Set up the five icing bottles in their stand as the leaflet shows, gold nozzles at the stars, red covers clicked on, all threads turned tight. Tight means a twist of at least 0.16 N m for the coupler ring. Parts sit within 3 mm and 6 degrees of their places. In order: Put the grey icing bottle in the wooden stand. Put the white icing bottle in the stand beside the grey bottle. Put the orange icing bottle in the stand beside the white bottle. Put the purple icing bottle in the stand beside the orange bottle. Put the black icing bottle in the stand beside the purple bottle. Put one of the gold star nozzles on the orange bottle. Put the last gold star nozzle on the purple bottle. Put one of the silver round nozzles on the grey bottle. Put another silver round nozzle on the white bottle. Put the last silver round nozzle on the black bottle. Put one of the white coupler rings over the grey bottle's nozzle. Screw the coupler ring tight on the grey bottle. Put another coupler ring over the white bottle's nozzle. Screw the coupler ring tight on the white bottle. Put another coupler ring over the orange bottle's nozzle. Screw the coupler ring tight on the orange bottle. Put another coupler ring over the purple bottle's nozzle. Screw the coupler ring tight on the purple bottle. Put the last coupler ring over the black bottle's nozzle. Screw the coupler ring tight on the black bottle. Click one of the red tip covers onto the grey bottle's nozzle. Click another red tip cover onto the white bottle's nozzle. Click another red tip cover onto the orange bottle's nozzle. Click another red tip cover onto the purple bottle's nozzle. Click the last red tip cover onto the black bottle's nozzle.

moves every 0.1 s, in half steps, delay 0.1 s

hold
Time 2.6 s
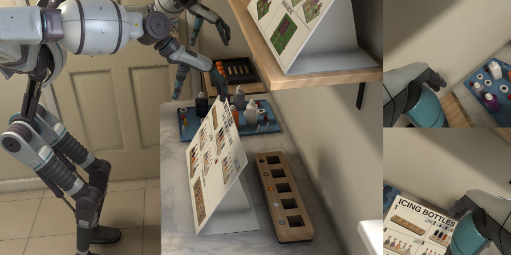C534 R496654528500600499600500492119t521486652i530630654m506630655e370574477 L508668667499600499400499507119t522514652i530370654m506370654e443669762

hold
Li501500500m501500500
Li503500500m502500500
Li503500500m503500500
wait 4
R497500499 L502500499500502500500i501501501
R480500499 L506504494500508500500t500497501i501506501m500504500
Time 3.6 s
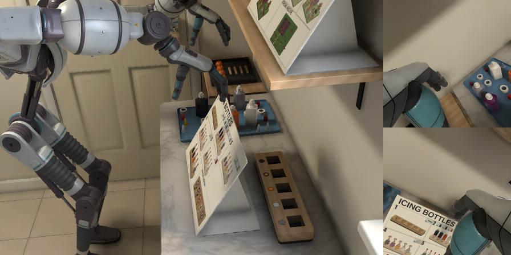C534 R496654528500600499600500492119t521486652i530630654m506630655e370574477 L508668667499600499400500508119t522514652i533370654m509370654e443669762

R463500497 L513510489500516500500t500493501i500510501m500507500
R445500496 L518516481500526500500t500490501i500510500m500510500
R437498495 L525518476500534500500t500490500i500506498m500510500
R434500494 L530522472500538500500t500490500i500506499m500511500
R434500494 L532522471500538500500t500490500i500507500m500511500
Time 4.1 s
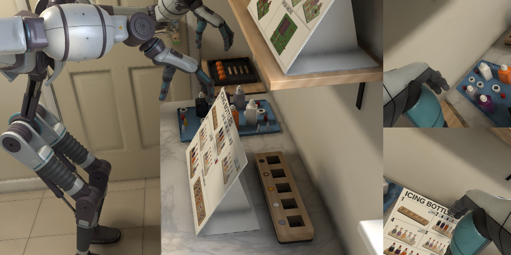C534 R483654527501600499600499492119t521486652i530630654m506630655e357582471 L513671662499600500405499531095t522500653i533385654m509384654e444672761

R434500494 L530524472500538500500t500489500i500509500m500511500
R433500492 L530522472499538498500t500489500i500510500m500511500
R432500495501500502500e436536487 L530522472499538498500t500489500i500511500m500511500
R432500495e429492509 L530522472500540500500t500489500i500511500m500511500
R432498495e424472519 L528522473498540501500t500491500i500505500m500505500
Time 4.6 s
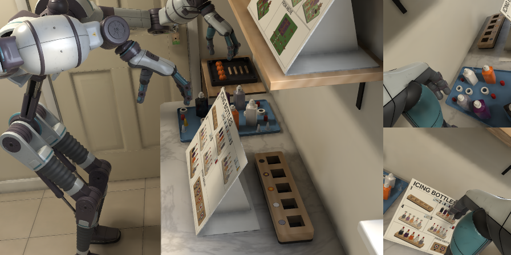C534 R466654526501600500600499492119t521486652i530630654m506630655e340592467 L521677654500600501421499562061t522483653i533401655m509402655e447674756

R435500496 L530524476498538501500t500498500i500505500m500505500
R447500496e443508506 L531522474499538498500t500498500
R462500495e459512504 L532522471499538498500i500501500m500501500
R482502496 L531522469500538500500t500489499i500505499m500505499
L530524470500538500500t500499500i500501500m500501500
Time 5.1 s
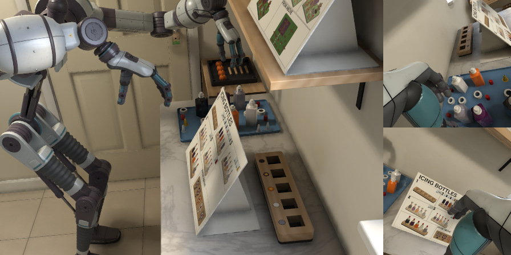C534 R453654525501600500600499492119t521486652i530630654m506630655e327591470 L529682647500600500447500585050t522477653i533407654m509407654e452677748

L529522475500536500500t500496500i500503500m500503500
R500500500 L528522477500534500500t500504500i500499500m500498500
L522516479500528500500i500499500m500498500
L515512482500522500500
L511508490500514500500t500501500
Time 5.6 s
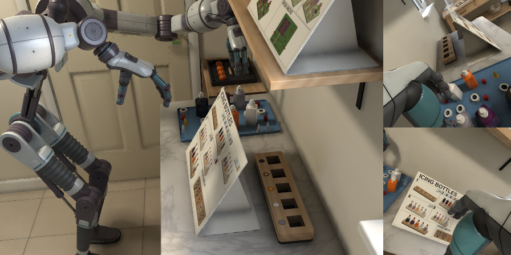C534 R453654525500600500600500492119t521486652i530630654m506630655e327591470 L536687642500600500472500596050t522477653i533407654m509407654e457677739

L506504494500508500500
L504502499500504500500
hold
hold
hold
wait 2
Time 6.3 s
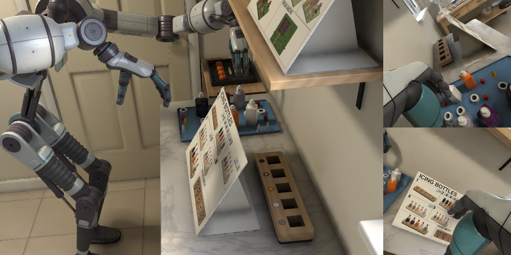C534 R453654525500600500600500492119t521486652i530630654m506630655e327591470 L536688641500600500476500597050t522477653i533407654m509407654e458677737

L501500502 B500499500
hold
L499500504 B500498501
B500497501
L499500504 B501496501
L499500504 B501496500
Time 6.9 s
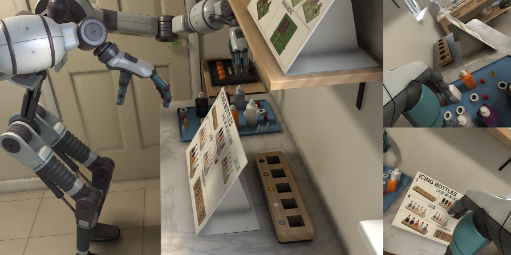C534 R454654524500600500600500492119t521486652i530630654m506630655e327591469 L536688641500600500476500597050t522477653i533407654m509407654e458677737

L500500506 B501496500
L500502506 B500496501
L501500508 B500495501
L499500509 B500494501
L499498509500502500500 B501494501
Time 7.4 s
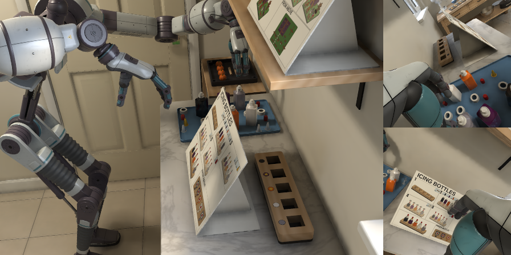C534 R454654522500600500600500493119t521486652i530630654m506630655e328591466 L536688641500600500476500597050t522477653i533407654m509407654e457677736

L499500509 B501494501
L501500510 B501493501
L500500513 B501492502
L500498513 B501492502
L500500511 B501492502
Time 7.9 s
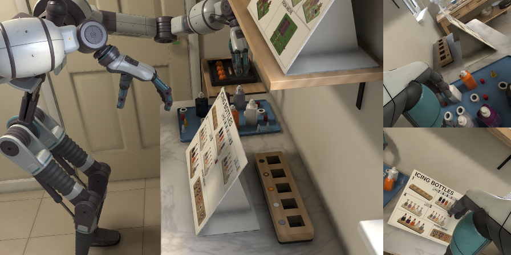C534 R455654519500600500600500493119t521486652i530630654m506630655e329591462 L537688641500600500476500597050t522477653i533407654m509407654e456677734

L498502513 B501491501
L499500515500502500500 B501490502
L499500515 B501490502
L501500515 B501490502
L499500515 B502490502
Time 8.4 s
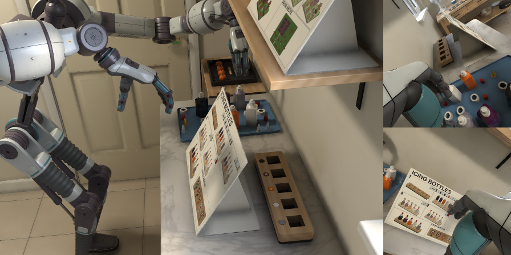C534 R456654514500600500600500494119t521486652i530630654m506630655e330591457 L536688641500600500476500597050t522477653i533407654m509407654e454677732

L500500517 B502489502
L500502517 B501488502
L500502517500502500500 B501488502
L498498518 B501488502
L499498522 B502487502
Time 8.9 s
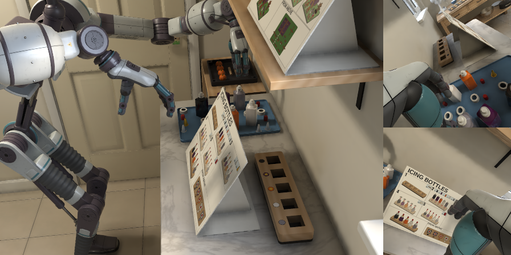C534 R457654509500600500600500495119t521486652i530630654m506630655e332591451 L536688641500600500477500597050t522477653i533407654m509407654e452677730

L501502521 B502487503
L502502518501502502500 B502486503
L500502519e494490513 B501486503
L499500522e492490515 B501486502
L497498524 B502486503
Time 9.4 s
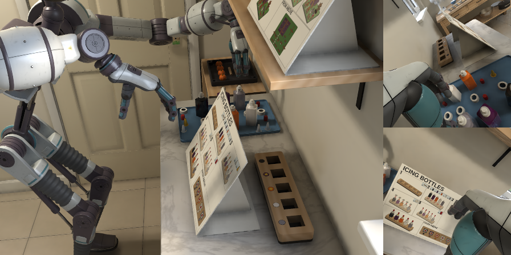C534 R459654503500600500600500496119t521486652i530630654m506630655e334591444 L537688641500600500476500597050t522477653i533407654m509407654e449676727

L499500523 B502485503
L501500523500502500500 B502485503
L501502523 B502484503
L499500523 B502484503
L499500523 B502484503
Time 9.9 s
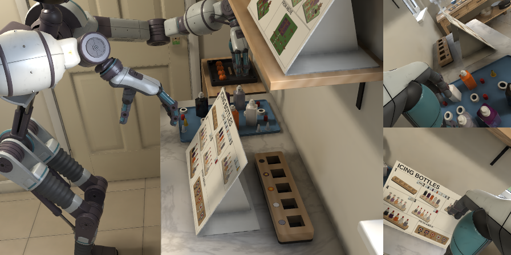C534 R460654497500600500600500497119t521486652i530630654m506630655e336591436 L537688642500600500476500597050t522477653i533407654m509407654e447676723

L499500523500502500500 B502484503
L500500525 B502483503
L499500525500502500500 B502483503
L499500525 B502483503
L499500525 B502483503
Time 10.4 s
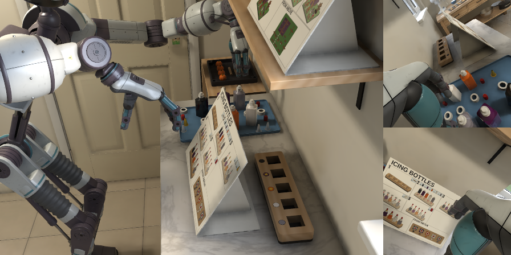C534 R462654489500600500600500498119t521486652i530630654m506630655e339591428 L537688641500600500477500597050t522477653i533407654m509407654e444675718

L500500527500502500500 B502483503
L500500527 B502483503
L500500527 B502482503
L500502527 B502482504
L499500525502502501500 B502482504
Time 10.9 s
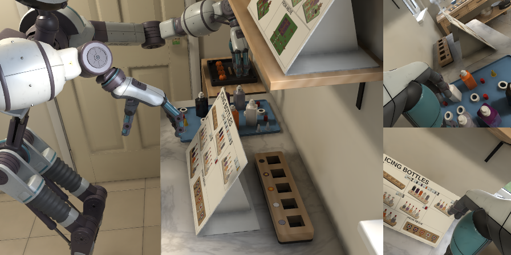C534 R464654482500600500600500499119t521486652i530630654m506630655e341591418 L537688642500600499476501597050t522477653i533407654m509407654e441675713

L498500528 B502482504
L498500528500502500500 B502481503
L500500529 B503481503
L499500527500502500500 B503481503
L501500527 B502482503
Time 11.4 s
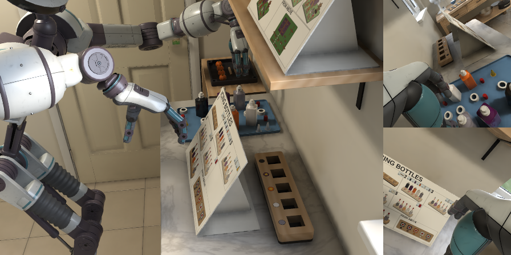C534 R466654474500600500600500500119t521486652i530630654m506630655e345591409 L537687641500600500477500597050t522477653i533407654m509407654e439674707

L499502527 B502482504
L498500530500502500500 B502482504
L498500530 B502481504
L501502527 B502481503
L501500527 B503481503
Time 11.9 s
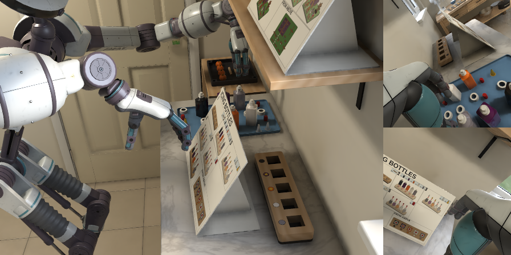C534 R469654466500600500600500501119t521486652i530630654m506630655e348591399 L537688642500600500477500597050t522477653i533407654m509407654e436674701

L501500527501502502500e494488510 B503481503
L499500529 B502481504
L499500529500502500500 B502481504
L497500530 B502482504
L499500527500502500500 B502482503
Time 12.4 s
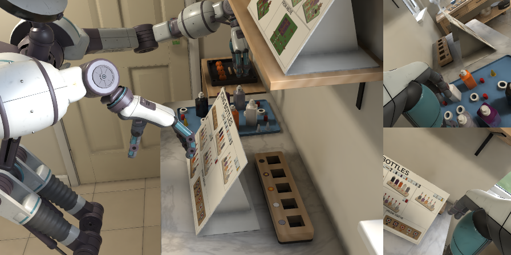C534 R472654458500600500600500503119t521486652i530630654m506630655e351591390 L537688642500600500477501597050t522477653i533407654m509407654e434672695

L500500527 B502482503
L500500527 B502481503
L500500527502502500500 B502482504
R500500500 L498500527 B502482504
L499500529 B503482503
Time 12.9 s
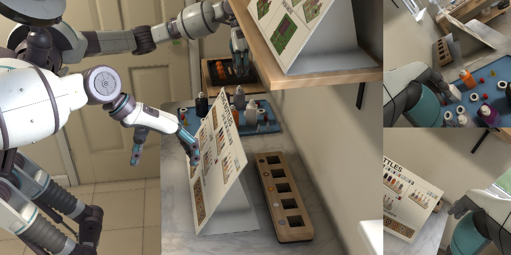C534 R474654450500600500600500504119t521486652i530630654m506630655e355591381 L537688642500600500477500597050t522477653i533407654m509407654e432671688

L499500529 B503482503
L500502527500502500500 B502482503
L500500525 B502483503
L500500525 B502483503
L499498525500502500500 B502483503
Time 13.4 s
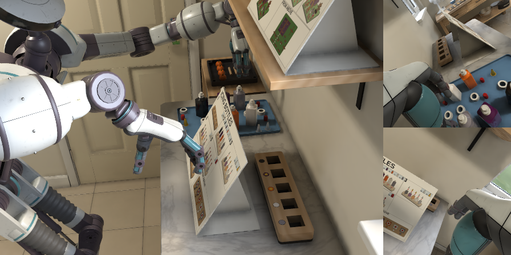C534 R477654442500600500600500505119t521486652i530630654m506630655e358591372 L537688642501600500477500597050t522477653i533407654m509407654e431670681

L499502525500502502500 B502483504
L499500525 B502484503
L499500525 B502484503
L499500525500502500500 B502484503
L499500523 B502484503
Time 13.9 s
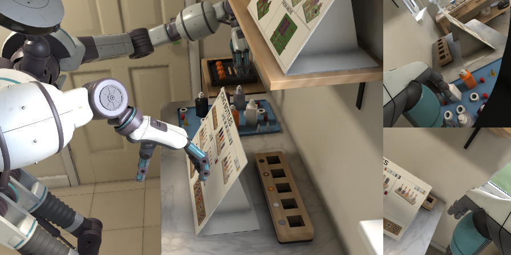C534 R479654435500600500600500506119t521486652i530630654m506630655e362591363 L537688642500600500477500597050t522477653i533407654m509407654e431669674

L501500522 B502484503
L501500522 B502485503
L501500522500502500500 B502485503
L499500523 B501486503
L499500523 B501486502
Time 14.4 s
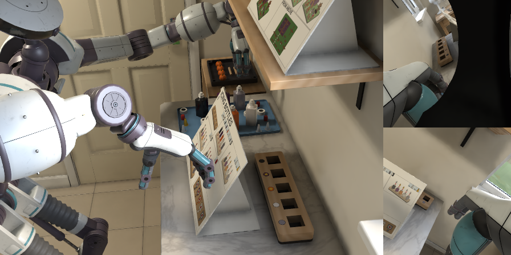C534 R482654429500600500600500507119t521486652i530630654m506630655e365591356 L537688642500600500477500597050t522477653i533407654m509407654e431668667

L498500521 B501486502
L500500518 B502486502
L500500518502502500500 B502487503
L502500520 B502488503
L500502520 B501488502
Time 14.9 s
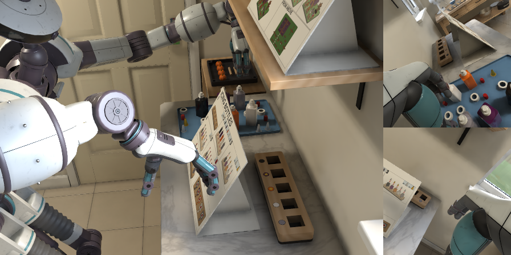C534 R484654423500600500600500508119t521486652i530630654m506630655e368591349 L537688642500600500477500597050t522477653i533407654m509407654e431667662

L499500518e501490504 B501488502
L499498516500502500500 B501488502
L499498516 B502489502
L501502514 B502489502
L501502516 B501490502
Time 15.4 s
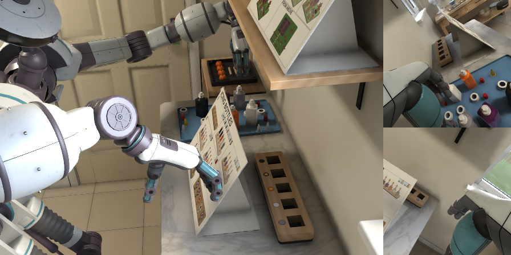C534 R486654418500600500600500509119t521486652i530630654m506630655e370591343 L538688642501600500477500597050t522477653i533407654m509407654e431665657

L501502516 B501490502
L497500515 B501491502
L498498513 B501491502
L500500512500502502500 B501492502
L500502512 B501492501
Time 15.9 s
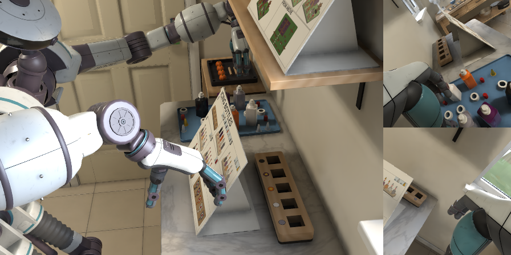C534 R487654415500600500600500510119t521486652i530630654m506630655e372591339 L537688642500600500477500597050t522477653i533407654m509407654e431664653

L500502510 B501492501
L500500510 B501493501
L500498510 B501494501
L500498510 B501494501
L499500508 B500494501
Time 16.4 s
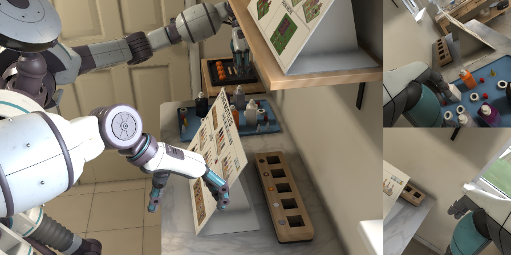C534 R488654412500600500600500510119t521486652i530630654m506630655e373591335 L538688642500600500477500597050t522477653i533407654m509407654e432664649

L501500506 B500495501
L499500506 B500496501
L499500506 B501496501
L499500506 B501496501
L501500504500502500500
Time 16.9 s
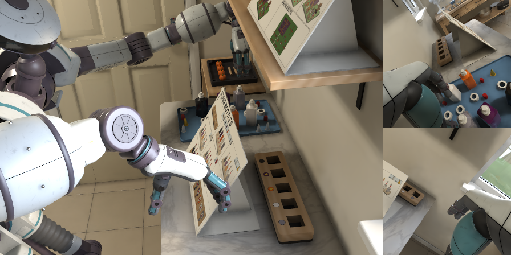C534 R489654410500600500599500510119t521486652i530630654m506630655e375591333 L537688642500600500477500597050t522477653i533407654m509407654e432663647

L501500504 B500498500
B500498500
hold
L500500502
hold
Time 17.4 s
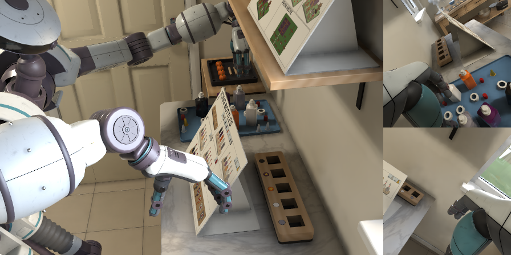C534 R489654409500600500599500510119t521486652i530630654m506630655e375591332 L537688642500600500478500597050t522477653i533407654m509407654e433663646

hold
hold
hold
hold
Le497492505
Le492476512
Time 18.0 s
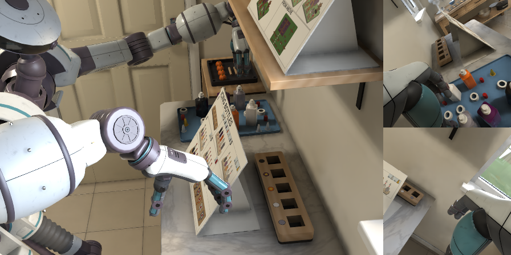C534 R489654409500600500599500510119t521486652i530630654m506630655e375591332 L538688642500600500478500597050t522477653i533407654m509407654e433663647

L500498500e489464516
Le489458518
L500500498e489462516
Le488464514
L502500498e492462512
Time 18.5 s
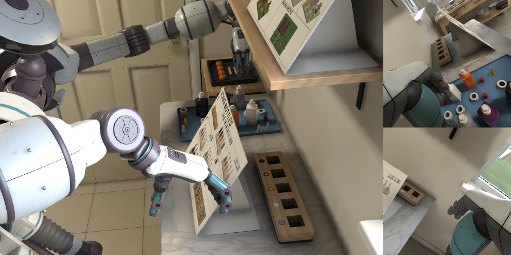C534 R489654409500600500599500510119t521486652i530630654m506630655e375591332 L538688642500600500477499597050t522477653i533407654m509407654e430653650

L500500500500502500500e490460510
Le495458509
Le493462507
L500498498e495462507
Le493464505
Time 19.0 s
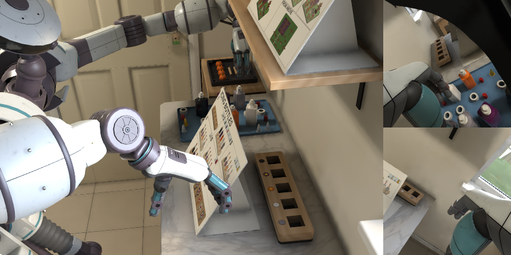C534 R489654409500600500599500510119t521486652i530630654m506630655e375591332 L538688642499600501478499597050t522477653i533407654m509407654e428643652

Le499460504
Le498460502
Le500464502
Le498462500
L500500500e504464499
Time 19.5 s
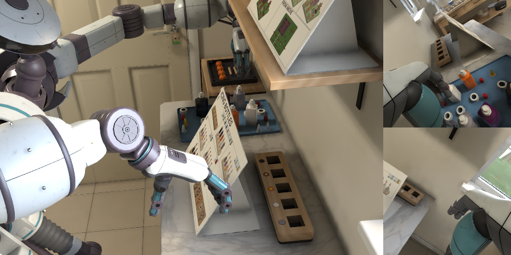C534 R489654409500600500599500510119t521486652i530630654m506630655e375591333 L538688642500600500477499597050t522477653i533407654m509407654e428633653

L502496498e504462497
Le501462496
Le503460495
Le505468495
L498502500
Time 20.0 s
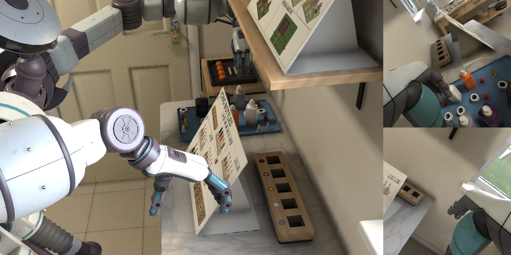C534 R489654409500600500599500510119t521486652i530630654m506630655e375591332 L538688642500600500477500597050t522477653i533407654m509407654e429624652

hold
hold
hold
hold
E501500
E517500
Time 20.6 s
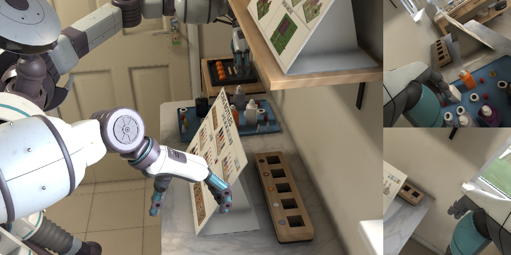C534 R489654409500600500599500510119t521486652i530630654m506630655e375591333 L538688642500600500477500597050t522477653i533407654m509407654e429623652

E545500
E577500
E596500
E595500
E572500
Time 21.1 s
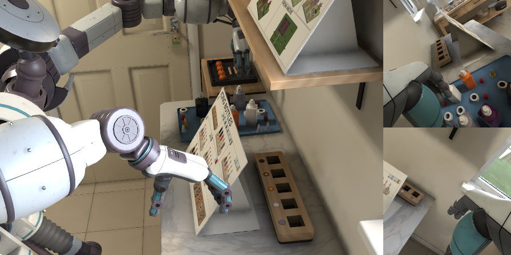C534 R489654409500600500599500510119t521486652i530630654m506630655e375591332 L538688642500600500477500597050t522477653i533407654m509407654e429623652

hold
hold
hold
hold
hold
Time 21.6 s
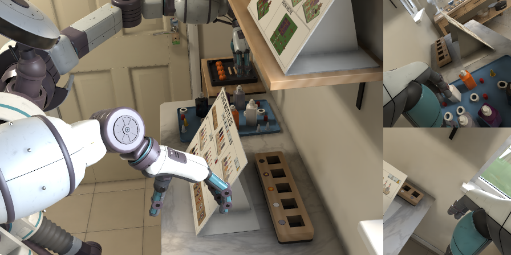C534 R489654409500600500599500510119t521486652i530630654m506630655e375591332 L538688642500600500477500597050t522477653i533407654m509407654e429623652

hold
L500502500
L498516499e500498500
L497530501500498500500
L497542501500496500500
L496546501498496499500
L498538499
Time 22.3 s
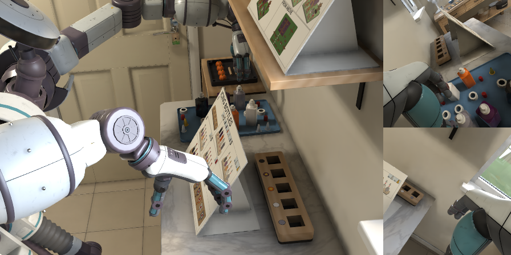C534 R489654409500600500599500510119t521486652i530630654m506630655e375591332 L537694643500600501475499597050t522477653i533407654m509407654e428626653

L498524499500498500500
L501510498
hold
hold
hold
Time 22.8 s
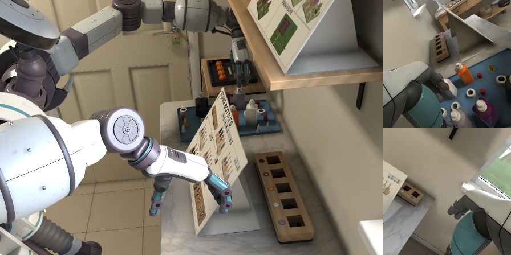C534 R489654409500600500599500510119t521486652i530630654m506630655e375591333 L537699642500600500474500597050t522477653i533407654m509407654e428627653

L499514502
L499530504e507506498
L499550504498502499500
L500558500
L500558500
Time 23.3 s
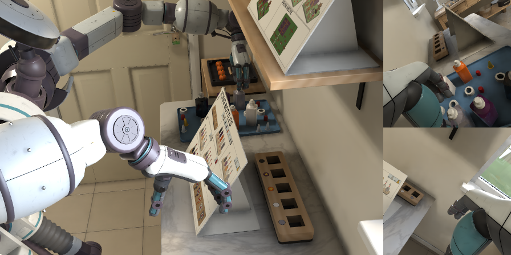C534 R489654409500600500599500510119t521486652i530630654m506630655e375591332 L537706643500600500475500597050t522477653i533407654m509407654e429631652

L500542500
L499520502
hold
L500498500
hold
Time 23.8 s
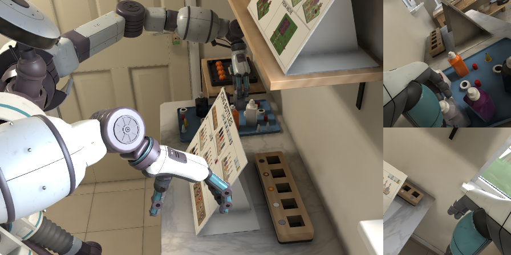C534 R489654409500600500599500510119t521486652i530630654m506630655e375591332 L537713643500600500475500597050t522477653i533407654m509407654e430633652

Lt500498500i500501500m500501500
Lt500495500i500504500m500504500
hold
Lt500496500i500504500m500504500
L500500500t500497500i500504500m500504500
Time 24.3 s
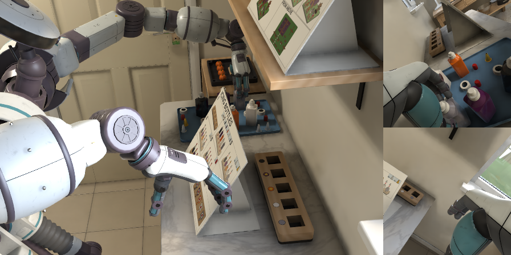C534 R489654409500600500599500510119t521486652i530630654m506630655e375591332 L537713643500600500475500597042t522473653i533411654m509411654e430633652

Lt500502500i500504500m500504500
Li500499500m500504500
Lt500496500i500501500m500501500
Lt501485497i499506498m500505498
Lt502476495i499511498m500509497
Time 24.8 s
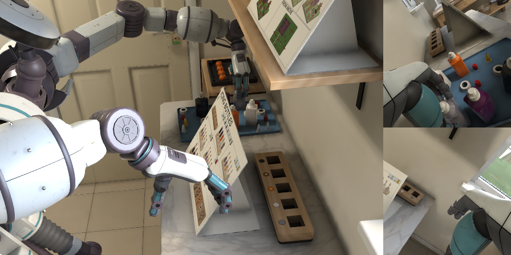C534 R489654409500600500599500510119t521486652i530630654m506630655e375591332 L537713643500600500475500597038t522472653i533413654m509414654e430633652

L500496500t502475494i499512497m500511496
L500476500t502475494i499513497m499512496e497486501
L500450500m499513496e495474503
L500416500e492464504
L500396500e489458502
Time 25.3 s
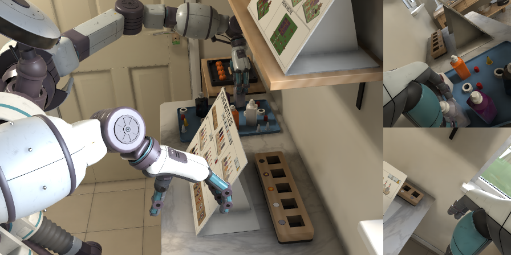C534 R490654409500600500599500510119t521486652i530630654m506630655e375591333 L537704643500600500475500597036t522471653i534414654m509415654e428629653

L504384495502500501500e492454499
L506390483e495456496
L514410454e507462492
L521438427500502500500e515470488
L526472403500504500500e522482484
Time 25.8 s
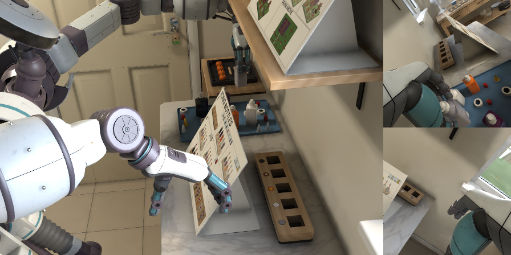C534 R489654409500600500599500510119t521486652i530630654m506630655e375591332 L539680635500600500476500597036t522471653i534415654m509415654e428619651

L528496393e527488482
L525512388499504502500e530494479
L525512390498504499500e530496479
L521516389498504499500e533500477
L520514391e531498477
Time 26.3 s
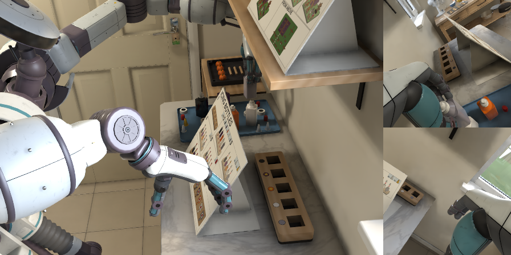C534 R489654409500600500599500510119t521486652i530630654m506630655e375591333 L546681607500600500479500598036t522471653i534415654m509415654e436617646

L519512388499504497500e537494472
L517514388e539498471
L515512387498504499500e541498467
L514514389500504500500e539498465
L514510389e540496463
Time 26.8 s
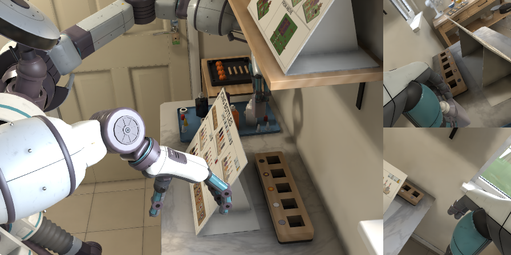C534 R489654409500600500599500510119t521486652i530630654m506630655e375591333 L551685578500600500482500598036t522471653i534415654m509415654e447616638

L511514387498504499500e541494459
L509514387498504499500e544498456
L511512386e543498453
L511514387499502497500e544500452
L509512387498504499500e543498447
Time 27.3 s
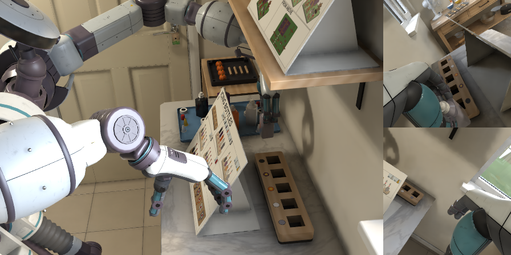C534 R489654409500600500599500510119t521486652i530630654m506630655e375591332 L554689549500600500484500599036t522471653i534415654m509415654e458615625

L506514388498504499500e544502445
L509514387498504499500e543502441
L509512387e545502435
L509512387501504498500e542500432
L508512389501504498500e541502429
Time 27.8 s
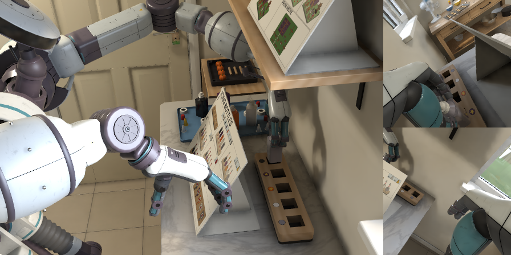C534 R489654409500600500599500510119t521486652i530630654m506630655e375591333 L557692520500600500487500599036t522471653i534415654m509415654e470615609

L506514388498504499500e542508426
L507514386e538512426
L509514387499502497500t501475493m500512496e538510420
L509512387501504498500e533506414
L507514391e532510412
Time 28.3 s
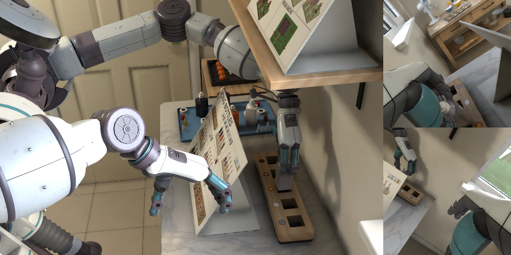C534 R489654409500600499599500510119t521486652i530630654m506630655e375591333 L559696491500600500491500600036t522471653i534415654m509415654e480617588

L509512393498504499500e527528420
L508512401e524540428
L507512418
L504510438501502498500
L502510463
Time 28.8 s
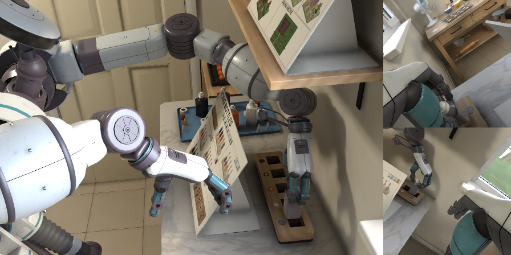C534 R490654409500600500599500510119t521486652i530630654m506630655e375591333 L562700467499600500493500600036t521471653i534415654m510415654e486624569

L500512481
L501508496
L500502500
hold
hold
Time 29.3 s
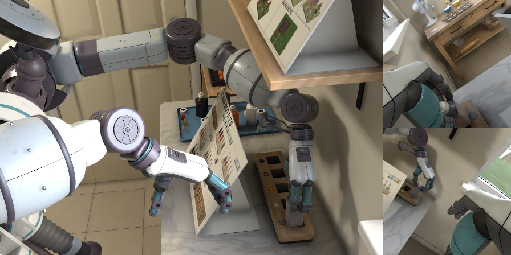C534 R489654409500600500599500510119t521486652i530630654m506630655e375591333 L562701465500600500493500600036t521471653i534415654m510415654e486626567

hold
L503500503
L508502507500498500500
L510504508
L509506505500498500500
L504508501
L500508500
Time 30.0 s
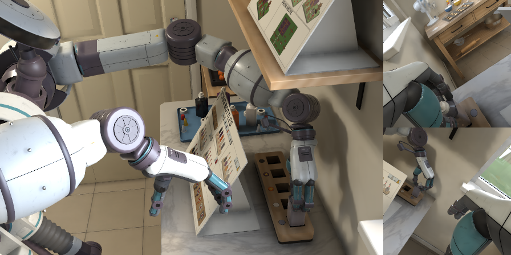C534 R489654409500600500599500510119t521486652i530630654m506630655e375591333 L564703466500600500492500600036t521471653i534415654m510415654e487627567

L500510500
L500510500e498498499
L500512500
L500508500
L500512500
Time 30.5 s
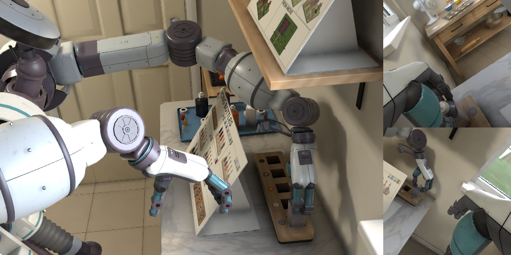C534 R489654409500600500599500510119t521486652i530630654m506630655e375591333 L564706466500600500492500600036t521471653i534415654m510415654e487628567

L500510500
L500510500
L500510500
L500510500
L498512499
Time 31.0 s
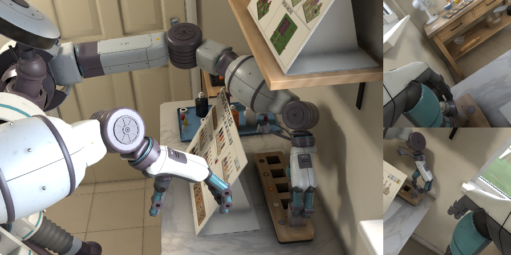C534 R489654409500600500599500510119t521486652i530630654m506630655e375591332 L564709466500600500492500600036t521471653i534415654m510415654e487630566

L500512500
L500512500t503474493m499512496
L500510500
L498510499
hold
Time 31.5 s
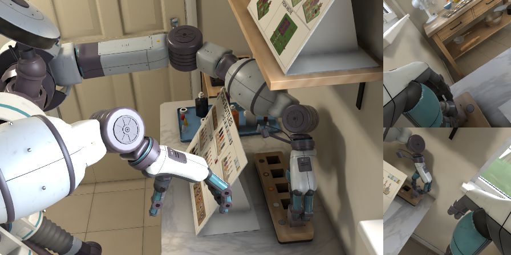C534 R489654409500600500599500510119t521486652i530630654m506630655e375591332 L564711466500600500492500600036t522471653i534415654m509415654e487632566

L500498500
hold
hold
L500500500
hold
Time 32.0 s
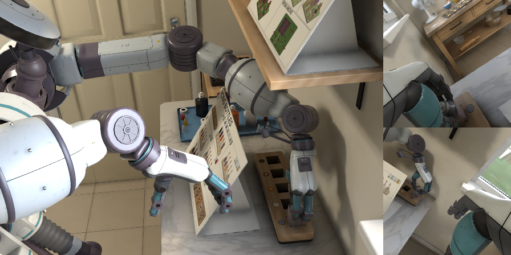C534 R489654409500600500599500510119t521486652i530630654m506630655e375591332 L564711466500600501492499600036t522471653i534415654m509415654e487632566

hold
L499502502t501487497i499506499m499506498
Lt501500500i500501500m500501500
Lt500501500i500499500m500499500
L500498500498498499500
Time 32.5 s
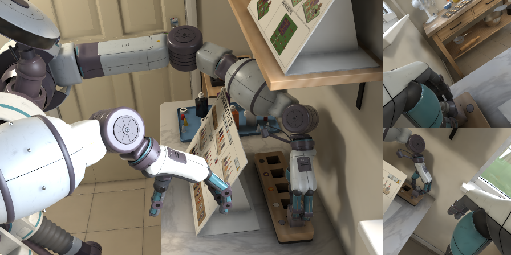C534 R489654409500600500599500510119t521486652i530630654m506630655e375591332 L564711466500600501492500600039t522473653i534414654m509414654e487632566

L500478500t500500499i500499500m500499500
L501454504500500500500t500501500i500499500m500499500
L501426517500498500500t500504500i500495500m500495500e494448517
L497416533500492500500t500505500i500495500m500494500e487436538
L495432564500484500500t500503500i500496500e479440567
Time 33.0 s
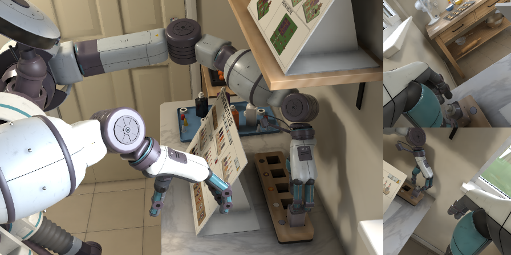C534 R490654409500600500599500510119t521486652i530630654m506630655e375591332 L564698469501600500489500599047t522476653i534409654m509409654e485623571

L489468594502478501500e471456592
L490492611499474502500i500499500e466462600
L489500613499474502500e460466598
L489502613500474500500e460472592
L490500611500474500500e456468586
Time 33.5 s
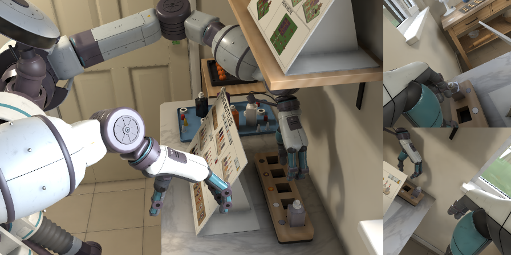C534 R490654410500600500599500510119t521486652i530630654m506630655e375591332 L561693496501600500468500595050t522477653i534407654m509407655e476612595

L488504610502474501500e454468579
L490500611502474501500e452468572
L490502611502474501500e452470568
L490504611500472500500e448470567
L490502611500472500500e447474564
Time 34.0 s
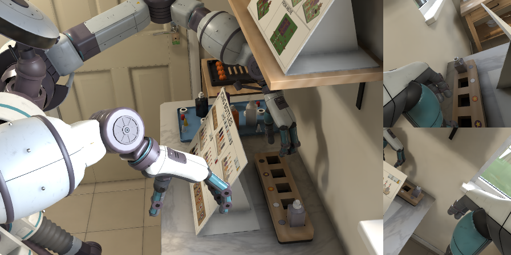C534 R489654409500600500599500510119t521486652i530630654m506630655e375591332 L558694525501600500446501584050t522477653i534407654m509407655e464605615

L487504612502474501500e448480560
L490500611502474501500e444494566
L490502611502474501500e443512569
L489504613502472501500e442528571
L491502613500472500500e438530570
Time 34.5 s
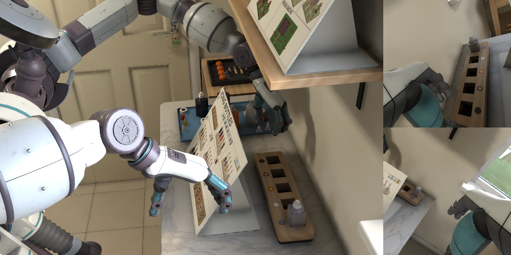C534 R489654409500600500599500510119t521486652i530630654m506630655e375591333 L554695553500600500427500569050t522477653i534407654m509407655e449605632

L491500613500474500500e442520559
L490504611502474501500e439520555
L490502611502474501500e443524550
L489502613502472501500
L492498611501472498500e444518542
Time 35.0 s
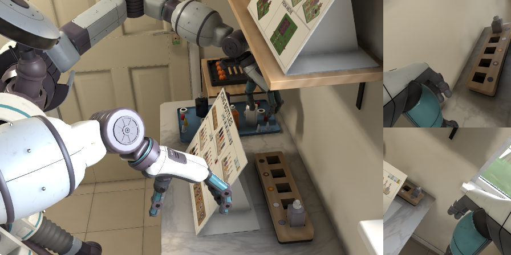C534 R489654409500600500599500510119t521486652i530630654m506630655e374591333 L551696582500600499413500549050t522477653i534407654m509407655e434611647

L490504611503474499500e444530542
L489504606502476501500e448524535
L492502599502476501500e458512526
L492504580502480501500e466504518
L494502561501484498500e472500514
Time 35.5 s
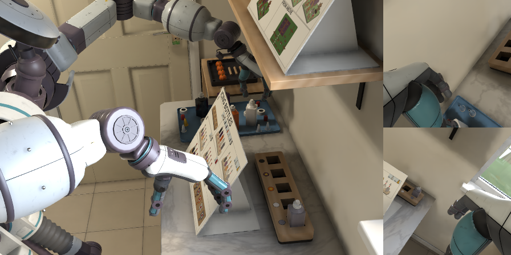C534 R489654410500600500599500510119t521486652i530630654m506630655e375591333 L548697608500600500405500530050t522477653i534407654m509407655e421616655

L498506537501490498500e485500508
L498514518e499506502
L501510504e502506501
hold
hold
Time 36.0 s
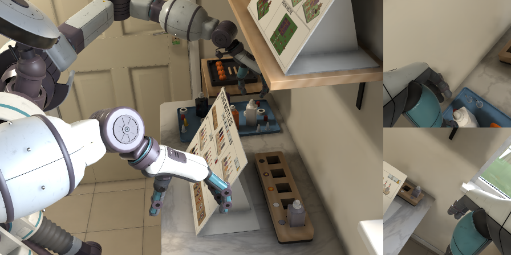C534 R489654409500600500599500510119t521486652i530630654m506630655e375591332 L548699613500600500403500525050t522477653i534407654m509407655e419617656

hold
L495512496500502500500
L492528493500504500500
L492550493499504502500
L495560496
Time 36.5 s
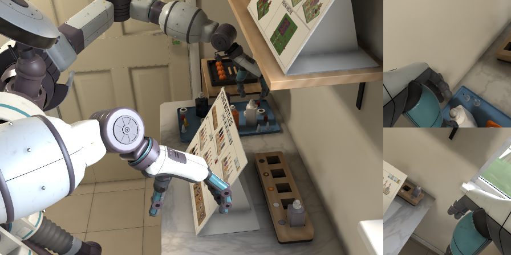C534 R489654409500600500599500510119t521486652i530630654m506630655e375591332 L547704612500600500404500527050t522477653i534407654m509407655e420619656

L499558497e506536502
L500546500
L500526500
hold
hold
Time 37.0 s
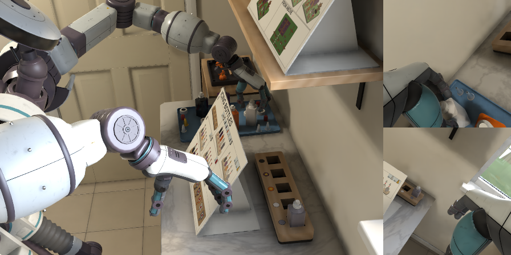C534 R489654409500600500599500510119t521486652i530630654m506630655e374591333 L547713612500600500404500528050t522477653i534407654m509407655e421624656

hold
Lt500498500i500501500m500502500
Lt500495500i500505500m500505500
Lm500505500
Lt500496500i500505500m500505500
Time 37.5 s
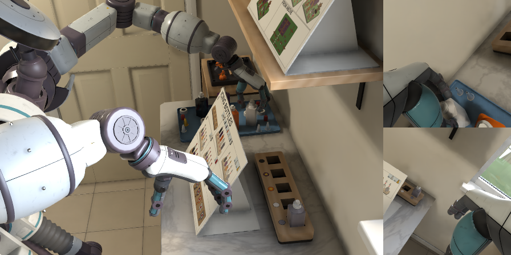C534 R489654409500600500599500510119t521486652i530630654m506630655e375591333 L547713612500600500404500528042t522473653i534411654m509411655e421624656

Lt499497500i500505500m500505500
Lt499501500i500505500m500501500
Lt500492499i499503500m500503499
Lt502482496i499506498m499507497
L500496500t503473493i499510497m499511496
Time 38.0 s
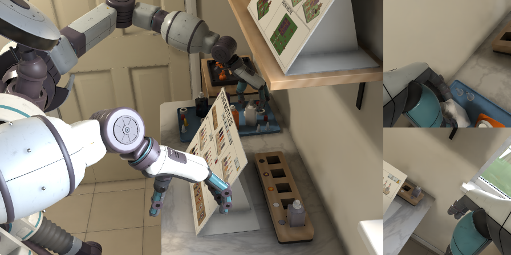C534 R489654409500600500599500510119t521486652i530630654m506630655e375591333 L547713612500600500404500528037t521471653i533414655m509414654e421624656

L500478500500502500500t502476494i499511497
L501452498501506498500t502475494i499513497m500513496
L501426492501520498500
L500416481500538500500
L503438473499558502500e517518493
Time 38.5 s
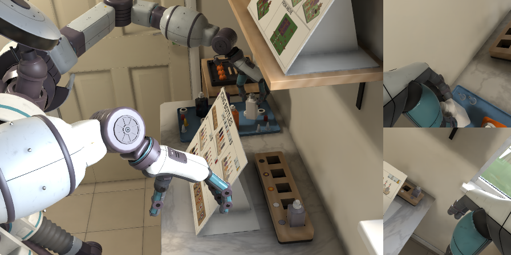C534 R489654409500600500599500510119t521486652i530630654m506630655e375591333 L547701610501600501409501541036t522471653i534415654m509415654e419623657

L504472470499568504500
L506498464497574503500t501483495i499509498m499511497
L507508456497576503500i499505499m500506499
L507506441497576501500t498518506i501492503m500493504
L504502451499552502500t498516506i501494503m501494504
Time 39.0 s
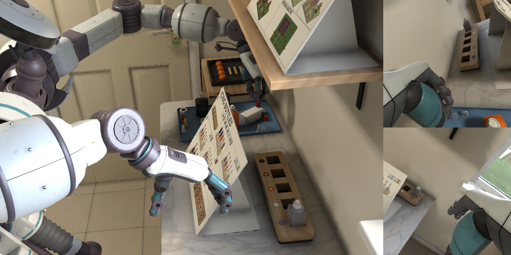C534 R490654410500600500599500510119t521486652i530630654m506630655e375591333 L548697600501600500451500587000t523448648i532427652m509428651e431631651

L503502473499522502500t498509505i501497503m500499504
Lt499498502i501502501m500503501
Lt500495500i500505500m500505500
Lt500494500i500506500m500506500
Lt500495500i500506500
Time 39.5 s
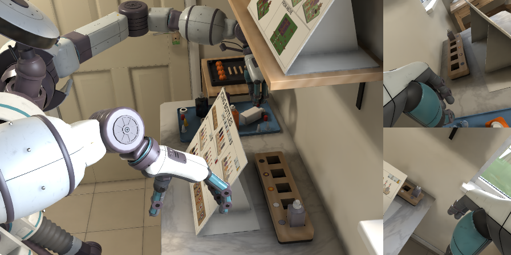C534 R489654410500600500599500510119t521486652i530630654m506630655e375591333 L548697597500600500459500591006t521455653i534427655m509429655e435632649

Lt500496500i500506500m500505500
Lt500497500m500505500
Lt500506502i501492503m499507496
Lt499527504i500472505m498515479
Lt501538503i495456502m498516456
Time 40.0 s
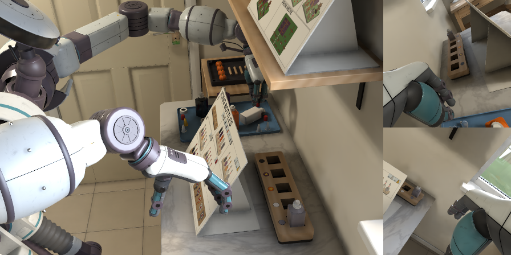C534 R489654409500600500599500510119t521486652i530630654m506630655e375591333 L548697596500600500459500591009t521460656i535420659m508442647e435632649

Lt501544499i487452495m500505449
Lt501537495i489468493m502498467
Lt500525495i493483495
Lm501498496
Lm500498496
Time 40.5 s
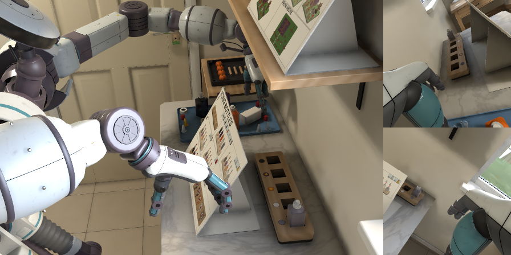C534 R489654409500600500599500510119t521486652i530630654m506630655e375591333 L549697596500600500459500591081t522512652i522373654m509448596e435632649

hold
L502504507500498500500t500494501i500503501m500499498
L503512522500494500500t500490501i500507501
L507524542500490500500t500489501i500510501
L510536565500486500500t499490500i499510500
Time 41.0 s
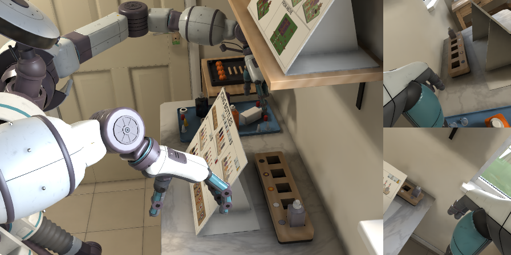C534 R489654409500600500599500510119t521486652i530630654m506630655e375591333 L549700601500600500456500590070t522503653i522380655m509446593e434634649

L512544578500482500500t499490500i499510500e484516509
L512546578500482500500t500489500i500510500e489514507
L511538567500484500500t500489500i500510500e490512505
L508532551500486500500t500489500i500510500e492512504
L505528535501490498500t500490500i500510500
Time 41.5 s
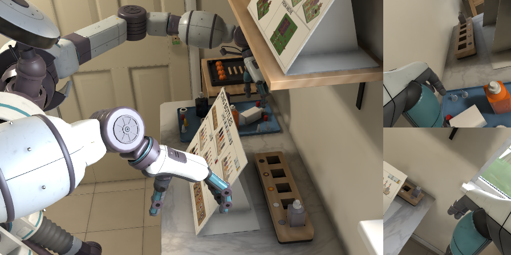C534 R489654409500600500599500510119t521486652i530630654m506630655e375591333 L552710618499600499443500582046t521487653i521396655m509446593e432638651

L502520520t500498500i500505500
L499514508t501497500i501506500m500500499
L501508503502500501500t500502500i500501500m499500500
Lt500498500i500503500m500500501
L501500498t500496500i500502500m500500501
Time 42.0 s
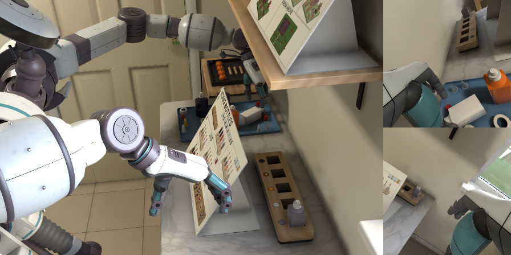C534 R489654409500600500599500510119t521486652i530630654m506630655e375591333 L552713621500600500442500581038t522483654i522403655m508446593e432639651

Lt500492499i501509499m500500499
Lt499500500i500501500m500500499
Lt499500500i499500500m500499500
Lt500501500i499497500m500500501
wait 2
L504514501
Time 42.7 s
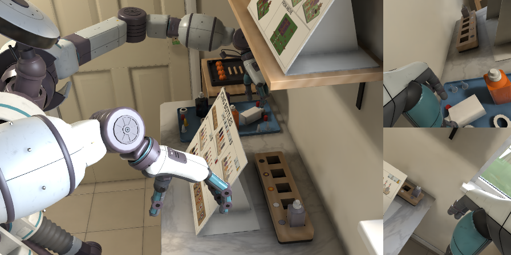C534 R489654409500600500599500510119t521486652i530630654m506630655e375591333 L552713621500600500442500581032t521478653i521406654m508446593e431639651

L506530502498502499500
L504542501
L502544501500502500500
L500542500
L500534500e506510496
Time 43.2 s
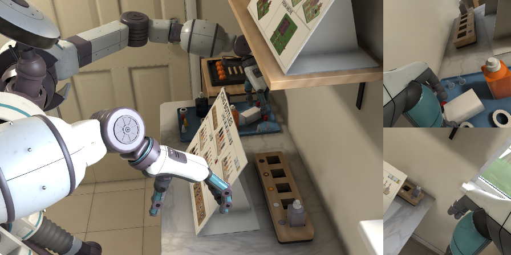C534 R489654409500600500599500510119t521486652i530630654m506630655e375591333 L553722621500600500443500582032t522478653i521406654m508446593e434644649

L500520500e503502497
L500506500
hold
hold
L500502500t500498500i500501500
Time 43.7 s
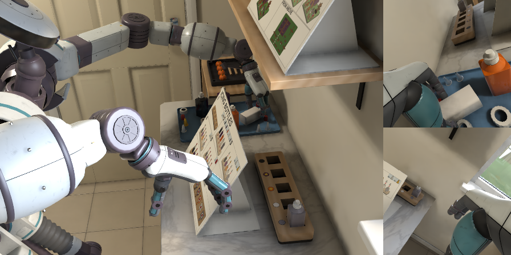C534 R489654409500600500599500510119t521486652i530630654m506630655e375591332 L553725622500600500443500582032t522478653i521406654m508446593e434644649

Lt500495500i501504500
hold
Lt499496500i500504500
Lt500496500i500504500
hold
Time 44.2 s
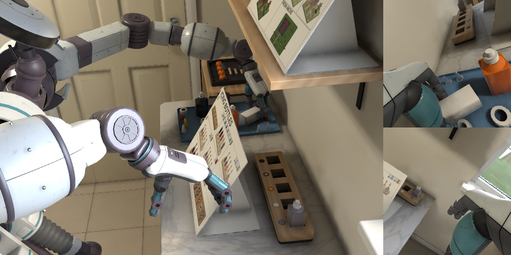C534 R489654409500600500599500510119t521486652i530630654m506630655e375591332 L553725622500600500443500582025t521473653i522411654m508446593e434645649

Lt500496500i500503500
Lt500501500i500499500
Lt500497500i500503500m500500498
L500498500t500496499m500501496
L498484499i500504499
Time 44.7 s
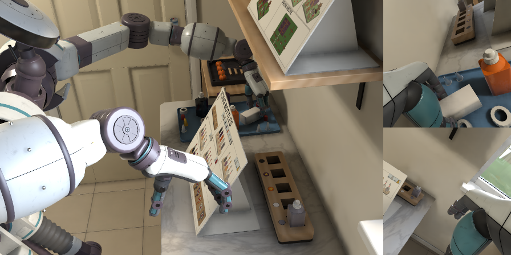C534 R489654409500600500599500510119t521486652i530630654m506630655e375591332 L553725622500600500443500582022t521471653i522412655m508446591e434645649

L498470499t500495499i500505499m500500496
L498458499m500500496
L496456499m500500496
L492456493m500500497
L490460486e489476509
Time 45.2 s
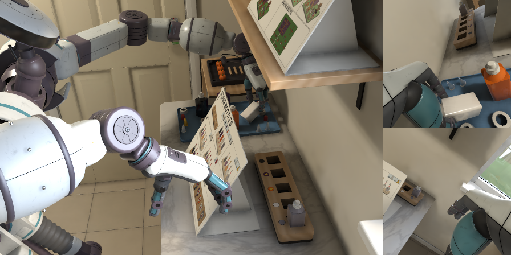C534 R489654409500600500599500510119t521486652i530630654m506630655e375591332 L552716621500600500443500582021t521471653i522412654m509446585e432641651

L487470481m500499498
L486478480
L489488488
L495494496
hold
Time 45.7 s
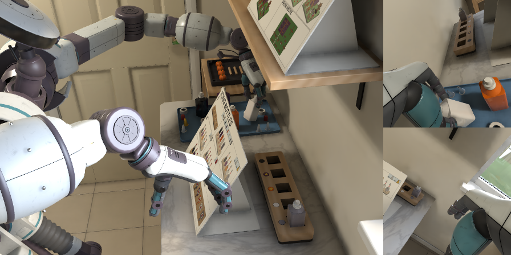C534 R489654409500600500599500510119t521486652i530630654m506630655e375591333 L549711617500600500443500582022t521471653i522412654m509445583e429638652

hold
L499506497
L494512494
L488514492
L482508490
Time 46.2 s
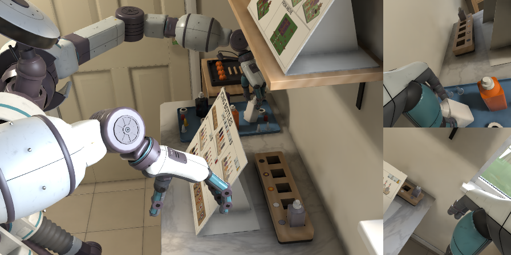C534 R489654409500600500599500510119t521486652i530630654m506630655e375591333 L548713616500600500443500582022t521471653i522413654m509445583e428639653

L480506489
L483506488
L490506492
L497504497
hold
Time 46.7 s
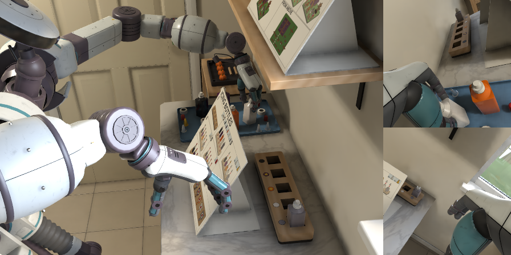C534 R489654409500600500599500510119t521486652i530630654m506630655e375591333 L545714614500600500443500582022t521471653i522413654m509445583e426639654

hold
Lt500496500i500503500
Lt500499500i500501500
Lt500501500i500499500
hold
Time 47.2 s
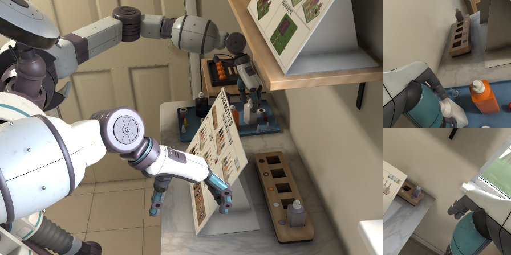C534 R489654409500600500599500510119t521486652i530630654m506630655e375591333 L545715614500600500443500582023t521472653i522412655m509445583e426639654

Lt500501500i500499500
Lt500501500i500499500
L501498503t500503500i499497500
L505496504t500504500i499496500
L507494504t500504500m500500504
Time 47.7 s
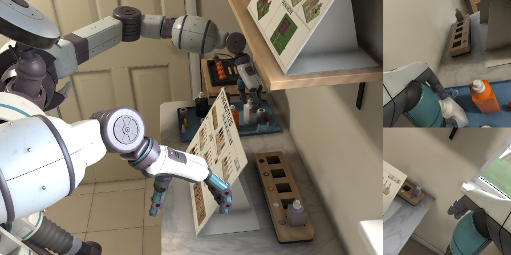C534 R489654409500600500599500510119t521486652i530630654m506630655e375591333 L545714615500600500443500582028t521475653i522409655m509445583e426639654

L506494502i500498500m500500507
Lm500500507
L502498501m500500505
Lm500500503
Lm500500502
Lt501498500i500502500
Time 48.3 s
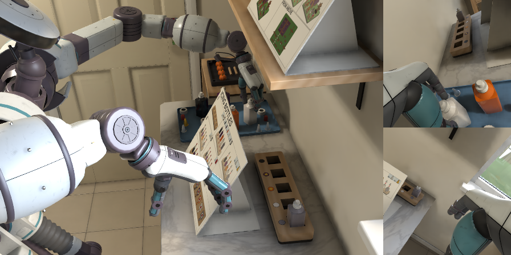C534 R489654409500600500599500510119t521486652i530630654m506630655e375591333 L546713615500600500443500582031t521477653i522406655m509446592e427639654

Lt500495500i500505500m500500501
hold
Lt500495500i500505500
Lt500496500i500505500
Lt500496500i500505500
Lt501496499i501505499
Lt501486497i502514497m500500497
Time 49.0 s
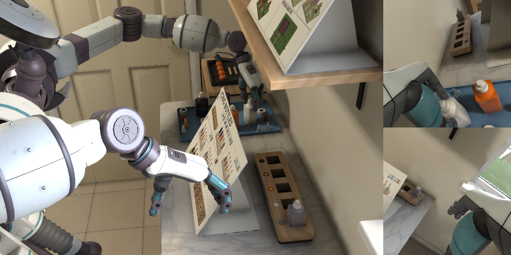C534 R489654409500600500599500510119t521486652i530630654m506630655e375591333 L546713615500600500443500582021t521471653i522413655m509446592e427639654

Lt502477494i503523494m500501496
Lt502475493i503524493
L500496500t502474493i504526493m500500496
L500474500m500500496e497484501
L501448496500504500500m500500496e500472500
L503422480501520498500t503474493m500500496
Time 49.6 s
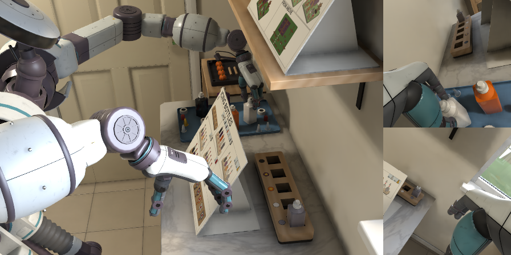C534 R490654410500600500599500510119t521486652i530630654m506630655e375591333 L546709615500600500444500583019t521470653i522414655m509446585e426636654

L503418454500538500500
L510442427499552502500m500500496
L513476405499558502500e576498450
L514500389501548503500m500499497e575500447
L514502382499532502500e560498453
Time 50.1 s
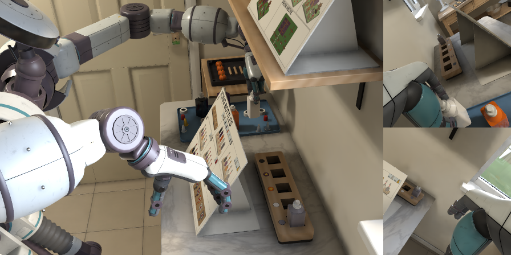C534 R490654409500600500599500510119t521486652i530630654m506630655e375591333 L549697596501600500481500598020t521470653i522414655m509446580e440634645

L513502382499518502500e553498457
L510500383500510500500m500499499e550500460
L513500382e543500462
L513502382e543498460
L514500382e542494457
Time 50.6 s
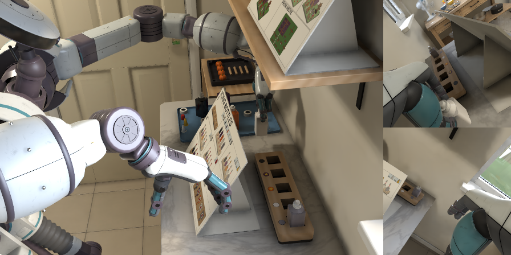C534 R489654409500600500599500510119t521486652i530630654m506630655e375591333 L552698566500600500490500599020t521470653i522414655m509444579e453633634

L512502384e543496453
L512502384e545498450
L512500384e546500446
L512502384e545498443
L514500384e544496439
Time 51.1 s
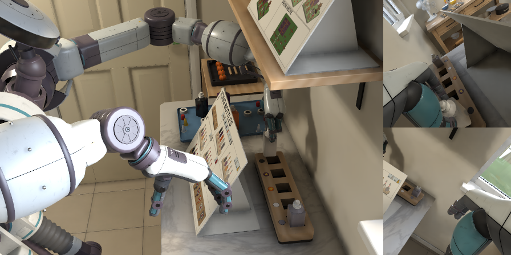C534 R489654409500600500599500510119t521486652i530630654m506630655e375591333 L556699536500600501490499599020t521470653i522414655m509444579e465633620

L512500384e546496433
L512502384e542498432
L512504384e541500427
L514500384e541500423
L511500387e536500424
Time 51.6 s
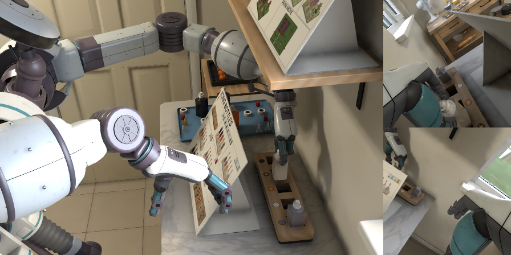C534 R489654409500600500599500510119t521486652i530630654m506630655e375591333 L560699506500600501490499599020t521470653i522414655m509444579e476632601

L510502396e531500426
L511500413e524498436
L506504432e520504448
L503510459498500499500e510506470
L502512482
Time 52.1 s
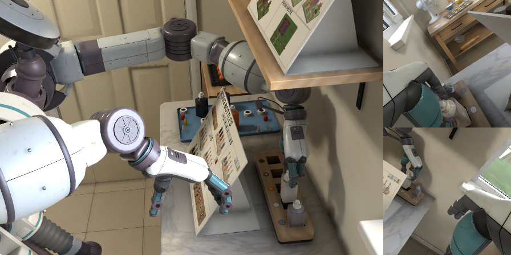C534 R489654409500600500599500510119t521486652i530630654m506630655e375591333 L562701485500600501490499599020t521470653i522414655m509444579e482633586

L501508496
hold
hold
hold
hold
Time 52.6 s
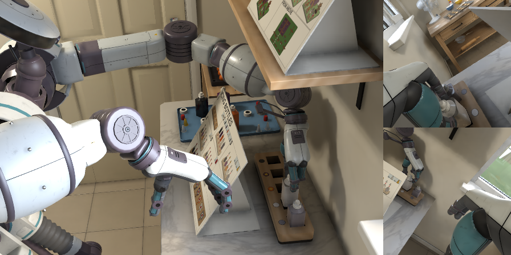C534 R489654409500600500599500510119t521486652i530630654m506630655e375591333 L562702484500600500490500599020t521470653i522414655m509444579e482633585

L500502500500496500500
L501506498500492500500
L501508498
L501510498
L500510500
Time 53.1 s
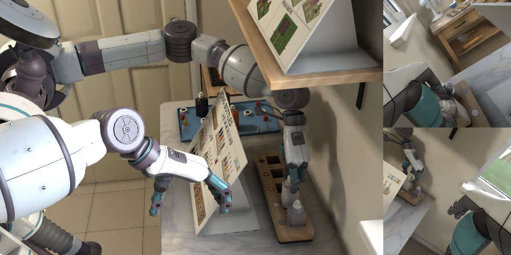C534 R489654409500600500599500510119t521486652i530630654m506630655e375591333 L562704484500600500486500599020t521470653i522414655m509444579e482634586

L500510500
L500510500
L500512500
L500510500
L500510500
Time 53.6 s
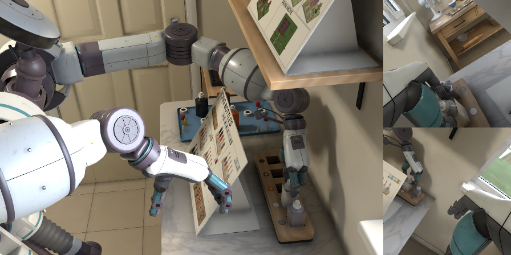C534 R489654409500600500599500510119t521486652i530630654m506630655e375591333 L562707484500600500486500599020t521470653i522414655m509444579e482636585

L498510499
L500512500
L500510500
L500510500
L500510500e500498500
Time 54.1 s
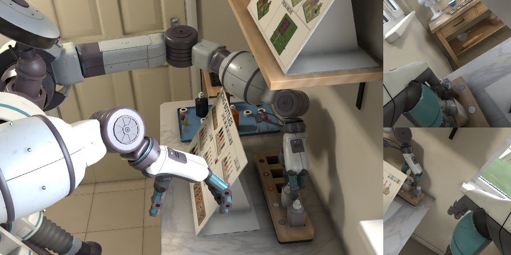C534 R489654409500600500599500510119t521486652i530630654m506630655e375591333 L562710484500600500486500599020t521470653i522414655m509444579e482638585

L500510500
L500510500
L498508499
hold
hold
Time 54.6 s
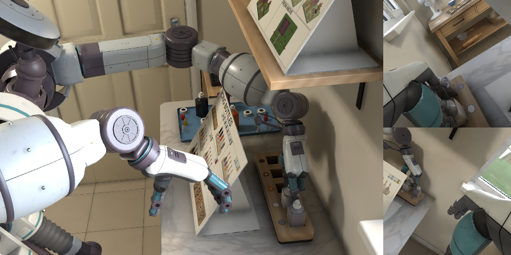C534 R489654409500600500599500510119t521486652i530630654m506630655e375591333 L562711484500600500486500599020t521470653i522414655m509444579e483638585

hold
L500500500
hold
hold
L500500500
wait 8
L500502500t503479495i503520495
L499508502t501492499i501508499
Lt500501500i500499500
L499504502500498500500
L500484500t500501500
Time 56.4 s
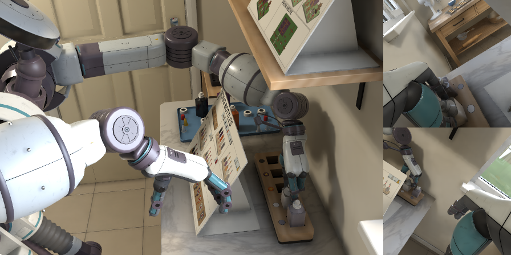C534 R489654409500600500599500510119t521486652i530630654m506630655e375591333 L562712484500600500486500599023t521472653i522413655m509444579e483638585

L502454501500500500500i500500499
L502422501t500502500i500498500e499456504
L500412500t500504500i499496500m500501505e497448503
L498436499t500503500m500502509
Lm500502509
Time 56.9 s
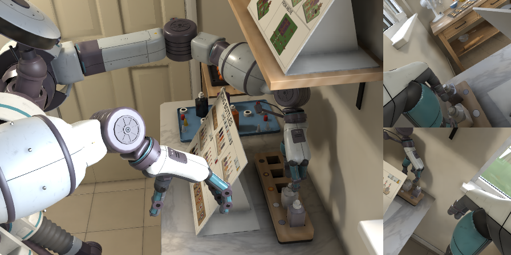C534 R489653409500600500599500510119t521486652i530630654m506630655e375591333 L562696484500600500486500599027t521475653i522410655m509445581e482629586

L500504500m500500508
Lm500499505
Lm500500503
Lm500499502
hold
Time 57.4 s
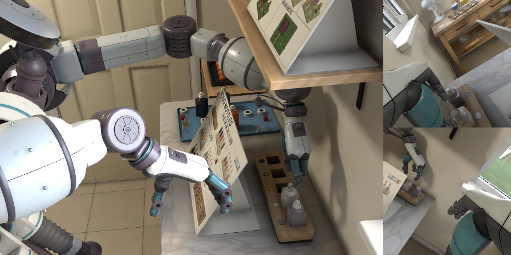C534 R490654409500600500599500510119t521486652i530630654m506630655e375591333 L562696484500600500486500599028t521475653i522409655m509446592e482629586

L498500499
hold
L500500500
hold
hold
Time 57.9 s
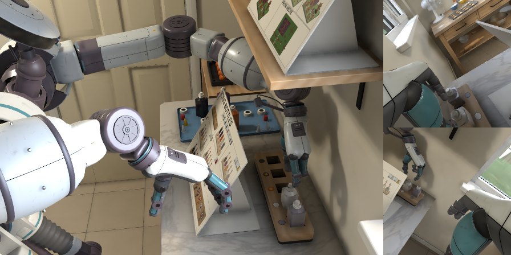C534 R489654409500600500599500510119t521486652i530630654m506630655e375591333 L562695484500600500486500599028t521475653i522409655m509445593e482629586

Lt501501500i500498500m500500501
Lt500509502i501490502m499499514
Lt500523502i506476502m498487538
Lt501528500i510468499m497456555
Lt501528497m501434544
Li506486497m502447520
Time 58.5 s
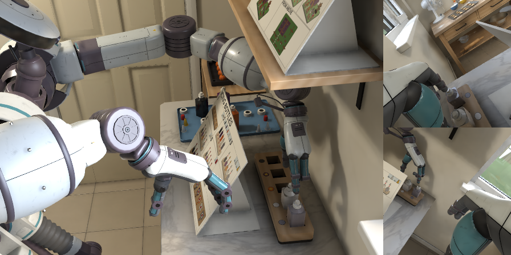C534 R489654409500600500599500510119t521486652i530630654m506630655e375591333 L562695484500600500486500599094t522505654i531376655m506404651e482629586

Lm503470502
Lm501485499
hold
hold
hold
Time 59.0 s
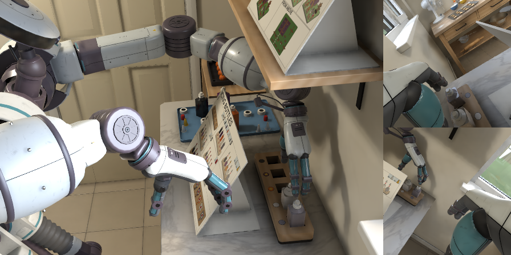C534 R489654409500600500599500510119t521486652i530630654m506630655e375591333 L562695484500600500486500599119t522514652i533370654m509370654e482629586

L499494521t500495501i500501500m500503500
L497490547t500491501i500505501m500506500
L495492583500498500500t499489501i500508501m500509501e477494562
L491498607500496500500t499489500i501509500m500510500e470494576
L492502618500496500500t500490500i501510500m500511500e460500586
L490500617500496500500t500489500i500510500m500511500e460504581
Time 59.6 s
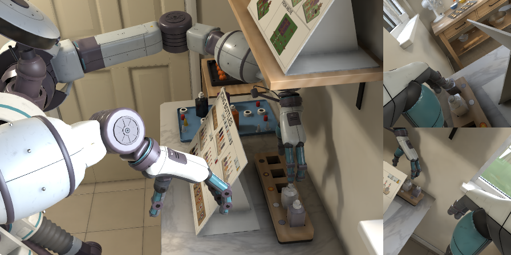C534 R489654409500600500599500510119t521486652i530630654m506630655e375591333 L561694502500600500484500599098t521499653i534381655m509381654e475628603

L492502618t500489500i500510500m500511500e457502576
L492502618502498501500t500489500i500510500m500511500e457502572
L490504617501496503500t500489500i500510500m500511500e456506567
L490502617t500490500i500510500m500511500e455506563
L492498618500496500500i500511500m500505500e454504560
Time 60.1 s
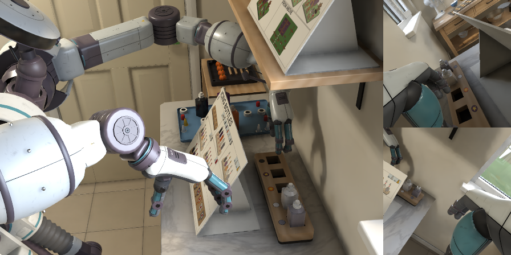C534 R489654409500600500599500510119t521486652i530630654m506630655e374591333 L558695532500600500481500598064t521483653i534397655m509399654e464630621

L490504617t500499500i500505500m500505500e453510558
L490504617501496503500t500499500i500505500m500504500e455508552
L488504616t500496500i500502500e454504548
L486502616502496501500t500501500m500501500e452500547
L484502617t500499500i500502500m500501500e450504547
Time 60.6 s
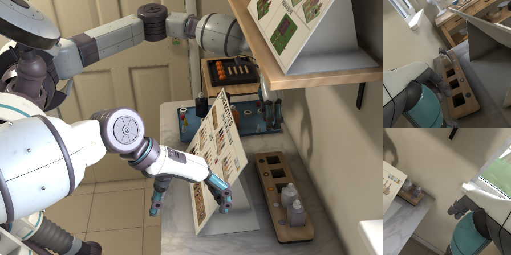C534 R489654409500600500599500510119t521486652i530630654m506630655e375591333 L555695562500600500479500598050t521477653i534406655m509407654e451631635

L477502617500496500500i500501500m501500500e453508545
L472502615t500499500e449504544
L463500610502496501500i500499500e442502546
L453502602501496503500e436502546
L433504581501496503500e428502550
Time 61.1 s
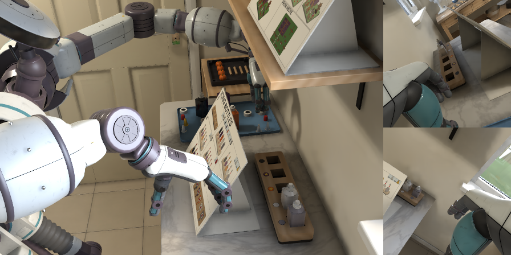C534 R489654409500600500599500510119t521486652i530630654m506630655e375591333 L547696592501600500475500597050t521477653i534407655m510407654e436633648

L419498557m499500500e415498551
L420500536500498500500e424498544
L435500524500498500500
L458510511
L482514504
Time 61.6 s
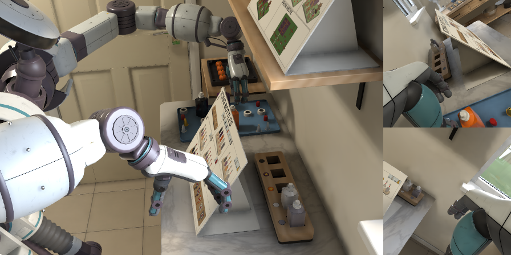C534 R489654409500600500599500510119t521486652i530630654m506630655e375591333 L528697603501600500473500596050t521477653i534407655m509407654e419633658

L496512499
hold
hold
hold
hold
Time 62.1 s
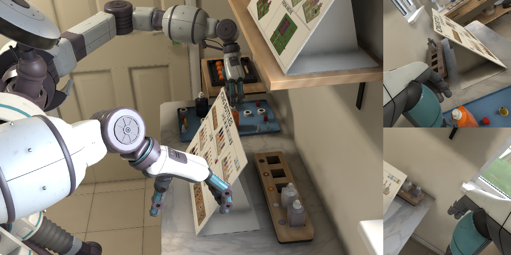C534 R489654409500600500599500510119t521486652i530630654m506630655e375591333 L527698603500600500473500596050t521477653i534407655m509407654e418633658

Le503488499
Le501472498
Le503466497
Le506468496
Le506472496
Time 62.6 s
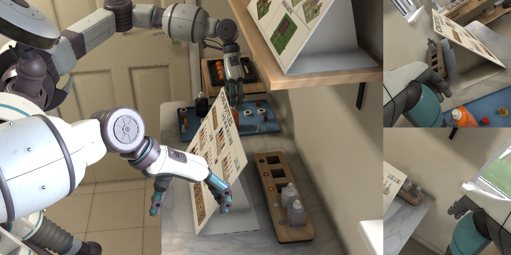C534 R489654409500600500599500510119t521486652i530630654m506630655e375591333 L527698603500600500473500596050t521477653i534407655m509407654e419627657

Le501470496
hold
hold
hold
hold
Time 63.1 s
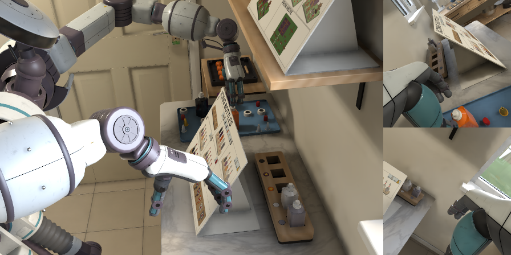C534 R489654409500600500599500510119t521486652i530630654m506630655e375591333 L527699604500600500473500596050t521477653i534407655m509407654e419624657

L500502500
L497514501500498500500
L496528501500496500500
L496548501500496500500e502510501
L498560499
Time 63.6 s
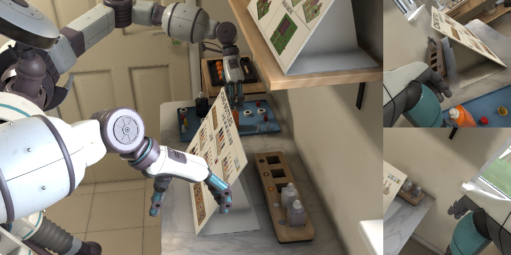C534 R489654409500600500599500510119t521486652i530630654m506630655e375591333 L527704604500600500471500596050t521477653i534407655m509407654e419625657

L498556499
L500542500
L500524500
hold
hold
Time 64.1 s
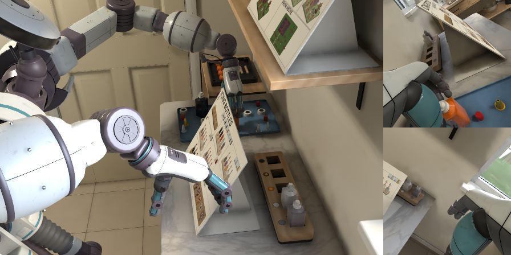C534 R489654409500600500599500510119t521486652i530630654m506630655e375591333 L527713604500600500471500596050t521477653i534407655m509407654e420629657

hold
Lt500498500i500502500m500501500
Lt500495500i500505500m500505500
Lt500495500i500505500
Lt500495500i500505500m500505500
Lt500496500i500505500m500505500
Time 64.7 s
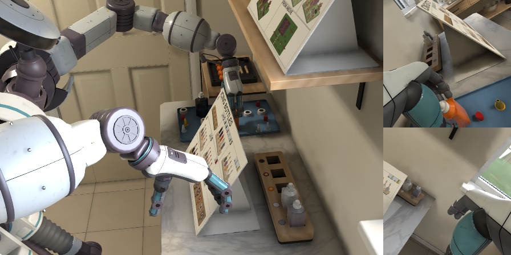C534 R489654409500600500599500510119t521486652i530630654m506630655e375591333 L527713604500600500471500596041t521473653i534411655m509411654e420629657

Lt500500499i500501500
Lt500495499i500503499m500501499
Lt501484497i499507498m500505498
Lt502475494i499511497m500509496
Lt502475493i498512497m500511496
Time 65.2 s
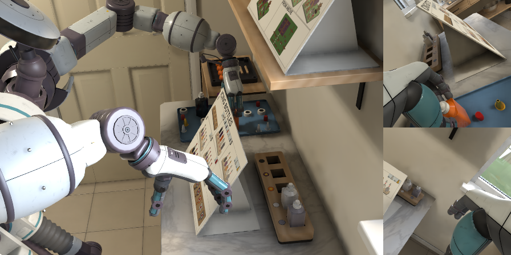C534 R489654409500600500599500510119t521486652i530630654m506630655e375591333 L527713604500600500471500596036t521470653i534414654m509414654e420629657

L500496500t502475493i498513497m500512496
L504476499
L515454494e508478494
L546452482500502500500i499512497m499512496
L578464463500504500500t501486496i500508498m499508498
L591480438499506502500m499510498e595496444
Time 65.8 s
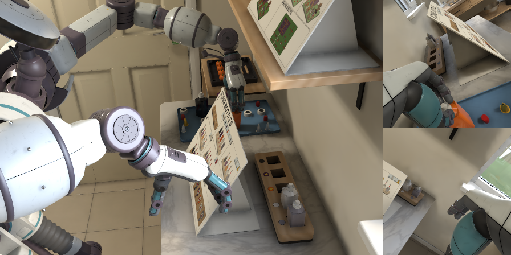C534 R489653410500600500599500510119t521486652i530630654m506630655e375591333 L532705602501600500472500596012t523455650i532425652m509420652e428626653

L583486418499506502500t500487496m500510497e590490440
L565488402500506500500t500486496i499505500m500511497e579490442
L549486394501506498500t500485495m500511496e569492445
L534488387501506498500t500484495i499506499m500512496e560494448
L526488384501506498500t500483494i499507498m500514495e555492449
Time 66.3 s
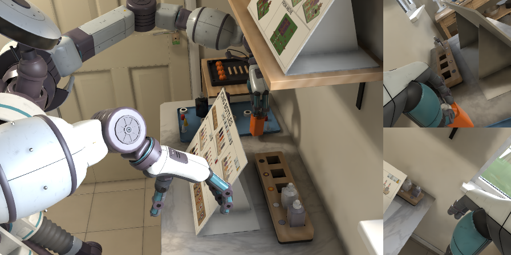C534 R489654409500600500599500510119t521486652i530630654m506630655e375591333 L551702579499600500477500597011t523455651i533427653m509421653e448624638

L523490383499506497500e551490450
L518492384498506499500t500482494e547488448
L514488384498506499500e546484446
L510488383501506498500e544488445
L506492382501506498500e545496443
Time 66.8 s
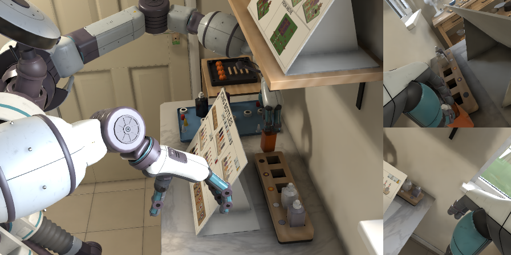C534 R490654409500600500599500510119t521486652i530630654m506630655e375591333 L556699549499600500482500598008t523454651i532429653m509422654e461621623

L509490381498506499500t501489496i500505499m499507498e544494439
L510492383498506499500i500506498m499503500e543492434
L509494387500506500500t499514505i501494502m500493504e542496432
L505496428t499511505i501497502m501496504e526496456
L503498473t499507504i501499502m501499503
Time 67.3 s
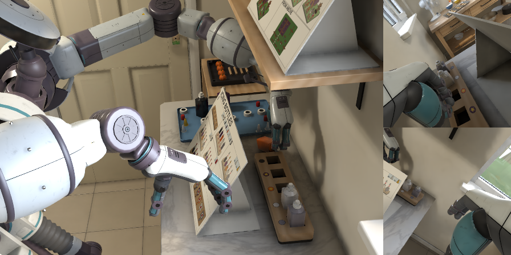C534 R489654409500600500599500510119t521486652i530630654m506630655e375591333 L558697519499600501488499599000t522449650i533429653m508429652e472619607

Lt499499502
Lt500496500i500504500m500504500
L499500502t500495500i500505500m500505500
hold
L501500498t500502500i500501500m500499500
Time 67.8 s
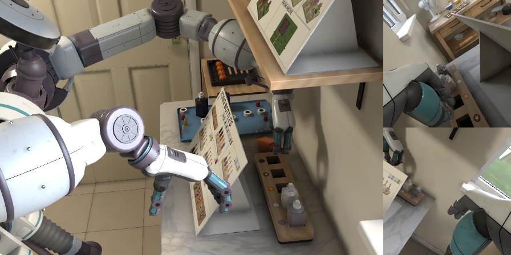C534 R489654410500600500599500510119t521486652i530630654m506630655e375591333 L559697519500600500487500599000t521450653i534432655m509434654e472619608

L498500518t500507500i500495500m500494500
L493498544500498500500t500510500i500491500m500490500
L489498576500494500500t500511500i500489500m500489500e468496550
L485496600500492500500t500511500i500489500m500489500e454494567
L482496614500492500500t500512500i500489500m500489500e451496570
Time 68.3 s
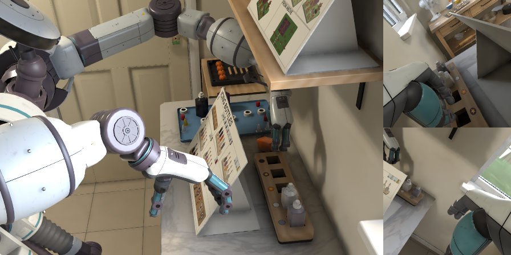C534 R490654409500600500599500510119t521486652i530630654m506630655e375591333 L557696529500600501485500599017t521460653i534423654m509423654e466618617

L481500618500492500500t500512500i500489500m500489500e447500571
L484494617500492500500t500512500i500489500m500489500e446502566
L484498617499492502500t500509500i500492500m500492500e445506562
L483498612501492503500i500495500e450504553
L484498609502492501500e452500547
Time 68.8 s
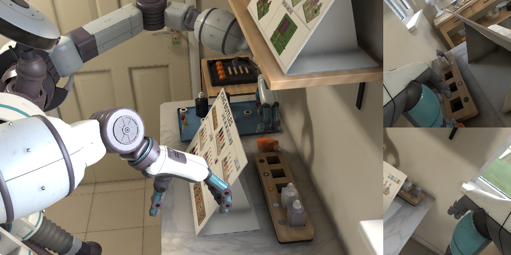C534 R489654409500600500599500510119t521486652i530630654m506630655e374591333 L552696559500600499478501598050t521477653i534407654m509407654e452620634

L486496592502494501500e457504540
L487498576500496500500e466504531
L491502552500496500500
L497500535
L499502516
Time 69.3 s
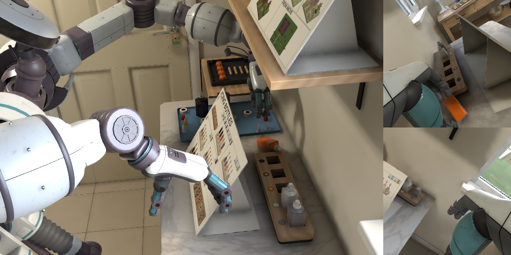C534 R489654409500600500599500510119t521486652i530630654m506630655e375591333 L549695579501600499473501596052t521478653i534406654m509406654e443620642

hold
L500498500
hold
hold
hold
hold
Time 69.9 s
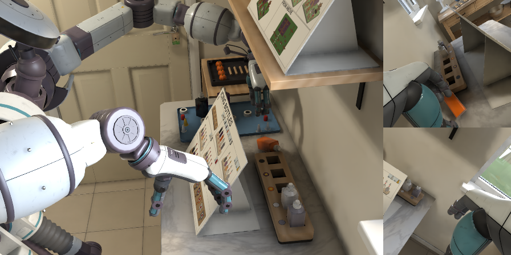C534 R489654409500600500599500510119t521486652i530630654m506630655e375591333 L548695580500600500473500596052t521478653i534406654m509406654e443621642

L502500501
hold
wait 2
Le499508502
Le498526506
Le497538508
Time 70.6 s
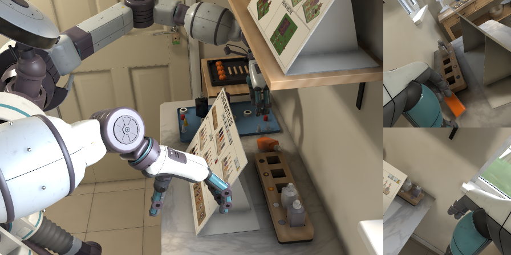C534 R489654409500600500599500510119t521486652i530630654m506630655e375591333 L549695580500600500473500596052t521478653i534406654m509406654e443623642

Le497540508
hold
hold
hold
L500500500
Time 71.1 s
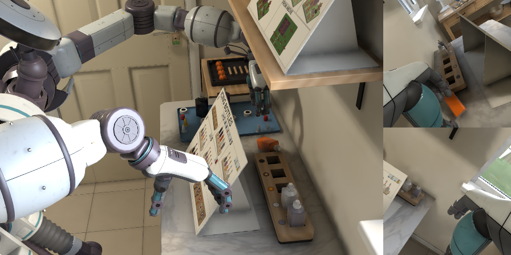C534 R489654409500600500599500510119t521486652i530630654m506630655e374591333 L549695580500600500473500596052t521478653i534406654m509406654e442628643

hold
hold
hold
Lt500504501i499495502m499505498
Lt500514502i495484502m498524485
Lt500525500i492474500m498533465
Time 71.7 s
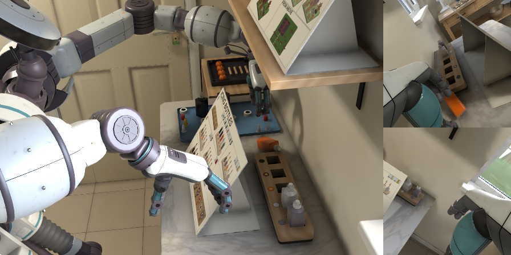C534 R489654409500600500599500510119t521486652i530630654m506630655e374591333 L549695580500600500473500596057t521484654i532399656m508415649e442628643

Lt500528498i491473497m500531448
Lt500521497i492482496m501516462
hold
Lm501501493
Li500497499m500500494
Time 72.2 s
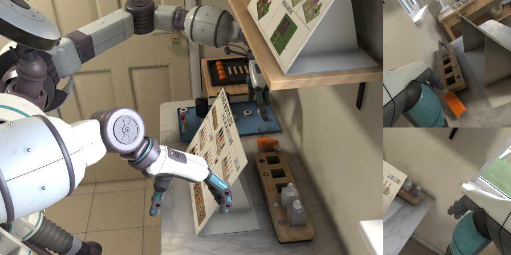C534 R489654409500600500599500510119t521486652i530630654m506630655e374591333 L549695580500600500473500596082t521513652i521375654m508446598e442628643

Lm500499495
L500502500500498500500t500495501i500502500
L501502496502492501500t500491501i499507501
L504502493502484501500t500489501i499509501
L506502487504474501500t500489500i500507499
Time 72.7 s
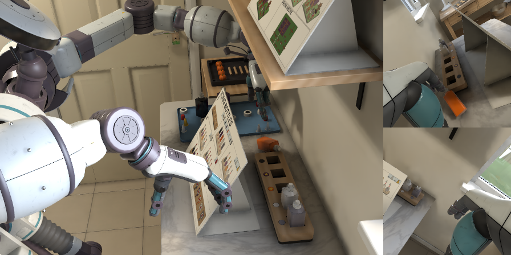C534 R489654409500600500599500510119t521486652i530630654m506630655e374591333 L549696580500600501468499595069t521504653i521385657m508445593e442627643

L507504485504468501500t500490500i500503498
L510504482506462502500t500490500
L510506482506462502500t500489500i500503499
L511506480506462502500t500489500i500507500
L510506482504460501500t500489500i500509500
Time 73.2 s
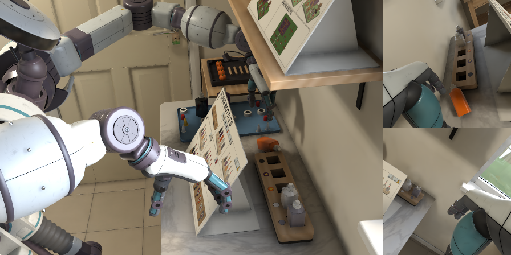C534 R489654409500600500599500510119t521486652i530630654m506630655e375591333 L551697576496600504440494580049t521488653i521392655m508445593e442622643

L508506482504460501500t500491500i500510500e506462489
L508506484504462501500t500498500i500510500
L510504482506462502500t500498500i500505500
L510506482506462502500t500498500i500504500
L512504483504462501500t500495499i500505499m500500499e517462476
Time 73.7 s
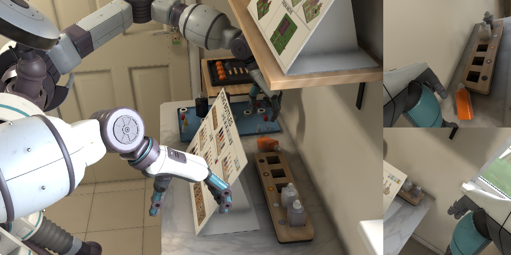C534 R489654409500600500599500510119t521486652i530630654m506630655e375591333 L554699571491599505416490554035t521480653i521404655m508445593e444613639

L511506485503462503500t500501500i500501500m500500501e520460471
L510506484503460503500t501500500i500502500m500500501e519472475
L510504482503460503500t500501500i500499500e522494478
L510506482503460503500e522500480
L510510484503462505500e523496476
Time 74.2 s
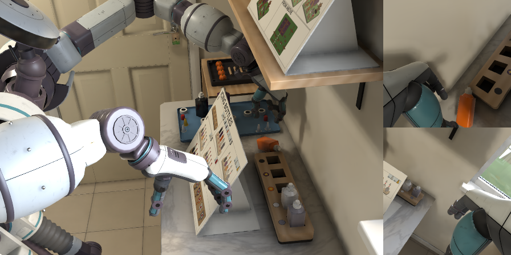C534 R489654409500600500599500510119t521486652i530630654m506630655e375591333 L556701567485599503404485522033t522478653i522406654m508446593e449609633

L511502485501462504500e525482468
L510510484501462504500
L511504485501462503500i500501500
L510504484501462504500
L509506486501460504500
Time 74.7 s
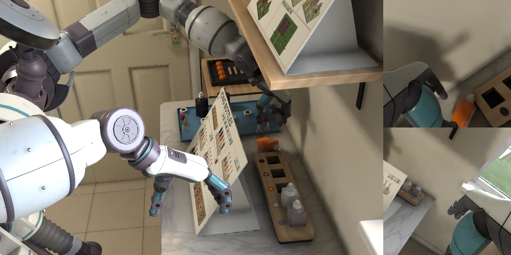C534 R489654409500600500599500510119t521486652i530630654m506630655e375591333 L559701563481598497403481488033t521479653i522406654m508446593e456606626

L510508484501462504500e528486461
L509506486501464504500
L509506486501466504500
L506514487501470504500e520514479
L505520491499478502500e518530489
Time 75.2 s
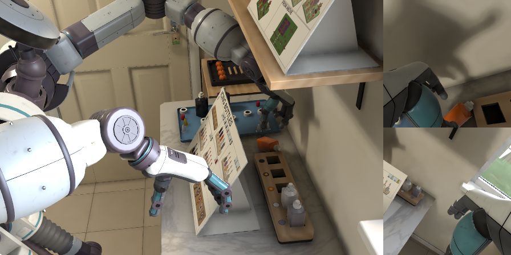C534 R489654409500600500599500510119t521486652i530630654m506630655e375591333 L561703559479597490412477458033t521478653i522406654m508446593e462605618

L504524495499486502500e511534499
L501520498
L498514499
hold
hold
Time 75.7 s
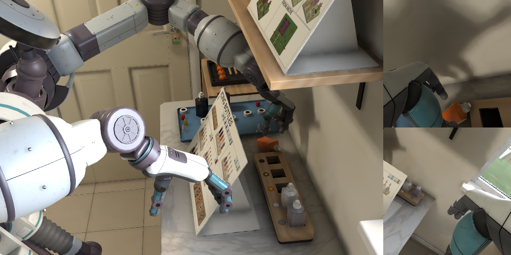C534 R489654409500600500599500510119t521486652i530630654m506630655e375591333 L561708559479597488415476453033t521478653i522406654m508446593e463610618

hold
L499520497
L497538495
L496550494
L499550497500502500500e508522496
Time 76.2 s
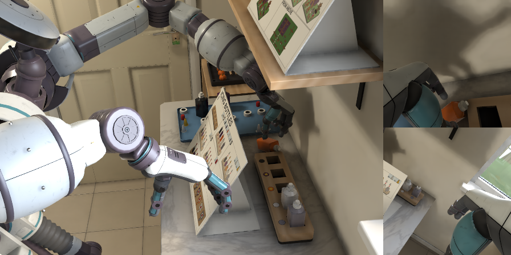C534 R489654409500600500599500510119t521486652i530630654m506630655e375591333 L561714558479597488415475453033t521478653i522406654m508446593e464613617

L498548499e508520494
L498544499e508520494
L500524500e503508497
Le500502500
L502498501
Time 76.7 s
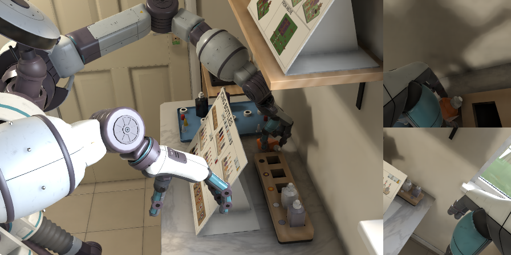C534 R489654409500600500599500510119t521486652i530630654m506630655e375591333 L561722558479597488415476454033t521478653i522406654m508446593e466616616

hold
Lt500499500i500501500
Lt500496500i500504500
hold
Lt500496500i500504500
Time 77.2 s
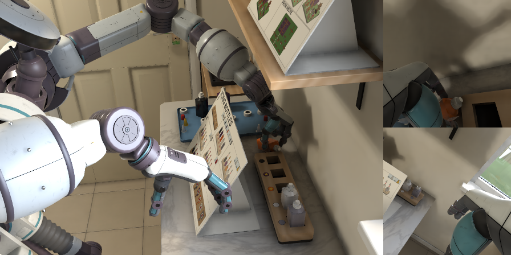C534 R489654409500600500599500510119t521486652i530630654m506630655e375591333 L561722558479597488415476454028t521476653i522409654m508446593e466617616

L500500500500498500500t500497500i501504500
L500500500500500500500t500497500i501504500
Lt500497500i500499500
Lt500501500i499500500
L500500500500498500500t500498500i500504500m500500498
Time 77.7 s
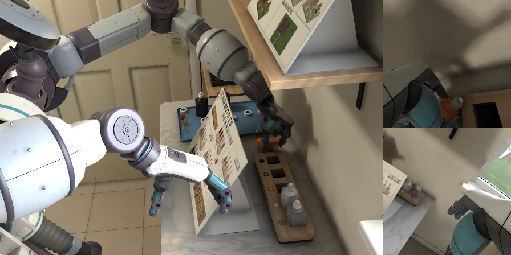C534 R489654409500600500599500510119t521486652i530630654m506630655e375591333 L561722558479597488415476454025t522473653i522410655m508445593e466617616

L500500500500500500500t500497499m500501496
L500498500t500496499i501505499
L497488503t500495499i501505499m500500496
L496474507m500500496
L494460513t500496500m500500496
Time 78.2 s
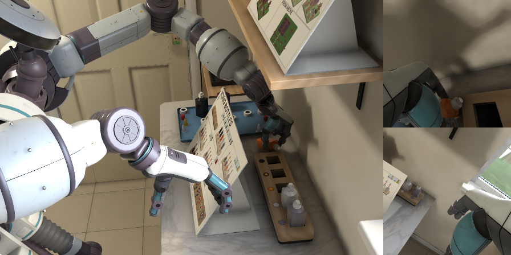C534 R490654409500600500599500510119t521486652i530630654m506630655e375591333 L560720559479597488415476454023t521472653i523412655m509446587e465616617

L493452515m500500496
L494448513501506498500m500499497e482470515
L494450513501514498500
L495458509501522496500
L494470504504528495500t500497500i500503500
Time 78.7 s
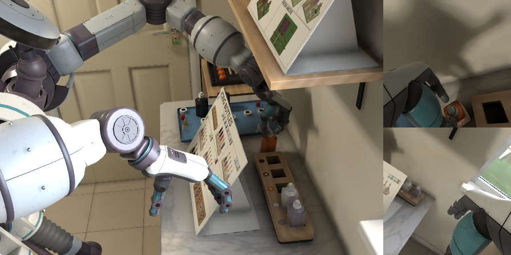C534 R489654409500600500599500510119t521486652i530630654m506630655e375591333 L558708562480597491411478461018t522469653i523416654m509445583e460610622

L494472504503530492500
L495478503502526494500t500502501i499497501m500501503
Lt500499501i500500501m500501510
L500498500t500496500i500503500m500500509
Lt500494500i501506500
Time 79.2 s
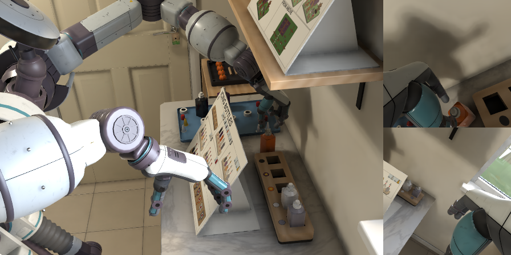C534 R489654409500600500599500510119t521486652i530630654m506630655e375591333 L557704562482598496404482477015t522467654i523417655m509446591e456609626

L501500498500500500500t500494500i501505500
Lt500495500i501504500
Lt500495500i500505500
Lt500495500i500505500
Lt499495500i500505500
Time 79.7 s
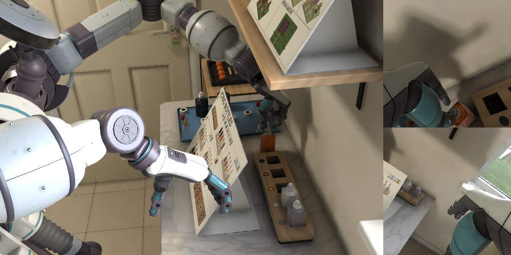C534 R489654409500600500599500510119t521486652i530630654m506630655e375591333 L557704562482598496404482477003t522459654i524425655m509446593e456609626

Lt500495500i501505500
Lt500495500i501505500
Lt500495500i501505500
L499494502t500495500i501505500
L499478502501502498500t500498499i500502499
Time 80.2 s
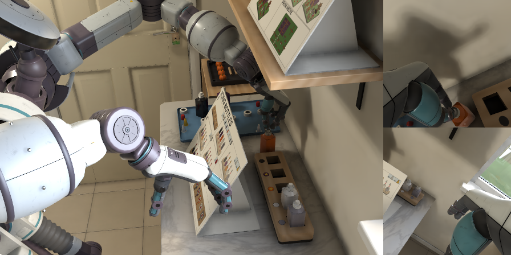C534 R489654409500600500599500510119t521486652i530630654m506630655e375591333 L557704562482598496404482477000t522451654i525432655m509446593e456609626

L498464499501508496500t500494498i500506498m500500497
L495466496501516490500t500494498m500501496
L494478498501522484500t500496499i500504499m500500496
L494488500501522485500m500500496e475496525
L496492499499518489500i501504499
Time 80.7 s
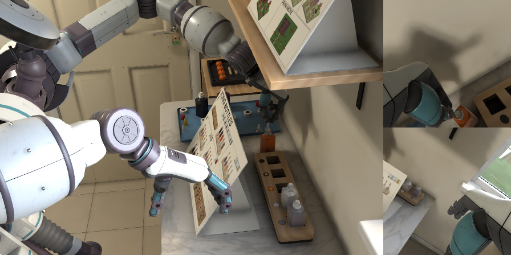C534 R489654409500600500599500510119t521486652i530630654m506630655e375591333 L557697562491600499401491490000t521450653i525434655m509446588e451607630

L498494499m500500498
L500498500501502498500
Li500503499m500500499
hold
Lt500497499i500502500
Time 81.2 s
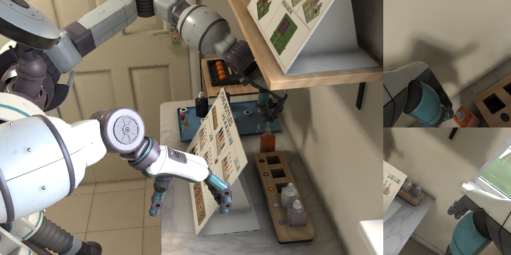C534 R489654409500600500599500510119t521486652i530630654m506630655e375591333 L557696562494600500400494494000t521450653i525434655m509446585e450606632

Lt500507502i500489503m500501508
Lt500526504i499470504m499497531
Lt501542503i506449500m498462561
Lt501551498i506455497m500433557
Lt501534496i506473496m502438532
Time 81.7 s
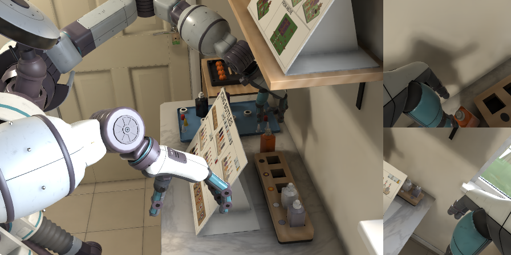C534 R489654409500600500599500510119t521486652i530630654m506630655e375591333 L557696562494600500400494494070t522491657i529388658m506412648e450607632

Lt500523495i505487497m502465507
Li504489497m501482500
hold
hold
L500500500500508500500t500493501i500502500m500503499
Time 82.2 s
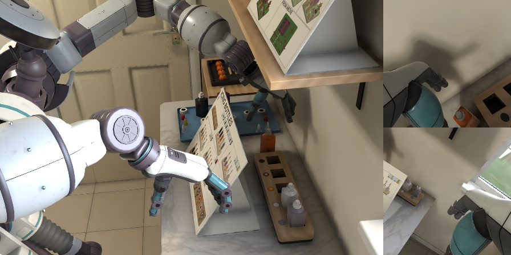C534 R489654409500600500599500510119t521486652i530630654m506630655e375591333 L557696562494600500400494494119t522513652i534371654m509370655e450607632

L500502500500518500500t500489502i500507501m500508500
L498502499498528499500t499487501i500509500m500511500
L498502499499534497500t499488500i500509500m500511500
L498502499499538497500t500489500i500510500m500511500e486510516
L498502499498540499500t500490500i500510500m500510500
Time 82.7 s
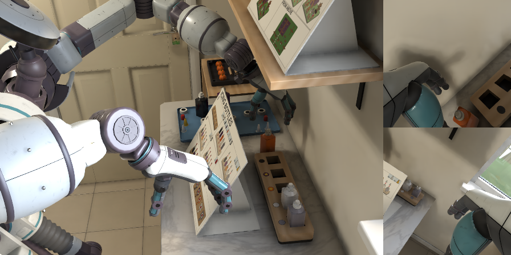C534 R489654409500600500599500510119t521486652i530630654m506630655e375591333 L556697562495600501402495518090t521495653i534385655m509386654e448609635

L501500498498540499500t500490500i500511500m500511500
L499502497498540499500t500489500i500510500m500511500
L500502500498540499500t500491500i500510500m500511500
L498502499498540499500t500498500i500505500m500505500
L498502499498538499500t500499500i500505500m500504500
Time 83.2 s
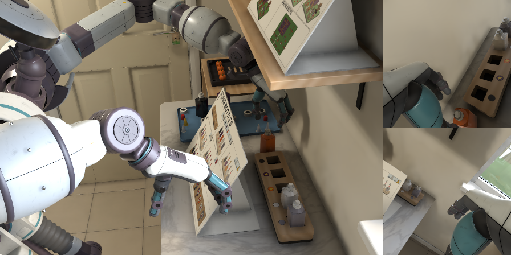C534 R489654409500600500599500510119t521486652i530630654m506630655e375591333 L556697561497600502415497552061t521482653i534400655m509402654e447615637

L499502497498538499500i500501500m500501500
L501502498498540499500t500491499i500505499m500505499
L501502498497540501500t500499500i500502500m500501500e510532497
L500502500496540501500t500496500i500503500m500503500
L498500499496540499500t500503500i500499500m500499500
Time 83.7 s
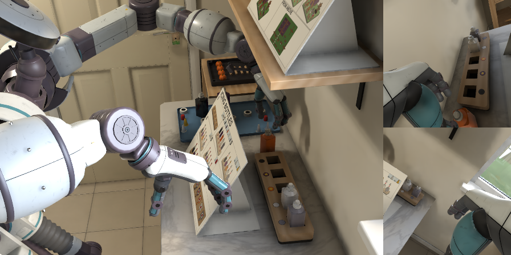C534 R489654409500600500599500510119t521486652i530630654m506630655e375591333 L556697560499600501438498578054t521479653i534404655m509405654e448624638

L498500499498538499500m500499500
L499502497497534501500i500499500
L501504498499528502500
L501506498500522500500
L500510500500514500500e509508492
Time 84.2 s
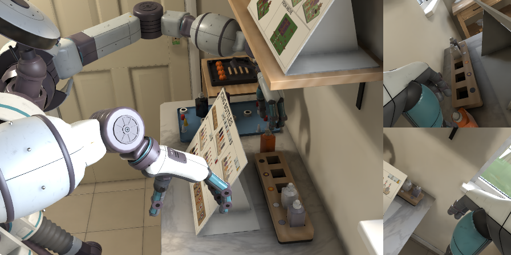C534 R489654409500600500599500510119t521486652i530630654m506630655e375591333 L556697560500600500462500593056t521480653i534404654m509404654e451631635

L499516502e506504496
L500512500499502502500
L500504500
hold
hold
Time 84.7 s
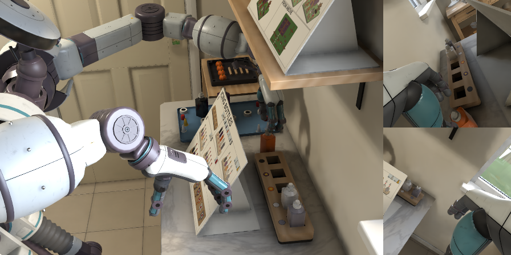C534 R489654409500600500599500510119t521486652i530630654m506630655e375591333 L556700560500600500465500594056t521480653i534404654m509404654e452632635

L499516502500498500500
L499534502
L497556501500498500500
L500564500e501524498
L499562502500498500500
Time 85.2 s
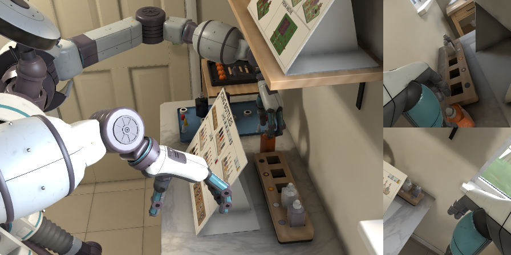C534 R489654409500600500599500510119t521486652i530630654m506630655e375591333 L556710561499600500464500593056t521480653i534404654m509404654e452636635

L500546500
L498528499
hold
hold
hold
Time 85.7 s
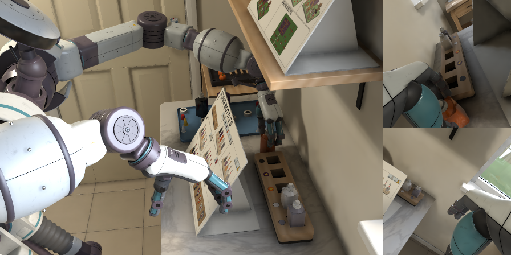C534 R489654409500600500599500510119t521486652i530630654m506630655e375591333 L556716561500600500463500593056t521480653i534404654m509404654e453639634

hold
Le506480496
L501500498e506462494
Le510454491
L499502497e508456490
L498500499e508458490
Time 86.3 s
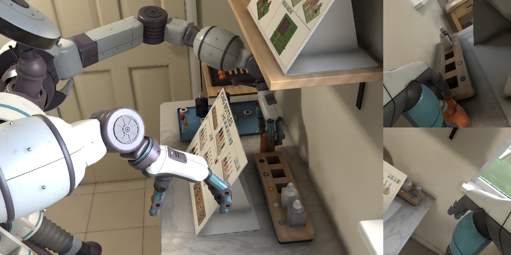C534 R489654409500600500599500510119t521486652i530630654m506630655e375591333 L556716561500600500463500593056t521480653i534404654m509404654e454631633

Le504472493
hold
hold
hold
hold
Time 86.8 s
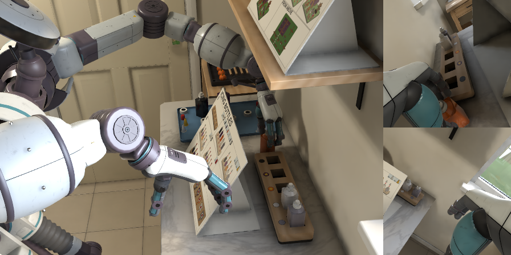C534 R489654409500600500599500510119t521486652i530630654m506630655e375591333 L556716561500600500463500593056t521480653i534404654m509404654e455628632

Lt500499500
Lt500496500i500504500m500504500
Lt500495500i500505500
Li500505500m500505500
Lt500496500i500505500m500504500
Lt500497500i500504500m500504500
Lt500497500i500504500m500504500
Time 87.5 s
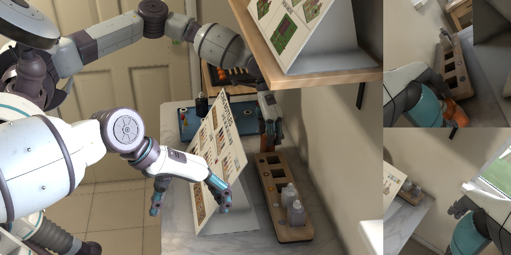C534 R489654409500600500599500510119t521486652i530630654m506630655e375591333 L556716561500600500463500593044t522475653i534411654m509410654e455628632

Lt500497500i500505500m500504500
Lt500501500i500499500m500504500
Lm500504500
Lt500499500i500501500m501500500
Lt501488498i499507499m500504498
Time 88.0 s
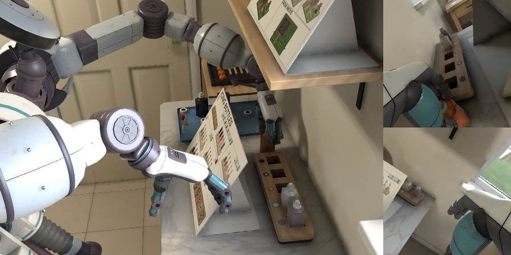C534 R489654409500600500599500510119t521486652i530630654m506630655e375591333 L556716561500600500463500593041t521475653i534411655m509415654e455628632

Lt501479496i499512498m500508497
Lt502474494i499513497m499512496
Li499513497
L500484500t502475493i498514496m499512496
L501460498500502500500
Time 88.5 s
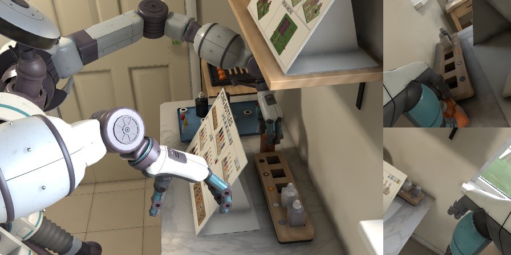C534 R489654409500600500599500510119t521486652i530630654m506630655e375591333 L556715561500600500463500593036t521472653i534414655m509416654e455627632

L502434482500504500500i498514497e502468494
L504420457500506500500e510456482
L506432426500510500500e527462465
L506462403500514500500e539482452
L506490388500518500500e547498442
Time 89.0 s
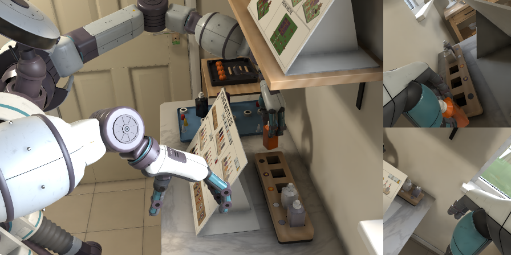C534 R489654409500600500599500510119t521486652i530630654m506630655e375591333 L557700547500600500470500595036t521471653i533414655m509416654e459620626

L509502387500518500500e549504436
L509502387500518500500e548506432
L506504388500516500500e547508429
L507500393500516500500e546510427
L505502398498516499500e541510429
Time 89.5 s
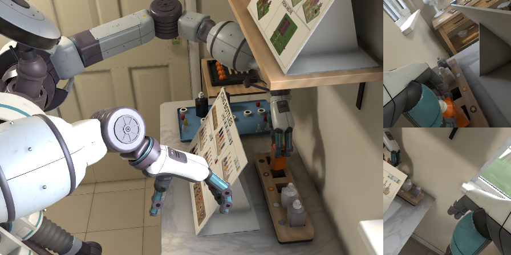C534 R489654409500600500599500510119t521486652i530630654m506630655e375591333 L559701518500600501485499599036t521471653i533414655m509416654e472622608

L505502411498514499500e534512438
L505502430498510499500e526508448
L502508456500506500500
L501510477
L499512491
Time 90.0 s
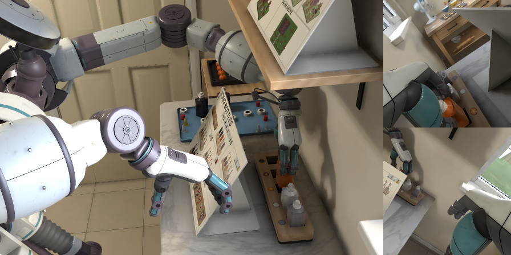C534 R489654409500600500599500510119t521486652i530630654m506630655e375591333 L561702502500600500493500600036t521471653i533414655m509416654e478624596

hold
hold
hold
hold
L498500499500506500500
L498504499500514500500
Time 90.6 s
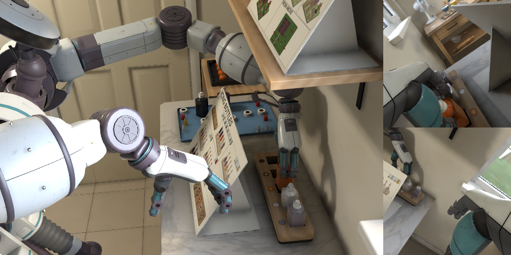C534 R489654409500600500599500510119t521486652i530630654m506630655e375591333 L560703502500600500494500600036t521471653i533414655m509416654e478625595

L498508499500512500500
L500510500
L499512497
L499512497
L498510499
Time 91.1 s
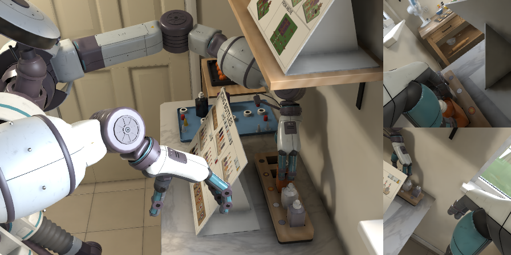C534 R489654409500600500599500510119t521486652i530630654m506630655e375591333 L560706502500600500500500600036t521471653i533414655m509416654e479628594

L500510500
L500510500
L500510500
L500510500e501500498
L500510500e501502498
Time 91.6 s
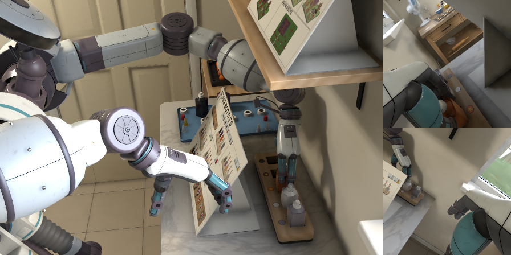C534 R489654409500600500599500510119t521486652i530630654m506630655e375591333 L560709502500600500499500600036t521471653i533414655m509416654e479630594

L500510500e500506500
L500510500e500506500
L498512499e500504500
L498512499e500504500
L498512499e500506500
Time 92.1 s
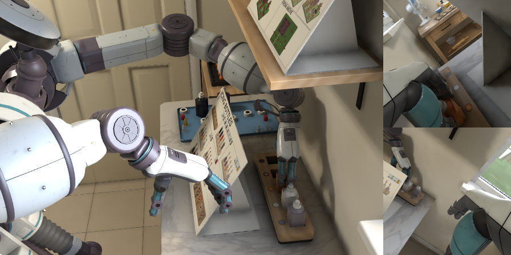C534 R489654409500600500599500510119t521486652i530630654m506630655e375591333 L560712502500600500499500600036t521472653i533414655m509416654e479631594

L501510498e501506498
L501506498e501504496
Le501502496
L501500498
L501500498500500500500
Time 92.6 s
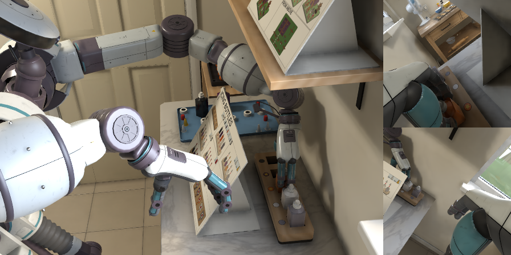C534 R489654409500600500599500510119t521486652i530630654m506630655e375591333 L560713502500600500499500600036t521472653i533414655m509417654e479632594

hold
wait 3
Lt501486497i499508498m500506498
L501500498500502500500t500499500i500501500m500501500
Lt500501500i500499500m500499500
L500498500502498501500
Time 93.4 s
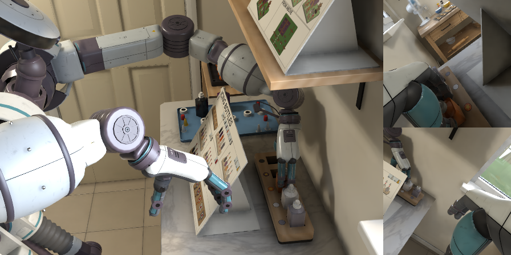C534 R489654409500600500599500510119t521486652i530630654m506630655e375591333 L560713502500600499500501600038t521474653i533414655m509417654e479632594

L500484500502498501500t500499500i500499500m500498500
L500466500t500500499i500498500m500498500
L500446500t500502500i500497500m500496500
L500438500t500502500e497464503
L500454500t500500501i500498500m500496500e497470501
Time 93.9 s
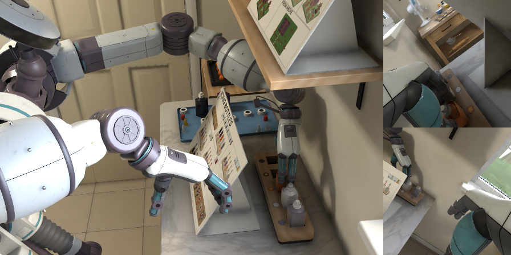C534 R489654409500600500599500510119t521486652i530630654m506630655e375591333 L560705502500600500499500600044t521476653i533411655m509413654e479627595

Lt500499500
hold
hold
hold
hold
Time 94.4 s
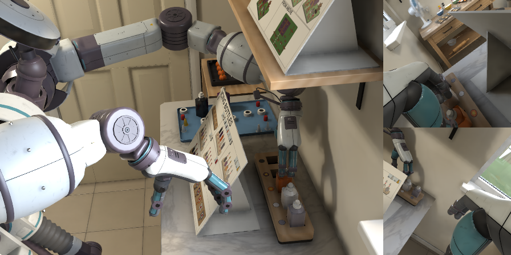C534 R489654409500600500599500510119t521486652i530630654m506630655e375591333 L560701502500600500499500600045t521475653i533409655m509410654e479625595

L499480510t500502501i500497500m500497501
L498464525500498500500
L497466560500494500500t500502500m500498500e476476547
L494486593500490500500e464484568
L491496613500488500500e459492579
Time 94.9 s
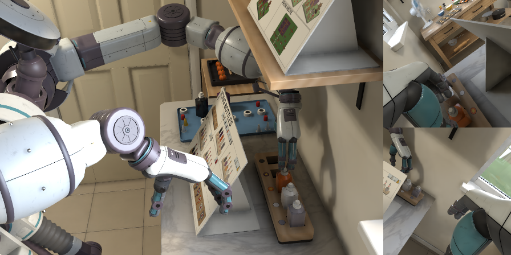C534 R489654409500600500599500510119t521486652i530630654m506630655e375591333 L559696510500600500497500600050t521477653i533407655m509407655e474622603

L491500615500486500500e454496579
L491504613500486500500e453500575
L492500611500488500500e453498569
L491500613500488500500e453496564
L491500613501488503500e450500561
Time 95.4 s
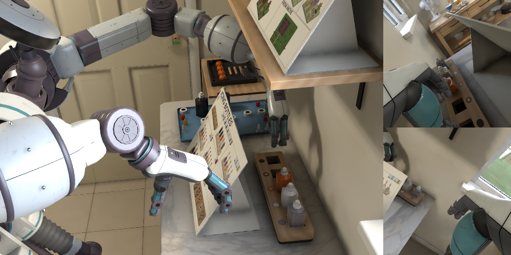C534 R489654409500600500599500510119t521486652i530630654m506630655e374591333 L557696539501600500485500599050t521477653i533407655m509407654e462621623

L489500613501486503500e454502556
L487502612502486501500e449504557
L487502614500488500500e448502554
L483500612500488500500e447500552
L479502611502486501500e447506550
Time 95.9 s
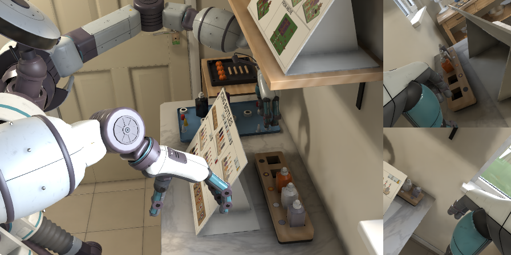C534 R489654409500600500599500510119t521486652i530630654m506630655e374591333 L553696568501600500474501597050t521477653i533407655m509407654e448621637

L477500611502486501500e443504548
L475498610500488500500e442504546
L471500611500488500500e441502543
L463502608502486501500e437504544
L460498605502486501500e433504543
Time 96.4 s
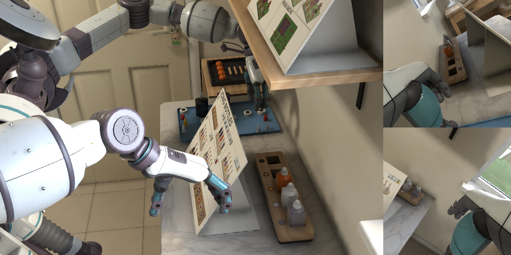C534 R489654409500600500599500510119t521486652i530630654m506630655e374591333 L546696597501600500463501593050t521477653i533407655m509407654e433623649

L453504602501486503500e429508541
L449498601500486500500e427508541
L442498596500488500500e421506539
L434500594502488501500e420506536
L436500588502488501500e424504531
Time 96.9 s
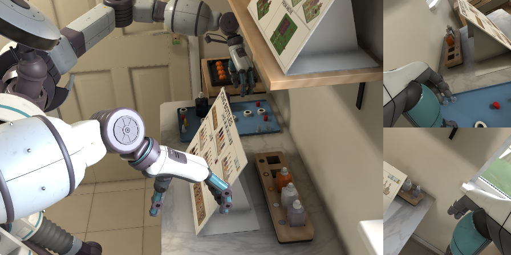C534 R489654409500600500599500510119t521486652i530630654m506630655e374591333 L533696622501600500452501588050t521477653i533407655m509407654e413625660

L441500581499488502500
L452500566499490502500
L463504553502492501500
L479508531502496501500
L490512516
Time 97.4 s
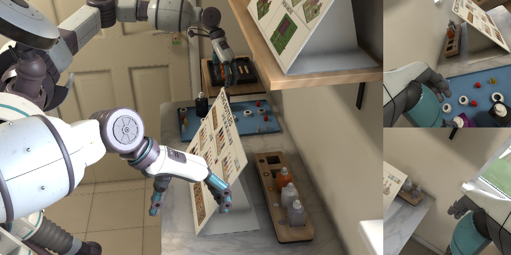C534 R489654409500600500599500510119t521486652i530630654m506630655e375591333 L520697640501600500444500583050t521477653i533407655m509407654e398627665

hold
L499504502
L500500500
hold
L500502500
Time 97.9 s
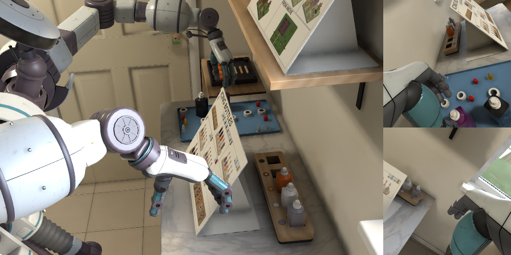C534 R489654409500600500599500510119t521486652i530630654m506630655e375591333 L519699641500600500444500583050t521477653i533407655m509407654e399628665

L502514501500494500500
L504532501500490500500
L504554501500492500500
L502568501500496500500e509514499
L500564500e507508498
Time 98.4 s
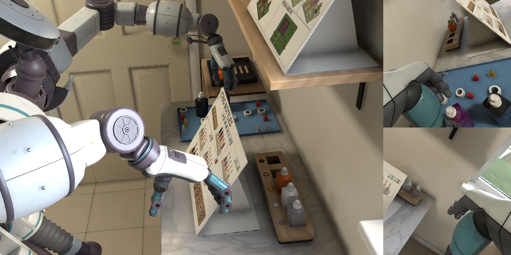C534 R489654409500600500599500510119t521486652i530630654m506630655e375591333 L520708641500600500440500580050t521477653i533407655m509407654e399630665

L500548500
L500524500
hold
hold
hold
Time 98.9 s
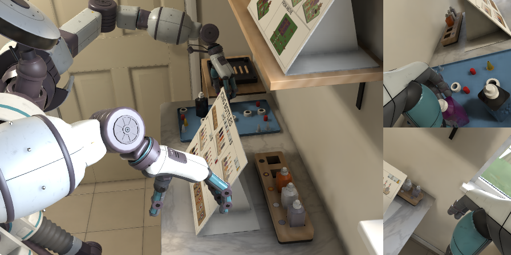C534 R489654409500600500599500510119t521486652i530630654m506630655e375591333 L519715642500600500439500580050t521477653i533407655m509407654e400631665

Lt500498500i500503500m500501500
Lt500495500i500506500m500505500
Li500506500
Lt500496500i500506500m500505500
Lt500496500i500506500m500505500
Lt501500500i500501500m501500500
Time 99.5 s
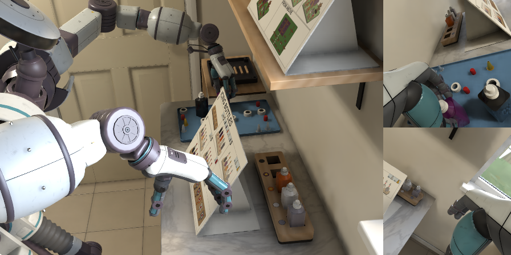C534 R489654409500600500599500510119t521486652i530630654m506630655e375591333 L520715642500600500439500580040t521473653i533413655m509412654e400631665

Lt501490498i500505498m500503498
Lt502480495i499509497m500508497
L500496500t502474493i499513496m499511496
L501476498t502476494
L504454493t502476494i498514497m499512497
L520438471498504499500i498513497
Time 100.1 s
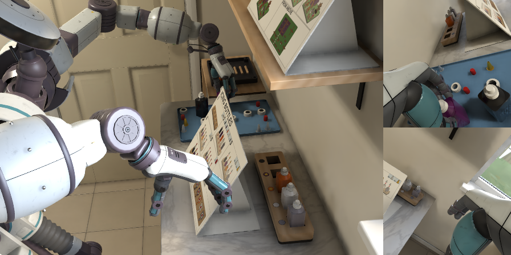C534 R490654410500600500599500510119t521486652i530630654m506630655e375591333 L520712641500600500439500580036t521471653i534415654m509413654e400630665

L538438445500508500500e538476488
L554460423500512500500e562476479
L564484412500512500500e577480471
L562500405499514502500e583490467
L560500404500514500500e582494464
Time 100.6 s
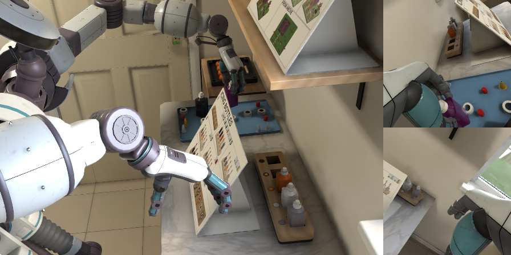C534 R489654409500600500599500510119t521486652i530630654m506630655e375591333 L531702625500600500446500584036t521471653i533415654m509414654e415626659

L552500402500514500500e574494464
L551496399499514497500e572494461
L547498398499514497500e571494459
L544498396500514500500e570498456
L540498395500514500500e566498455
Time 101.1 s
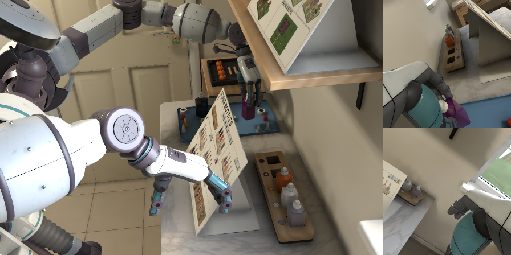C534 R489654409500600500599500510119t521486652i530630654m506630655e375591333 L545702599500600500458500591036t521471653i533415654m509414654e435624648

L536500394498514499500e565496452
L532496393499512497500e563496452
L525498390500514500500e559500450
L519500388500514500500e555496449
L517496388498514499500e553498448
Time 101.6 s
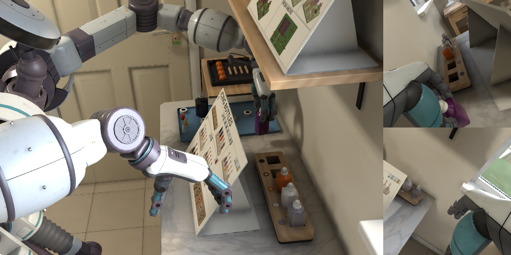C534 R489654409500600500599500510119t521486652i530630654m506630655e375591333 L554702572499600500469500595036t521471653i533415654m509414654e451624635

L514496389499512497500e549496449
L510500389500512500500e548500446
L508496389500514500500e550496441
L508498389498514499500e548502440
L507498393498512499500e543502443
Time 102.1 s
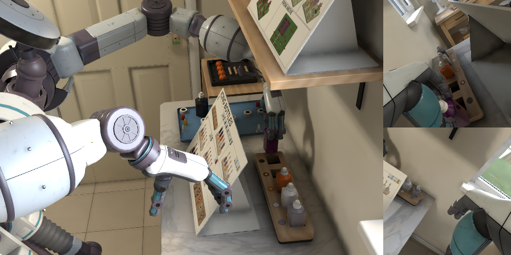C534 R489654409500600500599500510119t521486652i530630654m506630655e375591333 L557701543499600500481500598036t521471653i533415654m509414654e464623620

L506498403498512499500e541500442
L506500420500510500500
L506498439501508498500
L502508463
L500510481498502499500
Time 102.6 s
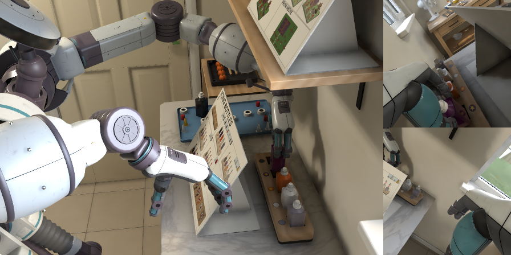C534 R489654409500600500599500510119t521486652i530630654m506630655e375591333 L559702521500600501490499599036t521471653i533415654m509414654e472624608

L499508496
hold
hold
hold
hold
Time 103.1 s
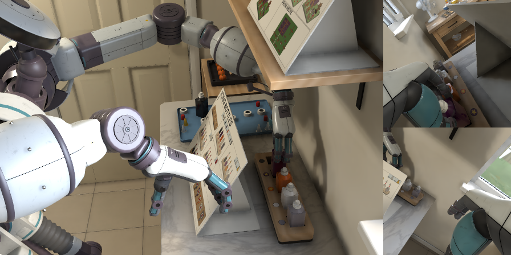C534 R489654409500600500599500510119t521486652i530630654m506630655e375591333 L559703520500600500490500599036t521471653i533415654m509414654e472625608

L503502499500498500500
L503506499500496500500
L503510499
L501510498
L501510498
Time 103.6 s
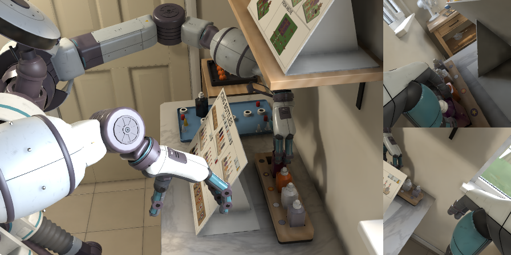C534 R489654409500600500599500510119t521486652i530630654m506630655e375591333 L560705520500600500488500599036t521471653i533415654m509414654e472626608

L500510500
L498512499
L500510500e501500498
L500510500
L501510498
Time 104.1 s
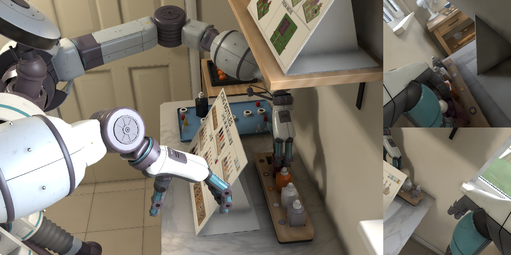C534 R489654409500600500599500510119t521486652i530630654m506630655e375591333 L560708520500600500488500599036t521471653i533415654m509414654e473627608

L498514499
L498512499
L498510499
L501510498
L501510498
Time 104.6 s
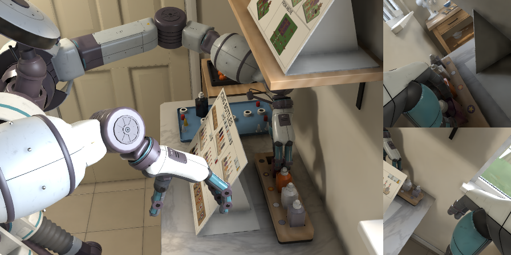C534 R489654409500600500599500510119t521486652i530630654m506630655e375591333 L560711520500600500488500599036t521471653i533415654m509414654e473629607

L500512500
L498514499
L500498500
hold
L501498496
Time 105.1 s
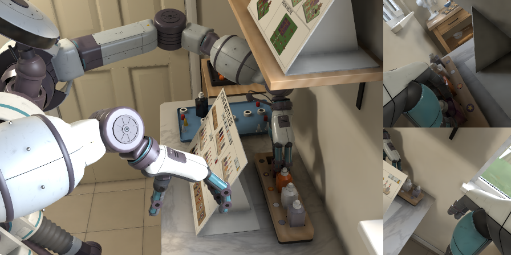C534 R489654410500600500599500510119t521486652i530630654m506630655e375591333 L560712520500600499488501599036t521471653i533415654m509414654e473630608

hold
hold
hold
Lt502480496i499510498m500509497
Lt501492499i500504499m500503499
Lt500501500i500499500m500499500
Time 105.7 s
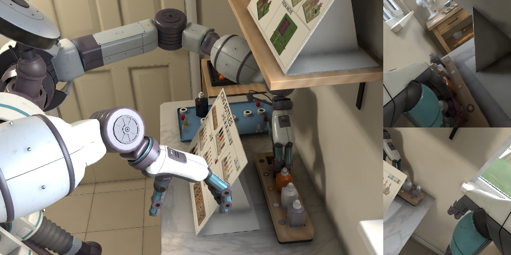C534 R489654409500600500599500510119t521486652i530630654m506630655e375591333 L560712520500600500488500599037t521472653i533415655m509414654e473630608

L499498497
L500484500i500499500
L500466500t500499500i500499500m500498500
L502444501t500501500i500497500m500497500e495464503
L500438500i500496500m500496500
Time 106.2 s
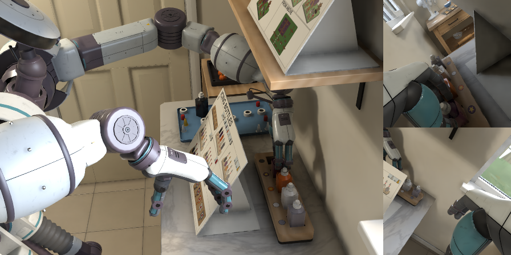C534 R489654409500600500599500510119t521486652i530630654m506630655e375591333 L560707520500600500488500599040t521473653i533413655m509413654e472627608

L500456500
L499484502
hold
hold
hold
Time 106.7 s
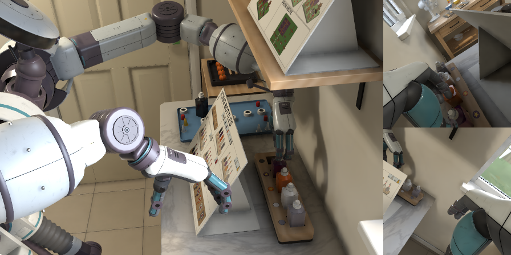C534 R489654409500600500599500510119t521486652i530630654m506630655e375591333 L560700520500600500488500599045t521475653i533410655m509409654e472624608

hold
L499480508500498500500t500503500i500497500m500497500
L498464525500496500500
L497468560501490498500t500502500m500498500e471476543
L491488594500486500500e458486562
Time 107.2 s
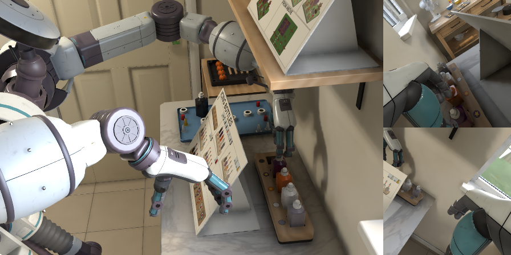C534 R490654409500600500599500510119t521486652i530630654m506630655e375591333 L559695523500600500486500599050t521477653i534407655m509407654e469621613

L491498613500484500500e448494571
L491500615500484500500e447496569
L491502613500482500500e447496564
L487502612501482503500e445500562
L486500611502482501500e444500559
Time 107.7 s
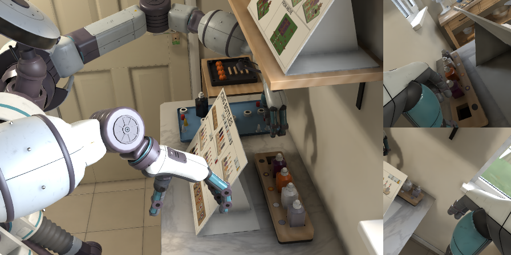C534 R489654410500600500599500510119t521486652i530630654m506630655e374591333 L557695552501600499471501596050t521477653i534407655m509407654e455620630

L479504611502482501500e442504559
L477498612500482500500e436494557
L468502612500482500500e432498557
L465500609500482500500e428500556
L456506605501480503500e427504553
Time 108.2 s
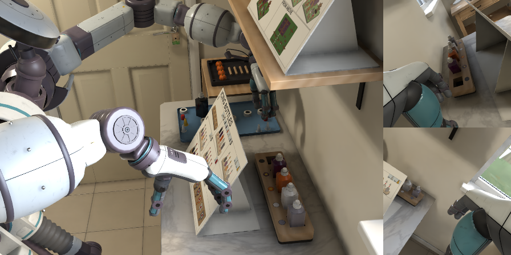C534 R489654409500600500599500510119t521486652i530630654m506630655e375591333 L550695580501600500456501590050t521477653i533407655m509407654e438620645

L451498602502480501500e419496553
L444496597502482501500e413498551
L433502591502482501500e407506551
L426500587500480500500e400508551
L416502579500482500500e394512546
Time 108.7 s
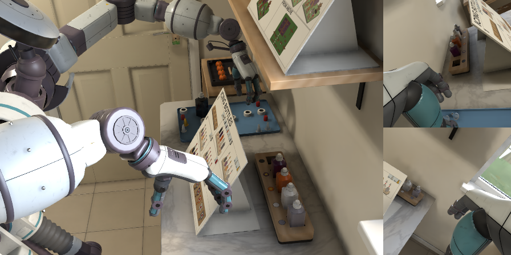C534 R489654409500600500599500510119t521486652i530630654m506630655e375591333 L535696605500600500442500581050t521477653i533407655m509407654e415621659

L412500572502482501500e389518541
L408498566502482501500e386522537
Re502498501 L405500563502482501500e384526530
L408500560500484500500
L416502556499486502500
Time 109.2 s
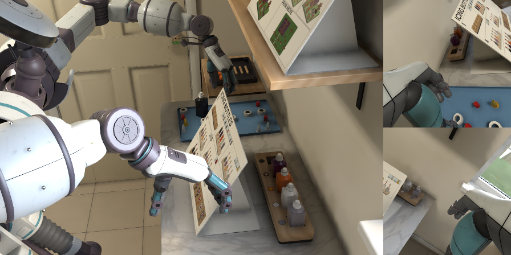C534 R489654409500600500599500510119t521486652i530630654m506630655e375590333 L512696623501600500429500571050t521477653i533407655m509407654e385627668

L431500548499488502500
L447502537501490503500
L468508521501494503500
L484512509
L495510503500498500500
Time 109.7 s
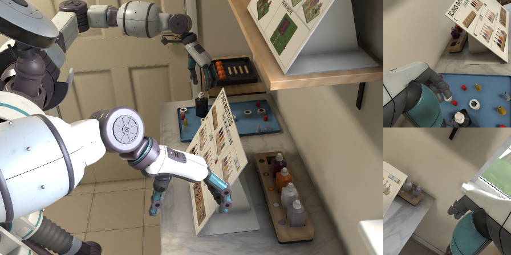C534 R489654409500600500599500510119t521486652i530630654m506630655e375590333 L497698632500600500423500564050t521477653i533407655m509407654e370633669

hold
L502500501500500500500
L500500500
L500502500
L496516499500502500500
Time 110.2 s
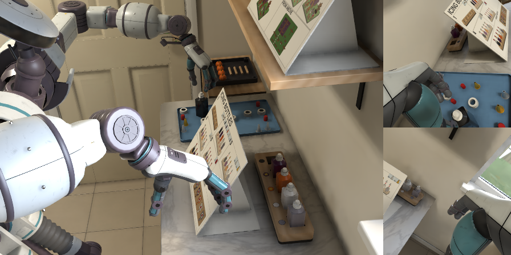C534 R489654409500600500599500510119t521486652i530630654m506630655e375590333 L497699632500600500423500564050t521477653i533407655m509407654e369633669

L494532498500504500500
L494554498
L498566499
L498564499
L501548498
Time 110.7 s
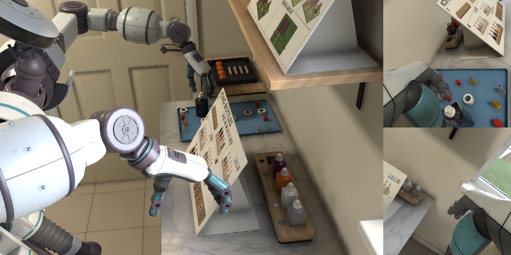C534 R489654409500600500599500510119t521486652i530630654m506630655e375590333 L496710632500600500424500565050t521477653i533407655m509407654e371634669

L501526498
L500508500
hold
hold
Lt500498500i500502500m500502500
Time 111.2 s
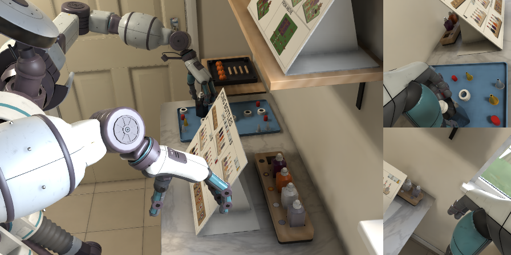C534 R489654409500600500599500510119t521486652i530630654m506630655e375590333 L496715632500600500424500565050t521477653i533407655m509407654e371635669

Lt500495500i500505500m500505500
Lt500495500i500505500m500505500
Lt500496500i500505500m500505500
Lt500496500i500505500m500505500
Lt500501500i500500499m500505500
Lt500495499i500503499m500502499
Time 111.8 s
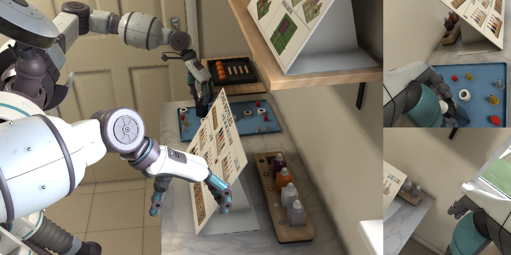C534 R489654409500600500599500510119t521486652i530630654m506630655e375590333 L496715632500600500424500565039t521472653i534413655m509413655e371635669

Lt501485497i499507499m500505498
Lt502475494i499511498m500509496
Lt502474493i499512497m500511496
L500496500i499514497m499512496
L501476498
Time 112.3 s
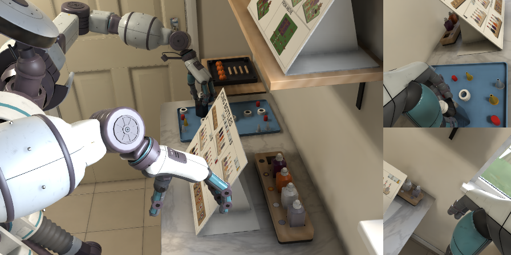C534 R489654409500600500599500510119t521486652i530630654m506630655e375590333 L496715632500600500424500565036t521470653i534414654m509414654e371635669

L508454496500502500500
L530440481500508500500
L557440462500512500500
L581460447499516502500
L595484439499518502500e618466483
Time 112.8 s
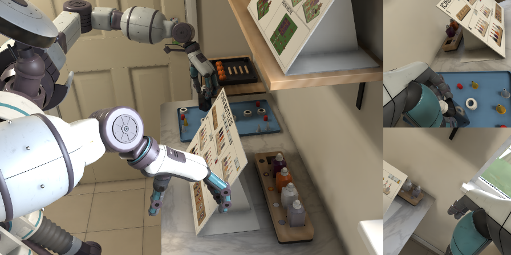C534 R489653409500600500599500510119t521486652i530630654m506630655e375590333 L503703627501600500428500569036t521470653i534414655m509414654e382631668

L596500435500520500500e627468475
L592500434500520500500e623474468
L589498431498522499500e616482463
L586494426499522497500e613490458
L583500423501520498500e611494453
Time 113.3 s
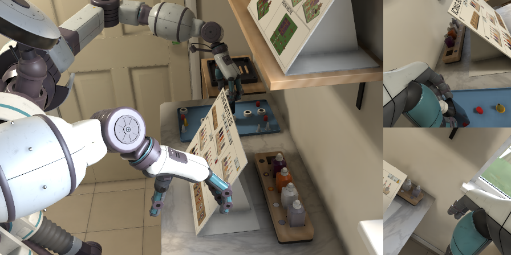C534 R489653409500600499599500510119t521486652i530630654m506630655e375590333 L528702610500600499442500581036t521470653i534414655m509414654e414625660

L580500419500520500500e604494449
L574500413500522500500t503475493e599498445
L569498409499522497500e593502443
L558500404500522500500e586504440
L550498401500522500500e582508439
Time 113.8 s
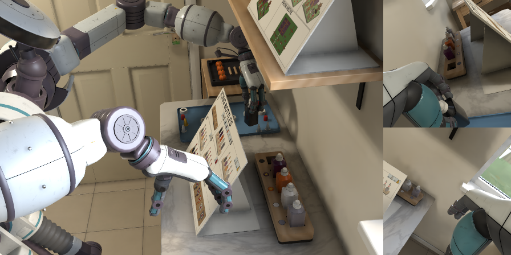C534 R489654409500600500599500510119t521486652i530630654m506630655e375590333 L548702589500600500459500591036t521470653i534414655m509414654e440625645

L538496393501520498500e570500442
L525502390501520498500e563504445
L517494388499520497500e556500447
L510498389498520499500e555502445
L509494393498518499500e550500445
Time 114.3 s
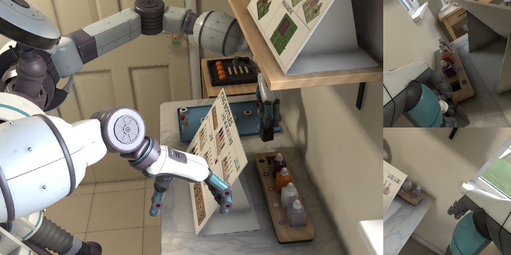C534 R489654409500600500599500510119t521486652i530630654m506630655e375591333 L556702561500600500476500597036t521470653i534414655m509414654e456625630

L506496401500518500500e546500446
L505502417500514500500e539502452
L505500436498510499500
L503506461498506499500
L500514481500504500500
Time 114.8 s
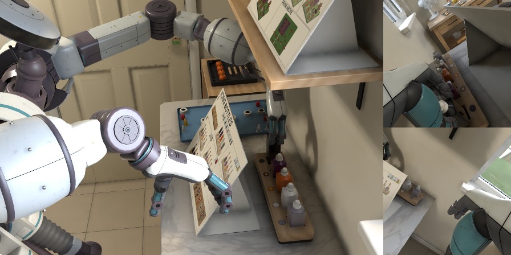C534 R490654409500600500599500510119t521486652i530630654m506630655e375590333 L558701539500600500489500599036t521470653i534414655m509414654e465626619

hold
hold
hold
Lt504475493i498514496
L500500500
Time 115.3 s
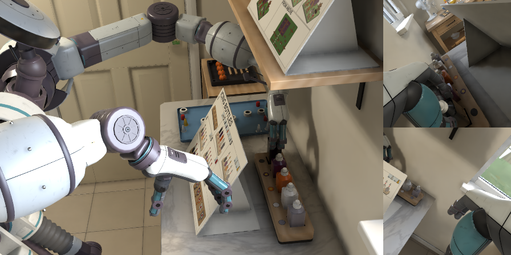C534 R489654409500600500599500510119t521486652i530630654m506630655e375590333 L558703538500600500490500600036t521470653i534414655m509414654e466627618

L500502500
L499506497
L499508497
L498510499
L500510500
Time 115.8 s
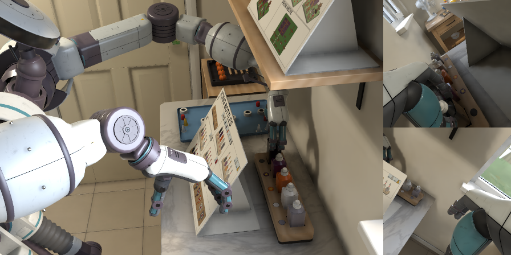C534 R489654409500600500599500510119t521486652i530630654m506630655e375590333 L558704538500600500490500600036t522470653i534414654m509414654e466628618

L500512500
L500512500
L500512500
L501510498
L499510497e503500497
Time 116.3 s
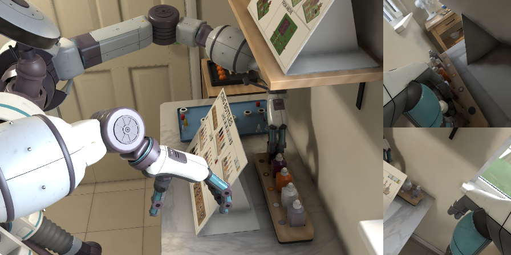C534 R489654409500600500599500510119t521486652i530630654m506630655e375590333 L558708538500600500490500600036t522470653i534414654m509414654e466630618

L498510499e500502500
L498510499e503506499
L500510500e500506500
L500510500e500504500
L500512500498502499500e500506500
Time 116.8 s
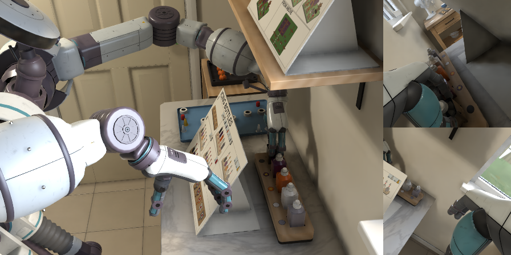C534 R489654409500600500599500510119t521486652i530630654m506630655e375590333 L558711538500600500490500600036t522470653i534414654m509414654e466631618

L499512497
L501512498500500500500
L500498500500500500500
L500498500
hold
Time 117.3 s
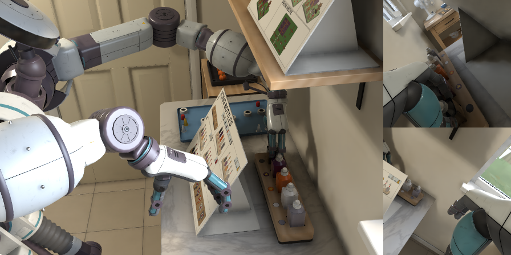C534 R489654409500600500599500510119t521486652i530630654m506630655e375591333 L558712538500600500491500600036t522471653i534414654m509415654e466632618

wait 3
Lt501482496i499510498m500508498
Lt500495499i500503499m500502499
Lt500501500i500499500m500499500
L500498500500498500500
L500484500i500499500m500499500
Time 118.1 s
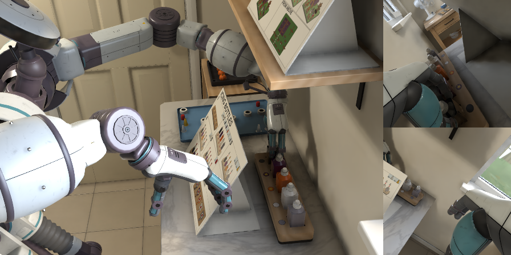C534 R489654409500600500599500510119t521486652i530630654m506630655e375591333 L558712538500600500490500600040t522473653i534412654m509414654e466632618

L500466500t500500499i500499500m500499500
L500444500t500502500i500497500m500497500e497472503
L500438500i500498500e495464503
L500454500m500497500
hold
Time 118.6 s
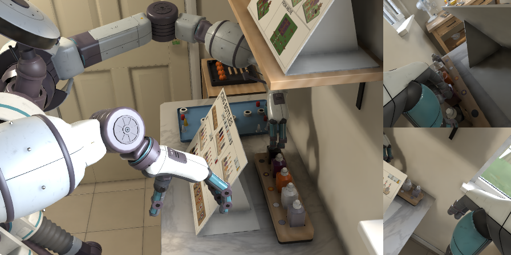C534 R489654409500600500599500510119t521486652i530630654m506630655e375590333 L558700538501600500490501599044t522475653i534410654m509410655e465625619

hold
L502502501i500499500
hold
hold
L500474500t500496500i500504500m500504500
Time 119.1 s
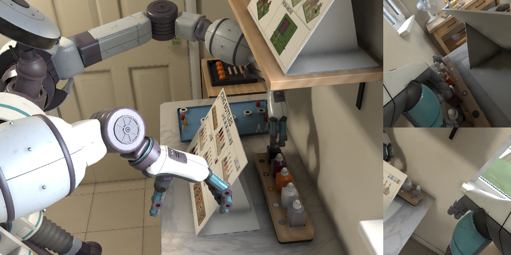C534 R489654409500600500599500510119t521486652i530630654m506630655e375590333 L558700538500600500490501600046t522475653i534409654m509409655e465625619

L499454508t500493500i500507500m500507500
L497456541t500490500i500510500m500510500e482480521
L493482578502500501500t500497500i500505500m500505500e474490533
L492506605t500497500i500505500m500505500e466504543
L489522613t500497500e462520549
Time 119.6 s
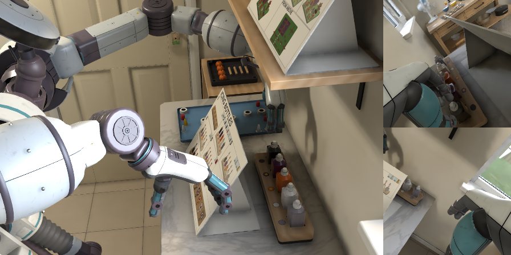C534 R489654409500600500599500510119t521486652i530630654m506630655e374590333 L556693551501600500490500600028t522467653i534419655m509419655e460623625

L485532613e461522548
L482530610t500498500i499502500m500502500e459522547
L476528608t500494498i499504499m500504498e457516545
L468536605t499500500i499500500m500500499e456518544
L461530603t499500500i500499500m500498500e450516547
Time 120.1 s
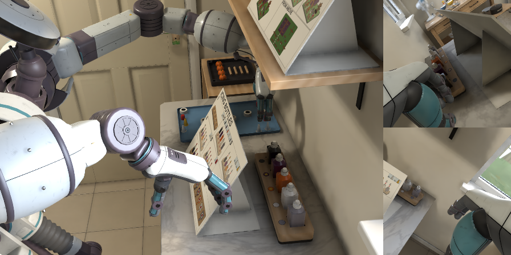C534 R489654409500600500599500510119t521486652i530630654m506630655e374590333 L551701579501600500490500600018t522461652i533423654m509423653e449628638

L448536597t500502501e443518550
L430534582e428512556
L414532562e422506556
L401528538500498500500e413506557
L392530518500494500500e400506557
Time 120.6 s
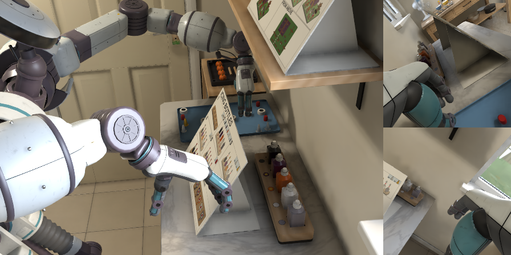C534 R489654409500600500599500510119t521486652i530630654m506630655e374590333 L532710598501600500490500599022t521463653i533421654m509421654e429631652

L387526510500480500500e385504558
L391522510500464500500e378500554
L404524508501448503500
L427516505500438500500
L449510502498440499500
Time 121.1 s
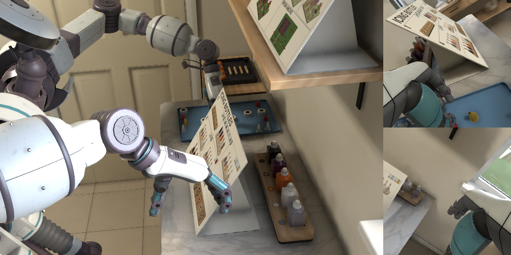C534 R489654409500600500599500510119t521486652i530630654m506630655e374591333 L506717600500600501456499590022t522463653i533421654m509421654e400632665

L463510502498452499500
L478512501500470500500
L489516501500486500500
L498512499
L500506500
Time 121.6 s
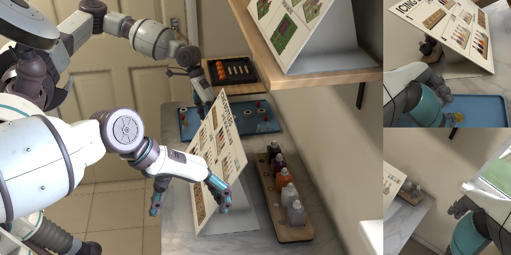C534 R489654409500600500599500510119t521486652i530630654m506630655e374591333 L501720600499600500435500576022t522463653i533421654m509421654e390634667

hold
hold
L499502502
L497506503
L496510505501498498500
L494510504
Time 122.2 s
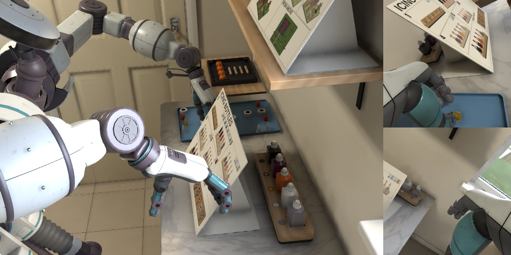C534 R489654409500600500599500510119t521486652i530630654m506630655e374591333 L500721600500600500435500576022t522463653i533421654m509421654e389634667

L494510504
L497510503
L500512500e504494499
L500512500
L500512500
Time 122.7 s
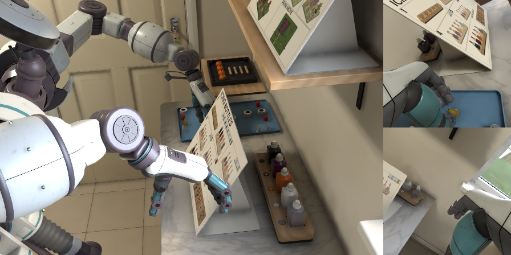C534 R489654409500600500599500510119t521486652i530630654m506630655e375590333 L500724601501600500435500576022t522463653i533421654m509421654e389634667

L498514499
L500512500
L500512500
L500512500
L501512498
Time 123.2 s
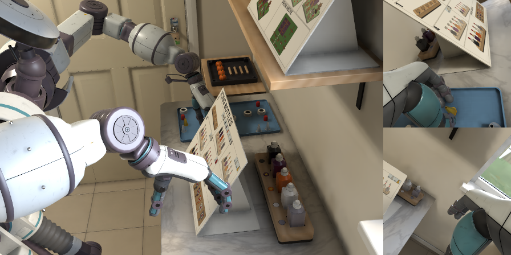C534 R489654409500600500599500510119t521486652i530630654m506630655e375590333 L499727601500600500435500576022t522463653i533421654m509421654e390634667

L501512498
L500512500
L500512500
L500512500
L500510500
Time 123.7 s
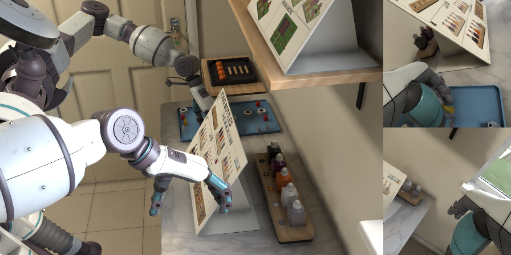C534 R489654409500600500599500510119t521486652i530630654m506630655e375590333 L500730601500600500435500576022t522463653i533421654m509421654e391635667

hold
hold
L500500500i500499500
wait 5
Lt500497500i500502500m500503500
L500498500t500495500i500504500m500504500
Lm500504500
L500498500500502500500t500496500i500504500m500504500
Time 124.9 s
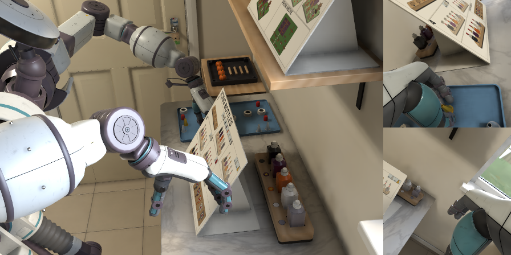C534 R489654409500600500599500510119t521486652i530630654m506630655e375590333 L500730601500600500435500576015t522459653i533424654m509424654e391635667

Lt500496500i500504500m500504500
L500500500500498500500t500496500i500504500m500504500
L499500502500498500500t500496500i500504500m500504500
L499500502500502500500t499500500i500504500m501500500
L500500500500502500500i500504500m500499500
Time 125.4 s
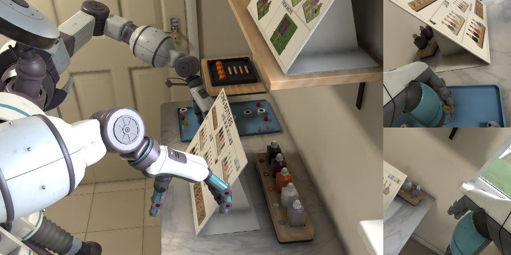C534 R489654409500600500599500510119t521486652i530630654m506630655e375590333 L500730601500600500435500576006t522456654i533430654m509428655e391635667

L500498500500498500500i500505500
L502476501t500499500i500503500m500501500
L508452501500500500500t500496499i500500499m500502499
L535434503m500503499
L564432509t500497499i500499500
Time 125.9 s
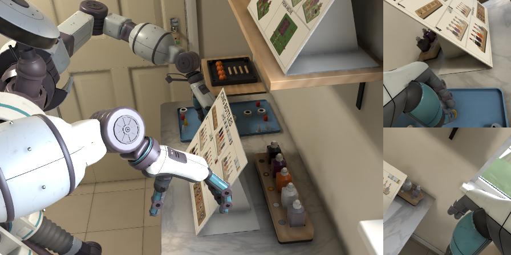C534 R489654409500600500599500510119t521486652i530630654m506630655e375590333 L502722601501600500435500576002t521454653i533433654m509429654e390634667

L590450509499500502500t500500501m500500501e573478483
L566478505t500497501i500503501m500503501
L529496501m500504500
L501500503t500495500m500506500
L496498501t500496499i500502499m500502499
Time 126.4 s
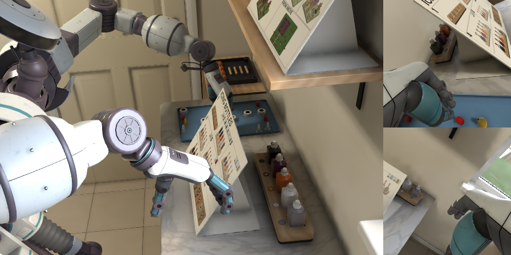C534 R490654409500600500599500510119t521486652i530630654m506630655e375590333 L515715603500600500435500576000t521450654i534435655m509434654e400631665

L494498500500498500500
L485500499500492500500t500503499i500497500m500495500
L471502499500484500500t500510500i501488501m500490500
L454510499501474498500t500514500m500488500
L444516498501470498500i500489499m500491500
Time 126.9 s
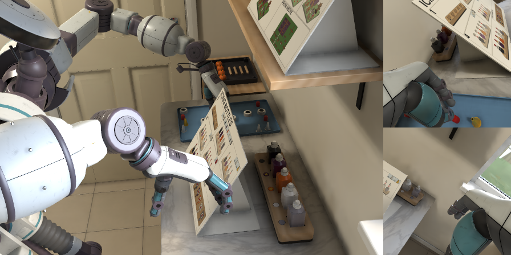C534 R490654409500600500599500510119t521486652i530630654m506630655e375591333 L509716602500600500427500568012t521458653i535426655m509425654e393632666

L448518497501474498500i499495499
L463518498501480498500
L480518497500488500500
L492516497
L498510499
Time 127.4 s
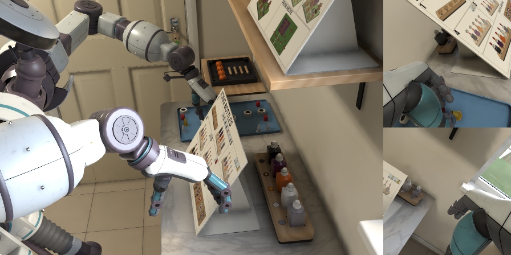C534 R489654409500600500599500510119t521486652i530630654m506630655e374591333 L500721602500600500418500557022t521463653i534421654m509421654e385634668

hold
hold
hold
hold
L500506500
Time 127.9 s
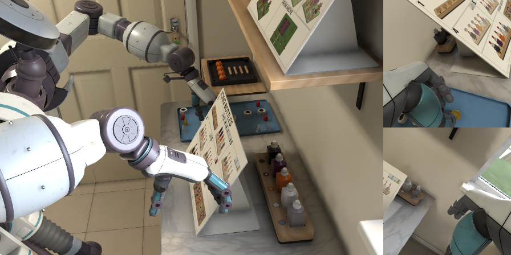C534 R489654409500600500599500510119t521486652i530630654m506630655e375590333 L500721602500600500418500557022t521463653i534421654m509421654e385634668

L500510500
L499514502
L499512502
L498512499
L501512498
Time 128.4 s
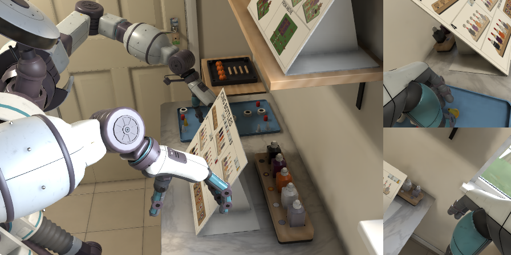C534 R489654409500600500599500510119t521486652i530630654m506630655e375590333 L500724602500600500418500557022t521463653i534421654m509421654e385635668

L500512500
L500512500
L500512500e504498499
L500512500e506492500
L500512500e504496499
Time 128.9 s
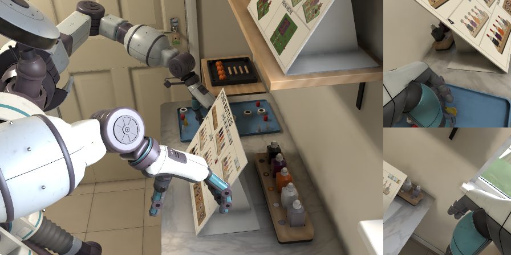C534 R489654409500600500599500510119t521486652i530630654m506630655e374590333 L500727602500600500418500557022t521463653i534421654m509421654e386634668

L501512498
L500512500
L500514500
L500512500
L500510500
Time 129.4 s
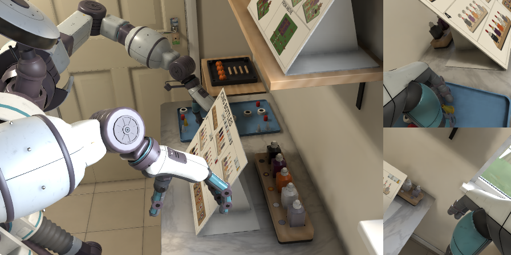C534 R489654409500600500599500510119t521486652i530630654m506630655e375590333 L500731602500600500418500557022t521463653i534421654m509421654e388635667

L498508499
L500500500
hold
hold
hold
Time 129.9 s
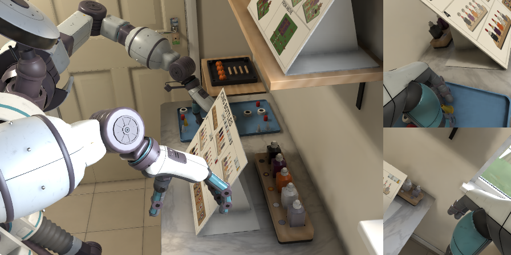C534 R489654409500600500599500510119t521486652i530630654m506630655e375591333 L500731602500600500418500557022t521463653i534421654m509421654e388635667

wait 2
L499498502500498500500t500498500m500501500
Lt500495500i500504500m500504500
L500498500500500500500
L501498498500502500500t500496500i500504500m500505500
Lt500496500i500504500m500505500
L500500500500498500500i500504500m500505500
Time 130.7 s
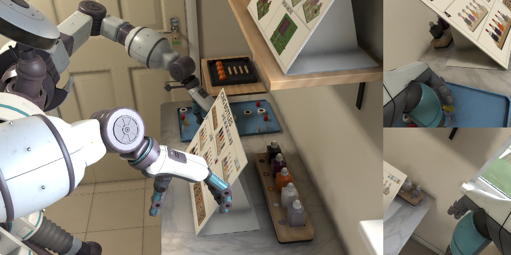C534 R489654409500600500599500510119t521486652i530630654m506630655e375590333 L500730602500600500418500557012t521458653i534426654m509426654e387635667

Lt500496500i500504500m500505500
Lt500501500i500504500m499500500
Li500502500m500499500
Lt500497499i500500499m500501499
Lt500497499
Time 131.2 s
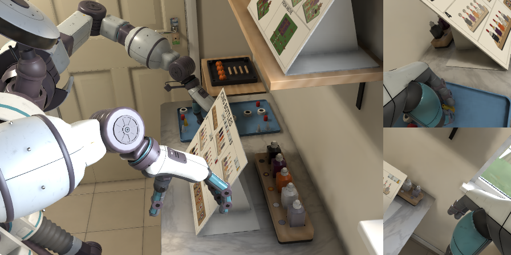C534 R489654409500600500599500510119t521486652i530630654m506630655e375590333 L500730602500600500417500556007t521457653i534430655m509429654e387635667

L500498500i500499500
L500494500
L500488500i499501500
L500486500t500499500m500501500
L500490500
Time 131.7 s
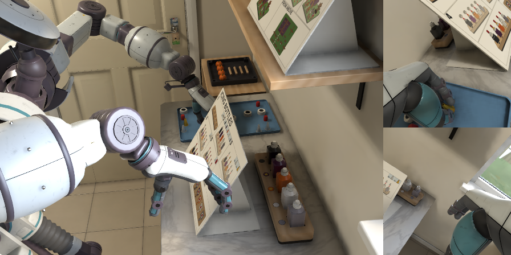C534 R489654409500600500599500510119t521486652i530630654m506630655e375590333 L500729602500600500417500556005t522455653i533429654m509430654e387635668

L500496500
hold
hold
hold
L502496501
L508480501
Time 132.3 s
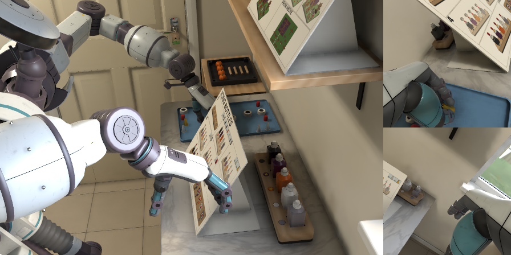C534 R489654409500600500599500510119t521486652i530630654m506630655e375590333 L500728602500600500417500556006t522455653i533429654m509430654e386635668

L522464503
L557462507i500501500
L589470507e577480484
L609474501e594476477
L614472494t499499500e598478472
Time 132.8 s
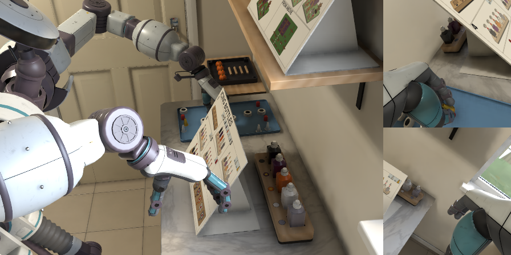C534 R489654409500600500599500510119t521486652i530630654m506630655e375590333 L516719603500600500417500556005t522455653i533429654m509430654e399631665

L609470482500500500500e598482468
L601472471e597486463
L596462454e592480459
L589462442e587476456
L578462425e583480454
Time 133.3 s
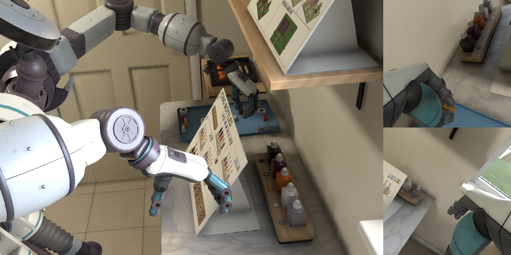C534 R489653409500600500599500510119t521486652i530630654m506630655e375590333 L543710595499600500417500556006t521456653i533430654m509430654e424626655

L565466414e575476454
L547472404t500498500e571478452
L543458398e563468452
L525474395e558472452
L518472390e551472454
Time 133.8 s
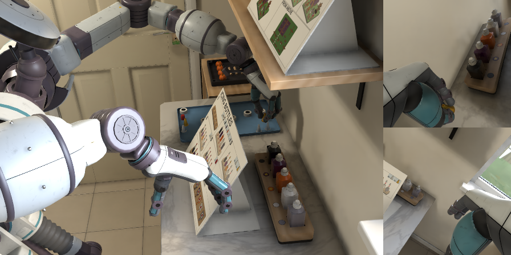C534 R489654409500600500599500510119t521486652i530630654m506630655e375590333 L556702570500600500417500556005t521455653i533429654m509430654e442620642

L512474390e550470452
L508474389e549470449
L506474388e548470446
L506472388e546472444
L506474388e545472441
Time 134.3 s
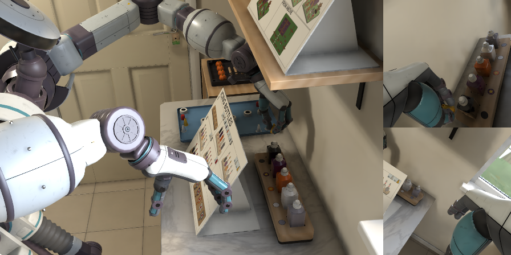C534 R489654409500600500599500510119t521486652i530630654m506630655e375590333 L558694542500600500417500556005t521455653i533429654m509430654e455612629

L506476388e544474439
L506474388e543474434
L506476390e542476432
L504482394e540480431
L506490403499500497500e537486434
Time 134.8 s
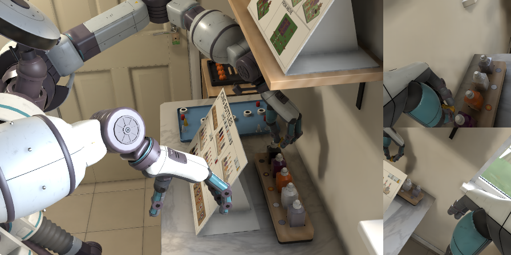C534 R489654409500600500599500510119t521486652i530630654m506630655e375590333 L560688513499600500417499556005t521455653i533429654m509430654e467606611

L503518429e529502451
L502540456e524518468
L502538482e513518486
L502524494e506510494
L499514502
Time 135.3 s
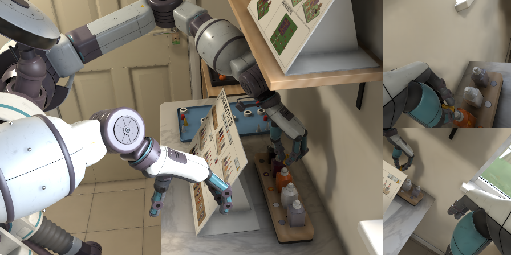C534 R490654409500600500599500510119t521486652i530630654m506630655e375590333 L561695502500600500417500556005t521455653i533429654m509430654e472608603

hold
hold
hold
hold
L498504499
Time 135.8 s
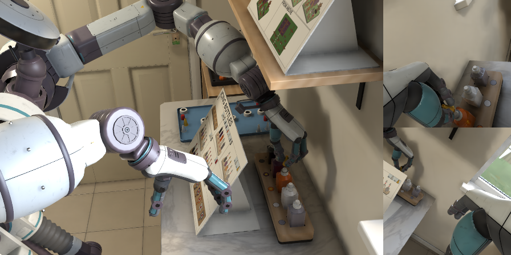C534 R489654409500600500599500510119t521486652i530630654m506630655e374590333 L561695502500600500417500556005t521455653i533429654m509430654e472608603

L494506498
L494510498
L498512499
L500512500
L500512500
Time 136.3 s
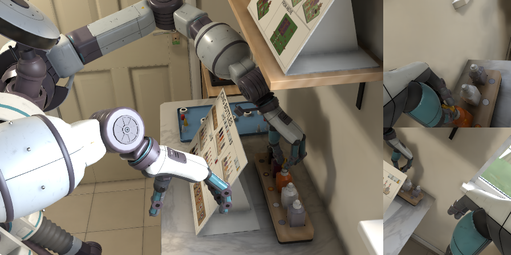C534 R489654409500600500599500510119t521486652i530630654m506630655e374590333 L560698502500600500417500556005t521455653i533429654m509430654e472610603

L500510500
L500512500t501498499
L500512500
L500512500
L500512500
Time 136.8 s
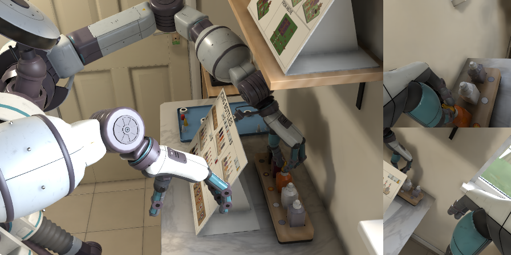C534 R489654409500600500599500510119t521486652i530630654m506630655e375590333 L560701502500600500417500556005t521455653i533429655m509430654e473611603

L500512500e501498496
L498510499
L500498500e499504504
hold
hold
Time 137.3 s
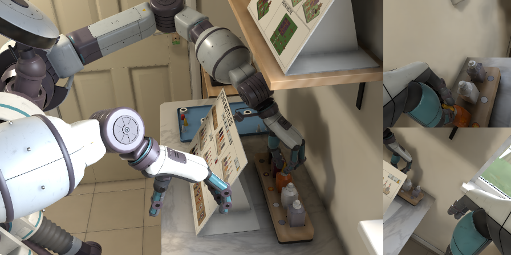C534 R489654409500600500599500510119t521486652i530630654m506630655e375590333 L560702502500600500417500556006t522455653i533429655m509430654e473612603

hold
hold
hold
Lt500499500
Lt500499500i500501500
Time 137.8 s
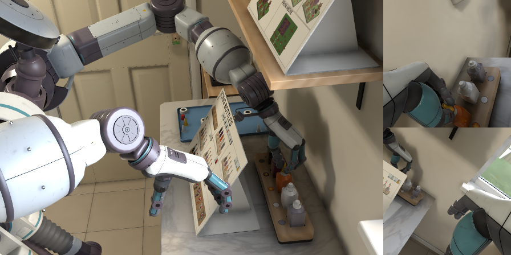C534 R489654409500600500599500510119t521486652i530630654m506630655e375590333 L560702502500600500417500556006t522455653i533429655m509430654e473612603

Lt500501500i500499500m500499500
hold
Lt500501500i500498500m500498500
L500496500t500502500i500498500m500498500
L500476500t500504500i500496500m500496500
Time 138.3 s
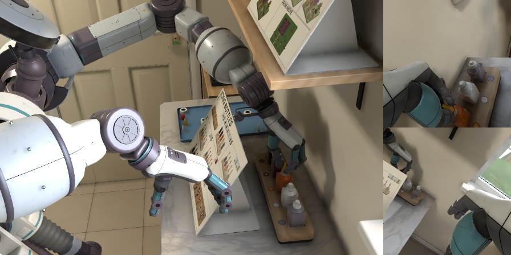C534 R489654409500600500599500510119t521486652i530630654m506630655e375590333 L560702502500600500417500556009t521457653i533427655m509428654e473612603

L499452504t500506500i500494500m500493500
L499434521e482470523
L497432546500502500500e471470537
L495458577500504500500e464488555
L491498601499504502500e456512574
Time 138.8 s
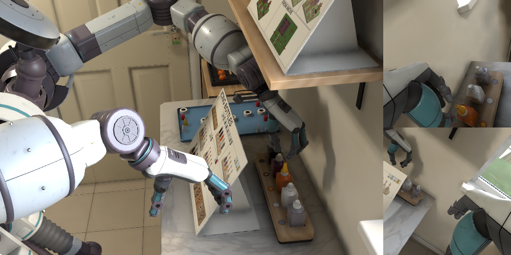C534 R489654409500600500599500510119t521486652i530630654m506630655e375591333 L559688511501600500418501557021t521463653i533421655m509421654e467606610

L491520613499506502500e455526578
L491524613499506502500e453528575
L494520612500506500500e451528570
L490524611501504503500e453534564
L491522609501504503500e450528561
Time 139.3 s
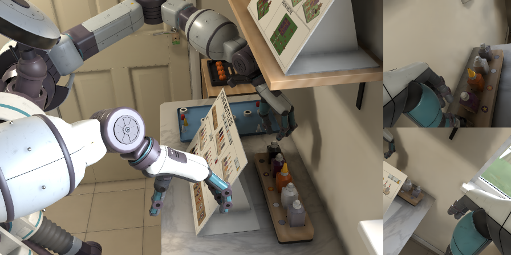C534 R489654409500600500599500510119t521486652i530630654m506630655e374590333 L557694539500600500421501561021t521463653i533421655m509421654e455614629

L490522611500504500500e452528555
L486524611500506500500e447532556
L482522610499506502500e443530555
L476522608499506502500
L468526605502506501500
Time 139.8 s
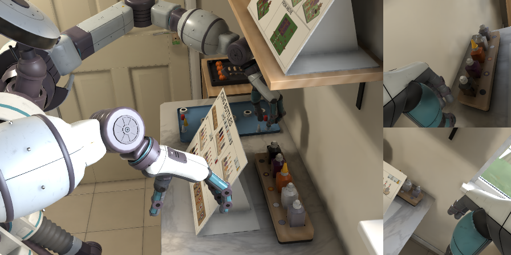C534 R489654409500600500599500510119t521486652i530630654m506630655e374591333 L552699568500600499424501565021t521463653i533421655m509421654e440622644

L459524602502506501500e435524548
L450524597499506502500
L441524592499506502500
L431530586501506503500
L423526577502506501500
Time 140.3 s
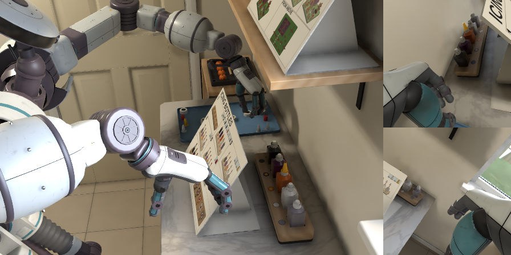C534 R489654409500600500599500510119t521486652i530630654m506630655e375590333 L538706592500600500427500569021t521463653i533421655m509421654e421629656

L414522566500506500500e408512541
L405522555e407510536
L400522544499504502500e407514532
L397522535499506502500e399516529
L393520529499506502500
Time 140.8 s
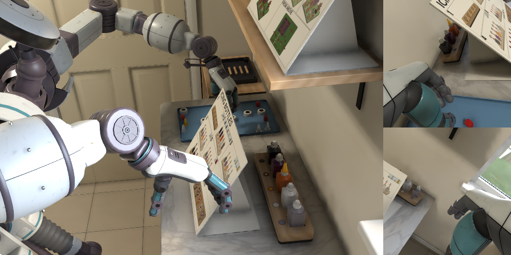C534 R489654409500600500599500510119t521486652i530630654m506630655e374590333 L514712605501600500430501572021t521463653i533421655m509421654e396633666

L392520527501506503500
L392522527501506503500
L399520525
L406518523499504502500
L421516520499504502500
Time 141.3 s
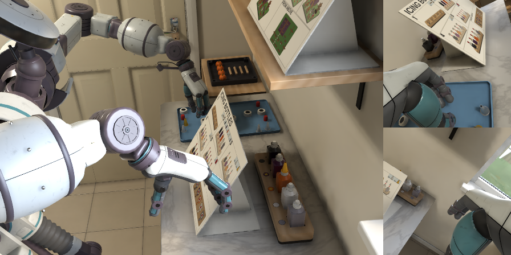C534 R489654409500600500599500510119t521486652i530630654m506630655e374590333 L487718611501600500434500575021t521463653i533421655m509421654e370637669

L438516515499504502500
L463516509
L484516503
hold
L500506500
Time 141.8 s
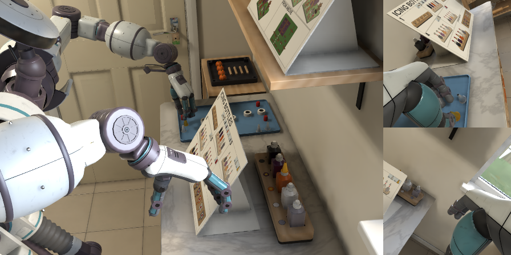C534 R489654409500600500599500510119t521486652i530630654m506630655e375590333 L478721613500600500435500576021t521463653i533421655m509421654e361638669

hold
hold
hold
L501504503
L501510503
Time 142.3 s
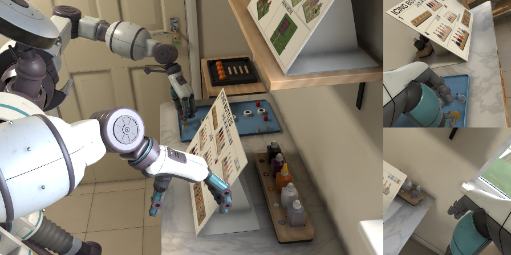C534 R489654409500600500599500510119t521486652i530630654m506630655e375590333 L478722614500600500435500576021t521463653i533421655m509421654e361638669

L501512504
L501512503
L501510503
L500512500
L500512500
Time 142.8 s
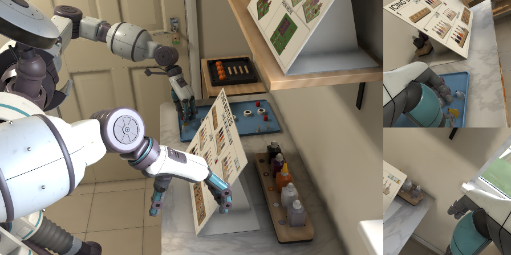C534 R489654409500600500599500510119t521486652i530630654m506630655e375590333 L478725614500600500435500576021t521463653i533421655m509421654e362638669

L500512500
L500512500
L500512500
L500512500
L500512500
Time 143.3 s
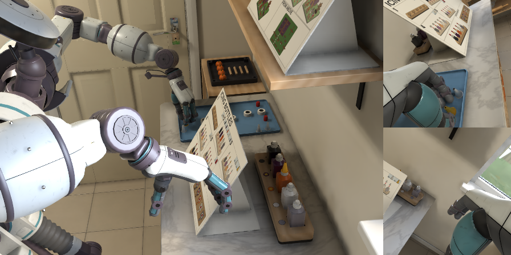C534 R489654409500600500599500510119t521486652i530630654m506630655e375590333 L478728614500600500435500576021t521463653i533421655m509421654e363638669

L500512500
L500512500
L500512500
L500512500
L500510500
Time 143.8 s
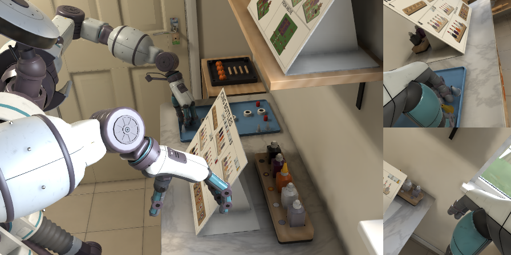C534 R489654409500600500599500510119t521486652i530630654m506630655e375590333 L478731614500600500435500576021t521463653i533422654m509421654e364639669

L500500500
hold
Li500499500
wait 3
L500498500t500498500i500501500m500501500
Lt500495500i500504500m500505500
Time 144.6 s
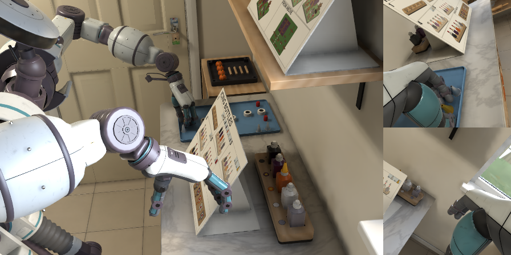C534 R489654409500600500599500510119t521486652i530630654m506630655e375590333 L478731614500600500435500576022t521463653i533421654m509421654e364639669

L500498500t500495500
L500498500500502500500t500495500i500504500m500505500
Lt500496500i500504500m500505500
L500500500500498500500t500496500i500504500m500505500
L500500500500498500500t500496500i500505500m500505500
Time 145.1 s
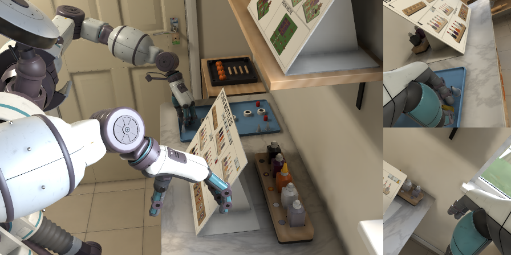C534 R489654409500600500599500510119t521486652i530630654m506630655e375590333 L478730614500600500435500576008t522456653i533427655m509428655e364639669

L500500500500502500500t500501500i500505500m500500499
L500502500500502500500i500505500m500499499
L500502500500498500500i500505500
L500500500500500500500t500494499i500500499m500503500
L500500500
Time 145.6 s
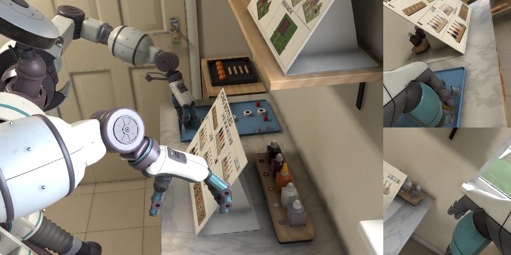C534 R489654409500600500599500510119t521486652i530630654m506630655e375590333 L478730614500600500435500576006t521457654i534434655m509428654e364639669

Li500498500
L500500500500498500500t500496499
L500498500
L502492501
L509480499
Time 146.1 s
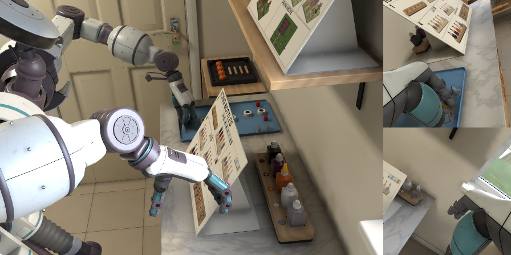C534 R489654409500600500599500510119t521486652i530630654m506630655e375590333 L478730614500600500435500576004t522455654i534431655m509429655e364639669

L521468494
L554468484
L587472479
L606476473
L611476472e611490489
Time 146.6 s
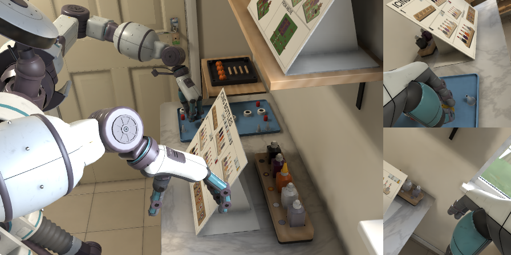C534 R489654409500600500599500510119t521486652i530630654m506630655e375590333 L491723611500600500435500576004t522455654i534431655m509429655e379638669

L607474471e609488484
L605472470e604486480
L603472465
L604472461
L600472454
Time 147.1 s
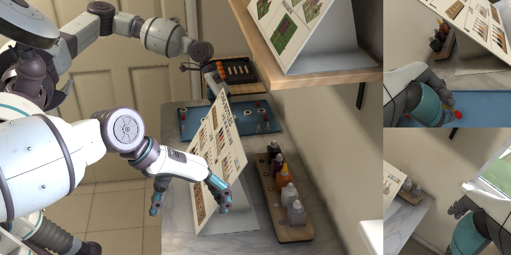C534 R489654409500600500599500510119t521486652i530630654m506630655e375590333 L519715604500600500435500576004t522455654i534431655m509429655e406635663

L594474447500500500500e595488463
L591470438e594484458
L584468431e589486456
L575470422e583488454
L567468415e575484454
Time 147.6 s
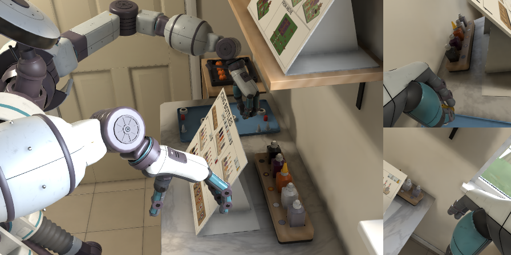C534 R489654409500600499599500510119t521486652i530630654m506630655e375591333 L542708589499600500435499576004t522455654i534431655m509429655e430632652

L555468407e569476452
L544470401e562480453
L533472397e555478455
L521476393e551478456
L516468391e547468455
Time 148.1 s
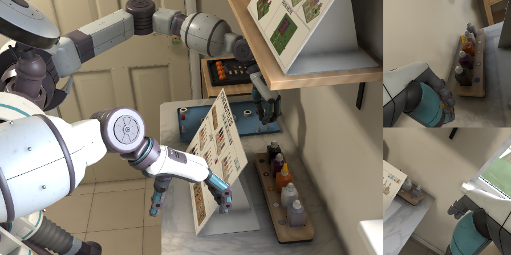C534 R489654409500600500599500510119t521486652i530630654m506630655e375590333 L555700564499600500435499576004t522455654i534431655m509429655e447626639

L510472389e548470451
L510474389e546476450
L509474391e545476448
L508476395e541476448
L507478403e539476448
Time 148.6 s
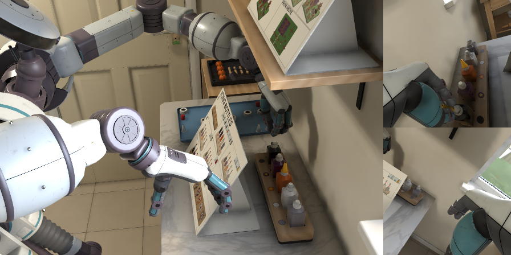C534 R489654409500600500599500510119t521486652i530630654m506630655e375590333 L558693536499600501435499576004t522455654i534431655m509429655e459619625

L505498423e531490458
L503516446e524498468
L503522472
L501520490
L500514500
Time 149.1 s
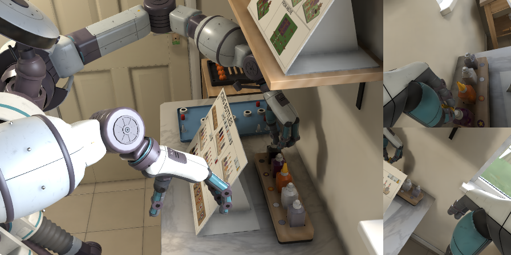C534 R489654409500600500599500510119t521486652i530630654m506630655e375590333 L559694520499600501435499576004t522455654i534431655m509429655e465619618

L497504501499500497500
hold
L500500500
hold
hold
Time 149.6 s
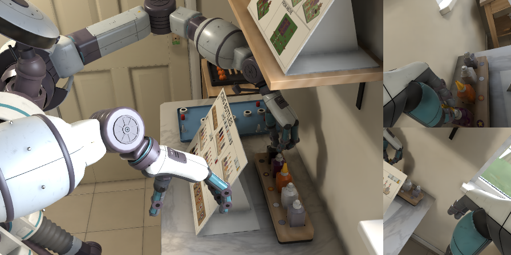C534 R489654409500600500599500510119t521486652i530630654m506630655e375590333 L559695521500600500435500576004t522455654i534431655m509429655e465619618

hold
hold
L500500500
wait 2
L501502498
L497504497
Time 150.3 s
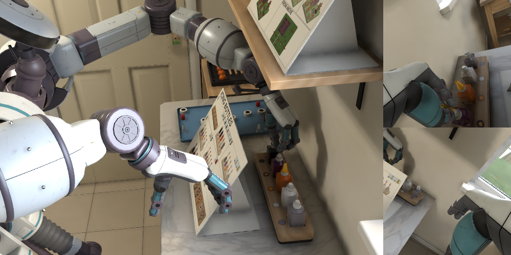C534 R489654409500600500599500510119t521486652i530630654m506630655e375590333 L559696520500600500435500576004t522455654i534431655m509429655e465619618

L495508496
L494510498
L498512499
L500512500
L500512500
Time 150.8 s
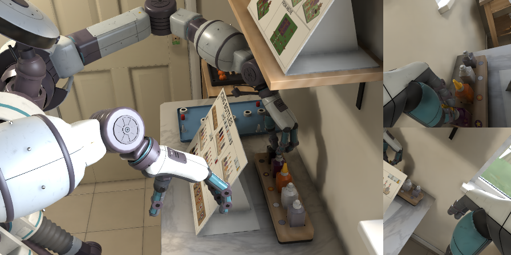C534 R489654409500600500599500510119t521486652i530630654m506630655e375590333 L559698520500600500435500576004t522455654i534431655m509429655e465621618

L500512500
L500514500
L500514500
L500512500
L500510500
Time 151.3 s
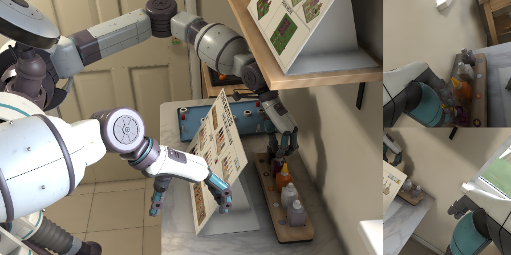C534 R489654409500600500599500510119t521486652i530630654m506630655e375590333 L559701520500600500435500576004t522455654i534431655m509429655e465622618

L500510500
L500500500
hold
hold
L500500500
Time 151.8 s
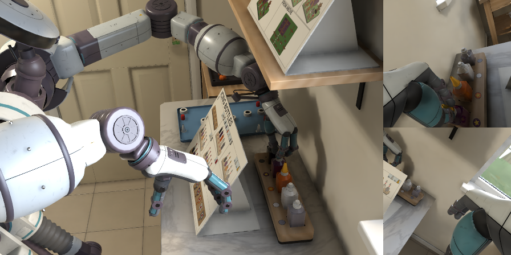C534 R489654409500600500599500510119t521486652i530630654m506630655e375590333 L559702520500600500435500576005t522455654i534431655m509429655e465623618

hold
hold
Lt499498500
Lt500499500m500501500
Lt500501500i500499500m500499500
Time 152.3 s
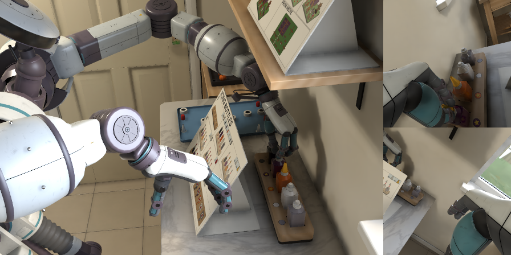C534 R489654409500600500599500510119t521486652i530630654m506630655e375590333 L559702520500600500435500576005t522456654i534431655m509429655e465623618

hold
Lt500501500i500498500m500499500
L500496500t500501500m500498500
L500478500t500503500i500497500m500496500
L501456504t500506500i500493500m500494500
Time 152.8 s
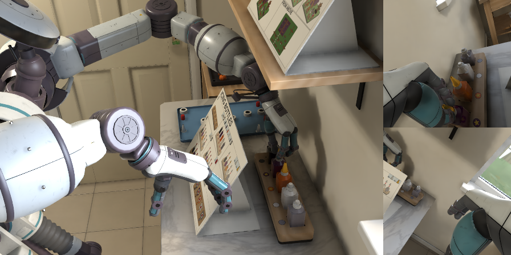C534 R489654409500600500599500510119t521486652i530630654m506630655e375590333 L559700520500600500435500576010t522457654i534429655m509426655e465622618

L501438522t500506499i500492500m500494499
L500438542t499504499e480476523
L503468571e471492537
L505510592e466514545
L505540605499496502500e464534549
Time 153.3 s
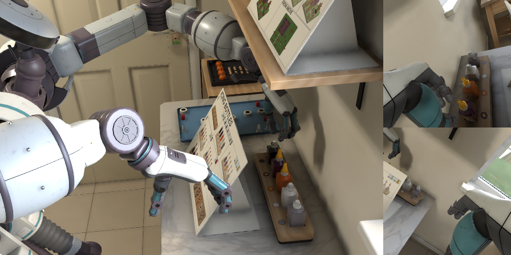C534 R489654409500600500599500510119t521486652i530630654m506630655e375590333 L559691533501600500435500576022t521463653i534421655m509420654e459620626

L506538608499494502500e461526548
L505538605499490502500
L503538602502484501500m500501500
L503538602502478501500e461516540
L505538603500474500500e460508537
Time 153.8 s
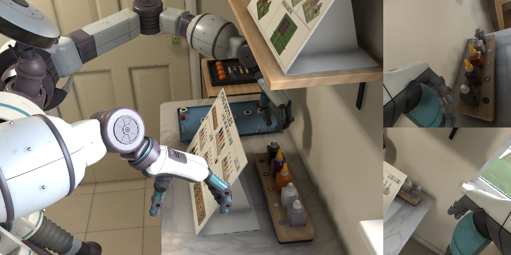C534 R489654409500600500599500510119t521486652i530630654m506630655e374590333 L560700560500600500427500568022t521463653i534421655m509421654e449626637

L505540603500466500500e461500533
L505536603503458499500e465492528
L503538602503450499500e466488526
L506536601501446498500e469490523
L505534597501446498500e475496519
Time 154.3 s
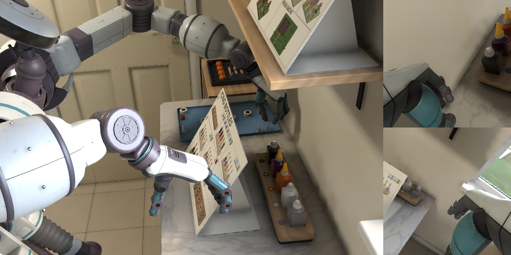C534 R489654409500600500599500510119t521486652i530630654m506630655e375590333 L561711587500600499407500536022t521463653i534421655m509421654e440625645

L505534586503452499500e480502514
L503540565503464499500e491508508
L502544539503476499500e499512502
L502534518e505510497
L501524504502496501500
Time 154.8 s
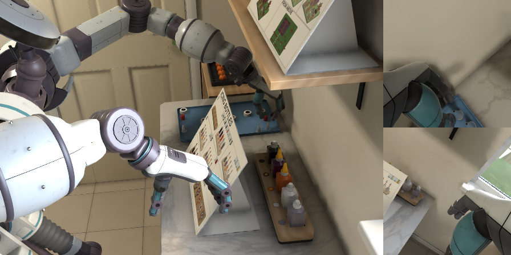C534 R489654409500600500599500510119t521486652i530630654m506630655e375590333 L561720602500600500400500508022t521463653i534421655m509421654e437627647

hold
L499506497500500500500
hold
L500500500
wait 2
L500498500
hold
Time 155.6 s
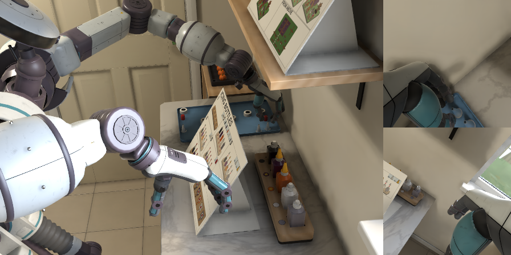C534 R489654409500600500599500510119t521486652i530630654m506630655e375590333 L561722602500600500400500508022t521463653i534421655m509421654e438628647

hold
hold
hold
L501504498500502500500
L501508496500506500500
L502510494500508500500
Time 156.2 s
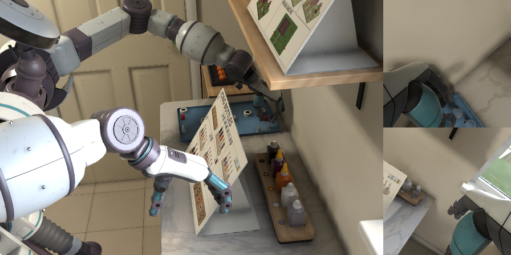C534 R489654409500600500599500510119t521486652i530630654m506630655e375590333 L561722601500600500400500510022t521463653i534421655m509421654e438628646

L504510495500506500500
L503512497500504500500
L501512498
L498512499
L498512499
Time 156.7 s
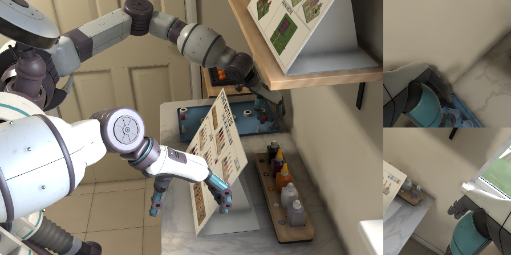C534 R489654409500600500599500510119t521486652i530630654m506630655e375590333 L562725601500600500401500513022t521463653i534421655m509421654e439630646

L500514500
L500512500
L500512500
L500512500
L500512500
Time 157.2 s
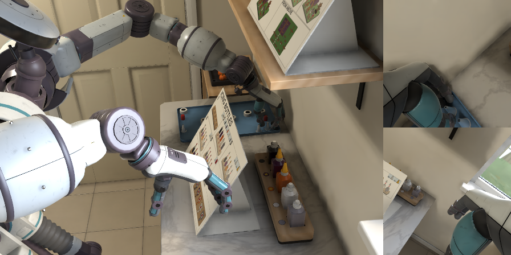C534 R489654409500600500599500510119t521486652i530630654m506630655e375590333 L562728601500600500401500513022t521463653i534421655m509421654e439631645

L500512500
L500512500e503496497
L500512500e503496497
L500500500e497502501
Li500499500e497510503
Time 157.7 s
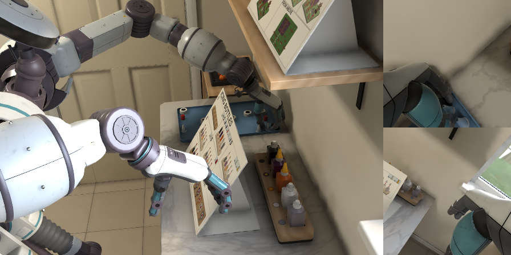C534 R489654409500600500599500510119t521486652i530630654m506630655e375590333 L562730600500600500401500513022t521463653i534421655m509421654e440632645

hold
hold
hold
hold
L500498500t500499500i500502500m500502500
Lt500496500i500504500m500505500
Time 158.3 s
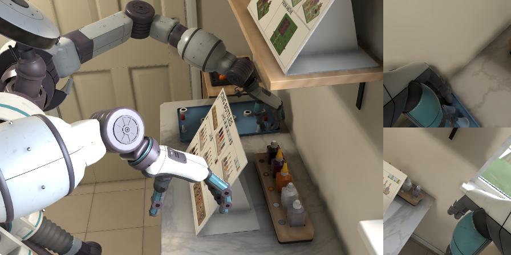C534 R489654409500600500599500510119t521486652i530630654m506630655e375590333 L562730600500600500401500513021t521463653i534421654m509422654e440632645

Li500504500m500505500
Lt500496500i500505500m500505500
Lt500497500i500505500m500505500
Lt500497500i500505500m500505500
Lt500497500i500505500m500505500
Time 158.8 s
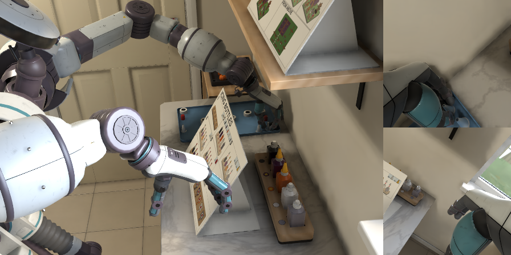C534 R489654409500600500599500510119t521486652i530630654m506630655e375590333 L562730600500600500401500513008t521458653i534429655m509430655e440632645

Lt500496500i500505500m500505500
Lt500499500i500501500m500501500
Lt500498499m500501499
hold
hold
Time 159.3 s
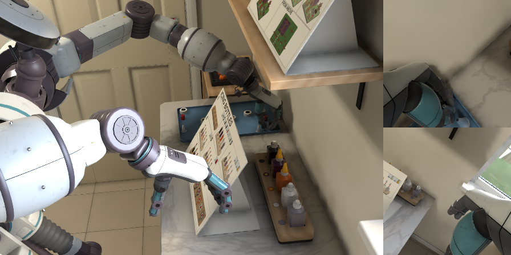C534 R489654409500600500599500510119t521486652i530630654m506630655e375590333 L562729600500600500401500513006t521457653i534431655m509431655e440632645

hold
hold
L500496500
L500490500
L500474500
L499454502
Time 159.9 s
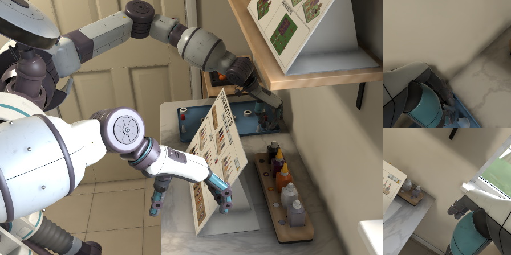C534 R489654409500600500599500510119t521486652i530630654m506630655e375590333 L562728600500600500401500513006t521457653i534430655m509431655e439631646

L499424502t500497500i499502499m499502499e487462506
L501400498
L503386484
L500398468e494456498
L502414439
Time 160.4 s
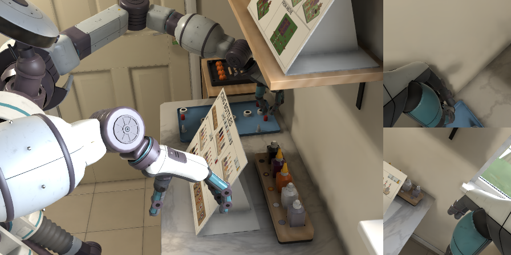C534 R489654409500600500599500510119t521486652i530630654m506630655e375590333 L562706599500600500401500513005t521457653i533431654m509433654e436622647

L502440412
L501470392e538478469
L502480387e545476460
L501488384e549480455
L503484385501500498500e547480455
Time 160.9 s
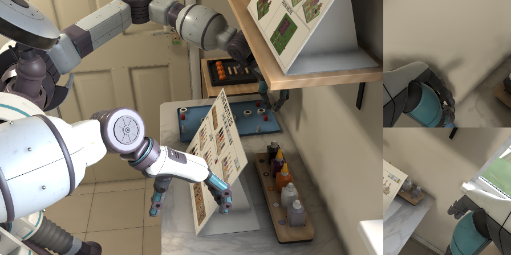C534 R489654409500600500599500510119t521486652i530630654m506630655e375590333 L562695574500600500401500513005t521456653i533431655m509433654e445615639

L501492384e551482448
L499492384e553486444
L501488384e552486441
L501492384e550490439
L501490384e549486436
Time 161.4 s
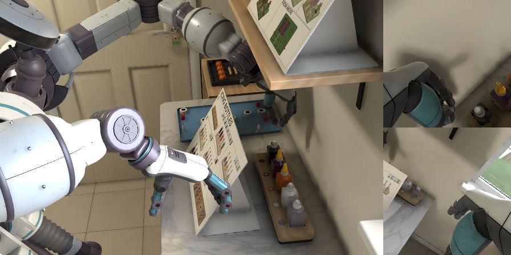C534 R489654409500600500599500510119t521486652i530630654m506630655e375590333 L563692545500600500401500513004t521456653i533431655m509433654e458611624

L501488384e548486432
L499490386e547490429
L501488384e546490427
L501488386498500499500e543488424
L499490386e542492419
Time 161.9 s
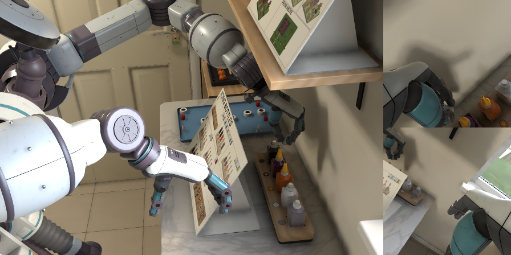C534 R489654409500600500599500510119t521486652i530630654m506630655e375590333 L563689515500600500401500513004t521456653i533431655m509433654e471608605

L499490386e538492418
L499492384e538494412
L501488384e535494408
L501492386e528500410
L501498392e526502412
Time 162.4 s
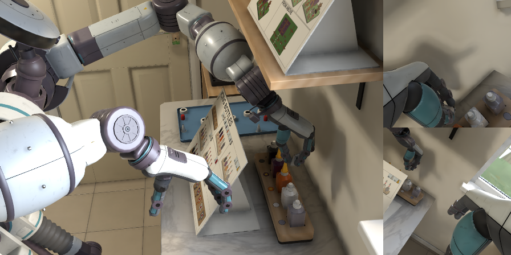C534 R489654409500600500599500510119t521486652i530630654m506630655e375590333 L564686486499600500401499513004t521456653i533431655m509433654e480607582

L499508403
L498526430
L500544458
L501540484
L499526496
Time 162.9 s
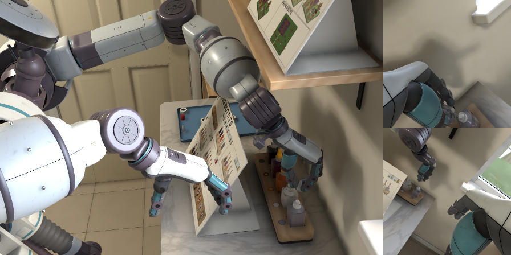C534 R489654409500600500599500510119t521486652i530630654m506630655e375590333 L564692467500600500401499513004t521456653i533431655m509433654e484612568

L500512500
hold
hold
hold
L499500502
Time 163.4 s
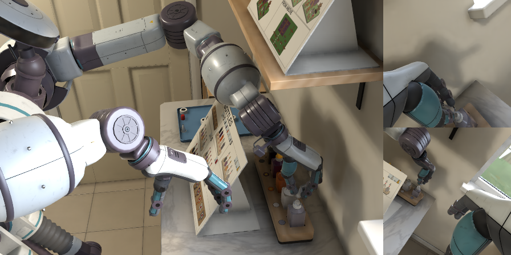C534 R489654409500600500599500510119t521486652i530630654m506630655e375590333 L564695466500600500401500513004t521456653i533431655m509433654e484613568

L496502501
L492506499e497492501
L494508498e501498498
L498510499e501500496
L498516499e503510499
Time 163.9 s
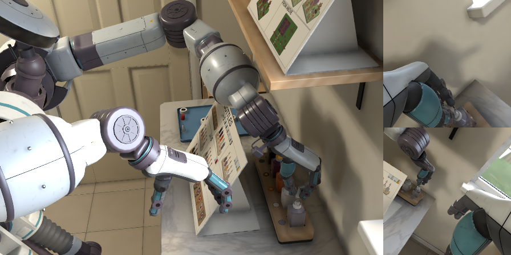C534 R489654409500600500599500510119t521486652i530630654m506630655e375591333 L563696466500600500401500513004t521456653i533431655m509433654e484613568

L500508500e500502500
L497516501
L500512500
L500512500
L500512500
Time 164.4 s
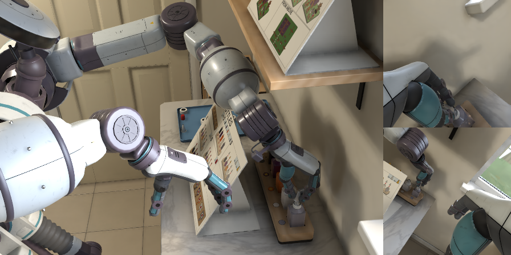C534 R489654409500600500599500510119t521486652i530630654m506630655e375590333 L563699466500600500401500513004t521456653i533431655m509433654e485614568

L500510500
L500512500
L500512500
L500512500
hold
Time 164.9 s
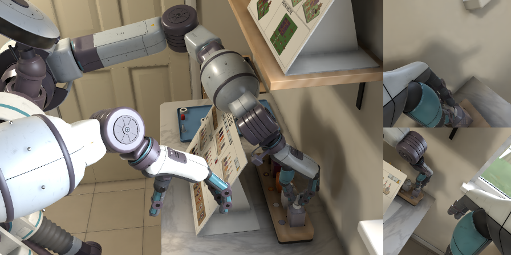C534 R489654409500600500599500510119t521486652i530630654m506630655e375590333 L563702467500600500401500513004t521457653i533431654m509433654e485616568

L500500500
hold
hold
hold
hold
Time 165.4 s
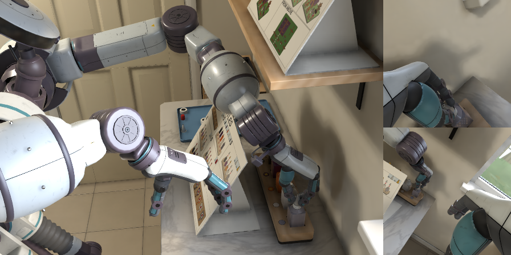C534 R489654409500600500599500510119t521486652i530630654m506630655e375590333 L563702467500600500401500513005t521457653i534431655m509433654e485616568

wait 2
Lt500499500i500501500m501500500
Lt500501500i500499500m500499500
hold
Lt500501500i500499500m500499500
L501496498t500501500i500499500m500498500
L500476500t500503500i500497500m500496500
L499448502t500506500i500493500m500491500
L501418511i500492500m500491500e489454513
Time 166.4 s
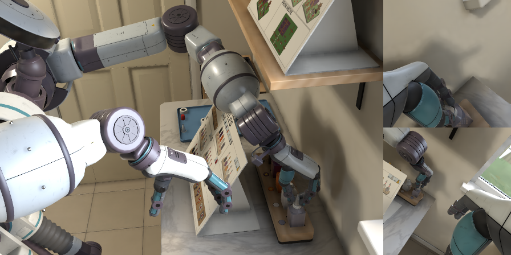C534 R490654409500600500599500510119t521486652i530630654m506630655e375590333 L563699466500600500401500513011t521460654i534428654m509429654e485614569

L500404525t500503500e485444526
L497422560e479456556
L494458593e474476584
L493494614e472494596
L494518618e469504597
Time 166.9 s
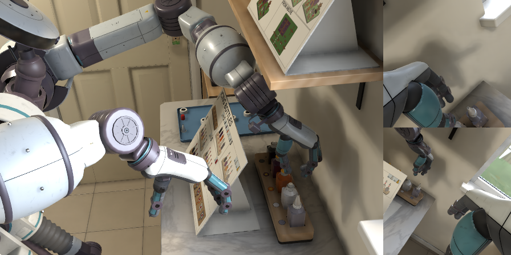C534 R489654409500600500599500510119t521486652i530630654m506630655e374590333 L562682480501600500401501513022t521464654i534421655m509421654e479605584

L494526616e465508596
L493524614e463508591
L491524613502498501500e462514588
L491524615e458516585
L492524616500494500500e456514580
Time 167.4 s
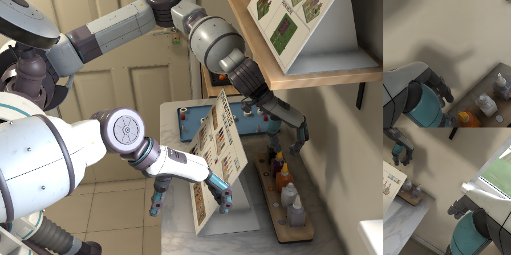C534 R489654409500600500599500510119t521486652i530630654m506630655e374590333 L559688510500600500401500512022t521464654i534421655m509421654e469608608

L492526616500492500500e452512579
L492526616499490502500e452512573
L492524616501488503500e452514568
L493522614502484501500e451514564
L491526613502482501500e453516558
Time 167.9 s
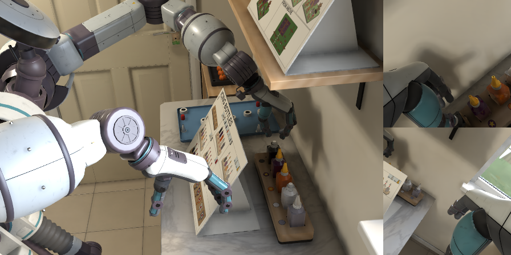C534 R489654409500600500599500510119t521486652i530630654m506630655e374590333 L557694540500600500400500504022t521464654i534421655m509421654e456612627

L491526613500480500500e452516555
L492524616500478500500e454516550
L492524616502476501500e455516546
L493524614502476501500e456516542
L491526613500474500500e457516538
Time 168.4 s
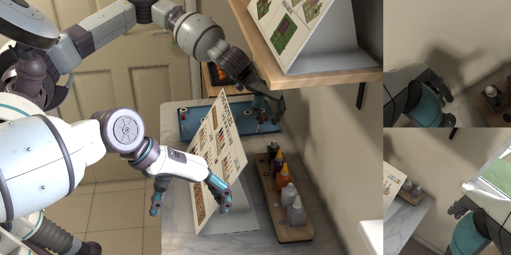C534 R489654409500600500599500510119t521486652i530630654m506630655e374590333 L554701569500600500401500485022t521464654i534421655m509421654e444616640

L492528611500476500500e456514538
L494544599502478501500e467522529
L493562582502482501500e481530519
L497566552503488499500e492530510
L499560527501494498500e501524503
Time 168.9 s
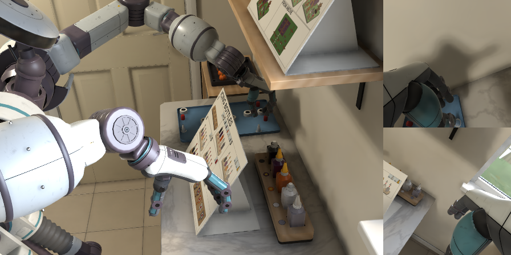C534 R489654409500600500599500510119t521486652i530630654m506630655e375590333 L552712594500600499406499466022t521464654i534421655m509421654e437622647

L499546508
L499528502
L501512498
hold
L500502500
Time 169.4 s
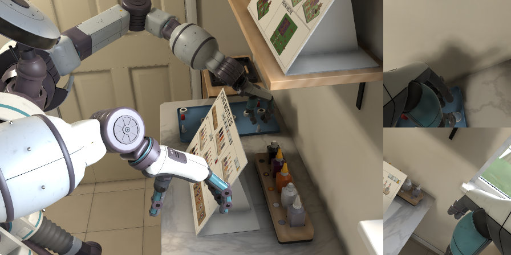C534 R489654409500600500599500510119t521486652i530630654m506630655e374590333 L552721596500600500406500465022t521464654i534421655m509421654e438625646

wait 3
L498502499
L496506499
L497510497
L497510497
L497510497
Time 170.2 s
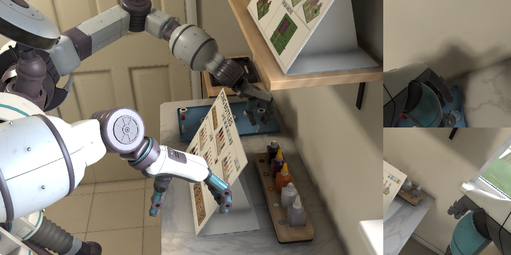C534 R489654409500600500599500510119t521486652i530630654m506630655e374590333 L552722596500600500406500465022t521464654i534421655m509421654e438626646

L498512499
L500512500
L500512500
L500512500
L500514500
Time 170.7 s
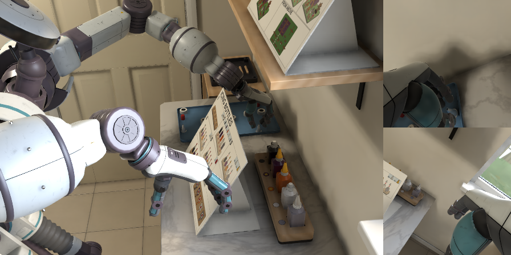C534 R489654409500600500599500510119t521486652i530630654m506630655e374590333 L551725596500600500406500465022t521464654i534421655m509421654e438628646

L500512500
L500512500
L500512500
L500512500
L500512500e506498496
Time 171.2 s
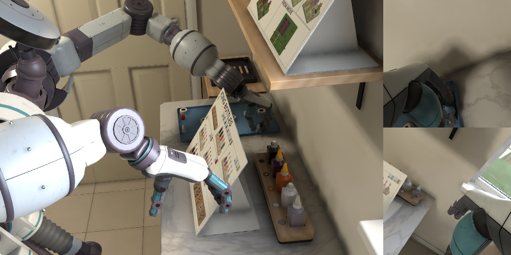C534 R489654409500600500599500510119t521486652i530630654m506630655e374590333 L551729596500600500406500465022t521464654i534421655m509421654e439629646

L500512500e506498496
L500512500
hold
L500500500
hold
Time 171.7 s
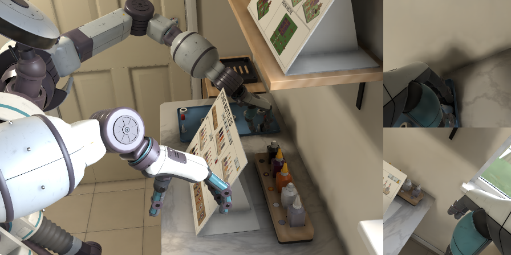C534 R489654409500600500599500510119t521486652i530630654m506630655e375590333 L551730596500600500406500465022t521463653i534421655m509421654e439629645

hold
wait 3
L500500500t500497499i500501500m500501500
L500498500500498500500t500494500i500505500m500504501
L500498500500500500500
L500498500t500496500i500505500m500505500
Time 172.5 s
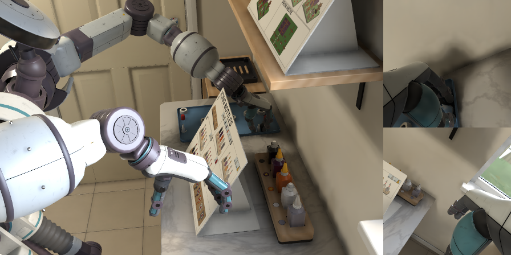C534 R489654409500600500599500510119t521486652i530630654m506630655e374590333 L551730596500600500407500464016t521460653i534423655m509423655e439629645

Lt500495500i500505500m500506500
Lt500495500i500505500m500506500
Li500506500m500505500
Lt500500499i500506500
Lt500497499i500502499m500502499
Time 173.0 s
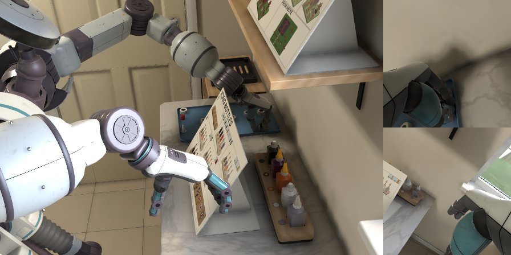C534 R489654409500600500599500510119t521486652i530630654m506630655e374590333 L552730596500600500406500465005t521455654i534429656m509430655e439629646

hold
Lt501495499
Lt501496499
hold
L500500500500498500500
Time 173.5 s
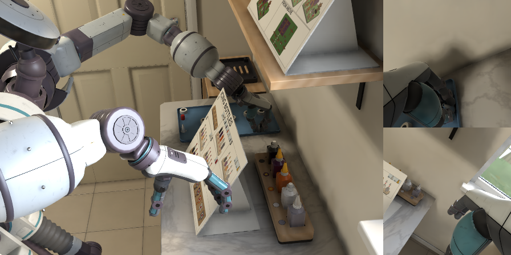C534 R489654409500600500599500510119t521486652i530630654m506630655e374590333 L551730596500600500406500465004t521455653i534429655m509431655e439629646

L500496500
L500490500500500500500
L500474500
L500456500
L500424500e485464508
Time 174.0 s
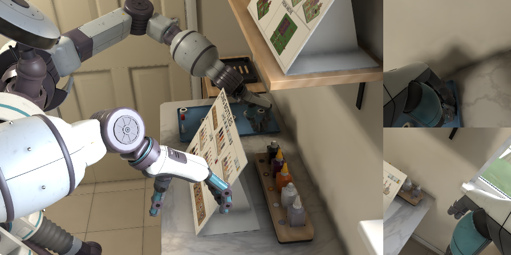C534 R489654409500600500599500510119t521486652i530630654m506630655e375590333 L551726596501600500406500465004t522454653i534429655m509431655e438627646

L502402494e489452502
L504394476e497450495
L504404451501500503500e511456485
L505430422e534464469
L510454402e548470457
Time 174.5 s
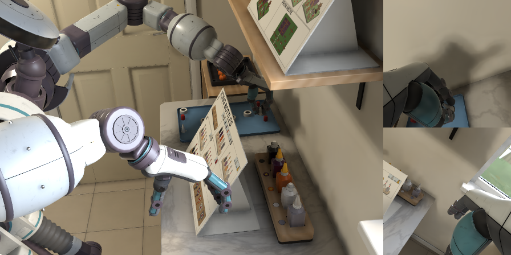C534 R489654409500600500599500510119t521486652i530630654m506630655e375590333 L552703589500600500407500465004t522454653i534429655m509431655e439616644

L512476390e557480450
L511480386e559482444
L509484385e560484440
L509484385e560484436
L509486387e559486433
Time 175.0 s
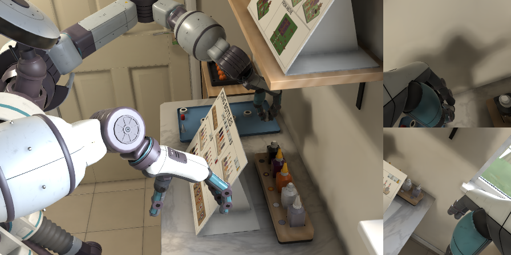C534 R489654409500600500599500510119t521486652i530630654m506630655e375590333 L555696561500600500407500464004t522454653i534429655m509431655e454612629

L511486387498502499500e555486430
L511486387e554488428
L511484387e554490423
L509484387e553492419
L509484387e550492415
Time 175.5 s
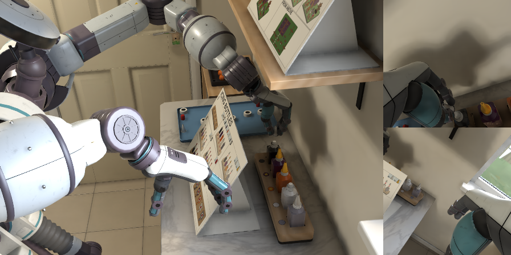C534 R489654409500600500599500510119t521486652i530630654m506630655e375590333 L558693532500600500406500465004t522454653i534429655m509431655e468609610

L509484387e547492412
L509486387e543494409
L509486387e540496408
L509486387e536496407
L509492393e530504411
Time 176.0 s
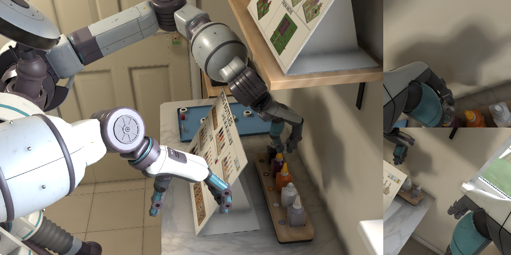C534 R489654409500600499599500510119t521486652i530630654m506630655e375590333 L560689503500600500406500465004t522454653i534429655m509431655e479607587

L509504404e527508414
L506526432
L503542461
L501540484
L501524496
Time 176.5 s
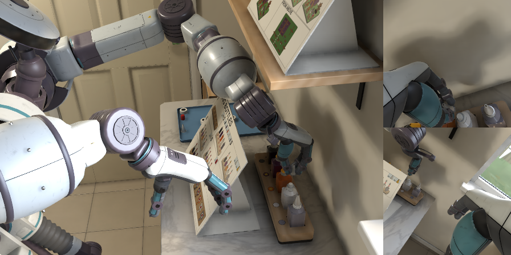C534 R489654409500600500599500510119t521486652i530630654m506630655e374590333 L562694484500600500406500465004t522454653i534429655m509431655e483612572

L500512500
hold
hold
hold
hold
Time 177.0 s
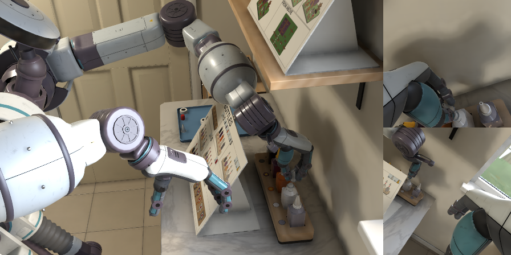C534 R489654409500600500599500510119t521486652i530630654m506630655e374590333 L562696484500600500406500465004t522454653i534429655m509431655e484613572

L496502499
L492504497
L493508496
L496510499
L500512500
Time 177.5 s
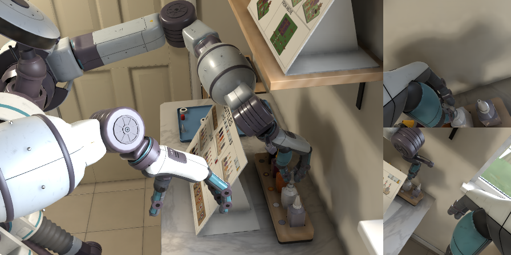C534 R489654409500600500599500510119t521486652i530630654m506630655e374590333 L561697484500600500406500465004t522454653i534429655m509431655e484614572

L500512500
L500512500e501502496
L500512500e501502496
L500512500e501502496
L500512500
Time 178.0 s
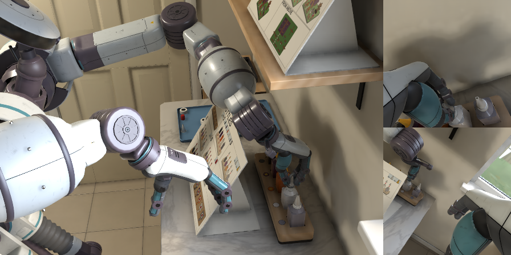C534 R489654409500600500599500510119t521486652i530630654m506630655e374590333 L561700484500600500406500465004t522455653i534429655m509431655e484615572

L500498500
hold
hold
hold
hold
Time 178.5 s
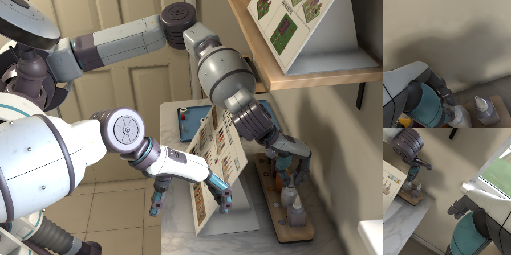C534 R489654409500600500599500510119t521486652i530630654m506630655e374590333 L561700484500600500406500465004t522455653i534429655m509431655e484615572

hold
L500492500
L500484500
L502476501
L500478500
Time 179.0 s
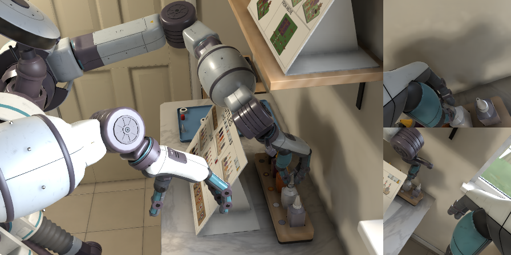C534 R489654409500600500599500510119t521486652i530630654m506630655e374590333 L561697484500600500406500465004t522455653i534429655m509431655e484613572

L500486500
Lt499497499i499503499
L500500500
hold
hold
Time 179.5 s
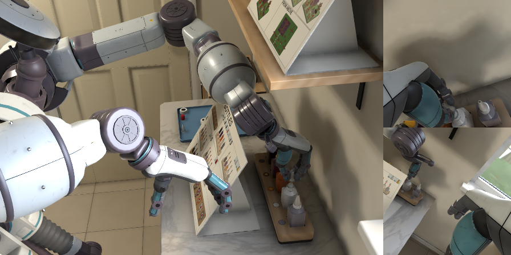C534 R489654409500600500599500510119t521486652i530630654m506630655e374590333 L561695484500600500406500465004t521455653i534429655m509431655e484613573

L499502502
L499506504
L499510504
L499512502
L500512500
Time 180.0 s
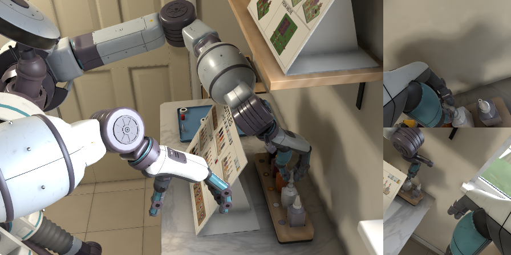C534 R489654409500600500599500510119t521486652i530630654m506630655e374590333 L561697484500600500406500465004t521455653i534429655m509431655e484614573

L500512500
L500512500
L500512500
L500512500
L500512500
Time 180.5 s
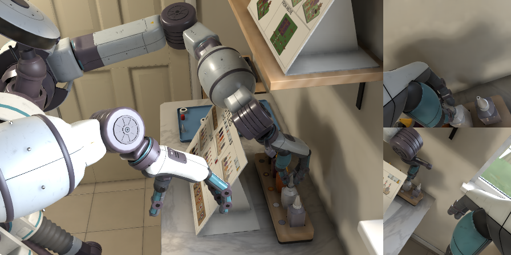C534 R489654409500600500599500510119t521486652i530630654m506630655e374590333 L561700484500600500406500465004t521455653i534429655m509431655e484616573

L500514500
L498514499
Lt501497499e501500498
L500500500
hold
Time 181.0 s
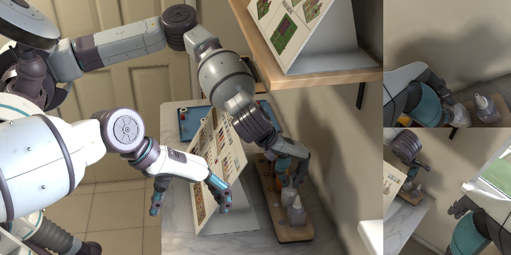C534 R489654409500600500599500510119t521486652i530630654m506630655e374590333 L561702485500600500406500465004t521455653i534429655m509431655e484616573

hold
hold
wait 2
Li499502500
Lt501499500i500501500m500501500
Lt500501500i500500499m500499500
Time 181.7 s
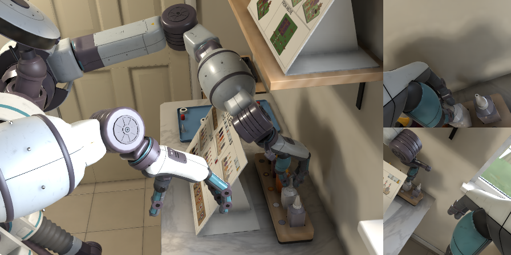C534 R489654409500600500599500510119t521486652i530630654m506630655e374590333 L561702484500600500406500465005t521455653i534429655m509431655e484616573

L500500500500498500500i500499500
Lt500501500i500499500
L501496498500502500500t500501500i500499500m500498500
L500476500500502500500t500502500i500498500m500497500
L501452504t500505500i500494500m500493500
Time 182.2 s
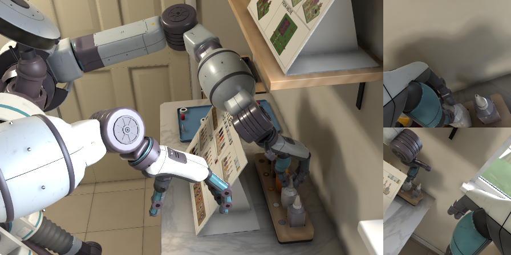C534 R489654409500600500599500510119t521486652i530630654m506630655e374590333 L561701484500600500406500465009t521457653i534427655m509428655e484616573

L499430523t500506500i500493500m500492500
L497428547t501505500
L496456581e472470575
L494492606499502502500e469488591
L496512617499504502500e464498600
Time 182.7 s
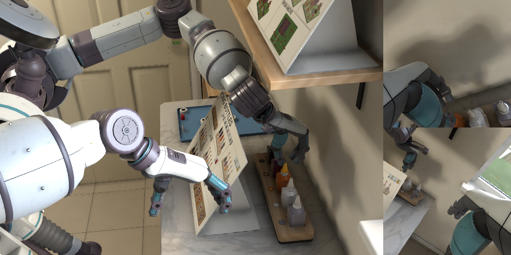C534 R489653409500600500599500510119t521486652i530630654m506630655e374590333 L560688499501600500406501466022t521463653i534421655m509421655e479608587

L494520618e463508595
L495510614500502500500e458504593
L493512614500502500500e454508592
L491514613502504501500e451508589
L493512614e448508584
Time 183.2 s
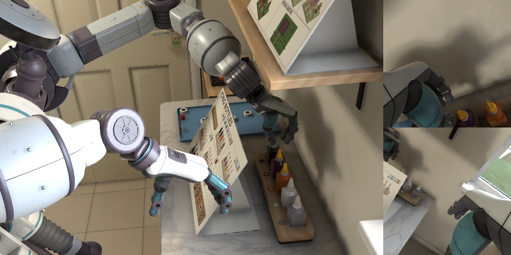C534 R489654409500600500599500510119t521486652i530630654m506630655e374590333 L558692529500600500405500469022t521463653i534421655m509421655e468610611

L492514616500502500500e445510583
L494514616500502500500e445512576
L492516616e441512575
L493514614500504500500e441512569
L491514615e437514567
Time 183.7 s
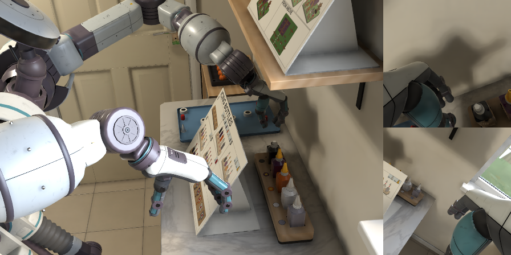C534 R489654409500600500599500510119t521486652i530630654m506630655e374590333 L556696558500600500404500471022t521463653i534421655m509421655e453613631

L487514614e436514563
L479516613500502500500e433516562
L471518611502504501500e429518560
L460520607501504503500e423520560
L449516601500504500500e414516560
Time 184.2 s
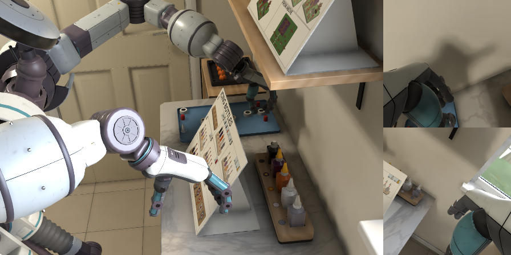C534 R489654409500600500599500510119t521486652i530630654m506630655e374590333 L549700587500600500404500474022t521463653i534421655m509421655e435618647

L432516589500504500500
L417518577500504500500
L404516558
L396518539500504500500e395522547
L390516518e401522536
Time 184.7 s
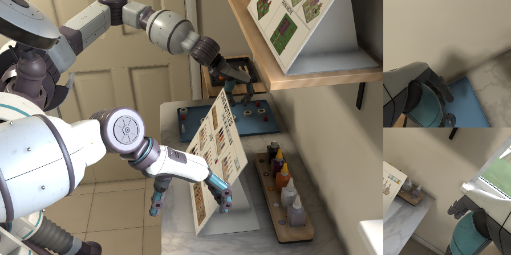C534 R489654410500600500599500510119t521486652i530630654m506630655e374590333 L527705604501600500403501477022t521463653i534421655m509421655e409624661

L389514505e405524531
L386512493499502502500e407528525
L386516489e406530521
L386514487501504503500
L388514487
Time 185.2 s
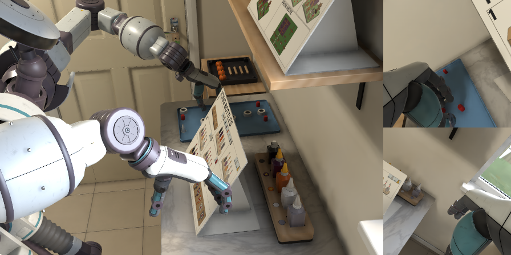C534 R489654409500600500599500510119t521486652i530630654m506630655e374590333 L498709603501600500402501479022t521463653i534421655m509421655e383631668

L394522489
L406532489499502502500
L435544493
L464550494499502502500
L486542497
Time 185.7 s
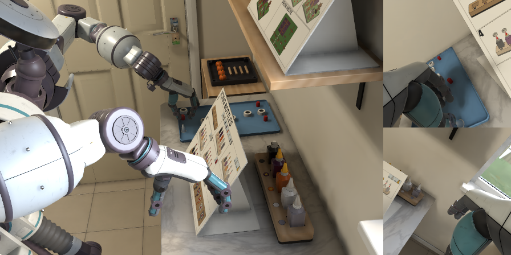C534 R489654409500600500599500510119t521486652i530630654m506630655e374590333 L477718600500600500402501481022t521463653i534421655m509421655e366638669

L496528499
L498514499
hold
hold
hold
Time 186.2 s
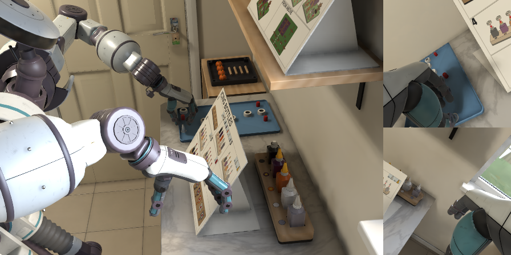C534 R489654409500600500599500510119t521486652i530630654m506630655e374590333 L477722600500600500402500481022t521463653i534421655m509421655e367638669

hold
L499502504
L496504507
L493506508
L493506508
L496508505
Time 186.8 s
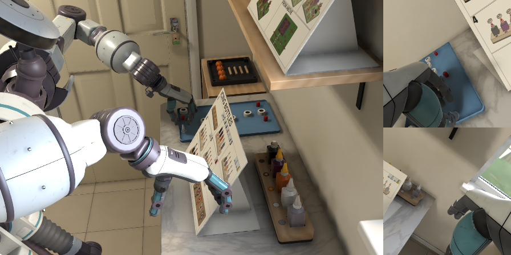C534 R489654409500600500599500510119t521486652i530630654m506630655e374590333 L476723601500600500402500481022t521463653i534421655m509421655e364639669

L499512502
L500514500
L500512500
L500512500
L500512500
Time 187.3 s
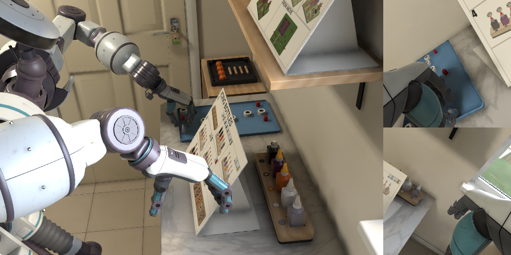C534 R489654409500600500599500510119t521486652i530630654m506630655e374590333 L475725601500600500402500481022t521463653i534421655m509421655e365639669

L500512500
L500512500
hold
L500504500
hold
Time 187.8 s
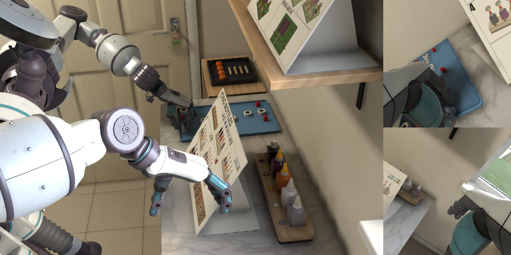C534 R489654409500600500599500510119t521486652i530630654m506630655e374590333 L475728602500600500402500481022t521463653i534421655m509421655e366639669

hold
Lt500499500i500501500m500501500
Lt500496500i500504500m500504500
L500500500500502500500t500495500i500505500m500505500
L500500500500500500500t500495500i500506500m500506500
Lt500496500i500506500m500506500
Lt500496500i500506500m500506500
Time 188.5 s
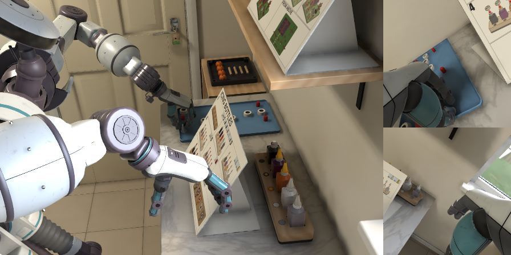C534 R489654409500600500599500510119t521486652i530630654m506630655e374590333 L475728602500600500402500481010t522457653i534427655m509428655e366639669

Lt500496500i500506500m500506500
Lt500496500i500506500m500506500
Lt500496500
Lt500496500
Lt500499499i499502499m500501499
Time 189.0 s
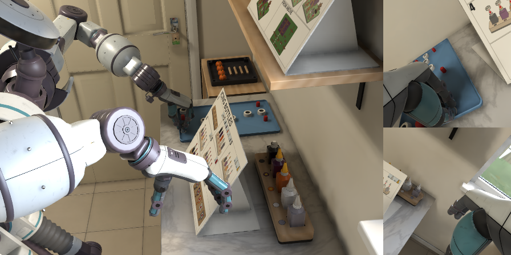C534 R489654409500600500599500510119t521486652i530630654m506630655e374590333 L475728601500600500402500481000t522452654i534435655m509435655e366639669

Lt500499499i499502499m500501499
L502500501t500498499i499503499m500503499
L506500500
L513500500
L515500501
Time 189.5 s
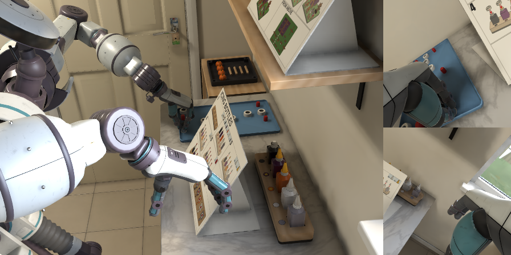C534 R489654409500600500599500510119t521486652i530630654m506630655e374590333 L477728602500600500402500481000t522453653i534436655m509437654e367639669

L516500503
L516500503
L516500503
L514500503
L514500503
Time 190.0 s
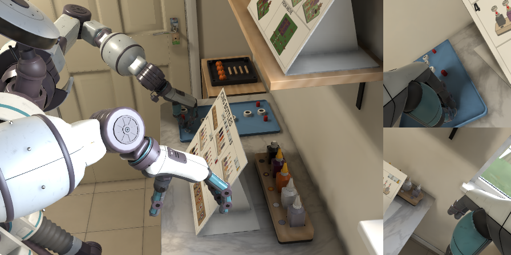C534 R489654409500600500599500510119t521486652i530630654m506630655e374590333 L481728602500600500402500481000t522453653i534436655m509437654e371638669

hold
hold
hold
hold
hold
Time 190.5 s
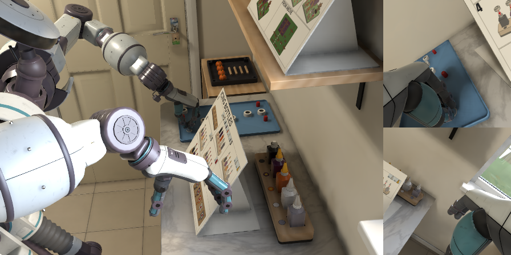C534 R489654409500600500599500510119t521486652i530630654m506630655e374590333 L482728603500600500402500481000t522453653i534436655m509437654e372638669

Lt500498500i500501500m500499500
Lt500503500i500494500m500493500
Lt500509500i501488500m500488500
Lt500510500i501488501m500488500
Li500489500m500490500
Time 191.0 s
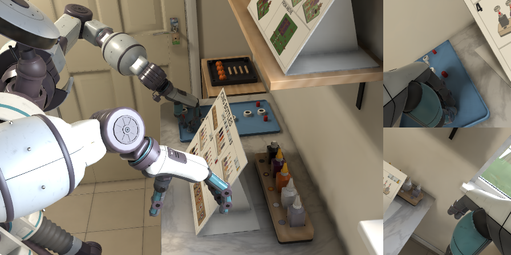C534 R489654409500600500599500510119t521486652i530630654m506630655e374590333 L482728603500600500402500481013t522460653i534426655m509426654e372638669

Li499495500
hold
Lt500501500
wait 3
L501502498
L501504496
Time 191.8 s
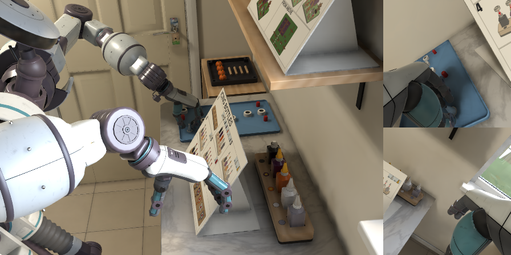C534 R489654409500600500599500510119t521486652i530630654m506630655e374590333 L482728602500600500402500481022t522463653i533421655m509421654e372638669

L501508496
L501510498
L500512500
L500512500
L498512499498502499500
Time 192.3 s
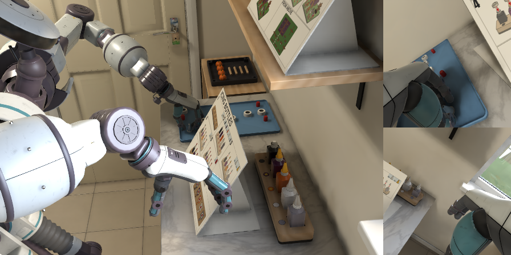C534 R489654409500600500599500510119t521486652i530630654m506630655e374590333 L482731602500600500402500481022t522463653i533421655m509421654e374638669

L498512499
L500508500500500500500
L500500500500500500500
hold
hold
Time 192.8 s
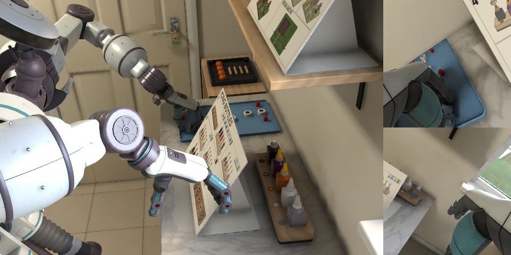C534 R489654409500600500599500510119t521486652i530630654m506630655e374590333 L482731602500600499402500482022t521463653i533421655m509421654e373638669

hold
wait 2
L500498500500498500500t500499500i500503500m500501500
Lt500495500i500506500m500504500
L500498500500500500500i500506500
Lt500496500i500506499m500504500
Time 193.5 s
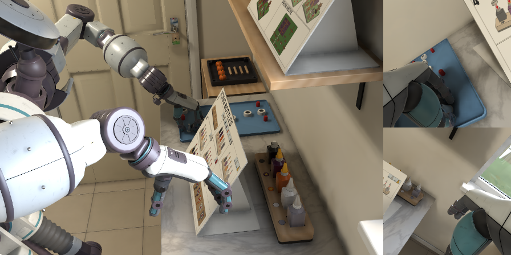C534 R489654409500600500599500510119t521486652i530630654m506630655e374590333 L482731602500600499402500481014t522460653i533426655m509424654e373638669

Lt500496500i500506499m500504500
Lt500496500i500505500m500504500
Lt500496500i500504500m500505500
Lt500496500i500504500m500505500
Lt500498499i500501499m500500499
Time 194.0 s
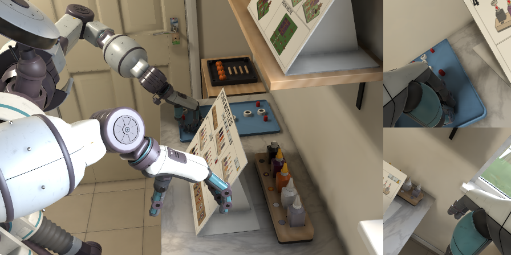C534 R489654409500600500599500510119t521486652i530630654m506630655e374590333 L482731602500600499402500482005t522456654i534433655m509429655e373638669

hold
Li500499500m500500499
Lt500497500i500501501m500502500
Li500501500
hold
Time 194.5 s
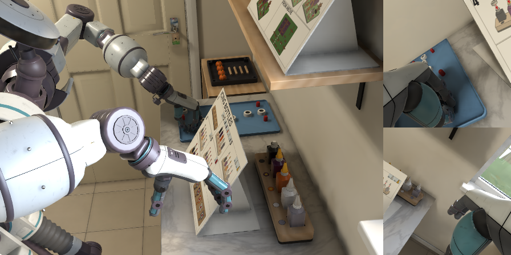C534 R489654409500600500599500510119t521486652i530630654m506630655e374590333 L482731602500600499402500482004t522455653i534433655m509428655e373638669

L500496500
L500490500
L502474501
L504454501
L515426501
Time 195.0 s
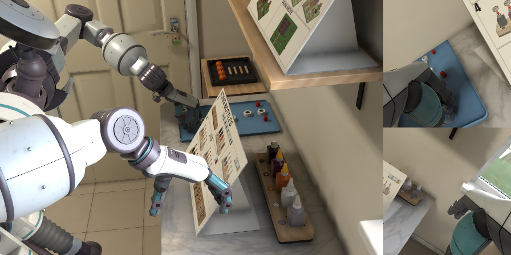C534 R489654409500600500599500510119t521486652i530630654m506630655e374590333 L482726602500600499402500482004t522455654i534433654m509428655e371638669

L532408498502500501500
L566418493
L594444490e588468496
L611468489e608466488
L618478489500500500500e609468482
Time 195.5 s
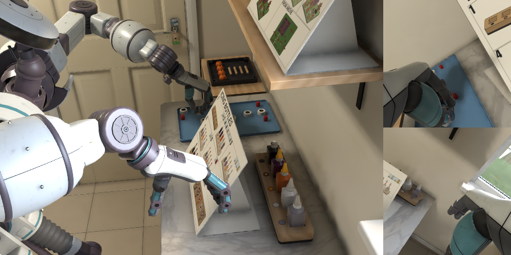C534 R489654409500600500599500510119t521486652i530630654m506630655e375590333 L500708601500600500402500482004t522455654i534433654m509428655e386632668

L615486484e612472475
L615486480e612474468
L613484473e607476464
L613484466e605478459
L610484457
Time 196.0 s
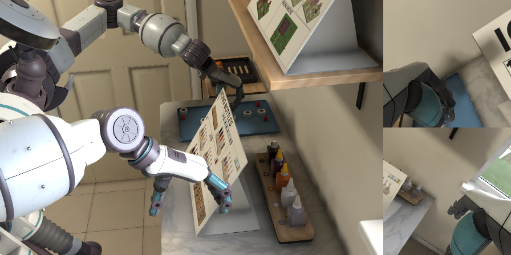C534 R489653409500600499599500510119t521486652i530630654m506630655e375590333 L529704595499600500402499482004t522455654i534433654m509428655e414625659

L603486446
L591484431
L580482419e595484439
L562482405e586482438
L545482393499500497500e578480438
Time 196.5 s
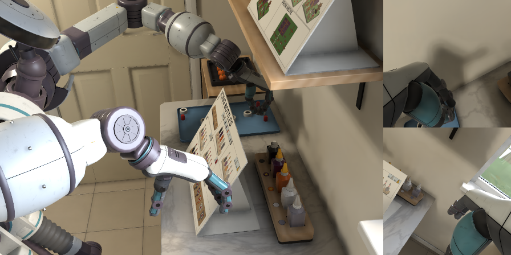C534 R489654409500600499599500510119t521486652i530630654m506630655e375590333 L552699577500600500402500482004t522455654i534433654m509428655e440621644

L526484386e572484438
L514484384e565488440
L508488389e560492440
L508486395e557492439
L507490411e548494445
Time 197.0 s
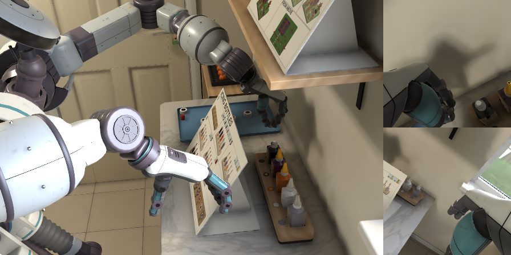C534 R489654409500600500599500510119t521486652i530630654m506630655e375590333 L557696549500600500402500481004t522455654i534433654m509428655e456618629

L505492428e536492455
L502504456
L501510479
L500510494
hold
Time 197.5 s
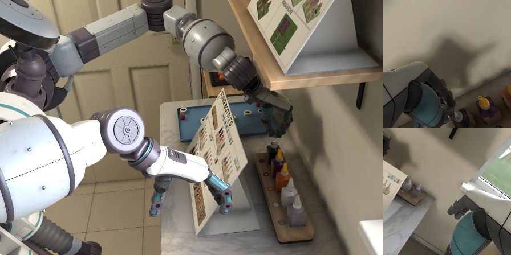C534 R489654409500600500599500510119t521486652i530630654m506630655e375590333 L558696538500600500402500481004t522455654i534433654m509428655e462618622

hold
hold
hold
L496502499
L492504497
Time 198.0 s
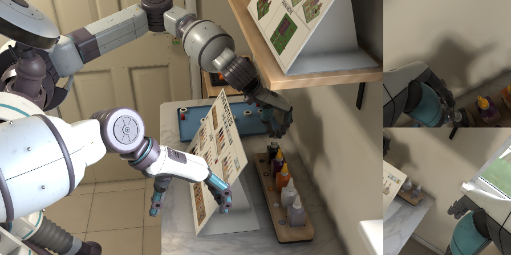C534 R489654409500600500599500510119t521486652i530630654m506630655e375590333 L558696538500600500402500482004t522455654i534433654m509428655e462618622

L493508496
L497510497
L499512497
L500512500
L500512500
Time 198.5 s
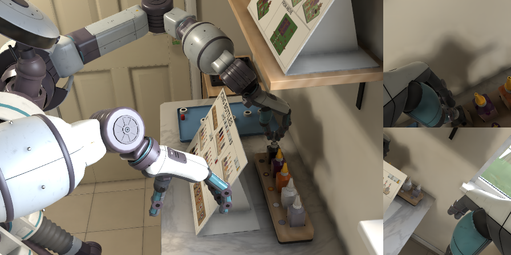C534 R489654409500600500599500510119t521486652i530630654m506630655e375590333 L557699537500600500402500482004t522455654i534433654m509428655e462619622

L500512500
L500512500
L500512500
L500512500
L500510500
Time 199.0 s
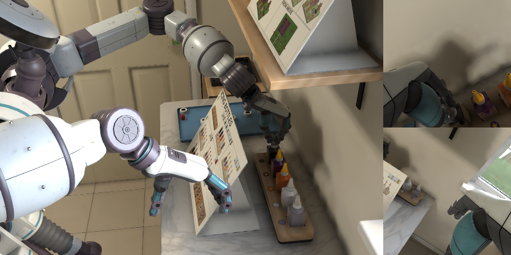C534 R489654409500600500599500510119t521486652i530630654m506630655e375590333 L557702537500600500402500482004t522455654i534433654m509428655e463621622

hold
hold
hold
Lt500499500m500501500
L500502500t500501500m500499500
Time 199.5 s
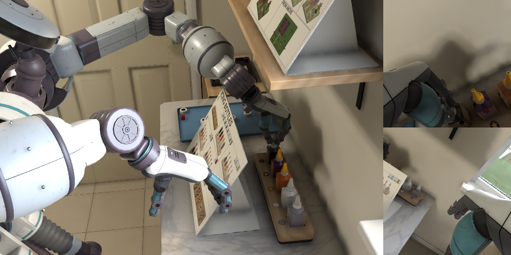C534 R489654409500600500599500510119t521486652i530630654m506630655e375590333 L557702537500600500402500482004t522455654i534433654m509428655e463622622

Li500499500
Lt500501500i500498500m500499500
L500498500t500501500m500499500
L500478500t500503500i500497500m500497500e498484499
L501454504t500506500i500492500m500493500e492470504
L499432521500498500500t500508500i500489501m500491500e482466515
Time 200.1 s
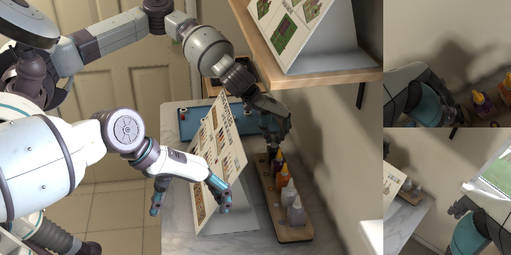C534 R490654409500600500599500510119t521486652i530630654m506630655e374590333 L557698538500600500402500482012t521459654i534429654m509423655e462619622

L497430546500494500500t500510500i500488501m500491500e472468526
L498460575500490500500t500510499i500489500m500490499e461480542
L496500600499486502500t500508500i500491500m500493500e455502550
L494524610499486502500t500505500e455518552
L494528610500486500500m500499500e454516550
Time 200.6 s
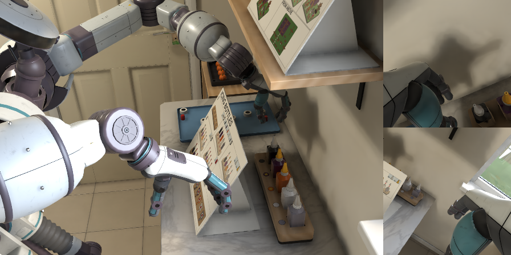C534 R489654409500600500599500510119t521486652i530630654m506630655e374590333 L555691557500600499404500473040t521472654i534412655m509411655e452616633

L493526609502484501500m500501500e452516549
L489520608500484500500e451510545
L480528607500484500500
L477524606501484498500
L467532603502482501500e445518543
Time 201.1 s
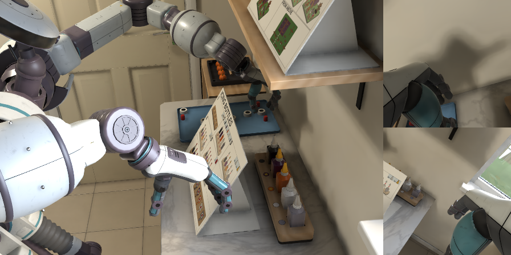C534 R489654409500600500599500510119t521486652i530630654m506630655e375590333 L551698585500600499409500460041t521472654i534412655m509412655e439621645

L460530600502482501500e442512541
L450528593502482501500e437516542
L436530584500480500500e433520541
L421530570500480500500e430518539
L413524557500482500500e421516541
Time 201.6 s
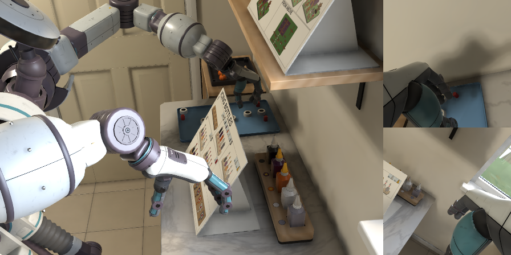C534 R490653409500600500599500510119t521486652i530630654m506630655e374590333 L537706607501600499417500445041t521472654i534412655m509412655e421625656

L401530538502484501500e422520537
L397522524502484501500e426516530
L392524514502484501500e428516526
L392526512499484502500e423518527
L401534511499486502500e429522522
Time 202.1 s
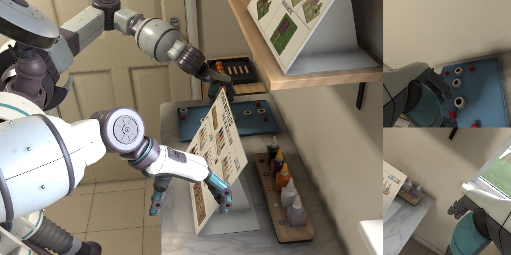C534 R489654409500600500599500510119t521486652i530630654m506630655e374590333 L510713614501600500426501433041t521472654i534412655m509412655e401630664

L416540510499488502500e447522514
L443546506
L468554502501496503500
L487542500
L498526499
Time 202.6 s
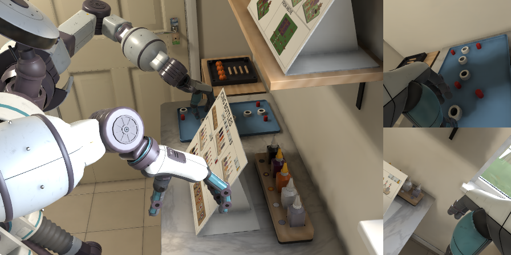C534 R489654409500600500599500510119t521486652i530630654m506630655e374590333 L496724615500600500430500429041t521472654i534412655m509412655e393634666

L500512500
hold
hold
hold
hold
Le502488501
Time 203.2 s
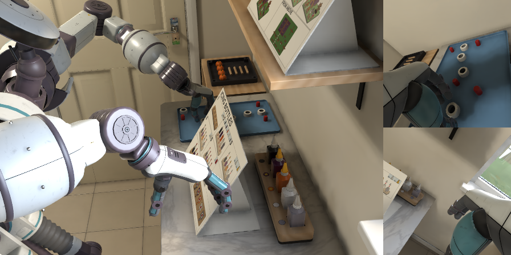C534 R489654409500600500599500510119t521486652i530630654m506630655e374590333 L496726615500600500430500429041t521472654i534412655m509412655e394635666

Le510478497
Le509472499
Le510478497
Le512476496
Le512472496
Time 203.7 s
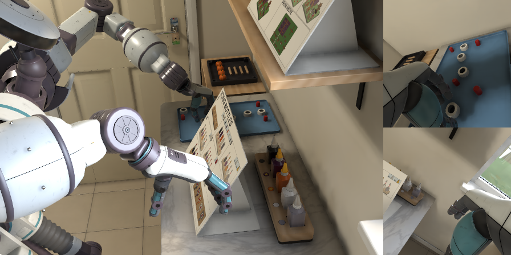C534 R489654409500600500599500510119t521486652i530630654m506630655e374590333 L496726615500600500430500429041t521472654i534412655m509412655e396629666

Le514470496
Re500504500 L500502500e513470494
Le513468494
hold
Le505486497
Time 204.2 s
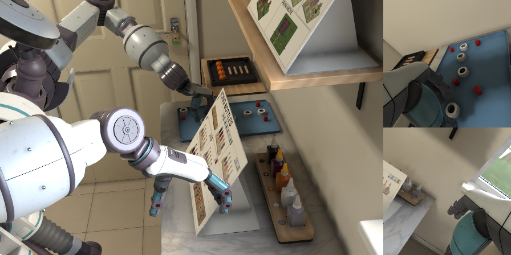C534 R489654409500600500599500510119t521486652i530630654m506630655e375590333 L496726615500600500430500429041t521472654i534412655m509412655e399622664

hold
hold
hold
hold
hold
L504504499
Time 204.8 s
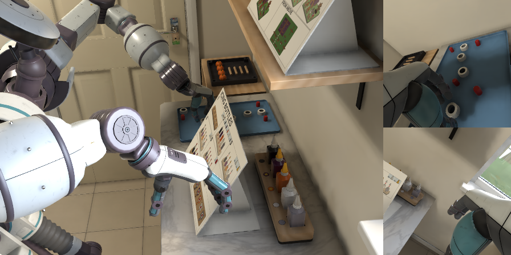C534 R489654409500600500599500510119t521486652i530630654m506630655e375590333 L496726615500600500430500429041t521472654i534412655m509412655e399621664

L508508501e506508500
L508510501e504512501
L504510501e499514504
L500512500
L500512500
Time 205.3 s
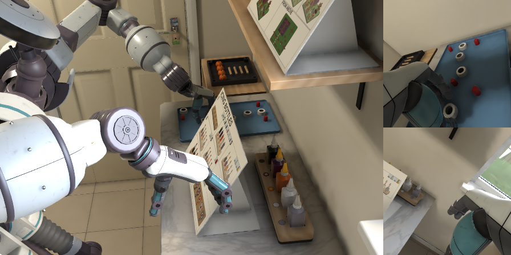C534 R489654409500600500599500510119t521486652i530630654m506630655e375590333 L498728615500600500430500428041t521472654i534412655m509412655e401624664

L500512500
L500512500
L500512500e497512501
L500512500e497516503
L500510500
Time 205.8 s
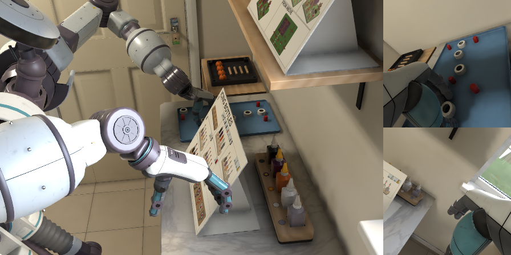C534 R489654409500600500599500510119t521486652i530630654m506630655e375590333 L498731615500600500430500429041t521473654i534412655m509412655e401626664

L500500500
hold
hold
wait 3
Lt500499500i500502500m500501500
Lt500495500i500505500m500505500
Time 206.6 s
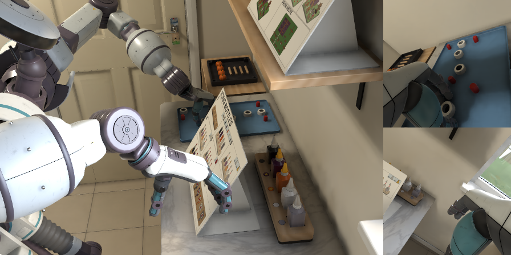C534 R489654409500600500599500510119t521486652i530630654m506630655e374591333 L498731615500600500430500429040t521472653i534412655m509412655e401626664

Lt500494500i500506500m500505500
Lt500494500i500506500m500505500
Lt500495500i500506500m500505500
Lt500495500i500506500m500505500
Lt500500499i500506500m500501500
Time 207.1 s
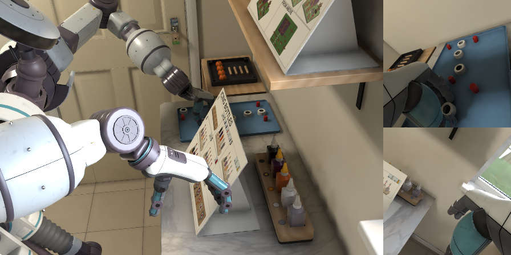C534 R489654409500600500599500510119t521486652i530630654m506630655e374591333 L498731615500600500430500429026t521466654i534421655m509419655e401626664

Lt500497499i500502499m500502499
Lt500493499i499502499m500503499
Lt501492499m500503499
hold
L500484500
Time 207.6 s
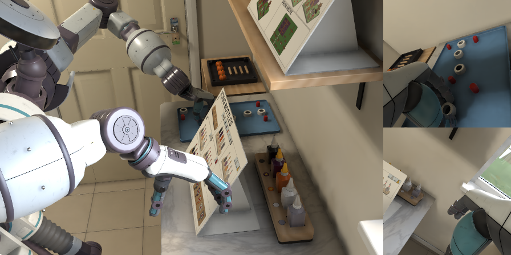C534 R489654409500600500599500510119t521486652i530630654m506630655e375591333 L498731615500600500430500429025t521466654i534422655m509419655e401626664

L500460500i500503499e475510506
L504428499e463516511
L507406498500498500500e465518509
L529402489500496500500t500493498e503502499
L555416476500492500500t500492498i499503499m500504498e546480488
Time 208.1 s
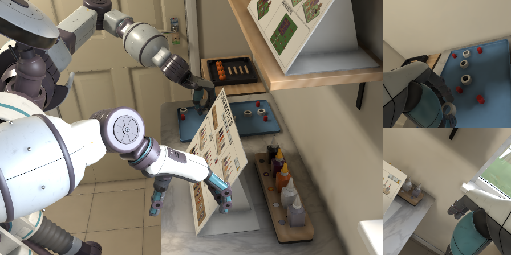C534 R489654410500600500599500510119t521486652i530630654m506630655e375590333 L500713615500600500431500428025t521466654i534422655m509419655e395629666

L582440464500488500500i499504499e592464470
L598466455499486502500t501492498e615462459
L601478445499486502500m500504499e626468446
L597482438500484500500e624476439
L587482430501484498500e617480434
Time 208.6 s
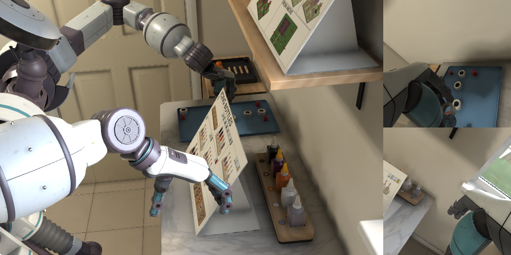C534 R490654409500600499599500510119t521486652i530630654m506630655e375590333 L523703603499600499440499420024t521465653i534422655m509419655e423621655

L579484421501484498500e614480427
L571486414501484498500e606486424
L568482407501484498500e602488418
L557486401500484500500e594490416
L550484397500484500500e588476409
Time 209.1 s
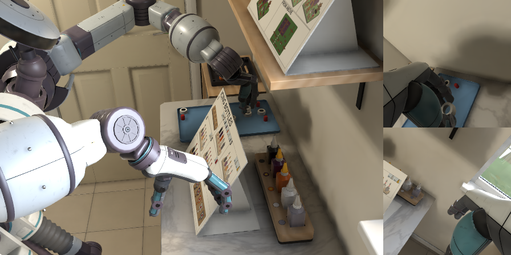C534 R489654409500600499599500510119t521486652i530630654m506630655e375590333 L542699581500600499453499412024t521465653i534422655m509419655e450617635

L540482395500484500500e584474402
L534484393503484499500e574482405
L529482389501484498500e567496409
L523486389500484500500e564500404
L518488390500486500500e558502404
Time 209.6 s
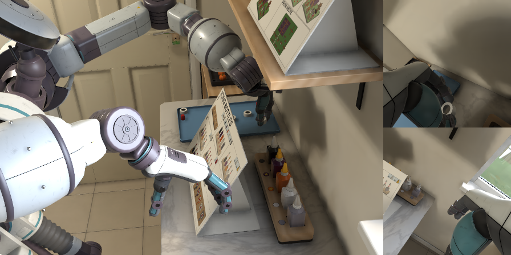C534 R489654409500600500599500510119t521486652i530630654m506630655e375590333 L551694553500600500467500406024t521465653i534422655m509419655e469613610

L517486388500486500500e552502403
L517482388500486500500e547498400
L515490387499486502500e542484390
L515484387500486500500e536472381
L515484387500486500500e532484380
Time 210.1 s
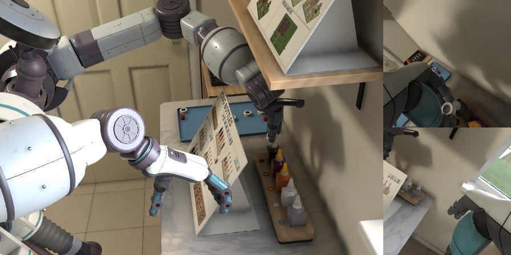C534 R489654409500600499599500510119t521486652i530630654m506630655e375590333 L556690524500600500479500402024t521465653i534422655m509419655e481611583

L514486389500486500500e528504387
L516484389500484500500e521510387
L514488389500484500500e520518380
L515486387500486500500e513524380
L515486387501486498500e511546381
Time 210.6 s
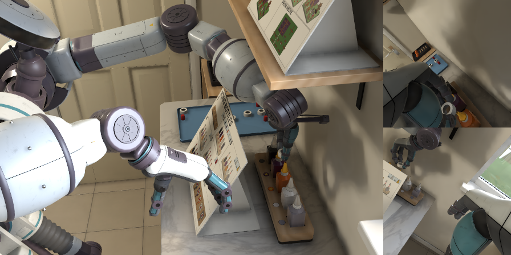C534 R489654409500600499599500510119t521486652i530630654m506630655e375590333 L560686496500600500493500400024t521465653i534422655m509419655e486614553

L514484389501486498500e502550380
L513496394500486500500
L512504401500486500500
L509522423501490498500
L507540449501494498500
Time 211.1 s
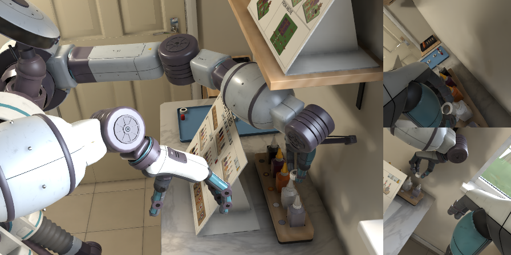C534 R489654409500600500599500510119t521486652i530630654m506630655e375590333 L563685469499600500505500400024t521465653i534422655m509419655e484625520

L505542479
L502532494
L502514501
L499506502
hold
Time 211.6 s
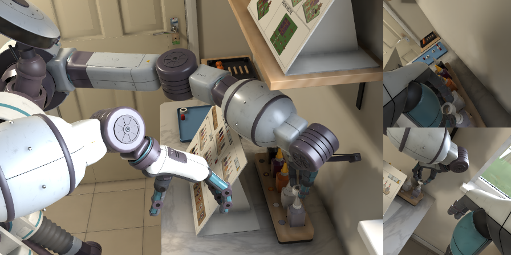C534 R489654410500600500599500510119t521486652i530630654m506630655e375590333 L564692467500600500506500400024t521465653i534422655m509419655e483630516

hold
L501516498
L503530497e499530496
L501542498e501538496
L501542498e499528497
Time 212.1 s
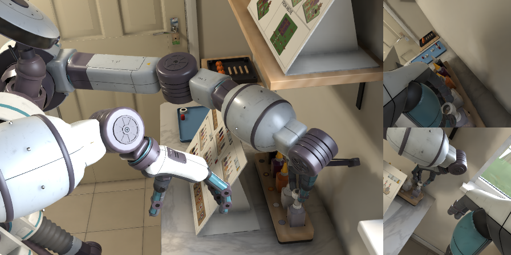C534 R489654409500600500599500510119t521486652i530630654m506630655e375590333 L564697466500600500506500400024t521465653i534422655m509419655e483634515

L500534500
L498524499500502500500
L500510500498518499500
L500504500498538499500e515496556
L502502501498568499500
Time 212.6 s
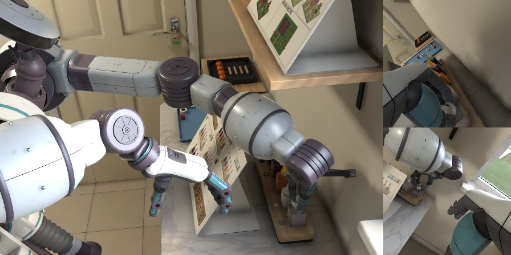C534 R489654409500600500599500510119t521486652i530630654m506630655e375590333 L564702466500600500493500400024t522465653i534422655m509419655e484636520

L503500499498594499500e523498620
L501500498498608499500e519512637
L500498500496612499500e511520641
L500498500496614499500
L500498500496614499500
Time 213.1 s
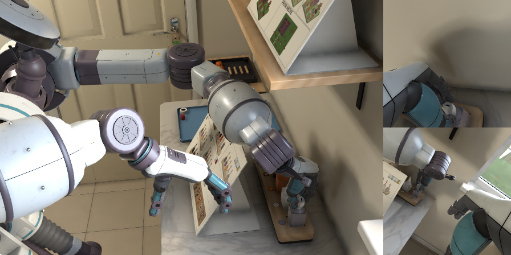C534 R489653409500600500599500510119t521486652i530630654m506630655e374590333 L564703466500600501417500445024t522465653i534422655m509419655e488637551

L498500499497614501500e490496623
L498498499497614501500
L499498502496604501500e485506594
L499500502496590501500
L499500502496582501500
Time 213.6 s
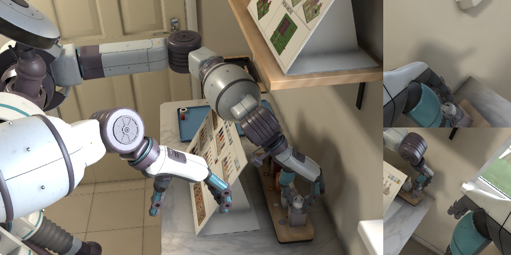C534 R489654410500600500599500510119t521486652i530630654m506630655e374590333 L563703466500600502406499534024t522465653i534422655m509419655e485637575

L499500502496578501500
L501500503496572501500
L501502503497570503500
L500500500497570503500t499493499
L500502500497570501500
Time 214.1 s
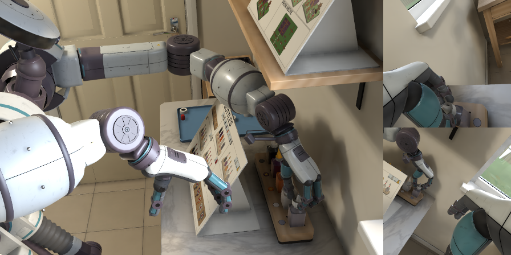C534 R489654409500600500599500510119t521486652i530630654m506630655e374590333 L563703466500600501446500584024t522465653i534422655m509420655e484645579

L502502501497570501500e506536464
L501502503499568502500
L501502503499566502500
L500502500499552502500
L500502500499528502500
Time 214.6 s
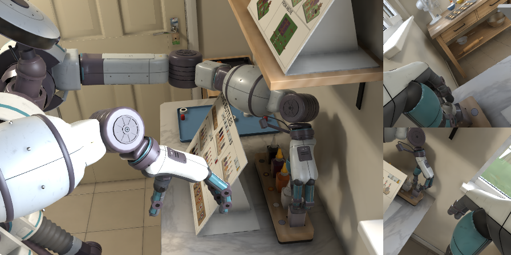C534 R489654409500600500599500510119t521486652i530630654m506630655e374590333 L563703466501600499499501600024t522466654i534422655m509420654e485653568

L500502500
hold
hold
Lt499496499i500502499m500502499
L502502501502502501500t501500500i500501500m500501500
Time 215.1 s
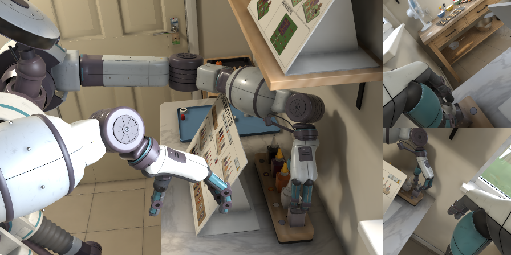C534 R489654409500600500599500510119t521486652i530630654m506630655e374590333 L563703466500600500502500600025t522466654i534422655m509420654e486653567

L502502501502500501500t500501500i500499500m500499500
L502502501500496500500
L501502503500480500500t499501500i500499500m500498500
L501500503500464500500t500501500i500498500e495482540
L500498500500448500500t500505500i500494500m500495500e495460553
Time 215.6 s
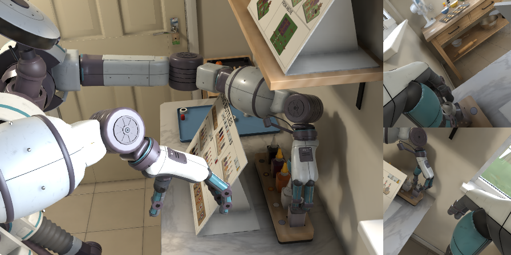C534 R489654409500600500599500510119t521486652i530630654m506630655e375590333 L563703466499600501490499599029t522468654i534420655m509418655e485652570

L500496500500436500500t500503500i499492500m500496500
L497498497500432500500
L499498497499432497500i500499500e495444532
L499500497499432497500t500499500e497460520
L501498498499432497500e496498511
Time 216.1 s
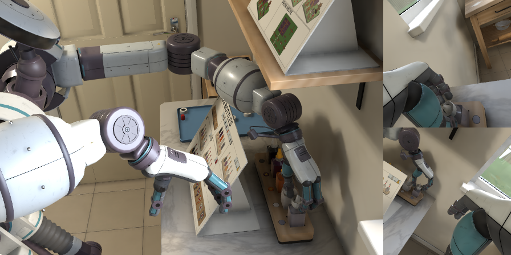C534 R489654409500600500599500510119t521486652i530630654m506630655e374590333 L563703466499600500437499577037t522471654i534414655m509414655e484639580

L501500498501430498500e499542497
L504496499501420498500e501568479
L503498499501410498500e503564461
L503498497501402498500
L501496496503396497500
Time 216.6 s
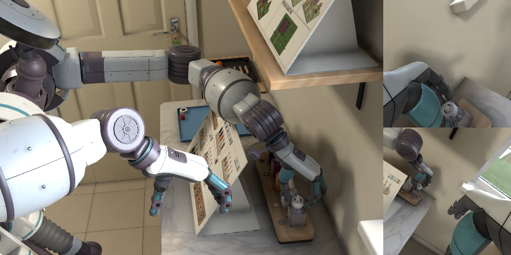C534 R490653410500600500599500510119t521486652i530630654m506630655e375590333 L563703466498600498401499516036t522470654i534414655m509414655e484651574

L499500496504390499500e516500398
L499500496504388499500e514496382
L501502496504386499500e510482370
L499502496506386502500e506456363
L499500497506386502500e498452358
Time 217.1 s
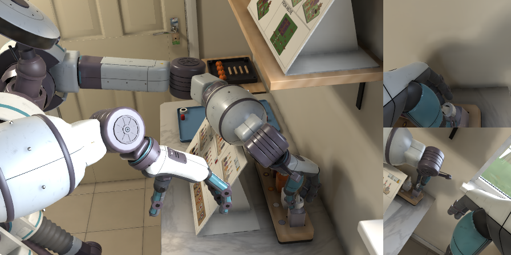C534 R489654409500600499599500510119t521486652i530630654m506630655e375590333 L564704466500600497433498426036t522470654i534414655m509414655e487649546

L498500499506388502500e490466355
L498500499506400502500e480482365
L498502499506420502500
L498500499506450502500
L498500499504478501500
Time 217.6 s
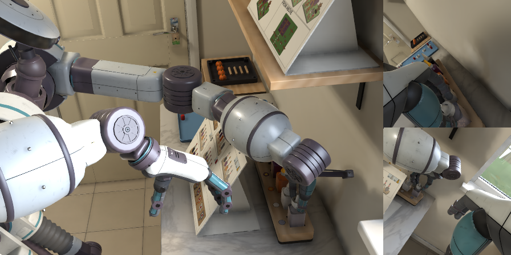C534 R489654409500600500599500510119t521486652i530630654m506630655e375590333 L564704466500600499504499400036t522470654i534414655m509414655e483643517

hold
hold
L499500502500502500500t500498500i500502500m500501500
Lt500494500i500505500m500505500
L500500500500500500500t500493500i500506500
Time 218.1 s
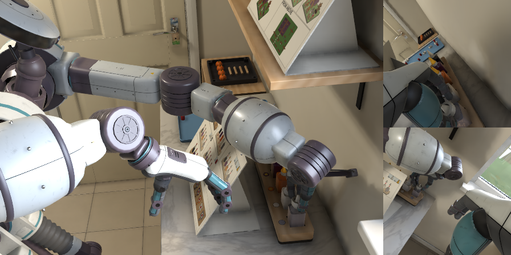C534 R489654409500600500599500510119t521486652i530630654m506630655e375590333 L564703466500600500506500400032t522468654i534416655m509415655e483643516

L501500498500502500500t499494500i500506500m500505500
L500500500500516500500t499500500i500506500m500501500e507488523
L500498500500538500500t500497499i500501500
L500498500498566499500t500493498i499502499m500503499
L500498500498590499500t501488497i499504498m500505498e521470613
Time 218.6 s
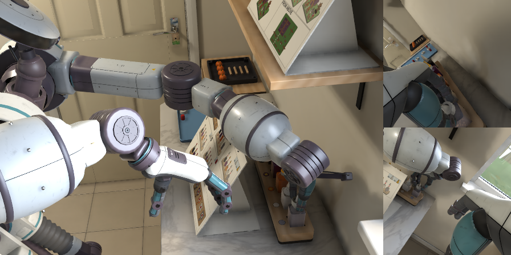C534 R489654409500600500599500510119t521486652i530630654m506630655e374590333 L564704466500600500480500402026t522465654i534420655m509418655e486640525

L499498502498604499500t501487497i499506498m500506498e517484630
L499496502498610499500
L499498502496614501500t500488497
L502494501496614499500
L499496502496614499500e491496626
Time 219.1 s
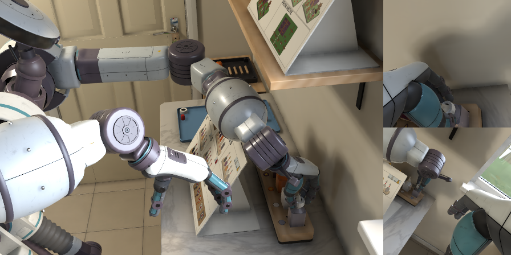C534 R489654409500600500599500510119t521486652i530630654m506630655e374590333 L564704466500600501408500461024t522464653i534421655m509418655e488636557

L499496502496614501500
L501496504496604501500e484508596
L501496503496592501500
L501498503496582501500
L501500503496576501500
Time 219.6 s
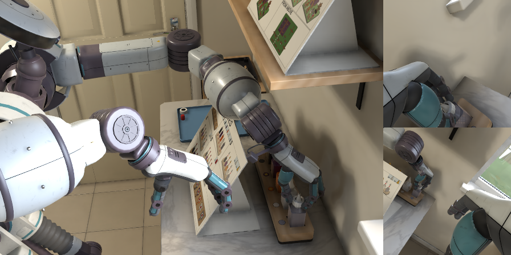C534 R489654409500600500599500510119t521486652i530630654m506630655e374590333 L563704466500600502411499546024t522464653i534421655m509418655e485638577

L503500503496570501500
L504498501497568503500
L504498501497568503500e500532494
L502498501497568501500
L502500501497568501500
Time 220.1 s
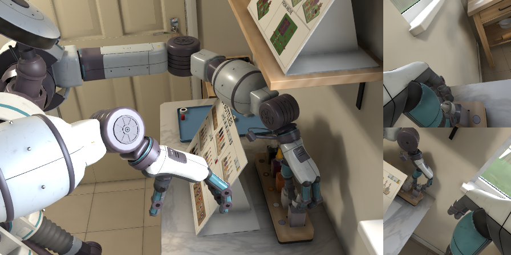C534 R489654409500600500599500510119t521486652i530630654m506630655e374590333 L563704466500600501454500589024t522464653i534420655m509418655e484646579

L502498501499568502500
L503500503499568504500
L502500501499556504500
L500500500499532502500
hold
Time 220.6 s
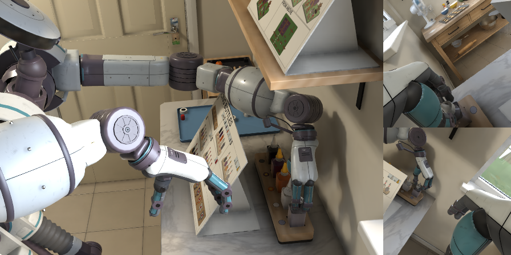C534 R490654409500600500599500510119t521486652i530630654m506630655e374590333 L563704466500600500502500600024t522464653i534420655m509418655e485653567

Lt500490498
Lt499492498i499505499m500505498
hold
Lt500493498i499504499m500504499
Lt500497499i500502499m500501499
Lt500499500i500499500m500499500
Lt501500500
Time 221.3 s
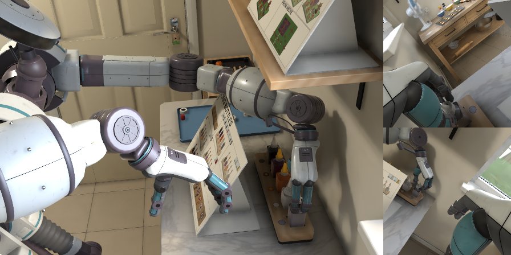C534 R489654409500600500599500510119t521486652i530630654m506630655e374590333 L563704467500600500503500600027t522465654i534420655m509417655e486653567

L500498500500498500500t500501500i500499500m500499500
L501500498500484500500i500499500m500499500
L501500498502468501500t500502500i500498500m500498500
L500500500500450500500t500505500i500495500m500496500e495476547
L500498500501438498500m500497500
L500498500501432498500t500502500m500499500e494452549
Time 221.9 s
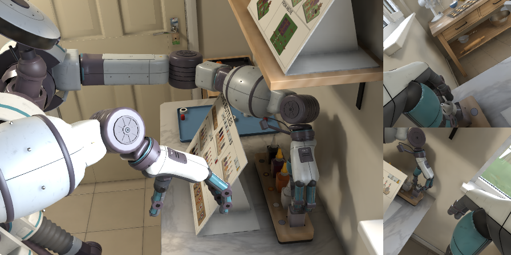C534 R489654409500600500599500510119t521486652i530630654m506630655e375590333 L563704466499600501476499597034t522469654i534415655m509414655e484649575

L499500497499432497500m500501500
L499498497499432497500
L501498498499434497500e495496515
L501498498499432497500i500501500e499538497
L502500501500422500500e499558485
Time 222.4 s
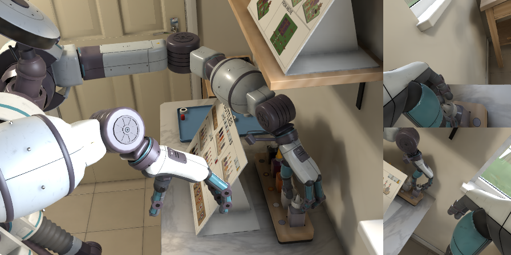C534 R489654409500600500599500510119t521486652i530630654m506630655e375590333 L563704466499600500426500567036t522470654i534414655m509414655e484645580

L504498501501412498500
L503498497501404498500
L501498496503398499500
L499500496504392499500e517496400
L501500496504388499500t499499499
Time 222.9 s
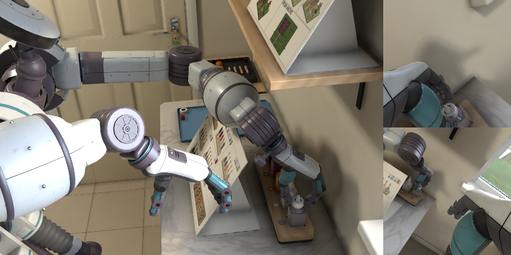C534 R489654409500600500599500510119t521486652i530630654m506630655e375590333 L564704466499600498400499492036t522470654i534415655m509414655e486650566

L501502498504386499500e512486371
L498504499506386502500e506476365
L498502499506386502500e499466358
L499502497506386502500e487478350
L498500499506396502500e482484359
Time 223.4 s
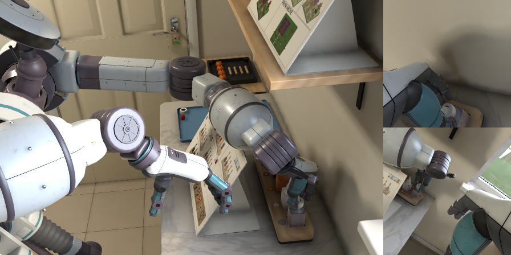C534 R489654409500600499599500510119t521486652i530630654m506630655e375590333 L564704466501600498454498411035t521470653i534415655m509414655e487646533

L496502499505416504500
L497504501505444504500
L500500500504474501500
hold
L497500501
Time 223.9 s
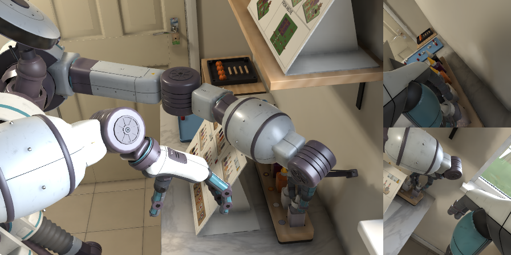C534 R489654409500600500599500510119t521486652i530630654m506630655e375590333 L564704466500600500506500400035t521470653i534415655m509414655e483643515

L497500501500500500500
L500500500
hold
Lt500497501i500505500m500504500
Lt500496501i500506500m500506500
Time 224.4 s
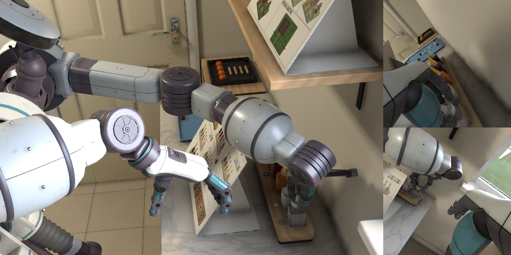C534 R489654409500600500599500510119t521486652i530630654m506630655e374590333 L564704466500600500506500400034t521469653i534415655m509414655e483643516

Lt500495500i500506500m500506500
Lt500494500i500506500m500502500
L500500500500508500500t500499499i500506499m500500499e503490510
L500500500500526500500t500498499i499502499m500502499e511486535
L500498500500552500500t500494499i499503499m499505499
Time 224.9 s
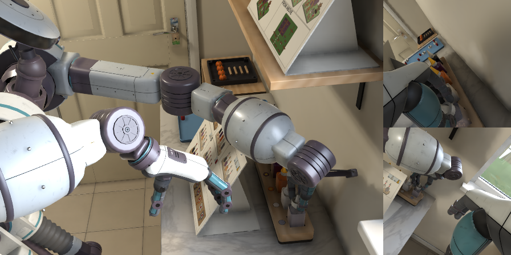C534 R489654409500600500599500510119t521486652i530630654m506630655e375590333 L564704466500600500502500400026t521467654i535423655m509418655e484641518

L500498500498580499500t501490498i499503499m499506499
L500496500498598499500t501489498i499505499
L497498501498608499500t500488497i499506498m500506498e514490634
L500496500496612501500
L500496500496614501500
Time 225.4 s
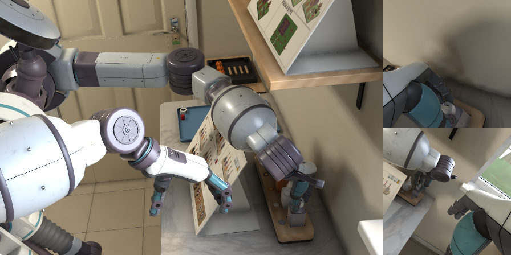C534 R489654409500600500599500510119t521486652i530630654m506630655e374590333 L564704466500600501431501428024t522465654i534423655m509420655e488638547

L499496502496614499500e494488629
L499496502496614499500
L499496502496608501500e486502603
L501498503496596501500
L501498503496588501500
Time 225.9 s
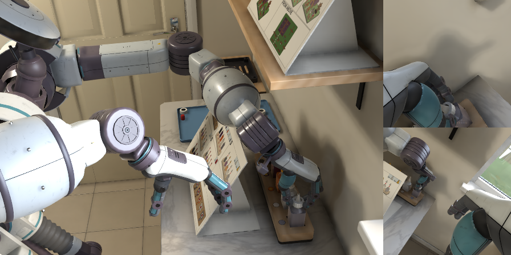C534 R489654409500600500599500510119t521486652i530630654m506630655e374590333 L563704466500600502402500518024t522465653i534423655m509420655e486637574

L501498503495580503500
L503498503497572503500e491518527
L503498503497568501500
L502498501497568501500
L501504503497568503500
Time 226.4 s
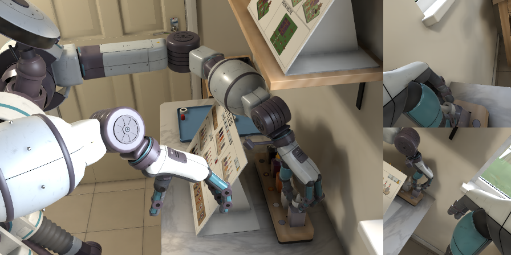C534 R489654409500600500599500510119t521486652i530630654m506630655e375590333 L563704466501600501434499575024t522465653i534423655m509420655e484643580

L503500503497568503500t498489497
L503500503497568503500
L502500501499568502500
L502500501499564502500
L500500500499544502500
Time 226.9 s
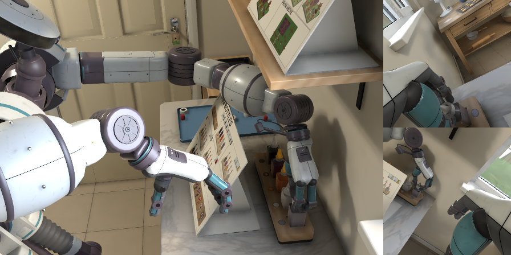C534 R489654409500600500599500510119t521486652i530630654m506630655e375590333 L563704466501600500489500599024t521465653i534423654m509420655e485653570

L500500500
L502498501501504503500
L501498503
hold
hold
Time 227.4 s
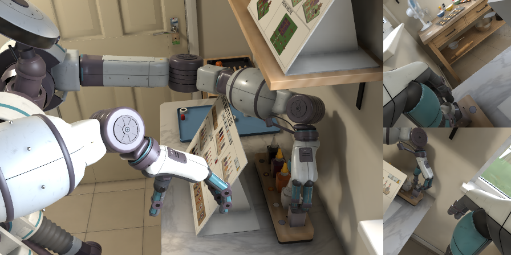C534 R489654409500600500599500510119t521486652i530630654m506630655e375590333 L563704466500600500503500600024t521465653i534423654m509420655e485654567

Lt500490498i499504499m500505498
Lt500496499i500502500m500502499
Lt500501500i500499500m500499500
L500500500501496498500
L500500500501482498500t500501500
L500498500502464501500i500499500m500499500
L500498500500448500500t500502500i500498500m500498500e495470551
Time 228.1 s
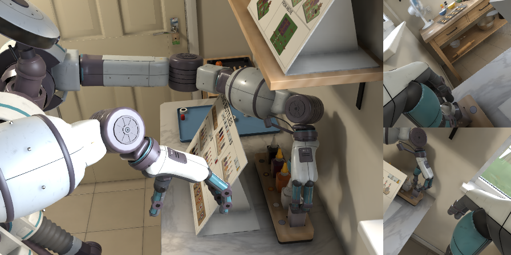C534 R489654409500600500599500510119t521486652i530630654m506630655e375590333 L563704466500600500494500600027t521467653i534421655m509418655e485653570

L498500499500436500500t500505500i500493500m500495500
L498500499501432498500t500504500i500492500
L499500497499432497500t501501500m500498500e498450531
L501498498499432497500i500498500m500500499e497466522
L501498498498432499500i500501500m500501499e497504509
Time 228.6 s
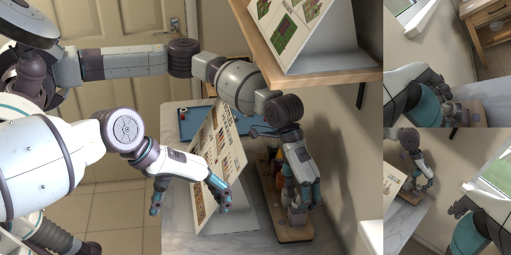C534 R489654409500600500599500510119t521486652i530630654m506630655e374590333 L563704467500600501441499581038t521471653i534413655m509413655e484642580

L501500498498430499500e497546497
L502500501501420498500e500554481
L503500499501412498500
L501498496503402499500
L499498496503396499500e517492417
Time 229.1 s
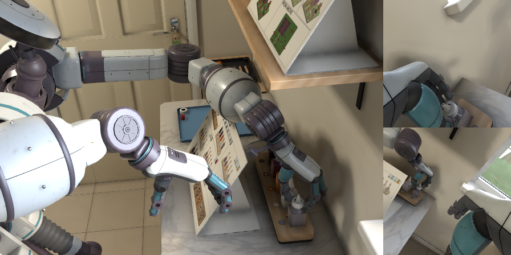C534 R489654410500600500599500510119t521486652i530630654m506630655e375590333 L564704466499600498403499525036t521470653i534414655m509414654e485650574

L499502496504390499500
L501502498504388499500e513498382
L499504497504386501500e510484370
L501502498506386502500e504474362
L499504497508386503500e494472355
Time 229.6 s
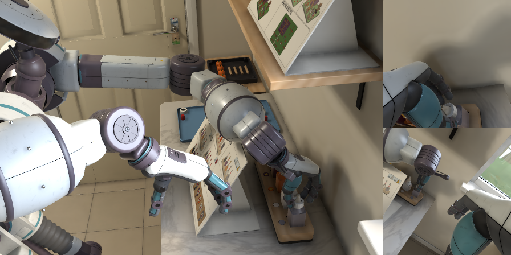C534 R489654409500600500599500510119t521486652i530630654m506630655e375590333 L564704466500600497426498433036t521470654i534414655m509414654e488648546

L499502497508388503500e485476351
L496500499506400502500e480482365
L496504501505420504500
L497502501504450501500
hold
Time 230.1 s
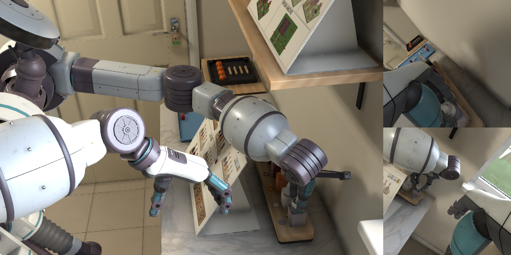C534 R489654409500600500599500510119t521486652i530630654m506630655e375590333 L564704466500600499501499400036t521470654i534414655m509414654e483644517

L497498501502496501500
L498500499
hold
Lt500498500i500501500
Lt500495500i500505500m500504500
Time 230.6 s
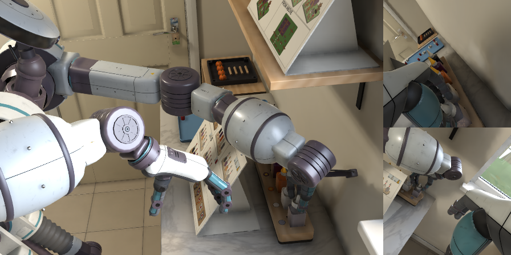C534 R489654409500600500599500510119t521486652i530630654m506630655e375590333 L564704466500600500506500400036t521470654i534414655m509414654e483643515

Lt500494500m500505500
L500500500t500495500i500505500m500505500
Lt500500499i500505500m500505500
L501500498500512500500t500501500i500506500m501500500
L503500499500530500500t500498500i499501500m500501500e512486540
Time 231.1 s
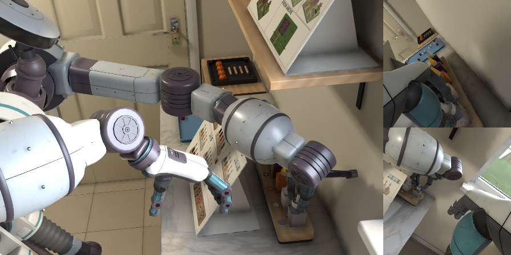C534 R489654409500600500599500510119t521486652i530630654m506630655e375590333 L564704466500600500505500400026t521467653i534421655m509420655e483643516

L502498501499558497500t500492499i499501499m500501499
L499498502498584499500t501489498i499502499m500504499
L499496502498600499500t501488497i499505498m500505498
L500496500498608499500t500489497m500506498e513492631
L500494500496612499500t500489497i499506498m499507497
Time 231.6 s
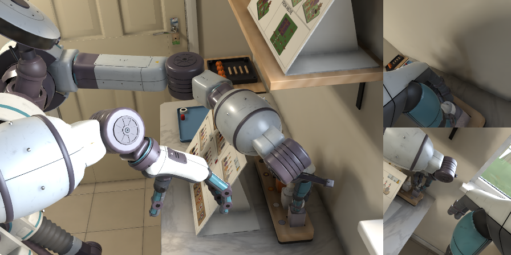C534 R489654409500600500599500510119t521486652i530630654m506630655e374590333 L564704466500600501443501418024t522464653i534421655m509419655e488638542

L500496500496614501500e499492635
L499496502496614501500
L499496502496614499500e487496620
L499498504496608499500
L501496503496596501500
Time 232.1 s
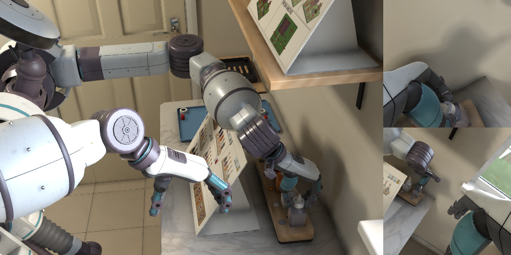C534 R489654409500600500599500510119t521486652i530630654m506630655e374590333 L563705466500600502400500504024t522464653i533421654m508419654e486637571

L501498503496586501500e487514557
L504496501496578501500
L504496501496572501500
L501500503497568501500
L501500503497566501500t499489497m500506498
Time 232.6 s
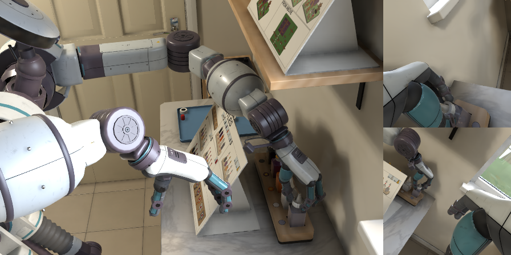C534 R489654409500600500599500510119t521486652i530630654m506630655e375590333 L563704466500600501427500569024t522464653i533421654m508420654e484642580

L503500503497566503500
L504500501497568503500
L502498501497568501500
L502498501499566502500
L502500501499562502500
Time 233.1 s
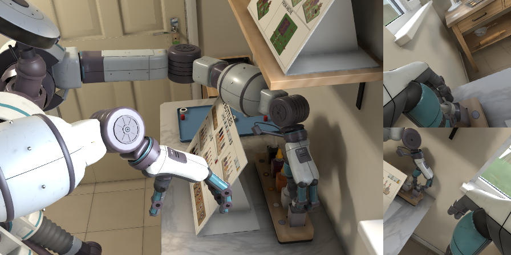C534 R489654409500600500599500510119t521486652i530630654m506630655e375590333 L563705466501600500478500598024t522464653i533421654m508419654e485652573

L500500500499542502500
L500500500499518502500
Lt498491498i500505499m500505498
hold
hold
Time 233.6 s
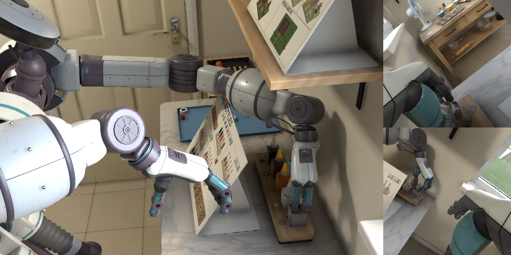C534 R489654409500600500599500510119t521486652i530630654m506630655e375590333 L563705466500600499503501600024t521465653i534421654m508419654e485654567

Li499504499
Lt500494499i500502500m500503499
Lt500499500i500501500m500501500
Lt500501500i500499500m500499500
hold
L500498500502492501500t500501500i500499500m500499500
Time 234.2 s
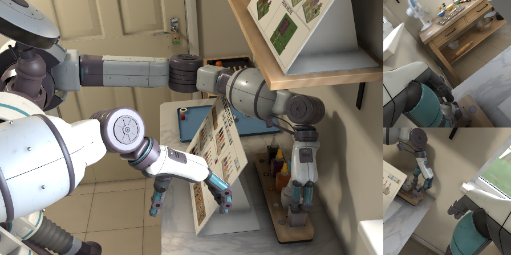C534 R489654409500600500599500510119t521486652i530630654m506630655e375590333 L563704466500600500502500600027t521467654i534420655m508418655e485654567

L500498500502474501500i500499500m500499500
L500498500501456498500t500504500i500495500m500496500
L500500500501440498500
L500500500500432500500m500498500e493468552
L499500497498430499500
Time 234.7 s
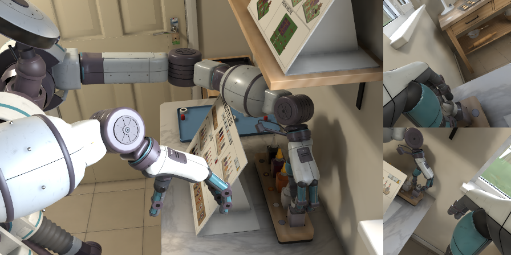C534 R489654410500600500599500510119t521486652i530630654m506630655e375590333 L564704466499600501463499593035t520470654i534415655m508414655e484650576

L499500497499430497500t501500500i500499500e496476530
L501500498499430497500t501499500e494512517
L501498498499430497500e496542501
L502500501501424498500
L501500498501418498500m501500500
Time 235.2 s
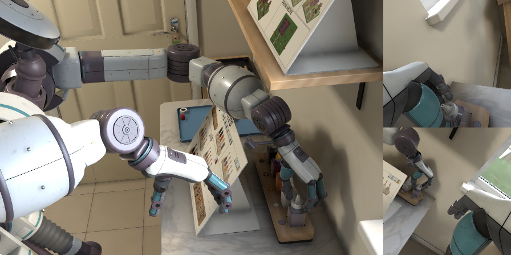C534 R489654409500600500599500510119t521486652i530630654m506630655e374590333 L563705466499600500415499553035t521470654i534414655m508414655e483652579

L501498496501414498500
L499498496503404499500
L501500496503394499500e516496410
L501500496503388499500
L501502496504388501500e512496377
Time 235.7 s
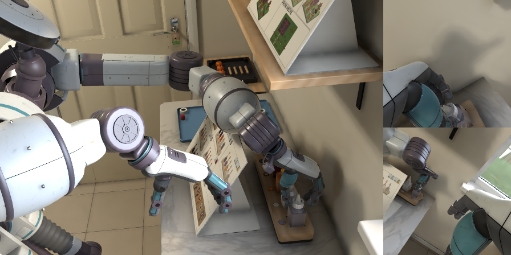C534 R489654409500600500599500510119t521486652i530630654m506630655e375590333 L564704466500600498405499470035t521470654i534414655m509414655e486652562

L499504496506386502500e508476365
L499504497506386502500e503454360
L499500497506386500500e494458356
L498504499506390502500e483472357
L496504499506408502500e478482370
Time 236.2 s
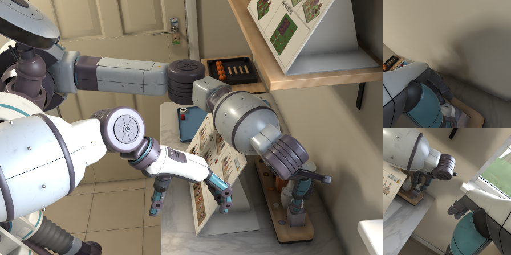C534 R489654409500600499599500510119t521486652i530630654m506630655e375590333 L564705466500600498474498403035t521470654i534414655m509414655e486646529

L497500501506430502500
L497500501504462501500
hold
hold
hold
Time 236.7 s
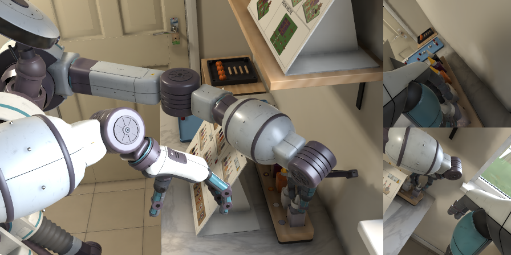C534 R489654409500600500599500510119t521486652i530630654m506630655e375590333 L564704466500600500506500400035t521470654i534414655m509414655e483644515

hold
Lt500499500i500501500m500501500
Lt500495500i500504500m500504500
L498500499t500494500i500506500m500505500
Lt500494500i499506500m500506500
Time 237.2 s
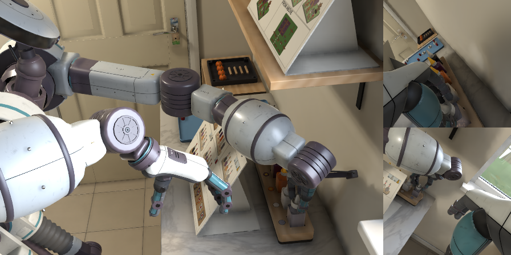C534 R489654409500600500599500510119t521486652i530630654m506630655e375590333 L564704466500600500506500400029t521466654i534418655m509417655e483643515

Lt500500499i499506500m500501500e502492501
L500500500500516500500t500500499i500506500
L501500498500538500500t500496499i500501500m499503499
L500498500498568499500t500491499i500501499m499505499
L500498500498590499500t500487498i499503498m500506498e523468613
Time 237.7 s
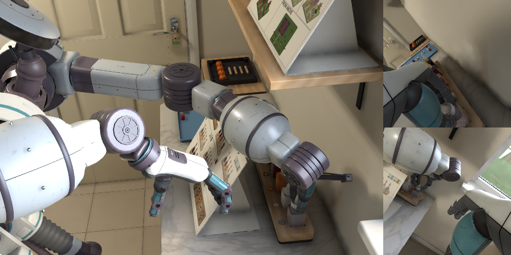C534 R489654409500600500599500510119t521486652i530630654m506630655e374590333 L564704466500600500480501402025t522465653i534422655m509418655e486641525

L499498502497604501500t500488497i499505498m500507497e518482628
L497496501497610501500
L499496502496612499500t499489497i499504499
L499496502496614499500
L499496502496614501500e491496626
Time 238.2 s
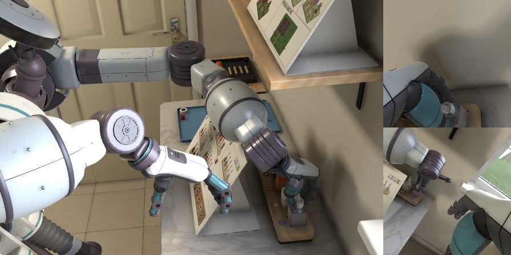C534 R489654409500600500599500510119t521486652i530630654m506630655e374590333 L564705466500600501408500461023t523464653i533423654m509418655e488637557

L499496502497614501500
L501496504496604501500e484506596
L501498504496592501500
L501498503496582501500
L502500501496576501500
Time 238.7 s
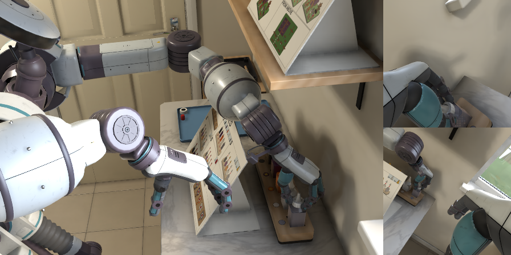C534 R489654409500600500599500510119t521486652i530630654m506630655e374590333 L563705466500600502411499546023t523464653i533423654m509418655e485639577

L503498503496570501500e495520520
L503500503497568501500t497490498
L503498503497568501500
L502500501497566503500
L502500501497566503500
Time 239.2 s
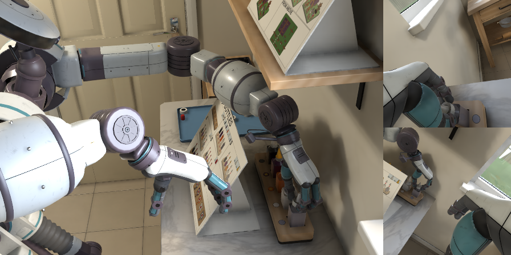C534 R489654409500600500599500510119t521486652i530630654m506630655e374590333 L563705466501600501454500589023t522464654i533423654m509418655e484646579

L502500501499566502500
L504500501499566502500
L502500501499558502500
L502500501499536502500
hold
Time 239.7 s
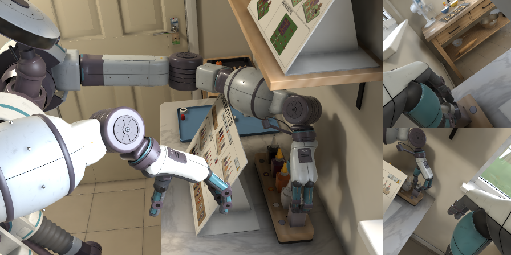C534 R489654409500600500599500510119t521486652i530630654m506630655e375590333 L563705466501600500502500600023t521464654i533423654m509418655e485654568

Li500503499m500507498
Lt498492498i500501500m500506499
L500500500t499495499m500504499
Lt500499500i499500500m500501499
Lt500501500m500500499
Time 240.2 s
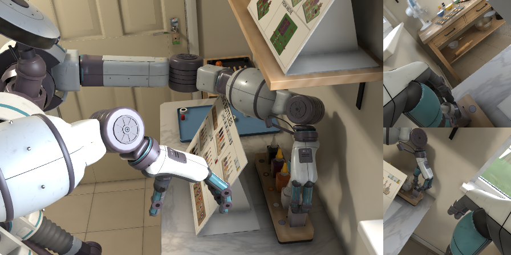C534 R489654409500600500599500510119t521486652i530630654m506630655e374590333 L563705466500600500503500600024t521465654i533423655m509418655e485654567

Li500499500
L502500501500494500500t500501500m500499500
L502500501500476500500t500501500i500498500m500499500
L500500500500460500500t500504500i500496500m500496500
L498498499500444500500t500505500i500492500m500495500
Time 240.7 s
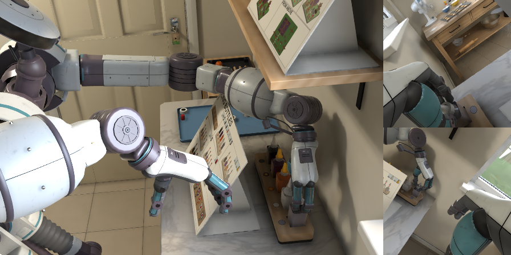C534 R489654409500600500599500510119t521486652i530630654m506630655e374590333 L563705466500600501488499599030t521467654i533420655m509415655e485653571

L498498499500436500500t500503500i500494500
L498498499498432499500m500500499e495460545
L499500497499430497500t500500499m500502499e495466534
L501498498499430497500e495498520
L501498496499430497500e494538504
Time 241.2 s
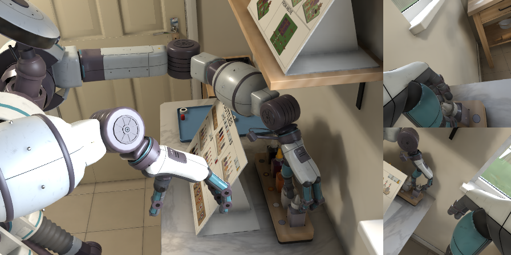C534 R489654409500600500599500510119t521486652i530630654m506630655e374590333 L563704466499600500434500575036t521470653i533414655m509413654e483647580

L503500499501426498500m500501500e497542490
L503498499501420498500
L501496498501416498500
L499500496503406499500e514492439
L499502496503394499500t500499500
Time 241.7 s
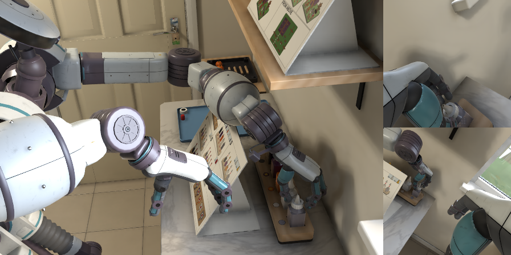C534 R489654410500600500599500510119t521486652i530630654m506630655e375590333 L563705466499600499401499513036t521470653i533414655m509414654e484652573

L501500496503386499500e518494392
L501502496504386501500
L501502496504386501500e509478368
L497504497506386502500e504456362
L498500499506386502500e498454358
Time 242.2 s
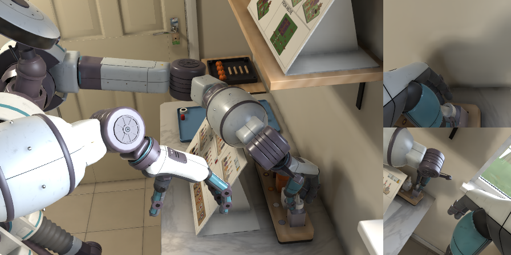C534 R489654409500600499599500510119t521486652i530630654m506630655e375590333 L564705466500600497436498424036t521470653i533414655m509414654e487649544

L496502499508388503500e484472353
L498500499506404502500e482478367
L498502499506426502500
L500500500504456501500
L498498499502482501500
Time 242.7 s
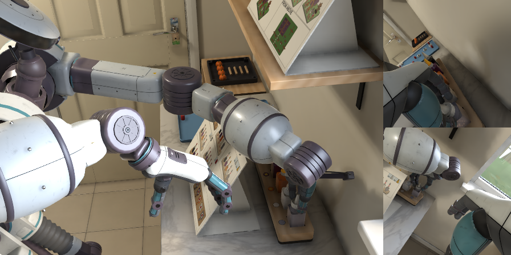C534 R489654409500600500599500510119t521486652i530630654m506630655e375590333 L564705466500600499505499400035t521470653i533414655m509414654e483644516

hold
hold
Li500501500m500501500
Lt500496500i500505500m500504500
Lm500504500
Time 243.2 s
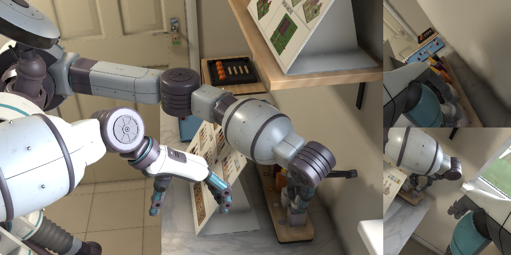C534 R489654409500600500599500510119t521486652i530630654m506630655e374590333 L564705466500600500506500400033t521469653i533415655m509416654e483644516

L498500499t500496500i500505500m500504500
Lt500501500i500505500m500504500
L500500500500516500500i500505500m500499500e508488520
L500500500500536500500i500505500
L500498500500566500500t500496499i500501499m500502499
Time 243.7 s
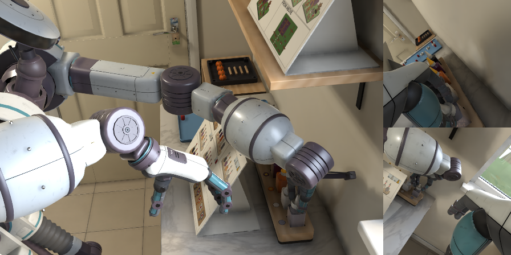C534 R489654409500600500599500510119t521486652i530630654m506630655e374590333 L564705466500600500495500400028t522468653i534423655m509418654e484642520

L500498500498590499500t501489498i499504498m500506498e523470613
L497498501498604499500t501483496i499507497m500509497e517484630
L497496501496610499500t501482495i499508497m500509497
L500496500496612501500t500483496i499508498
L499496502497612501500m499509497
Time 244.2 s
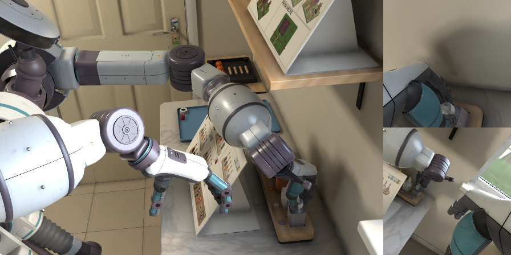C534 R489654409500600500599500510119t521486652i530630654m506630655e374590333 L564705466500600501419501442023t523465653i534424654m509419654e488638550

L499496502497612501500e491494626
L499496502496612501500
L499498504496604501500e483504600
L501498504496592501500
L501498503496584501500
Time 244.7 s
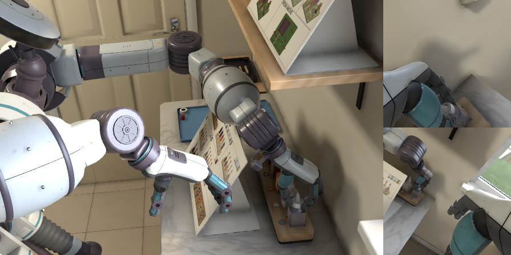C534 R489653410500600500599500510119t521486652i530630654m506630655e374590333 L563705466500600502405499531023t523465653i533424654m509419654e485637575

L501500503496576501500
L504498501496570501500e494520525
L503500503497566503500
L503500503497566503500
L501500503497566503500
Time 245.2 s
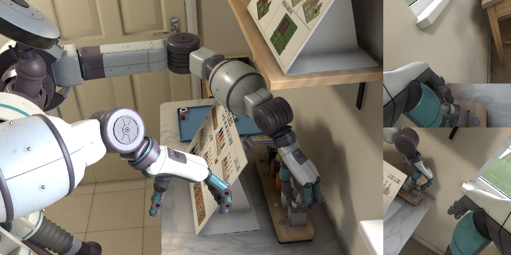C534 R489654409500600500599500510119t521486652i530630654m506630655e374590333 L563705466500600501442499581023t523465653i533424654m509419654e484644580

L501500503497566501500t499484496i499507498
L502500501499568502500
L504502501499572502500
L502502501499564504500
L502502501499538502500e508504458
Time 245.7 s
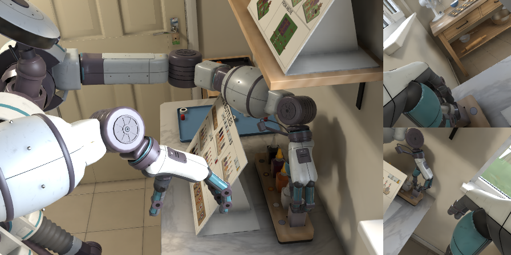C534 R489654409500600500599500510119t521486652i530630654m506630655e375590333 L563705467501600500497500600022t522464653i534424654m508419654e485654569

hold
hold
Lt498484495i499506498m500510497
hold
hold
Lt498491498i499504499m500506498
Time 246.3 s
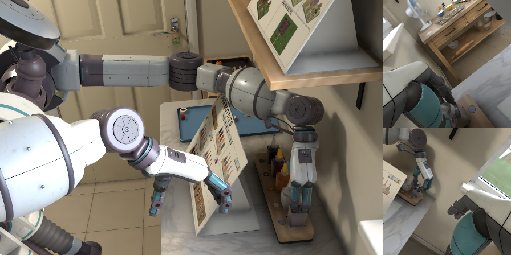C534 R489654409500600500599500510119t521486652i530630654m506630655e374590333 L563705466500600500502500600024t523465653i534424654m509419654e486653567

Lt500498500i500501500m500501500
Lt500501500i500499500m500499500
L502500501500496500500
L500500500500482500500i500499500m500499500
L500500500502464501500t500501500i500499500m500499500
L500500500500448500500t500504500i500496500m500496500e497466546
L500500500500438500500i500495500m500496500
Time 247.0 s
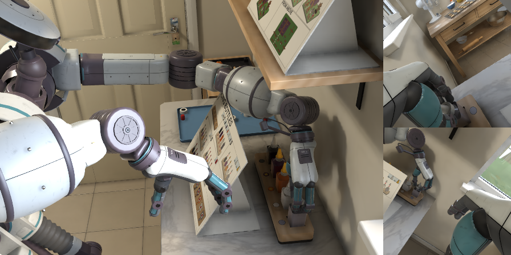C534 R489654409500600500599500510119t521486652i530630654m506630655e374590333 L563705466500600501480499598029t523467653i534421654m509416655e485650573

L499498497498434499500e493444544
L497500497498434499500m500501500
L501498498499434497500e497460520
L501500498501434498500t499500500i500498500m500501500e499498508
L501498498501432498500e498536499
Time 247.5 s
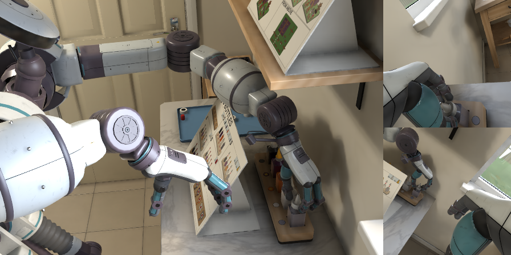C534 R489654409500600500599500510119t521486652i530630654m506630655e375590333 L563705466499600500429499571034t523470653i534417654m509415655e484640580

L503496499501424498500i500498500e498568487
L503496499501414498500t499500500e503562465
L501500498501404498500
L501496496503398499500
L501500496503392499500e516500402
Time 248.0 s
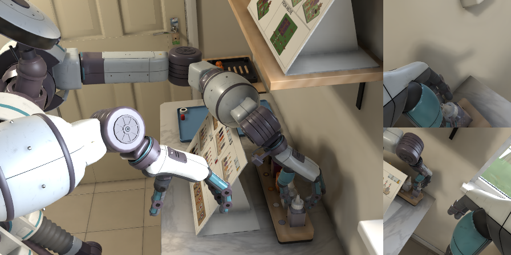C534 R489654410500600500599500510119t521486652i530630654m506630655e374590333 L563705466499600498400499501035t521470653i534415654m509414655e485652571

L499502496504390499500
L499502497506388500500e509488372
L499504497506388502500e506470365
L499500497506400502500e503458374
L499500497506418502500
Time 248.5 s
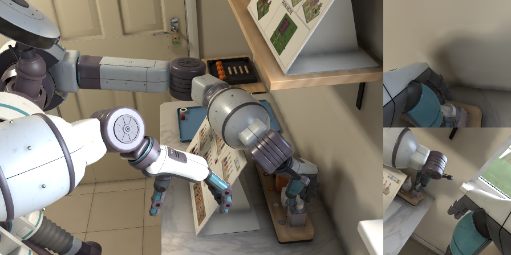C534 R489654409500600500599500510119t521486652i530630654m506630655e375590333 L564706466500600498442498419035t521470653i534415654m509414655e487648542

L498498499506446502500e492494425
L497500501504476501500
hold
hold
Lm500501500
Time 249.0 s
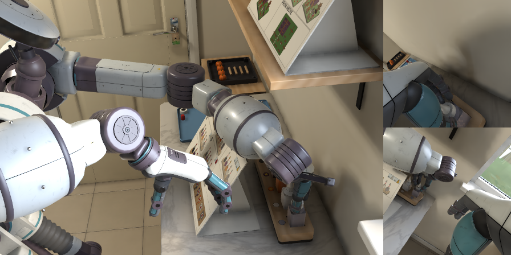C534 R489654409500600500599500510119t521486652i530630654m506630655e375590333 L564705466500600500463500407035t521470653i534415654m509414655e486647533

L499500497t500496500i500503500m500504500
L499500496t500495500i500505500m500505500
Lt500495500m500505500
L500500500500498500500t500496500i500505500m500501500
L498500499500512500500t500501500i500505500
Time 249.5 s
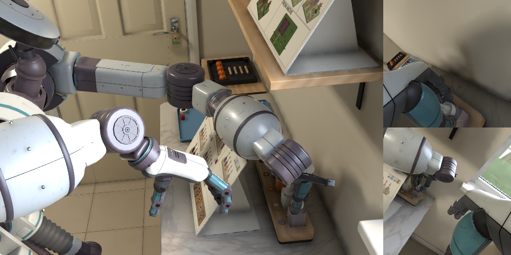C534 R489654409500600500599500510119t521486652i530630654m506630655e374590333 L564705466500600500463500407027t521466653i534420655m509418655e486647532

L498500499500532500500i500505500
L500498500500548500500t500495499i499501500m500504499e507486559
L500498500498552499500t501486497i499503499m500507498
L499498502498554499500t501480495i499506498m500509497
L500498500498554499500t501481495i499508497m500510496
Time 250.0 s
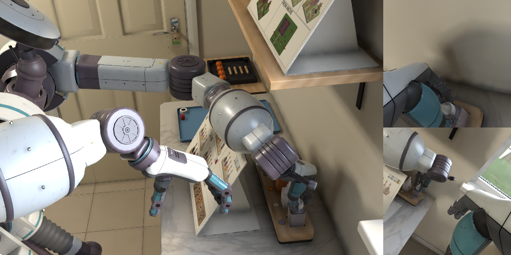C534 R489654409500600500599500510119t521486652i530630654m506630655e374590333 L563705466500600501431500428024t523464653i534421655m509419655e488645545

L500498500498554499500t499481495i499510497m500510496e502486564
L500498500498552499500t498482495
L500496500498552499500
L500498500497554501500t496482495
L499498502497554501500i499506498e495496559
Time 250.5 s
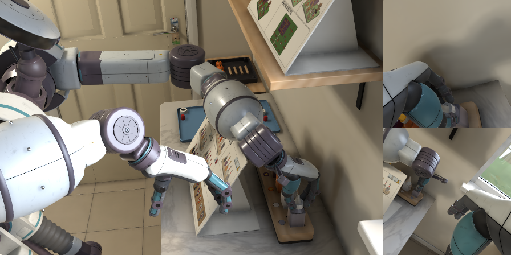C534 R489654409500600500599500510119t521486652i530630654m506630655e374590333 L563705465500600501406500467021t526463653i534425654m509420654e487643559

L499498504498554499500
L499498504498554499500t493483494i499504498
L499500502497554501500t494484495i499504499m500512496
L501500503497554501500e490502549
L503500505497554501500
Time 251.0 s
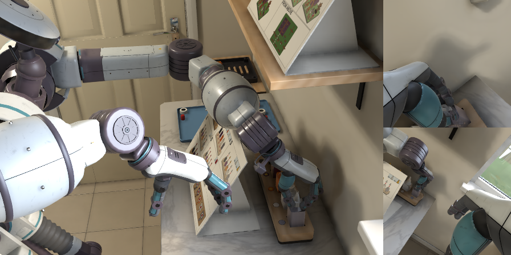C534 R489654409500600500599500510119t521486652i530630654m506630655e374590333 L563705465500600501401500514013t526458652i533431652m509419655e486643572

L502500507499552502500t493488496m499513496
L499500502500494500500
Lt497487496i500501500m499512496
hold
hold
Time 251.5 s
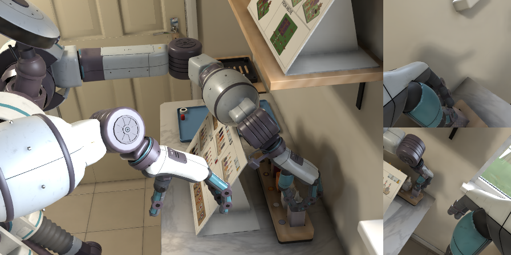C534 R489654409500600500599500510119t521486652i530630654m506630655e375590333 L563705464501600500402501522007t527453651i533432652m509420655e485643573

hold
Lt496490497i500501500m499513496
L499500502500500500500
hold
Li500502499m500514494
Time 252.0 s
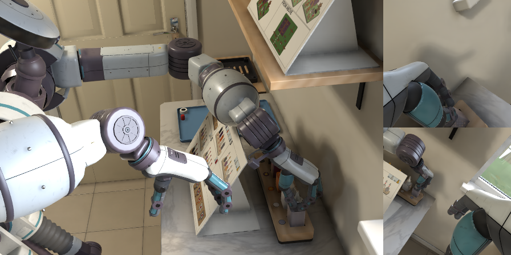C534 R489654409500600500599500510119t521486652i530630654m506630655e375590333 L562705464501600500403501523003t527451651i533433652m508421656e485643573

Lt496490497m500513495
R499498502
Li499503499m499511496
Lt496493497i499504499
L502502507t495499499i499500500m499507497
L501502509t494511502i501491502m500498499
L501504509499496502500t494521503i501486502m500491500
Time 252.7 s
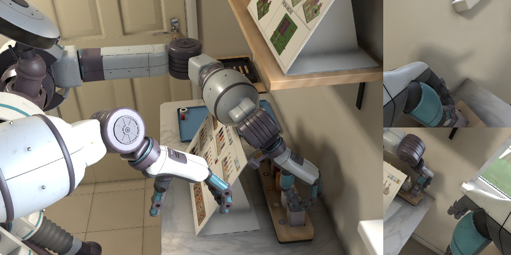C534 R489654409500600500599500510119t521486652i530630654m506630655e375590333 L563705464501600500403501523001t528448650i533431653m509424655e485643573

L501504511500494500500t493522503i501485502m500491500
L504504514502488501500t493521502m500493500
L506502515500480500500t495511500i500496500
L506500508500464500500t499502500m500499500
L501502503500450500500t501497500e507496460
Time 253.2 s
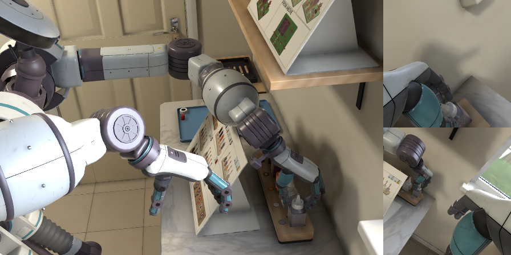C534 R489653410500600500599500510119t521486652i530630654m506630655e375590333 L563705467501600500401501512040t520474653i534415655m509414655e485644572

L499500496502450501500
L501502496502460501500m500501500
L501502498502476501500
Lt500499500
hold
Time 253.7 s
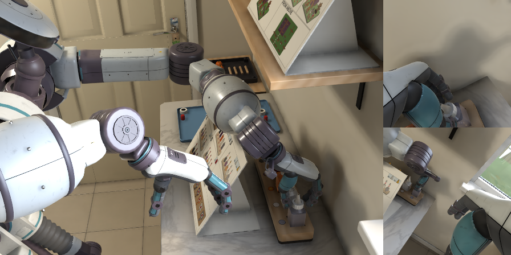C534 R489654409500600500599500510119t521486652i530630654m506630655e375590333 L564705466500600500402500479036t521470653i534415655m509414655e487644564

hold
hold
hold
hold
L499502497
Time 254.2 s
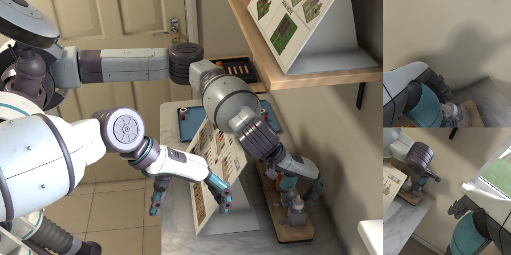C534 R489654409500600500599500510119t521486652i530630654m506630655e375590333 L563705466500600501402500479035t521470653i534415655m509415655e487644564

hold
hold
hold
Lt500497500i500504500m500503500
L496500499t500495500i500505500m500505500
Lt500495500i500506500m500505500
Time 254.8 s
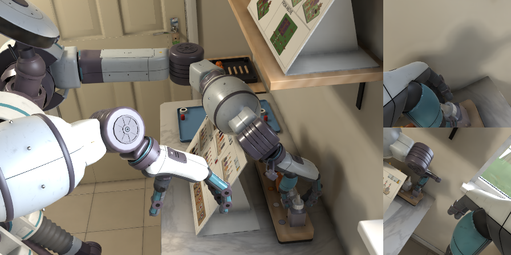C534 R489654409500600500599500510119t521486652i530630654m506630655e375590333 L563706466500600501402500479030t521467653i534418655m509417655e487644564

Lt500495500i500506500m500505500
L498500499500508500500t500500499i500501500m500501500
L498500499500528500500t501493498i499503499m500503498e497494528
L500500500498544499500t501486496i499506498m500506497
L501500503498552499500t501481495i499509497m500508497
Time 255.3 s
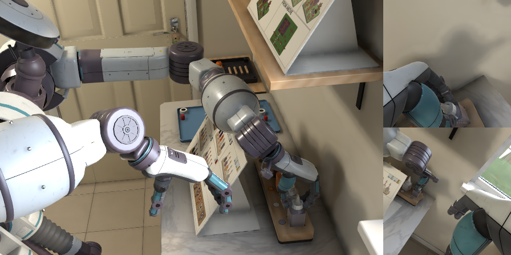C534 R489654409500600500599500510119t521486652i530630654m506630655e375590333 L563706466500600501400500496025t522465653i533420655m509420654e486643568

L499500502498548499500
L500498500500534500500t499482495i499509497m500508497
L501500498500492500500t497483495
Lm500509497
hold
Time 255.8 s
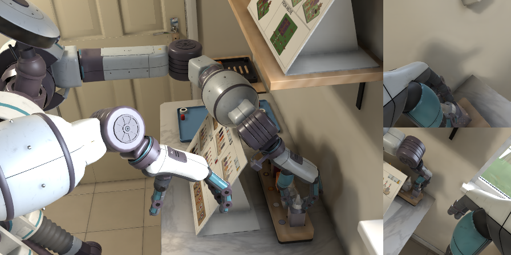C534 R489654409500600500599500510119t521486652i530630654m506630655e374590333 L563706466501600501400501510023t523464653i534423654m509419654e485645572

hold
hold
L500500500500504500500
L498500499499520502500
L498500499499538502500e494498530
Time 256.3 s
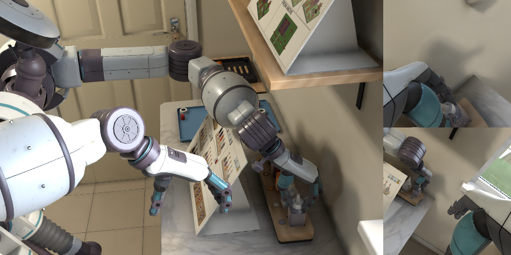C534 R489654409500600500599500510119t521486652i530630654m506630655e375590333 L563706466500600501401500515023t523464653i534423654m509419655e485645573

L499500502497548501500
L499500502497546501500
L500500500497534501500
L499500497500524500500t496483495
L499500497500518500500
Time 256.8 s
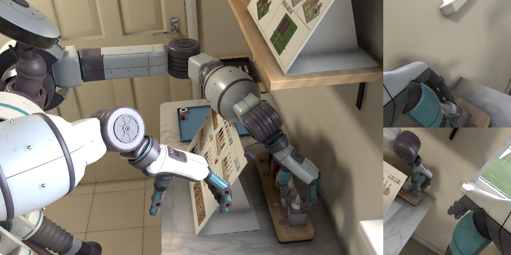C534 R490654410500600500599500510119t521486652i530630654m506630655e375590333 L563706466500600500411500546023t524464653i534421654m509421654e484646579

L499500497499516502500
L500500500500496500500
hold
hold
L499500497t495483495
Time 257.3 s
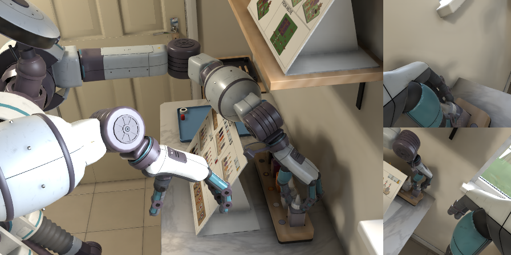C534 R489654409500600500599500510119t521486652i530630654m506630655e374590333 L563706466500600501411500547023t523464653i534421654m509421654e484646579

hold
Lt497489497i499505499m500505498
L499500497500502500500t500497500i500501500m500501500
Lt501500500i500499500m500499500
Lt501500500
L500494500500500500500t500500499i500499500m500499500
L500472500t500501500i500499500m500499500
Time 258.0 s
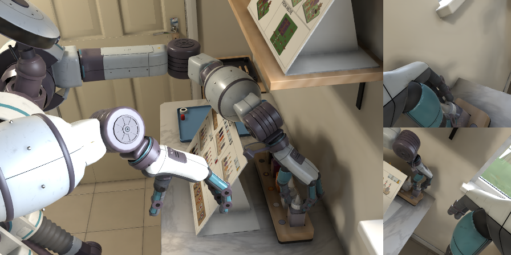C534 R489654409500600500599500510119t521486652i530630654m506630655e374590333 L562705466500600501412500547027t524466653i534419654m509419655e484646579

L499448508500498500500t500504500i500496500m500497500
L499428529500494500500t499507500i500493500m500492500e496456524
L495428558500486500500t498505500m500493500e489454545
L489452587500480500500t498503500e479468569
L487484606500474500500i499498500e473486580
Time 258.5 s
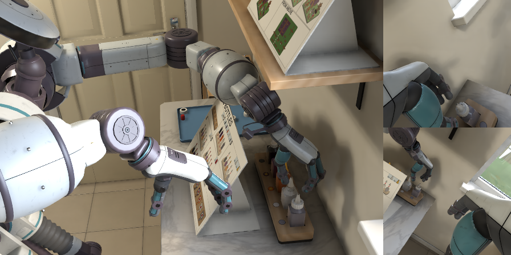C534 R489654409500600500599500510119t521486652i530630654m506630655e374590333 L561690476501600500408501539040t522472653i534412654m509411655e482637588

L488500616501472503500e467494584
L489500614501472503500e464496583
L487498614500472500500e464494576
L486502611502472501500e459496577
L487500614502472501500e459496571
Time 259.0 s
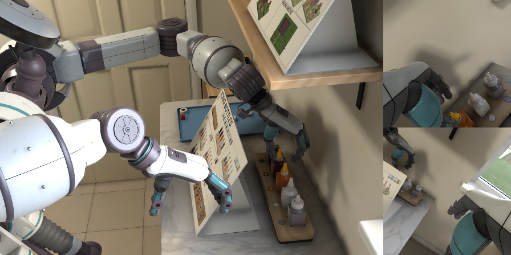C534 R489654409500600500599500510119t521486652i530630654m506630655e374590333 L557691505501600500401501515041t522473653i533411654m509411655e472637609

L487500614502472501500e459496566
L487502614502472501500e454498567
L487502614499472502500e453496564
L489500614499472502500e452496560
L487502614502472501500e450498559
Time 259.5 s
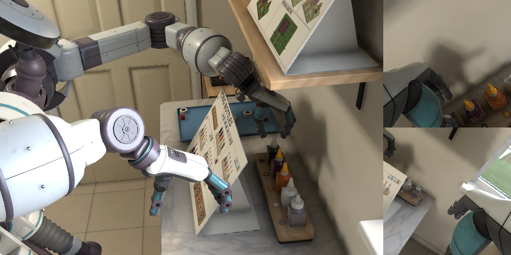C534 R489654409500600500599500510119t521486652i530630654m506630655e374590333 L554691535500600499400500490041t522473653i533411654m509411655e460636626

L487498612502472501500e453496552
L486502611502472501500e451498551
L487502614502472501500e450498548
L487502614502472501500e448498548
L487500614501472503500e449498544
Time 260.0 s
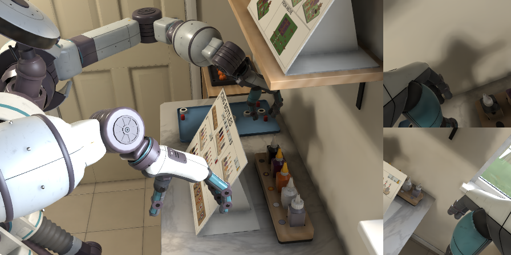C534 R489654409500600500599500510119t521486652i530630654m506630655e374590333 L550691564500600500406500466041t522473653i533411654m509411655e447636640

L486502611502474501500e450500540
L487500612502472501500e452500536
L486502611500472500500e450500536
L487500614500472500500e454498531
L486502616502472501500e454500529
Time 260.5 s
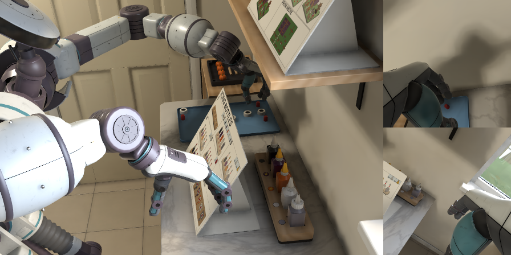C534 R489654409500600500599500510119t521486652i530630654m506630655e374590333 L546691593500600500417500444041t522473653i533411654m509411655e433636650

L487500614502472501500e457498526
L486506609502472501500e461502523
L487522606502474501500e461508523
L489542595500478500500e466512518
L492576567500484500500e480524510
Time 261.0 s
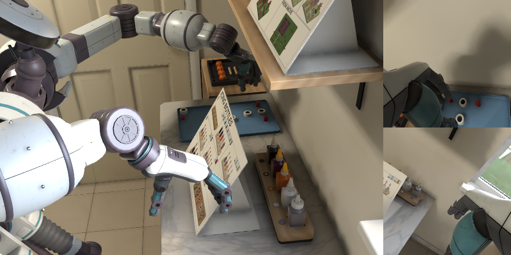C534 R489654409500600500599500510119t521486652i530630654m506630655e374590333 L542696620500600499433499426041t522473653i533411654m509411655e423637656

L495592539501490498500e490530503
L497606514e503534497
L499598502
L501580496
L501560498
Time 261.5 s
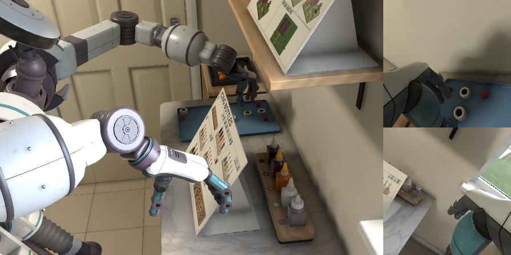C534 R490654409500600500599500510119t521486652i530630654m506630655e374590333 L542719626500600500436500423041t522473653i533411654m509411655e423645655

L498542499
L497526501
hold
L500502500
hold
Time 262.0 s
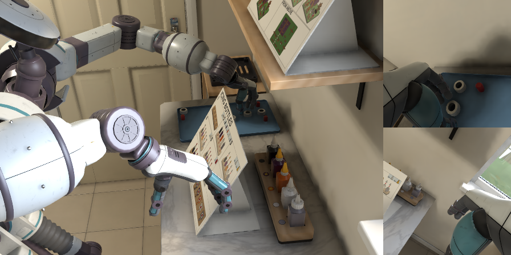C534 R489654409500600500599500510119t521486652i530630654m506630655e374590333 L542725626500600500436500423041t522473653i533411654m509411655e423648655

hold
hold
hold
L499500502
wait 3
L502500501500496500500
L506502502500490500500
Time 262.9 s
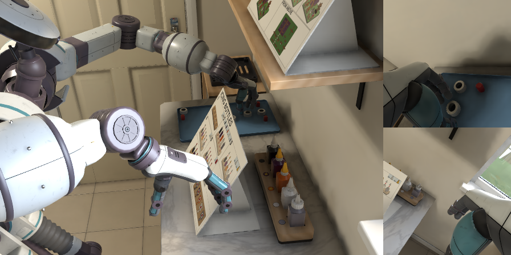C534 R489654409500600500599500510119t521486652i530630654m506630655e374590333 L542725626500600500437500423041t522473653i533411654m509411655e423648655

L508506501500484500500e523500487
L510508501500480500500e529500484
L510506501502480501500
L506508500501486503500
L504508499500494500500
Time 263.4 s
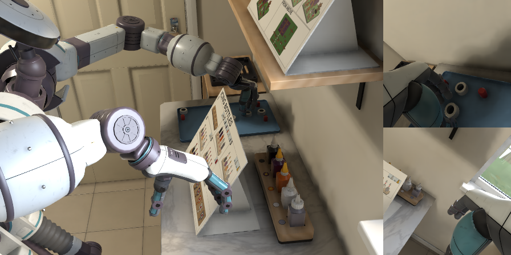C534 R489654409500600500599500510119t521486652i530630654m506630655e375590333 L544727626500600500449500414041t522473653i533411654m509411655e429648652

L502512501
L499512502
L498512499
L498512499
L501514498
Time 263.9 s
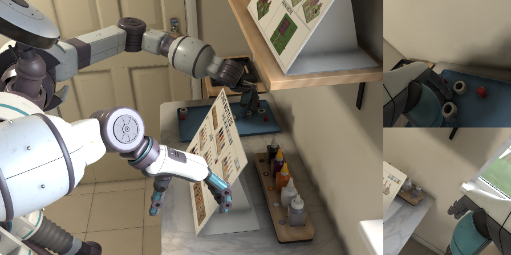C534 R489654409500600500599500510119t521486652i530630654m506630655e374590333 L544730626500600500449500414041t522473653i533411654m509411655e429650652

L500512500
L500508500
L499500502
hold
hold
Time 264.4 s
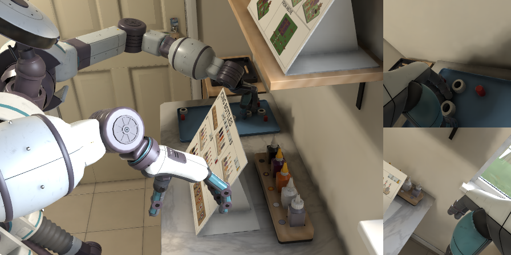C534 R489654409500600500599500510119t521486652i530630654m506630655e374590333 L544731626500600500449500414041t521472653i533411654m509411655e429650651

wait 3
Lt500497500i500502500m500503500
Lt500495500i500504500m500505500
Li500504500m500505500
Lt500496500i500504500m500505500
Lt500496500i500504500m500505500
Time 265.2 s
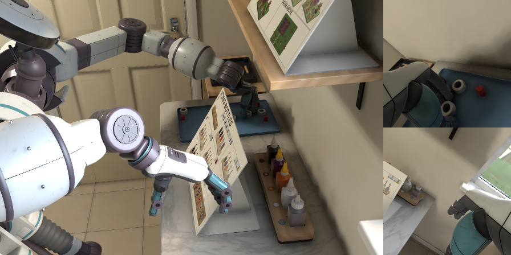C534 R489654409500600500599500510119t521486652i530630654m506630655e374590333 L544731626500600500449500414033t521468653i533415654m509416655e429650651

Lt500496500i500504500m500505500
Lt500496500i500505500m500505500
Lt500501500i500505500m500500499
Li500502500
Lt500495499m500503499
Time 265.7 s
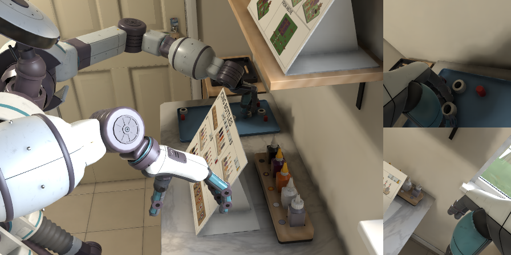C534 R489654409500600500599500510119t521486652i530630654m506630655e374590333 L544730627500600500449500414027t521467654i534421655m509420655e429650651

Lt501491498i500501499m500505499
Lt501493499m500504500
L500492500m500503499
L500470500t500494499
L501440498
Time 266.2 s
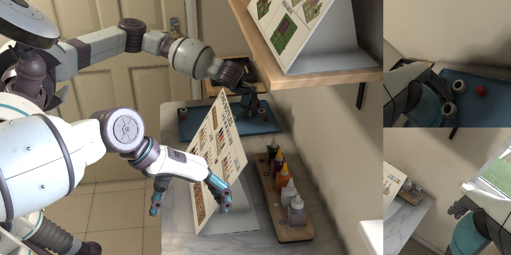C534 R489654409500600500599500510119t521486652i530630654m506630655e374590333 L544729627500600500449500414025t522466653i534420654m509421655e429649652

L501410492e498464506
L503396478m500504499
L507402449500498500500t500493499
L510426421499496502500i499503499
L516454398501494503500t500493498m500505498e559486463
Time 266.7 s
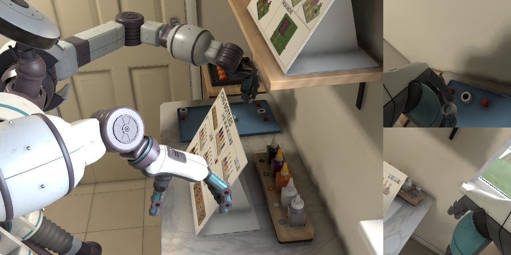C534 R489653409500600500599500510119t521486652i530630654m506630655e374590333 L545707620501600500450500413025t522465653i534420654m509421655e432642651

L517472388501494503500e569490454
L516480383499494502500i500502500e570494448
L514480382500494500500e570496443
L514482384500494500500e569496441
L514482384e571498433
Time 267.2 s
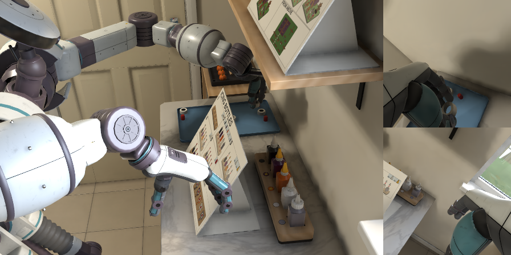C534 R489654409500600500599500510119t521486652i530630654m506630655e375590333 L549700591500600500455500411025t522465653i534420655m509421655e449640637

L514482384499494502500e567498432
L514482384499494502500e567496426
L514482384499494502500e567470421
L514480384500496500500e564436416
L514480384500496500500e560414410
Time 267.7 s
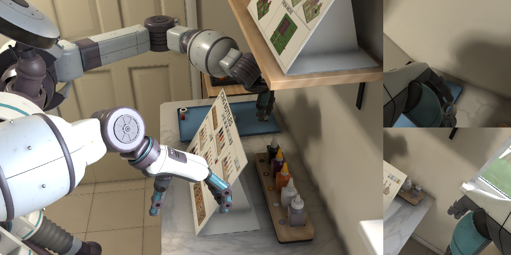C534 R490654409500600499599500510119t521486652i530630654m506630655e375590333 L552695561500600500460500409025t522465653i534420655m509421655e466634618

L514480384500496500500e557414399
L514480384500494500500e550424397
L514480384500494500500e545438393
L513482386499496502500e539448391
L513482386499496502500e534454387
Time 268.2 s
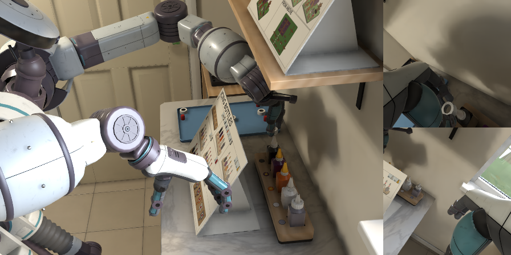C534 R489654409500600499599500510119t521486652i530630654m506630655e375590333 L556690532500600500464500407025t522465653i534420655m509421655e479616591

L513480386500494500500e528472391
L512480384500494500500e526492391
L514482384500496500500e522500391
L514486389500496500500e519504388
L513492393500496500500
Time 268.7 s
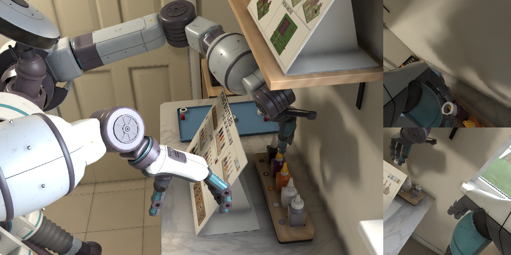C534 R489654409500600499599500510119t521486652i530630654m506630655e375590333 L560685502499600500469500405025t522465653i534420655m509421655e485613562

L510504408499496497500
L505528436499496497500e510542438
L503542465e508554469
L502538488e508552490
L503522499e504534501
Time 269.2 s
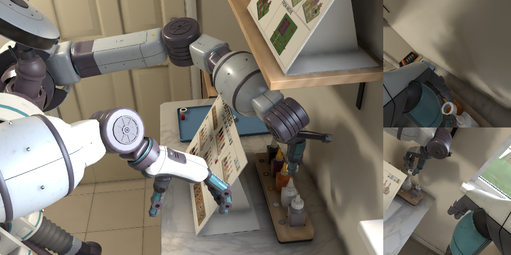C534 R489654409500600500599500510119t521486652i530630654m506630655e374590333 L562690484500600500472500404025t522466653i534420655m509421655e487623548

hold
L500502500
hold
hold
hold
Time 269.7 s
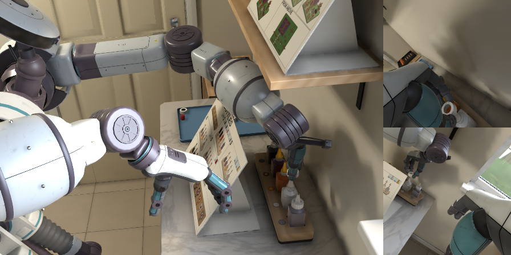C534 R489654409500600500599500510119t521486652i530630654m506630655e374590333 L562692485500600500471500404025t522466653i534420655m509421655e488625548

L498516499
L496532499e504534501
L496544499e503550503
L500544500e502544501
L500532500
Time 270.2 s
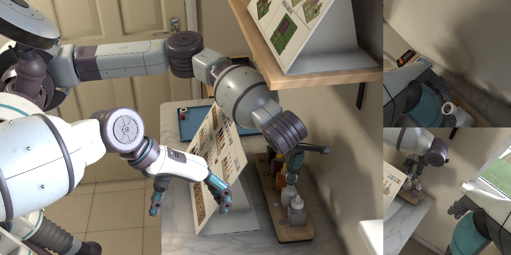C534 R489653409500600500599500510119t521486652i530630654m506630655e374590333 L562699484500600500471500404025t522466653i534420655m509421655e488632549

L498526499500502500500
L498512499500518500500e502490513
L500504500500540500500e498470537
L502500501498574499500
L502498501498600499500
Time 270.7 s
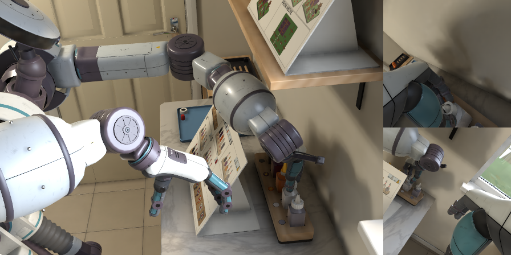C534 R489653409500600500599500510119t521486652i530630654m506630655e374589333 L562703484500600501454501411025t522465653i534420655m509421654e488630556

L501500503498612499500
L501500503498614499500
L501500503497614501500
L499500502497612501500e472506609
L502500501496600501500
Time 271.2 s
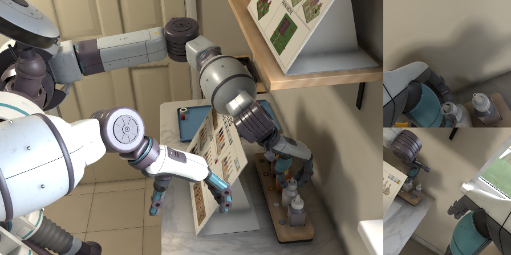C534 R489653409500600500599500510119t521486652i530630654m506630655e374590333 L562703485499600502400500490025t522466653i534420655m509421654e483628583

L502500501496586501500
L502500501496578501500e484516547
L502502501496574501500
L502502501496568501500
L502502501497566503500
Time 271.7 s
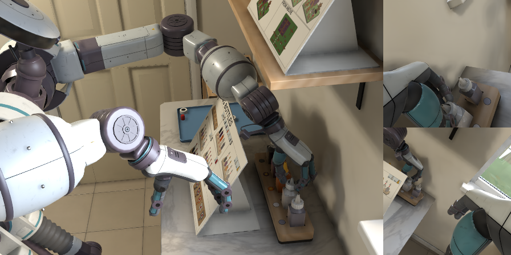C534 R489654409500600500599500510119t521486652i530630654m506630655e374590333 L562703484501600502420500560025t522466653i534420655m509421654e479632594

L502502501497564503500
L502502501497566503500
L502502501497566501500e506578477
L504500499499566502500e505596460
L502502501499566502500
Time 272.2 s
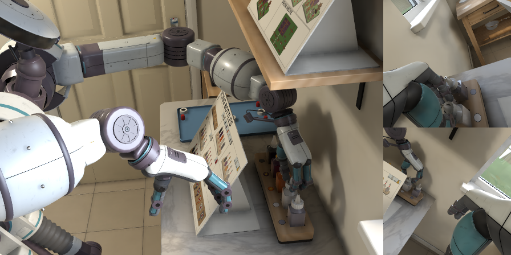C534 R489653409500600500599500510119t521486652i530630654m506630655e374590333 L562703484501600500466500594025t522466653i534420655m509421654e480649590

L502504501499564504500
L500502500499546502500
hold
hold
hold
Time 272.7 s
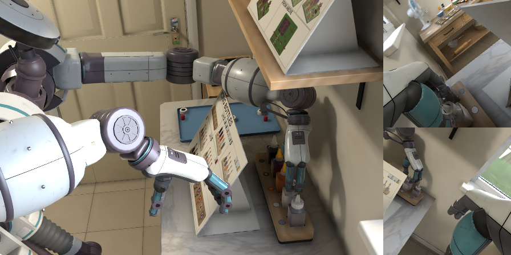C534 R489654409500600500599500510119t521486652i530630654m506630655e374590333 L562703484501600499503501600025t522466653i534420655m509421654e482654582

L502502501501500503500t500496500m500503499
Lt500499500i500501500m500501500
Lt500501500i500499500m500499500
L499502502500496500500
L497502501500480500500t500501500i500498500m500499500
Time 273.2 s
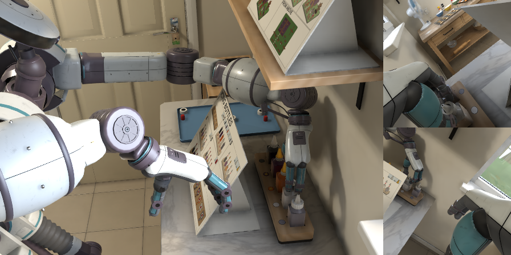C534 R489654409500600500599500510119t521486652i530630654m506630655e374590333 L562703484500600500502500600027t523467653i534419655m509421654e482654582

L496500501500462500500m500498500e490486543
L497498501501446498500t500503500i500496500m500496500e488466553
L497496501501436498500i500497500
L499498497499432497500e486456546
L499500496499430497500t499500500i500499500m500498500
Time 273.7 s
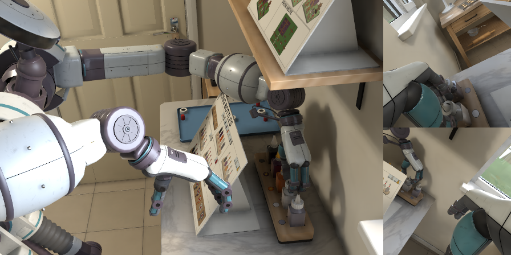C534 R489653409500600500599500510119t521486652i530630654m506630655e374590333 L562703485500600501462499592034t523470653i534415655m509416654e479647593

L501498498499430497500e495470521
L501498498499432497500e497510508
L501498498499430497500m500499500e498534499
L503496499499424497500
L503498499501420498500
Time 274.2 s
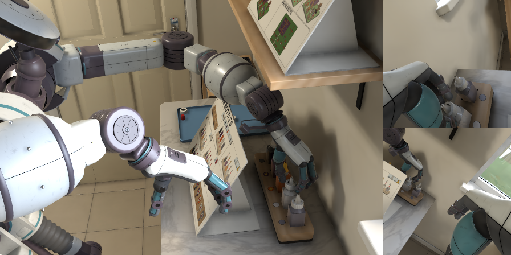C534 R489654409500600500599500510119t521486652i530630654m506630655e374590333 L562703484500600500415500553035t522470653i534414655m509414654e479647594

L501498496501414498500
L500500494503404499500e523494432
L501500496502392501500
L503498497503386499500e529500389
L501502498504384501500e527506378
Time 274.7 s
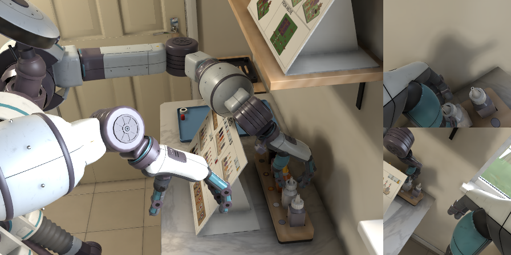C534 R489653409500600500599500510119t521486652i530630654m506630655e375590333 L562703484499600498404499472035t522470653i534414655m509414654e484648577

L501500498506384502500e523490369
L499504497506392502500e520460374
L499502496506410500500e514438389
L499498497506434500500e505444417
L498496499504466501500
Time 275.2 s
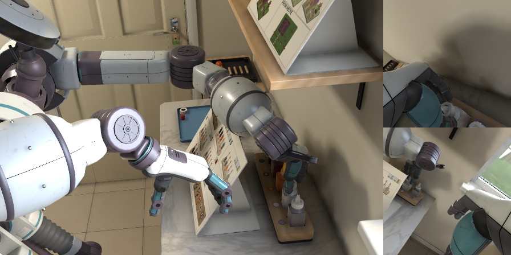C534 R489654409500600500599500510119t521486652i530630654m506630655e375590333 L563704484500600499463499407035t522470653i534414655m509414654e488639551

hold
hold
hold
hold
hold
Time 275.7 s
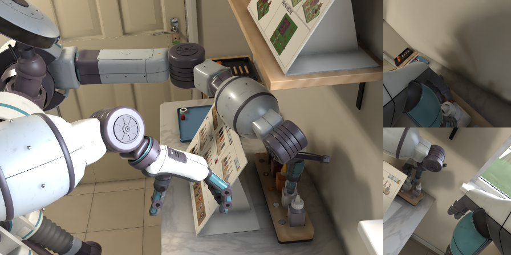C534 R489654410500600500599500510119t521486652i530630654m506630655e375590333 L562704484500600500471500404035t522470653i534414655m509414654e488638548

L501500498
hold
hold
L500500500t500499500i500502500m500501500
Lt500495500i500505500m500505500
Lt500495500i500506500
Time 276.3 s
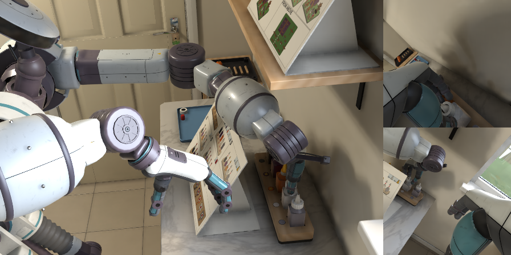C534 R489654409500600500599500510119t521486652i530630654m506630655e375590333 L563704484500600500471500404034t522469653i534416655m509415654e488638548

L500500500500502500500t500495500i500506500m500505500
L500500500500516500500t500501500i500506500m500499500
L500500500500538500500i500506500m500499500
L500498500499572497500t500496499i499502499m500503499e498472575
L498498499498600499500t500490498i499502499m500505499
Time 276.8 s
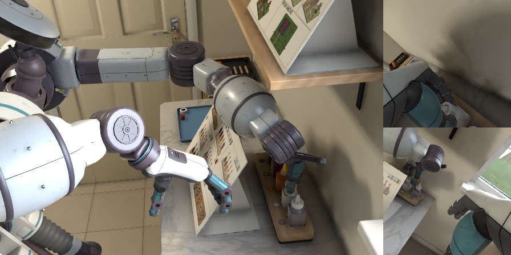C534 R489654409500600500599500510119t521486652i530630654m506630655e374590333 L563704484499600501454500411027t522467653i534423655m509417655e488636556

L497498501498614499500t500487497i499502498m500507498e486470622
L497498501498616499500i500503499
L497498503497614501500e475492618
L499498504496612501500m499507498
L501498503496600501500e473492586
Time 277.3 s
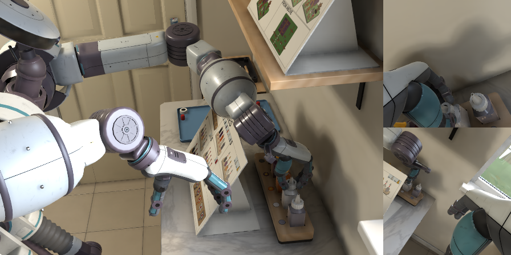C534 R489653409500600500599500510119t521486652i530630654m506630655e374590333 L562704484499600502401500490022t523463653i534424654m509418655e483632583

L499500504496588501500e479490563
L499500502496582501500
L501504503496574501500
L503500503497568501500
L503502503497566503500
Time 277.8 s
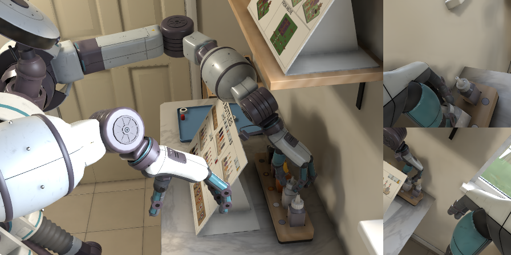C534 R489654409500600500599500510119t521486652i530630654m506630655e374590333 L562704484501600501420500560022t523463653i534425654m508418655e479633594

L501502503497566503500
L501502503497566503500t497491498
L501502503497566501500e506578475
L503500503499566502500e505594460
L503502503499566502500e508584444
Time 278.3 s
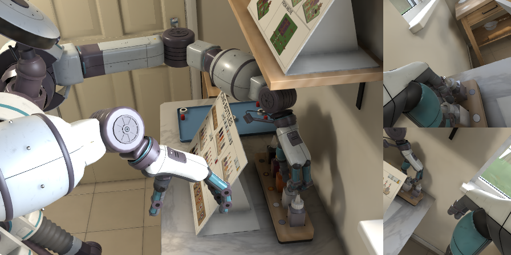C534 R489653409500600500599500510119t521486652i530630654m506630655e374590333 L562704484501600500467500594022t522463653i534425654m508418655e480649590

L501504503499564504500
L500504500499542502500
L500502500501518503500
hold
hold
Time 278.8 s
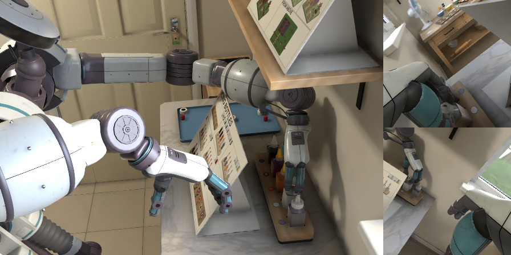C534 R489654409500600500599500510119t521486652i530630654m506630655e375590333 L562703484500600500503500600022t522463653i534425654m508418655e482656582

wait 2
Lt499495499i500501500m500504499
Lt500499500i500501500m500501500
Lt500501500i500499500m500499500
L502502501500496500500
L502502501500480500500t500501500i500498500m500499500
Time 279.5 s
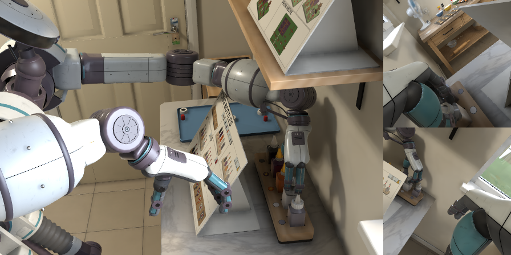C534 R489654409500600500599500510119t521486652i530630654m506630655e374590333 L562704484500600500502500600025t522465653i534424654m508417655e482656582

L500502500500462500500i500498500m500499500
L498500499501446498500t500504500i500495500m500495500
L501498498501434498500t499505500i500491500m500495499e486472552
L499496497501428498500t499503500i499490500m500497499
L499496497499428497500i499494500m501501499
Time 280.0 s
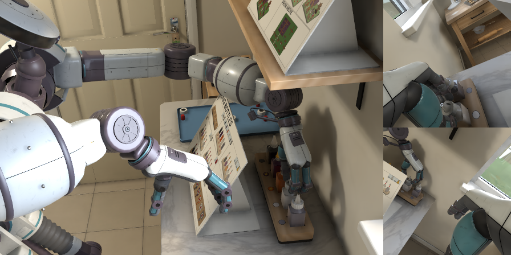C534 R489653410500600500599500510119t521486652i530630654m506630655e374590333 L562704484500600501455499589036t522470653i534414654m508412655e479651592

L499498497499430497500i500499500m501502500e492486525
L501498498499430497500i500502500m500502500
L501500498499428497500
L503498499501424498500m500501500e507484485
L501498496501420498500
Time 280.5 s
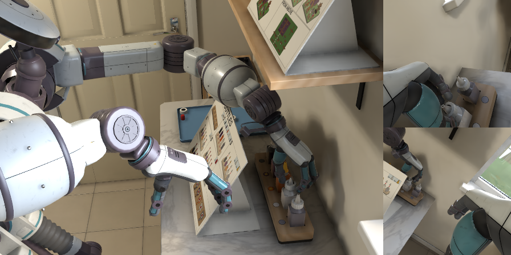C534 R489654409500600500599500510119t521486652i530630654m506630655e374590333 L562704484499600500411499545036t521470653i533414654m509414654e479648594

L501496496501412498500e519490451
L501500496502400501500e527490427
L503498497503392499500
L501500496504386499500e530502388
L501500496504384501500
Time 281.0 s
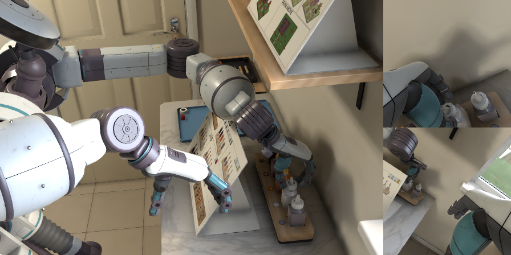C534 R489654409500600500599500510119t521486652i530630654m506630655e374590333 L562704484500600498409499459035t521470653i533414654m509414654e485647576

L499500497504384501500e522498368
L497504497506394502500e515470376
L499498497506414502500e511448394
L498498499506442502500
L499498502504472501500e503486461
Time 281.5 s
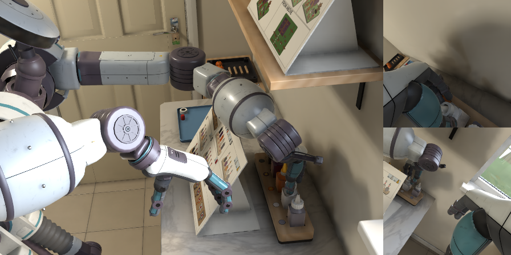C534 R489654409500600500599500510119t521486652i530630654m506630655e375589333 L563704484500600499468499405035t521470653i533414654m509414654e488642550

hold
L500498500502500501500
hold
Lt500496500i500502500m500503500
L500500500t500494500i500504500m500505500
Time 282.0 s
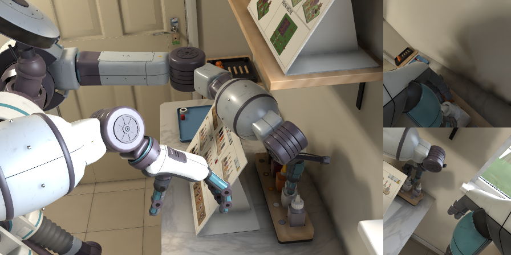C534 R489654409500600500599500510119t521486652i530630654m506630655e375589333 L562704484500600500472500404034t521469653i533415654m509415654e488642548

Lm500505500
L499500502t500495500i500504500m500501500
L500500500500508500500t500501500i500504501e501486509
L500500500500526500500i500504500m500500499e502464524
L500500500500556500500t500497499i501500500m500501499
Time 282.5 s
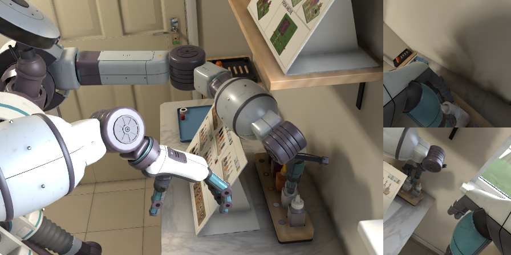C534 R489654409500600500599500510119t521486652i530630654m506630655e374590333 L563704484500600500464500407027t521467654i533421655m509417655e488638550

L498498499498588499500t500492498i500500499m500503499
L497500501498608499500t501488497i499502499m500504499
L499496504498616499500t500488498i499504499m500506499
L499498504498616499500e475492623
L499498502497614501500t499490498m500507498
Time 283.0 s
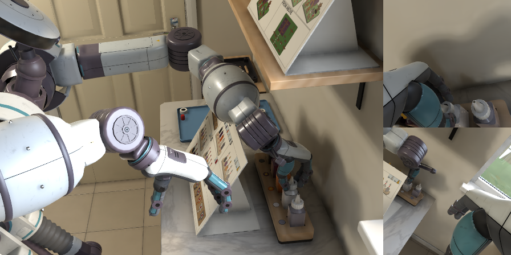C534 R489653410500600500599500510119t521486652i530630654m506630655e374590333 L562704484500600502404500470023t523463653i533421654m509417655e485633576

L499500502496606501500e471504598
L499502502496594501500
L501500504496584501500
L501502503496578501500e483516545
L501500503496572501500
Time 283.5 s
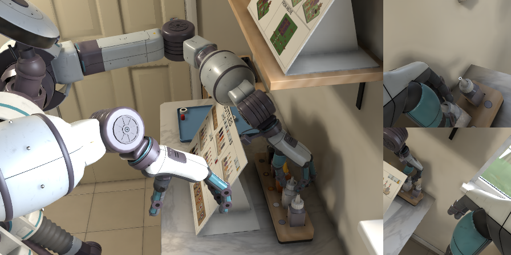C534 R489654409500600500599500510119t521486652i530630654m506630655e374590333 L561704484500600502413499550023t523463654i533421654m509417655e480635593

L501502503497570501500
L501502503497568503500
L503502503497566503500
L504502501497566501500
L504502501497566501500e507576467
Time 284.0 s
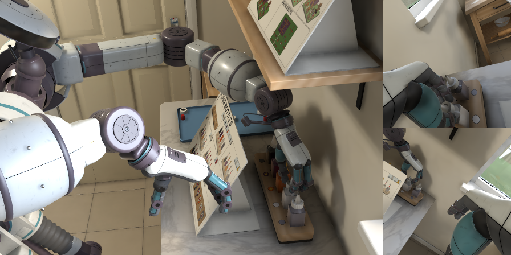C534 R489653409500600500599500510119t521486652i530630654m506630655e374590333 L562704484501600501456500590023t523463654i533421654m509417655e479644593

L501502503499566502500e510578453
L501504503499566502500
L502502501499554502500
Lt498490497
L500502500501508503500
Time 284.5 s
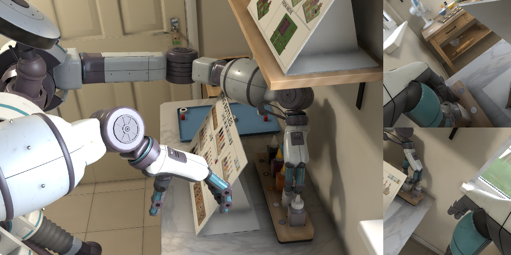C534 R489654409500600500599500510119t521486652i530630654m506630655e374590333 L562704484501600499502501600023t522463653i533421654m509417655e482655583

hold
Lt498492498i500502499m499506498
Lt498494498i500501499m499505498
Lt499497499i500501500m500503499
Lt500499500i500500501m501500500
L500502500t501500500i500499500m501499500
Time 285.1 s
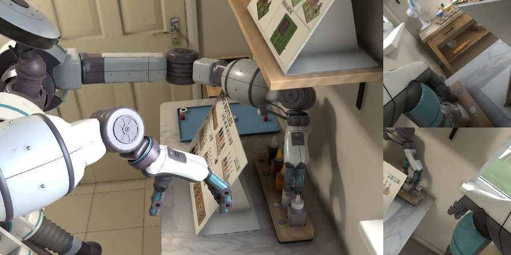C534 R489654409500600500599500510119t521486652i530630654m506630655e374590333 L562704484500600500502500600025t522464653i534421654m509417655e482655582

Li500499500m500499500
L500502500500490500500t500501500i500498500m500499500
L500500500500472500500m500498500
L500500500500454500500t499504500i500496500m500495500e490484541
L500498500500438500500t499504500m500497500
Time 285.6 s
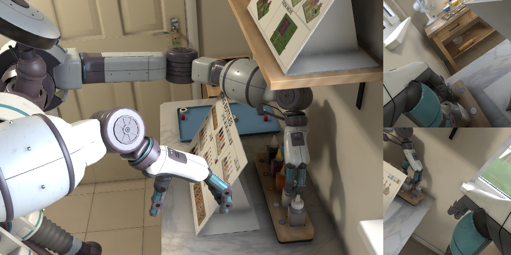C534 R490654409500600500599500510119t521486652i530630654m506630655e374590333 L562705484500600500485500599030t522466654i534418654m509414655e481654587

L501496498501430498500i500497500m500499500
L499500497501428498500t500502500m500502500
L501498498499428497500
L501498498499430497500i500499500
L501498498499430497500
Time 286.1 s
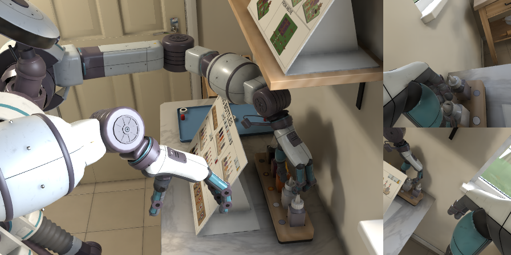C534 R489654409500600500599500510119t521486652i530630654m506630655e374590333 L562704484499600500430499571035t522470654i534415654m509414655e478646595

L501498498501426498500
L503498499501422498500
L503496497501416498500
L501498496501406498500e522492440
L501498498503396499500
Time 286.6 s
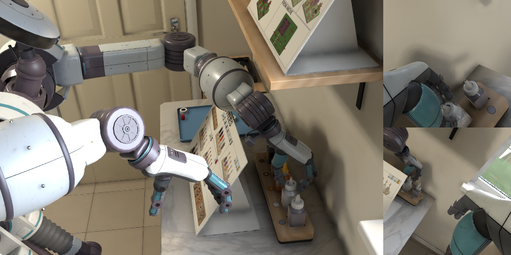C534 R489654410500600500599500510119t521486652i530630654m506630655e375590333 L562705484499600498400499507036t522470654i534415654m509414655e481644588

L501498496504388499500e529496396
L501500496504384499500
L501500496504384499500e525508371
L499504497506388502500e518486371
L498502499506404502500e514454384
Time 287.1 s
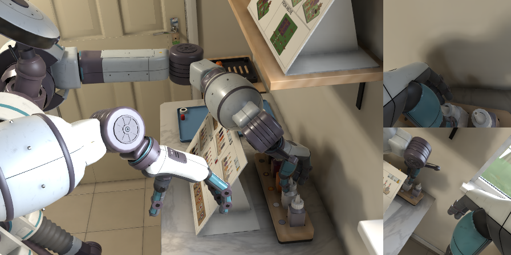C534 R489654409500600500599500510119t521486652i530630654m506630655e375590333 L562705484500600498440498420036t522470654i534415654m509414655e487645561

L500496500506426502500e506454409
L497498501504458501500
L498498499504484501500
hold
hold
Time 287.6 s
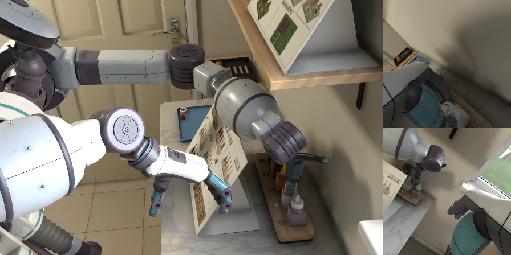C534 R489654409500600500599500510119t521486652i530630654m506630655e375589333 L562704484500600500471500404036t522470654i534415654m509414655e488640549

hold
hold
Lt500495500i500503500m500504500
Lt500494500i500504500m500505500
Lt499494500i500504500m500506500
Lt499495500i500505500m500501500e499492502
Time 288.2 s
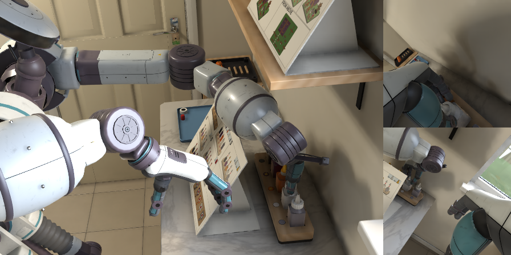C534 R489654409500600500599500510119t521486652i530630654m506630655e374589333 L562704484500600500471500404028t522466654i534418654m509417655e488640548

L501502498500516500500t500500499i500505500e499470516
L501502498500540500500i500505500e500458536
L500498500498574499500t500495499i499500500m500504499
L497498501497600501500t500490498i499500499m499506498
L499496502497612501500t500487498i499502499m499507498
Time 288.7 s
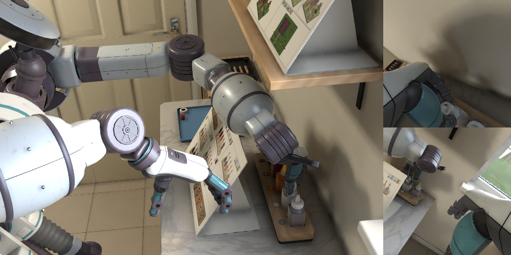C534 R489654409500600500599500510119t521486652i530630654m506630655e374590333 L563705484500600501439500421025t522465653i533421655m509417655e487632561

L499496502498616499500
L499496502496614499500i500504499m500508497e475498618
L499498504496612499500t499490497e472500609
L499498504496602501500
L499498504496590501500
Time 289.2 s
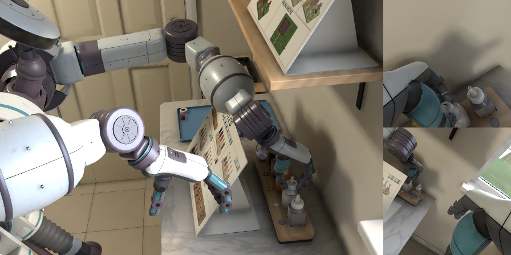C534 R489653409500600500599500510119t521486652i530630654m506630655e374590333 L562705484500600502400499509023t523463653i534422654m509417655e482631587

L501500503496580501500e481512551
L501498503496574501500
L501498503497568501500
L502500501497566501500
L502500501497566501500
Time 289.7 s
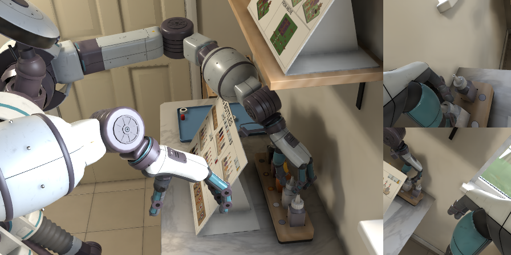C534 R489654409500600500599500510119t521486652i530630654m506630655e374590333 L561705484500600502427499569023t523463653i534422654m509418655e479636594

L503500503497566501500
L503498503497566501500t498490497e503580478
L504498501497566501500e505598460
L501502503499566504500e508586444
L501502503499564502500
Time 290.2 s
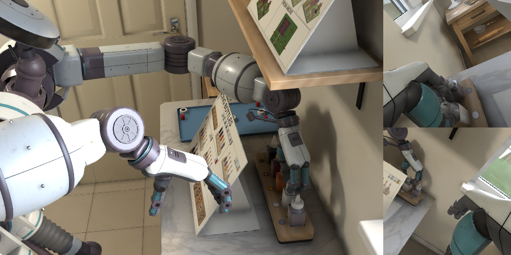C534 R489654409500600500599500510119t521486652i530630654m506630655e374589333 L562704484501600500477500597023t522463653i534422654m509418655e480654587

L500500500499544502500
hold
hold
Lt497493499i500501500m500506498
hold
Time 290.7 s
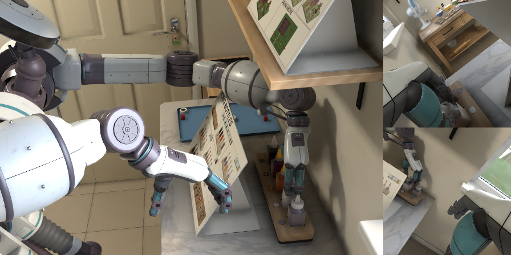C534 R489654409500600500599500510119t521486652i530630654m506630655e374589333 L562705484500600500502500600023t522463653i534422654m509418655e482657582

hold
L502500501
hold
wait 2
L502502501500502500500t499496499m500503499
Lt500499500i500501500m500501500
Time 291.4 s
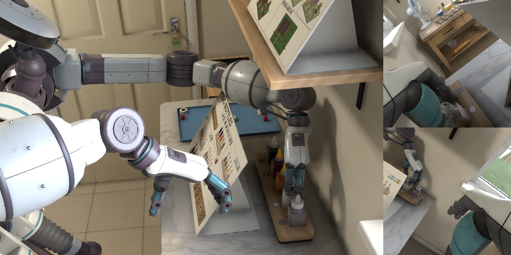C534 R489654409500600500599500510119t521486652i530630654m506630655e374590333 L562704484500600500502500600024t521464654i534422654m509417655e482657581

L500500500500500500500t500501500i500499500m500499500
L499500502500496500500
L499500502500480500500t500501500i500498500m500499500
L500500500501462498500t500501500i500498500m500499500
L500500500501446498500t500505500i500495500m500496500e487486551
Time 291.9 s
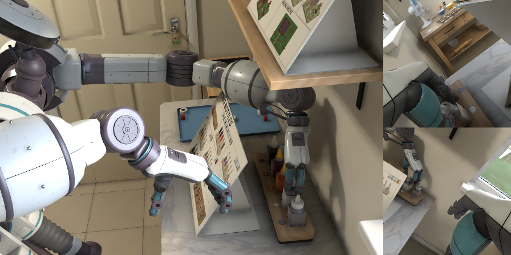C534 R490654409500600500599500510119t521486652i530630654m506630655e374590333 L562705485500600500493500600027t521466654i534421654m509415655e481656585

L500498500501434498500i500494500m500495499
L499498497498428499500i500495500m500497499
L499498497499428497500m500501499
L501498498499430497500m500503500
L501498496499430497500
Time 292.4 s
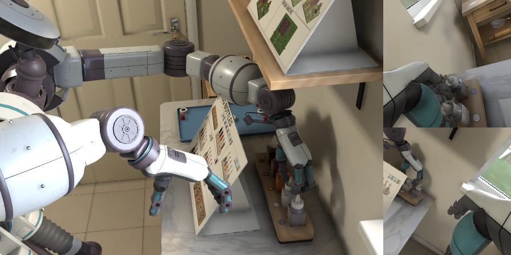C534 R489653409500600500599500510119t521486652i530630654m506630655e374590333 L562705485500600501439499579037t521470654i534414654m509412654e478650595

L501498496499426497500
L501500498501422498500
L501496498501420498500
L501498498501412498500t500500499e519494451
L501500496503402499500
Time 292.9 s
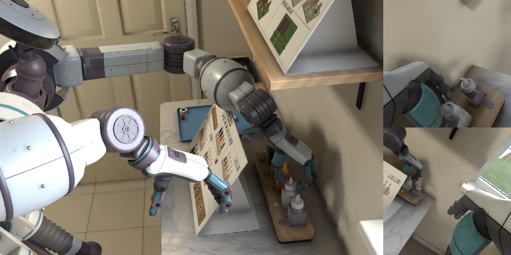C534 R489654409500600500599500510119t521486652i530630654m506630655e374590333 L562705484499600499403500524036t521470654i534414654m509414654e480648590

L501500496502392501500e530496405
L501500496502386501500
L501500498504384499500e525508376
L499502497506384502500e524484367
L499502496506394502500e520452374
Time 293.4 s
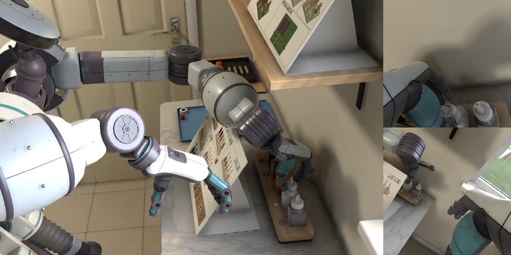C534 R489653409500600500599500510119t521486652i530630654m506630655e375589333 L562705484500600498425498433036t521471653i534414654m509414654e486649564

L499500497506414502500e513438394
L498498499506442502500e507450424
L499498502504472501500
L499500502
hold
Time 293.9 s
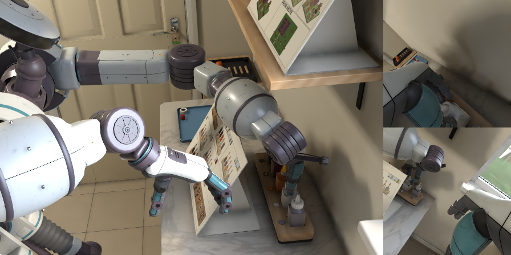C534 R489654409500600500599500510119t521486652i530630654m506630655e374590333 L562705484500600499472499404036t521470653i534414654m509414654e488640549

hold
Lt500498500i500503500m500503500
Lt500496500i500504500m500505500
Li500504500m500505500
L500500500502502501500t500497500i500504500m500505500
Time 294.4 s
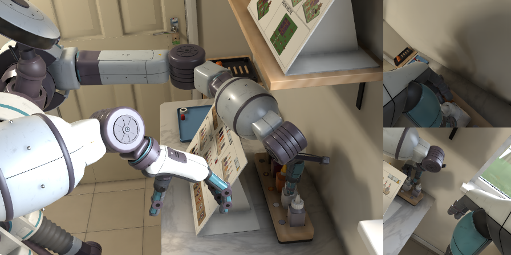C534 R489654409500600500599500510119t521486652i530630654m506630655e374590333 L562705484500600500471500404030t521468653i534417654m509418655e488640549

L498500499500518500500t500497500i500504500m500500499e503470510
L499500497500540500500t500502500i500504500e499454535
L500498500498572499500i500504500m500499500
L500498500498598499500t500498500i499500500m500501500
L497498503498612499500t501493499i499501499m500503499
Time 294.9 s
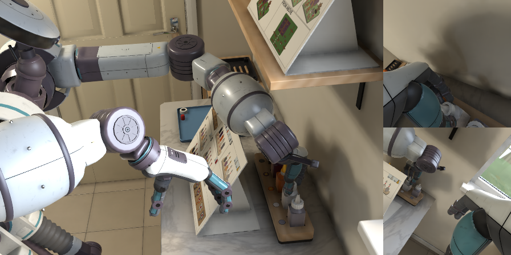C534 R489654409500600500599500510119t521486652i530630654m506630655e374590333 L563705484500600501439500421028t521469653i534422655m509418654e487632561

L497498503498616499500t501489498i499503499m500505499
L499498504498616499500i500505499e474496620
L499498502496612501500t499491498m500505499
L499500502496600501500m500505498e475508587
L499500504496588501500t498491498i499504499m500506498
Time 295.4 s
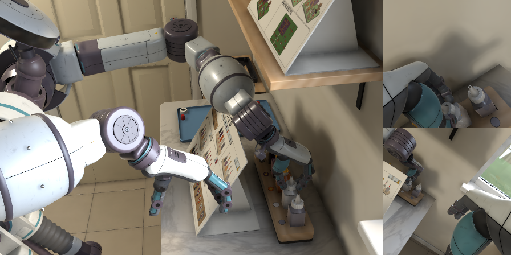C534 R489654409500600500599500510119t521486652i530630654m506630655e374590333 L562705484500600502400500509024t523465653i534423654m509419654e482631587

L501500504496582501500
L503500505496574501500e485516537
L503500503497568501500
L501502503497566503500
L499504502497566503500
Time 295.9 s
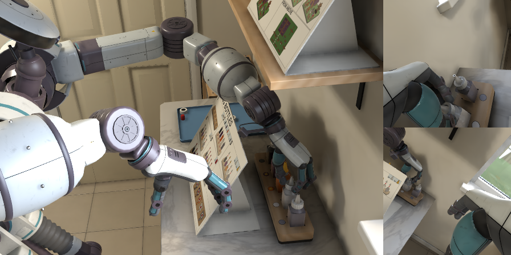C534 R489653409500600500599500510119t521486652i530630654m506630655e374589333 L562705484501600501428500569024t522465653i533423654m509419654e479636595

L501502503497566501500
L503500503499566502500e504580476
L503500503499566504500e505598460
L503504505499566504500e508588446
L503502505499564502500
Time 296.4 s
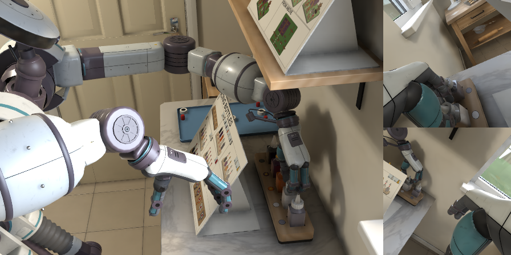C534 R489654409500600500599500510119t521486652i530630654m506630655e374590333 L562705484501600500478500598024t522465653i533423654m509419654e480654588

L501502503499542502500
L500502500501518503500
hold
Lt498492498i500502499m499505498
Lt498494499i500501500m499504499
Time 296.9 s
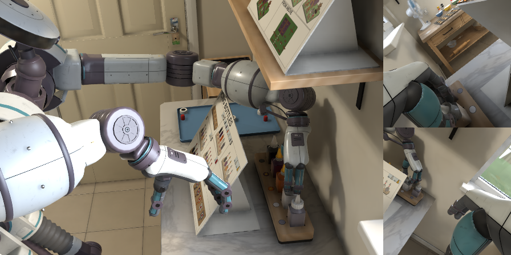C534 R489654409500600500599500510119t521486652i530630654m506630655e374590333 L562705484500600500503500600024t522465653i533423654m509419654e482657582

Lt498493499i500502500m500505499
Lt499496499i500501500m500503499
Lt500499500m500501500
Lt500501500i500500499m500500499
Li500499500m500499500
L502502501500490500500t500501500i500498500
L502502501500474500500t500501500m500499500
L500500500500456500500t500504500i500496500m500496500
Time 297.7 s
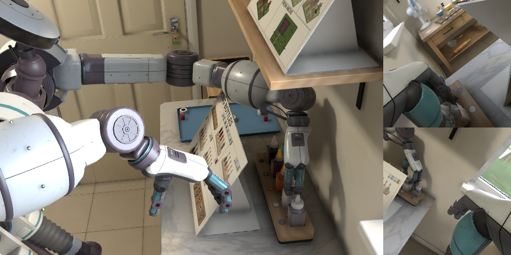C534 R489654409500600500599500510119t521486652i530630654m506630655e374590333 L562705485500600500498500600027t522467653i534421654m509417655e481657584

L498498499501440498500i499496500e486478552
L500496500501430498500t500502500m500498500
L498498499499428497500
L499498497499428497500t500499500m500501500
L501498498499430497500i500501500e494488519
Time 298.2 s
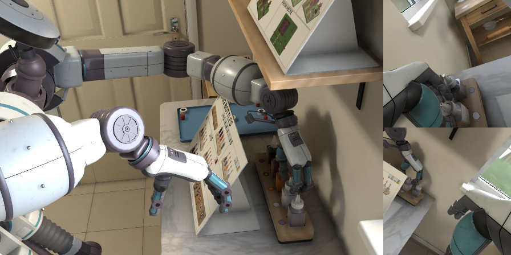C534 R489653409500600500599500510119t521486652i530630654m506630655e374590333 L562705485500600501445499584034t522470653i533417654m509414654e478650595

L503496497499430497500
L501500498499426497500
L501498498501422498500e511486479
L501498498501418498500i501498500
L501498496501408498500i501497500e522492442
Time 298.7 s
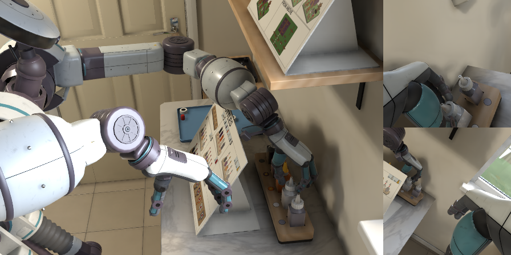C534 R489654410500600500599500510119t521486652i530630654m506630655e374590333 L562705485499600499406500533033t522469653i533418654m509415654e480648592

L501498496503396499500i500497500
L501498496502388501500e531496396
L501502496504384501500
L501502496506384502500e525504371
L497504495506386502500e522474368
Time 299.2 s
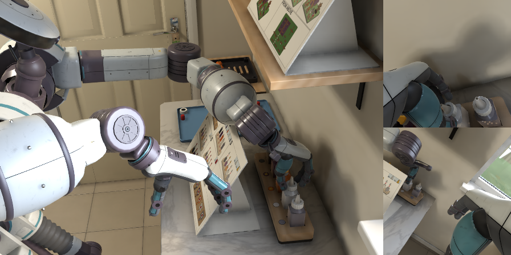C534 R489654409500600500599500510119t521486652i530630654m506630655e375589333 L563705484500600498418499443035t522469653i533414654m509415654e486650568

L497502497506402502500e516444385
L498498499506424502500e508436408
L500496500506456502500
L500498500504482501500e501482471
hold
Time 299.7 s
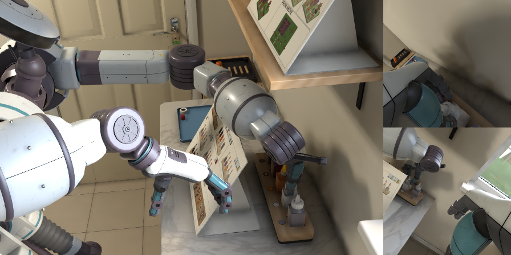C534 R489654409500600500599500510119t521486652i530630654m506630655e375589333 L563705484500600500471500404035t522469653i533414654m509415654e488640549

hold
Lt500498500i500501500m500501500
Lt500494500i500504500m500505500
hold
L500500500500502500500t499499500i500504500m500505500
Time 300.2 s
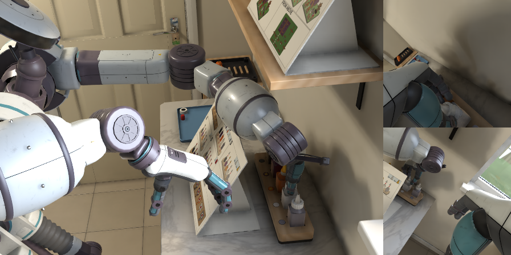C534 R489654409500600500599500510119t521486652i530630654m506630655e374590333 L562705484500600500472500404029t522466654i533417654m509417655e488639549

L500500500500518500500t500501500i500504500m501500500e499472516
L500500500500540500500i500504500m500500499e498454537
L498496499500572500500i500504500
L498500499498598499500i500505500
L499498502498614499500t500495499i500501500m500502500
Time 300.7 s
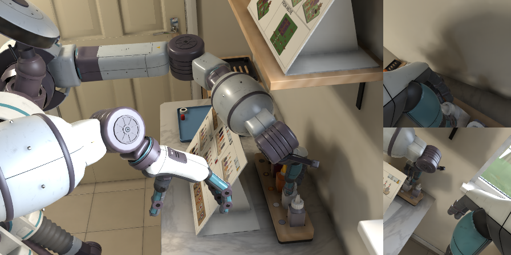C534 R489654409500600500599500510119t521486652i530630654m506630655e374589333 L562705484500600501439501421027t522467654i533422655m509418654e487632561

L499498504498616499500t500490498i500500499m500504499
L497498503496614499500t500487497i499502499m500506499e473496622
L497498501496612501500
L499498502496602501500i499504499m500506498
L501500504496588501500t498491498e477510568
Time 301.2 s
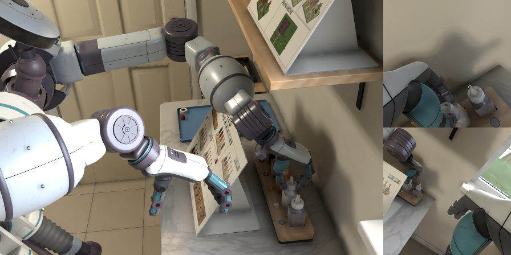C534 R489653409500600500599500510119t521486652i530630654m506630655e374590333 L562705484500600502400500509023t523464653i533423654m509418655e482632587

L501500504497580501500i500504499
L501500504497574501500
L501502503495570503500
L501502503497566503500
L501502503497566501500
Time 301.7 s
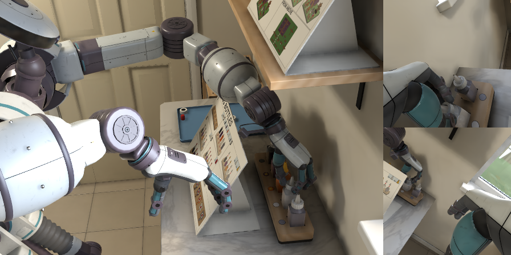C534 R489654409500600500599500510119t521486652i530630654m506630655e374589333 L561705484500600501428500569023t523464653i534424654m509419654e479636595

L501502503497566501500
L503500503497566501500e503580478
L503500503499566502500e505596460
L501504503499566504500e508586444
L501502503499564504500
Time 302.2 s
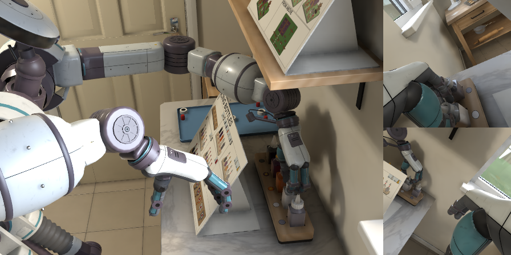C534 R489654409500600500599500510119t521486652i530630654m506630655e374589333 L562705485501600500478500598023t523464653i534424654m509419654e480654588

L501502503499542502500
L500502500502518501500
hold
hold
hold
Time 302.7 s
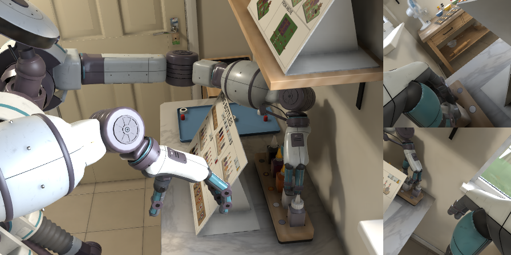C534 R489654409500600500599500510119t521486652i530630654m506630655e374589333 L562705484501600500503500600023t523464653i534424654m509419654e481656582

hold
Lt499495499i500501500m500503499
Lt500499500i500501500m500501500
Lt500501500i500499500m500499500
L502502501500496500500
L502502501500480500500t500501500i500499500m500499500
L502500501500462500500t500501500i500499500m500499500
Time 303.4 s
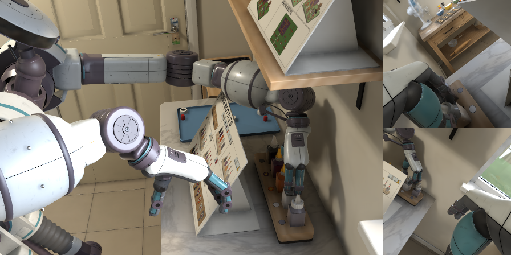C534 R489654409500600500599500510119t521486652i530630654m506630655e374589333 L562705485500600500497500600026t523466654i534422654m509417655e481656583

L500498500500446500500t500505500i500495500m500496500
L500498500500434500500t499504500i500491500m500495500e486476552
L499498497500430500500
L499498497499428497500m500500499
L501496498499428497500i499500500m500502500e492482525
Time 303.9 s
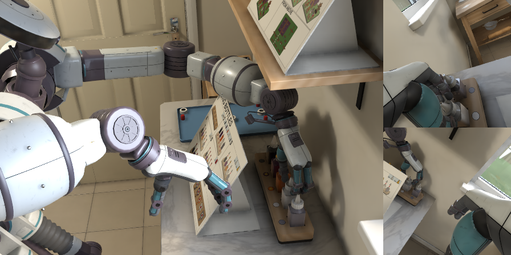C534 R489653409500600500599500510119t521486652i530630654m506630655e374590333 L562705485499600500444499583037t522470654i534413654m509412654e478651594

L501498498499430497500i500501500
L501498498501428498500
L501500498501424498500m500501500
L501498496501420498500e515486469
L499498496501412498500
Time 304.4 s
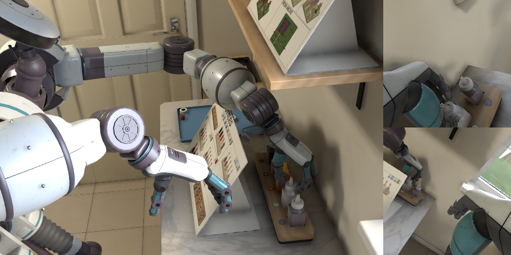C534 R489654409500600500599500510119t521486652i530630654m506630655e374590333 L562705485499600499405499532036t522470654i534414654m509414655e479648593

L499498496503400499500
L501500498503392499500e530498407
L501500496504386499500
L501500498504384499500e525506376
L499502496504384501500e522502368
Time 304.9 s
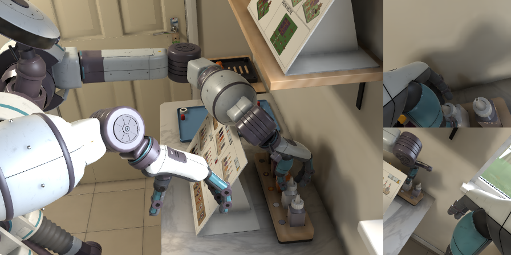C534 R489654409500600500599500510119t521486652i530630654m506630655e375589333 L562705484500600498419499441036t522470654i534414654m509414655e485650570

L499502497506394502500e516470377
L497502497506414502500e513452394
L500496500506442502500
L497498501504472501500e503486461
hold
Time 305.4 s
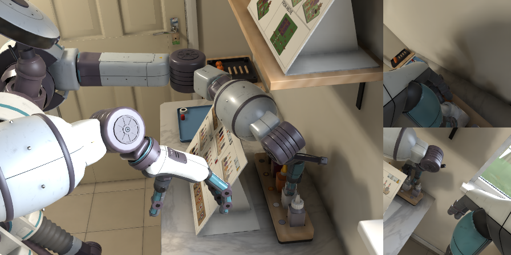C534 R489654409500600500599500510119t521486652i530630654m506630655e375589333 L562705484500600499472500404036t522470654i534414654m509414655e488644549

L500498500
hold
hold
hold
hold
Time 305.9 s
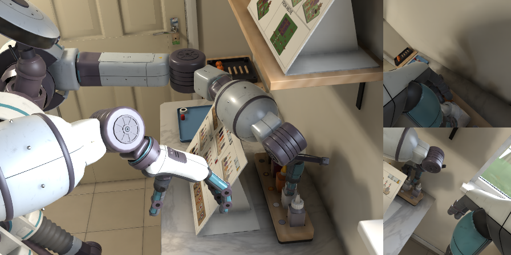C534 R489654409500600500599500510119t521486652i530630654m506630655e374589333 L563705484500600500472500404036t522470654i534414654m509414655e488643549

L501500498
hold
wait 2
L499500502t500496500i500503500m500504500
Lt500494500i500505500m500505500
Lm500505500
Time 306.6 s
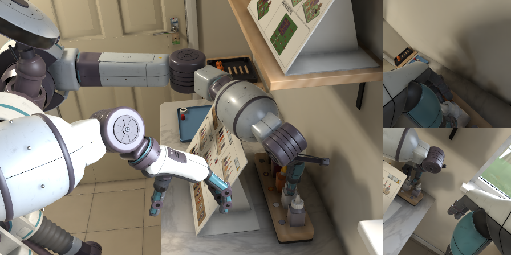C534 R489654409500600500599500510119t521486652i530630654m506630655e374589333 L563705484500600500472500404030t522467654i534417655m509417655e488643549

Lt499495500i500505500m500506500
L498500499499508502500t499500499i500505500m500500499e502486507
L499502497500526500500i500505500m500500499e500466525
L500500500500552500500t500494499i499501500m500504499
L500498500498582499500t501487498i499503499m500507499e496462585
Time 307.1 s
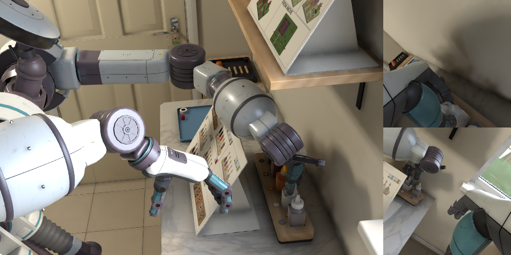C534 R490653409500600500599500510119t521486652i530630654m506630655e374589333 L563705484500600501454501411026t522466653i534422655m509418655e488638554

L497500501497602501500t501481496i499505498m499510497e490484611
L497498503498610499500t501480494i499508497m499512495
L499498504498610499500
L499500502498610499500m500512496e475498612
L499498502496606501500t499481495
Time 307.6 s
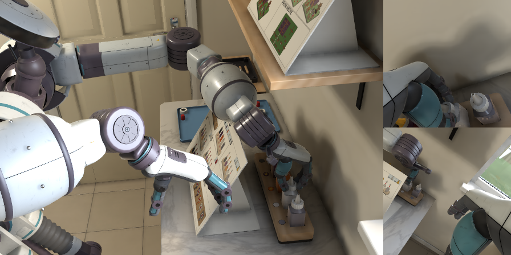C534 R489654409500600500599500510119t521486652i530630654m506630655e374590333 L562706484500600502401500484022t523463653i534423654m509419655e484635580

L501498504496598501500e474504582
L501500504496590501500
L501500503496580501500
L501502503496572501500
L503502503497568501500
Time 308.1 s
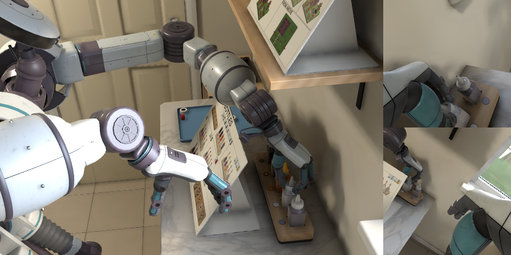C534 R489654409500600500599500510119t521486652i530630654m506630655e374590333 L561705484500600501418500558022t523463653i534423654m509419655e479637594

L501502503497566501500
L501502503497566503500
L503502503497564503500t498481494
L503502503499558502500e506536477
L501502503499554502500
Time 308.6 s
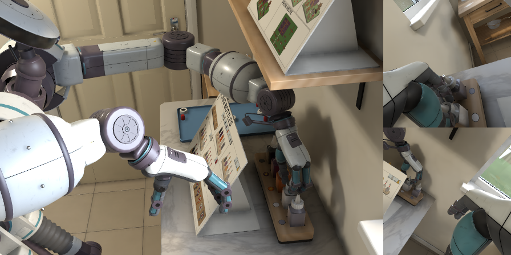C534 R489654409500600500599500510119t521486652i530630654m506630655e374589333 L562705484501600500461500592022t523463653i534423654m509419655e479646593

L501502503499554502500
L501504503499552502500
L502504501499544502500
L502502501499530502500e512504466
L500502500501516503500
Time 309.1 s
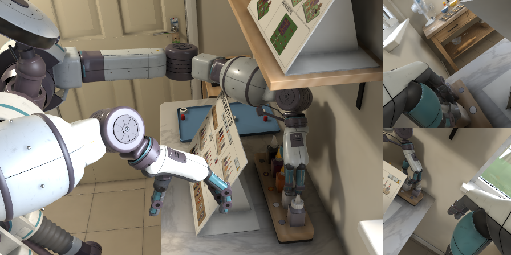C534 R489654409500600500599500510119t521486652i530630654m506630655e374589333 L562705484501600499500501600022t523463653i534423654m509419655e482652584

hold
Lt497483495i499505499
Lt497482495
Lt499490497i499503499m500507497
L502502501t500499500i500501500m500501500
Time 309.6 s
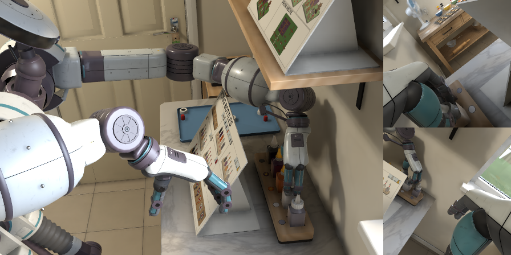C534 R489654409500600500599500510119t521486652i530630654m506630655e374589333 L562705485500600500503500600023t522464653i533423654m509419655e482651583

Lt501500500i500499500m500499500
Lt501500500
L502502501500492500500t500500499i500499500m500499500
L502502501500476500500t500501500i500499500m500499500
L501502498500458500500t500504500i500495500m500496500e491476539
L500500500500442500500t499506500i500493500m500495499
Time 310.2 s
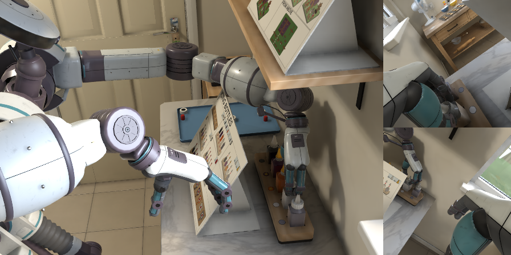C534 R490654409500600500599500510119t521486652i530630654m506630655e374590333 L562706484500600500487500599029t523467653i534420654m509415655e481649587

L500498500501434498500t499504500i500493500m500498499e488446549
L498498499501432498500t499501500i500497500
L497498497499434497500m500502500
L499500497499436497500i500501500
L501500498499436497500e498492506
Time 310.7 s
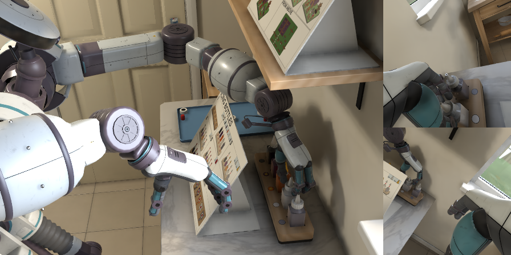C534 R489654409500600500599500510119t521486652i530630654m506630655e374590333 L562706485499600500435499576036t522470653i534414654m509414655e479636595

L503496499501430498500e498540499
L503498499501424498500e501560490
L503498499501418498500
L503498499501412498500
L501498496501406498500e522496436
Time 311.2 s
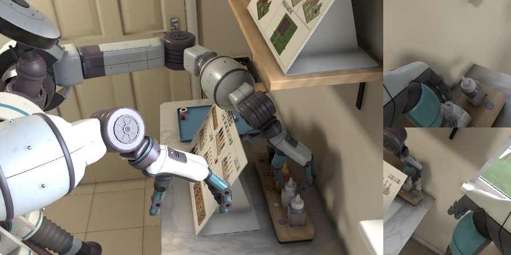C534 R489653410500600500599500510119t521486652i530630654m506630655e374590333 L562705484499600499402499518035t522470653i534415654m509414655e481644590

L501500496503402499500
L501500496504406499500e524498409
L501502498504420499500
L500500500504442499500
L499500502504470499500
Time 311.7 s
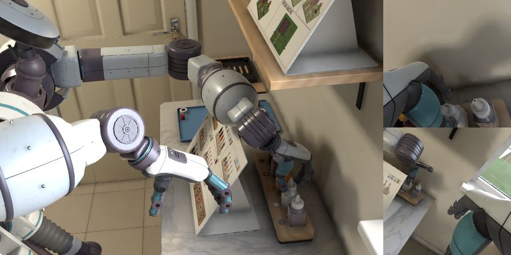C534 R489654409500600500599500510119t521486652i530630654m506630655e375589333 L562706484500600498415499448035t522470653i534415654m509414655e485645572

hold
L499500502502498501500
L498500499
hold
Lt500497500i500502500m500503500
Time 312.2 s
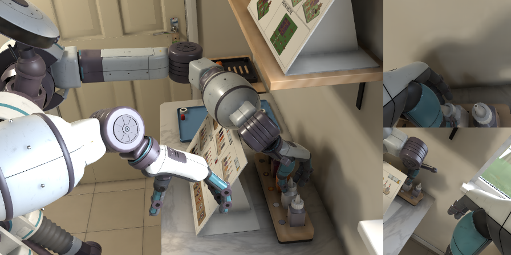C534 R489654409500600500599500510119t521486652i530630654m506630655e374589333 L562705484500600500418500443035t522470653i534415654m509414655e486646570

L497500497t500494500i500504500m500505500
L493500496i500504500m500505500
Lt499500500i500504500m500505500
L498500499500506500500i500504500m500501499
L500500500500526500500i500504500e497490527
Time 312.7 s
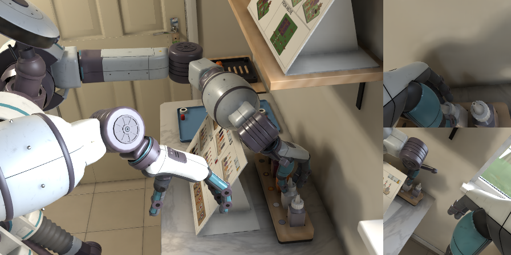C534 R489654409500600500599500510119t521486652i530630654m506630655e374589333 L561705483500600500417500445028t521467654i534420654m509419655e486646570

L500502500500544500500i500505500
L499500502500552500500i500505500
L499498502500554500500t500498499i499500500
L497498501498554499500t501491498i499502499m500502499e486494552
L499500502498554499500t501484496i499505498m500506498
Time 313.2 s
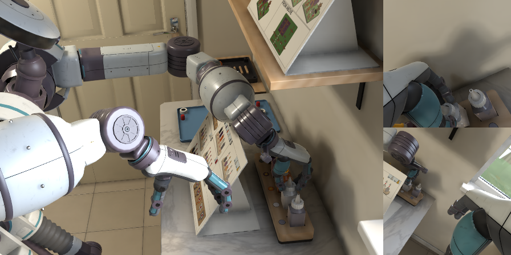C534 R489653409500600500599500510119t521486652i530630654m506630655e374590333 L561706483500600501401500485026t522467653i534423655m509418654e483644582

L499500502498554499500t501480495i499510497m499509497
L500500500497554501500
L499498502497554501500t500483496e487498538
L499498502498554499500
L499500502498554499500
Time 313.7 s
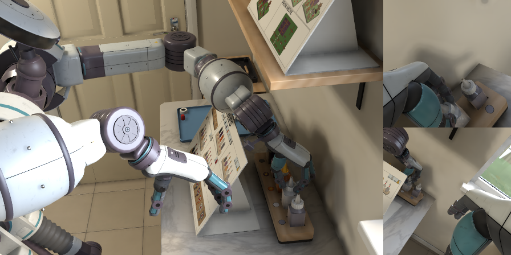C534 R489654409500600500599500510119t521486652i530630654m506630655e374590333 L561706483500600501405500532022t522464653i534424654m508418654e480644592

L499500502499554502500
L501500503499554502500
L501500503497554501500
L501500503497554501500
L499502502497554501500e498516499
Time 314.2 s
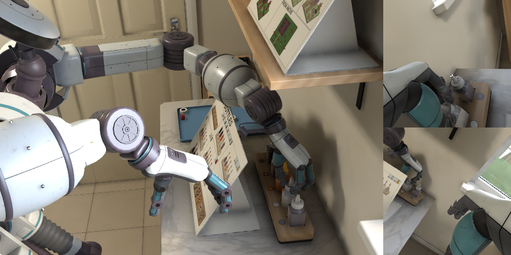C534 R489654409500600500599500510119t521486652i530630654m506630655e374590333 L561705484500600501430500572022t522464653i534425654m508418654e478646596

L500502500499554502500
L502502501499554502500
L502502501499554502500
L500502500499554502500
L500502500499554502500t498484495
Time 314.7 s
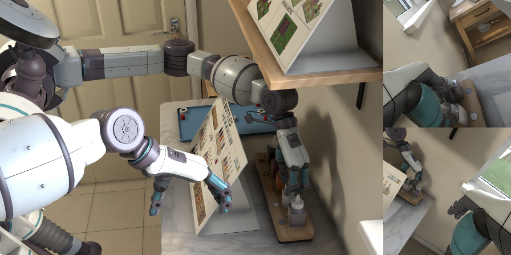C534 R489654409500600500599500510119t521486652i530630654m506630655e374589333 L561705484500600500471500596021t524464653i534425654m508419654e479652591

L500502500499550502500
L500502500499542502500e511506461
L502502501500532500500t495484495m501508497
hold
L501502498
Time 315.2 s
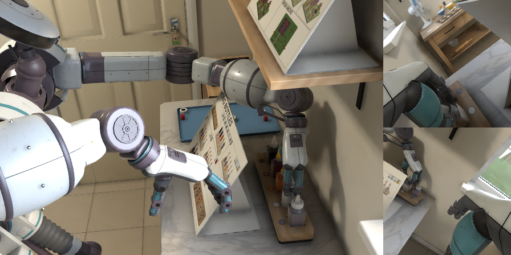C534 R489654409500600500599500510119t521486652i530630654m506630655e374589333 L561705484501600500502500600021t525463653i534425654m509420654e481655583

Lt493484495
L500500500500500500500
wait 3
Lt492484495i499507498
Lt494487496i499506498m500507498
Lt497494498i499502499m500503499
Lt501500500i500499500m500500499
Lt500501500m500499500
L502500501i500499500
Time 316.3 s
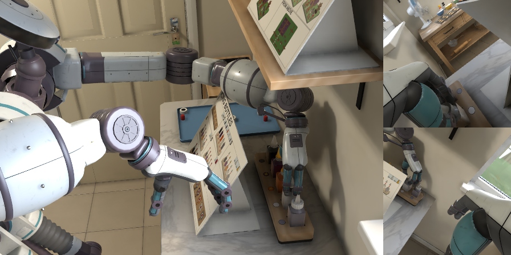C534 R489654409500600500599500510119t521486652i530630654m506630655e374589333 L561705484501600500501500600023t526465653i534424654m509419654e481655583

L502482501t499501500i500499500m500499500
L502458501t499502500i500498500m500498500
L500426506500498500500t498506500i500492500m500494500
L496408518500492500500t498507500i500489500m500493500e501448523
L493416546500480500500t498505500m500495500e486450559
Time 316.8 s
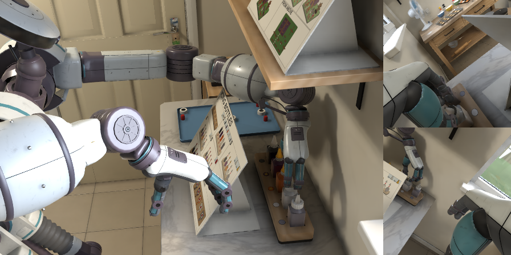C534 R490654409500600500599500510119t521486652i530630654m506630655e374589333 L561695485501600500501500600033t524469653i534418654m509414654e482648585

L490440579500466500500t498502500m500499500e469462591
L486478603500458500500e453482613
L484500611500454500500e444488616
L481518612499452502500e439496610
L484514611500452500500e436494603
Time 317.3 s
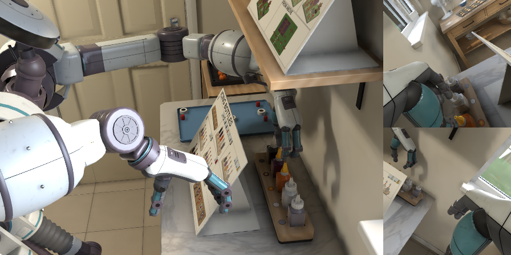C534 R489654410500600500599500510119t521486652i530630654m506630655e374589333 L557686507501600500468500595041t522473653i534411654m509411654e470642612

L484516611500452500500e434490596
L484516609500452500500e429488590
L484516611500452500500e433490579
L484516611500452500500e431492574
L484520611500452500500e431494567
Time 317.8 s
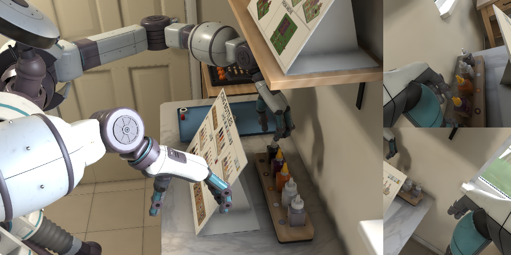C534 R489654409500600500599500510119t521486652i530630654m506630655e374590333 L553690535500600500431500572041t522473653i534411654m509411654e452640634

L484514611500452500500e433494560
L482516610502452501500e435496554
L480518609502452501500e434498552
L480516609503452499500e436498546
L480516609503452499500e437500542
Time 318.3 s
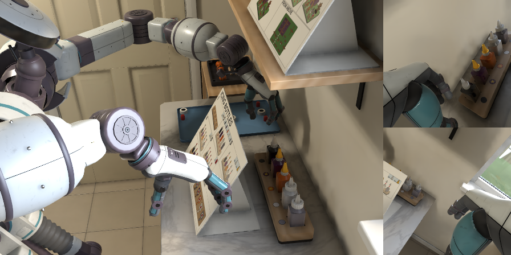C534 R489654409500600500599500510119t521486652i530630654m506630655e374589333 L548694564500600499407500537041t522473653i534411654m509411654e435639649

L478516609500452500500e442502535
L476518608500452500500e442502533
L474516609502452501500e440500533
L468518607502452501500e444502528
L461516603502450501500e442502527
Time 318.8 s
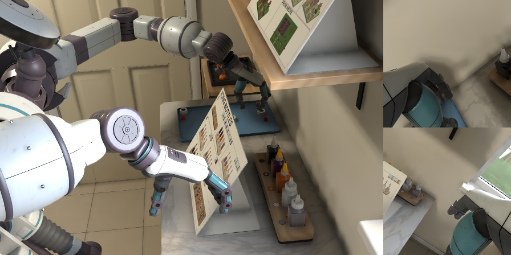C534 R489654409500600500599500510119t521486652i530630654m506630655e374589333 L541699592500600499400500494041t522473653i534411654m509411654e419640658

L452518598502450501500e440502526
L446532590502454501500e444508521
L445544581502458501500e447510518
L457568557502470501500e465514511
L473586535502482501500e484520505
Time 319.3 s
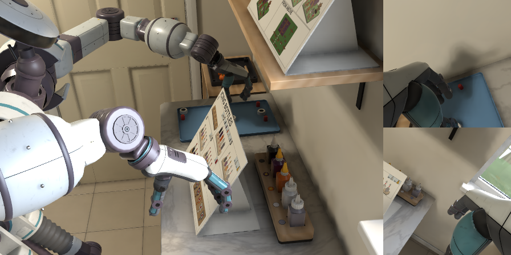C534 R489653409500600500599500510119t521486652i530630654m506630655e375589333 L528707615500600499411500455041t522473653i534411654m509411654e405642663

L489584515502490501500
L497570503
L501548498
L498530499
L500512500
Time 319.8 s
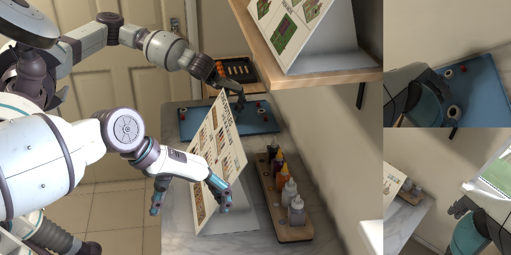C534 R490654409500600500599500510119t521486652i530630654m506630655e374589333 L526725618500600500414500449041t522473653i534411654m509411654e406646662

hold
L500502500
hold
hold
hold
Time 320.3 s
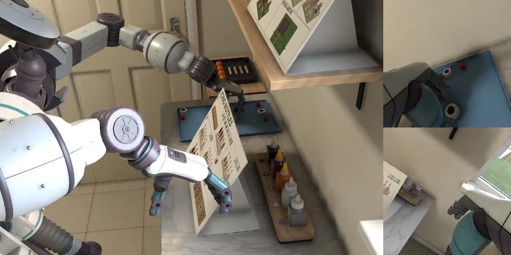C534 R489654409500600500599500510119t521486652i530630654m506630655e374589333 L526726618500600500414500449041t522473653i534411654m509411654e406647662

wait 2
L499498502
hold
L500500500
hold
Le502490501
Le504484499
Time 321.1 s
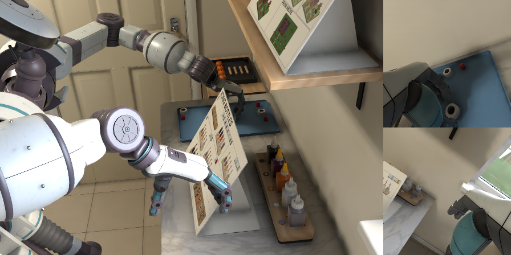C534 R489654409500600500599500510119t521486652i530630654m506630655e374589333 L526726619500600500414500449041t522473653i534411654m509411654e406646662

Le506474500
Le509472499
Le509470499
Le509468499
L500500500500502500500e512470496
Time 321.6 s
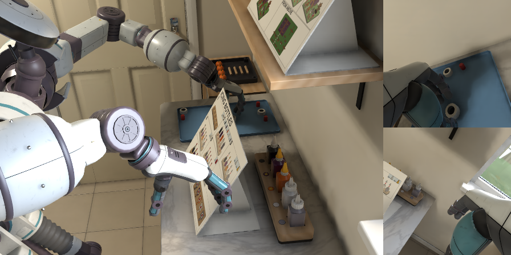C534 R489654409500600500599500510119t521486652i530630654m506630655e374589333 L526726619500600500414500449041t522473653i534411654m509411654e408639662

L501500498e512470496
Le512466496
Le512468496
Le513468494
Le510464495
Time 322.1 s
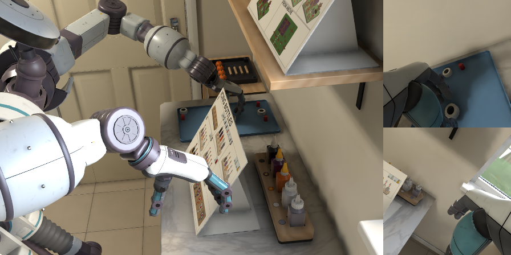C534 R489654409500600500599500510119t521486652i530630654m506630655e374589333 L526726619500600500414500450041t522473653i534411654m509411654e410631661

Le513462494
Le516464491
Le513464492
hold
hold
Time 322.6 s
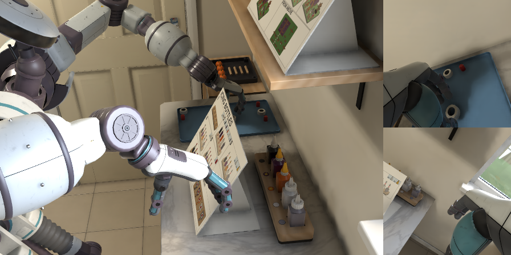C534 R489654409500600500599500510119t521486652i530630654m506630655e375589333 L526726619500600500414500450041t522473653i534411654m509411654e414623659

hold
hold
hold
hold
L503504499
L504508499e504508499
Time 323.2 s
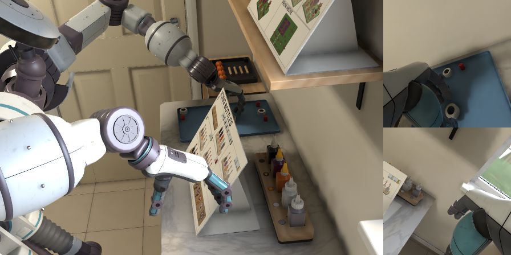C534 R489654409500600500599500510119t521486652i530630654m506630655e374589333 L526726619500600500414500450041t522473653i534411654m509411654e414623659

L504510499e502516501
L500512500e499516502
L500510500e503512499
L500514500e499512502
L502512501e499512502
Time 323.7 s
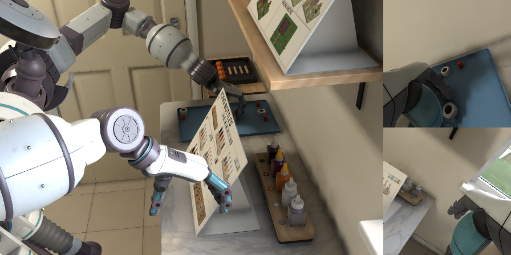C534 R489653409500600500599500510119t521486652i530630654m506630655e374589333 L527728618501600500414500450041t522473653i534411654m509411654e414626659

L497518501e499514502
L502506501e500508500
L500510500e503508499
L498512499e505510497
R500500500 L500500500
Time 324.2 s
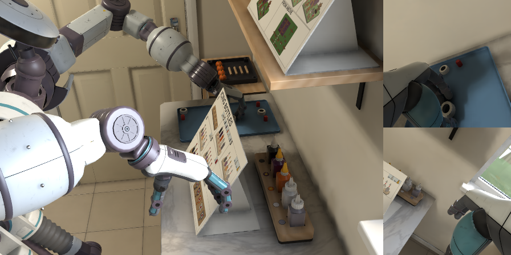C534 R489654409500600500599500510119t521486652i530630654m506630655e374589333 L527731618500600500414500450041t521472653i534411654m509411654e414628660

hold
R502498501
hold
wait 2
Lt499499500
Lt500496500i500503500m500503500
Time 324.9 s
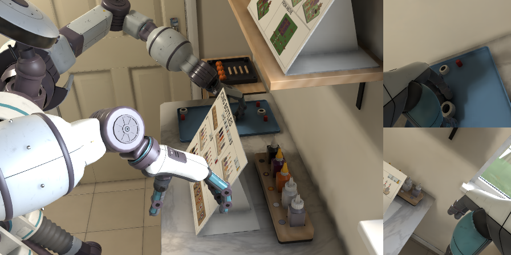C534 R489653409500600500599500510119t521486652i530630654m506630655e374589333 L527731619500600500414500450041t521472653i534411654m509411654e414628660

Lt500495500i500504500m500504500
Lt500495500i500504500m500504500
Lt500496500i500504500m500504500
Lt500496500i500504500m500504500
Lt500496500i500504500m500504500
Lt500496500i500504500m500501500
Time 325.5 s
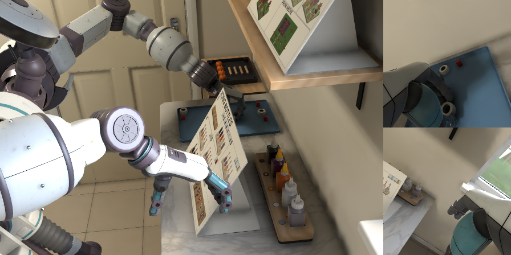C534 R489653409500600500599500510119t521486652i530630654m506630655e374589333 L527731619500600500414500450028t522466653i534418654m509418654e414628660

Lt500501500i500504500m500499500
Li500505500
Lt500496499i499500500m500502500
Lt500492498i499500499m500503499
L498500499t500494499i499499500
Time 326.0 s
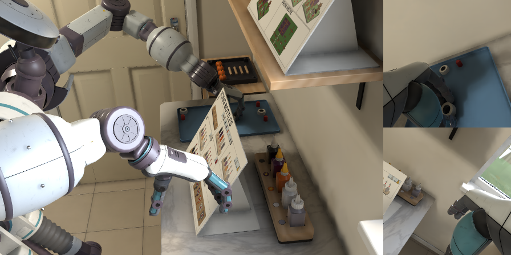C534 R489653409500600500599500510119t521486652i530630654m506630655e374589333 L527731619500600500414500450026t522466653i534421655m509418654e414628660

L498484499i500501499
L500462500t500496499i500502499e483504507
L502430501t500495499i500503499e478498507
L500408500e477484507
L509396486500496500500e496470499
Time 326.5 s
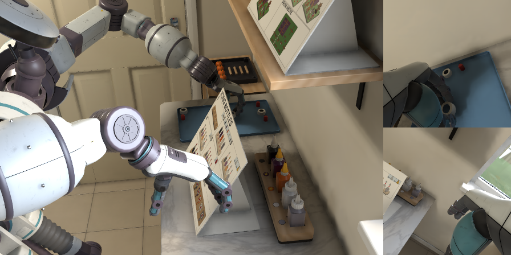C534 R490653409500600500599500510119t521486652i530630654m506630655e375589333 L527721619500600500414500450025t522465653i534420654m509418654e409627661

L519400468502490501500t500494499m500503499e520464490
L536422445501482503500e560466472
L552444422499476502500t500493498m500504499e591464455
L557470407500474500500e611468440
L555482400502472501500e614472431
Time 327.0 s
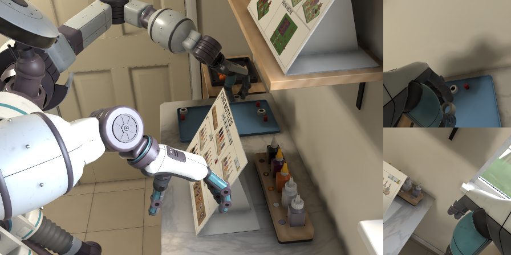C534 R489653409500600500599500510119t521486652i530630654m506630655e374589333 L534701606500600499421500438025t522464653i534420654m509418654e425619653

L547486398502472501500t500494499i499503499e612478424
L544482395500472500500e605478420
L538488395500472500500e600486416
L536486394500472500500e596490410
L532488393500472500500e592492404
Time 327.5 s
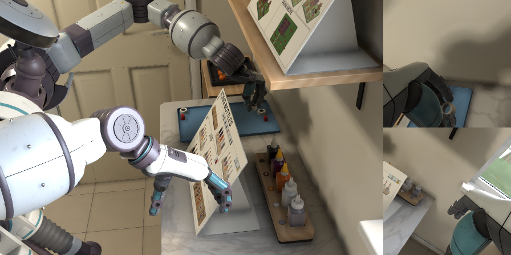C534 R489653409500600499599500510119t521486652i530630654m506630655e375589333 L546697580500600499439500421025t522465653i533421654m509418654e451614633

L528484391500472500500e586480396
L525488390502472501500e578480393
L523486389502472501500e573488392
L518486390500472500500e566498393
L516488391500472500500e560504392
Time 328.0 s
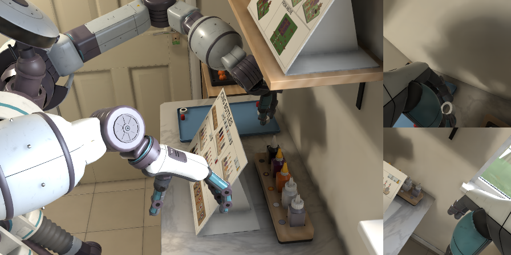C534 R489653409500600499599500510119t521486652i530630654m506630655e375589333 L553693552500600500462500408025t522465653i533421654m509418654e471611606

L516484391500472500500e554506390
L516486389500472500500e547500385
L514492389501472503500e540478368
L516486389502472501500e531470365
L515482393500474500500e525488376
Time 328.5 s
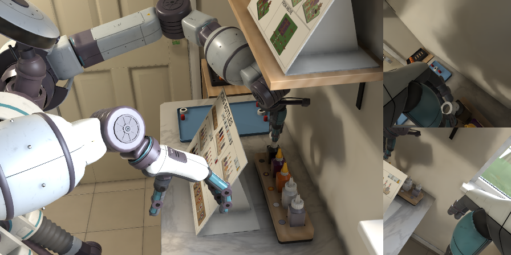C534 R490653410500600499599500510119t521486652i530630654m506630655e374589333 L558689524500600500487500401025t522465653i533421654m509418654e482608575

L512492403500476500500e523516389
L512502422500480500500e517522406
L508520444500486500500
L505526468500492500500
L501524485
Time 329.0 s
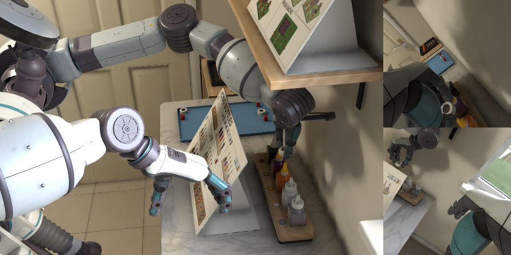C534 R489653409500600500599500510119t521486652i530630654m506630655e374589333 L561690503500600500505500400025t522465653i533421654m509418654e486614554

L501514498
hold
hold
hold
L501516498
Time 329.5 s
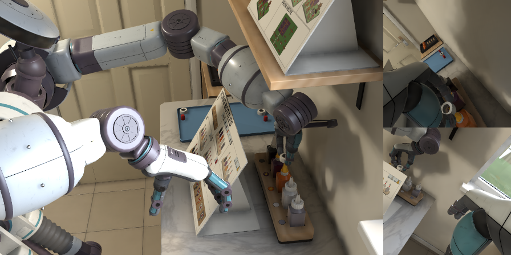C534 R489653409500600500599500510119t521486652i530630654m506630655e374589333 L561692503500600500505500400025t522465653i533421654m509418654e486615554

L501530496
L499544497
L500542500
L500534500e501514496
L500522500501502498500
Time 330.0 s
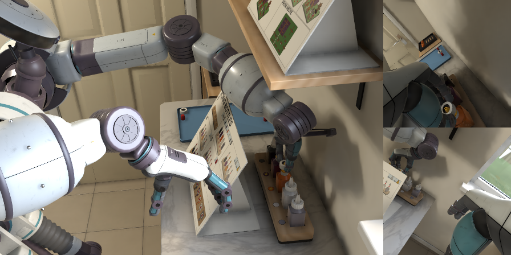C534 R489653409500600500599500510119t521486652i530630654m506630655e374589333 L561701502500600500505500400025t522465653i533421654m509418654e487620553

L501510498499518497500
L498506499498538499500
L500500500498570499500e492462554
L500502500498598499500
L498500499498612499500e479456600
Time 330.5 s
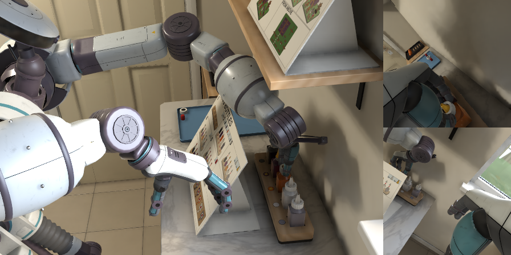C534 R489653409500600500599500510119t521486652i530630654m506630655e374589333 L561703502500600500470500405025t522464653i533420654m509418654e485614563

L498500499498614499500
L500500500498614499500e468472612
L499502502498614499500
L499498502496610501500e465500609
L499502504496604501500
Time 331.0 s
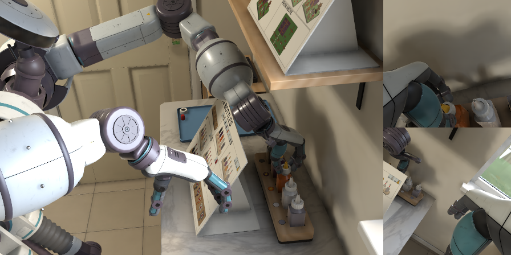C534 R489653409500600500599500510119t521486652i530630654m506630655e374589333 L561703502500600502403500475025t522464653i533421654m509419654e478609589

L499500502496592501500e471502573
L499502502496576501500e478492545
L500502500497566501500
L502502501497562501500
L502502501497560501500
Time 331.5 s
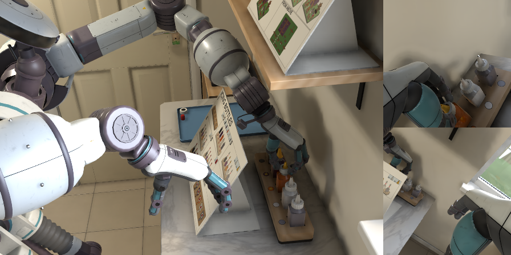C534 R489653409500600500599500510119t521486652i530630654m506630655e374589333 L560703502500600502411499545025t522464653i533421654m509419654e474610600

L503500503496556501500
L503502503496554501500e497584533
L503500503497554503500e502614526
L503500503499560504500e505632510
L503500503497566501500e507632492
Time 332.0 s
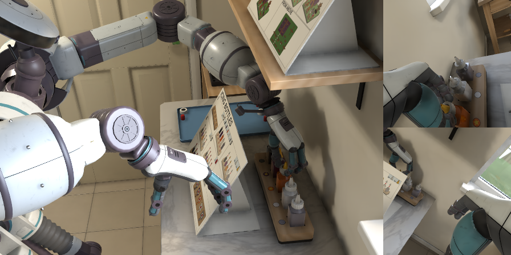C534 R489653409500600500599500510119t521486652i530630654m506630655e374589333 L560703502500600501444500583025t522464653i533421654m509419654e474632606

L503500503497568501500e510622472
L503502505499566502500
L501502503499566502500
L502500501499548502500
Lt498493499i500502500
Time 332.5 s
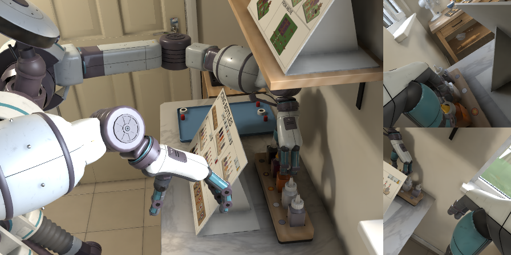C534 R489653409500600500599500510119t521486652i530630654m506630655e374589333 L560703503501600499499501600025t522464653i533420654m509419654e477650597

hold
hold
Lt499494499
L500502500500502500500t500497499i500501499m500502499
Lt501500500i500499500m500500499
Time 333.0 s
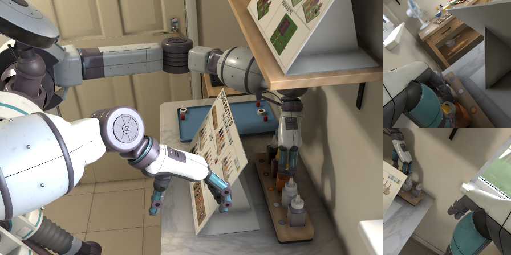C534 R489653409500600500599500510119t521486652i530630654m506630655e374589333 L561703503500600500503500600025t522464654i534420654m509419654e477650596

L500502500502496501500t500501500m500499500
L500500500502480501500i500499500
L500500500500462500500t500501500i500499500m500499501
L498498499500446500500t500502500i500498500m500498500e481470549
L498498499500436500500t500504500i500496500m500496500
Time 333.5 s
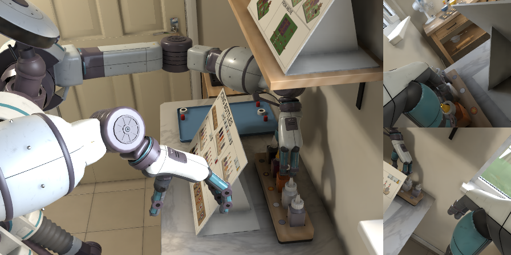C534 R489653409500600500599500510119t521486652i530630654m506630655e374589333 L560704502499600500485499599028t522466654i534418654m509417655e475648601

L499496497499430497500m500497500e480448546
L499500497499430497500m500499500
L501498498499434497500
L501500498499436497500e494482513
L503498499499434497500
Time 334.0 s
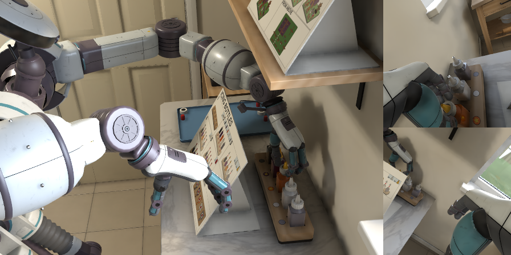C534 R489653409500600500599500510119t521486652i530630654m506630655e374589333 L560703502499600500432499574035t522470654i534415654m509414654e472637609

L503498499501430498500
L503496499501428498500
L501496496501426498500t499500499
L501500496501418498500e524494455
L501500496503408499500
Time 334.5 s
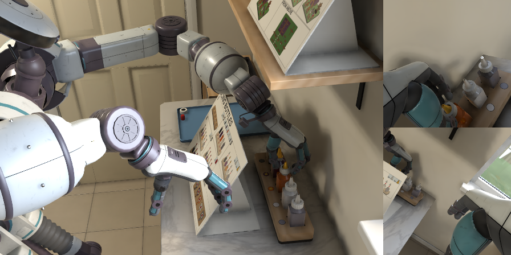C534 R489653409500600500599500510119t521486652i530630654m506630655e374589333 L560703502499600498402499520035t522470653i534415654m509414654e475636604

L501500496503396499500e540496414
L501500498504390499500
L501500498504386499500e540506387
L501500498504386501500
L499502497506386502500e533498372
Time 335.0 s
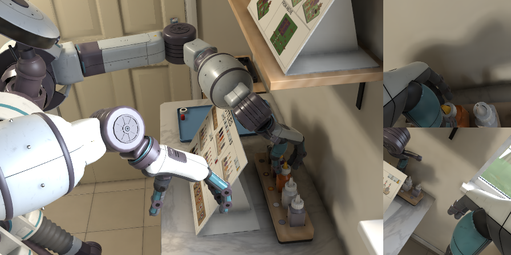C534 R489653409500600500599500510119t521486652i530630654m506630655e374589333 L561703502501600497427499432035t521470653i534415654m509414654e484638581

L499506497505388504500e525460371
L501500498506402502500e516436383
L501498498506422502500e508444401
L498500499503452503500e505468436
hold
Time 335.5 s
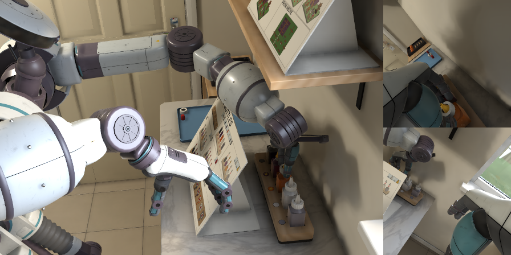C534 R489653409500600500599500510119t521486652i530630654m506630655e374589333 L561704502501600499502499400035t521470653i534415654m509414654e488628556

hold
L499500502502500501500
hold
hold
L500500500t500497500i500504500m500504500
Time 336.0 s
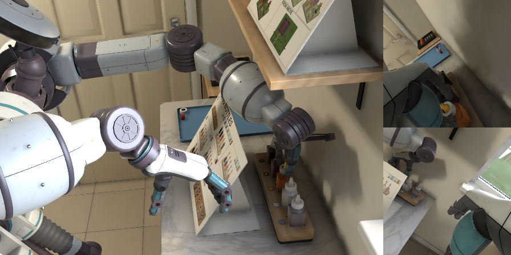C534 R489653409500600500599500510119t521486652i530630654m506630655e374589333 L561703502500600500506500400035t521470653i534415654m509414654e488627555

L501500503500502500500t500496500m500505500
L501500503500500500500i500504500m500505500
Lt500497500i500504500m500505500
L500500500500514500500t500502500i500504500m501500500
L500500500500534500500i500504500
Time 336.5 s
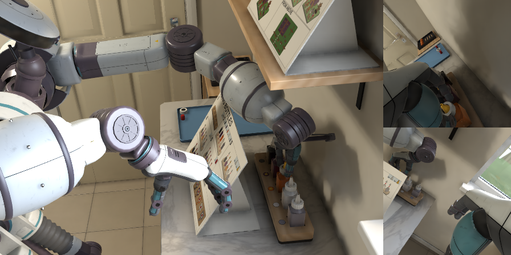C534 R489653409500600500599500510119t521486652i530630654m506630655e374589333 L561703502500600500505500400027t521467653i534420654m509419655e488627556

L500498500500564500500i500504500m500499500e493468552
L499498497498592499500i500502500
L498498499498610499500t500496499m500502499e481458599
L497498501498614499500t501492499i499502499m500504499e474462609
L497498501498614499500t501489498i499504498m500506498
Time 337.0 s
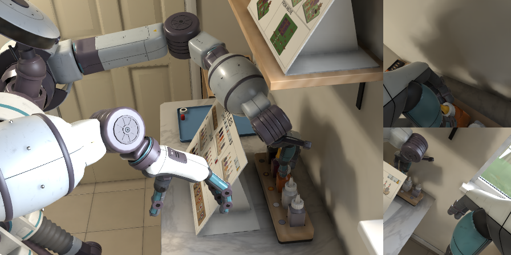C534 R489653409500600500599500510119t521486652i530630654m506630655e374589333 L561704502500600501438501421026t521468653i534423655m509419654e484618575

L497498501496614499500e463482616
L497500501496612501500t499491498m500506498
L499498502496606501500e462504599
L499502504496596501500e468498576
L499500504496582501500t498491498i499503500
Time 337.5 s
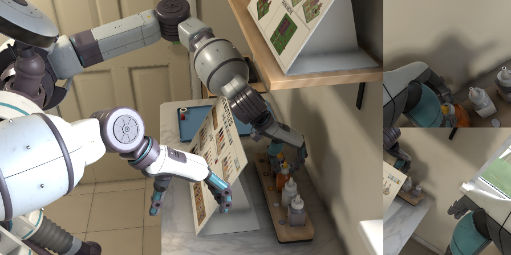C534 R489653409500600500599500510119t521486652i530630654m506630655e374589333 L561704502500600501400500507023t523466653i534425653m509420654e476616598

L499500502497570501500e483504537
L499502502497566501500
L501502503497562501500
L503502505495558503500
L501502503497558503500e499562516
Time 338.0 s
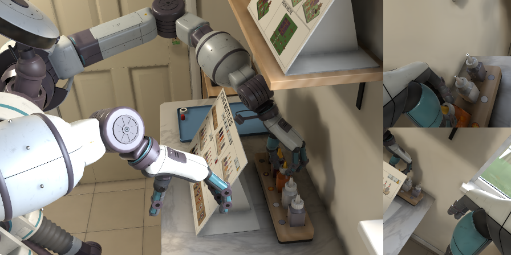C534 R489653409500600500599500510119t521486652i530630654m506630655e374589333 L560703502501600501422500563023t522466653i533425654m509420654e473620605

L503500503497558501500e502596511
L503500503497562501500e503622503
L503502505497566503500e507628485
L503502505499568504500e513616460
L503502505499568502500e516592446
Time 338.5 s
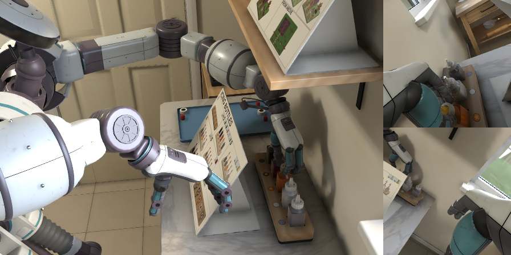C534 R489653409500600500599500510119t521486652i530630654m506630655e374589333 L560703503501600500467501594023t522466653i533425654m509420654e474647604

L501502503499564502500
L500504500501542503500t497491498i500502499
hold
L500502500
hold
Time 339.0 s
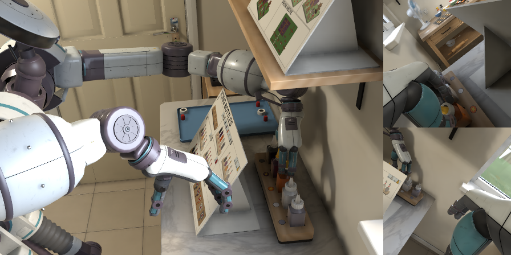C534 R489653409500600500599500510119t521486652i530630654m506630655e374589333 L560704503500600500503500600023t521466653i534425654m509420654e477654596

Lt499493499m499505499
L501502503500502500500t500497500i500501500m500502500
Lt500501500i500499500m501500500
Lm501500500
L500502500502496501500t500501500i500499500m500499500
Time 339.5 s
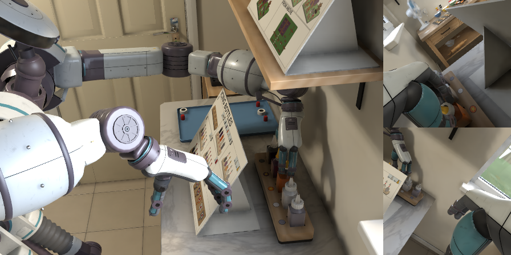C534 R489653409500600500599500510119t521486652i530630654m506630655e374589333 L561703503500600499503501600025t522467653i534424654m510418655e477654595

L500502500502482501500t500501500i500499500
L501500503500464500500t500503500i500497500m500497500e486490535
L501498503500446500500t500504500i500496500m500496499e481470551
L500496500501434498500t500502500i500496500
L499496497499428497500t500499500e482456547
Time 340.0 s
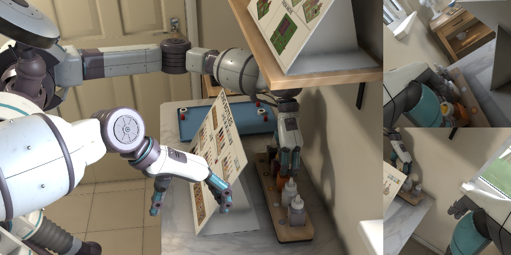C534 R490653409500600500599500510119t521486652i530630654m506630655e374589333 L561704503499600501475499597033t521470653i534420654m510414654e474649604

L499498496499430497500t500499500m499500500
L501496496499432497500i500501500m500501501
L501498496499432497500e493492515
L501498498499430497500m500501500
L500500500499428497500
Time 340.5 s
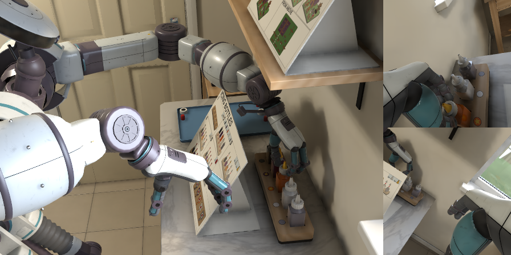C534 R489653409500600500599500510119t521486652i530630654m506630655e374589333 L561704503499600500423499564033t521470653i534419654m509414655e472643609

L503494499501426496500i499501500
L501496498501420498500i500501500
L501498496501410498500e525496451
L502500494501402498500
L502498494503394499500e541496410
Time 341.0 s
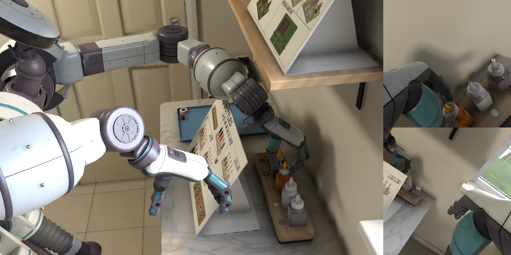C534 R489653409500600500599500510119t521486652i530630654m506630655e374589333 L561704503500600498400499498032t521470653i534420654m509415654e476643600

L501502496504390501500t500499499
L501498496504386501500e542506381
L499500497504386501500e537490377
L499502497506386502500e533452372
L499502497505392504500e529426370
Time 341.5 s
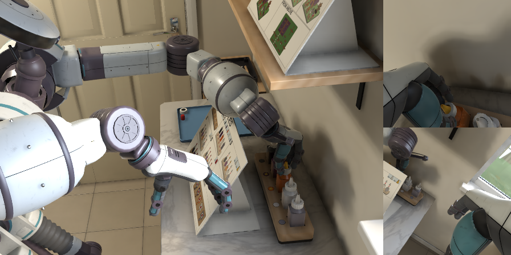C534 R489653409500600499599500510119t521486652i530630654m506630655e374589333 L561704503501600497447498415032t521469652i534420654m509415654e485641573

L499500497505408504500e520430386
L499498497506432502500t500500501e508448414
L500494500504462501500
Li500497500m500499500
Li500496500
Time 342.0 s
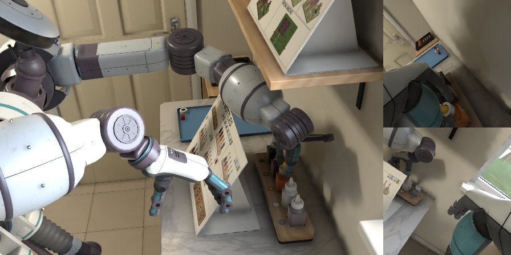C534 R489653409500600500599500510119t521486652i530630654m506630655e375589333 L562704503501600500506500400032t521469653i534420654m509415654e488631556

Li500496500
L501500498
Lt500499500
L499500497t500495500i500503501m500504500e499488497
Lt500494500m500505500e499482496
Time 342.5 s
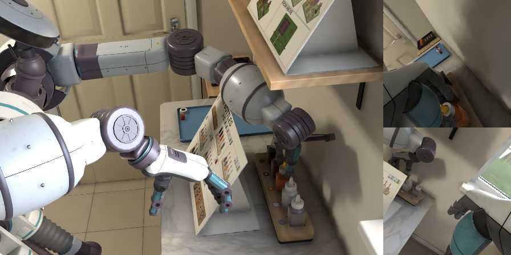C534 R489653409500600500599500510119t521486652i530630654m506630655e374589333 L561704503500600500505500400034t521469653i534415654m509414655e488630556

L498498499t500495500i500505500m500505500
L498502499t500501500i500506500m500501500e499484496
L498502499500510500500t500501500i500506500e499478502
L500500500500528500500i500506500
L501500498500558500500t500495499i499501499m500502499
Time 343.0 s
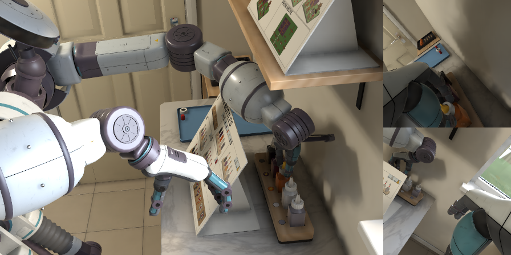C534 R489653409500600500599500510119t521486652i530630654m506630655e374589333 L561704502500600500501500400027t521467654i534423655m509418655e487625557

L500498500498588499500t501490498i499501499m500504499
L498498499498606499500t501486497i499502499m500506499
L497498501498614499500t500489497i499504499m500506498
L497498501498614499500t499489497i499505498m499507497e470474614
L497498501498614499500
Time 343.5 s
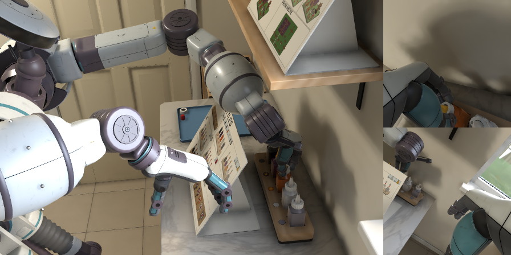C534 R489653409500600500599500510119t521486652i530630654m506630655e374589333 L561704502500600501426501432023t523464653i533423655m509418655e483618579

L497496501497612501500m500507498e462494612
L497498501496608501500e460502605
L499496504496600501500
L499498502496586501500
L501500503496574501500e480514546
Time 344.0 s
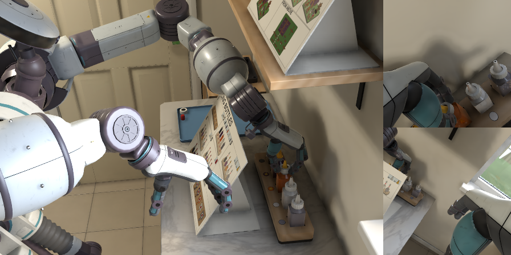C534 R489653409500600500599500510119t521486652i530630654m506630655e374589333 L560704502499600502402499519023t522464653i533424654m509418655e475619601

L501500503496568501500
L501500503497564501500
L501500503497562501500
L501500503497560501500
L501498503497560503500t498489497i500503499e498578512
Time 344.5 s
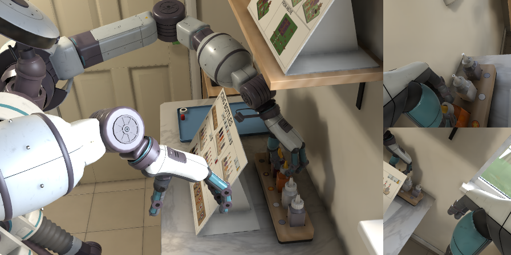C534 R489653409500600500599500510119t521486652i530630654m506630655e374589333 L560704502501600501429500570023t522464653i533424654m509418655e473625606

L501498503497562503500e505610497
L503500503497566501500e508624482
L503500503497568501500e512612464
L501500503499568502500
L501500503499564502500
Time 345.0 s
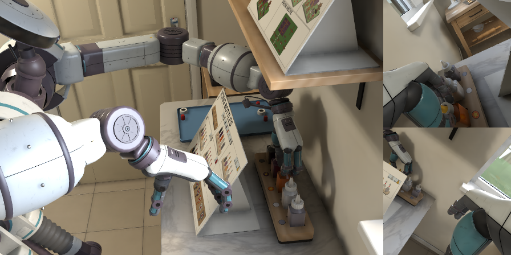C534 R489653409500600500599500510119t521486652i530630654m506630655e374589333 L560704503501600500478501598023t521464653i534424654m509418655e475650602

L500500500501544503500
hold
L500498500t499491498i500502500
Lt498493498i500501500m499506497
L499500502500500500500
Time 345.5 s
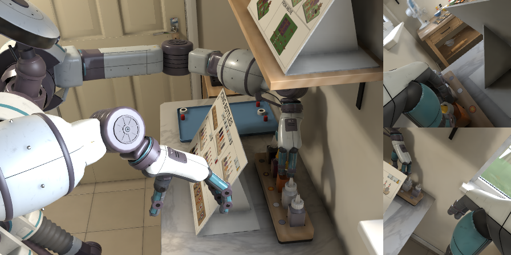C534 R489653409500600500599500510119t521486652i530630654m506630655e374589333 L560704503500600500503500600023t521464653i534424654m509418655e477652596

L500500500m500506498
hold
Lt500496499m500503499
Lt500499500i500501500m499501500
Lt500501500i500499500m499500500
Lm500499500
L500500500500490500500t500501500i500498500
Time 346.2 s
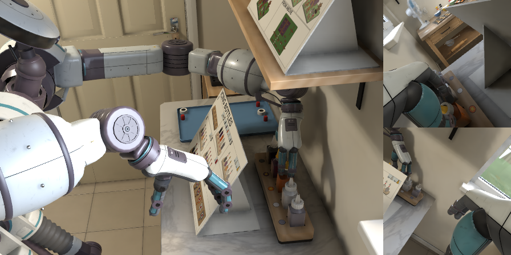C534 R489653409500600500599500510119t521486652i530630654m506630655e374589333 L560704503500600500503500600026t521466653i534423654m508417655e477652596

L500500500500474500500t500501500i500498500m500499500
L500498500500456500500t500504500i500496500m500496500e484480541
L500498500500442500500e481462549
L500498500501432498500
L498498499501430498500i500499500m500501500
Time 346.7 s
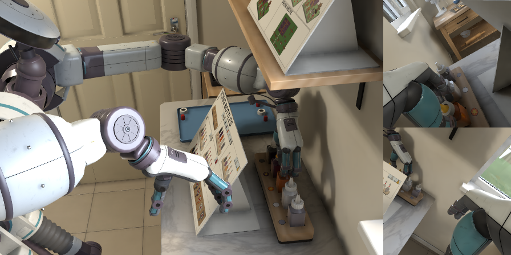C534 R489653409500600500599500510119t521486652i530630654m506630655e374589333 L561704503499600500469499595034t521470653i534419654m509413655e474646605

L499498497499432497500e485454531
L501500498499432497500e492468518
L501498498499432497500e494492511
L500500500501430498500i500497500
L502496501501428498500
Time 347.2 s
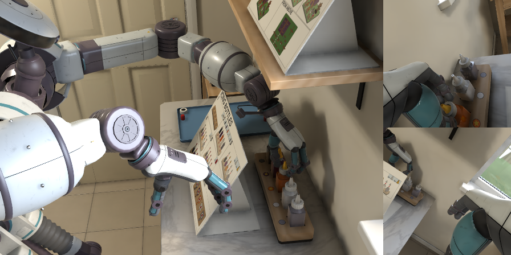C534 R489653409500600500599500510119t521486652i530630654m506630655e374589333 L560704503499600500420499560034t521470653i534418654m509414655e472640609

L503496499501426496500
L501500496501420498500e521494463
L501500496501410498500
L501500496503400499500e536496424
L501500496504392499500
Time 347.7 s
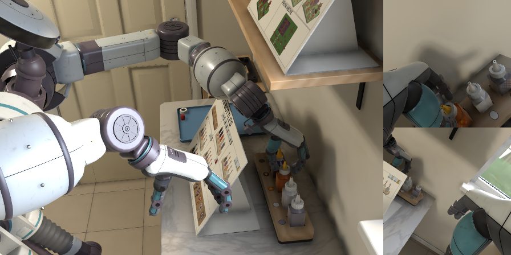C534 R489653409500600500599500510119t521486652i530630654m506630655e374589333 L560704503500600498400499492035t521470653i534415654m509414655e477640599

L503498497504388501500e542504390
L501502498504386501500t501499500
L501502498506386502500e533496376
L497506497505386504500e532458369
L499500497506396502500e523430377
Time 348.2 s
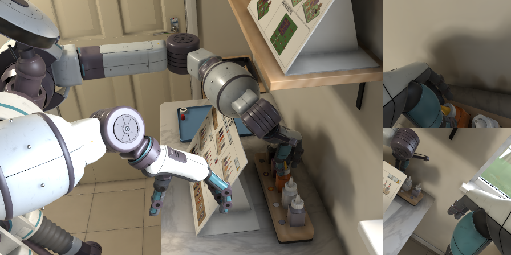C534 R489653409500600499599500510119t521486652i530630654m506630655e374589333 L561705502500600498452498412035t521470653i534415654m509414655e486638571

L498500499506414502500i499499500e515436393
L500496500506440502500e505452423
L499498502503470503500
hold
hold
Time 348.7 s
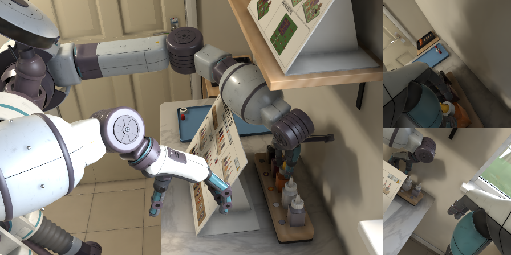C534 R489653409500600500599500510119t521486652i530630654m506630655e374589333 L561704503500600500506500400035t522470653i533414654m509414655e488629556

hold
Lt500497500i500502500m501504500
Lt500495500i500504500m501506500
Lm500506500
L498500499500502500500t500496500i500504500m500502499
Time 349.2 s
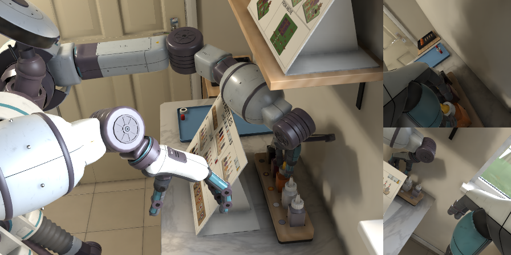C534 R489653409500600500599500510119t521486652i530630654m506630655e374589333 L561704503500600500506500400029t522467653i533417654m509418655e488629556

L498500499500516500500t500501500i500504500m500501499
L500500500500538500500i500504500
L500500500498572499500i500504500e493464559
L498498499498598499500t500497500i500499500
L497498501498610499500t500493498i500501499m500502499
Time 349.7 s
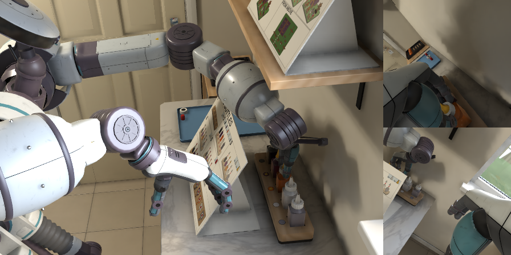C534 R490653409500600500599500510119t521486652i530630654m506630655e374589333 L561704502500600500470500405028t522468654i533422655m509418654e486623566

L497498501498614499500t500489498i500503499m499504499e474466609
L497500501498614499500t500489497i499505498m499506498
L497498501496614499500i499504499e463486614
L497500501496610501500t499491498i499504499
L499498504496606501500e461502597
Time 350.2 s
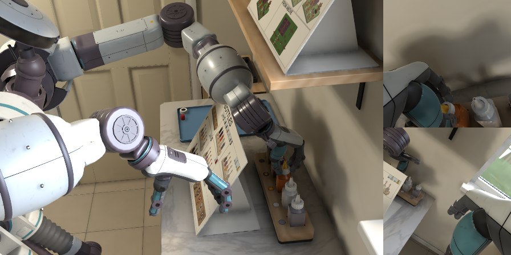C534 R489653409500600500599500510119t521486652i530630654m506630655e374589333 L560704502499600502403500474024t523465653i533422654m508419654e479618592

L499500504496592501500e467494571
L501500504496578501500e475488549
L499502502497570501500
L501500503497566501500
L501502503497562501500
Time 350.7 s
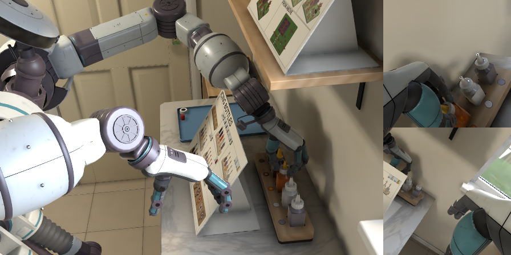C534 R489653409500600500599500510119t521486652i530630654m506630655e374589333 L560704502500600502412499547024t523465653i533422654m508419654e473618604

L503500505497560503500
L501500503497558503500e499572516
L501500503497560501500e500606513
L503502503497564501500t498491497e503624499
L503500505497568503500e508622477
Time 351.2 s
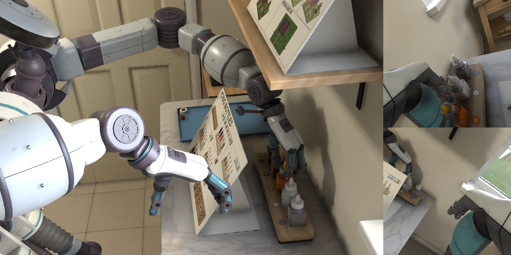C534 R489653409500600500599500510119t521486652i530630654m506630655e374589333 L560704503501600501448500585024t523465653i533422654m508419654e473638607

L503500503499568504500e513610456
L501502503499566502500
L501502503499558502500
L501500503501534503500
L500500500501512503500
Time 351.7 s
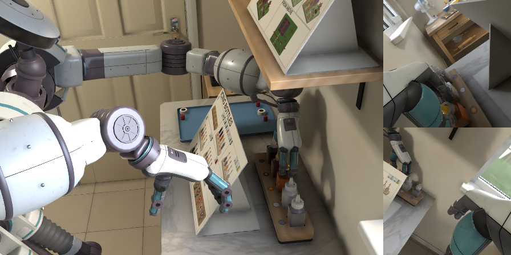C534 R489653409500600500599500510119t521486652i530630654m506630655e374589333 L560704503501600499501501600024t522465653i533422654m508419654e477654597

hold
hold
hold
Lt498493499i500503500m500505499
L500500500502502501500t499497500i500501500m500502500
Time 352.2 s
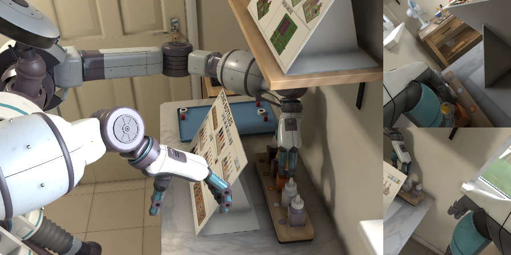C534 R489653409500600500599500510119t521486652i530630654m506630655e374589333 L560704503500600499503501600024t522465653i533422654m508419654e477654596

L501502503502500501500t501500500i500499500m500499500
L501502503500496500500t500500499
L501502503500480500500t500501500i500499500
L500500500501464498500t500501500i500499500m500499500
L498498499503446499500t500503500i500497500m500497500e482474547
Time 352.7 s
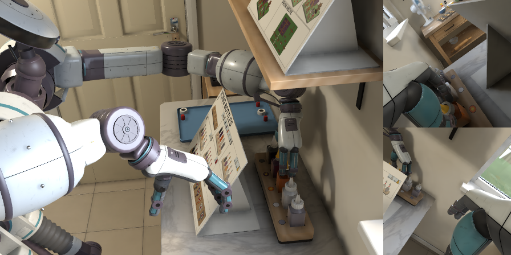C534 R490653409500600500599500510119t521486652i530630654m506630655e374589333 L560705503500600500490500599028t522467653i533421654m508417655e476654599

L498498499501434498500e480460552
L499496497499428497500t500501500i499497500
L499498497498428499500
L501498498498430499500
L501498498499432497500i500501500e494490513
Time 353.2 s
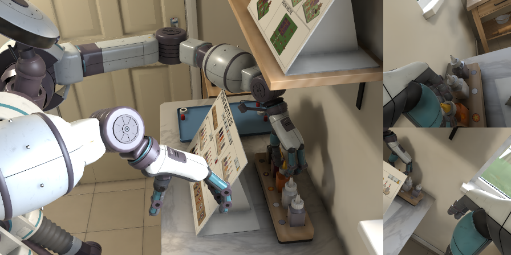C534 R489653409500600500599500510119t521486652i530630654m506630655e374589333 L560704503499600500435499576033t522468653i533416654m508414655e472644609

L501500498501432498500m500501500
L501498498501428498500
L501498498501424498500
L501498498501418496500
L501498496501408498500e529498446
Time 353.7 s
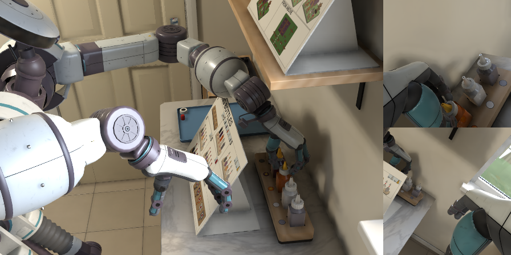C534 R489653409500600500599500510119t521486652i530630654m506630655e374589333 L560705503499600499402499521032t522468653i533417654m508415655e473644606

L502498494503398499500
L503498497503390499500e543498405
L501500496504386499500
L501500498504386501500e537512384
L499504496503386503500e535486377
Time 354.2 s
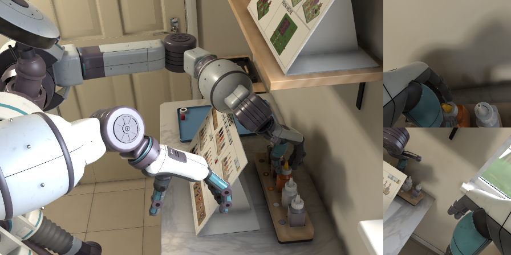C534 R489653409500600500599500510119t521486652i530630654m506630655e374589333 L561704503500600498427498432032t522469653i533418654m508415655e482646584

L499504497506388502500e532442376
L499502497508394503500e527424376
L498498499506412502500e519430394
L498498499503436503500e510452421
L499496502503468503500
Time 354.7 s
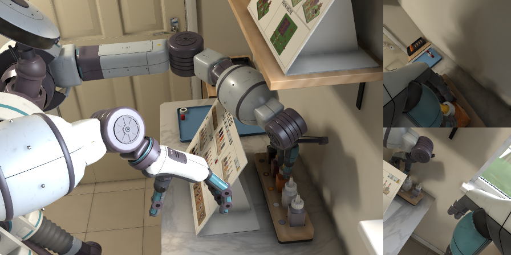C534 R489653409500600500599500510119t521486652i530630654m506630655e374589333 L561705503501600499501499400032t522469653i533418654m508415655e488632559

L499498502501490503500
Li501498500m500499500
hold
Li500499500
Lt499498500i500503500m501503500
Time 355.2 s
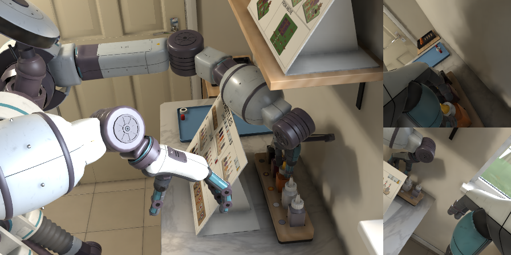C534 R489653409500600500599500510119t521486652i530630654m506630655e374589333 L561704503500600499506499400033t522469653i533416654m508414655e488632557

Lt499496500i500504500m501505500e499486497
L500500500i500504500m500505500
Lt500501500i500504500m500505500e501480492
L500502500500506500500i500504500m500500499
L501498498500522500500i500504500
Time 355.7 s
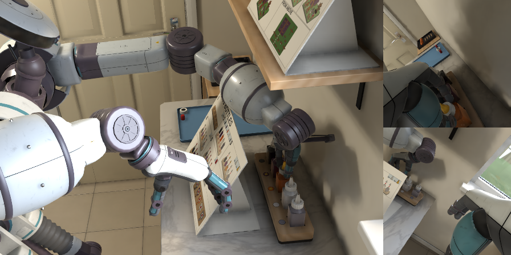C534 R489653409500600500599500510119t521486652i530630654m506630655e374589333 L561704503500600500504500400028t521469653i533422655m509419655e488628556

L500500500500548500500i500502500m500499500e497474535
L500498500498580499500t500496500i500501500m500503500
L498498499498602499500t500492499i500502499m500505499
L498496499499612497500t501489497i499504498m499507498
L496498499498614499500
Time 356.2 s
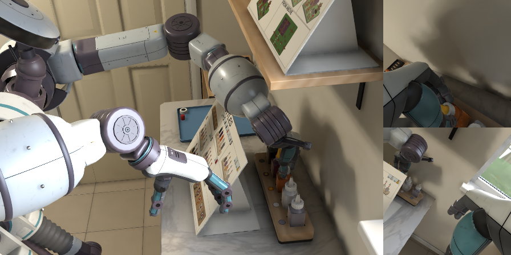C534 R489653409500600500599500510119t521486652i530630654m506630655e374589333 L561705502500600501439500421024t523466653i534424654m509420654e485621573

L497498501498614499500t499490498i499505499m500507498e467486616
L497498501496614499500e461488616
L497496501496610501500
L497498503496602501500e462506593
L499500504496588501500
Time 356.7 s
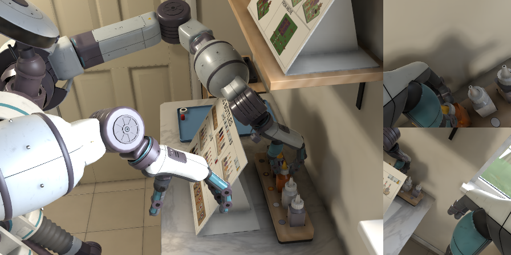C534 R489653409500600500599500510119t521486652i530630654m506630655e374589333 L560705502500600502400499507024t523466653i533424654m509421655e477619597

L499500504496578501500
L499500502497572503500
L499500502497566501500e489518526
L501500503497562501500
L501500503497560501500t497490497
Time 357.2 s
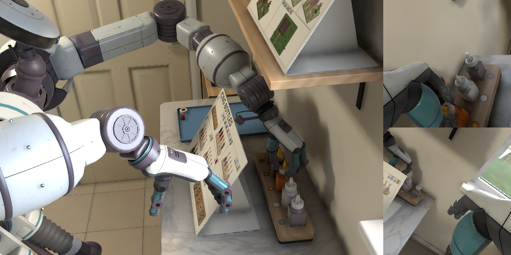C534 R489653409500600500599500510119t521486652i530630654m506630655e374589333 L560705502500600501423499564024t523466653i533424654m509421655e473623606

L501500503497558503500e499568510
L501500503497562503500e501600503
L503500505497566501500e506618487
L503502505497568501500e510616470
L503500505499568502500e516588453
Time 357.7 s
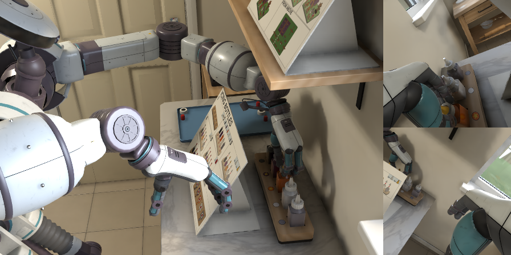C534 R489653409500600500599500510119t521486652i530630654m506630655e374589333 L560705503501600500469500595024t522467653i533425654m509420655e474646605

L501502504501566503500
L499502502501550503500
hold
L501500503501506503500
hold
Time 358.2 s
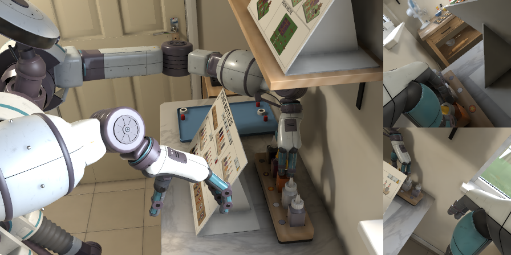C534 R489653409500600500599500510119t521486652i530630654m506630655e374589333 L560705503500600500503500600024t522466653i533425654m509420655e477653596

hold
L500502500i500503499
Lt499495499i500501500m500503499
Lt500501500i499500500m500500501
Li500499500m500499500
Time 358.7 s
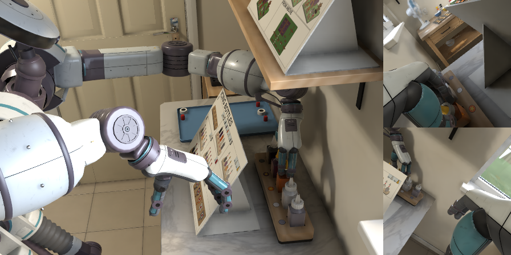C534 R489653409500600500599500510119t521486652i530630654m506630655e374589333 L560705503500600500503500600025t522467653i533424654m509420655e477653596

L501500503500496500500t500501500i500499500
L502500501500482500500i500499500m500499499
L500500500502464501500t500502500i500498500m500499500e487484533
L499500497503446499500t500504500i500495500m500496500e482464547
L498498499501434498500i500495500m500496500
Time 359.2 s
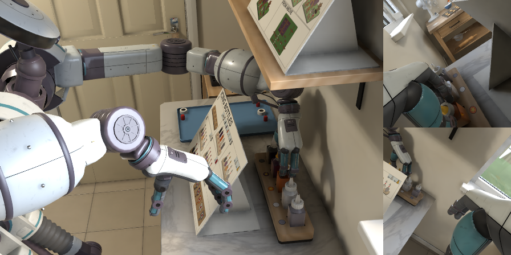C534 R490653409500600500599500510119t521486652i530630654m506630655e374589333 L561705503499600501480499598031t522470653i534421654m509417655e475650602

L499498497499430497500t500501500i500497500e480456546
L499498497499430497500t500499500m500499500
L501498498499432497500
L501500498499434497500i500501500m500501500e493488515
L501498498499432497500
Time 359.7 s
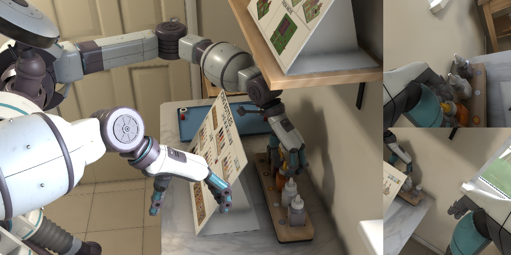C534 R489653409500600500599500510119t521486652i530630654m506630655e374589333 L560705503499600500427499569034t522471653i534418655m509414655e472641609

L500498500501428498500
L503496499501426498500
L501498498501422498500
L501500496501414498500e524498453
L501500496503404499500
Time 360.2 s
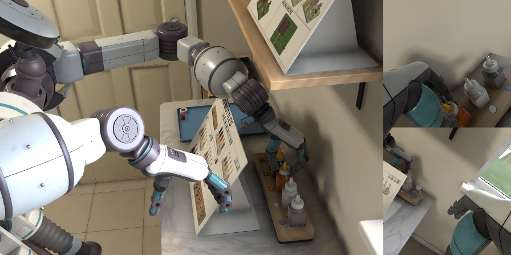C534 R489653409500600500599500510119t521486652i530630654m506630655e374589333 L560705503499600499400499508034t522470653i534418655m509415655e475641604

L503500497503396499500i500499500m500499500e540498412
L501500498502390501500i500496500
L501500498504386501500e542510383
L499500497506386502500t500499500e535506377
L499504496506386502500e533472372
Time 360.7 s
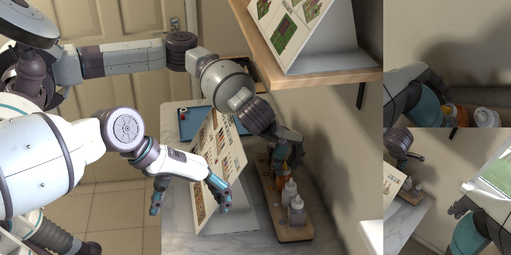C534 R489653409500600499599500510119t521486652i530630654m506630655e374589333 L561705503500600498437498422036t522471653i534415655m509414655e484643580

L499504497506390502500e525442376
L498502499506406502500e519434388
L498496499506428502500e509444410
L498498499503458503500
hold
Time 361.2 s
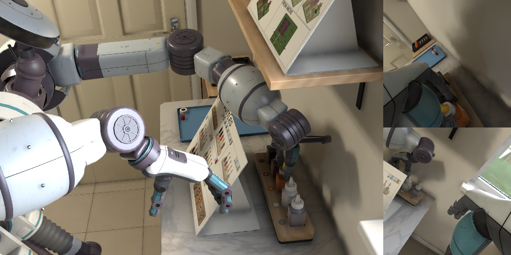C534 R489653409500600500599500510119t521486652i530630654m506630655e374588333 L561705503501600500505500400035t522470653i534414655m509414655e488631557

hold
hold
Lt500498500i500502500m500502500
Lt500495500i500505500m500506500
Le501492496
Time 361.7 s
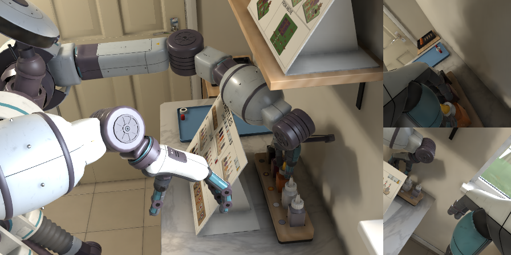C534 R489653409500600500599500510119t521486652i530630654m506630655e374589333 L561705503500600500506500400031t522468653i534417655m509416655e488631556

Lt499496500i500505500m500506500
L500500500500502500500t499501500i500505500m500501500e499478496
L500502500500516500500i500505500e499470502
L501500498500538500500t500495499i500501500m499504499
L501500498500570500500t501487497i499503498m499507497e493462552
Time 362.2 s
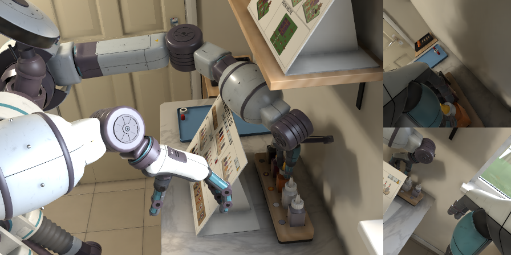C534 R489653409500600500599500510119t521486652i530630654m506630655e374589333 L561705503500600500494500400027t522468653i534422655m509419655e487625557

L498500499498596499500t501481496i499506498m499509497
L497498501498610499500t501480495i499508498m500510496
L497496501496612499500i499507498
L500498500496612499500t500482495m500511496
L500498500496612499500e463488616
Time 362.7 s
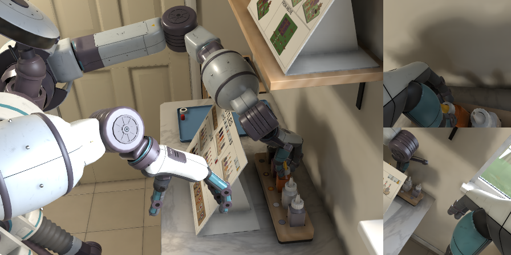C534 R489653409500600500599500510119t521486652i530630654m506630655e374589333 L561705502499600501416500445023t523465653i534423654m509420655e482618581

L499498502498610499500
L499498504497608501500e464504593
L499500504496594501500
L501498503496580501500e473510561
L499500502496572501500
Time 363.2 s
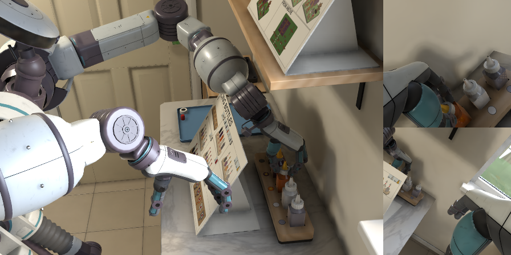C534 R489653409500600500599500510119t521486652i530630654m506630655e374589333 L560705502500600502404499529023t523465653i534423654m509420655e475619601

L499500502497568501500
L501500503496562501500
L501500503495558503500
L503500503497558503500t498482495
L503498503497560501500e502590507
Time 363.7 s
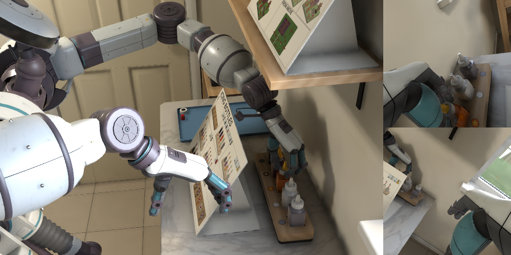C534 R489653409500600500599500510119t521486652i530630654m506630655e374589333 L560705503500600501434500575023t523465653i534423654m509420655e473627606

L503498503497564501500e503618499
L503500505499566502500e505626480
L503500505499568502500e512598460
L501500503499572504500
L500500500499562504500
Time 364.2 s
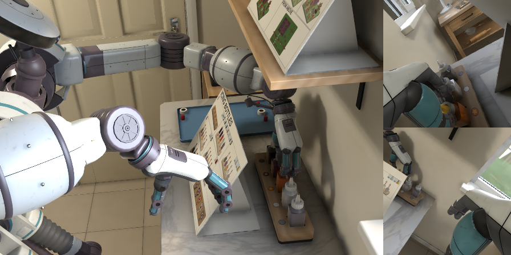C534 R489653409500600500599500510119t521486652i530630654m506630655e374589333 L560705503501600500488500599023t522465653i534423654m509420655e475651600

L500500500501534503500
hold
L499500502t499484495i499505498m500510496
Lt498488496i499503499m500508497
hold
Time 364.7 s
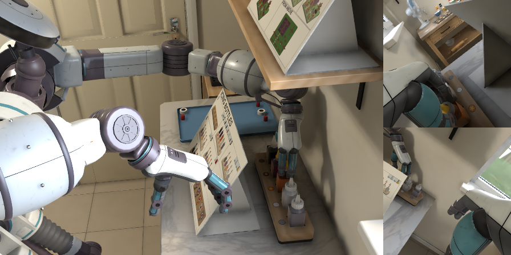C534 R489653409500600500599500510119t521486652i530630654m506630655e374589333 L560705503500600500503500600024t522465653i533423654m509420655e477653596

Lt498490497m500506498
Lt500496499i500501499m500503499
L499500502500502500500t501500500i501500500m500500501
L501500503500500500500i500499500m500499500
L500500500500496500500t500501500
L500500500500482500500i500499500m500499499
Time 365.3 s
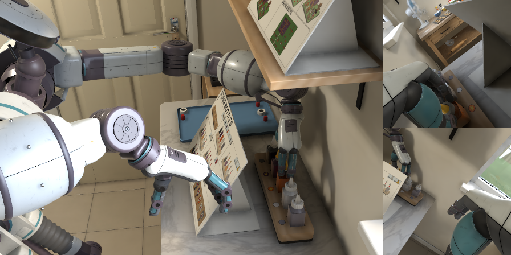C534 R489653409500600500599500510119t521486652i530630654m506630655e374589333 L560705503500600500502500600027t523467653i534421654m509418655e477653596

L500500500500466500500t499503500i500497500m500498500e487488533
L501498498500450500500t499504500i500495500m500496500e485452545
L499498497501438498500i500495500m500496500e486412548
L497498497501432498500t500501500m500498500e487390540
L496500499500432500500i500499500
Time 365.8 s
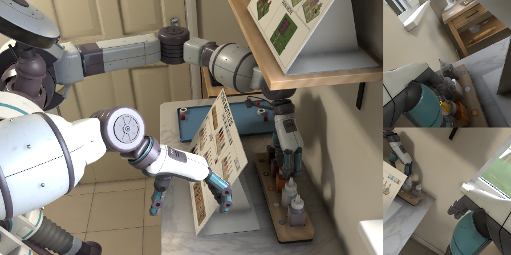C534 R489653409500600500599500510119t521486652i530630654m506630655e374589333 L561705503500600501458499591036t522470653i534416654m509413655e474638605

L499500497498436499500e492420512
L501500498499440497500
L501498498499442497500i500499500e499454496
L499500497501440498500t499500500m500501499
L501500498501436498500
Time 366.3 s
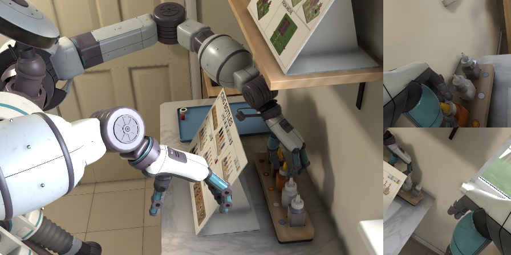C534 R489653409500600500599500510119t521486652i530630654m506630655e374589333 L560705503499600500417499556036t522470653i534415654m509414655e473623606

L501496496501434496500
L501498496501430498500e516486465
L501498496501418498500
L503500499503406499500e530490430
L501500496503396499500e535490410
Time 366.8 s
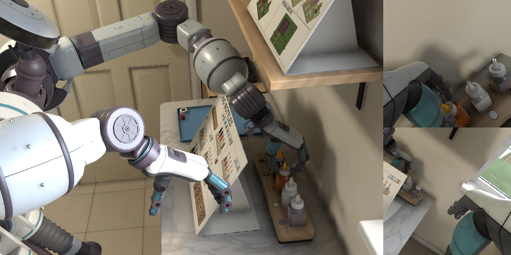C534 R489653409500600500599500510119t521486652i530630654m506630655e374589333 L560705503499600498400499491035t521470653i534414654m509415654e477620596

L503498497504390499500
L501502496504388501500e538514386
L501504498504392501500
L501502498506408502500e525522401
L498498499506430502500
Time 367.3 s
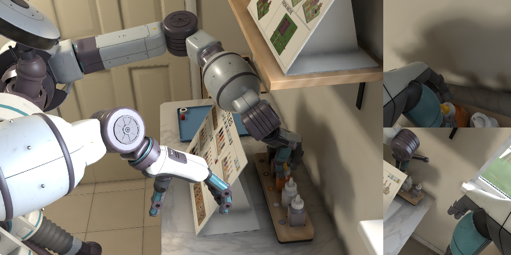C534 R490653409500600500599500510119t521486652i530630654m506630655e374589333 L561705503500600498448499415035t521470653i534414654m509415654e485624572

L498500499504462501500
L498502499504486501500
hold
hold
Lt500498500m500501500
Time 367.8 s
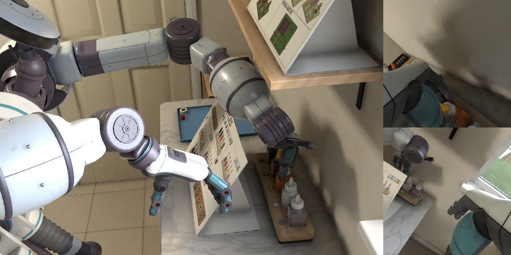C534 R489653409500600500599500510119t521486652i530630654m506630655e374589333 L561705503500600500463500407035t521470653i534414654m509415654e486626566

L498500499t500495500i500503500m500504500
hold
Lt500496500i500503500m500504500
L500500500500504500500t500501500i500503500m500500501
L501500498500522500500i500503501m500499500
L500500500500540500500i500503501e492482535
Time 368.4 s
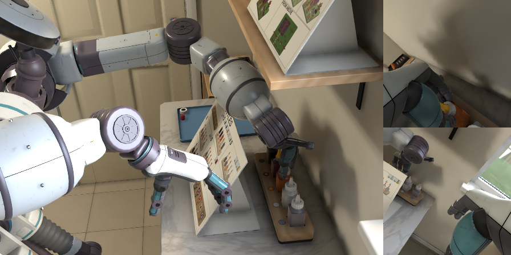C534 R489653409500600500599500510119t521486652i530630654m506630655e374589333 L561705502500600500461500408029t521467653i534419654m509417655e486625568

L500498500498550499500i500504500
L498496499498554499500i500506500
L497500501498554499500i500506500e486484554
L498502499498554499500t500498500i499501500m500501500
L500500500498552499500t501490498i499503498m500504499
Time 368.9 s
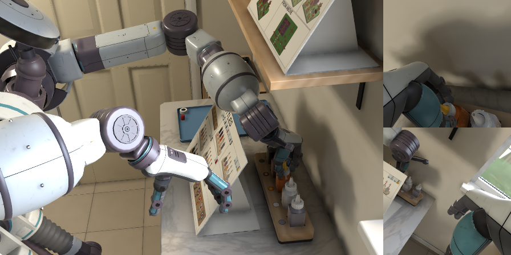C534 R489653409500600500599500510119t521486652i530630654m506630655e374589333 L561705502500600501425500434028t521468653i534424655m509417654e483621580

L500500500498552499500t501483496i499506497m499507498
L499498502498554499500t501482495i499508497m499508497e482492553
L497498501498554499500
L497498501497554501500t500484496i498508498m500509497
L499500502497552501500
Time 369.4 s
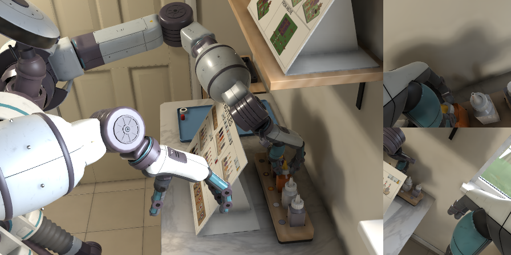C534 R489653409500600500599500510119t521486652i530630654m506630655e374589333 L560705502500600501403500476021t522463652i534425654m508418654e479620592

L499500502498554499500e480498546
L499500502498554499500
L501498503499554502500
L499500502499552502500
L501500503497552501500
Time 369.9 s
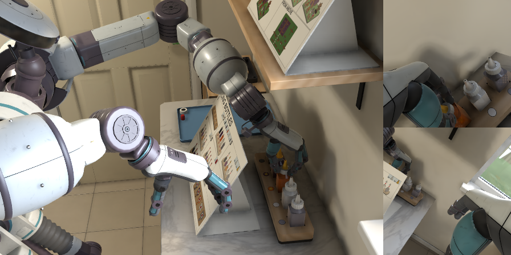C534 R489653409500600500599500510119t521486652i530630654m506630655e374589333 L560705502500600501403500523021t522464653i533425654m509418654e475621602

L499502502497554501500e487506527
L499500502497554501500
L499502502497554501500
L501502503497554501500t499484496
L501500503499554502500
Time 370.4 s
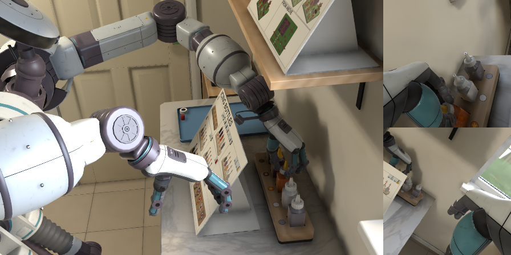C534 R489653409500600500599500510119t521486652i530630654m506630655e374589333 L560705502501600500424500565021t522464653i533426654m509419654e473625607

L501502503499554502500
L501502503499554502500
L501502503499554502500
L501502503499554504500t497484495
L501502503499554504500e515542469
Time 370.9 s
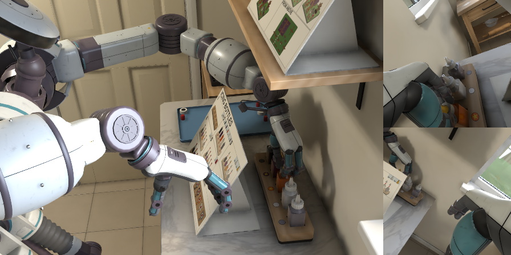C534 R489653409500600500599500510119t521486652i530630654m506630655e374589333 L560705503501600500462500593021t524464653i533425654m509419654e474638605

L501502503499552502500
L502502501499548502500
L502502501499540502500
L500502500499524502500t492484495i499508497
L500500500500500500500
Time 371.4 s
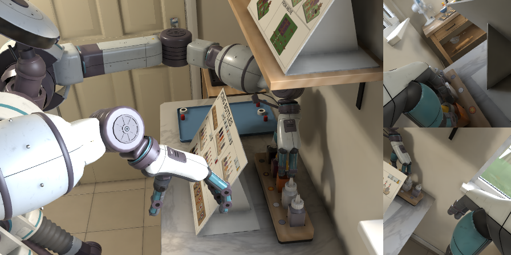C534 R489653409500600500599500510119t521486652i530630654m506630655e374589333 L560705503500600499500501600021t526463653i533425655m508420654e477645598

hold
hold
Lt491485495i499507498
hold
Lt494486496
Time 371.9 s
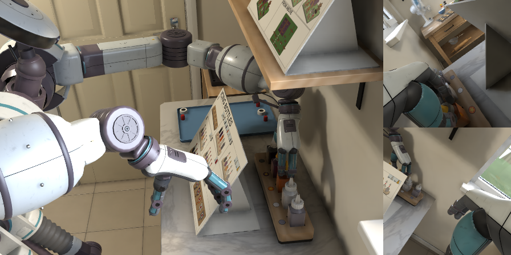C534 R489653409500600500599500510119t521486652i530630654m506630655e374589333 L560705503500600499498501600021t524463653i534425654m508419654e477645599

Lt496493498i500503499m500504499
Lt501500500i500499500m500500501
Lt500501500m500499500
Li499499500
L502486501t499501500m500499499
L502460501t499501500i500498500m500498500
L499426502500496500500t498505500i500494500m500495500e499458508
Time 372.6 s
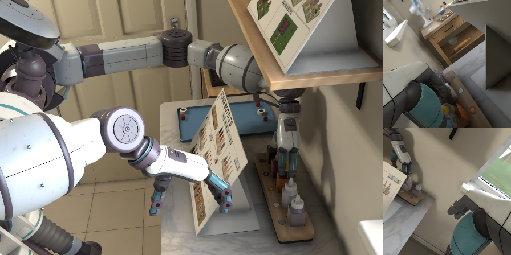C534 R490653409500600500599500510119t521486652i530630654m506630655e374589333 L560702503500600499498501600026t525466653i533423654m508417654e477643598

L497402503500488500500t497507500i500488500m501493500e494438517
L494406506500466500500i500490500m501495500
L488432511502442501500t498503500m501499500
L485468514502428501500e462430561
L485488514501428498500e463430553
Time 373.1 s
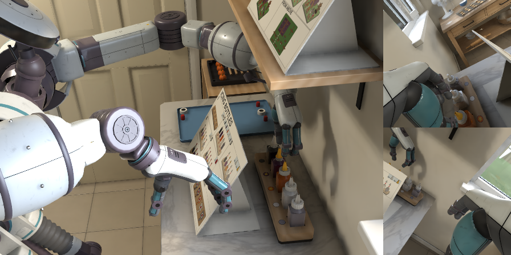C534 R489653409500600500599500510119t521486652i530630654m506630655e374589333 L558683505500600500463500593041t522472653i534411654m509411654e472626608

L485502512499430497500e468430538
L486506510499434497500e477430519
L486504510499434497500t499500500
Re500498500 L485504512501434498500e489470507
L487504513501432498500e496516511
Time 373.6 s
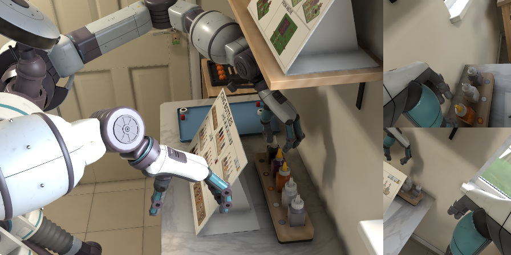C534 R489653409500600500599500510119t521486652i530630654m506630655e374589333 L555683508500600500417500556041t521473653i534411654m509412654e466611614

L487506513500428500500e506528500
L487508514501422498500e512506483
L487502513501420498500e518484466
L484506511503418499500e524482455
L483508513502418501500e526482450
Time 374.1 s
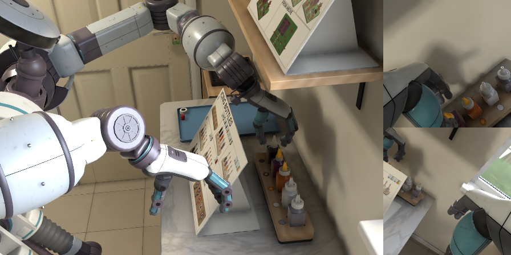C534 R489654409500600500599500510119t521486652i530630654m506630655e374589334 L551685512500600499400500491041t521473653i534411654m509412654e469613610

L485504514503418499500
L486508523504418501500
L485518533504420501500e524490447
L489522551504422501500e515486463
L493526578504428501500e505504491
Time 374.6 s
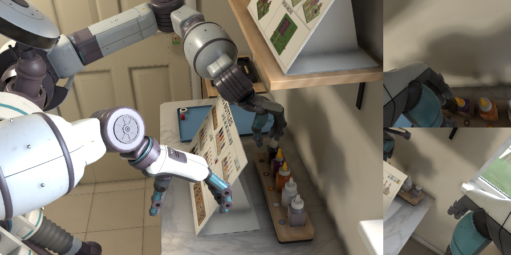C534 R490653409500600500599500510119t521486652i530630654m506630655e374588333 L547687520501600499431500428041t521473653i534411654m509412654e474610599

L498534601503440503500e496520518
L504540613503460503500e483522543
L510540615502478501500e474520557
L511540616502490501500
L513538612
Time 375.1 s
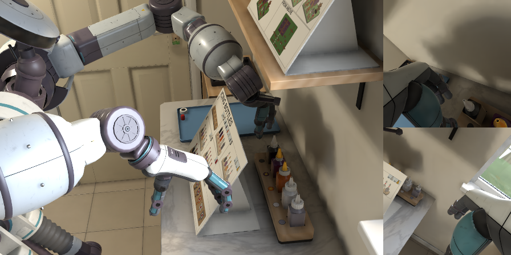C534 R489654410500600500599500510119t521486652i530630654m506630655e374589333 L548697547500600499458500409041t521473653i534411654m509412654e470615610

L513534612
L513538612
L513540612
L513538612e461520552
L513536612e460516550
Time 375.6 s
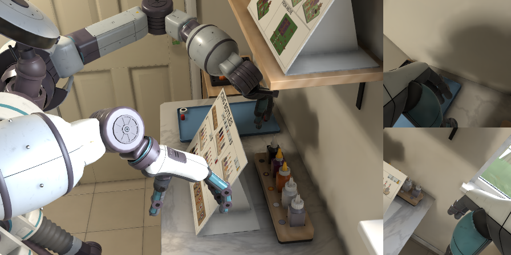C534 R489653409500600500599500510119t521486652i530630654m506630655e374589333 L551706576500600500458500409041t521473653i534411654m509412654e459622626

L513534612e461516546
L513538612500500500500e462524544
L513536612e463522540
L513538612e468516533
L513538610
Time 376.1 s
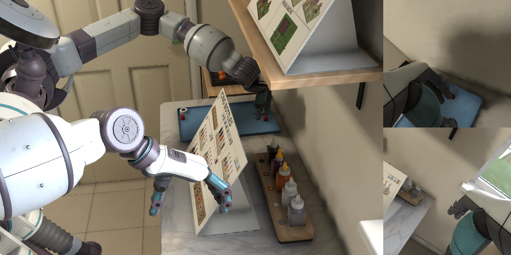C534 R489653409500600500599500510119t521486652i530630654m506630655e374589333 L555716605499600500458499409041t521473653i534411654m509412654e450627637

L513534606
L510534594
L510526577e485510514
L507522553e494506506
L505518529
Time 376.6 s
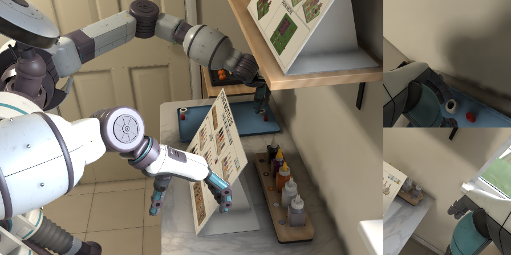C534 R489653410500600500599500510119t521486652i530630654m506630655e374588333 L557723627500600499458499409041t521473653i534411654m509412654e445630641

L500520513
hold
hold
hold
hold
L501500498e509480492
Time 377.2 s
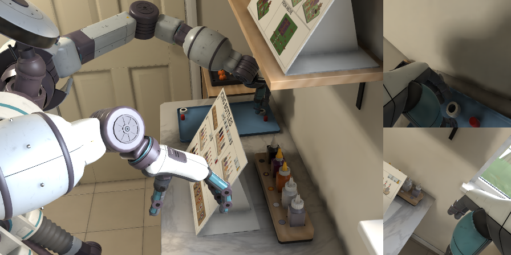C534 R489653409500600500599500510119t521486652i530630654m506630655e374588333 L557725629500600500458500409041t521473653i534411654m509412654e444632642

Le515464486
Le517452482
Le514458484
hold
L498500499501500503500
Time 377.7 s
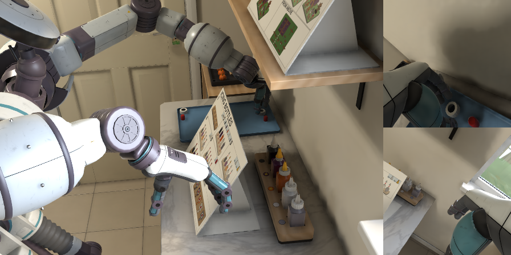C534 R489653409500600500599500510119t521486652i530630654m506630655e374589333 L557725629501600500458500409041t521473653i534411654m509412654e447623638

hold
hold
hold
hold
L504502501500498500500
L508504503500494500500
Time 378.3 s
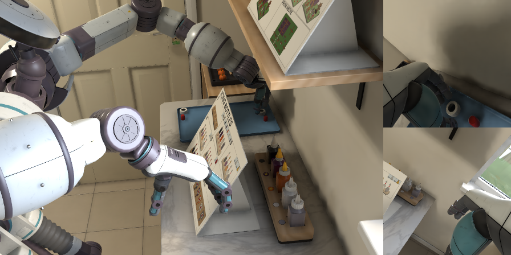C534 R489653409500600500599500510119t521486652i530630654m506630655e374589333 L557725629500600500458500409041t521473653i534411654m509412654e448623638

L509506503500492500500
L509508503500492500500e508518494
L505510504e502522501
L501512503
L499512502
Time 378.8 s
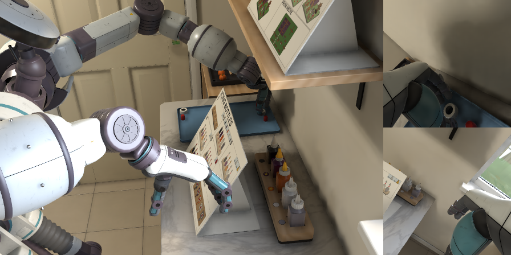C534 R490653409500600500599500510119t521486652i530630654m506630655e374589333 L559727629500600500463500407041t521473653i534411654m509412654e450627637

L500510500
L500512500
L500512500
L500512500
L500500500
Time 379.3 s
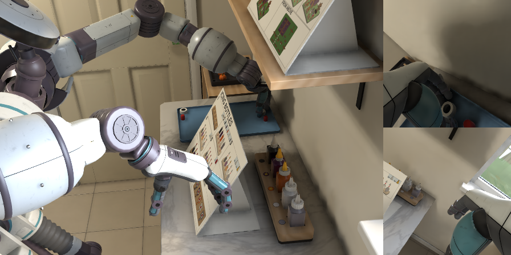C534 R489653409500600500599500510119t521486652i530630654m506630655e374589333 L559730629500600500463500407041t521473653i534411654m509412654e450628636

hold
hold
hold
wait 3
Lt501496500i500503500m500504500
Lt500495500i500504500m500505500
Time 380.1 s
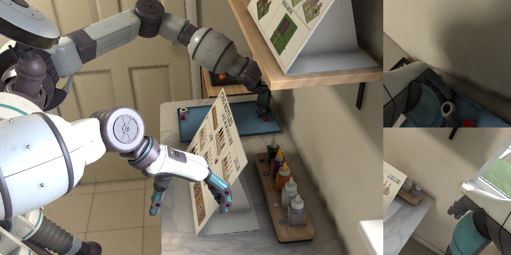C534 R489653409500600500599500510119t521486652i530630654m506630655e374589333 L559730629500600500463500407040t521472653i534412654m509412654e450628636

Li500504500m500505500
Lt500496500i500504500m500505500
Lt500496500i500504500m500505500
Lt500496500i500504500m500505500
Lt500501500i500504500m500499500
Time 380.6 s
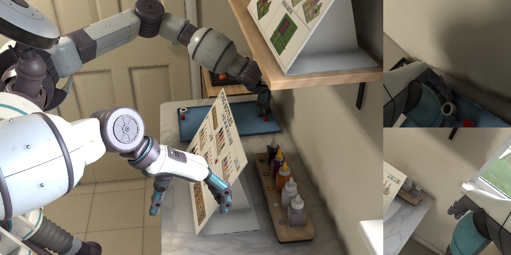C534 R489653409500600500599500510119t521486652i530630654m506630655e374589333 L559730629500600500463500407028t521467654i534419654m509419655e450628636

Li500504500
Li500505500
Lt500495499i500500499m500503499
Lt501492498i500500499m500504499
Lt501492499
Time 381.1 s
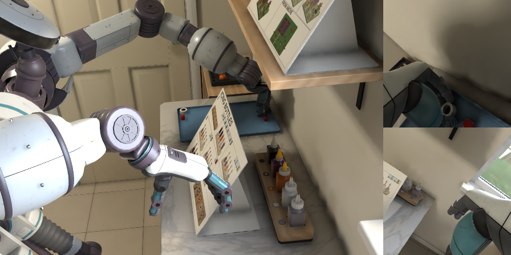C534 R489653409500600500599500510119t521486652i530630654m506630655e374589333 L559730629500600500463500407026t521466653i534421654m509419654e450628637

L500486500t500495499
L499464497
L496438482500496500500
L489424456500494500500e496462499
L482430428500492500500e506460489
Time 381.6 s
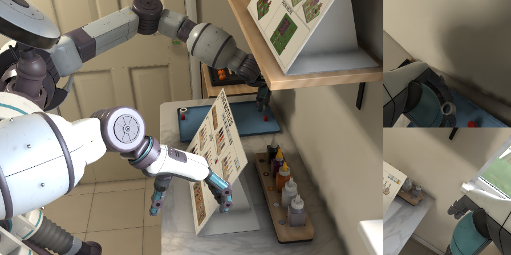C534 R489653410500600500599500510119t521486652i530630654m506630655e374589334 L558719626500600500465500406026t522466653i534420654m509419654e448623637

L476448408500490500500t500494499i499502500m499504499e518466479
L474464396500488500500i499503500e524474472
L475472392501488503500e531482466
L478470391499488502500t500494499m500504499e538480458
L480470392499488502500e539480454
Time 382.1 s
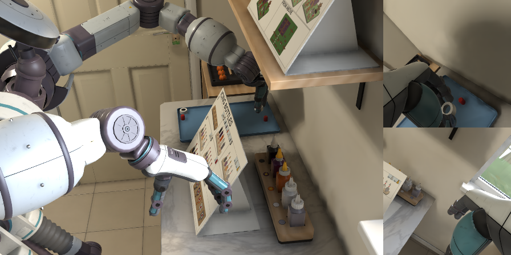C534 R489653409500600500599500510119t521486652i530630654m506630655e374589333 L552709600501600500475500403025t522465653i533421655m509419655e454617631

L484468391499488502500e540482450
L487470388499488502500e545482441
L491472389499488502500
L493472390501488503500
L499470390499488502500e548490427
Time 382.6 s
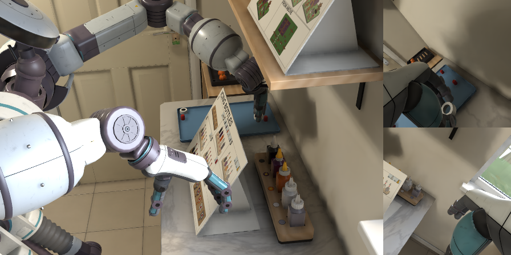C534 R489653409500600500599500510119t521486652i530630654m506630655e374588333 L549701573501600500485500401025t522465653i533421655m509420655e464613617

L504472389499488502500e548490421
L512470390499488502500e548490413
L518470390499488502500e548498409
L524472392500488500500e544490401
L527470395500488500500e540472389
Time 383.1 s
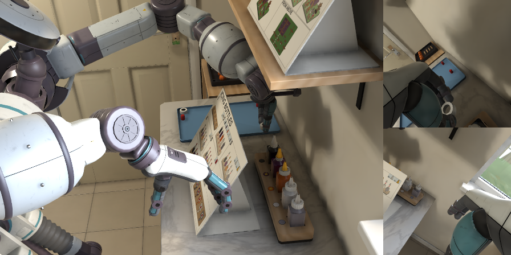C534 R489653409500600499599500510119t521486652i530630654m506630655e374588334 L553693545500600500496500400025t522465653i533421655m509420655e476610595

L526474399500490500500e533474391
L524476405500490500500e530494400
L521486419500492500500e524508417
L516508440500492500500e517516436
L510520465
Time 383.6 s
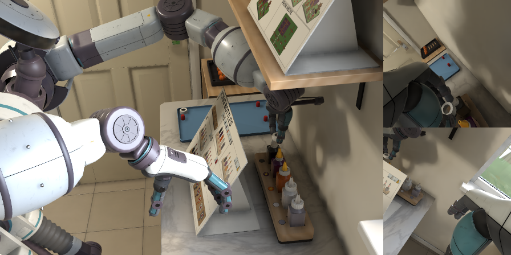C534 R489653409500600500599500510119t521486652i530630654m506630655e374588334 L559689522500600500505500400025t522465653i533421655m509420655e483609571

L505522485
L501518498t499495499i500502499
L500506500t499496499i500501499m500503499
hold
hold
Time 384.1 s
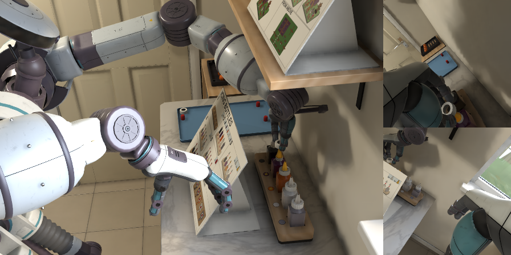C534 R489653409500600500599500510119t521486652i530630654m506630655e374588333 L560692520500600500506500400026t521466653i533421654m509420655e484611569

L500502500
L500516500
L501530498
L501542498
L501542498
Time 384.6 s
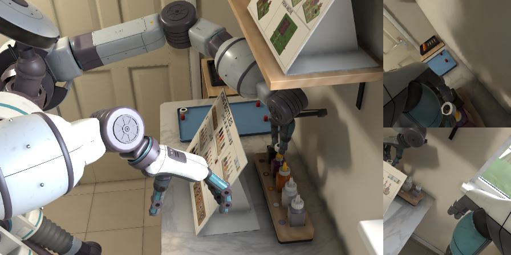C534 R489653409500600500599500510119t521486652i530630654m506630655e374588333 L560697520500600500506500400026t521466653i533421654m509420655e485614569

L500534500
L500524500500502500500
L500512500498518499500e499494510
L500504500498540499500e490474528
L501498498498572499500
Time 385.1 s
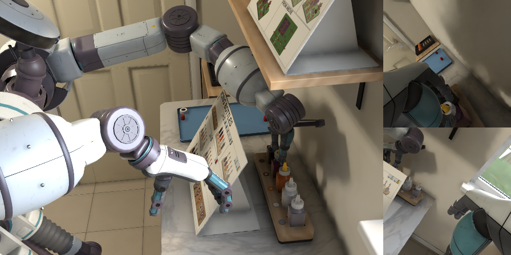C534 R489653409500600500599500510119t521486652i530630654m506630655e374589334 L560703520500600500492500400025t521466653i533421654m509420655e484615571

L501500498498596499500e474460578
L498500499498610499500t499495499i500502500m500504499
L498500499498614499500t499494499e462470601
L500500500498614499500
L500498500498612499500e455494607
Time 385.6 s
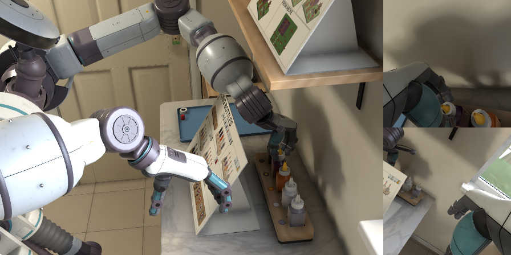C534 R489653409500600500599500510119t521486652i530630654m506630655e374589333 L560703520499600501415500447025t521466653i534421654m509420655e476607592

L499502502496606501500m500504498
L499500502496600501500i499502499e460508586
L499502502496588501500e469500559
L499502502496572501500e476494538
L500502500496562501500
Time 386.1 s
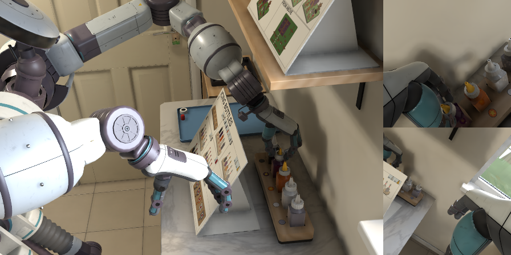C534 R489653410500600500599500510119t521486652i530630654m506630655e374588333 L559703520500600501404499527025t521466653i533421654m509420654e468607609

L500502500497558501500
L501502503497556501500
L501502503497556501500
L501500503496554501500e498586531
L502500501497554501500e501614528
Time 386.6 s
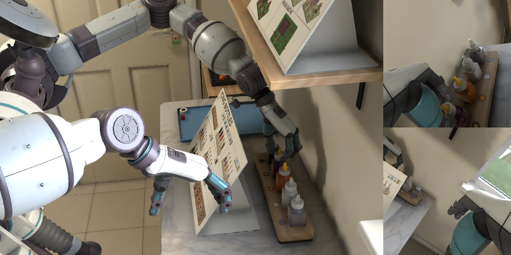C534 R489653409500600500599500510119t521486652i530630654m506630655e374588333 L559703520501600501428500570025t521466653i533421654m509420654e466616616

L503502503497558503500e502628518
L503500503497566501500e507628498
L503500503497570501500e514626477
L501500503499570502500e521612456
L499502502499568504500
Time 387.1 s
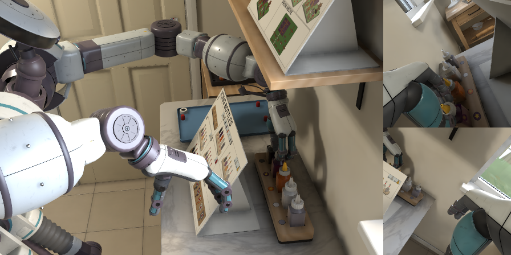C534 R489653409500600500599500510119t521486652i530630654m506630655e374589334 L559703520501600500478500598025t521466653i533421654m509420654e468647614

L499500502499554504500
L500500500499530502500
hold
Li500501500m500503499
Lt499496499
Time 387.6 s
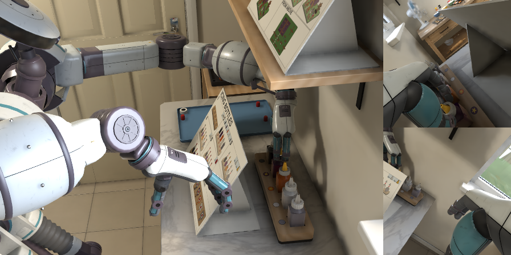C534 R489653409500600500599500510119t521486652i530630654m506630655e374589334 L559703520501600499503501600025t521466653i533421654m509420654e472651608

Lt500498499m500501499
Lt500499500i500501500m500501500
L500500500502500501500t500501500i500499500m500499500
hold
L500500500500490500500t500501500i500498500m500499500
L500500500500474500500t500501500m500498500
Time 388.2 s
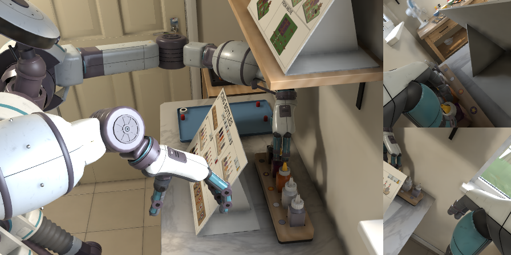C534 R489653409500600500599500510119t521486652i530630654m506630655e374589334 L559703520500600500500500600028t521468653i533419654m509419654e472651608

L499500502500456500500t500503500i500497500m500497500e480480540
L499500502500440500500t500503500m500497500
L500498500500428500500t500502500e473460548
L499498497499426497500i500499500m500498500
L501496498499430496500t500499500i500498500e480452533
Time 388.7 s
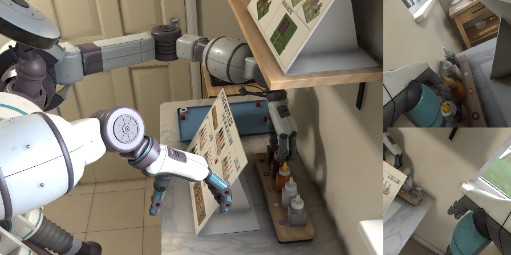C534 R489653409500600500599500510119t521486652i530630654m506630655e374589334 L559703520499600501450499587034t521471653i533416654m509415654e466643618

L499500497499436497500e486452523
L501498498499438497500e495444509
L501498498501436498500
L501498498501434498500
L503498499501432498500e512484483
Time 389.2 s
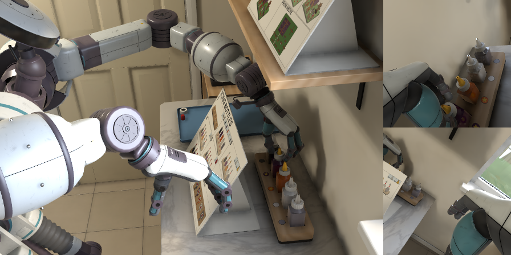C534 R489653409500600500599500510119t521486652i530630654m506630655e374589334 L559703520499600500411499546035t521470653i533415654m509414654e465633620

L503500499501428498500
L501498496501418498500e526490460
L501498496503408499500
L503496497503398499500e548492421
L503502499503390499500
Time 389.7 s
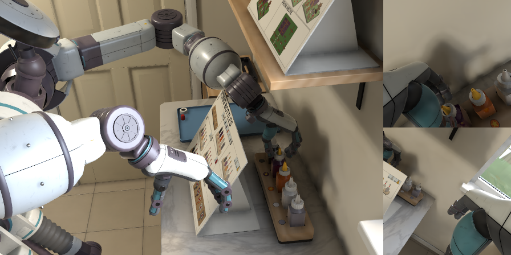C534 R489653409500600500599500510119t521486652i530630654m506630655e374588334 L559703520499600498404499472035t521470653i533415654m509414654e472631609

L503500499504386499500e553506393
L501500498504386501500
L501500498505386504500e544496382
L498508499505390504500e542472377
L501498498506406502500e530454392
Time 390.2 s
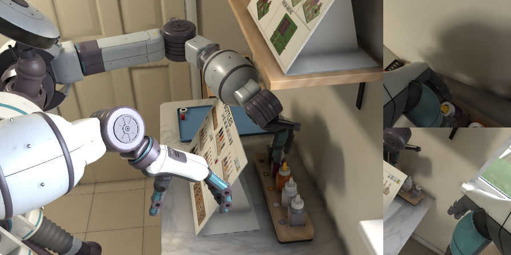C534 R490653409500600499599500510119t521486652i530630654m506630655e374588334 L560704520501600498472498404035t521470653i533415654m509414654e483631583

L499500497505428504500e517470419
L500496500503458503500
hold
hold
hold
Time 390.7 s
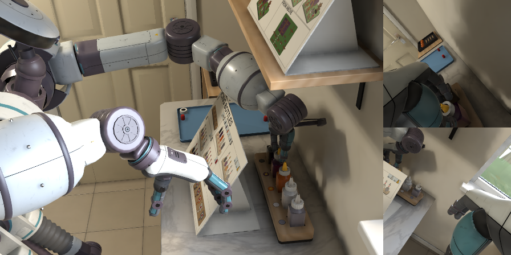C534 R489653409500600500599500510119t521486652i530630654m506630655e374588333 L560703520500600500506500400035t521470653i533415654m509414654e486628572

L498500499t500497500m500501500
L497500501t500494500i500504500m500505500
Lt500494500
L499500502500502500500t500495500m500505500
L500500500500518500500t500500499i500504500m500499500
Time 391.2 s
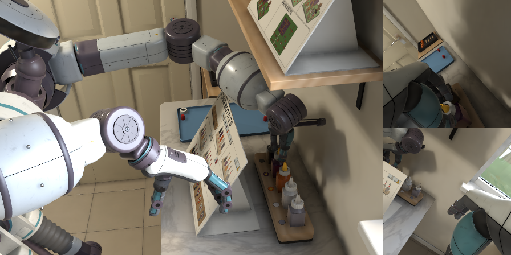C534 R489653409500600500599500510119t521486652i530630654m506630655e374588333 L560703520500600500505500400027t521465654i533418654m509418655e485628573

L500500500500538500500m500499500
L500498500500570500500i500504501e484464554
L500498500498596499500t500495499i500499500m500503499
L498498499498612499500t501491499i500500499m500505499e464460600
L496498501498614499500t501488498i500502498m500506498
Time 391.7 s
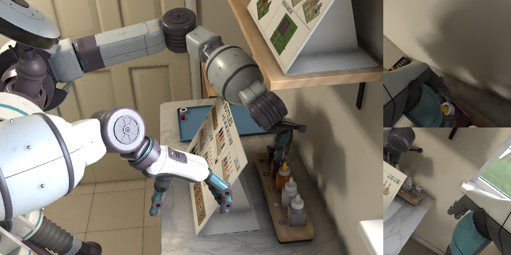C534 R489653409500600500599500510119t521486652i530630654m506630655e374589333 L560704520499600500443500418025t522465653i533420654m509417654e481621587

L497498503498614499500e452480610
L497502503498614499500t499491498m500507498
L499500502496608499500e450502599
L499500502496602501500t498491498
L499500504496590501500e463494559
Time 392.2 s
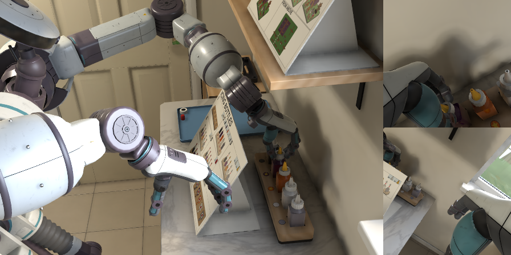C534 R489653409500600500599500510119t521486652i530630654m506630655e374589334 L559704520500600502400500500024t523463653i534422653m509417655e470619610

L499502504496576501500
L501502503497566501500
L499504502497564503500e489512520
L501502504497560503500
L501502504496558501500
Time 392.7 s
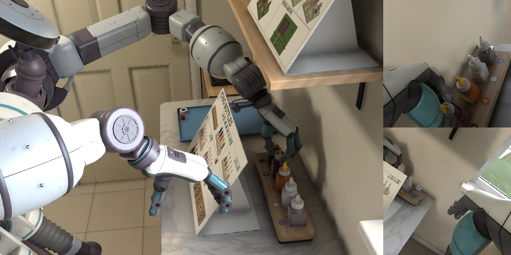C534 R489653409500600500599500510119t521486652i530630654m506630655e374589334 L558703520500600501418499558024t523463653i534422653m509417655e466619617

L503502503496558501500e496576518
L503502503497558501500e501604511
L503502503499564504500e506622496
L503502503499570502500e513622475
L503502505499572502500e519608458
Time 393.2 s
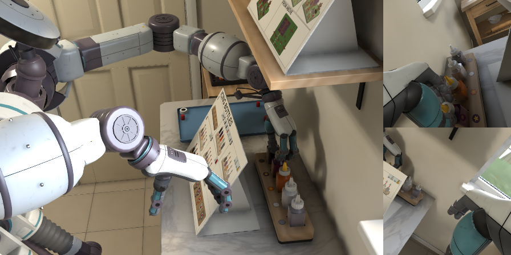C534 R489653409500600500599500510119t521486652i530630654m506630655e374589334 L559703520501600501461500592023t523463653i534422653m509417655e466643617

L503502505499570504500
L500504500499562504500
L500502500499540502500
L500502500
Lt497491497i499501500m500507497
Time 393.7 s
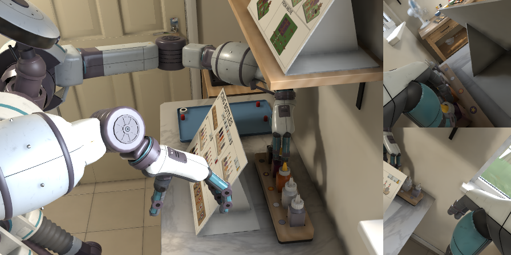C534 R489653409500600500599500510119t521486652i530630654m506630655e374588334 L559703521501600499503501600023t523463653i534422653m509417655e471653608

Lt497493498i500500501
Lt497494498i500499501m500506498
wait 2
L502504501t498495499m500504499
Lt498496499
hold
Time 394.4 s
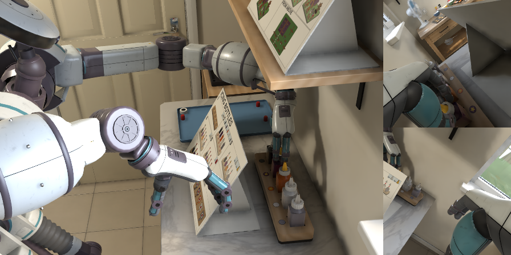C534 R489653409500600500599500510119t521486652i530630654m506630655e374588334 L559704521500600500503500600025t521464653i534421654m509417655e471653608

Lt498495499i500501500m500505499
Lt499493498i500501499
Lt499497499m500503499
Lt500501500i500499500m499500500
Lm500499500
Lt500501500i500498501
L501502498500490500500t500501500m500499500
L501500498500472500500t500501500i500498500m500499500
L498498499500454500500t500504500i500497500m500497500e480478542
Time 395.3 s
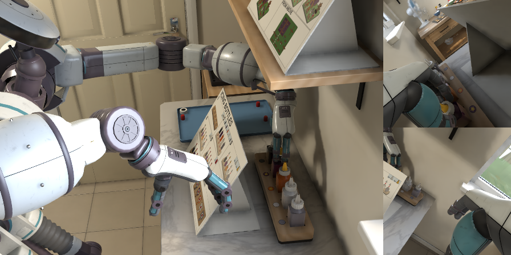C534 R490653409500600500599500510119t521486652i530630654m506630655e374588334 L559704520500600500498500600028t522466653i534419655m509415655e470653609

L500496500500438500500m500498500
L498496499501428498500i500498500e472458552
L499498497499426497500t500501500i500498500m500501500
L501498498499430497500e481456532
L501498498499434497500e489452520
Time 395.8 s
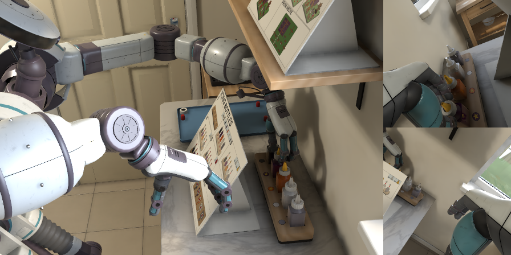C534 R489653409500600500599500510119t521486652i530630654m506630655e374589334 L559704520499600500444499583035t522469653i534415655m509414655e465643620

L501498498499434497500e494448511
L499500497501434498500
L501496498501432498500
L501498498501430498500e512486483
L503500499501422498500
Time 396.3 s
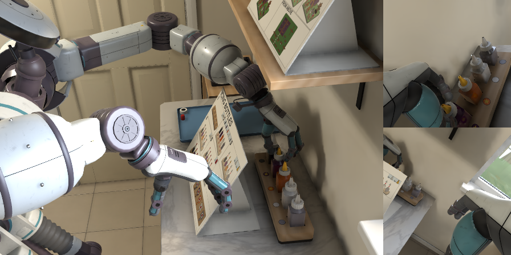C534 R489653409500600500599500510119t521486652i530630654m506630655e374588334 L559704520499600499407499537035t521470653i534415655m509414655e465635619

L503498497501414498500e533492452
L501500496503404499500
L501498496503396499500e549496417
L501498496503390499500
L503498499504386499500e554506390
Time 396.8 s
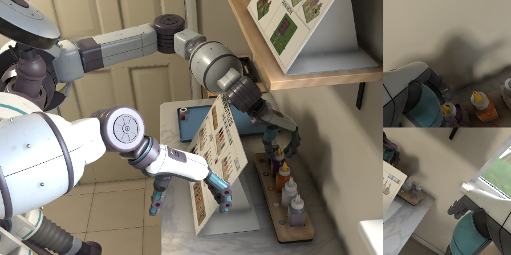C534 R489653409500600500599500510119t521486652i530630654m506630655e374588334 L559704520500600498410499457035t521470653i534415655m509414655e475635604

L500504500506386502500e549510386
L501502498505386504500e545474378
L499502497505394504500e536442381
L499498497506410502500e526446397
L498496499506436502500e514462427
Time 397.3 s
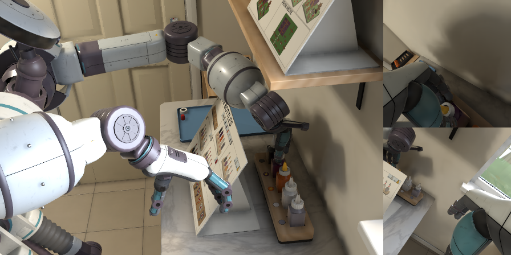C534 R490653409500600499599500510119t521486652i530630654m506630655e374588334 L560705520501600499485499401035t521470653i534415655m509414655e485629577

L499500502503468503500
L501498503501490503500
hold
hold
L499500497
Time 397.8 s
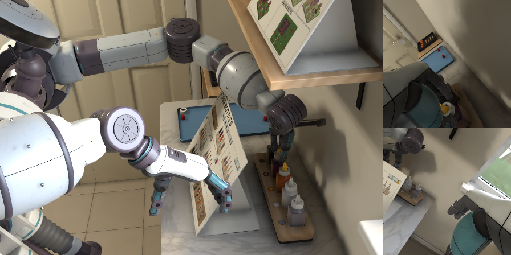C534 R489653410500600500599500510119t521486652i530630654m506630655e374588334 L560704521500600500506500400035t521470653i534415655m509414655e486627572

hold
L499500497
hold
hold
Lt500499500i500502500m500502500
Lt500496500i500505500m500505500
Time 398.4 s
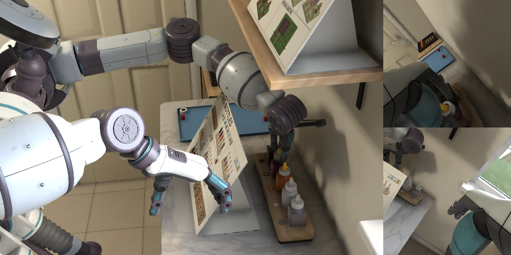C534 R489653409500600500599500510119t521486652i530630654m506630655e374588334 L560704520500600500506500400035t521470653i534415655m509414655e486627572

Lt500495500i500505500m500506500
L498500499500502500500i500506500m500502500
L498500499500516500500t500501500i500506500m500500499
L500500500500538500500i500503500e493480527
L500498500498572499500t500496499i499501499m500504499
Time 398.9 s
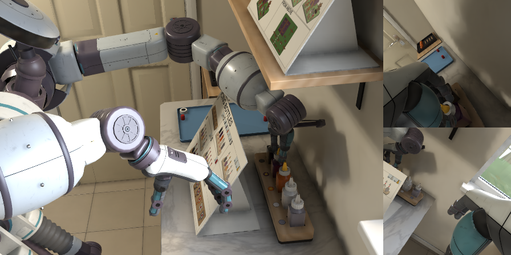C534 R490653409500600500599500510119t521486652i530630654m506630655e374588334 L559704520500600500498500400027t522467653i534422655m509418655e485626574

L498498499498598499500t500491498i499502499m500506499e474460582
L498496499498610499500t500488498i499503499m499506499
L497498501498614499500i500504499e458468606
L497498501496614499500i499505499m500506498
L497498501496614499500e448488609
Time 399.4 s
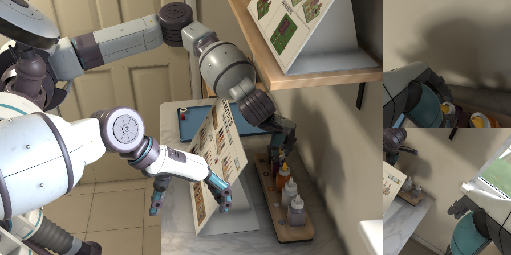C534 R489653409500600500599500510119t521486652i530630654m506630655e374588334 L559704520499600501421500438024t522465653i534421655m508419655e477618597

L497498501496608499500
L497498501496602499500e455508582
L499498502496590501500e462496561
L499500502497576501500
L499500502497568501500e483498526
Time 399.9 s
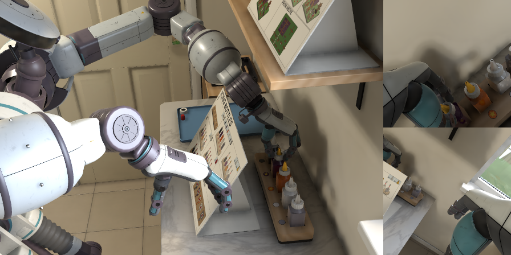C534 R489653410500600500599500510119t521486652i530630654m506630655e374589334 L559704520500600501402499522024t522465653i533422655m509419655e467617614

L499500502497564501500
L501500503496560501500
L501500503495558503500
L501500503497556503500e499574515
L502498501497558501500e501602511
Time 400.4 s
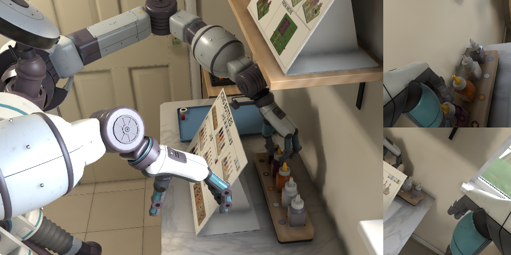C534 R489653409500600500599500510119t521486652i530630654m506630655e374588334 L559704520500600501428500569024t522465653i533422655m509419655e466625618

L501500503497564501500e504622499
L503498505497570501500e511622479
L501502504499572502500e520608458
L501500503499570502500
L500502500499562502500
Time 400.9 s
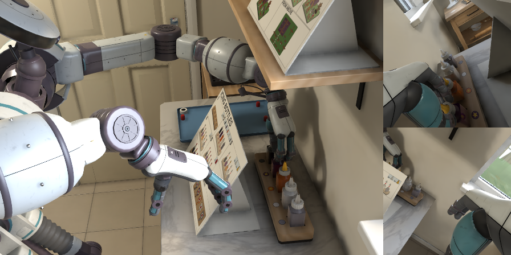C534 R489653409500600500599500510119t521486652i530630654m506630655e374588334 L559704520501600500479500598024t522465653i533422655m509419655e469651613

L502500501499540502500
hold
Lt499492498i500504499
Lt499493498i500503499
Lt499494498m500505498
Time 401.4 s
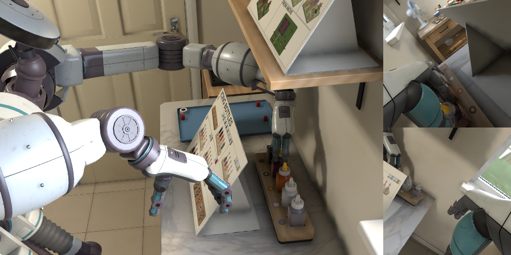C534 R489653409500600500599500510119t521486652i530630654m506630655e374588334 L559704520500600499503501600024t522465653i534422655m509419655e471653608

hold
hold
L501500503
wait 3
Lt499496499i500501499m500502499
L499500502502502501500t499500500i500501500m500501500
L499500502502500501500t500501500i500499500m500499500
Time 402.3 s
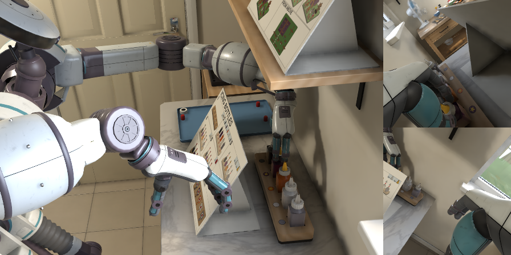C534 R489653409500600500599500510119t521486652i530630654m506630655e374588334 L559704521500600500503500600025t522466653i534422654m509419654e471652608

L500500500500496500500
L500500500500480500500t500501500i500499500m500499500
L500500500500464500500t500501500i500498500m500499500
L500498500501444498500t500504500i500496500m500496500e476470547
L500498500501432498500t500503500
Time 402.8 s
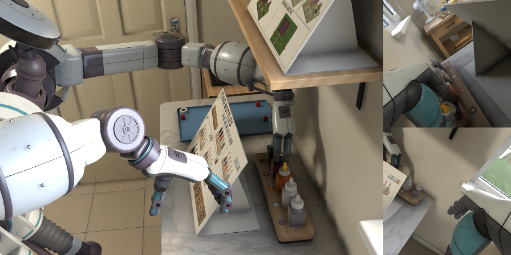C534 R490653409500600500599500510119t521486652i530630654m506630655e374588334 L559704521499600500485500599029t522468653i534419655m509417655e468650613

L498496499501426498500t500501500i500497500m500498500e473454548
L499502497499428497500
L501498496499432497500i499500500e485458526
L501498498499434497500i500499500e494448513
L499498497499434497500e499448504
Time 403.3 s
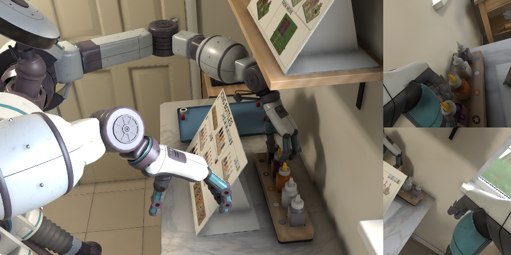C534 R489653409500600500599500510119t521486652i530630654m506630655e374589334 L559704521499600500430499571034t522470653i534416655m509414655e464639621

L501498498499434497500
L501500498501432498500i500499500
L501498498501428498500e516490478
L501498496501418498500
L503498497503410499500e535492446
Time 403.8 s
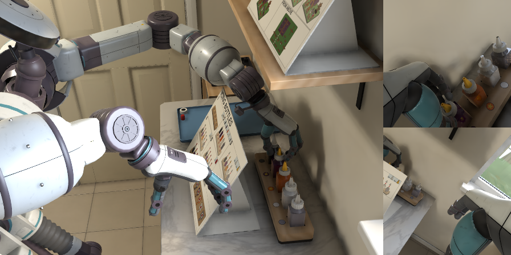C534 R489653409500600500599500510119t521486652i530630654m506630655e374588334 L559704521499600499402499518035t522470653i534414655m509414655e467634617

L501500496503400499500
L503498497503392499500e552498410
L501504498504386501500
L503500499504386501500e553510387
L499502497506386502500e549492379
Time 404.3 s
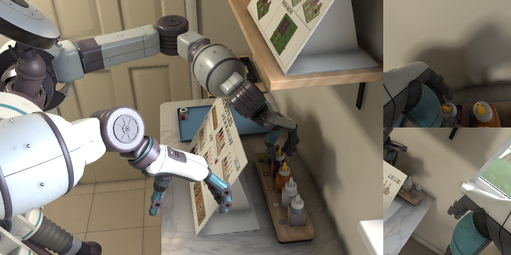C534 R489653409500600500599500510119t521486652i530630654m506630655e374588334 L559704520500600497427498432035t521470653i534414655m509414655e479636596

L499504497505388504500e542454375
L499502497505402504500e532444388
L500496500506422502500e519452412
L498500499506452502500e512476441
hold
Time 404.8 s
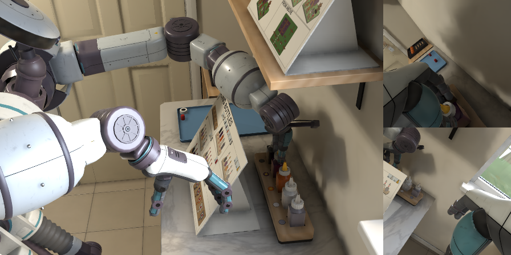C534 R489653409500600500599500510119t521486652i530630654m506630655e374588334 L560704520501600499502499400035t522470653i534414655m509414655e485626573

L499502502501496503500
hold
Lt500499500i500502500m500502500
Lt500496500i500505500m500505500
L501500498500502500500t500495500i500506500m500505500
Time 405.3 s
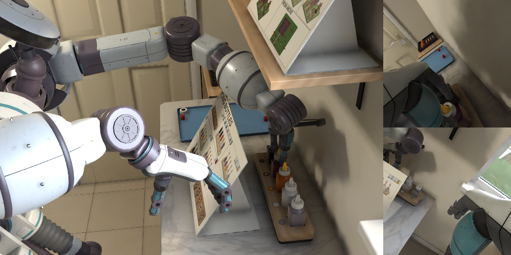C534 R489653409500600500599500510119t521486652i530630654m506630655e374588334 L560704521500600500506500400034t522469653i534415655m509416655e486626572

Li500506500m500506500
L500500500500500500500t500501500i500506500m500501500
L500500500500512500500i500506500
L501500498500532500500t500497499i500501499m500503499
L501500498500564500500t500492499i499501499m500504499e486470548
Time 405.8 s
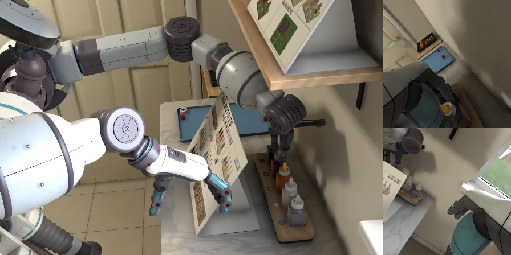C534 R489653409500600500599500510119t521486652i530630654m506630655e374588334 L560704520500600500500500400027t522468653i534423655m509419655e485625574

L498498499498594499500t500490499i499502499m499505499
L497498501498610499500t500491498i499503499e468462595
L497498501498614499500t500491498i499504499m500506498e462468601
L497498501498614499500t500490497i499505498
L497498501496614499500e451490608
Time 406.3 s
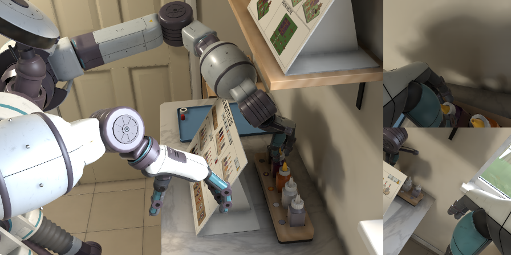C534 R489653409500600500599500510119t521486652i530630654m506630655e374588334 L559704520499600501424500435024t522466653i533422655m509420655e477617596

L499498502496610501500
L499498502496604501500e455504584
L499498502496592501500e462496563
L499498502496578501500e471488543
L499500502496568501500
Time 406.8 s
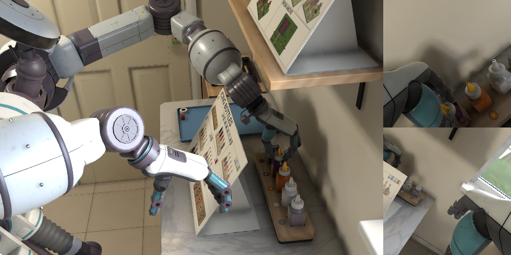C534 R489653409500600500599500510119t521486652i530630654m506630655e374588334 L559704520499600502402499520024t522466653i533422654m509420655e468615613

L499500502497564501500
L501500504497560501500
L501500504496558501500
L501498503496556501500e499568516
L501498503497558503500e500596513
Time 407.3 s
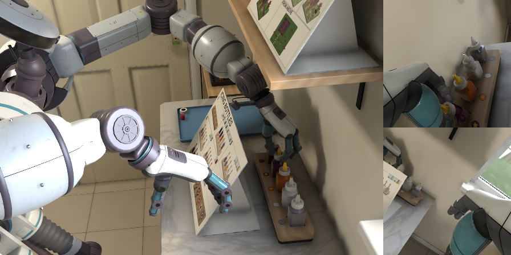C534 R489653409500600500599500510119t521486652i530630654m506630655e374588334 L559704520501600501427500568024t522466653i533422654m509420655e465624618

L501500504499562504500t498490498e503618503
L503500505499568502500e510624484
L503502505499572502500e517616463
L503500505499570504500
L499502502499566504500
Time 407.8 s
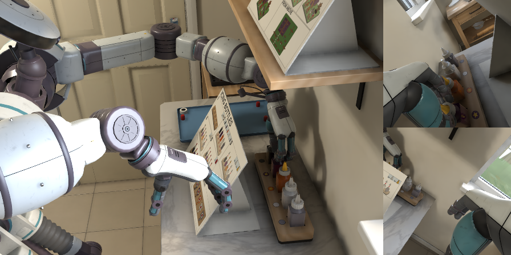C534 R489653409500600500599500510119t521486652i530630654m506630655e374588334 L559704521501600500477500597024t521466653i533422654m509420655e469650613

L500500500499546502500
hold
hold
hold
hold
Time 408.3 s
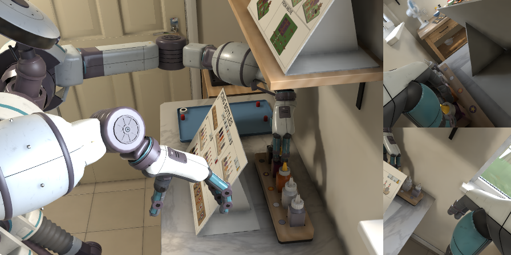C534 R489653409500600500599500510119t521486652i530630654m506630655e374588334 L559704521501600500503500600024t521466653i533423654m509420655e471652608

hold
Lt500494499i500502500m500504499
L500500500502502501500t500499500i500501500m500501500
L499500502502500501500t500501500i500499500m500499500
L500502500500496500500
L500502500500480500500t500501500i500499500m500499500
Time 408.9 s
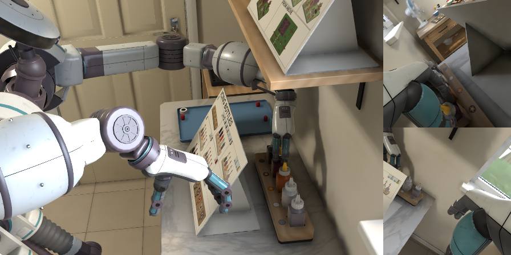C534 R489653409500600500599500510119t521486652i530630654m506630655e374588334 L559704521500600500503500600027t521468653i534421654m509419655e471652608

L500500500500464500500i500499500m500499500
L500498500500444500500t500504500i500496500m500496500e476470547
L500498500500432500500i500495500
L500496500501426498500t500502500
L499498497499428497500e480458535
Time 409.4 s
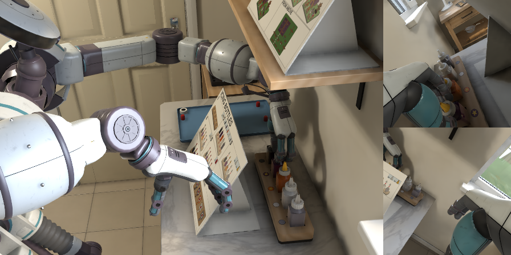C534 R489653409500600500599500510119t521486652i530630654m506630655e374588334 L559704521499600501461499592035t521471653i534416654m509415655e466646618

L501498496499430496500
L501498498499432497500t500499500m500499500e487480519
L501500498499432497500i500499500e492504510
L503498499499430497500m500500499
L503496499501428496500
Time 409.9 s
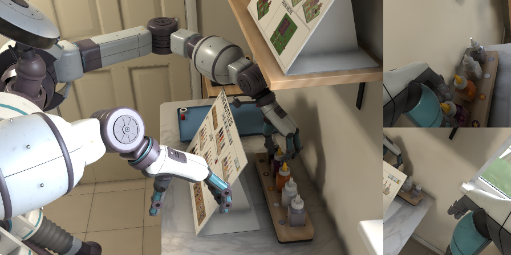C534 R489653409500600500599500510119t521486652i530630654m506630655e374588334 L559705520499600500415499552036t521470653i534415654m509414655e464641621

L501496498501424498500
L501498496501416498500e528496461
L501498496503406499500
L501498496503398499500e547496425
L503498497503390499500
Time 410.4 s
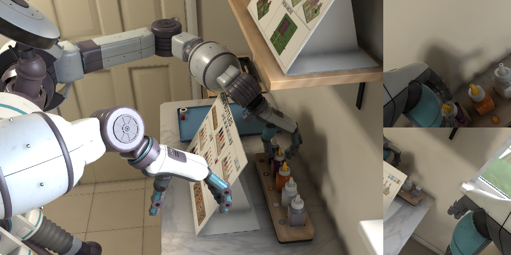C534 R489653409500600500599500510119t521486652i530630654m506630655e374588334 L559705520499600498402499481035t521470653i534415654m509414654e471641610

L503500497504386499500e552506395
L501504496504386501500e551506386
L499502496505386504500e549470381
L499504497505390504500e542436381
L501498498506406502500e532424395
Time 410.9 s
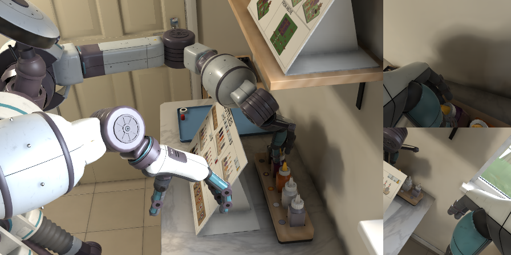C534 R490653409500600499599500510119t521486652i530630654m506630655e374588334 L560705520500600498463498407035t521470653i534415654m509414654e483637584

L500496500506428502500e520438416
L498498499503458503500
Le503486480
hold
hold
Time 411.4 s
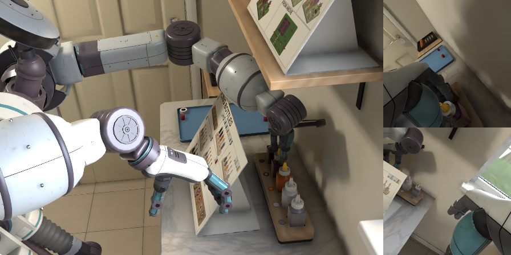C534 R489653409500600500599500510119t521486652i530630654m506630655e374588334 L560704520500600499506499400035t521470653i534415654m509414654e485629573

L500500500t500497500i500501500m500501500
L502500501t500494500i500504500m500505500
Lt500494500i500504500e501492496
L500500500502502501500t500495500i500504500m500505500e500482494
L500500500500516500500t500500499i500504500m500499500e497466503
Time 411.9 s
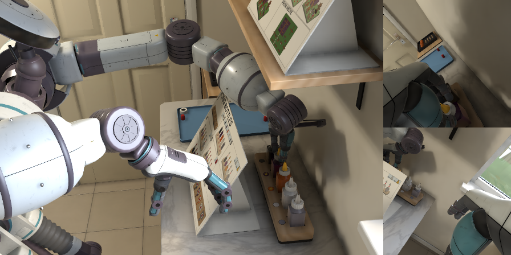C534 R489653409500600500599500510119t521486652i530630654m506630655e374588334 L560705520500600500506500400028t521466654i534418654m509418654e486627572

L501500498500538500500i500504500m500499500
L500500500500572500500t500501500i500502500
L498498499498598499500t500494499i499500500m500504499e474462582
L497496501498610499500t501490498i499502499m500505498e465472604
L497496501498614499500t501488497i499503499m499506498
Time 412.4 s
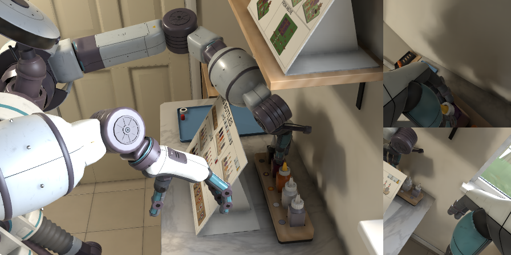C534 R490653409500600500599500510119t521486652i530630654m506630655e374588334 L560705520499600501452500412026t522466653i533421655m509417655e481619586

L497498501496614499500t500489498m499507498e453492615
L499498502496614499500t499490498
L499498504496608499500e450500599
L497500503496602501500
L499498504496590501500
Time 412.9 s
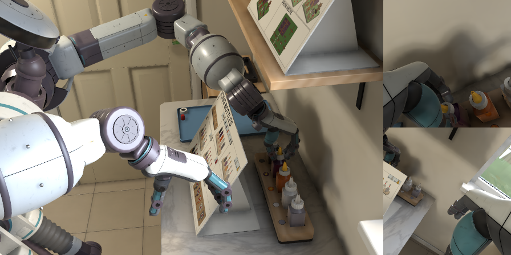C534 R489653409500600500599500510119t521486652i530630654m506630655e374588334 L559705520499600502400500492024t523464653i533422654m508418655e470618610

L499500504496578501500e471508547
L501500504497568501500
L501500503497564501500
L501502503496562501500t498490498
L501502503496560501500
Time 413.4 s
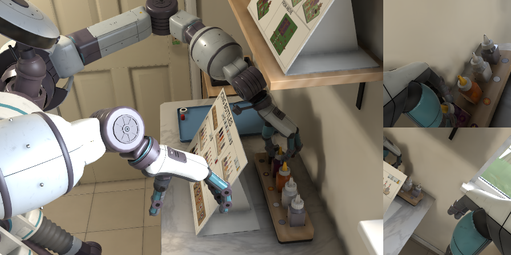C534 R489653409500600500599500510119t521486652i530630654m506630655e374588334 L559705520500600501416499554024t523464653i533422654m508418655e466621618

L501500503497558501500e499558510
L503500503497558501500e503588505
L503500503497564501500e506614496
L503502505499570504500t497490497e510622478
L503500505499572504500e519612456
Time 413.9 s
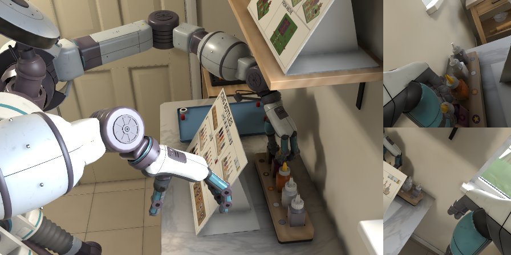C534 R489653409500600500599500510119t521486652i530630654m506630655e374588334 L559705520501600500456500590024t522464653i533422654m508418655e467644617

L503502505499570502500e526582443
L501502503499560502500
L500500500499536502500
L500502500501514503500
hold
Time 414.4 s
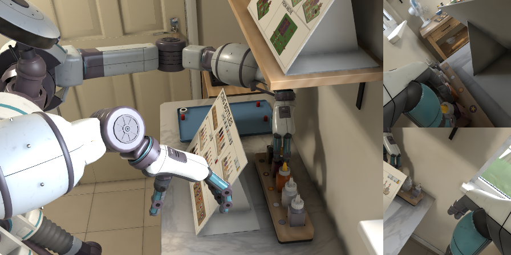C534 R490653409500600500599500510119t521486652i530630654m506630655e374588334 L559705521500600499502501600024t521464653i533422654m508417655e471655608

hold
Lt499493498i500502499m500505498
Lt500498500i500501500m500502500
Lt500501500i500499500m500499500
L499500502500496500500
L499500502500482500500t500501500i500499500m500499500
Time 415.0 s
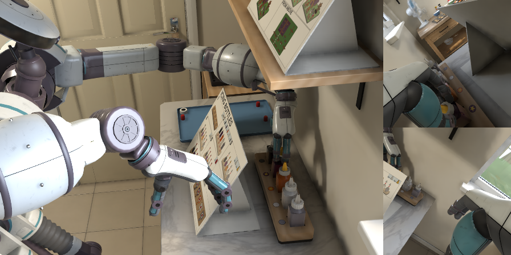C534 R489653409500600500599500510119t521486652i530630654m506630655e374588334 L559705521500600500502500600027t521465653i533421654m508416655e471654607

L500500500500464500500i500498500m500499500e483488532
L500500500502444501500t500503500i500496500m500497500e476470547
L500498500501432498500t500504500i500495500m500496500
L499498497499426497500m500498500e473462550
L499498497499426497500
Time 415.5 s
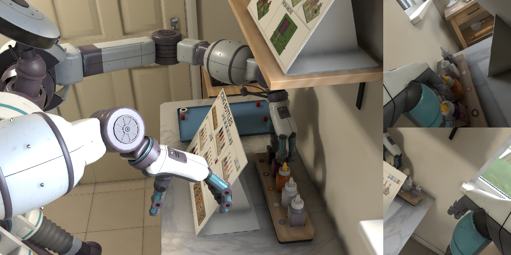C534 R489653409500600500599500510119t521486652i530630654m506630655e374588334 L559705521499600501455499589035t521469653i533416654m508412655e466648618

L501496498499430497500m500501500e485472526
L501498498499430497500m500502500e488500517
L501498498499430497500i500499500m500502499
L503498499501428498500
L503496499501426496500
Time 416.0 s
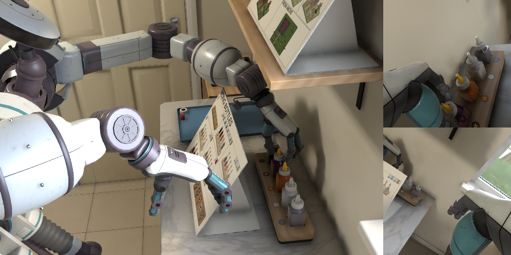C534 R489653409500600500599500510119t521486652i530630654m506630655e374588334 L559705521499600499411499546035t521470653i533415654m508414654e464645621

L501498498501420498500m501500500e520496473
L501498498501412498500
L501498496503404499500e540498439
L501502496503396499500
L503500497504390499500e554504402
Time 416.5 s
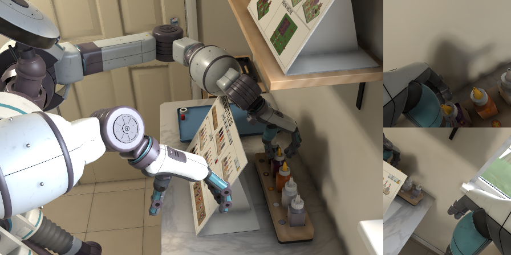C534 R489653409500600500599500510119t521486652i530630654m506630655e374588334 L559705521500600498405499468035t521470653i533415654m509414654e471646610

L501502498504386501500
L501500496504386501500e554486385
L499504496505386504500e551444380
L501498498506392502500e544416384
L501496498506410502500e530422400
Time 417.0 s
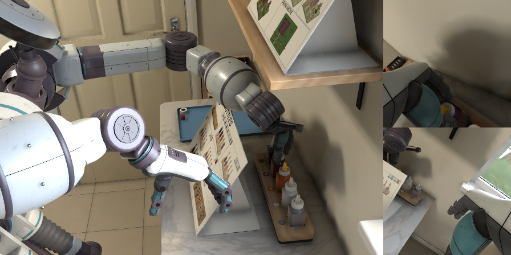C534 R490653409500600499599500510119t521486652i530630654m506630655e374588334 L560705520501600498475498403035t521470653i533414654m509414654e483639583

L500498500506434502500e517442425
L500498500503464503500
L499498502
hold
hold
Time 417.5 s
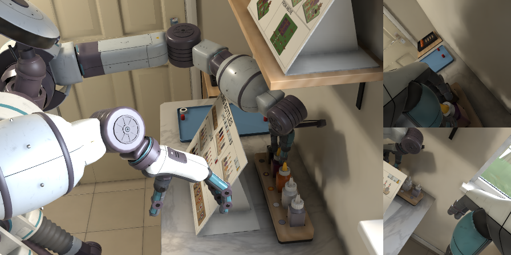C534 R489653409500600500599500510119t521486652i530630654m506630655e374588334 L560705521500600500506500400035t521470653i533414654m509414654e486632573

Lt500497500i500501500m500502500e501492498
Lt500494500i500504500m500505500
L498500499e499478497
Lt500495500i500504500m500505500e499476496
L498500499500504500500t500501500i500504501m499500500
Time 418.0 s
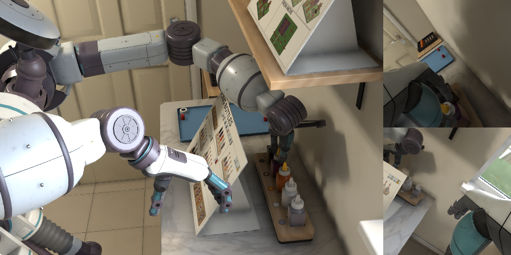C534 R489653409500600500599500510119t521486652i530630654m506630655e374588334 L560705521500600500506500400028t521466654i533419654m510418655e486628573

L498500499500520500500i500504500
L500498500500544500500i500505500e492474529
L500500500500576500500t500496499i500502499m500502499
L500498500498600499500t501488498i500504499m500505499e474462582
L497498501498610499500t501481495i499506498m500508497
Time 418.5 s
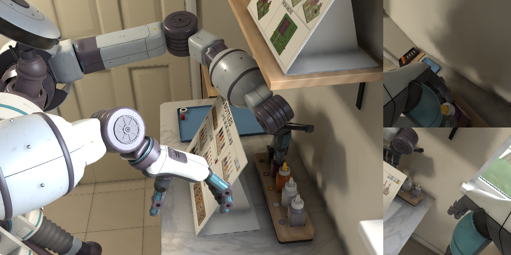C534 R490653409500600500599500510119t521486652i530630654m506630655e374588334 L560705520500600501458500409024t522465653i533423654m509418654e483622583

L497498501498612499500t501480495i499508498m500510497
L497498501498614499500m500510496
L499498502496612499500t500482495m500511496
L499498504496608501500e447502600
L499498504496602501500
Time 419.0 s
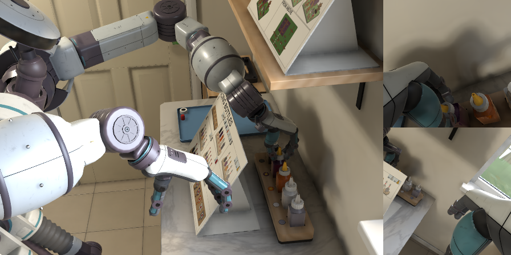C534 R489653409500600500599500510119t521486652i530630654m506630655e374588334 L559705520499600501401499485022t523463653i534424654m509418655e472620608

L499500504496590499500
L499502504496578501500e472510545
L499502504497570501500
L501502503497566501500
L501502503497562501500
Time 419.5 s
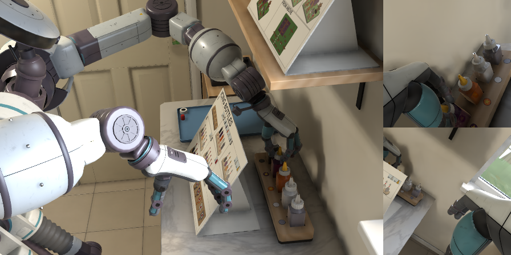C534 R489653409500600500599500510119t521486652i530630654m506630655e374588334 L559705520500600501414500552022t523463653i534424654m509418655e466622618

L501502503497560501500
L501500503497560501500e499574508
L503500505497562503500t499482495e501608503
L503502505497566503500e506620487
L503500505499570502500e516614465
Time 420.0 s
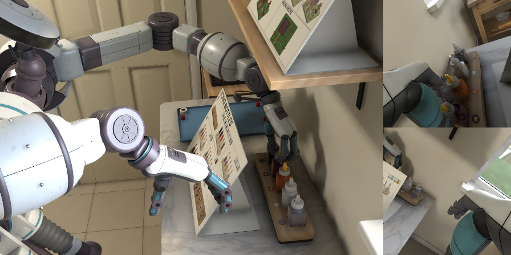C534 R489653409500600500599500510119t521486652i530630654m506630655e374588334 L559705521501600500454500589022t523463653i534424654m509418655e466642619

L503502505499572502500e524594447
L501502503499574502500
L499502502499556502500
L500502500501526503500
hold
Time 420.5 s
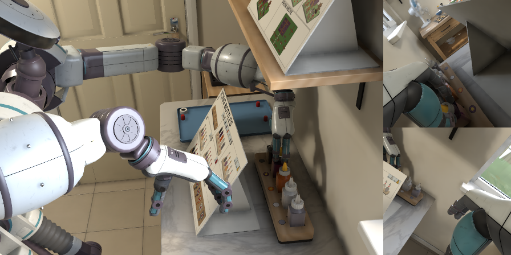C534 R490653409500600500599500510119t521486652i530630654m506630655e374588334 L559705521501600499503501600022t523463653i534424654m509418655e471655608

hold
Lt498482495
Lt498484495i499506498m499510496
Lt499493498i500503499m500505498
L501502503500502500500t501500500i500499500m501500500
Lt501500500m500499500
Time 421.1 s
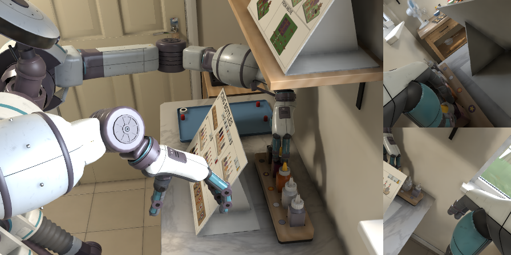C534 R489653409500600500599500510119t521486652i530630654m506630655e374588334 L559705521500600500503500600023t522464653i534424654m509418654e471655607

L499502502502498501500t500501500i500499500m500499500
L500502500502484501500i500499500m500499500
L503500499500468500500t500502500i500498500m500498500
L501500498500450500500t499506500i500493500m500495500e479470544
L499498497501436498500t499505500i499491500m500495500e478426554
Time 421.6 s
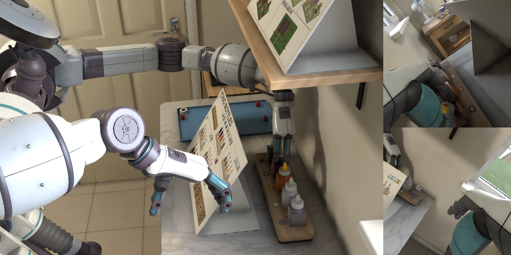C534 R490653409500600500599500510119t521486652i530630654m506630655e374588334 L559705521499600500488500599028t523466654i534421654m509415655e469653612

L499496497501428498500t499503500i499492500m500497500e476400551
L498498499499430497500i500497500m500501500e481414538
L498498499499436497500i500501500
L499502497499438497500m500503500
L501498496499438497500e498438499
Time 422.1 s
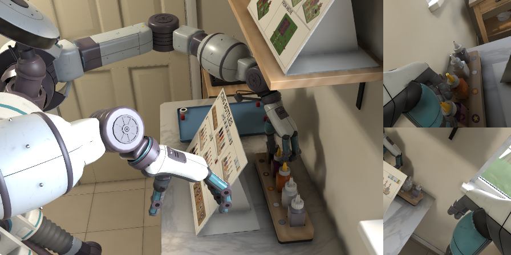C534 R489653409500600500599500510119t521486652i530630654m506630655e374588334 L559705521499600500434499575037t522470654i534413654m509413655e465634620

L501500498501440498500
L501496498501440498500e507456485
L499500497501438498500
L503498499501432498500
L503500499501422498500e526494460
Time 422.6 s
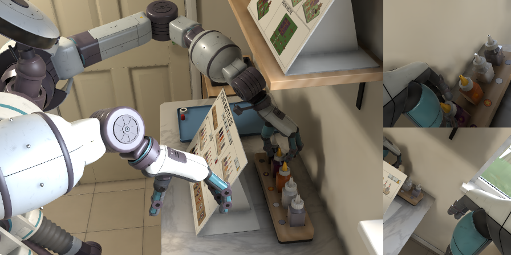C534 R489653409500600500599500510119t521486652i530630654m506630655e374588334 L559705521499600499405499530036t522470654i533414654m509414655e467625617

L501500498503412499500
L501498496503402499500e545494424
L501500496503394499500e550496407
L503500497504390499500
L501502498504390501500e549514392
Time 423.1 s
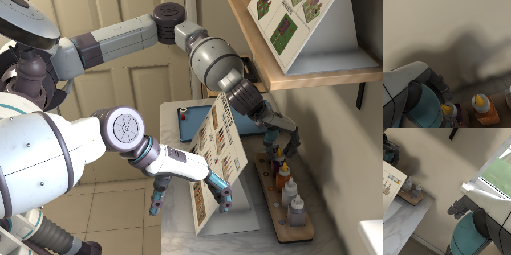C534 R489653409500600500599500510119t521486652i530630654m506630655e374588334 L559705521501600498414499449036t522470654i533414654m509414655e477625599

L500502500503404503500
L500500500506426502500
L498502499505456504500
hold
hold
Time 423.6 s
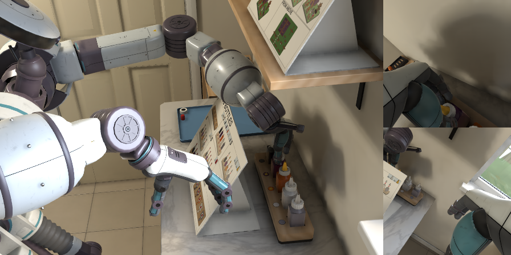C534 R490653409500600500599500510119t521486652i530630654m506630655e374588334 L560705520501600499463499407036t522470654i533414654m509414655e483629584

L497502501502500501500
hold
hold
Lt500498500i500501500m500502500
L499500497t500494500i500504500m500505500
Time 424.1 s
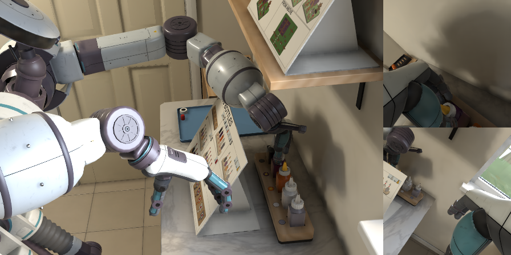C534 R489653409500600500599500510119t521486652i530630654m506630655e374588334 L560705521500600500463500407035t522470654i533414654m509415655e483629584

L497500495i500504500m500505500
Lt499495500i500504500m500506500e502494494
L499500497500502500500t499500499i500504500m500501499
L500500500500518500500i500504500
L500500500500538500500i500505500m500500499
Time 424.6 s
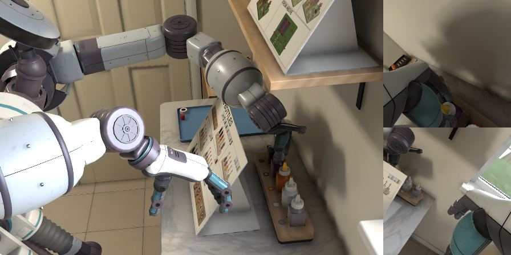C534 R489653409500600500599500510119t521486652i530630654m506630655e374588334 L559705520500600500459500409027t522467653i533420655m509418654e483628585

L500498500500550500500t500496500i500501500m500502500
L499498502498552499500t501489498i500502499m500505499e481482549
L499498502498552499500t501482496i499505498m499509497
L500498500498554499500t501482495i499507497m499510496
L500498500498554499500t500482495i499508498m499511496
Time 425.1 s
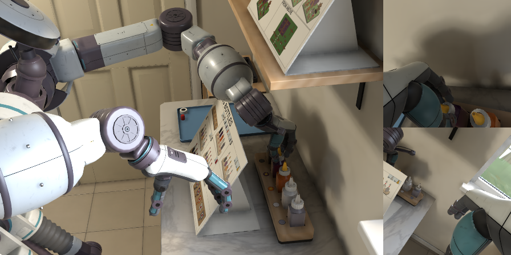C534 R489653409500600500599500510119t521486652i530630654m506630655e374588334 L559705520500600500423500436022t523463653i533423654m509418655e478625596

L499498502498554499500i499507498e474490552
L499498502498554499500t499483495
L499498502498554499500
L499500502498554499500
L499498502498552499500e474498546
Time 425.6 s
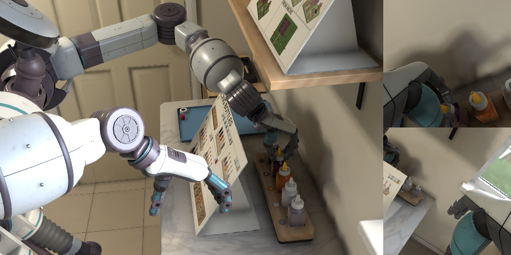C534 R489653409500600500599500510119t521486652i530630654m506630655e374588334 L559705520500600501402500479022t523463653i533423654m508419654e472625608

L499498502498552499500
L499498502498554499500
L501498503497554501500
L501500504497554501500e482502528
L501500503497554501500
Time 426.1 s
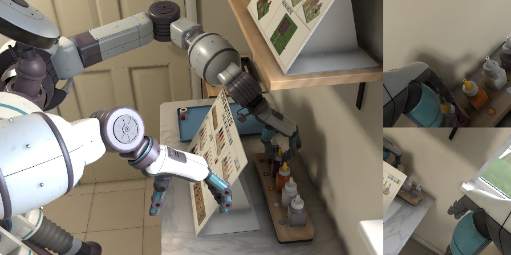C534 R489653409500600500599500510119t521486652i530630654m506630655e374588334 L559705520500600501403500526022t524463653i533423654m508419654e467625616

L501500503498554499500t496483495
L501500503497554501500
L501500503499554502500
L499500502499554502500
L500500500497554501500t494483495m501508497
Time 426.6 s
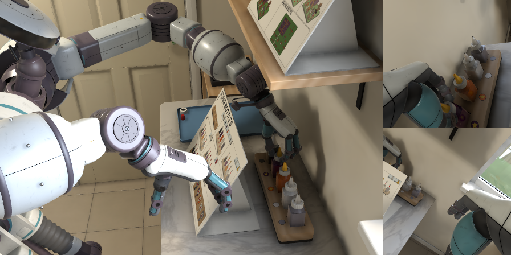C534 R489653409500600500599500510119t521486652i530630654m506630655e374588334 L559705520500600501425499567022t525463653i534421654m508421654e465628619

L500500500497542501500
L500500500498530499500e503520497
L499500502500522500500t492483495
L499500502499518502500
L502502501499518502500
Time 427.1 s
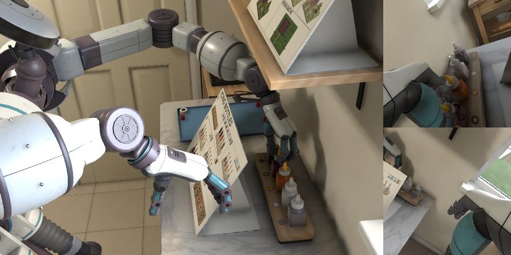C534 R489653409500600500599500510119t521486652i530630654m506630655e374588334 L558705520500600500445500584021t526463653i533423654m508420654e466634619

L500500500500498500500
Lt491483494
hold
hold
hold
Lt494488497i499504499m500507498
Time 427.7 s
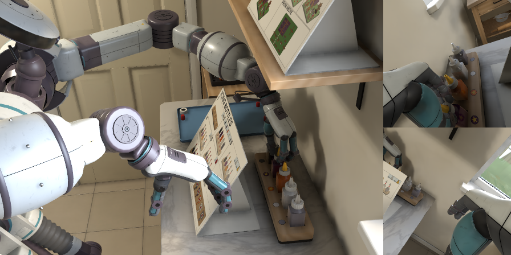C534 R489653409500600500599500510119t521486652i530630654m506630655e374588334 L558705520500600500444500583023t524464653i534422654m508419655e466634619

Lt498497499i500501499m500502499
Lt500501500i500499500m500499500
L502496501500500500500
L500478500t499500500i500499500m500499500
L499452502t499501500m500499500e497474503
L499420510t499503500i500497500m500497500e494456506
L499406523t499507500i500492501m500494500
L496426556500496500500t498507500i500492501
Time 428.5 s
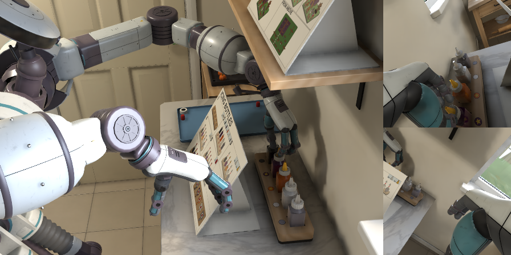C534 R490653409500600500599500510119t521486652i530630654m506630655e374588334 L559693521501600500444501583029t524467653i534420654m509415655e464627621

L491462588502494501500i500494500
L491498609502492501500t498502500i500497500e448502560
L492518611499492502500e449508557
L492530611499492502500e450516553
L491530609500494500500e446520553
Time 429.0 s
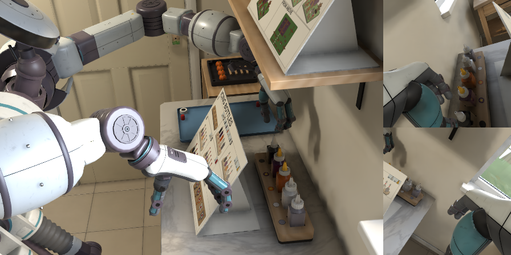C534 R489653410500600500599500510119t521486652i530630654m506630655e374588334 L556688545500600500439500579041t522473653i534412655m509411655e451628635

L485528607500494500500e445516551
L479530607502492501500e443516548
L474530607502492501500e442516546
L469530605500492500500e438516547
L461532603499492502500e431516546
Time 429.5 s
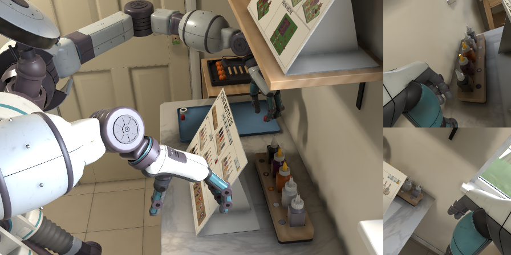C534 R489653409500600500599500510119t521486652i530630654m506630655e374588334 L551696573501600500434500575041t521473653i534412655m509411655e436632648

L455534601501492503500e428514545
L448530597502492501500e424510544
L439534591500492500500e420512543
L435530586500492500500
L428530581500492500500
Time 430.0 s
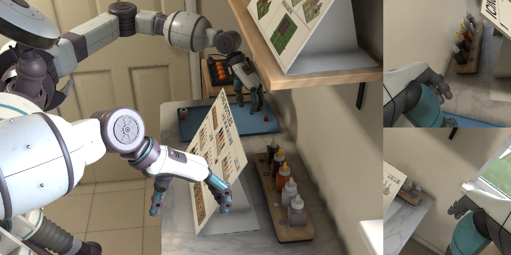C534 R489653409500600500599500510119t521486652i530630654m506630655e374588334 L538704597501600500429501570041t521473653i534412655m509411655e416635659

L421532577501492503500
L417532571501492503500
L411528563500492500500
L406528559500492500500e399498523
L405528556500492500500
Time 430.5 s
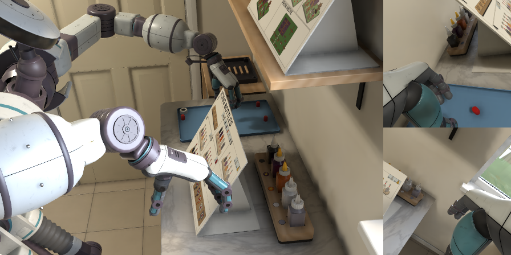C534 R490653409500600500599500510119t521486652i530630654m506630655e374588334 L516712615501600500424501565041t521473653i534412655m509411655e390638667

L404528554499494502500
L402530553499494502500
L404526552499492502500
L409526551501492503500
L414524547499494502500
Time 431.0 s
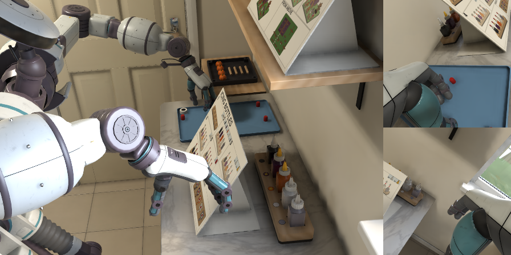C534 R489653409500600500599500510119t521486652i530630654m506630655e374588334 L491720629501600500420500560041t521473653i534412655m509411655e364638669

L428522537499496502500
L445520530500496500500
L469518517
L484518509
hold
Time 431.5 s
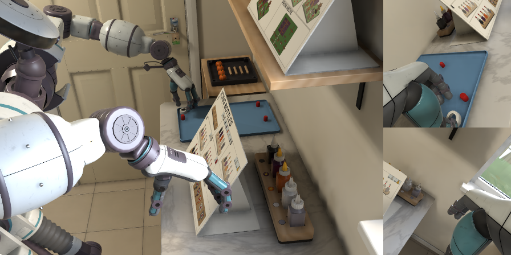C534 R489653409500600500599500510119t521486652i530630654m506630655e374588334 L477725637501600500418501557041t521473653i534412655m509411655e351637668

hold
hold
L500500500
hold
Le500508500
hold
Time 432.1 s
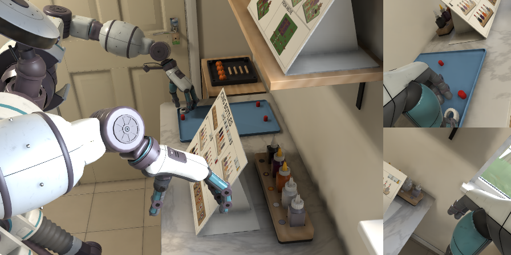C534 R489653409500600500599500510119t521486652i530630654m506630655e374588334 L476726637501600500418500557041t521473653i534412655m509411655e351637668

Re500502500 Le498512499
hold
Re503500497 L499500502e498512499
Le497514497
L501498503
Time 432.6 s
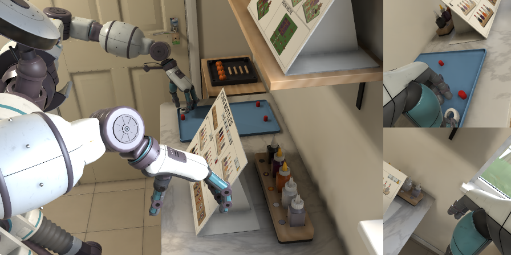C534 R489653409500600500599500510119t521486652i530630654m506630655e374589334 L476726637501600500418500557041t521473653i534412655m509411655e350640668

Le499510497
L500500500502500501500
L500498500e497516497
Le494516498
hold
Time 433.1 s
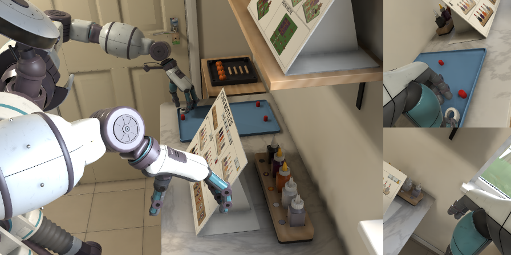C534 R489653409500600500599500510119t521486652i530630654m506630655e374589334 L476726637500600501418500557041t521473653i534412655m509411655e349643667

L499500502e497516497
Le494516498
hold
hold
hold
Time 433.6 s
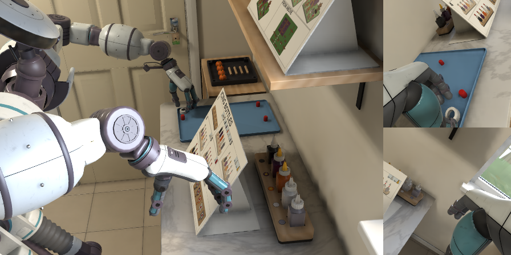C534 R489653409500600500599500510119t521486652i530630654m506630655e374589334 L477726637500600500418500557041t521473653i534412655m509411655e349645667

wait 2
L499504502
L501510503
L501512503
L501512503
L502508501
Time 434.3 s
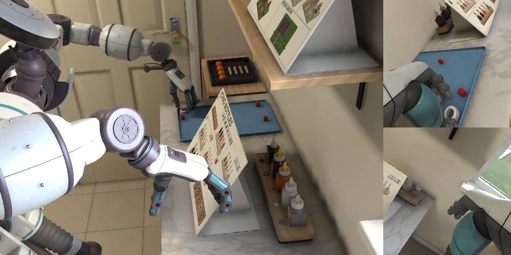C534 R489653409500600500599500510119t521486652i530630654m506630655e374589334 L477728638500600500418500557041t521473653i534412655m509411655e350645667

L505504497
L508502494
L511502493
L511500491
L511500493e518486504
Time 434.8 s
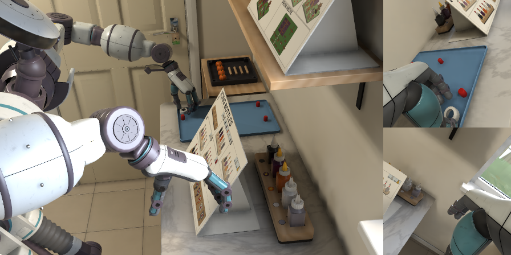C534 R489653409500600500599500510119t521486652i530630654m506630655e374589334 L478729637500600501418500557041t521473653i534412655m509411655e352643668

L509500492
L509500492
L511500493
L511500493
L508500494
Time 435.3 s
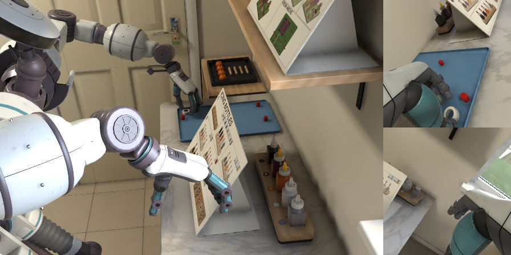C534 R489653409500600500599500510119t521486652i530630654m506630655e374588334 L481729635500600501418500557041t521473653i534412655m509411655e356641668

hold
hold
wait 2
L497502503
L492504506
L491504508497498501500
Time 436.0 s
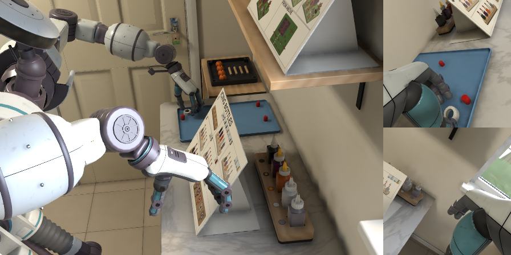C534 R489653409500600500599500510119t521486652i530630654m506630655e374588334 L481729635500600501418500557041t521473653i534412655m509411655e356641668

L494506504
L497510503500500500500
L498512499e507492504
L500512500
L501514498
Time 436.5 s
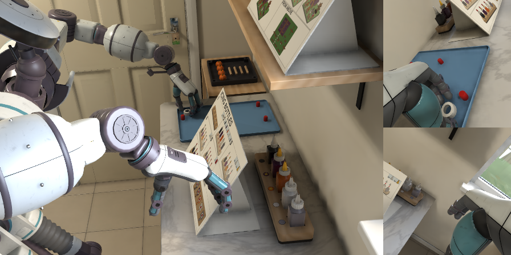C534 R489653409500600500599500510119t521486652i530630654m506630655e374588334 L480731636500600500417500556041t521473653i534412655m509411655e356640668

L500500500i500499500
Lm501500500
hold
L500500500
hold
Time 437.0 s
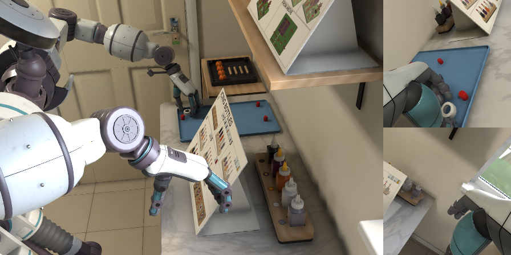C534 R489653409500600500599500510119t521486652i530630654m506630655e374589334 L480731636500600500417500556041t521473653i533412654m509412655e356640668

hold
Lt500497500i500501500m500503500
Lt500495500i500504500m500505500
Lt500495500m500505500
Lt500496500i500504500m500506500
Lt500496500i500504500m500505500
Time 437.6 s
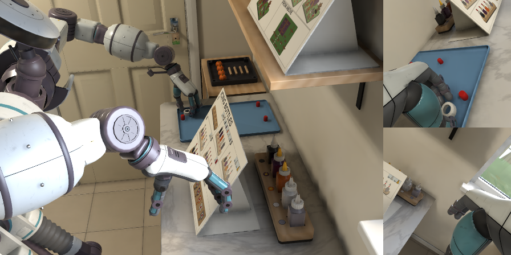C534 R489653409500600500599500510119t521486652i530630654m506630655e374589334 L480731636500600500417500556031t522468653i533416654m509417655e356640668

Lt500496500i500504500m500506500
Lt500501500i500504500m500501500
Li500504500
Li500504500
Li500504500
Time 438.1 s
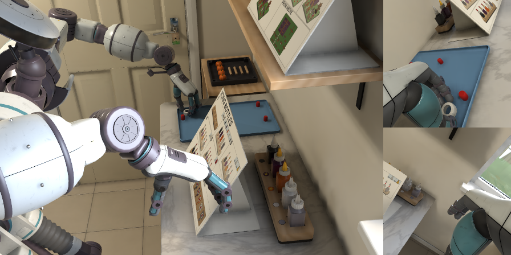C534 R489653409500600500599500510119t521486652i530630654m506630655e374589334 L480731636500600500417500556028t522469653i534421655m510420655e356640668

Lt500496499i500500499m499503499
Lt500493499i500500499m499504499
L503494499t500494499m500503499
L510476497500496500500
L526462492500488500500i499502500
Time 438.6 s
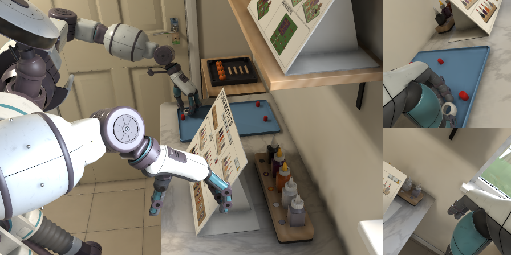C534 R489653409500600500599500510119t521486652i530630654m506630655e374589334 L481729635500600500417500556026t522467653i534421654m509421655e356640668

L558462479500472500500
L587468466500460500500
L604470461503454499500t500495499
L608472461503452499500t500494499m500504499
L606470460501452496500t500493498i500503499e605470495
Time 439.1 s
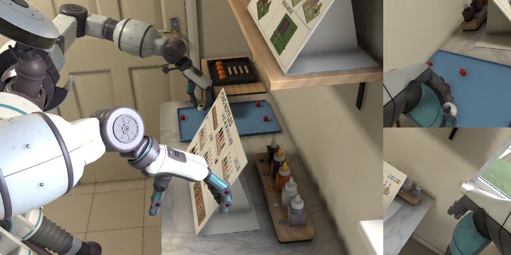C534 R490653409500600500599500510119t521486652i530630654m506630655e374588334 L502720628498600500403499526025t522467653i533421654m509421655e373636669

L605468457501452496500e609466489
L603466457501450496500e611466483
L601468452501450496500t500494499m499504498e618470475
L598468447503448497500e623470466
L595468439503448497500e626472458
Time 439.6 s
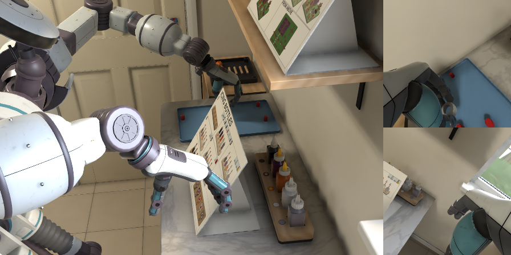C534 R489653409500600499599500510119t521486652i530630654m506630655e374588334 L527712617499600499402499482025t522467653i534422654m509421654e403628664

L589468431503446497500e632472446
L582468426503446499500e634474435
L576462418501444498500e631468426
L566468412503444499500
L555464405503444499500
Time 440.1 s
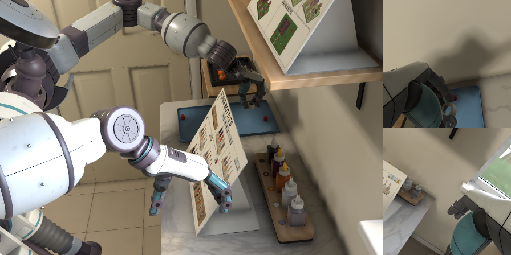C534 R489653409500600499599500510119t521486652i530630654m506630655e374588334 L548703598500600499421499438025t522467653i534422654m509421654e436621647

L545468399502446501500e616476402
L533470395502448501500e606478399
L524466392502450501500e599484394
L513470388502450501500e589486393
L506470388502452501500e581490392
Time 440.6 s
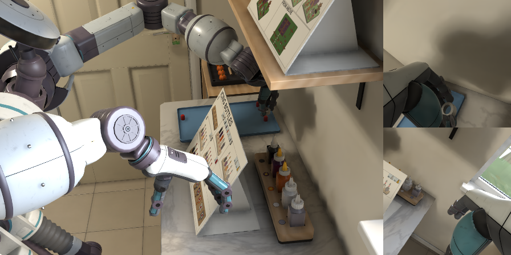C534 R489653409500600499599500510119t521486652i530630654m506630655e374588334 L556695572501600499457499410025t522467653i534422654m509421654e461617622

L504472387501452503500e573496392
L503474391501454503500e566488387
L504472394501456503500e556460378
L503482404503460503500e547448374
L502498425501470503500e533454395
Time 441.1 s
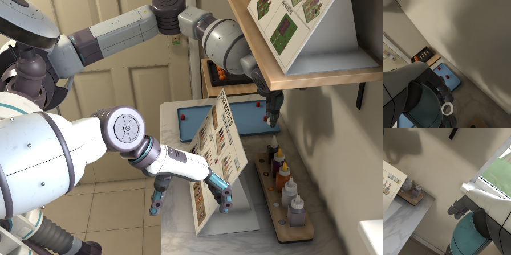C534 R490653409500600499599500510119t521486652i530630654m506630655e374588333 L558688545501600500496500400025t522467653i534422654m509421654e477610593

L500518449501480503500e521476427
L501520477500488500500e512492460
L502514494e504502487
L499512502t499495499i500502500m500502499
hold
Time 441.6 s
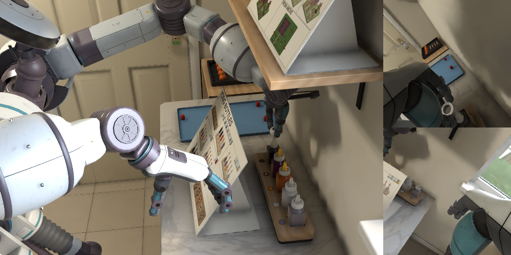C534 R489653410500600500599500510119t521486652i530630654m506630655e374589334 L558692539500600500507500400025t522467653i534422654m509421654e480608583

Lt499496499
hold
hold
L500516500
L500532500
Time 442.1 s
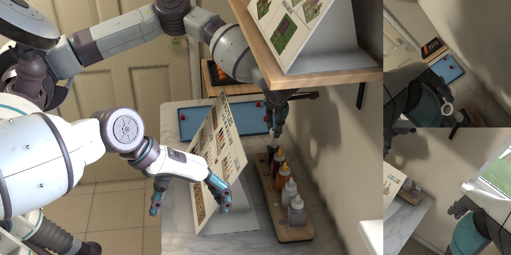C534 R489653409500600500599500510119t521486652i530630654m506630655e374588334 L558693538500600500506500400025t521467653i534422654m509421654e480608583

L500544500
L502544501
L500536500
L500524500500504500500
L498510499500518500500e494492511
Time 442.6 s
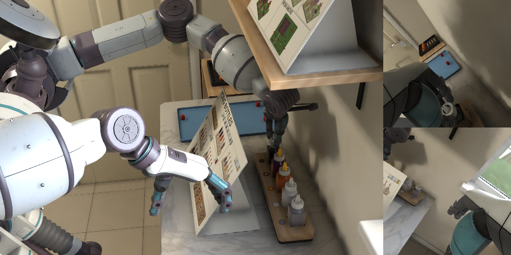C534 R490653409500600500599500510119t521486652i530630654m506630655e374589334 L558702538500600500506500400025t521467653i534422655m509421654e481614583

L498504499500540500500e488478523
L501500498498570499500
L501500498498596499500e464466576
L500500500498610499500t501495499
L500500500498614499500t501494499i499503499e447476600
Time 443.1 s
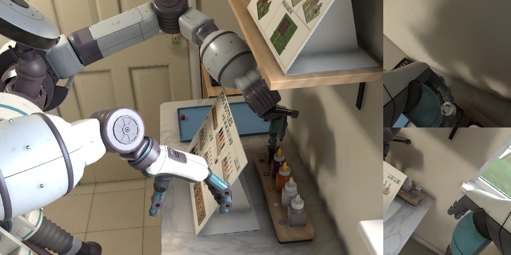C534 R489653409500600500599500510119t521486652i530630654m506630655e374588334 L558703538499600501444500417025t521467653i534422655m509421654e475607596

L500500500498614499500m501503499
L500500500498614499500e440498602
L499502502496606499500
L499500502496600501500m500503500e453506571
L499502502496586501500e466496545
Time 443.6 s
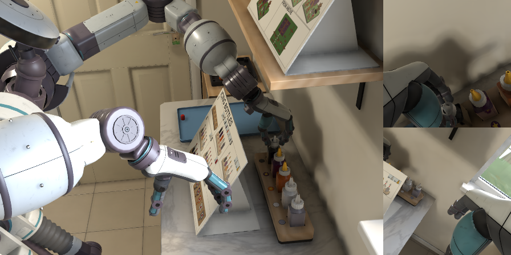C534 R489653409500600500599500510119t521486652i530630654m506630655e374589334 L558703538499600502400499500025t522467653i533422654m509421654e462607618

L499502502496570501500
L500502500496558501500
L500504500497554503500
L500502500497554501500
L501502503497554501500e491572533
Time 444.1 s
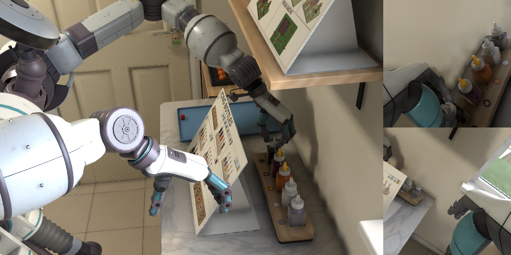C534 R489653409500600500599500510119t521486652i530630654m506630655e374589334 L558703538500600501415500552025t522467653i533422654m509421655e458609623

L501502503497554501500e492602535
L501502504497554503500e498614525
L501502503497556503500e503612510
L501502503497564501500e511618493
L501500503497572501500e519618475
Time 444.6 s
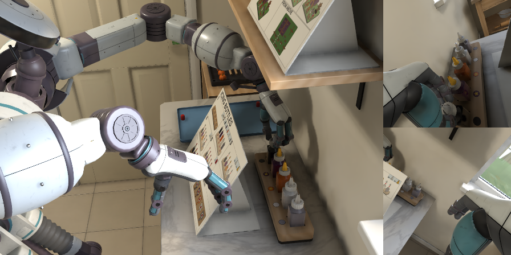C534 R489653409500600500599500510119t521486652i530630654m506630655e374588334 L558703538501600501451500587025t522467653i533422654m509421655e459636628

L501502503499576502500e531610453
L501502503499572504500
L499502502499558504500t498494499
L500500500501532503500
hold
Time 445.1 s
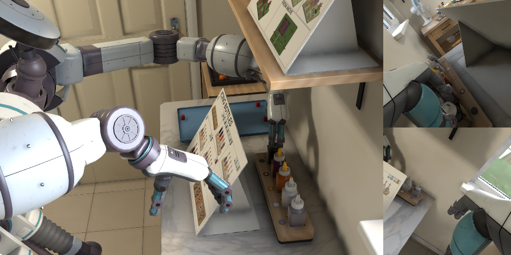C534 R490653409500600500599500510119t521486652i530630654m506630655e374588334 L558703538501600499502501600025t522467653i533422654m509421655e465651618

hold
Lt499496499i500502499m500502499
Lt499498500i500501500m500501500
Lt500499500i500501500
Lt500501500i499500500m500499500
L499502502i500499500
L499502502500492500500t500501500m500499500
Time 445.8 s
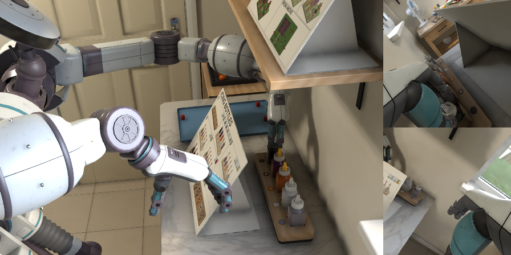C534 R489653409500600500599500510119t521486652i530630654m506630655e374588334 L558703538500600500502500600027t522468653i533421655m509420655e466651617

L501502504500476500500t500501500i500498500m500499500
L501500504500456500500t500504500i500496500m500496500e475488538
L499498502500438500500m500496500e464470551
L498498499500426500500t500502500
L498498499499424497500t500499500
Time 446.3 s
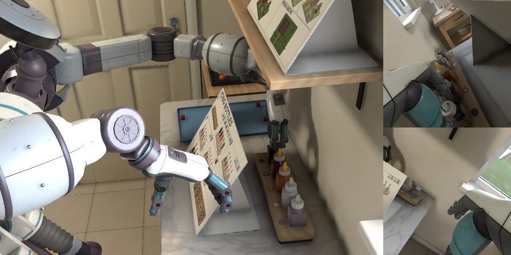C534 R490653409500600500599500510119t521486652i530630654m506630655e374588334 L558703538499600501468499595035t521472653i534416655m509416655e460646626

L499500497499430497500i500498500m500498500e471464537
L501496498499434496500
L501496496499434497500e489452515
L501500498499434497500
L501498498501434498500e503466497
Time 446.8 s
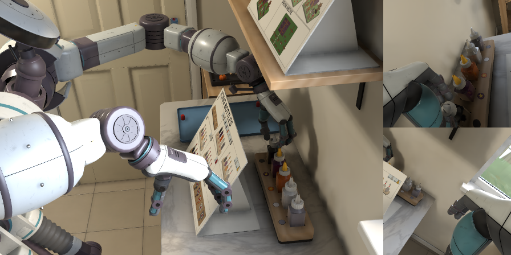C534 R489653409500600500599500510119t521486652i530630654m506630655e374588334 L557703538499600500419499559036t522470653i534414655m509414655e455637631

L501498498501432498500
L503496497501428496500
L503498499501420496500e527494469
L503498499501412498500
L503498497503402499500e551494437
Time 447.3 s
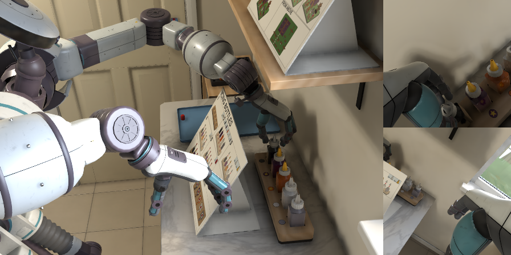C534 R489653409500600500599500510119t521486652i530630654m506630655e374588334 L558704538500600499400500499036t522470653i534414655m509414655e460634626

L503500497503394499500
L503498497504388499500e566502404
L501500498504386501500m500501499
L501500498504386501500e563498388
L501502498505388504500e556462386
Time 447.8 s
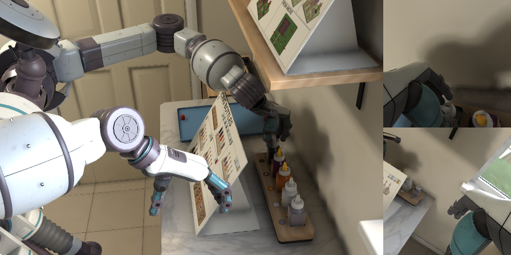C534 R489653409500600500599500510119t521486652i530630654m506630655e374588334 L558704538501600498443498418036t522470653i534414655m509414654e475636604

L501500498505404504500e544434395
L501498498506424502500e533438410
L500498500504454501500e516460446
hold
hold
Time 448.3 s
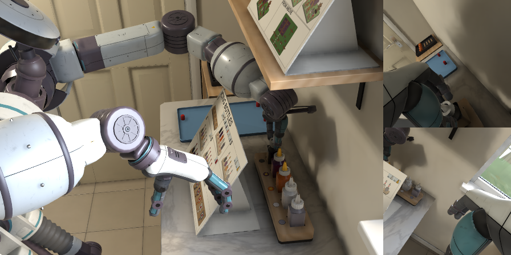C534 R489653409500600500599500510119t521486652i530630654m506630655e374588334 L558704538501600499506499400036t522470653i534414655m509415654e481625587

hold
L500498500t500498500i500502500m500501500e502492494
Lt500495500i500505500m500504500e500482494
L498500499t500495500i500505500
L498502499500502500500t500495500i500505500m500504500e499482496
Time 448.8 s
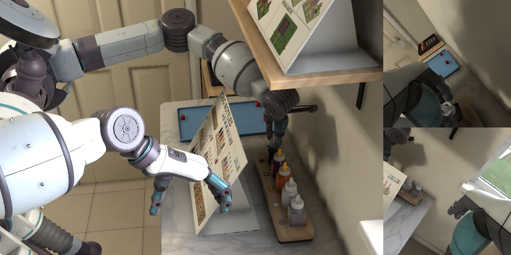C534 R489653409500600500599500510119t521486652i530630654m506630655e374588334 L558703538500600500506500400030t522467653i534418655m509417654e481623586

L499502502500518500500t499500500i500505500m500499500e496476505
L500498500500538500500t500499500i500501500m499500500
L500498500500570500500t500495498i500502499m500502499
L498498499500598500500t501490498i499503499m500505499
L497498501498612499500t500490497i499504498
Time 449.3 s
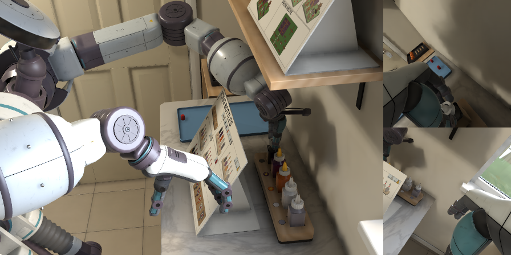C534 R490653409500600500599500510119t521486652i530630654m506630655e374588334 L558704538500600501471500404025t522465653i534421655m509417654e477617595

L497498501498614499500i499503499m500505498
L499496502498614499500t499491498i500504499m500506498e442496603
L499498502496612499500e436496601
L497498501496604499500
L497498503496596501500
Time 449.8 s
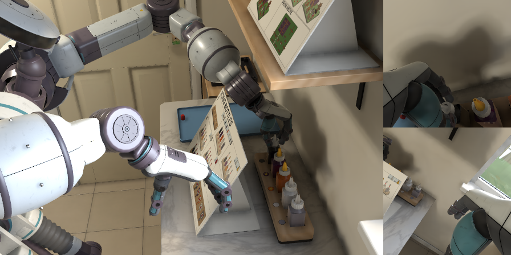C534 R489653409500600500599500510119t521486652i530630654m506630655e374588334 L558704538499600502404500473023t523464653i534423654m509418654e464615618

L499500504496586501500e461508552
L501500504496574501500
L499500502497564501500
L501500503497560501500
L501500503496560501500
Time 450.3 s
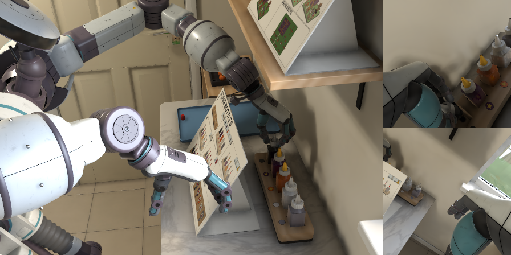C534 R489653409500600500599500510119t521486652i530630654m506630655e374588334 L557704538500600502408499540023t523464653i534423654m509418654e458617627

L501500503496558501500
L501500503497556501500e501574511
L503500503497556503500e502598507
L503500505497564503500e508614496
L503500505499572502500e516614478
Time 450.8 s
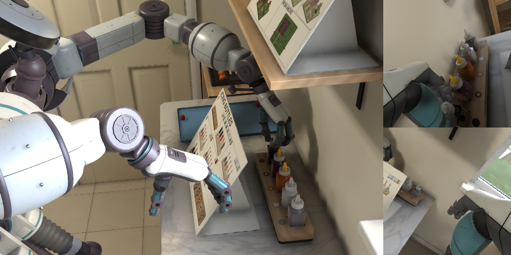C534 R489653409500600500599500510119t521486652i530630654m506630655e374588334 L557704538500600500440500580023t523464653i534423654m509418654e457636629

L501502504499576502500e527612456
L501500503499574502500e534588444
L501502503499566504500t498490497i499502499
L500502500501544504500
L501500503501520503500
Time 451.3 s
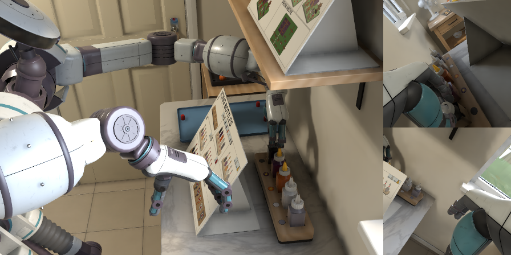C534 R489653409500600500599500510119t521486652i530630654m506630655e374588334 L557704539501600499498501600023t523464653i534422654m509418654e464654618

L499500502t498493498i500502500
Lt498495499i500501500m500505499
hold
hold
Lt499497499m500502499
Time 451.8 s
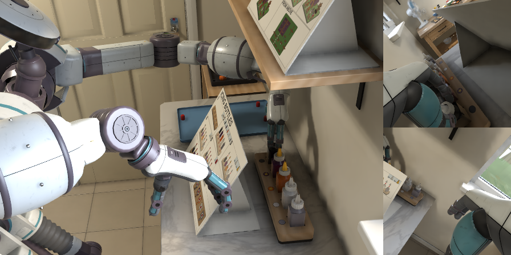C534 R489653409500600500599500510119t521486652i530630654m506630655e374588334 L557704539500600500502500600024t522464653i534422654m509418655e465654617

Lt500499500i500499500m500499500
Lt500501500
Li500499500m500499500
L500500500500488500500t500501500i500499500
L501500498500470500500t500502500i500498500m500498500
L500500500502450501500t500503500i500496500m500497500e471480543
L500498500500432500500
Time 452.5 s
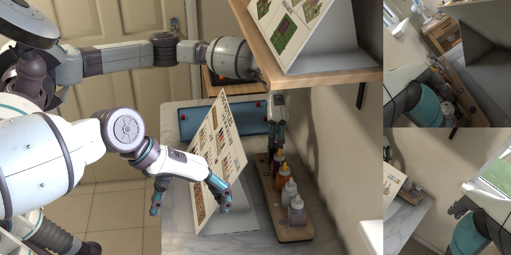C534 R490653409500600500599500510119t521486652i530630654m506630655e374588334 L557704538499600500489500599029t522467653i534419654m509415655e462653621

L500496500501422498500e461464554
L498498499499424497500m500501500
L499496497499428496500
L501500498499432497500e482464523
L501498496499432497500i500501500e491454514
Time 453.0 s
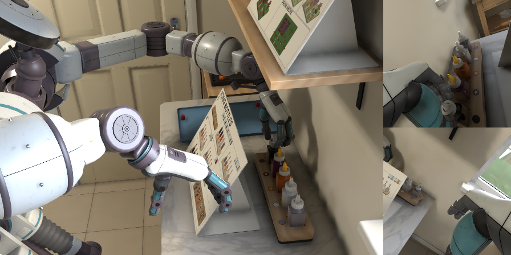C534 R489653409500600500599500510119t521486652i530630654m506630655e374588334 L557704538499600500431499572033t522469653i534416654m509414655e455644631

L503496499499432496500i500499500
L501498498501432496500t499501500i500498500e506480496
L501496498501430498500
L501498496501420498500e524492474
L503502499501412498500
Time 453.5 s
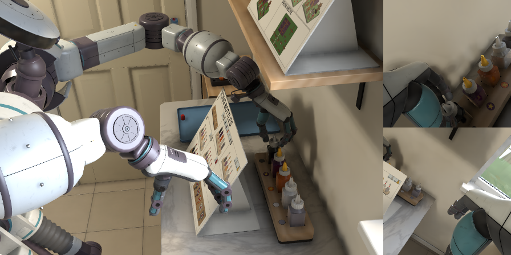C534 R489653409500600500599500510119t521486652i530630654m506630655e374588334 L557704538499600499402500520034t522469653i534415654m509414655e457639629

L503498497503404499500e546498444
L503498497502394501500
L501498496502388501500e567502407
L501502498504386501500
L501502498506386502500e564496391
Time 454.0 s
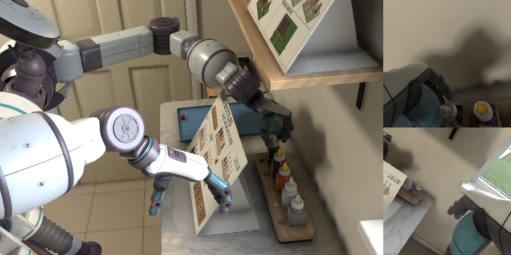C534 R489653409500600500599500510119t521486652i530630654m506630655e374588334 L558704538500600497424498435035t521470653i534415654m509414655e470641612

L501504498505386504500e560458385
L501498498506400502500e551428393
L501498498506418502500e537428409
L498498499505446504500e524454434
hold
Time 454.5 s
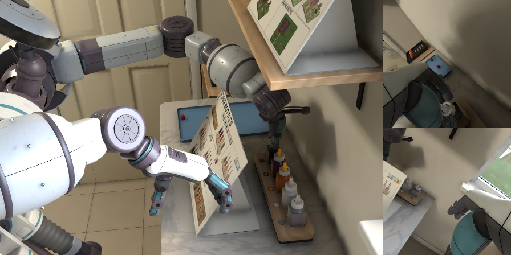C534 R489654409500600500599500510119t521486652i530630654m506630655e374588334 L558704538501600499501499400035t521470653i534415654m509414655e481629589

L500498500501494503500
L499500502
Li500499500m500501500
Lt500496500i500503500m500504500e501492496
L501500498500502500500t500495500i500504500m500505500e499482497
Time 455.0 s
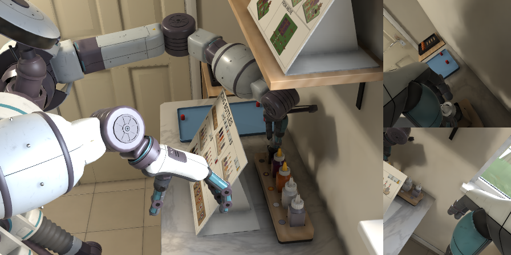C534 R489653409500600500599500510119t521486652i530630654m506630655e374588334 L558704538500600500507500400035t521469653i534414654m509415655e481628588

Lm500505500e499482497
L500500500500498500500t500501500i500504500m500501500
L500500500500508500500i500504500
L501500498500528500500i500504500
L501500498500558500500i500504500
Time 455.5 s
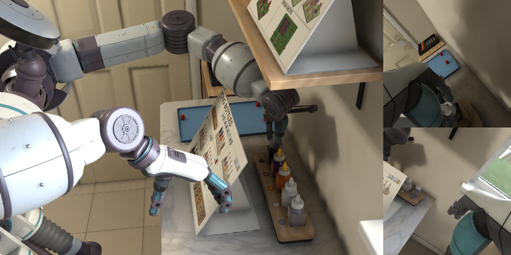C534 R489653409500600500599500510119t521486652i530630654m506630655e374588334 L558704538500600500502500400028t521468653i534421654m509418655e481625589

L500498500498588499500t500499500i500499500m500501499e467466571
L497498501498608499500t500495499i499501500m499503499
L496498501498614499500t501491498i499502499m499505498e447472600
L496500501498614499500t501489498i499504499m500506499
L499498502498614499500t500491498m500505498e439494600
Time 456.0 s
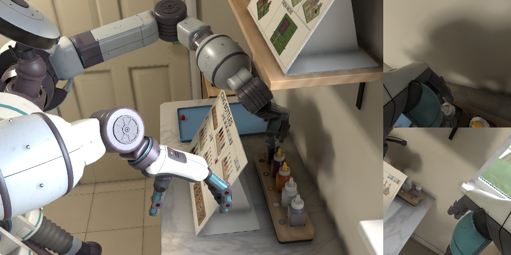C534 R489653409500600500599500510119t521486652i530630654m506630655e374588334 L558704538499600501427500432025t523466653i533422654m509419654e471619609

L499500502496608499500t499491498i500504499m500506498
L499500504496600499500e443508580
L497502503496592501500t498491498
L499502504496580501500e467504542
L499502502496568501500
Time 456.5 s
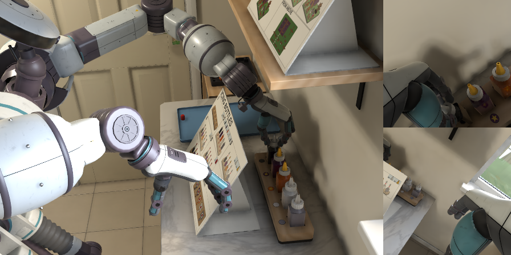C534 R489653409500600500599500510119t521486652i530630654m506630655e374588334 L557704538499600501401499515024t523465653i534423654m509420654e459619626

L501502503497562501500
L501502503497562501500
L501502504497560501500
L501502504497558503500
L501502503497558503500e503580505
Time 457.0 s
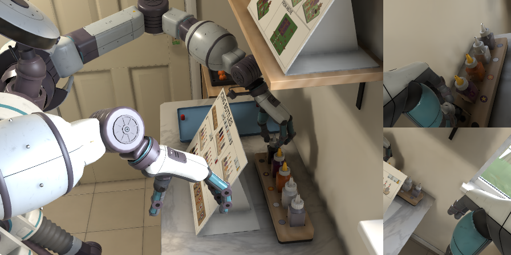C534 R489653409500600500599500510119t521486652i530630654m506630655e374588334 L557704538501600501423500564024t522465653i534424654m509420654e457625629

L501502503497564501500e507608498
L503504505497570501500e515620482
L503502505497576501500e526614460
L501504504499574504500e533586446
L501504503501570504500
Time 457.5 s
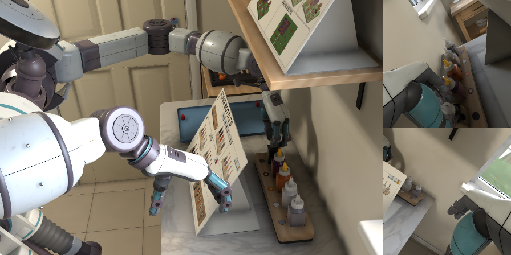C534 R489653409500600500599500510119t521486652i530630654m506630655e374588334 L557704538501600500473501596024t522465653i534424654m509420654e461651623

L502502501501550503500
L500504500499524502500
hold
L499502504501502503500
L501502503
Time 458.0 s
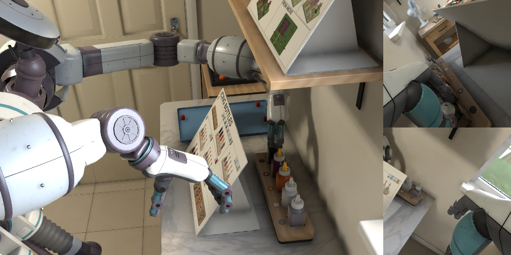C534 R489653409500600500599500510119t521486652i530630654m506630655e374588334 L557704538500600499502501600024t522465653i534424654m509420654e465653617

Lt497491497
Lt497491498
hold
Lt499495499i500501499m500503499
Lt501500500i500499500m500501500
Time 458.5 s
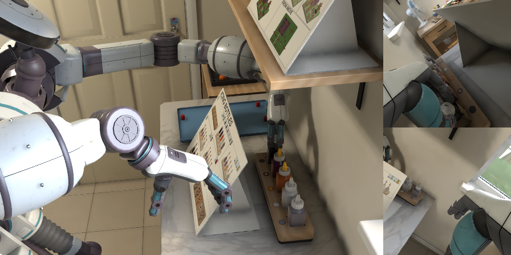C534 R489653409500600500599500510119t521486652i530630654m506630655e374588334 L557704539500600500503500600024t521465653i534424654m509419654e465653617

Lt501501500m500499500
L500502500500498500500i500499500
L500502500500488500500t500501500i500499500m500499500
L500502500500472500500t500501500i500498500m500499500
L500500500501454498500t500504500i500496500m500497500e473478542
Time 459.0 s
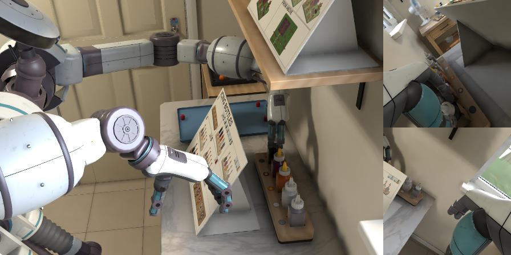C534 R490653409500600500599500510119t521486652i530630654m506630655e374588334 L557704538499600500493500600028t522467653i534421654m509417655e464653619

L500498500501436498500t500503500i500496500m500497500
L499496497501426498500t500501500e463460553
L499498497499424497500
L501496498499430497500m500501500
L501496498499434497500i500501500m500501500e482464523
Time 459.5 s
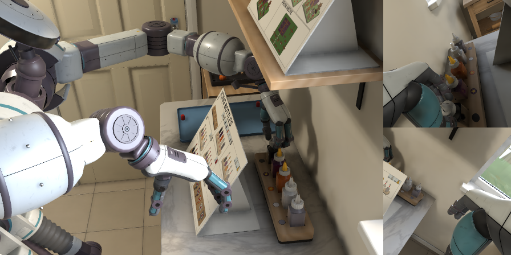C534 R489653409500600500599500510119t521486652i530630654m506630655e374588334 L557704539499600501438499578033t522469653i534417654m509414655e456644630

L501498498499434497500e489452515
L501498498499434497500i500498500
L501498498501434498500e503472499
L501498498501432498500m500499500
L503496497501426496500
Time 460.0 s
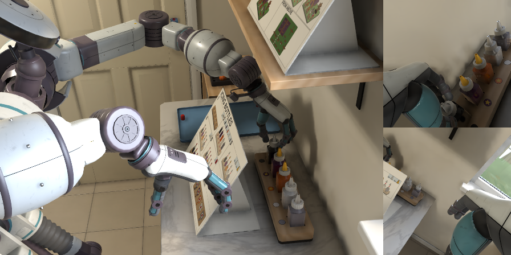C534 R489653409500600500599500510119t521486652i530630654m506630655e374588334 L557704538499600499405499531034t522469653i534416654m509415655e456637631

L503498497501416498500i500499500e531494464
L501498496501408498500t500501500
L503498497503398499500e555496430
L501502498504390501500
L503500497504386501500e568506399
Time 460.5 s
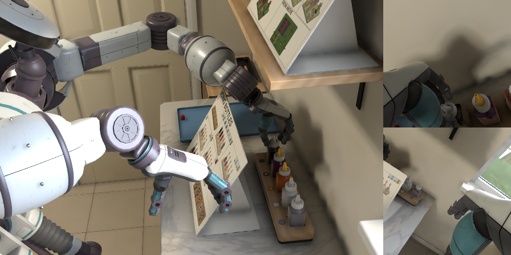C534 R489653409500600500599500510119t521486652i530630654m506630655e374588334 L558704538500600498414499450036t522470653i534415654m509414655e467637618

L501500498504386501500
L501500498504386501500e561490390
L499504497505392504500e552452391
L501498496506410502500e543430398
L499496497506434502500e528440423
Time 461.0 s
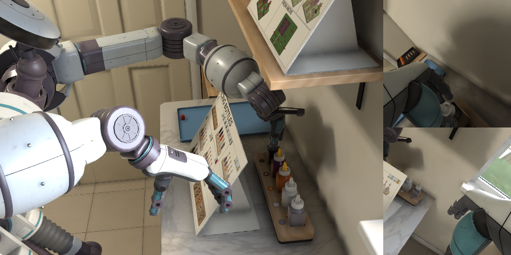C534 R490653409500600499599500510119t521486652i530630654m506630655e374588334 L558705538501600498490498400036t522470653i534415654m509414655e480631593

L498498499503464503500
hold
hold
hold
L500500500t500498500i499501501m500503500e499486497
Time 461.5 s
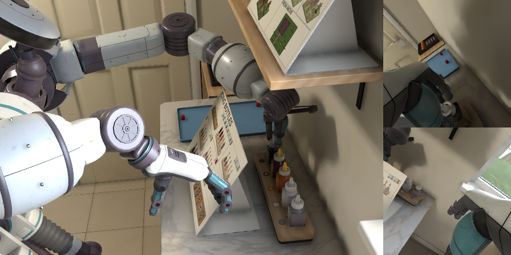C534 R489653410500600500599500510119t521486652i530630654m506630655e374588334 L558704538500600499506499400036t522470653i534415654m509414655e481628588

Lt500495500i499503501m500505500e500480494
Li500504500m500505500
L500502500502502501500t500496500i500506500m500505500
L500500500500518500500t500501500i500506500m500501500
L500500500500538500500i500505500
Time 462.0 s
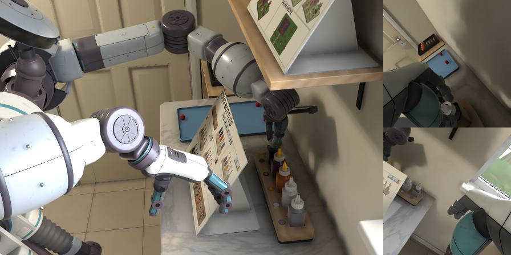C534 R489653409500600500599500510119t521486652i530630654m506630655e374588334 L558704538500600500502500400027t522467653i534421655m509419655e481625588

L500500500500570500500t499500500i500501500m500502500e478474552
L498498499498596499500t500494499i500502499m500504499
L496498499498612499500t500490498i499503499m500505498e453466594
L497498501498614499500t500488497i499506498m500505497
L497498501498614499500m500505498e440486602
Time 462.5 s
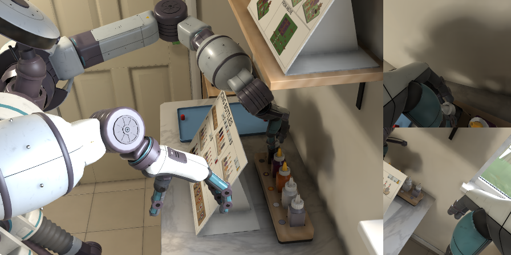C534 R489653409500600500599500510119t521486652i530630654m506630655e374588334 L558705538499600501428500430025t522466653i534422655m509420655e473618606

L499498502496612499500m500506498
L499498504496606499500e438500591
L497498503496598501500
L499496504496586501500
L499500502496574501500e471504537
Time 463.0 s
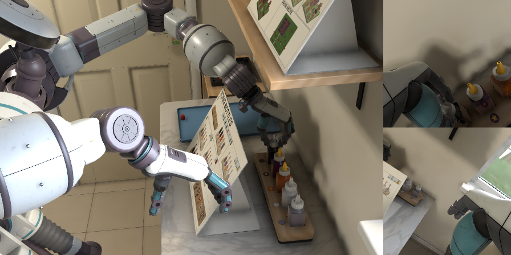C534 R489653409500600500599500510119t521486652i530630654m506630655e374588334 L557705538499600502401499513024t522466653i534423654m509420655e460619625

L499500502496564501500
L499500502497560501500
L499500502497560501500
L501500503497560501500
L501500503497558501500e499564510
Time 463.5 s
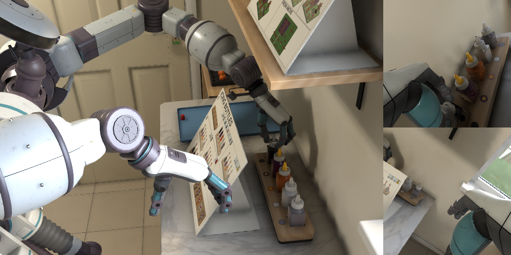C534 R489653409500600500599500510119t521486652i530630654m506630655e374588334 L557705538501600501422500563024t522466653i534423654m509420655e457622629

L501498503497558503500e499590508
L501500504497564503500e508610494
L503500505497570501500e516614478
L501500504499574502500e527606458
L501502503499572504500
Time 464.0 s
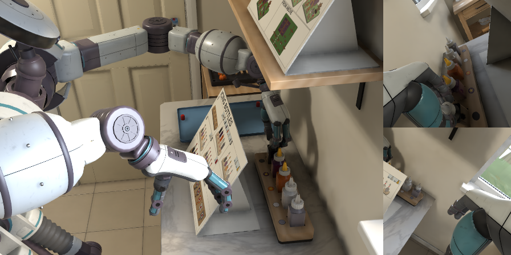C534 R489653409500600500599500510119t521486652i530630654m506630655e374588334 L557704539501600500470500595024t522466653i534423654m509420655e460648626

L501502503499566504500
L501500503499546502500
hold
L499500502
Lt499493499i499504499m500504499
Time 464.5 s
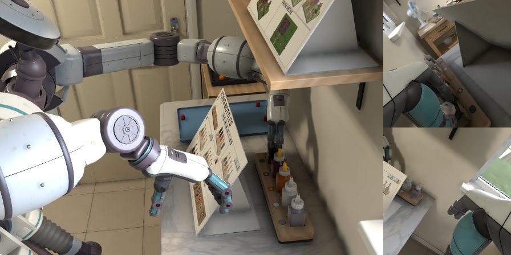C534 R489653409500600500599500510119t521486652i530630654m506630655e374588334 L557704539500600499502501600024t522466653i534423654m509420654e465652618

hold
hold
L500500500502502501500t500495499i500502499m500502499
Lt500499500i500501500m500501500
L500502500500500500500t500501500i500499500m500499500
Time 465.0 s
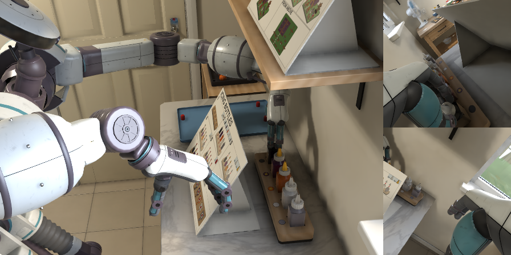C534 R489653409500600500599500510119t521486652i530630654m506630655e374588334 L557704539500600500503500600025t522467653i534422654m509420655e465652617

L500500500500494500500
L500500500500480500500t500501500i500499500m500499500
L501500498502464501500i500499500m500499500
L500500500502444501500t500504500i500496500m500496500e470474545
L501498498501430498500i500496500
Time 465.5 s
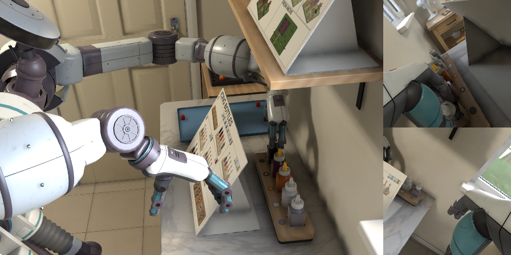C534 R490653409500600500599500510119t521486652i530630654m506630655e374588334 L558705538499600501479499598030t522469654i534419655m509417655e462650622

L500496500499424497500t500502500i500496500e462460550
L499498497499428497500
L501498498499432497500
L499502497499434497500t500499500i500499500e487460519
L501500498501434498500e492452512
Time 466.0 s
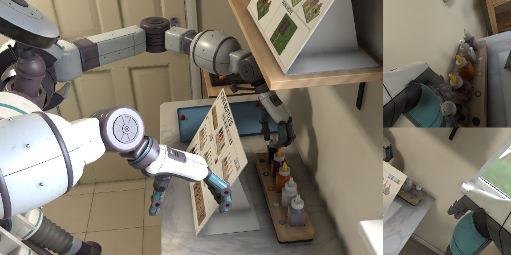C534 R489653409500600500599500510119t521486652i530630654m506630655e374588334 L558705538499600500425499566036t522471654i534415655m509414655e456641631

L501498498501434498500
L501498498501432496500
L501500498501430496500e513488486
L503498499501424498500
L503498499501416498500e534494461
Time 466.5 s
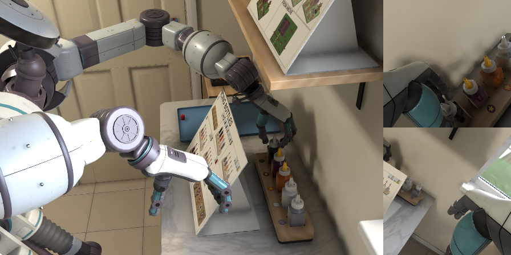C534 R489653409500600500599500510119t521486652i530630654m506630655e374588334 L558704538499600499401499511035t522470654i534415655m509414655e458635629

L501500496503406499500
L503500497503396499500e557500426
L503498497502388501500
L503502499504386501500e567508396
L499506497505386504500e565508389
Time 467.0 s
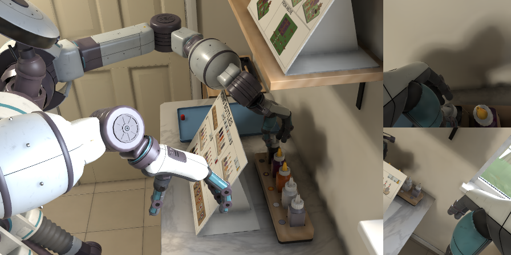C534 R489653409500600500599500510119t521486652i530630654m506630655e374588334 L558705538500600497431498428035t522470654i534415655m509414655e471637611

L501502498506386502500e560474385
L499500497506398502500e549444392
L499498497506418502500e536434407
L498498499503446503500e522452436
hold
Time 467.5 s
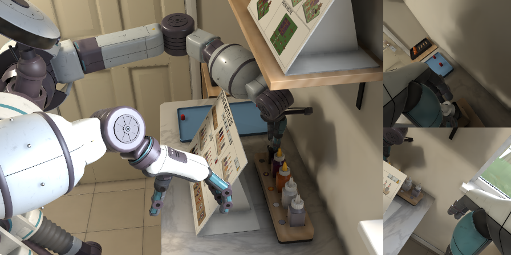C534 R489653409500600500599500510119t521486652i530630654m506630655e374588334 L558705538501600499503499400035t522470654i534415655m509414655e481627589

L499500502501494503500
hold
Lt499498500i500501500m500501500
Lt499495500i500504500m500505500
Lt500494500i500505500m500506500e499484496
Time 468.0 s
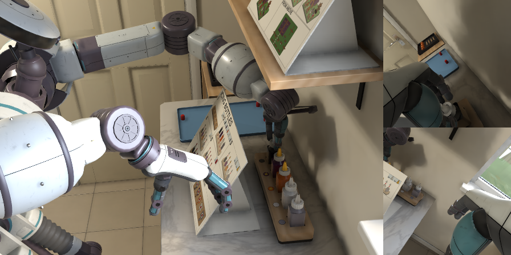C534 R489653409500600500599500510119t521486652i530630654m506630655e374588334 L558704538500600500506500400032t521468654i534416655m509416655e481626587

Lt500494500i500505500m500506500
L502498501502500501500t500499500i500506500m500501500e502478488
L500502500502510501500i500506500e499480497
L501500498500528500500t500494499i500501500m500503499
L500500500498558499500t501490498i499501499m500505498
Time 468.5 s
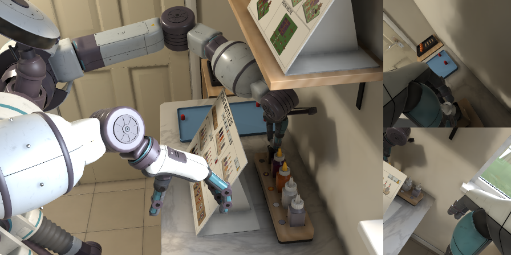C534 R489653409500600500599500510119t521486652i530630654m506630655e374588334 L558705538500600501498501400026t521467654i534422655m509419655e481622587

L500498500498588499500t501489497i499502498m500506498e468466569
L499498502498606499500i499504498e459480590
L497498501498614499500t500489498
L497500501498614499500t500488497i499505499m499507498e443496607
L499498502498614499500
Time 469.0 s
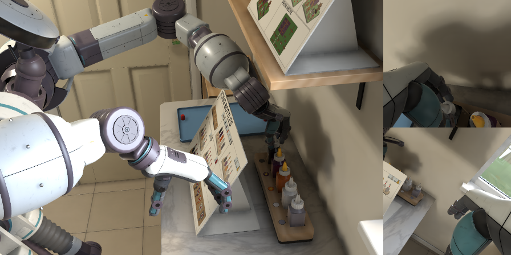C534 R489653409500600500599500510119t521486652i530630654m506630655e374588334 L558705538499600501420500440024t522465654i534421654m509420655e471617608

L497498501498608499500e439498591
L499498504496600499500
L499498502496592501500
L499502504496578501500e466510545
L501500503496568501500
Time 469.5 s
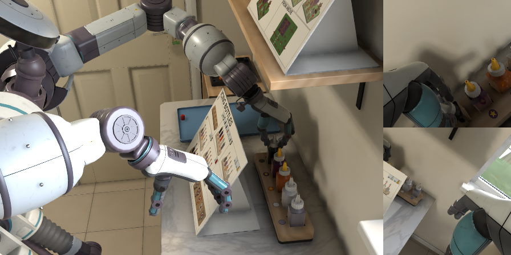C534 R489653409500600500599500510119t521486652i530630654m506630655e374588334 L557705538500600502402499520024t522464653i534421655m508420655e459618625

L499500502497562501500
L499500502497560501500
L501500503496558501500
L503500503495556503500t499488497e498562512
L501500503497556503500e499586510
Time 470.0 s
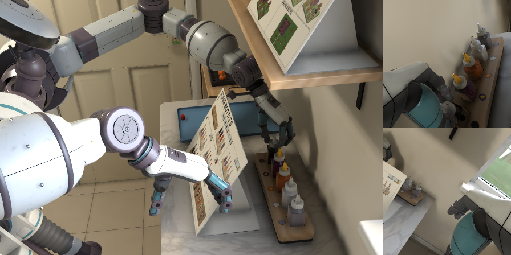C534 R489653409500600500599500510119t521486652i530630654m506630655e374588334 L558705538501600501426500567024t522464653i534421655m508420655e457625629

L501500503499560502500e507604498
L503498503499566502500e511610485
L501500504499572502500e522612465
L501500504497574503500e530600449
L501502504499570504500
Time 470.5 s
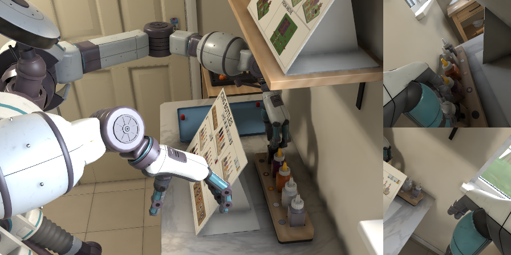C534 R489653409500600500599500510119t521486652i530630654m506630655e374588334 L558705539501600500476500597024t522464653i534421655m508420655e460651624

L501502503499558502500t498488497
L500500500501532503500
hold
hold
hold
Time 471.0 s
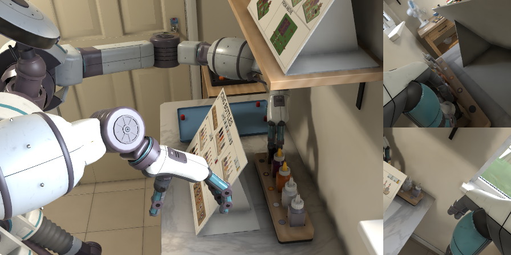C534 R489653409500600500599500510119t521486652i530630654m506630655e374588334 L557705539500600499502501600024t521464653i534421655m508420655e465654617

hold
Lt499493498i500503499m500504498
L502500501500502500500t500499500i500501500m500501500
Lt500501500i500499500m500499500
L499500502502496501500
L499500502503480499500t500501500i500499500m500499500
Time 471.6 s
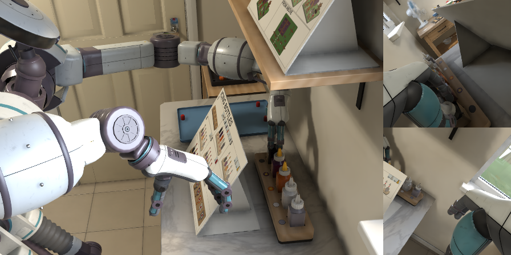C534 R489653409500600500599500510119t521486652i530630654m506630655e374588334 L558705539500600500502500600027t521466654i534419655m508418655e465654617

L500500500501462498500i500499500m500499500
L500500500501442498500t500504500i500495500m500496500e467480548
L500498500500428500500i499494500
L500496500499422497500i499495500e464464551
L499500497499424497500m500499499
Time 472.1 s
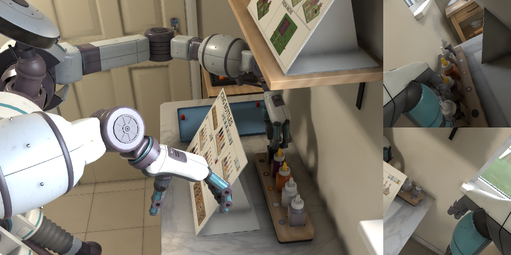C534 R489653409500600500599500510119t521486652i530630654m506630655e374588334 L558705539499600501453499588036t521470654i533413655m508414655e458649627

L499498496499430497500i500501500e480462529
L501498496499432497500e487456519
L503498499499432497500m501500500
L501498498499432496500
L501500498501430496500e510488491
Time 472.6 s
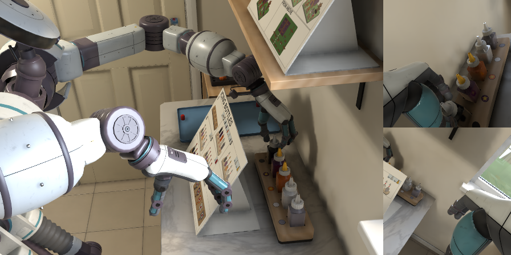C534 R489653409500600500599500510119t521486652i530630654m506630655e374588334 L558705538499600500411500545036t521470654i533414655m509414654e455641631

L501498498501426498500
L501496496501418498500e527494469
L501500498501410498500
L503498497503400499500e554498434
L503500499502390501500
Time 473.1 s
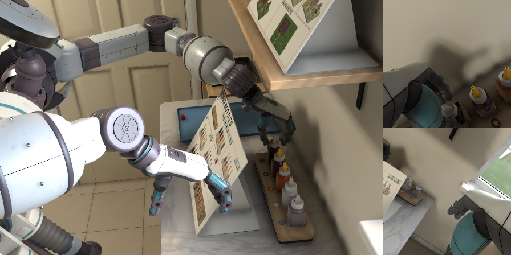C534 R489653409500600500599500510119t521486652i530630654m506630655e374588334 L558705538499600498404499472036t521470654i533414655m509414654e462641623

L503500497503386499500e567506402
L501502496504386501500
L501502496506386502500e563482388
L499504497505390504500t500499500e560444385
L501498498506406502500e543424403
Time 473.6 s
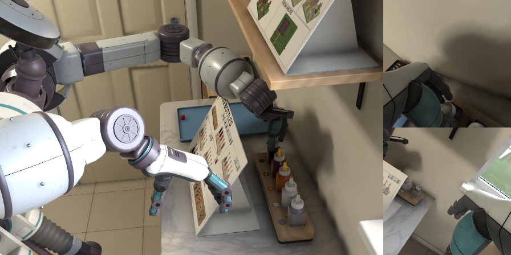C534 R490653409500600499599500510119t521486652i530630654m506630655e374588334 L558706538500600498472498404036t521470654i533414655m509414654e477638599

L500496500504428501500e531436422
L500498500503458503500
Le508484475
hold
L499500502
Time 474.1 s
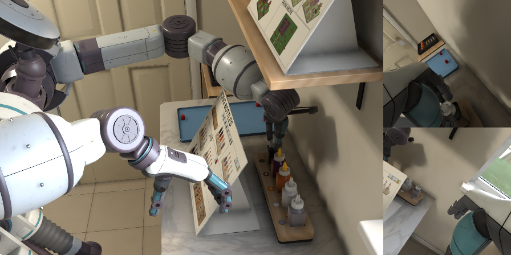C534 R489653409500600500599500510119t521486652i530630654m506630655e374588334 L558705538500600500506500400035t521470654i533414655m509414654e481629588

Lt500497500i500502500m500502500
Lt500494500i500506500m500505500e501492496
Lm500505500
Lt500499500i500506500m500505500
L502500501500502500500i500506500m499500500e501492498
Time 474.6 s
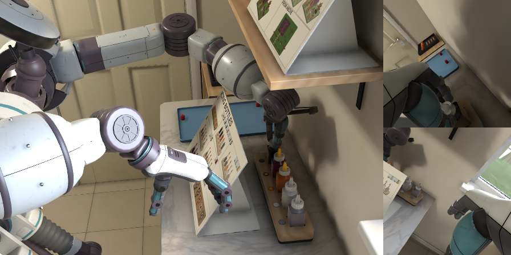C534 R489653409500600500599500510119t521486652i530630654m506630655e374588334 L558705538500600500506500400027t521466654i533420655m509418655e482628588

L502500501500516500500t500497499i500501499m500501499e494486511
L501500498500538500500t501489498i500502499m500503499
L498500499500570500500t502482496i499505498m500507498
L498500499498596499500t501484496i499507498e465470579
L498498499498610499500t501484495i499508498m499509497e453466594
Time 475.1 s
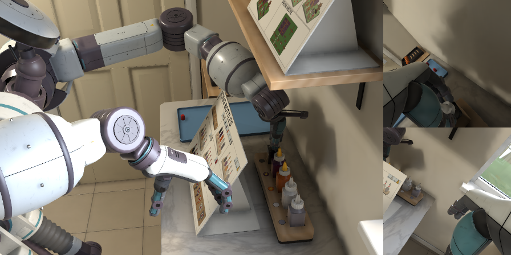C534 R489653409500600500599500510119t521486652i530630654m506630655e374588334 L558705538499600501462500408024t522464653i533421655m509418655e478623597

L497498501498612499500t501482495i499509498
L499498502496612499500i499509497m500510496e440484602
L499500502496612499500t501482495
L497498501496606499500e441500586
L497500503496598499500
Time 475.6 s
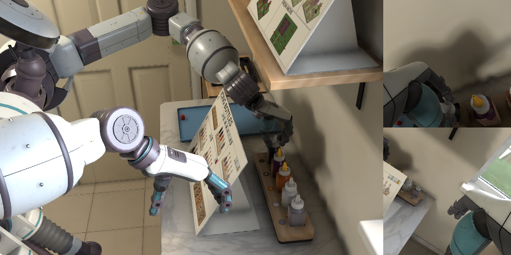C534 R489653409500600500599500510119t521486652i530630654m506630655e374588334 L558705538499600502402499480023t522464653i534422654m509419654e464620619

L499498504496586499500
L501500504496574501500e471504537
L501500503497566501500
L499500502497564501500
L500500500497562501500
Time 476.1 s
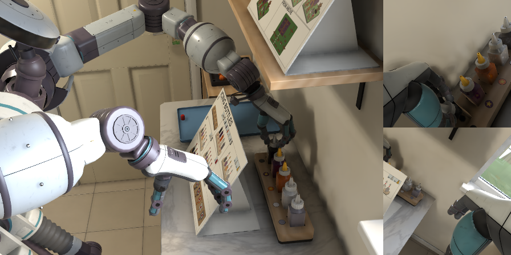C534 R489653409500600500599500510119t521486652i530630654m506630655e374588334 L557705538500600502411499545023t522464653i534422654m509419654e457621628

L501500503496558501500
L503500503497558503500e499566508
L503500503497558503500e503596503
L501500503497564503500e506612494
L501500504497570501500e517616474
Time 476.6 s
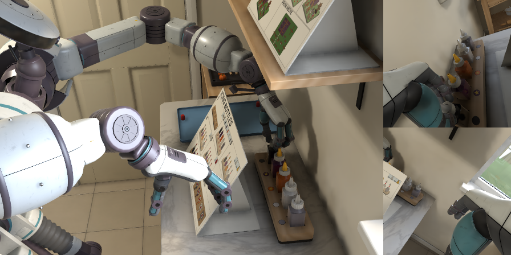C534 R489653409500600500599500510119t521486652i530630654m506630655e374588334 L558705538500600500446500584023t522464653i534422654m509419654e458639629

L501502503499576502500e526602456
L501502503499576502500
L502502501499570504500
L502500501499544502500
Lt499481494
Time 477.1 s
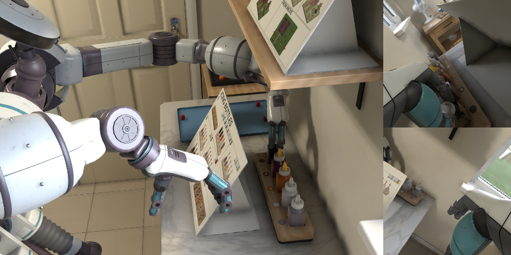C534 R490653409500600500599500510119t521486652i530630654m506630655e374588334 L558705538501600499502501600023t522464653i534422654m509419654e465654618

hold
L499500502501500503500
hold
hold
Lt500487497i499506499m500507498
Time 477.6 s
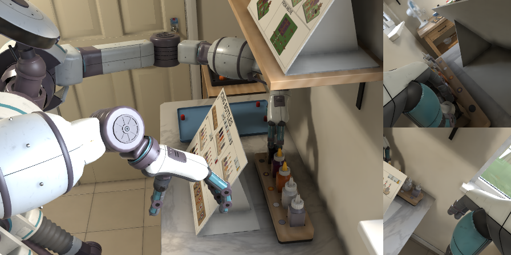C534 R489653409500600500599500510119t521486652i530630654m506630655e374588334 L558705539500600499502501600023t521464653i534422654m509419654e465653617

Lt500496499i500502499m500502499
Lt500501500i500499500m500499500
L500502500502496501500
L500502500502482501500i500499500m500499500
L500500500501464498500t500501500i500499500e478488533
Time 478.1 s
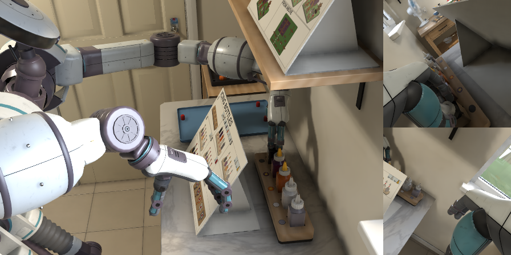C534 R489653409500600500599500510119t521486652i530630654m506630655e374588334 L558705539499600500497500600027t521466653i534420654m509417654e465653618

L499500497501444498500t500503500i500497500m500497500e468456550
L499498497501430498500t500505500i500496500m500496500e467418554
L497498497501426498500t500503500i499496500m500497500e472404545
L499496497499432497500t500502500i500498500m500500499e480400529
L497500495499438497500i500499500m500501500e487402513
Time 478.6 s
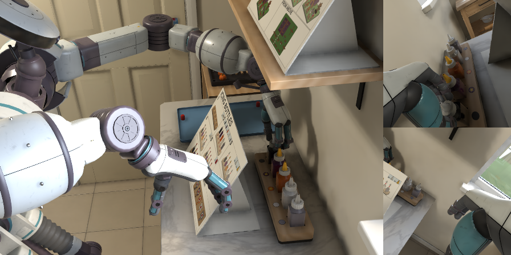C534 R489653409500600500599500510119t521486652i530630654m506630655e374588334 L558706538499600501444499583035t521470653i534415654m509413654e459635628

L501498498499442497500e490410503
L500498500499442497500
L500498500501442498500
L501498498501442498500i499500500
L501498498501442498500e507470485
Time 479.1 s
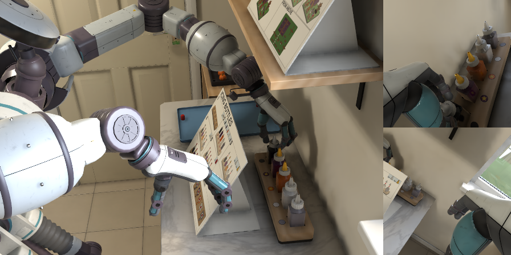C534 R489653409500600500599500510119t521486652i530630654m506630655e374588334 L558705538499600500410499544035t521470653i534415654m509414654e458619627

L503498499501438498500
L503496497501430496500
L503498497501420496500e531490458
L501498496503410499500
L503498497503398499500e554494421
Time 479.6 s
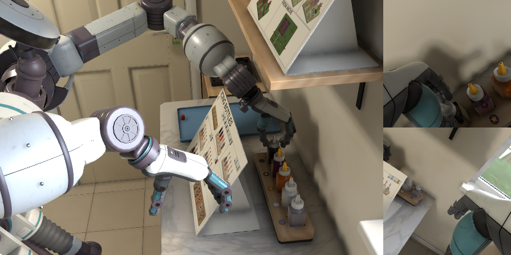C534 R489653409500600500599500510119t521486652i530630654m506630655e374588334 L558705538500600499402499480035t521470653i533415654m509414654e464616619

L503502499502390501500e558498410
L503500499504388501500
L501500498504400501500e553512406
L499502497506418502500
L501500498504446501500
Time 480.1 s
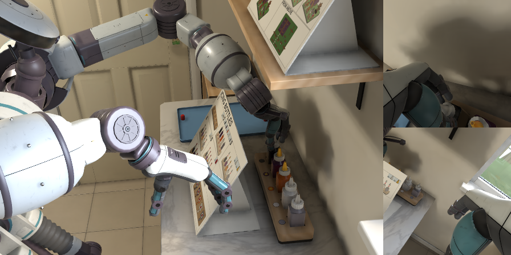C534 R490654409500600500599500510119t521486652i530630654m506630655e374588334 L558706538501600498454499411035t521470653i533415654m509414654e476618599

L499498497504476501500
hold
hold
Lt500499500i500499500
Lt500496500i500503500m500504500
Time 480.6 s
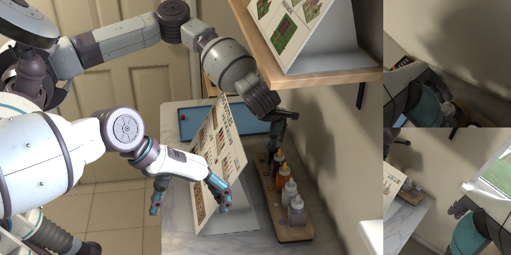C534 R489653409500600500599500510119t521486652i530630654m506630655e374588334 L558705538500600500463500407035t521470653i533414654m509414654e478619595

L499500502t500494500i500504500m500505500
Lm500505500
Lt500495500i500504500m500501500
L498500499500512500500t500501500i500504501
L498500499500532500500i500504500e488486523
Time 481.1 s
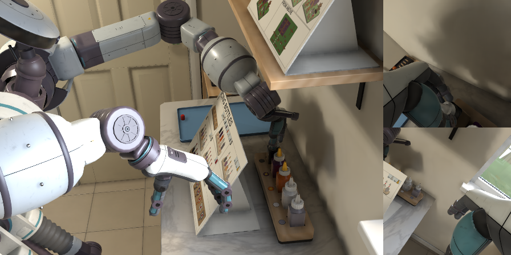C534 R489653409500600500599500510119t521486652i530630654m506630655e374588334 L558705538500600500460500408027t522466654i533420655m509417655e477619596

L500500500500546500500t500497499i500500499m500502499
L500498500500552500500t501488497i500502498m499505498
L497500501498554499500t501481495i499505498m499508497e473488550
L498500499498554499500t501479494i499508498m499510497
L500498500498554499500t500481495
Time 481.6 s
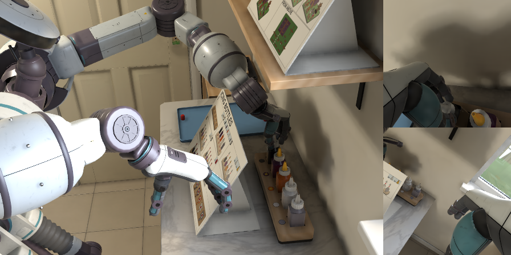C534 R489653409500600500599500510119t521486652i530630654m506630655e374588334 L558705538500600501425500434023t523463653i533421654m508418654e472615606

L500500500498554499500i499508498
L499498502498554499500e468498550
L499500502498552499500t499482495m500510496
L499500502498552499500
L500500500497554501500e471506543
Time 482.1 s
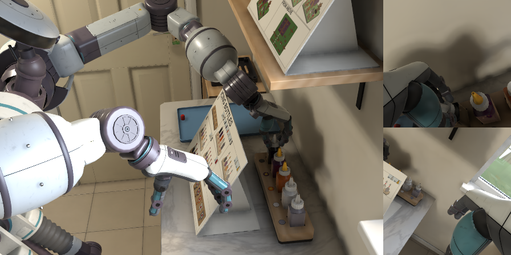C534 R489653409500600500599500510119t521486652i530630654m506630655e374588334 L557705538500600501403500475022t523463653i534422654m508418654e465616617

L499500502497554501500
L499500502498554499500e473502535
L499500502498554499500
L501500503499554502500
L502502501499554502500t496482495
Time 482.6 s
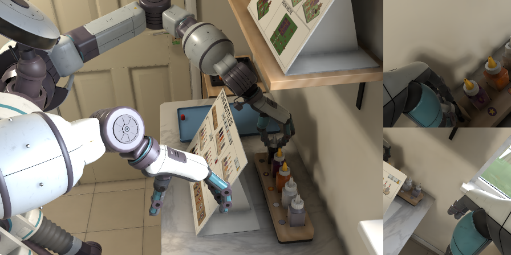C534 R489653409500600500599500510119t521486652i530630654m506630655e374588334 L557705538500600501403500522022t526463653i534422654m508419654e459616625

L500502500497554501500e489508515
L499502502497554501500t493482494
L501500503497556501500
L501502503497548501500
L502500501497534501500t491483494m501508497
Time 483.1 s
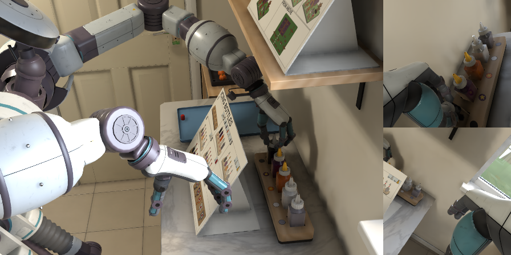C534 R489653409500600500599500510119t521486652i530630654m506630655e374588334 L557705538500600501422500563021t527462653i533422654m508420654e457621628

L502500501497522501500
L500500500500500500500t489483494
hold
hold
Lt489483494
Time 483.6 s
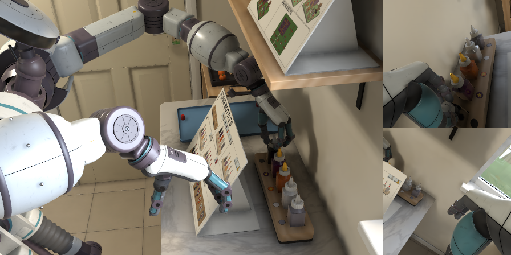C534 R489653409500600500599500510119t521486652i530630654m506630655e374588334 L557705538500600500425500566022t526462653i534422654m508419654e457622628

hold
Lt493484495i499506498
Lt495492498i500503499m501504499
Lt502500500i500501500m499500500
Lt502500500i499500500m500499500
Lt502500500i499500500m500499500
L500486500500500500500t501500500i500499500m500499500
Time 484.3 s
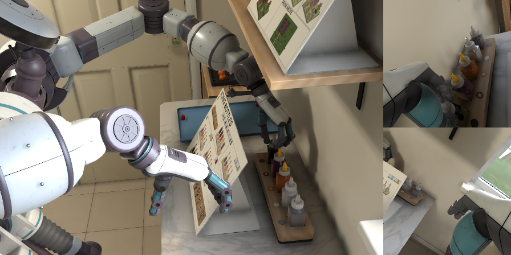C534 R489653409500600500599500510119t521486652i530630654m506630655e374588334 L557705538500600500425500566025t526465653i534420654m508418654e457622628

L500462500t500501500i500499500m500498500
L503436484500492500500t499505500i500494500m500495500e501462492
L503424459500480500500t497506500i500494500m501495500e511440474
L505438430500468500500t497505500i500495500m501497500e524438455
Re500498500 L505470411502458501500t497502500m501500500e538468443
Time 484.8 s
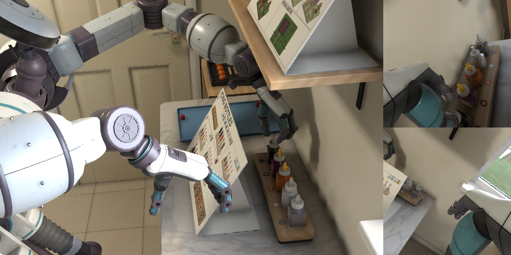C534 R489653410500600500599500510119t521486652i530630654m506630655e374588334 L558692533500600500419500559036t524470654i534415654m508412654e459612624

L509492398501450498500e550486428
L510504389501446498500e559486406
L511502386501442498500e562482390
L508500382501442498500e563478376
L506502382501442498500e561484364
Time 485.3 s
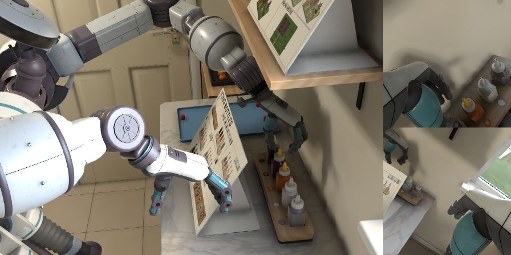C534 R490653410500600499599500510119t521486652i530630654m506630655e374588334 L560691506499600499401499517038t522471654i534413654m509413654e473608600

L507502380501442498500e553490355
L508504382503442499500e546498347
L506506388503446499500e539508347
L507502399503450499500e527512357
L503508417503458499500e518518377
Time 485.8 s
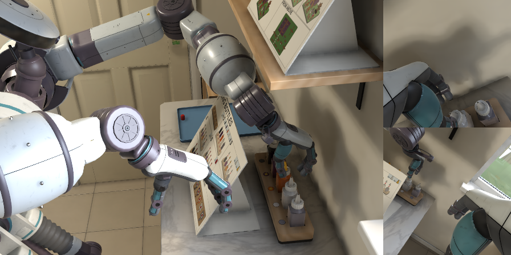C534 R489653409500600499599500510119t521486652i530630654m506630655e374588334 L562691477499600499405499468038t522471654i534413654m509413654e484609563

L504502438503470499500e508510408
L499516466502484501500e504510444
L500514487501492498500e502508475
L501508498
hold
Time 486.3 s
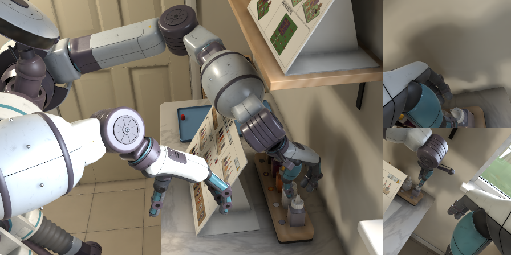C534 R489653409500600500599500510119t521486652i530630654m506630655e374587334 L563693466500600500414500450038t522471654i534413654m509413654e485611550

hold
hold
hold
L503514499
L506528500e506532500
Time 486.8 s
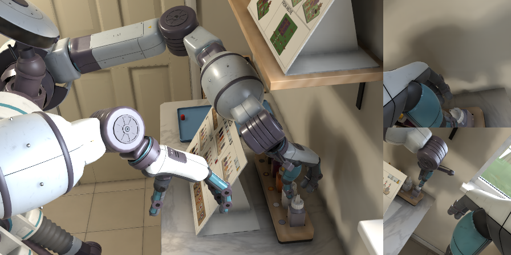C534 R489653409500600500599500510119t521486652i530630654m506630655e374587334 L563693466500600500414500450038t522471654i534413654m509413654e486611550

L504540499499500502500e508552507
L504542501e508550507
L500540500e504530501
L498538499e503522499
L498518499
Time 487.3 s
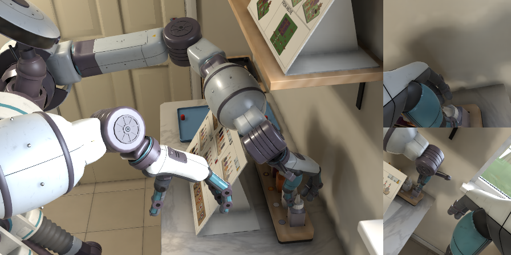C534 R490653409500600500599500510119t521486652i530630654m506630655e374588334 L564704466499600500414499450038t522471654i534413654m509413654e487621550

hold
hold
hold
Lt499497499i500501500m500501500
Lt499493499i500504500m500505500
L502500501t499494500
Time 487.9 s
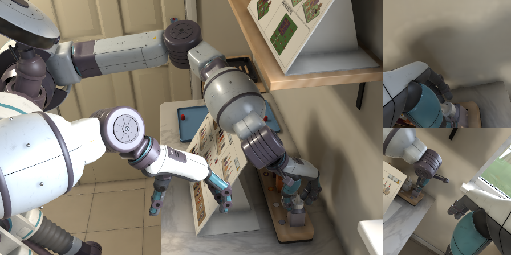C534 R489653409500600500599500510119t521486652i530630654m506630655e374588334 L564705466500600500413500450036t522469653i534414654m509413654e487622550

Li500504500m500505500
Lt500502500i500504500m500505500
Li500504500m500499500
Li500504500m500499500
Li500504500
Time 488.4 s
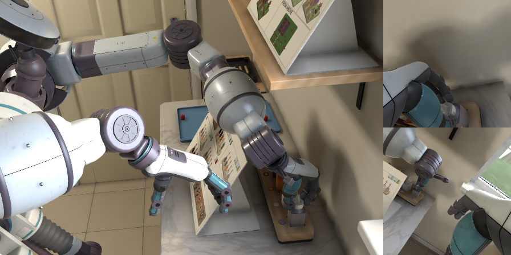C534 R489653409500600500599500510119t521486652i530630654m506630655e374588334 L564705466500600500414500450029t521468653i534421654m509418655e487622550

L500500500500502500500i500505500
L498500499500516500500t500496499i500501499m500502499
L498500499500532500500t501491499i499502499m500504499
L499500502500540500500t501490498i499502499m500505499
L499498502498542499500t501490498i499504499m500505499e498496544
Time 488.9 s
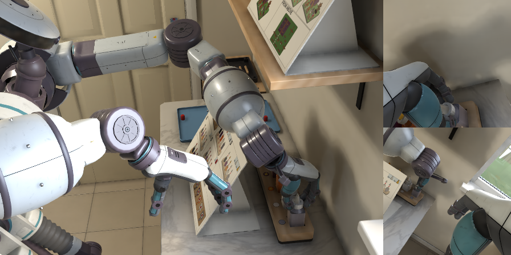C534 R489653409500600500599500510119t521486652i530630654m506630655e374588334 L564705466500600500407500463025t522466653i534423654m509419654e487622555

L501498503498542499500t499489497i499506498m500505498
L501498503498542499500t498488497i499507498m500506498
L501500503498542499500t497486496i499507498m499506497e494496542
L499500502498540499500t496484495i499508497m499507497
L499498502500532500500t495484496m500506498
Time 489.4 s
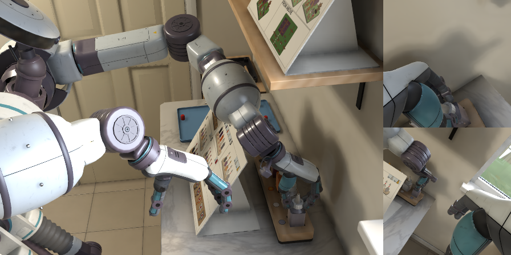C534 R489653409500600500599500510119t521486652i530630654m506630655e374587334 L564705466500600500400500499023t526465653i533423654m508421654e486620565

L500500500499522502500t494485496
L502498501497516501500
L501500503498516499500
L501500503500516500500
L501500503500514500500t493486496i499505499m500507497
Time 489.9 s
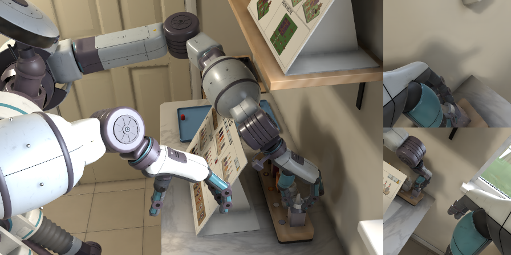C534 R489653409500600500599500510119t521486652i530630654m506630655e374587334 L563705466500600500401500517021t525463653i533425653m508420654e486622569

L501500503500514500500
L501500504500514500500
L501500504499516502500
L501502504499516502500t492486496
L501502504500514500500
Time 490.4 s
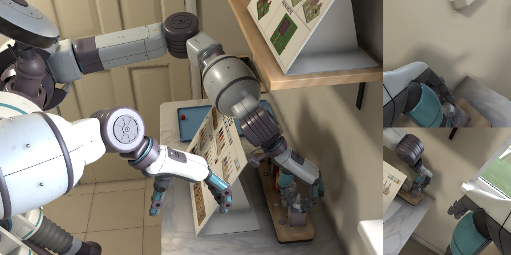C534 R489653409500600500599500510119t521486652i530630654m506630655e374587334 L563705466500600500404500529021t525463653i533425654m508419654e485623572

L501500504500514500500t490487496
L500500500500496500500
hold
hold
hold
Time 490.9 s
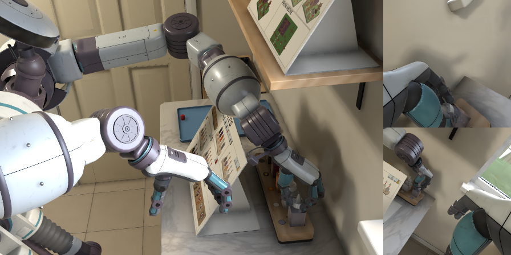C534 R489653409500600500599500510119t521486652i530630654m506630655e374587334 L563705466500600500404500530021t524463653i533425654m508419654e485623572

hold
Lt495493498i500502499m500505498
Lt500499500i500501500m500501500
Lt500501500i500499500m500499500
L501498503
L501488503t499501500i500499500m500499500
L500472500t499501500i500499500m500499500
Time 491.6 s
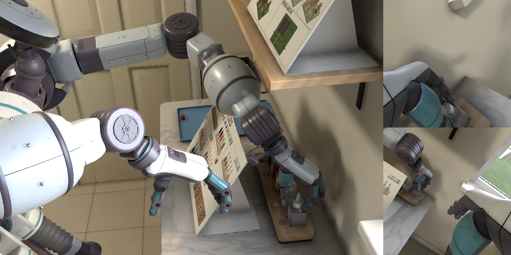C534 R489653409500600500599500510119t521486652i530630654m506630655e374587334 L563705466500600500405500530025t525465653i534423654m508417654e485623572

L500450500t499504500i500496500m500495500e497472503
L500436500t498507500i500490501m500493500e496462501
L500430500t498506500i500490501m501495500e492458504
L500434500t498504500m501499500e492462504
L500462500i500497500
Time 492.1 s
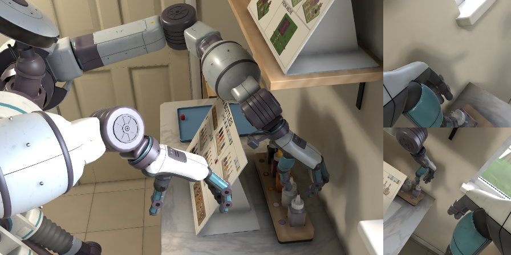C534 R489653409500600500599500510119t521486652i530630654m506630655e374587334 L563689466500600500405500530040t523472653i534413655m509411654e484614573

L502486501
hold
hold
Li500499500
Lt499505501i499494501m499505498
Lt499517503i496481503m498520484
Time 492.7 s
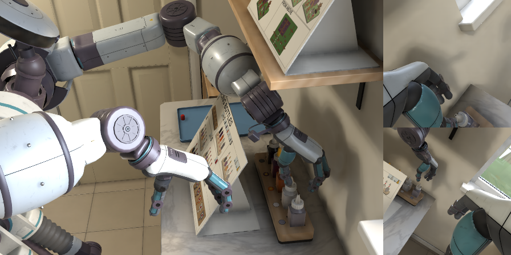C534 R489653409500600500599500510119t521486652i530630654m506630655e374587334 L563687466500600500405500530041t522473653i534411655m509411654e484613573

Lt500530501i494472501m498531463
Lt500532498i490469497m500527452
Lt500524496i493479496m501512463
Li495489497m501502478
Lm501500490
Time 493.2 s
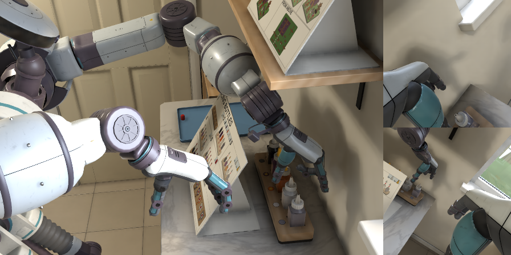C534 R489653409500600500599500510119t521486652i530630654m506630655e374587334 L563687466500600500405500530081t521511653i523372654m508446601e484613573

Lm500500495
hold
Lm500500499
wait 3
L499496521500498500500t500493502i499503501
L497496547500496500500t500489501i499506501
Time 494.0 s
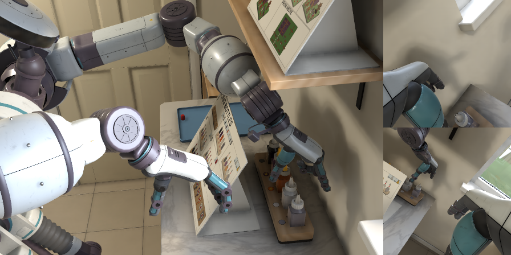C534 R489653409500600500599500510119t521486652i530630654m506630655e374587334 L563687467500600500405500530083t521512652i522373654m508445593e483613574

L496500581500494500500t500487501i499509501e482494566
L493510603500492500500t500489500i500509500e474492582
L492512616500490500500t500490500i500506499e470496589
L492516616499490502500t500490500e468506588
L493512614499488502500t500489500i500504499e465506585
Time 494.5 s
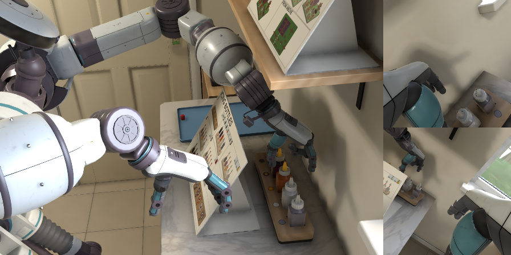C534 R489653409500600500599500510119t521486652i530630654m506630655e374588334 L561689493500600500403500523056t521493653i521388655m508445593e477613595

L493516614502488501500t500489500i500507500e462504582
L492516616502490501500t500490500i500509500e458504581
L494514616502490501500t500491500i500510500e454502579
L494514616500490500500t500492500i500510500e453506575
L491520615499490502500t500492500i500510500e453508571
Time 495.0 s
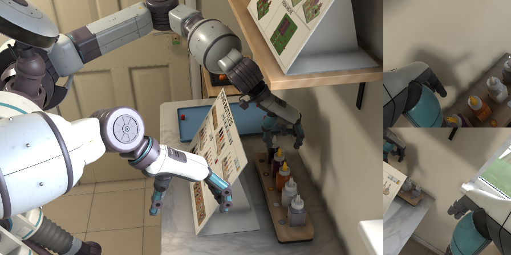C534 R489653409500600500599500510119t521486652i530630654m506630655e374588334 L559693522500600500401500513035t521478653i521401655m508445593e466614616

L492514616499490502500t500491500i501510500
L492516616502490501500t500491500i501511500
L492518616502488501500t500497500i501507500e450514561
L494514616502488501500t500497500i500506500e447504558
L492512616500490500500t500499499i500504499e445506555
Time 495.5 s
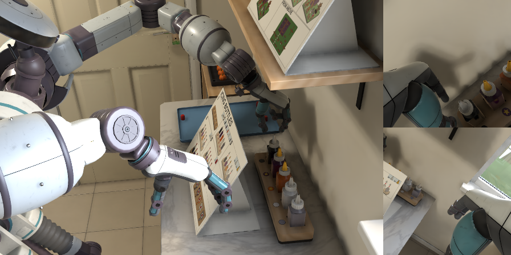C534 R489653409500600500599500510119t521486652i530630654m506630655e374588334 L557697552500600500400500504019t521469654i523414655m508446593e452617633

L491514615500490500500t501492498i501509498m500500498e444508553
L489516614502488501500t500498500i500502500m501500500
L487516614502488501500t500496499i500504499m500500499
L480520614499488502500t500503501i500498501m500500501e442514546
L477516612500488500500t500501501e438508545
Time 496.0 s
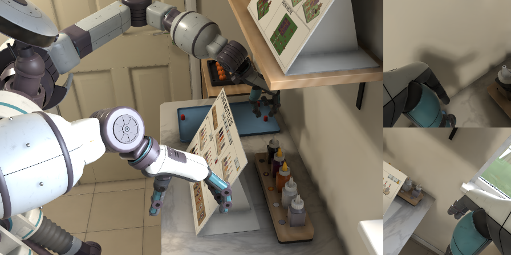C534 R489653409500600500599500510119t521486652i530630654m506630655e374587334 L553702582500600500400500494011t522464652i523420654m509446592e437620646

L467516609500488500500
L452520604502486501500
L434518588502486501500
L416518567500486500500e413514544
L401518532500488500500e415512539
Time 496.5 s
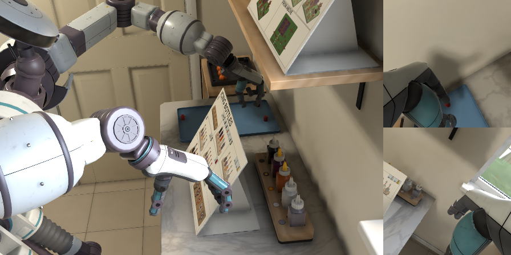C534 R490653409500600500599500510119t521486652i530630654m506630655e374587334 L539707605500600500402500482013t522465654i523418655m509446593e417624658

L392520506500488500500e421516533
L400534489502490501500e434520526
L417554489502492501500e457524515
L448560491
L472562495499498502500
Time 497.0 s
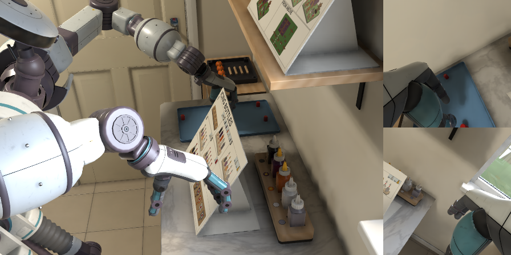C534 R489653409500600500599500510119t521486652i530630654m506630655e374587334 L516717605501600500403501474013t522465654i523418655m509446593e402629664

L488550498
L497528497
L499512497
hold
hold
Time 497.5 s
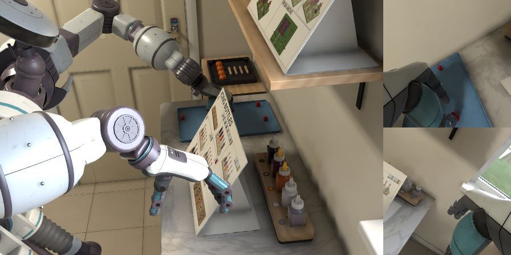C534 R489653409500600500599500510119t521486652i530630654m506630655e374587334 L515724604500600500403500474013t522465654i523418655m509446593e403632664

hold
L496506501
L492512499
L490518499
L492520497
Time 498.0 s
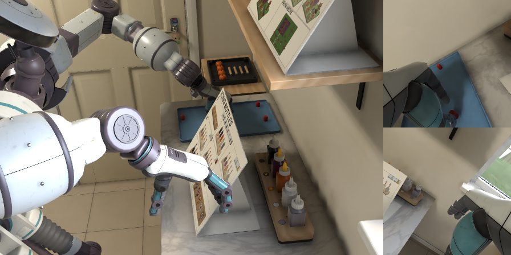C534 R489653409500600500599500510119t521486652i530630654m506630655e374587334 L513726604500600500403500474013t522465654i523418655m509446593e402633664

L496522499
L500520500
L500514500
hold
hold
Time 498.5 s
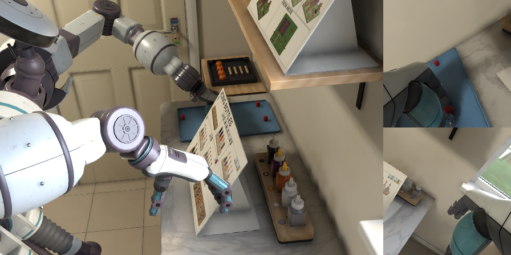C534 R489653409500600500599500510119t521486652i530630654m506630655e374587334 L513730604500600500403500474013t522465654i523418655m509446593e403634664

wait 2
Lt500497500i500502500
Lt500494500i500505500
Li500506500
Lt500494500i501506500
Lt500495500i501506500
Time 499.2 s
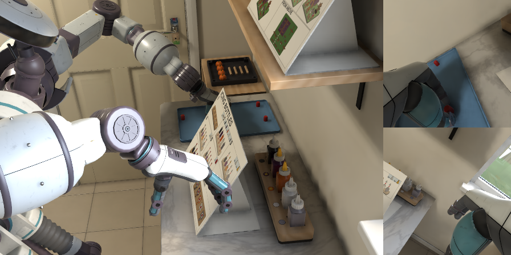C534 R489653409500600500599500510119t521486652i530630654m506630655e374587334 L513730604500600500403500474005t522460654i523423655m509446593e403634664

Lt499497500i500501500
Lt500497499i500504499m500500499
Lt501494498i501507498m500501496
L500496500
L500476500t501492498i501508498m500500496e492486504
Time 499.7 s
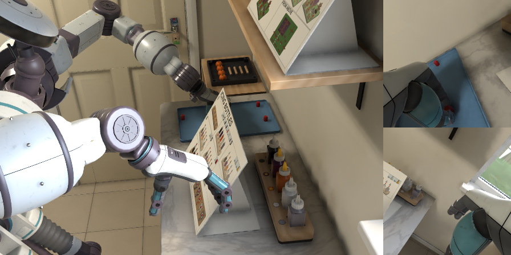C534 R489653409500600500599500510119t521486652i530630654m506630655e374587334 L513730604500600500403500474002t521458654i524425655m509446590e403634664

L499450502m500500496e489482502
L499420502500498500500m500500496e482476504
L500398500m500500496e480472504
L504388499e482468504
L516390497m500500497
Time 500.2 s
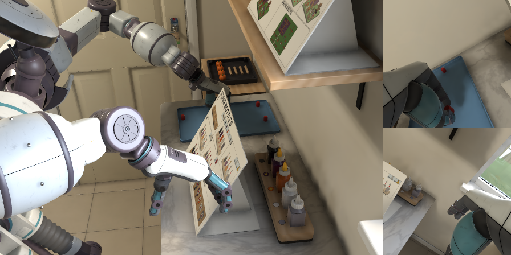C534 R489653409500600500599500510119t521486652i530630654m506630655e374587334 L513712604500600500404500473002t522458654i524426655m509446584e398628665

L542408489
L572426480t501493498m500499498
L593458468
L600482456e603470459
L589496435e605470451
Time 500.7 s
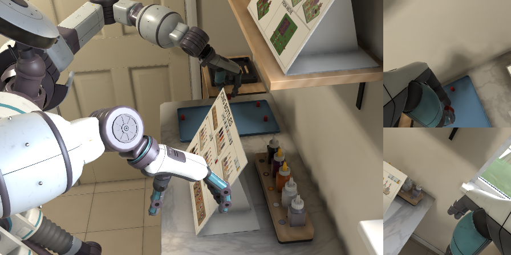C534 R489653409500600500599500510119t521486652i530630654m506630655e374587334 L528693600500600499404500473002t522458653i524426655m509445581e414621659

L574496417
L558498404
L546496395e589488444
L539496391e584482440
L532498388e581486437
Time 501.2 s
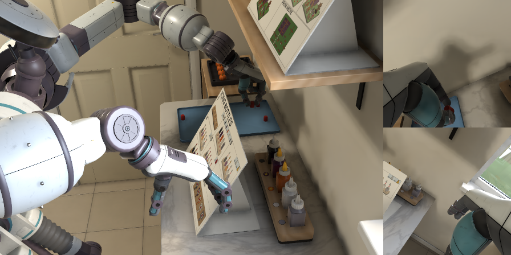C534 R489653409500600499599500510119t521486652i530630654m506630655e374587334 L545692577499600500404499473002t522458653i524426655m509445581e438616644

L528498387e574490438
L523498388e571490435
L520494386e567490432
L517496388e567492426
L515498387498502499500e564494423
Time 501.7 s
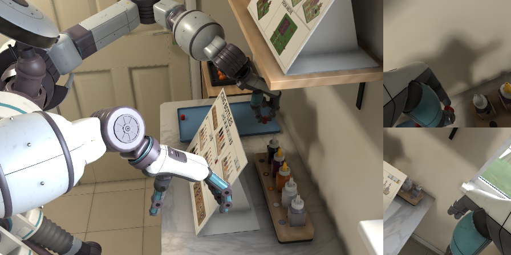C534 R489653409500600499599500510119t521486652i530630654m506630655e374587334 L552691548500600500404500473002t522458653i524426655m509445581e457613626

L515500387e560496421
L518494386e557496418
L514498384e557500412
L515496387e551496412
L515496387e549498407
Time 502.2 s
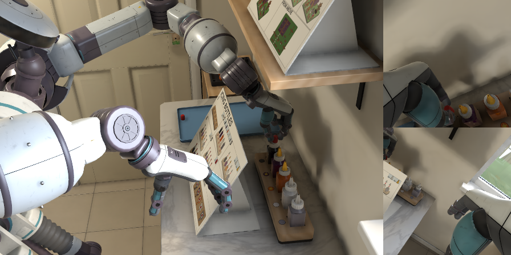C534 R489653409500600499599500510119t521486652i530630654m506630655e374588334 L556690519499600500403499474002t522458653i524426655m509445581e472612605

L515494387e545502403
L513498386e542506402
L515500387e535502402
L514496389e532504399
L513496393e527506401
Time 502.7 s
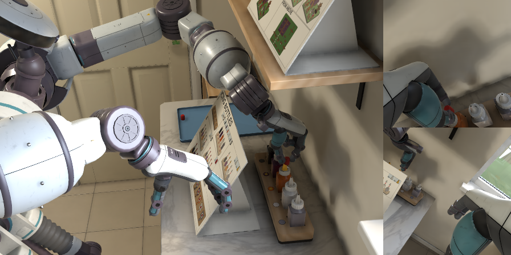C534 R489653409500600499599500510119t521486652i530630654m506630655e374587334 L561689490499600500403500474002t522458653i524426655m509445581e482613579

L512498401e523512408
L511498417e516510421
L509502436e510508438
L505506460e505504461
L502516482498500499500
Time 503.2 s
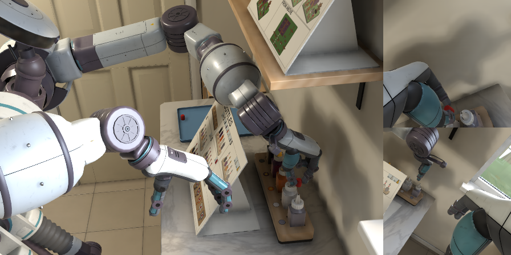C534 R489653409500600500599500510119t521486652i530630654m506630655e374587334 L564689468500600500403500474002t522458653i524426655m509445581e486615561

L501508496
hold
hold
hold
hold
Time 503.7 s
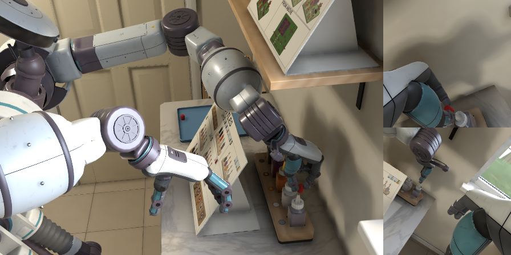C534 R489653409500600500599500510119t521486652i530630654m506630655e374587334 L564691467500600500403500474002t522458653i524426655m509445581e486616561

hold
L498502499t502488497i502513496
L495504496t503481494i503519493
L494506494t503478493i504522492m500500499
L495510496
L498512499t503478492m500499498
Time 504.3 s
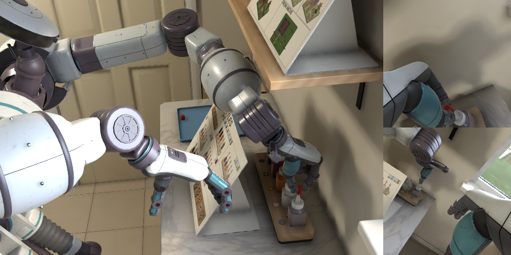C534 R489653409500600500599500510119t521486652i530630654m506630655e374587334 L563692466500600500403500474001t522457653i524427655m509445580e486616560

L500512500
L500512500
L498512499
L500508500
L500502500
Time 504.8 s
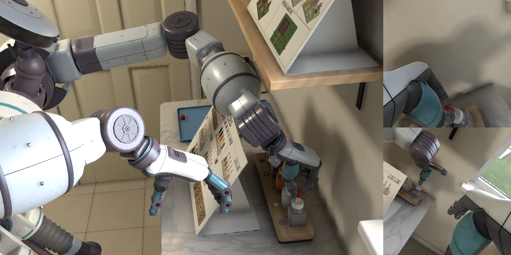C534 R489653409500600500599500510119t521486652i530630654m506630655e374587334 L563695466500600500403500474001t522457653i525426655m509444579e486618560

L500500500
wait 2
L500504500
L500506500
L500510500
L500510500
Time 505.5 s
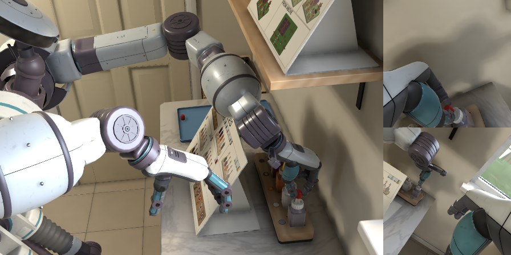C534 R489653409500600500599500510119t521486652i530630654m506630655e374587334 L563696466500600500403500474001t522457653i525426655m509444579e486619560

L500512500t504479493
L500516500
L500520500e502504494
L500524500
L501528498
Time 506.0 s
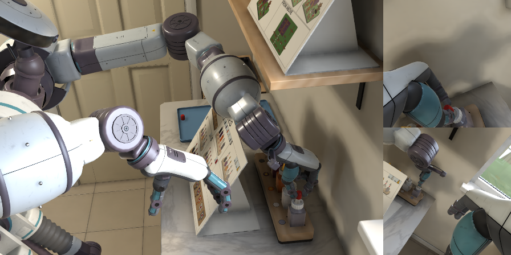C534 R489653409500600500599500510119t521486652i530630654m506630655e374587334 L563697466501600500403501474001t522456653i525426655m509444579e486619560

L503502499500500500500t502479493
R504502499
L502498501
hold
hold
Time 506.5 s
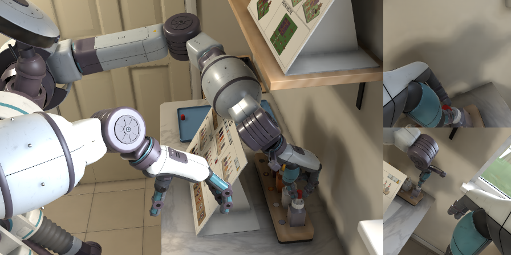C534 R490653409500600500599500510119t521486652i530630654m506630655e374587334 L563697466501600500403501474000t520456653i525427655m509444579e486619560

hold
Lt504480493
L502498501499500502500t503486496i502515495m500500499
L500498500t502493498i501507498
Lt499500500i500501500m500500501
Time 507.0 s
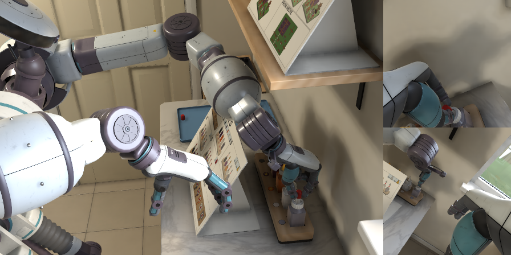C534 R490653409500600500599500510119t521486652i530630654m506630655e374587334 L563697466500600499403500474001t521457653i525426655m509444578e486619560

Li500499500m500500501
L498500499502498501500t500500499
L500486500t500500499i500499499
L500464500500500500500t501501500
L501440517t500505500i499495500m500500501e493466521
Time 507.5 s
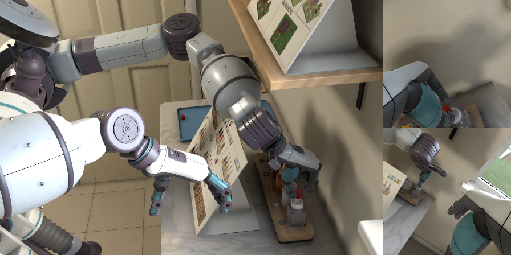C534 R490653409500600500599500510119t521486652i530630654m506630655e374587334 L563694466500600500404500473004t520458653i525425655m509444579e486618560

L498432544500500500500t501508500i499493500m500501506e488456540
L496448573500498500500t501506500i499495500m500500507e485462563
L494482597m500500507e482480585
L494510610499496502500i499499500m500500504
L496516613m500500503
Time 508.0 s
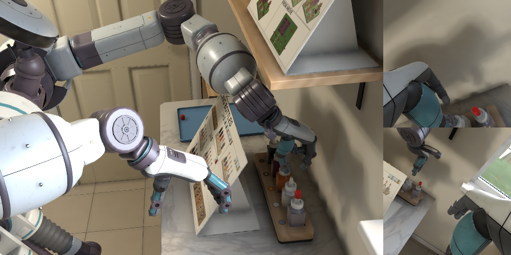C534 R489653409500600500599500510119t521486652i530630654m506630655e374587334 L562684485501600500404500472014t521466653i523418655m509445588e482611577

L494520612502496501500m500500503e472506594
L494516612e470502587
L492514611502496501500m500500502e467502586
L492518611m500500502e462506586
L494516612499496502500m500501502e459504583
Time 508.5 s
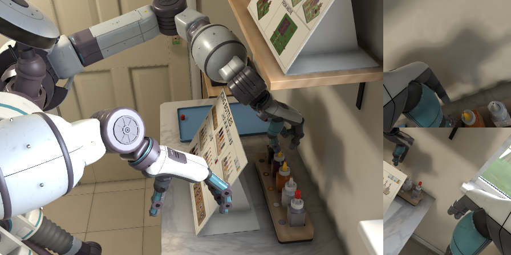C534 R489653409500600500599500510119t521486652i530630654m506630655e374588334 L560689513500600500405500469014t521466653i523418655m509445591e474613601

L494516612e455506584
L492522611e453512581
L494516612500496500500e450510578
L494516612e450510572
L494516612502496501500e450510567
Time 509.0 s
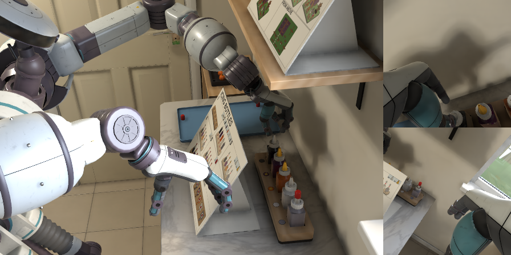C534 R489653409500600500599500510119t521486652i530630654m506630655e374587334 L558694542500600499406500466014t521466653i523418655m509446593e462615621

L494516612e449510563
L492516611500496500500e445512564
L490518611500496500500e443514561
L490520611500496500500e445516555
L487518612e442512554
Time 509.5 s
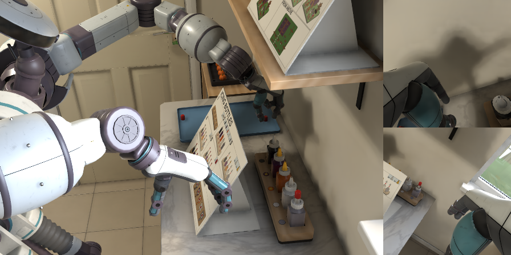C534 R489653409500600500599500510119t521486652i530630654m506630655e374587334 L555698571500600500407500464014t521466653i523418655m509446593e448618637

L483518612500496500500e437516555
L475516610502496501500e433514553
L470518608502496501500e435512548
L463518604500496500500e431512546
L453520600500496500500e422518550
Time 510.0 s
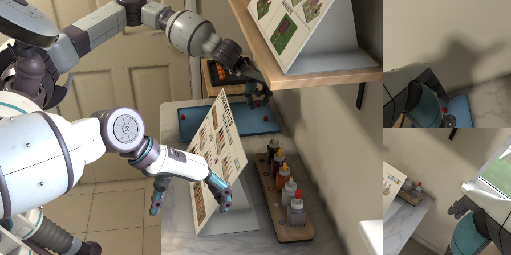C534 R489653409500600500599500510119t521486652i530630654m506630655e374587334 L548703599500600500408500461014t521466653i523418655m509446593e431621650

L440518590e416516548
L424518576500496500500
L410516560500496500500
L398524546502496501500
L405532531
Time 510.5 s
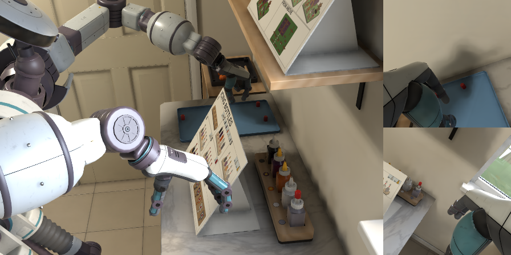C534 R489653409500600500599500510119t521486652i530630654m506630655e374587334 L528708617500600500409500458014t521466653i523418655m509446593e407627662

L420548524500498500500e432520521
L446560517
L470562509499498502500
L487550502
L496534501
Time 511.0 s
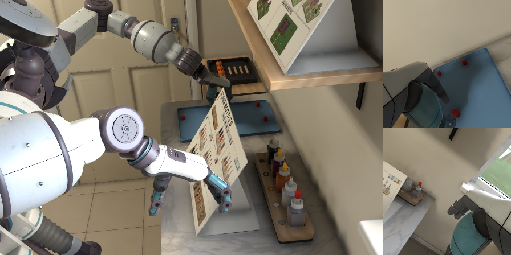C534 R489653409500600500599500510119t521486652i530630654m506630655e374587334 L515722620500600500410500457014t521466653i523418655m509446593e396632665

L500518500
hold
hold
hold
hold
L506506502
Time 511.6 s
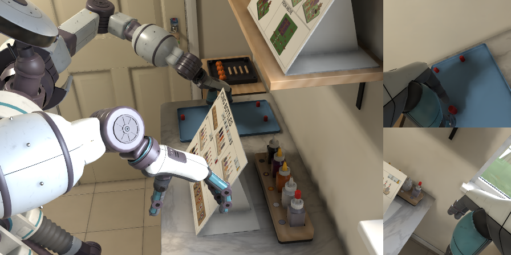C534 R489653409500600500599500510119t521486652i530630654m506630655e374587334 L514724621500600500410500457014t521466653i523418655m509446593e397632665

L509512505
L509518505
L507522504
L504522501
L502520501
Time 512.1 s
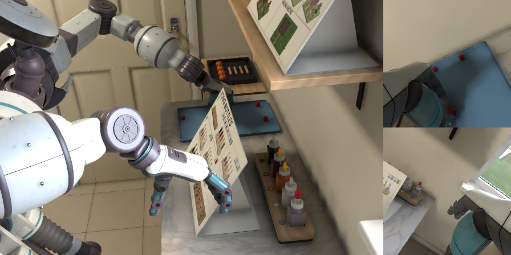C534 R489653409500600500599500510119t521486652i530630654m506630655e374587334 L516728622500600500410500457014t521466653i523418655m509446593e399634665

L500512500
hold
hold
Lt500499500i500502500
Lt500496500i500505500
hold
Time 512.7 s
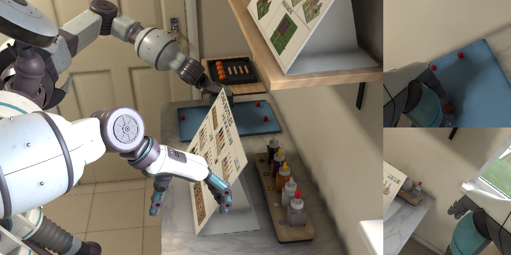C534 R489653409500600500599500510119t521486652i530630654m506630655e374587334 L516730622500600500410500457012t521464653i523420655m509446593e400634665

Lt500496500i501505500
Lt500497500i501505500
Lt500497500i501505500
Lt500497500i500505500
Lt500499500i500502499
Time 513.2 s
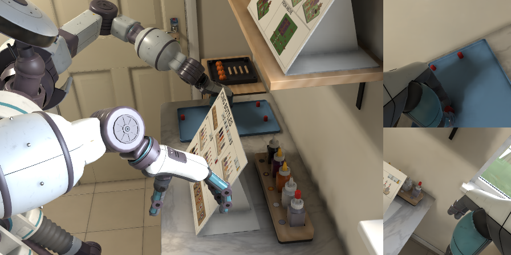C534 R489653409500600500599500510119t521486652i530630654m506630655e374587334 L516730622500600500410500457004t521460653i524426655m509446593e400634665

Lt501496499i501505498m500500498
Lt501495498i501505498m500501496
L500496500t501494499i501506499e500494500
L500476500t500494499m500500496e496490501
L503450499m500500496e488480504
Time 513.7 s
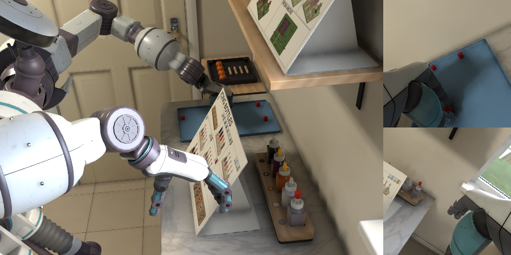C534 R489653409500600500599500510119t521486652i530630654m506630655e374587334 L516728622500600500410500457003t522460653i524427655m509446588e399633665

L512422496m500500496
L529406491m500500496
L559412482
L582438471m500499497e577468473
L597462457e599468462
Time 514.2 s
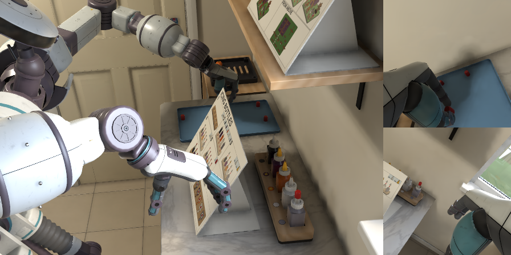C534 R489653409500600500599500510119t521486652i530630654m506630655e374587334 L527709618500600500410500457003t521460653i524427655m509446583e406627663

L599472445e601474458
L585482430e601480452
L572476417e590482452
L560468404e585478449
L545484397e581488447
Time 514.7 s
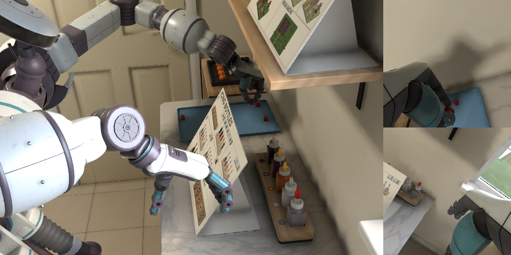C534 R489654409500600500599500510119t521486652i530630654m506630655e374587334 L548702600499600500410499456003t521460653i524427655m509445581e431621650

L539474391e573480447
L531482390e569482445
L523480389e565484444
L517478388e561488445
L511480386e560486440
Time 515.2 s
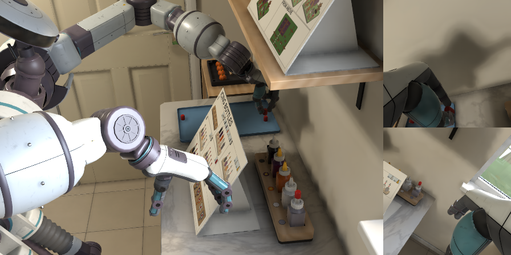C534 R489653409500600500599500510119t521486652i530630654m506630655e374587334 L556696572500600500410500456003t521460653i524427655m509445581e449617636

L509480385498502499500e557484439
L509478385e556484434
L509478387e555486430
L507482386e554490428
L507480386e551486424
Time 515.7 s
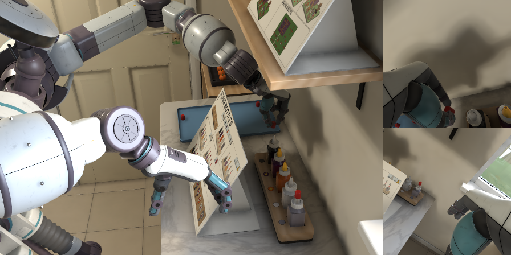C534 R489653409500600500599500510119t521486652i530630654m506630655e374587334 L558690542500600500410500457003t521460653i524427655m509445581e463613619

L505484386e551488418
L507480386e547490417
L507480386e545488412
L507480386e540490412
L507480386t502495498m500500499e538490407
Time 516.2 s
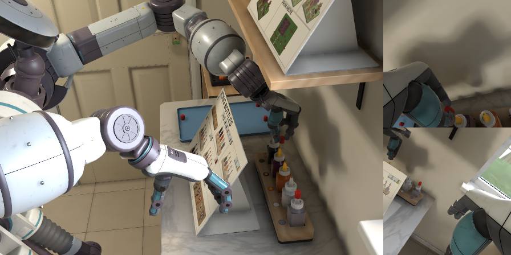C534 R489653409500600499599500510119t521486652i530630654m506630655e374587334 L560685513500600500410500457003t521460653i524427655m509445581e475610597

L506482388e533494408
L507486391e529496408
L504502400e527508414
L503526429e522520434
L501538458e513520460
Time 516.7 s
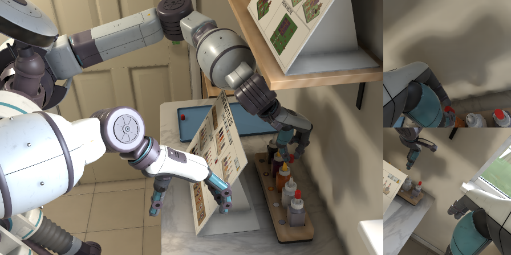C534 R489654409500600500599500510119t521486652i530630654m506630655e374588334 L562685487500600501410500457003t522460653i524427655m509445581e483611574

L501534484
L501524496
L500516500
L501504498498500499500
hold
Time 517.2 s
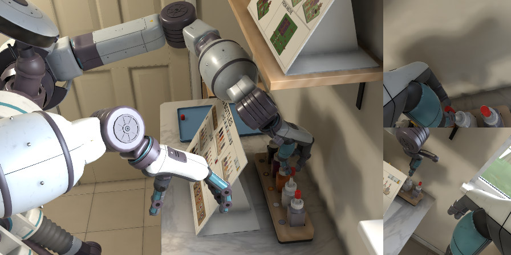C534 R489653409500600500599500510119t521486652i530630654m506630655e374587334 L563691485500600500410500457003t522460653i524427655m509445581e484614572

hold
Lt500493499i501507498m500500501
L498504499t501486496i502514495
L497508497t502480494i503520492
L497510497m500499499
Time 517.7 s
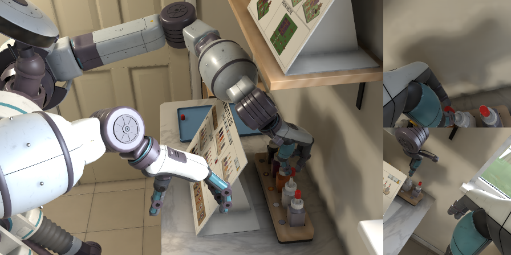C534 R489653409500600500599500510119t521486652i530630654m506630655e374587334 L562691485500600500410500457002t522459653i524428655m509445581e484615572

L499510497t502479493i503520492m500499498
L500512500
L500512500m500500498
L500512500
hold
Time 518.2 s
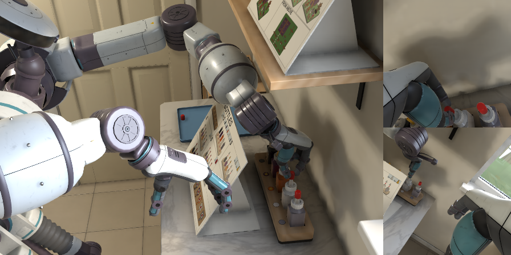C534 R489653409500600500599500510119t521486652i530630654m506630655e374587334 L562694484500600500410500457002t521459653i524428655m509444579e484616572

hold
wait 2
L500504500
L500508500
L500512500
L500512500
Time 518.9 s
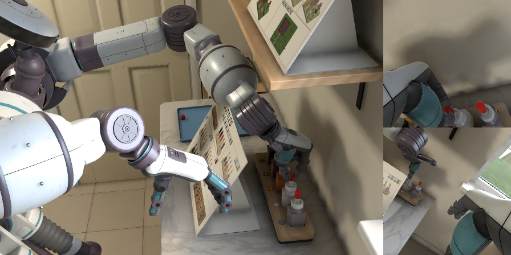C534 R489653409500600500599500510119t521486652i530630654m506630655e374587334 L562696484500600500410500457002t521459653i524428655m509444578e484617572

L500512500
L498516499
L500520500t504480494
L500524500
L500528500
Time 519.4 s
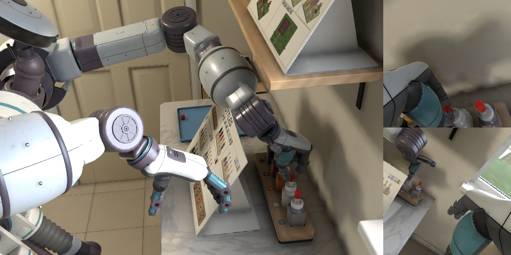C534 R489653409500600500599500510119t521486652i530630654m506630655e374587334 L562697484501600500410501457002t520458652i524428654m509444578e485618572

L502502501500500500500
hold
L502498501
hold
hold
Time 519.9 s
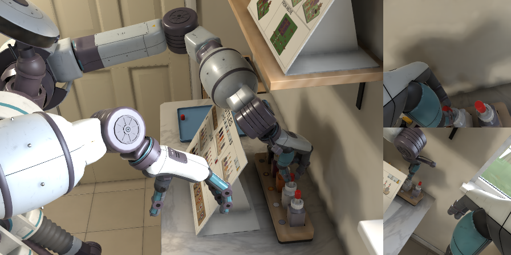C534 R490654409500600500599500510119t521486652i530630654m506630655e374587334 L562697484501600500410501457002t521458653i524429654m509444578e485619572

hold
Lt502482495i503518494
Lt502488497i502512497
L498500499501500503500t501495499i501505499
L497500501t501500500i500500499
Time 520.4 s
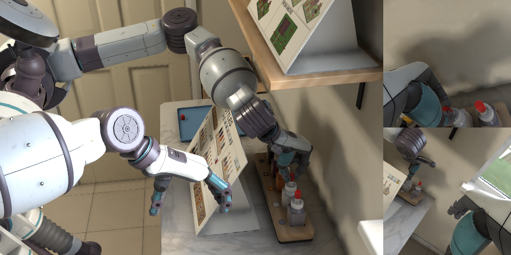C534 R489653409500600500599500510119t521486652i530630654m506630655e374587334 L562697484501600500410501457002t520459653i524429655m509444578e485619572

Li500499499
L500498500500498500500t501500499
L500480500t501501500i500499500
L501454503t501502500i500498500
L501424511t501506500i499493500m500500502e489454515
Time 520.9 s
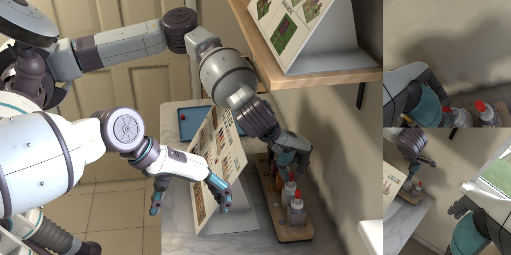C534 R490653409500600500599500510119t521486652i530630654m506630655e374587334 L562694484500600500410500456005t521461653i524426654m509444578e484617572

L499408523t500505500m500501506e486448523
L498424554t500503500i499495500m500503507e479454550
L497464590i499497500m500501508e476480576
L498500611e470496595
L497522615m499499505e470512595
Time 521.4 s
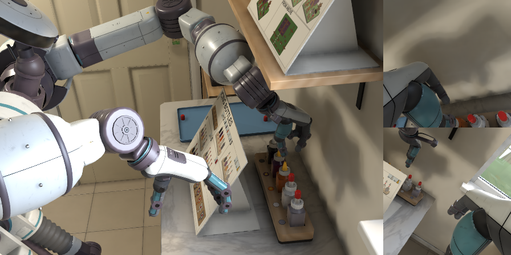C534 R489654409500600500599500510119t521486652i530630654m506630655e374588334 L561678497500600500410500456013t521466653i523418654m509446587e479609587

L498528613e464510593
L494538612m500500503e464516589
L496530611m500500502e460516586
L494540612m500500502e459522583
L498530613e457518578
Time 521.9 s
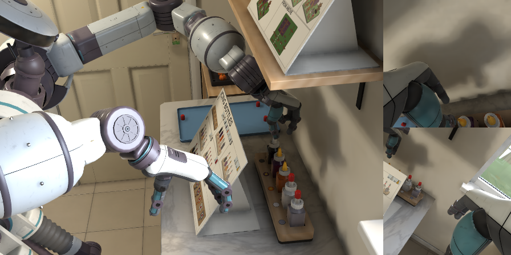C534 R489654409500600500599500510119t521486652i530630654m506630655e374587334 L560687526500600500410500456014t521466653i523418654m509446592e469612610

L497534615e453518577
L496534613e452522573
L496534611e449516569
L496534611
L496532611
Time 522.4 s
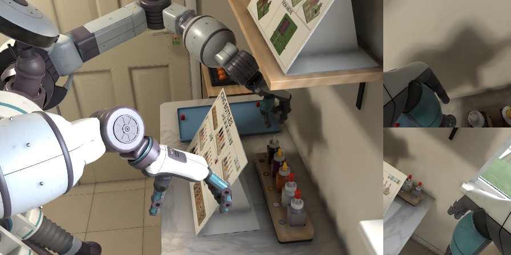C534 R489653409500600500599500510119t521486652i530630654m506630655e374587334 L559695556500600499410500456014t521466653i523418654m508446593e457617628

L496532613e446522560
L495534614e449516552
L496534613e447516550
L496534613502500501500e451520545
L496532613e452520541
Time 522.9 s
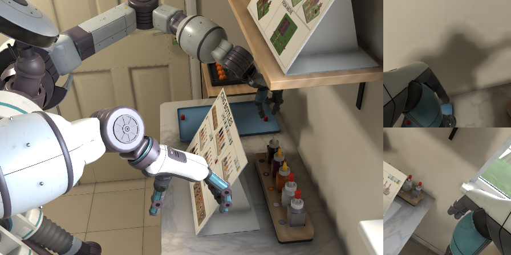C534 R489653409500600500599500510119t521486652i530630654m506630655e374587334 L557704584500600499410499456014t521466653i523418654m509446593e443623642

L496534613e448518541
L496534613e452518536
L496534613e456518531
L496532613e456518530
L496534613e462518525
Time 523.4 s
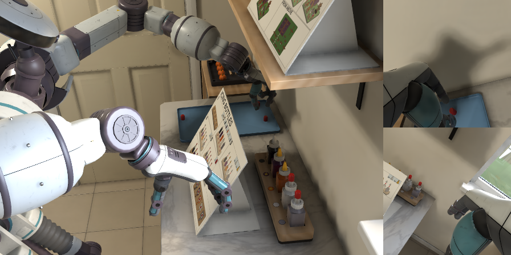C534 R489653409500600500599500510119t521486652i530630654m506630655e374587334 L556712614500600500410500456014t521466653i523418654m509446593e431627650

L495536608e465518522
L497528602e471514518
L496528587500500500500e477514513
L495524570e484512509
L498520544
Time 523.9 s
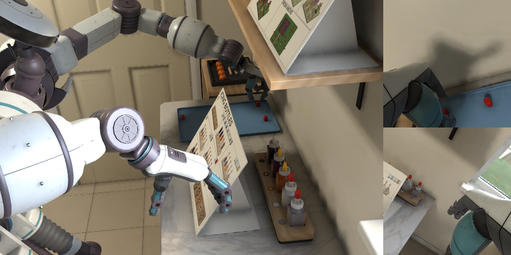C534 R489653409500600500599500510119t521486652i530630654m506630655e374587334 L555720639499600500410499457014t521466653i523418654m508446593e425631655

L499520521
L501512504
hold
L500500500
hold
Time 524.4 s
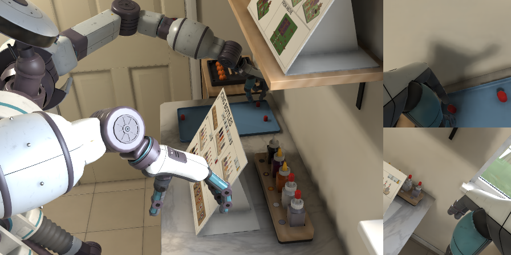C534 R489653409500600500599500510119t521486652i530630654m506630655e374587334 L555723644500600500410500456014t521466653i523418654m509446593e425632655

hold
L506504502
L513510506
L515516507
L511520506
L505524504
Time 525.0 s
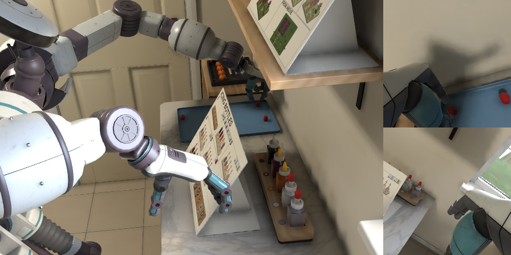C534 R489653409500600500599500510119t521486652i530630654m506630655e374587334 L557725645500600500410500456014t521466653i523418654m508446593e427634653

L501524503
L500516500
L500506500
hold
hold
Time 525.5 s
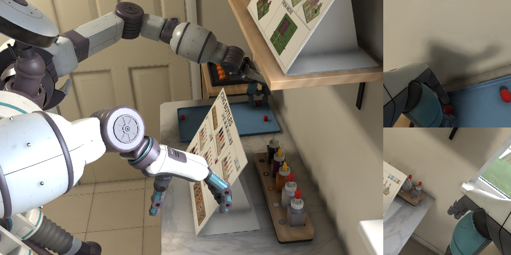C534 R489653409500600500599500510119t521486652i530630654m506630655e374587334 L557729645500600500410500456013t521466653i523418654m508446593e428635653

Lt500498500i500501500
Lt500496500i500504500
Lt500496500
Lt500496500i500504500
Lt500496500i500504500
Lt500496500i500504500
Lt500496500i500504500
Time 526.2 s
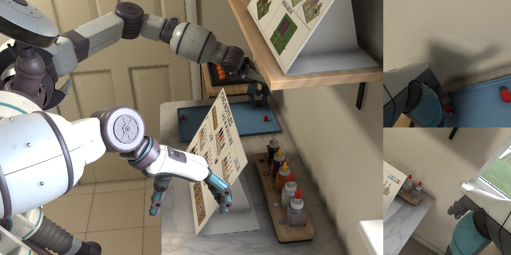C534 R489653409500600500599500510119t521486652i530630654m506630655e374587334 L557729645500600500410500456005t521460653i524423655m508446593e428635653

Lt500500499i500501500
Lt500497499i500504499m500500498
Lt501495498i501505498m500501496
L500492500i501505498
L501470498m500500496e495484503
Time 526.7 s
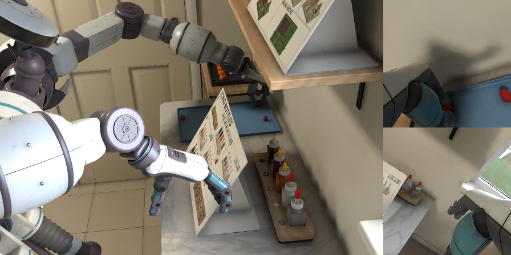C534 R489653409500600500599500510119t521486652i530630654m506630655e374587334 L557729645500600500410500456002t522458653i524425654m509446590e428635653

L500446487t500495499m500500496e492474504
L501428465m500500496e497468501
L500430437m500500496e501470498
L502444412e513478492
L503460398m500499497e524480485
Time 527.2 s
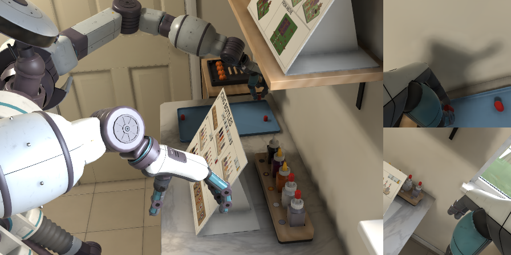C534 R489653409500600500599500510119t521486652i530630654m506630655e374587334 L557715636500600500410500456002t521458653i524425654m509446584e427628653

L503474391e530482481
L506470390e533480477
L503474391500500500500e539482473
L503472391
L503472391
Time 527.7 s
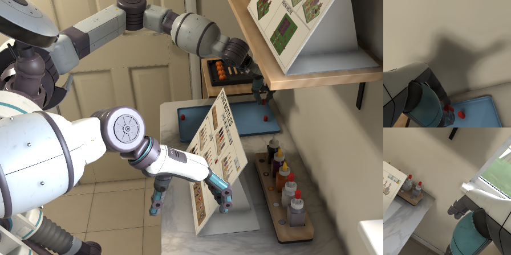C534 R489653409500600500599500510119t521486652i530630654m506630655e374587334 L558707608500600500410500456003t521458653i524425654m509445582e436624647

R500502500 L501476391e546484465
L502474393e547478461
L501472391e545480460
L501470391e549484455
L501474391e551480450
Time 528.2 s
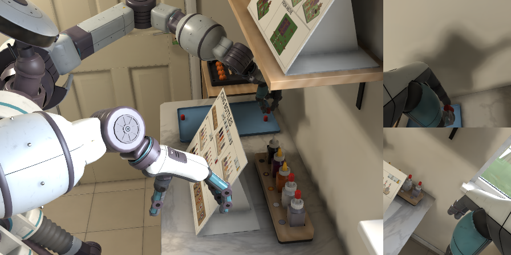C534 R489653409500600500599500510119t521486652i530630654m506630655e374587334 L559700580500600500410500456003t521458653i524425654m509445582e448620637

L502472393e549482449
L503470391e548482446
L501474391e550484441
L503472391e549480436
L503472391e548482434
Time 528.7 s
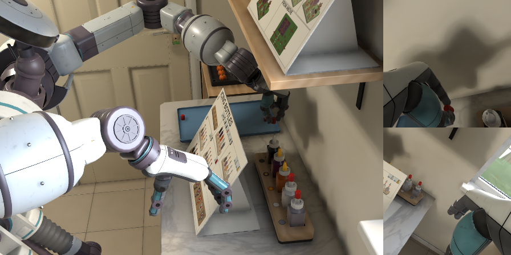C534 R489653409500600500599500510119t521486652i530630654m506630655e374587334 L560693552500600500410500456003t521458653i524425654m509445582e461615622

L502474393e546486431
L502470393e543480428
L501474392e542484426
L501474391498502499500e541488423
L502478393e536488424
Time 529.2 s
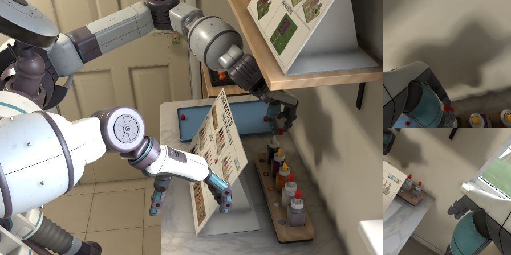C534 R489654409500600500599500510119t521486652i530630654m506630655e374587334 L560686525500600500410500457003t521458653i524425654m509445582e472611603

L502484399e535492421
L502500414e531500428
L498526442
L500536468
L499538489
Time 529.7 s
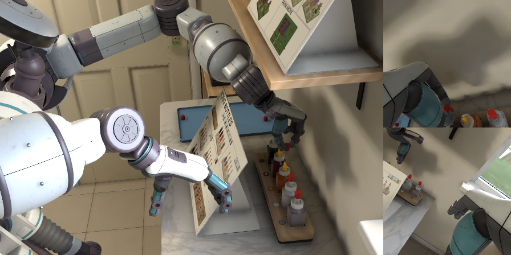C534 R489653409500600500599500510119t521486652i530630654m506630655e374587334 L561686504500600500410500457003t521458653i524425654m509445582e479613589

L501520498
Lt501495499m500499499
L498502499
hold
hold
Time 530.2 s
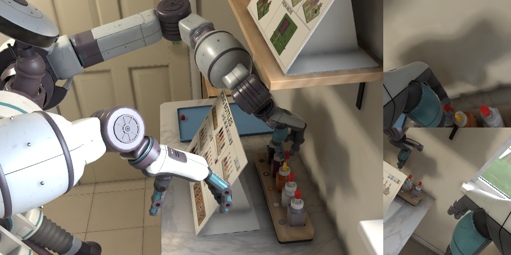C534 R489653409500600500599500510119t521486652i530630654m506630655e374587334 L561690503500600500410500457003t522458653i524425654m509444581e479614588

L500502500t502492498i501508498m500500501
L497504497t502485495i502515495
L494506494t503480493i503520493m500500499
L494508494m500500498
L497510497t502482494
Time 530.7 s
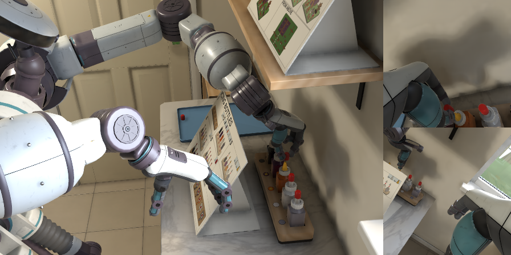C534 R489653409500600500599500510119t521486652i530630654m506630655e374587334 L560691502500600500410500457001t522457652i524426654m509444581e480615588

L500512500
L502512501m500500499
L502512501e501500496
L500510500
hold
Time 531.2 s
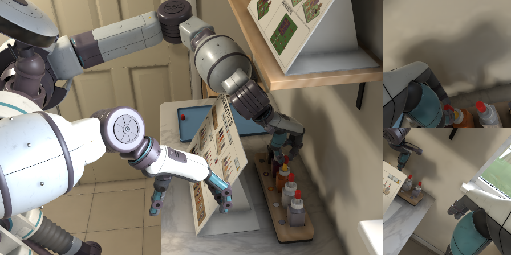C534 R489653409500600500599500510119t521486652i530630654m506630655e374587334 L560694502500600500410500457001t522457652i524426654m509444579e480616588

hold
hold
hold
L500508500
L500512500
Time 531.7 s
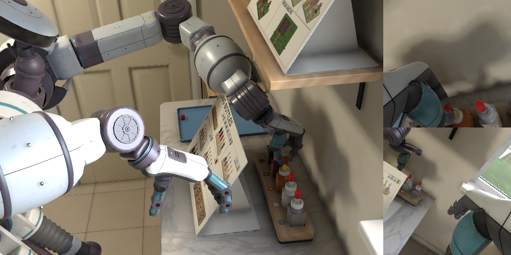C534 R489653409500600500599500510119t521486652i530630654m506630655e374587334 L560695502500600500410500457001t522457652i524426654m509444579e480616588

L500516500
L499518502
L499522502
L500514500
L498518499
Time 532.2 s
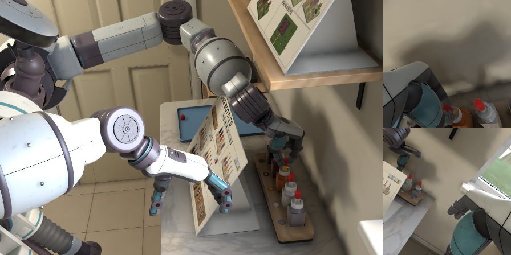C534 R489653409500600500599500510119t521486652i530630654m506630655e374587334 L560697502500600500410500457001t521457652i524426654m509444579e480617588

L498522499
L500526500
hold
L500520500
L502502501
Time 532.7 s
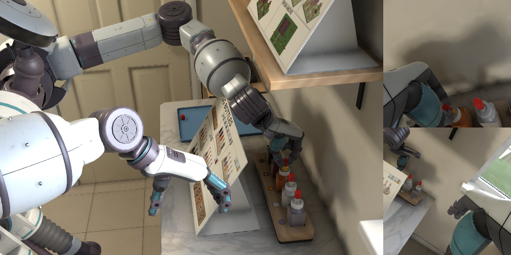C534 R489653409500600500599500510119t521486652i530630654m506630655e374587334 L560698502501600500410501457000t521456652i524426654m509444579e480618588

hold
L502504501500500500500
hold
hold
hold
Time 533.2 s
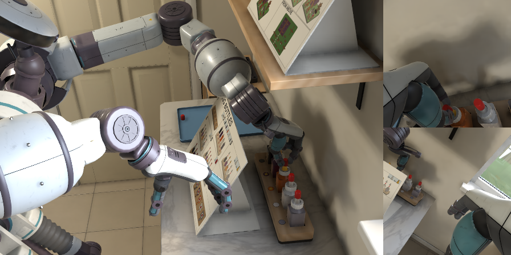C534 R489653409500600500599500510119t521486652i530630654m506630655e374587334 L560697502501600500410500457001t521456652i524426654m509444579e480618588

hold
L500504500t501491497i501510497
Lt500499500i500500501
Lt500501500i500499500
L500500500499498502500
L500480500t501501500i500500499
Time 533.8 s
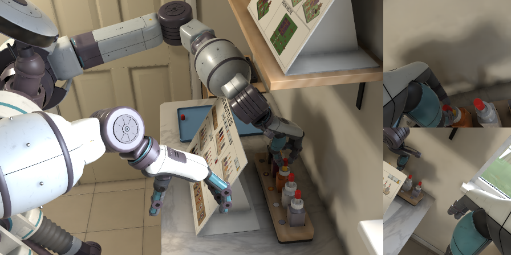C534 R489653409500600500599500510119t521486652i530630654m506630655e374587334 L560697502500600500410500457003t520458652i524424655m509444579e480618588

L501456504500500500500i500499500
L502436526500500500500t500504500i499496500e487464521
L501436553500496500500t500506500m500501503e478462539
L503462584500492500500i499496500m500503505e473474554
L503500602502490501500t501504500m500501508
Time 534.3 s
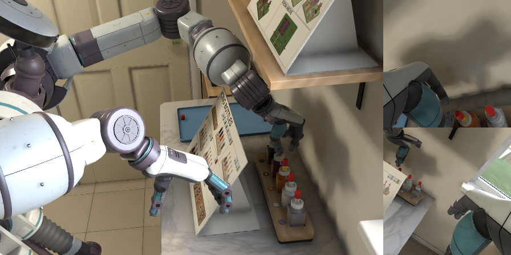C534 R489653409500600500599500510119t521486652i530630654m506630655e374587334 L560685509500600500411500455010t521463653i523420654m509445581e476611595

L505522611502490501500
L505524611500490500500t500501501m500500504e465512573
L505522611500490500500m500500503e461508571
L503520611500490500500m500500503e460508567
L501520610500490500500m500500503e462512561
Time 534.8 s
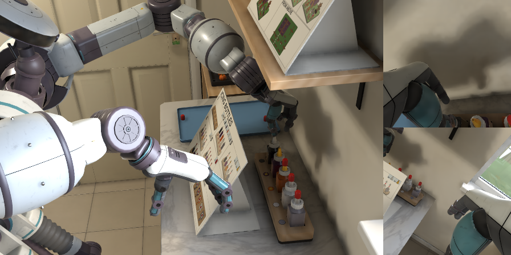C534 R490653409500600500599500510119t521486652i530630654m506630655e374587334 L561690537500600500415500447013t521466653i523419654m509447589e467614613

L503522611500490500500m500500503e460514561
L505524611502490501500m500499502e459514558
L505522611502490501500m500499502e461514552
L503522609500490500500e460512550
L503522611500490500500e461512546
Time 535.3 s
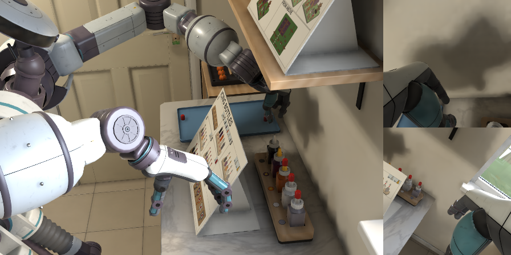C534 R490653409500600500599500510119t521486652i530630654m506630655e374587334 L561695566500600500420500440013t521466653i523419654m509446593e457618628

L503522611500490500500e459514545
L503524611500490500500e460518543
L503524609500490500500e461516540
L503524611502490501500e465516535
L504528607503492499500e469514530
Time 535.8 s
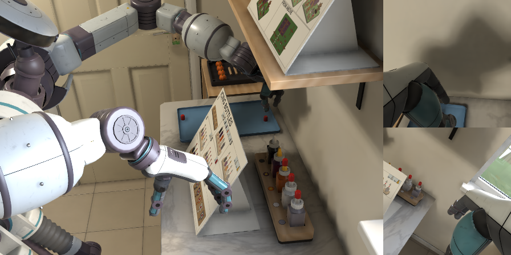C534 R489654409500600500599500510119t521486652i530630654m506630655e374587334 L562701594500600499426499433013t521466653i523419654m509446593e447621638

L502540600501492498500
L503560579500492500500
L502576558500494500500
L500574530e502530501
L500562513e505522497
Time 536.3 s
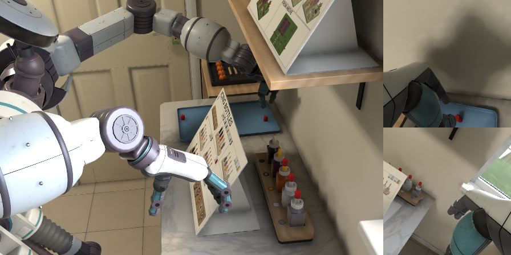C534 R489653409500600500599500510119t521486652i530630654m506630655e374587334 L562715615499600500430499429013t521465653i523419654m509446593e443629642

L500542500e508514494
L498530499
hold
L498504499
hold
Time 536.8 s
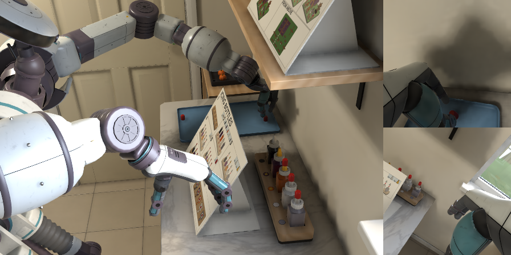C534 R489653409500600500599500510119t521486652i530630654m506630655e374587334 L562723616500600500430500429013t521466653i523419654m509446593e444631641

hold
L498508499
L497514497
L497520497
L499520497
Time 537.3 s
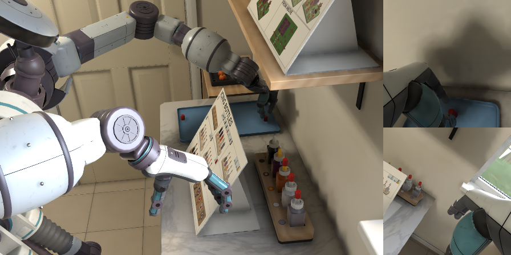C534 R489653409500600500599500510119t521486652i530630654m506630655e374587334 L562725615500600500430500429013t521466653i523419654m509446593e444633641

L500520500
L500518500
hold
hold
L499500502
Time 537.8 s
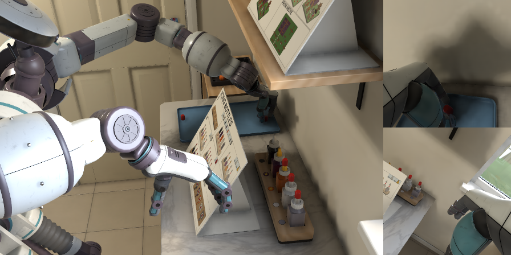C534 R489653409500600500599500510119t521486652i530630654m506630655e374587334 L562729615500600500430500429013t521466653i523419654m509446593e445634641

hold
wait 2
Lt500496500i500502501
Lt500494500i500504501
Lt500494500i501505500
Lt500495500i501507500
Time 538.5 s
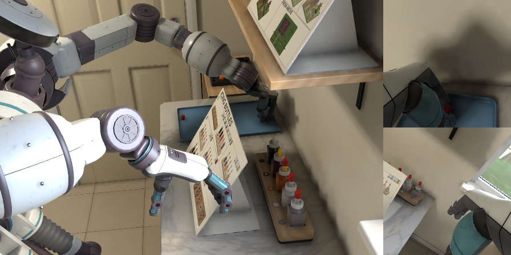C534 R489653409500600500599500510119t521486652i530630654m506630655e374587334 L561729615500600500430500429007t521461654i523421655m509446593e445634641

Lt500495500i501507500
Lt500499500i500502500
Lt500496498i500504498m500500499
Lt501493497i501506497m500501496
L501490498
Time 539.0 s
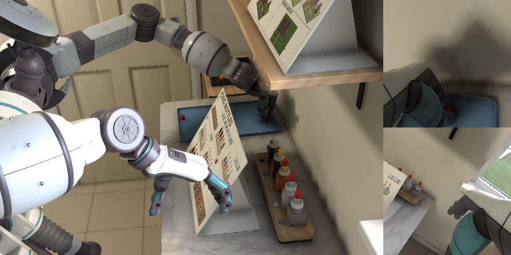C534 R489653409500600500599500510119t521486652i530630654m506630655e374587334 L561729615500600500430500429003t521459653i524425655m509446592e445634641

L501468496t501493499i501507499m500500496
L501446479i501507499m500500496e503472497
L498436449m500500496e510466491
L498438419500502500500i501507498m500500496e518470483
L497450404e527478475
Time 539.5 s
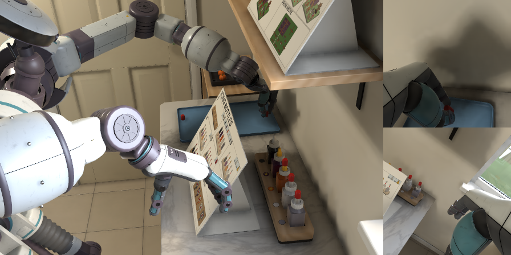C534 R489653409500600500599500510119t521486652i530630654m506630655e374587334 L561719609501600500430500429002t521458654i524426655m509446586e446629640

L499454398m500500497e534474467
L499456396499502502500e536472463
L499456398500504500500m500499498e536476462
L497456398e537480460
L497456398499502502500e538478456
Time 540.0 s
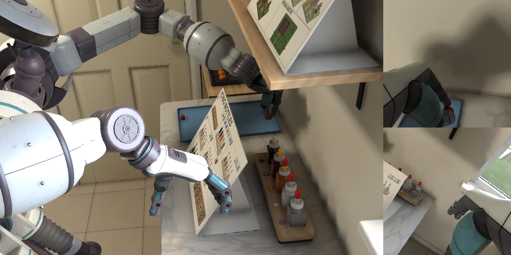C534 R489653409500600500599500510119t521486652i530630654m506630655e374587334 L561707583501600500428500430002t521458654i524426655m509446582e455623631

L499456398499502502500e539478452
L499456398e538480451
L497460398500502500500e539478446
L497458398500504500500e538476443
L497456398e537474441
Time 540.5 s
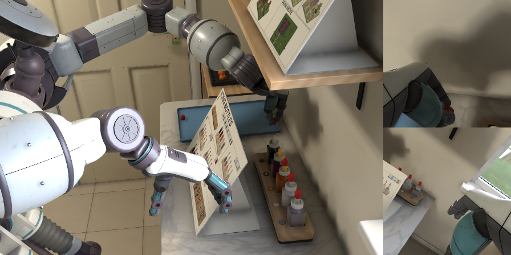C534 R489654409500600500599500510119t521486652i530630654m506630655e374587334 L560696556500600500427500431002t521458654i524426655m509445581e464617618

L496456399e535478440
L496460399499502502500e538480433
L498460400e533478435
L497472404499502502500e533488433
L498492423500502500500e527498444
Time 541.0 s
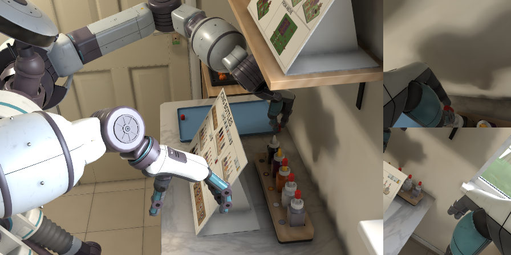C534 R489654409500600500599500510119t521486652i530630654m506630655e374587334 L560685530500600500426500433002t521458654i524426655m509445581e473612601

L498522449500502500500e519508462
L500536475e514518477
L499532489e507518492
L501518498
hold
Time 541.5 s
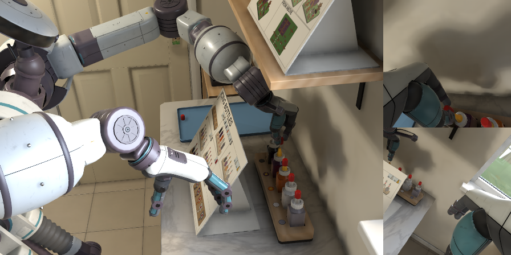C534 R490653409500600500599500510119t521486652i530630654m506630655e374587334 L560690520500600500425500433002t521458654i524426655m509445581e477615596

hold
hold
hold
L498502499t502488496i502511496
L496504499t502481494i503518494
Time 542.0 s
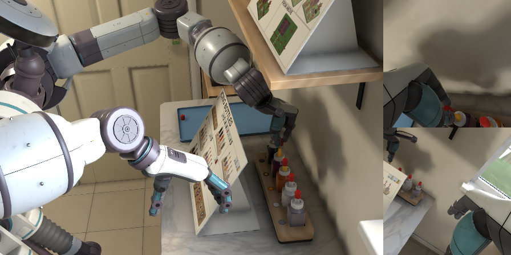C534 R489653409500600500599500510119t521486652i530630654m506630655e374587334 L560691520500600500425500434002t521458654i524426655m509445581e477615596

L497508497t503478492i504521492m500499499
L499510497m500499498
L501512498i503521492
L500512500
L500512500
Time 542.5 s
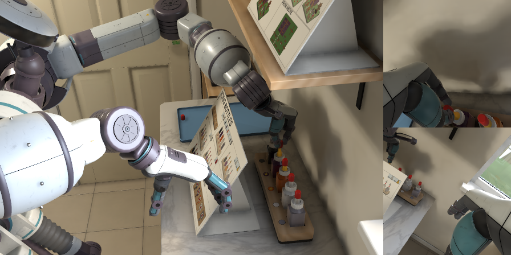C534 R489653409500600500599500510119t521486652i530630654m506630655e374587334 L559693520500600500425500433000t521456653i525426655m509444580e477616595

L500510500
hold
hold
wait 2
L499504502
L499508502t505480493m500500499
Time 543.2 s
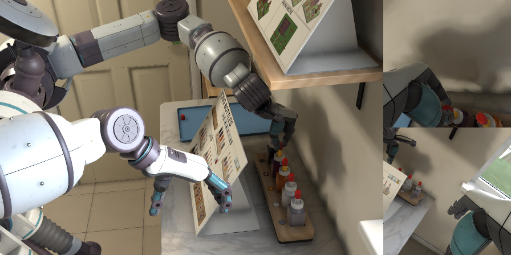C534 R489653409500600500599500510119t521486652i530630654m506630655e374587334 L559695520500600500425500434000t520456653i525426655m509444579e477617595

L500512500
L501512498
L500512500
L500512500
L500518500
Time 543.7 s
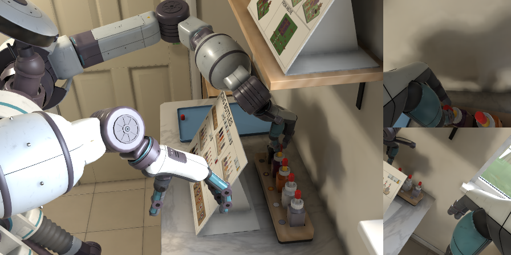C534 R489653409500600500599500510119t521486652i530630654m506630655e374587334 L559697520500600500425500433000t521456653i525427655m509444579e477619595

L500522500e500502500
L500524500
hold
L504502501500500500500t503480493
L502502501
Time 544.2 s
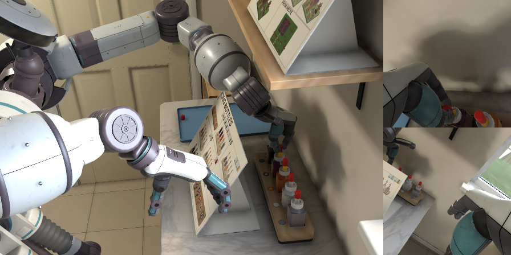C534 R489653409500600500599500510119t521486652i530630654m506630655e374587334 L559697520501600500425500433000t521456653i525427655m509444579e477618595

hold
hold
hold
hold
L500504500499500502500i503520493
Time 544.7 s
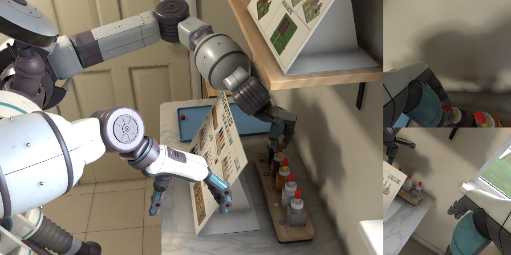C534 R489653409500600500599500510119t521486652i530630654m506630655e374587334 L559697520501600500425501434000t520456653i525427655m509444579e477618595

Lt501491497i501510497
Lt500501500i499500500
Li500499500
L497500501
L499478502t501500500i500499500
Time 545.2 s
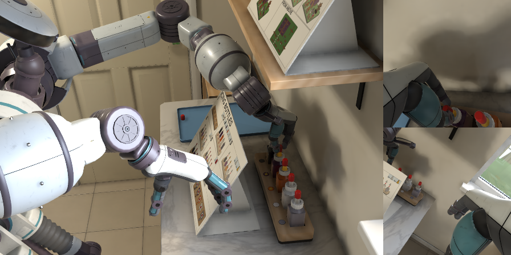C534 R489653409500600500599500510119t521486652i530630654m506630655e374587334 L559697520500600500425500434003t520458653i524425655m509444579e477618595

L499456508t501501500i500499500
L500452538500494500500t500505500i499495500m500500501e483470526
L496470575500488500500t500507500i499494499m500501507e474476546
L495492602500484500500
L493518614501482503500t501503500i499498500m500500507
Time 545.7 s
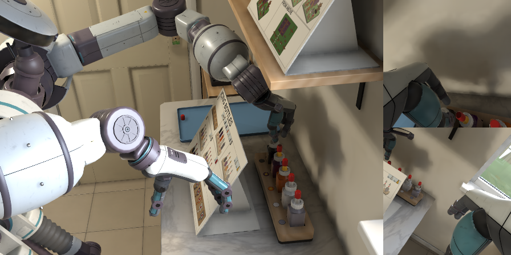C534 R489653409500600500599500510119t521486652i530630654m506630655e374587333 L558689530501600500429500430011t521464653i524420655m509445583e472614604

L494526616502482501500m499499505e465514566
L495524614500482500500m499499504e465508560
L494524612500482500500m500500503e463512559
L491522613500482500500m500500502e462512557
L487528614502480501500m500500502e460516556
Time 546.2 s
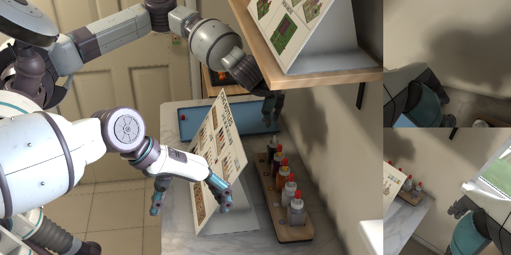C534 R489653409500600500599500510119t521486652i530630654m506630655e374587334 L557695559500600499441500419013t521465653i523418655m509445590e463617620

L485524613502480501500m500500502e459512554
L479526611500480500500e457514553
L469528610500480500500m500501501e452516555
L458528606502478501500m500501501e450512553
L447528600502478501500e449512550
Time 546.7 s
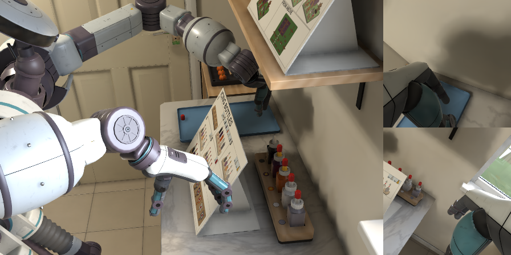C534 R490653409500600500599500510119t521486652i530630654m506630655e374587334 L550702588500600499457499410013t521465653i523418655m509445592e451621635

L437530593502478501500e442516554
L427530585500476500500e438512553
L416530573500476500500
L409526562502478501500
L399528550502480501500
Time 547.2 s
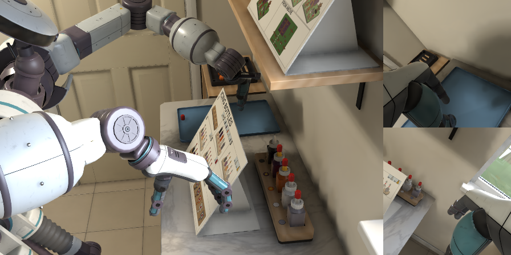C534 R490653409500600500599500510119t521486652i530630654m506630655e374587334 L532709610501600499476499403013t521465653i523418655m509446593e434625649

L394526540500480500500e428512545
L390524530500480500500e432510538
L390522526501480503500e433512534
L387522523501482503500e427516534
L387524521499482502500e423516533
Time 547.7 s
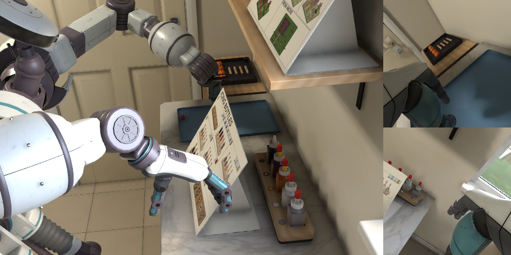C534 R489653409500600500599500510119t521486652i530630654m506630655e374587334 L504716619501600500494500400013t521465653i523418655m509446593e415628659

L392524520499482502500e427518528
L401520519501484503500e433514524
R500500500 L416518516501486503500e443510519
L435518512499488502500
L461518508
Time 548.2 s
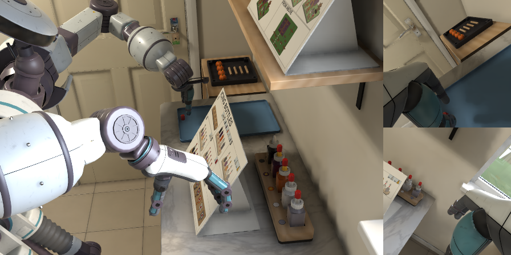C534 R489653409500600500599500510119t521486652i530630654m506630655e374587334 L478722623501600500508500400013t521465653i523418655m509446593e398632665

L482516504
L496512501
hold
hold
hold
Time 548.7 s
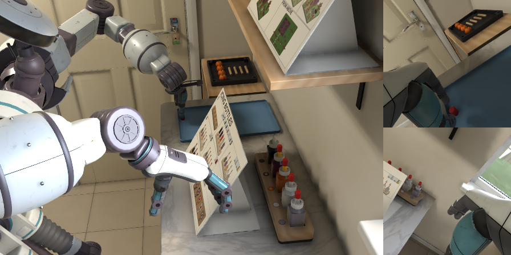C534 R490654409500600500599500510119t521486652i530630654m506630655e374587334 L475725624500600500509500400013t521465653i523418655m509446593e396633666

L501506503500494500500
L503514505500490500500
L504518506500492500500
L503520503500496500500
L501520503
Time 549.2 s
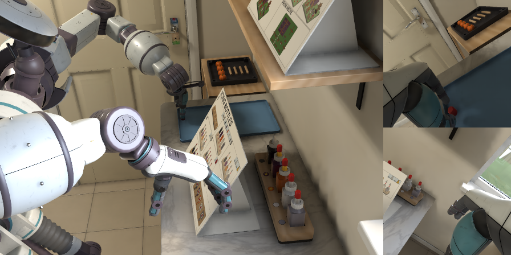C534 R489654409500600500599500510119t521486652i530630654m506630655e374587334 L475727625500600500514500401013t521465653i523418655m509446593e398634665

L499518502
L500510500
hold
hold
hold
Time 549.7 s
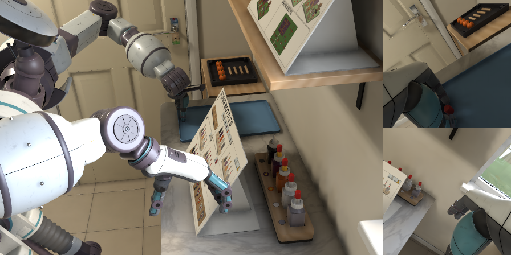C534 R489654409500600500599500510119t521486652i530630654m506630655e374587334 L475730625500600500515500401013t521465653i523418655m509446593e399635665

Lt500498500i500504500
Lt500496500i501505500
Li501506500
Lt500496500i501506500
Lt500497500i501505500
Lt500497500i501506500
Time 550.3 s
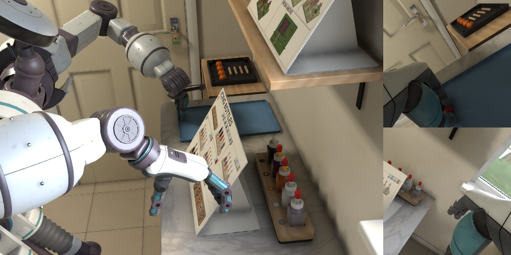C534 R489654409500600500599500510119t521486652i530630654m506630655e374587334 L475730625500600500515500401005t522461653i524426655m509446593e399635665

Lt500499500i500503499
Lt500495499i500506498m500500497
L500490500m500501496
L504468501t501493498i501506498m500500496
L525450496500504500500m500500496
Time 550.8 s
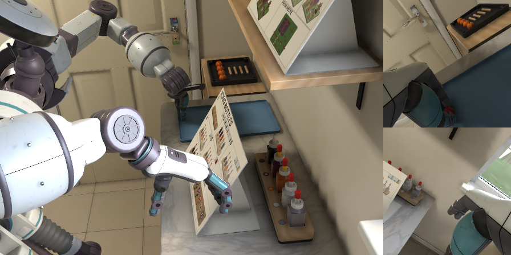C534 R490654409500600500599500510119t521486652i530630654m506630655e374587334 L475728625500600500515500401003t521460653i524428655m509446589e398634665

L559448488500510500500m500500496e535476491
L587458481502514501500m500500496e566470480
L604468478502518501500
L610474476500518500500m500500496
L607480477499518502500
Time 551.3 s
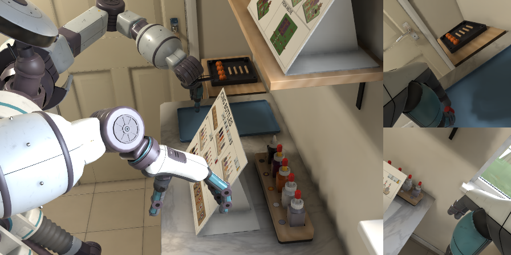C534 R490654409500600500599500510119t521486652i530630654m506630655e374587334 L497717621500600500502500400003t521460653i524428655m509446583e413629660

L605478476500520500500e573480466
L604476474501520498500m500499499
L604474468501520498500
L603476463501520498500e567486459
L601476456499522497500e565484457
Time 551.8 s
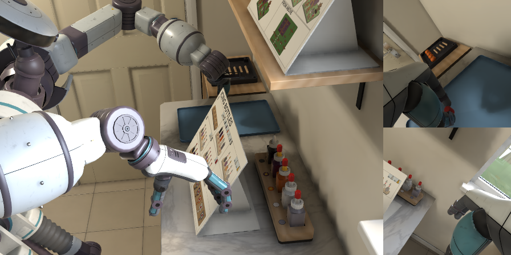C534 R489654409500600500599500510119t521486652i530630654m506630655e374587334 L524711614499600500485500401003t521460653i524428655m509445581e432625650

L597474451499522497500e564484454
L588476441500524500500
L584470431501524498500
L573472421499524497500
L563472414499524497500e553484448
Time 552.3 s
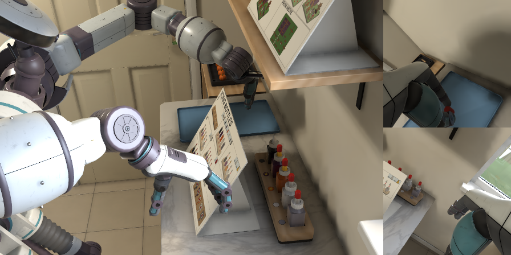C534 R489653409500600500599500510119t521486652i530630654m506630655e374587334 L547703598499600500465500406003t521460653i524428655m509445581e448622638

L549472405501524498500e549480449
L538470399501522498500e547484448
L523476394498520499500e541490453
L515474393498520499500e536488455
L507476393498520499500e534486455
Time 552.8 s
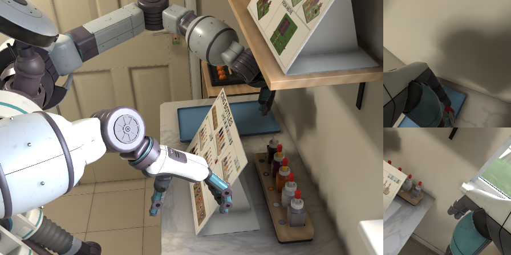C534 R489654409500600500599500510119t521486652i530630654m506630655e374587334 L556696572499600500448500415003t521460653i524428655m509445581e460618624

L506476390499520497500e536488451
L505476392500518500500e534484448
L503480398500518500500e535490446
L504480413500516500500e529488453
L503486429498512499500e520492465
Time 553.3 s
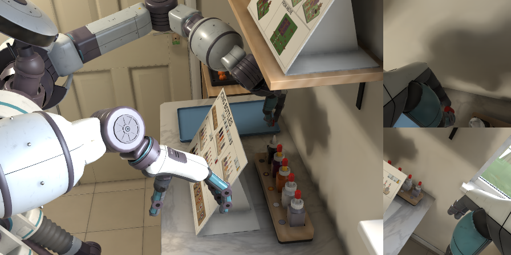C534 R489654409500600500599500510119t521486652i530630654m506630655e374587334 L557690546500600501435501424003t521460653i524428655m509445581e468614611

L502494450498508499500
L501504473
L499512489
hold
hold
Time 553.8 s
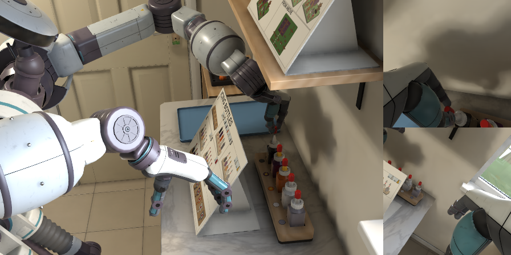C534 R489654409500600500599500510119t521486652i530630654m506630655e374587334 L558691539500600500432500427003t521460653i524428655m509445581e471615607

hold
L500500500t501492498i501508498
L501504498t502485496i502515496m500500501
L501508498t503479493i504521492m500499500
L501512498m500500499
L503512499t503478493i504521492m500500498
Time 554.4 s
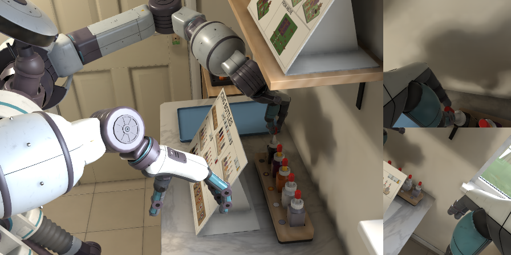C534 R489654409500600500599500510119t521486652i530630654m506630655e374587334 L558692538500600500432500427002t521459653i525429655m509444581e471615607

L500512500500502500500m500500498
L500510500
L499510502500500500500t504486496i500515495m500499499
L500506500t505491498i499510497
Lm500500499
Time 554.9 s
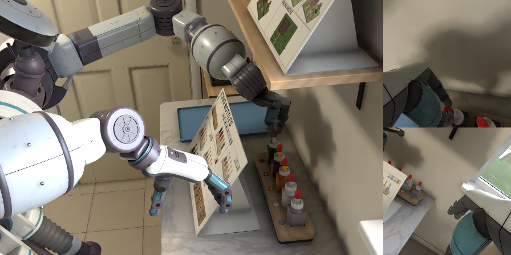C534 R489654409500600500599500510119t521486652i530630654m506630655e374587334 L558695538500600500432500427002t519458653i525428655m509444579e471617607

hold
hold
hold
hold
L500504500t502488497i502512496
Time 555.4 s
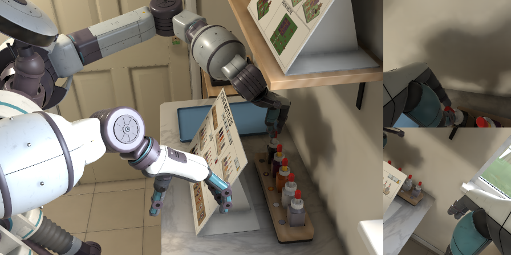C534 R489654409500600500599500510119t521486652i530630654m506630655e374587334 L558695538500600500432500427003t522459653i524428656m509444578e471617607

L500508500
L500510500
L500512500t502487496i502513496
L500514500t502486496
L500518500t502484495i503515494e504504495
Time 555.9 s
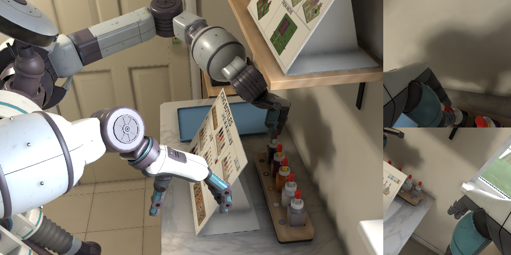C534 R489653409500600500599500510119t521486652i530630654m506630655e374587334 L558696538501600500432501427003t522459653i524428655m509444578e471618607

L500522500t502483495i503518494e504504495
L500524500t502481494i503520493
L500528500t503479493i504522492
Lt502480493
L502502501
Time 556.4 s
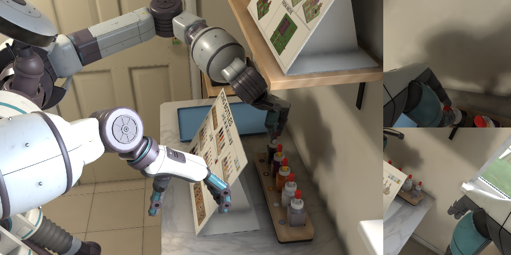C534 R489654409500600500599500510119t521486652i530630654m506630655e374587334 L558699538500600500432500427000t523451651i527437653m509444578e472619607

hold
hold
Li501514494
Lt501487496
hold
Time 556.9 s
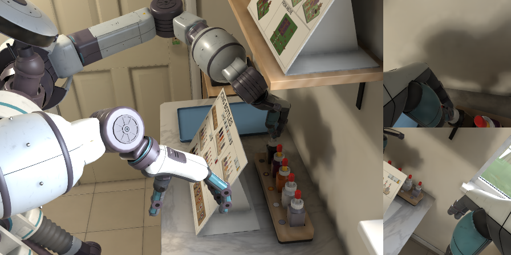C534 R489653409500600500599500510119t521486652i530630654m506630655e374587334 L558697538500600500432500427000t522451651i527437653m509444578e472618607

L500500500m500500501
L497500501t500496498i499504497m500501504
Lt499512501i498487501m500501507
Lt499521502i497476502m500503510
L500494500i496477502m500501510
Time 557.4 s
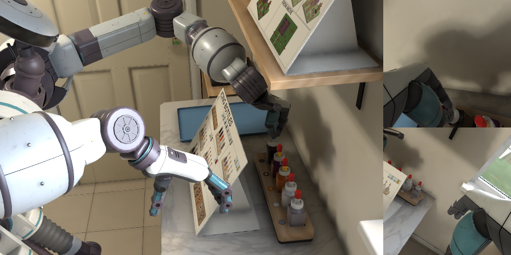C534 R489653409500600500599500510119t521486652i530630654m506630655e374587334 L558697538500600500432500427005t522461652i525425654m509446585e472618607

L500474500t500512501i497486501m500500507
L501452509500504500500i498496500
L497442541500520500500e464468549
L493450578500538500500e436470588
L489468606500552500500e415490615
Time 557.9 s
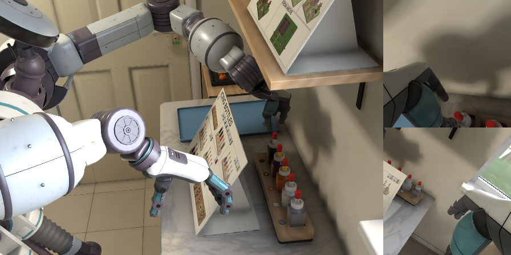C534 R490654409500600500599500510119t521486652i530630654m506630655e374587334 L557687545500600501422501437023t521472653i522411655m509446592e465613616

L489484619499558502500e402506621
L488494623499562502500e395516616
L489494621497562501500e389516608
L484496617497564501500
L482492614497564501500e399522580
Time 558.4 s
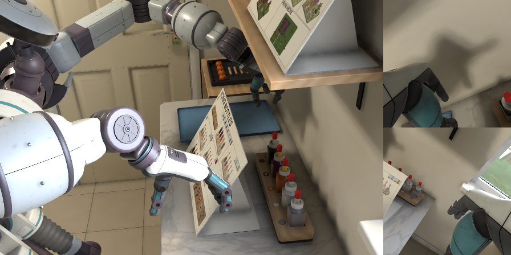C534 R490654409500600500599500510119t521486652i530630654m506630655e374587334 L554684575499600501401500486023t521472653i522411655m509446592e440615643

L478494602498562499500e411512563
L474494590497560501500e425510548
L466496558497552501500
L458494519497544501500
L458504492499530502500
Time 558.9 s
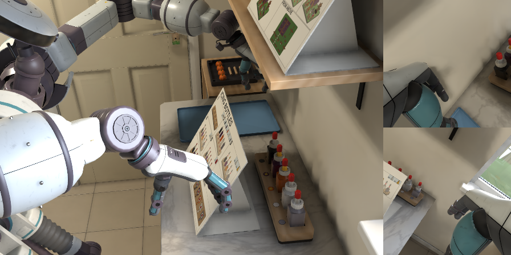C534 R489653410500600500599500510119t521486652i530630654m506630655e374587334 L546682593500600500406500534023t521472653i522411655m509446592e422619655

L474510489499518502500
L489514494
hold
L500502500
hold
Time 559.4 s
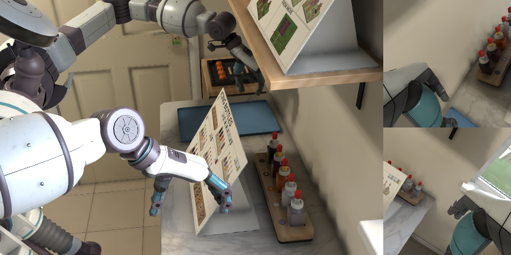C534 R490654409500600500599500510119t521486652i530630654m506630655e374587334 L542684591500600500409500541023t521472653i522411655m509446592e420621656

hold
hold
hold
hold
hold
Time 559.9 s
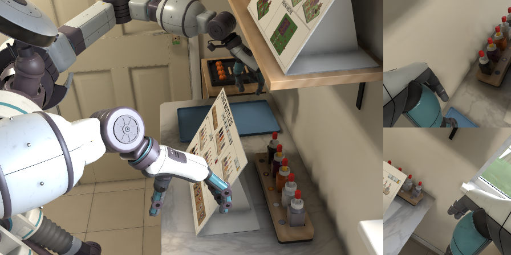C534 R489654409500600500599500510119t521486652i530630654m506630655e374587334 L542684591500600500409500541023t521472653i522411655m509446592e420621656

hold
hold
hold
hold
hold
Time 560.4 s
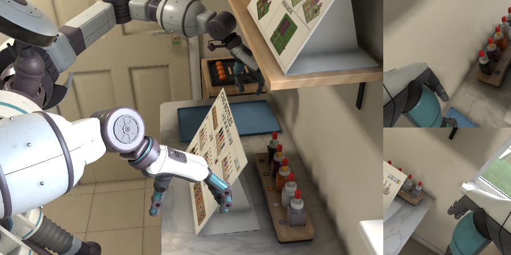C534 R489654409500600500599500510119t521486652i530630654m506630655e374587334 L542684591500600500409500541023t521472653i522411655m509446592e420621656

done
